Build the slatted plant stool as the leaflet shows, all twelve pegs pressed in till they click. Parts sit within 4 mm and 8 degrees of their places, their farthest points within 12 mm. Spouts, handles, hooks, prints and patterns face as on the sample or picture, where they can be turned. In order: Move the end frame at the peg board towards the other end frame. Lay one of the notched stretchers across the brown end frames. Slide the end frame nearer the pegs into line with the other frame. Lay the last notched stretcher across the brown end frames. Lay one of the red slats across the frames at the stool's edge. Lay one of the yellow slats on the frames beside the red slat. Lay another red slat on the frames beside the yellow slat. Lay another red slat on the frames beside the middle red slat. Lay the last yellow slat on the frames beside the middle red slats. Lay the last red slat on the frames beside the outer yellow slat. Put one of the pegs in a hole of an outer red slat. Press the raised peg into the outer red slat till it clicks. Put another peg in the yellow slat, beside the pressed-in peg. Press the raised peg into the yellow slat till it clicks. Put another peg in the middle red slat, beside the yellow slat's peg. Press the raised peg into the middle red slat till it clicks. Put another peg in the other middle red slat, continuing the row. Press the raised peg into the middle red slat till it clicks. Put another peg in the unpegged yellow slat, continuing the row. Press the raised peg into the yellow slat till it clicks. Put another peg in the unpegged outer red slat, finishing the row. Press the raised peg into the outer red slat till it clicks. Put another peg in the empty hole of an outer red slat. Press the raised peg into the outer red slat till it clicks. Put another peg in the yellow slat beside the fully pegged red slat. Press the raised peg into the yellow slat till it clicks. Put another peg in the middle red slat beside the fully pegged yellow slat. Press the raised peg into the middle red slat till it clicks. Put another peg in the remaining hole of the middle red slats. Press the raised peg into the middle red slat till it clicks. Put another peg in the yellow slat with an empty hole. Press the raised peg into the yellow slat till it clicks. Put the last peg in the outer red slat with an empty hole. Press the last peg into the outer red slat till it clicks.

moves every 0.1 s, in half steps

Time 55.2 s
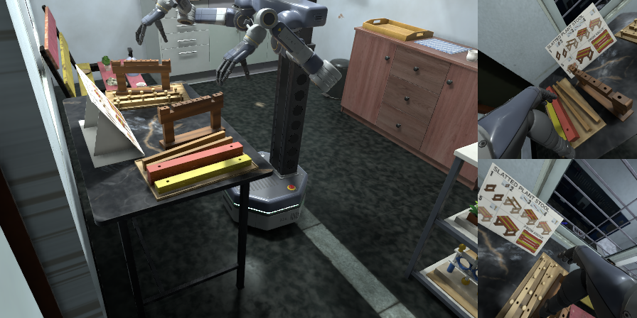C534 R402616659500600500408500460096t515488623i521606624m504606625r487607622l472604602e431602739 L494621564500600500591500541096t515512623i521394624m504394625r487393622l472396602e579617567

R501498503 L501498503
R501494503 L501494503
R502484501e500486500 L501484503e498486499
R503470502e500472500 L503470502e500470500
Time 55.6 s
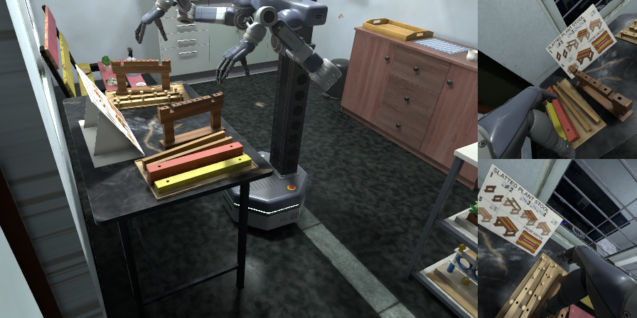C534 R401613659500600500408500460096t515488623i521606624m504606625r487607622l472604602e431601739 L493618564500600501591500541096t515512623i521394624m504394625r487393622l472396602e579616567

R503458502e501462498 L503458502e498460499
R502452504e499458497 L502450504e495456497
R501452503e499456497 L501452503e495454497
R501458503e501460498 L501458503e498460499
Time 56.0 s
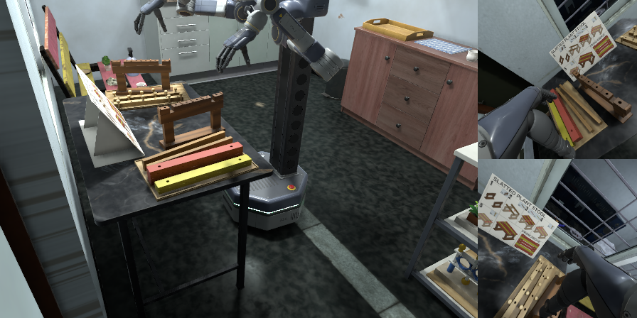C534 R402604660500600500408500460096t515488623i521606624m504606625r487607622l472604602e431591739 L494609564500600501591500541096t515512623i521394624m504394625r487393622l472396602e579606567

R501460503e500462500 L502460501e498462499
R501464503e500466500 L502462501e498464499
R501464503e500466500 L501464503e498464499
R501464503e500464500 L501462503e498464499
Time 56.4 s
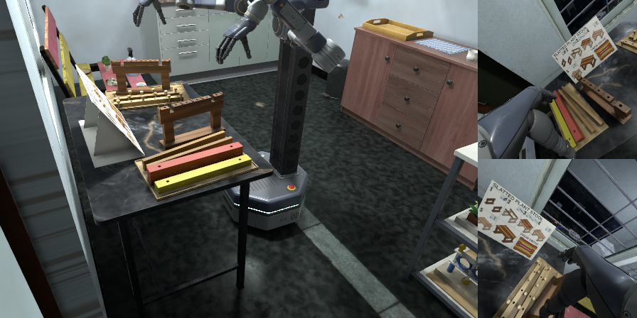C534 R401595659500600500409500460096t515488623i521606624m504606625r487607622l472604602e431583739 L494600564500600501591500541096t515512623i521394624m504394625r487393622l472396602e579598567

R502462504e500464500 L501460503e498462499
R502460504e500462500 L501460503e498462499
R502460501e500462500 L502462504e500462500
R502466501e500466500 L502466504e500466500
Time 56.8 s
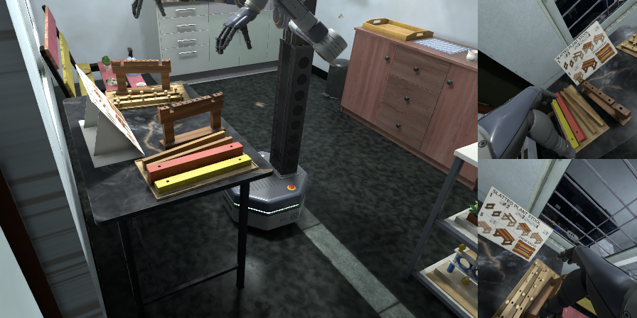C534 R402586659500600500408500460096t515488623i521606624m504606625r487607622l472604602e431574739 L494592564500600500591500541096t515512623i521394624m504394625r487393622l472396602e579589567

R501478503e499474502 L502476501e501474503
R501490503
hold
hold
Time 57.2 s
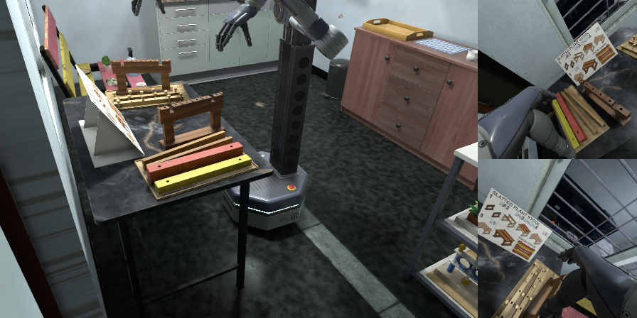C534 R401585659500600500408500460096t515488623i521606624m504606625r487607622l472604602e431571739 L494590564500600501591500541096t515512623i521394624m504394625r487393622l472396602e579586567

hold
hold
R502498504 B501499500
B509493503
B521485506
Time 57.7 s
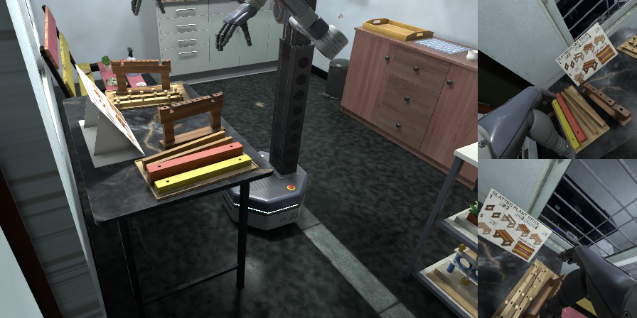C534 R401584659500600500408500460096t515488623i521606624m504606625r487607622l472604602e429571739 L494590564500600501591500541096t515512623i521394624m504394625r487393622l472396602e578586568

B530478509
B531477509
B524482507
B512492503
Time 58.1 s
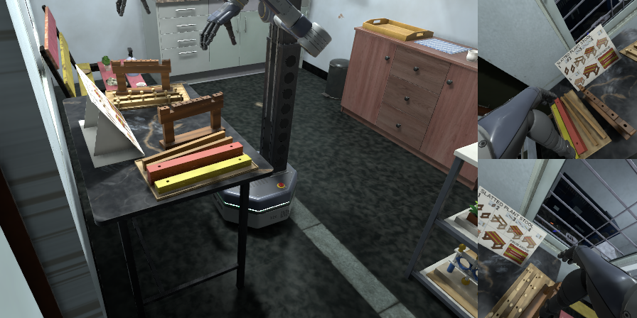C534 R383586660501600500410501457096t515488623i521606624m504606625r487607622l472604602e413571740 L478590567501600500590499543096t515512623i521394624m504394625r487393622l472396602e565586571

hold
hold
hold
hold
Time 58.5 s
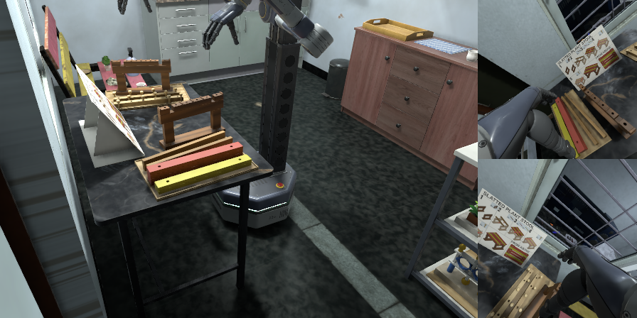C534 R387583659499600500410500457096t515488623i521606624m504606625r487607622l472604602e413571740 L482589566499600501590500543096t515512623i521394624m504394625r487393622l472396602e566586572

hold
hold
hold
hold
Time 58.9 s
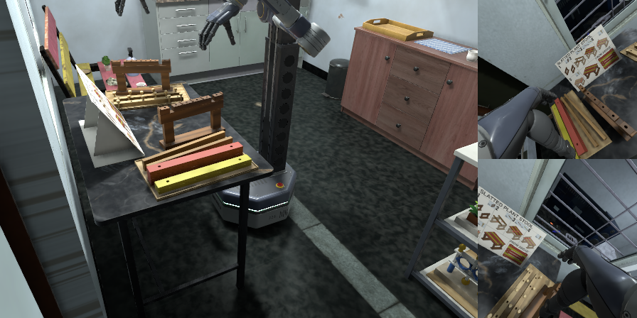C534 R384585659501600500410501457096t515488623i521606624m504606625r487607622l472604602e413571739 L479590566500600500590499543096t515512623i521394624m504394625r487393622l472396602e565586572

hold
hold
Lr500501500
Li501500500m501500500r500518501l500505503
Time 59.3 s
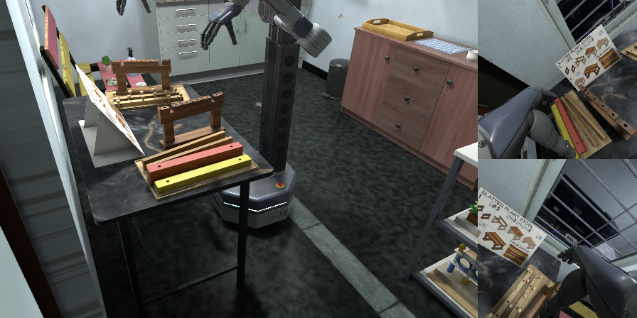C534 R386584659500600500410500457096t515488623i521606624m504606625r487607622l472604602e413571739 L481590566500600501590500543096t515512623i521394624m504394625r487393622l472396602e565586572

R501500503 Li502500500r501548490l503533506
Li502500500m502500500r502562461l507560489
Lr502544449l507557460
Lr501518458l502529455
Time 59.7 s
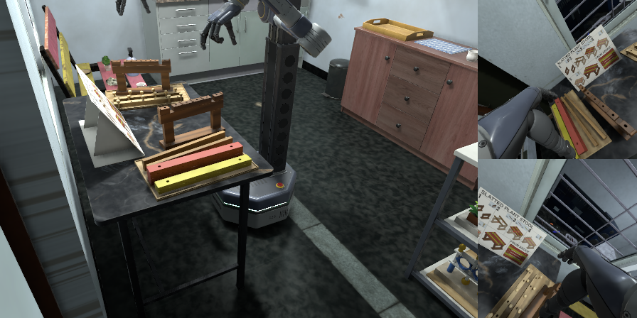C534 R385585659500600500410500457096t515488623i521606624m504606625r487607622l472604602e413571739 L480590566500600501590500543096t515512623i523394624m506394625r489458587l478456591e565586572

Ll501505470
Lr501500494l501499489
Lr501500498l501500496
Rr500499500 Lr500500498
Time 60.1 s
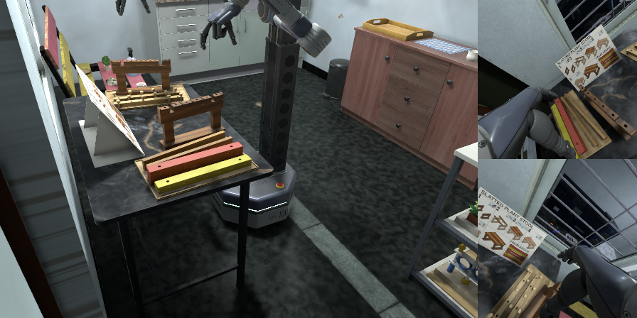C534 R385585659500600500410500457096t515488623i521606624m504606625r487607622l472604602e413571739 L480590566500600501590500543096t515512623i523394624m506394625r490460567l479461561e565586572

Ri501500500m501500500r500482501l500495503 Lr500500499l500500499
Ri502500500r501452490l503467506
Ri502500500m502500500r502438461l507440489
Rr502456449l507443460
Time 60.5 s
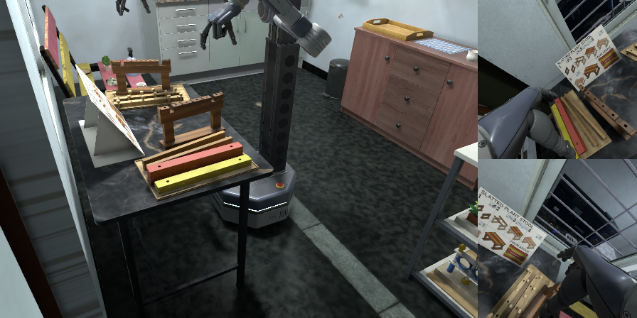C534 R385585659500600500410500457096t515488623i522605624m505606625r488571618l474583609e413571739 L480590566500600501590500543096t515512623i523394624m506394625r490460566l479461560e565586572

Rl502471455
Rr501498481
Rl501501489
R501500503t500503501i501494501m500497500r500500495l501500495 L499498504t500497501i501506501m500503500
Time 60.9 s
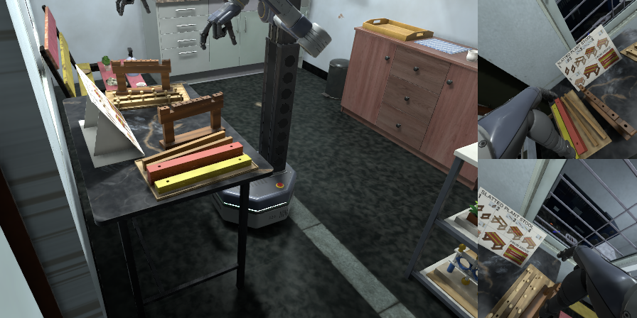C534 R385585659500600500410500457096t515488623i523606624m506606625r490540569l478539563e413571739 L480590566500600501590500543096t515512623i523394624m506394625r490460566l479461560e565586572

R497504508502494501500t500511501i500485501m500488500 L494502517500506500500t500489501i501515501m500512500
R494512513501488503500t500511501i500486501m500488500 L484508535500514500500t500488501i500514501m500512500
R489522521501480506500t500512500i500489500m500488500 L470514557500524500500t500488500i500511500m500512500
R483530530505472508500t500511500i500489500m500488500 L457516577500530500500t500489500i500511500m500512500e460506484
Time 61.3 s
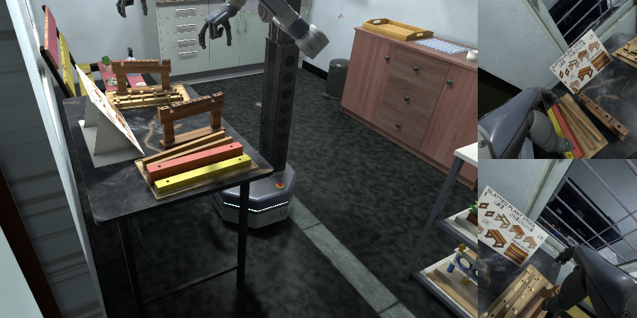C534 R384587661498600501414499449077t515500624i523590626m506594625r490540566l479539559e413574743 L476592573500600501594500534077t515500624i524410626m506406625r490460566l479461560e562588570

R481534533505468508500t500513500i500489500m500488500 L452518588500534500500t500487500i500511500m500512500e454504482
R479536532503468509500t500513500i500489500m500488500 L453520591500536500500t500486500i500511500m500512500e447504482
R479536532503466509500t500511500i500495500m500489500 L453522591499538502500t500488500i500505500m500511500e442508483
R481536533505466510500t500503500i500495500m500495500 L454522589499538502500t500497500i500505500m500505500e436508485
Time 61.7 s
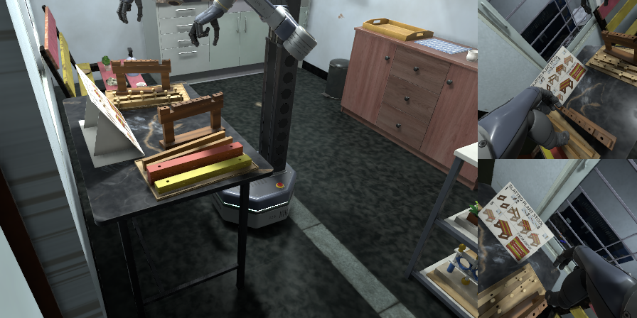C534 R378595668491600503430496429048t515515624i523577626m506579625r490540566l479539559e415582753 L465596592500600500600500507047t515484624i524423626m506422625r490460566l479461560e551588567

R482536531505466510500t500502500m500496500 L452522588502536501500t500498500m500504500e429502487
R482536531505466508500t500503500 L452522588502536501500
R481536533505466508500t500507499i500497499m500496499 L454522589500538500500t500489499i499506499m500506499r500499498l500500498
R479536532503466509500t500502500i501500500m500499500 L454520589500538500500t500498500i500502500m500501500r500499500l500500499
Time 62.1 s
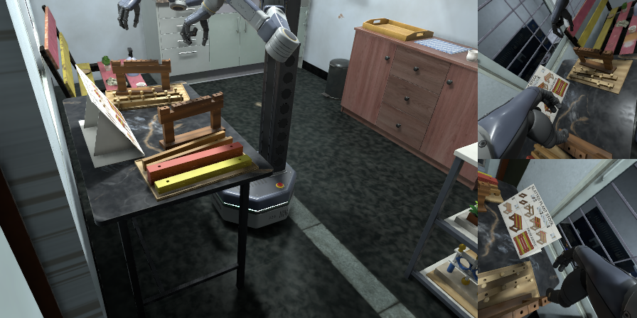C534 R374604674483598504451495413040t515519624i523574625m506574625r490540566l479539559e419590760 L454602612501600500598499478039t515481624i524427625m506426625r490460566l479461560e534589564

R479536532505466510500 L452520588502536501500i500499500e412500507
R481536533505466510500i500501500 L452522588502536501500r500500501l500500501e413500513
R482536531505466510500 L452522588501536503500e410500520
R482538531506466509500 L454522589501536503500e411502526
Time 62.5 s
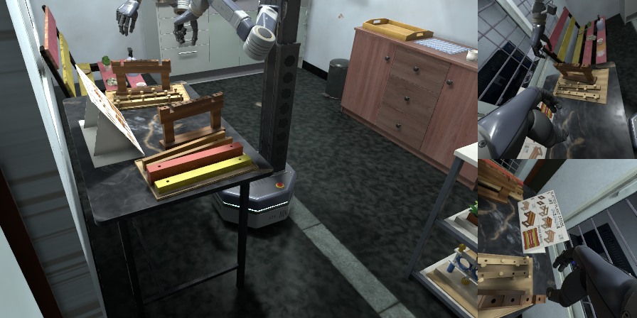C534 R368612681475597501475495403040t515519624i524574625m506574625r490540566l479539559e423596765 L443607632501600500587499452040t515481624i524426625m506426625r490459566l478461559e514588567

R481542533506466509500 L455522588500536500500e414504530
R480550530505466508500 L453520586500538500500e413504539
R480564530505468508500 L452520588501538503500e414504547
R483578530503470509500 L454522589501536503500e422508550
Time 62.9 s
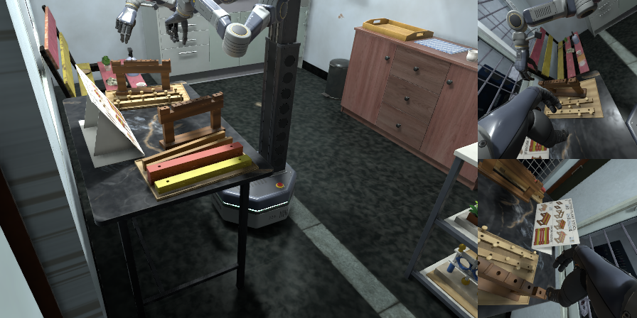C534 R363624688469595498501498400040t515519624i524574625m506574625r490540566l479539559e426602766 L432612651501600500570499428040t515481624i524426625m506426625r490459566l478461560e494589575

R490580520503478507500 L455522588502536501500e425508556
R496574509502488504500 L453522586502536501500e428506563
R501558503 L453522586502536501500e431504569
R502536501 L454520585501536503500e434500576
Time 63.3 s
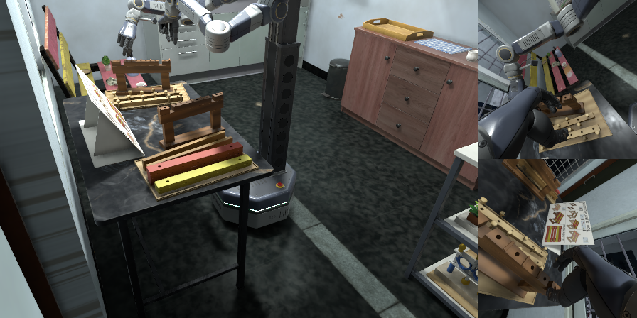C534 R361640690466594496512500401040t515519624i524574625m506574625r490540566l479539559e430609765 L421617671501600500547500412040t515481624i524426625m506426625r490459566l478461560e477589590

R503514499 L454522585501536503500e438500584
L454526585502536501500e443498592
R503498499 L459542578502534501500
L465560565501528503500
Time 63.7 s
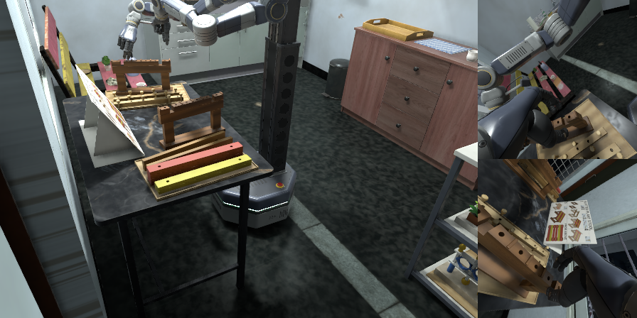C534 R361642691466594496512500401040t515519624i524574625m506574625r490540566l479539559e431610765 L411624690501600500521500402040t515481624i524426625m506426625r490459566l478461560e465589609

L477572542501518503500
L491576521499510502500
L499562504
L501540498502500501500
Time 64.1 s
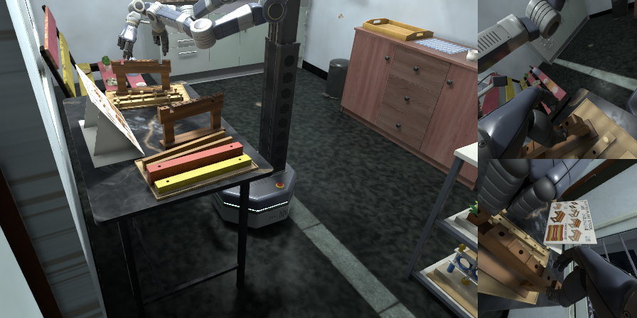C534 R361642691466594496512500401040t515519624i524574625m506574625r490540566l479539559e430610765 L407639696501600499512499401040t515481624i524426625m506426625r490459566l478461560e464596619

L502518497
L503504499
hold
hold
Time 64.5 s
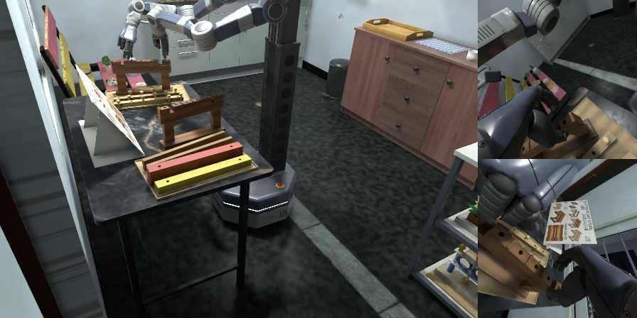C534 R361642691466594496512500401040t515519624i524574625m506574625r490540566l479539559e430610765 L407642696500600500512500401040t515481624i524426625m506426625r490459566l478461560e464598619

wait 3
R506496499 L504496498
hold
L504498498
L504498498
R504498498
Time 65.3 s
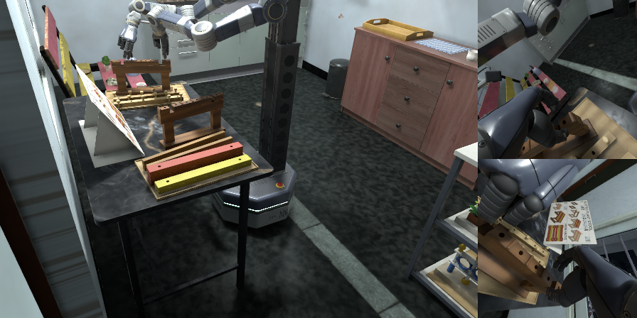C534 R362642691466594496512500401040t515519624i524574625m506574625r490540566l479539559e431610765 L407642696500600500512500401040t515481624i524426625m506426625r490459566l478461560e464598618

hold
R504504498 L503504499
R504518498 L503518499e501502503
R501530498502498501500 L501532498e502508504
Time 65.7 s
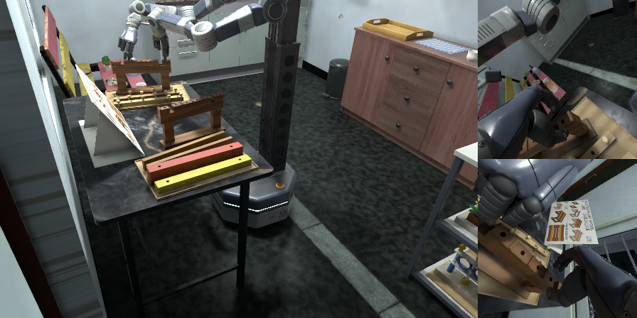C534 R362645690466594496512500401040t515519624i524574625m506574625r490540566l479539559e431611765 L407645696500600500512500401040t515481624i524426625m506426625r490459566l478461560e464598618

R501538498 L502538497
R504538498t500505500i500496500m500495500 L503536499t500494500i500505500m500505500
R504530498 L503530499
R504520501t500505500i500496500m500495500 L503520499i500505500m500505500
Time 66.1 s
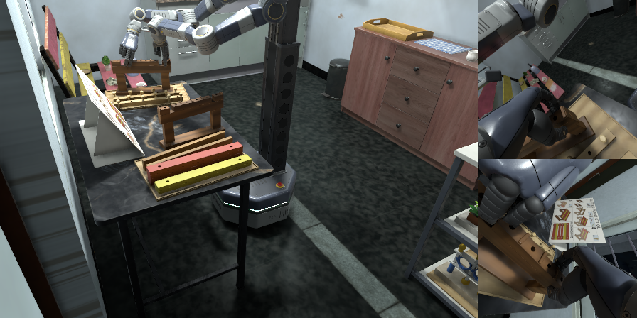C534 R362653690466594496513500401032t515523624i524571625m506570625r490540566l479539559e433614764 L407653696500600500512500401031t515476624i524430625m506430625r490459566l478461560e465602619

Rt500505500i500496500m500495500 L503508499t500495500i500505500m500505500
R503500499t500504500i500496500m500495500 Lt500496500i500505500m500505500
Rt500504500i500496500m500495500 Lt500496500i500505500m500505500
Rt500505500i500496500m500499500 Lt500495500i500506500m500505500
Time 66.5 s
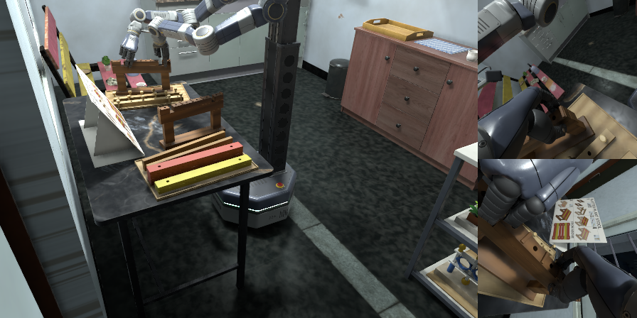C534 R362653690466594496513500401023t515527625i524566625m506565626r490540566l479539559e433615764 L407653696500600500512500401023t515473625i524435626m506435626r490459566l478461560e466602620

Rt500505500i500496500m500501500 Lt500499500i500501500m500501500
Rt500500499i500498500 Lt501487496i499506498m500506497r500500499l501500499
Rt501512496i499495498m500493497r500500499l500500499 Lt502474490i498511495m500511494r500500497l501500497
Rt502524491i498489496m500486495r500500497l500500497 Lt504465484i498517493m499516492
Rt504534486i498483494m499482493l501500497 Lt504466485r500500497l501500497
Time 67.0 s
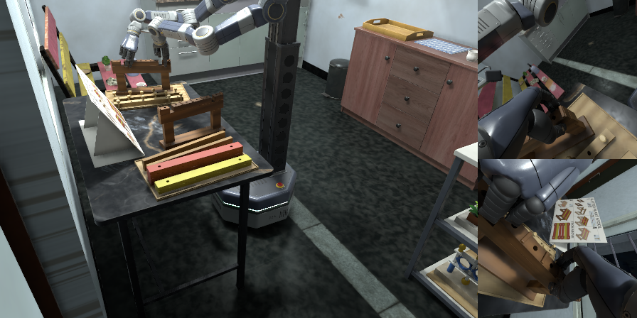C534 R362653690466594496513500401020t515530624i523564625m506564625r490540565l478539558e433615764 L407653696500600500512500401019t515470624i524437625m506437625r490459564l479461557e466602620

Rm499483493r500500497 Lm499516493r500500497l501499497
Rr500500497l501501498 Li497517494
Rl501500498 Lr500500497l500500498
Rr500500497l500500498 Lr499500497l500500498
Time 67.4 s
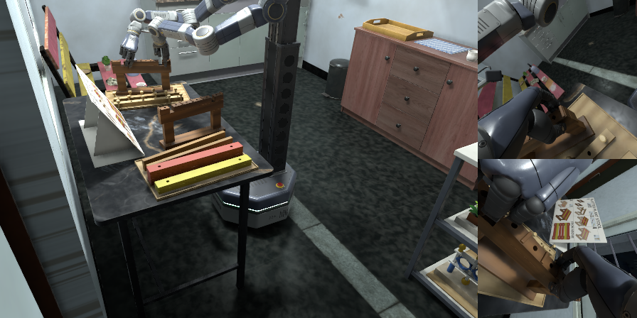C534 R362653690466594496513500401018t516530624i524564625m506564625r490540561l479540555e433615764 L407653696500600500512500401019t516470624i524437625m506436625r491460560l479460554e466602620

Rl500500498
Rr500501497l500500498 Lr500499497l500499498
hold
R503492499i497484494r500501498l500501498 L503492499
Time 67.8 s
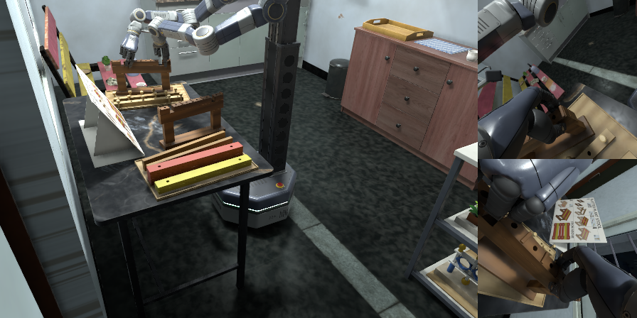C534 R362653690466594496513500401018t516530624i524564625m506564625r490541558l479540553e433615764 L407653696500600500512500401019t516470624i524436625m506436625r490459557l479460552e466602620

R503478499e492486505 L503480499
R504458498e488478507 L504458498r499499499l500499499
R506432494r500501499l500501499e482470505 L508434495
R515416481500496500500e477464499 L515420488499496502500
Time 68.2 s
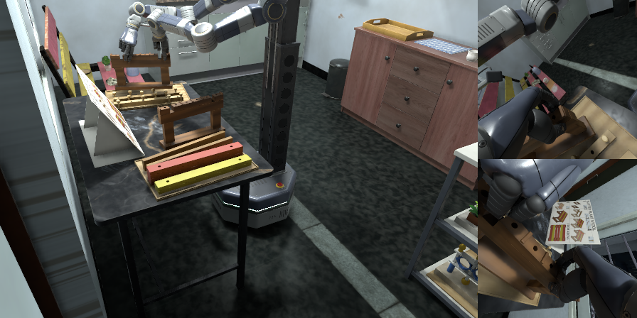C534 R362643690466594496513500401018t516530624i524564625m506564625r490541557l478541551e431611765 L407643695500600500512500401019t515470624i524436625m506436625r490458556l478459551e465599618

R528414461499492502500e473464490 L525418476499490502500
R539430440500488500500r499502499e471470479 L537432462500486500500
R549454422500482500500e472480465 L546456449500482500500
R555474409500478500500e473486456 L549478439500480500500
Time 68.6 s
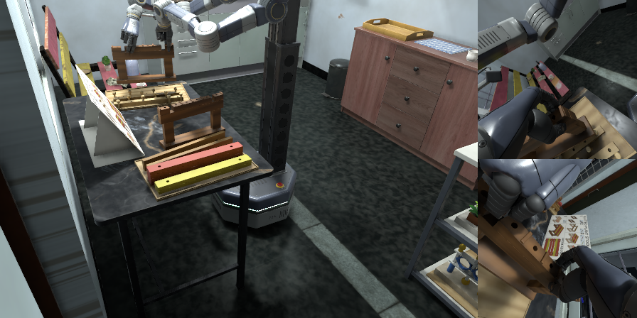C534 R371631675467594492525500403018t516530624i524564625m506564625r490543556l478542551e425605761 L415631686499600500524500403019t515470624i524436625m506436625r490458556l478459551e468595606

R560488405500478500500e477492451 L549490439501480498500
R561494406500480500500e479496448 L551496440501478498500e549510436
R560494408499478502500e479494444 L551496440500478500500e552508438
R560496408499478502500e481492437 L549498439500478500500e556512443
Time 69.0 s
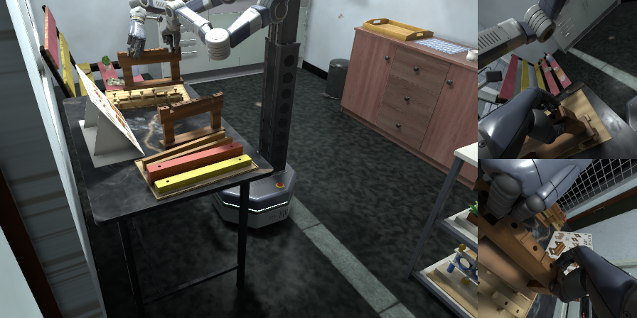C534 R383630654468594486541500409018t516530624i524564625m506564625r490543556l478542551e421603750 L425630672499600500540501408019t515470624i524436625m506436625r490458556l478459551e479597591

R560498408500478500500e484492432 L547500440500478500500e559514450
R558506411500480500500e489496433 L544508440498480499500e560516456
R554522418500482500500e495504437 L541524445498482499500e563524462
R545540434500484500500e503512447 L534542455500484500500e562532474
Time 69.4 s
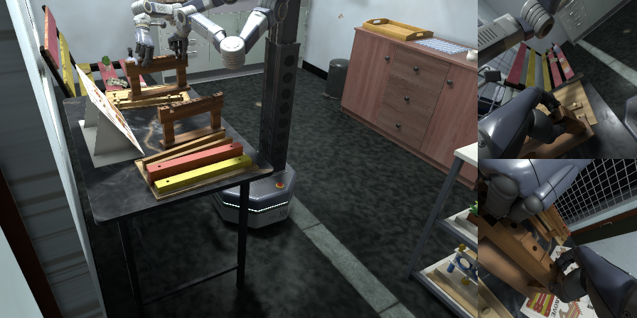C534 R395634635471594482554501416018t516530624i524564625m506564625r490543556l478542551e418603736 L434634659499600500554500416019t515470624i524436625m506436625r490458556l478459551e494602580

R531556456497490501500e510522463 L523558472500490500500e554536487
R518564476497494501500e513528480 L514564485500494500500e539536499
R508560491e513528487 L508562495e526532505
R504548498e512522493 L502552501
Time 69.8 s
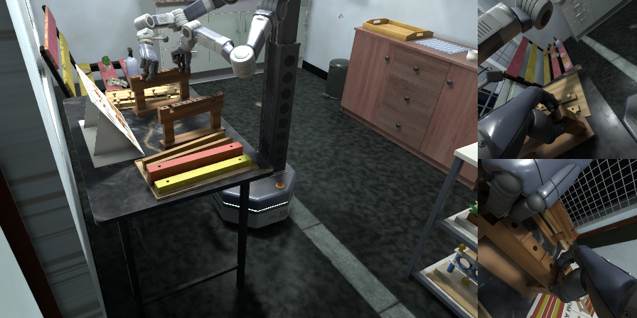C534 R399649629472594480558500418018t516530624i524564625m506564625r490543556l478542551e421608731 L436648656499600500558501418019t515470624i524436625m506436625r490458556l478459551e503610579

R502532501 L501536503
R503516502 L503520502
hold
R502496501t502532485
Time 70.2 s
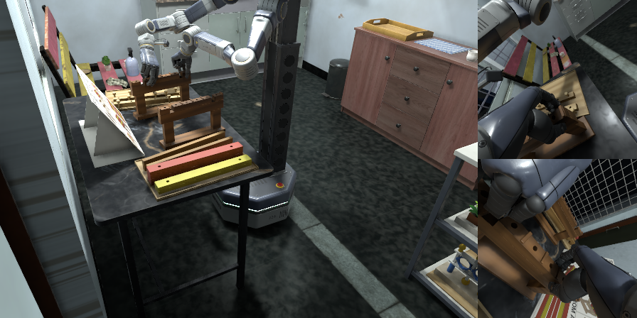C534 R399652629472594480558500418018t516530624i524564625m506564625r490543556l478542551e422611731 L436652656499600500558501418019t515470624i524436625m506436625r490458556l478459551e505612580

hold
hold
R501500503502500501500 L501502503
R501506503 L502508504
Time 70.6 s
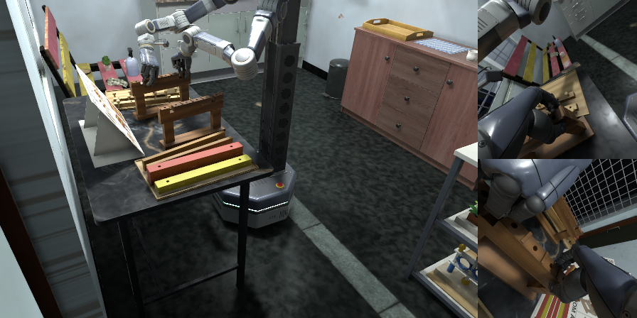C534 R399653630472594481558501418018t515530624i524564625m506564625r490543556l478542551e422611731 L436653656499600500557501418019t515470624i524436625m506436625r490458556l478459551e505612580

R501508503 L502510504
R502506501 L502508504502500501500
R502504501 L502506504
R503502502 L503504502
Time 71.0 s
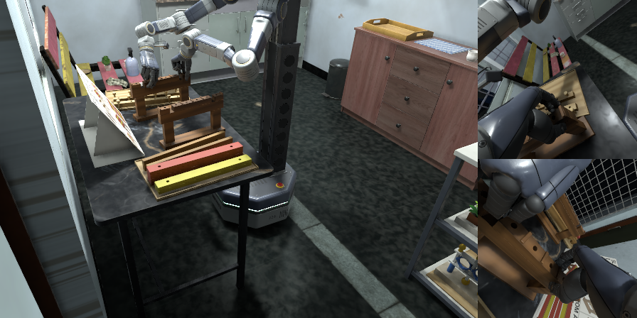C534 R399655630472594481558501418018t515530624i524564625m506564625r490543556l478542551e423612730 L436655656499600501558502418019t515470624i524436625m506436625r490458556l478459551e506614581

hold
R502496501502500501500
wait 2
R502500501t501517495i499492498m500491497 L503500502t502483494i498509497m500509496
Rt501500500i500499500m500499500 Lt499500500i500501500m500501500
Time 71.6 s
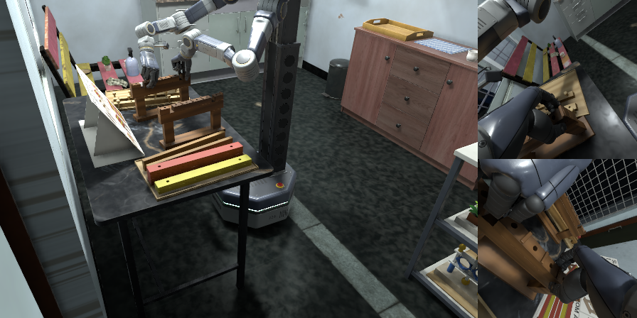C534 R398655630471594481558501418019t515530624i524564625m506564625r490543556l478542551e423612730 L436655656499600501558502418019t515470624i524436625m506436625r490458556l478459551e506614581

Rt500499500i500502500m500501500 Lt500501500i500498500m500499500
Rt500498500i500503500m500503500 Lt500502500i501497500m500497500
Rt499498500i500504500m500504500 Lt501502500i500496500m500496500
Rt499494500i500506500m500506500r500499502l500499501 Lt501506500i500494500m500493500r500501502l500501501
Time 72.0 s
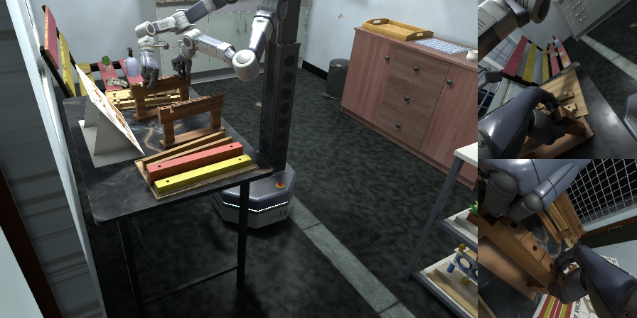C534 R398655630471594481558502418025t516527624i524567625m506567626r490543556l478542551e423611730 L436655656499600501557502418025t515473624i524433625m506433625r490458556l478459551e506614581

Ri500503500r501496503l501497503 Li500496500m500496500r500503503l500502505
Rt500497500r500499505l501498505 Lt500503500r500501506l500501504
Rr500499504
Rr500501505l500500502 Lr500500503l501501504
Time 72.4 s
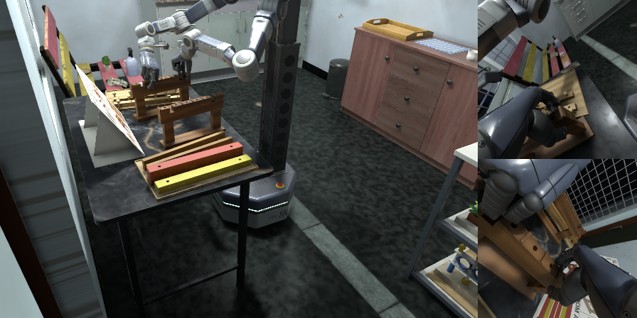C534 R398656630471594482558502418033t515522624i524570625m506571626r490541561l478539555e423611730 L436656656499600501557502418034t515478624i524429625m506429625r490460562l478460555e506614581

Ri500501500r500499505l500500502 Lr500500502l501501504
Lr500500502l501501504
R502488501r500500502l501500502 L502490501r500500502
R502472501r500500501l501500502 L502472501r500500502
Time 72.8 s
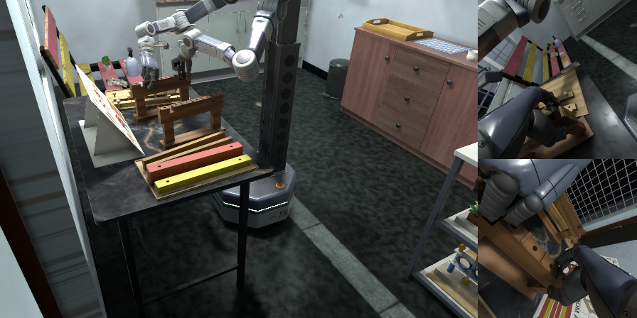C534 R398655630471594482558502418034t515523624i524571625m506571626r490540565l478539557e423611730 L436655656499600501557502418034t515478624i524429625m506429625r490460564l479461559e506614581

R502452501 L502452501r500500502
R503434502l500500502 L502436501
R502434501e483468501 L502438501e478466490
R502452501e487472498 L502454501
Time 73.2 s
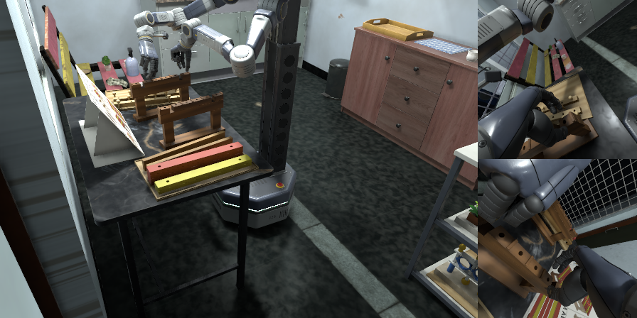C534 R399642630471594481558502418034t515523624i524571625m506571626r490540566l479539559e420606730 L436643656499600501557502418034t515478624i524429625m506429625r490460566l479461560e502608579

R502474501 L502472501
hold
hold
R502498501
hold
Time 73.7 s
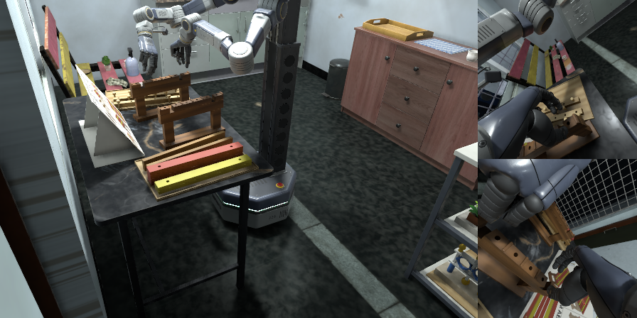C534 R398639630471594482558502418034t515523624i524571625m506571626r490540566l479539560e419604730 L436639656499600501557502418034t515478624i524429625m506429625r490460566l479461560e501606578

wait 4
R501500503 L501500503
hold
hold
hold
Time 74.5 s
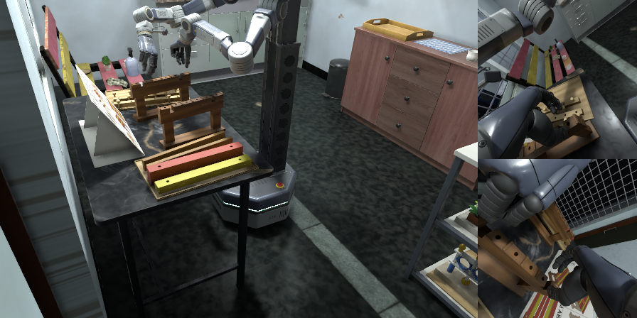C534 R398639630471594482558502418034t515523624i524571625m506571626r490540566l479539560e419604730 L436639656499600501557502418034t515478624i524429625m506429625r490460566l479461560e501606578

B500503500
B499510500
L503498499 B498521500
B496533500
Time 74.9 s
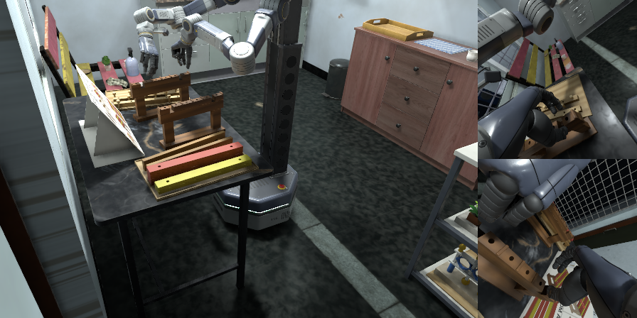C534 R401639626472594481558501418034t515523624i524571625m506571626r490540566l479539560e421604727 L438639652499600501557501418034t515478624i524429625m506429625r490460566l479461560e503606574

L507498493 B495544500
B494551500
B494557501
B493561501
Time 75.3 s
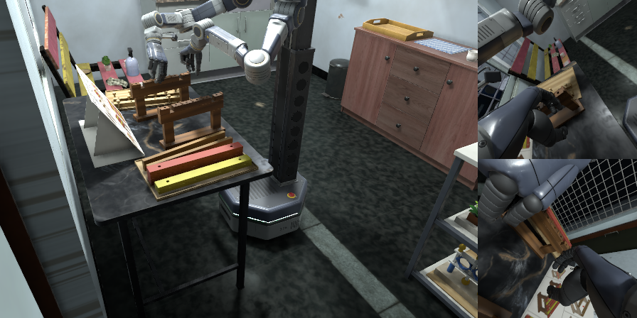C534 R414639604471594481558502419034t515523624i524571625m506571626r490540566l479539560e433604707 L452639631499600501558502418034t515478624i524429625m506429625r490460566l479461560e515606556

B493563500
B493562500
B494559500
B494555500
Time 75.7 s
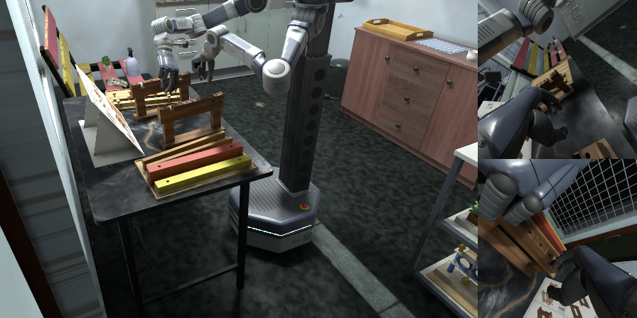C534 R429639581471594482558502418034t515523624i524571625m506571626r490540566l479539560e448604684 L466639607499600501558502418034t515478624i524429625m506429625r490460566l479461560e530606532

B495549501
B496541501
B497531500
B497520500
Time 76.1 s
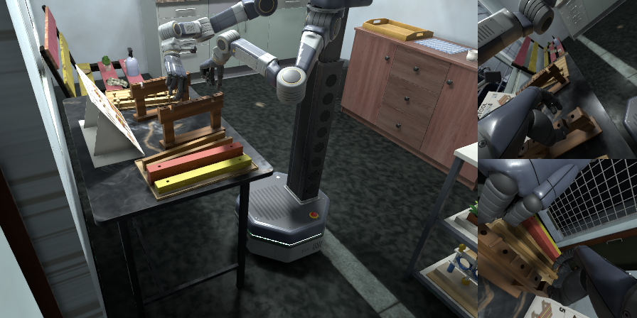C534 R438639566471594482558502419034t515523624i524571625m506571626r490540566l479539560e457604668 L475639592499600501558502418034t515478624i524429625m506429625r490460566l479461560e539606516

R499498509 B499509500
hold
hold
hold
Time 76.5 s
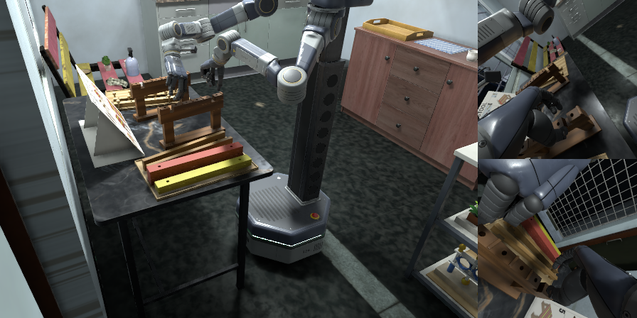C534 R437639566471594481558501418034t515523624i524571625m506571626r490540566l479539560e458604666 L475639593499600501558501418034t515478624i524429625m506429625r490460566l479461560e540606514

hold
hold
hold
hold
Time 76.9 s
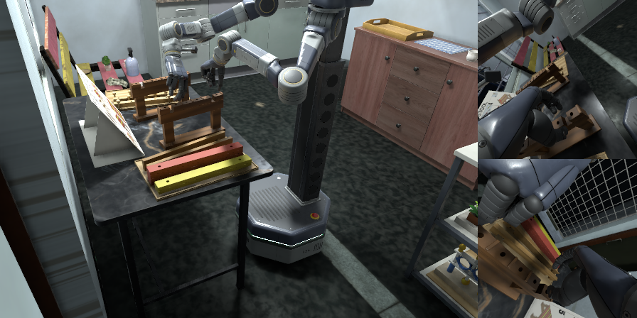C534 R438639565471594481558502419034t515523624i524571625m506571626r490540566l479539560e458604666 L475639592499600501558502418034t515478624i524429625m506429625r490460566l479461560e541606514

hold
R494498520501502498500t500504500i500496500m500495499 L493498486t500499500i500501500m500501500
R486496539502504497500 L483498467t500491499i499504500m500504499r500500499l500500499
R477494564502506494500t500504500i500496500m500496500 L470496444500498500500t500497500i500503500m500503500r500499500l500499500
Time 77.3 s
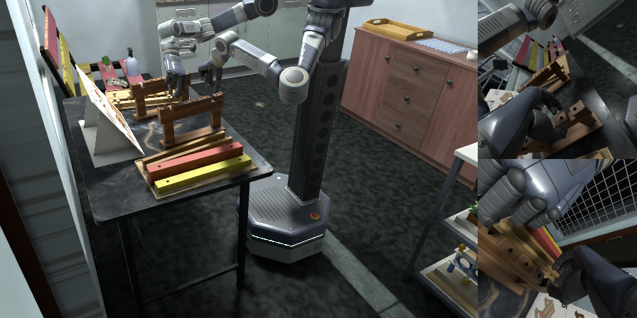C534 R436639570472594483557502418028t515525624i524568625m506568625r490540566l479539560e459605669 L473639588499600501558502418030t515475624i524431625m506430625r490460566l479461560e542606514

R468492585503508492500t500507498i499497499m500497499l500500499 L460494426500496500500t500492499i499504500m500504499r500500499l500500499
R462492595503510492500t500501500i500499500m500499500l501500500e507500559 L455494415t501482495i499510498m500510497r500500497l500499498
R461492596504510491500t500506499i500497500m500497499r500500499l500500499e507494559 L453494414498498499500t500496499i500503499m500502499r500501500l501500500
R462492597504510491500t500498501i500500501m500501501r500500501l501500500 L453496412t500507501i501498500m500498501r500500501l500500501
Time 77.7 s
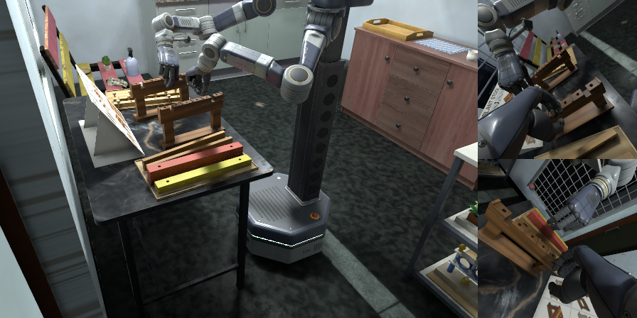C534 R427637592478597487550500414019t515531623i524565625m506565624r490540566l479539559e460605682 L462638568499600501560501420011t516463622i523438624m506437623r490460565l479461559e543604512

R462492597505510492500t500505499i500498499m500497499r500500499l500500499 L452498413498496499500t499512503e488482497
R462492597505508492500t500496501i500501500m500502501r500500501l500500501 L453506414e484482499
R461492596504510491500 L457518419e482492505
R461492596504510491500m500502501 L467548438499498502500e487512513
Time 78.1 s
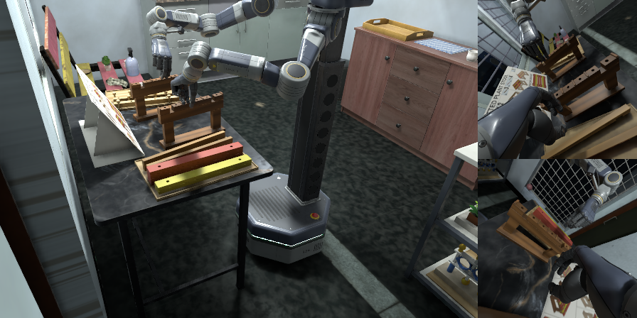C534 R419636614484598491543499410023t515528624i524566625m506566625r490540566l478539560e463605693 L452641549500600501561500421025t515473624i524434625m506434625r490460566l478461560e540601512

R462492597505510492500 L477576459e491526518
R464492596505510492500 L492594480498498499500e496534521
R464492596504510491500 L499598494e500538522
R464492596504508491500 L503590499499498502500e500538522
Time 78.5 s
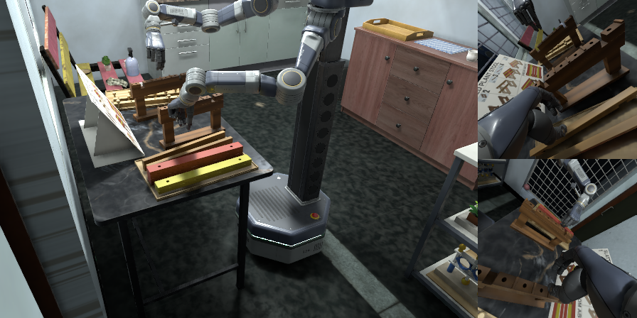C534 R410635636490599495537499407024t515527624i524566625m506566625r490540567l478539560e465601700 L449662545501600500562500422025t515473624i524434625m506434625r490460566l478461560e540608516

R462492597505508492500 L502578501e500532522
R462490597505510492500 L502556501
R462492595504510491500 L503534499
R467492586504510493500 L503514499
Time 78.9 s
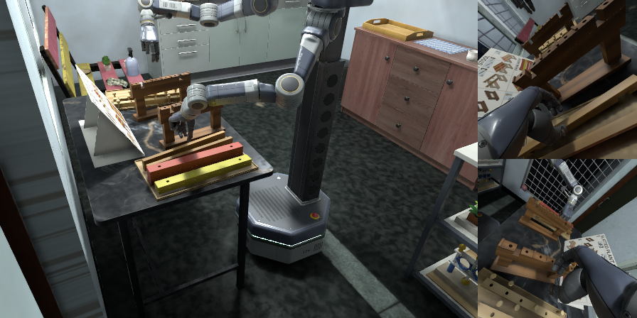C534 R402633655496600497531499405024t515527624i524566625m506566625r490540567l478539560e464595703 L449673546500600500562500422025t515473624i524434625m506434625r490460566l478461560e540613519

R472492575503508495500
R480494556503504495500
R488496533502502497500
R496496514503502499500
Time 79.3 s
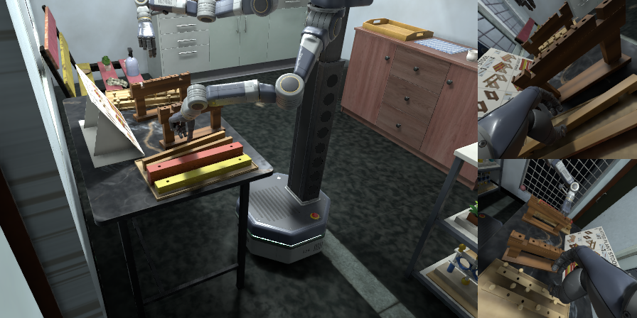C534 R397632668500600499526499404024t515527624i524566625m506566625r490540567l478539560e461590701 L449673546500600500562500422025t515473624i524434625m506434625r490460566l478461560e540614520

hold
hold
hold
hold
R503500499
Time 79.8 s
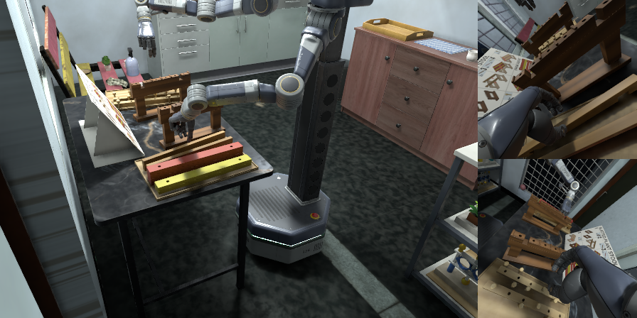C534 R397632668500600500526500403024t515527624i524566625m506566625r490540567l478539560e461589701 L449673546500600500562500422025t515473624i524434625m506434625r490460566l478461560e540614519

hold
hold
L504498498
hold
hold
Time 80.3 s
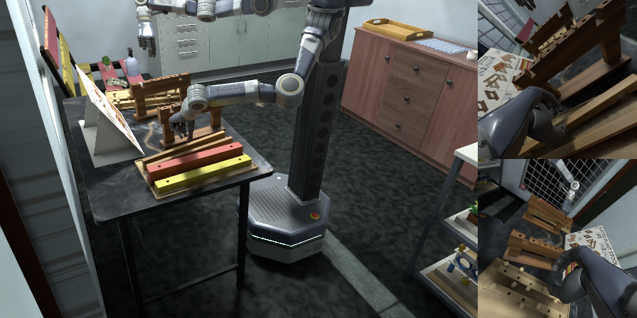C534 R397632668500600500526500403024t515527624i524566625m506566625r490540567l478539560e461589701 L449673545500600500562500422025t515473624i524434625m506434625r490460566l478461560e540614519

hold
L503512499
L503524499
L503530499500498500500
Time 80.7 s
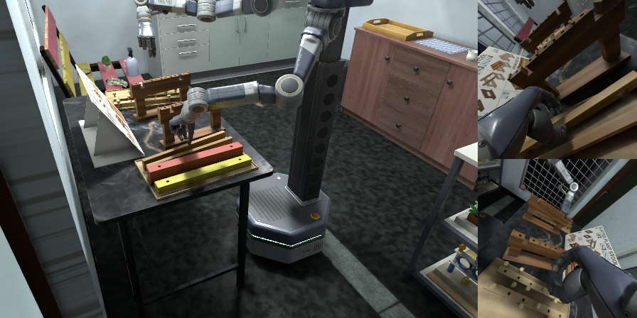C534 R397632668500600500526500403024t515527624i524566625m506566625r490540567l478539560e461589701 L450677545500600500563500422025t515473624i524434625m506434625r490460566l478461560e540615520

L503530499t500496500i500503500m500503500
L503526499500500500500t500495500m500504500
L503520499t500495500i500504500m500504500
L503510499t500496500i500504500m500504500
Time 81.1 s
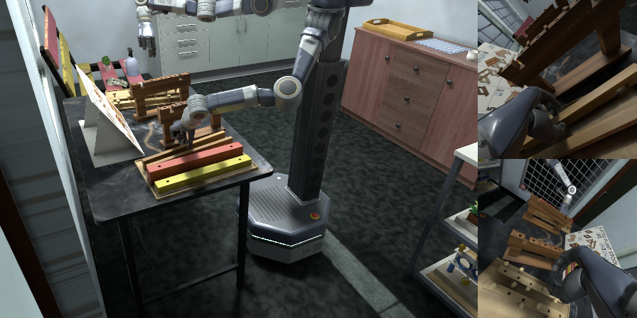C534 R397632668500600500526500403024t515527624i524566625m506566625r490540567l478539560e461589701 L450682545500600500563500422017t515469624i524437625m506437625r490460566l478461560e539617522

Lt500496500m500504500
Lt500496500i500504500m500505500
Lt500496499i499501500m500501499
Lt501489497i499504499m500504498r500500498l501500498
Lt502483493i498506497m500507496r500500497
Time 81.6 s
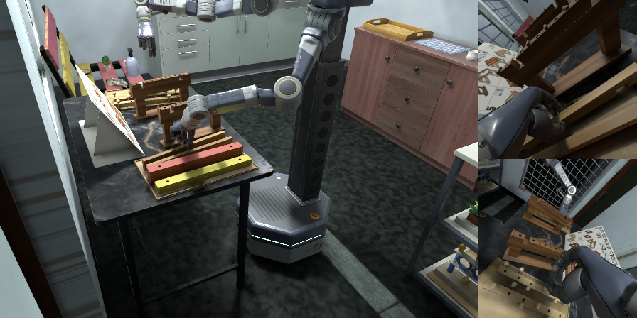C534 R397632668500600500526500403024t515527624i524566625m506566625r490540567l478539560e461589701 L450682545500600500563500422013t515467624i524439625m506439625r490460565l479461559e539617523

Lt502482493i499508497l501499497
Lt502482494i499509497m499510496r500500497
Lr500500497l501500498
Ll500500498
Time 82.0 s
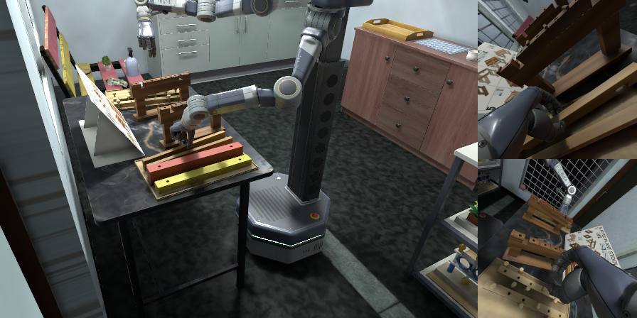C534 R397632668500600500526500403024t515527624i524566625m506566625r490540567l478539560e461589701 L450683545500600500563500422012t515466624i524440625m506440625r490460562l479460556e539617523

Lr500500497l500500498
hold
Lm500509496r500499497l500499498
hold
L503496499
L503480499r500499499l500499498
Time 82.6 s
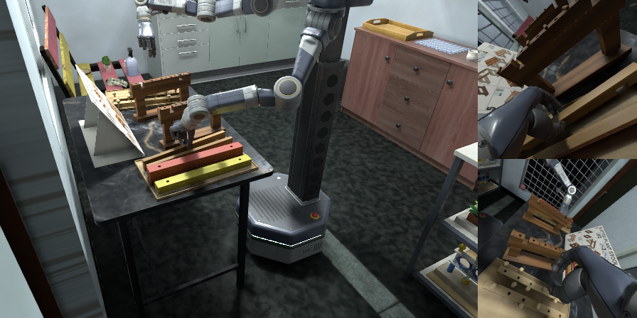C534 R397632668500600500526500403024t515527624i524566625m506566625r490540567l478539560e461589701 L450682545500600500563500422012t515466624i524440625m506440625r490459557l478459553e539617523

L503456499
L503428499500498500500e502470475
L503404502500496500500r499499499e504460469
L504392501500492500500e505460470
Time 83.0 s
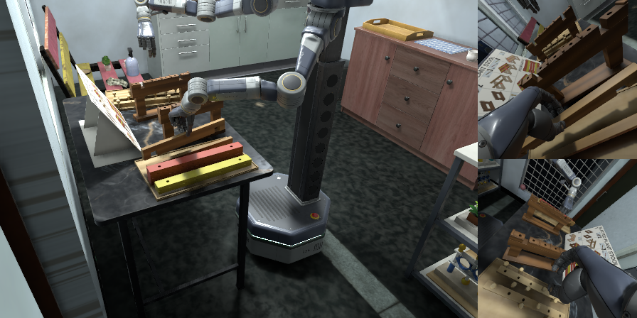C534 R397632668500600500526500403024t515527624i524566625m506566625r490540567l478539560e461589701 L450665545500600500565500424012t515466624i524440625m506440625r490458556l478458551e541611517

L503392499500486500500e503460473
L503392499500482500500e502458475
L502394501500482500500e498456477
Re498492499 L498400506501478498500e493454481
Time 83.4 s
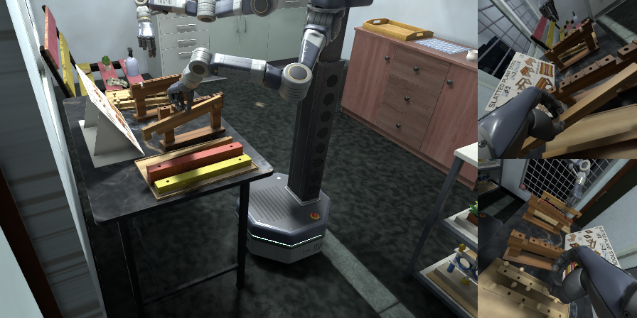C534 R397633668500600500526500403024t515527624i524566625m506566625r490540567l478539560e461589701 L449642545500600499574499433012t515466624i524440625m506440625r490458556l478458551e542602511

L492412516503474499500e486456488
L483442530502468501500
L474472540500464500500
L469490544500462500500
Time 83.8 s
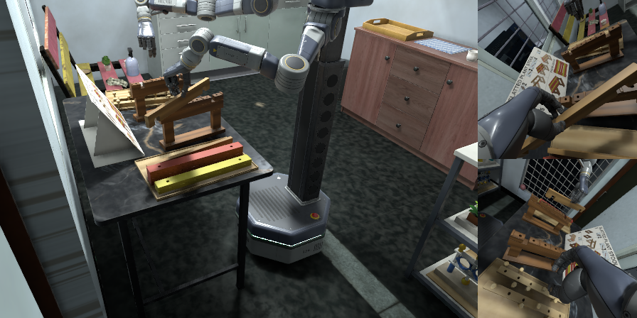C534 R397632668500600500526500403024t515527624i524566625m506566625r490540567l478539560e461588702 L444631552500600500589500454012t515466624i524440625m506440625r490458556l478458551e539595510

L469498544500462500500
L470498545500462500500
L470498545500462500500e456482524
L470498545502462501500e453482529
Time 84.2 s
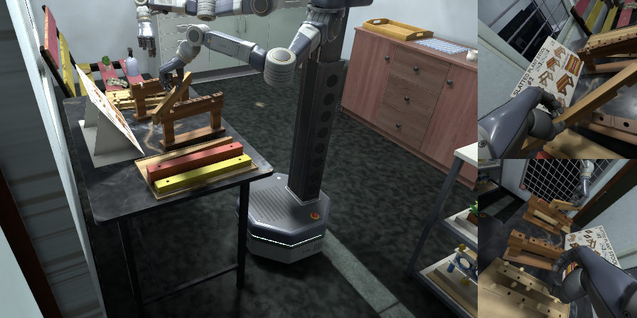C534 R397632668500600500526500403024t515527624i524566625m506566625r490540567l478539560e461588702 L437631562501600500598499481012t515466624i524440625m506440625r490458556l478458551e530592515

L470498545502462501500
L470496545500462500500
L471498543500462500500
L471498543500462500500
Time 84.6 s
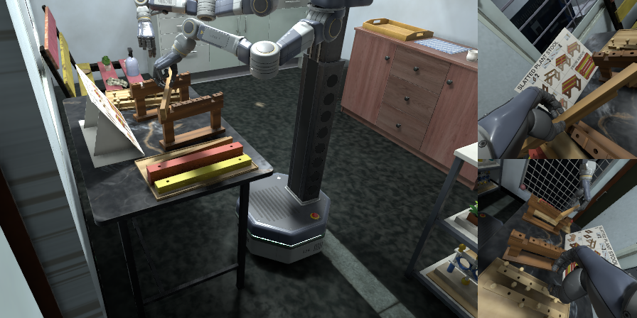C534 R397632668500600500526500403024t515527624i524566625m506566625r490540567l478539560e461588702 L430631572501600500600499510011t515466624i524440625m506440625r490458556l478458551e519589524

L471498543499462502500
L470498545499462502500e447482566
L470498545500462500500
L470498545500462500500
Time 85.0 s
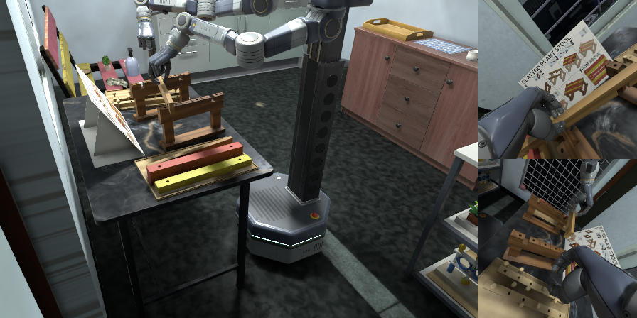C534 R397632668500600500526500403024t515527624i524566625m506566625r490540567l478539560e461588702 L422631583501600500592499538011t515466624i524440625m506440625r490458556l478458551e508586538

L469498544502464501500
L464498551502470501500
L464502555499476502500
L473516545499486502500
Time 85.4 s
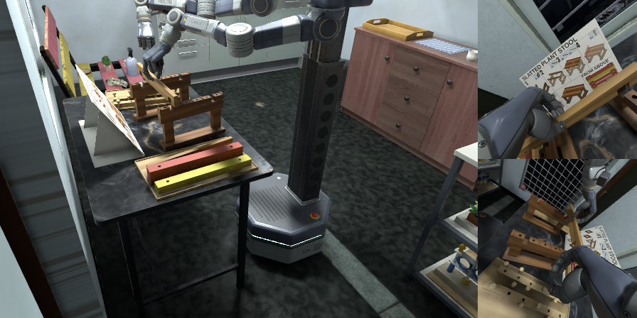C534 R397632668500600500526500403024t515527624i524566625m506566625r490540567l478539560e461588702 L414632594500600500582500557011t515466624i524440625m506440625r490458556l478458551e500584558

L485530526
L495534508
L501528498
L504514498e499500504
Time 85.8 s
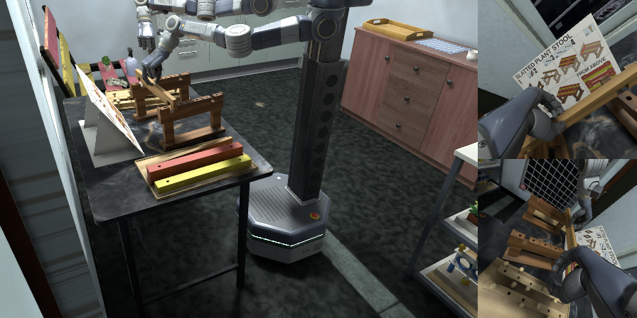C534 R397632668500600500526500403024t515527624i524566625m506566625r490540567l478539560e461588702 L412639596500600500582499557012t515466624i524440625m506440625r490458556l478458551e499587564

hold
L503496499
R504498501
hold
hold
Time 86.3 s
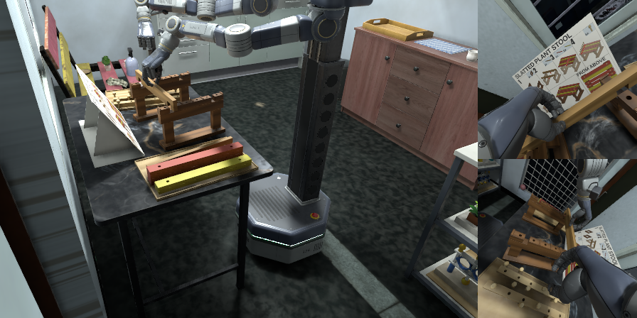C534 R397632668500600500526500403024t515527624i524566625m506566625r490540567l478539560e461588702 L412639596500600500582500557012t515466624i524440625m506440625r490458556l478458551e499586564

hold
hold
L506496499
hold
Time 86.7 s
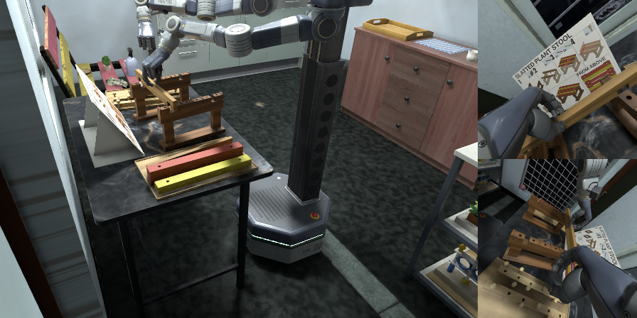C534 R397632668500600500526500403024t515527624i524566625m506566625r490540567l478539560e461588702 L413639596500600500582500557012t515466624i524440625m506440625r490458556l478458551e499586564

hold
hold
L503500499499502502500
L501502498499502504500
L501506498
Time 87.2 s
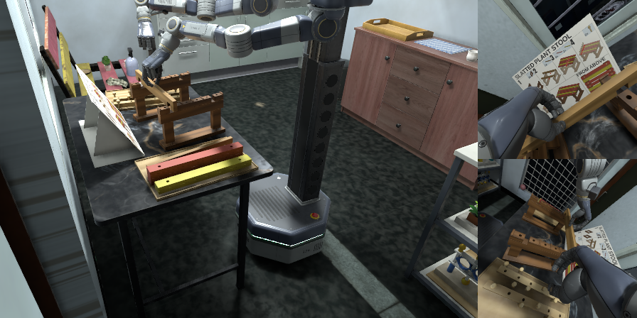C534 R397632668500600500526500403024t515527624i524566625m506566625r490540567l478539560e461588702 L412640596499600500582501557012t515466624i524440625m506440625r490458556l478458551e499586563

L502508497
L504510498499502502500
L503510499
hold
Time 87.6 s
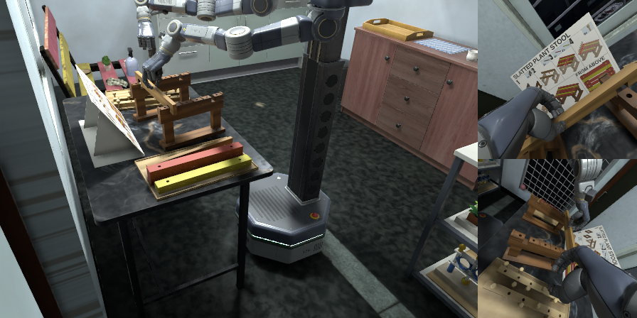C534 R397632668500600500526500403024t515527624i524566625m506566625r490540567l478539560e461588702 L412642596498600500583502556011t516466624i524440625m506440625r490458556l478458551e499588563

L504500498t500482494r500499499
hold
hold
L503496499498500499500
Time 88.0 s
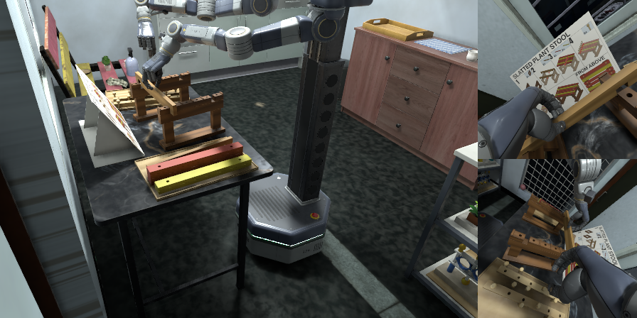C534 R397632668500600500526500403024t515527624i524566625m506566625r490540567l478539560e461588702 L412643596498600499583502556011t515466624i524440625m506440625r490457556l478458551e499588563

L503494499497498498500
L503494502496498499500
L502494501494500498500
L503496499494500498500
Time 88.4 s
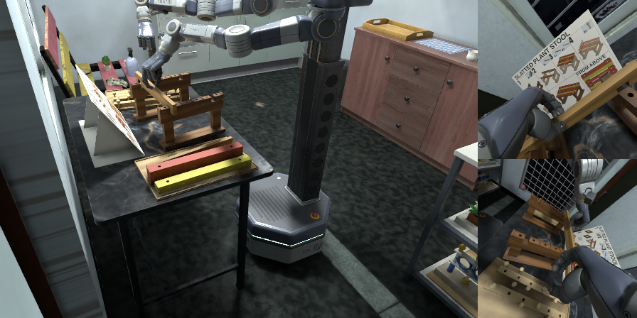C534 R397632668500600500526500403024t515527624i524566625m506566625r490540567l478539560e461588702 L412642596500600496582503557011t515466624i524440625m506440625r490457556l478458551e499587566

L503496499496500499500
L504496498
hold
L504496498500500500500
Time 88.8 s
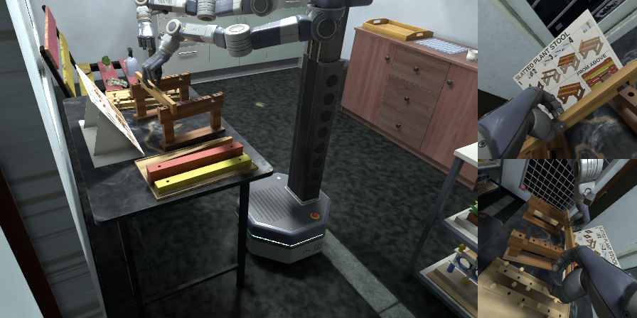C534 R397632668500600500526500403024t515527624i524566625m506566625r490540567l478539560e461588702 L412642596500600494582503557011t515466624i524440625m506440625r490457556l478458551e499587567

hold
L504498501
L504502501497500501500
L506508502496500499500
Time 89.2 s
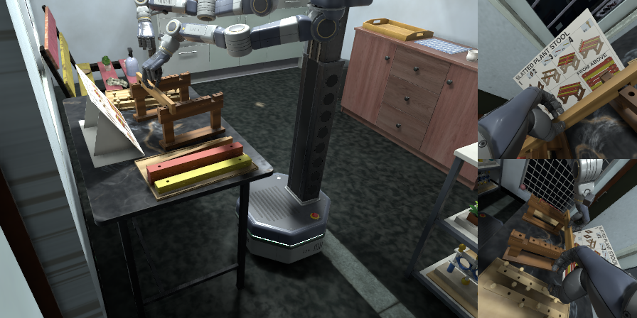C534 R397632668500600500526500403024t515527624i524566625m506566625r490540567l478539560e461588702 L412643596500600493582504557011t515466624i524440625m506440625r490457556l478458551e499587567

L506512502496500499500
L504514501496500499500
L504514501
L506514499
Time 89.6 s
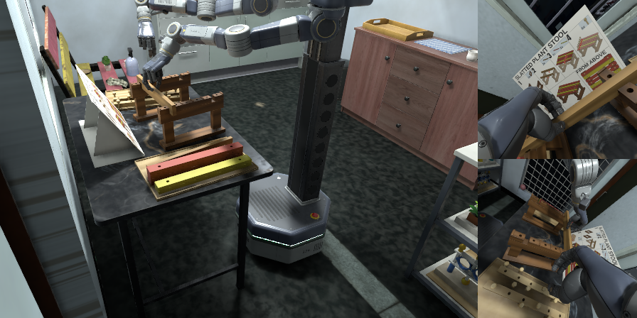C534 R397632668500600500526500403024t515527624i524566625m506566625r490540567l478539560e461588702 L412645596500600490582505557011t514466624i524440625m506440625r490457556l478458551e499588570

L504514498
L504514498
hold
Lt502482494m499508497
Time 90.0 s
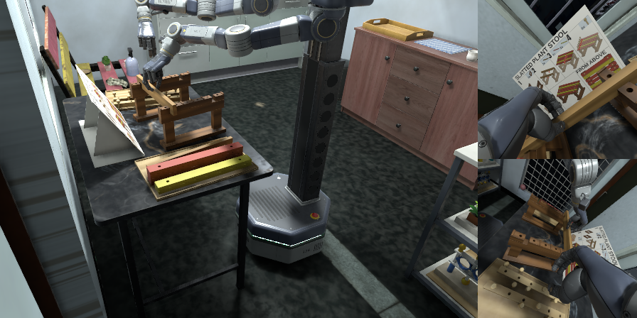C534 R397632668500600500526500403024t515527624i524566625m506566625r490540567l478539560e461588702 L412645597500600490582506557011t514466624i524440625m506440625r490457556l478458551e499588570

hold
hold
hold
hold
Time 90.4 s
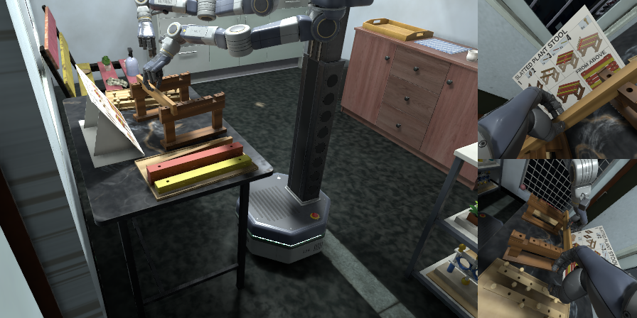C534 R397632668500600500526500403024t515527624i524566625m506566625r490540567l478539560e461588701 L412645597500600490582505557011t514466624i524440625m506440625r490457556l478458551e499588570

hold
hold
hold
hold
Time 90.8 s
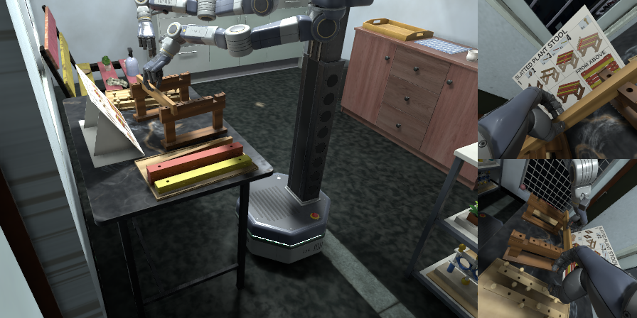C534 R397632668500600500526500403024t515527624i524566625m506566625r490540567l478539560e461588701 L412645597500600490582505557011t514466624i524440625m506440625r490457556l478458551e499588570

hold
hold
hold
hold
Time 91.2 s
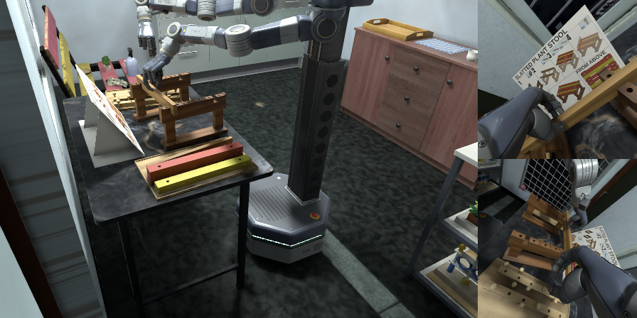C534 R397632668500600500526500403024t515527624i524566625m506566625r490540567l478539560e461588701 L412645597500600490582505557011t514466624i524440625m506440625r490457556l478458551e499588570

hold
hold
hold
hold
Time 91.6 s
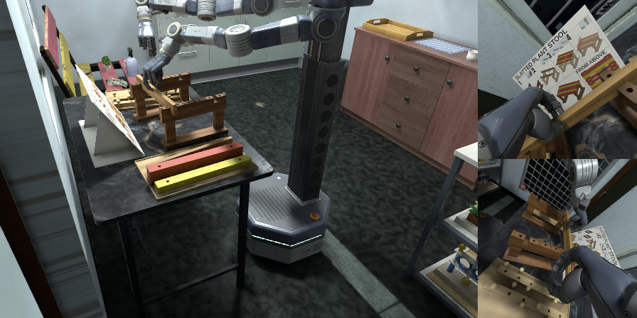C534 R397632668500600500526500403024t515527624i524566625m506566625r490540567l478539560e461588701 L412645597500600490582505557011t514466624i524440625m506440625r490457556l478458551e499588570

hold
hold
hold
hold
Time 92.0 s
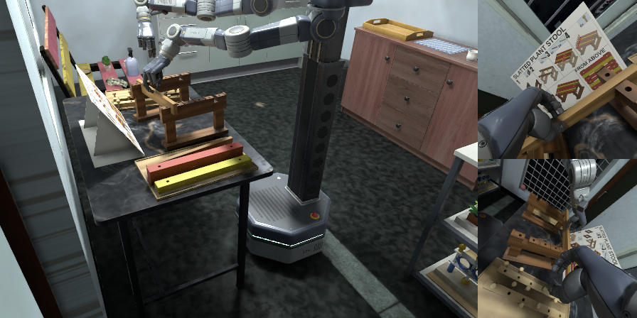C534 R397633668500600500526500403024t515527624i524566625m506566625r490540567l478539560e461588702 L412647597501600490582505557011t515466624i524440625m506440625r490457556l478458551e499589570

hold
hold
hold
hold
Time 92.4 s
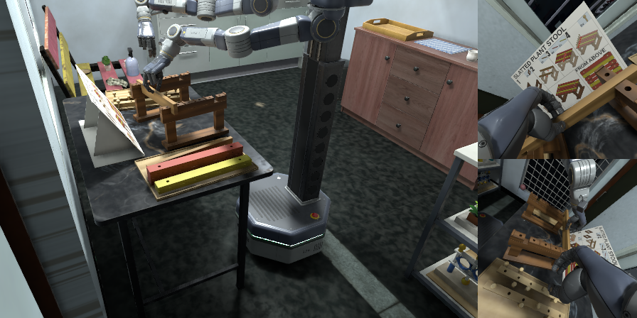C534 R397632668500600500526500403024t515527624i524566625m506566625r490540567l478539560e461588702 L412647596501600490582505557011t515466624i524440625m506440625r490457556l478458551e499589570

hold
L503494499499500502500
L504488501499498502500
L504486501501498503500
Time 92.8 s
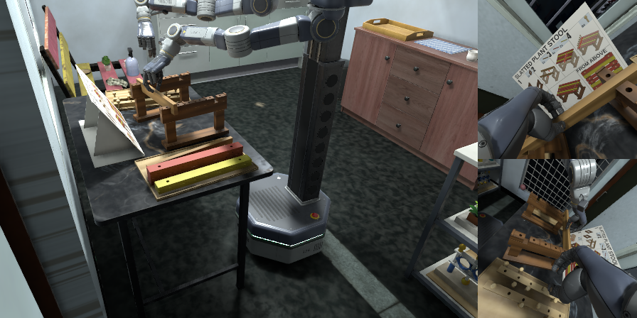C534 R397632668500600500526500403024t515527624i524566625m506566625r490540567l478539560e461588702 L412646596500599490582506557012t515466624i524440625m506440625r490457556l478458551e499588570

L504486501501498503500
L506490499
hold
hold
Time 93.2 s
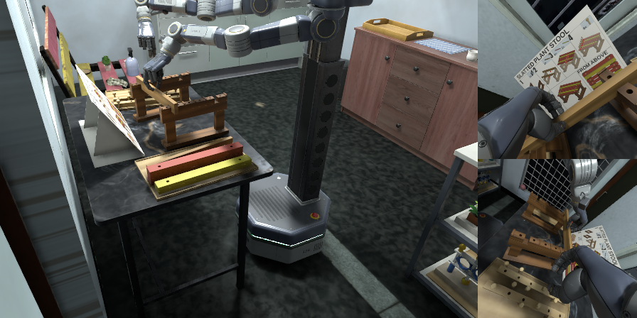C534 R397632668500600500526500403024t515527624i524566625m506566625r490540567l478539560e461588702 L413645596499599490581506558011t515466624i524440625m506440625r490457556l478458551e499588569

hold
L504492498502500501500
L504488498503500502500
L504486498
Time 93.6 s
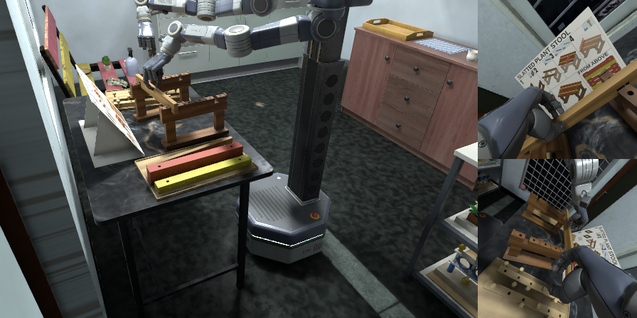C534 R397632668500600500526500403024t515527624i524566625m506566625r490540567l478539560e461588702 L412643596499600491581506558011t515466624i524440625m506440625r490457556l478458551e499588568

L506488499502500504500
hold
hold
hold
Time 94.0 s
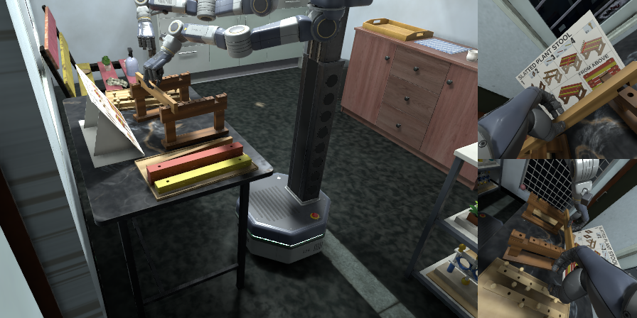C534 R397632668500600500526500403024t515527624i524566625m506566625r490540567l478539560e461588702 L413642596497600492581507558011t515466624i524440625m506440625r490457556l478458551e499588567

L503504499498500499500
L503510499
L503512499498502499500
L503512499
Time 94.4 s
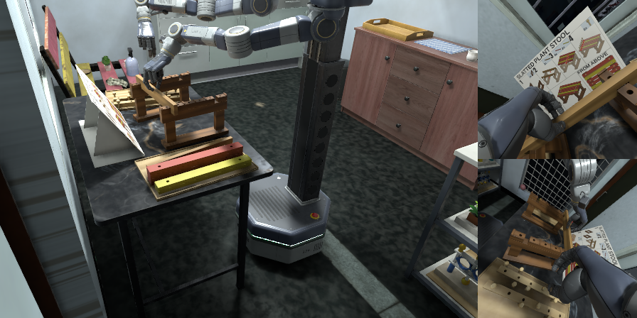C534 R397632668500600500526500403024t515527624i524566625m506566625r490540567l478539560e461588702 L412645596498600491582507557011t515466624i524440625m506440625r490457556l478458551e499588568

L504512501500500500500
L506512499
hold
L504504498
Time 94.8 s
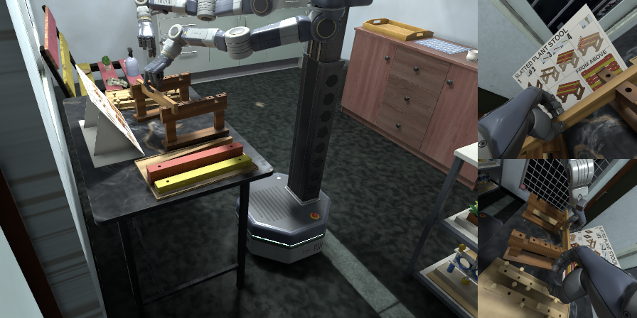C534 R397632668500600500526500403024t515527624i524566625m506566625r490540567l478539560e461588702 L413647597498600491581507558011t515466624i524440625m506440625r490457556l478458551e499590569

hold
hold
hold
hold
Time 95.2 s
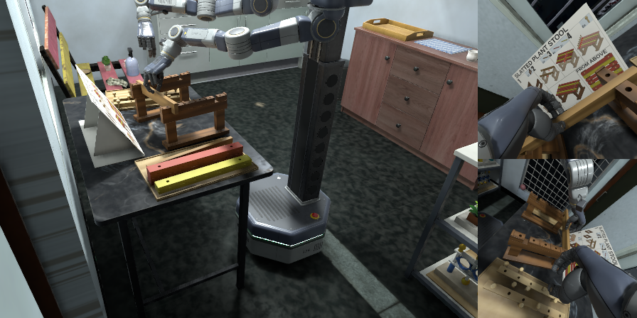C534 R397632668500600500526500403024t515527624i524566625m506566625r490540567l478539560e461588702 L413647596498600491581507558011t515466624i524440625m506440625r490457556l478458551e499590569

hold
Lt503482493
L503494499502500501500
L504488498503500502500
L504484498505500503500
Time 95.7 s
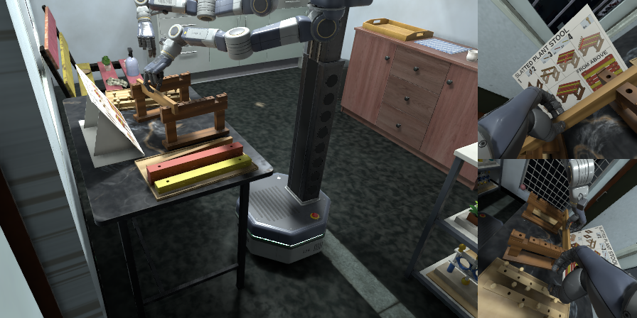C534 R397632668500600500526500403024t515527624i524566625m506566625r490540567l478539560e461588702 L413646596498600492581507558011t515466624i524440625m506440625r490457556l478458551e499590568

L504482498507502504500
L504482498e500490486
L504482498506500502500
L502484497
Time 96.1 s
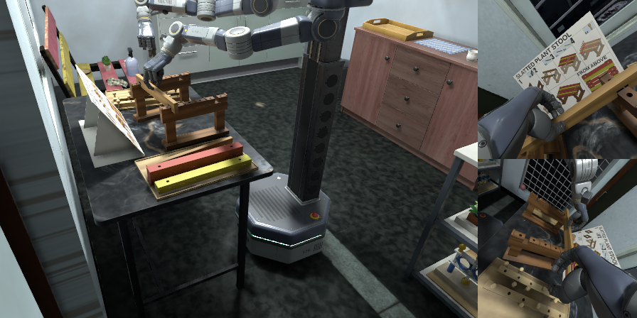C534 R397632668500600500526500403024t515527624i524566625m506566625r490540567l478539560e461589702 L413643596496600496582506558011t515466624i524440625m506440625r490457556l478458551e499588564

L504490498503500502500
L504496501
L503498499500500500500
hold
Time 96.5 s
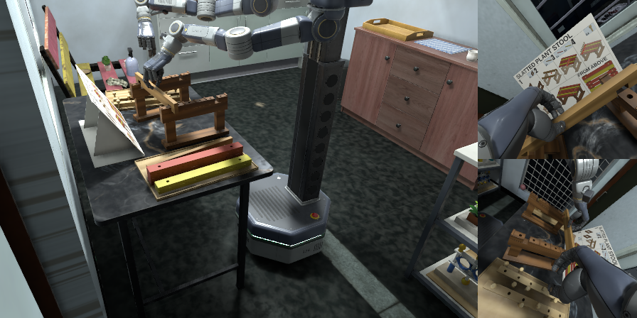C534 R397632668500600500526500403024t515527624i524566625m506566625r490540567l478539560e461589702 L412642596495600497582506558011t515466624i524440625m506440625r490457556l478458551e499588563

hold
L504502501499500502500
L504508501496502502500
L506512502495502504500
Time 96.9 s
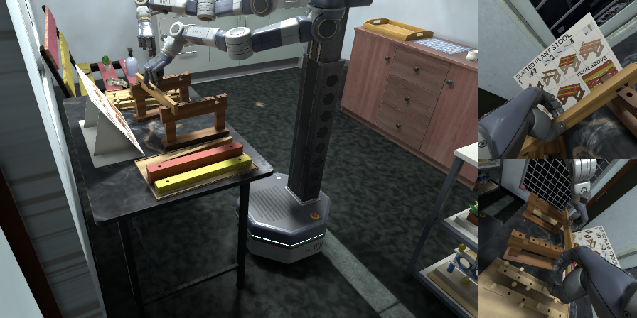C534 R397632668500600500526500403024t515527624i524566625m506566625r490540567l478539560e461589702 L413644596494600495582507557011t515466624i524440625m506440625r490457556l478458551e499589563

L504512501
L503512499
L504512498
L504508498
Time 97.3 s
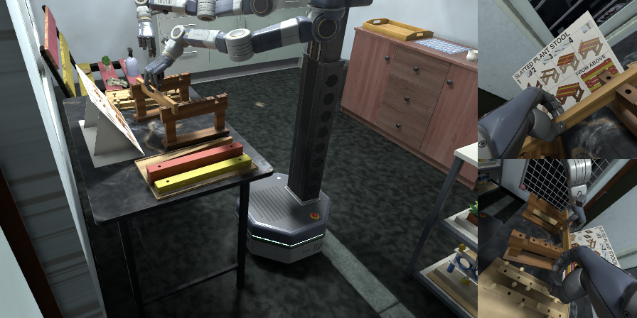C534 R397632668500600500526500403024t515527624i524566625m506566625r490540567l478539560e461589702 L413646597493600494582509557011t515466624i524440625m506440625r490457556l478458551e500590564

L504504498
hold
Lt501482494i498509497
hold
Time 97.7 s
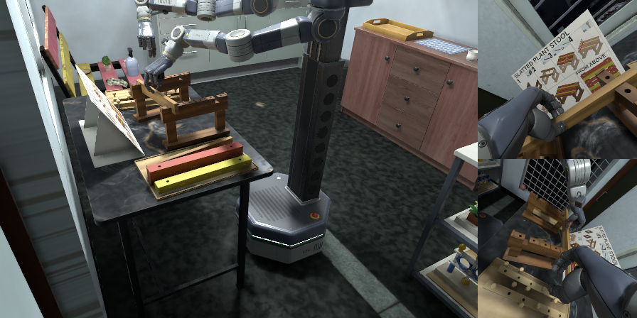C534 R397632668500600500526500403024t515527624i524566625m506566625r490540567l478539560e461589702 L413647596493600494582509557011t515466624i524440625m506440625r490457556l478458551e500590564

hold
hold
hold
hold
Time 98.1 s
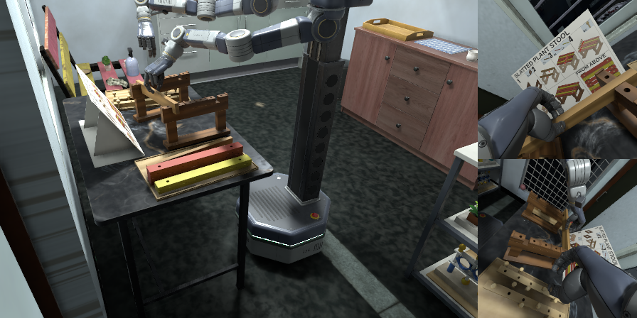C534 R397632668500600500526500403024t515527624i524566625m506566625r490540567l478539560e461589702 L413647596494600494582509557011t515466624i524440625m506440625r490457556l478458551e500590564

hold
hold
hold
hold
hold
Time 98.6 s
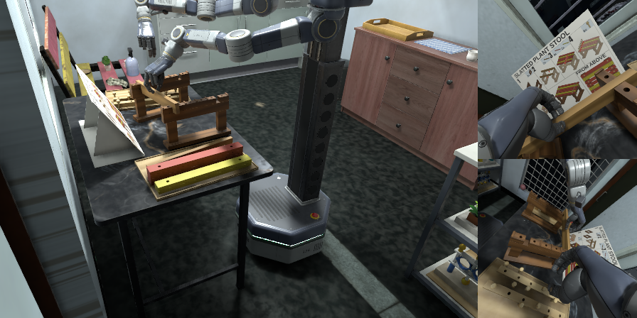C534 R397632668500600500526500403024t515527624i524566625m506566625r490540567l478539560e461589702 L413647596493600494582509557011t515466624i524440625m506440625r490457556l478458551e500590564

hold
hold
L502498497502500501500
L501498496503502502500
L502498497502502504500
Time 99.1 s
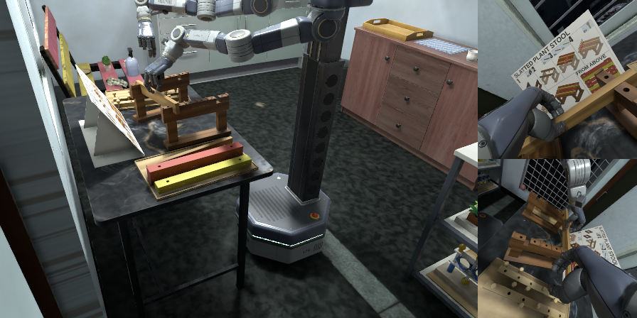C534 R397632668500600500526500403024t515527624i524566625m506566625r490540567l478539560e461589702 L413647596493600495582509557011t515466624i524440625m506440625r490457556l478458551e500591563

L502498497502500504500
L504500501
L506500502503500502500
hold
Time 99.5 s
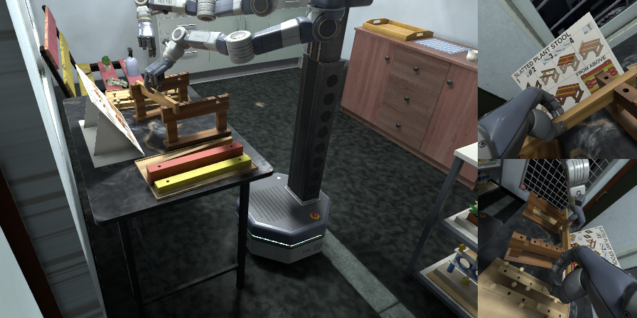C534 R397632668500600500526500403024t515527624i524566625m506566625r490540567l478539560e461589702 L413647596491600497582510557011t515466624i524440625m506440625r490457556l478458551e500591561

hold
L504500498502502501500
L502500497
L501500498502500501500
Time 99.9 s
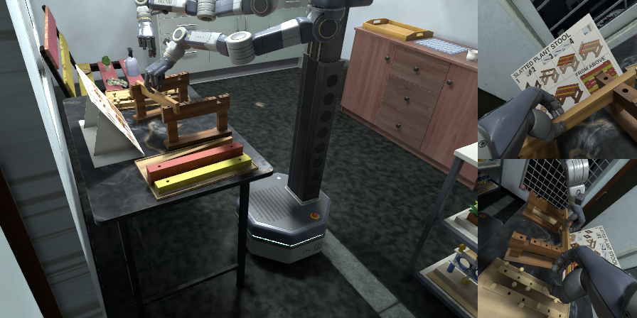C534 R397632668500600500526500403024t515527624i524566625m506566625r490540567l478539560e461589702 L413647596490599498582510556011t515466624i524440625m506440625r490457556l478458551e501592560

hold
hold
L502500497502502501500
L502500497505502503500
L502500497504502505500
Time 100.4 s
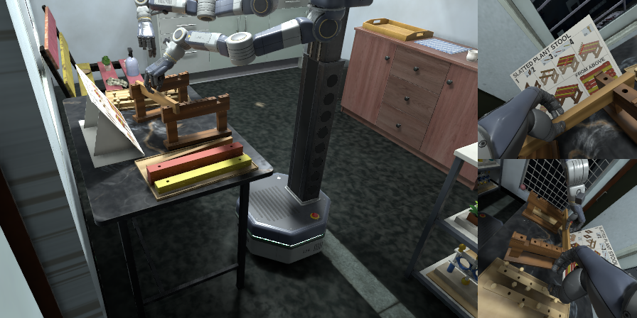C534 R397632668500600500526500403024t515527624i524566625m506566625r490540567l478539560e461588702 L413647596489599500582510556011t515466624i524440625m506441625r490457556l478458551e501592559

L501500498502502504500t500482494m500507498
L503500499502502504500
L506500502502502504500
L506500502503502502500
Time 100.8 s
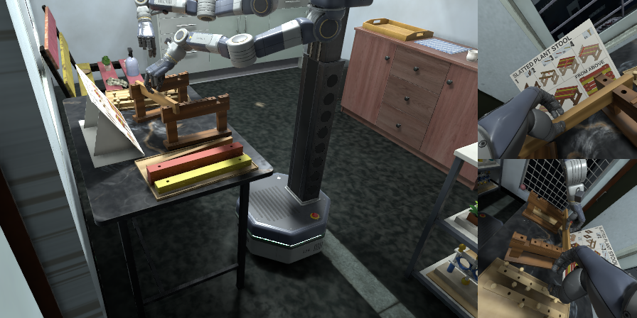C534 R397632668500600500526500403024t515527624i524566625m506566625r490540567l478539560e461588702 L413647596486599501583511555010t515466624i523441625m506440625r490457556l478458551e502593557

L504502501503502502500
L503502499
L501502498502502501500i499505498m500508496
hold
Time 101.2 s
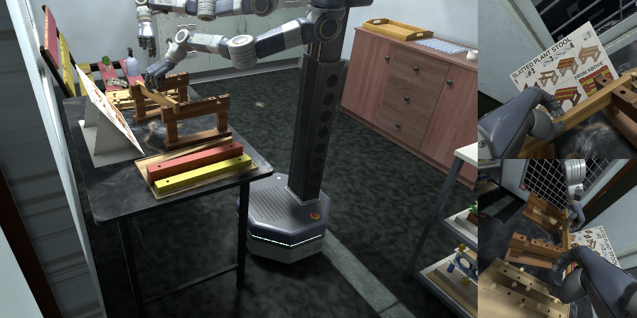C534 R397632668500600500526500403024t515527624i524566625m506566625r490540567l478539560e461588702 L413647596484599503583512554009t515466624i523443624m506440625r490457556l478458551e502593556

hold
L504502498
L505502496
L506502494
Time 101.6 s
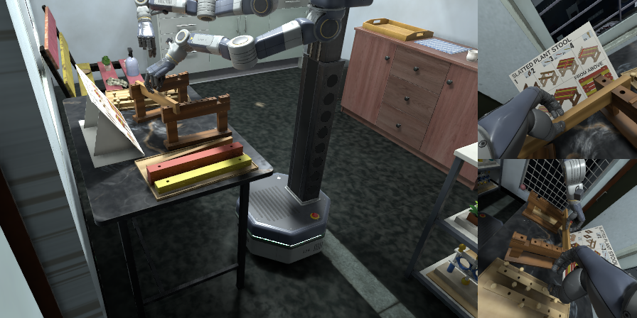C534 R397632668500600500526500403024t515527624i524566625m506566625r490540567l478539560e461588702 L413647596484599503584512554009t515466624i523443624m506440625r490457556l478458551e502593555

L507504493t500487495i500503499m500506497
Lt500495499i500501500m500502499
Lt500501500i500499500m500499500
Lt500502500i500498500m500498500
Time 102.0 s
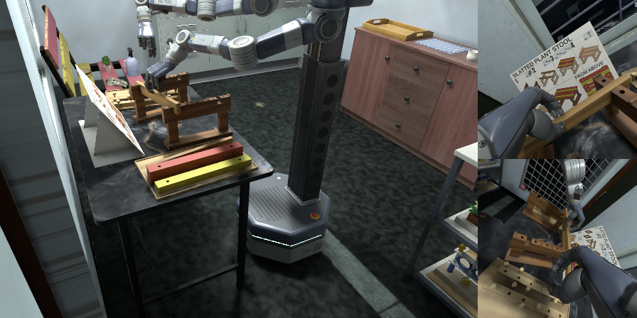C534 R397632668500600500526500403024t515527624i524566625m506566625r490540567l478539560e461588702 L413647595484599503584512554011t515467625i523443624m506440625r490457556l478458551e503594554

Lt500503500i500496500m500497500
Lt500504500i500494501m500496500
Lt500508500i500487502m500493500r500502504l500502504
Lt500506500i500486502r500501504l500501503
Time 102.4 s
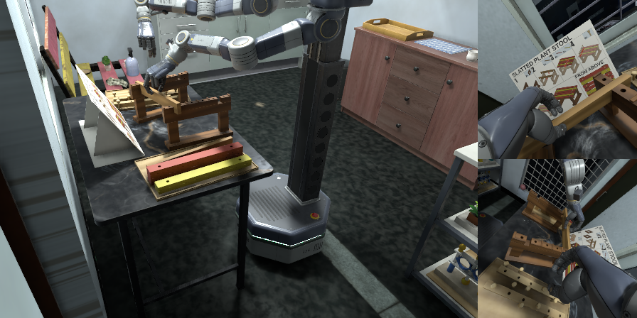C534 R397632668500600500526500403024t515527624i524566625m506566625r490540567l478539560e461589702 L413648595484599503584511554026t515474625i523433625m506433625r490458558l478459553e503594554

Li500493501r500502507l501502506
Li501500500l501500503
Lr500500504l500500503
Lr500500502l500500502
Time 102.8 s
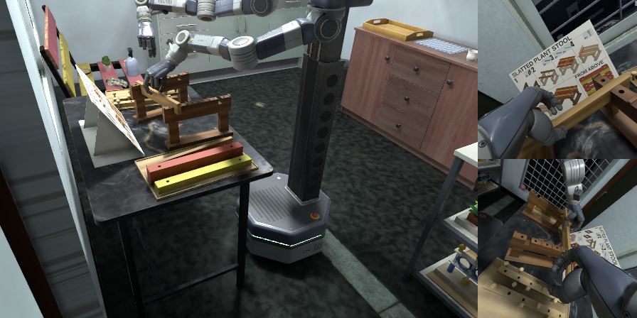C534 R397632668500600500526500403024t515527624i524566625m506566625r490540567l478539560e461589702 L413648595484599503584511554030t515476624i524430625m506431625r490459564l478460557e503594554

L501494498t500504500i500497500m500495500r500500502
L503480499t500505500i500495500e494482501
L504464501r500500502l501500501e494476498
L507452507500506500500m500498500
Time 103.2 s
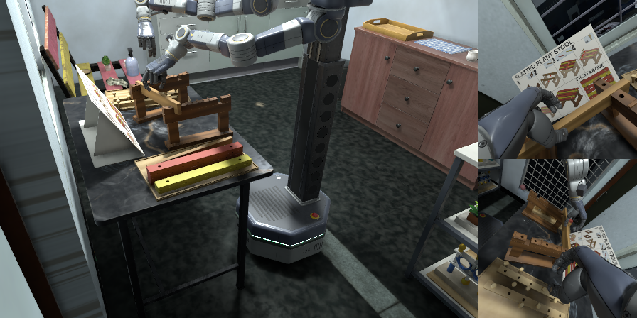C534 R397632668500600500526500403024t515527624i524566625m506566625r490540567l478539560e461588702 L413642595484599503584512553039t515480624i524426625m506426625r490459566l479460559e502591554

R505498496t500496500i500504500m500504500 L511450519498514499500
R505498484498496503500t500492500i500509500m500508500 L514466533497524498500l500501501
R508500467496490509500i500508500 L518484545497532498500
R510502442493484514500 L521494552497536498500
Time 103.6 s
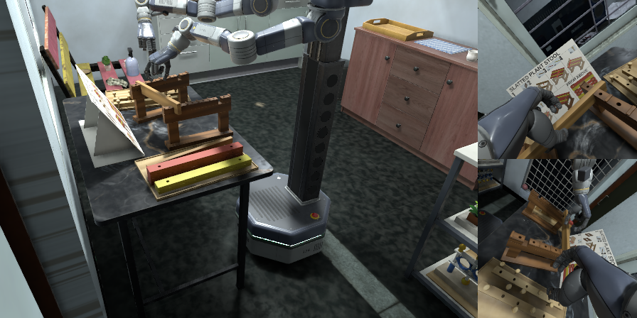C534 R397633663495600498531499405038t515520624i524574625m506574625r490540567l478539560e462590702 L416636604487599504593511535040t515481624i524426625m506426625r490459566l478461560e502588552

R511502421491478518500 L523498553497538498500
R510500411490474519500 L523498553498538496500e499496502
R512502409491474521500 L522498550498538496500e498494503
R510506408490474522500 L521498552497538498500e497498508
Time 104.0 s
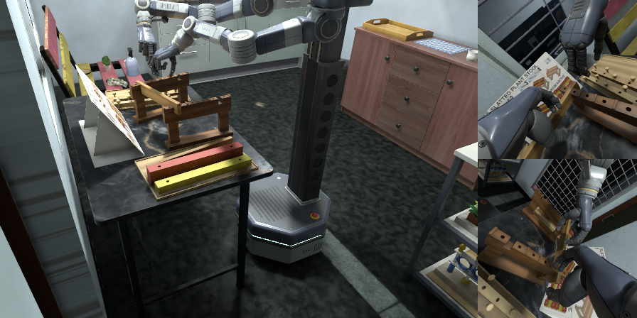C534 R398633643482598489549499413040t515519624i524575625m506574625r490540567l478539560e461595698 L421636616490599504599509506040t515481624i524426625m506426625r490459566l478461560e502588552

R509512413489474521500 L523500553498536499500e498504511
R509528432489480517500 L523500553498536499500e497502512
R509546451492486512500 L521500552497538498500
R506544473 L520498554497538498500
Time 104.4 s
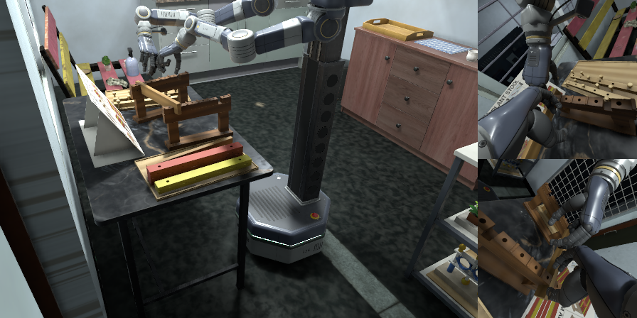C534 R399641630473594479561500420038t515519624i523571625m506574625r490540567l478539560e461600693 L425637626494600504598507479038t515481624i524426625m505430625r490459566l478461560e501588554

R505528484499496502500 L522496562499538497500
R508514491 L521496559497540498500m502494501
L521498552495538497500m501499500
L521498552497538498500
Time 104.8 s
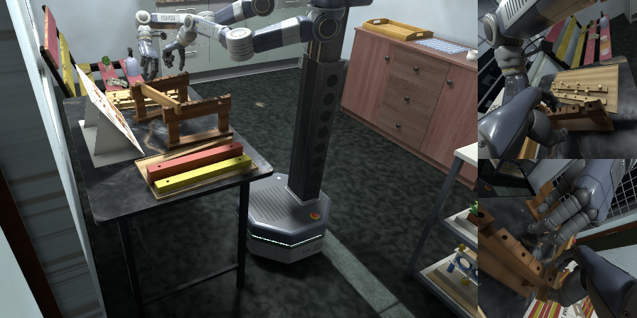C534 R399644629473594479562500421040t515519624i524575625m506574625r490540567l478539560e461602691 L429637640497600503587504451041t515481624i524426625m507425625r490459566l478461560e500588560

L521498552497538498500
L521500552497536498500m499500500
L521502552497536498500e496500543
R503498499 L521516548497534498500e498504544
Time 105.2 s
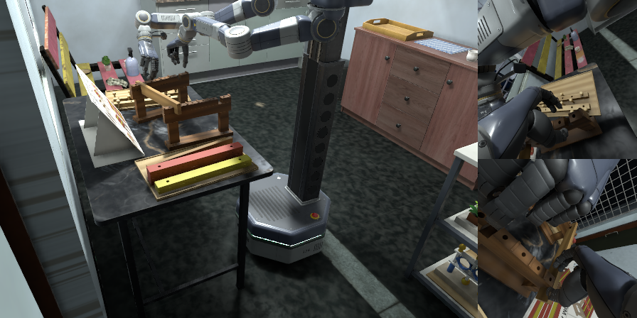C534 R399644629473594479561500421040t515519624i524575625m506574625r490540567l478539560e461602691 L433637652499600501570501429040t515481624i524426625m506426625r490459566l478461560e499589568

L519526541498530499500e500508540
L513532523498518499500e503514528
L507530507500506500500
L503518499
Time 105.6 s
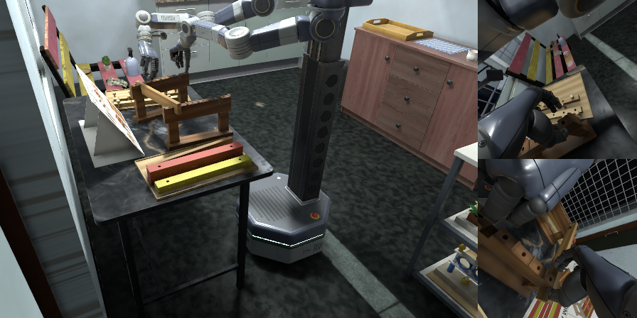C534 R399644629473594479561500421040t515519624i524575625m506574625r490540567l478539560e461602691 L435644656500600500562500421040t515481624i524426625m506426625r490459566l478461560e499591574

L503504499500500500500
hold
hold
hold
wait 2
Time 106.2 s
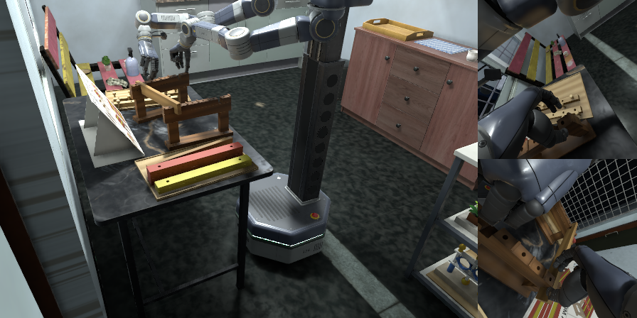C534 R399644629473594479561500421040t515519624i524575625m506574625r490540567l478539560e461602691 L435644656501600500562500421040t515481624i524426625m506426625r490459566l478461560e499592575

R505498496
L504498498
hold
hold
hold
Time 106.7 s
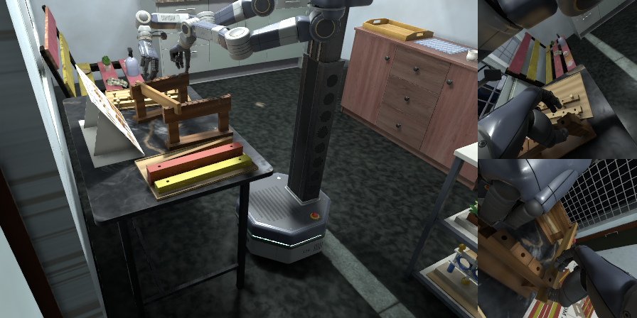C534 R399644628473594479561500421040t515519624i524575625m506574625r490540567l478539560e461602691 L435644656500600500562500421040t515481624i524426625m506426625r490459566l478461560e499592575

R504512498 L504512498
R505526496497498501500 L504526498
R507536497e502510494 L503534499498500499500
R504536498t500505500i500497500m500496500 L503536499t500495500i500504500m500504500
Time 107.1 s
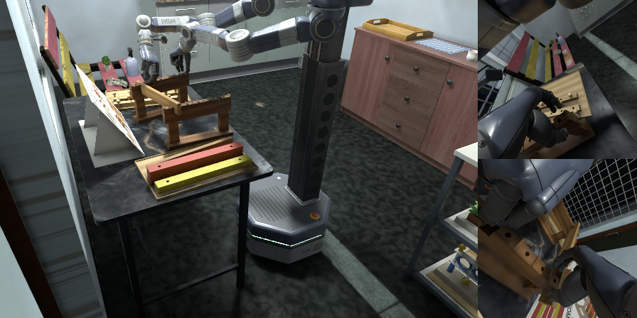C534 R400649628474594478562499422040t515519624i524575625m506574625r490540567l478539560e462604691 L435649656501600499562499421040t515481624i524426625m506426625r490459566l478461560e500594576

R503532499500500500500t500506500i500496500m500495500 L503532499
R506524499t500506500i500496500m500495500 L504524498t500495500i500504500m500504500
R504512498t500505500i500496500m500495500 L504512498t500495500i500504500m500504500
Rt500504500i500496500m500495500 Lt500496500i500504500m500504500
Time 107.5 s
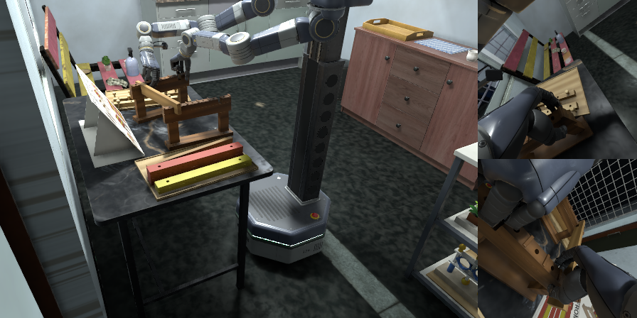C534 R400655628474594478562499422028t515526624i524570625m506568625r490540567l478539560e463606689 L435655656501600499562499421030t515475624i524430625m506430625r490459566l478461560e501597577

R503498499t500504500i500496500m500495500 Lt500496500i500504500m500504500
Rt500504500i500496500m500495500 Lt500495500i500504500m500504500
Rt500499500i500496500m500499500 Li500504500m500504500
Ri500496500 Lt500499500i499500500m501500500
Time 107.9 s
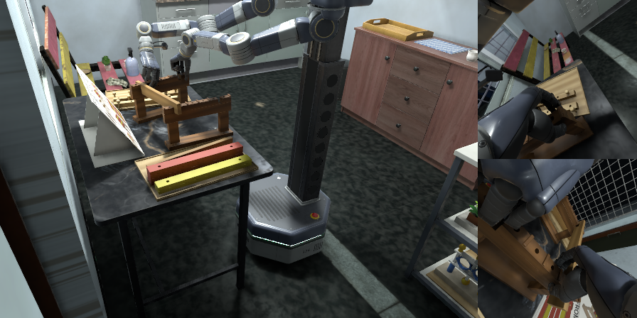C534 R400655628474594478562499422023t515527625i524565625m506565626r490540567l478539560e463606689 L435655656501600499562499421022t515471625i524434626m506435626r490459566l478461560e501597577

Rt500507498i500498499m500496498r500500499 Lt501487496i499506498m500505498r500500498l501499498
Rt501521494i499492498m500489496r500500497l501500498 Lt503474490i498512496m500511495r500500497l501500497
Rt503532488i498486495m499484493l501500497 Lt504466485i498517494m499516493l501500497
Rt504534485i497484494m499482492r500500497 Lt504468486m499516493r500500497l501500497
Rt504534485i497484494m499482492r500500497l501500497 Lt504468486i497518494m499517493r500500497
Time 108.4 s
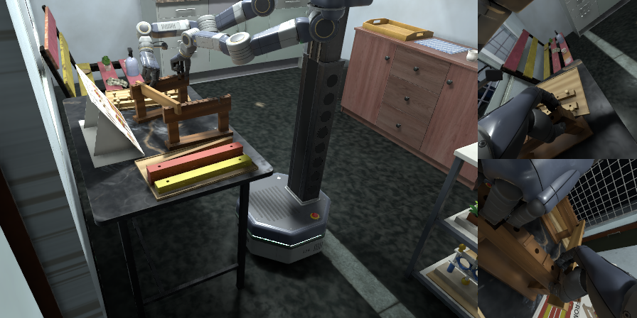C534 R400655628474594478562499422018t515530624i523564625m506564625r490540564l479539557e463606689 L435655656501600499562499421019t515468624i524435625m506435625r490460563l479461557e501597577

Ri498484494r500500497 Ll501500498
Rr500500497l501500498 Lr500500497l500500498
Rr500500497l500500498
Lt504467485r500499497l500500498
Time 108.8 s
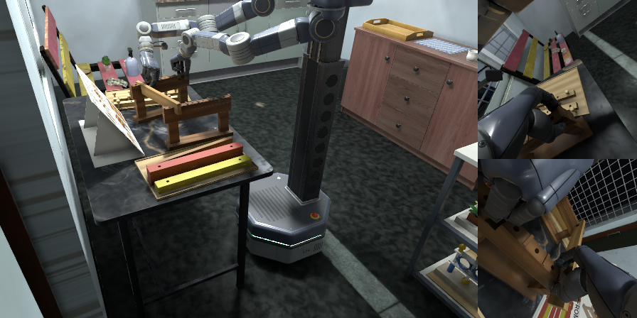C534 R400655628474594478562499422018t516531624i524564625m507564625r490540560l479539554e463606689 L435655656501600499562499421019t515469624i523435625m506435625r490460560l479461554e501597577

Rr500501497l500500498
Li498517494r500499498l500499498
R507492500500502500500 L508492498
R512488503500504500500r499501499l500501499 L516488498499502502500
R520490506502506501500 L523490498501506503500r500499499l500499499
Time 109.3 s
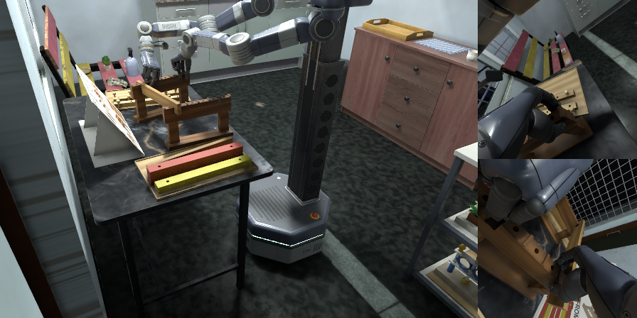C534 R400655628474594478561498421018t516530624i524564625m508564625r490541557l479539552e464607691 L436654656501600499561499421019t515469624i523435625m506435625r490459557l479460552e501597575

R526492508502508501500 L531494496502508501500
R529494507502508501500r500501499l500501499 L537494495502508501500
R528492509501508503500 L537494495502508501500r499499499l500499500
R528492509499510502500 L535496494500510500500e502502479
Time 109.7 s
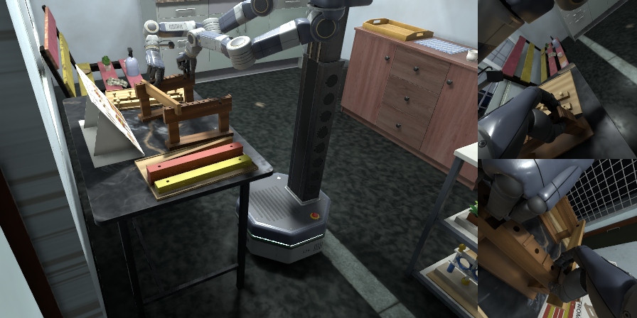C534 R405654630471594481556500417018t516530624i524564625m507564625r490542556l478541551e468611697 L443654655500600500556500417019t515468624i523435625m506435625r490458556l478459551e502599569

R528494509500510500500e520512525 L534498496500510500500e500500481
R529496507500508500500e519508522 L534498496500510500500
R527496506500508500500 L535498494500508500500
R526496505500508500500 L532498495500508500500
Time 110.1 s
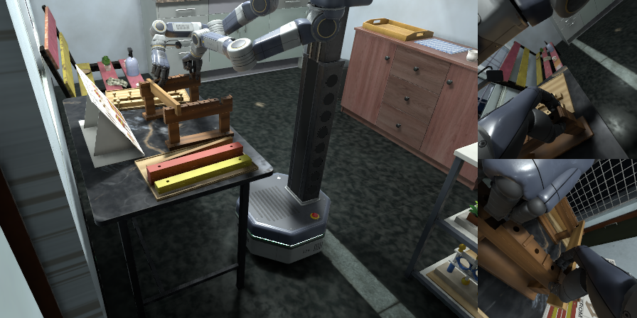C534 R411654632470594482550500413018t516530624i524564625m507564625r490542556l478541551e474614702 L450654655500600500550500413019t515469624i523435625m506435625r490457556l478458551e502599565

R523496505502508501500 L528500494500508500500
R515496503 L517498497
hold
hold
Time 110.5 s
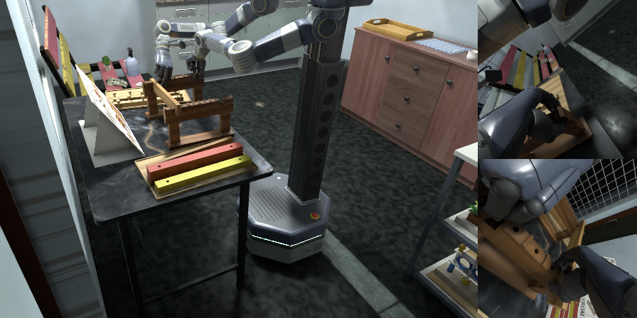C534 R413654633469594484547500412018t516530624i524564625m507564625r490542556l478541551e476616704 L453654654500600500547500412019t515469624i523435625m506435625r490457556l478458551e503600563

hold
R503494499500500500500
hold
L503496499
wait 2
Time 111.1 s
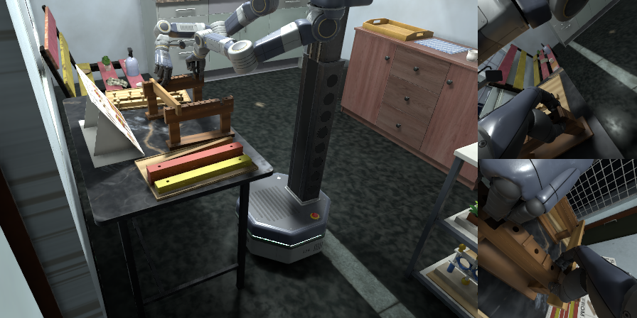C534 R413654633470594484547500412018t516530624i524564625m508564625r490542556l478541551e476616704 L453654654500600500547500412019t515469624i523435625m506435625r490457556l478458551e503600563

R507490500502500501500 L504494498502500501500t503468486m499517492
R510486499 L507490497
R511486498503500502500 L509488497502500504500
R513488499 L510490499
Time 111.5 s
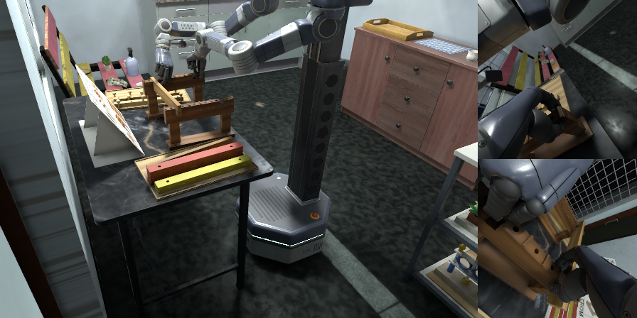C534 R414653633469594485547502412018t516530624i524564625m507564625r490542556l478541551e476616704 L454653654499600501547502412019t515469624i523435625m507435625r490457556l478458551e503600562

R513490502 L512494500
R515494503 L512496503
R512496503 L511498502
R511496502i498485495m498481491r500501499l500501500 L509498501
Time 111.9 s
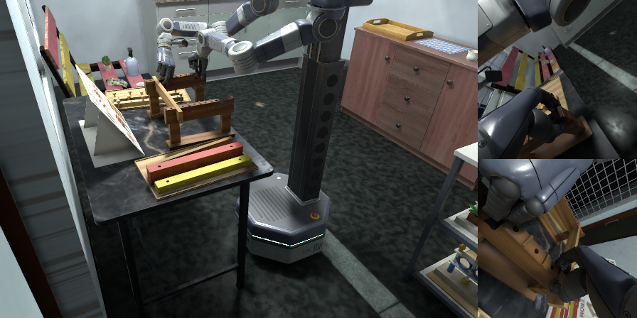C534 R416652633469594485547502412018t516530624i524564625m508564626r490542556l478541551e478616705 L455653655498600501547502412019t515469624i523435625m507435625r490457556l478458551e503600561

R509494501 L507496500
R509494501 L507496500
R509494501 L506496502
R509494501 L506498502
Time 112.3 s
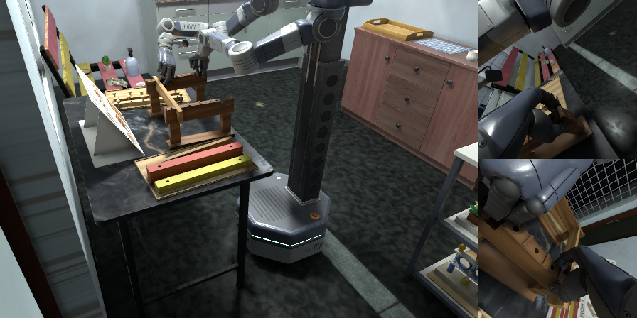C534 R416652634469594485547502412018t516530624i525564625m508564626r490543555l478542551e478617706 L456652655499600501547502412019t515469624i523435625m507435625r490457556l478458551e503600561

R511494502 L506498502
L507496500
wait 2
L503498499
hold
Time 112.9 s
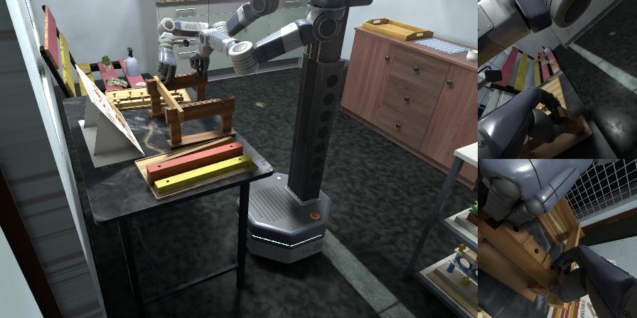C534 R417652634469594485547502412018t516530624i525564625m508564626r490543555l478542551e479617706 L457653655499600501547502412019t515469624i523435625m507435625r490457556l478458551e504601561

hold
hold
R507498500499502502500 L507500497
R507500500 L508502496500502500500
R507500500498504499500 L507504493498504499500
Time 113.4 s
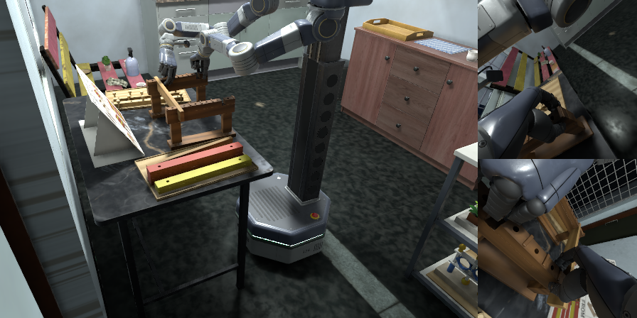C534 R418653634468594485546502411018t516530624i525564625m508564626r490543555l478542551e480618706 L457653655499600501546502411019t515469624i523435625m507435625r490457556l478458551e504601561

R506500499498504499500 L507504493497504501500
R506502499497504501500 L507504493497504501500
R507500500499504502500t505534485 L507502493498504499500
R507496500500502500500
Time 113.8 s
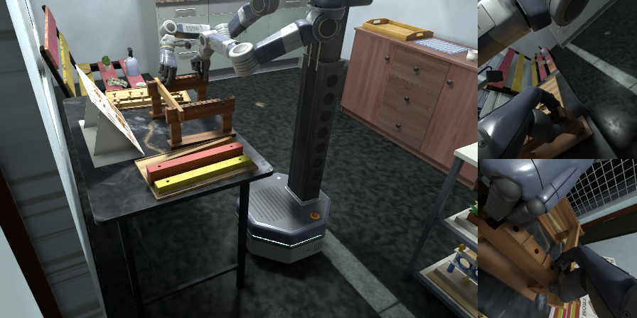C534 R418654634468594485543500410018t516530624i525564625m508564626r490543555l478542551e481619706 L458655654499600500543500410019t515469624i523435625m507435625r490457556l478458551e504601560

R504494501
hold
hold
R504496501500502500500 L504498498
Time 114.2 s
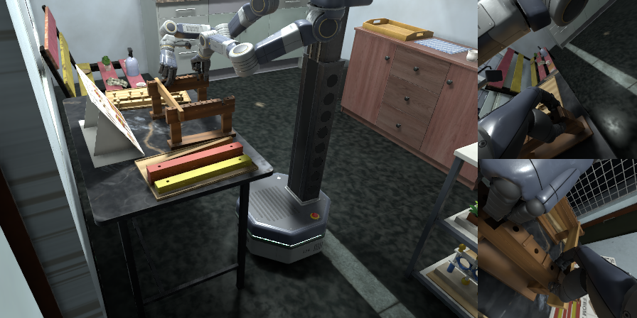C534 R418654634468594485543500410018t516530624i525564625m508564626r490543555l478542551e481619706 L459655654500600500543500410019t515469624i523435625m507435625r490457556l478458551e504602560

L504498498500502500500
R506498502 L504500498i498516495
R504498501 L504500498
hold
hold
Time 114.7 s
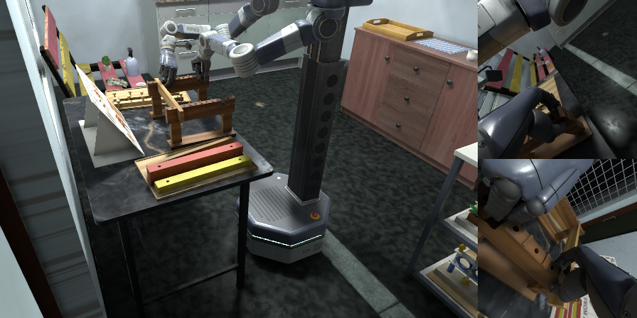C534 R418655634468594485543500410018t516530624i525564625m508564626r490543555l478542551e482620706 L459655653500600500542500409019t515469624i524435625m507435625r490457556l478458551e504602560

hold
R503500499t502518494i498492498m498490496 L503500499t501483495i499508498m499509497
Rt500499500i500499500m500499500 Lt500499500i500501500m500501500
Rt500499500i500501500m500501500 Lt500501500i500498500m500499500
Rt500498500i500503500m501503500 Lt500502500i500497500m500497500
Rt500498500i500504500m500504500 Lt500503500i500496500m500496500
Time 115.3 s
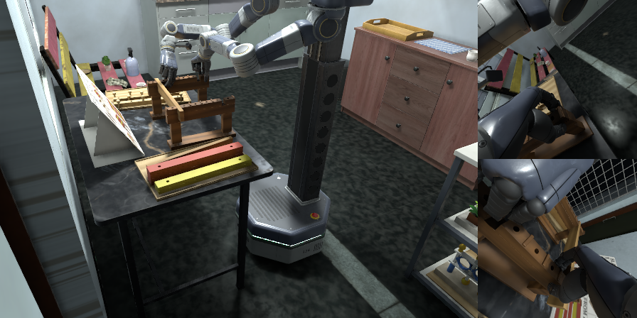C534 R418655634468594485543500410023t516527625i525565625m508565626r490543555l478542551e482620706 L459655653500600500542500409023t515471625i524433625m507433625r490457556l478458551e504602560

Rt500493500i500507500m500507500r500499502l500499501 Lt500507500i500494500m500493500r500501502l500501501
Rt500494500i500504500m499505500r500498506l501498505 Li500497500m500496500r500501504l500500503
Rt499497500r500499504l500499503 Lt500504500m500499500l500501503
Ri499500500r500498504l501499505 Lr500501506l501502506
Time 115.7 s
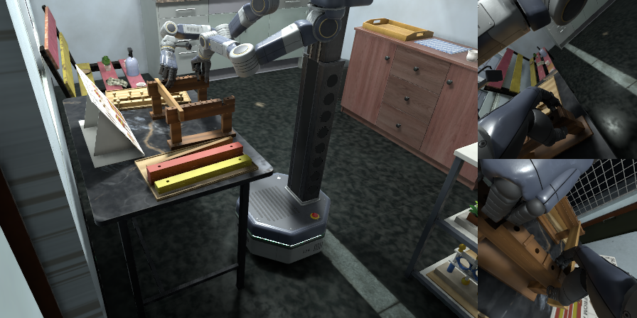C534 R418655634468594485543500409034t516522625i524571625m507572626r490541560l478540555e482620706 L459656654500600500542500409035t515478625i524429626m507428625r490458559l478459554e504602560

Rm499500499r500499505l501499504
Lr500501504l501500503
Rr500501503l500500502 Lr500500502l501500502
R503488499r500500502l500500501 L503488499r500500502
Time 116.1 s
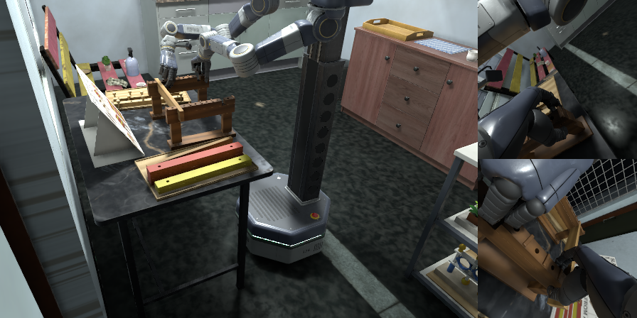C534 R418655634468594485543500409034t515522625i524571625m506571625r490540565l479539559e482620706 L459655654500600500542500409034t515478625i524429626m506429625r490459565l479460558e504602560

R503472499 L503472499
R503452499e486478510 L504452498e490474493
R506434499e480470513 L504436498e487464494
R506434499e480472508 L503436499
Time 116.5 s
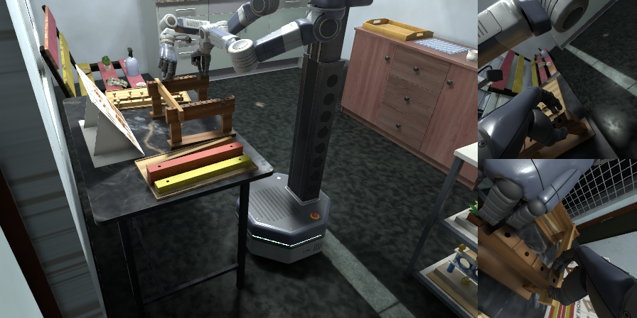C534 R418646634468594485542500409034t515522625i524571625m506572625r490540566l479539559e479616708 L459646653500600500542500409034t515478625i524429626m506429625r490459566l479461559e503597559

R504452498e486480503 L503452499
R501472498 L503472499
L503488499
hold
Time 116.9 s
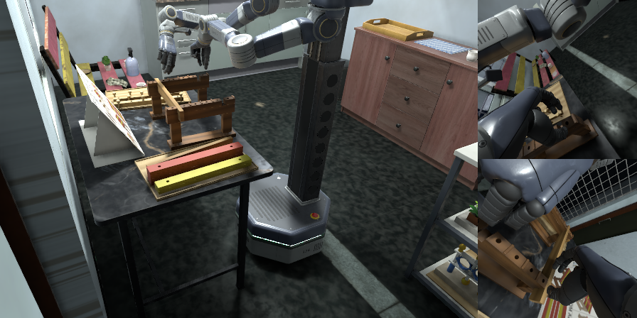C534 R418639634468594485543500409034t515522625i524571625m506572625r490540566l479539559e477613709 L459639653500600500542500409034t515478625i524429626m506429625r490459566l479461559e502594559

hold
hold
R506494516501506496500t500505500i500495500m500496500 L503498481t500496499i500502499m500502499
R506490538502510489500 L502498456t501485497i499507499m500507498r500500498l500500499
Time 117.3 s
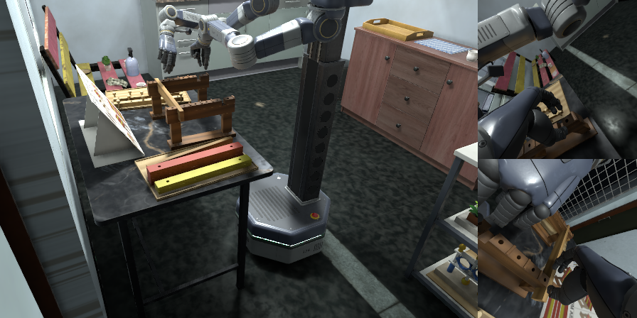C534 R419639636470594486541499409032t515523625i524570625m506571625r490540566l479539559e478613709 L459639652500600500542500409033t515477624i524429625m506429625r490459566l479461559e502594557

R507486562505516484500m500496500 L501498426500498500500t500496500i500502500m500502500r500501500l500500501
R508482579507522478500t500504499m500499500 L500498405498496499500t501486497i499507499m499506499r500500499l500500499
R508480589506524476500t501510498i500496499m500496499r500501498l500500498e514476533 L500498395498496499500t500505501i500500501m500499501r500500501l500500501e532504425
R509480592508524474500t499500500i500501500m500499500r500501500l500500501e513474535 L500496395498496499500e537500426
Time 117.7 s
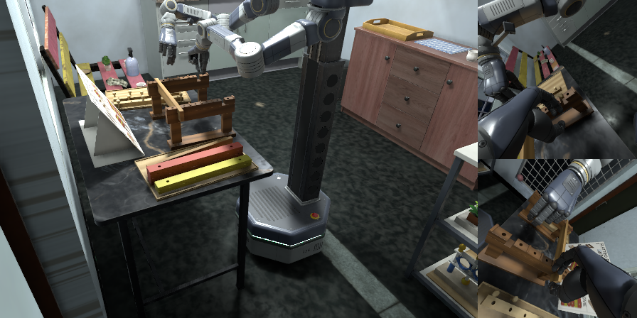C534 R420635655485599494524498403018t516532623i524564625m506566624r490540565l479539558e481610715 L458639630500600499545499411019t515468623i523435625m506434625r490460565l478461559e508596542

R510482588508522477500t500497500i500501500l500500501e510476528 L501496393497496498500e539504433
R507484576506520480500t499495501r500500501e509478523 L501498393497496498500e543506438
R504488555505516484500 L499498392498496499500e546502441
R504492534504510491500 L499498392498496499500
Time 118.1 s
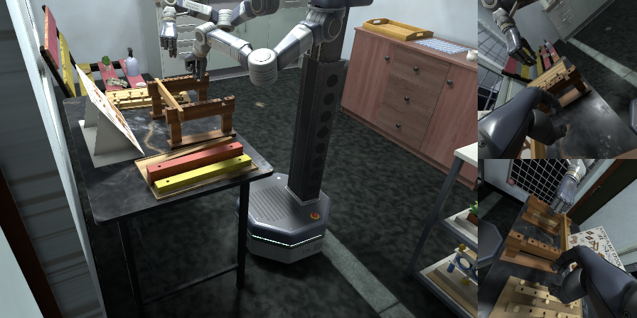C534 R422632670498600499511499401024t515527624i524566625m506566625r490541566l478539560e484605721 L458638609501600498547497412025t515473624i523433626m506433625r490460566l478461560e518597528

R505494515 L499498392497496498500
L501496393497496498500
L499496392498496499500e544498462
L498498394498496499500e542496465
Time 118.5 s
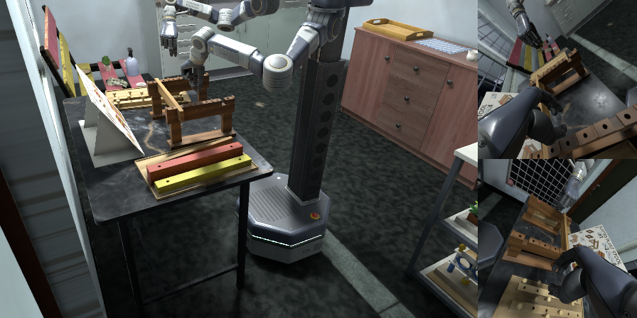C534 R422632672499600500510500400024t515527624i524566625m506566625r490541566l478539560e484605722 L457638585502600496550496414026t515473624i523433626m506433625r490460566l478461560e529598518

L498498394497496498500e538496472
L501496393497496498500e534498477
L501496393497496501500e531492478
L500498395498496499500
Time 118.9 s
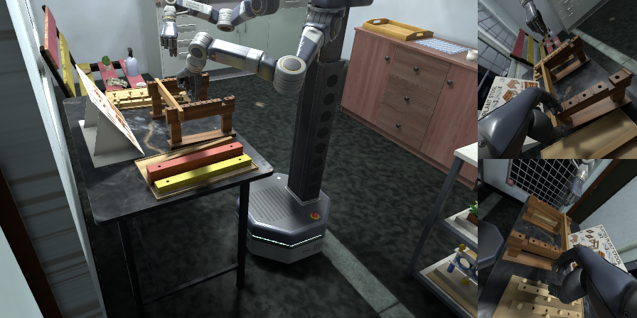C534 R422632672499600500510500400024t515527624i524566625m506566625r490541566l478539560e484605722 L457638561503600495553494415026t515473624i523433626m506433625r490460566l478461560e537597512

L498504394497496498500
L499516396497496498500
L500544416498496499500
L501574441498496499500e509522504
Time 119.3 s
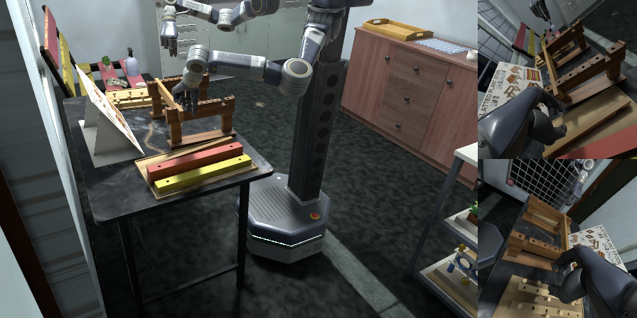C534 R422632671499600500510500400024t515527624i524566625m506566625r490541566l478539560e484605722 L456642539505600494555492417026t515473624i523433626m506433625r490460566l478461560e542598510

L501594469497496501500e505530511
L500600488497496501500
L501598498497496501500
L502586501
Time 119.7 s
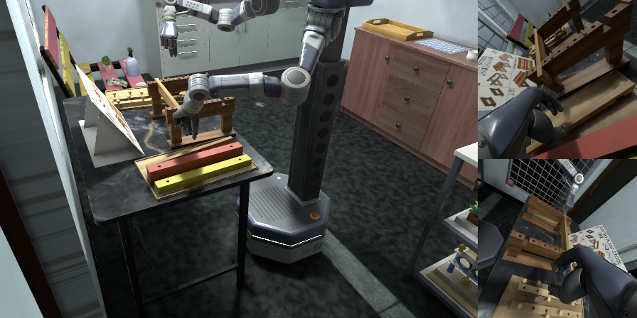C534 R422632671499600500510500400024t515527624i524566625m506566625r490541566l478539560e484605722 L456667535505600492558491419026t515473624i523433626m506433625r490460566l478461560e543606514

L502562501498498499500
L502538501
L502518501
hold
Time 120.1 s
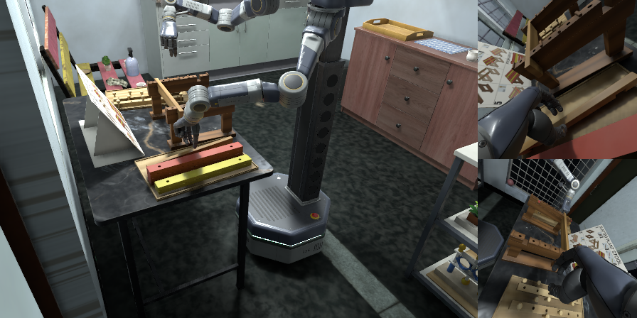C534 R422632671499600500510500400024t515527624i524566625m506566625r490541566l478539560e484605722 L456674535506599492558490419026t515473624i523433626m506433625r490460566l478461560e542611516

hold
hold
hold
L503510499e498498499
L503522499499498502500
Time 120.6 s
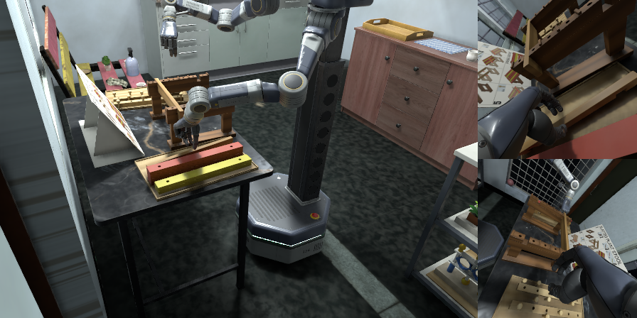C534 R422632672499600500510500400024t515527624i524566625m506566625r490541566l478539560e484605722 L456676535506599492558490420026t515473624i523433626m506433625r490460566l478461560e542611516

L503526499
L503526499t500497500i500505499m500504500
L503524499t500496500i500506499m500505500
L504520501t500496500i500506500m500505500
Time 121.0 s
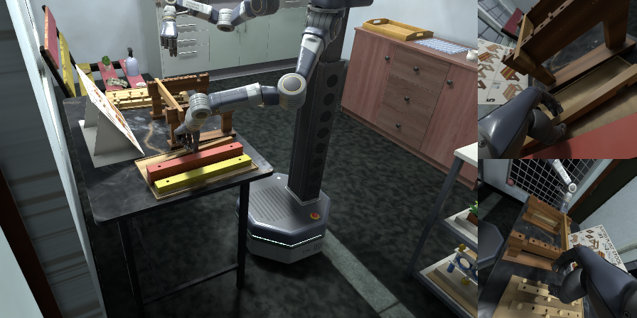C534 R422632671499600500510500400024t515527624i524566625m506566625r490541566l478539560e484605722 L456682535506599492559490420018t515471624i523438625m506437625r490460566l478461560e542613518

L503510502t500496500i500504500m500505500
Li500504500m500505500
Lt500502500i501500500m500505500
Lt500498499i500501499m500501499
Lt501490497i499504498m500503498r500500498l501500498
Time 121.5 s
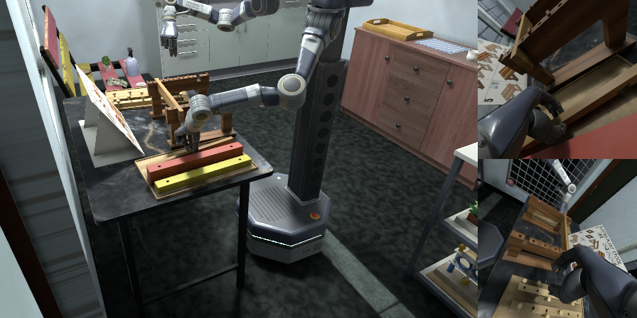C534 R422632672499600500510500400024t515527624i524566625m506566625r490541566l478539560e484605722 L456682535505599491559490420015t515471624i524440625m507441626r490460566l478461560e542614518

Lt501482495i498508498m499505497r500500497
Lt501481494i499508497m499507496l501500497
Li499509497m499508496r500500497
Lr500500497l501500497
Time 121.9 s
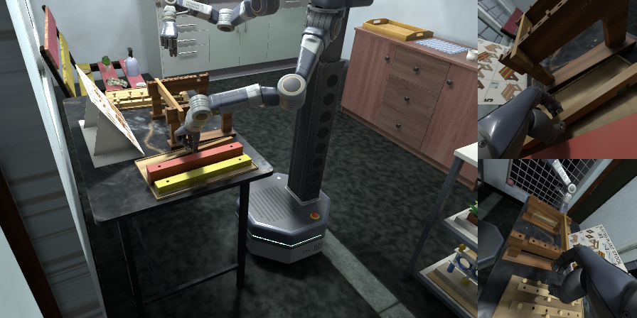C534 R422632671499600500510500400024t515527624i524566625m506566625r490541566l478539560e484605722 L456682535506599491559490420012t515467624i524441625m506441625r490460563l479461557e542614518

Lm500508497
Lr500500497l500500498
Ll500500498
hold
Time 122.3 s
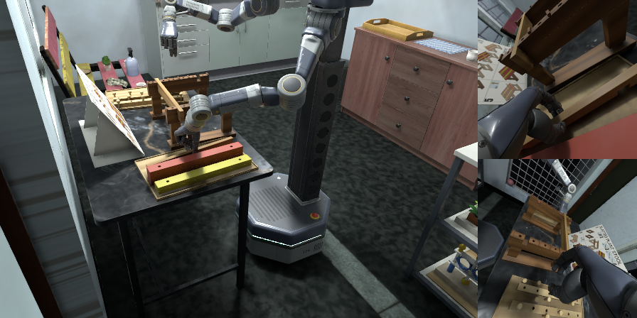C534 R422632671499600500510500400024t515527624i524566625m506566625r490541566l478539560e484605722 L456682535506599491559490420012t515467624i524441625m507441625r490460559l479461554e542614518

Lr500499498l500499498
L501496498
L503480499
L502458501t502484495r500499499l500499499
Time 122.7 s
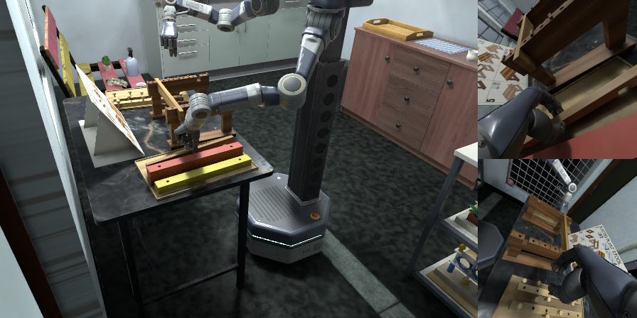C534 R422632671499600500510500400024t515527624i524566625m506566625r490541566l478539560e484605722 L456680535506599491559490420012t515467624i524441625m507441625r490459557l478460552e542613518

L503430499e502470479
L503406499500498500500e505460474
L504394501500492500500i498509497r499499499l500499499e505460474
L503394499500486500500e506458476
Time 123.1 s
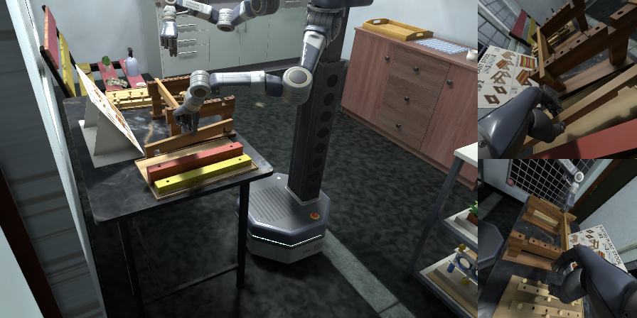C534 R422632671499600500510500400024t515527624i524566625m506566625r490541566l478539560e484605722 L456659535506599491562490422012t515467624i524441625m507441625r490458556l478458551e544606513

L503394499500484500500e504454476
L503394502500484500500e502454479
L503398509500482500500e502456482
L505406518502476501500e503460485
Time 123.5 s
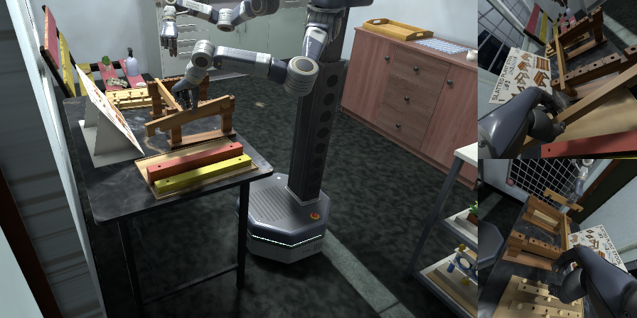C534 R422632671499600500510500400024t515527624i524566625m506566625r490541566l478539560e484605722 L456639536506599492571490430012t515467624i523441625m507441625r489458556l478458551e545596508

L509436542502470501500e504474491
L512470563500466500500e501486496
L511490574502464501500e496492499
L512498577502462501500
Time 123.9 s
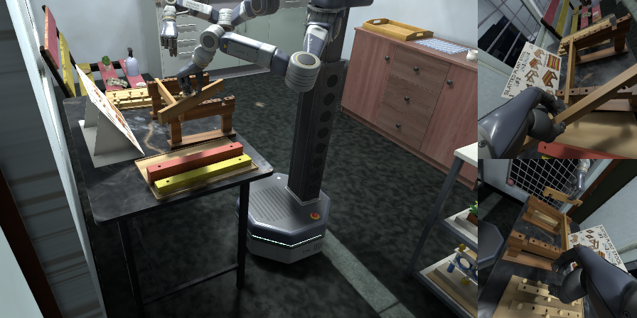C534 R422632671499600500510500400024t515527624i524566625m506566625r490541566l478539560e484605722 L458631551507600494588491453012t515467624i523441625m507441625r489458556l478458551e546592506

L512500577502462501500
L512498577502462501500
L513498578502462501500
L514498576502462501500
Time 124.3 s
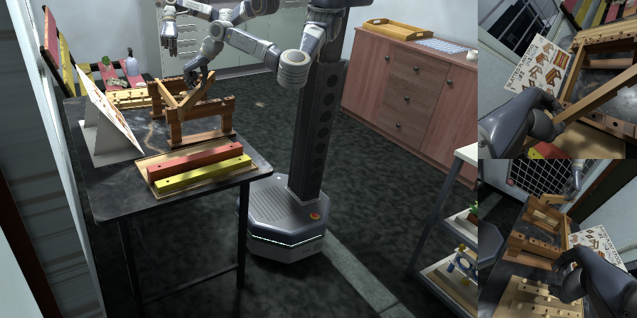C534 R422632671499600500510500400024t515527624i524566625m506566625r490541566l478539560e484605722 L461631568508600497598492480012t515467624i523441625m507441625r489458556l478458551e539591509

L514498576502464501500e444492530
L512498577501464503500e436490539
L512500577499462502500e429494549
L514500576500462500500e427496560
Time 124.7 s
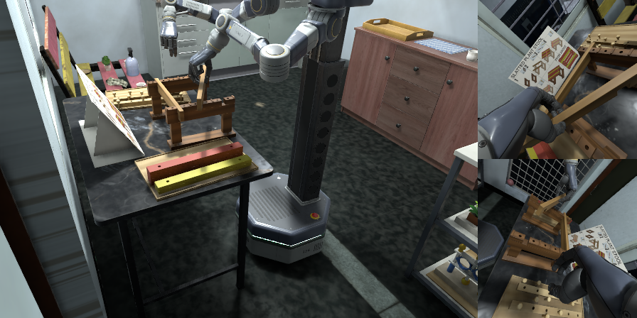C534 R422632672499600500510500400024t515527624i524566625m506566625r490541566l478539560e484605722 L463631585507600499599493508012t515467624i523441625m507441625r489458556l478458551e526589517

L513498575502462501500e429498568
L513498575502462501500e433498573
L513498578502462501500
L513498578502464501500
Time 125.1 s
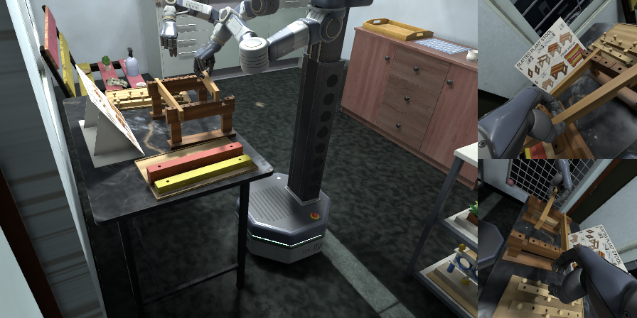C534 R422632672499600500510500400024t515527624i524566625m506566625r490541566l478539560e484605722 L465631603506600501593494535012t515467624i523441625m507441625r489458556l478458551e511589534

L514502581500474500500
L515506579500484500500
L510518557e479502558
L505530532
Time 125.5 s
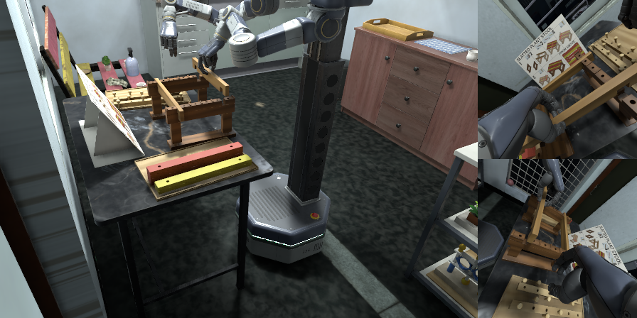C534 R422632672499600500510500400024t515527624i524566625m506566625r490541566l478539560e484605722 L467634617506600502589494545012t515467624i523441625m507441625r489458556l478458551e503590551

L504532512
L505528503
L503516499
hold
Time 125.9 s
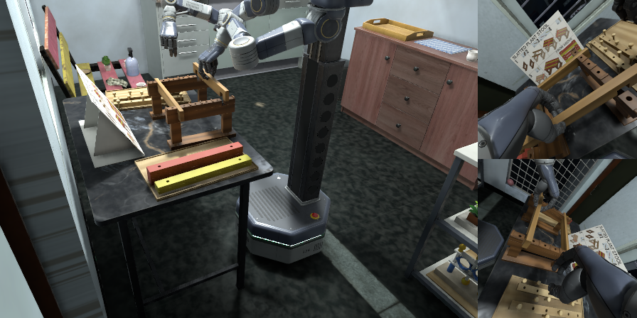C534 R422632671499600500510500400024t515527624i524566625m506566625r490541566l478539560e484605722 L467639618506600502589494545012t515467624i523441625m507441625r489458556l478458551e503593553

hold
hold
hold
L504504498501500503500
L504510498
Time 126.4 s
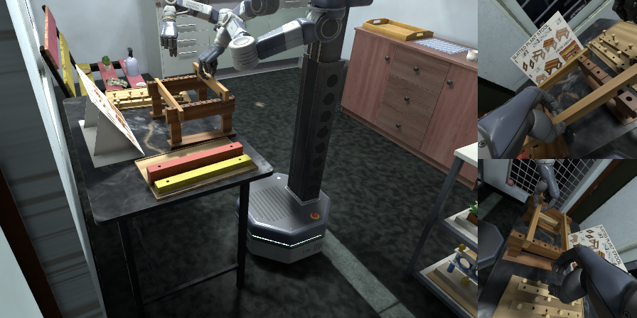C534 R422632672499600500510500400024t515527624i524566625m506566625r490541566l478539560e484605722 L467640618505600502589495545012t515467624i523441625m507441625r489458556l478458551e503594552

L504514498
L502514497
hold
L503500499
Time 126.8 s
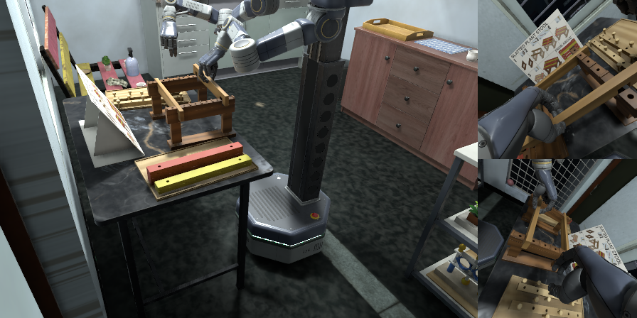C534 R422632672499600500510500400024t515527624i524566625m506566625r490541566l478539560e484605722 L467643618505600502589495545012t515467624i523441625m507441625r489458556l478458551e504595552

hold
hold
L503498499
L503500499497500501500
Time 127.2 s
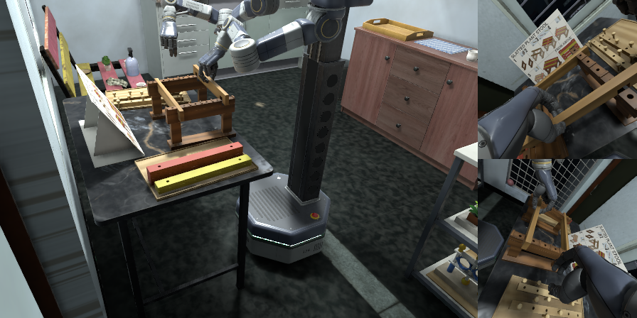C534 R422632672499600500510500400024t515527624i524566625m506566625r490541566l478539560e484605722 L467643618505600502589495545012t515467624i523441625m507441625r489458556l478458551e504595552

L503500499496500499500
L502498501497500498500
hold
hold
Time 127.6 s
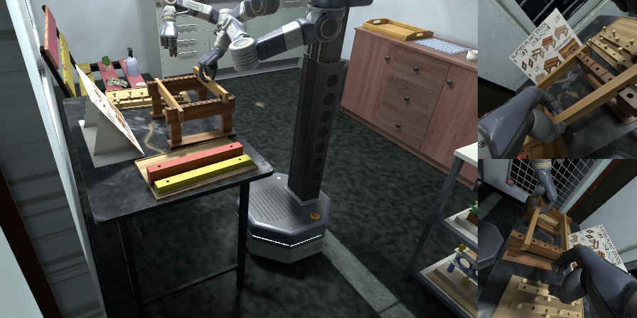C534 R422632672499600500510500400024t515527624i524566625m506566625r490541566l478539560e484605722 L467643619506600500589495545012t515467624i523441625m507441625r489458556l478458551e503595553

hold
hold
L502504497502500501500
L502508497503500502500
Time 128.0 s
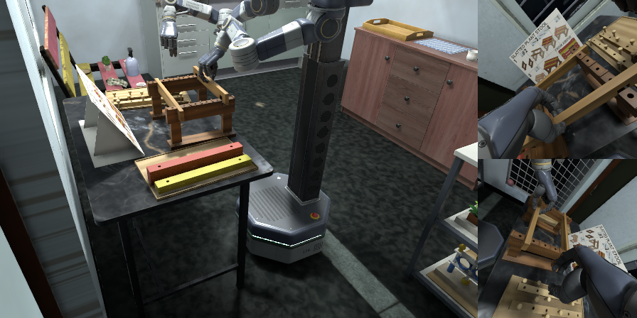C534 R422632672499600500510500400024t515527624i524566625m506566625r490541566l478539560e484605722 L467643618505600500589495545012t515467624i523441625m507441625r489458556l478458551e503595553

L504508498503500502500
L504508498502500504500
hold
hold
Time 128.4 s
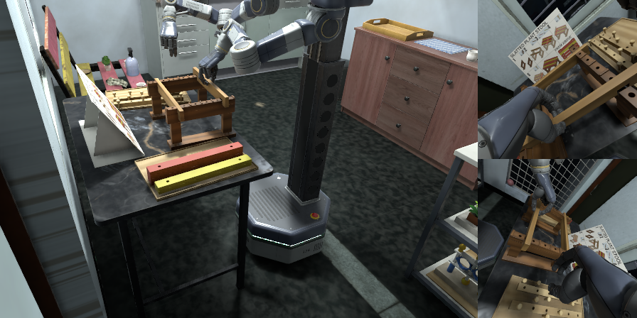C534 R422632671499600500510500400024t515527624i524566625m506566625r490541566l478539560e484605722 L467645618504600502589496545012t515467624i523441625m507441625r489458556l478458551e504597552

hold
L503504499
L503510499501500498500
L503512499e500500500
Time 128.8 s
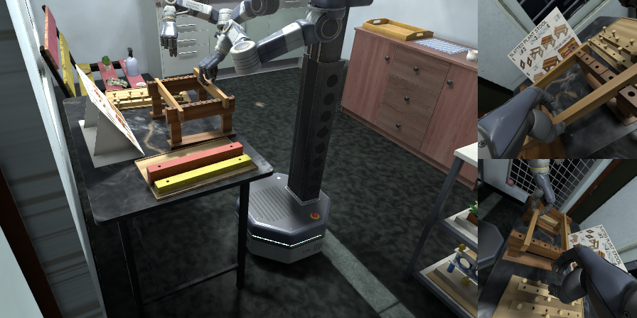C534 R422632672499600500510500400024t515527624i524566625m506566625r490541566l478539560e484605722 L467647618504600502589495545012t515467624i523441625m507441625r489458556l478458551e505597552

L503510499
hold
L504502498
hold
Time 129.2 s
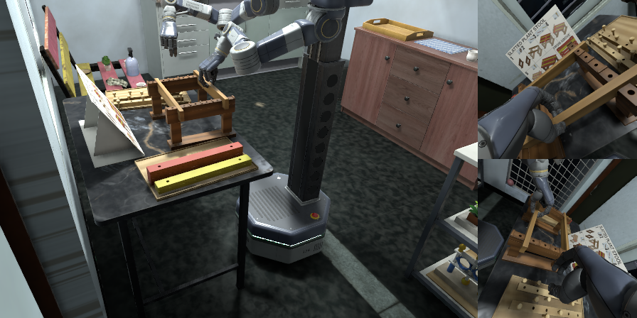C534 R422632672499600500510500400024t515527624i524566625m506566625r490541566l478539560e484605722 L467648618504600502589495545012t515467624i523441625m507441625r489458556l478458551e505597552

hold
hold
L504498501502500501500
hold
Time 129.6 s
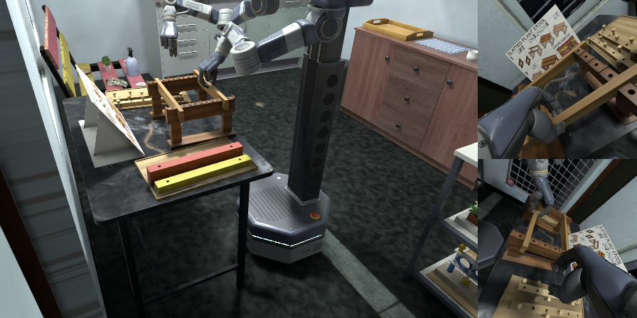C534 R422632672499600500510500400024t515527624i524566625m506566625r490541566l478539560e484605722 L467649618504600503589495545012t515467624i523441625m507441625r489458556l478458551e505598552

L503498499502500501500
hold
L501498498502500501500
L502498497
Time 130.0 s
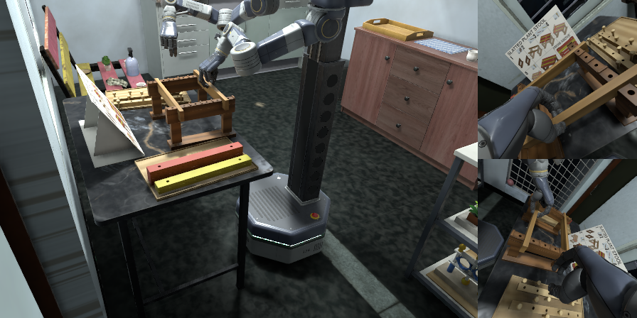C534 R422632672499600500510500400024t515527624i524566625m506566625r490541566l478539560e484605722 L467649618504600504589495545012t515467624i523441625m507441625r489458556l478458551e505598551

hold
hold
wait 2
L503504499
L503508499
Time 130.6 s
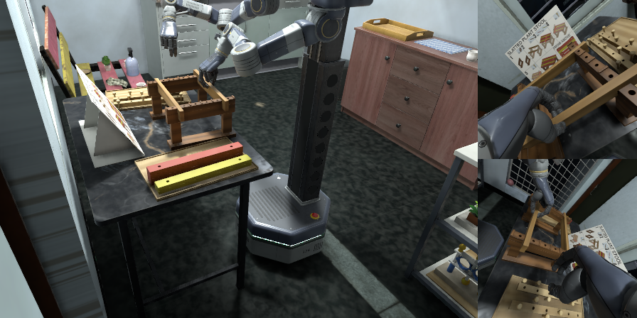C534 R422632672499600500510500400024t515527624i524566625m506566625r490541566l478539560e484605722 L467649618504600504589495545012t515467624i523441625m507441625r489458556l478458551e505598551

L504510501
L504510501t501488497i499507498m499506497r500499500
L502510501t500496499i500503499m500502499r500499500
L502508501499500502500t500501500i500499500m500499500r500501500
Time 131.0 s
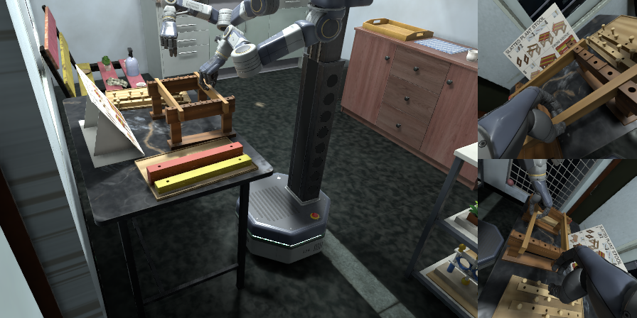C534 R422632672499600500510500400024t515527624i524566625m506566625r490541566l478539560e484605722 L467651618504600504589495545012t515468624i524441625m506441625r490457556l478458551e506600551

L503504499t500502500i500498500m500498500r500501500
Lt500503500i500497500m500497500
Lt500504500i500496500m500496500
Lt500503500i500495500m500495500r500500501l500500501
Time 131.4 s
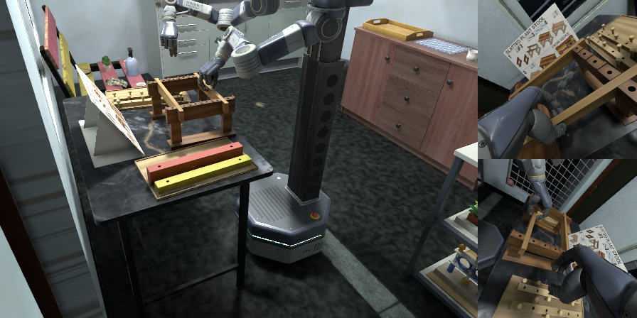C534 R422632672499600500510500400024t515527624i524566625m506566625r490541566l478539560e484605722 L467652618503600504589496545019t515471624i524438625m506437625r490458556l478458551e506600551

Lt500501500r500500503l501502504
Lr500501504l500501503
Lr500502507l500501504
Lr500501505l500500503
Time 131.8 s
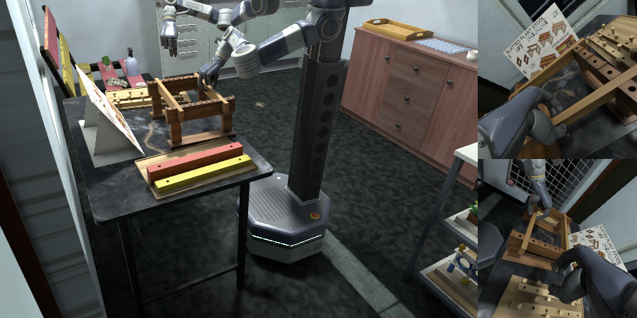C534 R422632672499600500510500400024t515527624i524566625m506566625r490541566l478539560e484605722 L467652618503600504589496545024t515473624i524434625m506434625r490459560l478459554e506600551

Lr500500504
Lr500500502l501500502
L503496499r500500502
L503482499
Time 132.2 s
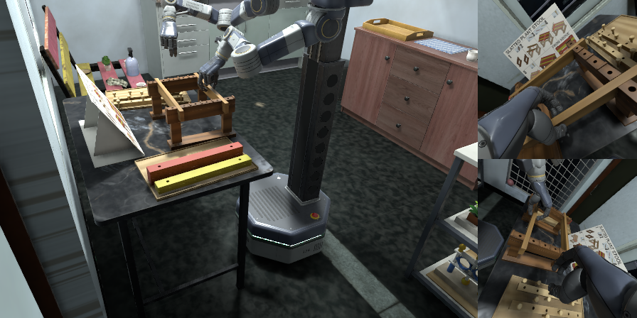C534 R422632672499600500510500400024t515527624i524566625m506566625r490541566l478539560e484605722 L467652618503600504589496545024t515472624i524434625m506434625r490460565l478460557e506600551

L502462497500502500500l500500501
L502436489500504500500l500501501e493466486
L502424475500508500500t500505500i500495500m500496500e497458472
L500446442500520500500t500513500i500487500m500487500e519472434
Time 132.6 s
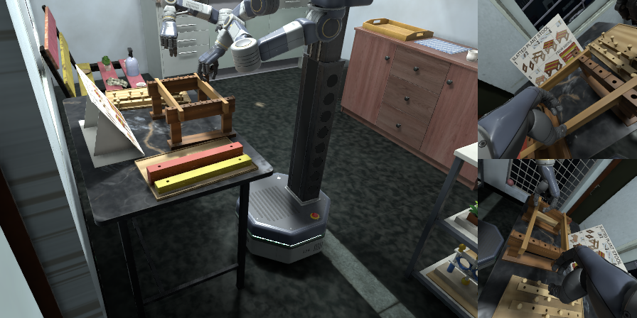C534 R422632672499600500510500400024t515527624i524566625m506566625r490541566l478539560e484605722 L467638614503600503592496540029t515475624i524431625m506431625r490460566l478460559e505594548

L498478412500532500500l501500501e548484395
L499494399499536502500e569494385
L500498397501536503500e582496393
L498500401502536501500e591494402
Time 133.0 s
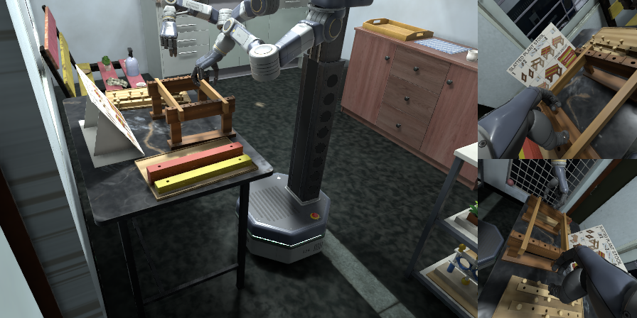C534 R422632671499600500510500400024t515527624i524566625m506566625r490541566l478539560e484605722 L466637595503600503598497517049t515485624i524421625m506421625r490460566l479460559e519592524

L497500402499536502500l500501500e595490414
L498500401499536502500
L498498398499536502500
L496498397501536503500
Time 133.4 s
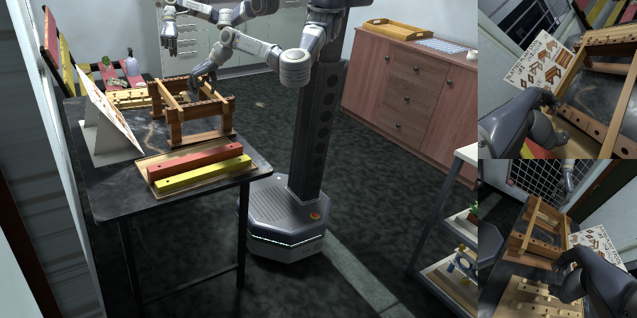C534 R422632672499600500510500400024t515527624i524566625m506566625r490541566l478539560e484605722 L465637570503600501599497486050t515486624i524421625m506421625r490460566l479461559e540590508

L495500399501536503500
L496500400499536502500e563488477
L498500401499536502500
R503500499 L498500401499536502500
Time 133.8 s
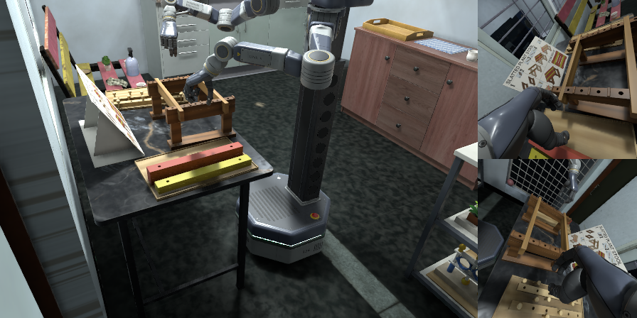C534 R422632671499600500510500400024t515527624i524566625m506566625r490541566l478539560e484605722 L464638548502600501592499460050t515486624i524421625m506421625r490460566l479461559e555588502

L498500401499538502500
L498506405499538502500
L498516412499538502500
L498534430499538502500
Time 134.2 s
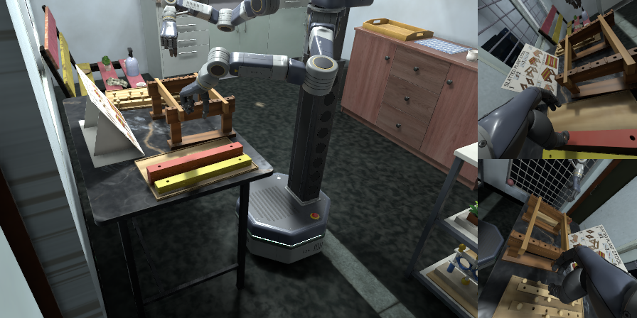C534 R422632671499600500510500400024t515527624i524566625m506566625r490541566l478539560e484605722 L463639529501600501579500439050t515486624i524421625m506421625r490460566l479461559e558593503

L499556447499536502500e470522514
L500578467499534502500e465528517
L500592486499532502500e463536524
L501590496499528502500e466536526
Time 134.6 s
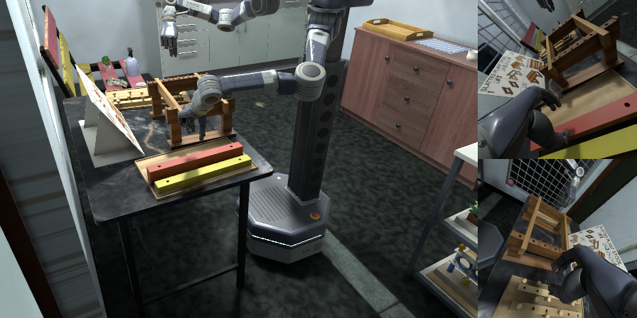C534 R422632671499600500510500400024t515527624i524566625m506566625r490541566l478539560e484605722 L462658521500600501559501419050t515486624i524421625m506421625r490460566l479461559e551600507

L503578499499522502500e467530524
L502558501499516502500e475520520
L502536501499510502500
L503516499
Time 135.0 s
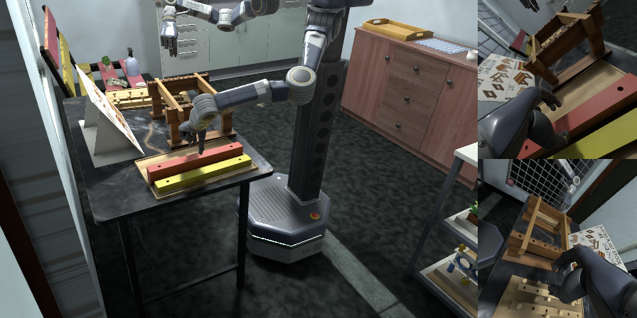C534 R422632671499600500510500400024t515527624i524566625m506566625r490541566l478539560e484605722 L462670521500600501550501413050t515486624i524421625m506421625r490460566l479461559e546605511

L503502499499502502500
hold
hold
hold
L503510499498500499500
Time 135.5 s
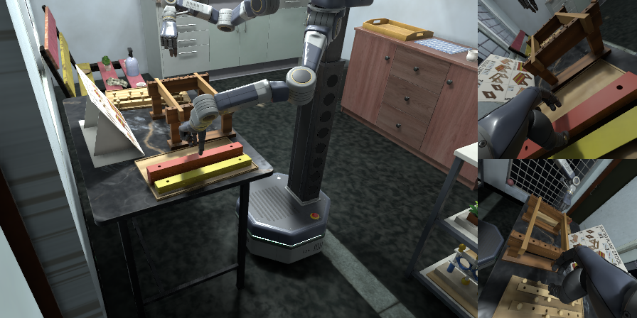C534 R422632671499600500510500400024t515527624i524566625m506566625r490541566l478539560e484605722 L462670521499600501549501413050t515486624i524421625m506421625r490460566l479461559e546605511

L503522499
L503526499
L503526499t500496500i500504500m500504500
L502524501t500495500i500505500m500505500
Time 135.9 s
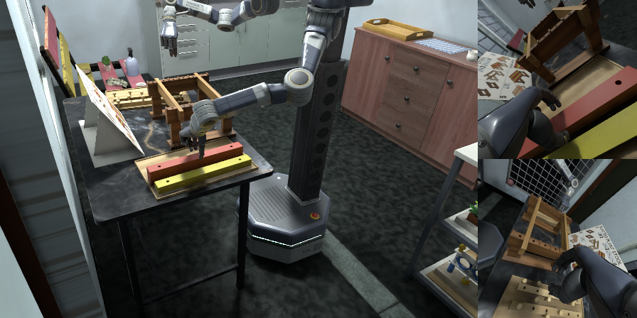C534 R422632671499600500510500400024t515527624i524566625m506566625r490541566l478539560e484605722 L462675521500600500549500413050t515486624i524421625m506421625r490460566l479461559e545607513

L502518501t500495500i500505500m500505500
Lt500496500i500505500m500505500
Lt500496500i500505500m500505500
L503500499i500505500m500505500
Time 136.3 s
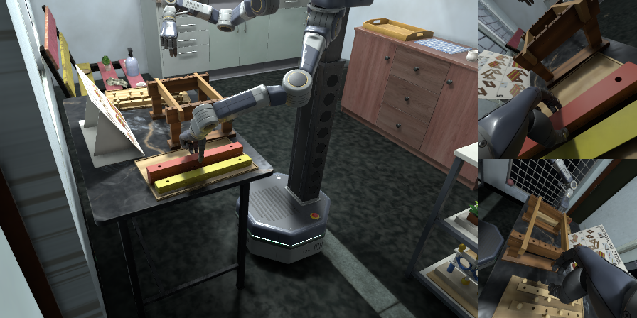C534 R422632671499600500510500400024t515527624i524566625m506566625r490541566l478539560e484605722 L462678521500600500549500413037t515480624i524428626m506428625r490460566l479461559e544608514

L503500499t500501500i500501500m500501500
Lt500493499i499503499m500503499r500500499
Lt501485497i499506498m500505498r500500497l501499498
Lt502480496i499508498m499508497
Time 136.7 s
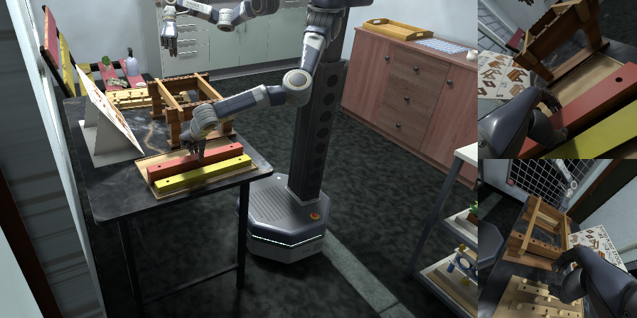C534 R422632671499600500510500400024t515527624i524566625m506566625r490541566l478539560e484605722 L462678521500600500549500413035t515479624i523429625m507429625r490460564l479461558e544608514

Li499508498r500500497l501500497
Li499509498m500509497r500500497l500500498
Ll500500498
Lr500500497l500500498
hold
Lr500499497l500499498
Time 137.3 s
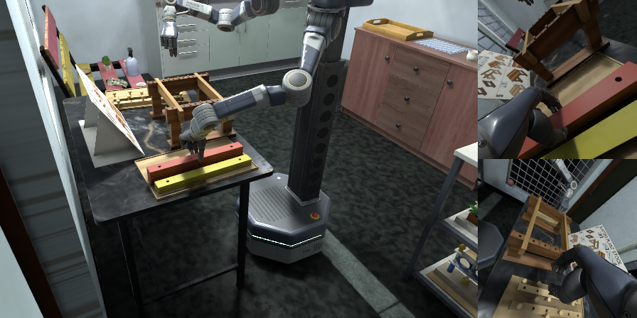C534 R422632671499600500510500400024t515527624i524566625m506566625r490541566l478539560e484605722 L462678521500600500549500413034t515478624i523430625m507430625r490460560l479461554e544608514

hold
L503496499r500499498l500499498
L503480499
L502458501r500499498l500499498
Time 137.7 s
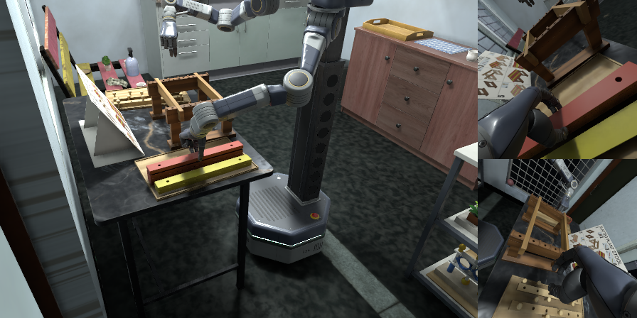C534 R422632671499600500510500400024t515527624i524566625m506566625r490541566l478539560e484605722 L462675521500600500549500413034t515478624i523430625m507430625r490459557l478459552e545608513

L502430501500498500500e509468479
L502408501500496500500e512458474
L503396499500488500500r500499499e519460474
L503394502500482500500e521460475
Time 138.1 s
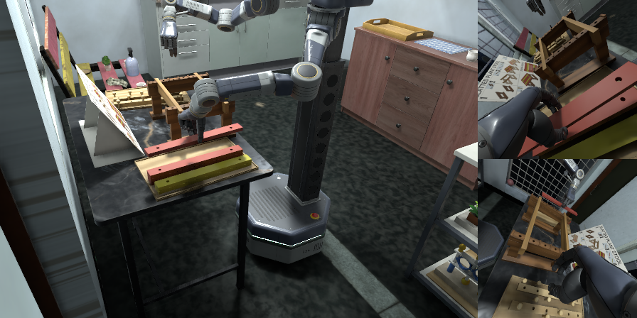C534 R422632671499600500510500400024t515527624i524566625m506566625r490541566l478539560e484605722 L462658521500600499553500415034t515478624i524430625m507430625r490458556l478458551e549600508

L502394504500478500500e520456477
L497402508500474500500e515456481
L488426526500470500500e508466488
L478454545503466499500e499476494
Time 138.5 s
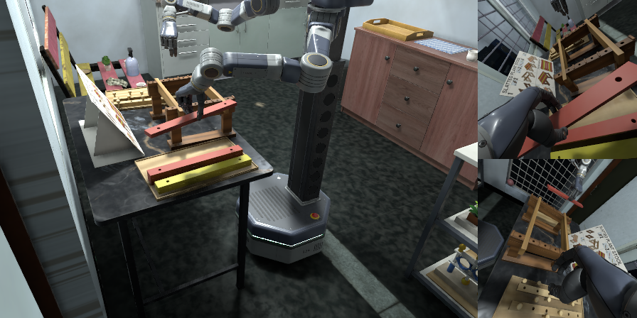C534 R422632671499600500510500400024t515527624i524566625m506566625r490541566l478539560e484605722 L460637525500600499571499430034t515478624i524430625m507430625r490457556l478458551e553591503

L470480557502464501500e487482498
L466494563500464500500
L466498566500464500500
L466498566502462501500
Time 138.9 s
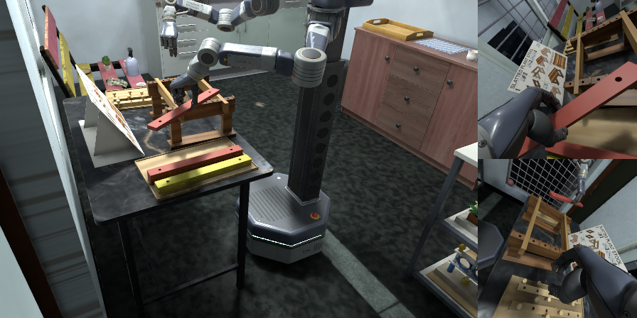C534 R422632671499600500510500400024t515527624i524566625m506566625r490541566l478539560e484605722 L452635539500600499588499452034t515478624i524430625m507430625r490457556l478458551e549587504

L466498566502462501500
L467498565500462500500t501481495e452470514
L467498565500462500500e444466520
L467498565500464500500
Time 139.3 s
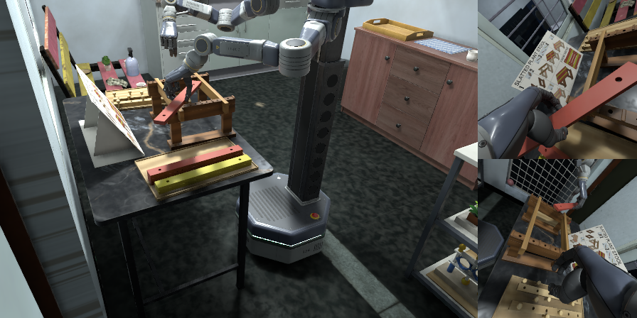C534 R422632671499600500510500400024t515527624i524566625m506566625r490541566l478539560e484605722 L444636553501600499598499478034t515478624i524429625m507430625r490457556l478458551e539581507

L466498566502464501500
L467498565502462501500
L467498565500462500500
L467498565500462500500e431492558
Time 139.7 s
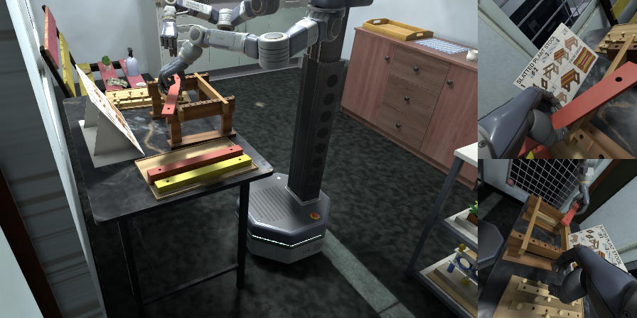C534 R422632671499600500510500400024t515527624i524566625m506566625r490541566l478539560e484605722 L436635568501600500600499506034t515478624i524430625m507430625r490457556l478458551e524580516

L467498565500462500500e430488567
L467498565500462500500e436492573
L466498566499462502500e440498580
L464500565499466502500e441498590
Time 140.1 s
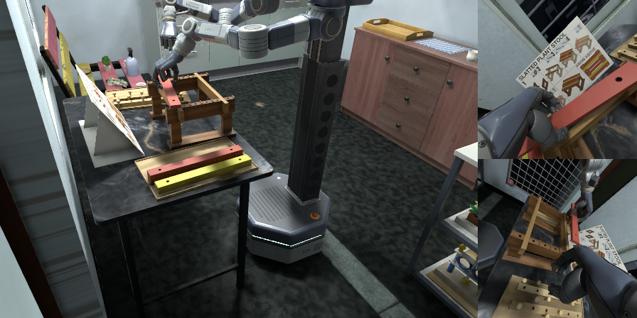C534 R422632671499600500510500400024t515527624i524566625m506566625r490541566l478539560e484604722 L428636583501600499594500534034t515478624i524430625m507430625r490457556l478458551e510578532

L465504568500476500500e451502590
L465504568502486501500
L475518548
L489532524
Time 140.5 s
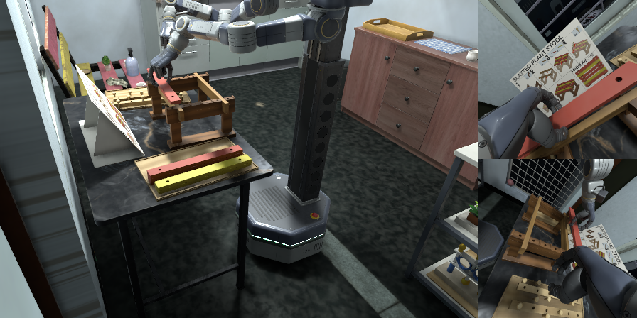C534 R422632672499600500510500400024t515527624i524566625m506566625r490541566l478539560e484605722 L421639595501600500590499543034t515478624i524430625m507430625r490457556l478458551e501579550

L497532508
L502526501
L503514499500500500500
hold
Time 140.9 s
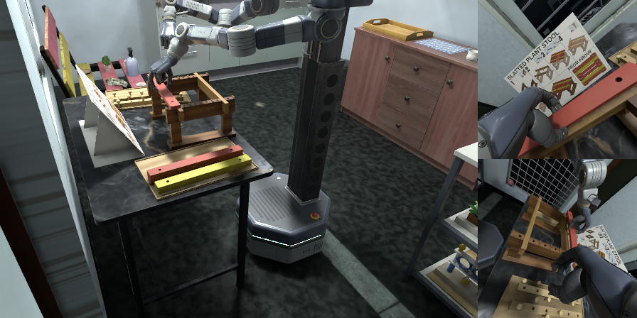C534 R422632671499600500510500400024t515527624i524566625m506566625r490541566l478539560e484605722 L420644596501600500590499543034t515478624i524430625m507430625r490457556l478458551e501583552

hold
hold
hold
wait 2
L506502499
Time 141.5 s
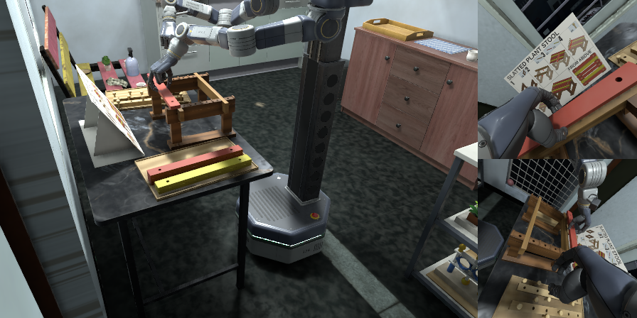C534 R422632671499600500510500400024t515527624i524566625m506566625r490541566l478539560e484605722 L420644596501600500590499543034t515478624i524430625m507430625r490457556l478458551e501583552

L506508499
L504506498502498501500
hold
L504498498500500500500
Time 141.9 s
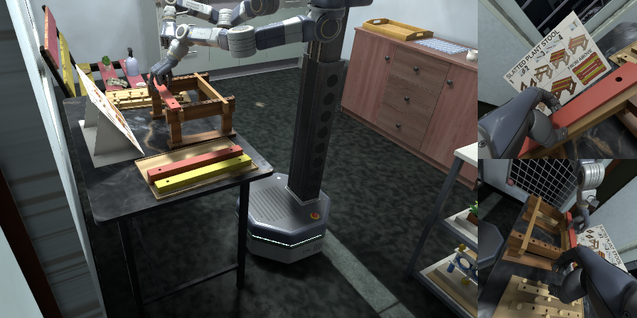C534 R422632671499600500510500400024t515527624i524566625m506566625r490541566l478539560e484605722 L420646596500600501590499544034t515478624i524430625m507430625r490457556l478458551e501584552

hold
hold
L503496499
hold
L503500499
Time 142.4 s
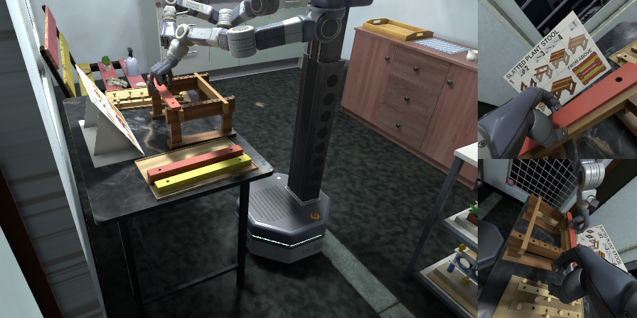C534 R422632671499600500510500400024t515527624i524566625m506566625r490541566l478539560e484605722 L420646596501600500590499543034t515478624i524430625m507430625r490457556l478458551e501584552

L501504498499500497500t500486497i500507499m499507498
L499506497t500495500i500502500m500502500
L499504497500500500500t500501500i500499500m500499500
Lt500502500i500498500m500498500
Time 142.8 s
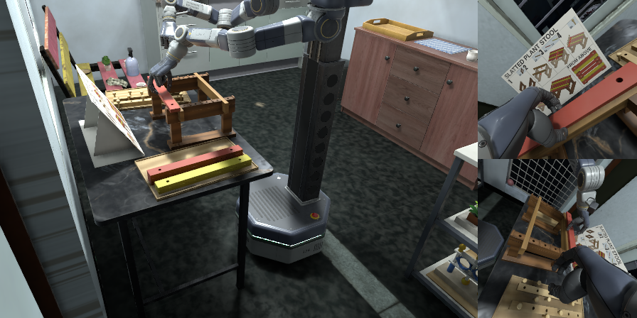C534 R422632671499600500510500400024t515527624i524566625m506566625r490541566l478539560e484605722 L420647596502600500590498543036t515480625i524429625m507429626r490457556l478458551e501584553

Lt500503500i500497500m500497500
Li500497500m500497500
hold
L503498499m500498500r500500503l500501504
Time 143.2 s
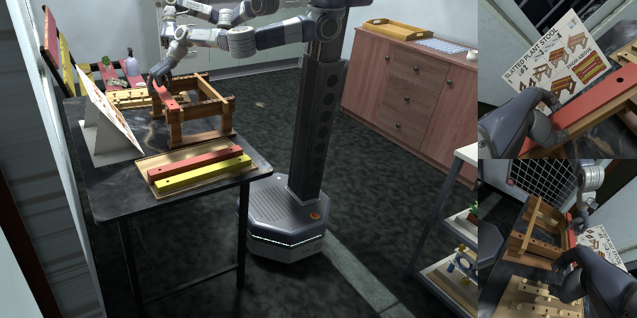C534 R422632671499600500510500400024t515527624i524566625m506566625r490541566l478539560e484605722 L420647595502600500590498543042t515482625i524425625m507425625r490457556l478458551e501584553

Li500499500r500501503l500501503
Lr500502507l501502506
Lr500501504l501501503
Lr500501503l500500503
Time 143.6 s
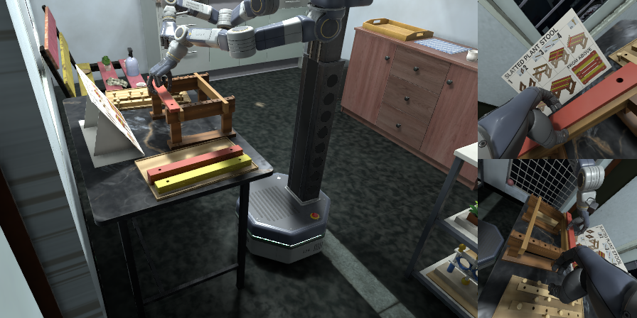C534 R422632671499600500510500400024t515527624i524566625m506566625r490541566l478539560e484605722 L420647595502600500590498543043t515482625i524425625m507424625r490459561l478460556e501584553

Lr500500502l500500502
L503496499
L503480499r500500502e496484502
L506462494500502500500t500503500i500496500m500497500r500500502l501500501
L520454470500510500500
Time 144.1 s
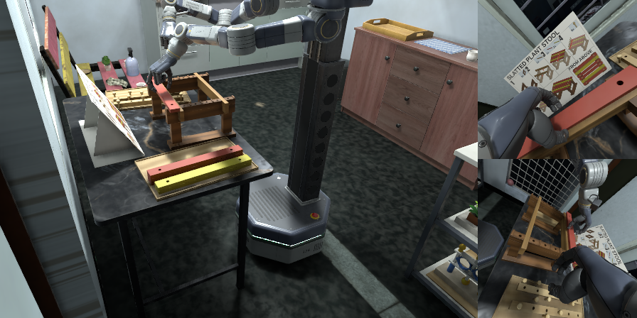C534 R422632671499600500510500400024t515527624i524566625m506566625r490541566l478539560e484605722 L420644595502600500590499543044t515483625i524424625m507424625r490459564l478461558e501581551

L536456445502520501500i500497500
L549472422502530501500r500500501l500500501e549488396
L555488412500534500500e562494395
L556498410500534500500e576504399
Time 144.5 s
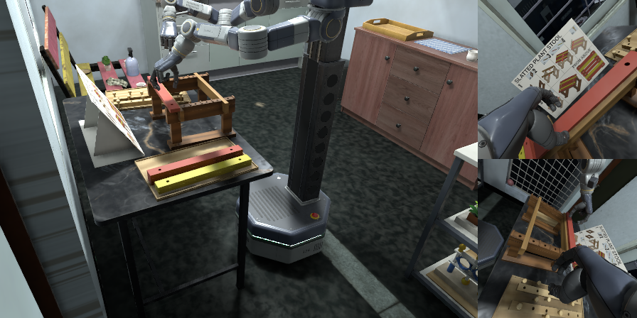C534 R422632671499600500510500400024t515527624i524566625m506566625r490541566l478539560e484605722 L429637580501600500597499524049t515485625i524421625m507421625r490459566l479461560e511579530

L555500412500536500500e580508411
L555498412500536500500e586506420
L556500410501534498500e588510431
L555500409501534498500e592508441
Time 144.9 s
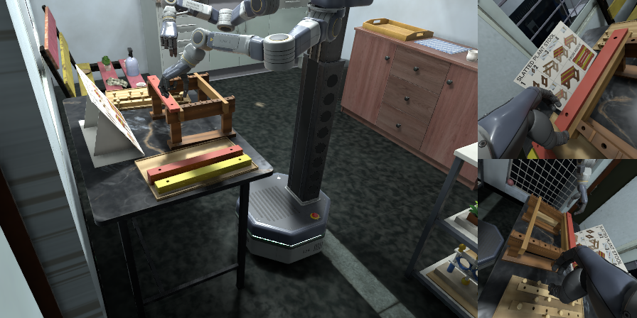C534 R422632671499600500510500400024t515527624i524566625m506566625r490541566l478539560e484605722 L441637560501600500600499497050t515485625i524421625m507421625r490459566l479461560e531580512

L556500408500536500500e592510451
L556498408500536500500e587516462
L555498409500536500500e580524473
L556500410500536500500e571526482
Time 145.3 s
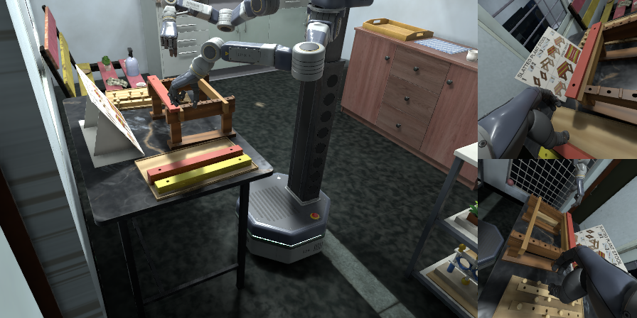C534 R422632671499600500510500400024t515527624i524566625m506566625r490541566l478539560e484605722 L453637540501600500596499471050t515485625i524421625m507421625r490459566l479461560e550584503

L556500410500536500500e560524489
L555500409500536500500e549524494
L554502411500536500500e537522498
L551516419500538500500e521520502
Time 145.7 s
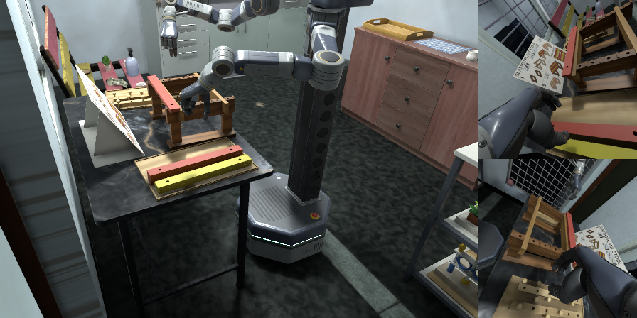C534 R422632671499600500510500400024t515527624i524566625m506566625r490541566l478539560e484605722 L465637520500600500584500446050t515485625i524421625m507421625r490459566l479461560e563589501

L544536429500538500500
L532564447497536501500
L521586468497532501500
L510598488498528499500e469538518
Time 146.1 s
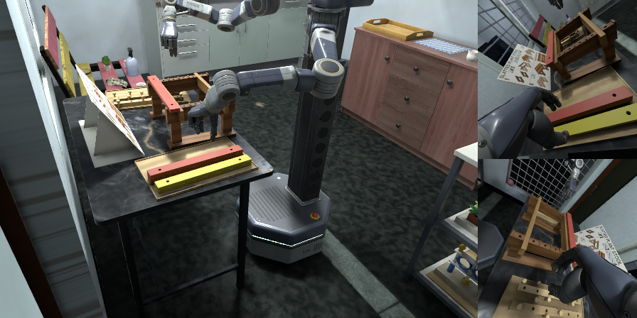C534 R422632671499600500510500400024t515527624i524566625m506566625r490541566l478539560e484605722 L472650508500600500567500426050t515485625i524421625m507421625r490459566l479461560e562597503

L504602498500524500500e461534520
L500594500499522502500
L502582501497518501500
L502560501498514499500
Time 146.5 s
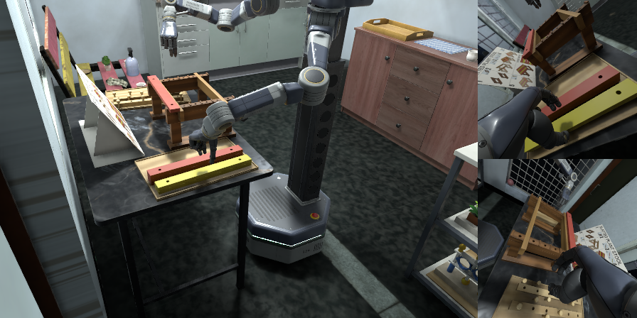C534 R422632671499600500510500400024t515527624i524566625m506566625r490541566l478539560e484605722 L472671507500600500554500416050t515485625i524421625m507421625r490459566l479461560e554604508

L502536501500508500500
L502516501
hold
hold
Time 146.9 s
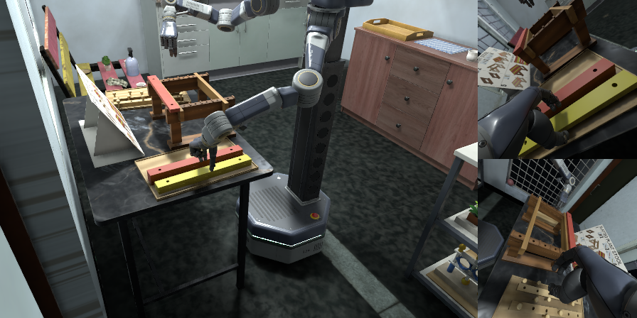C534 R422632671499600500510500400024t515527624i524566625m506566625r490541566l478539560e484605722 L472677507500600500551500414050t515485625i524421625m507421625r490459566l479461560e551606510

hold
hold
L501508498499502502500
L500516500
L502520501
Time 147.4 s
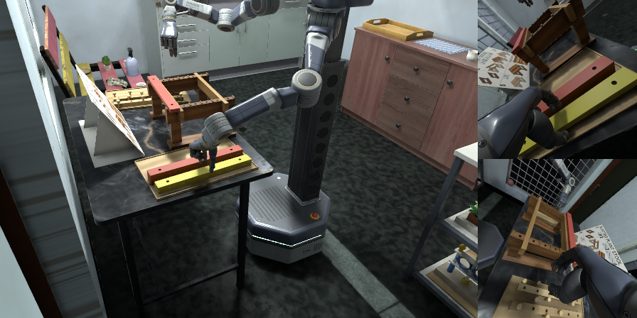C534 R422632671499600500510500400024t515527624i524566625m506566625r490541566l478539560e484605722 L472679507500600500550500414050t515485625i524421625m507421625r490459566l479461560e550607510

L502520501
L502518501
L503512499
L506504494
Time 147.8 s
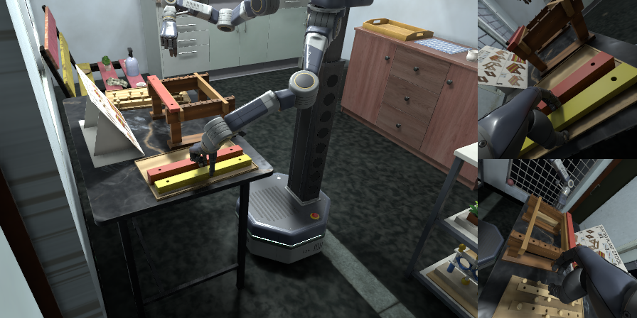C534 R422632671499600500510500400024t515527624i524566625m506566625r490541566l478539560e484605722 L472682507499600500550500414049t515485625i524421625m507422625r490459566l479461560e549608512

L509504489498500499500m499499500
L510502485
L511502483
hold
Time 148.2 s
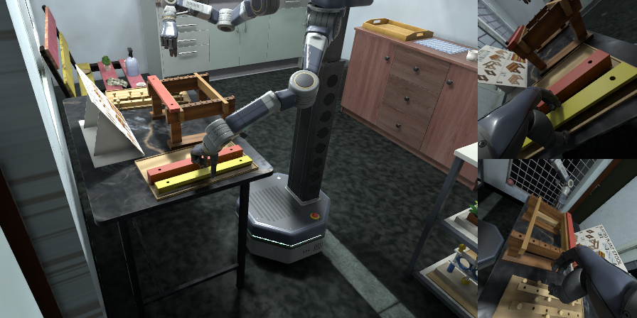C534 R422632672499600500510500400024t515527624i524566625m506566625r490541566l478539560e484605722 L473682505499600500550500413051t515485625i524420625m506420625r490459566l479461560e549608512

L505500496m500501500
L503492499i500501500
L501486503e500488493
L496486509
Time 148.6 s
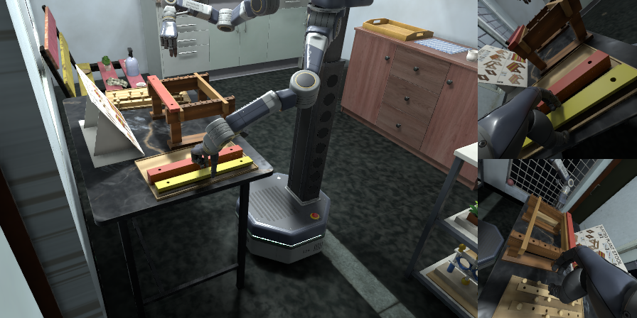C534 R422632671499600500510500400024t515527624i524566625m506566625r490541566l478539560e484605722 L473681504500600500550500414050t515485625i524421625m506421625r490459566l479461560e550607511

L496492514
L498496511
hold
hold
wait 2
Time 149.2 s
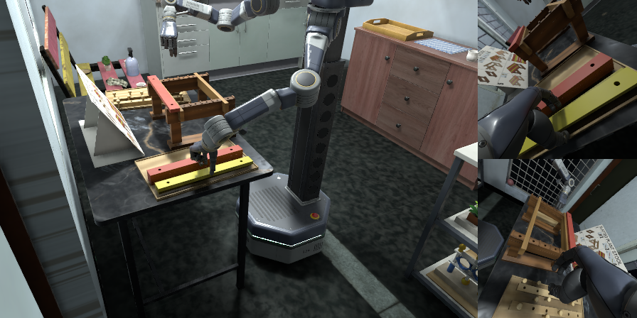C534 R422632671499600500510500400024t515527624i524566625m506566625r490541566l478539560e484605722 L473680506500600499550499414050t515485625i524421625m506421625r490459566l479461560e550607511

L502500501
hold
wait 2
L499508504500502500500
L498516506500504500500t500496500i500504500m500504500
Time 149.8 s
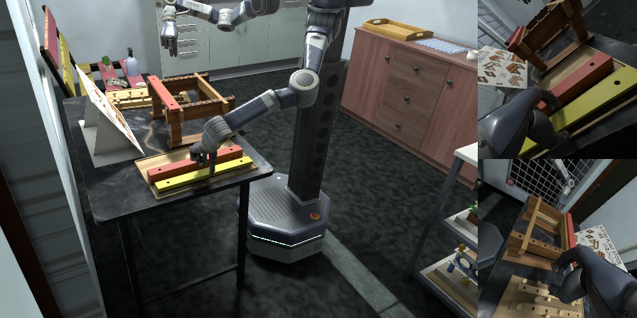C534 R422632671499600500510500400024t515527624i524566625m506566625r490541566l478539560e484605722 L472682507500600499549499413050t515485625i524421625m506421625r490459566l479461560e549607511

L499520504t500495500i500505500m500505500
L502518501t500495500i500505500m500505500
L502510501t500495500i500505500m500505500
Lt500496500i500505500m500505500
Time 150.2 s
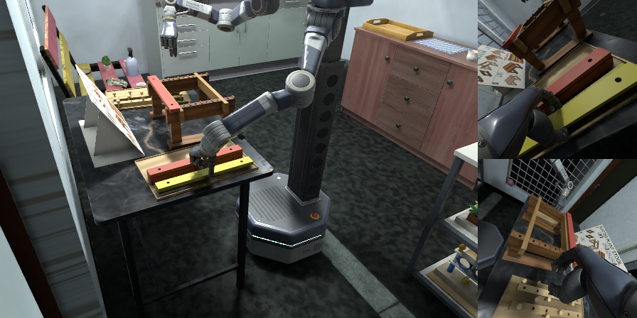C534 R422632671499600500510500400024t515527624i524566625m506566625r490541566l478539560e484605722 L472685507500600500549500413039t515480625i524427625m506427625r490459566l479461560e547609513

Lt500495500i500505500m500505500
Lt500496499i500502500m500501500
Lt501489498i499504499m500503499r500500498l500500498
Lt502482495i499507498m500506497r500500497
Lt502481495i499509498m500508497l501500497
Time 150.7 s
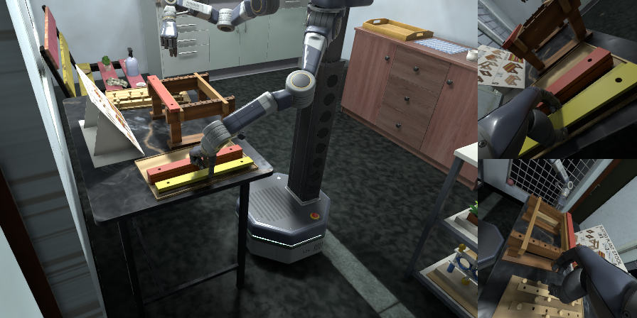C534 R422632671499600500510500400024t515527624i524566625m506566625r490541566l478539560e484605722 L472685507500600499549499413035t515478624i524429625m506428625r490459564l479461558e547609513

Lt502480495i499510498m500510497r500500497
Lt501482496i499511498r500500497l501499497
hold
Lr499500497l500500498
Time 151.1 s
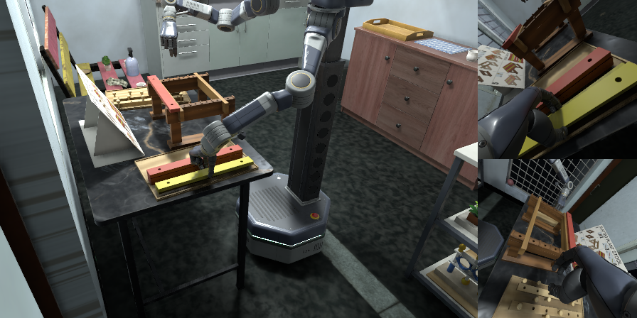C534 R422632671499600500510500400024t515527624i524566625m506566625r490541566l478539560e484605722 L472685507500600499549499413034t515478624i524429625m506429625r491459561l479460556e547609513

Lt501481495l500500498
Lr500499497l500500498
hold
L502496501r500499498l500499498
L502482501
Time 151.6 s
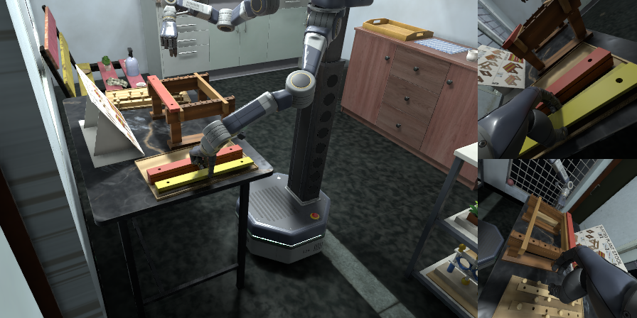C534 R422632671499600500510500400024t515527624i524566625m506566625r490541566l478539560e484605722 L472685507500600499549499413034t515478624i524429626m506429625r490459557l479459552e547609513

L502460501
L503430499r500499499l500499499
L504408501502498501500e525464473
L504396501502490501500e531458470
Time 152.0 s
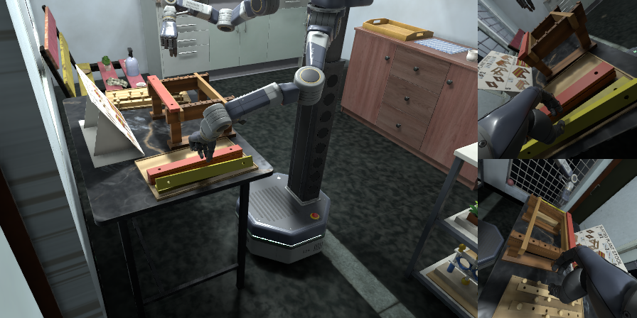C534 R422632671499600500510500400024t515527624i524566625m506566625r490541566l478539560e484605722 L472668507499600500550500413010t516462620i523438624m506437623r490458556l478458551e552604508

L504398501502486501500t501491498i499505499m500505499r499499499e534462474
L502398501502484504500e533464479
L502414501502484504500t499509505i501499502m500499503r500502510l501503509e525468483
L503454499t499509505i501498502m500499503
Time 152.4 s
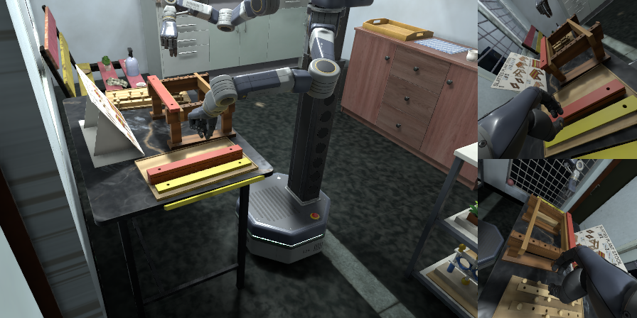C534 R422632671499600500510500400024t515527624i524566625m506566625r490541566l478539560e484605722 L472650507498600500559502419004t516459621i523441624m506440623r490458558l478459553e560595503

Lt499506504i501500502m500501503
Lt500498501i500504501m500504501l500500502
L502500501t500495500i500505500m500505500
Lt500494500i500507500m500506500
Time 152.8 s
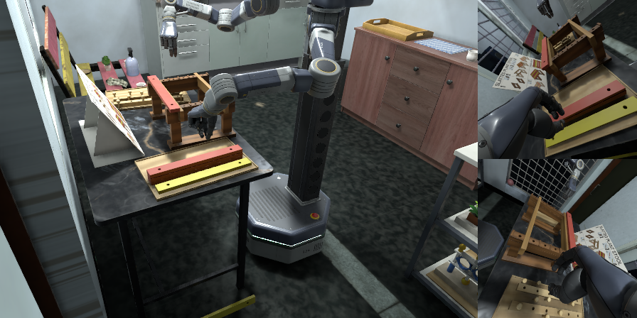C534 R422632671499600500510500400024t515527624i524566625m506566625r490541566l478539560e484605722 L472648507498600501560502420005t515462625i524443626m506443626r490460566l479461560e560595503

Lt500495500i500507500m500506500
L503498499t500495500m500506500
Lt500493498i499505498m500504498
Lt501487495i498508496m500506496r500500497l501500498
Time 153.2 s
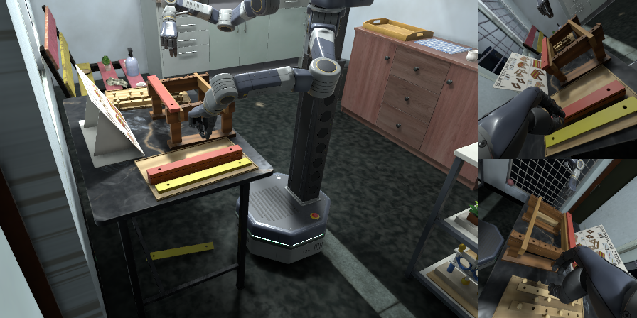C534 R422632671499600500510500400024t515527624i524566625m506566625r490541566l478539560e484605722 L472648507497600501560502420000t515458624i523449626m506449625r490460566l479461560e560595503

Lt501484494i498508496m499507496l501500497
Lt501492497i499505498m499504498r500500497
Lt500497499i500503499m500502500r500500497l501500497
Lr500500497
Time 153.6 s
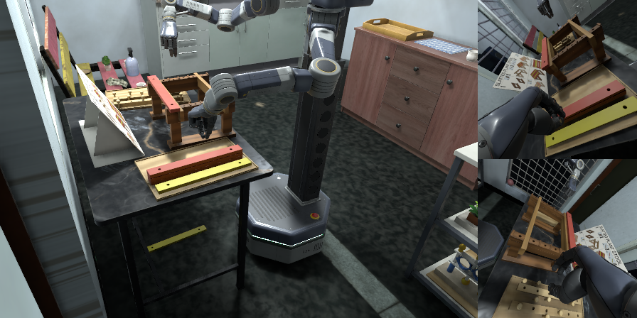C534 R422632671499600500510500400024t515527624i524566625m506566625r490541566l478539560e484605722 L472648507497600501560502420000t515457624i524449625m506449625r490460562l479461556e560595503

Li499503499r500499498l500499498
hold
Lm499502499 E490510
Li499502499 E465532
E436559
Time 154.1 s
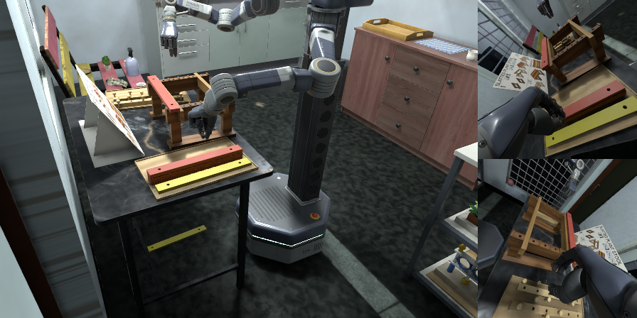C534 R422632671499600500510500400024t515527624i524566625m506566625r490541566l478539560e484605722 L472648507497600501560502420000t515457624i524449625m506449625r490459560l479460555e560595503

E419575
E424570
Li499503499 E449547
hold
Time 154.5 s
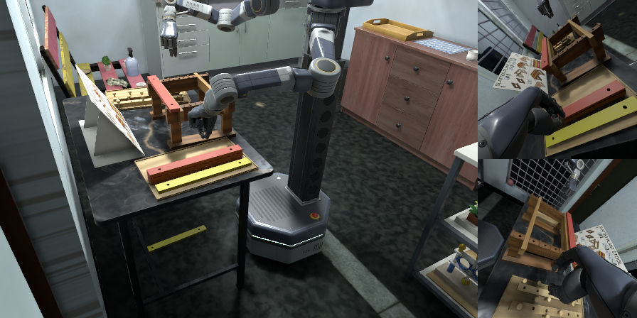C534 R422632671499600500510500400024t515527624i524566625m506566625r490541566l478539560e484605722 L472648507497600501560502420000t515457624i524449625m506449625r490459560l479460555e560595503

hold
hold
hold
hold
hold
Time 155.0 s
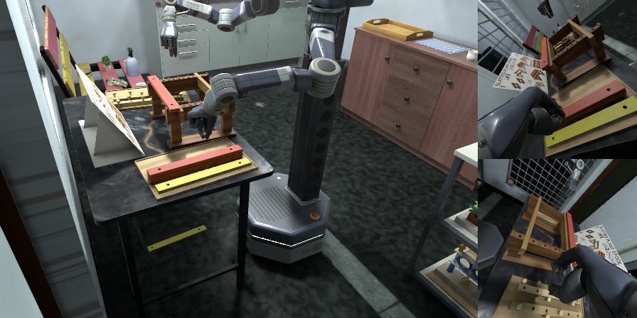C534 R422632671499600500510500400024t515527624i524566625m506566625r490541566l478539560e484605722 L472648507498600501560502420000t515457624i524449625m506449625r490459560l479460555e560595503

R510508512500506500500t500496500i500504500m500504500 L516500493
R519520528500516500500t500487500i500513500m500513500 L534500482500498500500t500503500i500497501m501496500r500500502l500500501
R530534546500526500500t500486500i500513500m500513500 L557502468t500515501i501488501m501485501r500501504l500500502
R540546560500532500500 L575502457500498500500t500521501i501480501m501479501r500501505
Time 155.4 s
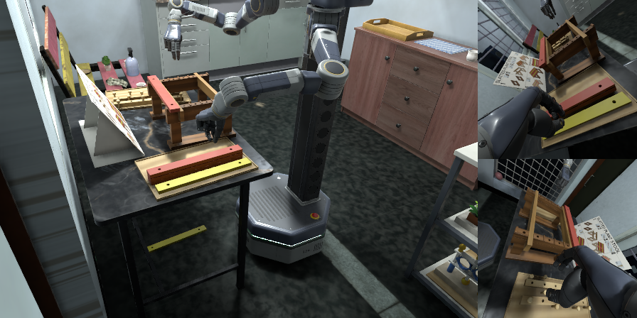C534 R427638679500600500495500400048t515516625i524578625m506578625r490541566l478539560e492610724 L481649501498600500561502420009t515465625i524442626m507440626r490460563l479460556e566596503

R544552567500536500500 L585504451500496500500t500520500i500481499m500482500r500501504l500500502e560498497
R542554569500538500500 L585504449l500500502
R542554569500538500500e586540498 L585504449500498498500
R542554569500538500500e583540489 L585506449500496498500i500498500l500500502
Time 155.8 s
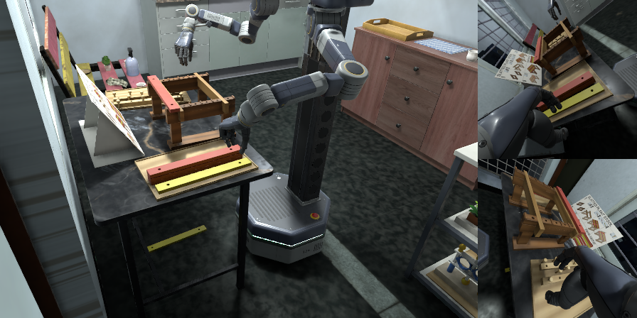C534 R436650694499600500466500406052t515513624i524580625m506580625r490541566l478539560e512620725 L499650490498600501563502422039t515480624i524426625m506426625r490460566l478460558e580596503

R542554569500538500500e572556463 L585506449498496498500m500499500
R544558567500536500500e554574429 L585504449
R545564563500536500500e534584396 L585504449500498498500l500501501
R547570562500536498500e518576383 L585504449500496498500
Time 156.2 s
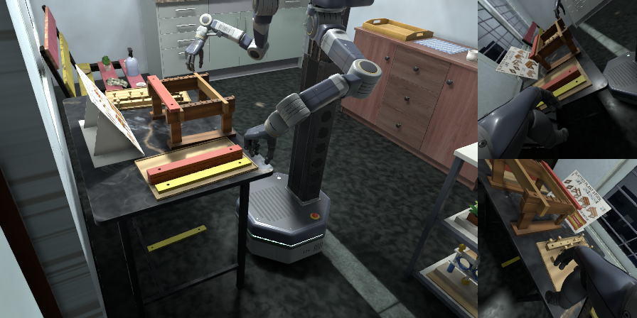C534 R444662707499600499444499417052t515513624i524580625m506580625r490541566l478539560e525636710 L516651480499600500564501423040t515481624i524426625m506426625r490460566l478460560e590596504

R551578556502534498500e508558390 L585504449
R552582548502532498500e507540406 L583504450498498498500
R549578542500528498500e503528421 L575504457500496498500
R542570538500526498500e497518438 L566502464
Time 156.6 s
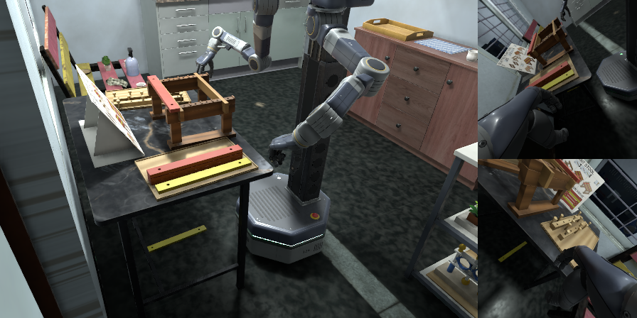C534 R456681719500600499423499436052t515513624i524580625m506580625r490541566l478539560e526645689 L536652468499600501566501425041t515481624i524426625m506425625r490460566l478461560e595594506

R529552528502518500500e496510458 L548500472
R519532518502510500500e495506475 L528500483
R510516510 L513500494
R504504503500502500500
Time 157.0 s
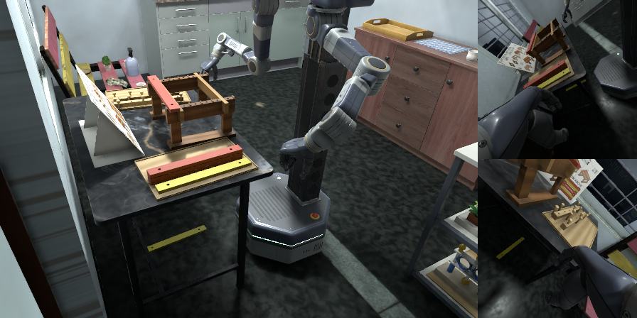C534 R460688722500600500419500441052t515513624i524580625m506580625r490541566l478539560e525647683 L541653464500600501566501425041t515481624i524426625m506425625r490460566l478461560e596593505

L502498502498498500500
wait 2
R500500502
hold
L500498502
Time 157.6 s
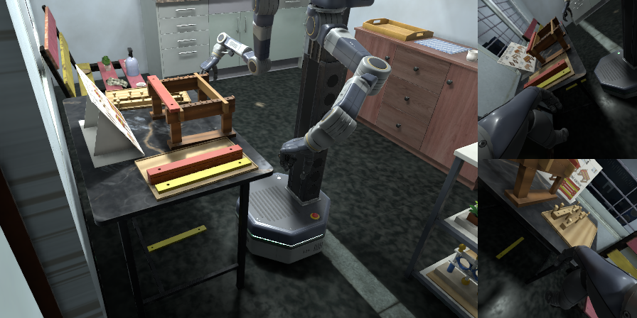C534 R460687722500600500419500442052t515513624i524580625m506580625r490541566l478539560e526647682 L541653464500600500567500426041t515481624i524426625m506425625r490460566l478461560e596593506

L499498504
hold
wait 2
R502502502
R502506502 L502504502
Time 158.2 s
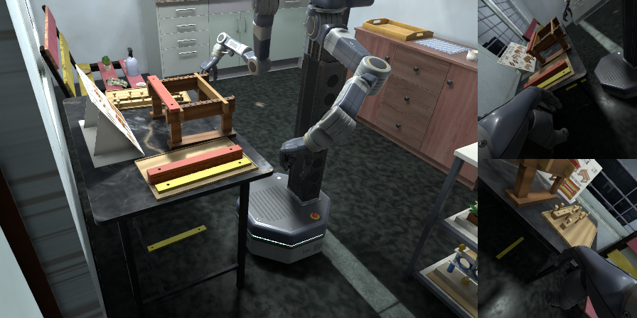C534 R460687722500600500419500442052t515513624i524580625m506580625r490541566l478539560e526647682 L541653465500600500567500426041t515481624i524426625m506425625r490460566l478461560e596593506

R502514500e500514500 L502512502e496512497
R500522500e500526500 L500520500e496522497
R500528500e500532502 L500526500e498530498
R502532502e500534502 L502532502e498534500
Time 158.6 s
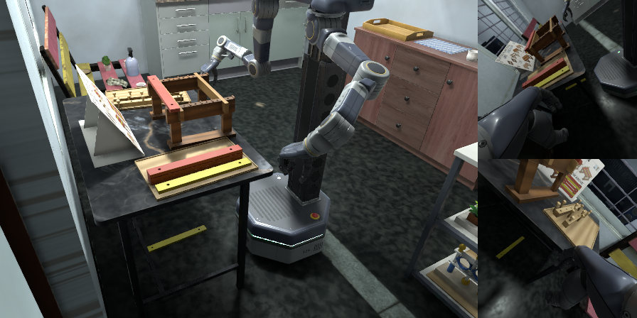C534 R460692722500600500419500442052t515513624i524580625m506580625r490541566l478539560e526652682 L541657465500600500567500426041t515481624i524426625m506425625r490460566l478461560e596598505

R502540502e498538500 L502538502e498538500
R502546502e498540500 L502544502e498542500
R500550502e500540500 L502548502e496544499
R500546502e500540500 L502546502e496544499
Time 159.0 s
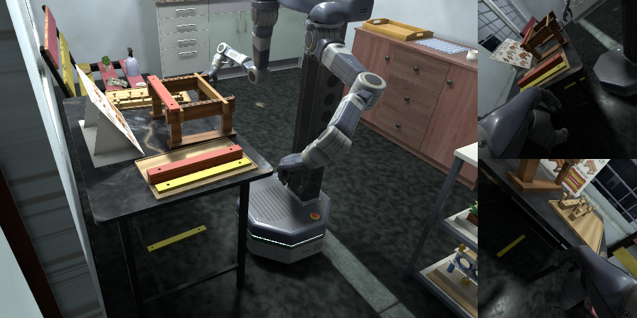C534 R460701722500600500419500442052t515513624i524580625m506580625r490541566l478539560e526660682 L541666465500600500567500426041t515481624i524426625m506425625r490460566l478461560e596607506

R502540500e500540500 L500540502e498540500
R502538500e500540500 L500536502e498538500
R502538502e500540500 L502536502e498540500
R502540502e500540500 L502538502e498540500
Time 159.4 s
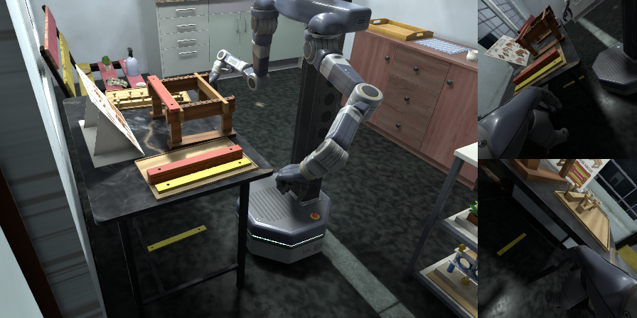C534 R460711722500600500419500442052t515513624i524580625m506580625r490541566l478539560e526669682 L541676465500600500567500426041t515481624i524426625m506425625r490460566l478461560e596616506

R500538502e500540502 L502536502e498538500
R500540502e500540500 L502538502e498540500
R502538502e500540500 L502536502e498540500
R502538500e500540500 L500536500e498538500
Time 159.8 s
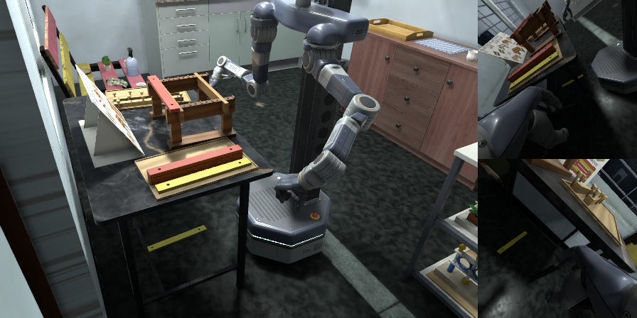C534 R460720722500600500419500442052t515513624i524580625m506580625r490541566l478539560e526678682 L541685465500600500567500426041t515481624i524426625m506425625r490460566l478461560e596625506

R500540500e500540500 L500538500e498538500
R500540500e500540500 L502540502e498540500
R502538502e500540500 L502538502e500540500
R502538502e500540500 L502536502e500538500
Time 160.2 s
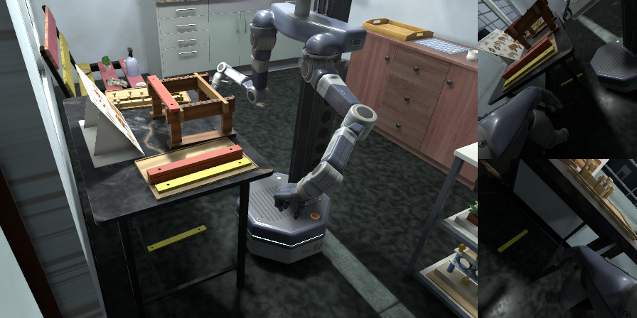C534 R460729722500600500419500442052t515513624i524580625m506580625r490541566l478539560e526687682 L541694465500600500567500426041t515481624i524426625m506425625r490460566l478461560e596634506

R500538502e500540500 L502534502e498538500
R500542500e500540500 L500538502e498540500
R502540500e500540500 L500540502e498540500
R502538502e500540500 L502538502e498540500
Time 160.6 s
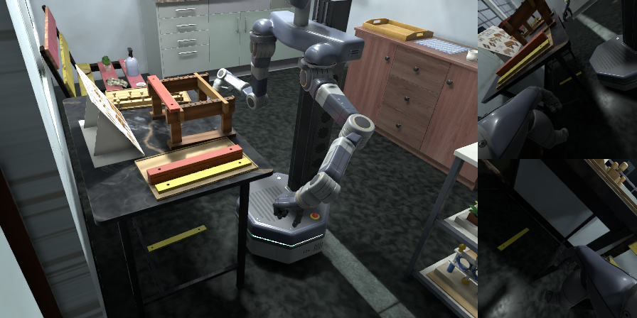C534 R460738722500600500419500442052t515513624i524580625m506580625r490541566l478539560e526696682 L541703465500600500567500426041t515481624i524426625m506425625r490460566l478461560e596643506

R500536502e500540502 L502536500e498538500
R500540500e500540500 L502538500e498540500
R502540500e500540500 L500538502e498540500
R502540502e500540500 L500538502e498540500
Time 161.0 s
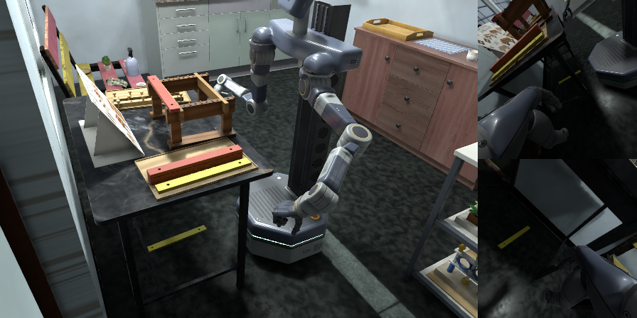C534 R460747722500600500419500442052t515513624i524580625m506580625r490541566l478539560e526704682 L541712465500600500567500426041t515481624i524426625m506425625r490460566l478461560e596651506

R500540502e498540500 L502538502e498540500
R500540500e498540500 L502538502e498540500
R502540500e500540500 L502538502e498538500
R502538500e500540502 L502536500e498538500
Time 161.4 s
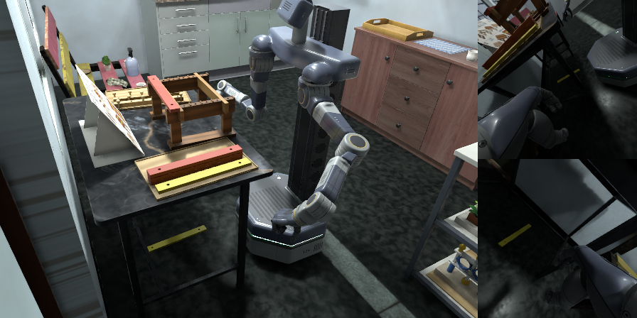C534 R460755722500600500419500442052t515513624i524580625m506580625r490541566l478539560e525713682 L541721465500600500567500426041t515481624i524426625m506425625r490460566l478461560e596660506

R500538502e500540502 L500536500e498538500
R500540502e500540502 L500538502e498540500
R500540500e500540500 L502538502e498540500
R502538500e500540500 L502538500e498538500
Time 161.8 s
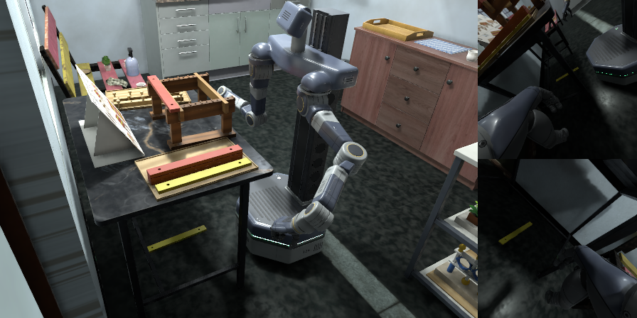C534 R460764722500600500419500442052t515513624i524580625m506580625r490541566l478539560e526722682 L541729465500600500567500426041t515481624i524426625m506425625r490460566l478461560e596669506

R502540502e500540500 L502538500e498538500
R500538502e500540502 L500536502e498538500
R500532500e500540502 L500530502e500536500
R502524500e500536502 L502522502e500532498
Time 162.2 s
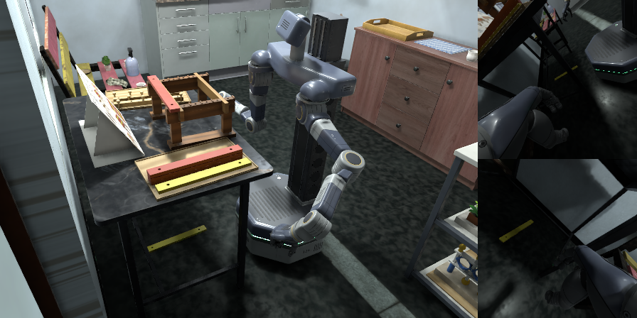C534 R460772722500600500419500442052t515513624i524580625m506580625r490541566l478539560e526731682 L541738465500600500567500426041t515481624i524426625m506425625r490460566l478461560e596677506

R502518500e500524502 L502516500e500522498
R500510502e500512502 L502510500e498510500
hold
L500500502
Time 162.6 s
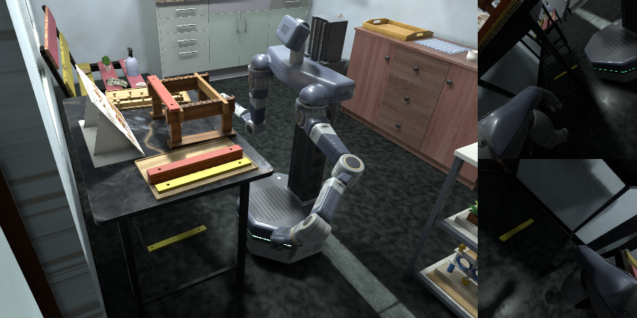C534 R460775722500600500419500442052t515513624i524580625m506580625r490541566l478539560e526734683 L541740465500600500567500426041t515481624i524426625m506425625r490460566l478461560e596680506

hold
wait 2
R502504500 L502502500
R502512500e500512500 L502510500e498512500
R500522500e498524500 L500520502e498522500
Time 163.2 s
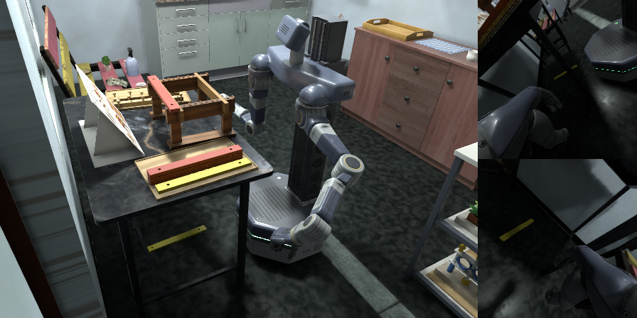C534 R460776722500600500419500442052t515513624i524580625m506580625r490541566l478539560e526735682 L541741465500600500567500426041t515481624i524426625m506425625r490460566l478461560e596681506

R500530500e498532500 L500528502e498530500
R500538500e500536500 L500534500e498536500
R502546502e500540500 L502544502e498542500
R502550502e500540500 L502550502e496546499
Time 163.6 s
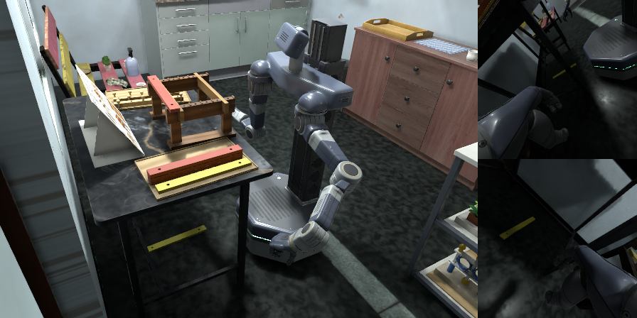C534 R460783722500600500419500442052t515513624i524580625m506580625r490541566l478539560e525743682 L541748465500600500567500426041t515481624i524426625m506425625r490460566l478461560e596689506

R500544500e500540500 L500544500e496542499
R500542500e500540500 L500540500e498540500
R500538502e500540500 L502536502e500540500
R500538502e500540500 L502536502e500540500
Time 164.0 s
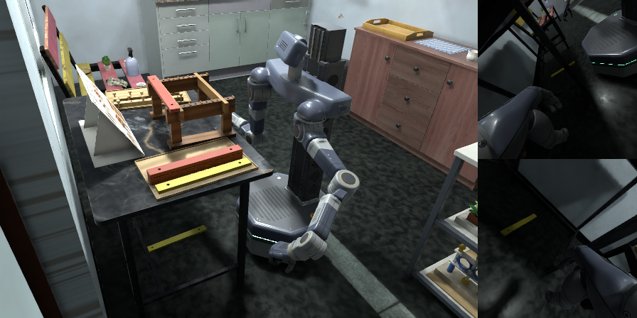C534 R460794722500600500419500442052t515513624i524580625m506580625r490541566l478539560e526752682 L541759465500600500567500426041t515481624i524426625m506425625r490460566l478461560e596699506

R500540500e500540500 L500540502e498540500
R502540500e500540500 L500538500e498540500
R502542500e500540500 L500538500e498540500
R500540502e500540500 L502538502e498540500
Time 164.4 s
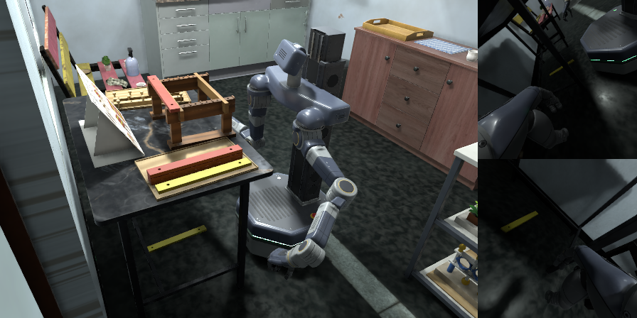C534 R460803722500600500419500442052t515513624i524580625m506580625r490541566l478539560e526761682 L541768465500600500567500426041t515481624i524426625m506425625r490460566l478461560e596708506

R500538500e500540502 L502536502e500538500
R500538500e500540500 L500538500e498540500
R500538500e500540500 L500538500e498540500
R500540500e500540500 L500538502e498540500
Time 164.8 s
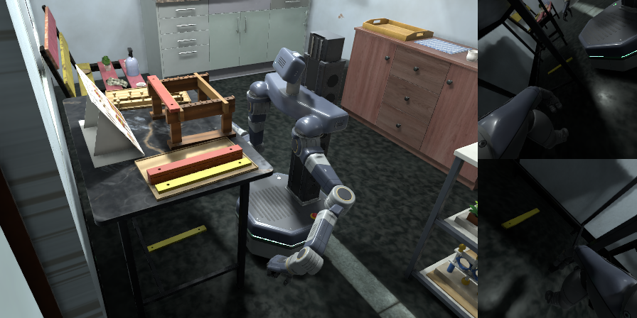C534 R460812722500600500419500442052t515513624i524580625m506580625r490541566l478539560e526770682 L541777465500600500567500426041t515481624i524426625m506425625r490460566l478461560e596717506

R502542502e500540500 L502538502e500540500
R502542502e500540500 L502540500e498540500
R500538500e500540500 L502538500e498538500
R500536500e500540500 L500536502e498538500
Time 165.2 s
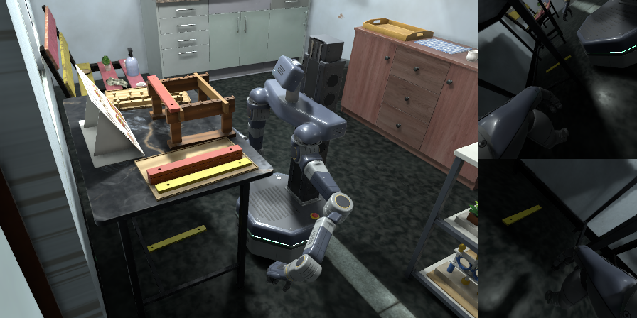C534 R460821722500600500419500442052t515513624i524580625m506580625r490541566l478539560e526778682 L541786465500600500567500426041t515481624i524426625m506425625r490460566l478461560e596725506

R500538500e500540500 L500536502e498538500
R500538500e500540502 L500536500e498538500
R500540500e500540500 L500538500e498540500
R500540502e498540500 L500538500e498540500
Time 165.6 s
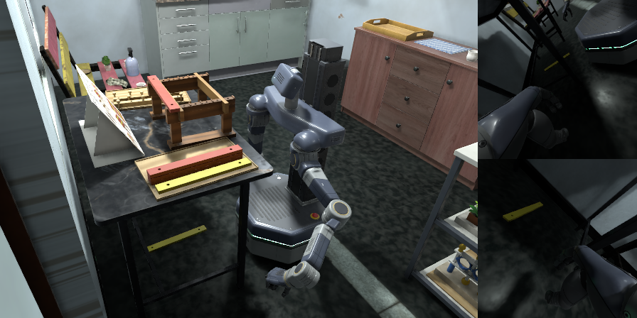C534 R460828722500600500419500442052t515513624i524580625m506580625r490541566l478539560e526787682 L541793465500600500567500426041t515481624i524426625m506425625r490460566l478461560e596734506

R500536500e500540502 L502534502e500538500
R502526500e500540502 L502524502e502532498
R502516500e500526502 L500514500e500522498
R500508500e500510502 L500506500
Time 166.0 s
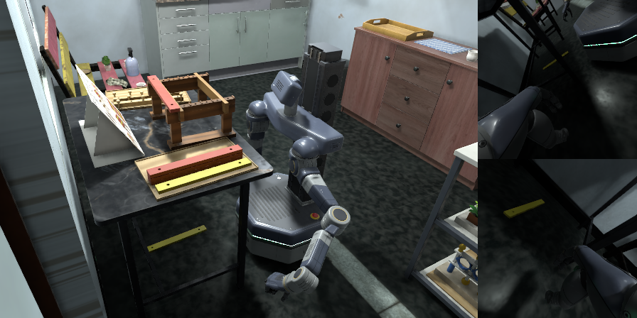C534 R460835722500600500419500442052t515513624i524580625m506580625r490541566l478539560e526795682 L541800465500600500567500426041t515481624i524426625m506425625r490460566l478461560e596741506

hold
hold
hold
R498506487500494500500t500501500i500499500m500499500
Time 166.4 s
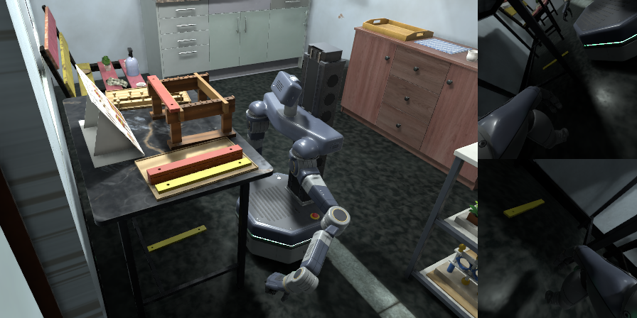C534 R460836722500600500419500441052t515513624i524580625m506580625r490541566l478539560e526795682 L541801465500600500567500426041t515481624i524426625m506425625r490460566l478461560e596741506

R493512472500486500500e492502486
R488518455500478500500e488502479
R487526441500472500500
R485530430500468500500
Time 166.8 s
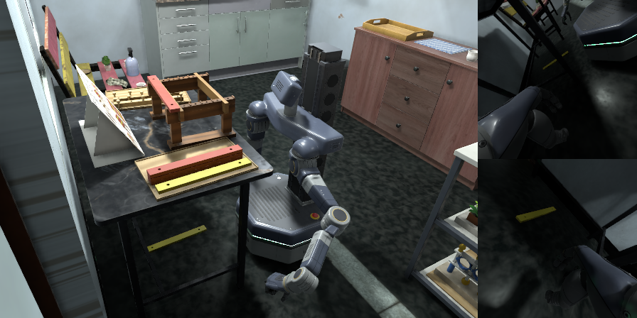C534 R457840711500600500431500428050t515514624i524579625m506579625r490541566l478539560e524796679 L541801465500600500567500426041t515481624i524426625m506425625r490460566l478461560e596741506

R483530428500466500500
R483528428500464500500
R483530428500464500500
R483530428500466500500
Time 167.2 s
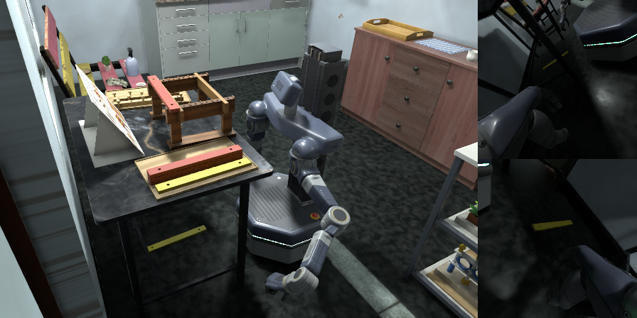C534 R453847694500600501453501412050t515514624i524579625m506579625r490541566l478539560e524796677 L541801465500600500567500426041t515481624i524426625m506425625r490460566l478461560e596741506

R483528428498466500500
R483528428498466500500
R483528428500466500500
R483528428500466502500
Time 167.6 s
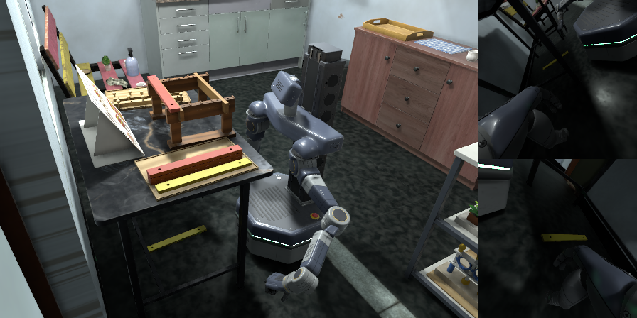C534 R450852680501600501475501403050t515514624i524579625m506579625r490541566l478539560e522796679 L541801465500600500567500426041t515481624i524426625m506425625r490460566l478461560e596741506

R483528428498466502500
R483530428498466500500
R483530428500466500500
R483528428500466502500
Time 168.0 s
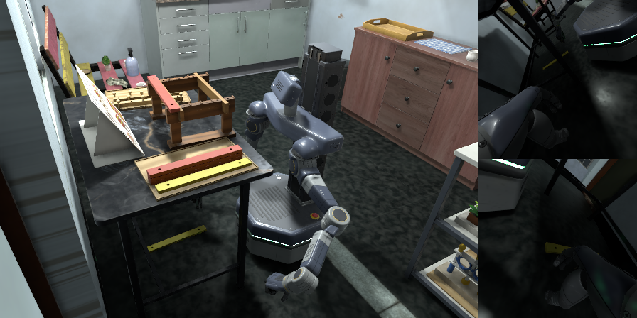C534 R446860662501600501505501400050t515514624i524579625m506579625r490541566l478539560e515794682 L541801465500600500567500426041t515481624i524426625m506425625r490460566l478461560e596741506

R485526430498466502500
R485524436498468502500
R486522444500474500500
R489516459500482500500
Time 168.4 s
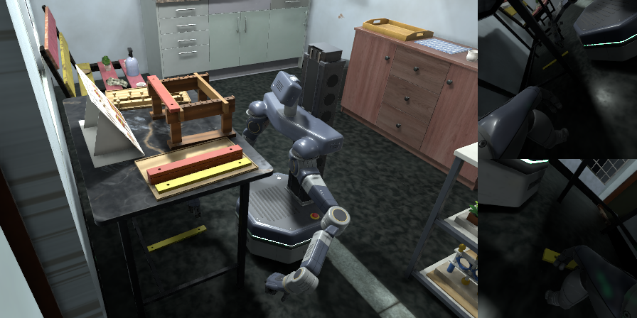C534 R443865648501600501527501404050t515514624i524579625m506579625r490541566l478539560e503791683 L541801465500600500567500426041t515481624i524426625m506425625r490460566l478461560e596741506

R495508475498488502500
R498504489
hold
R500500500500500500500
hold
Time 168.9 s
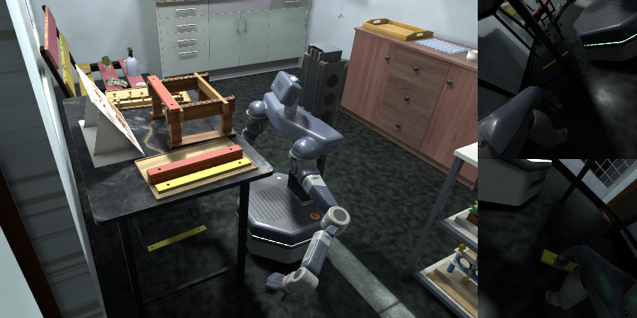C534 R442866646500600500530500405050t515514624i524579625m506579625r490541566l478539560e500790682 L541801465500600500567500426041t515481624i524426625m506425625r490460566l478461560e596741506

B501500501
B508498511
B520494528
B533491545
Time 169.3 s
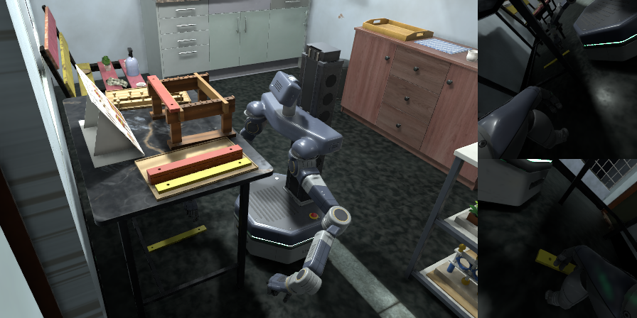C534 R439866643500600500533500406050t515514624i524579625m506579625r490541566l478539560e494790679 L543801464499600500569500427041t515481624i524426625m506425625r490460566l478461560e597741506

B541489554
B543489556
B537490549
B526493535
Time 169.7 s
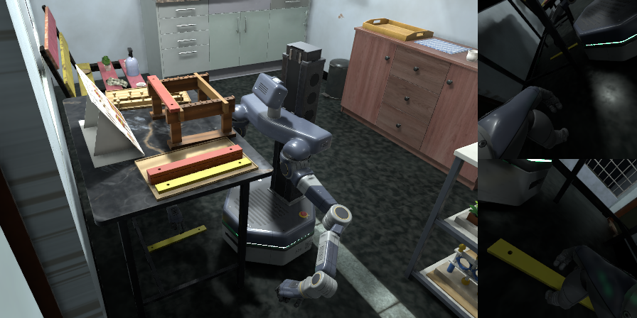C534 R419866615500600501549500413050t515514624i524579625m506579625r490541566l478539560e469790662 L553801457500600500581500441041t515481624i524426625m506425625r490460566l478461560e599741509

R502496501 B512497517
hold
hold
hold
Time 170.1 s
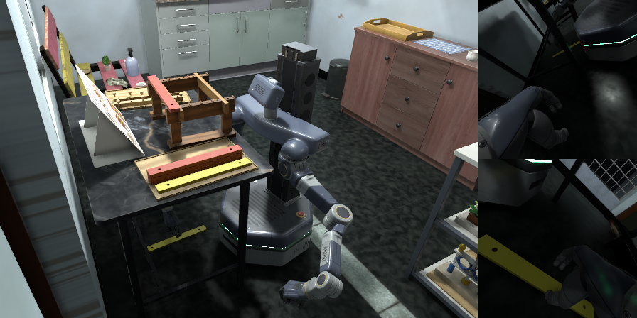C534 R417866610500600500552500414050t515514624i524579625m506579625r490541566l478539560e466790659 L555801457499600500582500443041t515481624i524426625m506425625r490460566l478461560e600741509

hold
hold
hold
R500512500
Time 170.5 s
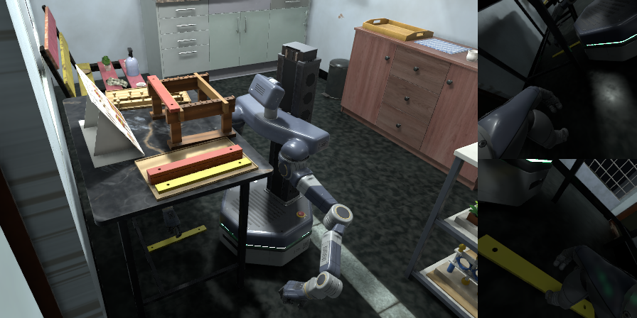C534 R417866610500600500552500414050t515514624i524579625m506579625r490541566l478539560e466790659 L555801457500600500582500443041t515481624i524426625m506425625r490460566l478461560e600741509

R499526502
R499534502
R501536503
R499532502499502502500
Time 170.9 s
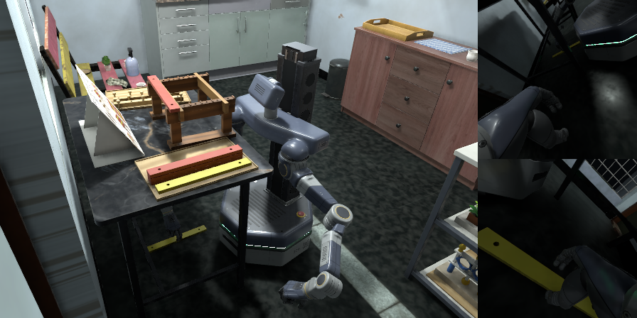C534 R417874611500600501551500414050t515514624i524579625m506579625r490541566l478539560e463789657 L555801457500600500582500443041t515481624i524426625m506425625r490460566l478461560e600741509

R499524502t500504500i500496500m500496500
R500520500t500505500i500495500
R500516500t500505500i500495500m500496500
R500510500t500504500i500495500m500496500
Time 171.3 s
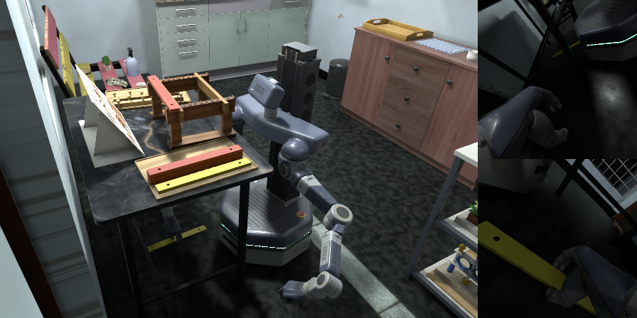C534 R417878611500600500551500414042t515518624i524575625m506575625r490541566l478539560e460788655 L555801457500600500582500443041t515481624i524426625m506425625r490460566l478461560e600741509

Rt500504500i500496500m500496500
Rt500504500i500496500m500496500
Rt500501500i500501500m500496500
Rt500503499i500499500m500499500
Rt501511498i499495499m500497499r500500498l501500498
Rt502518496i499492498m500494498r500500497
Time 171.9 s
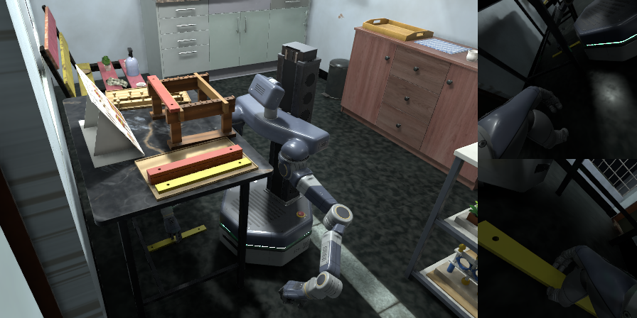C534 R417878611500600500551501414035t515521624i523571625m506572625r490541565l479539559e460788655 L555801457500600500582500443041t515481624i524426625m506425625r490460566l478461560e600741509

Rt502519496i499491498m500492497l501500497
Rt501519496i499490498m500491497r500500497
Rt501518496r500500497l500500497
hold
Rr500500497l500500498
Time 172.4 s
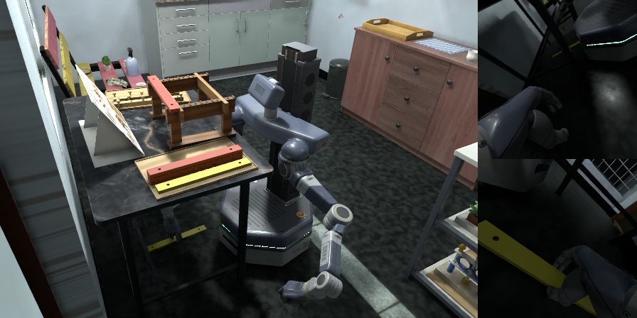C534 R417878611500600500551500414034t515522624i523571625m506571625r491540561l479539555e460788655 L555801457500600500582500443041t515481624i524426625m506425625r490460566l478461560e600741509

Rl500501498
Rr499500497l500501498
hold
Rr500501498l500501498
hold
R497500501498500499500
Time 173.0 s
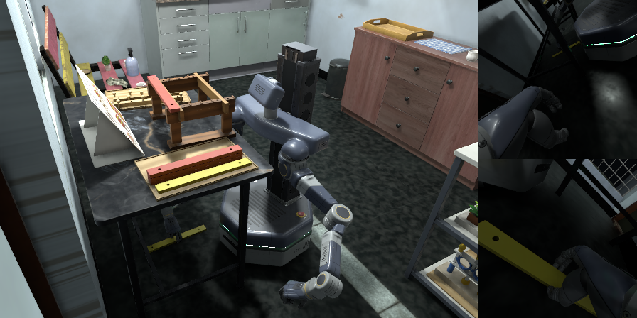C534 R417878611500600500551500414034t515522624i523571625m506571625r490541557l478541552e460788655 L555801457500600500582500443041t515481624i524426625m506425625r490460566l478461560e600741509

Rr499501499l500501499
hold
hold
R500488500
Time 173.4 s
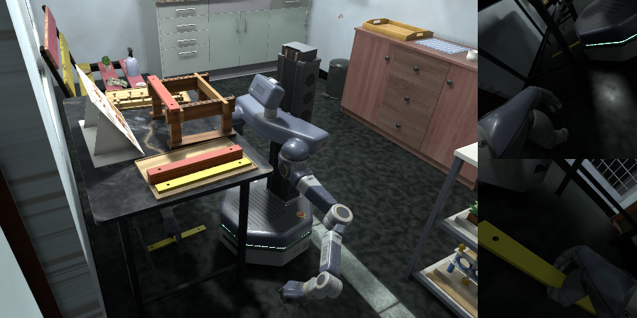C534 R417878611500600500551500414034t515522624i523571625m506571625r490542556l478542551e460788655 L555801457500600500582500443041t515481624i524426625m506425625r490460566l478461560e600741509

R500474500
R500464500500500500500
R500458500
R500456500
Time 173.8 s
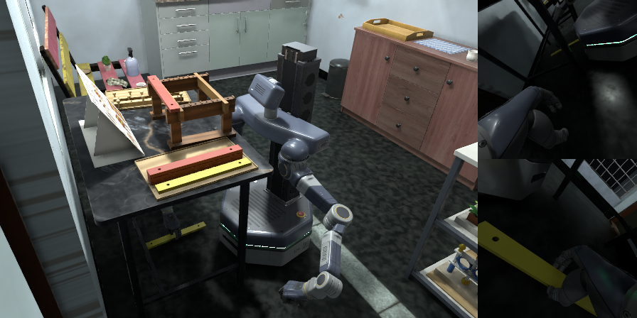C534 R417870611500600500551500414034t515522624i523571625m506571625r490542556l478542551e464790657 L555801457500600500582500443041t515481624i524426625m506425625r490460566l478461560e600741509

R500456500
R502466501
R500476500
R500486500
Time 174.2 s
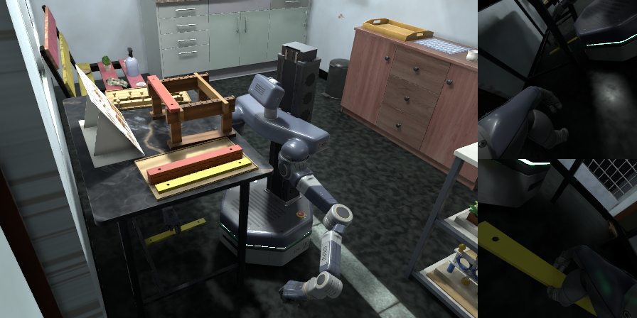C534 R417864611500600500551500414034t515522624i523571625m506571625r490542556l478542551e466791659 L555801457500600500582500443041t515481624i524426625m506425625r490460566l478461560e600741509

hold
hold
hold
B496502495
B485505481
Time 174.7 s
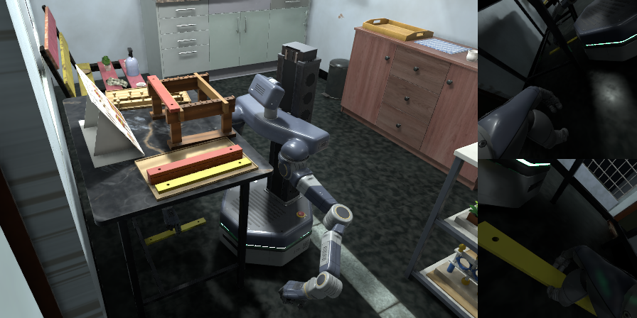C534 R417864611500600500551500414034t515522624i523571625m506571625r490542556l478542551e467791659 L555801457500600500582500443041t515481624i524426625m506425625r490460566l478461560e600741509

B472510464
B462515450
B458517445
B460516448
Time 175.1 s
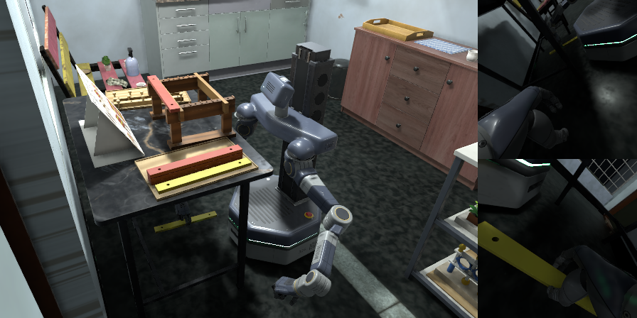C534 R432863633500600500538500408034t515522624i523571625m506571625r490542556l478542551e489791674 L547801461500600500573500432041t515481624i524426625m506425625r490460566l478461560e599741507

B468512459
B481507475
hold
hold
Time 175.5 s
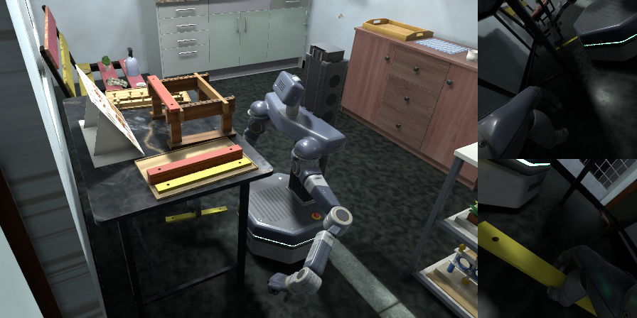C534 R443863646500600500530500405034t515522624i523571625m506571625r490542556l478542551e503791682 L543801464500600500567500426041t515481624i524426625m506425625r490460566l478461560e598741505

hold
hold
hold
hold
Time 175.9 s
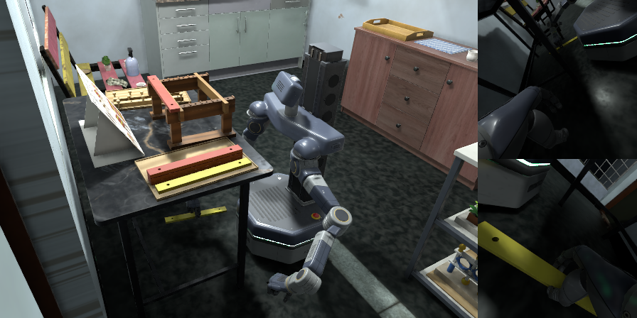C534 R443863645500600500530500405034t515522624i523571625m506571625r490542556l478542551e502791681 L543801464500600500567500426041t515481624i524426625m506425625r490460566l478461560e598741505

hold
R500494500 L500494500
R500484500e500486500 L500484500e498486500
R500474500e498472500 L500474502e498474500
R500466500e498462500 L502464502e500466500
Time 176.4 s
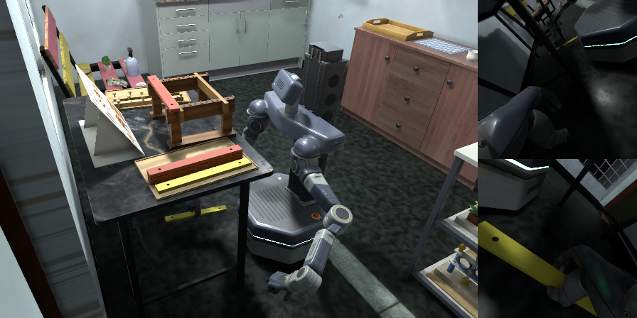C534 R443860645500600500530500405034t515522624i523571625m506571625r490542556l478542551e502788681 L543798464500600500567500426041t515481624i524426625m506425625r490460566l478461560e598738505

R500458500e500460500 L502458502e500460500
R500448500e502460500 L500450500e500456498
R500448500e502462500 L500448500e500456498
R500456500e500462500 L500452502e500460500
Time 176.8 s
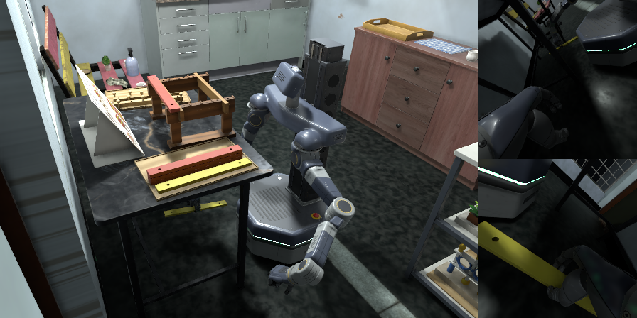C534 R443850645500600500530500405034t515522624i523571625m506571625r490542556l478542551e503779681 L543787464500600500567500426041t515481624i524426625m506425625r490460566l478461560e599729505

R500462500e498460500 L500460502e498462500
R500462500e498460500 L502462500e498462500
R500458500e500460500 L502460500e498460500
R502460500e500460500 L500460502e498460500
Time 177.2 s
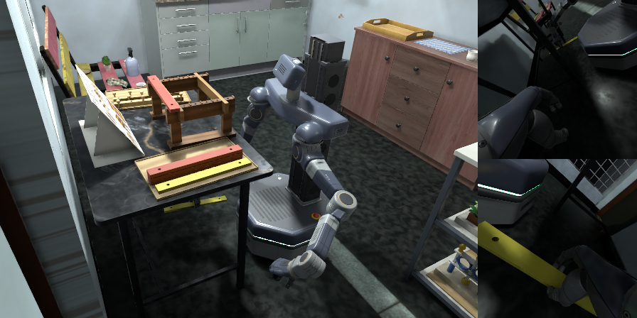C534 R443841645500600500530500405034t515522624i523571625m506571625r490542556l478542551e503770681 L543778464500600500567500426041t515481624i524426625m506425625r490460566l478461560e599720505

R502460502e500460500 L500458502e498460500
R500460502e498460500 L500460502e498462500
R500458500e498460500 L502458500e498460500
R500456500e500460500 L502456500e498460500
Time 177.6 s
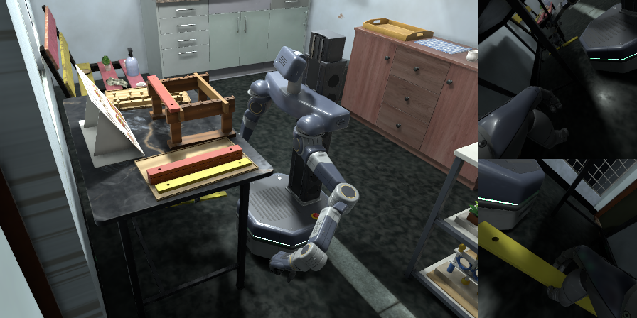C534 R443832645500600500530500405034t515522624i523571625m506571625r490542556l478542551e503761681 L543770464500600500567500426041t515481624i524426625m506425625r490460566l478461560e599711505

R500460500e500460500 L500458502e498460500
R500460500e498460502 L500460502e498460500
R500460500e498460502 L500460500e498460500
R500460502e500460500 L502460500e498462500
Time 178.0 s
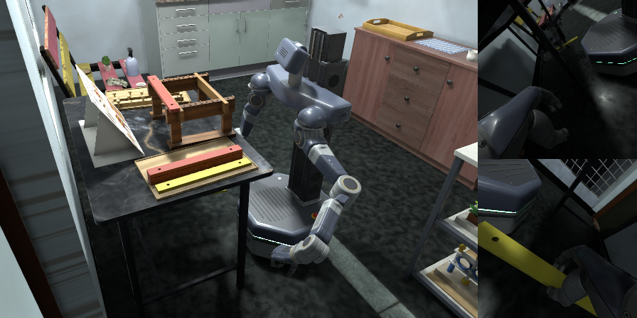C534 R443823645500600500530500405034t515522624i523571625m506571625r490542556l478542551e503753682 L543761464500600500567500426041t515481624i524426625m506425625r490460566l478461560e599702505

R500460500e500460500 L502460502e498462500
R502460500e500460500 L500460502e498462500
R502460500e500460500 L500460502e498460500
R500460500e498460500 L500460502e498460500
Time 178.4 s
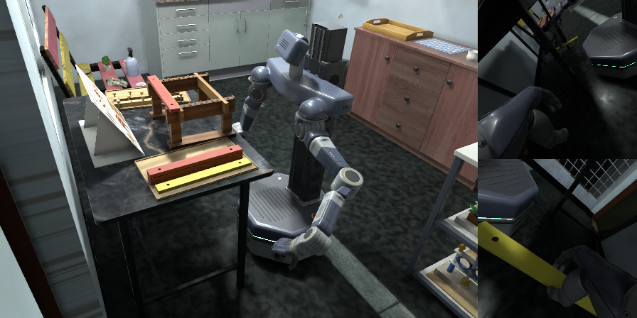C534 R443815645500600500530500405034t515522624i523571625m506571625r490542556l478542551e503744681 L543752464500600500567500426041t515481624i524426625m506425625r490460566l478461560e599694505

R500464500e496460499 L502462500e498462500
R500472502e496458499 L502470500e496466499
R500482502e496472499 L500482502e496476499
R500490500e498490500 L500492502
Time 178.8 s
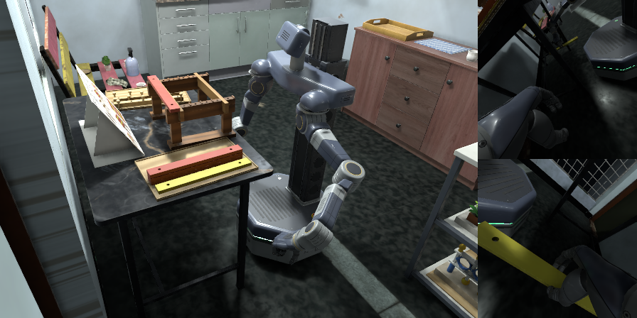C534 R443809645500600500530500405034t515522624i523571625m506571625r490542556l478542551e502736681 L543746464500600500568500426041t515481624i524426625m506425625r490460566l478461560e598686505

hold
hold
hold
hold
R505496507500506500500
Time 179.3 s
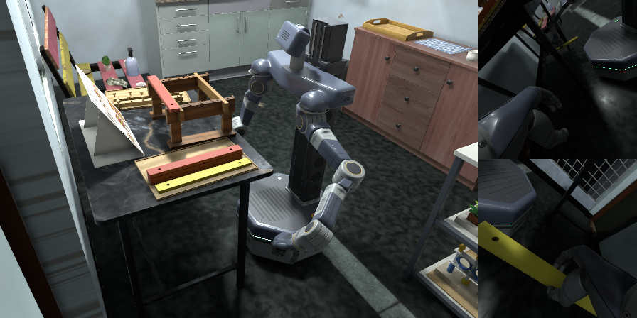C534 R443808645500600500530500405034t515522624i523571625m506571625r490542556l478542551e502736681 L543746464500600500567500426041t515481624i524426625m506425625r490460566l478461560e598686505

R508494512500514500500
R515494517500522500500
R518492522500530500500
R520492522500534500500
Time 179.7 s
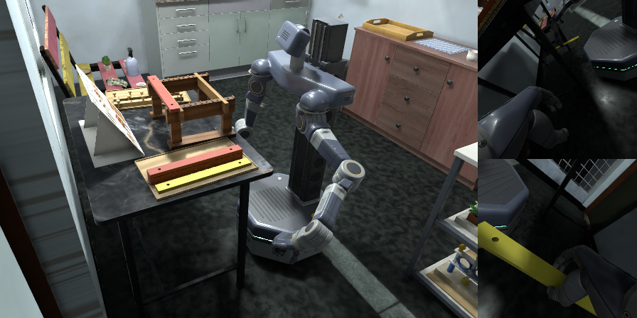C534 R446807649500600500515500401034t515522624i523571625m506571625r490542556l478542551e511739680 L543746464500600500567500426041t515481624i524426625m506425625r490460566l478461560e598686505

R520492524500534500500
R522492525500532500500
R522490525500532500500t503518496i500491498m499491497r500501500
R520492524500532500500
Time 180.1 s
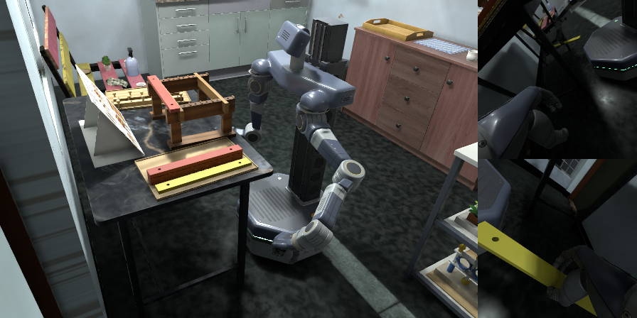C534 R450806654500600500489500401034t515522624i524571625m506571625r490542556l478542551e523741674 L543746464500600500567500426041t515481624i524426625m506425625r490460566l478461560e598686505

R520492524500534500500
R522492523500534500500
R522492523500532500500
R520492524500532500500
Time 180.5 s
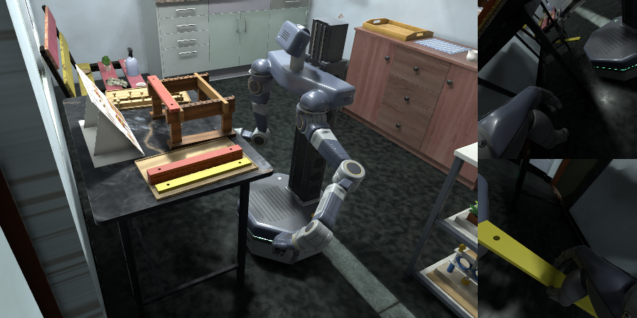C534 R455804659500600500464500407034t516522624i524571625m506571625r490543556l478542551e533741666 L543746464500600500567500426041t515481624i524426625m506425625r490460566l478461560e598686505

R519490526500532500500
R521490529500532500500
R519490530500534500500t500518495
R518488532500534500500
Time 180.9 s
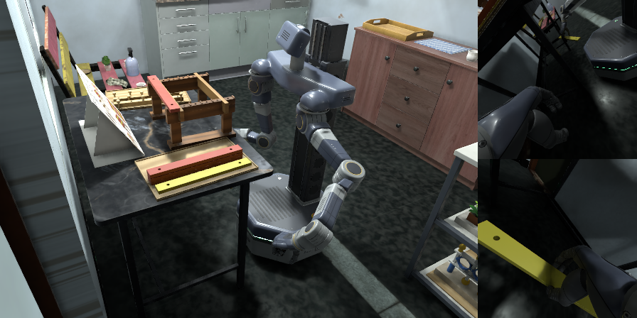C534 R459802665500600500441499419034t516522624i524571625m506571625r490543556l478542551e540740658 L543746464500600500567500426041t515481624i524426625m506425625r490460566l478461560e598686505

R519486536500532498500
R518484544500532498500
R514482554500532500500
R509476567500530500500
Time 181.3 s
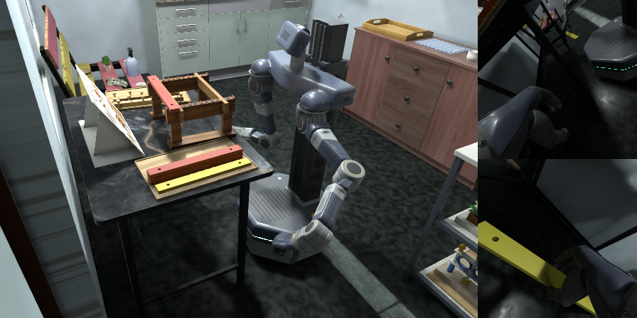C534 R463799675500600500423500436034t515522624i524571625m506571625r490543556l478542551e543738652 L543746464500600500567500426041t515481624i524426625m506425625r490460566l478461560e598686505

R505470578500526500500
R499466587500518500500
R495466589500512500500
R491466590500508500500
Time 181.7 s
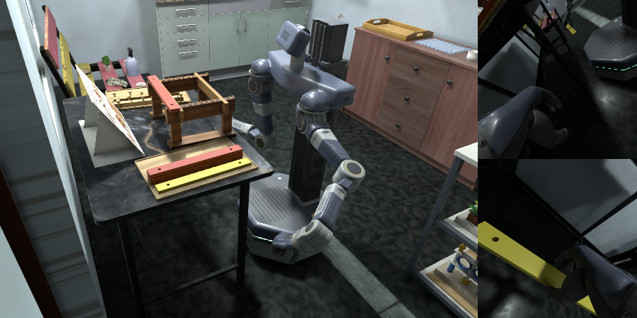C534 R463792693500600500414500449034t515522624i524571625m506571625r490543556l478542551e537740656 L543746464500600500567500426041t515481624i524426625m506425625r490460566l478461560e598686505

R491466588500508500500
R494468582500510500500
R494470574500508500500
R495478556500506498500
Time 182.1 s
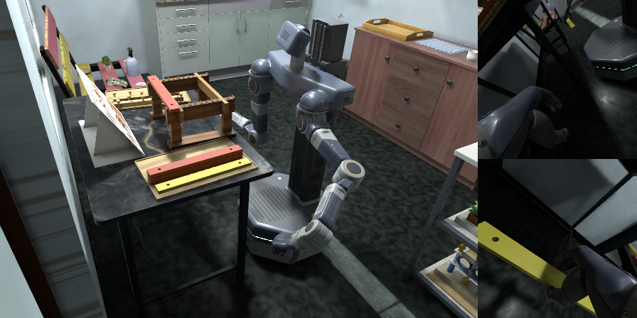C534 R461785711500600500411499455034t515522624i524571625m506571625r490543556l478542551e528741667 L543746464500600500567500426041t515481624i524426625m506425625r490460566l478461560e598686505

R497486536
R499494518500502500500
hold
hold
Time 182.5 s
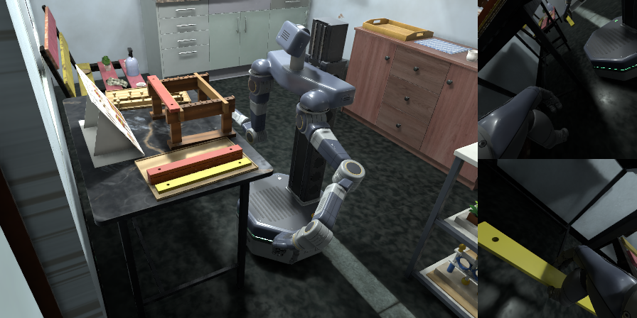C534 R461783716500600500410500456034t515522624i524571625m506571625r490543556l478542551e526741670 L543746464500600500567500426041t515481624i524426625m506425625r490460566l478461560e598686505

hold
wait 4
R500498500t502518496 L502496502
R500494500e504494503 L502492502e500494500
R500486502e504486503 L500486500e498488500
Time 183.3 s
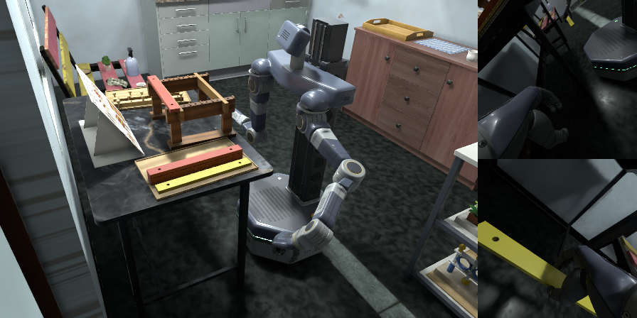C534 R461782716500600500410500456034t515522624i524571625m506571625r490543556l478542551e527741671 L543745464500600500567500426041t515481624i524426625m506425625r490460566l478461560e598686505

R502478502e502478500 L500478500e498480500
R500472500e502472500 L502472502e498474500
R500468500e500466500 L502466502e500466500
R500462502e500462500 L502460500e500462500
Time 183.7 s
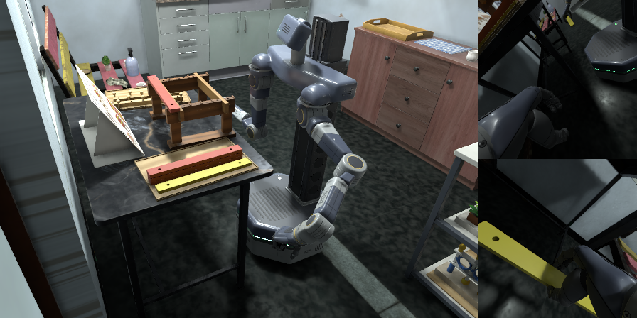C534 R461777716500600500410500456034t515522624i524571625m506571625r490543556l478542551e527735671 L543739464500600500567500426041t515481624i524426625m506425625r490460566l478461560e598680505

R500454502e500460500 L500454500e500458500
R502448502e500460500 L500448502e500456500
R502452500e500460500 L502452502e500458500
R500456500e500460500 L502456500e500460500
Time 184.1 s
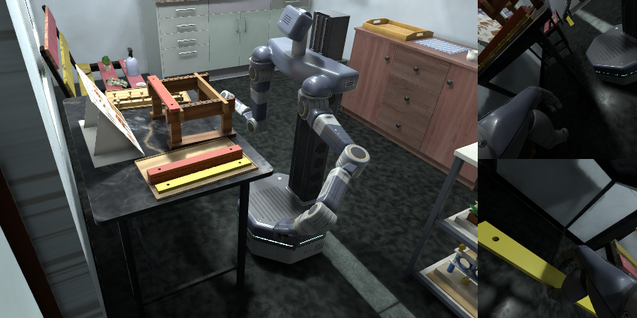C534 R461765716500600500410500456034t515522624i524571625m506571625r490543556l478542551e527726671 L543728464500600500567500426041t515481624i524426625m506425625r490460566l478461560e599670505

R500460500e500460500 L500460500e498460500
R500460502e500460500 L500460502e498460500
R502460502e500460500 L502458502e500460500
R502458502e500460500 L502458502e500460500
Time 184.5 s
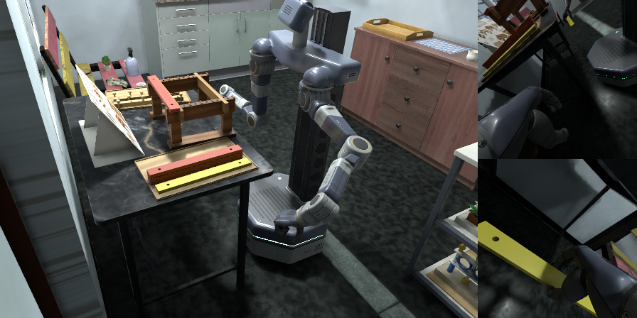C534 R461756716500600500410500456034t515522624i524571625m506571625r490543556l478542551e527717671 L543719464500600500567500426041t515481624i524426625m506425625r490460566l478461560e599662505

R502462500e500460498 L500460502e498460500
R500460500e500460500 L500458502e498460500
R500460500e500460500 L502460500e498460500
R500458502e500460500 L502458500e500460500
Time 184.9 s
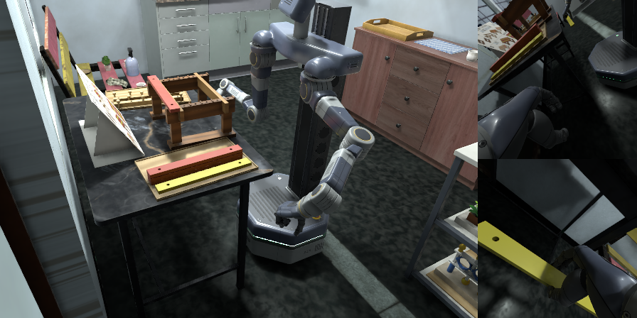C534 R461747716500600500410500456034t515522624i524571625m506571625r490543556l478542551e527708671 L543710464500600500567500426041t515481624i524426625m506425625r490460566l478461560e599653505

R502460502e500460500 L500458502e500460500
R502460502e500460500 L500458502e500460500
R500460500e500460500 L502460502e500460500
R500458500e500460500 L502458502e500460500
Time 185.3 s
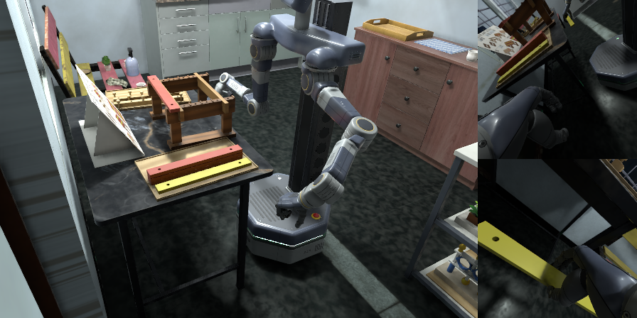C534 R461738716500600500410500456034t515522624i524571625m506571625r490543556l478542551e527699671 L543701464500600500567500426041t515481624i524426625m506425625r490460566l478461560e599644505

R500458500e500460500 L502458500e500460500
R502460502e500460500 L502458500e498460500
R502462502e500460500 L500460502e498460500
R502458502e500460500 L500458502e500460500
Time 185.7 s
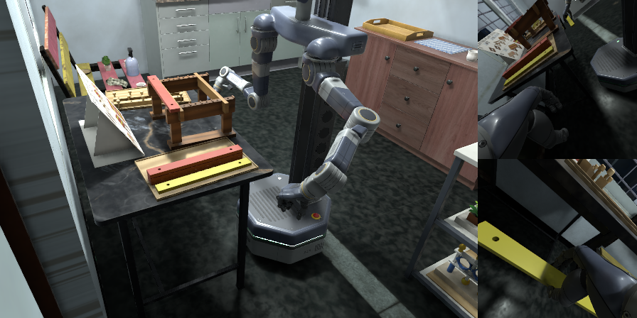C534 R461729716500600500410500456034t515522624i524571625m506571625r490543556l478542551e527690671 L543692464500600500567500426041t515481624i524426625m506425625r490460566l478461560e599635505

R500458502e500460500 L502458502e500460500
R500460502e500460500 L502460502e500460500
R500460500e500460500 L502458502e498460500
R502460500e500460498 L500460502e498460500
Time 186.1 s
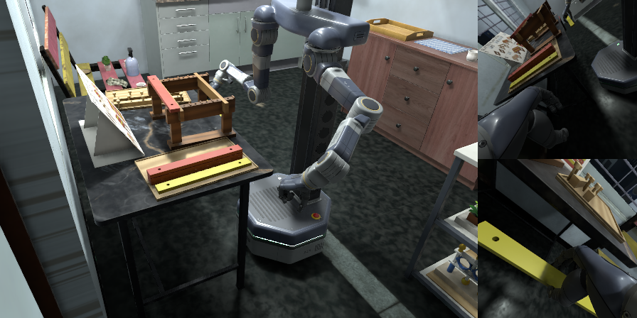C534 R461720716500600500410500456034t515522624i524571625m506571625r490543556l478542551e527681671 L543683464500600500567500426041t515481624i524426625m506425625r490460566l478461560e599626505

R502460500e500460500 L500460502e498460500
R500460502e500460500 L502458500e500460500
R500458502e500460500 L502456500e500460500
R502460502e500460500 L502458502e500460500
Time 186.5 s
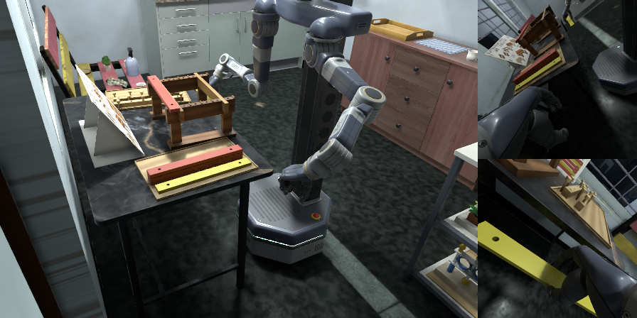C534 R461711716500600500410500456034t515522624i524571625m506571625r490543556l478542551e527672671 L543674464500600500567500426041t515481624i524426625m506425625r490460566l478461560e599617505

R502458502e502460500 L502458502e500460500
R502460500e502460500 L502460502e498462500
R500458502e500460500 L502458502e498460500
R500458502e500460500 L500458502e498458500
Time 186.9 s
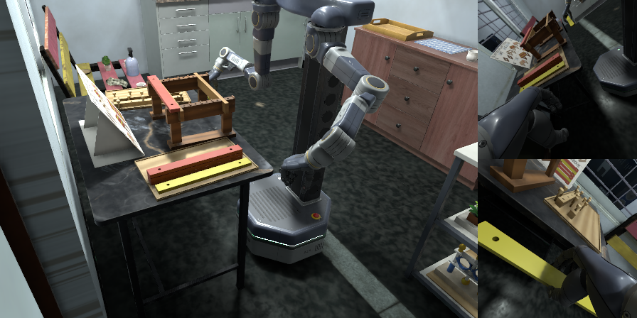C534 R461702716500600500410500456034t515522624i524571625m506571625r490543556l478542551e527663671 L543665464500600500567500426041t515481624i524426625m506425625r490460566l478461560e599608505

R502460502e500460500 L502458502e498460500
R502460500e500460498 L502458502e498460500
R500462500e500460498 L502460502e498460500
R502466502e500460498 L502466500e498462500
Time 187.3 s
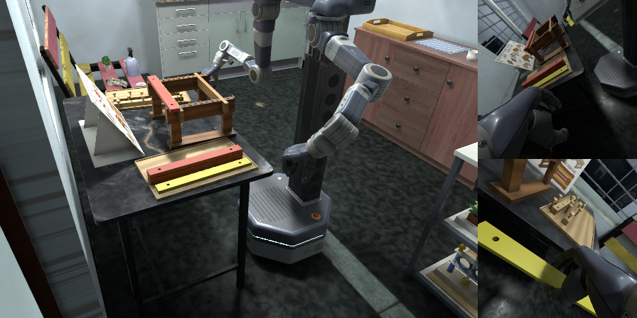C534 R461694716500600500410500456034t515522624i524571625m506571625r490543556l478542551e527654671 L543656464500600500567500426041t515481624i524426625m506425625r490460566l478461560e599599505

R502472502e500462498 L502472502e496466499
R500480502e500472498 L500478502e498476500
R500488502e500486500 L500486502e498486500
R502492500
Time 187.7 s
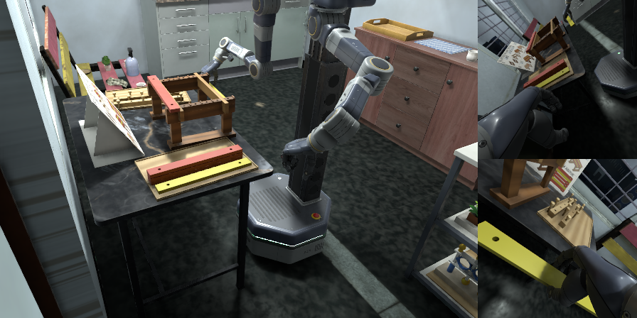C534 R461690716500600500410500456034t515522624i524571625m506571625r490543556l478542551e527648671 L543653464500600500567500426041t515481624i524426625m506425625r490460566l478461560e598593505

hold
Ri498490498
hold
hold
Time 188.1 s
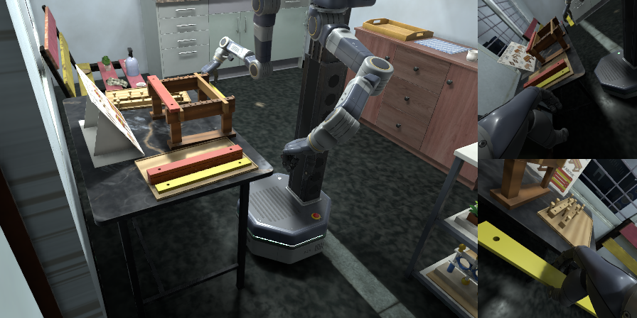C534 R461690716500600500410500456034t515522624i523571625m506571625r490543556l478542551e527648671 L543653464500600500567500426041t515481624i524426625m506425625r490460566l478461560e598593505

R489484506
R475466512
R460446519
R449430521
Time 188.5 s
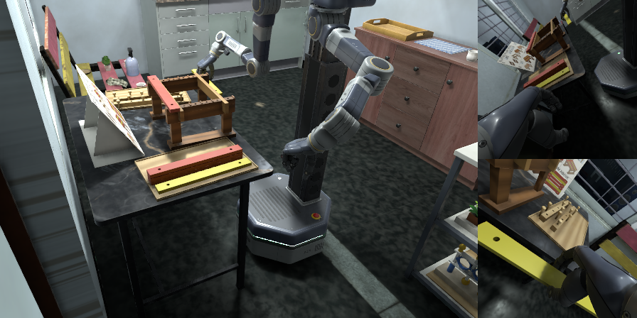C534 R454681719500600500410500456034t515522624i523571625m506571625r490543556l478542551e524648676 L543653464500600500567500426041t515481624i524426625m506425625r490460566l478461560e598593505

R444422524
R442422523 L501496504t500504500i500496500m500496500
R443422520 L493494515t500505500i500495500m500495500
R444422516500500502500 L480490529
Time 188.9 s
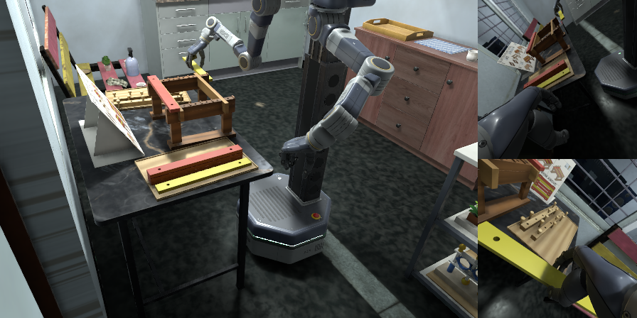C534 R441664723500600500410500456034t515522624i523571625m506571625r490543556l478542551e514644688 L542652466500600500567500426048t515485624i524422625m506422625r490460566l478461560e599594506

R442422505e458472549 L466486550500498500500
R443424491499500504500 L453482566
R444428473497500506500 L447480575e517508509
R447432459497500506500 L444478579e511504506
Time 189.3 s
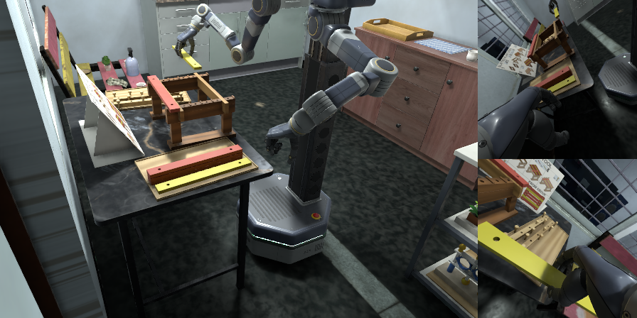C534 R428648719498600498410497456034t515522624i523571625m506571625r490543556l478542551e504638697 L531648481500600500568500427050t515486624i524421625m506421625r490460566l478461560e603595508

R453436446497500506500 L444478579500498500500e507504505
R460444433497500507500 L444480579e498506502
R473456419497500507500 L444480579502498500500e491502496
R483466409497500506500 L444480579e485500493
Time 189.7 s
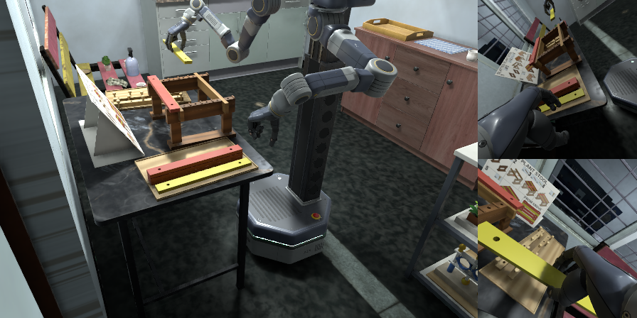C534 R420637703493600496410492456034t515522624i523571625m506571625r490543556l478542551e499636696 L518644498501600500569499428050t515486624i524421625m506421625r490460566l478461560e603596508

R497480400497500506500t500518496m500492498 L444478577502498502500e479500492
R508490396497500506500 L444478577e472498488
R514496395497500506500 L444480579500498500500
R516500395497500504500 L444480579
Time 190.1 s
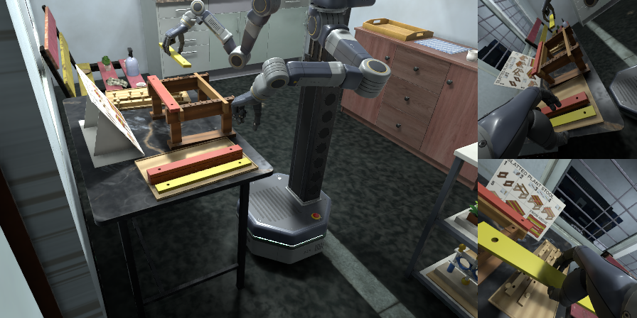C534 R421635679489599495411488457034t514522624i523570625m506571625r490543556l478542551e501641687 L505640516501600500570499429050t515486624i524421625m506421625r490460566l478461560e597595506

R516500397497500504500 L444478577500498502500e452494485
R516498395497500506500 L444478579e450490484
R516498395497500506500 L444478579e440488484
R516498395497500504500 L446480577502498500500e436486485
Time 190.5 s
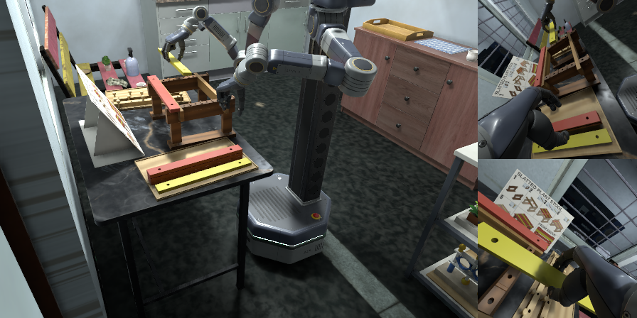C534 R424635656486599493411484457034t514522624i523570625m506571625r490543556l478542551e506644680 L492635533500600500571499429050t515486624i524421625m506421625r490460566l478461560e585593502

R516498397497500504500 L452482570e435484489
R514498397497500506500 L458484561e442486493
R514498395495500505500t503518496m500491497 L469486545
R516498395495500505500 L482490529500498502500
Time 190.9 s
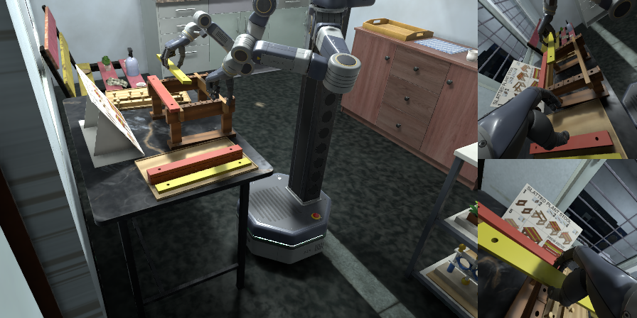C534 R426635635483598491411481458034t514522624i523570625m506571625r490543556l478542551e507645675 L484632544501600500571500430050t515486624i524421625m506421625r490460566l478461560e573590500

R518498396497500506500 L493496513
R516500397
R515500401497500504500
R514504409497500506500
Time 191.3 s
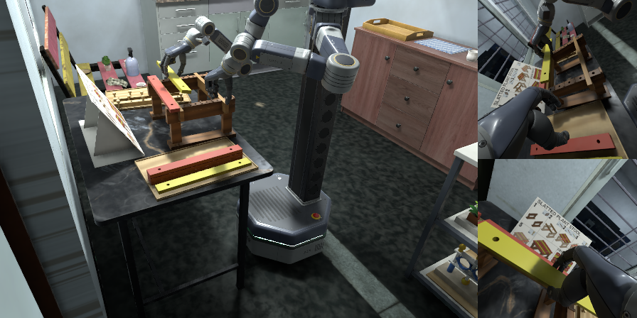C534 R429636612480597489412478458034t515522624i523570625m506571625r490543556l478542551e503644670 L482632545500600500572500430050t515486624i524421625m506421625r490460566l478461560e572590500

R511516435 L502498502
R508526461
R503530482
R503528494
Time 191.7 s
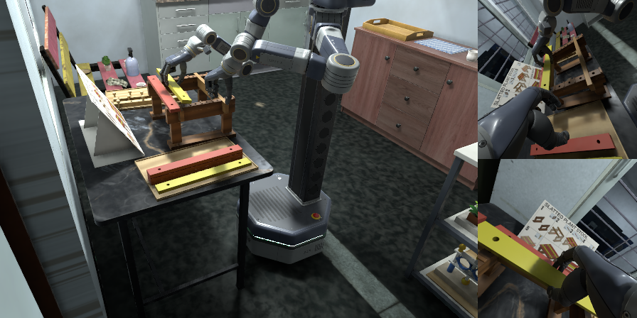C534 R431642601479597489412476458034t515522624i523570625m506570625r490543556l478542551e503644668 L482632545500600500572500430050t515486624i524421625m506421625r490460566l478461560e572590500

R502516502
hold
hold
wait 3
R502496502
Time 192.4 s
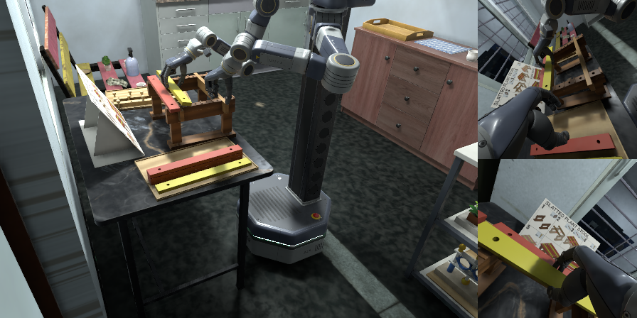C534 R431643601479597489412476458034t515522624i523570625m506570625r490543556l478542551e505645668 L482632545500600500572500430050t515486624i524421625m506421625r490460566l478461560e572590500

hold
R502496502
hold
hold
R504504503500500502500
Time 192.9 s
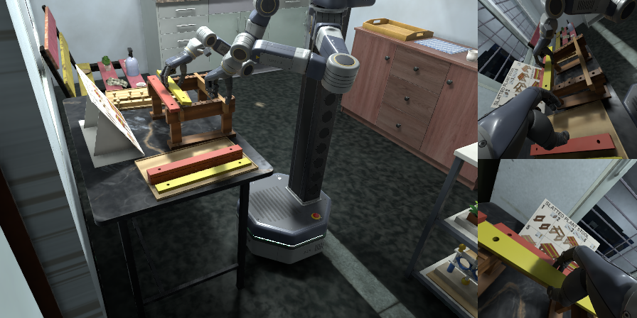C534 R431643601478597489413476458034t515522624i523570625m506570625r490543556l478542551e504645668 L482632545500600500572500430050t515486624i524421625m506421625r490460566l478461560e572590500

R504508503
R502510500
R502508500
R502504500
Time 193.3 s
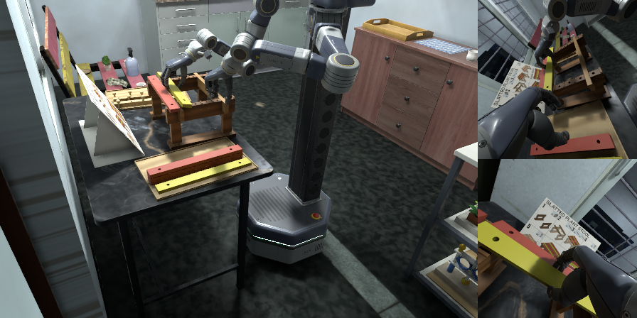C534 R431645601478597489413475458034t515522624i523570625m506570625r490543556l478542551e507645669 L482632545500600500572500430050t515486624i524421625m506421625r490460566l478461560e572590500

hold
R502498502
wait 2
R502500502
R504504503498498500500t500514497i500493498m500494498
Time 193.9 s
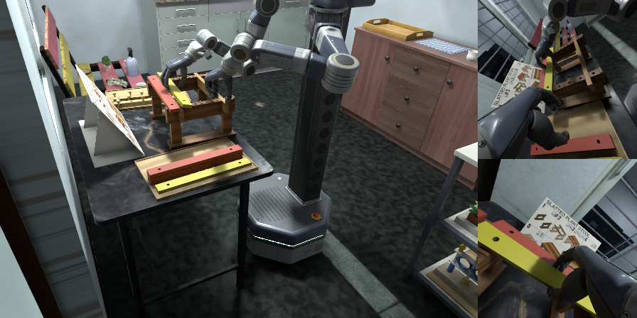C534 R431646601478597488413475458034t515522624i523570625m506570625r490543556l478542551e507645669 L482632545500600500572500430050t515486624i524421625m506421625r490460566l478461560e572590500

R504504503t500505499i500498499m500498499
R504502503t500499500i500501500m500501500
Rt500498500i499502500m500502500
Rt500497500i500503500m500503500
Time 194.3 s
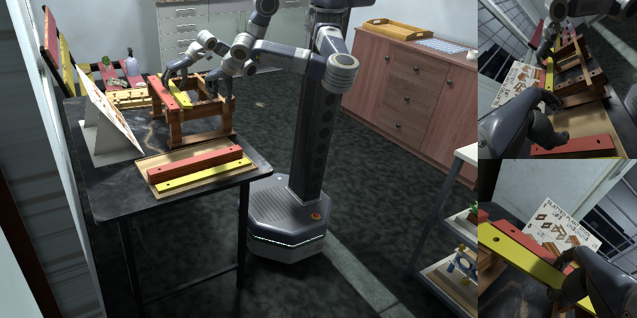C534 R431646601478597488413475458038t515520624i523573625m506573625r490543556l478542551e508646669 L482632545500600500572500430050t515486624i524421625m506421625r490460566l478461560e572590500

Rt500497500i500503500m500503500
Rt500498500r500499501l500499501
Ri500502500r500499504
Rm500501500l501498505
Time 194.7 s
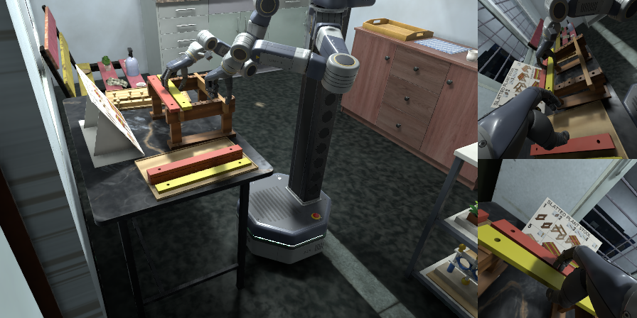C534 R431646601478597488413475458043t515517624i523575625m506575625r490542558l478541552e508646669 L482632545500600500572500430050t515486624i524421625m506421625r490460566l478461560e572590500

Rr500499507l501499503
Rl501499506
Rr500499505
Rr500500502
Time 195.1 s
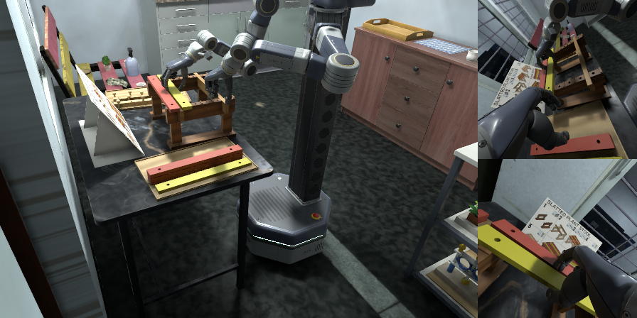C534 R431646601478597488413475458043t515517624i523576625m506576625r490540565l479540558e508646669 L482632545500600500572500430050t515486624i524421625m506421625r490460566l478461560e572590500

R502496502r500500501 L500500500500502500500
R502482502 L493506493500504500500
R501464504500498500500l500499501e471490503 L483516482500506500500
R498448522502490500500e464488507 L468530465500512500500
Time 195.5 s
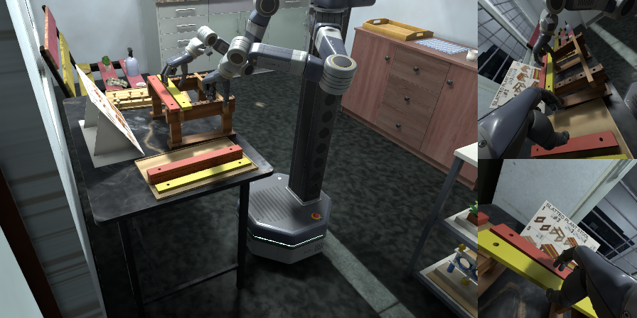C534 R432641602478597487414475456043t515517624i523576625m506576625r490540566l479539559e505645669 L480635542500600500569500427050t515486624i524421625m506421625r490460566l478461560e570591501

R496446544504480499500t500504500i500496500m500496500 L457542451500518500500
R492464562507472497500t500505500i500490500 L449548445500520500500
R490484571507466495500i500496500m500496500 L449550445498520500500
R489494575507464495500t500504500i500496500m500496500 L453554448498520502500e437514518
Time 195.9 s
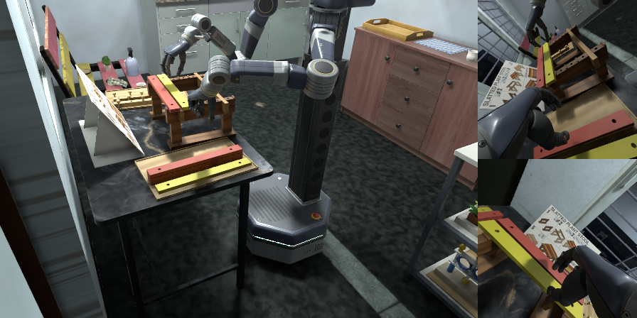C534 R430635615483598488425480437034t515522624i523569625m506571625r490540566l478539559e501643673 L468646529501600500557500418050t515486624i524421625m506421625r490460566l478461560e559596503

R489496575507464497500t500504500i500497500m500496500 L458562453500518502500e437512520
R492496574507464497500t500504500i500497500m500496500 L468574463500512500500e446518524
R492494572507464497500t500501500i500501500m500499500 L480582476498508500500e458530528
R492496572507464495500t500505499i500498499m500498499 L492578488498504502500e473530523
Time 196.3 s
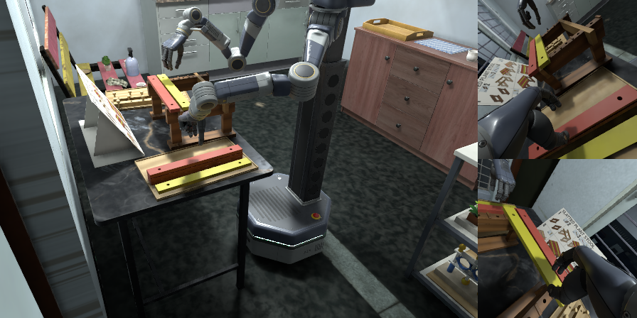C534 R427634631489599489445485418027t515525624i524568625m506568625r490540566l478539559e497641679 L462663522501600501549500413050t515486624i524421625m506421625r490460566l478461560e547600509

R492496574507464495500t500502500i500499500m500499500 L498570498
R490496573507464497500t500505499i500497500m500498500 L502550498
R490496571507464497500t501510498i499495499m500495499r500500497l501501498 L502530500
R492496572509464496500t500499500i500501500m500501500r500500501l501500500 L502512500
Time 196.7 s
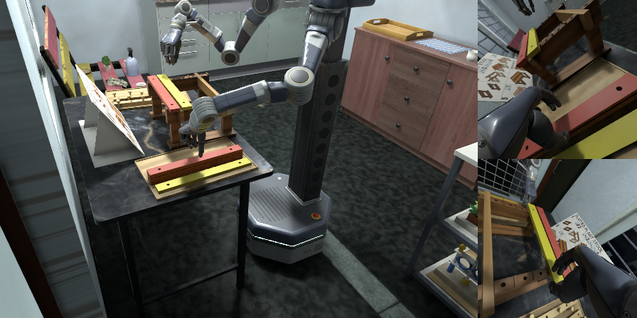C534 R425633647494599492469491405015t515533623i523563624m506564624r490540564l479539558e490635687 L462673522500600500550500413050t515486624i524421625m506421625r490460566l478461560e545605512

R492496572509464496500t500496501m500501501r500500501e466460548
R490496571507464497500i501503501e472452562
R490496571507466497500e475448566
R493496566507468497500e478446563
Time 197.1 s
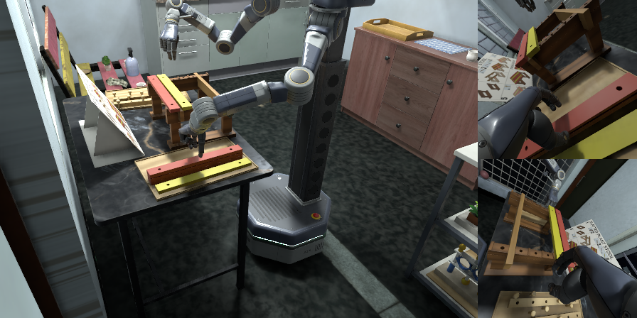C534 R423633663498600497496497400024t515527624i524566625m506566626r490540566l479539559e484626699 L462673522500600500550500413050t515486624i524421625m506421625r490460566l478461560e545605512

R495496556507472497500e483446554
R496496540505480497500e489458537
R499498526502488498500e491472523
R500498512502494500500
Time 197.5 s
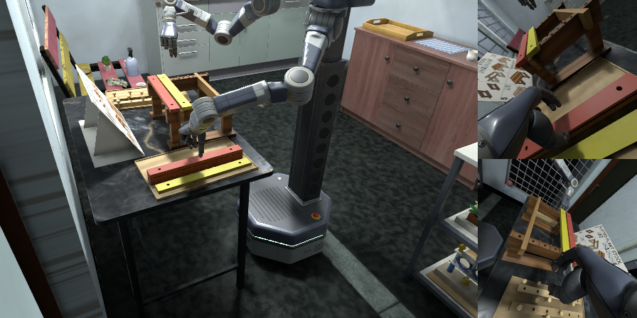C534 R422632672500600499510499400024t515527624i524566625m506566626r490540566l479539559e482617708 L462673522500600500550500413050t515486624i524421625m506421625r490460566l478461560e545605512

hold
hold
hold
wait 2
R505500497 L502498498
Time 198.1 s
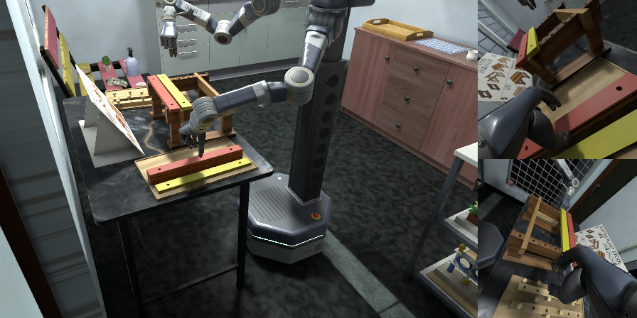C534 R422632672500600500510500400024t515527624i524566625m506566626r490540566l479539559e482616709 L462673522500600500549500413050t515486624i524421625m506421625r490460566l478461560e545605512

hold
hold
hold
L502512498
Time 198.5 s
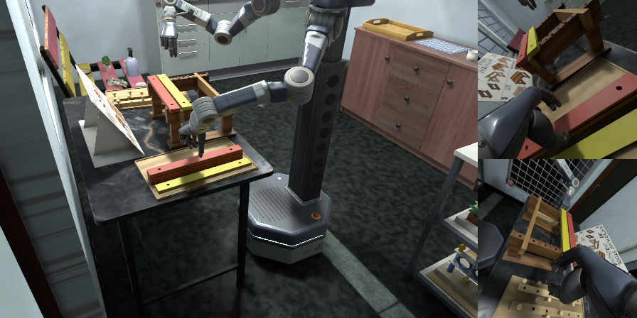C534 R422632671500600500510500400024t515527624i524566625m506566626r490540566l479539559e482617708 L462673522500600500549500413050t515486624i524421625m506421625r490460566l478461560e545605512

L502524498
L502528500
L502528498t500494500i500504500m500505500
L502526498i500505500
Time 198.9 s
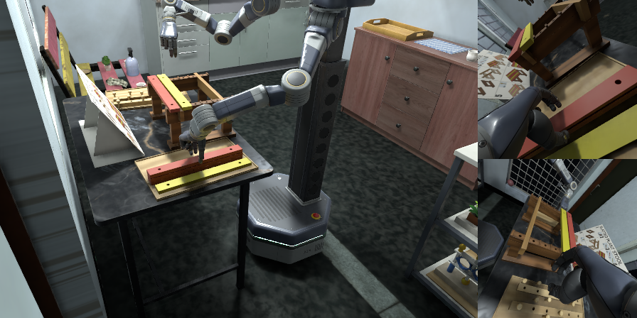C534 R422632671500600500510500400024t515527624i524566625m506566626r490540566l479539559e482617708 L462680521500600500549500413045t515483624i524423625m506423625r490460566l478461560e544608514

L502520500t500494500i500505500m500505500
L502510500t500496500i500505500m500505500
Lt500496500i500505500m500505500
Lt501500500i500505500m500505500
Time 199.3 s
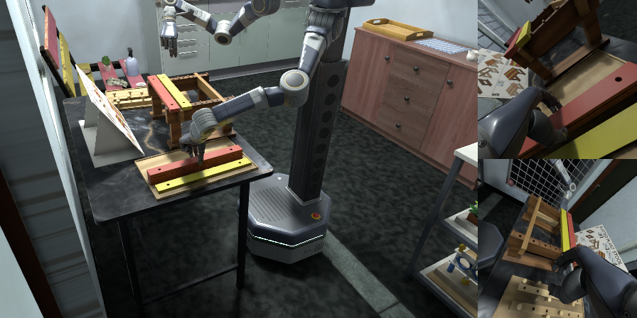C534 R422632671500600500510500400024t515527624i524566625m506566626r490540566l479539559e482617708 L462682522500600500549500413037t515479624i524428626m506428626r490460566l478461560e543609515

Lt500496499i499501499m500502499l501500499
Lt501488498i499504499m500504498r500499498l501500497
Lt501480495i499506498m499506497r500500497
Li499508499m499508498l501500497
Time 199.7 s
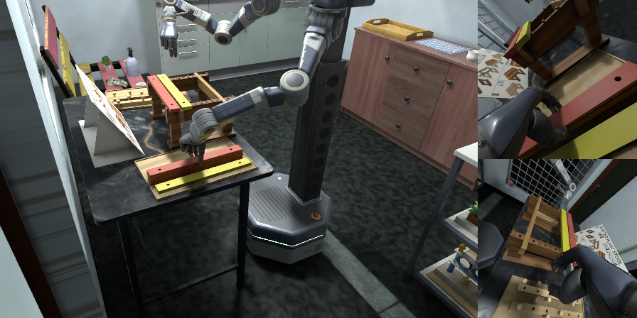C534 R422632671500600500510500400024t515527624i524566625m506566626r490540566l479539559e482617708 L462682521500600500549500413034t515477624i524428625m506428625r491460564l479461557e543609515

Li499509498m500509497r500500497l501500497
Li499510498r500500497
Lm500510497l500500498
Lr499500497l500500498
hold
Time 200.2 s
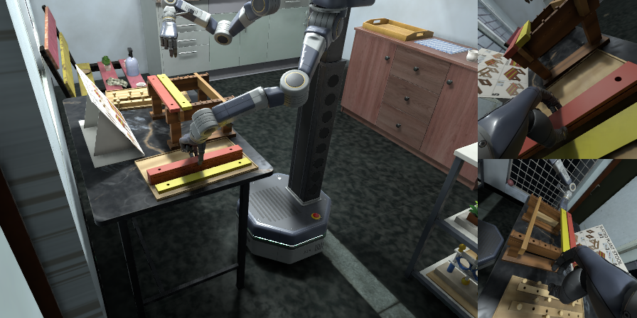C534 R422632671500600500510500400024t515527624i524566625m506566626r490540566l479539559e482617708 L462682521500600500549500413034t515477624i523429625m507429625r491460560l479461554e543609515

Lt501482496i499509498r500499497l500499498
hold
L502494500
L502478500r499499499l500499499
L502458500e507480485
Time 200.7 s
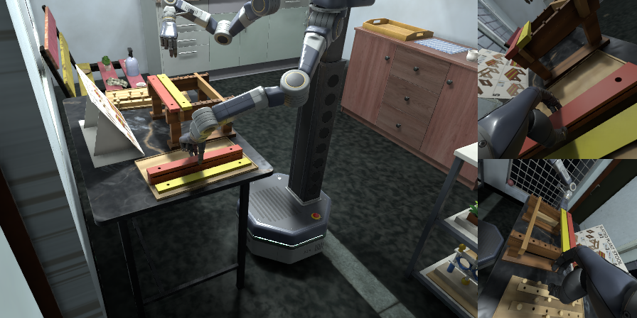C534 R422632671500600500510500400024t515527624i524566625m506566626r490540566l479539559e482617708 L462680522500600500549500413034t515478624i523429625m506429625r490459557l479460552e543609515

L502430500500498500500e515468476
L504406501500496502500r500499499l500499499e520462471
L504394501502490502500e526460470
L504392501502484502500e528462473
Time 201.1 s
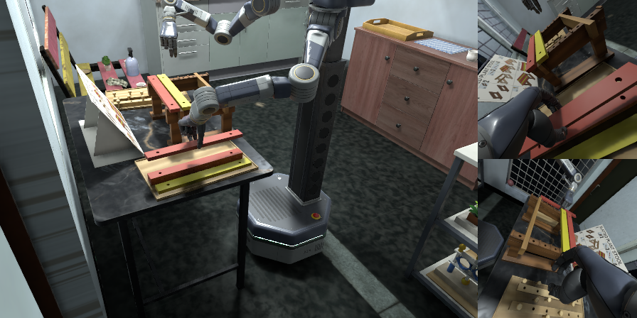C534 R422632671500600500510500400024t515527624i524566625m506566626r490540566l479539559e482617708 L462661522499600500553500415034t515478624i523429625m506429625r490458556l478458551e549601508

R502500500 L504392501502480502500e529460475
L501396504501478504500e527460479
L498414522503474507500e526468483
L494438542503468507500
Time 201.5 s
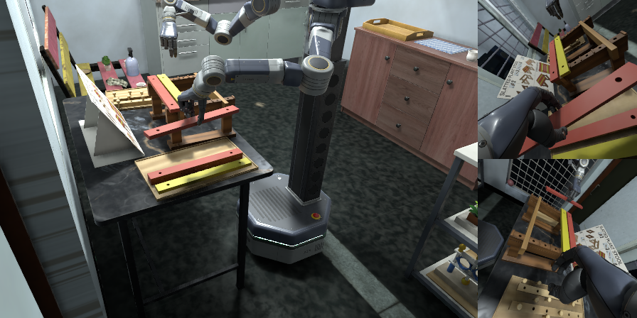C534 R422633671500600500510500400024t515527624i524566625m506566626r490540566l479539559e482617708 L462641522496600500565503424034t515478624i523429625m506429625r490458556l478458551e556592503

L489466557503464507500
L487488569503464507500
L486498575503464507500
L486498575503462507500e486482499
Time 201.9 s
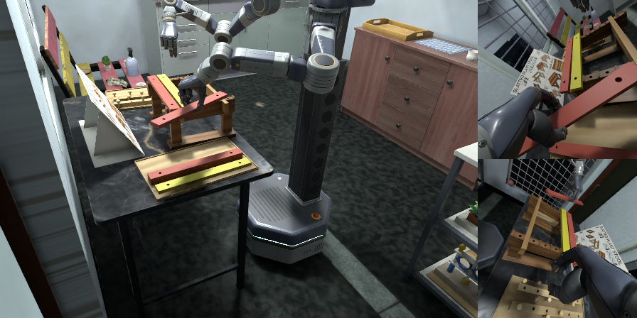C534 R422633671500600500510500400024t515527624i524566625m506566626r490540566l479539559e482617708 L458636538491600500584508446034t515478624i523429625m506429625r490458556l478458551e558591502

L486498575503462507500e478476500
L487498575505464507500
L487498575505464507500
L486498575503462507500
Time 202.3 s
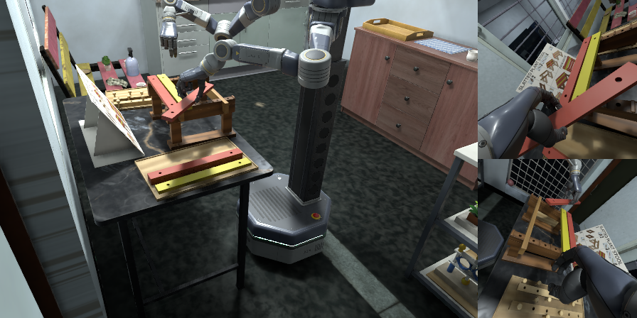C534 R422633671500600500510500400024t515527624i524566625m506566626r490540566l479539559e482617708 L454636554486599499595513472034t515478624i523429625m506429625r490458556l478458551e552588503

L484500574502462509500
L484498574502462509500
L484498572503462507500e423528548
L484496572502462509500e420522558
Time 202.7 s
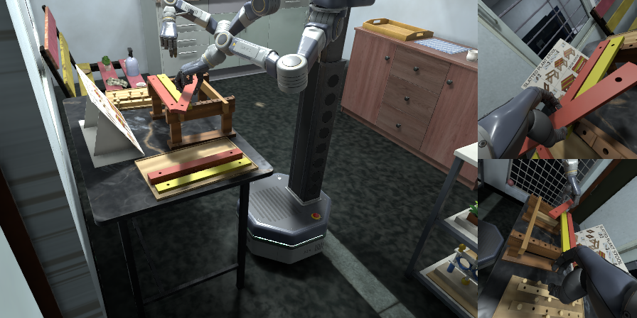C534 R422633671500600500510500400024t515527624i524566625m506566626r490540566l479539559e482617708 L450636571482598496598518500034t515478624i523429625m506429625r490458556l478458551e537595512

L486496573502462509500e420520568
L486498573503464507500e420516578
L484500572503464507500e422512587
L486500575503464507500e429510594
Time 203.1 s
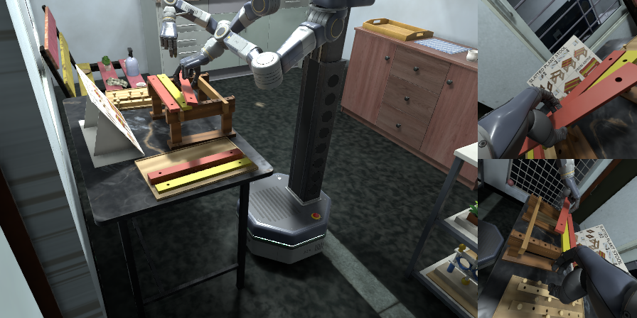C534 R422633671500600500510500400024t515527624i524566625m506566626r490540566l479539559e482617708 L446636587478597492593523527034t515478624i523429625m506429625r490458556l478458551e519599529

L484500580501472506500e436504598
L484502582499482504500e447498594
L488514563500492502500e468502569
L493526537e488508540
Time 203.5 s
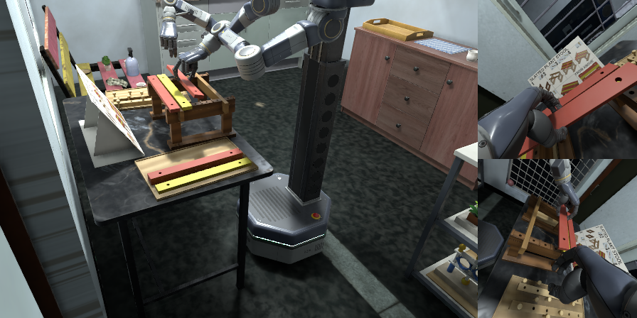C534 R422633672500600500510500400024t515527624i524566625m506566626r490540566l479539559e482617708 L442637603477597488587526541034t515478624i523429625m506429625r490458556l478458551e508600548

L499532516e499512518
L503526505
L504514501
L502504500
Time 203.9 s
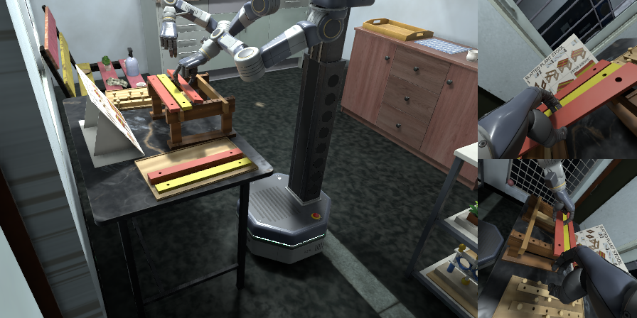C534 R422633671500600500510500400024t515527624i524566625m506566626r490540566l479539559e482617708 L442643606477597488587526541034t515478624i523429625m506429625r490458556l478458551e508602550

hold
hold
hold
hold
hold
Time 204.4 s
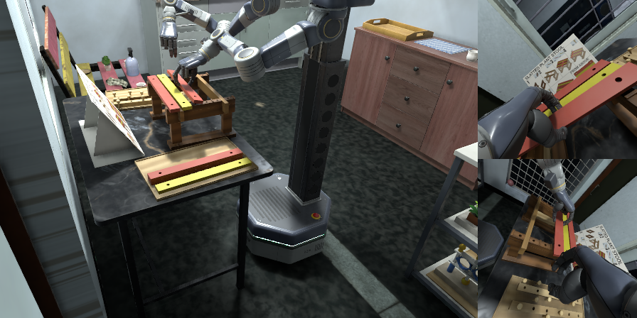C534 R422633671500600500510500400024t515527624i524566625m506566626r490540566l479539559e482617708 L441643606477597489587526541034t515478624i523429625m506429625r490458556l478458551e508602550

L504504499502498500500
L504508499
L502506498502498500500
hold
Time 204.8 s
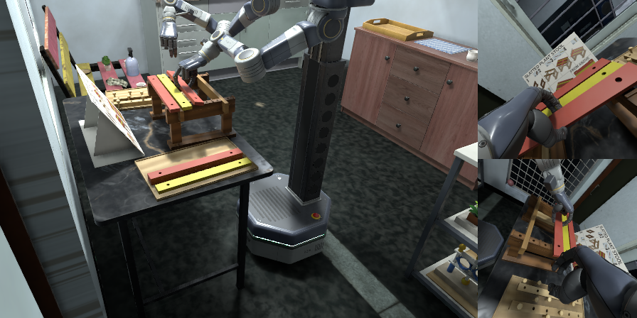C534 R422633671500600500510500400024t515527624i524566625m506566626r490540566l479539559e482617708 L442645606477597489587526543034t515478624i523429625m506429625r490458556l478458551e509603550

hold
hold
L504500499
L504504499t501486497i500506499m499506498r500499500
L504504499t500495500i500502500m500502500
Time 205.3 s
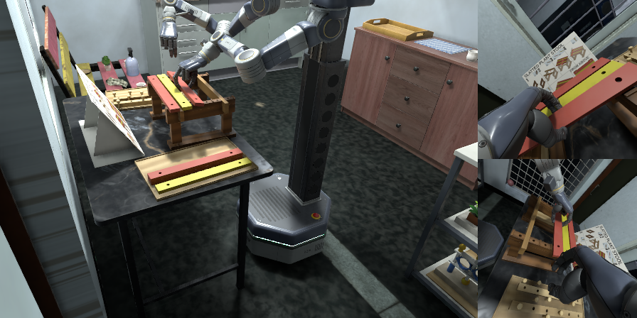C534 R422633671500600500510500400024t515527624i524566625m506566626r490540566l479539559e482617708 L442646606477597490587526543034t515478624i524429625m506429625r490458556l478458551e509604550

L504502501t500501500i500499500m500499500r500501500
L504500501t500502500i500498500m500498500r500501500
Lt500503500i500497500m500497500
Lt500502500
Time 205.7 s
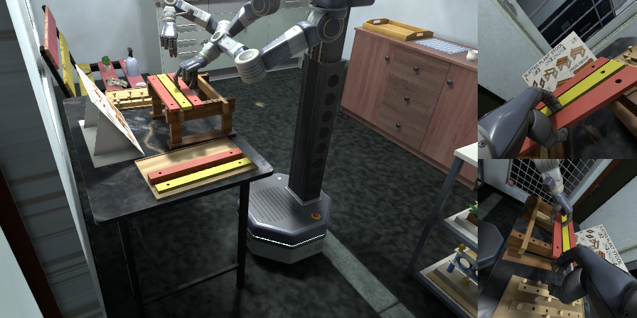C534 R422633671500600500510500400024t515527624i524566625m506566626r490540566l479539559e482617708 L442646606477597489587526543040t514481624i524426625m506426625r490458556l478458551e509604550

Li500498500m500498500r500501502l500501501
Lr500501506l500502505
Lt501501500m500499500r500501505l500501504
Ll500500504
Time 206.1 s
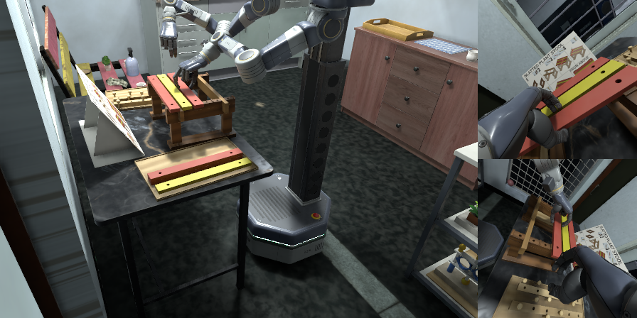C534 R422633671500600500510500400024t515527624i524566625m506566626r490540566l479539559e482617708 L442646606477597489587526543042t515482624i524425625m506425625r490460561l478460555e509604550

Lr500500502l501501504
Lr500500502
Lr500500502l501501503
L502496498r500500502
L502482498r500500502
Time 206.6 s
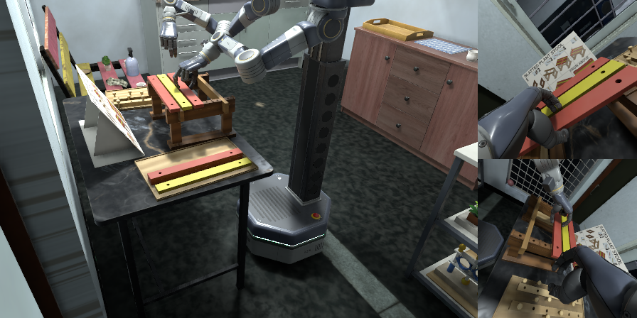C534 R422633671500600500510500400024t515527624i524566625m506566626r490540566l479539559e482617708 L442646606477597489587526543043t515482624i524425625m506424625r490460564l479461559e509604550

L505466493500502500500t500503500i500496500m500496500r500500502
L512458468500514498500e511480453
L518460440499524496500t500503500m500497500e528478418
L520474420499530496500e548484401
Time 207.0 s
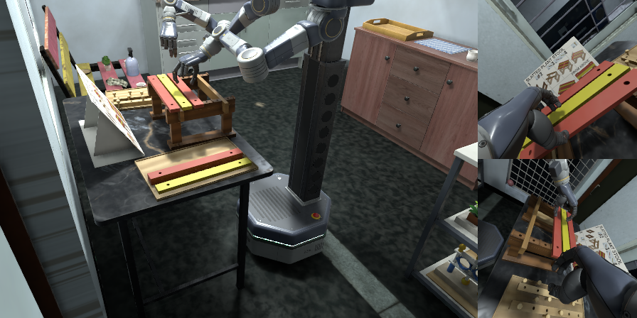C534 R422633672500600500510500400024t515527624i524566625m506566626r490540566l479539559e482617708 L444638600477597491591524534049t515485624i524421625m506421625r490460566l479461559e512600540

L523492413499534494500
L523498411497536493500
L523498413497536493500e585488410
L523498413497536493500e585476421
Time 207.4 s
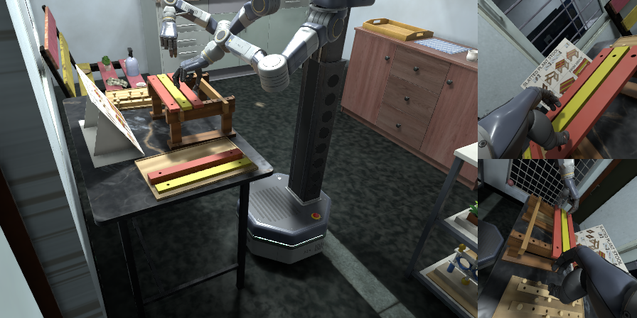C534 R422633671500600500510500400024t515527624i524566625m506566626r490540566l479539559e482617708 L448637580480598495598520508050t515485624i524421625m506421625r490460566l479461559e529598519

L523498413497534495500e587470429
L523500411499534496500e585466441
L523500411499536494500
L521500410498536491500
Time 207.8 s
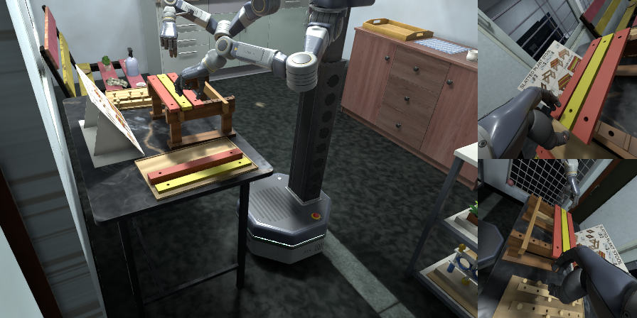C534 R422633671500600500510500400024t515527624i524566625m506566626r490540566l479539559e482617708 L453637561484599499597516481050t515485624i524421625m506421625r490460566l479461559e547591505

L521498412497536493500
L521498412497536493500
L521498412497536493500
L523500415497536493500
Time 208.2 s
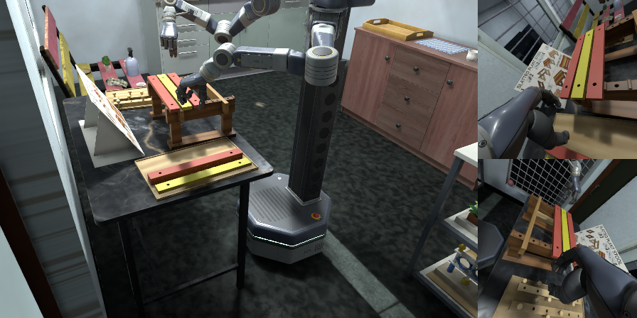C534 R422633671500600500510500400024t515527624i524566625m506566626r490540566l479539559e482617708 L457637541489599500589510456050t515485624i524421625m506421625r490460566l479461559e559585501

L522506419499536494500
L520520427499538494500
L516538438497536495500
L512564458497534495500e471526513
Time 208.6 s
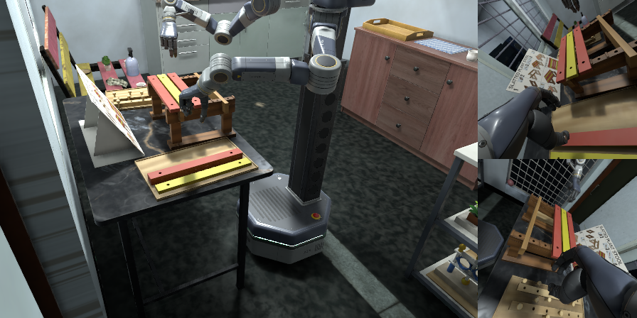C534 R422633671500600500510500400024t515527624i524566625m506566626r490540566l479539559e482617708 L461642525494600501575506434050t515485624i524421625m506421625r490460566l479461559e560592502

L507584473497532495500e462530517
L503594486497528495500e459534523
L502598498497524495500
L502592500496520497500
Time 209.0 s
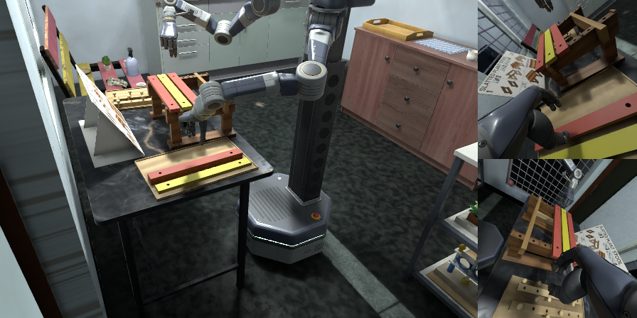C534 R422633671500600500510500400024t515527624i524566625m506566626r490540566l479539559e482617708 L462662521498600501559502419050t515485624i524421625m506421625r490460566l479461559e551600507

L502580500496518497500
L502556500498514498500
L502534500498508500500
L502514500
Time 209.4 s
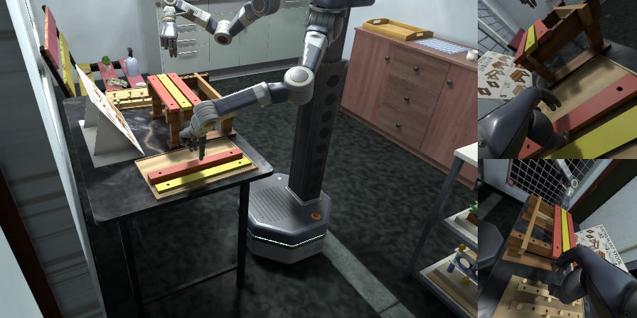C534 R422633671500600500510500400024t515527624i524566625m506566626r490540566l479539559e482617708 L462676521500600500550500413050t515485624i524421625m506421625r490460566l479461559e545605512

L502504500500500500500
hold
hold
hold
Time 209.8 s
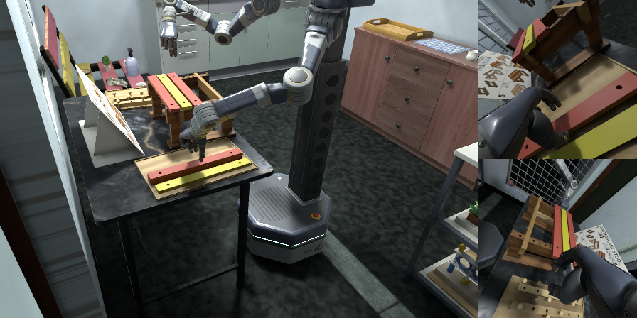C534 R422633671500600500510500400024t515527624i524566625m506566626r490540566l479539559e482617708 L462677521500600500550500413050t515485624i524421625m506421625r490460566l479461559e545606512

L502510502
L502522502
L502528502e484504509
L502528502t500495500i500504500m500504500
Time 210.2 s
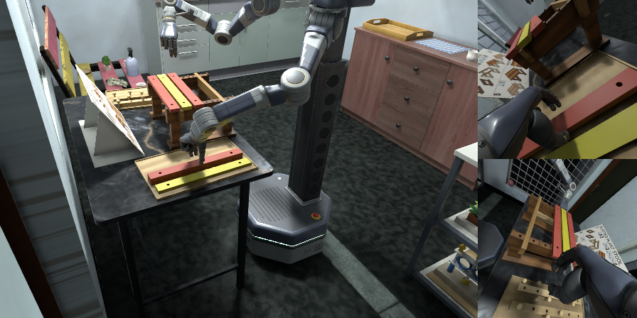C534 R422633671500600500510500400024t515527624i524566625m506566626r490540566l479539559e482617708 L462682521500600500550500413050t515485624i524421625m506421625r490460566l479461559e543607514

L502524500500500500500t500494500i500505500m500505500
L504518501i500505500m500505500
L504510501t500496500i500505500m500505500
L502502500t500496500i500505500m500505500
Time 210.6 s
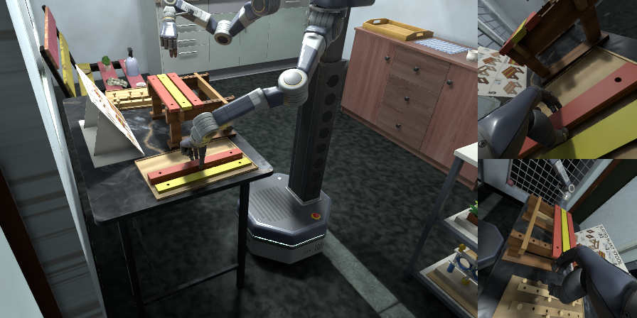C534 R422633671500600500510500400024t515527624i524566625m506566626r490540566l479539559e482617708 L462685521500600500550500413038t515480624i524427625m506427625r490460566l479461559e542608515

Lt500496500i500505500m500505500
Lt500498500i500501500m500501500
Lt501490498i499504499m500504498r500500498l500500499
Lt501483496i499507498m500507497r500500497l500500497
Lt501481495i499508498m500508497l501500497
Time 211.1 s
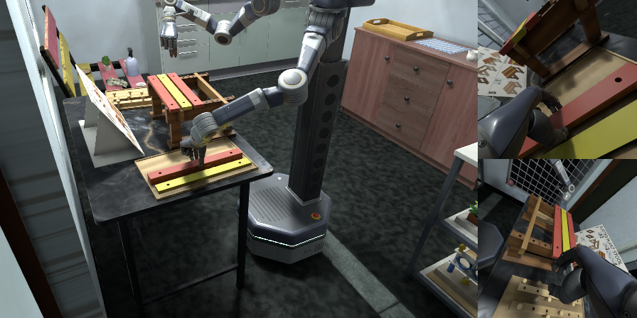C534 R422633671500600500510500400024t515527624i524566625m506566626r490540566l479539559e482617708 L462685521500600500550500413035t515478624i524429625m506429625r490460564l479461558e542608515

Lt501481495i499510498m499510497r500500497
Lr500500497l501499497
hold
Lm500510497r500500497l500500498
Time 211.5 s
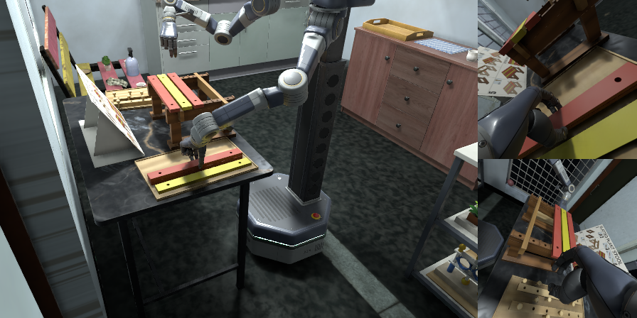C534 R422633671500600500510500400024t515527624i524566625m506566626r490540566l479539559e482617708 L462685521500600500550500413034t515478624i524429625m506429625r490460561l479460555e542608515

Lr500500497l500500498
hold
hold
L502478500r499499499l500499499
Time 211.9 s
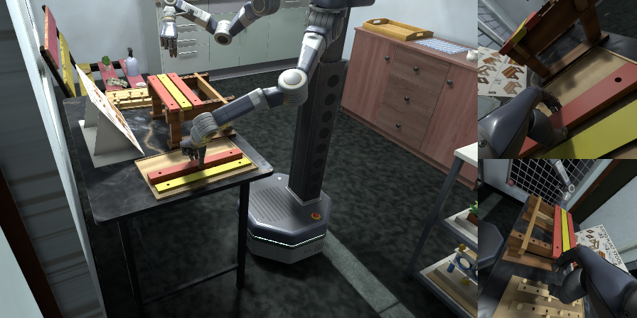C534 R422633671500600500510500400024t515527624i524566625m506566626r490540566l479539559e482617708 L462685521500600500550500413034t515478624i524429625m506429625r491460558l479460553e542608515

L502454500
L502426500
L504404501500496500500r500499499l500499499e522460470
L504392501500490502500e529454467
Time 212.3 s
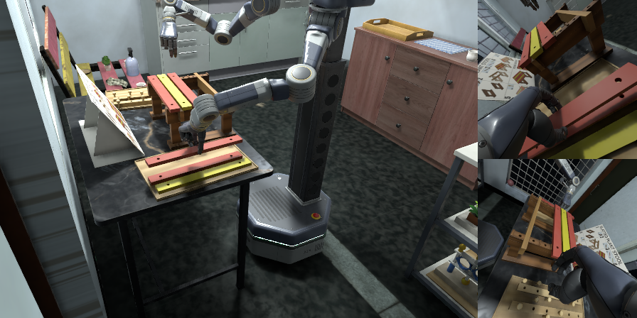C534 R422633671500600500510500400024t515527624i524566625m506566626r490540566l479539559e482617708 L462667521500600500552500415034t515478624i524429625m506429625r490459557l478459552e546602510

L504390501502486502500e530458471
L504390501502482502500r500499499e528454473
L504394503501480504500e525456476
L501404516503476505500e528460481
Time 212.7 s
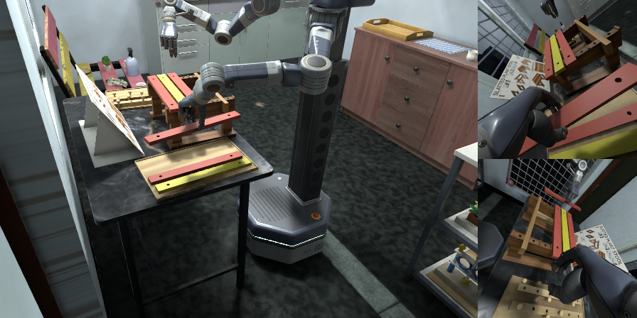C534 R422633671500600500510500400024t515527624i524566625m506566626r490540566l479539559e482617708 L462644522497600500564502423034t515478624i524429625m506429625r490458556l478458551e554593504

L499420535503472505500e527466485
L498452555503466507500e527478489
L495482570503464507500e518486493
L495496578503462507500e507482495
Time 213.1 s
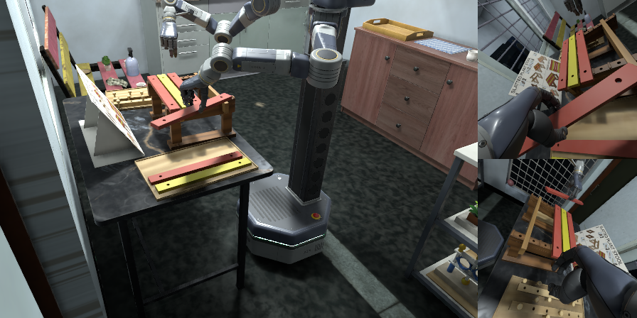C534 R422633671500600500510500400024t515527624i524566625m506566626r490540566l479539559e482617708 L461635535492600500581506442034t515478624i524429625m506429625r490458556l478458551e560587501

L495498580503462507500e494474497
L495498580503462507500e482466499
L496500583503462507500
L496498585505462507500
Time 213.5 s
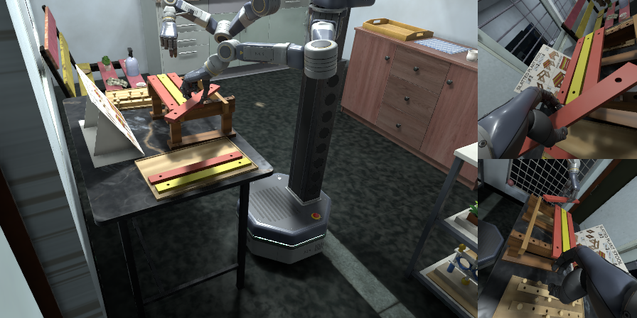C534 R422633671500600500510500400024t515527624i524566625m506566626r490540566l479539559e482617708 L459636550488599499593511464034t515478624i524429625m506429625r490458556l478458551e556580501

L494498582504462509500
L493498580502462509500
L491496578502462509500
L493498578502462509500
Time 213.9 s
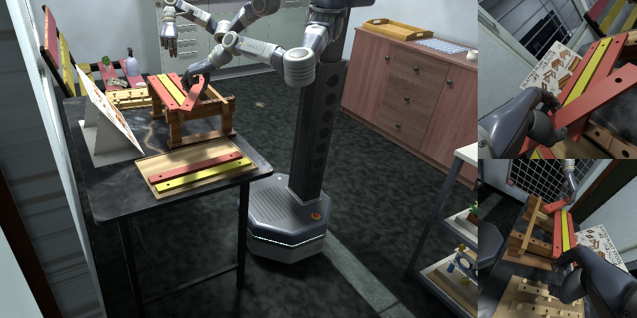C534 R422633671500600500510500400024t515527624i524566625m506566626r490540566l479539559e482617708 L457635571482598496598518495034t515478624i524429625m506429625r490458556l478458551e543588507

L493498580503462507500e411534560
L493498580503462507500e406524573
L493498578500462508500e408522586
L495498578500462508500e414520595
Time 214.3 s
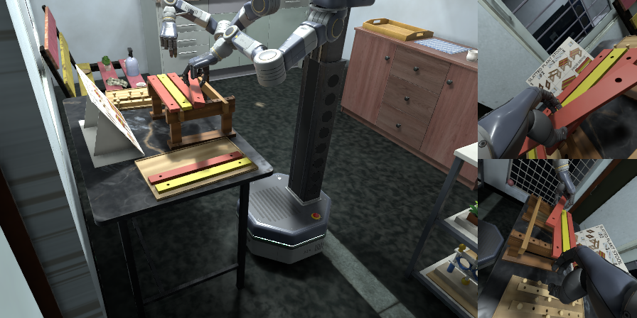C534 R422633671500600500510500400024t515527624i524566625m506566626r490540566l479539559e482617708 L455635586479597493595522519034t515478624i524429625m506429625r490458556l478458551e523595522

L495498580503464507500e423516605
L495500587503470505500e434510607
L495502589501480504500e447506604
L497514569500490502500e469508577
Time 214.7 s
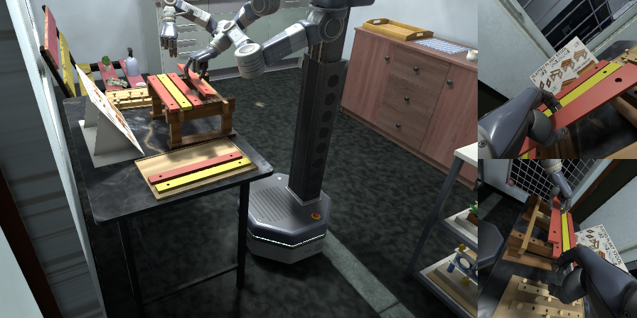C534 R422633672500600500510500400024t515527624i524566625m506566626r490540566l479539559e482617708 L453636607476597489587526541034t515478624i524429625m506429625r490458556l478458551e508598545

L497526544e487512546
L500530520e498514522
L503528507e503512507
L502514500
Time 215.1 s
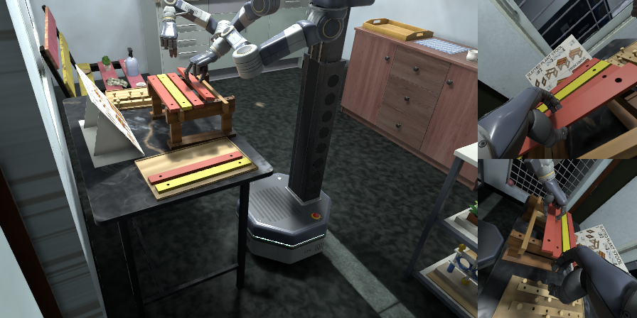C534 R422633671500600500510500400024t515527624i524566625m506566626r490540566l479539559e482617708 L452642611477597489587526542034t515478624i524429625m506429625r490458556l478458551e507600552

hold
hold
hold
L504498499
hold
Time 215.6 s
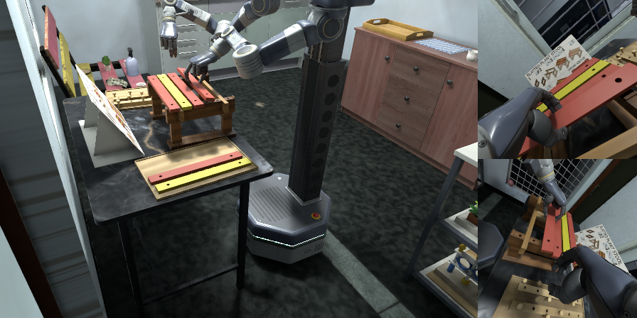C534 R422633671500600500510500400024t515527624i524566625m506566626r490540566l479539559e482617708 L452643612477597489587526542034t515478624i524429625m506429625r490458556l478458551e507601552

hold
hold
L502502498
L502506498502500502500
L501508496
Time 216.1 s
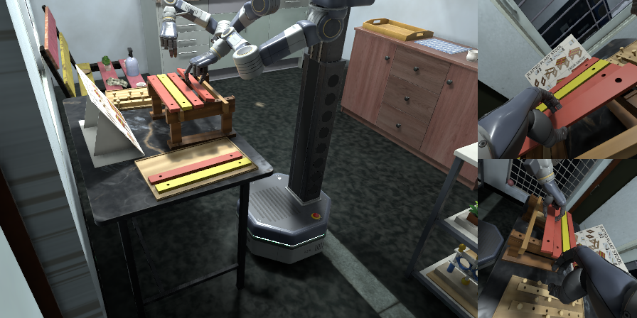C534 R422633671500600500510500400024t515527624i524566625m506566626r490540566l479539559e482617708 L452644612476597489587526542034t515478624i524429625m506429625r490458556l478458551e508601552

L501506496
L503502496500498500500
hold
hold
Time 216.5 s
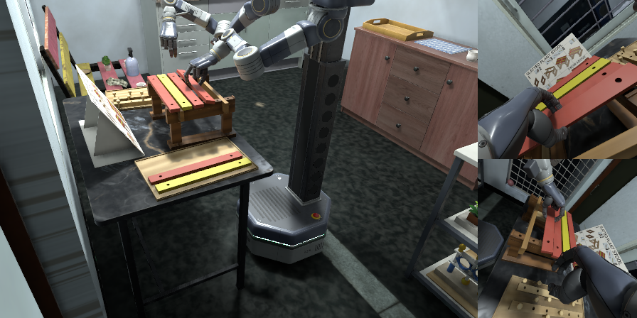C534 R422633671500600500510500400024t515527624i524566625m506566626r490540566l479539559e482617708 L452645611476597489587526543034t515478624i524429625m506429625r490458556l478458551e508602552

hold
L502500500
L504504501t502486497i499507498m500507498r500499500
L506504501t501495499i500502499m500502499
L506504501t500501500i500499500m500499500r500501500
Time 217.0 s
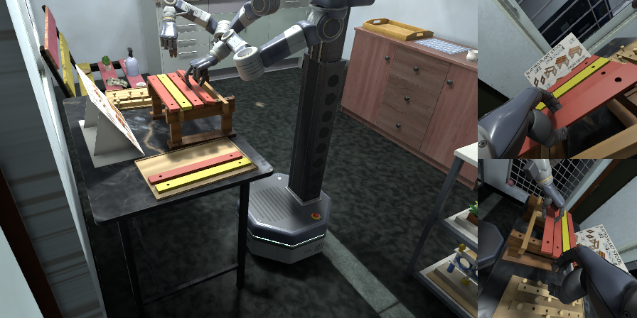C534 R422633671500600500510500400024t515527624i524566625m506566626r490540566l479539559e482617708 L452646611476597489587526543035t515478624i524429625m506429625r490457556l478458551e508602552

Lt500502500i500498500m500498500r500501500
Lt500503500i500497500m500497500
Li500497500m500497500
Lr500500501l500501501
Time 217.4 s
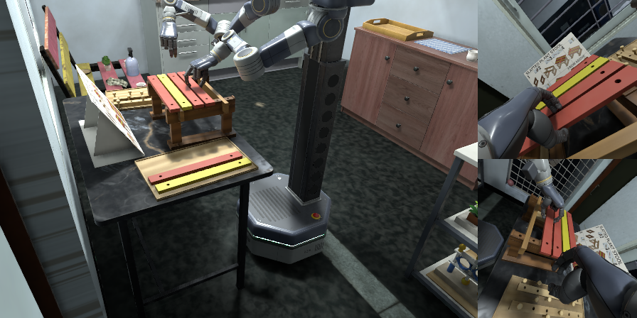C534 R422633671500600500510500400024t515527624i524566625m506566626r490540566l479539559e482617708 L452646611476596489587526543040t515481624i524426625m506426625r490458556l478458551e508603552

Lr500502503l501502503
Li500499500m500499500r500501506l501502505
Lr500501504l500500504
Lr500500503l500500503
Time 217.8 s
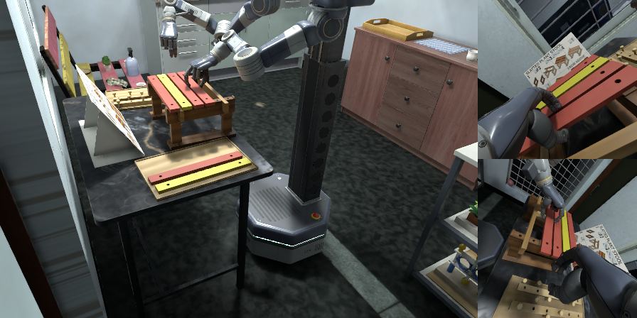C534 R422633671500600500510500400024t515527624i524566625m506566626r490540566l479539559e482617708 L452646611476597489587526543043t515482624i524424625m506424625r490460561l479461556e508603552

Lr500500502
Lr500500502l500500502
L504496499r500500502l500500502
L504482499r500500502
L503466493500502500500t500503500i500497500m500497500r500500502
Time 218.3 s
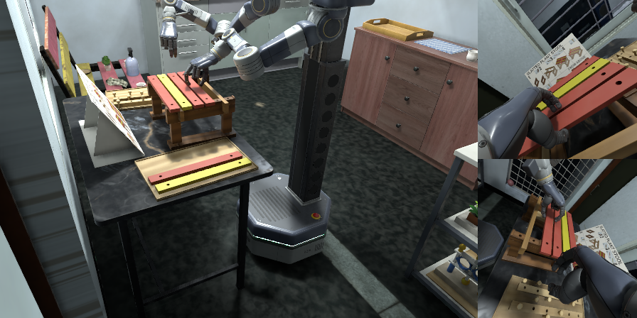C534 R422633671500600500510500400024t515527624i524566625m506566626r490540566l479539559e482617708 L453645611476597489587526543043t515482624i524424625m506424625r490460564l478460558e508602552

L509458465498510498500l501500501e507478454
L513460435499520496500t500503500e525474415
L517476412499528496500e550480388
L521492400499532496500e572482380
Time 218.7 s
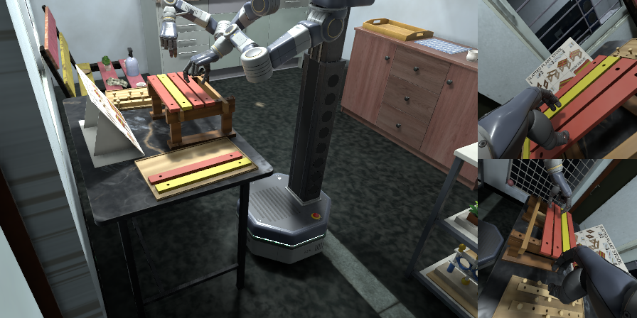C534 R422633671500600500510500400024t515527624i524566625m506566626r490540566l479539559e482617708 L455637596477597492593524527049t515485624i524421625m507421625r490460566l479460559e514597535

L524498399499534494500e590482385
L521498400497534493500e600478395
L521498402497532493500e605472408
L519498400499532494500e609462423
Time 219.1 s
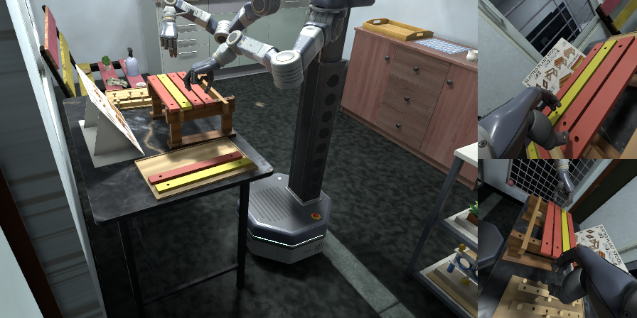C534 R422633671500600500510500400024t515527624i524566625m506566626r490540566l479539559e482617708 L460637575481598496598519502049t515485624i524421625m507421625r490460566l479460559e535592512

L520500398499532494500e608452435
L522500398497534493500e599438450
L519498400497534493500e586428464
L519498402499532494500e570420477
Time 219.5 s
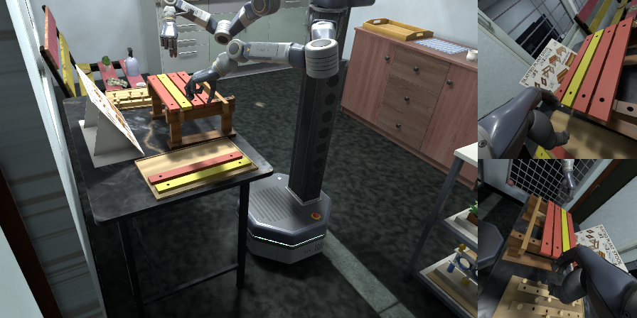C534 R422632671500600500510500400024t515527624i524566625m506566626r490540566l479539559e482617708 L463637555485599498597514480049t515485624i524421625m507421625r490460566l479460559e557579500

Re500500500 L518498408499530496500e555438488
L515498413499528496500e544484492
L515498411499528496500e542526496
L518498408499532496500e535548499
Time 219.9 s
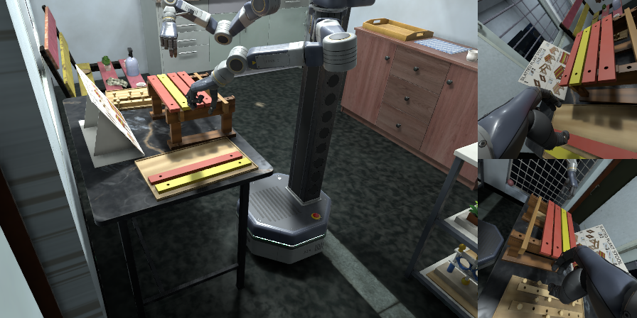C534 R422633671500600500510500400024t515527624i524566625m506566626r490540566l479539559e482617708 L467637534488599500591511460049t515485624i524421625m507421625r490460566l479460559e569574499

L521502404497536493500
L520506406497536493500
L518524418499536494500
L513550431497536493500e462536509
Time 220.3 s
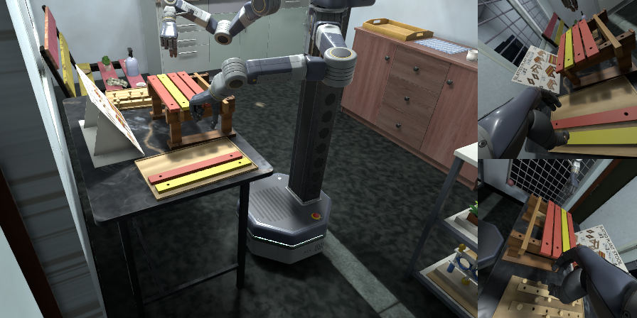C534 R422632671500600500510500400024t515527624i524566625m506566626r490540566l479539559e482617708 L471641512494600502575506434049t515485624i524421625m507421625r490460566l479460559e570585499

L509574453497532495500e455536512
L505590476497526495500e455536514
L503598493497522495500e454542518
L502598498496522497500e451546523
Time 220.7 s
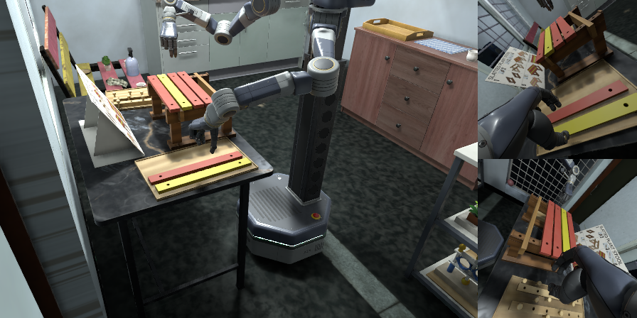C534 R422633671500600500510500400024t515527624i524566625m506566626r490540566l479539559e482617708 L472662507498600501561502421049t515485624i524421625m507421625r490460566l479460559e560594502

L500594500496520497500e450542527
L502584500498516498500e450536527
L502564500498512498500
L502542500498508500500
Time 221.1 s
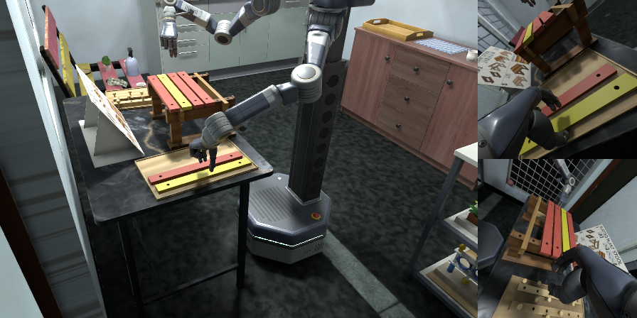C534 R422633671500600500510500400024t515527624i524566625m506566626r490540566l479539559e482616708 L472679507500600501551501414049t515485624i524421625m507421625r490460566l479460559e551602508

L502522500498506500500
hold
hold
L502498500
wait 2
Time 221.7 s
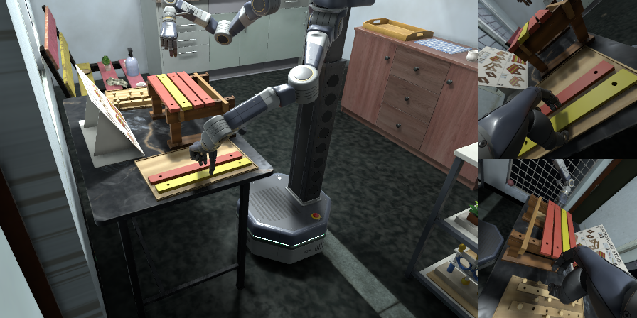C534 R422633671500600500510500400024t515527624i524566625m506566626r490540566l479539559e482617708 L472680507500600500550500413049t515485624i524421625m507421625r490460566l479460559e548603509

L498508508498500500500t500498500m500501500
L495518513496498497500t500493500i500503500m500503500r500500499l500500499
L496526511496498497500t500499500i500500501m500501500r500500501l500501500
L497528507496500497500t500495500i500503500m500503500r499500500
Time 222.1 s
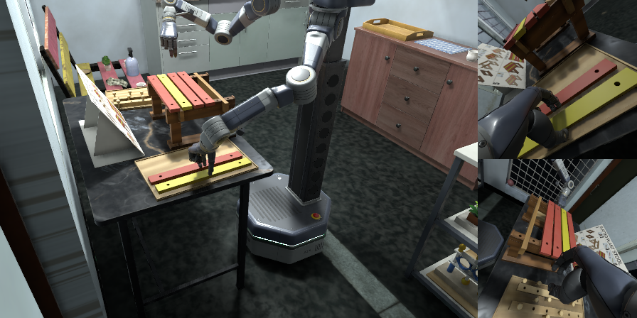C534 R422633671500600500510500400024t515527624i524566625m506566626r490540566l479539559e482616708 L471684509501600498551498414044t515481624i524423625m506423625r490460565l479461559e547604511

L499524506t500498500i500503500m500503500
L502518502t500496500i500506500m500505500
L502510500502500502500t500496500i500505500m500505500
L504504501504500503500i500506500m500499500
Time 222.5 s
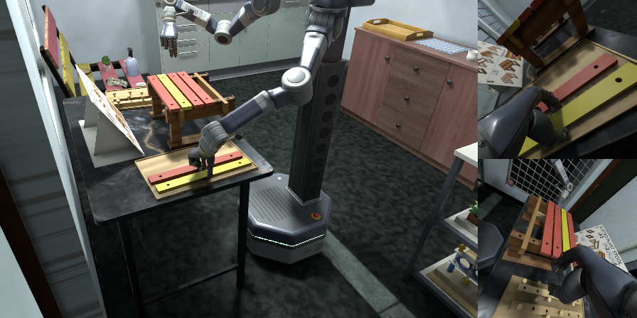C534 R422633671500600500510500400024t515527624i524566625m506566626r490540566l479539559e482616708 L471688509502600498550497414037t515479624i524427626m506428625r490460566l479461559e545606513

L504502501504500503500t500501500i500501500m499500500
L502502500504500503500t500493499i500504499m500504499
Lt501486497i499507498m500508498r500500497l500500498
Lt502480496i499509498m500509498l501500497
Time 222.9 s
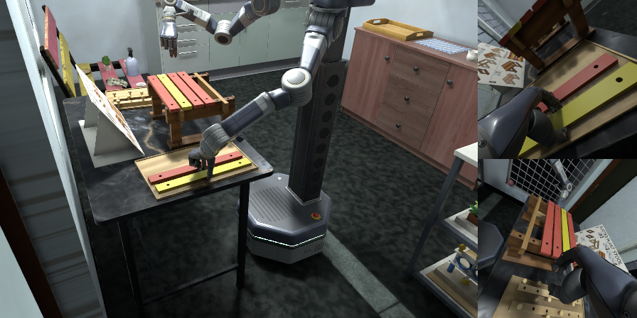C534 R422633671500600500510500400024t515527624i524566625m506566626r490540566l479539559e482617708 L471689509500600500550500414035t515479624i524429625m506429625r490460565l479461559e544607513

L504500501
Lt501481495i499509498r500500497l501499497
Li499510498m500509497
Lr500500497l500500498
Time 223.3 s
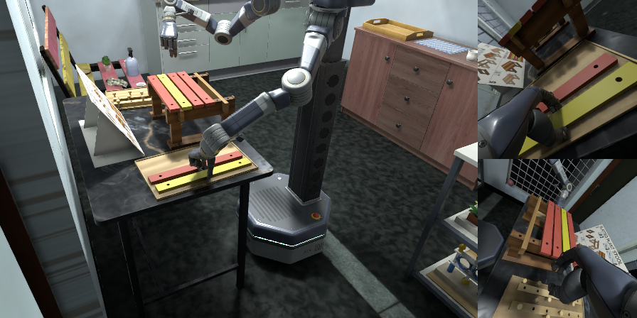C534 R422633671500600500510500400024t515527624i524566625m506566626r490540566l479539559e482616708 L471689509500600500550500414034t515477624i524429625m506429625r490460561l479460555e545607513

Lr500499497l500500498
hold
Lr500499497l500499498
hold
L502496500
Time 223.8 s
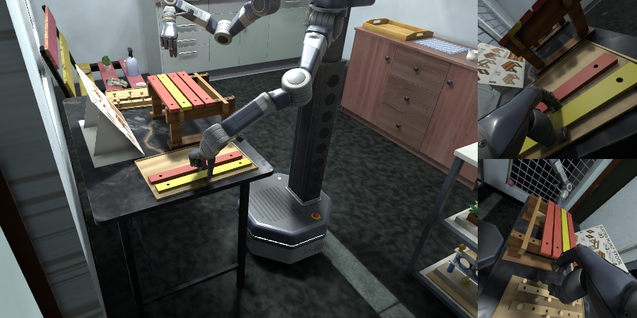C534 R422633671500600500510500400024t515527624i524566625m506566626r490540566l479539559e482616708 L471689509500600500550500414034t515478624i524429625m507429625r490459557l478460552e545607513

L502482500t502481496r500499499l500499499
L502462500
L498438508500496500500e521470474
L495422517500494502500r500498499l500499499e528462469
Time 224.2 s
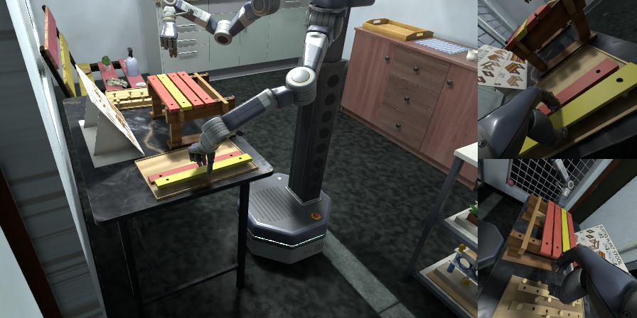C534 R422633671500600500510500400024t515527624i524566625m506566626r490540566l479539559e482617709 L471683509500600500551500414034t515478624i524429625m507429625r490459557l478459551e548604510

L490410529500490502500e530460471
L487402534502488502500e525458476
L485400536502488502500e522454480
L485400538502488502500e514452482
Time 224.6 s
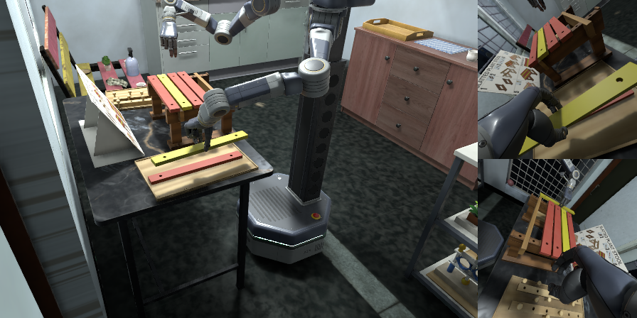C534 R422632671500600500510500400024t515527624i524566625m506566626r490540566l479539559e482617708 L467661517498600500558501419034t515478624i524429625m507429625r490457556l478458551e555594504

L485400538502486502500e509452485
L486402540502486502500e504452489
L488416551503480505500e510456490
L492434564503472507500
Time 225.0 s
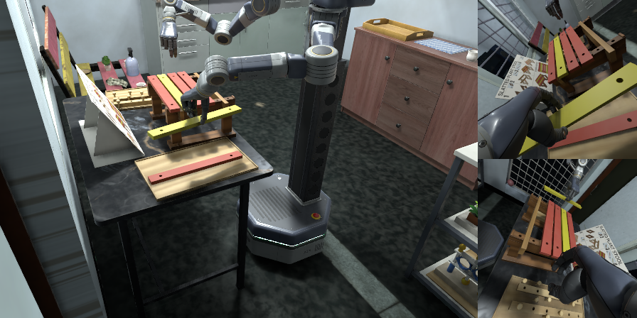C534 R422633671500600500510500400024t515527624i524566625m506566626r490540566l479539559e482617708 L463640526496600501568503426034t515478624i524429625m507429625r490457556l478458551e558583501

L498462573501466506500
L501486578503464507500
L503498578503464507500e496450499
L504500574503464507500e481430504
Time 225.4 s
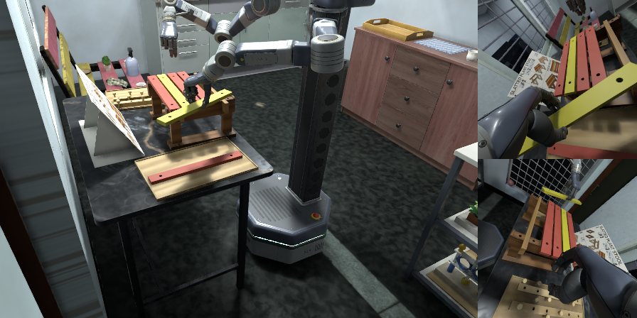C534 R422632671500600500510500400024t515527624i524566625m506566626r490540566l479539559e482616708 L463635543491600499584507447034t515478624i524429625m507429625r490457556l478458551e560573500

L504498572505466507500e472444509
L503498570505470505500e463472511
L503498568503468505500e457504512
L504500572503466507500
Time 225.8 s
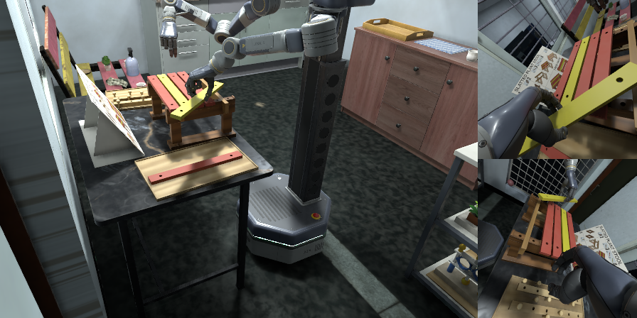C534 R422633671500600500510500400024t515527624i524566625m506566626r490540566l479539559e482616708 L463636558487599499594512468034t515478624i524429625m507429625r490457556l478458551e552566502

L502498576502462509500
L499496577502460509500
L499496577502462509500e414552546
L501496580502462509500e405542561
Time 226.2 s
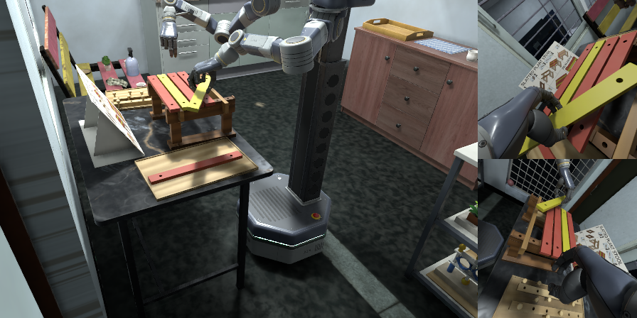C534 R422632671500600500510500400024t515527624i524566625m506566626r490540566l479539559e482617708 L463635575482598496598518496034t515478624i524429625m507429625r490457556l478458551e538580508

L503498580502462509500e402536573
L503498578503462507500
L502498576501462506500
L503500578501464506500
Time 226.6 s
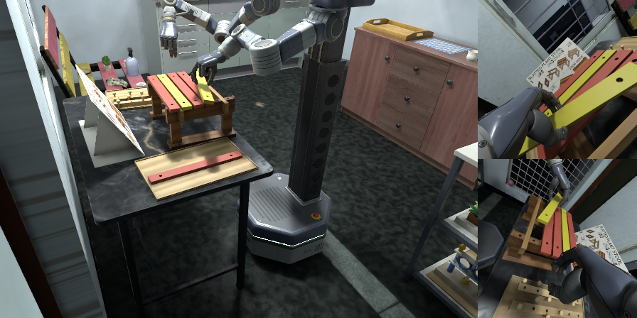C534 R422633671500600500510500400024t515527624i524566625m506566626r490540566l479539559e482617708 L462635593478597492594523525034t515478624i524429625m507429625r490457556l478458551e517588527

L504500582501468506500e431520613
L504500586501474504500e445516616
L505506580502484502500e462514599
L505520558500494502500
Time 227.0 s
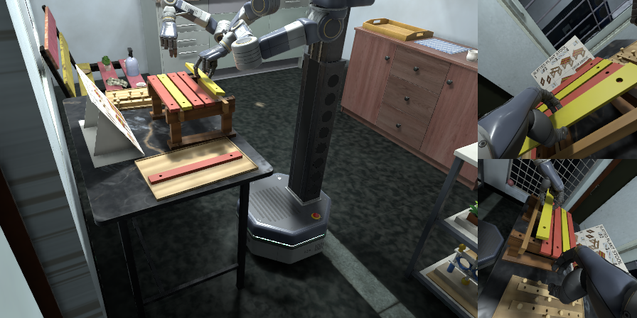C534 R422633672500600500510500400024t515527624i524566625m506566626r490540566l479539559e482617708 L463636611477597489587526543034t515478624i524429625m507429625r490457556l478458551e505592551

L502528533
L502528513
L504522503t503481495
L504510501
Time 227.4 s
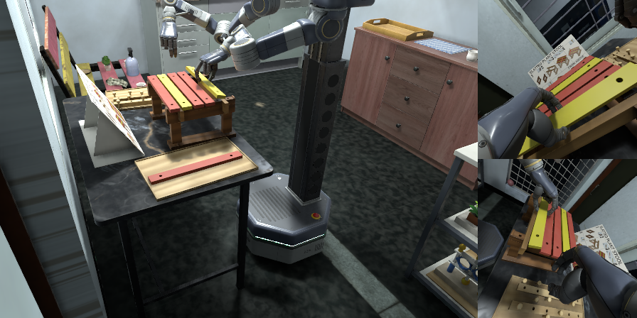C534 R422633671500600500510500400024t515527624i524566625m506566626r490540566l479539559e482617708 L462642616476596488586526543034t515478624i524429625m507429625r490457556l478458551e504596556

hold
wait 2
L502498498
hold
hold
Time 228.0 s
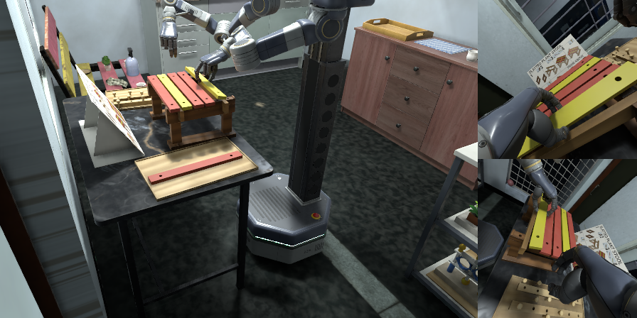C534 R422633671500600500510500400024t515527624i524566625m506566626r490540566l479539559e482617708 L463643616476596488586526543034t516478624i524429625m507429625r490457556l478458551e504596556

L505506497500502500500
L505512495502504500500
L505508497502504500500
hold
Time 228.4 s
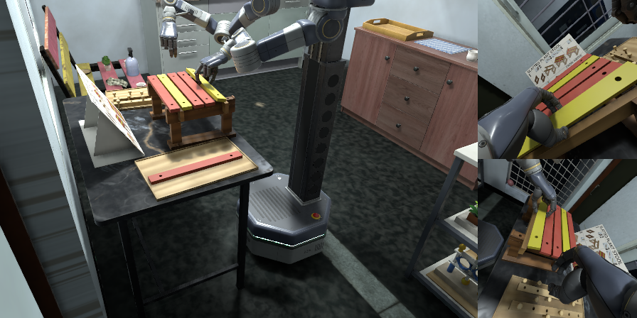C534 R422633671500600500510500400024t515527624i524566625m506566626r490540566l479539559e482617708 L463645616476597489587526541034t516478624i524429625m507429625r490457556l478458551e505597554

L502498498
Lt501481495
hold
hold
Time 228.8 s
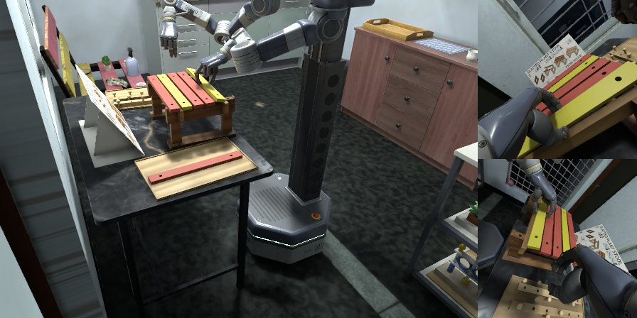C534 R422633671500600500510500400024t515527624i524566625m506566626r490540566l479539559e482617708 L463645616476597489587526541034t516478624i524429625m507429625r490457556l478458551e505597554

L504500501
L504504501498500500500t500486497i499507499m499506499
L504504501t500495499i500502499m500502499
L504502501t500501500i500499500m500499500
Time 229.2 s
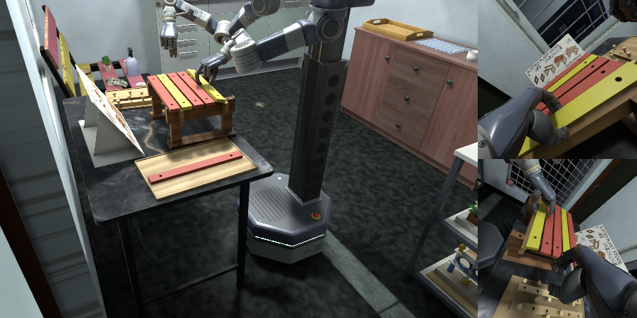C534 R422633671500600500510500400024t515527624i524566625m506566626r490540566l479539559e482617708 L463646616477597489588526541035t516478624i524429626m506429625r490457556l478458551e505597555

Lt500502500i500498500m500498500
L504500499t500503500i500497500m500497500
Lt500503500i500496500m500497500
Lr500501502l500501501
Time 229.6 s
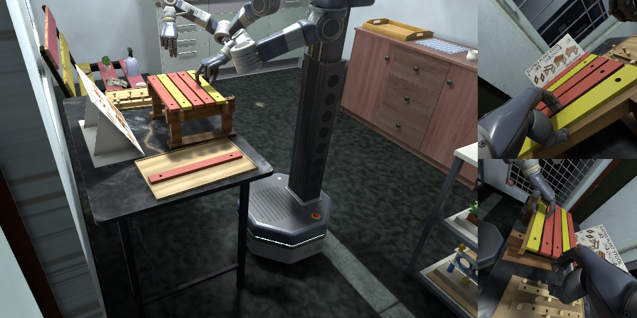C534 R422633671500600500510500400024t515527624i524566625m506566626r490540566l479539559e482617708 L463646616476597489588526541041t516481624i524425625m507426625r490457556l478458551e505598555

Lr500504504l501503503
Lr500501505l500501504
Lr500501503l501502504
Lt499500500r500499505l501501506
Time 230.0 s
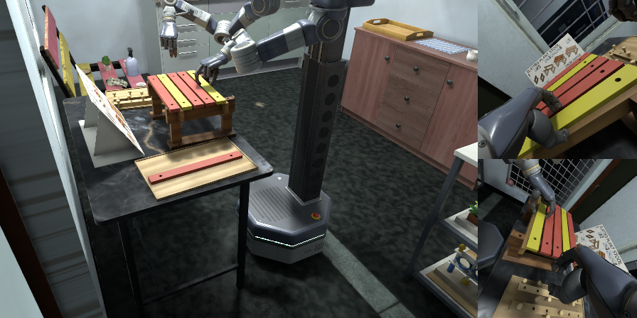C534 R422633671500600500510500400024t515527624i524566625m506566626r490540566l479539559e482617708 L463646616477597489588526541044t516483624i524424625m507425625r490459560l478460555e505598555

hold
Ll500499503
L502496500r500500502l500500501
L502480498e496486499
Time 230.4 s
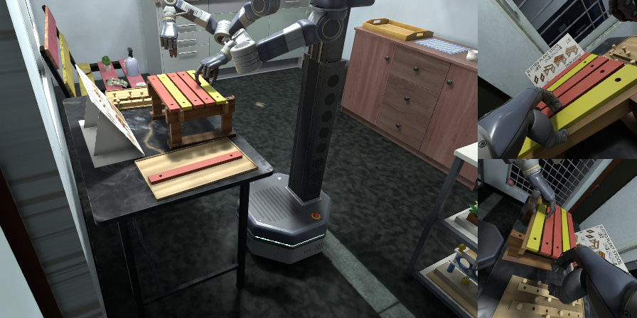C534 R422633671500600500510500400024t515527624i524566625m506566626r490540566l479539559e482617708 L463646616477597489588526541044t515483624i524424625m507425625r490459565l478461559e505598555

L502464492500502500500t500503500i500497500m500496500r500501501e496478487
L503460464500512498500r500501501e508472447
L503464431499524496500e527468403
L501476409499532494500e550468377
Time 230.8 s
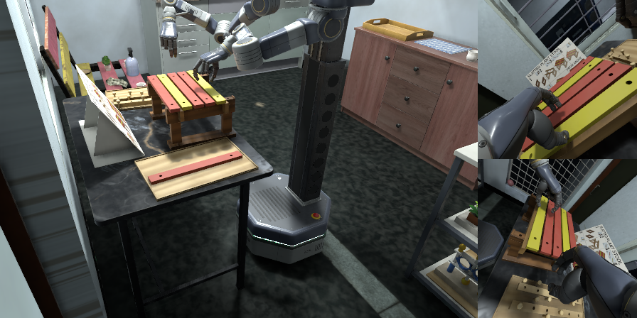C534 R422633672500600499510500400024t515527624i524566625m506566626r490540566l479539559e482617708 L463639611477597490590525535049t515485624i524421625m507421625r490460566l478461559e507592544

L501492400499534494500e572472371
L503498399497536493500e589472377
L503498401497536493500e601466387
L501498400499536494500e609456403
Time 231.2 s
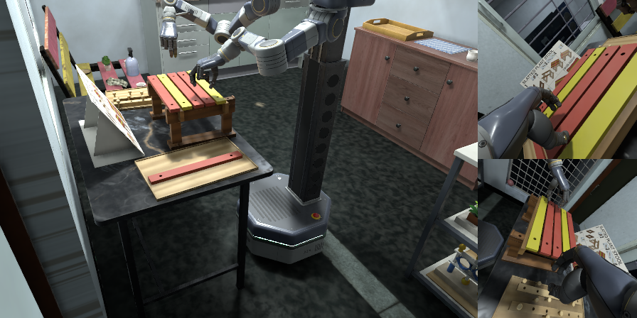C534 R422633671500600500510500400024t515527624i524566625m506566626r490540566l479539559e482617708 L463637587480598494598520506050t515485624i524421625m507421625r490460566l479461559e526585517

L501498400499536494500
L501498400497536493500
Re500498500 L503498403497534493500e585426461
L502498415499530494500
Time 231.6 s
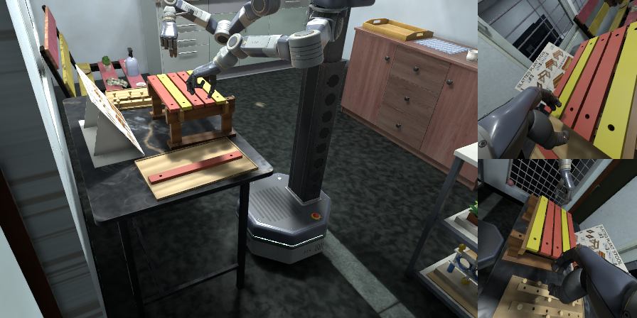C534 R422633671500600500510500400024t515527624i524566625m506566626r490540566l479539559e482617709 L463637565485599497597514479050t515485624i524421625m507421625r490460566l479461559e548571503

L502498429501526496500
L500498437501524496500
L498498436499522496500
L498496438498522498500e531530488
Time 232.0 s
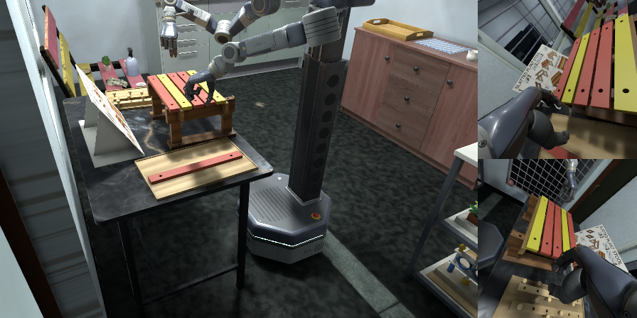C534 R422633671500600500510500400024t515527624i524566625m506566626r490540566l479539559e482616709 L463637549488599499592511462050t515485624i524421625m507421625r490460566l479461559e555558502

L501498441498522498500e538582481
L503502431499526496500e533600486
L502506417497532493500e515590497
L502520417497538493500e493570505
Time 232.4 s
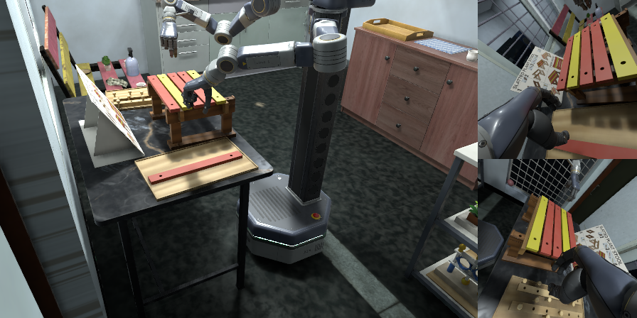C534 R422632671500600500510500400024t515527624i524566625m506566626r490540566l479539559e482617709 L463637533492600500583507445050t515485624i524421625m507421625r490460566l479461559e562577499

L502542427497538493500
L500566449497534495500
L499586471497530495500
L502598488497526495500e459548523
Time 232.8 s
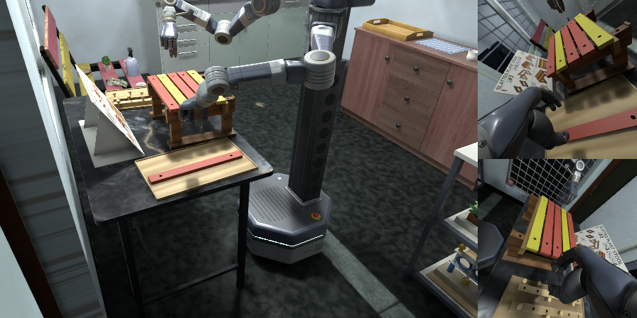C534 R422633671500600500510500400024t515527624i524566625m506566626r490540566l479539559e482616709 L463651522496600501566503425050t515485624i524421625m507421625r490460566l479461559e555590503

L503602496496522497500e457542524
L502596498498518498500
L500586500498516498500
L500566500498514498500
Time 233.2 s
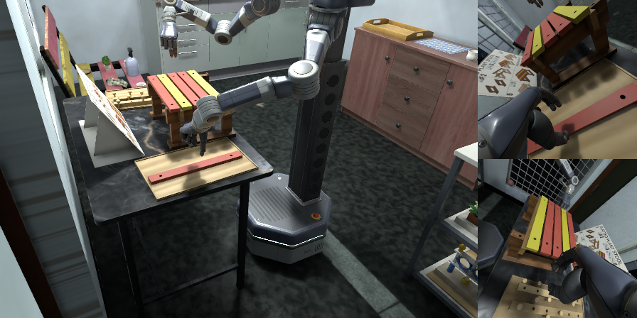C534 R422633671500600500510500400024t515527624i524566625m506566626r490540566l479539559e482616709 L463671521499600501556501417050t515485624i524421625m507421625r490460566l479461559e547600509

L502544500498510498500
L502524500498506500500
hold
hold
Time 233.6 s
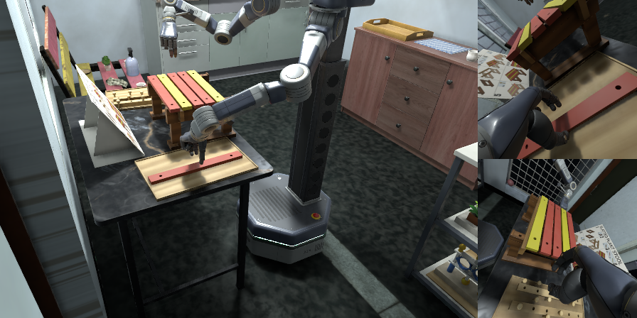C534 R422633671500600500510500400024t515527624i524566625m506566626r490540566l479539559e482616709 L463680521500600500550500413050t515485624i524421625m507421625r490460566l479461559e543603512

hold
hold
L502510500
L502522502
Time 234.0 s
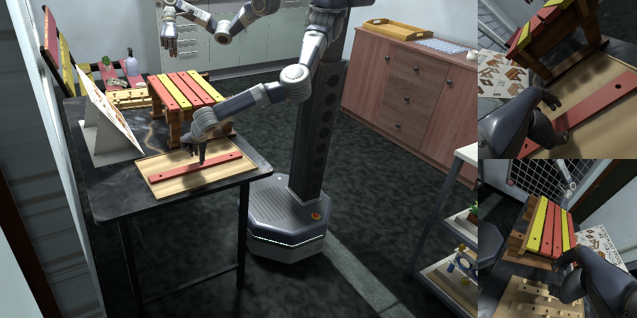C534 R422633671500600500510500400024t515527624i524566625m506566626r490540566l479539559e482616709 L463681521500600500550500413050t515485624i524421625m507421625r490460566l479461559e543603512

L501530504
L500530502t500495500i500504500m500504500
L502526502t500494500i500505500m500505500
L502518500i500505500m500505500
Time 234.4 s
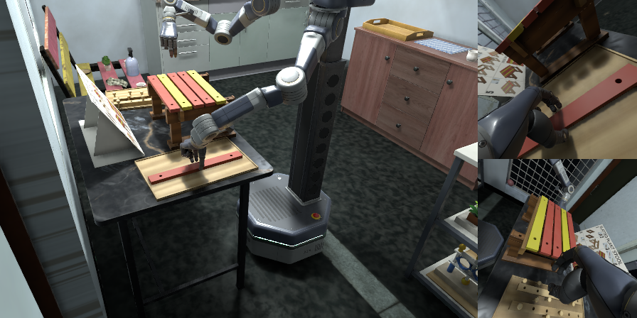C534 R422633671500600500510500400024t515527624i524566625m506566626r490540566l479539559e482616709 L462688522500600500550500413042t515481624i524425626m507425625r490460566l479461559e541607515

L502510500t500495500i500505500m500505500
Lt500496500i500506500m500505500
L502500500t500496500i500506500m500505500
Li499502499m500501499e494494501
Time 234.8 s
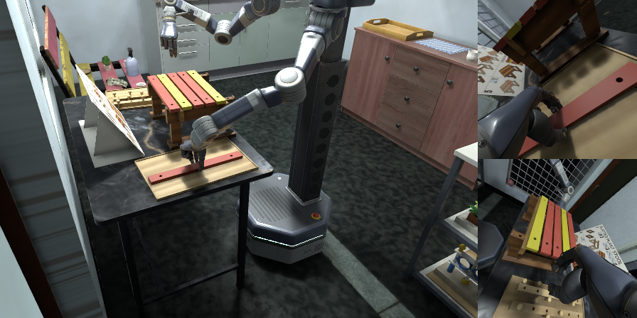C534 R422633671500600500510500400024t515527624i524566625m506566626r490540566l479539559e482616709 L462688521500600500550500413036t515480625i524429626m507429626r490460566l479461559e540608516

L504500501t501489498i499504499m499503499r500500498l500499498
Lt502481495i499507498m499506497r500500497l501500497
Lt502481495i499509498m500508498l501499497
Lt502481495i499511498m500510497r500500497l501499497
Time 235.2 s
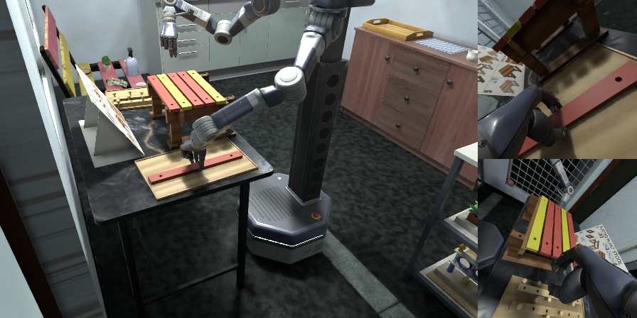C534 R422633671500600500510500400024t515527624i524566625m506566626r490540566l479539559e482616709 L462689521500600500550500413034t515477624i524429625m506428625r490460563l479461556e540607516

Lr500500497
Ll500500498
Lr500500497l500500498
hold
Lr500499497l500499498
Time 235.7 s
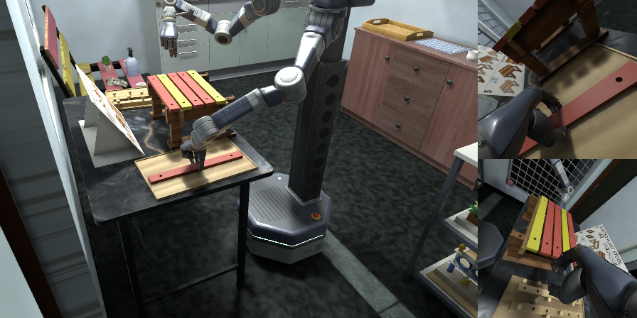C534 R422633671500600500510500400024t515527624i524566625m506566626r490540566l479539559e482616709 L462689522500600500550500413034t515478624i524429625m506429625r491460560l479460554e540607516

hold
L502496500
L502480500r499499499l500499499
L502460500
L502430498500498500500
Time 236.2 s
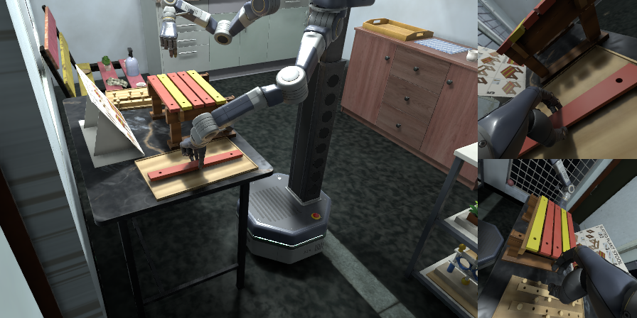C534 R422633671500600500510500400024t515527624i524566625m506566626r490540566l479539559e482616709 L462685522500600500550500413034t515478624i524429626m506429625r490458557l478458551e541605514

L504406501500496500500r500499499e525454466
L504396501502492502500e529448465
L504394501502488502500e532452470
L502394500502484502500e530450473
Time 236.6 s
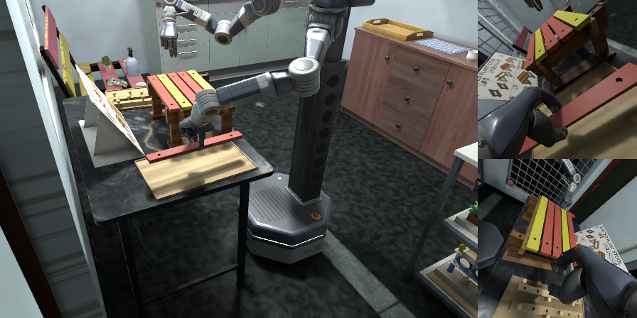C534 R422633671500600500510500400024t515527624i524566625m506566626r490540566l479539559e482616709 L462663522499600500555501416034t515478624i524429626m506429625r490458556l478458551e549595506

L502394500502484502500e529448477
L503396505501482504500e530448479
L504402513501480504500e530450483
L507428536503474505500e535460486
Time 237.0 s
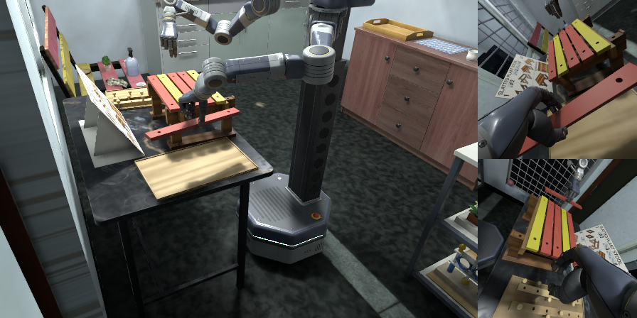C534 R422633671500600500510500400024t515527624i524566625m506566626r490540566l479539559e482616709 L462640523496600500566503425034t515478624i524429626m506429625r490458556l478458551e556583501

L510460563503466507500e537466489
L513484580503464507500e524460492
L512494584503464507500e509452496
L511498578503466505500
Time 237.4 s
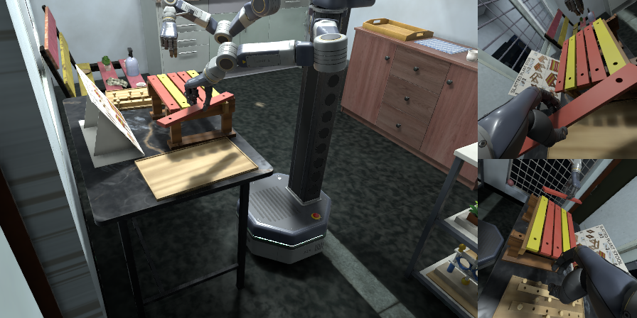C534 R422633671500600500510500400024t515527624i524566625m506566626r490540566l479539559e482617709 L464635538491600500583507445034t515478624i524429626m506429625r490458556l478458551e562573499

L511498571503470505500
L511500567503472505500e474446509
L511500567503474505500e472488507
L512500565503474505500e475532503
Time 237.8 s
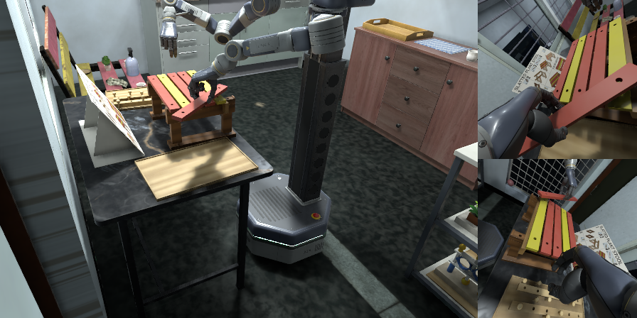C534 R422633671500600500510500400024t515527624i524566625m506566626r490540566l479539559e482616709 L466636552488599499592510461034t515478624i524429626m506429625r490458556l478458551e557564501

L511498569503470507500e469560502
Re500496498 L509498577503464507500e447574512
L508496583502462509500e425572528
L510496585500462508500
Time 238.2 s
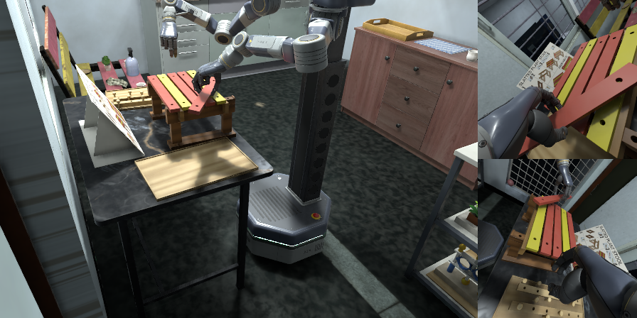C534 R422633671500600500510500400024t515527624i524566625m506566626r490540566l479539559e482616709 L468636568484599498598515484034t515478624i524429626m506429625r490458556l478458551e547578504

L510496583501462506500
L510498583503464507500
L512500584503464507500e395538592
L512500584501462506500e392514607
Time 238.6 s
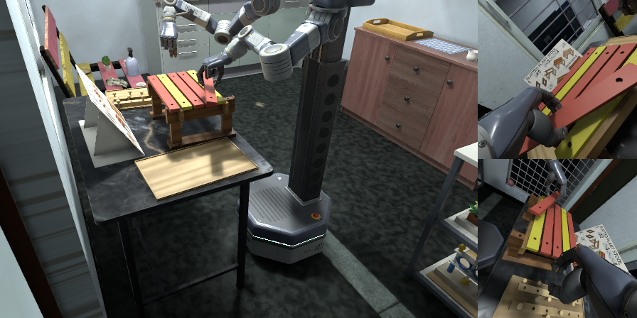C534 R422633671500600500510500400024t515527624i524566625m506566626r490540566l479539559e482616709 L470635590480598494597521516034t515478624i524429626m506429625r490458556l478458551e524589520

L512498586501464506500e405516620
L511498588501464506500e424526630
L515500589501472504500e443524625
L515502589501484504500e461516615
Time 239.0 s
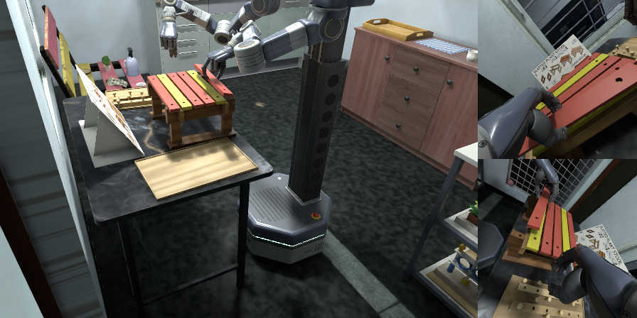C534 R422633672500600500510500400024t515527624i524566625m506566626r490540566l479539559e482617709 L472635609478597489588525540034t515478624i524429626m506429625r490458556l478458551e506594547

L513512572500492502500e477512585
L509522547
L506528524
L502528509
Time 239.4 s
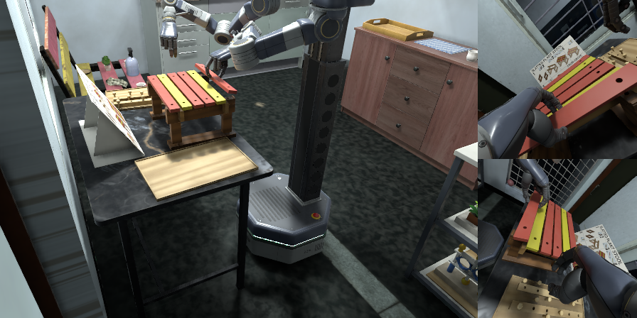C534 R422633672500600500510500400024t515527624i524566625m506566626r490540566l479539559e482617708 L473640621477597488587526543034t515478624i524429626m506429625r490458556l478458551e504597561

L502518502
L504506501
hold
hold
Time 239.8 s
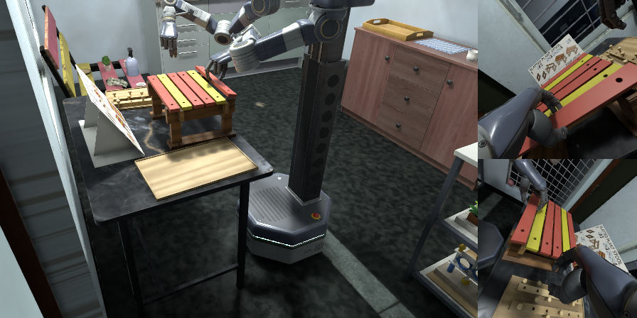C534 R422633671500600500510500400024t515527624i524566625m506566626r490540566l479539559e482617708 L473643621477597488587526543034t515478624i524429626m506429625r490458556l478458551e504598561

L502498498
hold
hold
Lt501481495m500508498r500499499
L504500499
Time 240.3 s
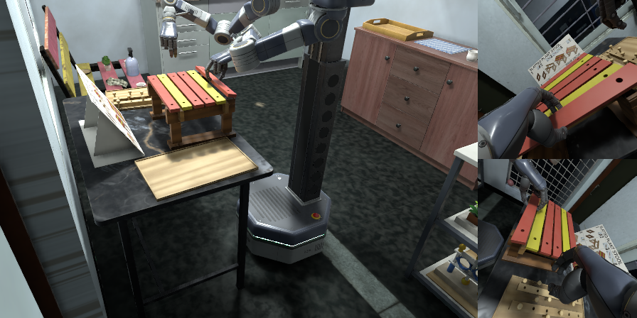C534 R422633671500600500510500400024t515527624i524566625m506566626r490540566l479539559e482617709 L473643621477597488587525543034t515477624i524429626m507429625r490457556l478458551e504598561

L505508497502500502500
L505512497504502503500
hold
L502500498
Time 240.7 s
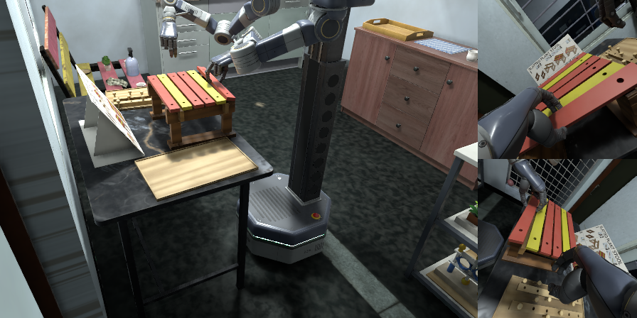C534 R422633671500600500510500400024t515527624i524566625m506566626r490540566l479539559e482617709 L473645621476597490587526542034t514477624i524429626m507428625r490457556l478458551e505600560

hold
hold
L502498500500498502500
L502498500498496502500
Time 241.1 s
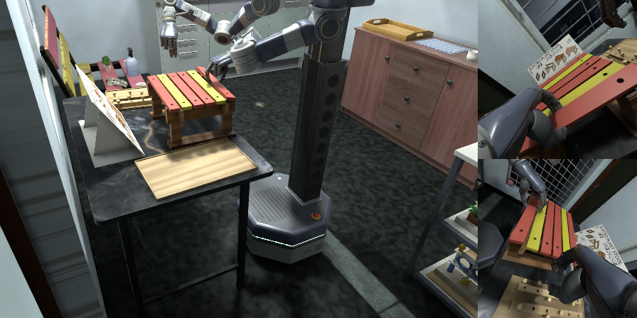C534 R422633671500600500510500400024t515527624i524566625m506566626r490540566l479539559e482617709 L473645621476596489586527543034t514477624i524429626m507428625r490457556l478458551e505600560

L502498500498496500500
L504498501498496500500
hold
hold
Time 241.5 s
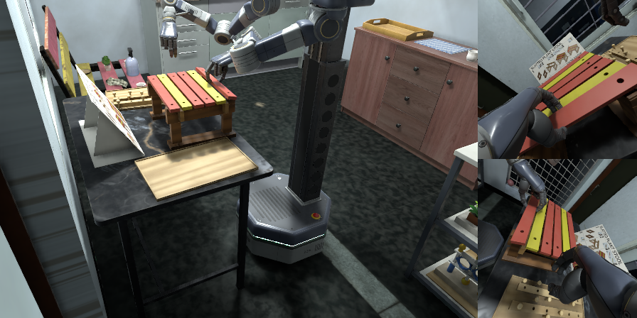C534 R422633671500600500510500400024t515527624i524566625m506566626r490540566l479539559e482617709 L473645621476596488585527545034t514477624i524429626m507428625r490457556l478458551e504600562

hold
hold
L502502500500500502500
L504504501t502486497i499508498m499507498
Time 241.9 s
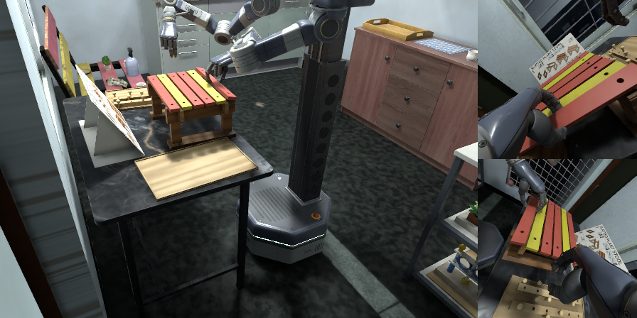C534 R422633671500600500510500400024t515527624i524566625m506566626r490540566l479539559e482617709 L473645621476596487585528545034t514477624i524429626m507428625r490457556l478458551e505600562

L506504501500502502500t501495499i500503499m500502499
L506502499t500501500i500499500m500499500
L504502499t500502500i500498500m500498500
Lt500503500i500496500m500497500
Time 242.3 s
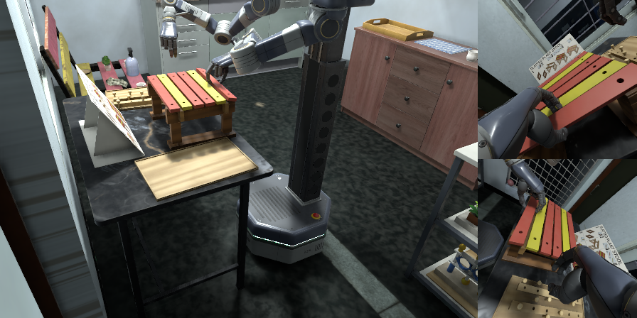C534 R422633671500600500510500400024t515527624i524566625m506566626r490540566l479539559e482617709 L474646621475596488585528544038t514480624i524427626m507427625r490457556l478458551e505601562

Lt500503500m500496500
Li500497500m500498500r500501502l500501501
Lr500502506l500500503
Lt501500500r500501504l500501504
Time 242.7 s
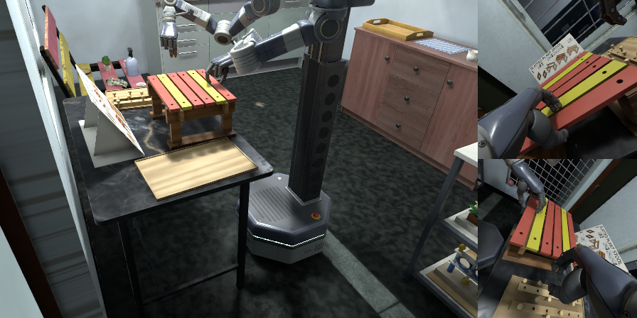C534 R422633671500600500510500400024t515527624i524566625m506566626r490540566l479539559e482617708 L474646621475596487585528544044t514482624i524424625m507424625r490459559l478459553e505601562

Li499500500r500503504l500501503
Lr500502504l501503504
Ll501502503
Ll501501503
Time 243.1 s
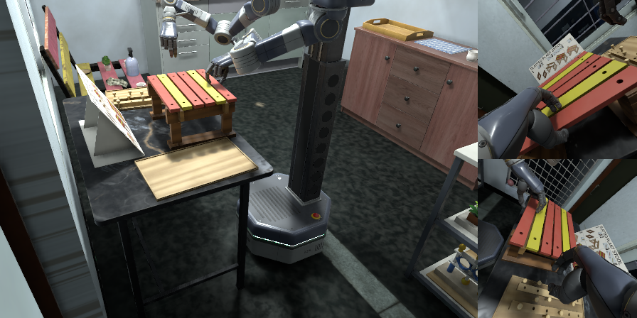C534 R422633671500600500510500400024t515527624i524566625m506566626r490540566l479539559e482617709 L474646621475596487585528544043t515482624i523424625m507424625r490461564l479461558e505601562

L504494499r500500502
L504478499r500499501e496488501
L503462494r500499501l500500501e493476497
L504450470500504498500r500499501
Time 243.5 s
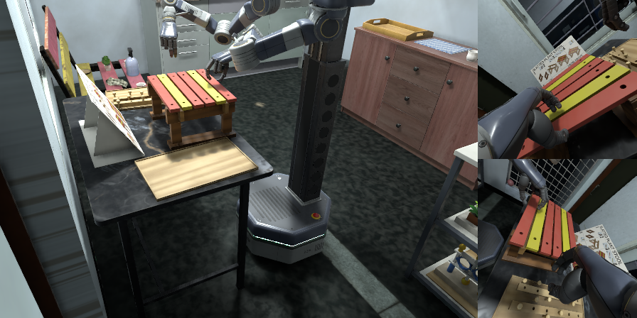C534 R422633672500600500510500400024t515527624i524566625m506566626r490540566l479539559e482616708 L474640620475596488586528543043t515482624i523424625m507424625r490460565l479461559e504598562

L504446440501510496500
L505464413499516496500
L506486395499520494500e546472370
L507496389501520494500e567470364
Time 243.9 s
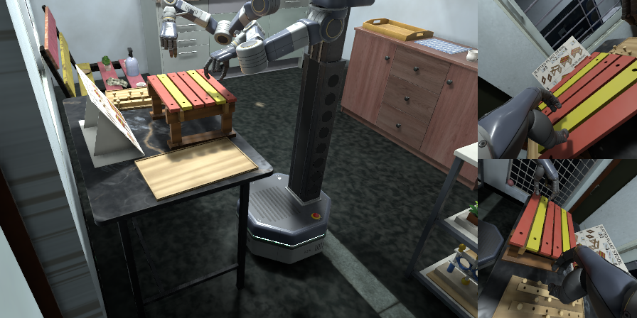C534 R422633671500600500510500400024t515527624i524566625m506566626r490540566l479539559e482617708 L474634600478597491591524532043t515482624i523424625m507424625r490460566l479461559e510592539

L507496391501518494500e587472368
L506496393499518494500e603470377
L507496391499520494500e621462389
L507496391499520494500e635462402
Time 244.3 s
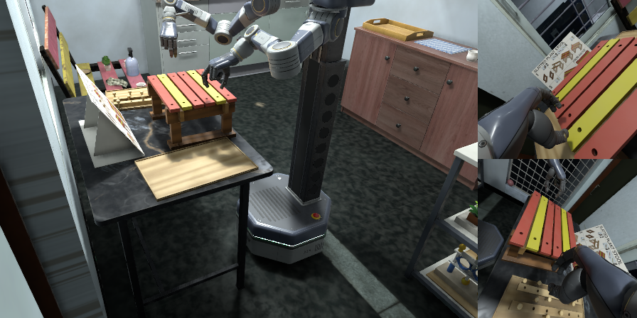C534 R422633671500600500510500400024t515527624i524566625m506566626r490540566l479539559e482617709 L475634580481598493596520520043t515482624i523424625m507424625r490460566l479461559e532585512

L507496391501520494500e644460422
L507496391501518494500e637456445
Re498498500 L505496391499518494500e625444465
L505496391499520494500e607434482
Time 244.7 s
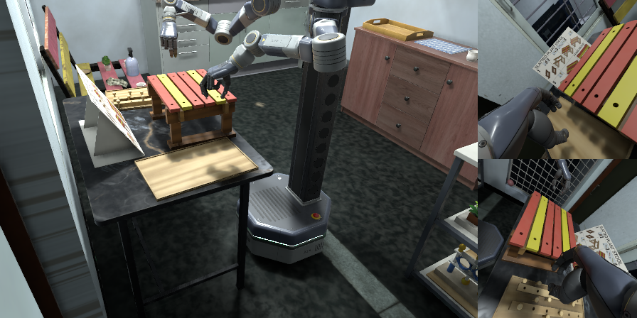C534 R422633671500600500510500400024t515527624i524566625m506566626r490540566l479539559e482616709 L477633553486599496599514503043t515482624i523424625m507424625r490460566l479461559e561575499

L505496393501520494500
L505496399501520494500
L505496403501518494500e543440508
L502494405501516496500e540488504
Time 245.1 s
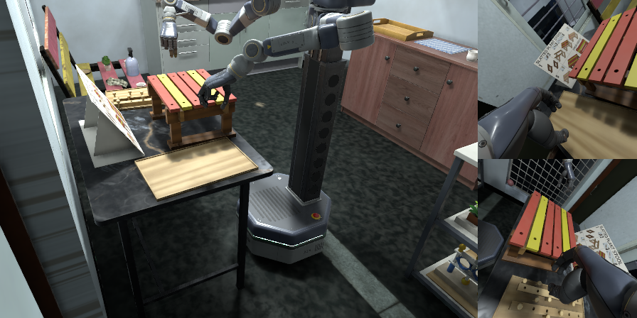C534 R422633671500600500510500400024t515527624i524566625m506566626r490540566l479539559e482616709 L478633530490599498599510490043t515482624i523424625m507424625r490460566l479461559e577560500

L502496407501516496500e533530498
L504496407499518494500
L505496401499522494500
L506498395499522494500
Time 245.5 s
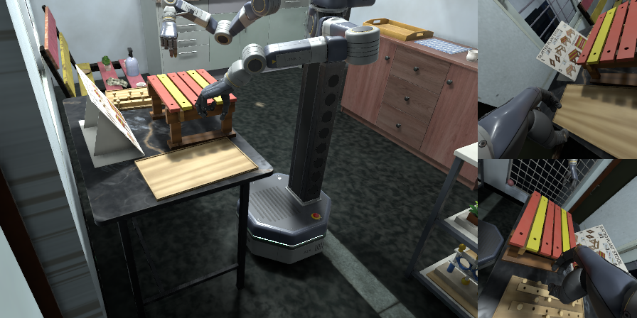C534 R422632671500600500510500400024t515527624i524566625m506566626r490540566l479539559e482616709 L478632508494600499597505476043t515482624i523424625m507424625r490460566l479461559e583569499

L506498395499522494500e482540497
L505496399499520494500e468528498
L504494407499518496500e460522498
L505498423499514496500e454510497
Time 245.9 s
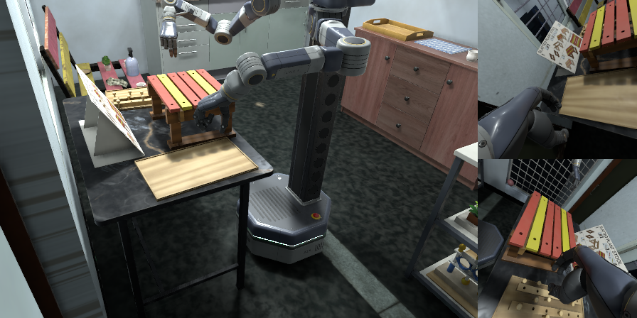C534 R422632671500600500510500400024t515527624i524566625m506566626r490540566l479539559e482616709 L479631486498600500593502463043t515482624i523424625m507424625r490460566l479461559e577577499

L504500446499510496500e460500498
L502496468498506498500
hold
hold
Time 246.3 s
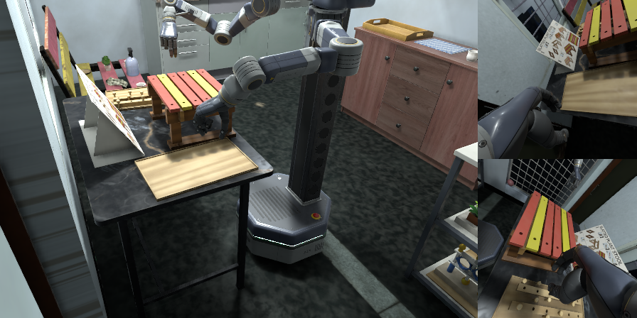C534 R422633671500600500510500400024t515527624i524566625m506566626r490540566l479539559e482617709 L479631480500600500591500459043t515482624i523424625m507424625r490460566l479461559e572577498

hold
hold
B501498500
B501489500
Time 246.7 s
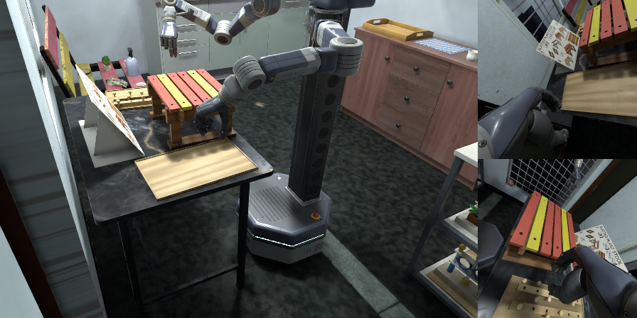C534 R422632671499600500510500400024t515527624i524566625m506566626r490540566l479539559e481617709 L479631481500600500591500459043t515482624i523424625m507424625r490460566l479461559e572577499

B501477500
L498496508 B501465499
B502455499
B503447499
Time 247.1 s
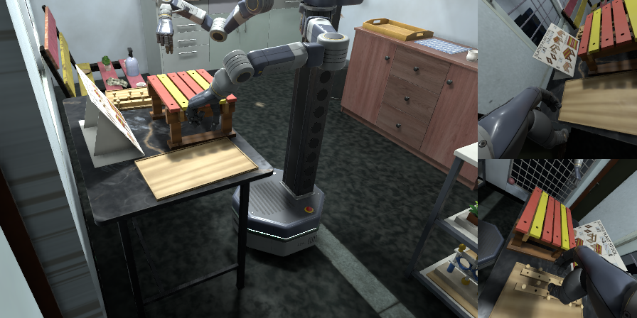C534 R414632687500600500510500400024t515527624i524566625m506566626r490540566l479539559e475617722 L471631496500600500591500459043t515482624i523424625m507424625r490460566l479461559e565577511

B503441499
B503439499
B503439499
B503442499
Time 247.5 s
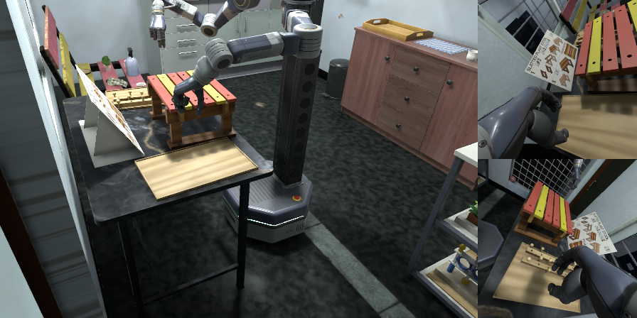C534 R401633711500600500509500400024t515527624i524566625m506566626r490540566l479539559e462617745 L457631520500600500591500459043t515482624i523424625m507424625r490460566l479461559e552577535

B503447499
B502454499
B501464499
B501476500
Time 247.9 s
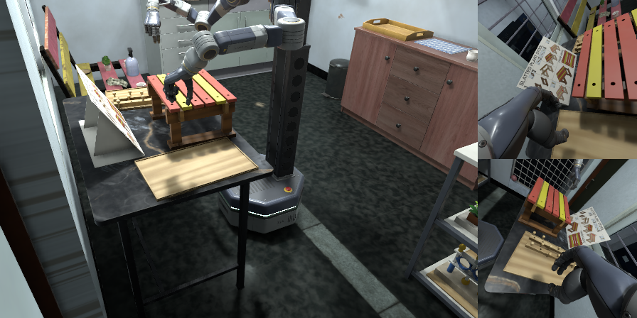C534 R392633729500600499509499400024t515527624i524566625m506566626r490540566l479539559e452617764 L447631538500600499591500458043t515482624i523424625m507424625r490460566l479461559e541577553

B501488500
hold
hold
hold
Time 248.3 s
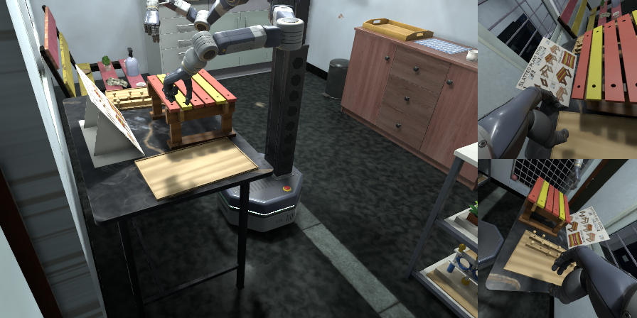C534 R391632729500600500509500400024t515527624i524566625m506566626r490540566l479539559e451617766 L447631538500600500591500459043t515482624i523424625m507424625r490460566l479461559e540577555

hold
hold
hold
hold
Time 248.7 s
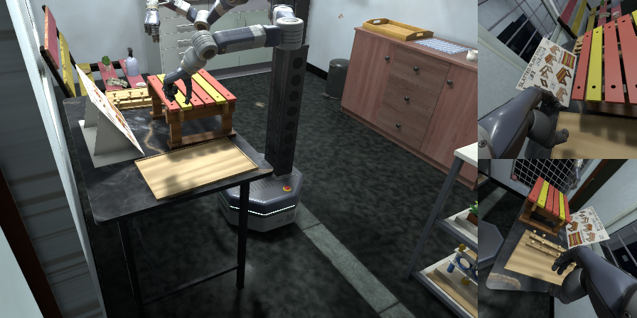C534 R391633730500600500509500400024t515527624i524566625m506566626r490540566l479539559e451617766 L447631538500600500591500459043t515482624i523424625m507424625r490460566l479461559e540577555

hold
hold
Lt506497501i501495500m500499500
Lt532482497i502476498m500488502r500501508l500500502
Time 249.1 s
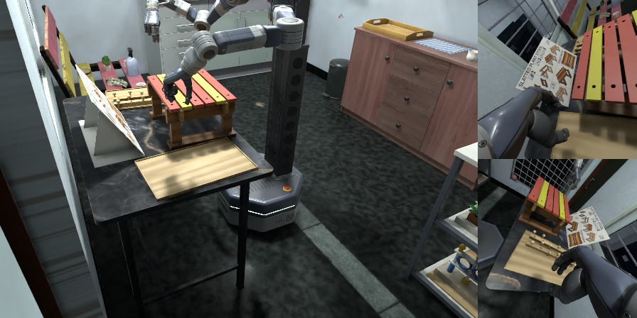C534 R391633729500600500509500400024t515527624i524566625m506566626r490540566l479539559e451617766 L447631538500600500591500459044t519481625i524421626m507423625r490460566l479461559e540577555

Lt550460484i502456490m499464502r498488538l499499517
Lt546442467i502448479m498436486r493444553l491474542
Lt516435456i501461478m498442479r493401525l483431533
Lt491451464i501478483m498467482r494410493l482423509
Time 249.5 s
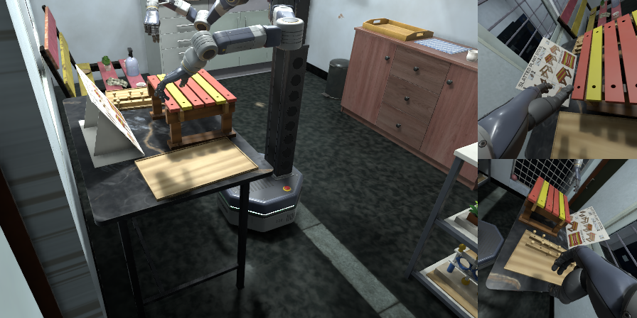C534 R391633729500600500509500400024t515527624i524566625m506566626r490540566l479539559e451617766 L447631538500600500591500459044t574424594i526368608m505363617r484407622l472435602e540577555

Lt489476482i500492492m499489491r499459485
Lt494494496i498502502m500496496r500490492l497481489
Lt499509507i493526520m499521512r501511508l499496497
Lt491522513i491558528m499574513r503551515l502521512
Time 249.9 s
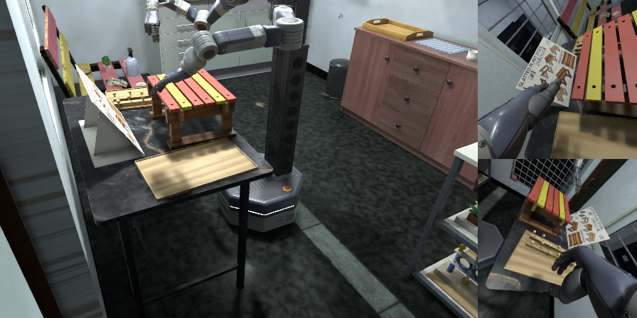C534 R391633729500600500509500400024t515527624i524566625m506566626r490540566l479539559e451617766 L447631538500600500591500459020t561404581i522374614m504365617r483369609l460383591e540577555

Lt479535511i493579519m501599479r506589491l511562507
Lt468542499i497561506m503574456r506580458l517575477
Lt472534493m502531460r501543448l513553459
Lt482521493r500511472l508518467
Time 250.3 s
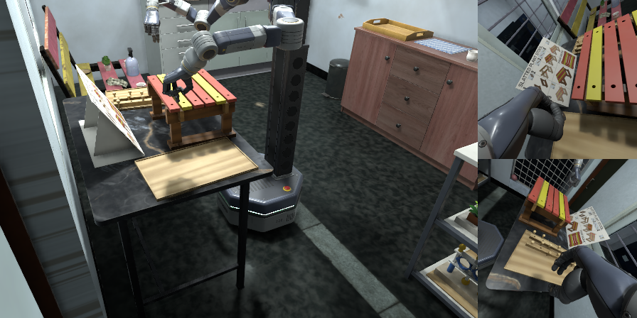C534 R391633729500600500509500400024t515527624i524566625m506566626r490540566l479539559e451617766 L447631538500600500591500459000t528449584i517445627m506456581r489460572l476461569e540577555

Lt491507496i500506498m500502493r501501493l503502488
Lt496503498i501507498m500500494r501500496l501500495
R507500493500504500500 Lt497503498l500499496
R516500479500508500500e510508502
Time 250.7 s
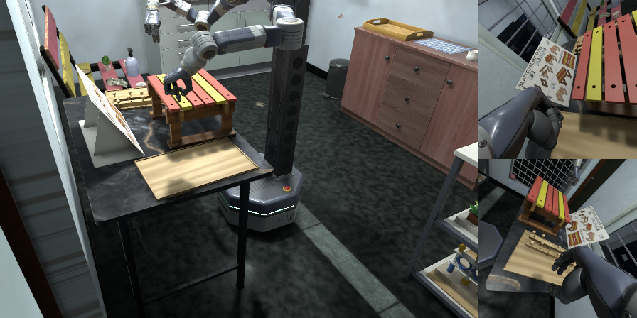C534 R392633728500600500507500400024t515527624i524566625m506566626r490540566l479539559e451618766 L447631538500600500591500459000t521455581i517452625m506456574r490460567l478461560e540577555

R529500455500514500500e519522497 Li500501500r500500499
R543502433500520500500e525538484
R552504420500526500500e529546475
R554504417500528500500e530544471
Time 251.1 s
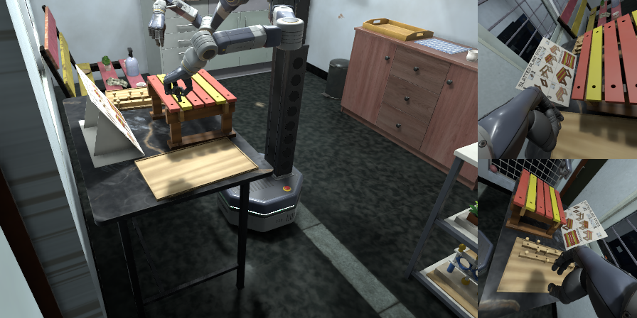C534 R401633713500600500490500400024t515527624i524566625m506566626r490540566l479539559e457625764 L447631538500600500591500459000t521456580i518453624m506456574r490460566l477461560e540577555

R555504415498528500500e526540468
R553504414498528500500
R552504416500528500500
R554504417500528500500
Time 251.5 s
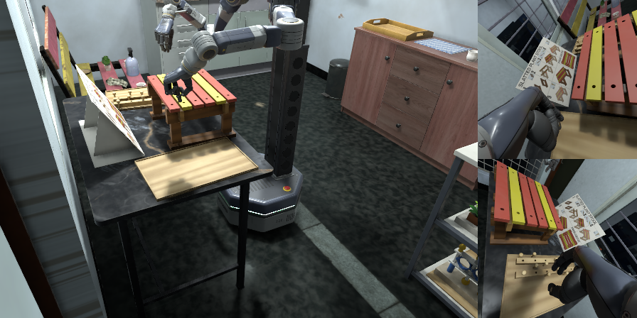C534 R413635694499600500469500405024t515527624i524566625m506566626r490540566l479539559e462633756 L447631538500600500591500459000t521456580i518453624m506456574r490460566l477461560e540577555

R554504417498528500500
R554504417498528500500
R552516420500526500500
R546534425500524500500e519520465
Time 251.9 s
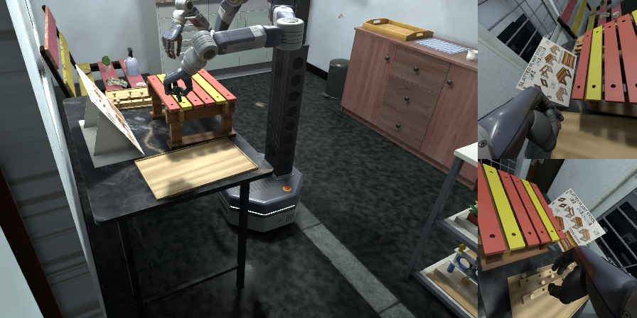C534 R424638675500600500451500413024t515527624i524566625m506566626r490540566l479539559e464638747 L447631538500600500591500459000t521456580i518453624m506456574r490460566l477461560e540577555

R537558442500520500500
R523580466500512500500
R511594486498506500500
R504600499
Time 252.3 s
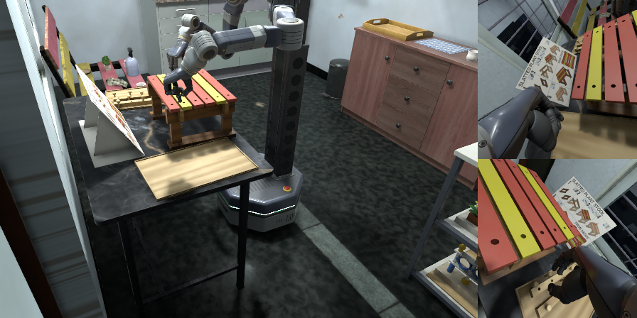C534 R428656668500600500443500418024t515527624i524566625m506566626r490540566l479539559e481646740 L447631538500600500591500459000t521456580i518453624m506456574r490460566l477461560e540577555

R501594504
R502584502
R502564500
R502542502
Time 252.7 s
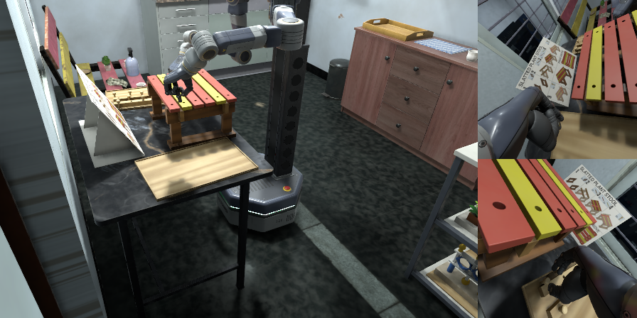C534 R428671668500600500443500418024t515527624i524566625m506566626r490540566l479539559e503649726 L447631538500600500591500459000t521456580i518453624m506456574r490460566l477461560e540577555

R501524504
hold
hold
hold
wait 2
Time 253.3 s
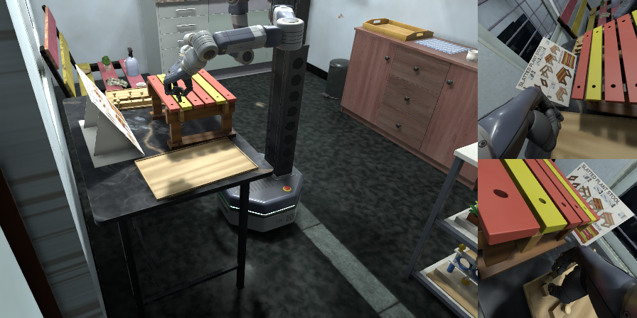C534 R428674668500600500443500418024t515527624i524566625m506566626r490540566l479539559e506648723 L447631538500600500591500459000t521456580i518453624m506456574r490460566l477461560e540577555

hold
R501498504
R501498506
hold
hold
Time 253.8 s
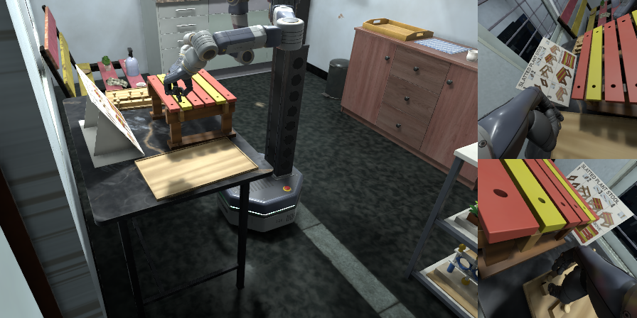C534 R428674668500600500443500418024t515527624i524566625m506566626r490540566l479539559e506648722 L447631538500600500591500459000t521456580i518453624m506456574r490460566l477461560e540577555

R502502502
R500510502
R500518502e508498487
R502522502
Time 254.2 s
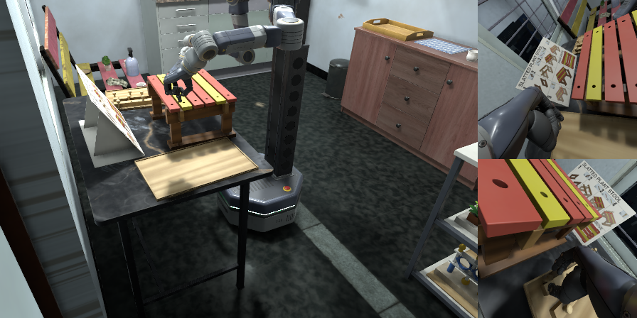C534 R428677668500600500443500418024t515527624i524566625m506566626r490540566l479539559e508648721 L447631538500600500591500459000t521456580i518453624m506456574r490460566l477461560e540577555

R502524502t500504500i500496500m500495500
R502520502t500505500i500495500
R501516504t500505500i500495500m500494500
Rt500504500i500495500m500494500
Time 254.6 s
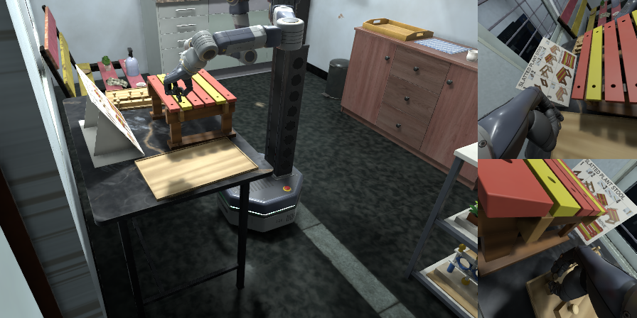C534 R428681668500600500443500418014t515532624i524561625m506560626r490540566l479539559e510647718 L447631538500600500591500459000t521456580i518453624m506456574r490460566l477461560e540577555

Rt500504500i500495500m500494500
Rt500504500i500495500m500494500
Rt500501500i499499500m500498499
Rt500506498i499498499m500498498r500500499
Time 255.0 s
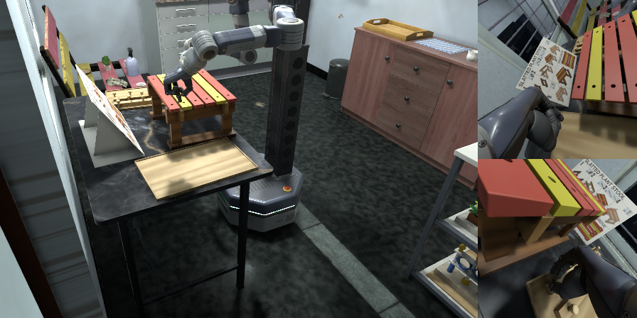C534 R428681668500600500443500418010t515532625i524558626m506557626r490540566l479539559e510647718 L447631538500600500591500459000t521456580i518453624m506456574r490460566l477461560e540577555

Rt501511496i499496498m500496497r500500497l500500498
Rt501513496i499494498l501500497
Rt501511497m500495498r500500497
Ri499493498m499494498r500500497l501501497
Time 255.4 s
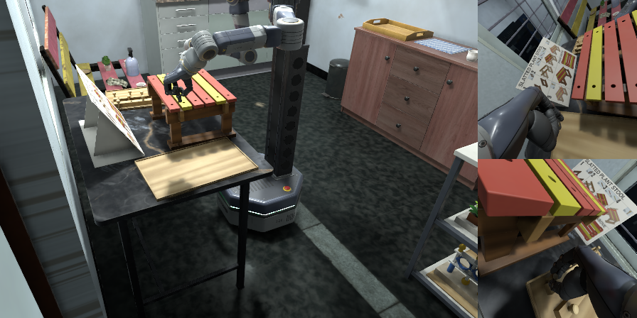C534 R428681668500600500443500418008t515535624i524559626m507557625r490540563l479539557e510647718 L447631538500600500591500459000t521456580i518453624m506456574r490460566l477461560e540577555

hold
Rr500500497l500500498
Rr500500497l500500498
hold
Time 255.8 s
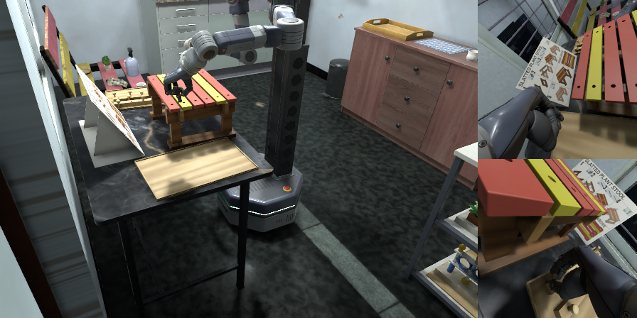C534 R428681668500600500443500418007t515534624i525558626m506555625r490540559l479539554e510647718 L447631538500600500591500459000t521456580i518453624m506456574r490460566l477461560e540577555

hold
R502482502m500496498r500501498l500501498
R500462502
R500434502
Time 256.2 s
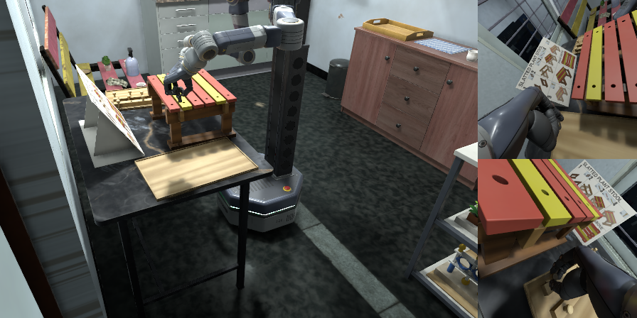C534 R428675668500600500443500418007t515534624i525558626m506555625r490541557l479540552e508648721 L447631538500600500591500459000t521456580i518453624m506456574r490460566l477461560e540577555

R499412504r500501499l500501499
R502402502
R504400503
R502398500r499501499l500501500
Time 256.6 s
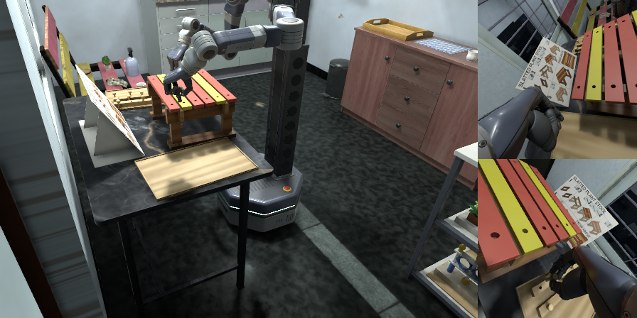C534 R428654669500600500444500417007t515534624i525558626m506555625r490542556l478541551e485647740 L447631538500600500591500459000t521456580i518453624m506456574r490460566l477461560e540577555

R502396500500500500500e372456533
R503396496
R503404486
R504428456500498500500
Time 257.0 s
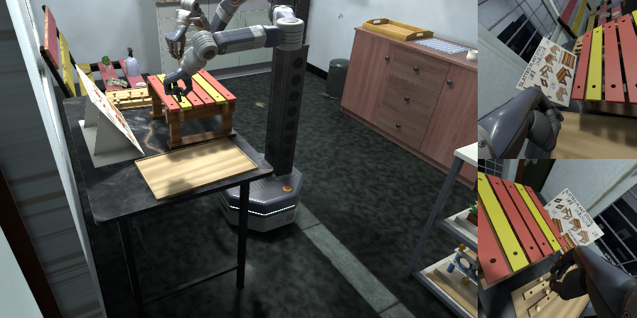C534 R428632665499600500444500417007t515534624i525558626m506555625r490542556l478542551e458636743 L447631538500600500591500459000t521456580i518453624m506456574r490460566l477461560e540577555

R506454426500496500500
R507478408498496500500
R508494402498496500500e455464435
R508500400500494500500e461466434
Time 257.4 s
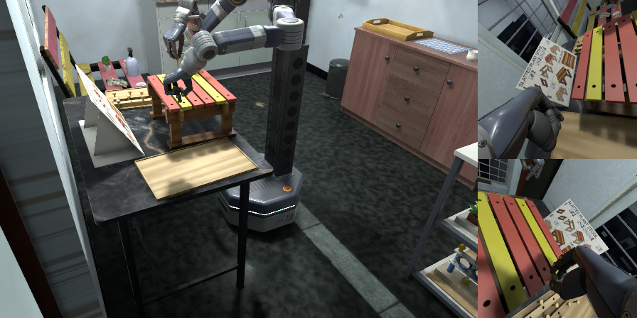C534 R430628647500600500446500416007t515534624i525558626m506555625r490542556l478542551e443626729 L447631538500600500591500459000t521456580i518453624m506456574r490460566l477461560e540577555

R508500402500494500500e470468429
R508500402498496500500e479470427
R508500402498496502500e487468428
R506502401498494502500e494468426
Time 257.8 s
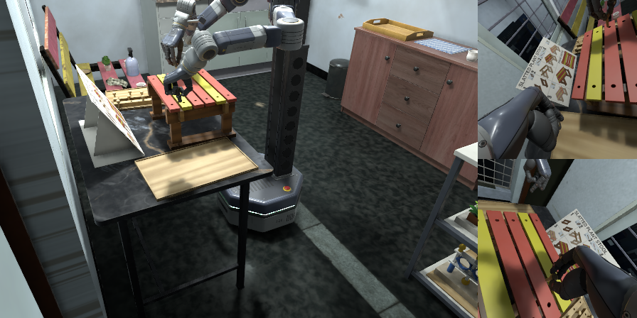C534 R432628622500600501450501413007t515534624i525558626m506555625r490542556l478542551e438619713 L447631538500600500591500459000t521456580i518453624m506456574r490460566l477461560e540577555

R506502401e497466426
R506502401498496502500
R506500401498494502500
R506502401498494502500i498493497m500497498r500501500
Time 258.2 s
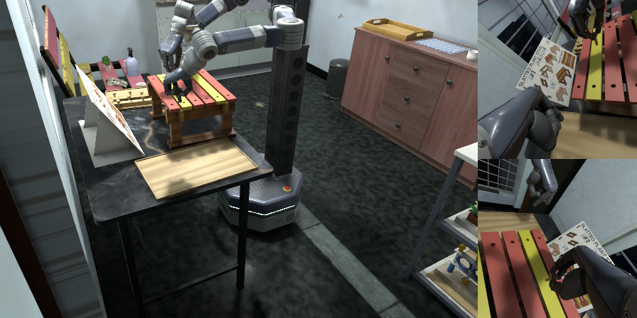C534 R433628599500600501454501411007t515534624i525558626m506555625r490542556l478542551e438610696 L447631538500600500591500459000t521456580i518453624m506456574r490460566l477461560e540577555

R506502403498496502500
R506502403500496502500
R506502403500494502500
R505502407
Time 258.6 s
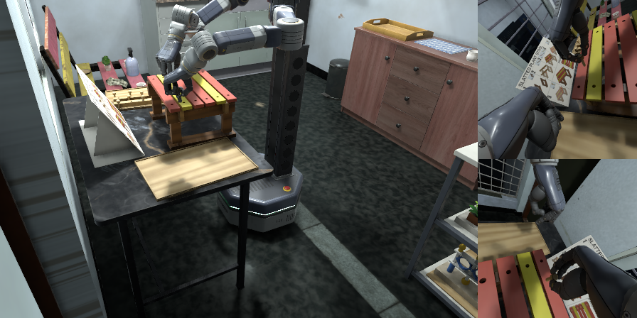C534 R435628577500600501457501410007t515534624i524558625m506556625r490543556l478542551e445600678 L447631538500600500591500459000t521456580i518453624m506456574r490460566l477461560e540577555

R503506417498496502500
R501518441
R498528465498498502500
R494532487
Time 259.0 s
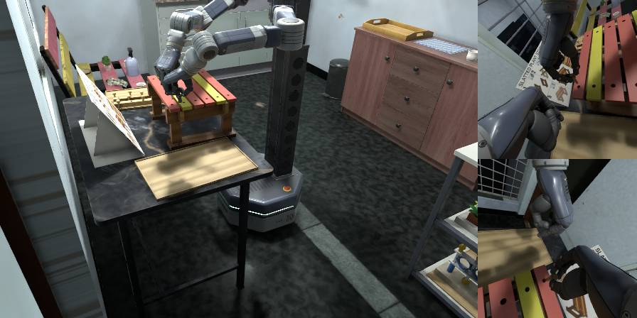C534 R436632564500600501459501409007t515534624i524558625m506556625r490543556l478542551e455592666 L447631538500600500591500459000t521456580i518453624m506456574r490460566l477461560e540577555

R496528499t501509497m500498500
R497518504t501508498i498494498
Rm500499500
Rt501507498m500498499
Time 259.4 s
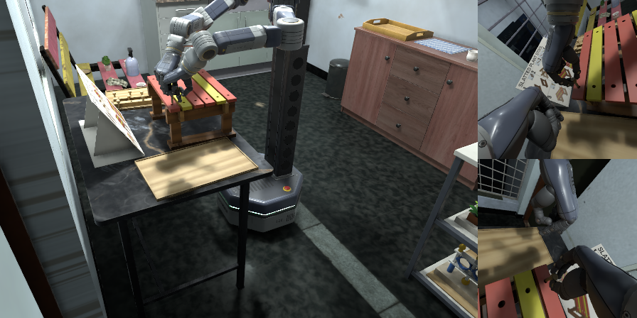C534 R436635564500600500459500409008t515534624i524558625m506556626r490543556l478542551e456593665 L447631538500600500591500459000t521456580i518453624m506456574r490460566l477461560e540576555

Ri499494498
hold
hold
hold
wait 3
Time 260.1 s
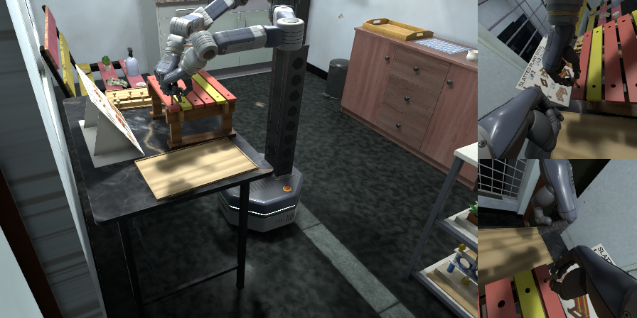C534 R436635564500600500459500409008t515534624i524558625m506556625r490543556l478542551e456594666 L447631538500600500591500459000t521456580i518453624m506456574r490460566l477461560e540577555

R501504506
R501508508
R501512508
R503512505t500506498i499495498
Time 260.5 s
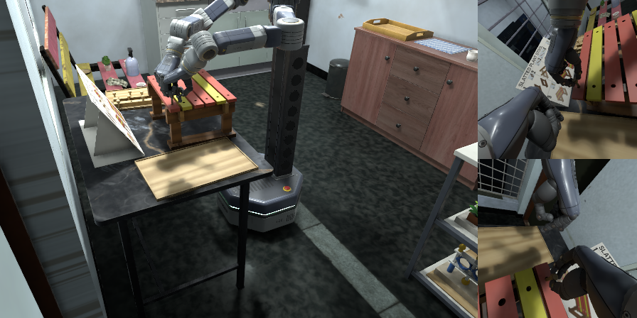C534 R435638564500600500459500409008t515534624i524558625m506556625r490543556l478542551e455595666 L447631538500600500591500459000t521456580i518453624m506456574r490460566l477461560e540577555

R503512505t500502500i500498500m500499500
R503512505t500499500i500501500m500501500
R503506505t500498500i500502500m500502500
Rt500497500i500504500m500504500
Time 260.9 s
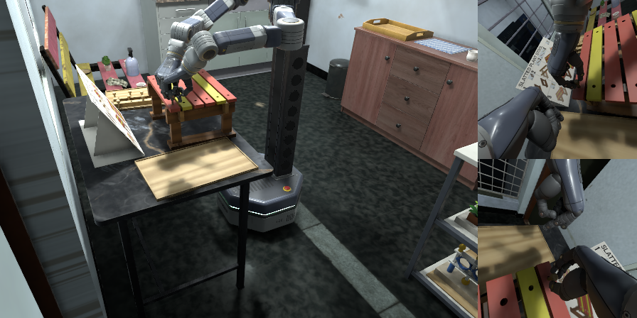C534 R436640564500600500459500409011t515532624i524559625m506557625r490543556l478542551e456596666 L447631538500600500591500459000t521456580i518453624m506456574r490460566l477461560e540577555

Rt500496500i500505500m500505500
Rt500495500i500506500m500509500r500498503l501498503
Rt500497500m500507500r500499503l500499503
Rr500498507l501498505
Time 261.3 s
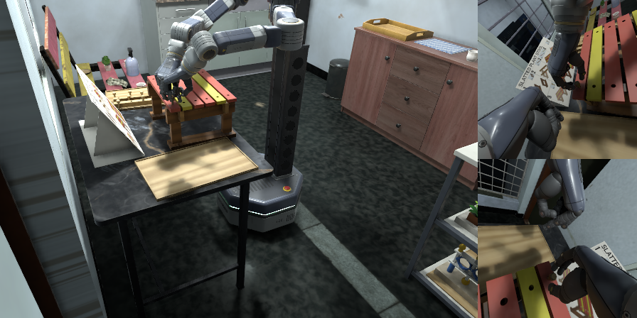C534 R436640564500600500459500409023t514528624i524566625m506566626r490542559l478541554e456596667 L447631538500600500591500459000t521456580i518453624m506456574r490460566l477461560e540577555

Rr500500504l500499503
Rr500500502
R501494504r500500502l500500502
R501480504
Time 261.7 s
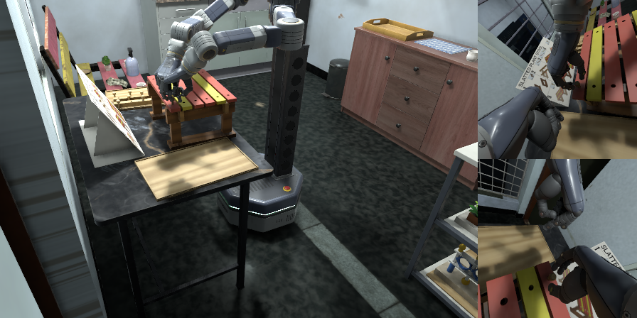C534 R436639564500600500459500409024t514527624i524566625m506567626r490541563l478540557e456596667 L447631538500600500591500459000t521456580i518453624m506456574r490460566l477461560e540577555

R500464512r500500502e487486502
R496464544500502500500r500500502l501500502e462508531
R492472578e446534559
R486486599500504500500e447548576
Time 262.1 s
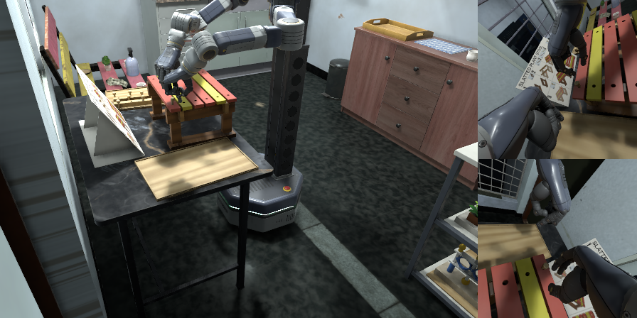C534 R434632575499600500458499409024t515527624i524567625m506567626r490541565l479540559e448599674 L447631538500600500591500459000t521456580i518453624m506456574r490460566l477461560e540577555

R486498609500504498500r500499501e454550581 L499498506
R487504612502504498500 L497498516
R488504610502504500500 L491498529
R486502609502504500500 L483498548
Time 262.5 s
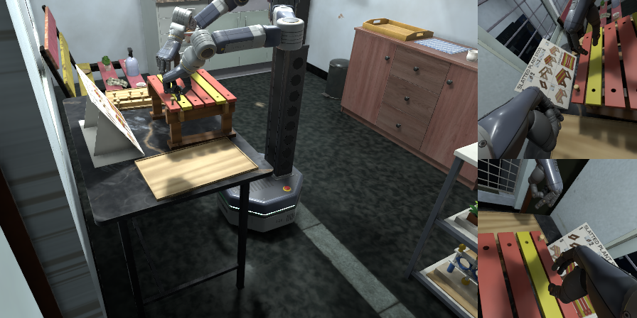C534 R431633599499600500454499411024t515527624i524567625m506567626r490540566l479540559e440611693 L445631542500600500591500459000t521456580i518453624m506456574r490460566l477461560e540577555

R485502611500504498500 L476498565
R485504611500504498500e494538584 L472498572e486488499
R485504611502504500500e499534583 L470498574e482486501
R485502611502504500500e509534581 L474502564e482494501
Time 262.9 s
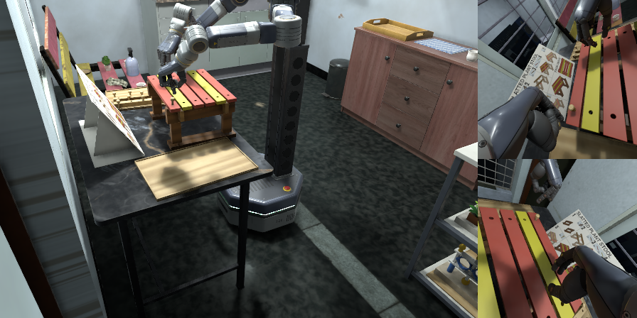C534 R428634623499600499451499413024t515527624i524567625m506567626r490540566l479540559e439620712 L439631557500600500591500459000t521456580i518453624m506456574r490460566l477461560e538574555

R486504609502504498500e518534579 L480508551e482500501
R486504609502504498500e524532578 L490516533e487504502
R486504609502504498500 L497518518
R486502609502504500500 L499512506
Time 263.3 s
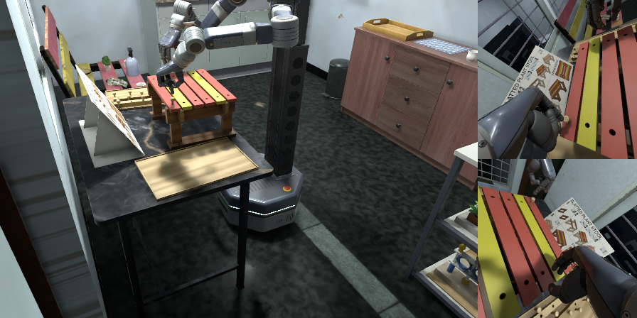C534 R425634643500600500449500414024t515527624i524567625m506567626r490540566l479540559e445628730 L436634563500600500591500459000t521456580i518453624m506456574r490460566l477461560e536575556

R486502609500504500500
R485504611500504498500 L502500502
R483504611502504498500e552522559
R484512607502504500500e560524552
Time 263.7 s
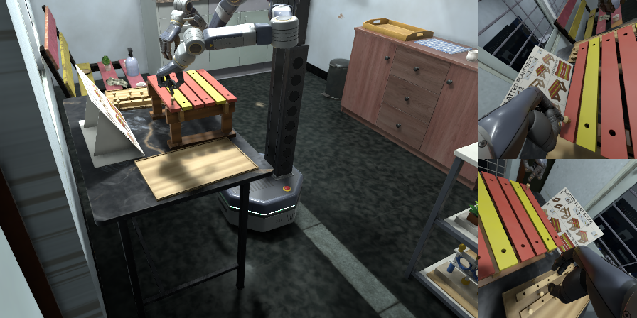C534 R421635667500600500446500416024t515527624i524567625m506567626r490540566l479540559e457634744 L436635563500600500591500459000t521456580i518453624m506456574r490460566l477461560e536575556

R487526601502504500500e574530538
R491554580500504500500e588538516
R494582554e601542490
R497598528
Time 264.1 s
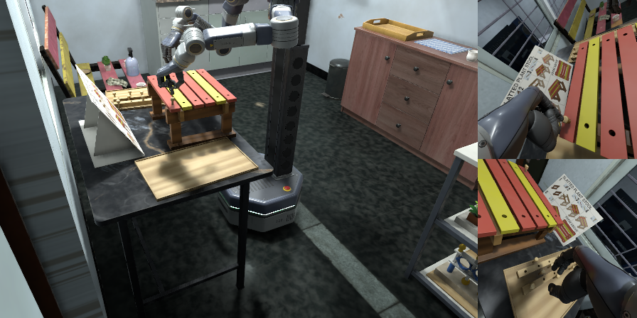C534 R419649685500600499444499417024t515527624i524567625m506567626r490540566l479540559e477643747 L436635563500600500591500459000t521456580i518453624m506456574r490460566l477461560e536576556

R501602508502500500500
R502598502
R502588502
R502566500 L502498502
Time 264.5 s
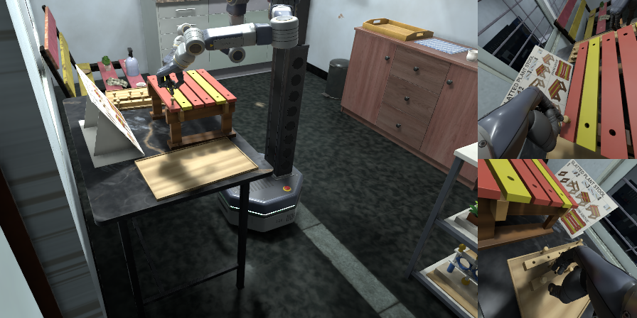C534 R419670685500600500444500417024t515527624i524567625m506567626r490540566l479540559e496649734 L436635563500600500591500459000t521456580i518453624m506456574r490460566l477461560e536575556

R502542502
R501520504
R502506502
hold
hold
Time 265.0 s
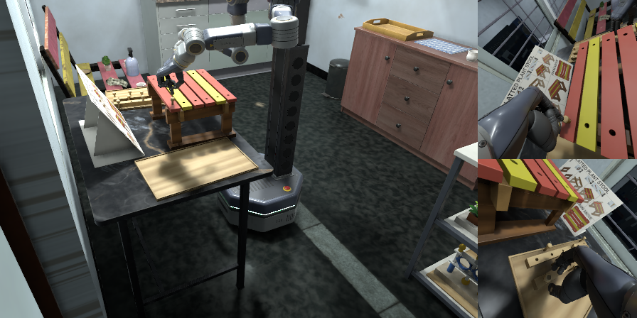C534 R419674686500600500444500417024t515527624i524567625m506567626r490540566l479540559e500649728 L436635563500600500591500459000t521456580i518453624m506456574r490460566l477461560e536575556

hold
hold
hold
R502500500 L501498504
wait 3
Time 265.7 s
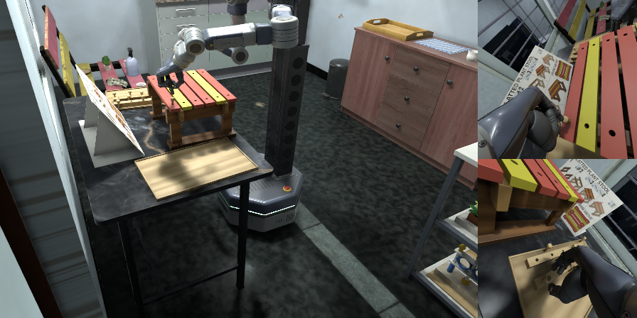C534 R419674685500600500444500417024t515527624i524567625m506567626r490540566l479540559e500649728 L436635563500600500591500459000t521456580i518453624m506456574r490460566l477461560e536575556

R502508500 L499508504
R502520498 L499516504
R502524500 L500518502
R502522502t500505500i500495500m500495500 L500516500
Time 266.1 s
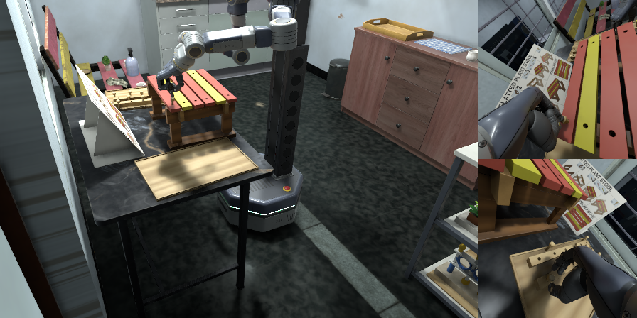C534 R419678685500600500444500417024t515527624i524567625m506567626r490540566l479540559e502649726 L436638563500600500591500459000t521456580i518453624m506456574r490460566l477461560e535577556

R502518502 L500516500
R502516502500502500500t500505500i500494500m500494500 L500520500
Rt500505500i500494500m500494500 L500528498i499497501
Rt500505500i500494500m500494500 L502534498i499496501
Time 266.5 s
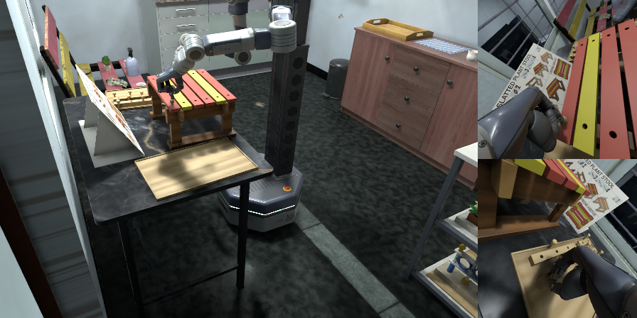C534 R419681685500600500443500418011t515533625i524559626m506559626r490540566l479540559e504649723 L435641563499600500591501459000t521456580i518456623m506456574r490460566l477461560e534579556

Rt500505500i499494500m500494500 L504532499
Rt501504499i499498499m500498499 L504528501e494508501
Rt501509497i499497498m500497498r500500498l500500499 L504524499i499495502
R500502500t502513495i499495497m500496496r500500497l500500497 Li499494502
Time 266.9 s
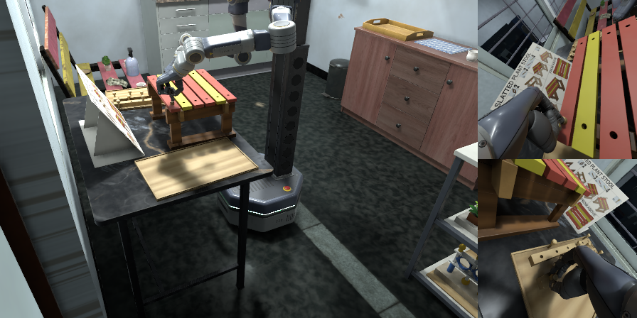C534 R419681685500600500443500418009t515534625i524558626m506558626r490540565l479540559e504648723 L435643563499600500591501459000t520457581i518458622m506456574r490460566l477461560e534580556

Rm500495497r500500497 L506524499
Rt501511496r500500497l501500497 Li499493503
Rr500500497 Li498491503
Rr500500497l501501498
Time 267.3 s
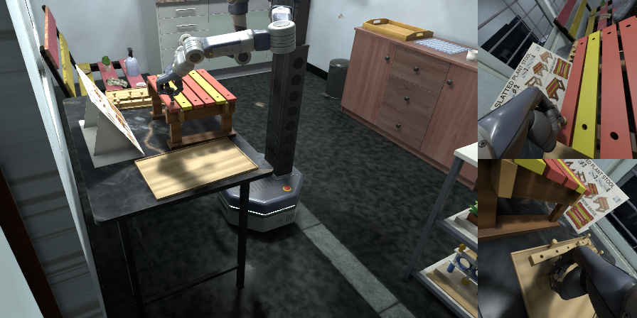C534 R419681685500600500443500418008t515535624i524558625m506558625r490540562l479540556e504649723 L435643563499600500591501459000t521457580i518458622m506456574r490460566l477461560e534580556

Ri498494498r500500497l500500498 Li498488504
hold
Rr500501497l500500498 Li498487504
Li497487504
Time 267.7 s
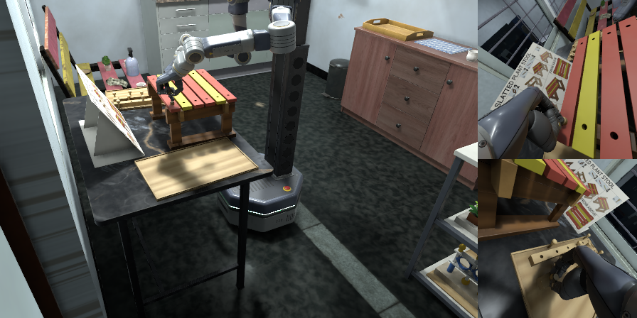C534 R419681685500600500443500418008t515535624i524559625m506558625r490540558l479540553e504649723 L435642563499600500591501459000t521456580i518457622m506456574r490460566l477461560e534580556

Li497486505
Rr500501499l500501499 Li497485505
Li497486505
R498500498 Li497484505
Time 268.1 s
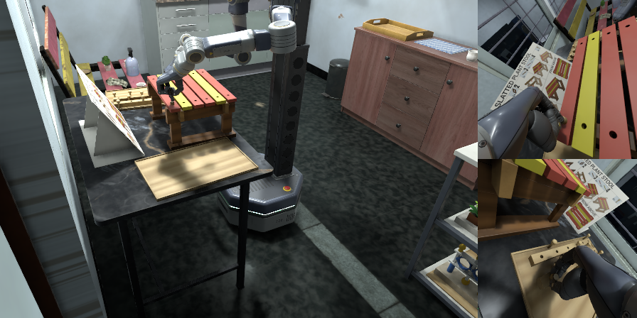C534 R419681685500600500443500418008t515535624i524559625m506558625r490541557l478541552e504649723 L435642563499600500591501459000t521456580i518456623m506456574r490460566l477461560e534580556

Rt500510497r499501499l500501499 Li497483505
R498500498
hold
hold
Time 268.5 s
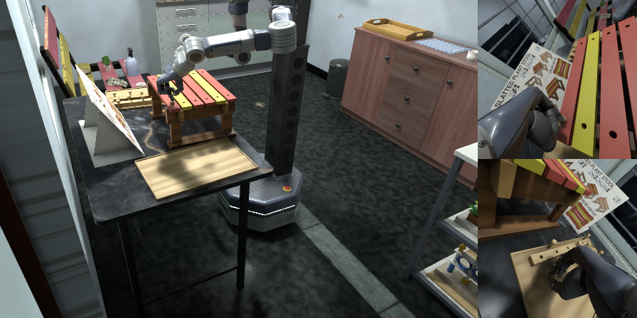C534 R419681685500600500443500418008t514535624i524559625m506558625r490542556l478542551e503649724 L435642563499600500591501459000t521456580i518456623m506456574r490460566l477461560e534580556

R500482498 L504508499
R500460498 L504486499
R500432500 L502462500i497484504
R500410502e436494582 L506440499i499496501e507464497
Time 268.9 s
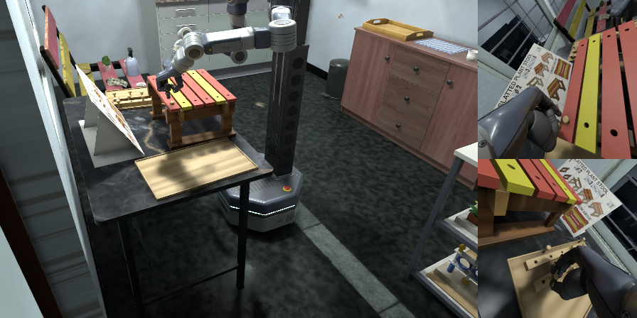C534 R418670684500600500443500418008t514535624i524558625m506558625r490542556l478542551e499649730 L435637562500600500591500459000t521456580i515439628m506456574r490460566l477461560e535578556

R503398505 L527446485i501506499e523470496
R503396505 L547466464i501509498e537490497
R502396500 L561486448e545502498
R502398498e399460548 L566498441i501507498e547506501
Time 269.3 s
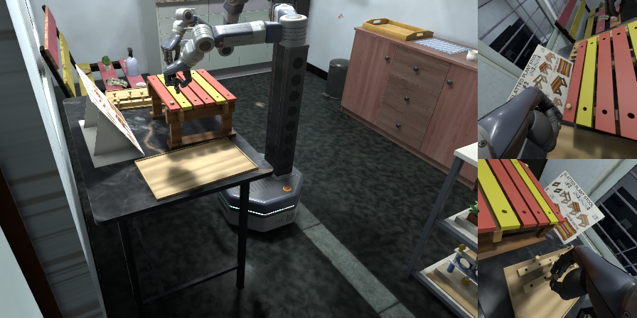C534 R419647685500600500443500418008t514535624i524558625m506558625r490542556l478542551e480643746 L446631554500600500591500459000t521456580i516447626m506456574r490460566l477461560e543574555

R503398494 L564502441e546512503
R505404483498498500500 L559498448i501504499e538510503
R511430453 L546498462e528502503
R518460424500498500500 L531500475e516504503
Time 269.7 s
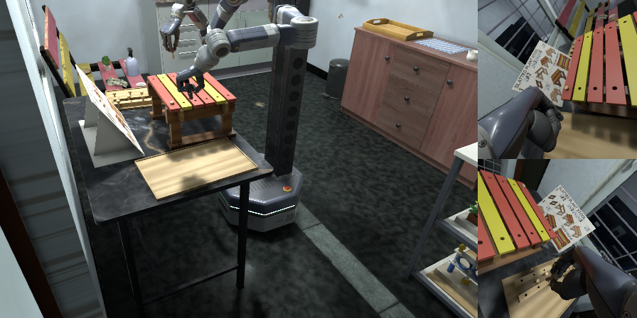C534 R420629677500600500444500417008t514535624i524558625m506558625r490542556l478542551e458633750 L457631543500600500591500459000t521456580i517452625m506456574r490460566l477461560e552576556

R523484407500496500500e438470452 L516500489
R525496401500496500500
R525500401498496500500
R524500403498494500500
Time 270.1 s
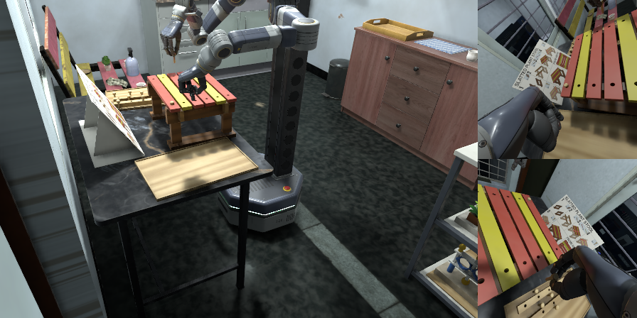C534 R426628654500600500447500415008t514535624i524558625m506558625r490542556l478542551e445627738 L458631542500600500591500459000t521456580i517452625m506456574r490460566l477461560e553577556

R526500403
R524500403500496502500
R525500401498496502500e475470428
R525500401498496500500e479468427
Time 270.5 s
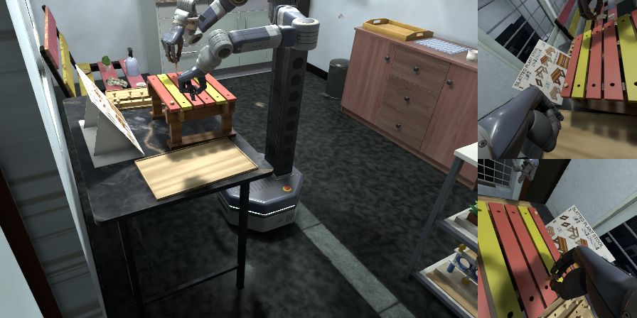C534 R431628632500600500450500414008t514535624i524558625m506558625r490542556l478542551e439621721 L458631542500600500591500459000t521456580i517452625m506456574r490460566l477461560e553577556

R524498403498496500500e488470424
R524498405498494500500e494470422
R524498405e500468423
R524498403498496502500
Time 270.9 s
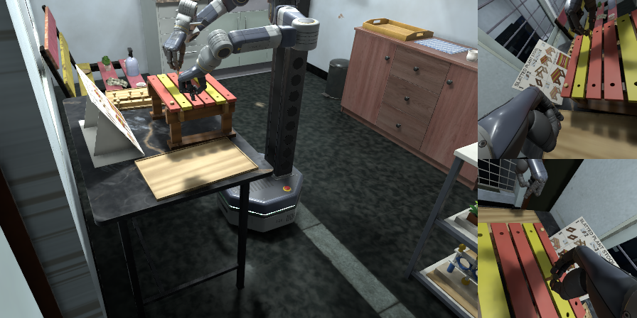C534 R436628610501600501453501412008t514535624i524558625m506558625r490542556l478542551e437614704 L458631542500600500591500459000t521456580i517452625m506456574r490460566l477461560e553577556

R524498403498496502500
R524500403498496500500
R522500402498496500500
R522498404498494502500
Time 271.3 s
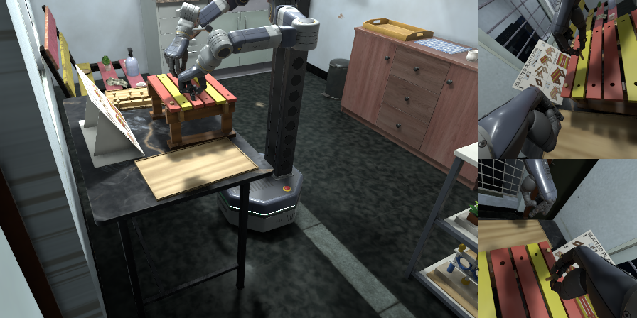C534 R442628587501600500456501410008t514535624i524558625m506558625r490542556l478542551e442606686 L458631542500600500591500459000t521456580i517452625m506456574r490460566l477461560e553577556

R521500408e534454429
R520502416498496500500
R513514439
R507526463
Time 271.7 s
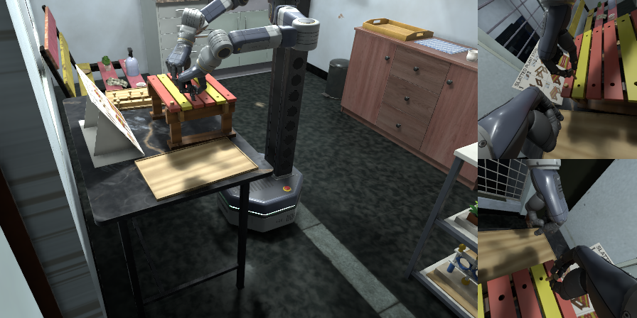C534 R446630570501600500458501409008t514535624i524558625m506558625r490542556l478542551e450597672 L459631542500600500591500459000t521456580i517452625m506456574r490460566l477461560e553577556

R501530484
R498526498
R499516504
hold
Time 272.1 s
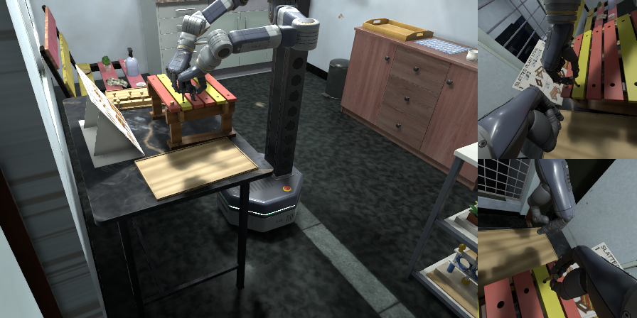C534 R446635569501600500458500409008t514535624i524558625m506558625r490542556l478542551e452599670 L458631542500600500591500459000t521456580i517452625m506456574r490460566l477461560e553577556

hold
hold
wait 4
R503498507
hold
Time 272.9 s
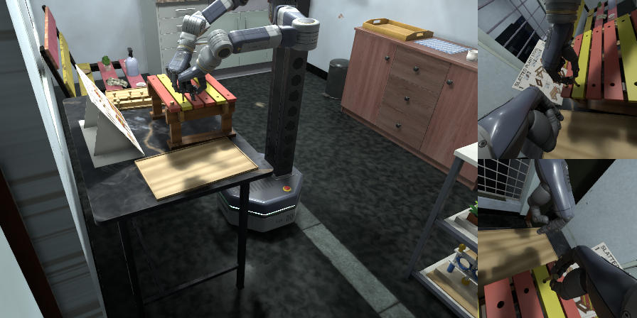C534 R446635569501600500458500409008t514535624i524558625m506558625r490542556l478542551e452599671 L458631542500600500591500459000t521456580i517452625m506456574r490460566l477461560e553577556

hold
hold
R501502504502498502500
R503506507504498503500
R503510507504500503500
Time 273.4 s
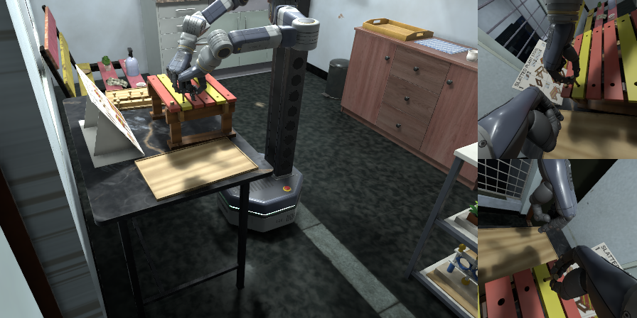C534 R446635569499600501459501409008t514535624i524558625m506558625r490542556l478542551e452599671 L458631542500600500591500459000t521456580i517452625m506456574r490460566l477461560e553577556

R503512505504500503500
R504512503504500501500
R502510500t501507498i500496499m500495498r500501500
R502510500t500502499i500498499m500498499
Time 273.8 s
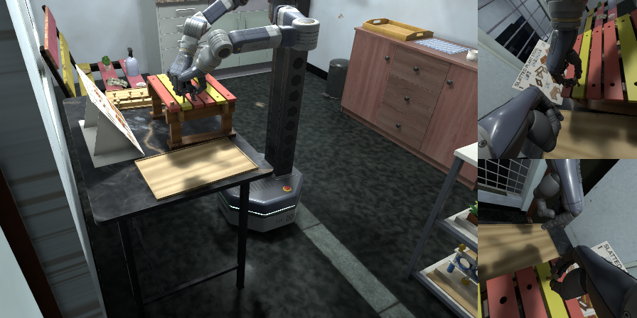C534 R446638569499600504459503409008t514535624i524559625m506558625r490542556l478542551e453599670 L458631542500600500591500459000t521456580i517452625m506456574r490460566l477461560e553577556

R502510502t500499500i500501500m500501500r500499500
Rt500498500i499503500m500502500r500499500
R501502504t500497500i500504500m500504500
Rt500496500i500504500m500505500
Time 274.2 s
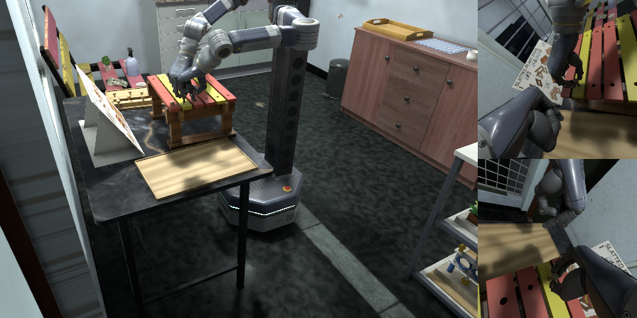C534 R446640569499600504459503409013t514532624i524561625m506561625r490542556l478542551e453600670 L458631542500600500591500459000t521456580i517452625m506456574r490460566l477461560e553577556

Rt500495500i500505500m500506500r500500503l500498504
Rt501496500r500499504l500499503
Rr500499507l501498506
Rl501500503
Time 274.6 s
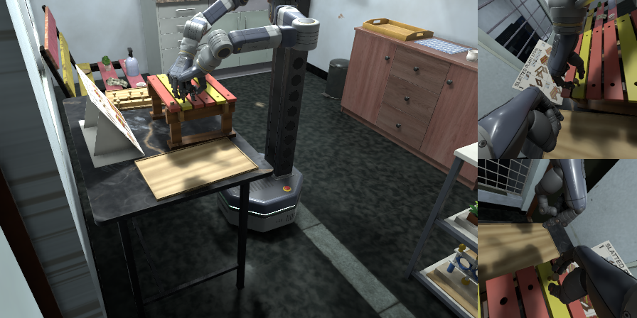C534 R446640569499600504459503409023t515528624i524566625m506566625r490541561l478540555e453600670 L458631542500600500591500459000t521456580i517452625m506456574r490460566l477461560e553577556

Rr500500504l500500503
R501494504r500500502l500500502
R501480504r500500502
R498466510
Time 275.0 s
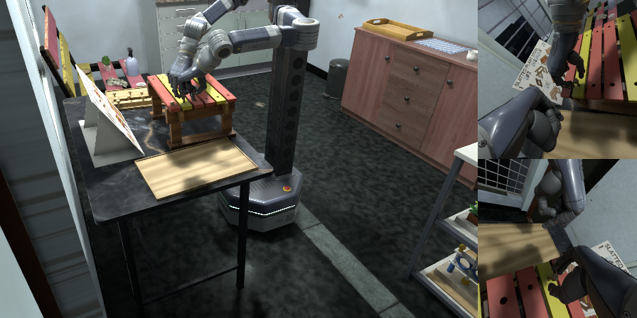C534 R446638569499600504459503409024t515527624i524566625m506567625r490540565l478540558e453599670 L458631542500600500591500459000t521456580i517452625m506456574r490460566l477461560e553577556

R489464537500502500500l501500501
R477470567500504500500
R469486588500504500500e451530566
R466498597500504500500l500499501e454534575 L499498506
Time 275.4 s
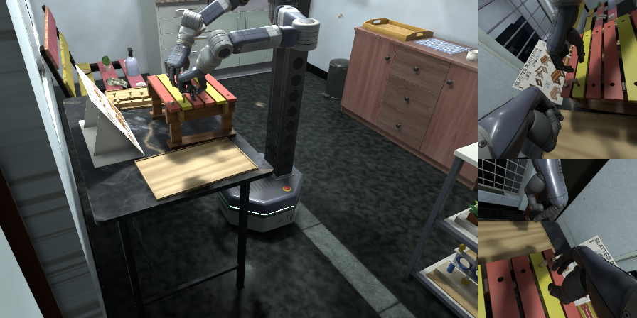C534 R442633582498600503457502410024t515527624i524566625m506567625r490541566l479540559e445603679 L458631542500600500591500459000t521456580i517452625m506456574r490460566l477461560e553577556

R465502599500504500500e463538579 L495496517
R466502597500504500500e471538578 L488496532
R468504598500504500500e479538580 L478496553e488486498
R467504600500504498500e485536579 L471494568e484482497
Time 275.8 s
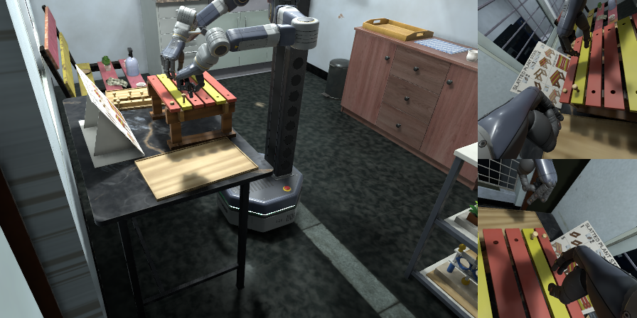C534 R434633603498600502454501411024t515527624i524566625m506567625r490540566l478539560e438612697 L455631549500600500591500459000t521456580i517452625m506456574r490460566l477461560e552575556

R465504599500504498500e491532580 L468492575e480486498
R465504599500504500500 L468494575e476488498
R466502597500504500500 L473500568e476492498
R466502595500504500500 L480506553e478498498
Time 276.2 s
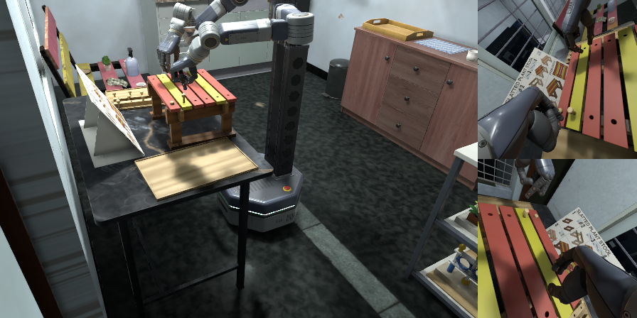C534 R426634624499600501451501413024t515527624i524566625m506567625r490540566l478539560e438619716 L448630564500600500591500459000t521456580i517452625m506456574r490460566l477461560e548572556

R466502595500504500500 L486514534e484500499
R466504597500506498500 L495518517e486506499
R466502597500506498500 L499510508
R466502597500504500500
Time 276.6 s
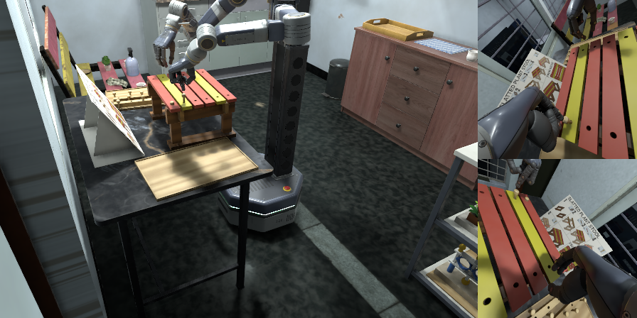C534 R418635645499600501447500415024t515527624i524566625m506567625r490540566l478539560e442626732 L446633569500600500591500459000t521456580i517452625m506456574r490460566l477461560e546572556

R468502598500504500500
R468506596500504500500e538514558
R467522589500504500500e545518553
R470540582 L502500500
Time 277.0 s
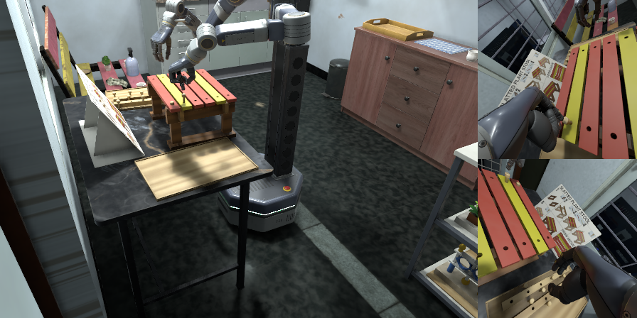C534 R411637666499600500445499417024t515527624i524566625m506567625r490540566l478539560e452631745 L446633569500600500591500459000t521456580i517452625m506456574r490460566l477461560e546572555

R481566559500502498500
R490586533
R495596513
R499598504
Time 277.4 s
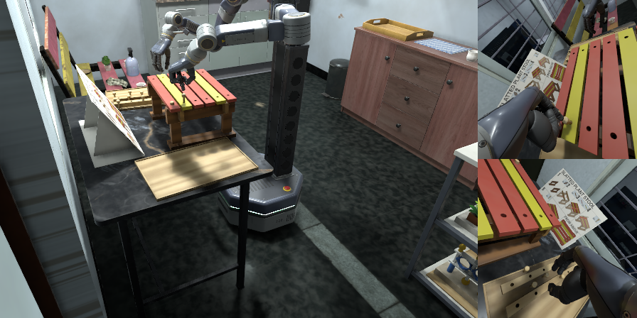C534 R408652674500600500444500417024t515527624i524566625m506567625r490540566l478539560e467639747 L446633569500600500591500459000t521456580i517452625m506456574r490460566l477461560e546572555

R502592502e553524489
R502578502e542518492
R502556502500502502500e528512491
R502534500e518506493
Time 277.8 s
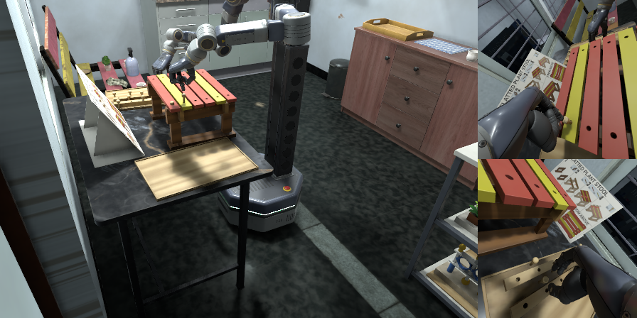C534 R407672674500600500444500417024t515527624i524566625m506567625r490540566l478539560e477644745 L446633569500600500591500459000t521456580i517452625m506456574r490460566l477461560e546572555

R502516500
hold
hold
hold
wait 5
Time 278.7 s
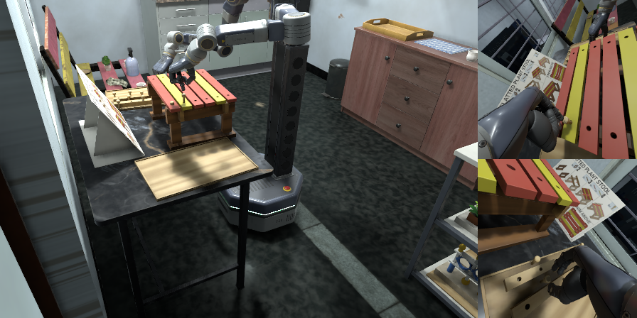C534 R408674674500600500443500417024t515527624i524566625m506567625r490540566l478539560e478644744 L446633569500600500591500459000t521456580i517452625m506456574r490460566l477461560e546572555

R504508501 L502510500
R506520499 L500520500
R504524499 L500522500
R502522500t500503500i500496500m500496500 L502520498
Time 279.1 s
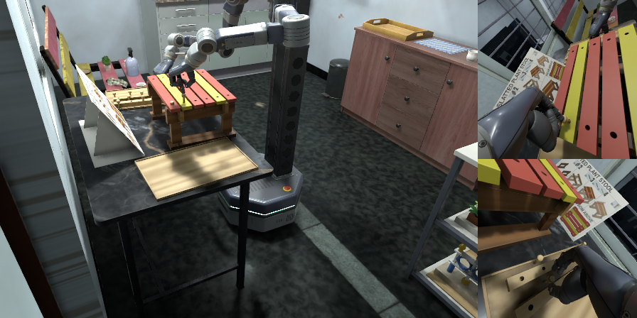C534 R408678674500600500443500418024t515527624i524566625m506567625r490540566l478539560e480645743 L446637568500600500591500459000t521456580i518453624m506456574r490460566l477461560e545574555

R502518502t500504500i500495500m500495500 L502520498
R502514502i500495500m500495500 L502524498
R502508502500500498500t500503500i500495500m500495500 L502526498
Rt500503500i500495500m500495500 L505532497i499496501
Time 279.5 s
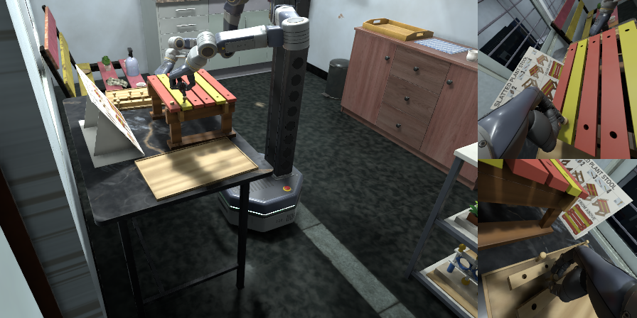C534 R409681674500600500444500417014t515531624i524560625m506561625r490540566l478539560e481645743 L446639568499600500591501459000t521456580i518457623m506456574r490460566l477461560e545577556

R500500500500500500500t500503500i500495500m500495500 L505538497
Rt500499500i500494500m500495500 L507546495499500496500i498495502
R501500496t500502499i500499499m500499499 Li499495502
Rt500507498i499498499m500498498r500500499l500500499 L509524498
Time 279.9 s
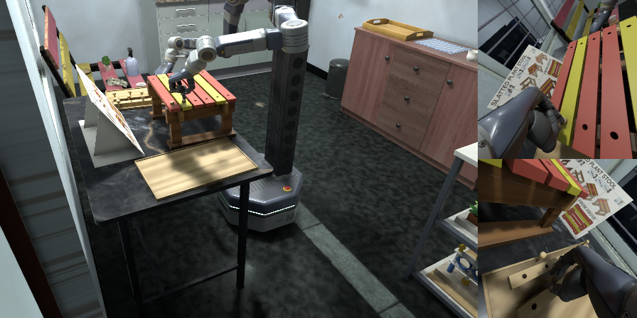C534 R408681674500600500444500417010t515530624i524555626m506557626r490540566l478539560e481645743 L445642568499600500591501459000t521457581i518458623m506456574r490460566l477461560e544579556

Rt501513497i499498499m500497498r500500497l501500497 Li498493503
Rt501512497i499496499m500495498 L509524498i498491503
Ri499495498r500500497l501501497 Li498490503
Ri499494497m499493497r500500497l501501497 Li497487504
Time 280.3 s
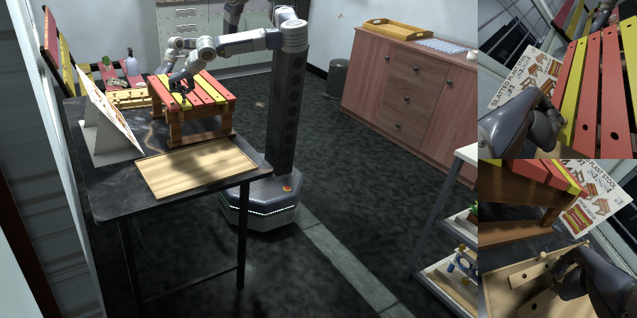C534 R408681674500600500444500417008t515534624i524556626m507558625r490540563l479539557e481645743 L445642568499600500591501459000t521456580i518458622m506456574r490460566l477461560e544579556

Ri499494498
Rr500500497l500500498 Li497487504
Rl500500498 Li497487504
Rr500501497l500500498 Li497486504
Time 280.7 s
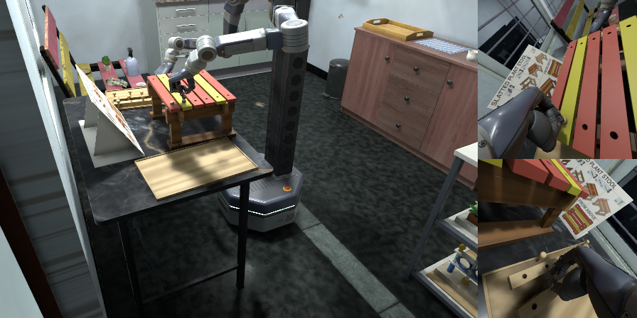C534 R408681674500600500444500417008t515534624i524556625m506557625r490540559l479540553e481645743 L445642568499600500591501459000t521456580i518456622m506456574r490460566l477461560e544579556

Li497484505
Rr500501498l500501498 Li496483505
Li496483505
R499500496
Rr500501499l500501499
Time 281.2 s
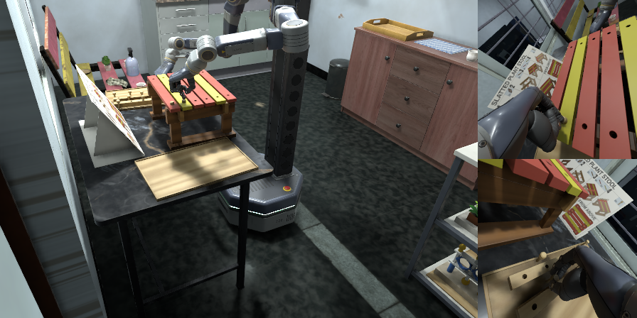C534 R408681674500600500444500417008t515534624i524555625m506557625r490541557l478541551e481645743 L446642568499600500591501459000t521456580i518455623m506456574r490460566l477461560e545579556

hold
Li497485504
Li497486504
R500490500 L506516499i498491503
R500472500 L506498499i497487504e498490500
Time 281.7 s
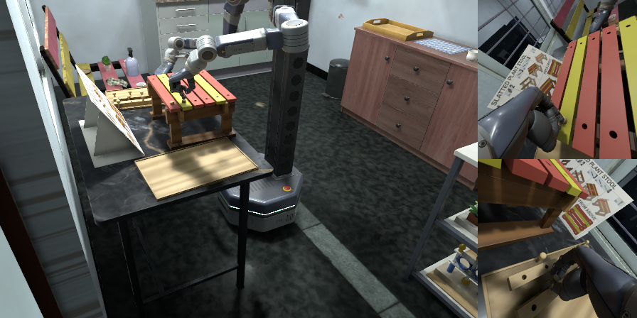C534 R408680674500600500444500417008t515534624i524555625m506557625r490542556l478542551e480645743 L446642568500600500591500459000t521456580i518454623m506456574r490460566l477461560e545579556

R500446498 L504474499i498494502e504476499
R502418500 L502448498i499498501e504470499
R503398505 L516442491i501506499e516474499
R501392504 L537456474
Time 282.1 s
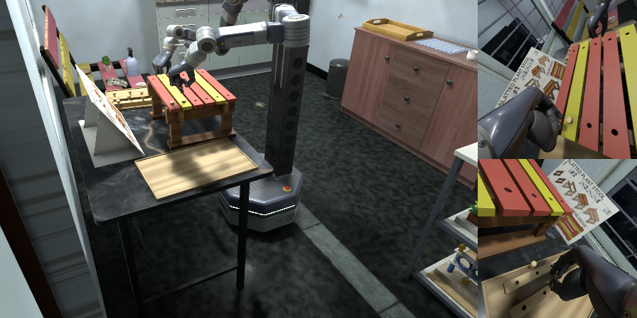C534 R408664674500600500443500418008t515534624i524555625m506557625r490542556l478542551e473641746 L447634567500600500591500459000t521456580i517448625m506456574r490460566l477461560e547573556

R502394500 L555478457
R502394500e422460514 L563492445i500502499e551504508
R503396494e421454510 L566498441e549506509
R506400487e421450498 L563498445e543510510
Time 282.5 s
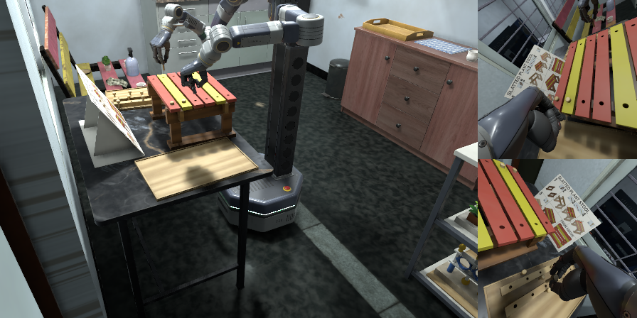C534 R408640673500600500444500417008t515534624i524555625m506557625r490542556l478542551e457633749 L460631555500600500591500459000t521456580i517452624m506456574r490460566l477461560e558574557

R518418467500498500500e432454481 L553500455e533508508
R534450437500496500500e446466463 L538500469
R542478416500496500500e457476449 L522498482
R545494409500496500500e466484441
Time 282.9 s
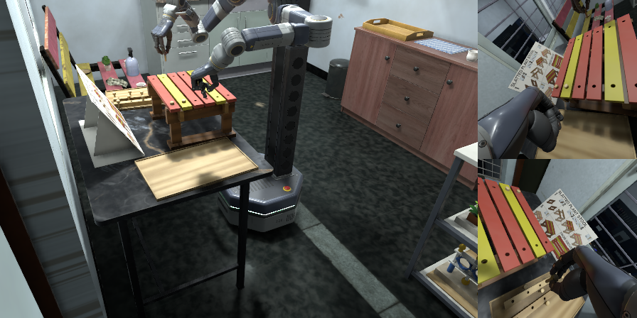C534 R415628660500600500445500416007t515534624i524555625m506557625r490542556l478542551e444625741 L469631547500600500591500459000t521456580i517452624m506456574r490460566l477461560e564575559

R548500407498494500500e471484436 L502500500
R548500407498494500500
R547500409500496500500 L501498504
R547500409500496500500
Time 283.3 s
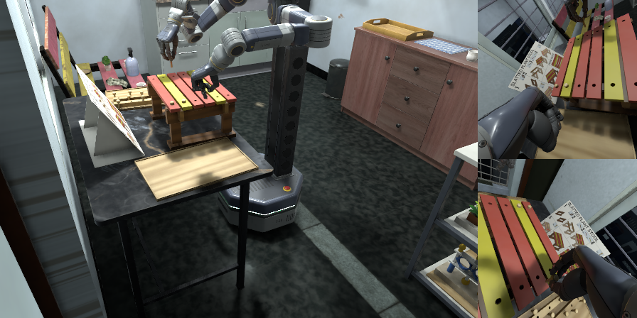C534 R425628639500600501449501414007t515534624i524555625m506557625r490542556l478542551e438621726 L469631547500600500591500459000t521456580i517452624m506456574r490460566l477461560e564575559

R548500407498494500500
R548498407e492474425
R547498409498496502500
R547498409498494502500
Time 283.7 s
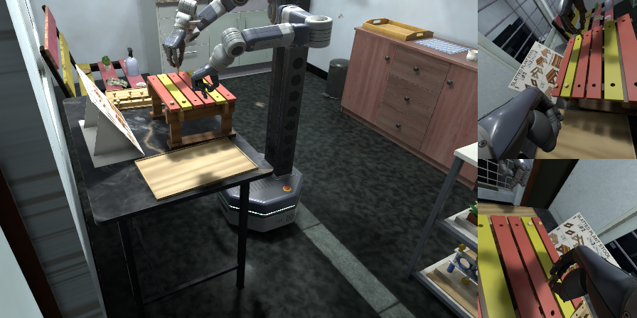C534 R435628618500600500452500412007t515534624i524555625m506557625r490542556l478542551e436615708 L469631547500600500591500459000t521456580i517452624m506456574r490460566l477461560e564575559

R547500409
R547498409498496500500
R547498409500494500500e521464422
R547498409498494500500e524462423
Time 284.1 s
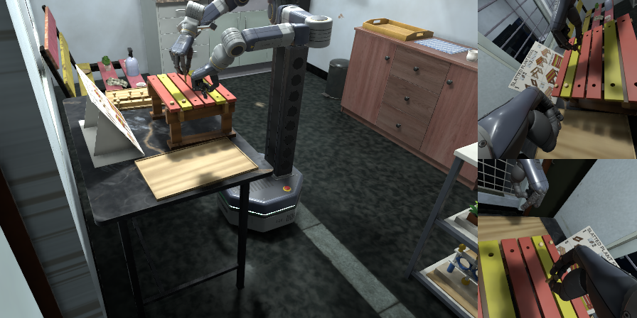C534 R446628597501600501455501411007t515534624i524555625m506557625r490542556l478542551e440608690 L469631547500600500591500459000t521456580i517452624m506456574r490460566l477461560e564575559

R545498411498496502500e534466427
R544498415498496502500t500511497r499501500e540466428
R538506430
R525520454498498500500
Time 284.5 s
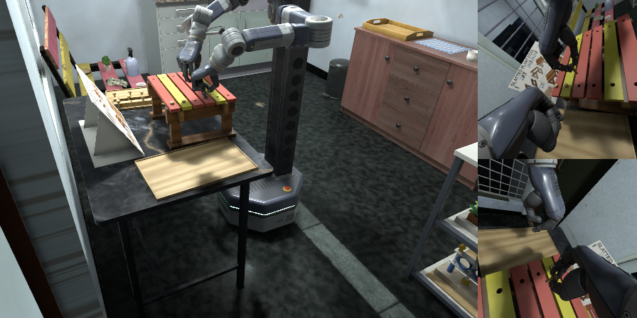C534 R455629578500600501458501409007t515534624i524555625m506557625r490543556l478542551e448601675 L469631547500600500591500459000t521456580i517452624m506456574r490460566l477461560e564575559

R513528476498498500500
R504530491
R500522500
R502510502
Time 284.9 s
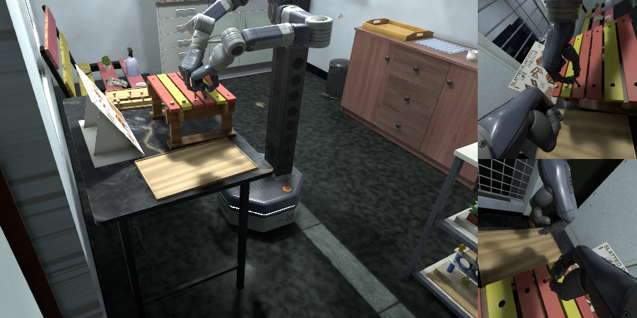C534 R457635574500600500459500409007t515534624i524555625m506557625r490543556l478542551e451603673 L469631547500600500591500459000t521456580i517452624m506456574r490460566l477461560e564575559

hold
hold
R501498504
hold
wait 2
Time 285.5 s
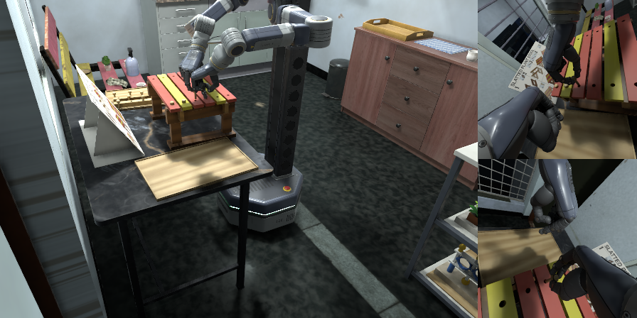C534 R457635574500600500459500409007t515534624i524555625m506557625r490543556l478542551e451603673 L469631547500600500591500459000t521456580i517452624m506456574r490460566l477461560e564575559

hold
hold
R501496506
hold
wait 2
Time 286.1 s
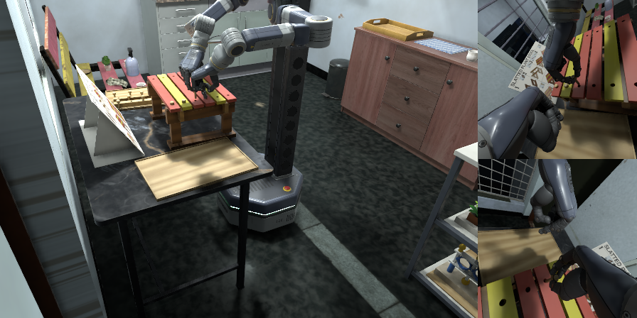C534 R457635574500600500459500409007t515534624i524555625m506557625r490543556l478542551e451603673 L469631547500600500591500459000t521456580i517452624m506456574r490460566l477461560e564575559

R502506502
R504512501
R504516501
R502516502t500508498i499496499m500496499
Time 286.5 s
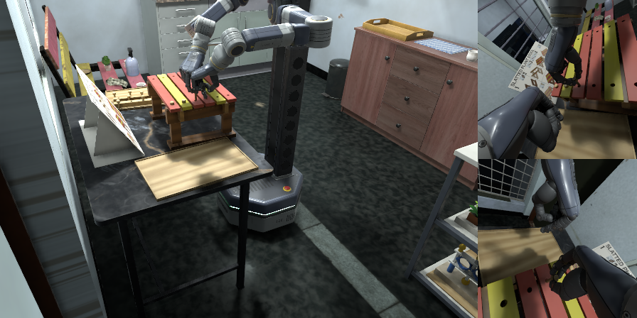C534 R457637574500600500459500409007t515534624i524555625m506557625r490543556l478542551e451604673 L469631547500600500591500459000t521456580i517452624m506456574r490460566l477461560e564575559

R500514502t500503499i500499499m500499499
R500512502t500499500i500501500m500501500
Rt500498500i500502500m500502500
R501502504t500497500i500504500m500503500
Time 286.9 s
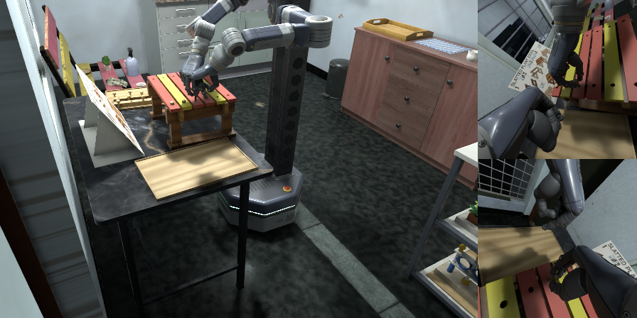C534 R457640574500600500459500409011t515532624i524557625m506559625r490543556l478542551e452605674 L469631547500600500591500459000t521456580i517452624m506456574r490460566l477461560e564575559

Rt500496500i500505500m500504500
Rt500495500i500509500m500507500r500498503l500499504
Rt500497500r501497504l500499503
Rr500498506l501498505
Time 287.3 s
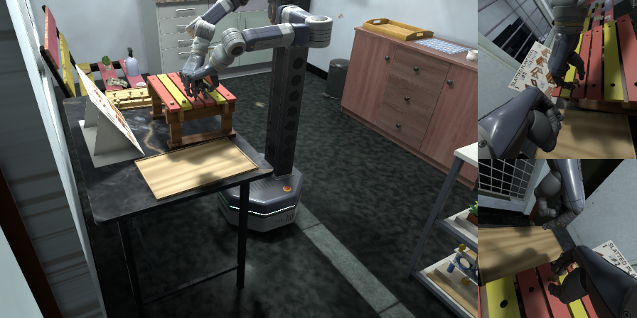C534 R457640574500600500459500409023t514527624i524565625m506565625r490541559l478541553e452605674 L469631547500600500591500459000t521456580i517452624m506456574r490460566l477461560e564575559

Rl500500503
Rr500500503l500500503
R502496502r500500502l500500503
R501480504r500500502l501500502
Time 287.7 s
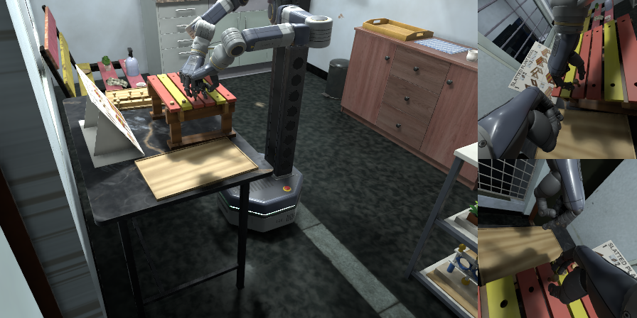C534 R457640574500600500459500409025t514527624i524567625m506567626r490540563l478540557e452605674 L469631547500600500591500459000t521456580i517452624m506456574r490460566l477461560e564575559

R498464512r500500502
R482462539500502500500r500500502l501500501
R466474573500504500500e458512549
R456488594500506500500l500499501e455524569
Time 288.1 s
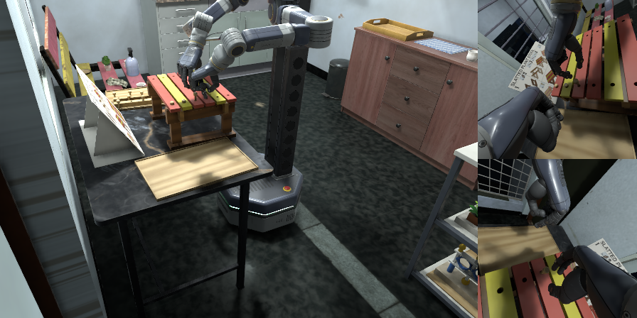C534 R453633582500600500457500410025t514527624i524567625m506567626r490540566l479540559e446606679 L469631547500600500591500459000t521456580i517452624m506456574r490460566l477461560e564575559

R453498599500506500500e461532576 L499498506
R453504599502506500500 L495498517
R455504599502504500500 L488496532
R455504599502504500500 L480494551
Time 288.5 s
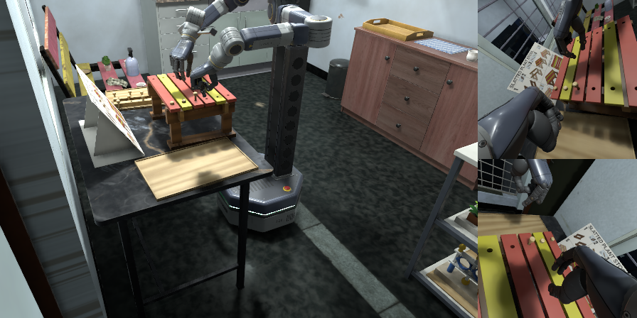C534 R443633603500600499454499411025t514527624i524567625m506567626r490540566l478539560e440614697 L467631550500600500591500459000t521456580i517452624m506456574r490460566l477461560e564575559

R453504599502506500500 L473494566e485488495
R453504599500506500500 L468494575e481482494
R453504599500506498500e499526583 L468494573e475480493
R455504599502504498500e505522582 L473500566e472486495
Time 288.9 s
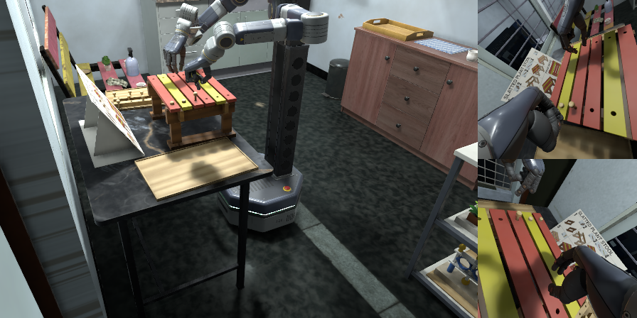C534 R434634622500600499450499413025t514527624i524567625m506567626r490540566l478539560e439621716 L461630564500600500591499459000t521456580i517452624m506456574r490460566l477461560e560571558

R455504599502504500500e514522580 L478506553e474492495
R455504597502506500500e521522575 L488514534e482502497
R453506597502506500500e525522572 L495518517e488508498
R454514595500506500500e536524570 L499512508
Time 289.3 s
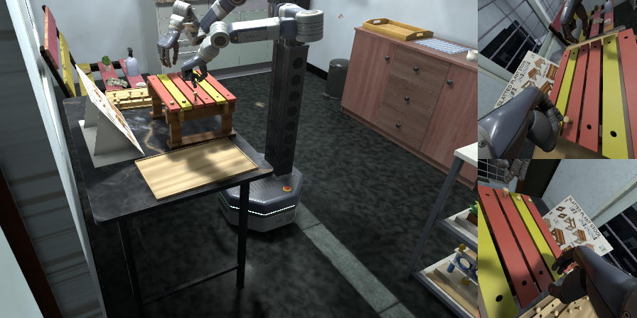C534 R422635646500600500446500416025t514527624i524567625m506567626r490540566l478539560e443626734 L457633573501600500591499459000t521456580i517452624m506456574r490460566l477461560e556571557

R457528590500506500500
R469556569
R481584545502502500500 L502498500
R490600522
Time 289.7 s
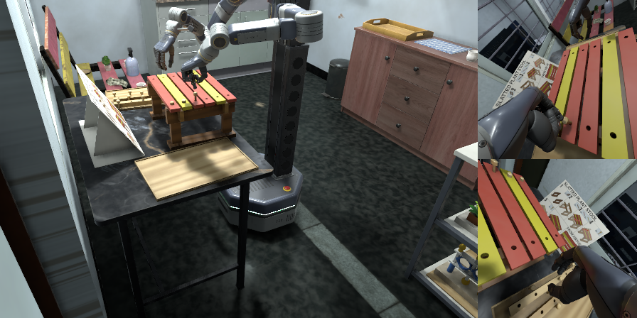C534 R415648661500600500444500417025t514527624i524567625m506567626r490540566l478539560e457635744 L457633574500600500591500459000t521456580i517452624m506456574r490460566l477461560e556571557

R497602507e564536506
R502598502e555528500
R502586502e550522495
R502562502e534514494
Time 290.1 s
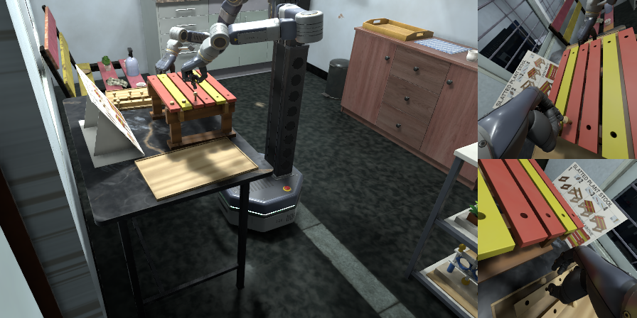C534 R414669662500600500444500417025t514527624i524567625m506567626r490540566l478539560e470641744 L457633573500600500591500459000t521456580i517452624m506456574r490460566l477461560e556571557

R502538500
R502518500
hold
hold
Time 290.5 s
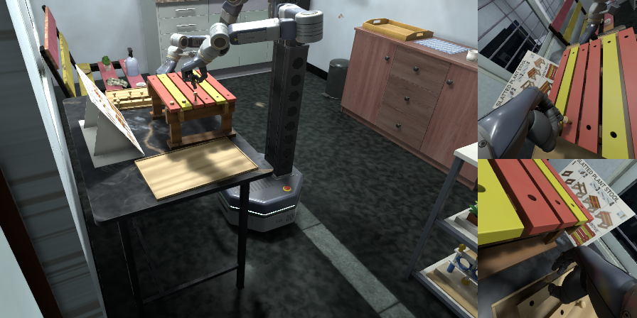C534 R414675662500600500443500418025t514527624i524567625m506567626r490540566l478539560e473643744 L457633573500600500591500459000t521456580i517452624m506456574r490460566l477461560e556571557

hold
hold
R500508502 L502510502
R502518502 L500520500
R502522502498500500500 L500522500
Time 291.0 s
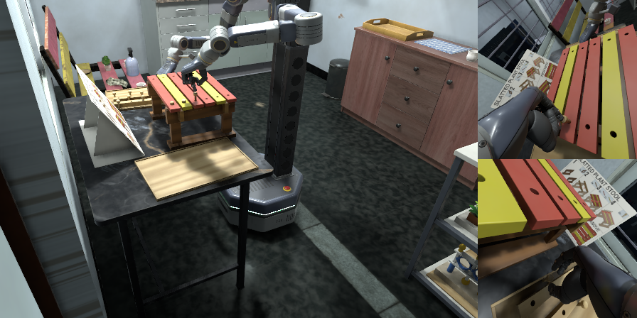C534 R414676662500600500444500417025t514527624i524567625m506567626r490540566l478539560e474643744 L457636573500600500591500459000t521456580i517452624m506456574r490460566l477461560e556572557

R502520502t501504500i499496500m500495500 L502520500
R502518502t501505500i499495500 L502520500i499496501
R502514500i500495500m500495500 L500522500i499496502
R500508500t500504500i500495500m500494500 L502524500
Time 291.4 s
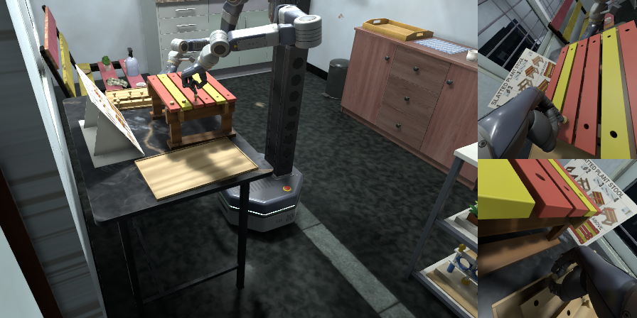C534 R414681662500600500443500418015t515532624i524562625m506561626r490540566l478539560e476644743 L456639573500600500591500459000t521456580i518456623m506456574r490460566l477461560e555575557

R500504500t500504500i500495500m501495500 L502532498i499495502e496510499
Rt500504500i500495500m501494500 L504538499i499495502
Rt500501500i500499500m500499500 L502532500500502500500
Rt500505498i499498499m499498498r500500499 L506524501i499495502
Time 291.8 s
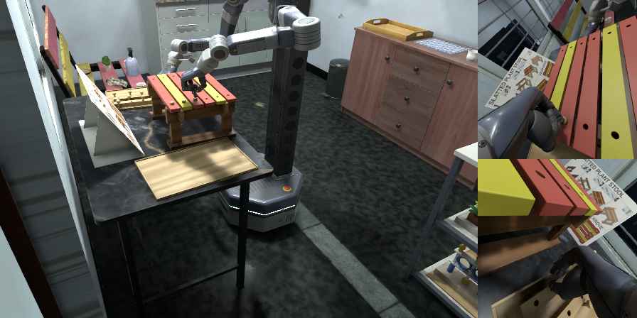C534 R414681662500600499443500418011t515532625i524559626m506558626r490540566l478539560e476644743 L456643573499600500591501459000t521456580i518459622m506456574r490460566l477461560e555577557

Rt501510497i499497498m499496497r500500497l501500497 L508524499i499492503
Rt501512496i499495498m500495497 Li498491503
Rt501510497r500500497 Li498489503
Rt501510497i499494498m500495498r500500497l501500497 Li498488504
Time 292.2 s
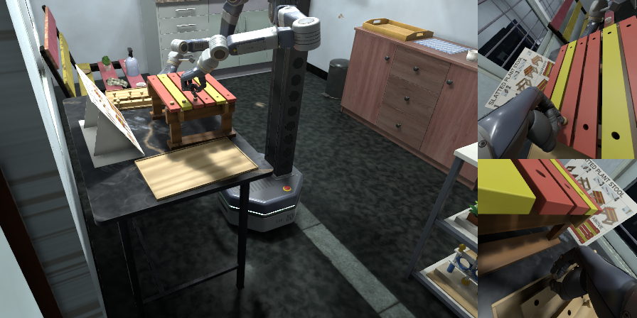C534 R414681662500600499443500418008t516535624i524559625m506557625r490540562l479539557e476644743 L455643573499600500591501459000t521456580i518458621m506456574r490460566l477461560e555577557

Li498488504
Rr500500497 Li498486505
Rr500501497l500500498 Li498487505
hold
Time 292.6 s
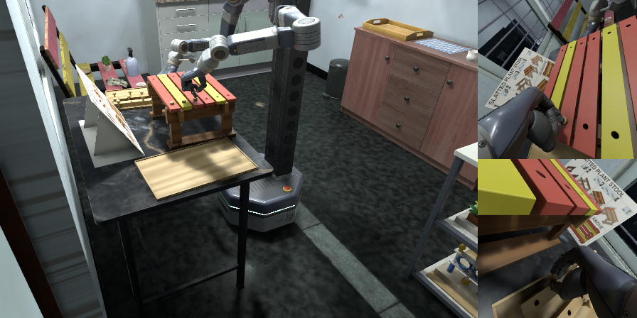C534 R414681662500600499443500418008t516535624i524559625m506557625r490540559l479539554e476644743 L456643573499600500591501459000t521456580i518457622m506456574r490460566l477461560e555577557

Li498492503
Rr500501498l500501498 Li498490503
Li498491503
R500498498 Li498490504
R501500496r499501499l500501499 Li499495503
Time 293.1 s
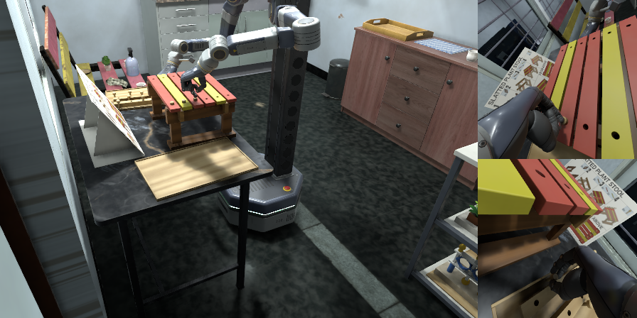C534 R414681662500600499443500418008t516535624i524559625m506557625r490541557l479540552e476644743 L455643573499600500591501459000t521456580i518457621m506456574r490460566l477461560e555577557

Li498492504
Li499497502
Li499495502
Li499496502
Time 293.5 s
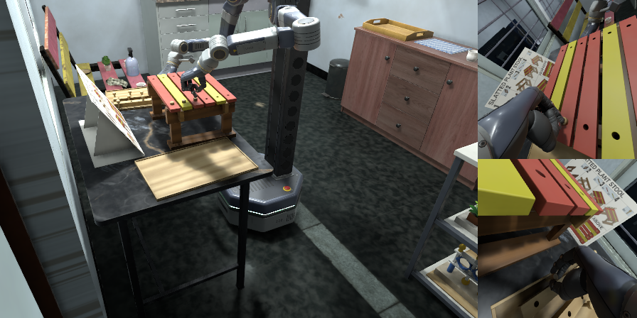C534 R414681662500600499443500418008t516535624i524559625m506557625r490542556l478541551e476644743 L455643573499600500591501459000t521456580i518458621m506456574r490460566l477461560e555577557

R502488498 L511512498i499497502
R502470498 L513494498
R502446500 L508472499i500499500
R502418502e485496503 L504446501i500501500e504466501
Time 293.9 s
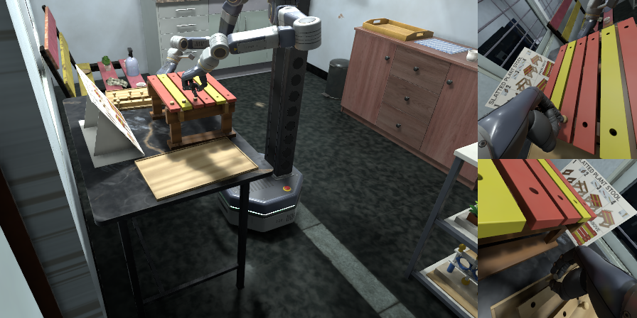C534 R414675661500600500443500418008t516535624i524559625m506557625r490542556l478541551e474643743 L457640573500600500591500458000t521456580i518456623m506456574r490460566l477461560e556576557

R502402502e441472511 L516442491i499497501
R502396502 L537458474i499496502
R502396502 L553478457
R502394500e462482497 L561492444i500498501e552510516
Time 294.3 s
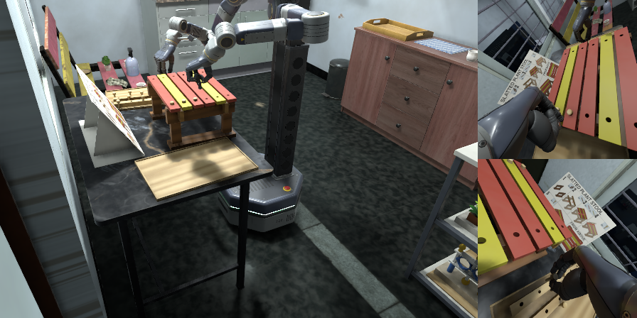C534 R414652662500600500443499418008t516535624i524559625m506557625r490542556l478541551e460637745 L463631567500600500591500458000t521456580i517453624m506456574r490460566l477461560e563572558

R505396497e426450494 L564498441e550510517
R508398489 L563500445e546512517
R520418471502498498500 L553500455e532510512
R539448442500496500500 L536498468
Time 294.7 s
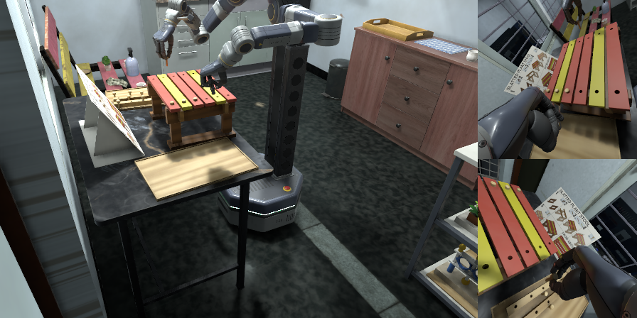C534 R416631658500600500444500417008t516535624i524559625m506557625r490542556l478541551e444626741 L477631555499600500591501458000t521456580i518453624m506456574r490460566l477461560e573575562

R551476424500496500500 L521500484
R557492415500494500500 L509500494
R559500413498494500500
R558500415498494500500e489480429
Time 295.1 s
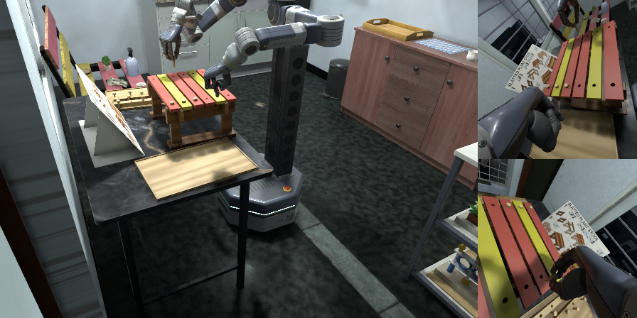C534 R428628639500600500447500415008t516535624i524559625m506557625r490542556l478541551e438621726 L479631552500600500591500458000t521456580i518452624m506456574r490460566l477461560e575575563

R557500415e489474427 L501498504
R557500415500496500500e494476424
R559500415500494500500e501478421
R559498415498494500500e506478422
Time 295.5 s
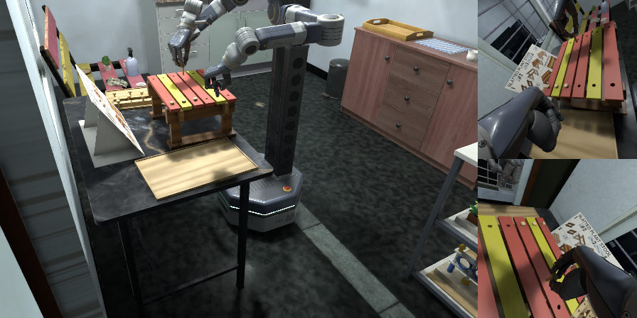C534 R441628620500600501451501413008t516535624i524559625m506557625r490542556l478541551e437616709 L479631552500600500591500458000t521456580i518452624m506456574r490460566l477461560e575575563

R557498415498494502500e510476423
R556498417498494502500e517474422
R559498415498494500500e525474421
R559498415498496500500e531472422
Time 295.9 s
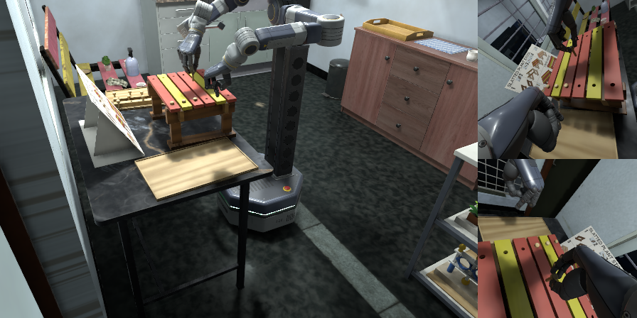C534 R453628600500600500455500411008t516535624i524559625m506557625r490542556l478541551e440610691 L479631552500600500591500458000t521456580i518452624m506456574r490460566l477461560e575575563

R556500417498496500500t500510497m500496499r500501499l500501500e534470427
R553500422498494500500
R545506435
R530518457498498502500
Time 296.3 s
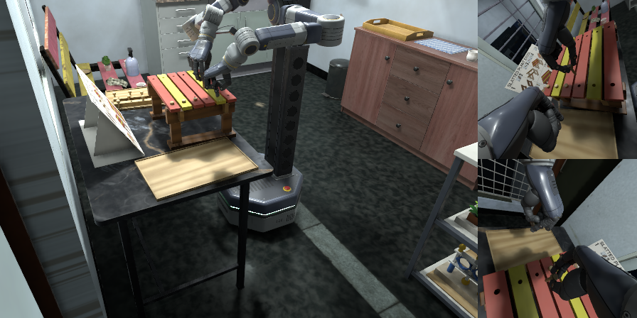C534 R465629582500600500458500409008t515535624i524559625m506557626r490543556l478542551e449604676 L479631552500600500591500458000t521456580i518452624m506456574r490460566l477461560e575575563

R517528477
R507530493500498500500
R502522500
R500510502
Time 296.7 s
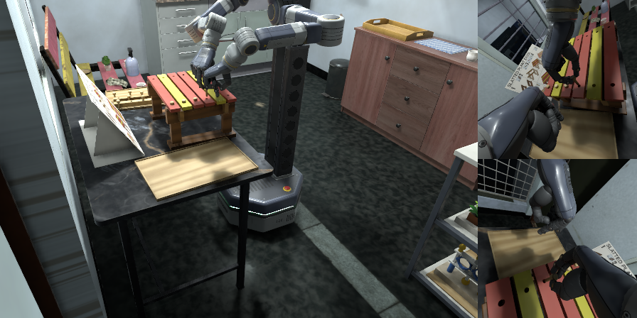C534 R467635579500600500459500409008t515535624i524559625m506557626r490543556l478542551e451605674 L479631552500600500591500458000t521456580i518452624m506456574r490460566l477461560e575575563

hold
hold
hold
R501498504
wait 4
R501498504
hold
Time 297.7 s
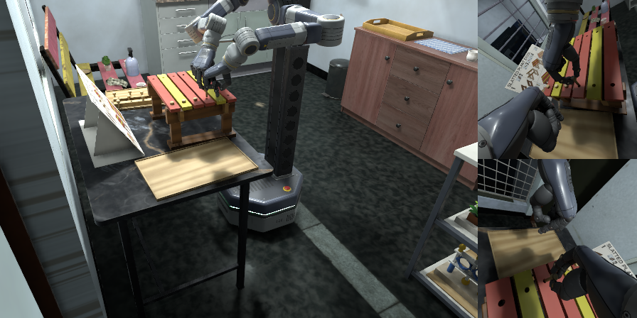C534 R467635579500600500459500409008t515535624i524559625m506557626r490543556l478542551e451606674 L479631552500600500591500458000t521456580i518452624m506456574r490460566l477461560e575575563

R501498504
R501498504
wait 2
R502506502
R502512502
R501514504
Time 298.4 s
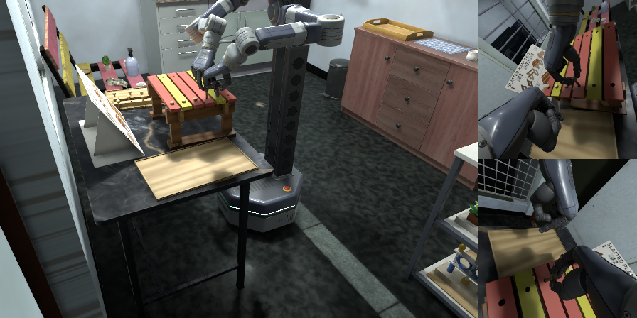C534 R467636579500600500459500409008t515535624i524559625m506557626r490543556l478542551e451606675 L479631552500600500591500458000t521456580i518452624m506456574r490460566l477461560e575575563

R501514504t501507498i499495499m500496498
R502514502t500503499i500498499m500499499
R502512502t500499500i500501500m500501500
R502508502t500498500i500502500m500502500
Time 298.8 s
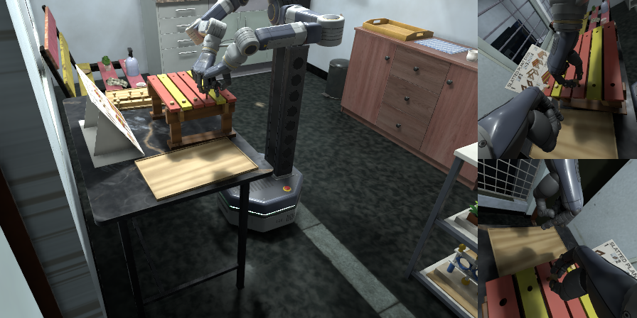C534 R467639579500600500459500409010t515534624i524559625m506558625r490543556l478542551e452608675 L479631552500600500591500458000t521456580i518452624m506456574r490460566l477461560e575575563

Rt500497500i500504500m500504500
Rt500496500i500505500m500505500
Rt500495500i500505500m500508500r500498504l501498503
Rt500497500m500505500r500499503l500499503
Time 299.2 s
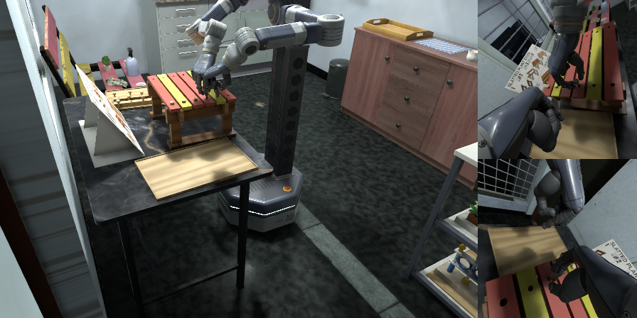C534 R467640579500600500459500409018t515530624i524564625m506562625r490543556l478542551e452608676 L479631552500600500591500458000t521456580i518452624m506456574r490460566l477461560e575575563

Rt500498500r500498507l500499504
Rr500499504l500499502
Rl501498504
R500494502r500500502
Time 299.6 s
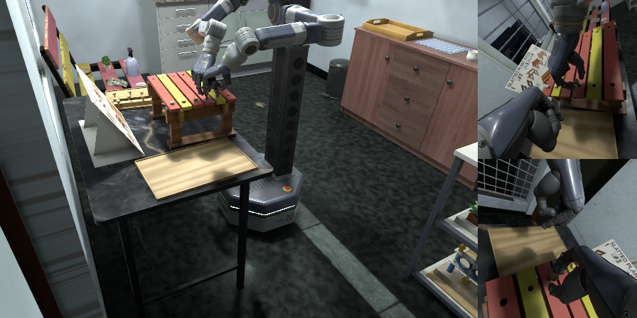C534 R467640579500600500459500409023t515528624i524566625m506566625r490540562l478539556e452608676 L479631552500600500591500458000t521456580i518452624m506456574r490460566l477461560e575575563

R499480504r500500502l501499503
R496466509r500500502
R480464533498502500500r500500502l500500502e474490518
R458470559500504500500r500500502
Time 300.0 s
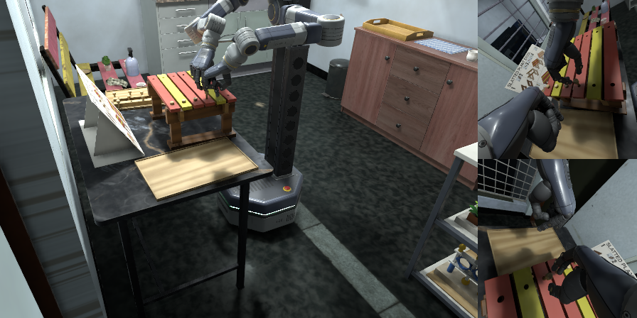C534 R466635580500600500459500409023t515528624i524566625m506566625r490540564l479538559e449607677 L479631552500600500591500458000t521456580i518452624m506456574r490460566l477461560e575575563

R445486577500504500500
R440498584500504500500 L499498506
R439502586500504500500 L495498517
R442502585500504500500e474524576 L488496532
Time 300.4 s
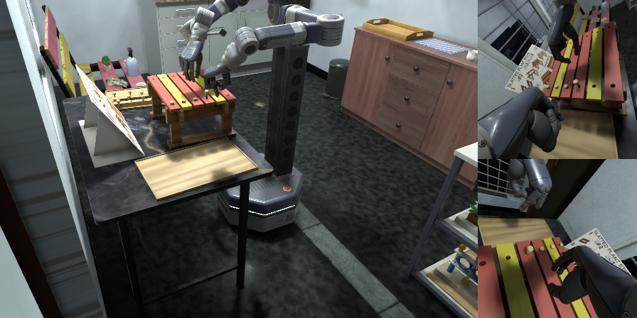C534 R452633599500600499455499411023t515528624i524566625m506566625r490540566l478539560e441613693 L479631553500600500591500458000t521456580i518452624m506456574r490460566l477461560e575575563

R442502585502504500500e477522577 L480496551
R440504584502504500500e484522576 L473494568
R440504584 L470494576
R440502584500504498500 L468496575e474484489
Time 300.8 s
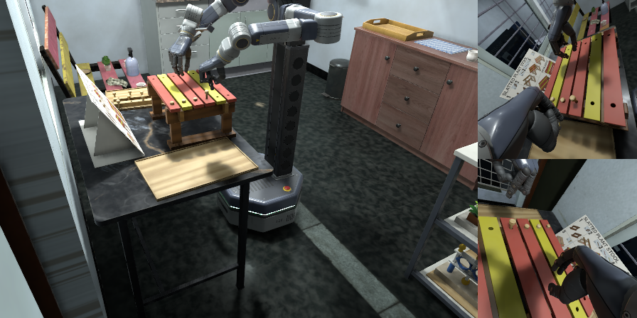C534 R439634618500600499453499412023t515528624i524566625m506566625r490540566l478539560e438618710 L473630567500600500591500458000t521456580i518452624m506456574r490460566l477461560e572572562

R440502584 L471500566e476484489
R440502584500504500500 L478506553e473486491
R440504584502504500500 L488514534e483498493
R440502584502504500500 L495516517
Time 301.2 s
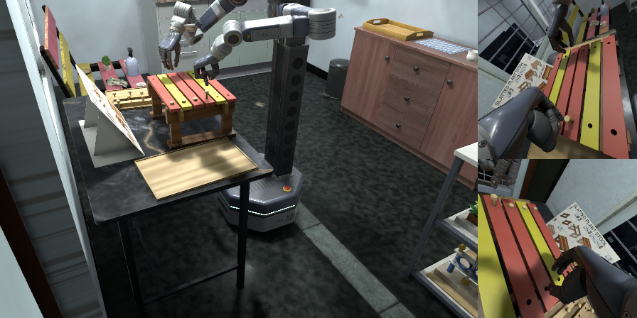C534 R425635636500600500450500413023t515528624i524566625m506566625r490540566l478539560e440622727 L468632578500600500591500458000t521456580i518452624m506456574r490460566l477461560e567569560

R442502583500504500500 L501512506
R441504585500506500500e514514557
R440502584e510508555
R438502584500504500500
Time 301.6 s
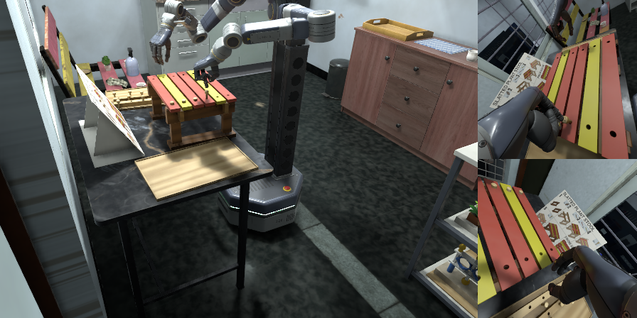C534 R411635654500600499447499415023t515528624i524566625m506566625r490540566l478539560e444625741 L468634578500600500591500458000t521456580i518452624m506456574r490460566l477461560e567571560

R440502584500504500500
R442506583502504500500
R443518579502504500500
R448536574500504500500e527508531
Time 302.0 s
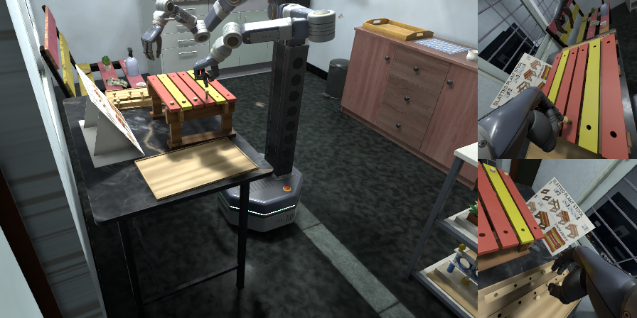C534 R398637672500600500444500417023t515528624i524566625m506566625r490540566l478539560e449626749 L468633578500600500591500458000t521456580i518452624m506456574r490460566l477461560e567571560

R461564554e537520521
R478586532500502500500e542530506
R491598515e543536496
R499598504e543534490
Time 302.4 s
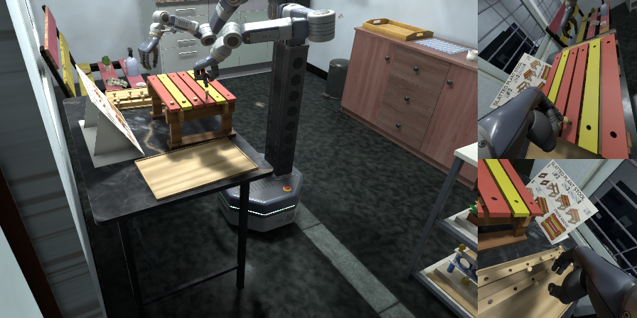C534 R392655681501600499443500418023t515528624i524566625m506566625r490540566l478539560e458632752 L467634578500600500591500458000t521456580i518452624m506456574r490460566l477461560e567571560

R502592500e539528487
R502580500e531522487
R502558500e520514492
R502536502
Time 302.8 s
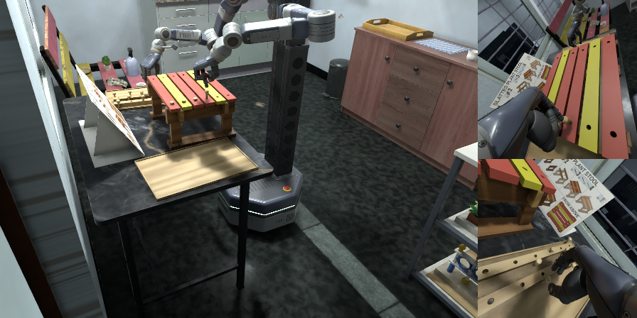C534 R392673680501600499443500418023t515528624i524566625m506566625r490540566l478539560e464637749 L468634578500600500591500458000t521456580i518452624m506456574r490460566l477461560e567571560

R502516502
R502504500
hold
hold
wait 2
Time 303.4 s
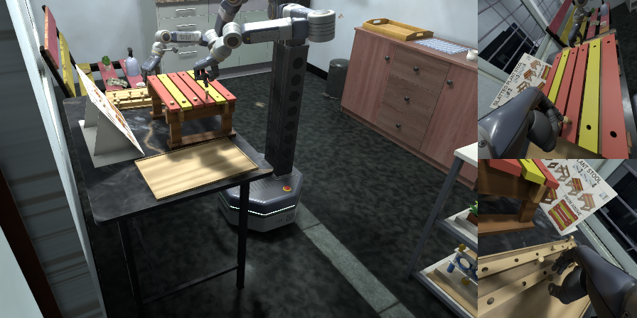C534 R392675680500600499443500418023t515528624i524566625m506566625r490540566l478539560e465638749 L467634578500600500591500458000t521456580i518452624m506456574r490460566l477461560e567571560

R500506500 L500510502
R500516500502500502500 L500520502498498500500e494500497
R500520500 L500522500
R502518502t500503500i500496500m500495500 L500520500
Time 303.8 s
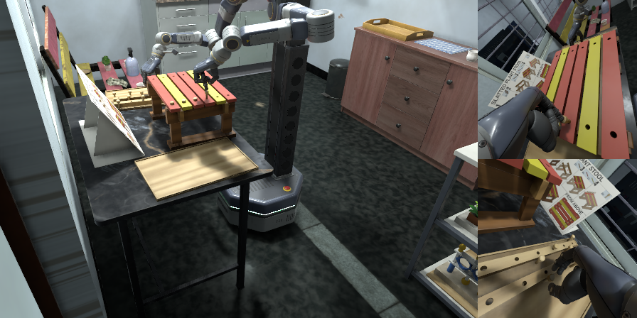C534 R391678680499600500443500418023t515528624i524566625m506566625r490540566l478539560e466637748 L467637578500600500591500459000t521456580i518453624m506456574r490460566l477461560e566571559

R502516500t500504500i500495500 L502522500
R500514502i500495500m500495500 L502522500i499498501
Rt500503500i500495500m500494500 L502524498
Rt500503500i500495500m500495500 L503532496
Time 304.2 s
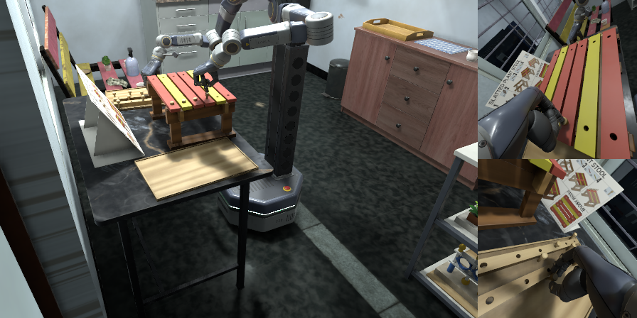C534 R392681680499600500443500418013t515531624i524560625m506560626r490540566l478539560e467638748 L467639579499600500591501459000t521457580i518458623m506456574r490460566l477461560e565574559

R500500498t500503500i500495500m500494500 L505538493i498492503
Rt500499500i499494500m500499500 L505540495
Rt500503499i499498499m500498499 L505524497i499494502e496508499
Rt501508498i499497498m500498498r500500498l501501498 Le498506500
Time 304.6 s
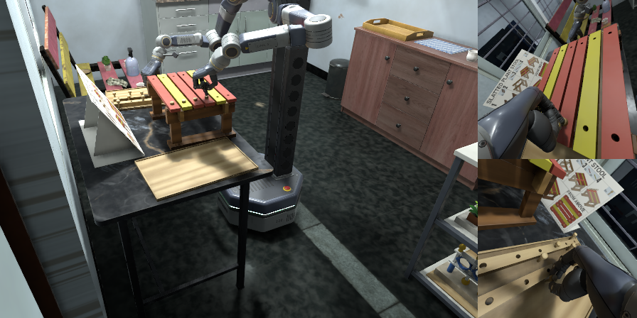C534 R391681680499600500443500418010t515531624i524556626m506556626r490540566l478539560e467638748 L466643579499600500591501459000t521456580i518459622m506456574r490460566l477461560e565575559

Rt502512497m500496498r500500497 Li498491503
Rt501509498m500498499l501501497 Li498490504
Ri499496499m499497499r500500497 Li498489504
Ri499495498r500500497l501500498 Li497488504
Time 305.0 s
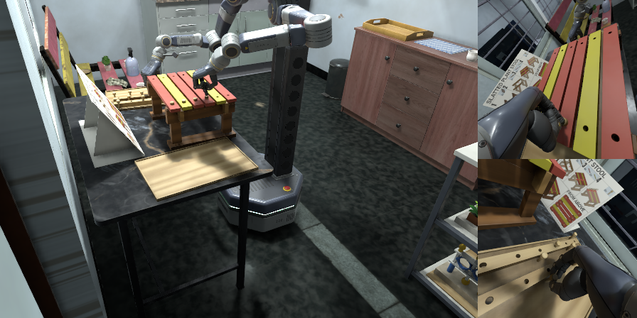C534 R391681680499600500443500418009t515533624i524558625m506556625r490540563l479540557e467639748 L466643579499600500591501459000t521456580i518458622m506456574r490460566l477461560e565575559

Rm500496498l500500498 Li497487504
Ri499494498r500500497l500500498 Li497486504
hold
Rt501508498r500501497l500501498 L507524497i497483505
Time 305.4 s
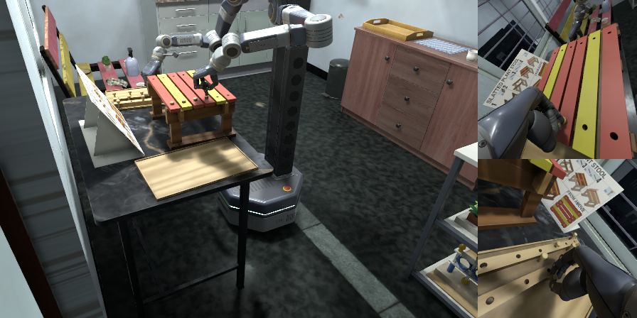C534 R392681680499600500443500418008t515533624i525557625m507556625r490540560l479540554e466639748 L466642579499600500591501459000t521457580i518457623m506456574r490460566l477461560e565575559

Rl500501498
Rr500501498l500501498 Li497482505
R501500496t501509498r500501498l500501498
R499500496t501509497
Rt502510497r500501499
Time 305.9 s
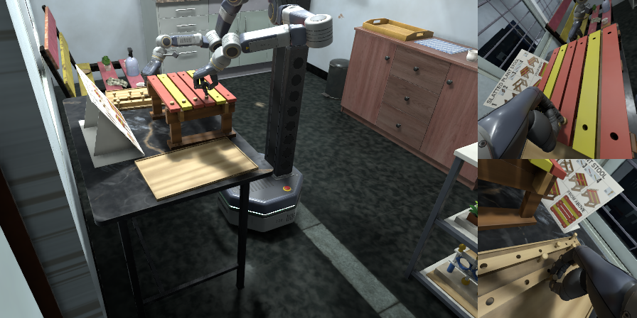C534 R392681680499600500443500418008t515533624i525557625m507556625r490542557l478542551e466639748 L466642579499600500591501459000t521456580i518456623m506456574r490460566l477461560e565575559

Rr500501499
R500500498i498494498
Li496481505
R500490498r499501500 L507516497
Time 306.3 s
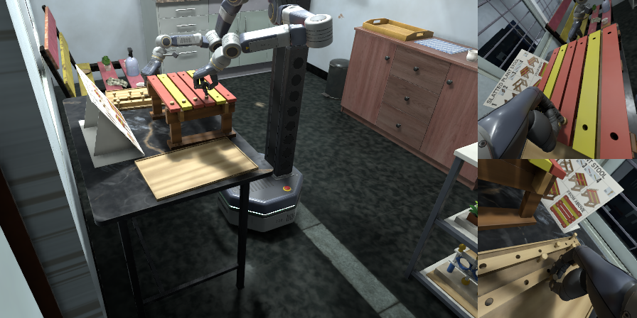C534 R391681680499600500443500418008t515534624i524557625m507556625r490542556l478542551e466639748 L466642579499600500591501459000t521456580i518456623m506456574r490460566l477461560e565575559

R500474498 L507498497i496480505
R500448498t501510497m499496499e495496503 L504474499e504480501
R502420500e475480514 L502448500i498490502e504468503
R504402503e462470519 L516442491i501509498e519472508
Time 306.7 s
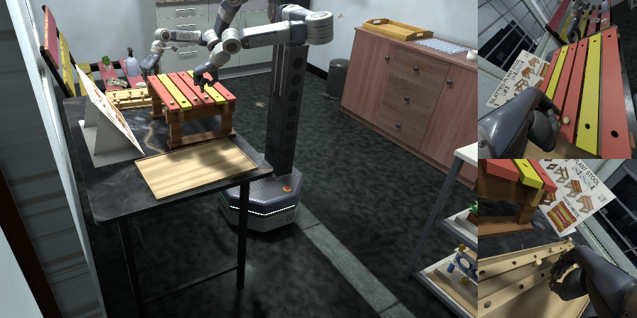C534 R391673679499600500443500418008t515534624i524557625m506556625r490543556l478542551e463637749 L467639578500600500591500459000t521456580i515438628m506456574r490460566l477461560e566571559

R503398505e456468516 L538460472i502513497e538490515
R504396501e453464512 L555478457i502512497e551506522
R504396499 L563492445e554516526
R505398497e469476502 L566498441e550516526
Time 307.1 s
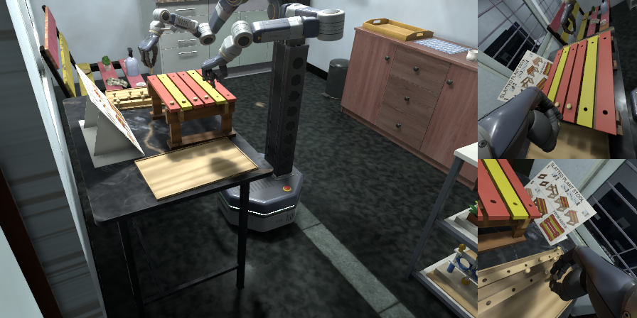C534 R392650680499600500443500418008t515534624i524557625m506556625r490543556l478542551e454629752 L476631571500600499591500459000t521456580i517450625m506456574r490460566l477461560e577572564

R507400495e449454501 L565500445i500501500e544514525
R520416477500498498500 L554500453i500501500e531512518
R543444453500496498500 L536500468e520508512
R561472436500496500500 L521500484e509502506
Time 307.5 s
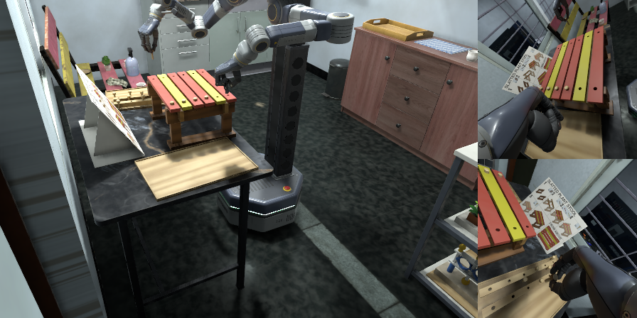C534 R397629674500600500444500417008t515534624i524557625m506556625r490543556l478542551e444621750 L489631558500600500591500459000t521456580i517452625m506456574r490460566l477461560e585574569

R568490427500496500500 L511500494e500498500
R571498426500496500500
R571500426500496500500 L500500502500500500500
R569502425498496500500
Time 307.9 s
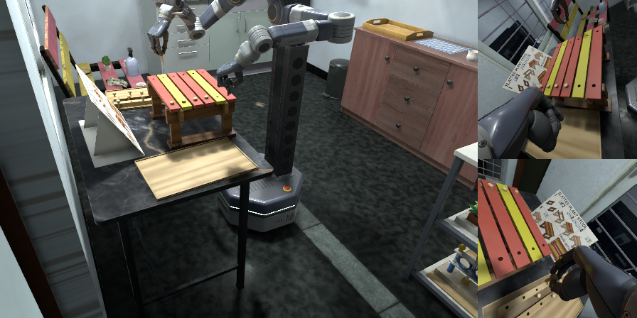C534 R412628657499600501447500415008t515534624i524557625m506556625r490543556l478542551e440621741 L490631557500600500591500459000t521456580i517452625m506456574r490460566l477461560e585574569

R569500425498496500500
R570500428500496500500e482488444 L502498502
R570500428500496500500e483486440
R569500425498496500500e488488433
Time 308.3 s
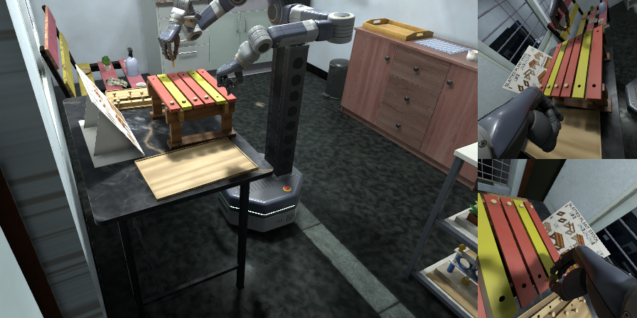C534 R425628642499600501449500414008t515534624i524557625m506556625r490543556l478542551e437619728 L490631557500600500591500459000t521456580i517452625m506456574r490460566l477461560e585574569

R569500425498496500500e491486427
R568500427500496500500e495484426
R570500428500496500500e502484423
R570500428498496500500e506482422
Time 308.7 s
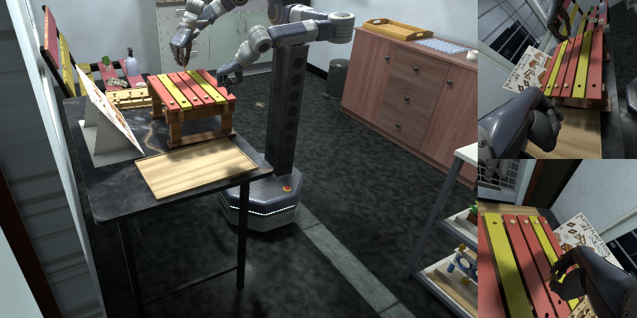C534 R442628623500600501452501412008t515534624i524557625m506556625r490543556l478542551e436616711 L490631557500600500591500459000t521456580i517452625m506456574r490460566l477461560e585574569

R570500428498496500500
R568498427498496500500
R569498425498496500500
R571498426500496502500
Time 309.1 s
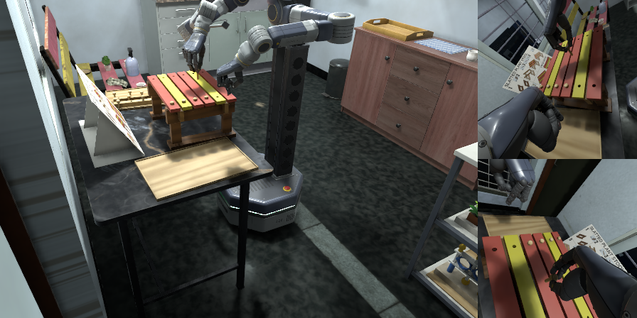C534 R458628606500600500455500411008t515534624i524557625m506556625r490543556l478542551e440612694 L490631557500600500591500459000t521456580i517452625m506456574r490460566l477461560e585574569

R570500428500496502500e532470425
R568500431498496500500e535470431
R563500434498496500500e538476438
R553508445498496500500
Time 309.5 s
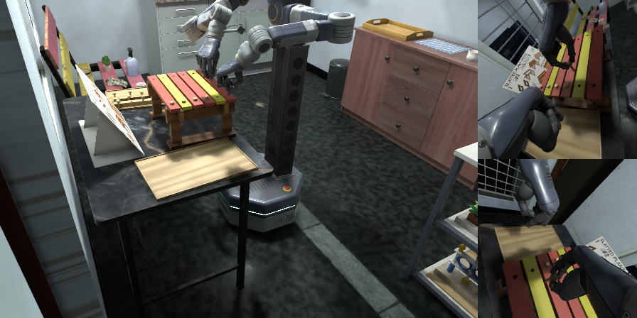C534 R473629590499600501457500409008t515534624i524557625m506556625r490543556l478542551e448605678 L490631557500600500591500459000t521456580i517452625m506456574r490460566l477461560e585574569

R538520462
R520526481
R507528495
R504522501
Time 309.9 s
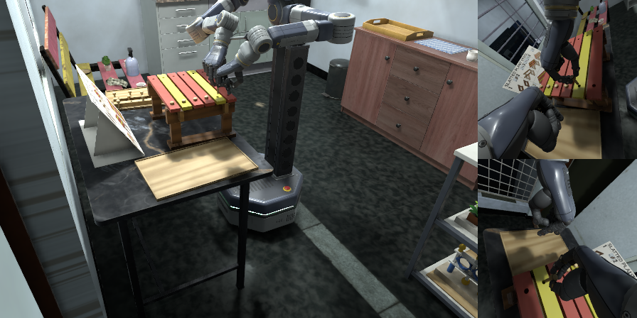C534 R478634583500600500458500409008t515534624i524557625m506556625r490543556l478542551e452606674 L490631557500600500591500459000t521456580i517452625m506456574r490460566l477461560e585574569

hold
hold
hold
hold
R499498504
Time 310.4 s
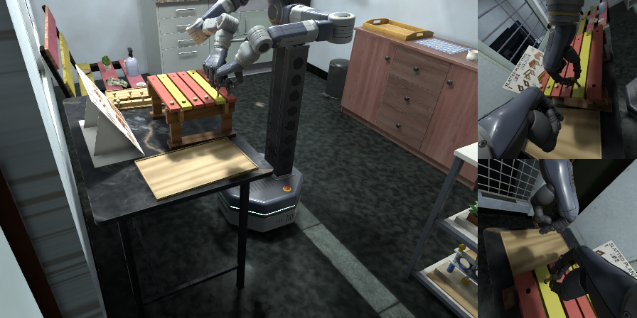C534 R478635583500600500458500409008t515534624i524557625m506556625r490543556l478542551e453607674 L490631557500600500591500459000t521456580i517452625m506456574r490460566l477461560e585574569

hold
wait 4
R501498504
R503498507
hold
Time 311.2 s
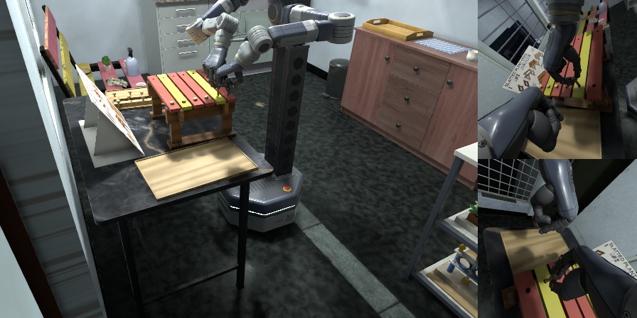C534 R478635584500600500458500409008t515534624i524557625m506556625r489543556l478542551e452607674 L490631557500600500591500459000t521456580i517452625m506456574r490460566l477461560e585574569

Rt500510497i498493498
hold
hold
R500504502
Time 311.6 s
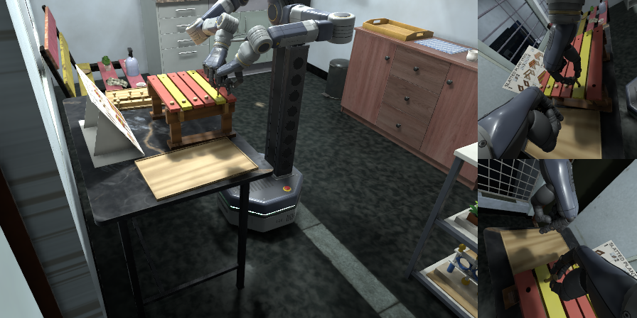C534 R478635584500600500458500409008t514534624i523557626m506556625r490543556l478542551e452607675 L490631557500600500591500459000t521456580i517452625m506456574r490460566l477461560e585574569

R500510502
R499514504
R501514504t501508498i499495498m500498499
R502512502t500503499i500498499m500499499
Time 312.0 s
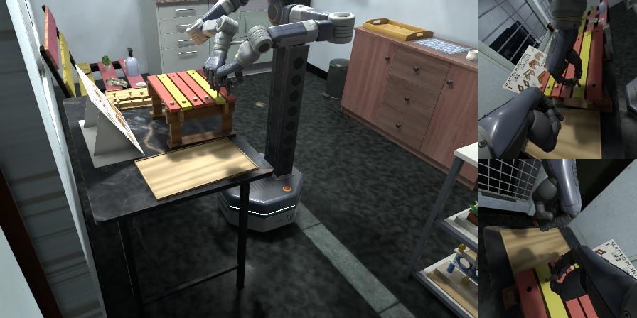C534 R478638584500600500458500409008t514534624i523557626m506556625r490543556l478542551e453609675 L490631557500600500591500459000t521456580i517452625m506456574r490460566l477461560e585574569

R500510502t500499500i500501500m500501500
R500506502t500498500i500502500m500502500
Rt500497500i499503500m500503500
Rt500496500i500504500m500505500
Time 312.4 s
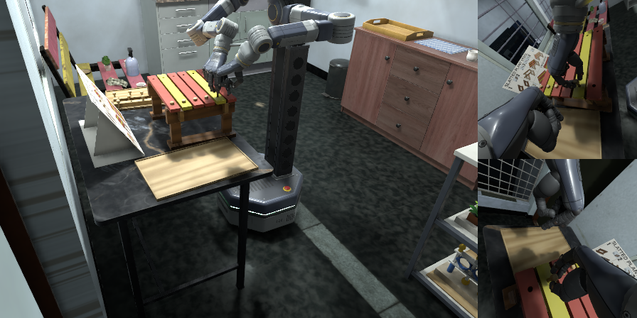C534 R478640584500600500458500409012t514531624i523560626m506558625r490543556l478542551e453609676 L490631557500600500591500459000t521456580i517452625m506456574r490460566l477461560e585574569

Rt501494500i500508500m500509500r500498503l501498502
Rt501497500i500506500r500499503l501497503
Rr500498507l501498505
Rr500500504
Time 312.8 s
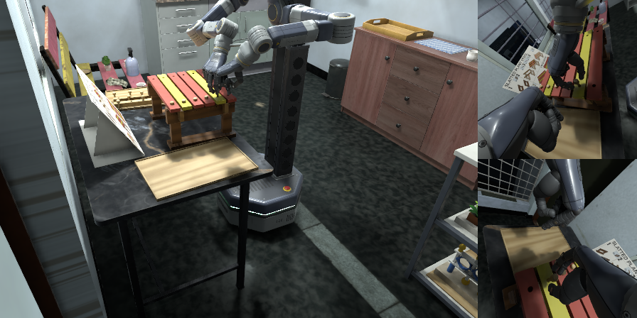C534 R478640584500600500458500409025t515527624i523567626m506566625r490541560l479539554e453609676 L490631557500600500591500459000t521456580i517452625m506456574r490460566l477461560e585574569

Rr500500503
R501496504r500500502l500500502
R501480504r500500502
R497464507r500500502l500500502
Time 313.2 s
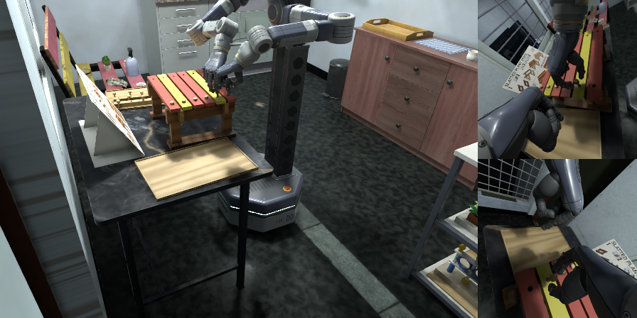C534 R478638584500600500458500409025t515527624i523567626m506567625r490541564l478539558e453609675 L490631557500600500591500459000t521456580i517452625m506456574r490460566l477461560e585574569

R474464530r500500502e475488516
R449472556500502500500l501500502e458500541
R432486573500504500500r500499501e456516561
R428498578500504500500e462524570 L499498508
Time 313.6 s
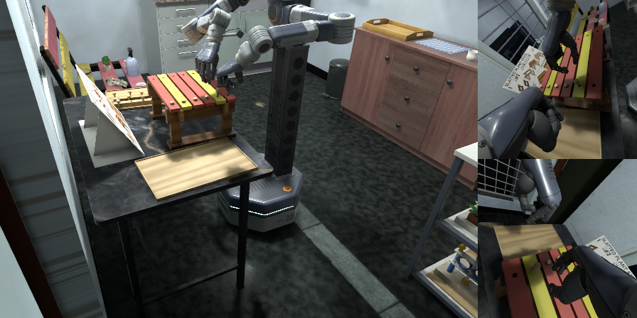C534 R468632594499600500457499410025t515527624i523567626m506567625r490541566l479539560e445609684 L490631557500600500591500459000t521456580i517452625m506456574r490460566l477461560e585574569

R429502576500504500500e466524573 L495498517
R431504577502506500500e472524574 L490498531
R429504576e477522577 L480496551
R427502576500504500500e483520578 L471494568
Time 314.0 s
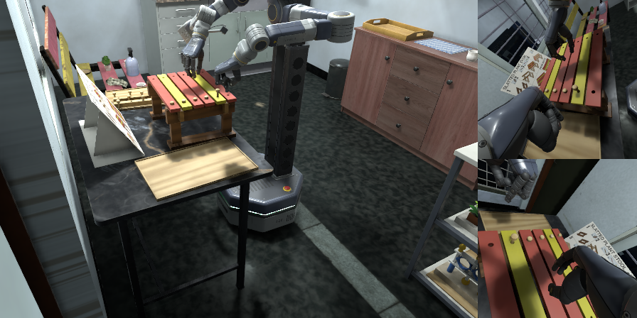C534 R452633611499600500454500411025t515527624i523567626m506567625r490540566l479539560e439615701 L487631564500600500591500459000t521456580i517452625m506456574r490460566l477461560e584573568

R426502578500504500500e489520579 L468494575
R428502578502504500500e494518576 L468494573
R429502576502506500500e499514573 L474500564
R429502576e503514574 L480508553
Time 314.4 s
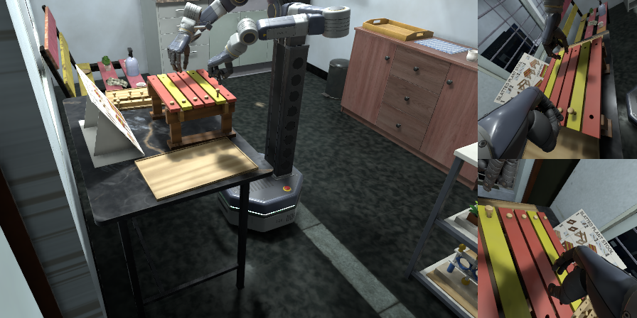C534 R438634625499600500451500413025t515527624i523567626m506567625r490540566l479539560e437619719 L481630577500600499591500459000t521456580i517452625m506456574r490460566l477461560e579568566

R429502576500504500500e507512571 L488514534
R429502576500506500500e510510567 L495518517
R429502576 L499510508
R429502576500504500500
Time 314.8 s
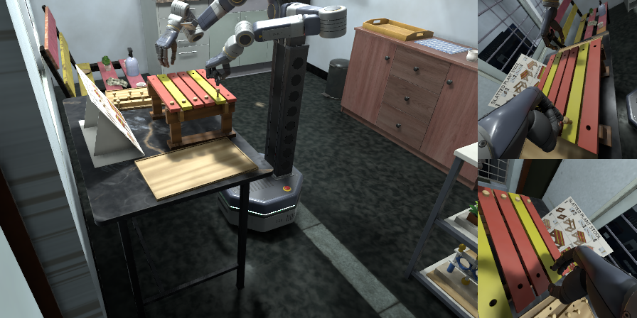C534 R419635644500600500448500415025t515527624i523567626m506567625r490540566l479539560e440622734 L478634584500600500591500459000t521456580i517452625m506456574r490460566l477461560e577568564

R429502576500504500500
R429504576500504500500
R432518573500504500500e516502544
R437534568500504500500
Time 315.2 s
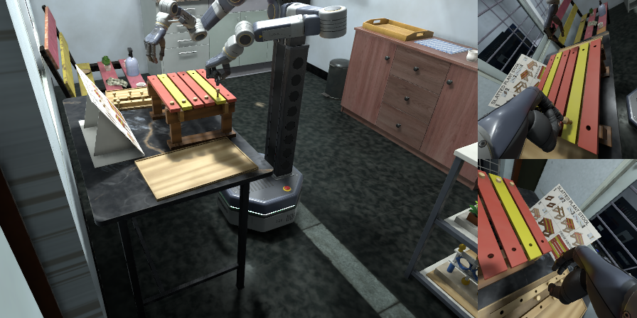C534 R404637660500600500445500416025t515527624i523567626m506567625r490540566l479539560e444623745 L478633584500600500591500459000t521456580i517452625m506456574r490460566l477461560e577569564

R454560552500504500500
R472584531
R487598514 L502500500
R497600506e541532499
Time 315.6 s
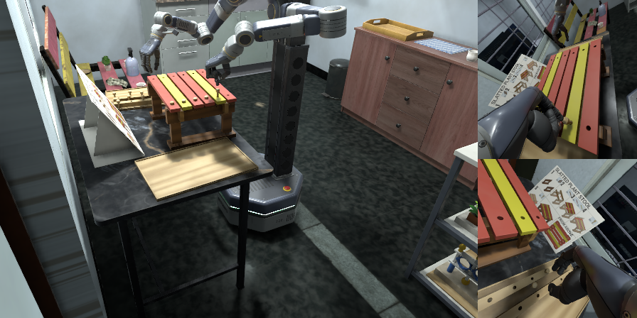C534 R396654668500600500444500417025t515527624i523567626m506567625r490540566l479539560e453630748 L478633584500600500591500459000t521456580i517452625m506456574r490460566l477461560e577569564

R502594502
R502582500
R502560500
R502536502
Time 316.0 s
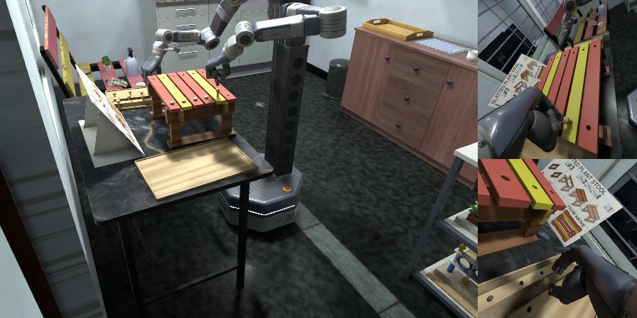C534 R396672668500600500444500417025t515527624i523567626m506567625r490540566l479539560e460636747 L478634583500600500591500459000t521456580i517452625m506456574r490460566l477461560e577569564

R502516502
hold
hold
hold
hold
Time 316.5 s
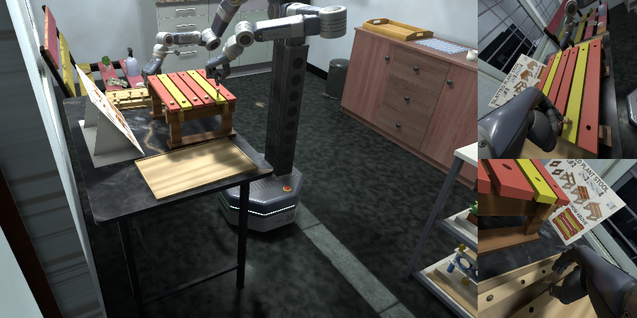C534 R396674668500600500444500417025t515527624i523567626m506567625r490540566l479539560e461636747 L478634583500600500591500459000t521456580i517452625m506456574r490460566l477461560e577569564

R502508500500502500500 L500510500500502500500
R504518501 L500520500
R504522501 L500522500
R504520503t500503500i501495500m500496500 L500518500
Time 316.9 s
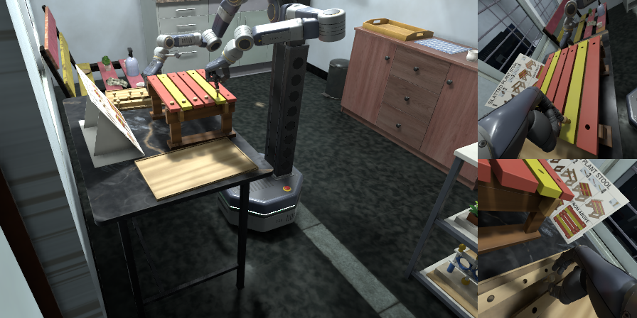C534 R396678668500600500443500418025t515527624i523567626m506567625r490540566l479539560e462637746 L478637583500600500591500458000t521456580i517453624m506456574r490460566l477461560e576571564

R504518503t500504500i501494500m500495500 L502520500500500500500
R502516502i500494500m500495500 L502522500
R500508500t500504501i500494500m500495500 L502526498
Ri500494500m500495500 L503532496i499496501e494508497
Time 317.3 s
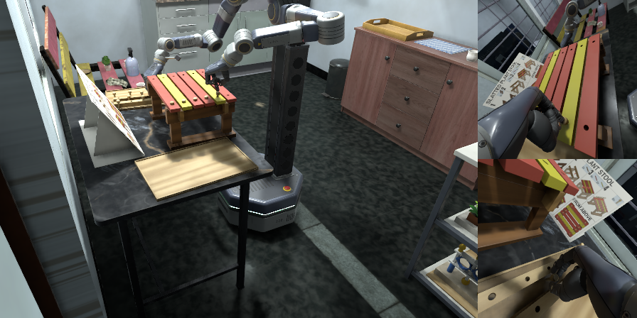C534 R396681668500600500443500418013t515532625i524559626m506560626r490540566l479539560e463638746 L477641584499600500591501458000t521456580i518456623m506456574r490460566l477461560e576574563

R500500498t500504500i500494500m500495500 L505536497i499495502
Rt500502500i500493500m500494500 L504530499
Rt500504499i499497499m500499499 L506524499i499492503
Rt501509497i499497498m500498498r500500499l500500499
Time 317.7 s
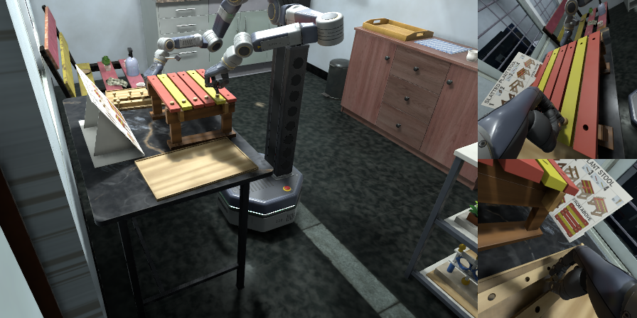C534 R396681668500600500443500418009t515532625i524554626m506557626r490540566l479539560e463638746 L477642583498600500591501458000t521457580i518458623m506456574r490460566l477461560e575574563

Rt501513497i499497498m500497498r500500497l500500497 Li499493503
Rt501511497i499496498m500496498l501500497 Li498491503
R502498498502500500500i498495498m500495498r500500497 L511524498
Rr500500497l501501497
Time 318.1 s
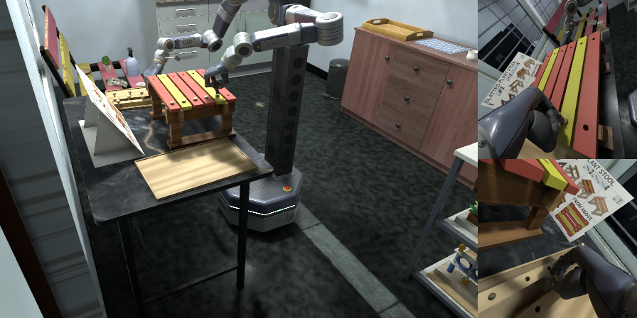C534 R396681668500600500443500418008t515534625i524556626m506558626r490540563l479539557e463638746 L477643583499600500591501458000t521457580i518458622m506456574r490460566l477461560e575574563

Li498490503
Rr500500497l500500498 Li498489504
Ri499494498r500501497l500500498
Rl500500498 Li498488504
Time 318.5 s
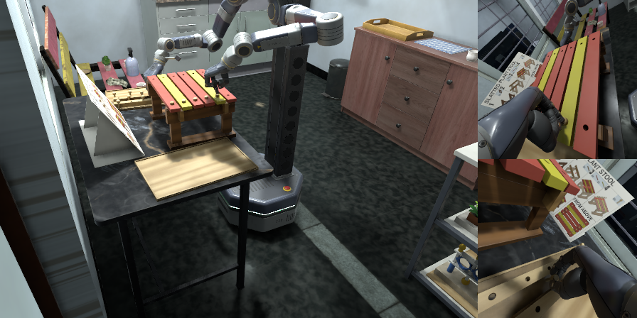C534 R397681668500600500443500418008t515534625i524556626m506558626r490540559l479539554e463638746 L477642583499600500591501458000t521456580i518457623m506456574r490460566l477461560e575574563

Rr500501497l500501498 Li498486504
Rm500494497l500501498
R501498496t500510497r500501498 Li497483505
Rl500501499 Li497482505
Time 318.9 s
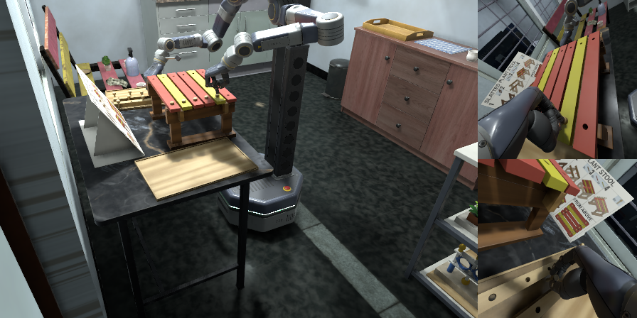C534 R397681668500600500443500418007t515534625i524556626m506558625r490541557l478541552e463638746 L477642583499600500591501458000t521457580i518456623m506456574r490460566l477461560e575574563

Rr500502499
hold
R500500498
hold
R500490498 L508516499
R500472498 L506498499i497482505
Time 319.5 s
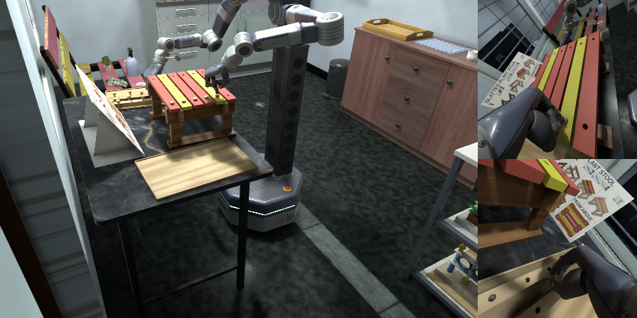C534 R397680668500600500443500418007t515534625i524556626m506558625r490543556l478541551e463638746 L477642583499600500591501458000t521456580i518454624m506456574r490460566l477461560e575574563

R500446498e480484510 L504476499
R500418500e467476512 L502450500i498489502
R501400504e462472509 L516442493i501506499
R503394505e456466506 L537458474i502510498
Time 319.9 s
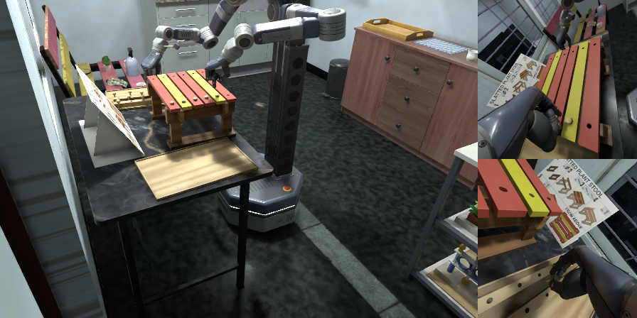C534 R396664667500600501443500418007t515534625i524556626m506558625r490543556l478541551e457633748 L479634582500600500591500458000t521456580i516442627m506456574r490460566l477461560e578570565

R504394501t500511496l500501500e453460503 L555478455i502510498
R502396498t500512496e449458501 L564492443
R505396497e448454496 L564500441
R510398492e449452492 L563500445
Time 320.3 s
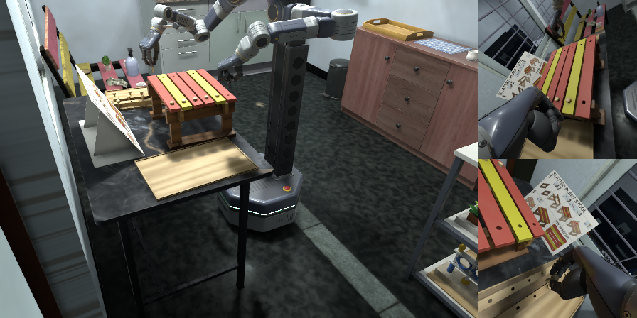C534 R397643667500600501443500418007t515534624i524556626m506558625r490543556l478542551e446624748 L490631572499600500591501458000t521456580i518453624m506456574r490460566l477461560e589573572

R529418477500498498500 L553500455
R555450455 L538500469
R572476440500496500500 L522500482e507498505
R579492435500494500500 L509500494
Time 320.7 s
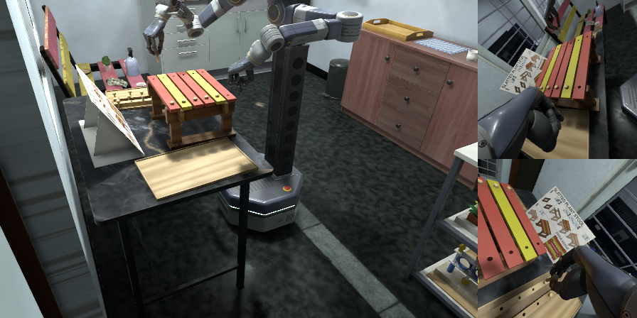C534 R407628658500600501445501417007t515534624i524556626m506558625r490543556l478542551e439619742 L500631562499600500591501458000t521456580i518453624m506456574r490460566l477461560e594574577

R580500433
R580502433498496500500e489496451
R582500434498496500500
R582500434500496500500
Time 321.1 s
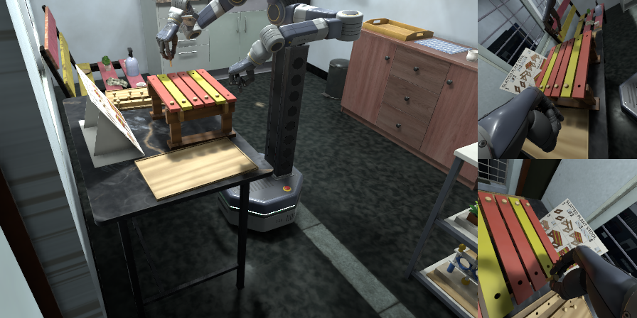C534 R425628643500600500447500415007t515534624i524556626m506558625r490543556l478542551e436618731 L500631562500600500591500458000t521456580i518453624m506456574r490460566l477461560e594574576

R582500434500494500500
R579500435
R579500435498496500500e497486426
R579500435498496500500e500482425
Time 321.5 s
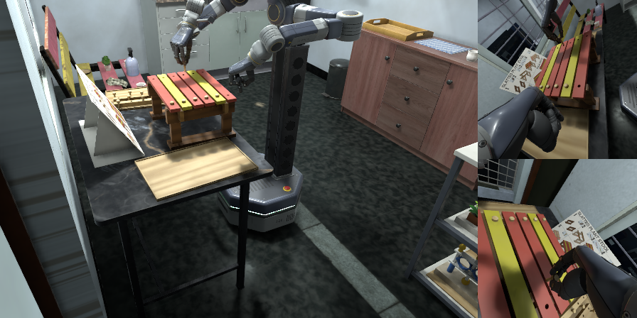C534 R443628627500600500450501413007t515534624i524556626m506558625r490543556l478542551e435616715 L500631562500600500591500458000t521456580i518453624m506456574r490460566l477461560e594574576

R579498435500496500500e509482420
R582498434500494500500e515482417
R582500434498494500500e521482419
R579500435498496500500e527482422
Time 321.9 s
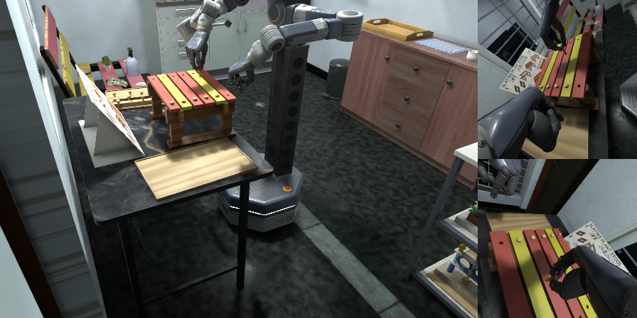C534 R460628612500600501454501411007t515534624i524556626m506558625r490543556l478542551e438612697 L500631562500600500591500458000t521456580i518453624m506456574r490460566l477461560e594574576

R579498435498496500500e533478421
R579498435498496500500e539478424
R579500437498496500500e544478427
R576500441500496500500t501511497i499494498m500493497
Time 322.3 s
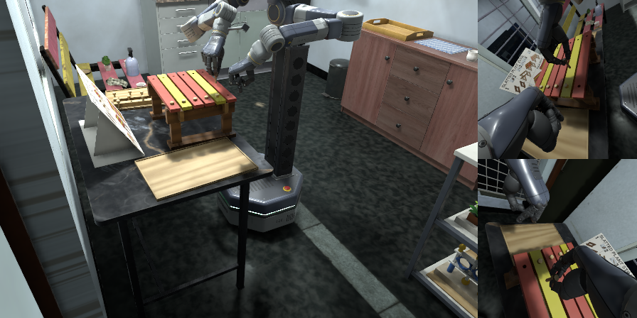C534 R478628597500600501456501410007t515534624i524556626m506558625r490543556l478542551e446607680 L500631562500600500591500458000t521456580i518453624m506456574r490460566l477461560e594574576

R562506451500496500500
R543520465
R524528482
R511530496t501509497i498495498m499494497
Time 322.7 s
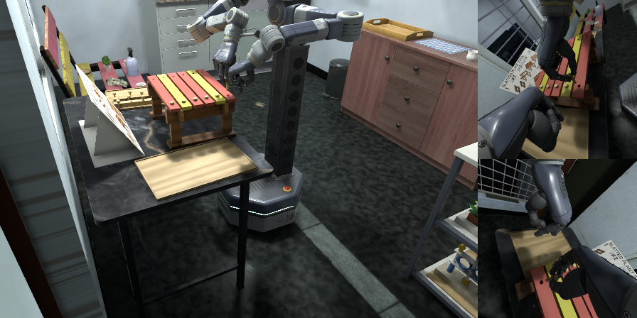C534 R488632588500600501458501409007t515534624i524555626m507558625r490543556l478542551e454606672 L500631562500600500591500458000t521456580i518453624m506456574r490460566l477461560e594574576

R504522503t501508498i499496499m499495498
hold
R500500502i499496498
Rt500508498
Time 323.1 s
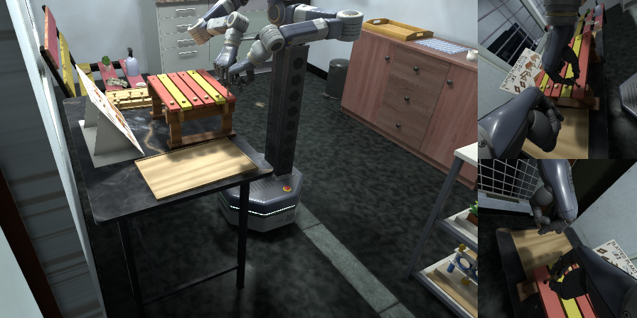C534 R489635588500600501458501409008t515534625i524555626m506558625r490543556l478542551e454607673 L500631562500600500591500458000t521456580i518453624m506456574r490460566l477461560e594574576

hold
hold
hold
hold
R501498506
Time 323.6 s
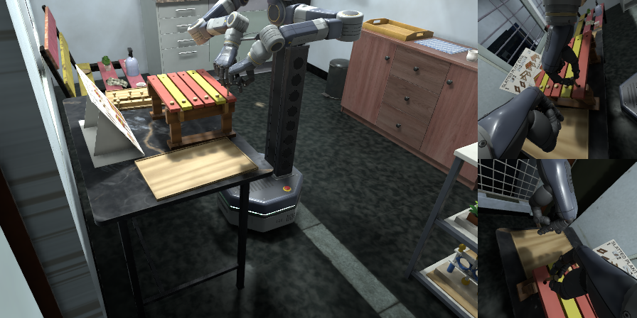C534 R488635588500600501458501409008t515534625i524555625m506558625r490543556l478542551e454607673 L500631562500600500591500458000t521456580i518453624m506456574r490460566l477461560e594574576

hold
R501500506
hold
hold
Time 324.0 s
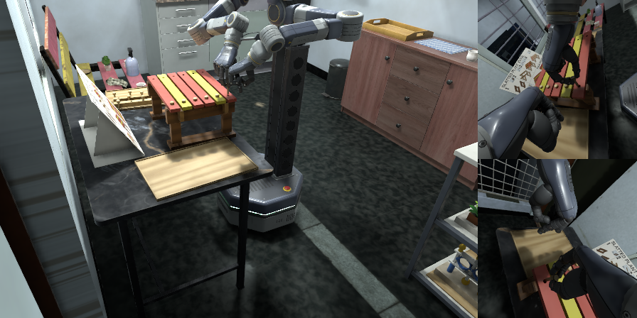C534 R488635589500600501458501409008t515534625i524555625m506558625r490543556l478542551e454607673 L500631562500600500591500458000t521456580i518453624m506456574r490460566l477461560e594574576

R502500502502498502500
R501504504
R503506505504500503500
R503508505506500503500
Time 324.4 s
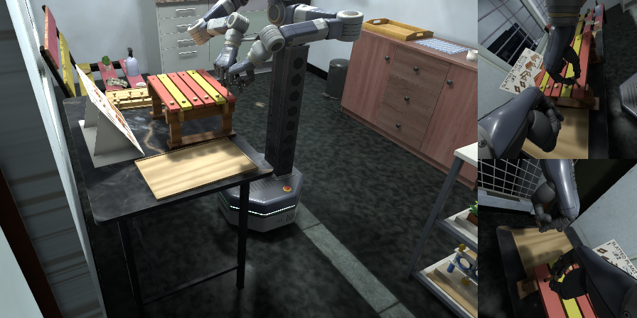C534 R488636589499600503458502409008t515534625i524555625m506558625r490543556l478542551e455607673 L500631562500600500591500458000t521456580i518453624m506456574r490460566l477461560e594574576

R502510502504500503500
R502512500502500502500t500506498i499497499m500496498
R502512500502500502500t500502500i500499500m500499500
R502512502t500499500i500501500m500501500
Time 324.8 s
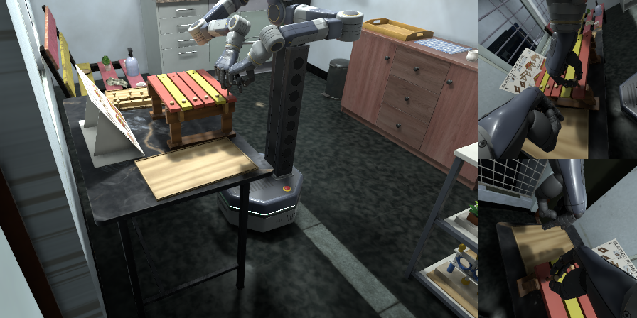C534 R489639589497600505458503409008t515533625i524556625m506558625r490543556l478542551e456608672 L500631562500600500591500458000t521456580i518453624m506456574r490460566l477461560e594574576

Rt500498500i500502500m500502500
Rt500497500i500504500m500504500
Rt500496500i500505500m500505500
R500500502t500495500i500509500m500507500r500498504l501498503
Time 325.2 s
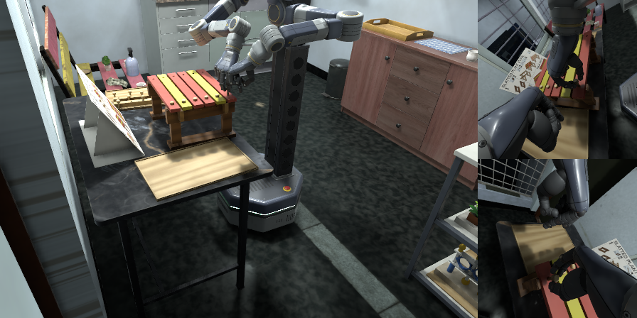C534 R489640589497600505458503409016t515530625i524559625m506562625r490543556l478542551e456608672 L500631562500600500591500458000t521456580i518453624m506456574r490460566l477461560e594574576

Rm500504500l500499503
Rt500499500r500498507l500499504
Rr500500504l500499502
Rr500500504l501498504
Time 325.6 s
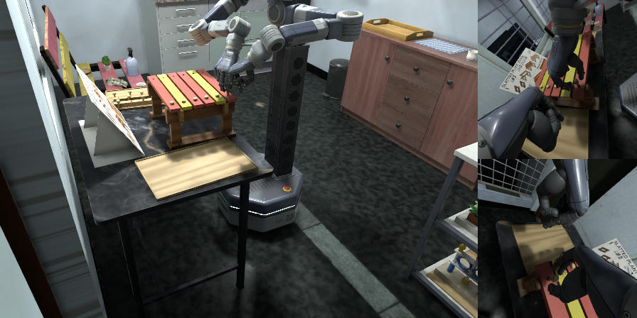C534 R489640589497600505458503409024t515527625i524567625m506566625r490541562l478540555e456608672 L500631562500600500591500458000t521456580i518453624m506456574r490460566l477461560e594574576

R501494504i499500500l501499504
R501480504r500500502l501499503e497484493
R495466507r500500502l500500502
R471464525500502500500l500500501
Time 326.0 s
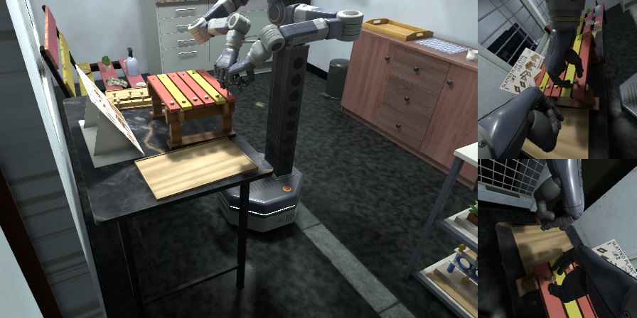C534 R488637589497600505458503409024t515527625i523567625m506566625r490541565l479539559e455606672 L500631562500600500591500458000t521456580i518453624m506456574r490460566l477461560e594574576

R443472544r500499501
R426486557498504500500
R419496564498504500500e451518568 L499498506
R419500564e454518573 L495498517
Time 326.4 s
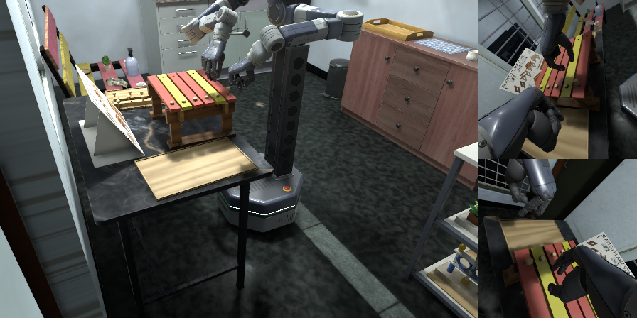C534 R473633600497600504456502410024t515527625i523567625m506566625r490540566l479539559e445609684 L500631562500600500591500458000t521456580i518453624m506456574r490460566l477461560e594574576

R419502562500504500500e462520574 L488496532
R419502562e467520577 L478494551
R419502564500504500500e473518578 L471494568
R419502564498504500500e479518580 L468494575
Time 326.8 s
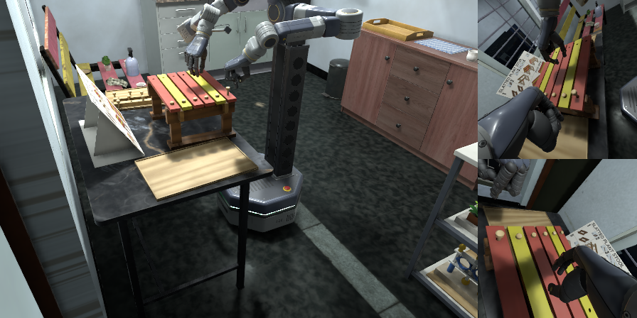C534 R457633612497600503454502411024t515527625i523567625m506566625r490540566l479539559e437613701 L496631570500600500591500458000t521456580i518453624m506456574r490460566l477461560e593572575

R419502564498504500500e485516579 L470494574
R419502564e492514576 L473500566
R419502562500504500500e497510573 L478506555
R419502562e499510569 L486514534
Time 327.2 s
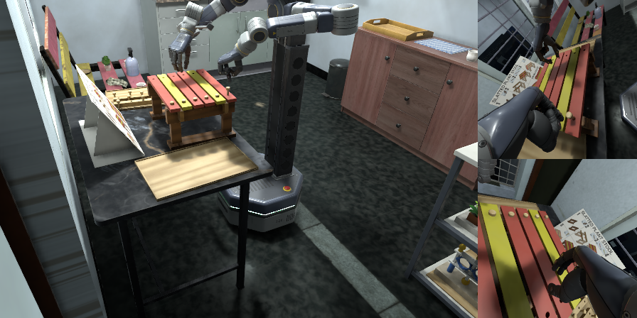C534 R436634628498600502451501413024t515527625i523567625m506566625r490540566l479539559e435617719 L489631587500600500591500458000t521456580i518453624m506456574r490460566l477461560e588568571

R419502562500504500500e502508565 L495518517
R419502562498504498500e505506562 L501510508
R419500562498504500500 L501502504
R419500564498504500500
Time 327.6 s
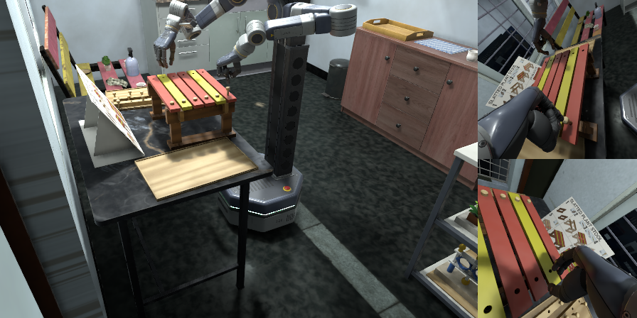C534 R420634639499600502449501414024t515527625i523567625m506566625r490540566l479539559e437618733 L488633589500600500591500458000t521456580i518453624m506456574r490460566l477461560e587568571

R417502564
R417502564500504500500
R419502562500504500500
R419502562498504500500e502488533
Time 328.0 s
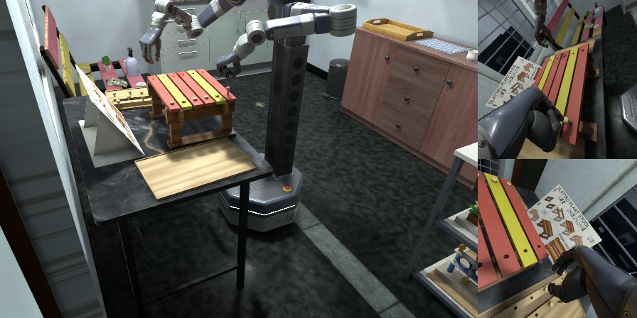C534 R400635655500600501447501416024t515527625i523567625m506566625r490540566l479539559e438618741 L488633589500600500591500458000t521456580i518453624m506456574r490460566l477461560e587568571

R419504562e500486531
R424518561500504500500e502494523
R431536554500504500500e507504516
R450562539e517518509
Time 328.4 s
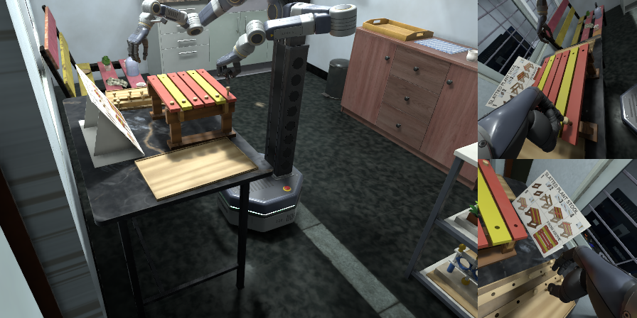C534 R382640668500600500444500417024t515527625i523567625m506566625r490540566l479539559e439617747 L488633589500600500591500458000t521456580i518453624m506456574r490460566l477461560e587568571

R471584523e524528502
R488596512e529536497
R497598504500502502500e530536491
R502594500e528532491
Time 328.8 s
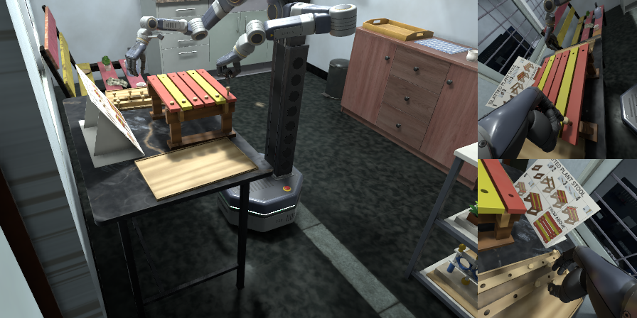C534 R378657671500600500444500417024t515527625i523567625m506566625r490540566l479539560e445624746 L488633589500600500591500458000t521456580i518453624m506456574r490460566l477461560e587568571

R502580500
R502558500
R502536500
R502516500
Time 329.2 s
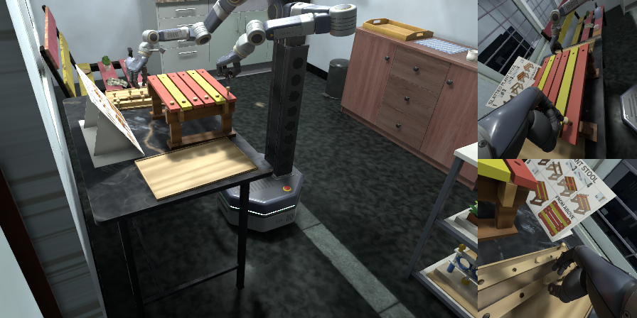C534 R378674670500600500444500417024t515527625i523567625m506566625r490540566l479539560e449628745 L488633589500600500591500458000t521456580i518453624m506456574r490460566l477461560e587568571

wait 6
R502498500
hold
hold
hold
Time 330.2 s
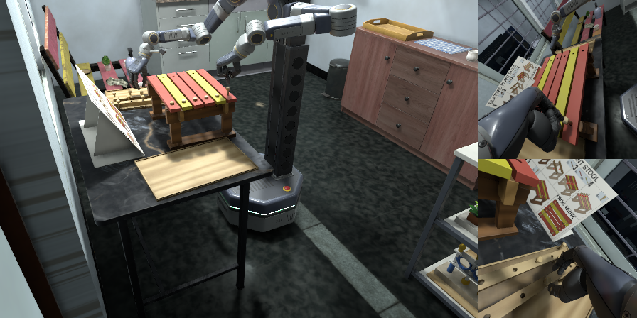C534 R378674670500600500443500418024t515527625i523567625m506566625r490540566l479539560e449628745 L488633589500600500591500458000t521456580i518453624m506456574r490460566l477461560e587568571

R504508503 L502508500
R503518505 L502518500
R503524505 L500520500
R503522505t500506500i500496500m500496500 L500516500
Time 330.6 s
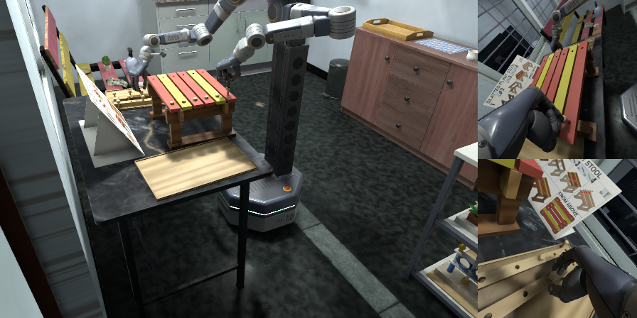C534 R378678671500600500443500418024t515527625i523567625m506566625r490540566l479539560e450630744 L488637588500600500591500458000t521456580i518453624m506456574r490460566l477461560e587570570

R502518502t500507500i500495500m500495500 L502514500
R502514502t500507500i500495500m501495500 L502518498i499498501
R502508500t500506500i500495500m501495500 L502520498
Rt500506500i500495500m500495500 L502520498i499497501
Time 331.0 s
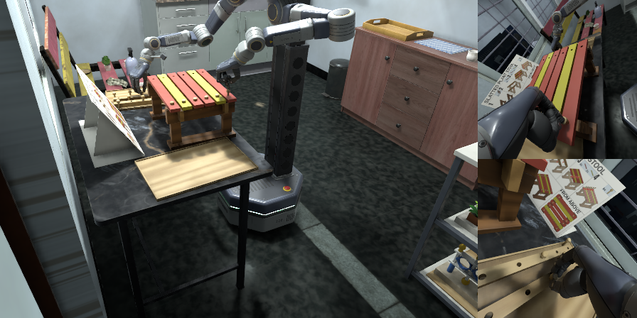C534 R379681671500600500443500418011t515535625i524561626m507560626r490540566l479539560e451630744 L488639589499600500591501458000t521456580i518458622m506456574r490460566l477461560e586572570

Rt500503499i500499500m500499500 L503526496e493502495
Rt501507497i500497498m500499498r500500499l500500499 L502530498e493508495
Rt502511496i499495498m500498498r500500497l501500497 L504528499i498493502e496512497
Rt502512496i499493498m500496498 L504524499i498492503
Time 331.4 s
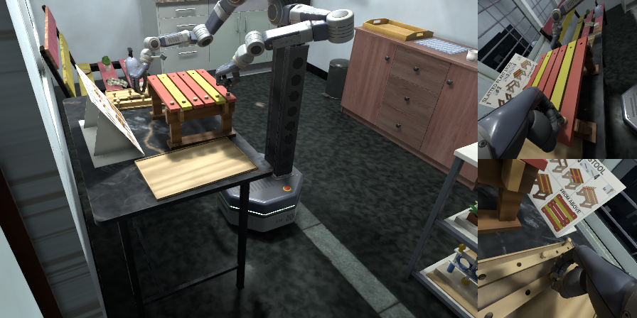C534 R379681671500600500443500418008t515537624i524562626m506559625r490540564l479539558e451630744 L487643588499600500591501458000t521457580i518458622m506456574r490460566l477461560e585573569

Ri498493498r500500497l501501497 L506524499i498489504
Rt501509497i498492497r500500497l501500497 Li497488504
R500500498l500500498 Li498489504
Rr500500497l500500498
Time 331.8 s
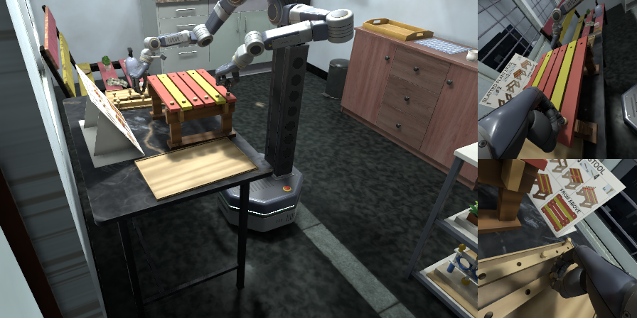C534 R378681671500600500443500418007t515537624i524561625m506558624r491540561l479539555e451630744 L487643589499600500591501458000t521457580i519460622m506456574r490460566l477461560e585573569

Li497486505
Rt502510497r499500497l500501498 Li497485505
Li497484505
hold
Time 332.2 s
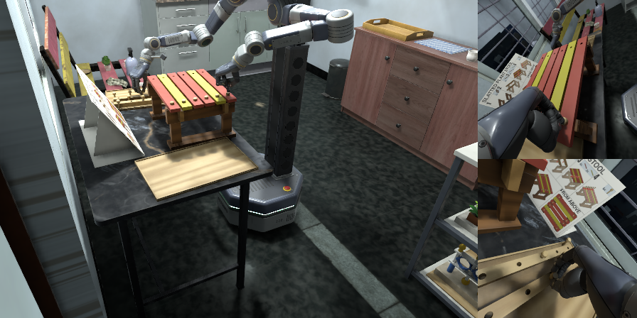C534 R379681671500600500443500418007t515537624i524561625m506558624r490540558l479540552e451630744 L487643588499600500591501458000t521457580i518459622m506456574r490460566l477461560e585573569

Rr500501499l500501499 Li497483505
Li496480506
R500500498 Li496479506
R501500496r500501499l500501499 Li496478506
Li496479505
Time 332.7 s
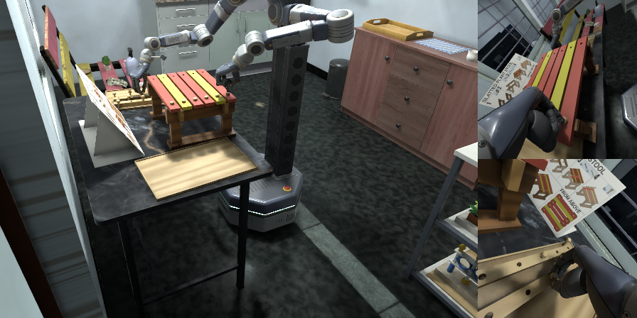C534 R379681671500600500443500418007t515537624i524561625m506558624r490541557l478541552e451630743 L487643588499600500591501458000t521456580i518458622m506456574r490460566l477461560e585573569

Li496477506
Rm500498500r500502499 Li496476506
hold
R500490498 L506516499i495475506
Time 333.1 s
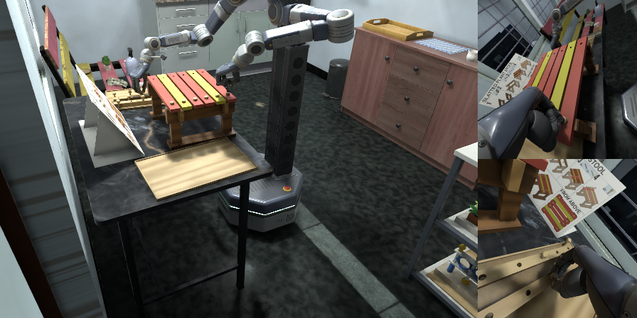C534 R379681671499600500443500418007t515537624i524561625m507558625r490543556l478542551e451630743 L487642588499600500591501458000t521456580i518457623m506456574r490460566l477461560e585573569

R500472498 L506500499i495474506
R500446500 L504480499
R500420502e481474515 L500456500
R501402504e472466517 L489446506i501510498
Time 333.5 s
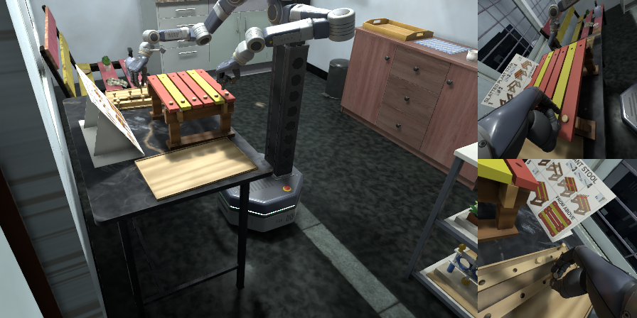C534 R378673670499600500443500418007t515537624i524561625m507558625r490543556l478542551e448628745 L488639588500600500591500458000t521456580i514433628m506456574r490460566l477461560e586571570

R503396505 L470456511i503518497
R502396502498500498500 L449472513i503517496
R500396500 L430488513i502511497e416478458
R503398496 L420498516i500504499
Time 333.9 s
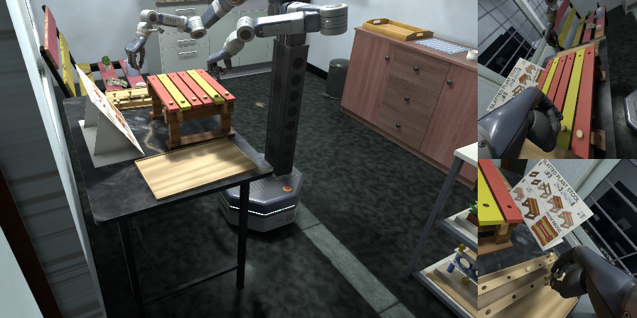C534 R378647671500600499443499418007t515537624i524561625m507558625r490543556l478542551e442620747 L477631590500600500591500458000t521456580i517451625m506456574r490460566l477461560e575566563

R508398491e464450497 L419500518i500501500
R521416473e467456490 L421500518
R539446444 L422500516
R551472422 L422500516
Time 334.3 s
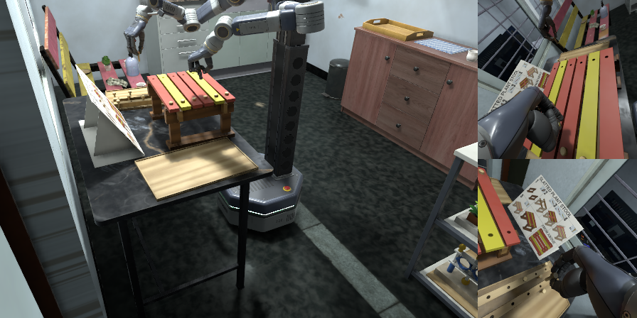C534 R381630666500600499443500418007t515537624i524561625m507558625r490543556l478542551e435612745 L461631593500600500591500458000t521456580i517452625m506456574r490460566l477461560e554564557

R555490415 L420500516e408500493
R557498413 L420500516e409500499
R559500413 L422498516e414506504
R558500417 L423498518e417508509
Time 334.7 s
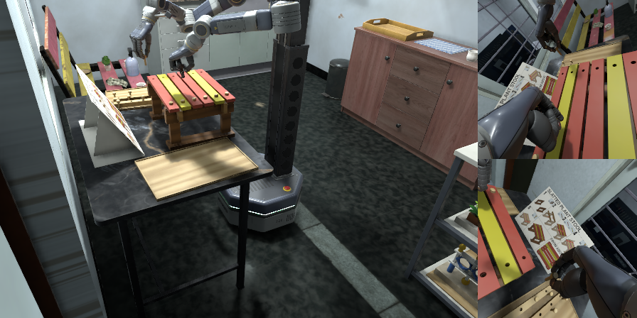C534 R393628647500600500443500418007t515537624i524561625m507558625r490543556l478542551e432610733 L442631596500600500591500458000t521456580i517452625m506456574r490460566l477461560e534564556

R555500421 L421498518e418508513
R545508433 L424498516
R531522455 L428500515
R519530477 L441500513
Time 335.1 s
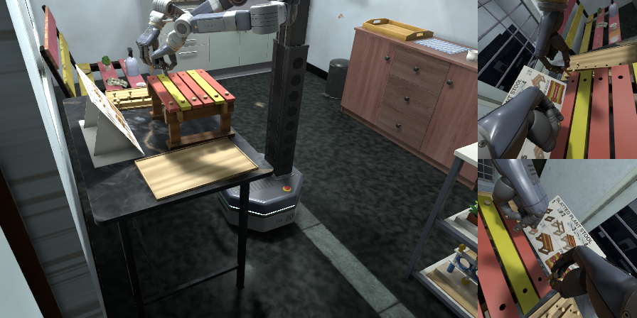C534 R404630630500600500443500418007t515537624i524561625m507558625r490543556l478542551e431610723 L423631600500600500591500458000t521456580i517452625m506456574r490460566l477461560e517567560

R508528491 L457498510
R502520498 L476498508
hold
R504502503
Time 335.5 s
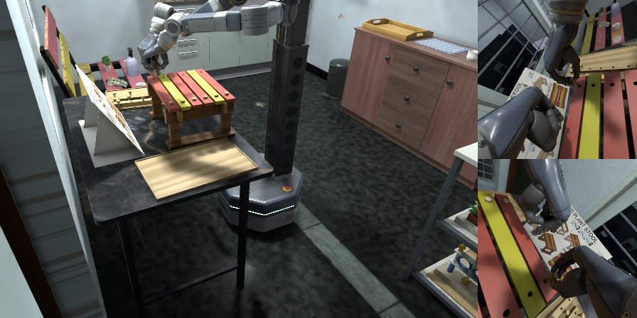C534 R405635628500600500443500418007t515537624i524561625m507558625r490543556l478542551e432612722 L416631602500600500591500458000t521456580i517452625m506456574r490460566l477461560e512568562

hold
Rt503510497m499497498
hold
hold
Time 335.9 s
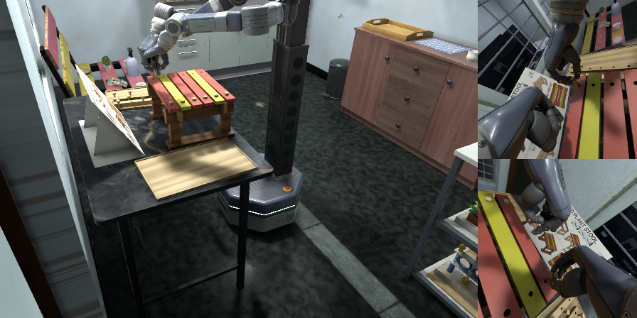C534 R405635628500600499443500418007t516537624i524561625m506558624r490543556l478542551e432612722 L417631601500600500591500458000t521456580i517452625m506456574r490460566l477461560e512568562

hold
hold
R501498504t500510497
hold
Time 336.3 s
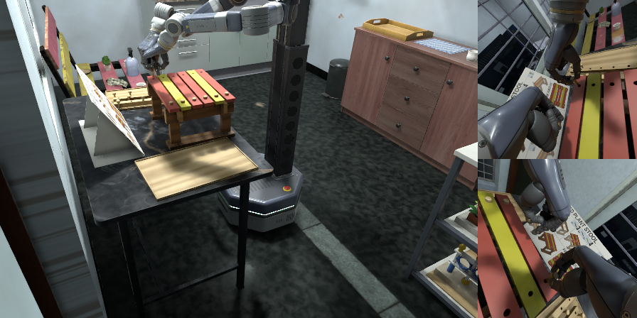C534 R405635628500600499443500418007t516537624i524561625m505557624r490543556l478542551e432612723 L417631601500600500591500458000t521456580i517452625m506456574r490460566l477461560e512568562

hold
hold
R504504503
R503512505
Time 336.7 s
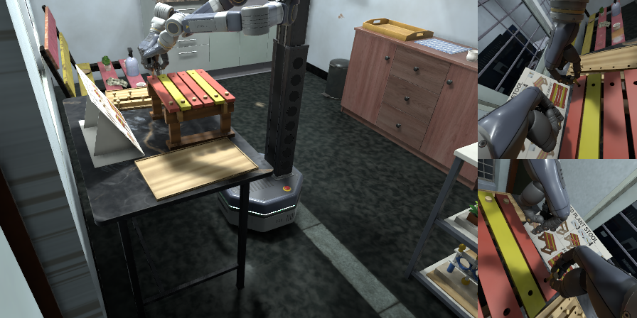C534 R405635629500600499443500418007t515537624i524561625m505557624r490543556l478542551e433613723 L417631601500600500591500458000t521456580i517452625m506456574r490460566l477461560e512568562

R501514504
R499514504t501508498i499494499m501499500e501502506
R498514502t500503499i500498499m500499500
R498512502t500499500i500501500m500501500
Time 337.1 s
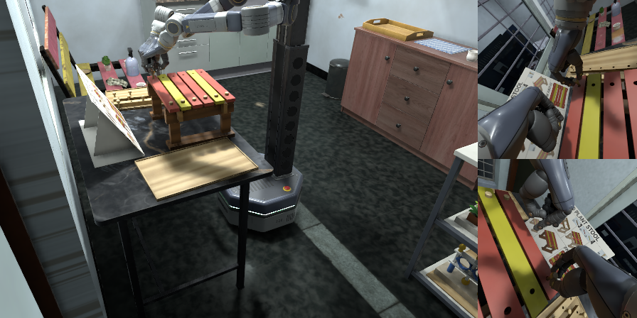C534 R405639629500600499443500418008t515537625i524561626m506558625r490543556l478542551e433614724 L417631601500600500591500458000t521456580i517452625m506456574r490460566l477461560e512568562

R502508502t500498500i500502500m499502500
R502502502t500497500i500503500m500504500
Rt500496500i500504500m500505500
Rt500493500i500505500m500506500r500498504l501498502
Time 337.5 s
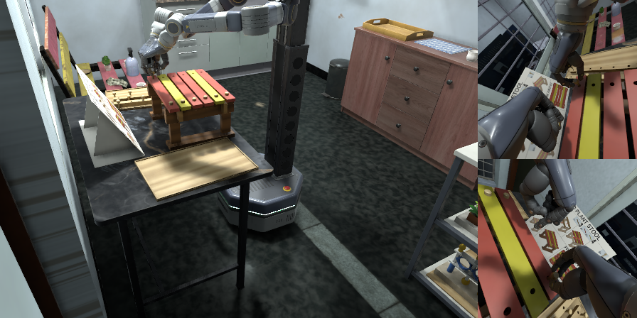C534 R405640629500600499443500418015t515533625i524565625m505561625r490543556l478542551e434614724 L417631601500600500591500458000t521456580i517452625m506456574r490460566l477461560e512568562

Ri500502500m500504501r500499504l500499503
Rm501503501r500498507l501498506
Rl500499503
Rr500500504l501498503
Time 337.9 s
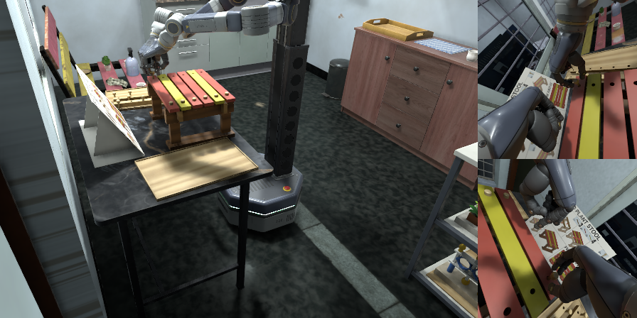C534 R405640629500600499443500418023t515528625i524567625m506566625r490541562l479540556e434614724 L417631601500600500591500458000t521456580i517452625m506456574r490460566l477461560e512568562

R502496502r500500502l500499503
R502480502r500500502
R497466507
R478468532r500499501l500500501
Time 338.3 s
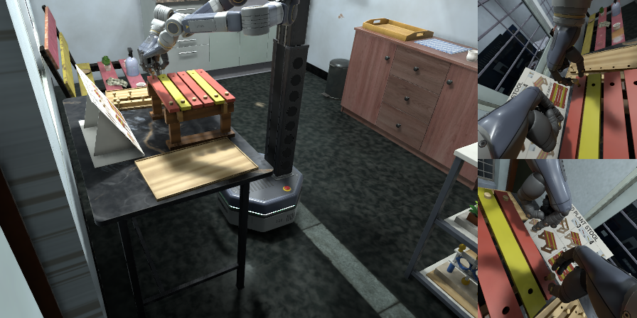C534 R405637629500600499443500418024t515528625i524567625m506566625r490541565l478539559e433613724 L417631601500600500591500458000t521456580i517452625m506456574r490460566l477461560e512568562

R456476561
R445492579r500500501e502498553
R441506585e506502556 L499498506
R442524583 L495496515e482492509
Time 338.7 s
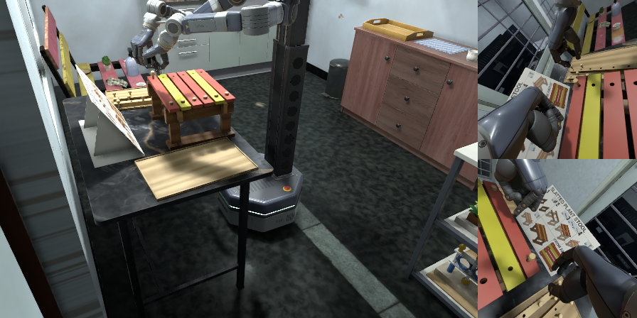C534 R393634645500600499443500418024t515528625i524567625m506566625r490540566l478539559e433613735 L416631602500600500591500458000t521456580i517452625m506456574r490460566l477461560e512568562

R448540574502500500500 L488496530
R459564555 L481494549
R475586536 L474494564
R491600517 L470494572e445486534
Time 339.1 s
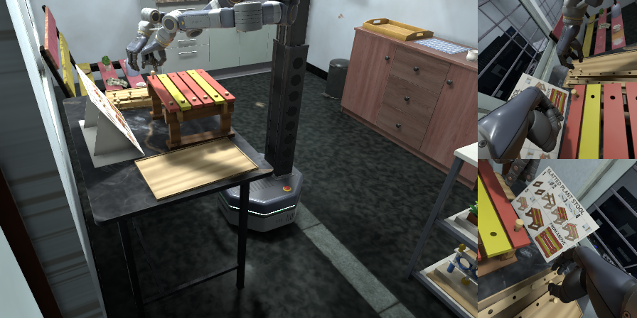C534 R383648657500600500444500417024t515528625i524567625m506566625r490540566l478539559e439619741 L412630612500600500591500458000t521456580i517452625m506456574r490460566l477461560e505566566

R499602506 L470494572e446486537
R502594500 L476498565e451496536
R502582500 L480506551e462502530
R504560499 L490514533
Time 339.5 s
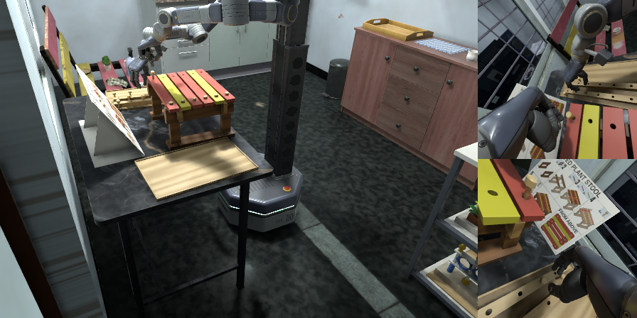C534 R383667658500600500444501417024t515528625i524567625m506566625r490540566l478539559e445626740 L406630625500600500591500458000t521456580i517452625m506456574r490460566l477461560e494564573

R502536500 L497518514500500500500
R502516500 L501512504
hold
hold
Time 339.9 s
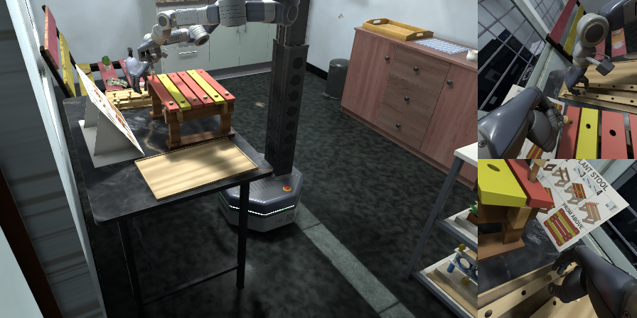C534 R383674658500600500443500417024t515528625i524567625m506566625r490540566l478539559e446628740 L405633628500600500591500458000t521456580i517452625m506456574r490460566l477461560e493565574

hold
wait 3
R502498498
L504498499
hold
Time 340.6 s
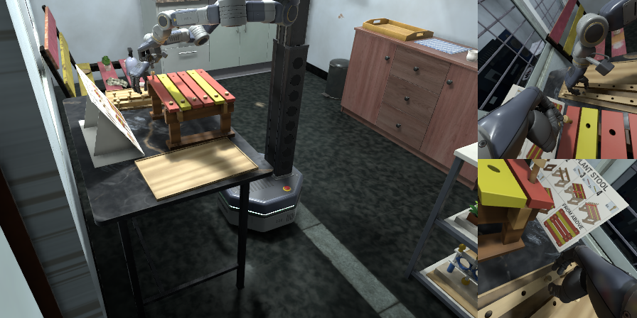C534 R383674658500600500443500418024t515528625i524567625m506566625r490540566l478539559e446628740 L405633627500600500591500458000t521456580i517452625m506456574r490460566l477461560e493565574

hold
hold
R502508500 L502508502
R504518499 L500516502
R504522499 L500520502
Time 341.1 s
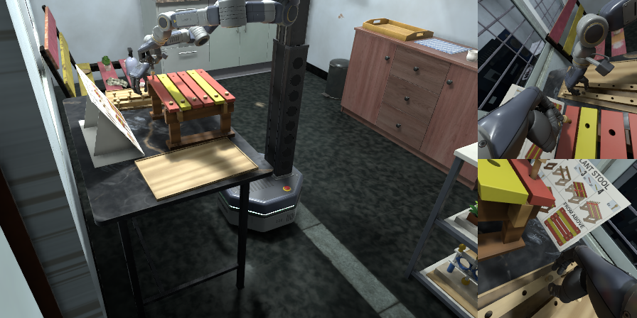C534 R383676658500600500443500418024t515528625i524567625m506566625r490540566l478539559e447628739 L405635628500600500591500458000t521456580i517452625m506456574r490460566l477461560e493566574

R502522498500502502500t500505500i500496500m500495500 L500518500
R502518500t500506500i500495500 L502516498
R502514500500500500500i500495500m500494500 L502520498
R502508500t500505500i500494500m500494500 L503524496i499497501
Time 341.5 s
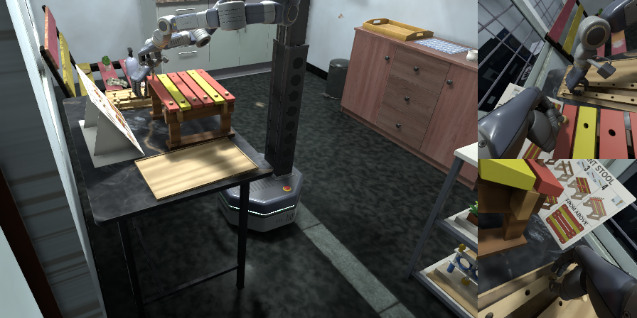C534 R383681658500600500443500418014t515533625i524562625m506561626r490540566l478539559e448630739 L405638628500600500591500458000t521456580i518454624m506456574r490460566l477461560e492568575

Rt500505500i500495500m500494500 L500522498e495510503
Rt500501500i499494500m500499500 L503528496e493510505
Rt500504498i499498499m500498498 L502528498
Rt501509497i499497499m500496498r500500498l501501499 L504532499i499494502
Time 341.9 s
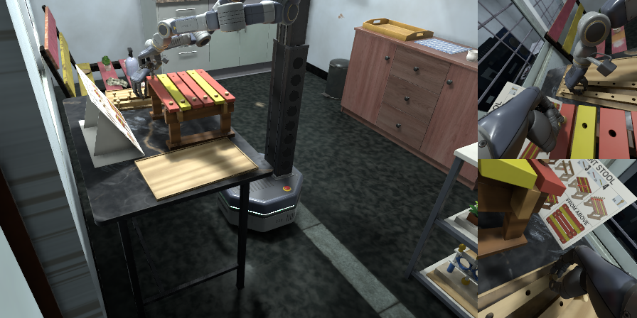C534 R383681658500600500443500418010t515533625i524558626m507559626r490540566l478539559e448629738 L404642628500600500591501458000t521456580i518456623m506456574r490460566l477461560e491570575

Rt501511497i499497498r500500497l501501497 L502530498i499493502
Rt501509497 L505524497
Rm499495498r500500497l501500497 Li498490503
Rr500500497 L507524497i498489504
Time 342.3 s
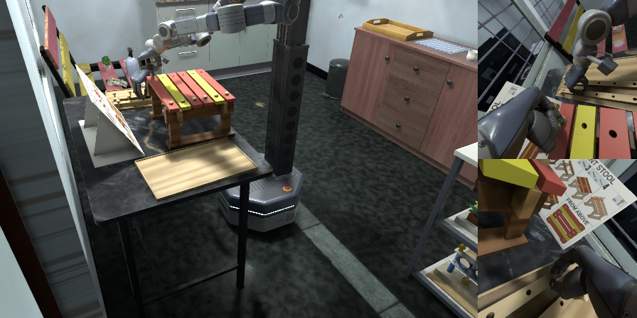C534 R383681658500600500443500418009t515535624i524559625m507559626r490540563l479540556e448629738 L404642628499600501591501458000t520457581i518458622m506456574r490460566l477461560e491571575

Rl500500498 Li498488504
Rr500500497l500500498 Li498487504
hold
Rt500508498r499500497l500501498 Li498488504
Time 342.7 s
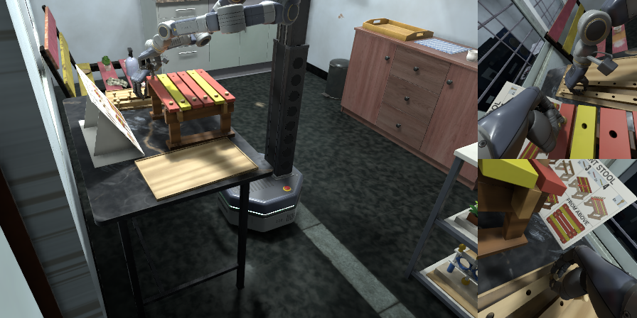C534 R383681658500600500443500418009t515535624i524559625m506558626r491540559l479540554e448629738 L404642628499600501591501458000t521457580i518457623m506456574r490460566l477461560e491571575

Li497485504
Li498487504
Rr500501499l500501499 Li497486504
R498500500 Li497484505
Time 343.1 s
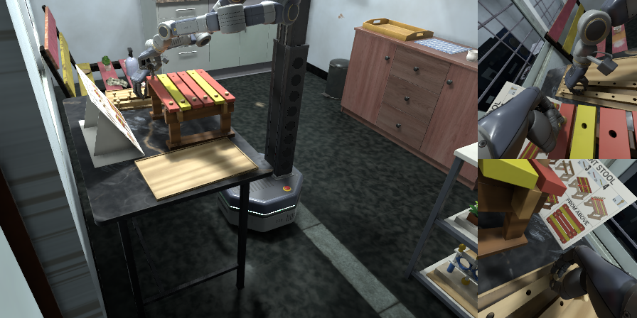C534 R383681658500600500443500418009t515535624i524559625m506558626r490541558l478541552e448629738 L404642628499600501591501458000t521457580i518457623m506456574r490460566l477461560e491571575

R498502500 Li497485504
Rr500501499 Li497484505
hold
hold
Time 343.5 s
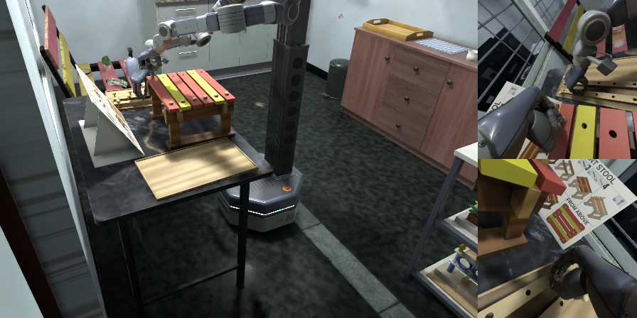C534 R383681658500600500443500418009t515535624i524559625m506558626r490542557l478541552e448629738 L404642628499600501591501458000t521456580i518457623m506456574r490460566l477461560e491571575

R500482500e491496506 L507508497i497483505
R500460500e486490512 L505488497i497481505
R500430500 L502462498i497482504e504474499
R502406500 L507440497i499496501e509464496
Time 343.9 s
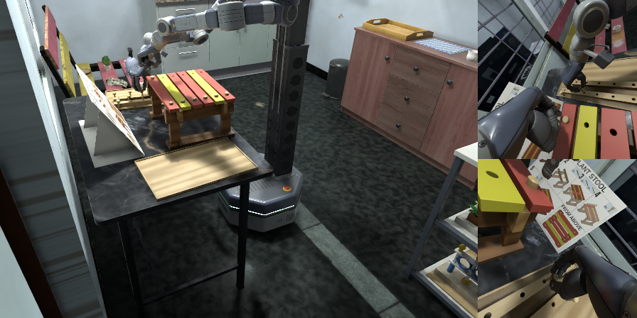C534 R383670657500600500443500418009t515535624i524559625m506558626r490542557l478541552e445627740 L404637627500600500591500458000t521456580i515439628m506456574r490460566l477461560e492568575

R504392503 L528446481i501509498e528468481
R504392501 L548466460i502511498
R504394499 L561486446
R505394497r500501499 L566496441i501505499
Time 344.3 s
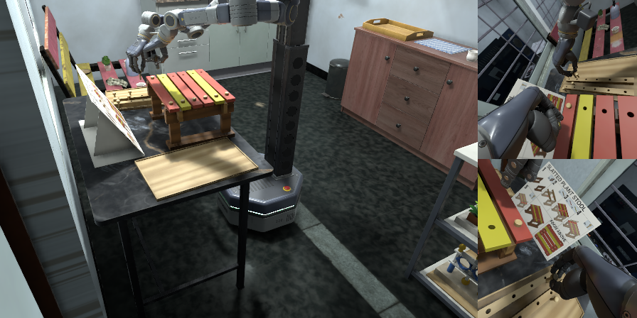C534 R383646658499600500443500418009t515535624i524559625m506558626r490542557l478541552e439620742 L415631618500600500591500458000t521456580i517452625m506456574r490460566l477461560e502563568

R509396494e465452493 L566500443e568498462
R521404486e467452490 L561500448e565498469
R547434466e477470481 L546500460e549502479
R571464448e487488471 L531500475
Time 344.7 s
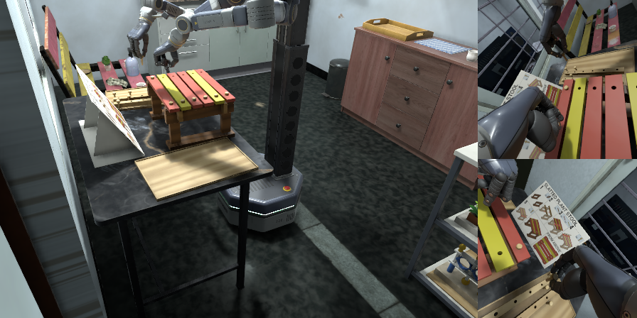C534 R390629652500600500443500418009t515535624i524559625m506558626r490543556l478541552e433611740 L426631608500600500591500458000t521456580i517452624m506456574r490460566l477461560e516562561

R580486440e494500464 L514500488
R583498438t500509498i499495499m500495498e497504461 L505500497
R582502440t500508498i499496499e496504457
R575504445t500509498i499495499l500500499e498504457
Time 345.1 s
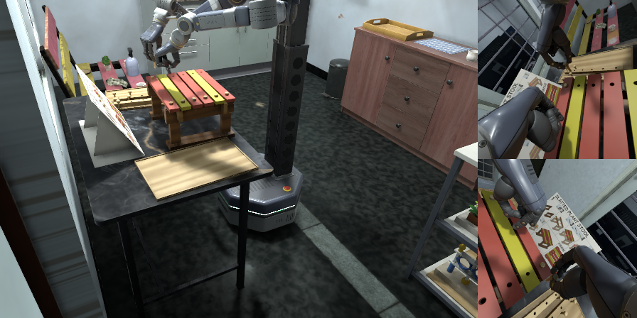C534 R408628638500600500443500418009t515535625i524559626m506558626r490543556l478541552e432611731 L427631606500600500591500458000t521456580i517452624m506456574r490460566l477461560e518563560

R558514460t501510496i499495498m500494497e502508468
R539526475t500508498i500496499m500495498e507514483
R521530488
R507528497t500508498
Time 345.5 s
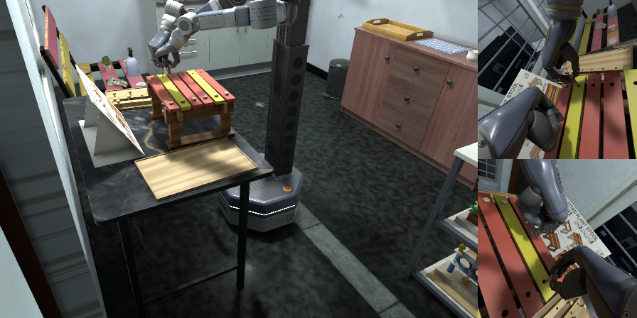C534 R415634633500600500443500418009t514535625i524558626m506558626r490543556l478541551e433614726 L427631606500600500591500458000t521456580i517452624m506456574r490460566l477461560e518562560

R502516502
hold
hold
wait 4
L501500504
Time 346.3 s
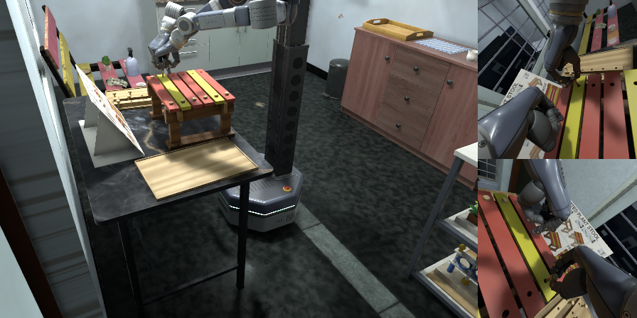C534 R415635633500600500443500418009t514535625i524558626m506558626r490543556l478541551e434615727 L427631607500600500591500458000t521456580i517452624m506456574r490460566l477461560e518563560

hold
hold
hold
R501504504
R501512504498500498500t501509497l501500501
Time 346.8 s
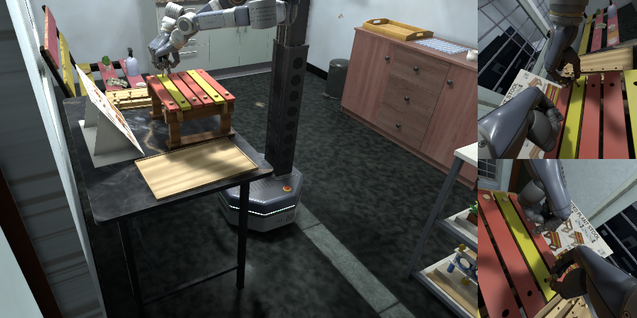C534 R415636633500600500443500418009t514535625i524558626m506558626r490543556l478541551e434615727 L427631607500600500591500458000t521456580i517452624m506456574r490460566l477461560e518563560

R502514502499500496500
R500514502t501506498i499497499m500497499
R500514502t500502500i500499500m500499500l500500499
R500514502t500499500i500501500m500501500
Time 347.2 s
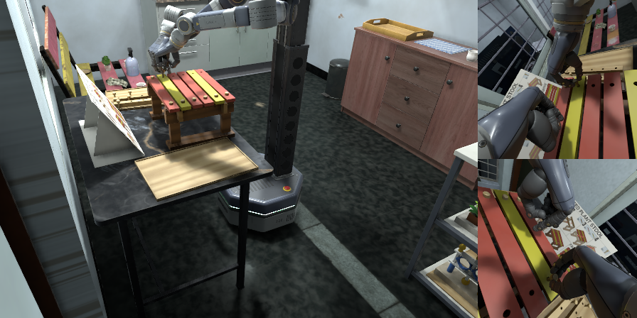C534 R415639634502600500443501418010t515534625i524559626m506559626r490543556l478541551e435617728 L427631607500600500591500458000t521456580i517452624m506456574r490460566l477461560e518563560

Rt500498500i500502500m500502500
Rt500497500i500504500m500503500
R502500500t500496500i500505500m500504500
Rt500494500i500506500m500506500r500500503l500499503
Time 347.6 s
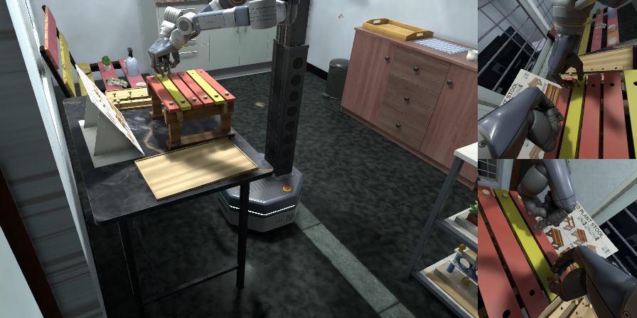C534 R415640633502600500443501418018t514530625i524563626m506563626r490543556l478541550e436618728 L427631607500600500591500458000t521456580i517452624m506456574r490460566l477461560e518563560

Rt500496500r500499504l501497504
Ri499502500r500498507l501498506
Rr500499504l500499503
Rt501500500r500500504l500500502
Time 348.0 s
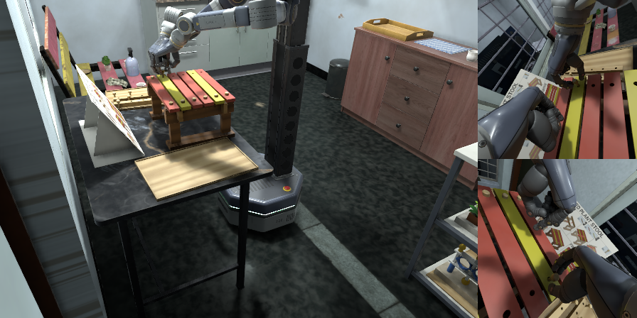C534 R415640633502600500443501418024t514527625i524567626m507566626r490541562l478539556e436618728 L427631607500600500591500458000t521456580i517452624m506456574r490460566l477461560e518563560

R502496502r500500502l500500502
R502482502r500500502
R497468506r500500502
R476466522l501500502
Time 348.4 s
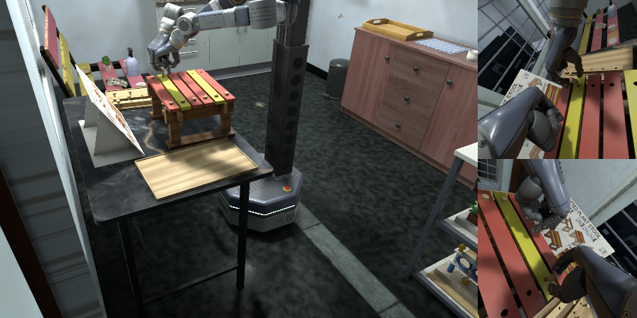C534 R414636634502600500443501418024t515527625i523566626m507566626r490541565l478539558e435616728 L427631607500600500591500458000t521456580i517452624m506456574r490460566l477461560e518563560

R450472541r500499501e489480528
R431486554 L502498502
R424498561 L499498504
R421504563500500502500 L495498515
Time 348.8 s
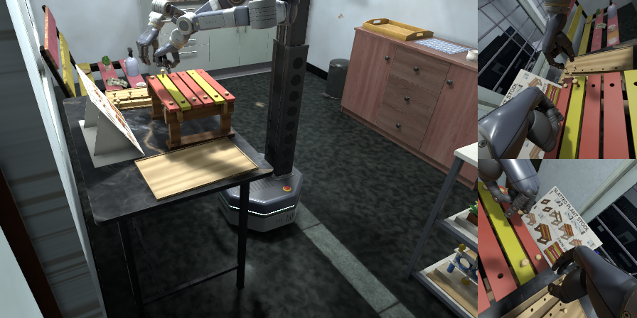C534 R398633646502600500443501418024t515527625i523566626m507567626r490540566l479539559e434614735 L426631607500600500591500458000t521456580i517452624m506456574r490460566l477461560e518563560

R424504561 L488496530
R424504561 L480494551
R422504561e498484524 L471494566500498500500e444486528
R422506561500498502500e494482521 L468494571e439484533
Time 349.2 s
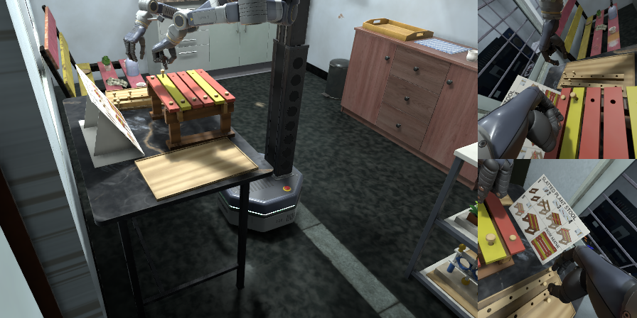C534 R380635659501600500443500418024t515527625i523566626m507567626r490540566l479539559e434612741 L421630619501600500591500459000t521456580i517452624m506456574r490460566l477461560e509560564

R424510561e495486513 L470494572e440488536
R431526556e499494506 L474498564e447496533
R440546548e502502502 L478506551e456502528
R462570531 L488514530
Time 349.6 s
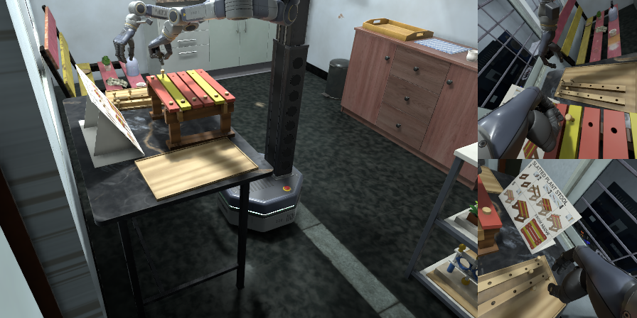C534 R367641670501600499444500417024t515527625i523566626m507567626r490540566l479539559e434611744 L416631631501600500591499459000t521456580i517452624m506456574r490460566l477461560e498559572

R481586517 L497518514
R493594505 L501512504
R500594500
R504586499
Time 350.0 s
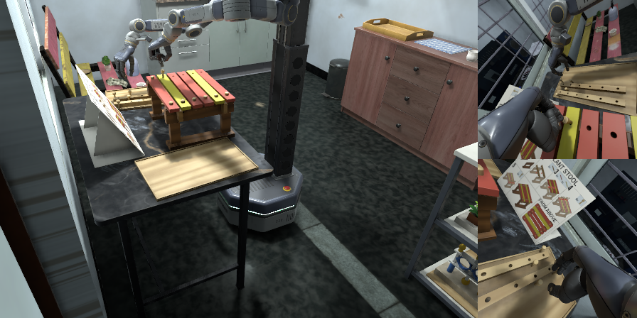C534 R364664672501600500444500417024t515527625i523566626m507567626r490540566l479539559e438618741 L415633633500600500591500459000t521456580i517452624m506456574r490460566l477461560e496560573

R504574501e512518488
R502554500e506510491
R502532500e503506493
R504514499
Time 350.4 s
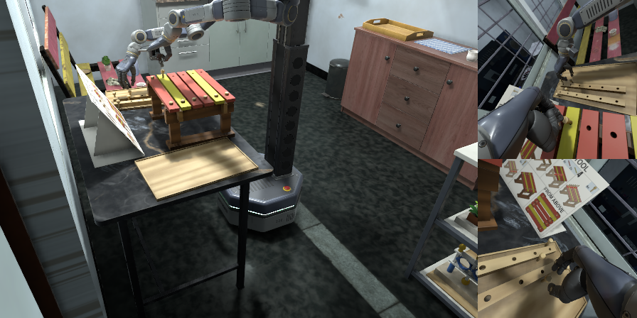C534 R364674672500600500444500417024t515527625i523566626m507567626r490540566l479539559e440621739 L415633633500600500591500459000t521456580i517452624m506456574r490460566l477461560e496560573

hold
hold
R502498500
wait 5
R504496499 L504498499
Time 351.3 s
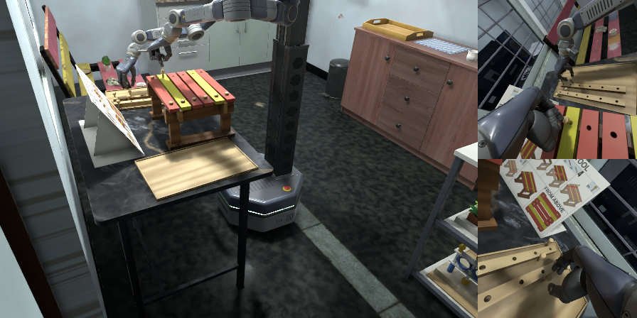C534 R364675672500600500444500417024t515527625i523566626m507567626r490540566l479539559e440621739 L415633633500600500591500459000t521456580i517452624m506456574r490460566l477461560e496560573

hold
L502498498
hold
hold
R502508500 L502510500
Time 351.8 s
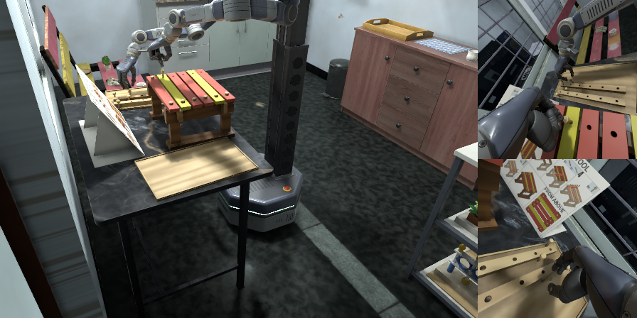C534 R364674672500600500444500417024t515527625i523566626m507567626r490540566l479539559e440621739 L415633633500600500591500459000t521456580i517452624m506456574r490460566l477461560e496560573

R502518498 L502518500
R502522498502500502500 L502520500
R502520498t500505500i500495500m500494500 L502516500
R502518498t500506500i500494500 L502516498i500501500
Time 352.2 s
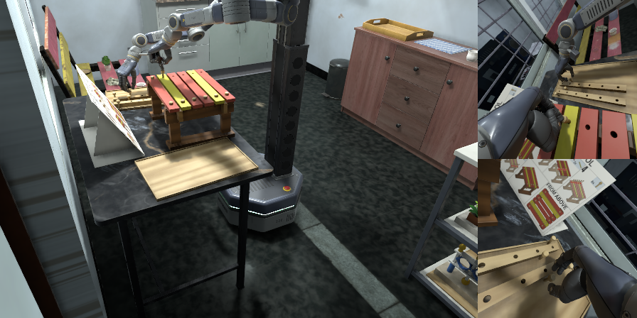C534 R364679672500600500444500417022t515528625i523566626m507565626r490540566l479539559e441622738 L414637633500600500591500459000t521456580i518454624m506456574r490460566l477461560e496562573

R502514500i500493500m500493500 L504520499e498508500
R502508500t500505499i500493499m500493499 L505524497e496510501
Rt500505499i500493499m500493499 L502524498i499497501e496514501
Rt500501500i500497500m500498500 L505528497i499496501e496516501
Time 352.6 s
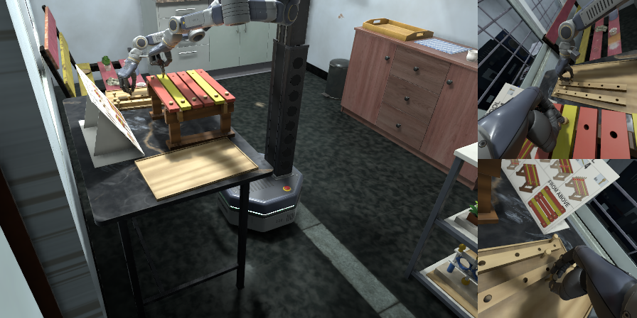C534 R364681672499600500444500417009t515533625i524558626m507557626r490540566l479539559e441623737 L414639633499600501591501459000t521457580i518458622m506456574r490460566l477461560e495564573

Rt500505499i499497499m500499499 L505534495498500500500i498492503e496514501
Rt501509497i499496498m500499498r500500497l500500498 L505540493i498490504
L505546493i498489504
Rt502510497i499494498m500497499r500500497l501500497 L510546492
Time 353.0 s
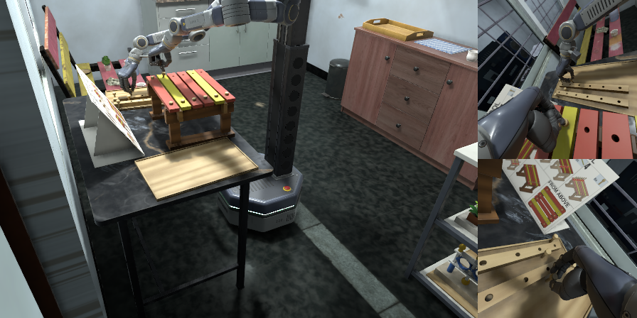C534 R364681672499600500444500417008t515534624i524558626m507556625r490540564l479539558e441622737 L413640634497600501591503459000t521457581i519461621m506456574r490460566l477461560e494565573

Rt502508498i498492498r500500497l501501497
Li497484506
Rr500500497l500500498 L514544490i497483506
Rr500500497l500500498 Li497482506
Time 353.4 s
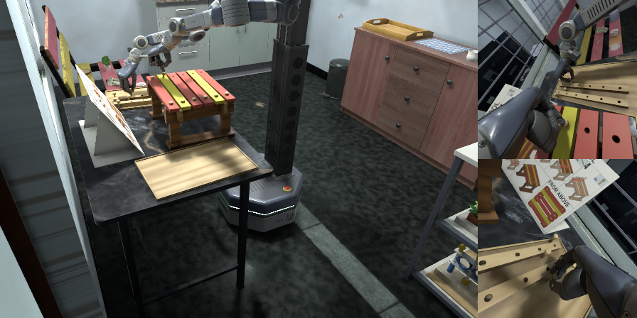C534 R364681672499600500444500417008t515534624i524558626m507556625r491540561l479539555e441622737 L413640634498600501591503459000t520457581i519462620m506456574r490460566l477461560e494565573

Li496481506
Li496481506
Rt501509498r499501498l500501499 Li496480506
Li496479506
Li496478506
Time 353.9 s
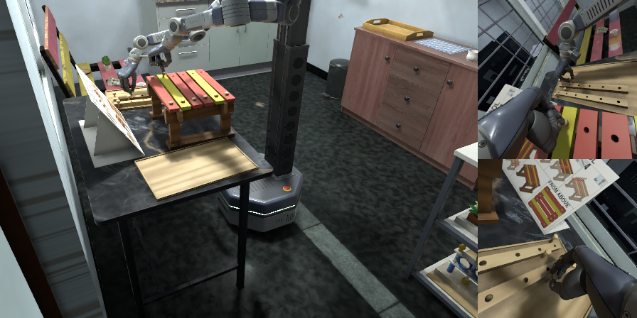C534 R364681672499600500444500417008t515534625i524558626m507556625r490541557l479540553e441622737 L413640634498600501591503459000t520457581i519461621m506456574r490460566l477461560e494565573

R496502497r500502499l500501499 Li496476507
Li495475507
R496502497 Li496478504
Li496477505
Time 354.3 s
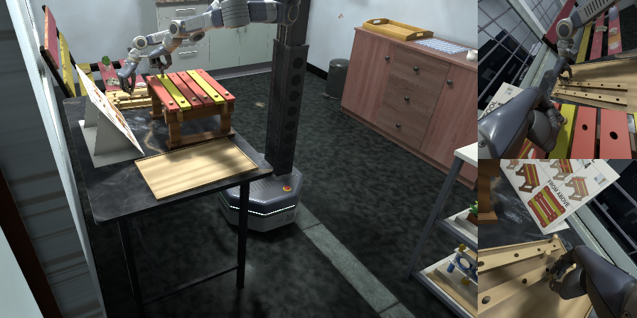C534 R363681671499600500444500417008t515534625i524558626m507556625r490542557l478541552e440622736 L414642633498600501591502459000t521456580i518454624m506456574r490460566l477461560e494566573

hold
Li496477504
R500496500 L503522494i496480504
R500480500t503510497m500499500 L503506494
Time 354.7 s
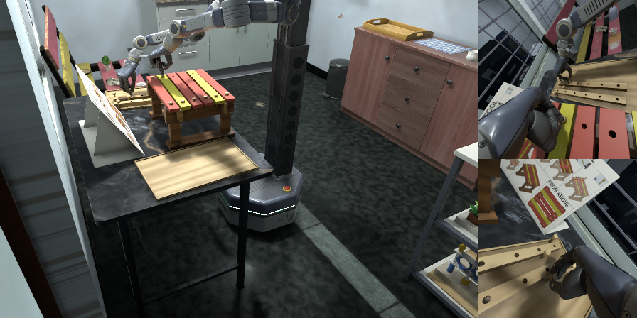C534 R364681672499600500444500417008t515534625i524558626m507556625r490542557l478541552e440622736 L414642633498600501591502459000t521456580i517452624m506456574r490460566l477461560e495565573

R500458500 L503484496i496479503
R500430500 L502458498i497480502e506476499
R502408502 L511442494i501507499e515466495
R506396501 L535452476i502514497e537474478
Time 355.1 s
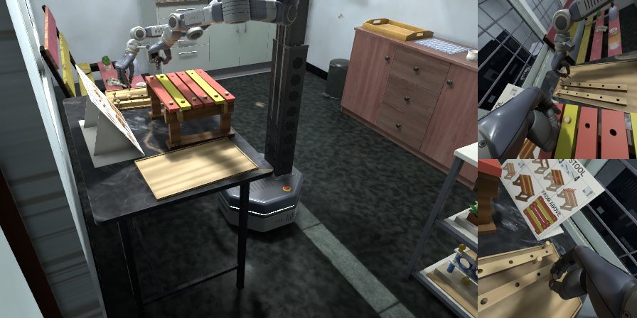C534 R363667672499600500444500417008t516534624i524558626m507556626r490542557l478541552e439619740 L415635632500600500591500459000t521456580i515436628m506456574r490460566l477461560e497560572

R506394501t501509497m499497499 L555472457i502515497e555484466
R504396499 L565490445i501508498e566492461
R505398497 L566498441e574498461
R507400495 L566500443i500501500e575500467
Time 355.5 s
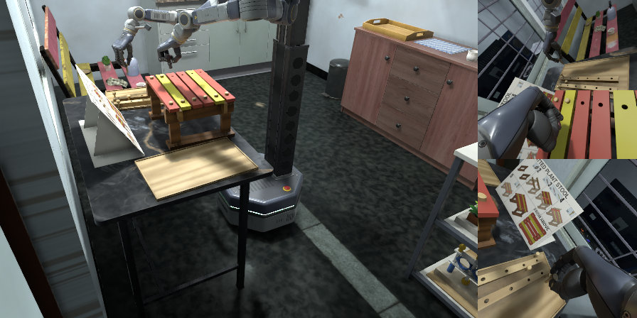C534 R363644671499600500444500417007t516535624i524558626m506556626r490542557l478541552e434611743 L428631620499600500591501459000t521456580i517451625m506456574r490460566l477461560e512557564

R520408492 L560500450e568504474
R549432477 L543500463e550504483
R572460463 L529500477e530504491
R586484455t500509497i498492497e506510501
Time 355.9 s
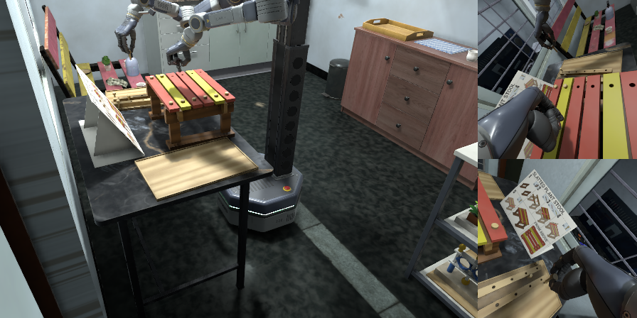C534 R373629666499600500444500417007t516535624i524558626m506556626r490542557l478541552e432608744 L438631612499600500591501459000t521456580i517452624m506456574r490460566l477461560e524557559

R590496452t500511497i498491497e507514497
R590502452t500512497m500497499r500501499e508518489
R590502452l500501499e505518483 L502500500
R592500452t502512496e502514480
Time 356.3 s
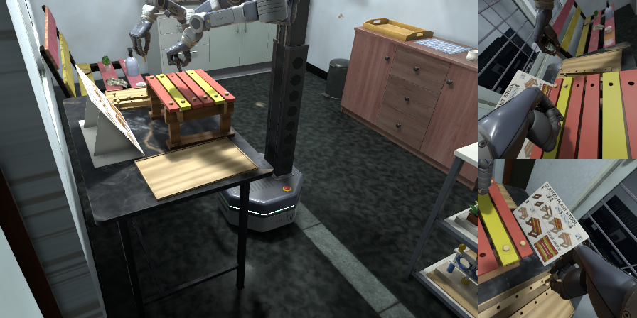C534 R392628656499600500444500417007t514535624i524558626m506556626r490543556l478542551e434611742 L438631611500600500591500459000t521456580i517452624m506456574r490460566l477461560e525557559

R592500452i498490496e500512476
R590498452e500508469
R590500454e498506465 L502500502
R585502457e497506461
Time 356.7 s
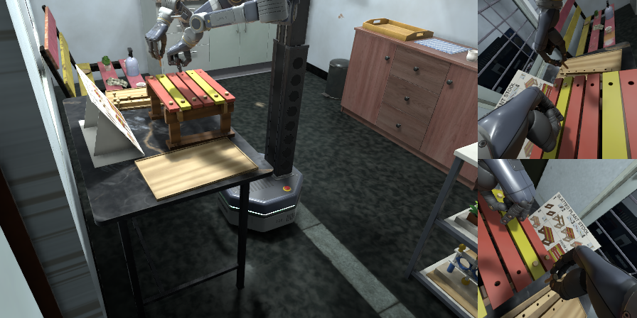C534 R412628645499600500444500417007t514535624i524557626m506556626r490543556l478542551e434613736 L438631611500600500591500459000t521456580i517452624m506456574r490460566l477461560e524557559

R574506461e497506463
R554518473
R534528484
R516530493
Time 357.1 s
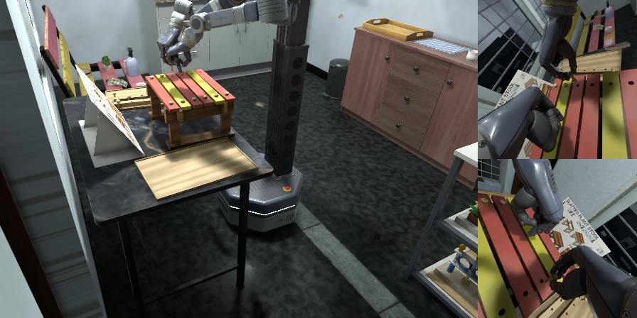C534 R425632638499600501444500417007t514535624i524557626m506556626r490543556l478542551e434616730 L438631611500600500591500459000t521456580i517452624m506456574r490460566l477461560e524557559

R506524499
R502512502
hold
R502500502
Rt503512497m500496498
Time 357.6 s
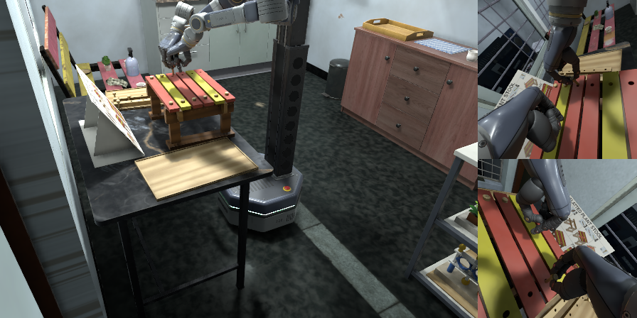C534 R425636638499600500444500417007t514535624i524557626m506556626r490543556l478542551e436618731 L438631611500600500591500459000t521456580i517452624m506456574r490460566l477461560e525557559

hold
hold
hold
hold
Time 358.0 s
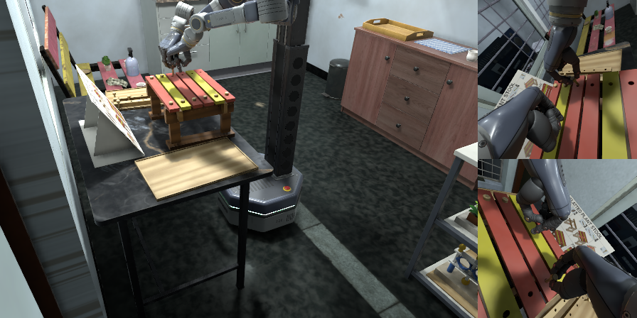C534 R425636638499600500444500417007t515534625i524557625m506556626r490543556l478542551e436618731 L438631611500600500591500459000t521456580i517452624m506456574r490460566l477461560e525557559

R504498503 L502500502
R503498505
hold
hold
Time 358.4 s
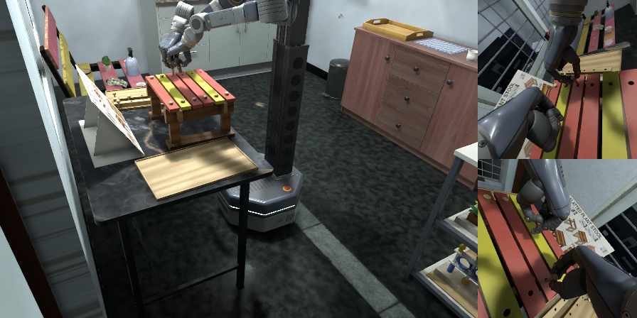C534 R426635638499600500444500417007t515534625i524557625m506556626r490543556l478542551e436618731 L438631611500600500591500459000t521456580i517452624m506456574r490460566l477461560e524557559

R500502502496500499500
R496504501494500499500
R498510502494500499500
R501514504t502509497i499494498m500498499
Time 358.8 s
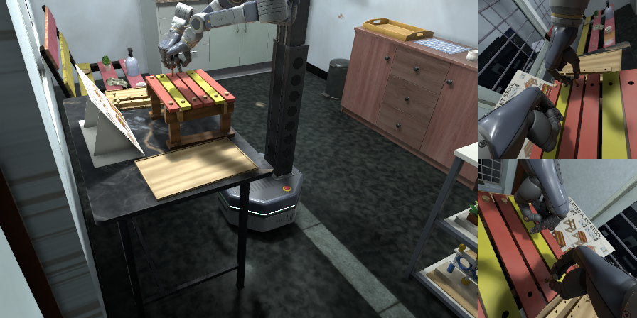C534 R425637638500600497444498417007t515534625i524557625m506556626r490543556l478542551e438620733 L438631611500600500591500459000t521456580i517452624m506456574r490460566l477461560e524557559

R501516504498500500500t501503499i500498499m500499499
R502514502t500499500i500501500m500501500
R502508500t500498500i499502500m500502500
Rt500497500i499503500m500504500
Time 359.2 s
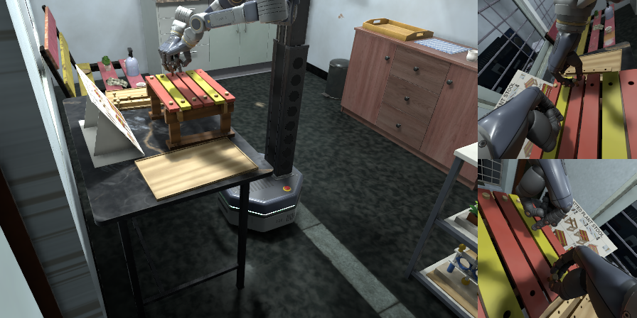C534 R425640638500600496444497417011t515532625i524559626m506557626r490543556l478542551e439622734 L438631611500600500591500459000t521456580i517452624m506456574r490460566l477461560e524557559

R502500502t500496500i500504500m500505500
R502500502t500494500i500507500m500509500r500498504l501498502
Rt500496500l501497504
Rt500498500r500498507l500498504
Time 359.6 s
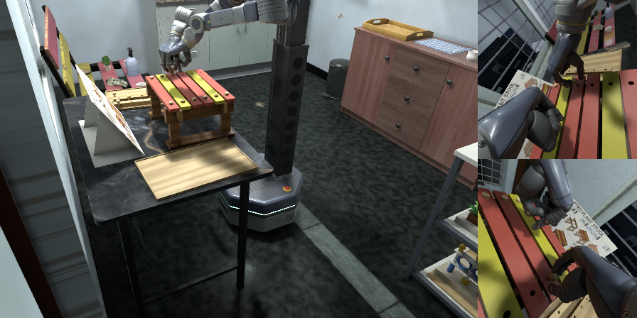C534 R425640638500600496444497417022t515528625i524564626m506564625r490542558l478541552e439622734 L438631611500600500591500459000t521456580i517452624m506456574r490460566l477461560e524557559

Ri500501500r500500504l500499503
Rr500500502
R502496502t500501500r500500502l501500502
R500480502
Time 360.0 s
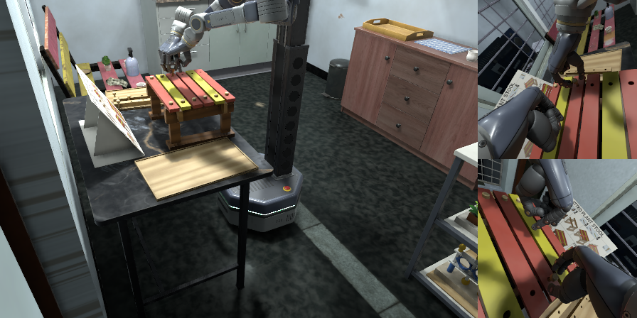C534 R425640638500600496444497417025t515527625i524567626m506567625r490541563l478539556e439622734 L438631611500600500591500459000t521456580i517452624m506456574r490460566l477461560e524557559

R493464503r500500502l500500502
R463466513r500500502l500500502e480472507
R428476525
R407488531r500499501l500500502
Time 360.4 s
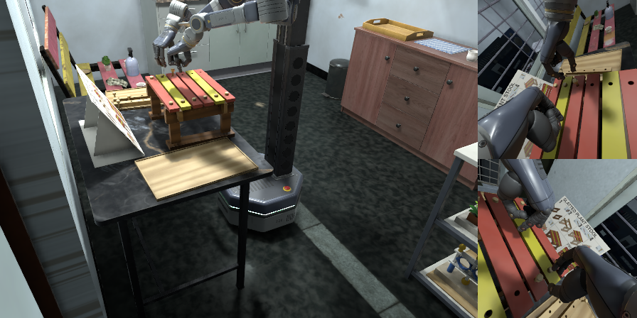C534 R416633641500600497444497417024t515527625i524567626m506567625r490541565l479539558e436617735 L438631611500600500591500459000t521456580i517452624m506456574r490460566l477461560e524557559

R400500534502500500500 L499498506
R400506534 L495498517
R400506534502500500500 L488498530
R400506534m501499500e485474505 L479496549
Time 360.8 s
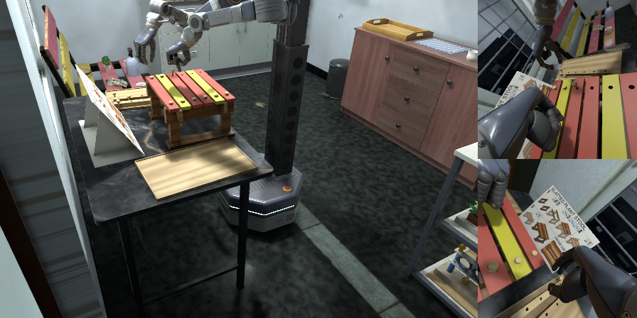C534 R397634647501600498444499417024t515527625i524567626m506567625r490540566l478539560e434613738 L437631614500600500591500459000t521456580i517452624m506456574r490460566l477461560e521557560

R400506534 L469496566e434486528
R404516533502500502500 L466496575e429488533
R411532530 L468496573e433494534
R433558522 L472500562e441502532
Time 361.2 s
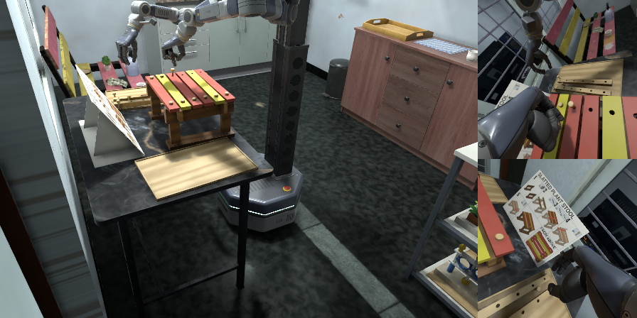C534 R372639655501600499444500417024t515527625i524567626m507566625r490540566l478539560e431608737 L429631630500600500591500459000t521456580i517452625m506456574r490460566l477461560e507554567

R459584515 L478506551e450506529
R482600507 L488514532e466510520
R498602502 L497518516
R504598499 L501512504
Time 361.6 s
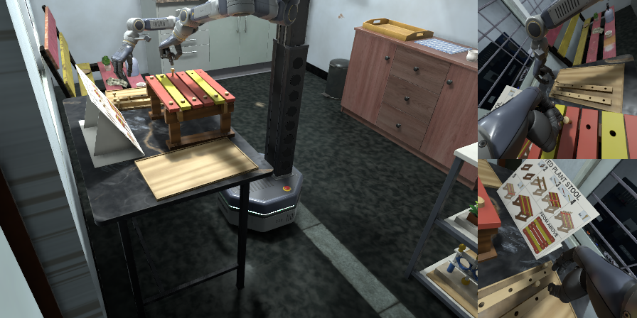C534 R366659657501600499444500417024t515527625i524567626m507566625r490540566l478539560e434614734 L425633638500600500591500459000t521456580i517452625m506456574r490460566l477461560e499555572

R504586499
R504562499
R502536500
R502516500
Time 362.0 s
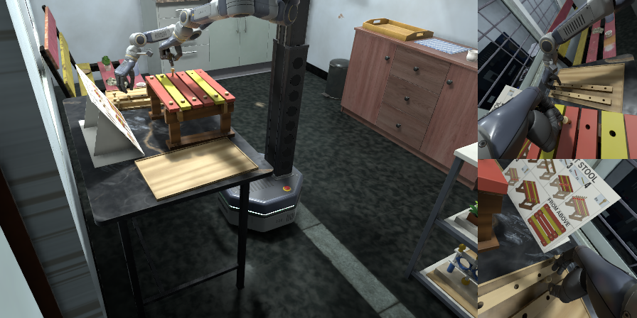C534 R366674657500600499444500417024t515527625i524567626m507566625r490540566l478539560e437619731 L425634638500600500591500459000t521456580i517452625m506456574r490460566l477461560e499556572

hold
hold
hold
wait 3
R504496499
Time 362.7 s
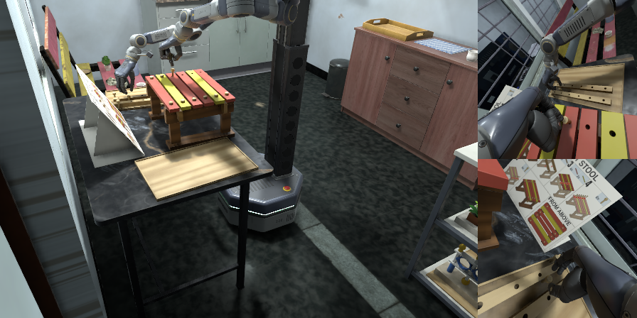C534 R366675657500600499444499417024t515527625i524567626m507566625r490540566l478539560e437619731 L425634638500600500591500459000t521456580i517452625m506456574r490460566l477461560e499556572

hold
R504498501
hold
hold
R502508500502500500500 L502510500
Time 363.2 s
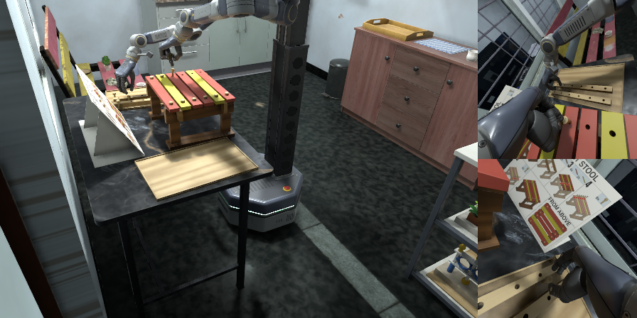C534 R366675657500600499444499417024t515527625i524567626m507566625r490540566l478539560e437619731 L425634638500600500591500459000t521456580i517452625m506456574r490460566l477461560e499556572

R500518500 L500520498500498500500
R500522500 L498522498
R500520500t500505500i500495500m500495500 L500520500
R502518500t500506500i500494500 L502522498i500499500
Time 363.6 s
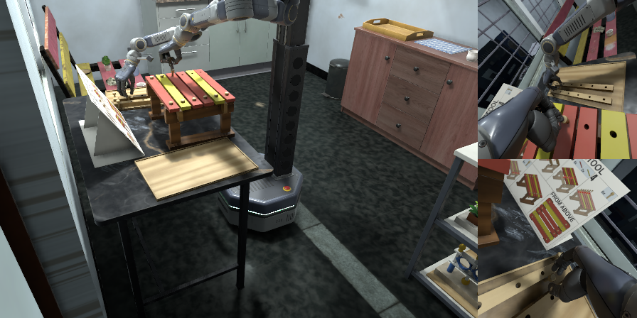C534 R366680657500600500444500417019t515530625i524564626m507564626r490540566l478539560e438620729 L424638638500600500591501459000t521456580i518454624m506456574r490460566l477461560e498559572

R502514498t500506500i500494500m500494500 L502522498
R502508500t500506500i500494500m500494500 L502526498i499496502e491512504
Rt500505500i500494500m500494500 L504530499500500498500e491512504
Rt500501499m500499499 L505532497i499493503
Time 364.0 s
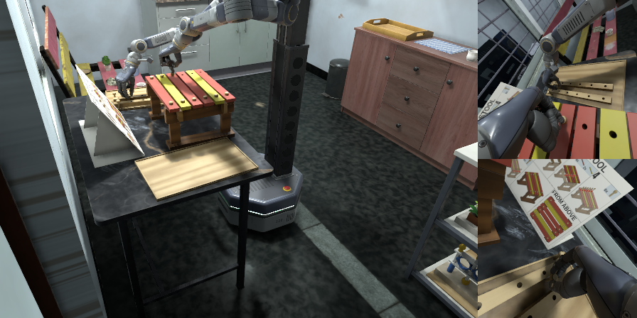C534 R366681657500600500444500417010t515533626i524558626m507558626r490540566l478539560e438620729 L424642638500600501591501459000t521456580i518458622m506456574r490460566l477461560e497560572

Rt500506498i499497499m499498499l501500499 L505530497i499492503
Rt501512496i499497498m499497498r500501498l501500498 L505524497
Rt501513496i499496498m499495498r500500497l501500497 Li498489504
Rt501510497i499496498m500496498 Li498488504
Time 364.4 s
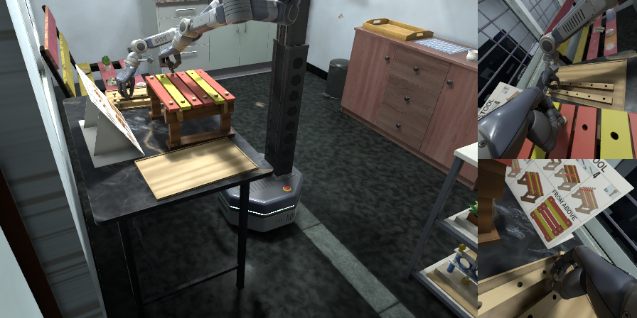C534 R366681657500600500444500417008t515535624i524559626m506558625r490540564l479539558e438620729 L423643638499600501591501459000t521456580i519460621m506456574r490460566l477461560e496562572

Rt501508498i499495498r500500497l500500497 Li497486505
Ri499494498r500500497 Li497485505
Rl500500498
Rt501509497r500500497l500501498 Li497484505
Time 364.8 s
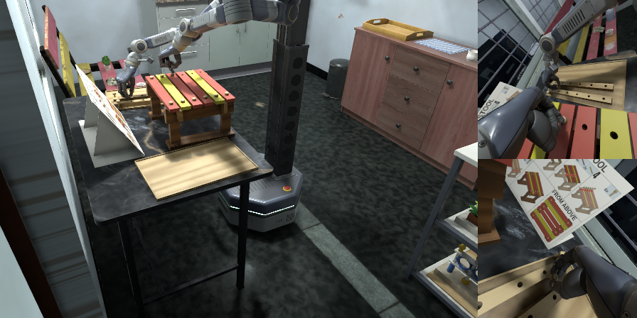C534 R366681657500600500444500417008t515535625i524558626m506558625r491540560l479539555e438620729 L424643638499600501591501459000t521456580i518459621m506456574r490460566l477461560e496562572

Rl501501498 Li497485505
Rr499501497l500501498 Li497484505
Rl500501498 Li497487505
Rt502510497 Li497484506
Rm500496498r500501499l500501499 L507522497i498490505
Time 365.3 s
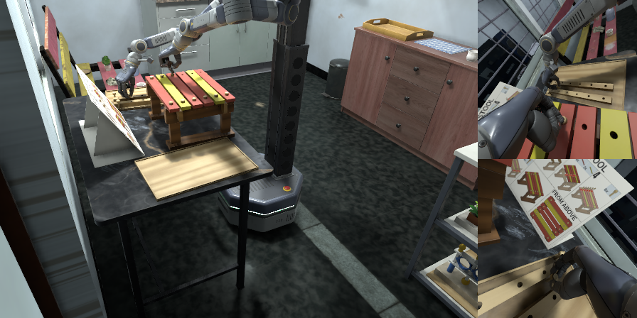C534 R366681657500600500444500417008t515535624i524559626m506558625r490541557l478541552e438620729 L424643638499600501591501459000t521456580i518458621m506456574r490460566l477461560e496562572

R500500500l500501499 Li497487505
Ri498494498r500501499 Li498489504
R500500498r500501499 Li498491504
Li498490504
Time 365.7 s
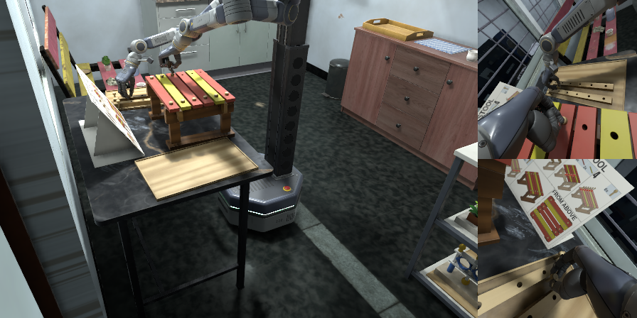C534 R366681657500600500444500417008t515535624i523559626m506558625r490542556l478542551e438620728 L423643638499600501591501459000t521456580i519459621m506456574r490460566l477461560e496562572

Rt501511497i499493498r500501499 Li498490504
Li498493503
R500490500m500495498 L509512498i498492504
R502474500 L509494498
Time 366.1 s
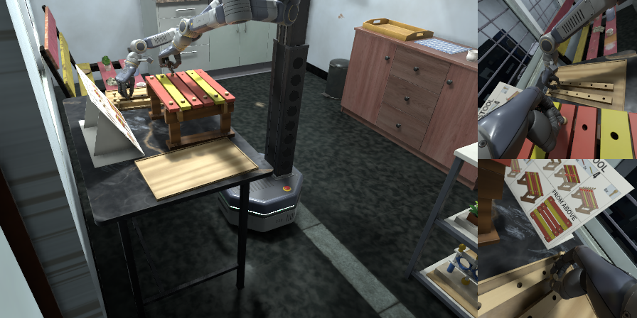C534 R366681657500600500444500417008t515535624i524559626m506558625r490543556l478542551e438620728 L423643638500600501591501459000t521456580i518458621m506456574r490460566l477461560e496562572

R502448500e487484514 L509470498i499494503
R502420500e480472519 L506446499i499498501
R502400500 L516444489i500501500
R504396501 L538460470e545470478
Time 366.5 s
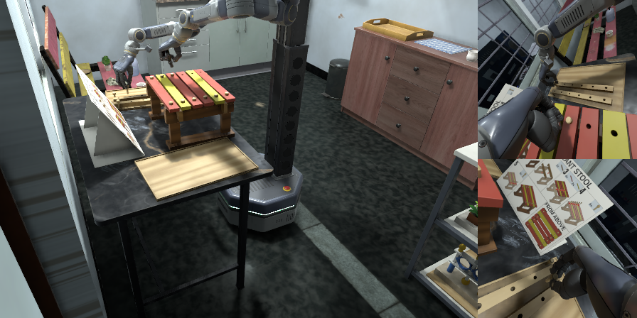C534 R365665657500600500444500417008t515535624i524558626m507558625r490543555l478542551e435616733 L425634636500600500591500460000t521456580i517453624m506456574r490460566l477461560e500556571

R504396499 L555478453i500499500e563480467
R503396496 L566492443e577506457
R504398499 L568500441i500499500e584526455
R511398498 L566502443e587538459
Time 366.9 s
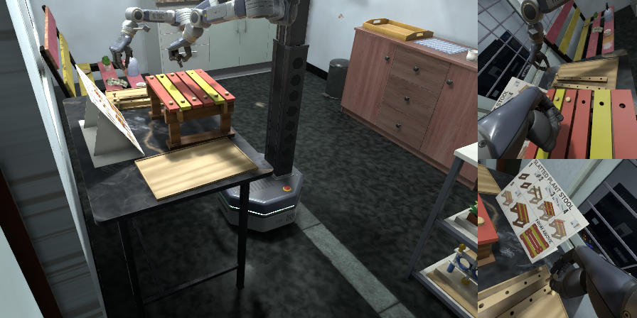C534 R365645656500600500444500417008t515535624i524558626m507558625r490543555l478542551e430607735 L437631626500600500591500460000t521456580i517452624m506456574r490460566l477461560e517555562

R532414494 L555500455e577536470
R563442489 L540498469e554522484
R586468486 L523500484
R597488483 L509500496
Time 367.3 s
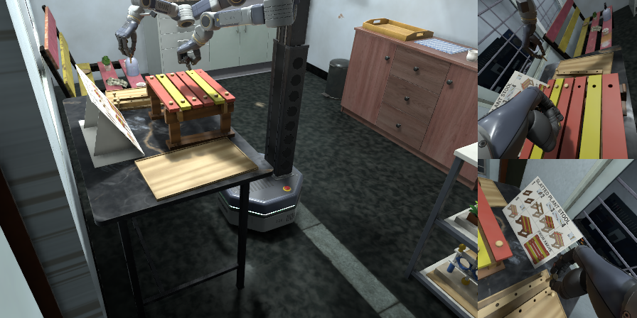C534 R378628654499600500444500417008t515535624i524558626m507558625r490543555l478542551e430605738 L447631617500600501591500460000t521456580i517452624m506456574r490460566l477461560e530560558

R601500482 L502500500
R601502482e511518506
R601500480502500498500
R603498481
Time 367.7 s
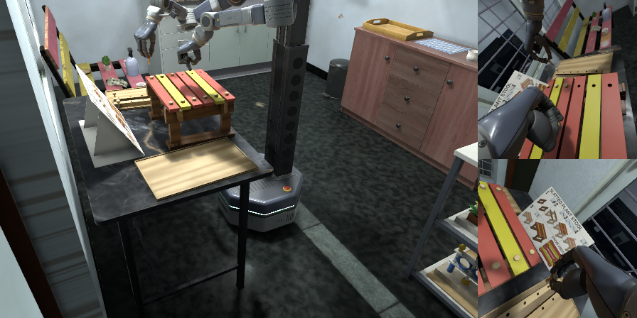C534 R400628650500600501444500417008t515535624i524558626m507558625r490543555l478542551e432610740 L447631617500600500591500459000t521456580i517452624m506456574r490460566l477461560e530560558

R603500481
R601500480
R599500482e502508480
R595502483e500506476
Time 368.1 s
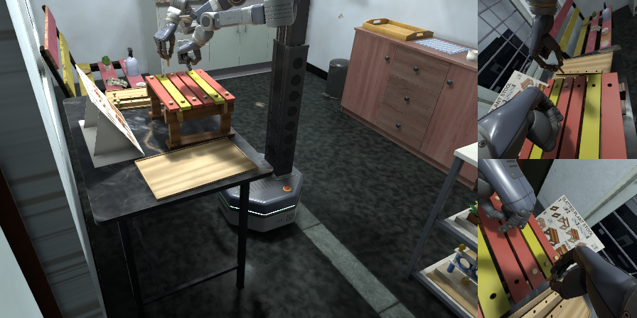C534 R422628645500600501444500417008t515535624i524558626m507558625r490543555l478542551e434613736 L447631617500600500591500459000t521456580i517452624m506456574r490460566l477461560e530560558

R576508486t502512496i498492497m499496498e502510478
R552522491e508518487
R531530496e511518498
R514528499
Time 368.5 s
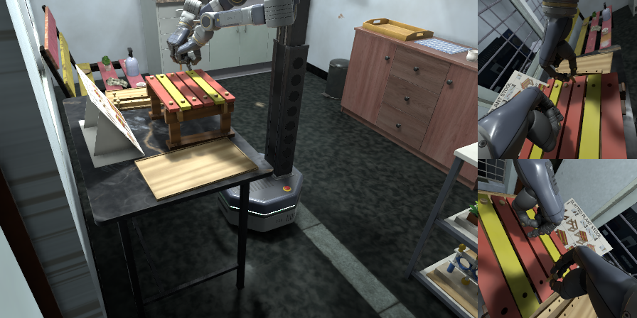C534 R435632643500600501444501417008t515535624i523558626m506558625r490543555l478542551e435616733 L447631617500600501591500459000t521456580i517452624m506456574r490460566l477461560e530560558

R506520501t502510497i499493497m500497499
Rt502508498i499494498m500498500
hold
Rt501508498r500500501
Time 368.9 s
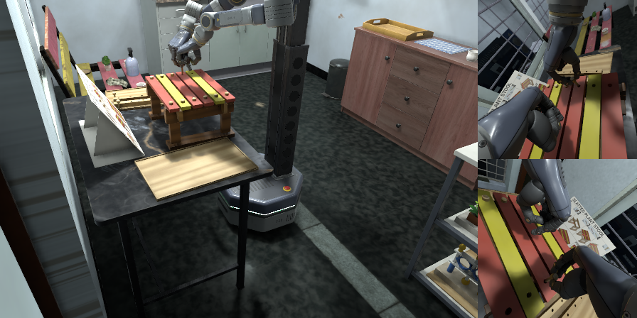C534 R435635643500600501444501417008t515535624i524559626m506558626r490543555l478542551e436618734 L447631617500600500591500459000t521456580i517452624m506456574r490460566l477461560e530560558

hold
hold
R499506504498500500500
R499512504
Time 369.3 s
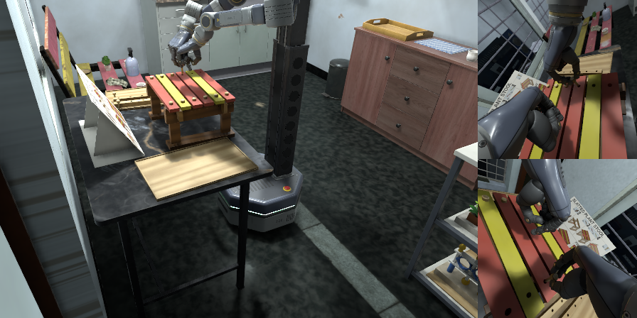C534 R435636643500600501444501417008t515535625i524559626m506558626r490543556l478542551e437618734 L447631617500600500591500459000t521456580i517452624m506456574r490460566l477461560e530560558

R502514502498500502500
R502516502498500502500t501506498i499495498
R502514502498500500500t500502500i500498500m500499500
R500512502t500499500i500501500m500501500
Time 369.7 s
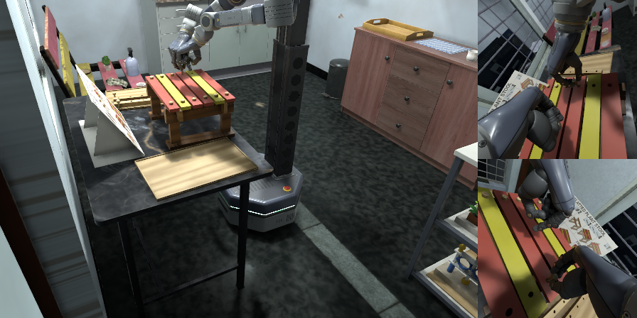C534 R435639643500600499444499417009t515535625i524559626m506558626r490543556l478542551e439621736 L447631617500600500591500459000t521456580i517452624m506456574r490460566l477461560e530560558

Rt500498500i500502500m500502500
R502504502t500497500i500504500m500504500
Rt500496500i500505500m500505500
Rt500494500i500506500m500506500r500499502l501498502
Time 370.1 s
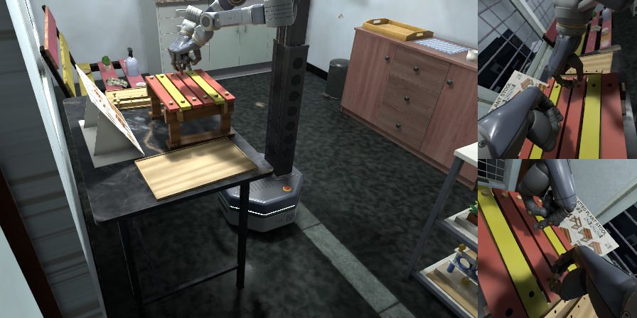C534 R435640643500600499444499417016t515531625i524563626m506562626r490543556l478542551e440621736 L447631617500600500591500459000t521456580i517452624m506456574r490460566l477461560e530560558

Rr500498506l500499503
Ri500502500r500500505l501498506
Rt501499500r500499503l500499503
Rr500500502l501498503
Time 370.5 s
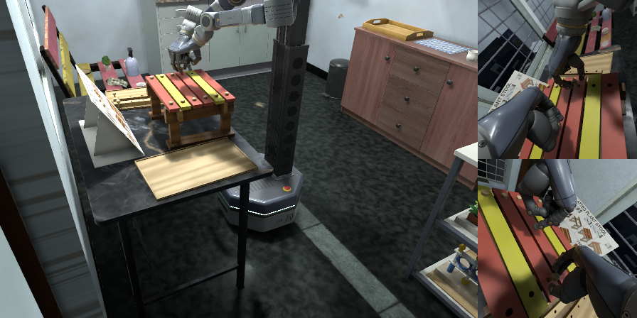C534 R435640643500600499444499417024t515527625i524567626m506566626r490541562l479540556e440621737 L447631617500600500591500459000t521456580i517452624m506456574r490460566l477461560e530560558

R502496502r500500502l500499503
R502480502r500500502
R495466503500502500500r500500502
R466466510500508500500l500500501
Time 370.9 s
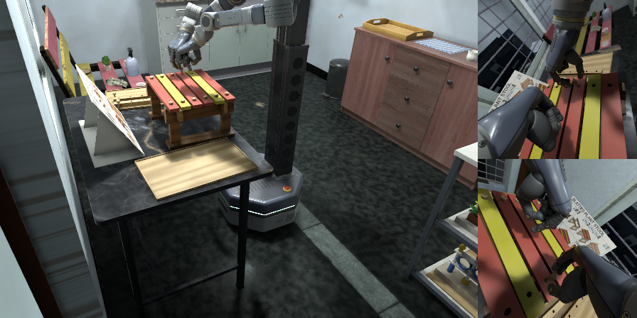C534 R434636643500600499443499418025t515527625i524567626m506566626r490541564l478539559e438620735 L447631617500600500591500459000t521456580i517452624m506456574r490460566l477461560e530560558

R432472518500516500500r500500502
R412486526500520500500r500499501e488480518
R403498527500522500500e492484521 L499500504
R401502526500522500500e495488515 L495498515
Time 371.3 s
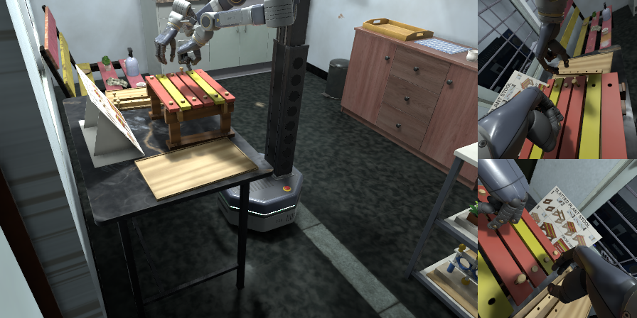C534 R416633648500600499432500427025t515527625i524567626m506566626r490540566l478539559e436616739 L447631617500600500591500459000t521456580i517452624m506456574r490460566l477461560e530560558

R401504526500522500500e496490509 L488496530
R401504526500522502500e493488505 L479494549
R401502526500522502500e490486500 L470494564
R403502527500524502500e489484496 L466492571
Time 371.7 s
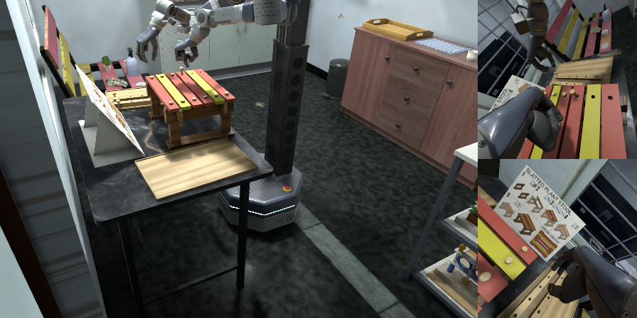C534 R397634652500600499422500437025t515527625i524567626m506566626r490540566l478539559e434613740 L443630625500600501591500459000t521456580i517452624m506456574r490460566l477461560e519559561

R403504527500524502500e487480492 L468494571
R403502527500522500500 L474498564
R403502527500522500500 L481506549
R404502525500522502500 L488514530
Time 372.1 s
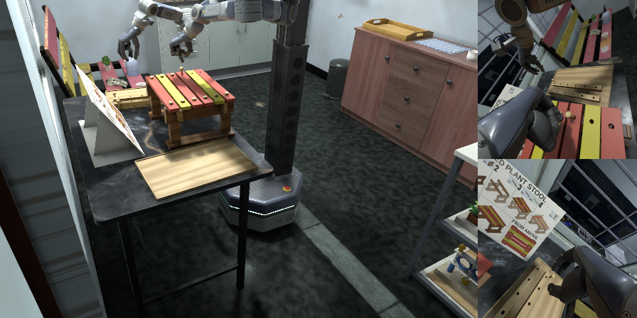C534 R374635659501600499412501452025t515527625i524567626m506566626r490540566l478539559e431608737 L436630639501600500591500459000t521456580i517452624m506456574r490460566l477461560e505560567

R406504523500522502500 L495518513
R410518522500522502500 L501512504
R417538521502520502500
R440562515502514502500e496496469
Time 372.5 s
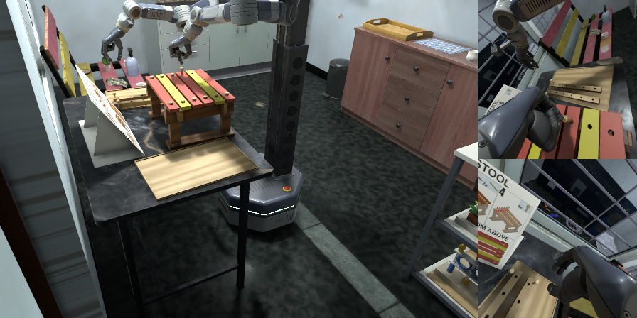C534 R351640664501600500405501469025t515527625i524567626m506566626r490540566l478539559e428604730 L435633642500600500591500459000t521456580i517452624m506456574r490460566l477461560e502562568

R466586508500508502500e504512476
R487598504500504502500
R500602500
R504594499
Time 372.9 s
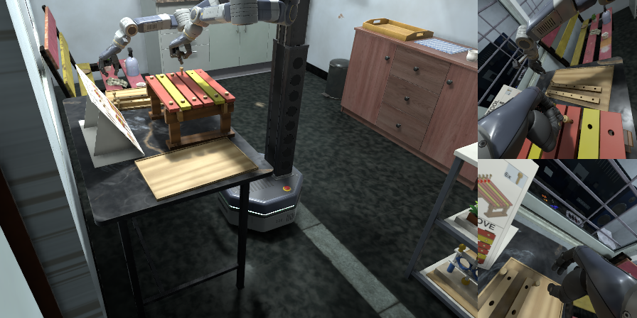C534 R346660665501600500404501473025t515527625i524567626m506566626r490540566l478539559e430608726 L435633642500600500591500459000t521456580i517452624m506456574r490460566l477461560e502562568

R504580499
R504558499
R502536500
R502514500
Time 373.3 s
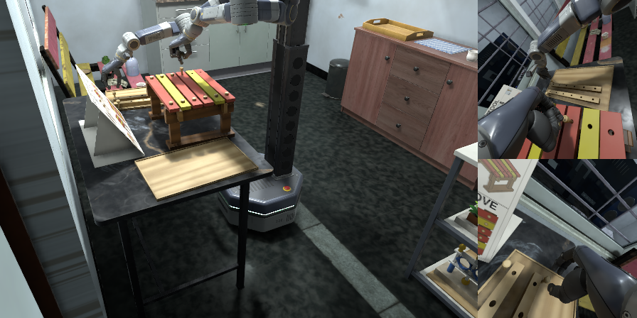C534 R346674665500600500404500472025t515527625i524567626m506566626r490540566l478539559e432612722 L435633642500600500591500459000t521456580i517452624m506456574r490460566l477461560e502562568

hold
R504498501
hold
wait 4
R504496501
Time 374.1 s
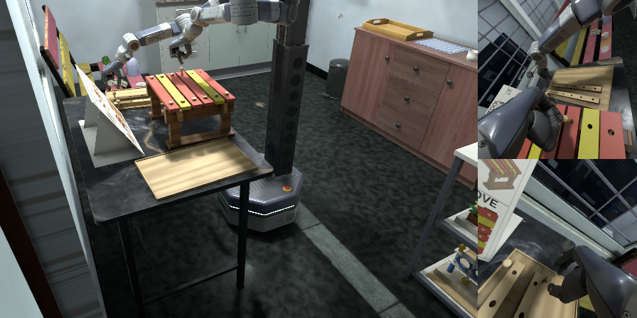C534 R346675665500600500404500473025t515527625i524567626m506566626r490540566l478539559e432612722 L435633642500600500591500459000t521456580i517452624m506456574r490460566l477461560e502562568

L502498498
hold
hold
R504498501
R504504501 L502504502
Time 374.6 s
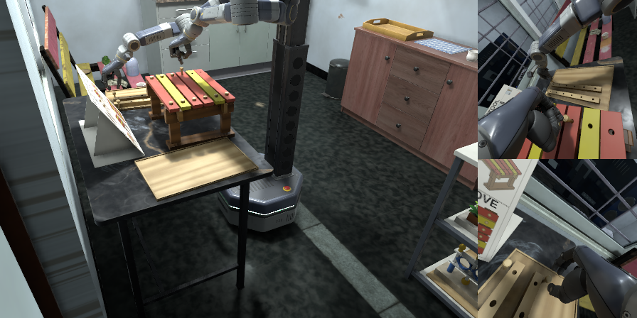C534 R346674665500600500404500472025t515527625i524567626m506566626r490540566l478539559e432612722 L435633642500600500591500460000t521456580i517452624m506456574r490460566l477461560e503562568

R504514503 L501512504
R504520501 L501518504498500502500e491506504
R504520501 L502518502
R504518501t500506500i500494500m500494500 L502516502
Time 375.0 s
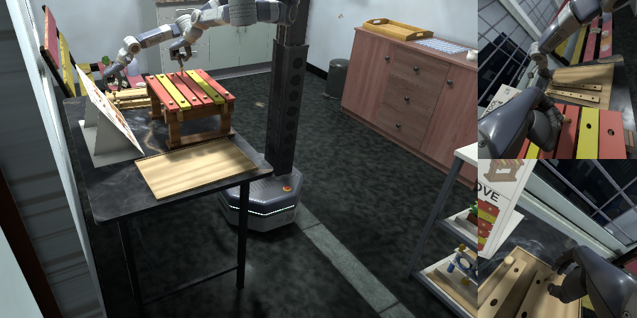C534 R346679665500600500404500472025t515527625i524567626m506566626r490540566l478539559e433613721 L435636642500600499591500459000t521456580i517452624m506456574r490460566l477461560e501563568

R504514501 L504518503i499496502
R504510501t500506500i500493500m501494500 L504522501i499496502
R502504500t500506499i500493499m500494499 L502522498
Rt500505500i500493500m500494500 L503524496i500499500
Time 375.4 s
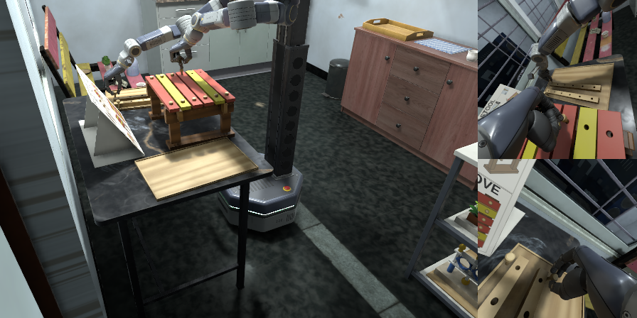C534 R346681666500600500404500472011t515533625i524559626m506559626r490540566l478539559e433614720 L435639643499600500591501459000t521456580i517452625m506456574r490460566l477461560e501566568

Rt500501499i499498499m500499499 L505532495i499500500
Rt500506498i499497499m500499499 L505538493498500498500i500499500
Rt501511497i499496498m500497498r500500498l501501498 L506542491i499492503
Rt501513496i499494498m500495498r500500497 L510544492i498490504
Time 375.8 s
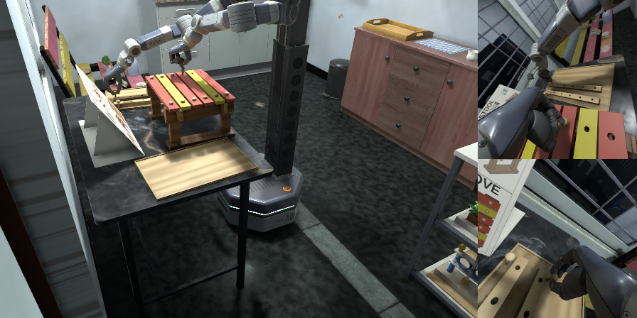C534 R346681666500600500404500473009t515534624i524558626m506558625r490540565l479539559e433614719 L434642643499600500591501459000t521456580i519461620m506456574r490460566l477461560e500568568

Rl501501497 Li498488505
Ri498493497m500494497r500500497 Li497485506
Rr500500497l500500498 Li497484506
Rl500500498 Li497483506
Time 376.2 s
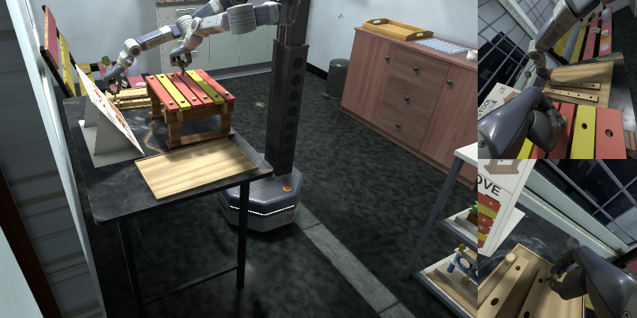C534 R346681665500600500404500472008t515535624i524558625m507557625r491540561l479540556e433614720 L434643643499600500591501459000t521456580i519461620m506456574r490460566l477461560e500569568

Rm499495498r500500497l500500498 Li497482506
hold
Rr500501497l500501498
hold
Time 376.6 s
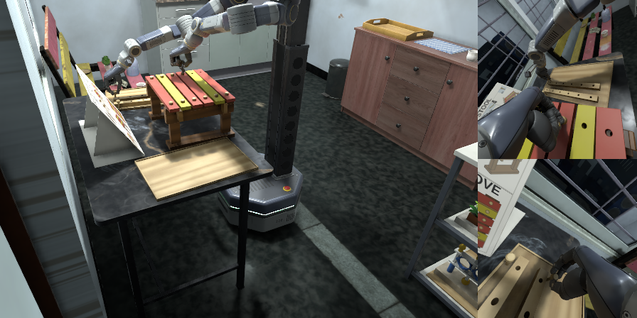C534 R347681665500600500404500472008t515535624i524558625m506557625r491540559l479540553e433614719 L434643643499600500591501459000t521456580i519460620m506456574r490460566l477461560e500569568

hold
Rr499501499l500501498
R500500500 Li497484506
Li497485506
R500500500r500501499
Li497486505
Li497487505
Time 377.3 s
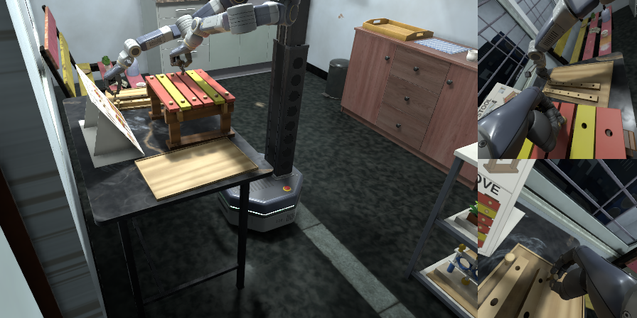C534 R346681665500600500404500473008t515535624i524558625m506557625r490542556l478542551e433614719 L434643643499600500591501459000t521456580i519460620m506456574r490460566l477461560e500569568

R500496500 L505516497e498504502
R502480500e494490509 L505500497i497486506e498490502
R502458500 L505480497i497487506e502480500
R502428502 L504458499e506468501
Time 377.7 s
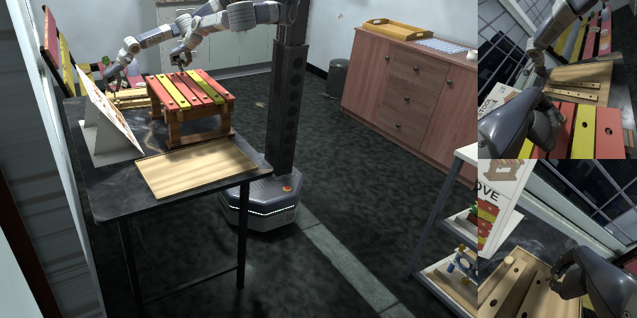C534 R346677665500600500404500473008t515535624i524558625m506557625r490542556l478542551e432612722 L435641642500600500591500459000t521456580i517449625m506456574r490460566l477461560e500566568

R504406503 L509442498i500502500
R506392503 L528450481i500503499
R504390501 L548470460i501505499
R504392499 L561486446
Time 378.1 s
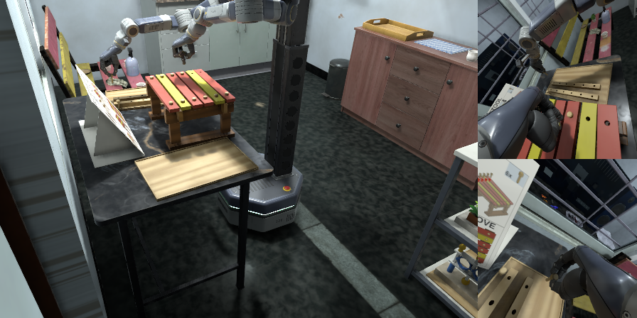C534 R346658666500600499404500473008t515535624i524558625m506557625r490542556l478542551e429607727 L438632639500600499591500459000t521456580i517451625m506456574r490460566l477461560e509560565

R507394497e481454505 L566496441
R515396497500498500500e482456509 L566500443e591512468
R529404497500496500500 L562500451e590522474
R560436493500488500500 L547500464
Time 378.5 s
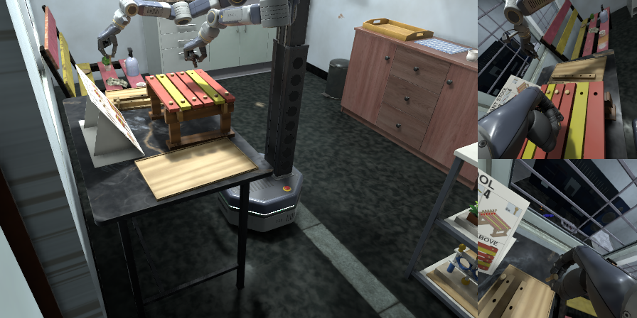C534 R349632665499600500404499471008t515535624i524558625m506557625r490542556l478542551e426599730 L454631625499600500591501459000t521456580i517452624m506456574r490460566l477461560e529561558

R588468486500482500500 L531500475
R603492485500480498500 L514502488
R607500483500478498500
R607502481500478498500e518528526 L500500502
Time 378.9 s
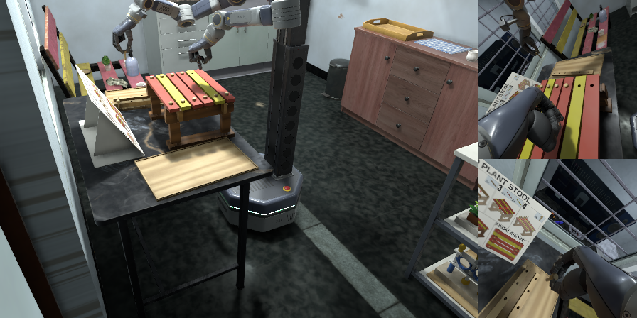C534 R367628662499600500409499459008t515535624i524558625m506557625r490542556l478542551e430605738 L458631622499600500591501459000t521456580i517452624m506456574r490460566l477461560e536561557

R607502481500478498500e516524521
R609502482500478498500e515524515
R609504482500478498500e515524509
R607502481500478498500e513522505
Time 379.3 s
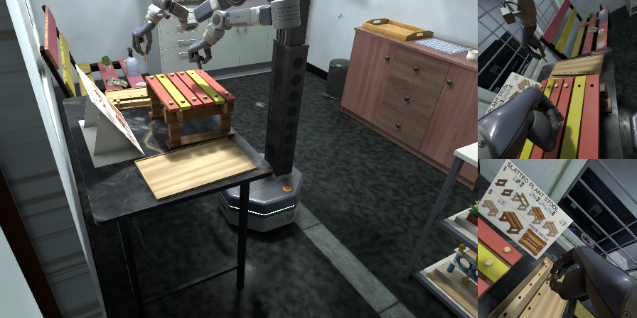C534 R391628658499600500417499445008t515535624i524558625m506557625r490542556l478542551e433611742 L458631622500600500591500459000t521456580i517452624m506456574r490460566l477461560e536561557

R609502482500478498500e512518500
R607502483500478500500e509514498
R607502483500478500500
R607500483500478498500
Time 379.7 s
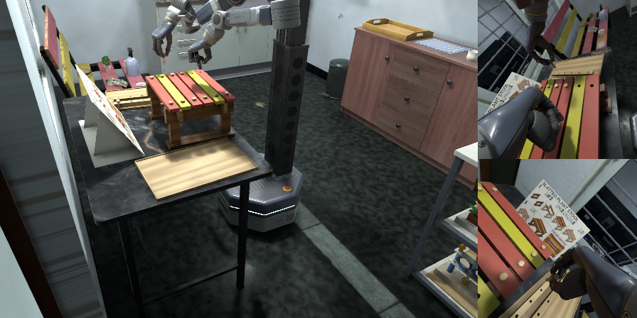C534 R417628654499600500428499430008t515535624i524558625m506557625r490542556l478542551e435614741 L458631622500600500591500459000t521456580i517452624m506456574r490460566l477461560e536561557

R607500481500480498500
R603500483500480498500
R594504485500480498500e498504475
R571514489500486500500
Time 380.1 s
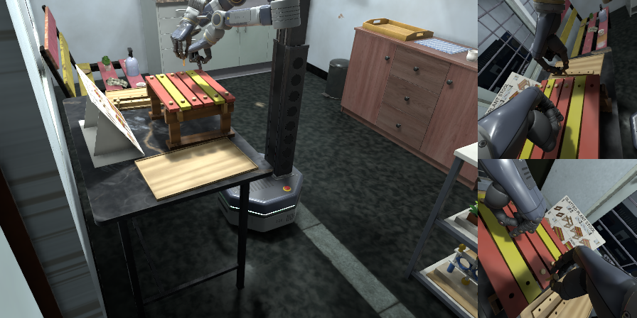C534 R437628650500600500439500421008t515535624i524558625m506557625r490542556l478542551e436617736 L458631622500600500591500459000t521456580i517452624m506456574r490460566l477461560e536561557

R548524493500490500500
R525530497
R508528499
R504516503
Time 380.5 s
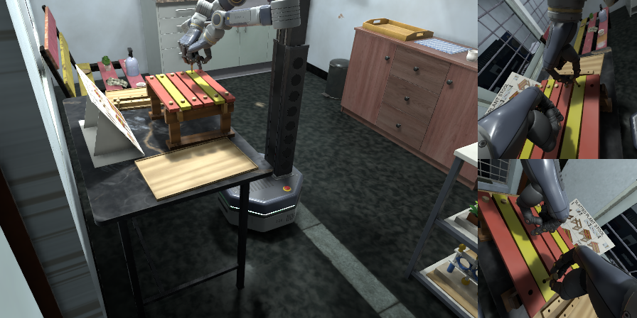C534 R446635648500600500444500417008t515535624i524558625m506557625r490542556l478542551e438620736 L458631622500600500591500459000t521456580i517452624m506456574r490460566l477461560e536561557

R502504502
hold
hold
hold
R502506502
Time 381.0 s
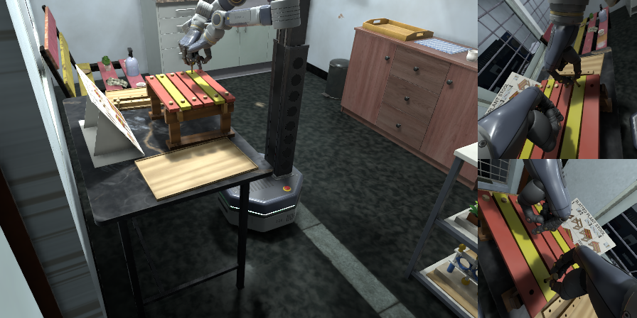C534 R446635648500600500444500417008t515535624i524558625m506557625r490542556l478542551e439621736 L458631622500600500591500459000t521456580i517452624m506456574r490460566l477461560e536561557

R504512503
R502514502
R502512502t501509498i499494498m500497499r500501500
R502512502t500503499i500498499m500499499
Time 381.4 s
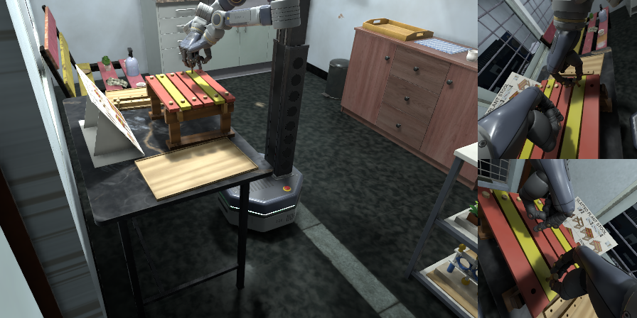C534 R446638648500600500444500417008t515535624i524558625m506557625r490542556l478542551e441622738 L458631622500600500591500459000t521456580i517452624m506456574r490460566l477461560e536561557

R500512500t500499500i500501500m500501500r500499500
R500508500t500498500i500502500m500502500r500499500
Rt500497500i500503500m500503500
Rt500496500i500504500m500505500
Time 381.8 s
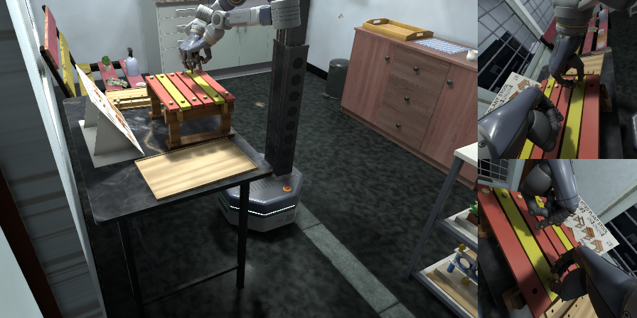C534 R446640648500600500444500417012t515532624i524560625m506559625r490542556l478542551e441623738 L458631622500600500591500459000t521456580i517452624m506456574r490460566l477461560e536561557

Rt500495500i500506500m500506500r500500503l500499504
Rm500505500r500499504l500499503
Rr500499507l501498505
Rl500500503
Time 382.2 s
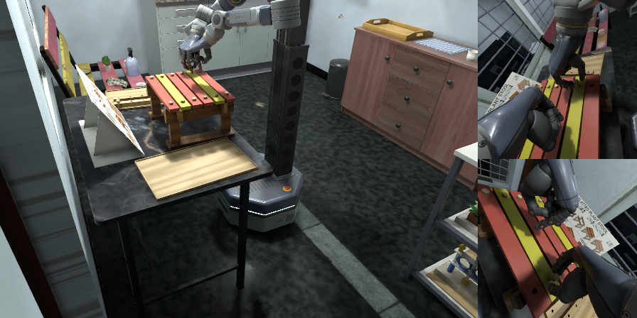C534 R446640648500600500444500417023t515528624i524566625m506566625r490541561l478540554e441623738 L458631622500600500591500459000t521456580i517452624m506456574r490460566l477461560e536561557

Rr500499504l500500503
R502496502r500500502l500500503
R502482502r500500502l500500502
R496468501
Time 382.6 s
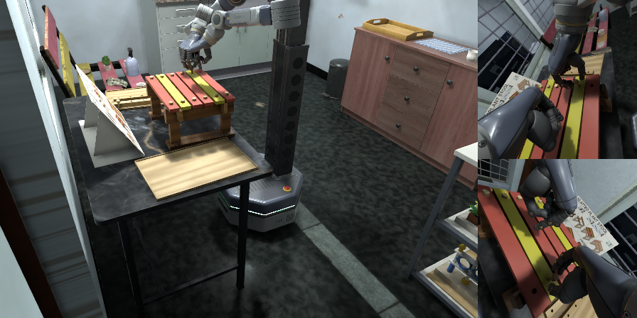C534 R446639648500600500444500417023t515527624i524566625m506566625r490540565l478540558e441623738 L458631622500600500591500459000t521456580i517452624m506456574r490460566l477461560e536561557

R465466500500506500500l500499501e479474494
R432472495500512500500l501499501e478472500
R411484496500514500500e485480503
R403496496500516500500e491486504 L501500504
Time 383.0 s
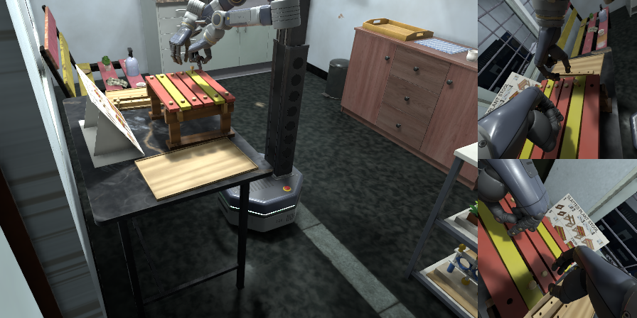C534 R433633647500600500438500422024t515527624i524566625m506566625r490540566l479539559e437617737 L458631622500600500591500459000t521456580i517452624m506456574r490460566l477461560e536561557

R401502496498518500500e491486502 L495498515
R401504496498518500500e488486498 L488498530
R401504496500516502500e487484492 L478496551
R401502496500516502500e486482487 L471494566
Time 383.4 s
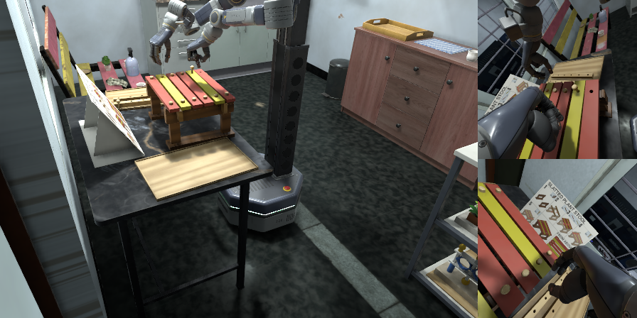C534 R410634646501600500428501431024t515527624i524566625m506566625r490540566l479539559e434614736 L455631628500600500591500459000t521456580i517452624m506456574r490460566l477461560e527562558

R401504496500518502500e485480483 L468494573
R401504496500518502500e484478479 L468496571
R401502494500518502500e484476475 L474500562
R404502492498518502500e483474468 L480508551
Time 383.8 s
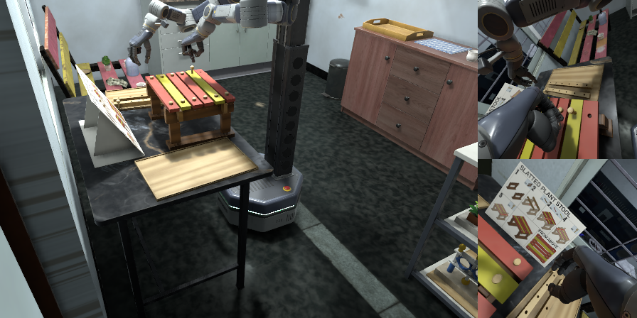C534 R388635645501600500419501441024t515527624i524566625m506566625r490540566l479539559e430609732 L448630643500600500591500459000t521456580i517452625m506456574r490460566l477461560e509563564

R404504492500516502500 L488514532
R403506494500516502500 L497518514
R410520493500516502500 L501512504
R420540493500514502500
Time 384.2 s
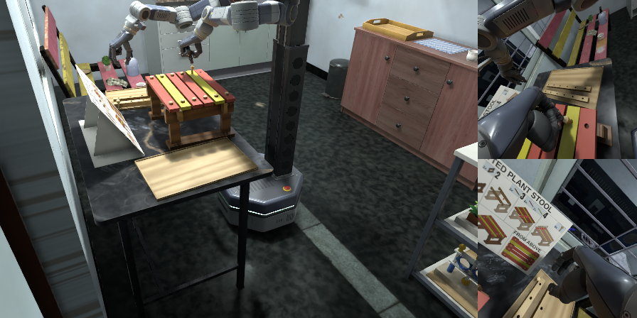C534 R368636644501600500413501450024t515527624i524566625m506566625r490540566l479539559e427603723 L446633647500600500591500459000t521456580i517452625m506456574r490460566l477461560e503566567

R444566496500510502500
R468586498500506502500e509514473
R488598500e514524480
R500600502e517532483
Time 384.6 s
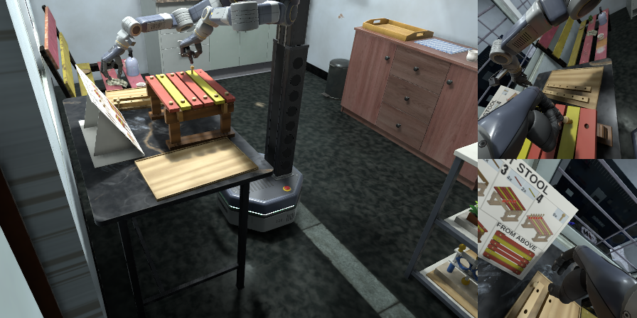C534 R357652643501600500410501456024t515527624i524566625m506566625r490540566l479539559e429605717 L446634647500600500591500459000t521456580i517452625m506456574r490460566l477461560e503566567

R504592501e518530481
R504578501e514522478
R504556499
R504536501
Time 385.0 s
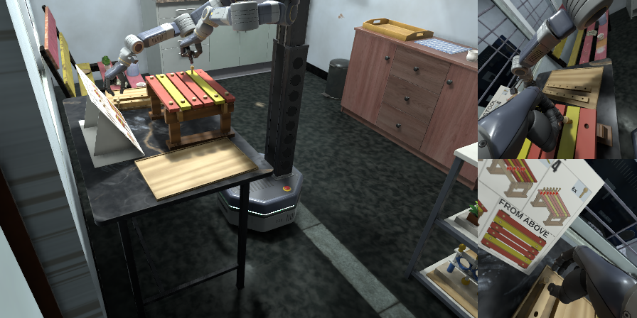C534 R357672643500600500410500456024t515527624i524566625m506566625r490540566l479539559e432611713 L446634647500600500591500459000t521456580i517452625m506456574r490460566l477461560e503566567

R504516501
hold
hold
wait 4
R504496501
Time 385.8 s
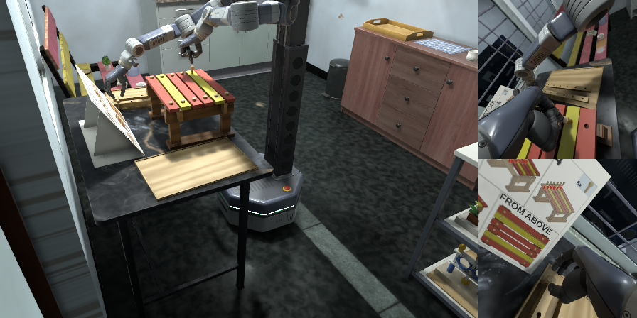C534 R357675643500600500410500456024t515527624i524566625m506566625r490540566l479539559e433611712 L446634647500600500591500459000t521456580i517452625m506456574r490460566l477461560e503566567

hold
R504498503
hold
hold
R504508503500502500500 L502510500
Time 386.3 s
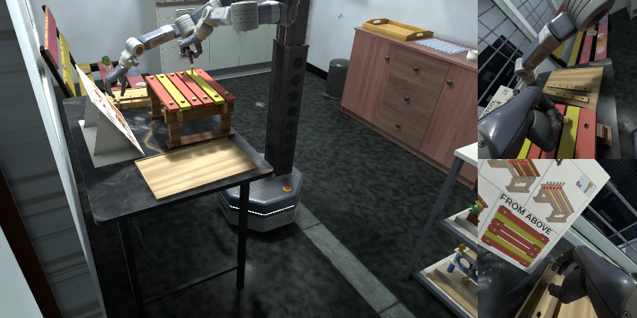C534 R357675643500600500410500456024t515527624i524566625m506566625r490540566l479539559e433611713 L446634648500600500591500459000t521456580i517452625m506456574r490460566l477461560e503566567

R504518503 L502520502
R502522500 L500522502
R502520500t500504500i499496500m501496500 L500520500
R504518501t500505500i499495500 L502522498500500498500e498506500
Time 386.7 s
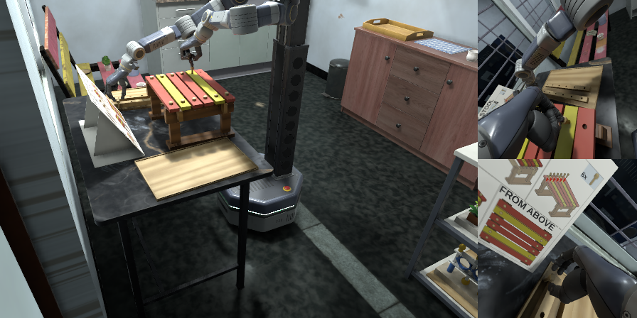C534 R357679643500600500410500457023t515527624i524566625m506566625r490540566l479539559e434612711 L445637648499600500591501459000t521456580i518454624m506456574r490460566l477461560e502569567

R502514500t500505500i500495500m500496500 L503524496i499499501
R502506500t500505500i500495500m500495500 L501526496i499496501
Rt500504500i500495500 L500530498
Rt500504500i500495500m500495500 L502530498498500500500i499494502
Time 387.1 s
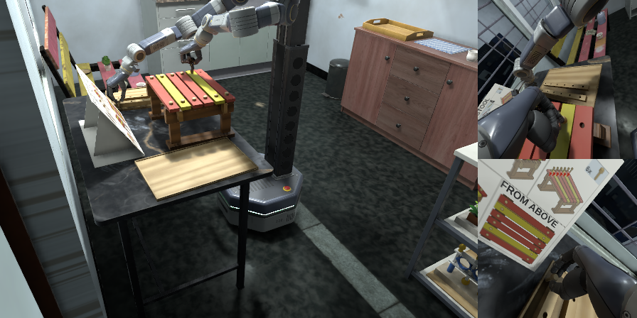C534 R357681643500600500410500457012t515533624i524560626m506560625r490540566l479539559e434612709 L445641648500600501591500459000t521457580i518457623m506456574r490460566l477461560e502572567

Rt500502500i500499500m500499500 L503528496i499492503
Rt501506498i499498499m500498499r500500499l500500499 L503524496
Rt501511496i499496498m499497498r500500497l500500497
Rt501512496i499494498m499495498 Li498491503
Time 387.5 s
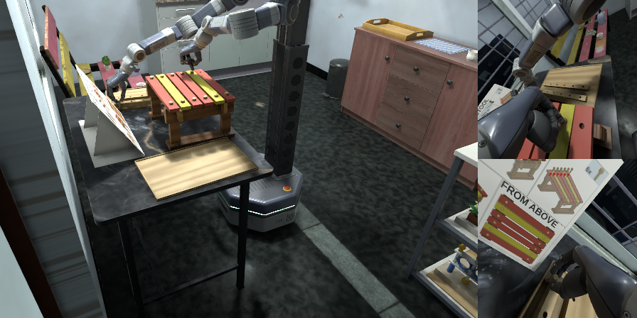C534 R357681643500600500410500457009t515535624i524559626m506559625r490540565l479539558e434612709 L445643648499600501591501458000t521457580i518459622m506456574r490460566l477461560e502573567

Ri499494498m500495498r500500497l501500497
Rt501511497i499493498m500494498r500500497l501501498 Li498490504
Rl501501498 Li498488504
Rr500500497l500500498 Li497487505
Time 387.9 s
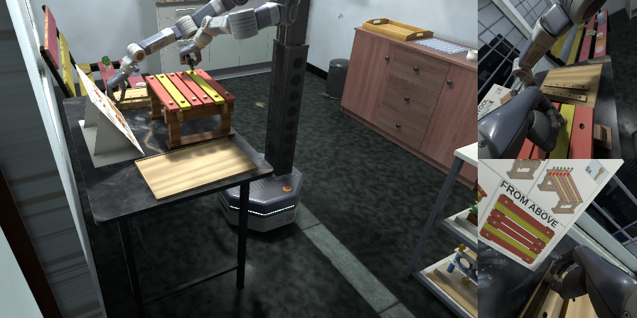C534 R357681643500600500410500457008t515535624i524558626m506559625r491540561l479540555e434612709 L445643648499600501591501458000t521456580i518459622m506456574r490460566l477461560e502573567

Li497483505
Rr499500497l500500498 Li497483505
Li497483505
Li497482505
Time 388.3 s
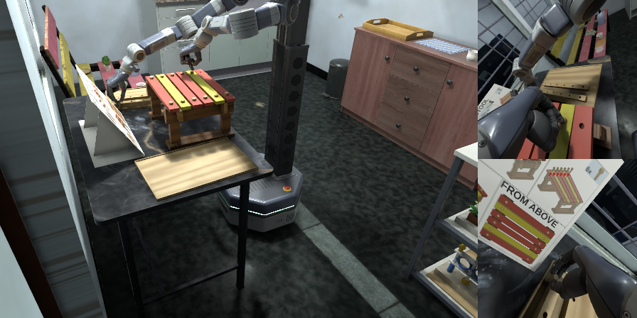C534 R357681643500600500410500457008t515535624i524558626m506558625r490540558l479540553e434612709 L445643648499600501591501458000t521456580i518458622m506456574r490460566l477461560e502573567

Rr500501499l500501499
R500500500 Li496481506
Li496477506
Rm500494497r500501499l500501499 Li496482506
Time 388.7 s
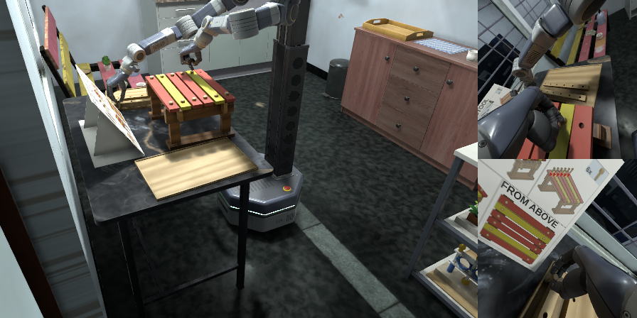C534 R357681643500600500410500457008t515535624i524558626m506558625r490541557l478541552e434612709 L445643648499600501591501458000t521456580i518456622m506456574r490460566l477461560e502573567

R500500502 Li496479506
Li497484505
Rr500502499
R500490500 L503516496
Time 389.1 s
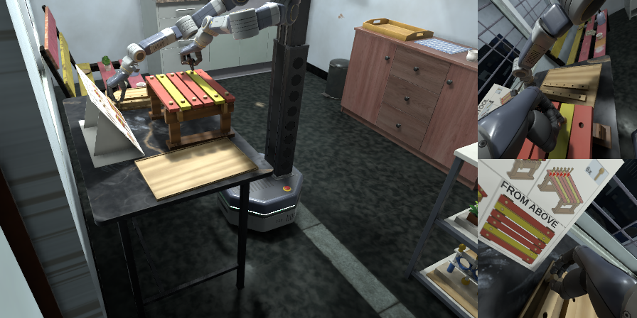C534 R357681643500600500410500457008t515535624i524558626m507558625r490543556l478542551e434612709 L445642648499600501591501458000t521456580i518457623m506456574r490460566l477461560e502573567

R500472502 L503498496i497485504
R500446502 L501474496i497485503
R502418502 L500448500i497486503e507458497
R504398503i499497499 L516442491i500501500e522452490
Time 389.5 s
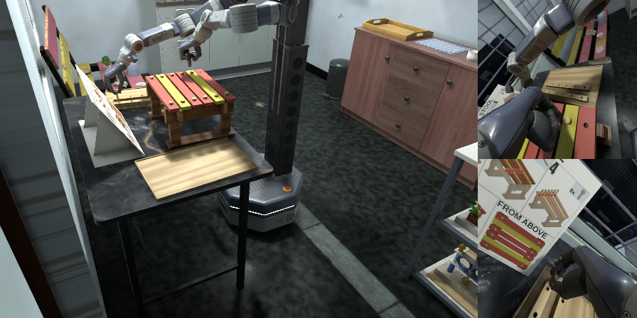C534 R357670643500600500410500457007t515535624i524556625m507559625r490543556l478542551e432611714 L445637647500600500591500459000t521456580i516445626m506456574r490460566l477461560e503568567

R506392503 L540458471i501506498e551464475
R506392501 L557478454i501508498e576480465
R504394499e479456506 L564492443e592486464
R506396499e481454505 L566498441e601486470
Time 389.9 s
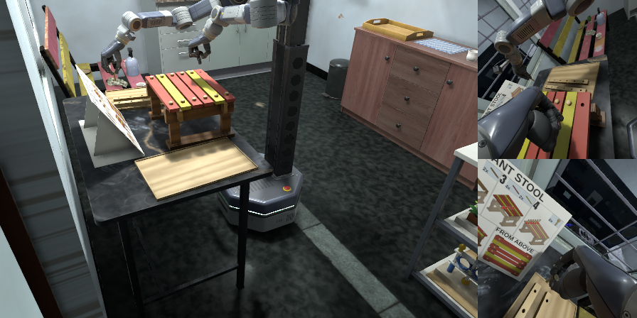C534 R357644643500600500410500457007t515535624i524556625m507559625r490543556l478542551e428603718 L457631636500600500591500459000t521456580i517452625m506456574r490460566l477461560e518562560

R514398503500498500500e484460507 L563500445e604484479
R540416505500494500500e490478519 L555502455e592496487
R573450510500490500500e500506535 L540502469e569518490
R595478512500486500500e508526544 L521500484e540524491
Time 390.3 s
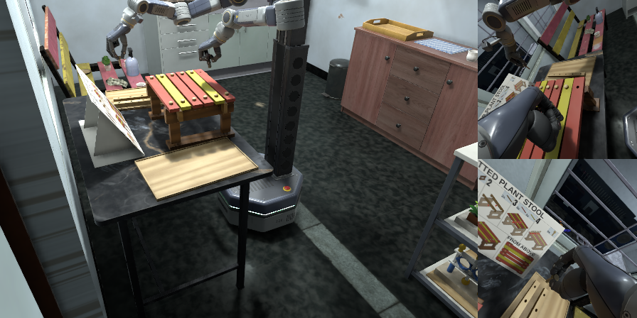C534 R369628644499600500412499452007t515535624i524556625m507559625r490543556l478542551e426599723 L468631627500600500591500459000t521456580i517452625m506456574r490460566l477461560e539562556

R603494513500484498500e512532543 L507500495
R606502512500484498500e515534537
R606504512500484498500e517532532
R608502512500482498500e517528528
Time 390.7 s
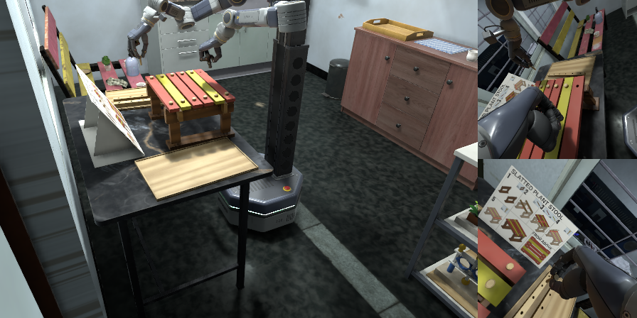C534 R391628646499600500419499441007t515535624i524556625m507559625r490543556l478542551e429606732 L468631627500600500591500459000t521456580i517452625m506456574r490460566l477461560e541563556

R608502510500482498500e518528526
R608502510500484498500e517526517
R608502512500484498500e516522513
R608502510500484498500e512520510
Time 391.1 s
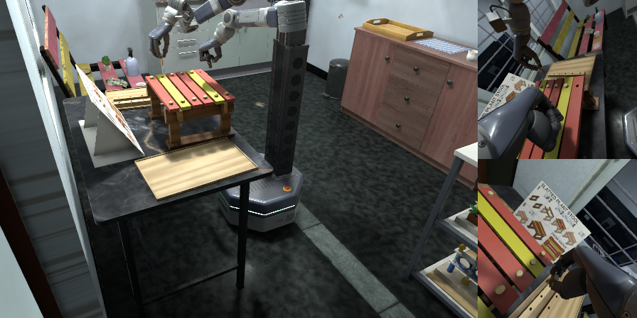C534 R415628649499600500427499432007t515535624i524556625m507559625r490543556l478542551e433612737 L468631627500600500591500459000t521456580i517452625m506456574r490460566l477461560e541563556

R608502510500484498500
R608502510500482498500
R608500510500482498500
R604500511500484500500e506510487
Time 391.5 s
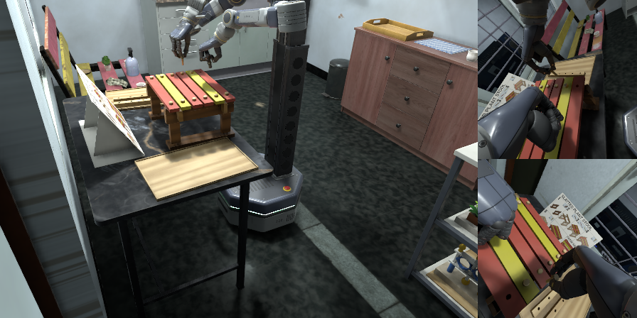C534 R438628651500600499436499423007t515535624i524556625m507559625r490543556l478542551e436616737 L468631627500600500591500459000t521456580i517452625m506456574r490460566l477461560e541563556

R600502510500484500500e503506484
R584508509500488498500e505510485
R558522507500492498500t499511497i499497499m499493497e511516494
R534530504500494498500
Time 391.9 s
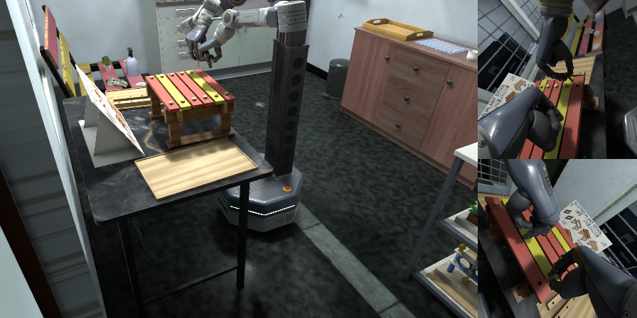C534 R454631652500600500443500418007t515535624i524556625m506559625r490543556l478542551e437619735 L468631627500600500591500459000t521456580i517452625m506456574r490460566l477461560e541563556

R516530503
R506522501
hold
hold
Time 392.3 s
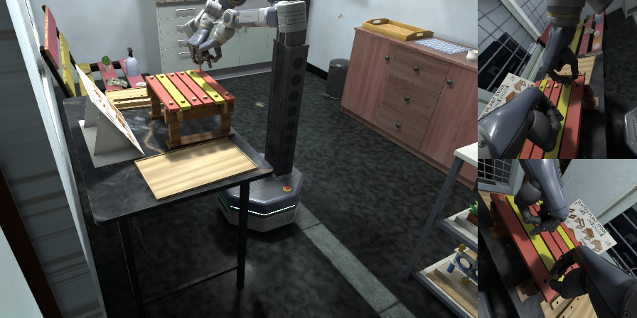C534 R455635652500600500443500418007t514536625i524556625m506559625r490543556l478542551e440621737 L468631627500600500591500459000t521456580i517452625m506456574r490460566l477461560e541563556

hold
hold
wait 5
R502506502498500502500
R502512500
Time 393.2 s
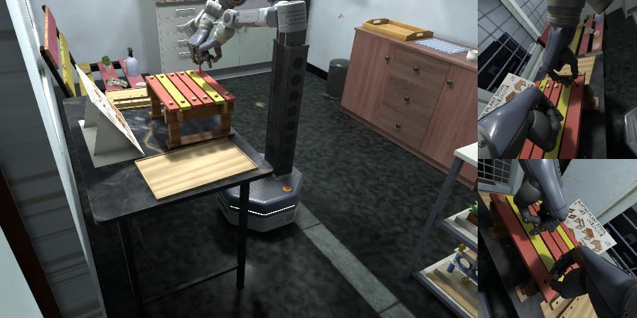C534 R455636652500600499443499418007t514536625i524556625m506559625r490543556l478542551e440622737 L468631627500600500591500459000t521456580i517452625m506456574r490460566l477461560e541563556

R504516501498500502500
R506516503t500508497i499498499m500494497
R507514505t500503499i500499500m500498499
R507510503t500499500i500501500m500501500
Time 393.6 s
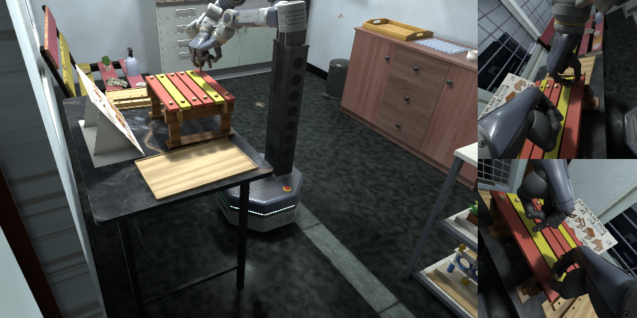C534 R456639653499600498443498418008t514535624i524557625m506559625r490543556l478542551e442624740 L468631627500600500591500459000t521456580i517452625m506456574r490460566l477461560e541563556

R506506503t500498500i500502500m500503500
Rt500497500i500503500m500503500
Rt500496500i500504500m500504500
Rt500494500i500507500m500506500r500498504l500498504
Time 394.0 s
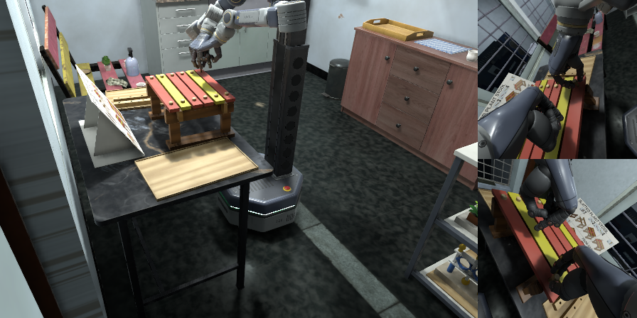C534 R456640653499600498443498418013t514532625i524559625m506562625r490543556l478542551e443624740 L468631627500600500591500459000t521456580i517452625m506456574r490460566l477461560e541563556

Rt501495500m500504500l500499503
Rr500498507l501498506
Rm501500500r500500504l501500503
Rr500500504l500500503
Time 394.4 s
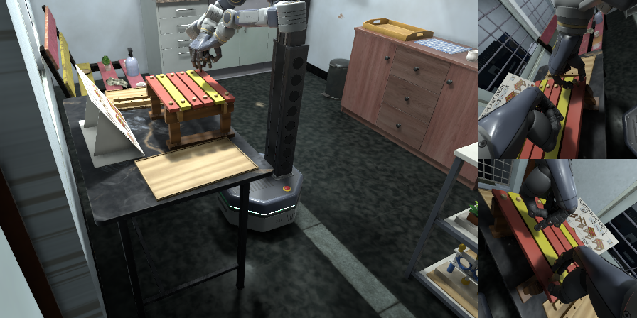C534 R456640653499600498443498418024t515527624i524566625m506567625r490541562l479540556e443624740 L468631627500600500591500459000t521456580i517452625m506456574r490460566l477461560e541563556

R502496502l500500502
R502484502r500500502
R499470506t500496500i500504500m500504500r500500502
R481464525t500488500i500513500m500512500l500500501
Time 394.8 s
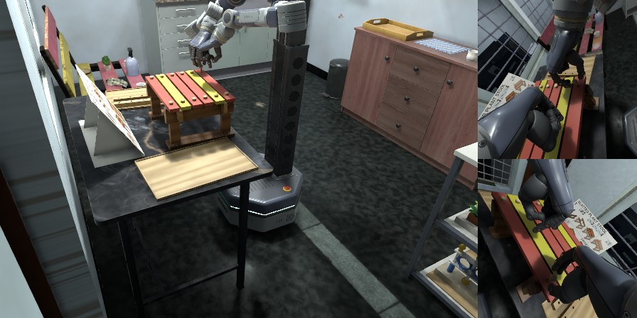C534 R456637653499600498443498418026t515526625i524567625m507567625r490541565l478540558e442623739 L468631627500600500591500459000t521456580i517452625m506456574r490460566l477461560e541563556

R463464548t500480500i500520500m500520500r500499501e500482553
R449476568t500481500i500519500m500518500e519486583
R443490577502500500500t500488500e541496595 L501498506
R441496578l501499501e552498591 L495498517
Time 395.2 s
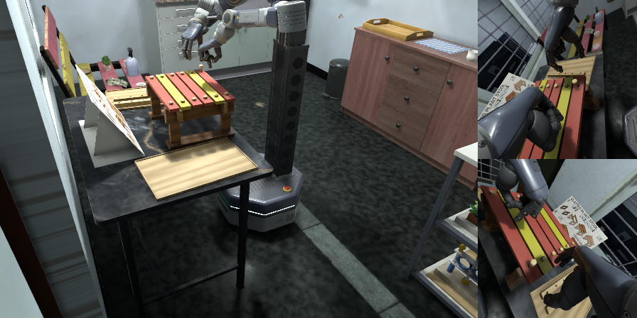C534 R445632666499600499443498418067t515506625i524588626m507588625r490540566l478540559e446621755 L468631627500600500591500459000t521456580i517452625m506456574r490460566l477461560e541563556

R443496575e556496580 L488498530
R447496567502500498500 L477498549
R454498559 L470496564
R468498543 L466496571
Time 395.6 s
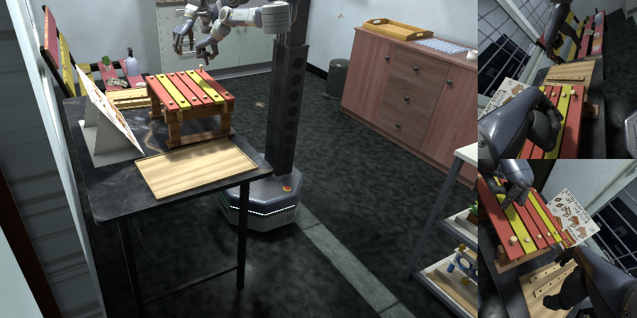C534 R434631681500600500443500418070t515504625i524589626m507589625r490540566l479539560e457620769 L463631637500600500591500459000t521456580i517452625m506456574r490460566l477461560e525566558

R481498527 L466496571e396508534
R492498513 L472502562e412506536
L479508549
L488514530
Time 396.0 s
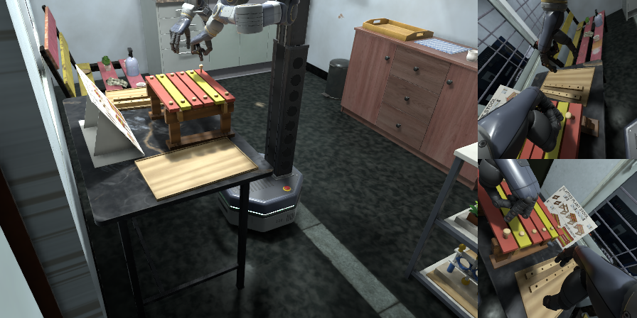C534 R431631685500600500443500418070t515504625i524589626m507589625r490540566l479539560e460620772 L456631651500600500591499459000t521456580i517452625m506456574r490460566l477461560e505568565

R504500499 L497518514
L502512502
hold
hold
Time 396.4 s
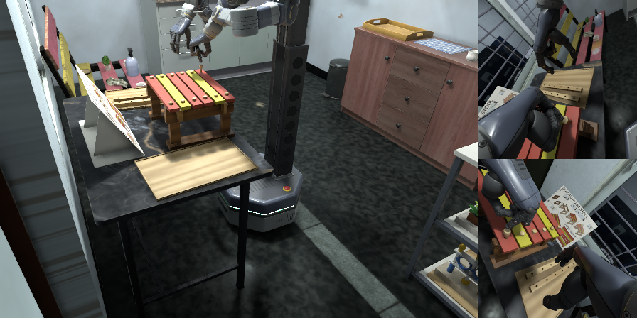C534 R431631685500600500443500418070t515504625i524589626m507589625r490540566l479539560e460620772 L455634652500600500591500459000t521456580i517452625m506456574r490460566l477461560e503571567

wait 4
L502498498
hold
hold
hold
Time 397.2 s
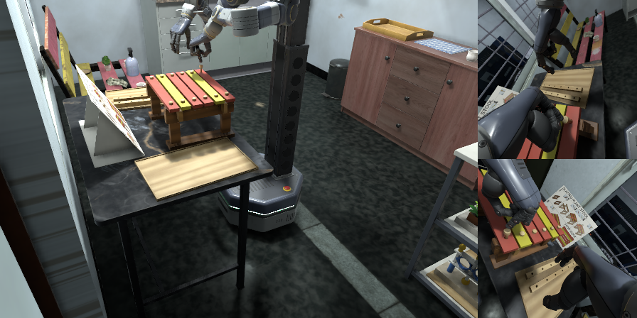C534 R431631685500600500443500418070t515504625i524589626m507589625r490540566l479539560e460620772 L456634652500600500591500459000t521456580i517452625m506456574r490460566l477461560e503571566

L502510498
L502520498
L502522498
L504520501
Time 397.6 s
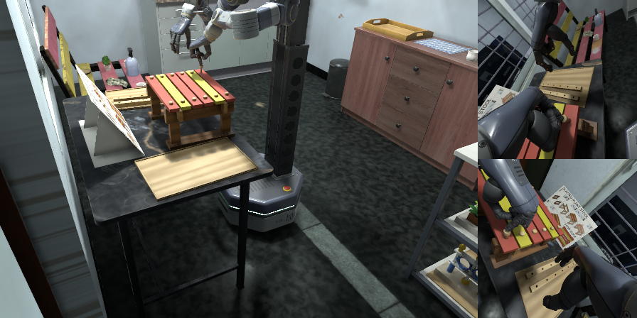C534 R431631685500600500443500418070t515504625i524589626m507589625r490540566l479539560e460620772 L456637652500600500591500459000t521456580i517453624m506456574r490460566l477461560e503573566

L504522501
L504522501e498512502
L504526499e498510502
L505532497
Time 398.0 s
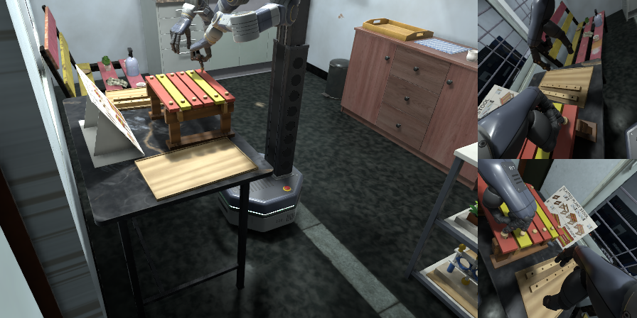C534 R431631685500600500443500418070t515504625i524589626m507589625r490540566l479539560e460620772 L456639653499600501591501458000t521456580i518457623m506456574r490460566l477461560e503575566

L505540495
L509546494
L505526497i499493502
hold
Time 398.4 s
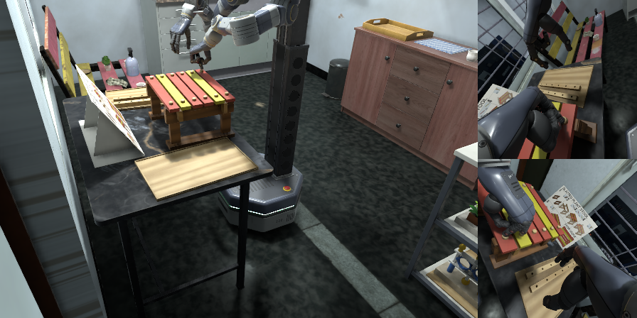C534 R431631685500600500443500418070t515504625i524589626m507589625r490540566l479539560e460620772 L455643653499600501591501458000t521456580i518458622m506456574r490460566l477461560e503578567

Li498489504
Li498488504
L507524497i498487504
hold
Rt500495500i500505500m500506500 L507522497i498488504
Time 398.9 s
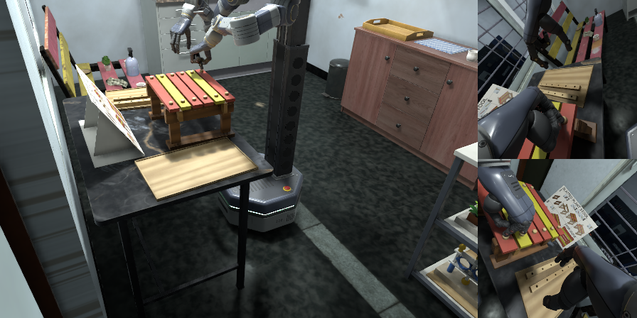C534 R431631685500600500443500418070t515504625i524590626m507589625r490540566l479539560e460620772 L455642653499600501591501459000t521457580i518457623m506456574r490460566l477461560e503578566

Rt500487499i500513500m500514500 L507506497
Rt500485498i500515499m500516500 L507488497i498487504
Re500502500 L503462496i498489503e502466498
L505440495i500499500e509450494
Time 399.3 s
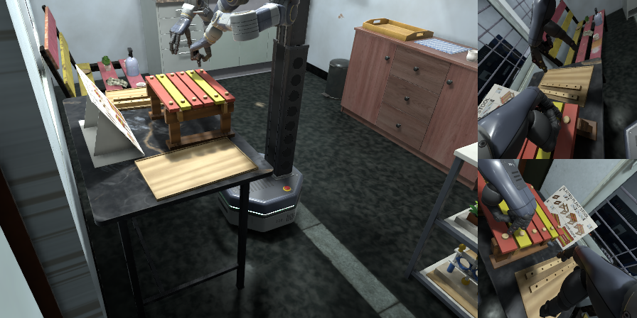C534 R431631685500600500443500418096t515489623i524605625m507605626r490540566l479539560e460620772 L456637652500600500591500459000t521456580i516445627m506456574r490460566l477461560e503574566

Rt500498500 L514440478500502502500i501506498e533450486
L521452455500504502500i501506498
L530472428500506500500
L538490407500506500500
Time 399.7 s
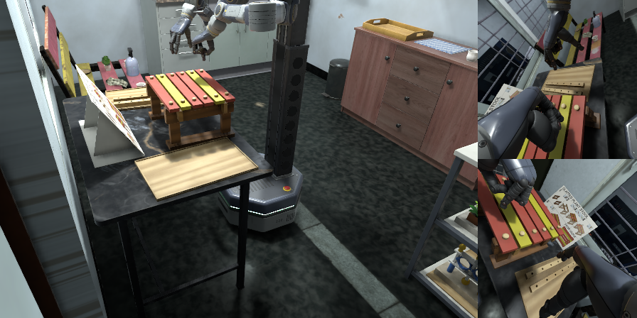C534 R431631685500600500443500418096t515488623i524605625m507606625r490540566l479539560e460620772 L461628640500600500590500456000t521456580i518455624m506456574r490460566l477461560e517565560

L541500400500508500500i500498501e644482472
L541502402500508498500i500498501
L539500401500508500500
L539500401500508500500
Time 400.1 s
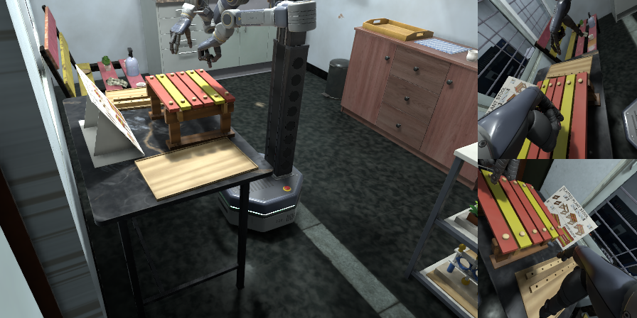C534 R431631685500600500443500418096t515488623i524605625m507606625r490540566l479539560e460620771 L468628620500600500587500452000t521456580i518453624m506456574r490460566l477461560e549563556

L539500401500508500500
L539500399498510500500e595534524
L541500400498510500500e582534528
L541500402500510500500e566536527
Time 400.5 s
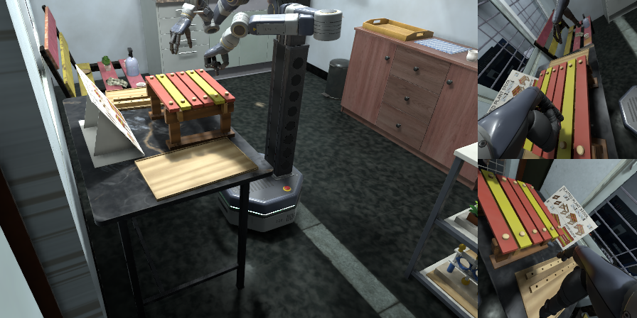C534 R431631685500600500443500418096t515488623i524605625m507606625r490540566l479539560e460620771 L478629595499600501584501446000t521456580i518453624m506456574r490460566l477461560e572570562

L539500401500510500500e549528521
L539500401498508500500
L539500401498508498500
L538500403498508498500e509512506
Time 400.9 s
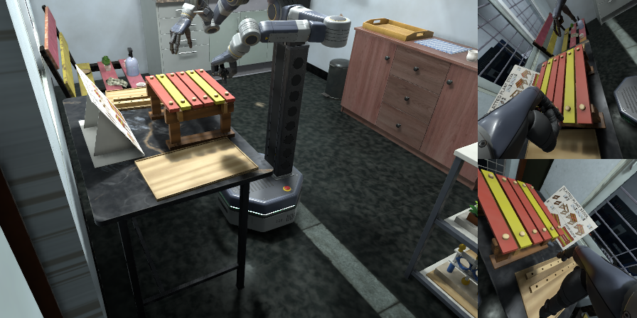C534 R431631685500600500443500418096t515488623i524605625m507606625r490540566l479539560e460620771 L486628573500600501580501441000t521456580i518453624m506456574r490460566l477461560e581577566

Re497494504 L535500411498508500500e506504503
L533498421498508500500e498506500
L525500444e494500497
L514500466
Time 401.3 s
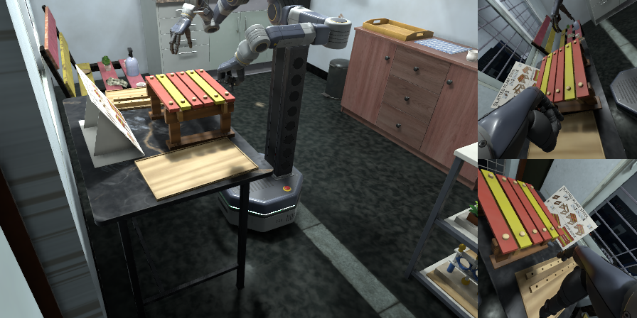C534 R431631685500600500443500418096t515488623i524605625m507606625r490540566l479539560e460620772 L492629557500600501578501437000t521456580i518453624m506456574r490460566l477461560e582578567

L507498483498502500500
hold
hold
hold
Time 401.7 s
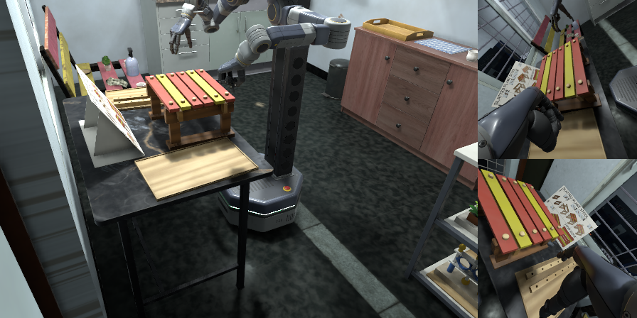C534 R431631685500600500443500418096t515488623i524605625m507606625r490540566l479539560e460620772 L493629556500600500577500437000t521456580i518453624m506456574r490460566l477461560e581578567

hold
hold
L499500504
hold
hold
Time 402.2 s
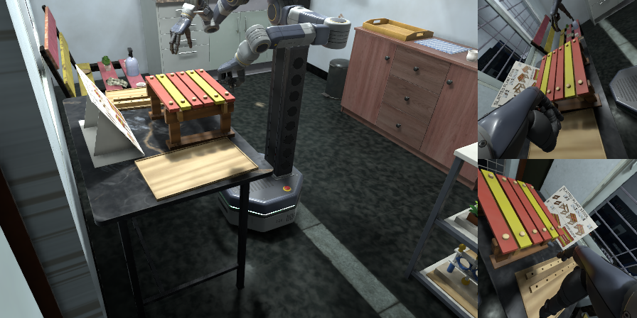C534 R431631685500600500443500418096t515488623i524605625m507606625r490540566l479539560e460620772 L493629556500600500577500437000t521456580i518453624m506456574r490460566l477461560e581578567

L502498502
hold
hold
hold
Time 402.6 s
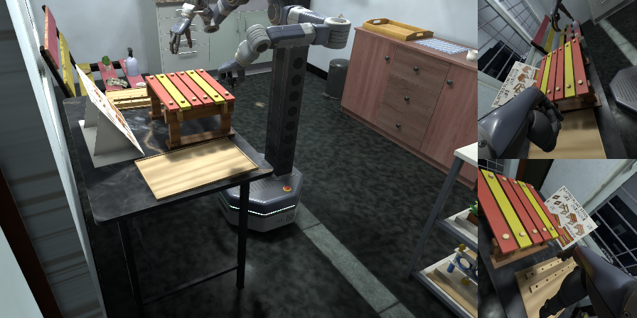C534 R431631685500600500443500418096t515488623i524605625m507606625r490540566l479539560e460620772 L493629556500600500577500437000t521456580i518453624m506456574r490460566l477461560e581578567

hold
hold
hold
hold
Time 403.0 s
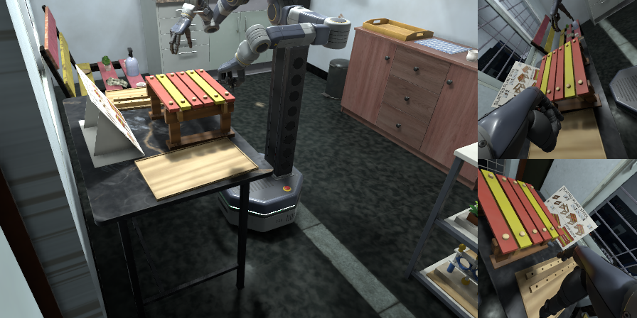C534 R431631685500600500443500418096t515488623i524605625m507606625r490540566l479539560e460620772 L493629556500600500577500437000t521456580i518453624m506456574r490460566l477461560e581578567

done
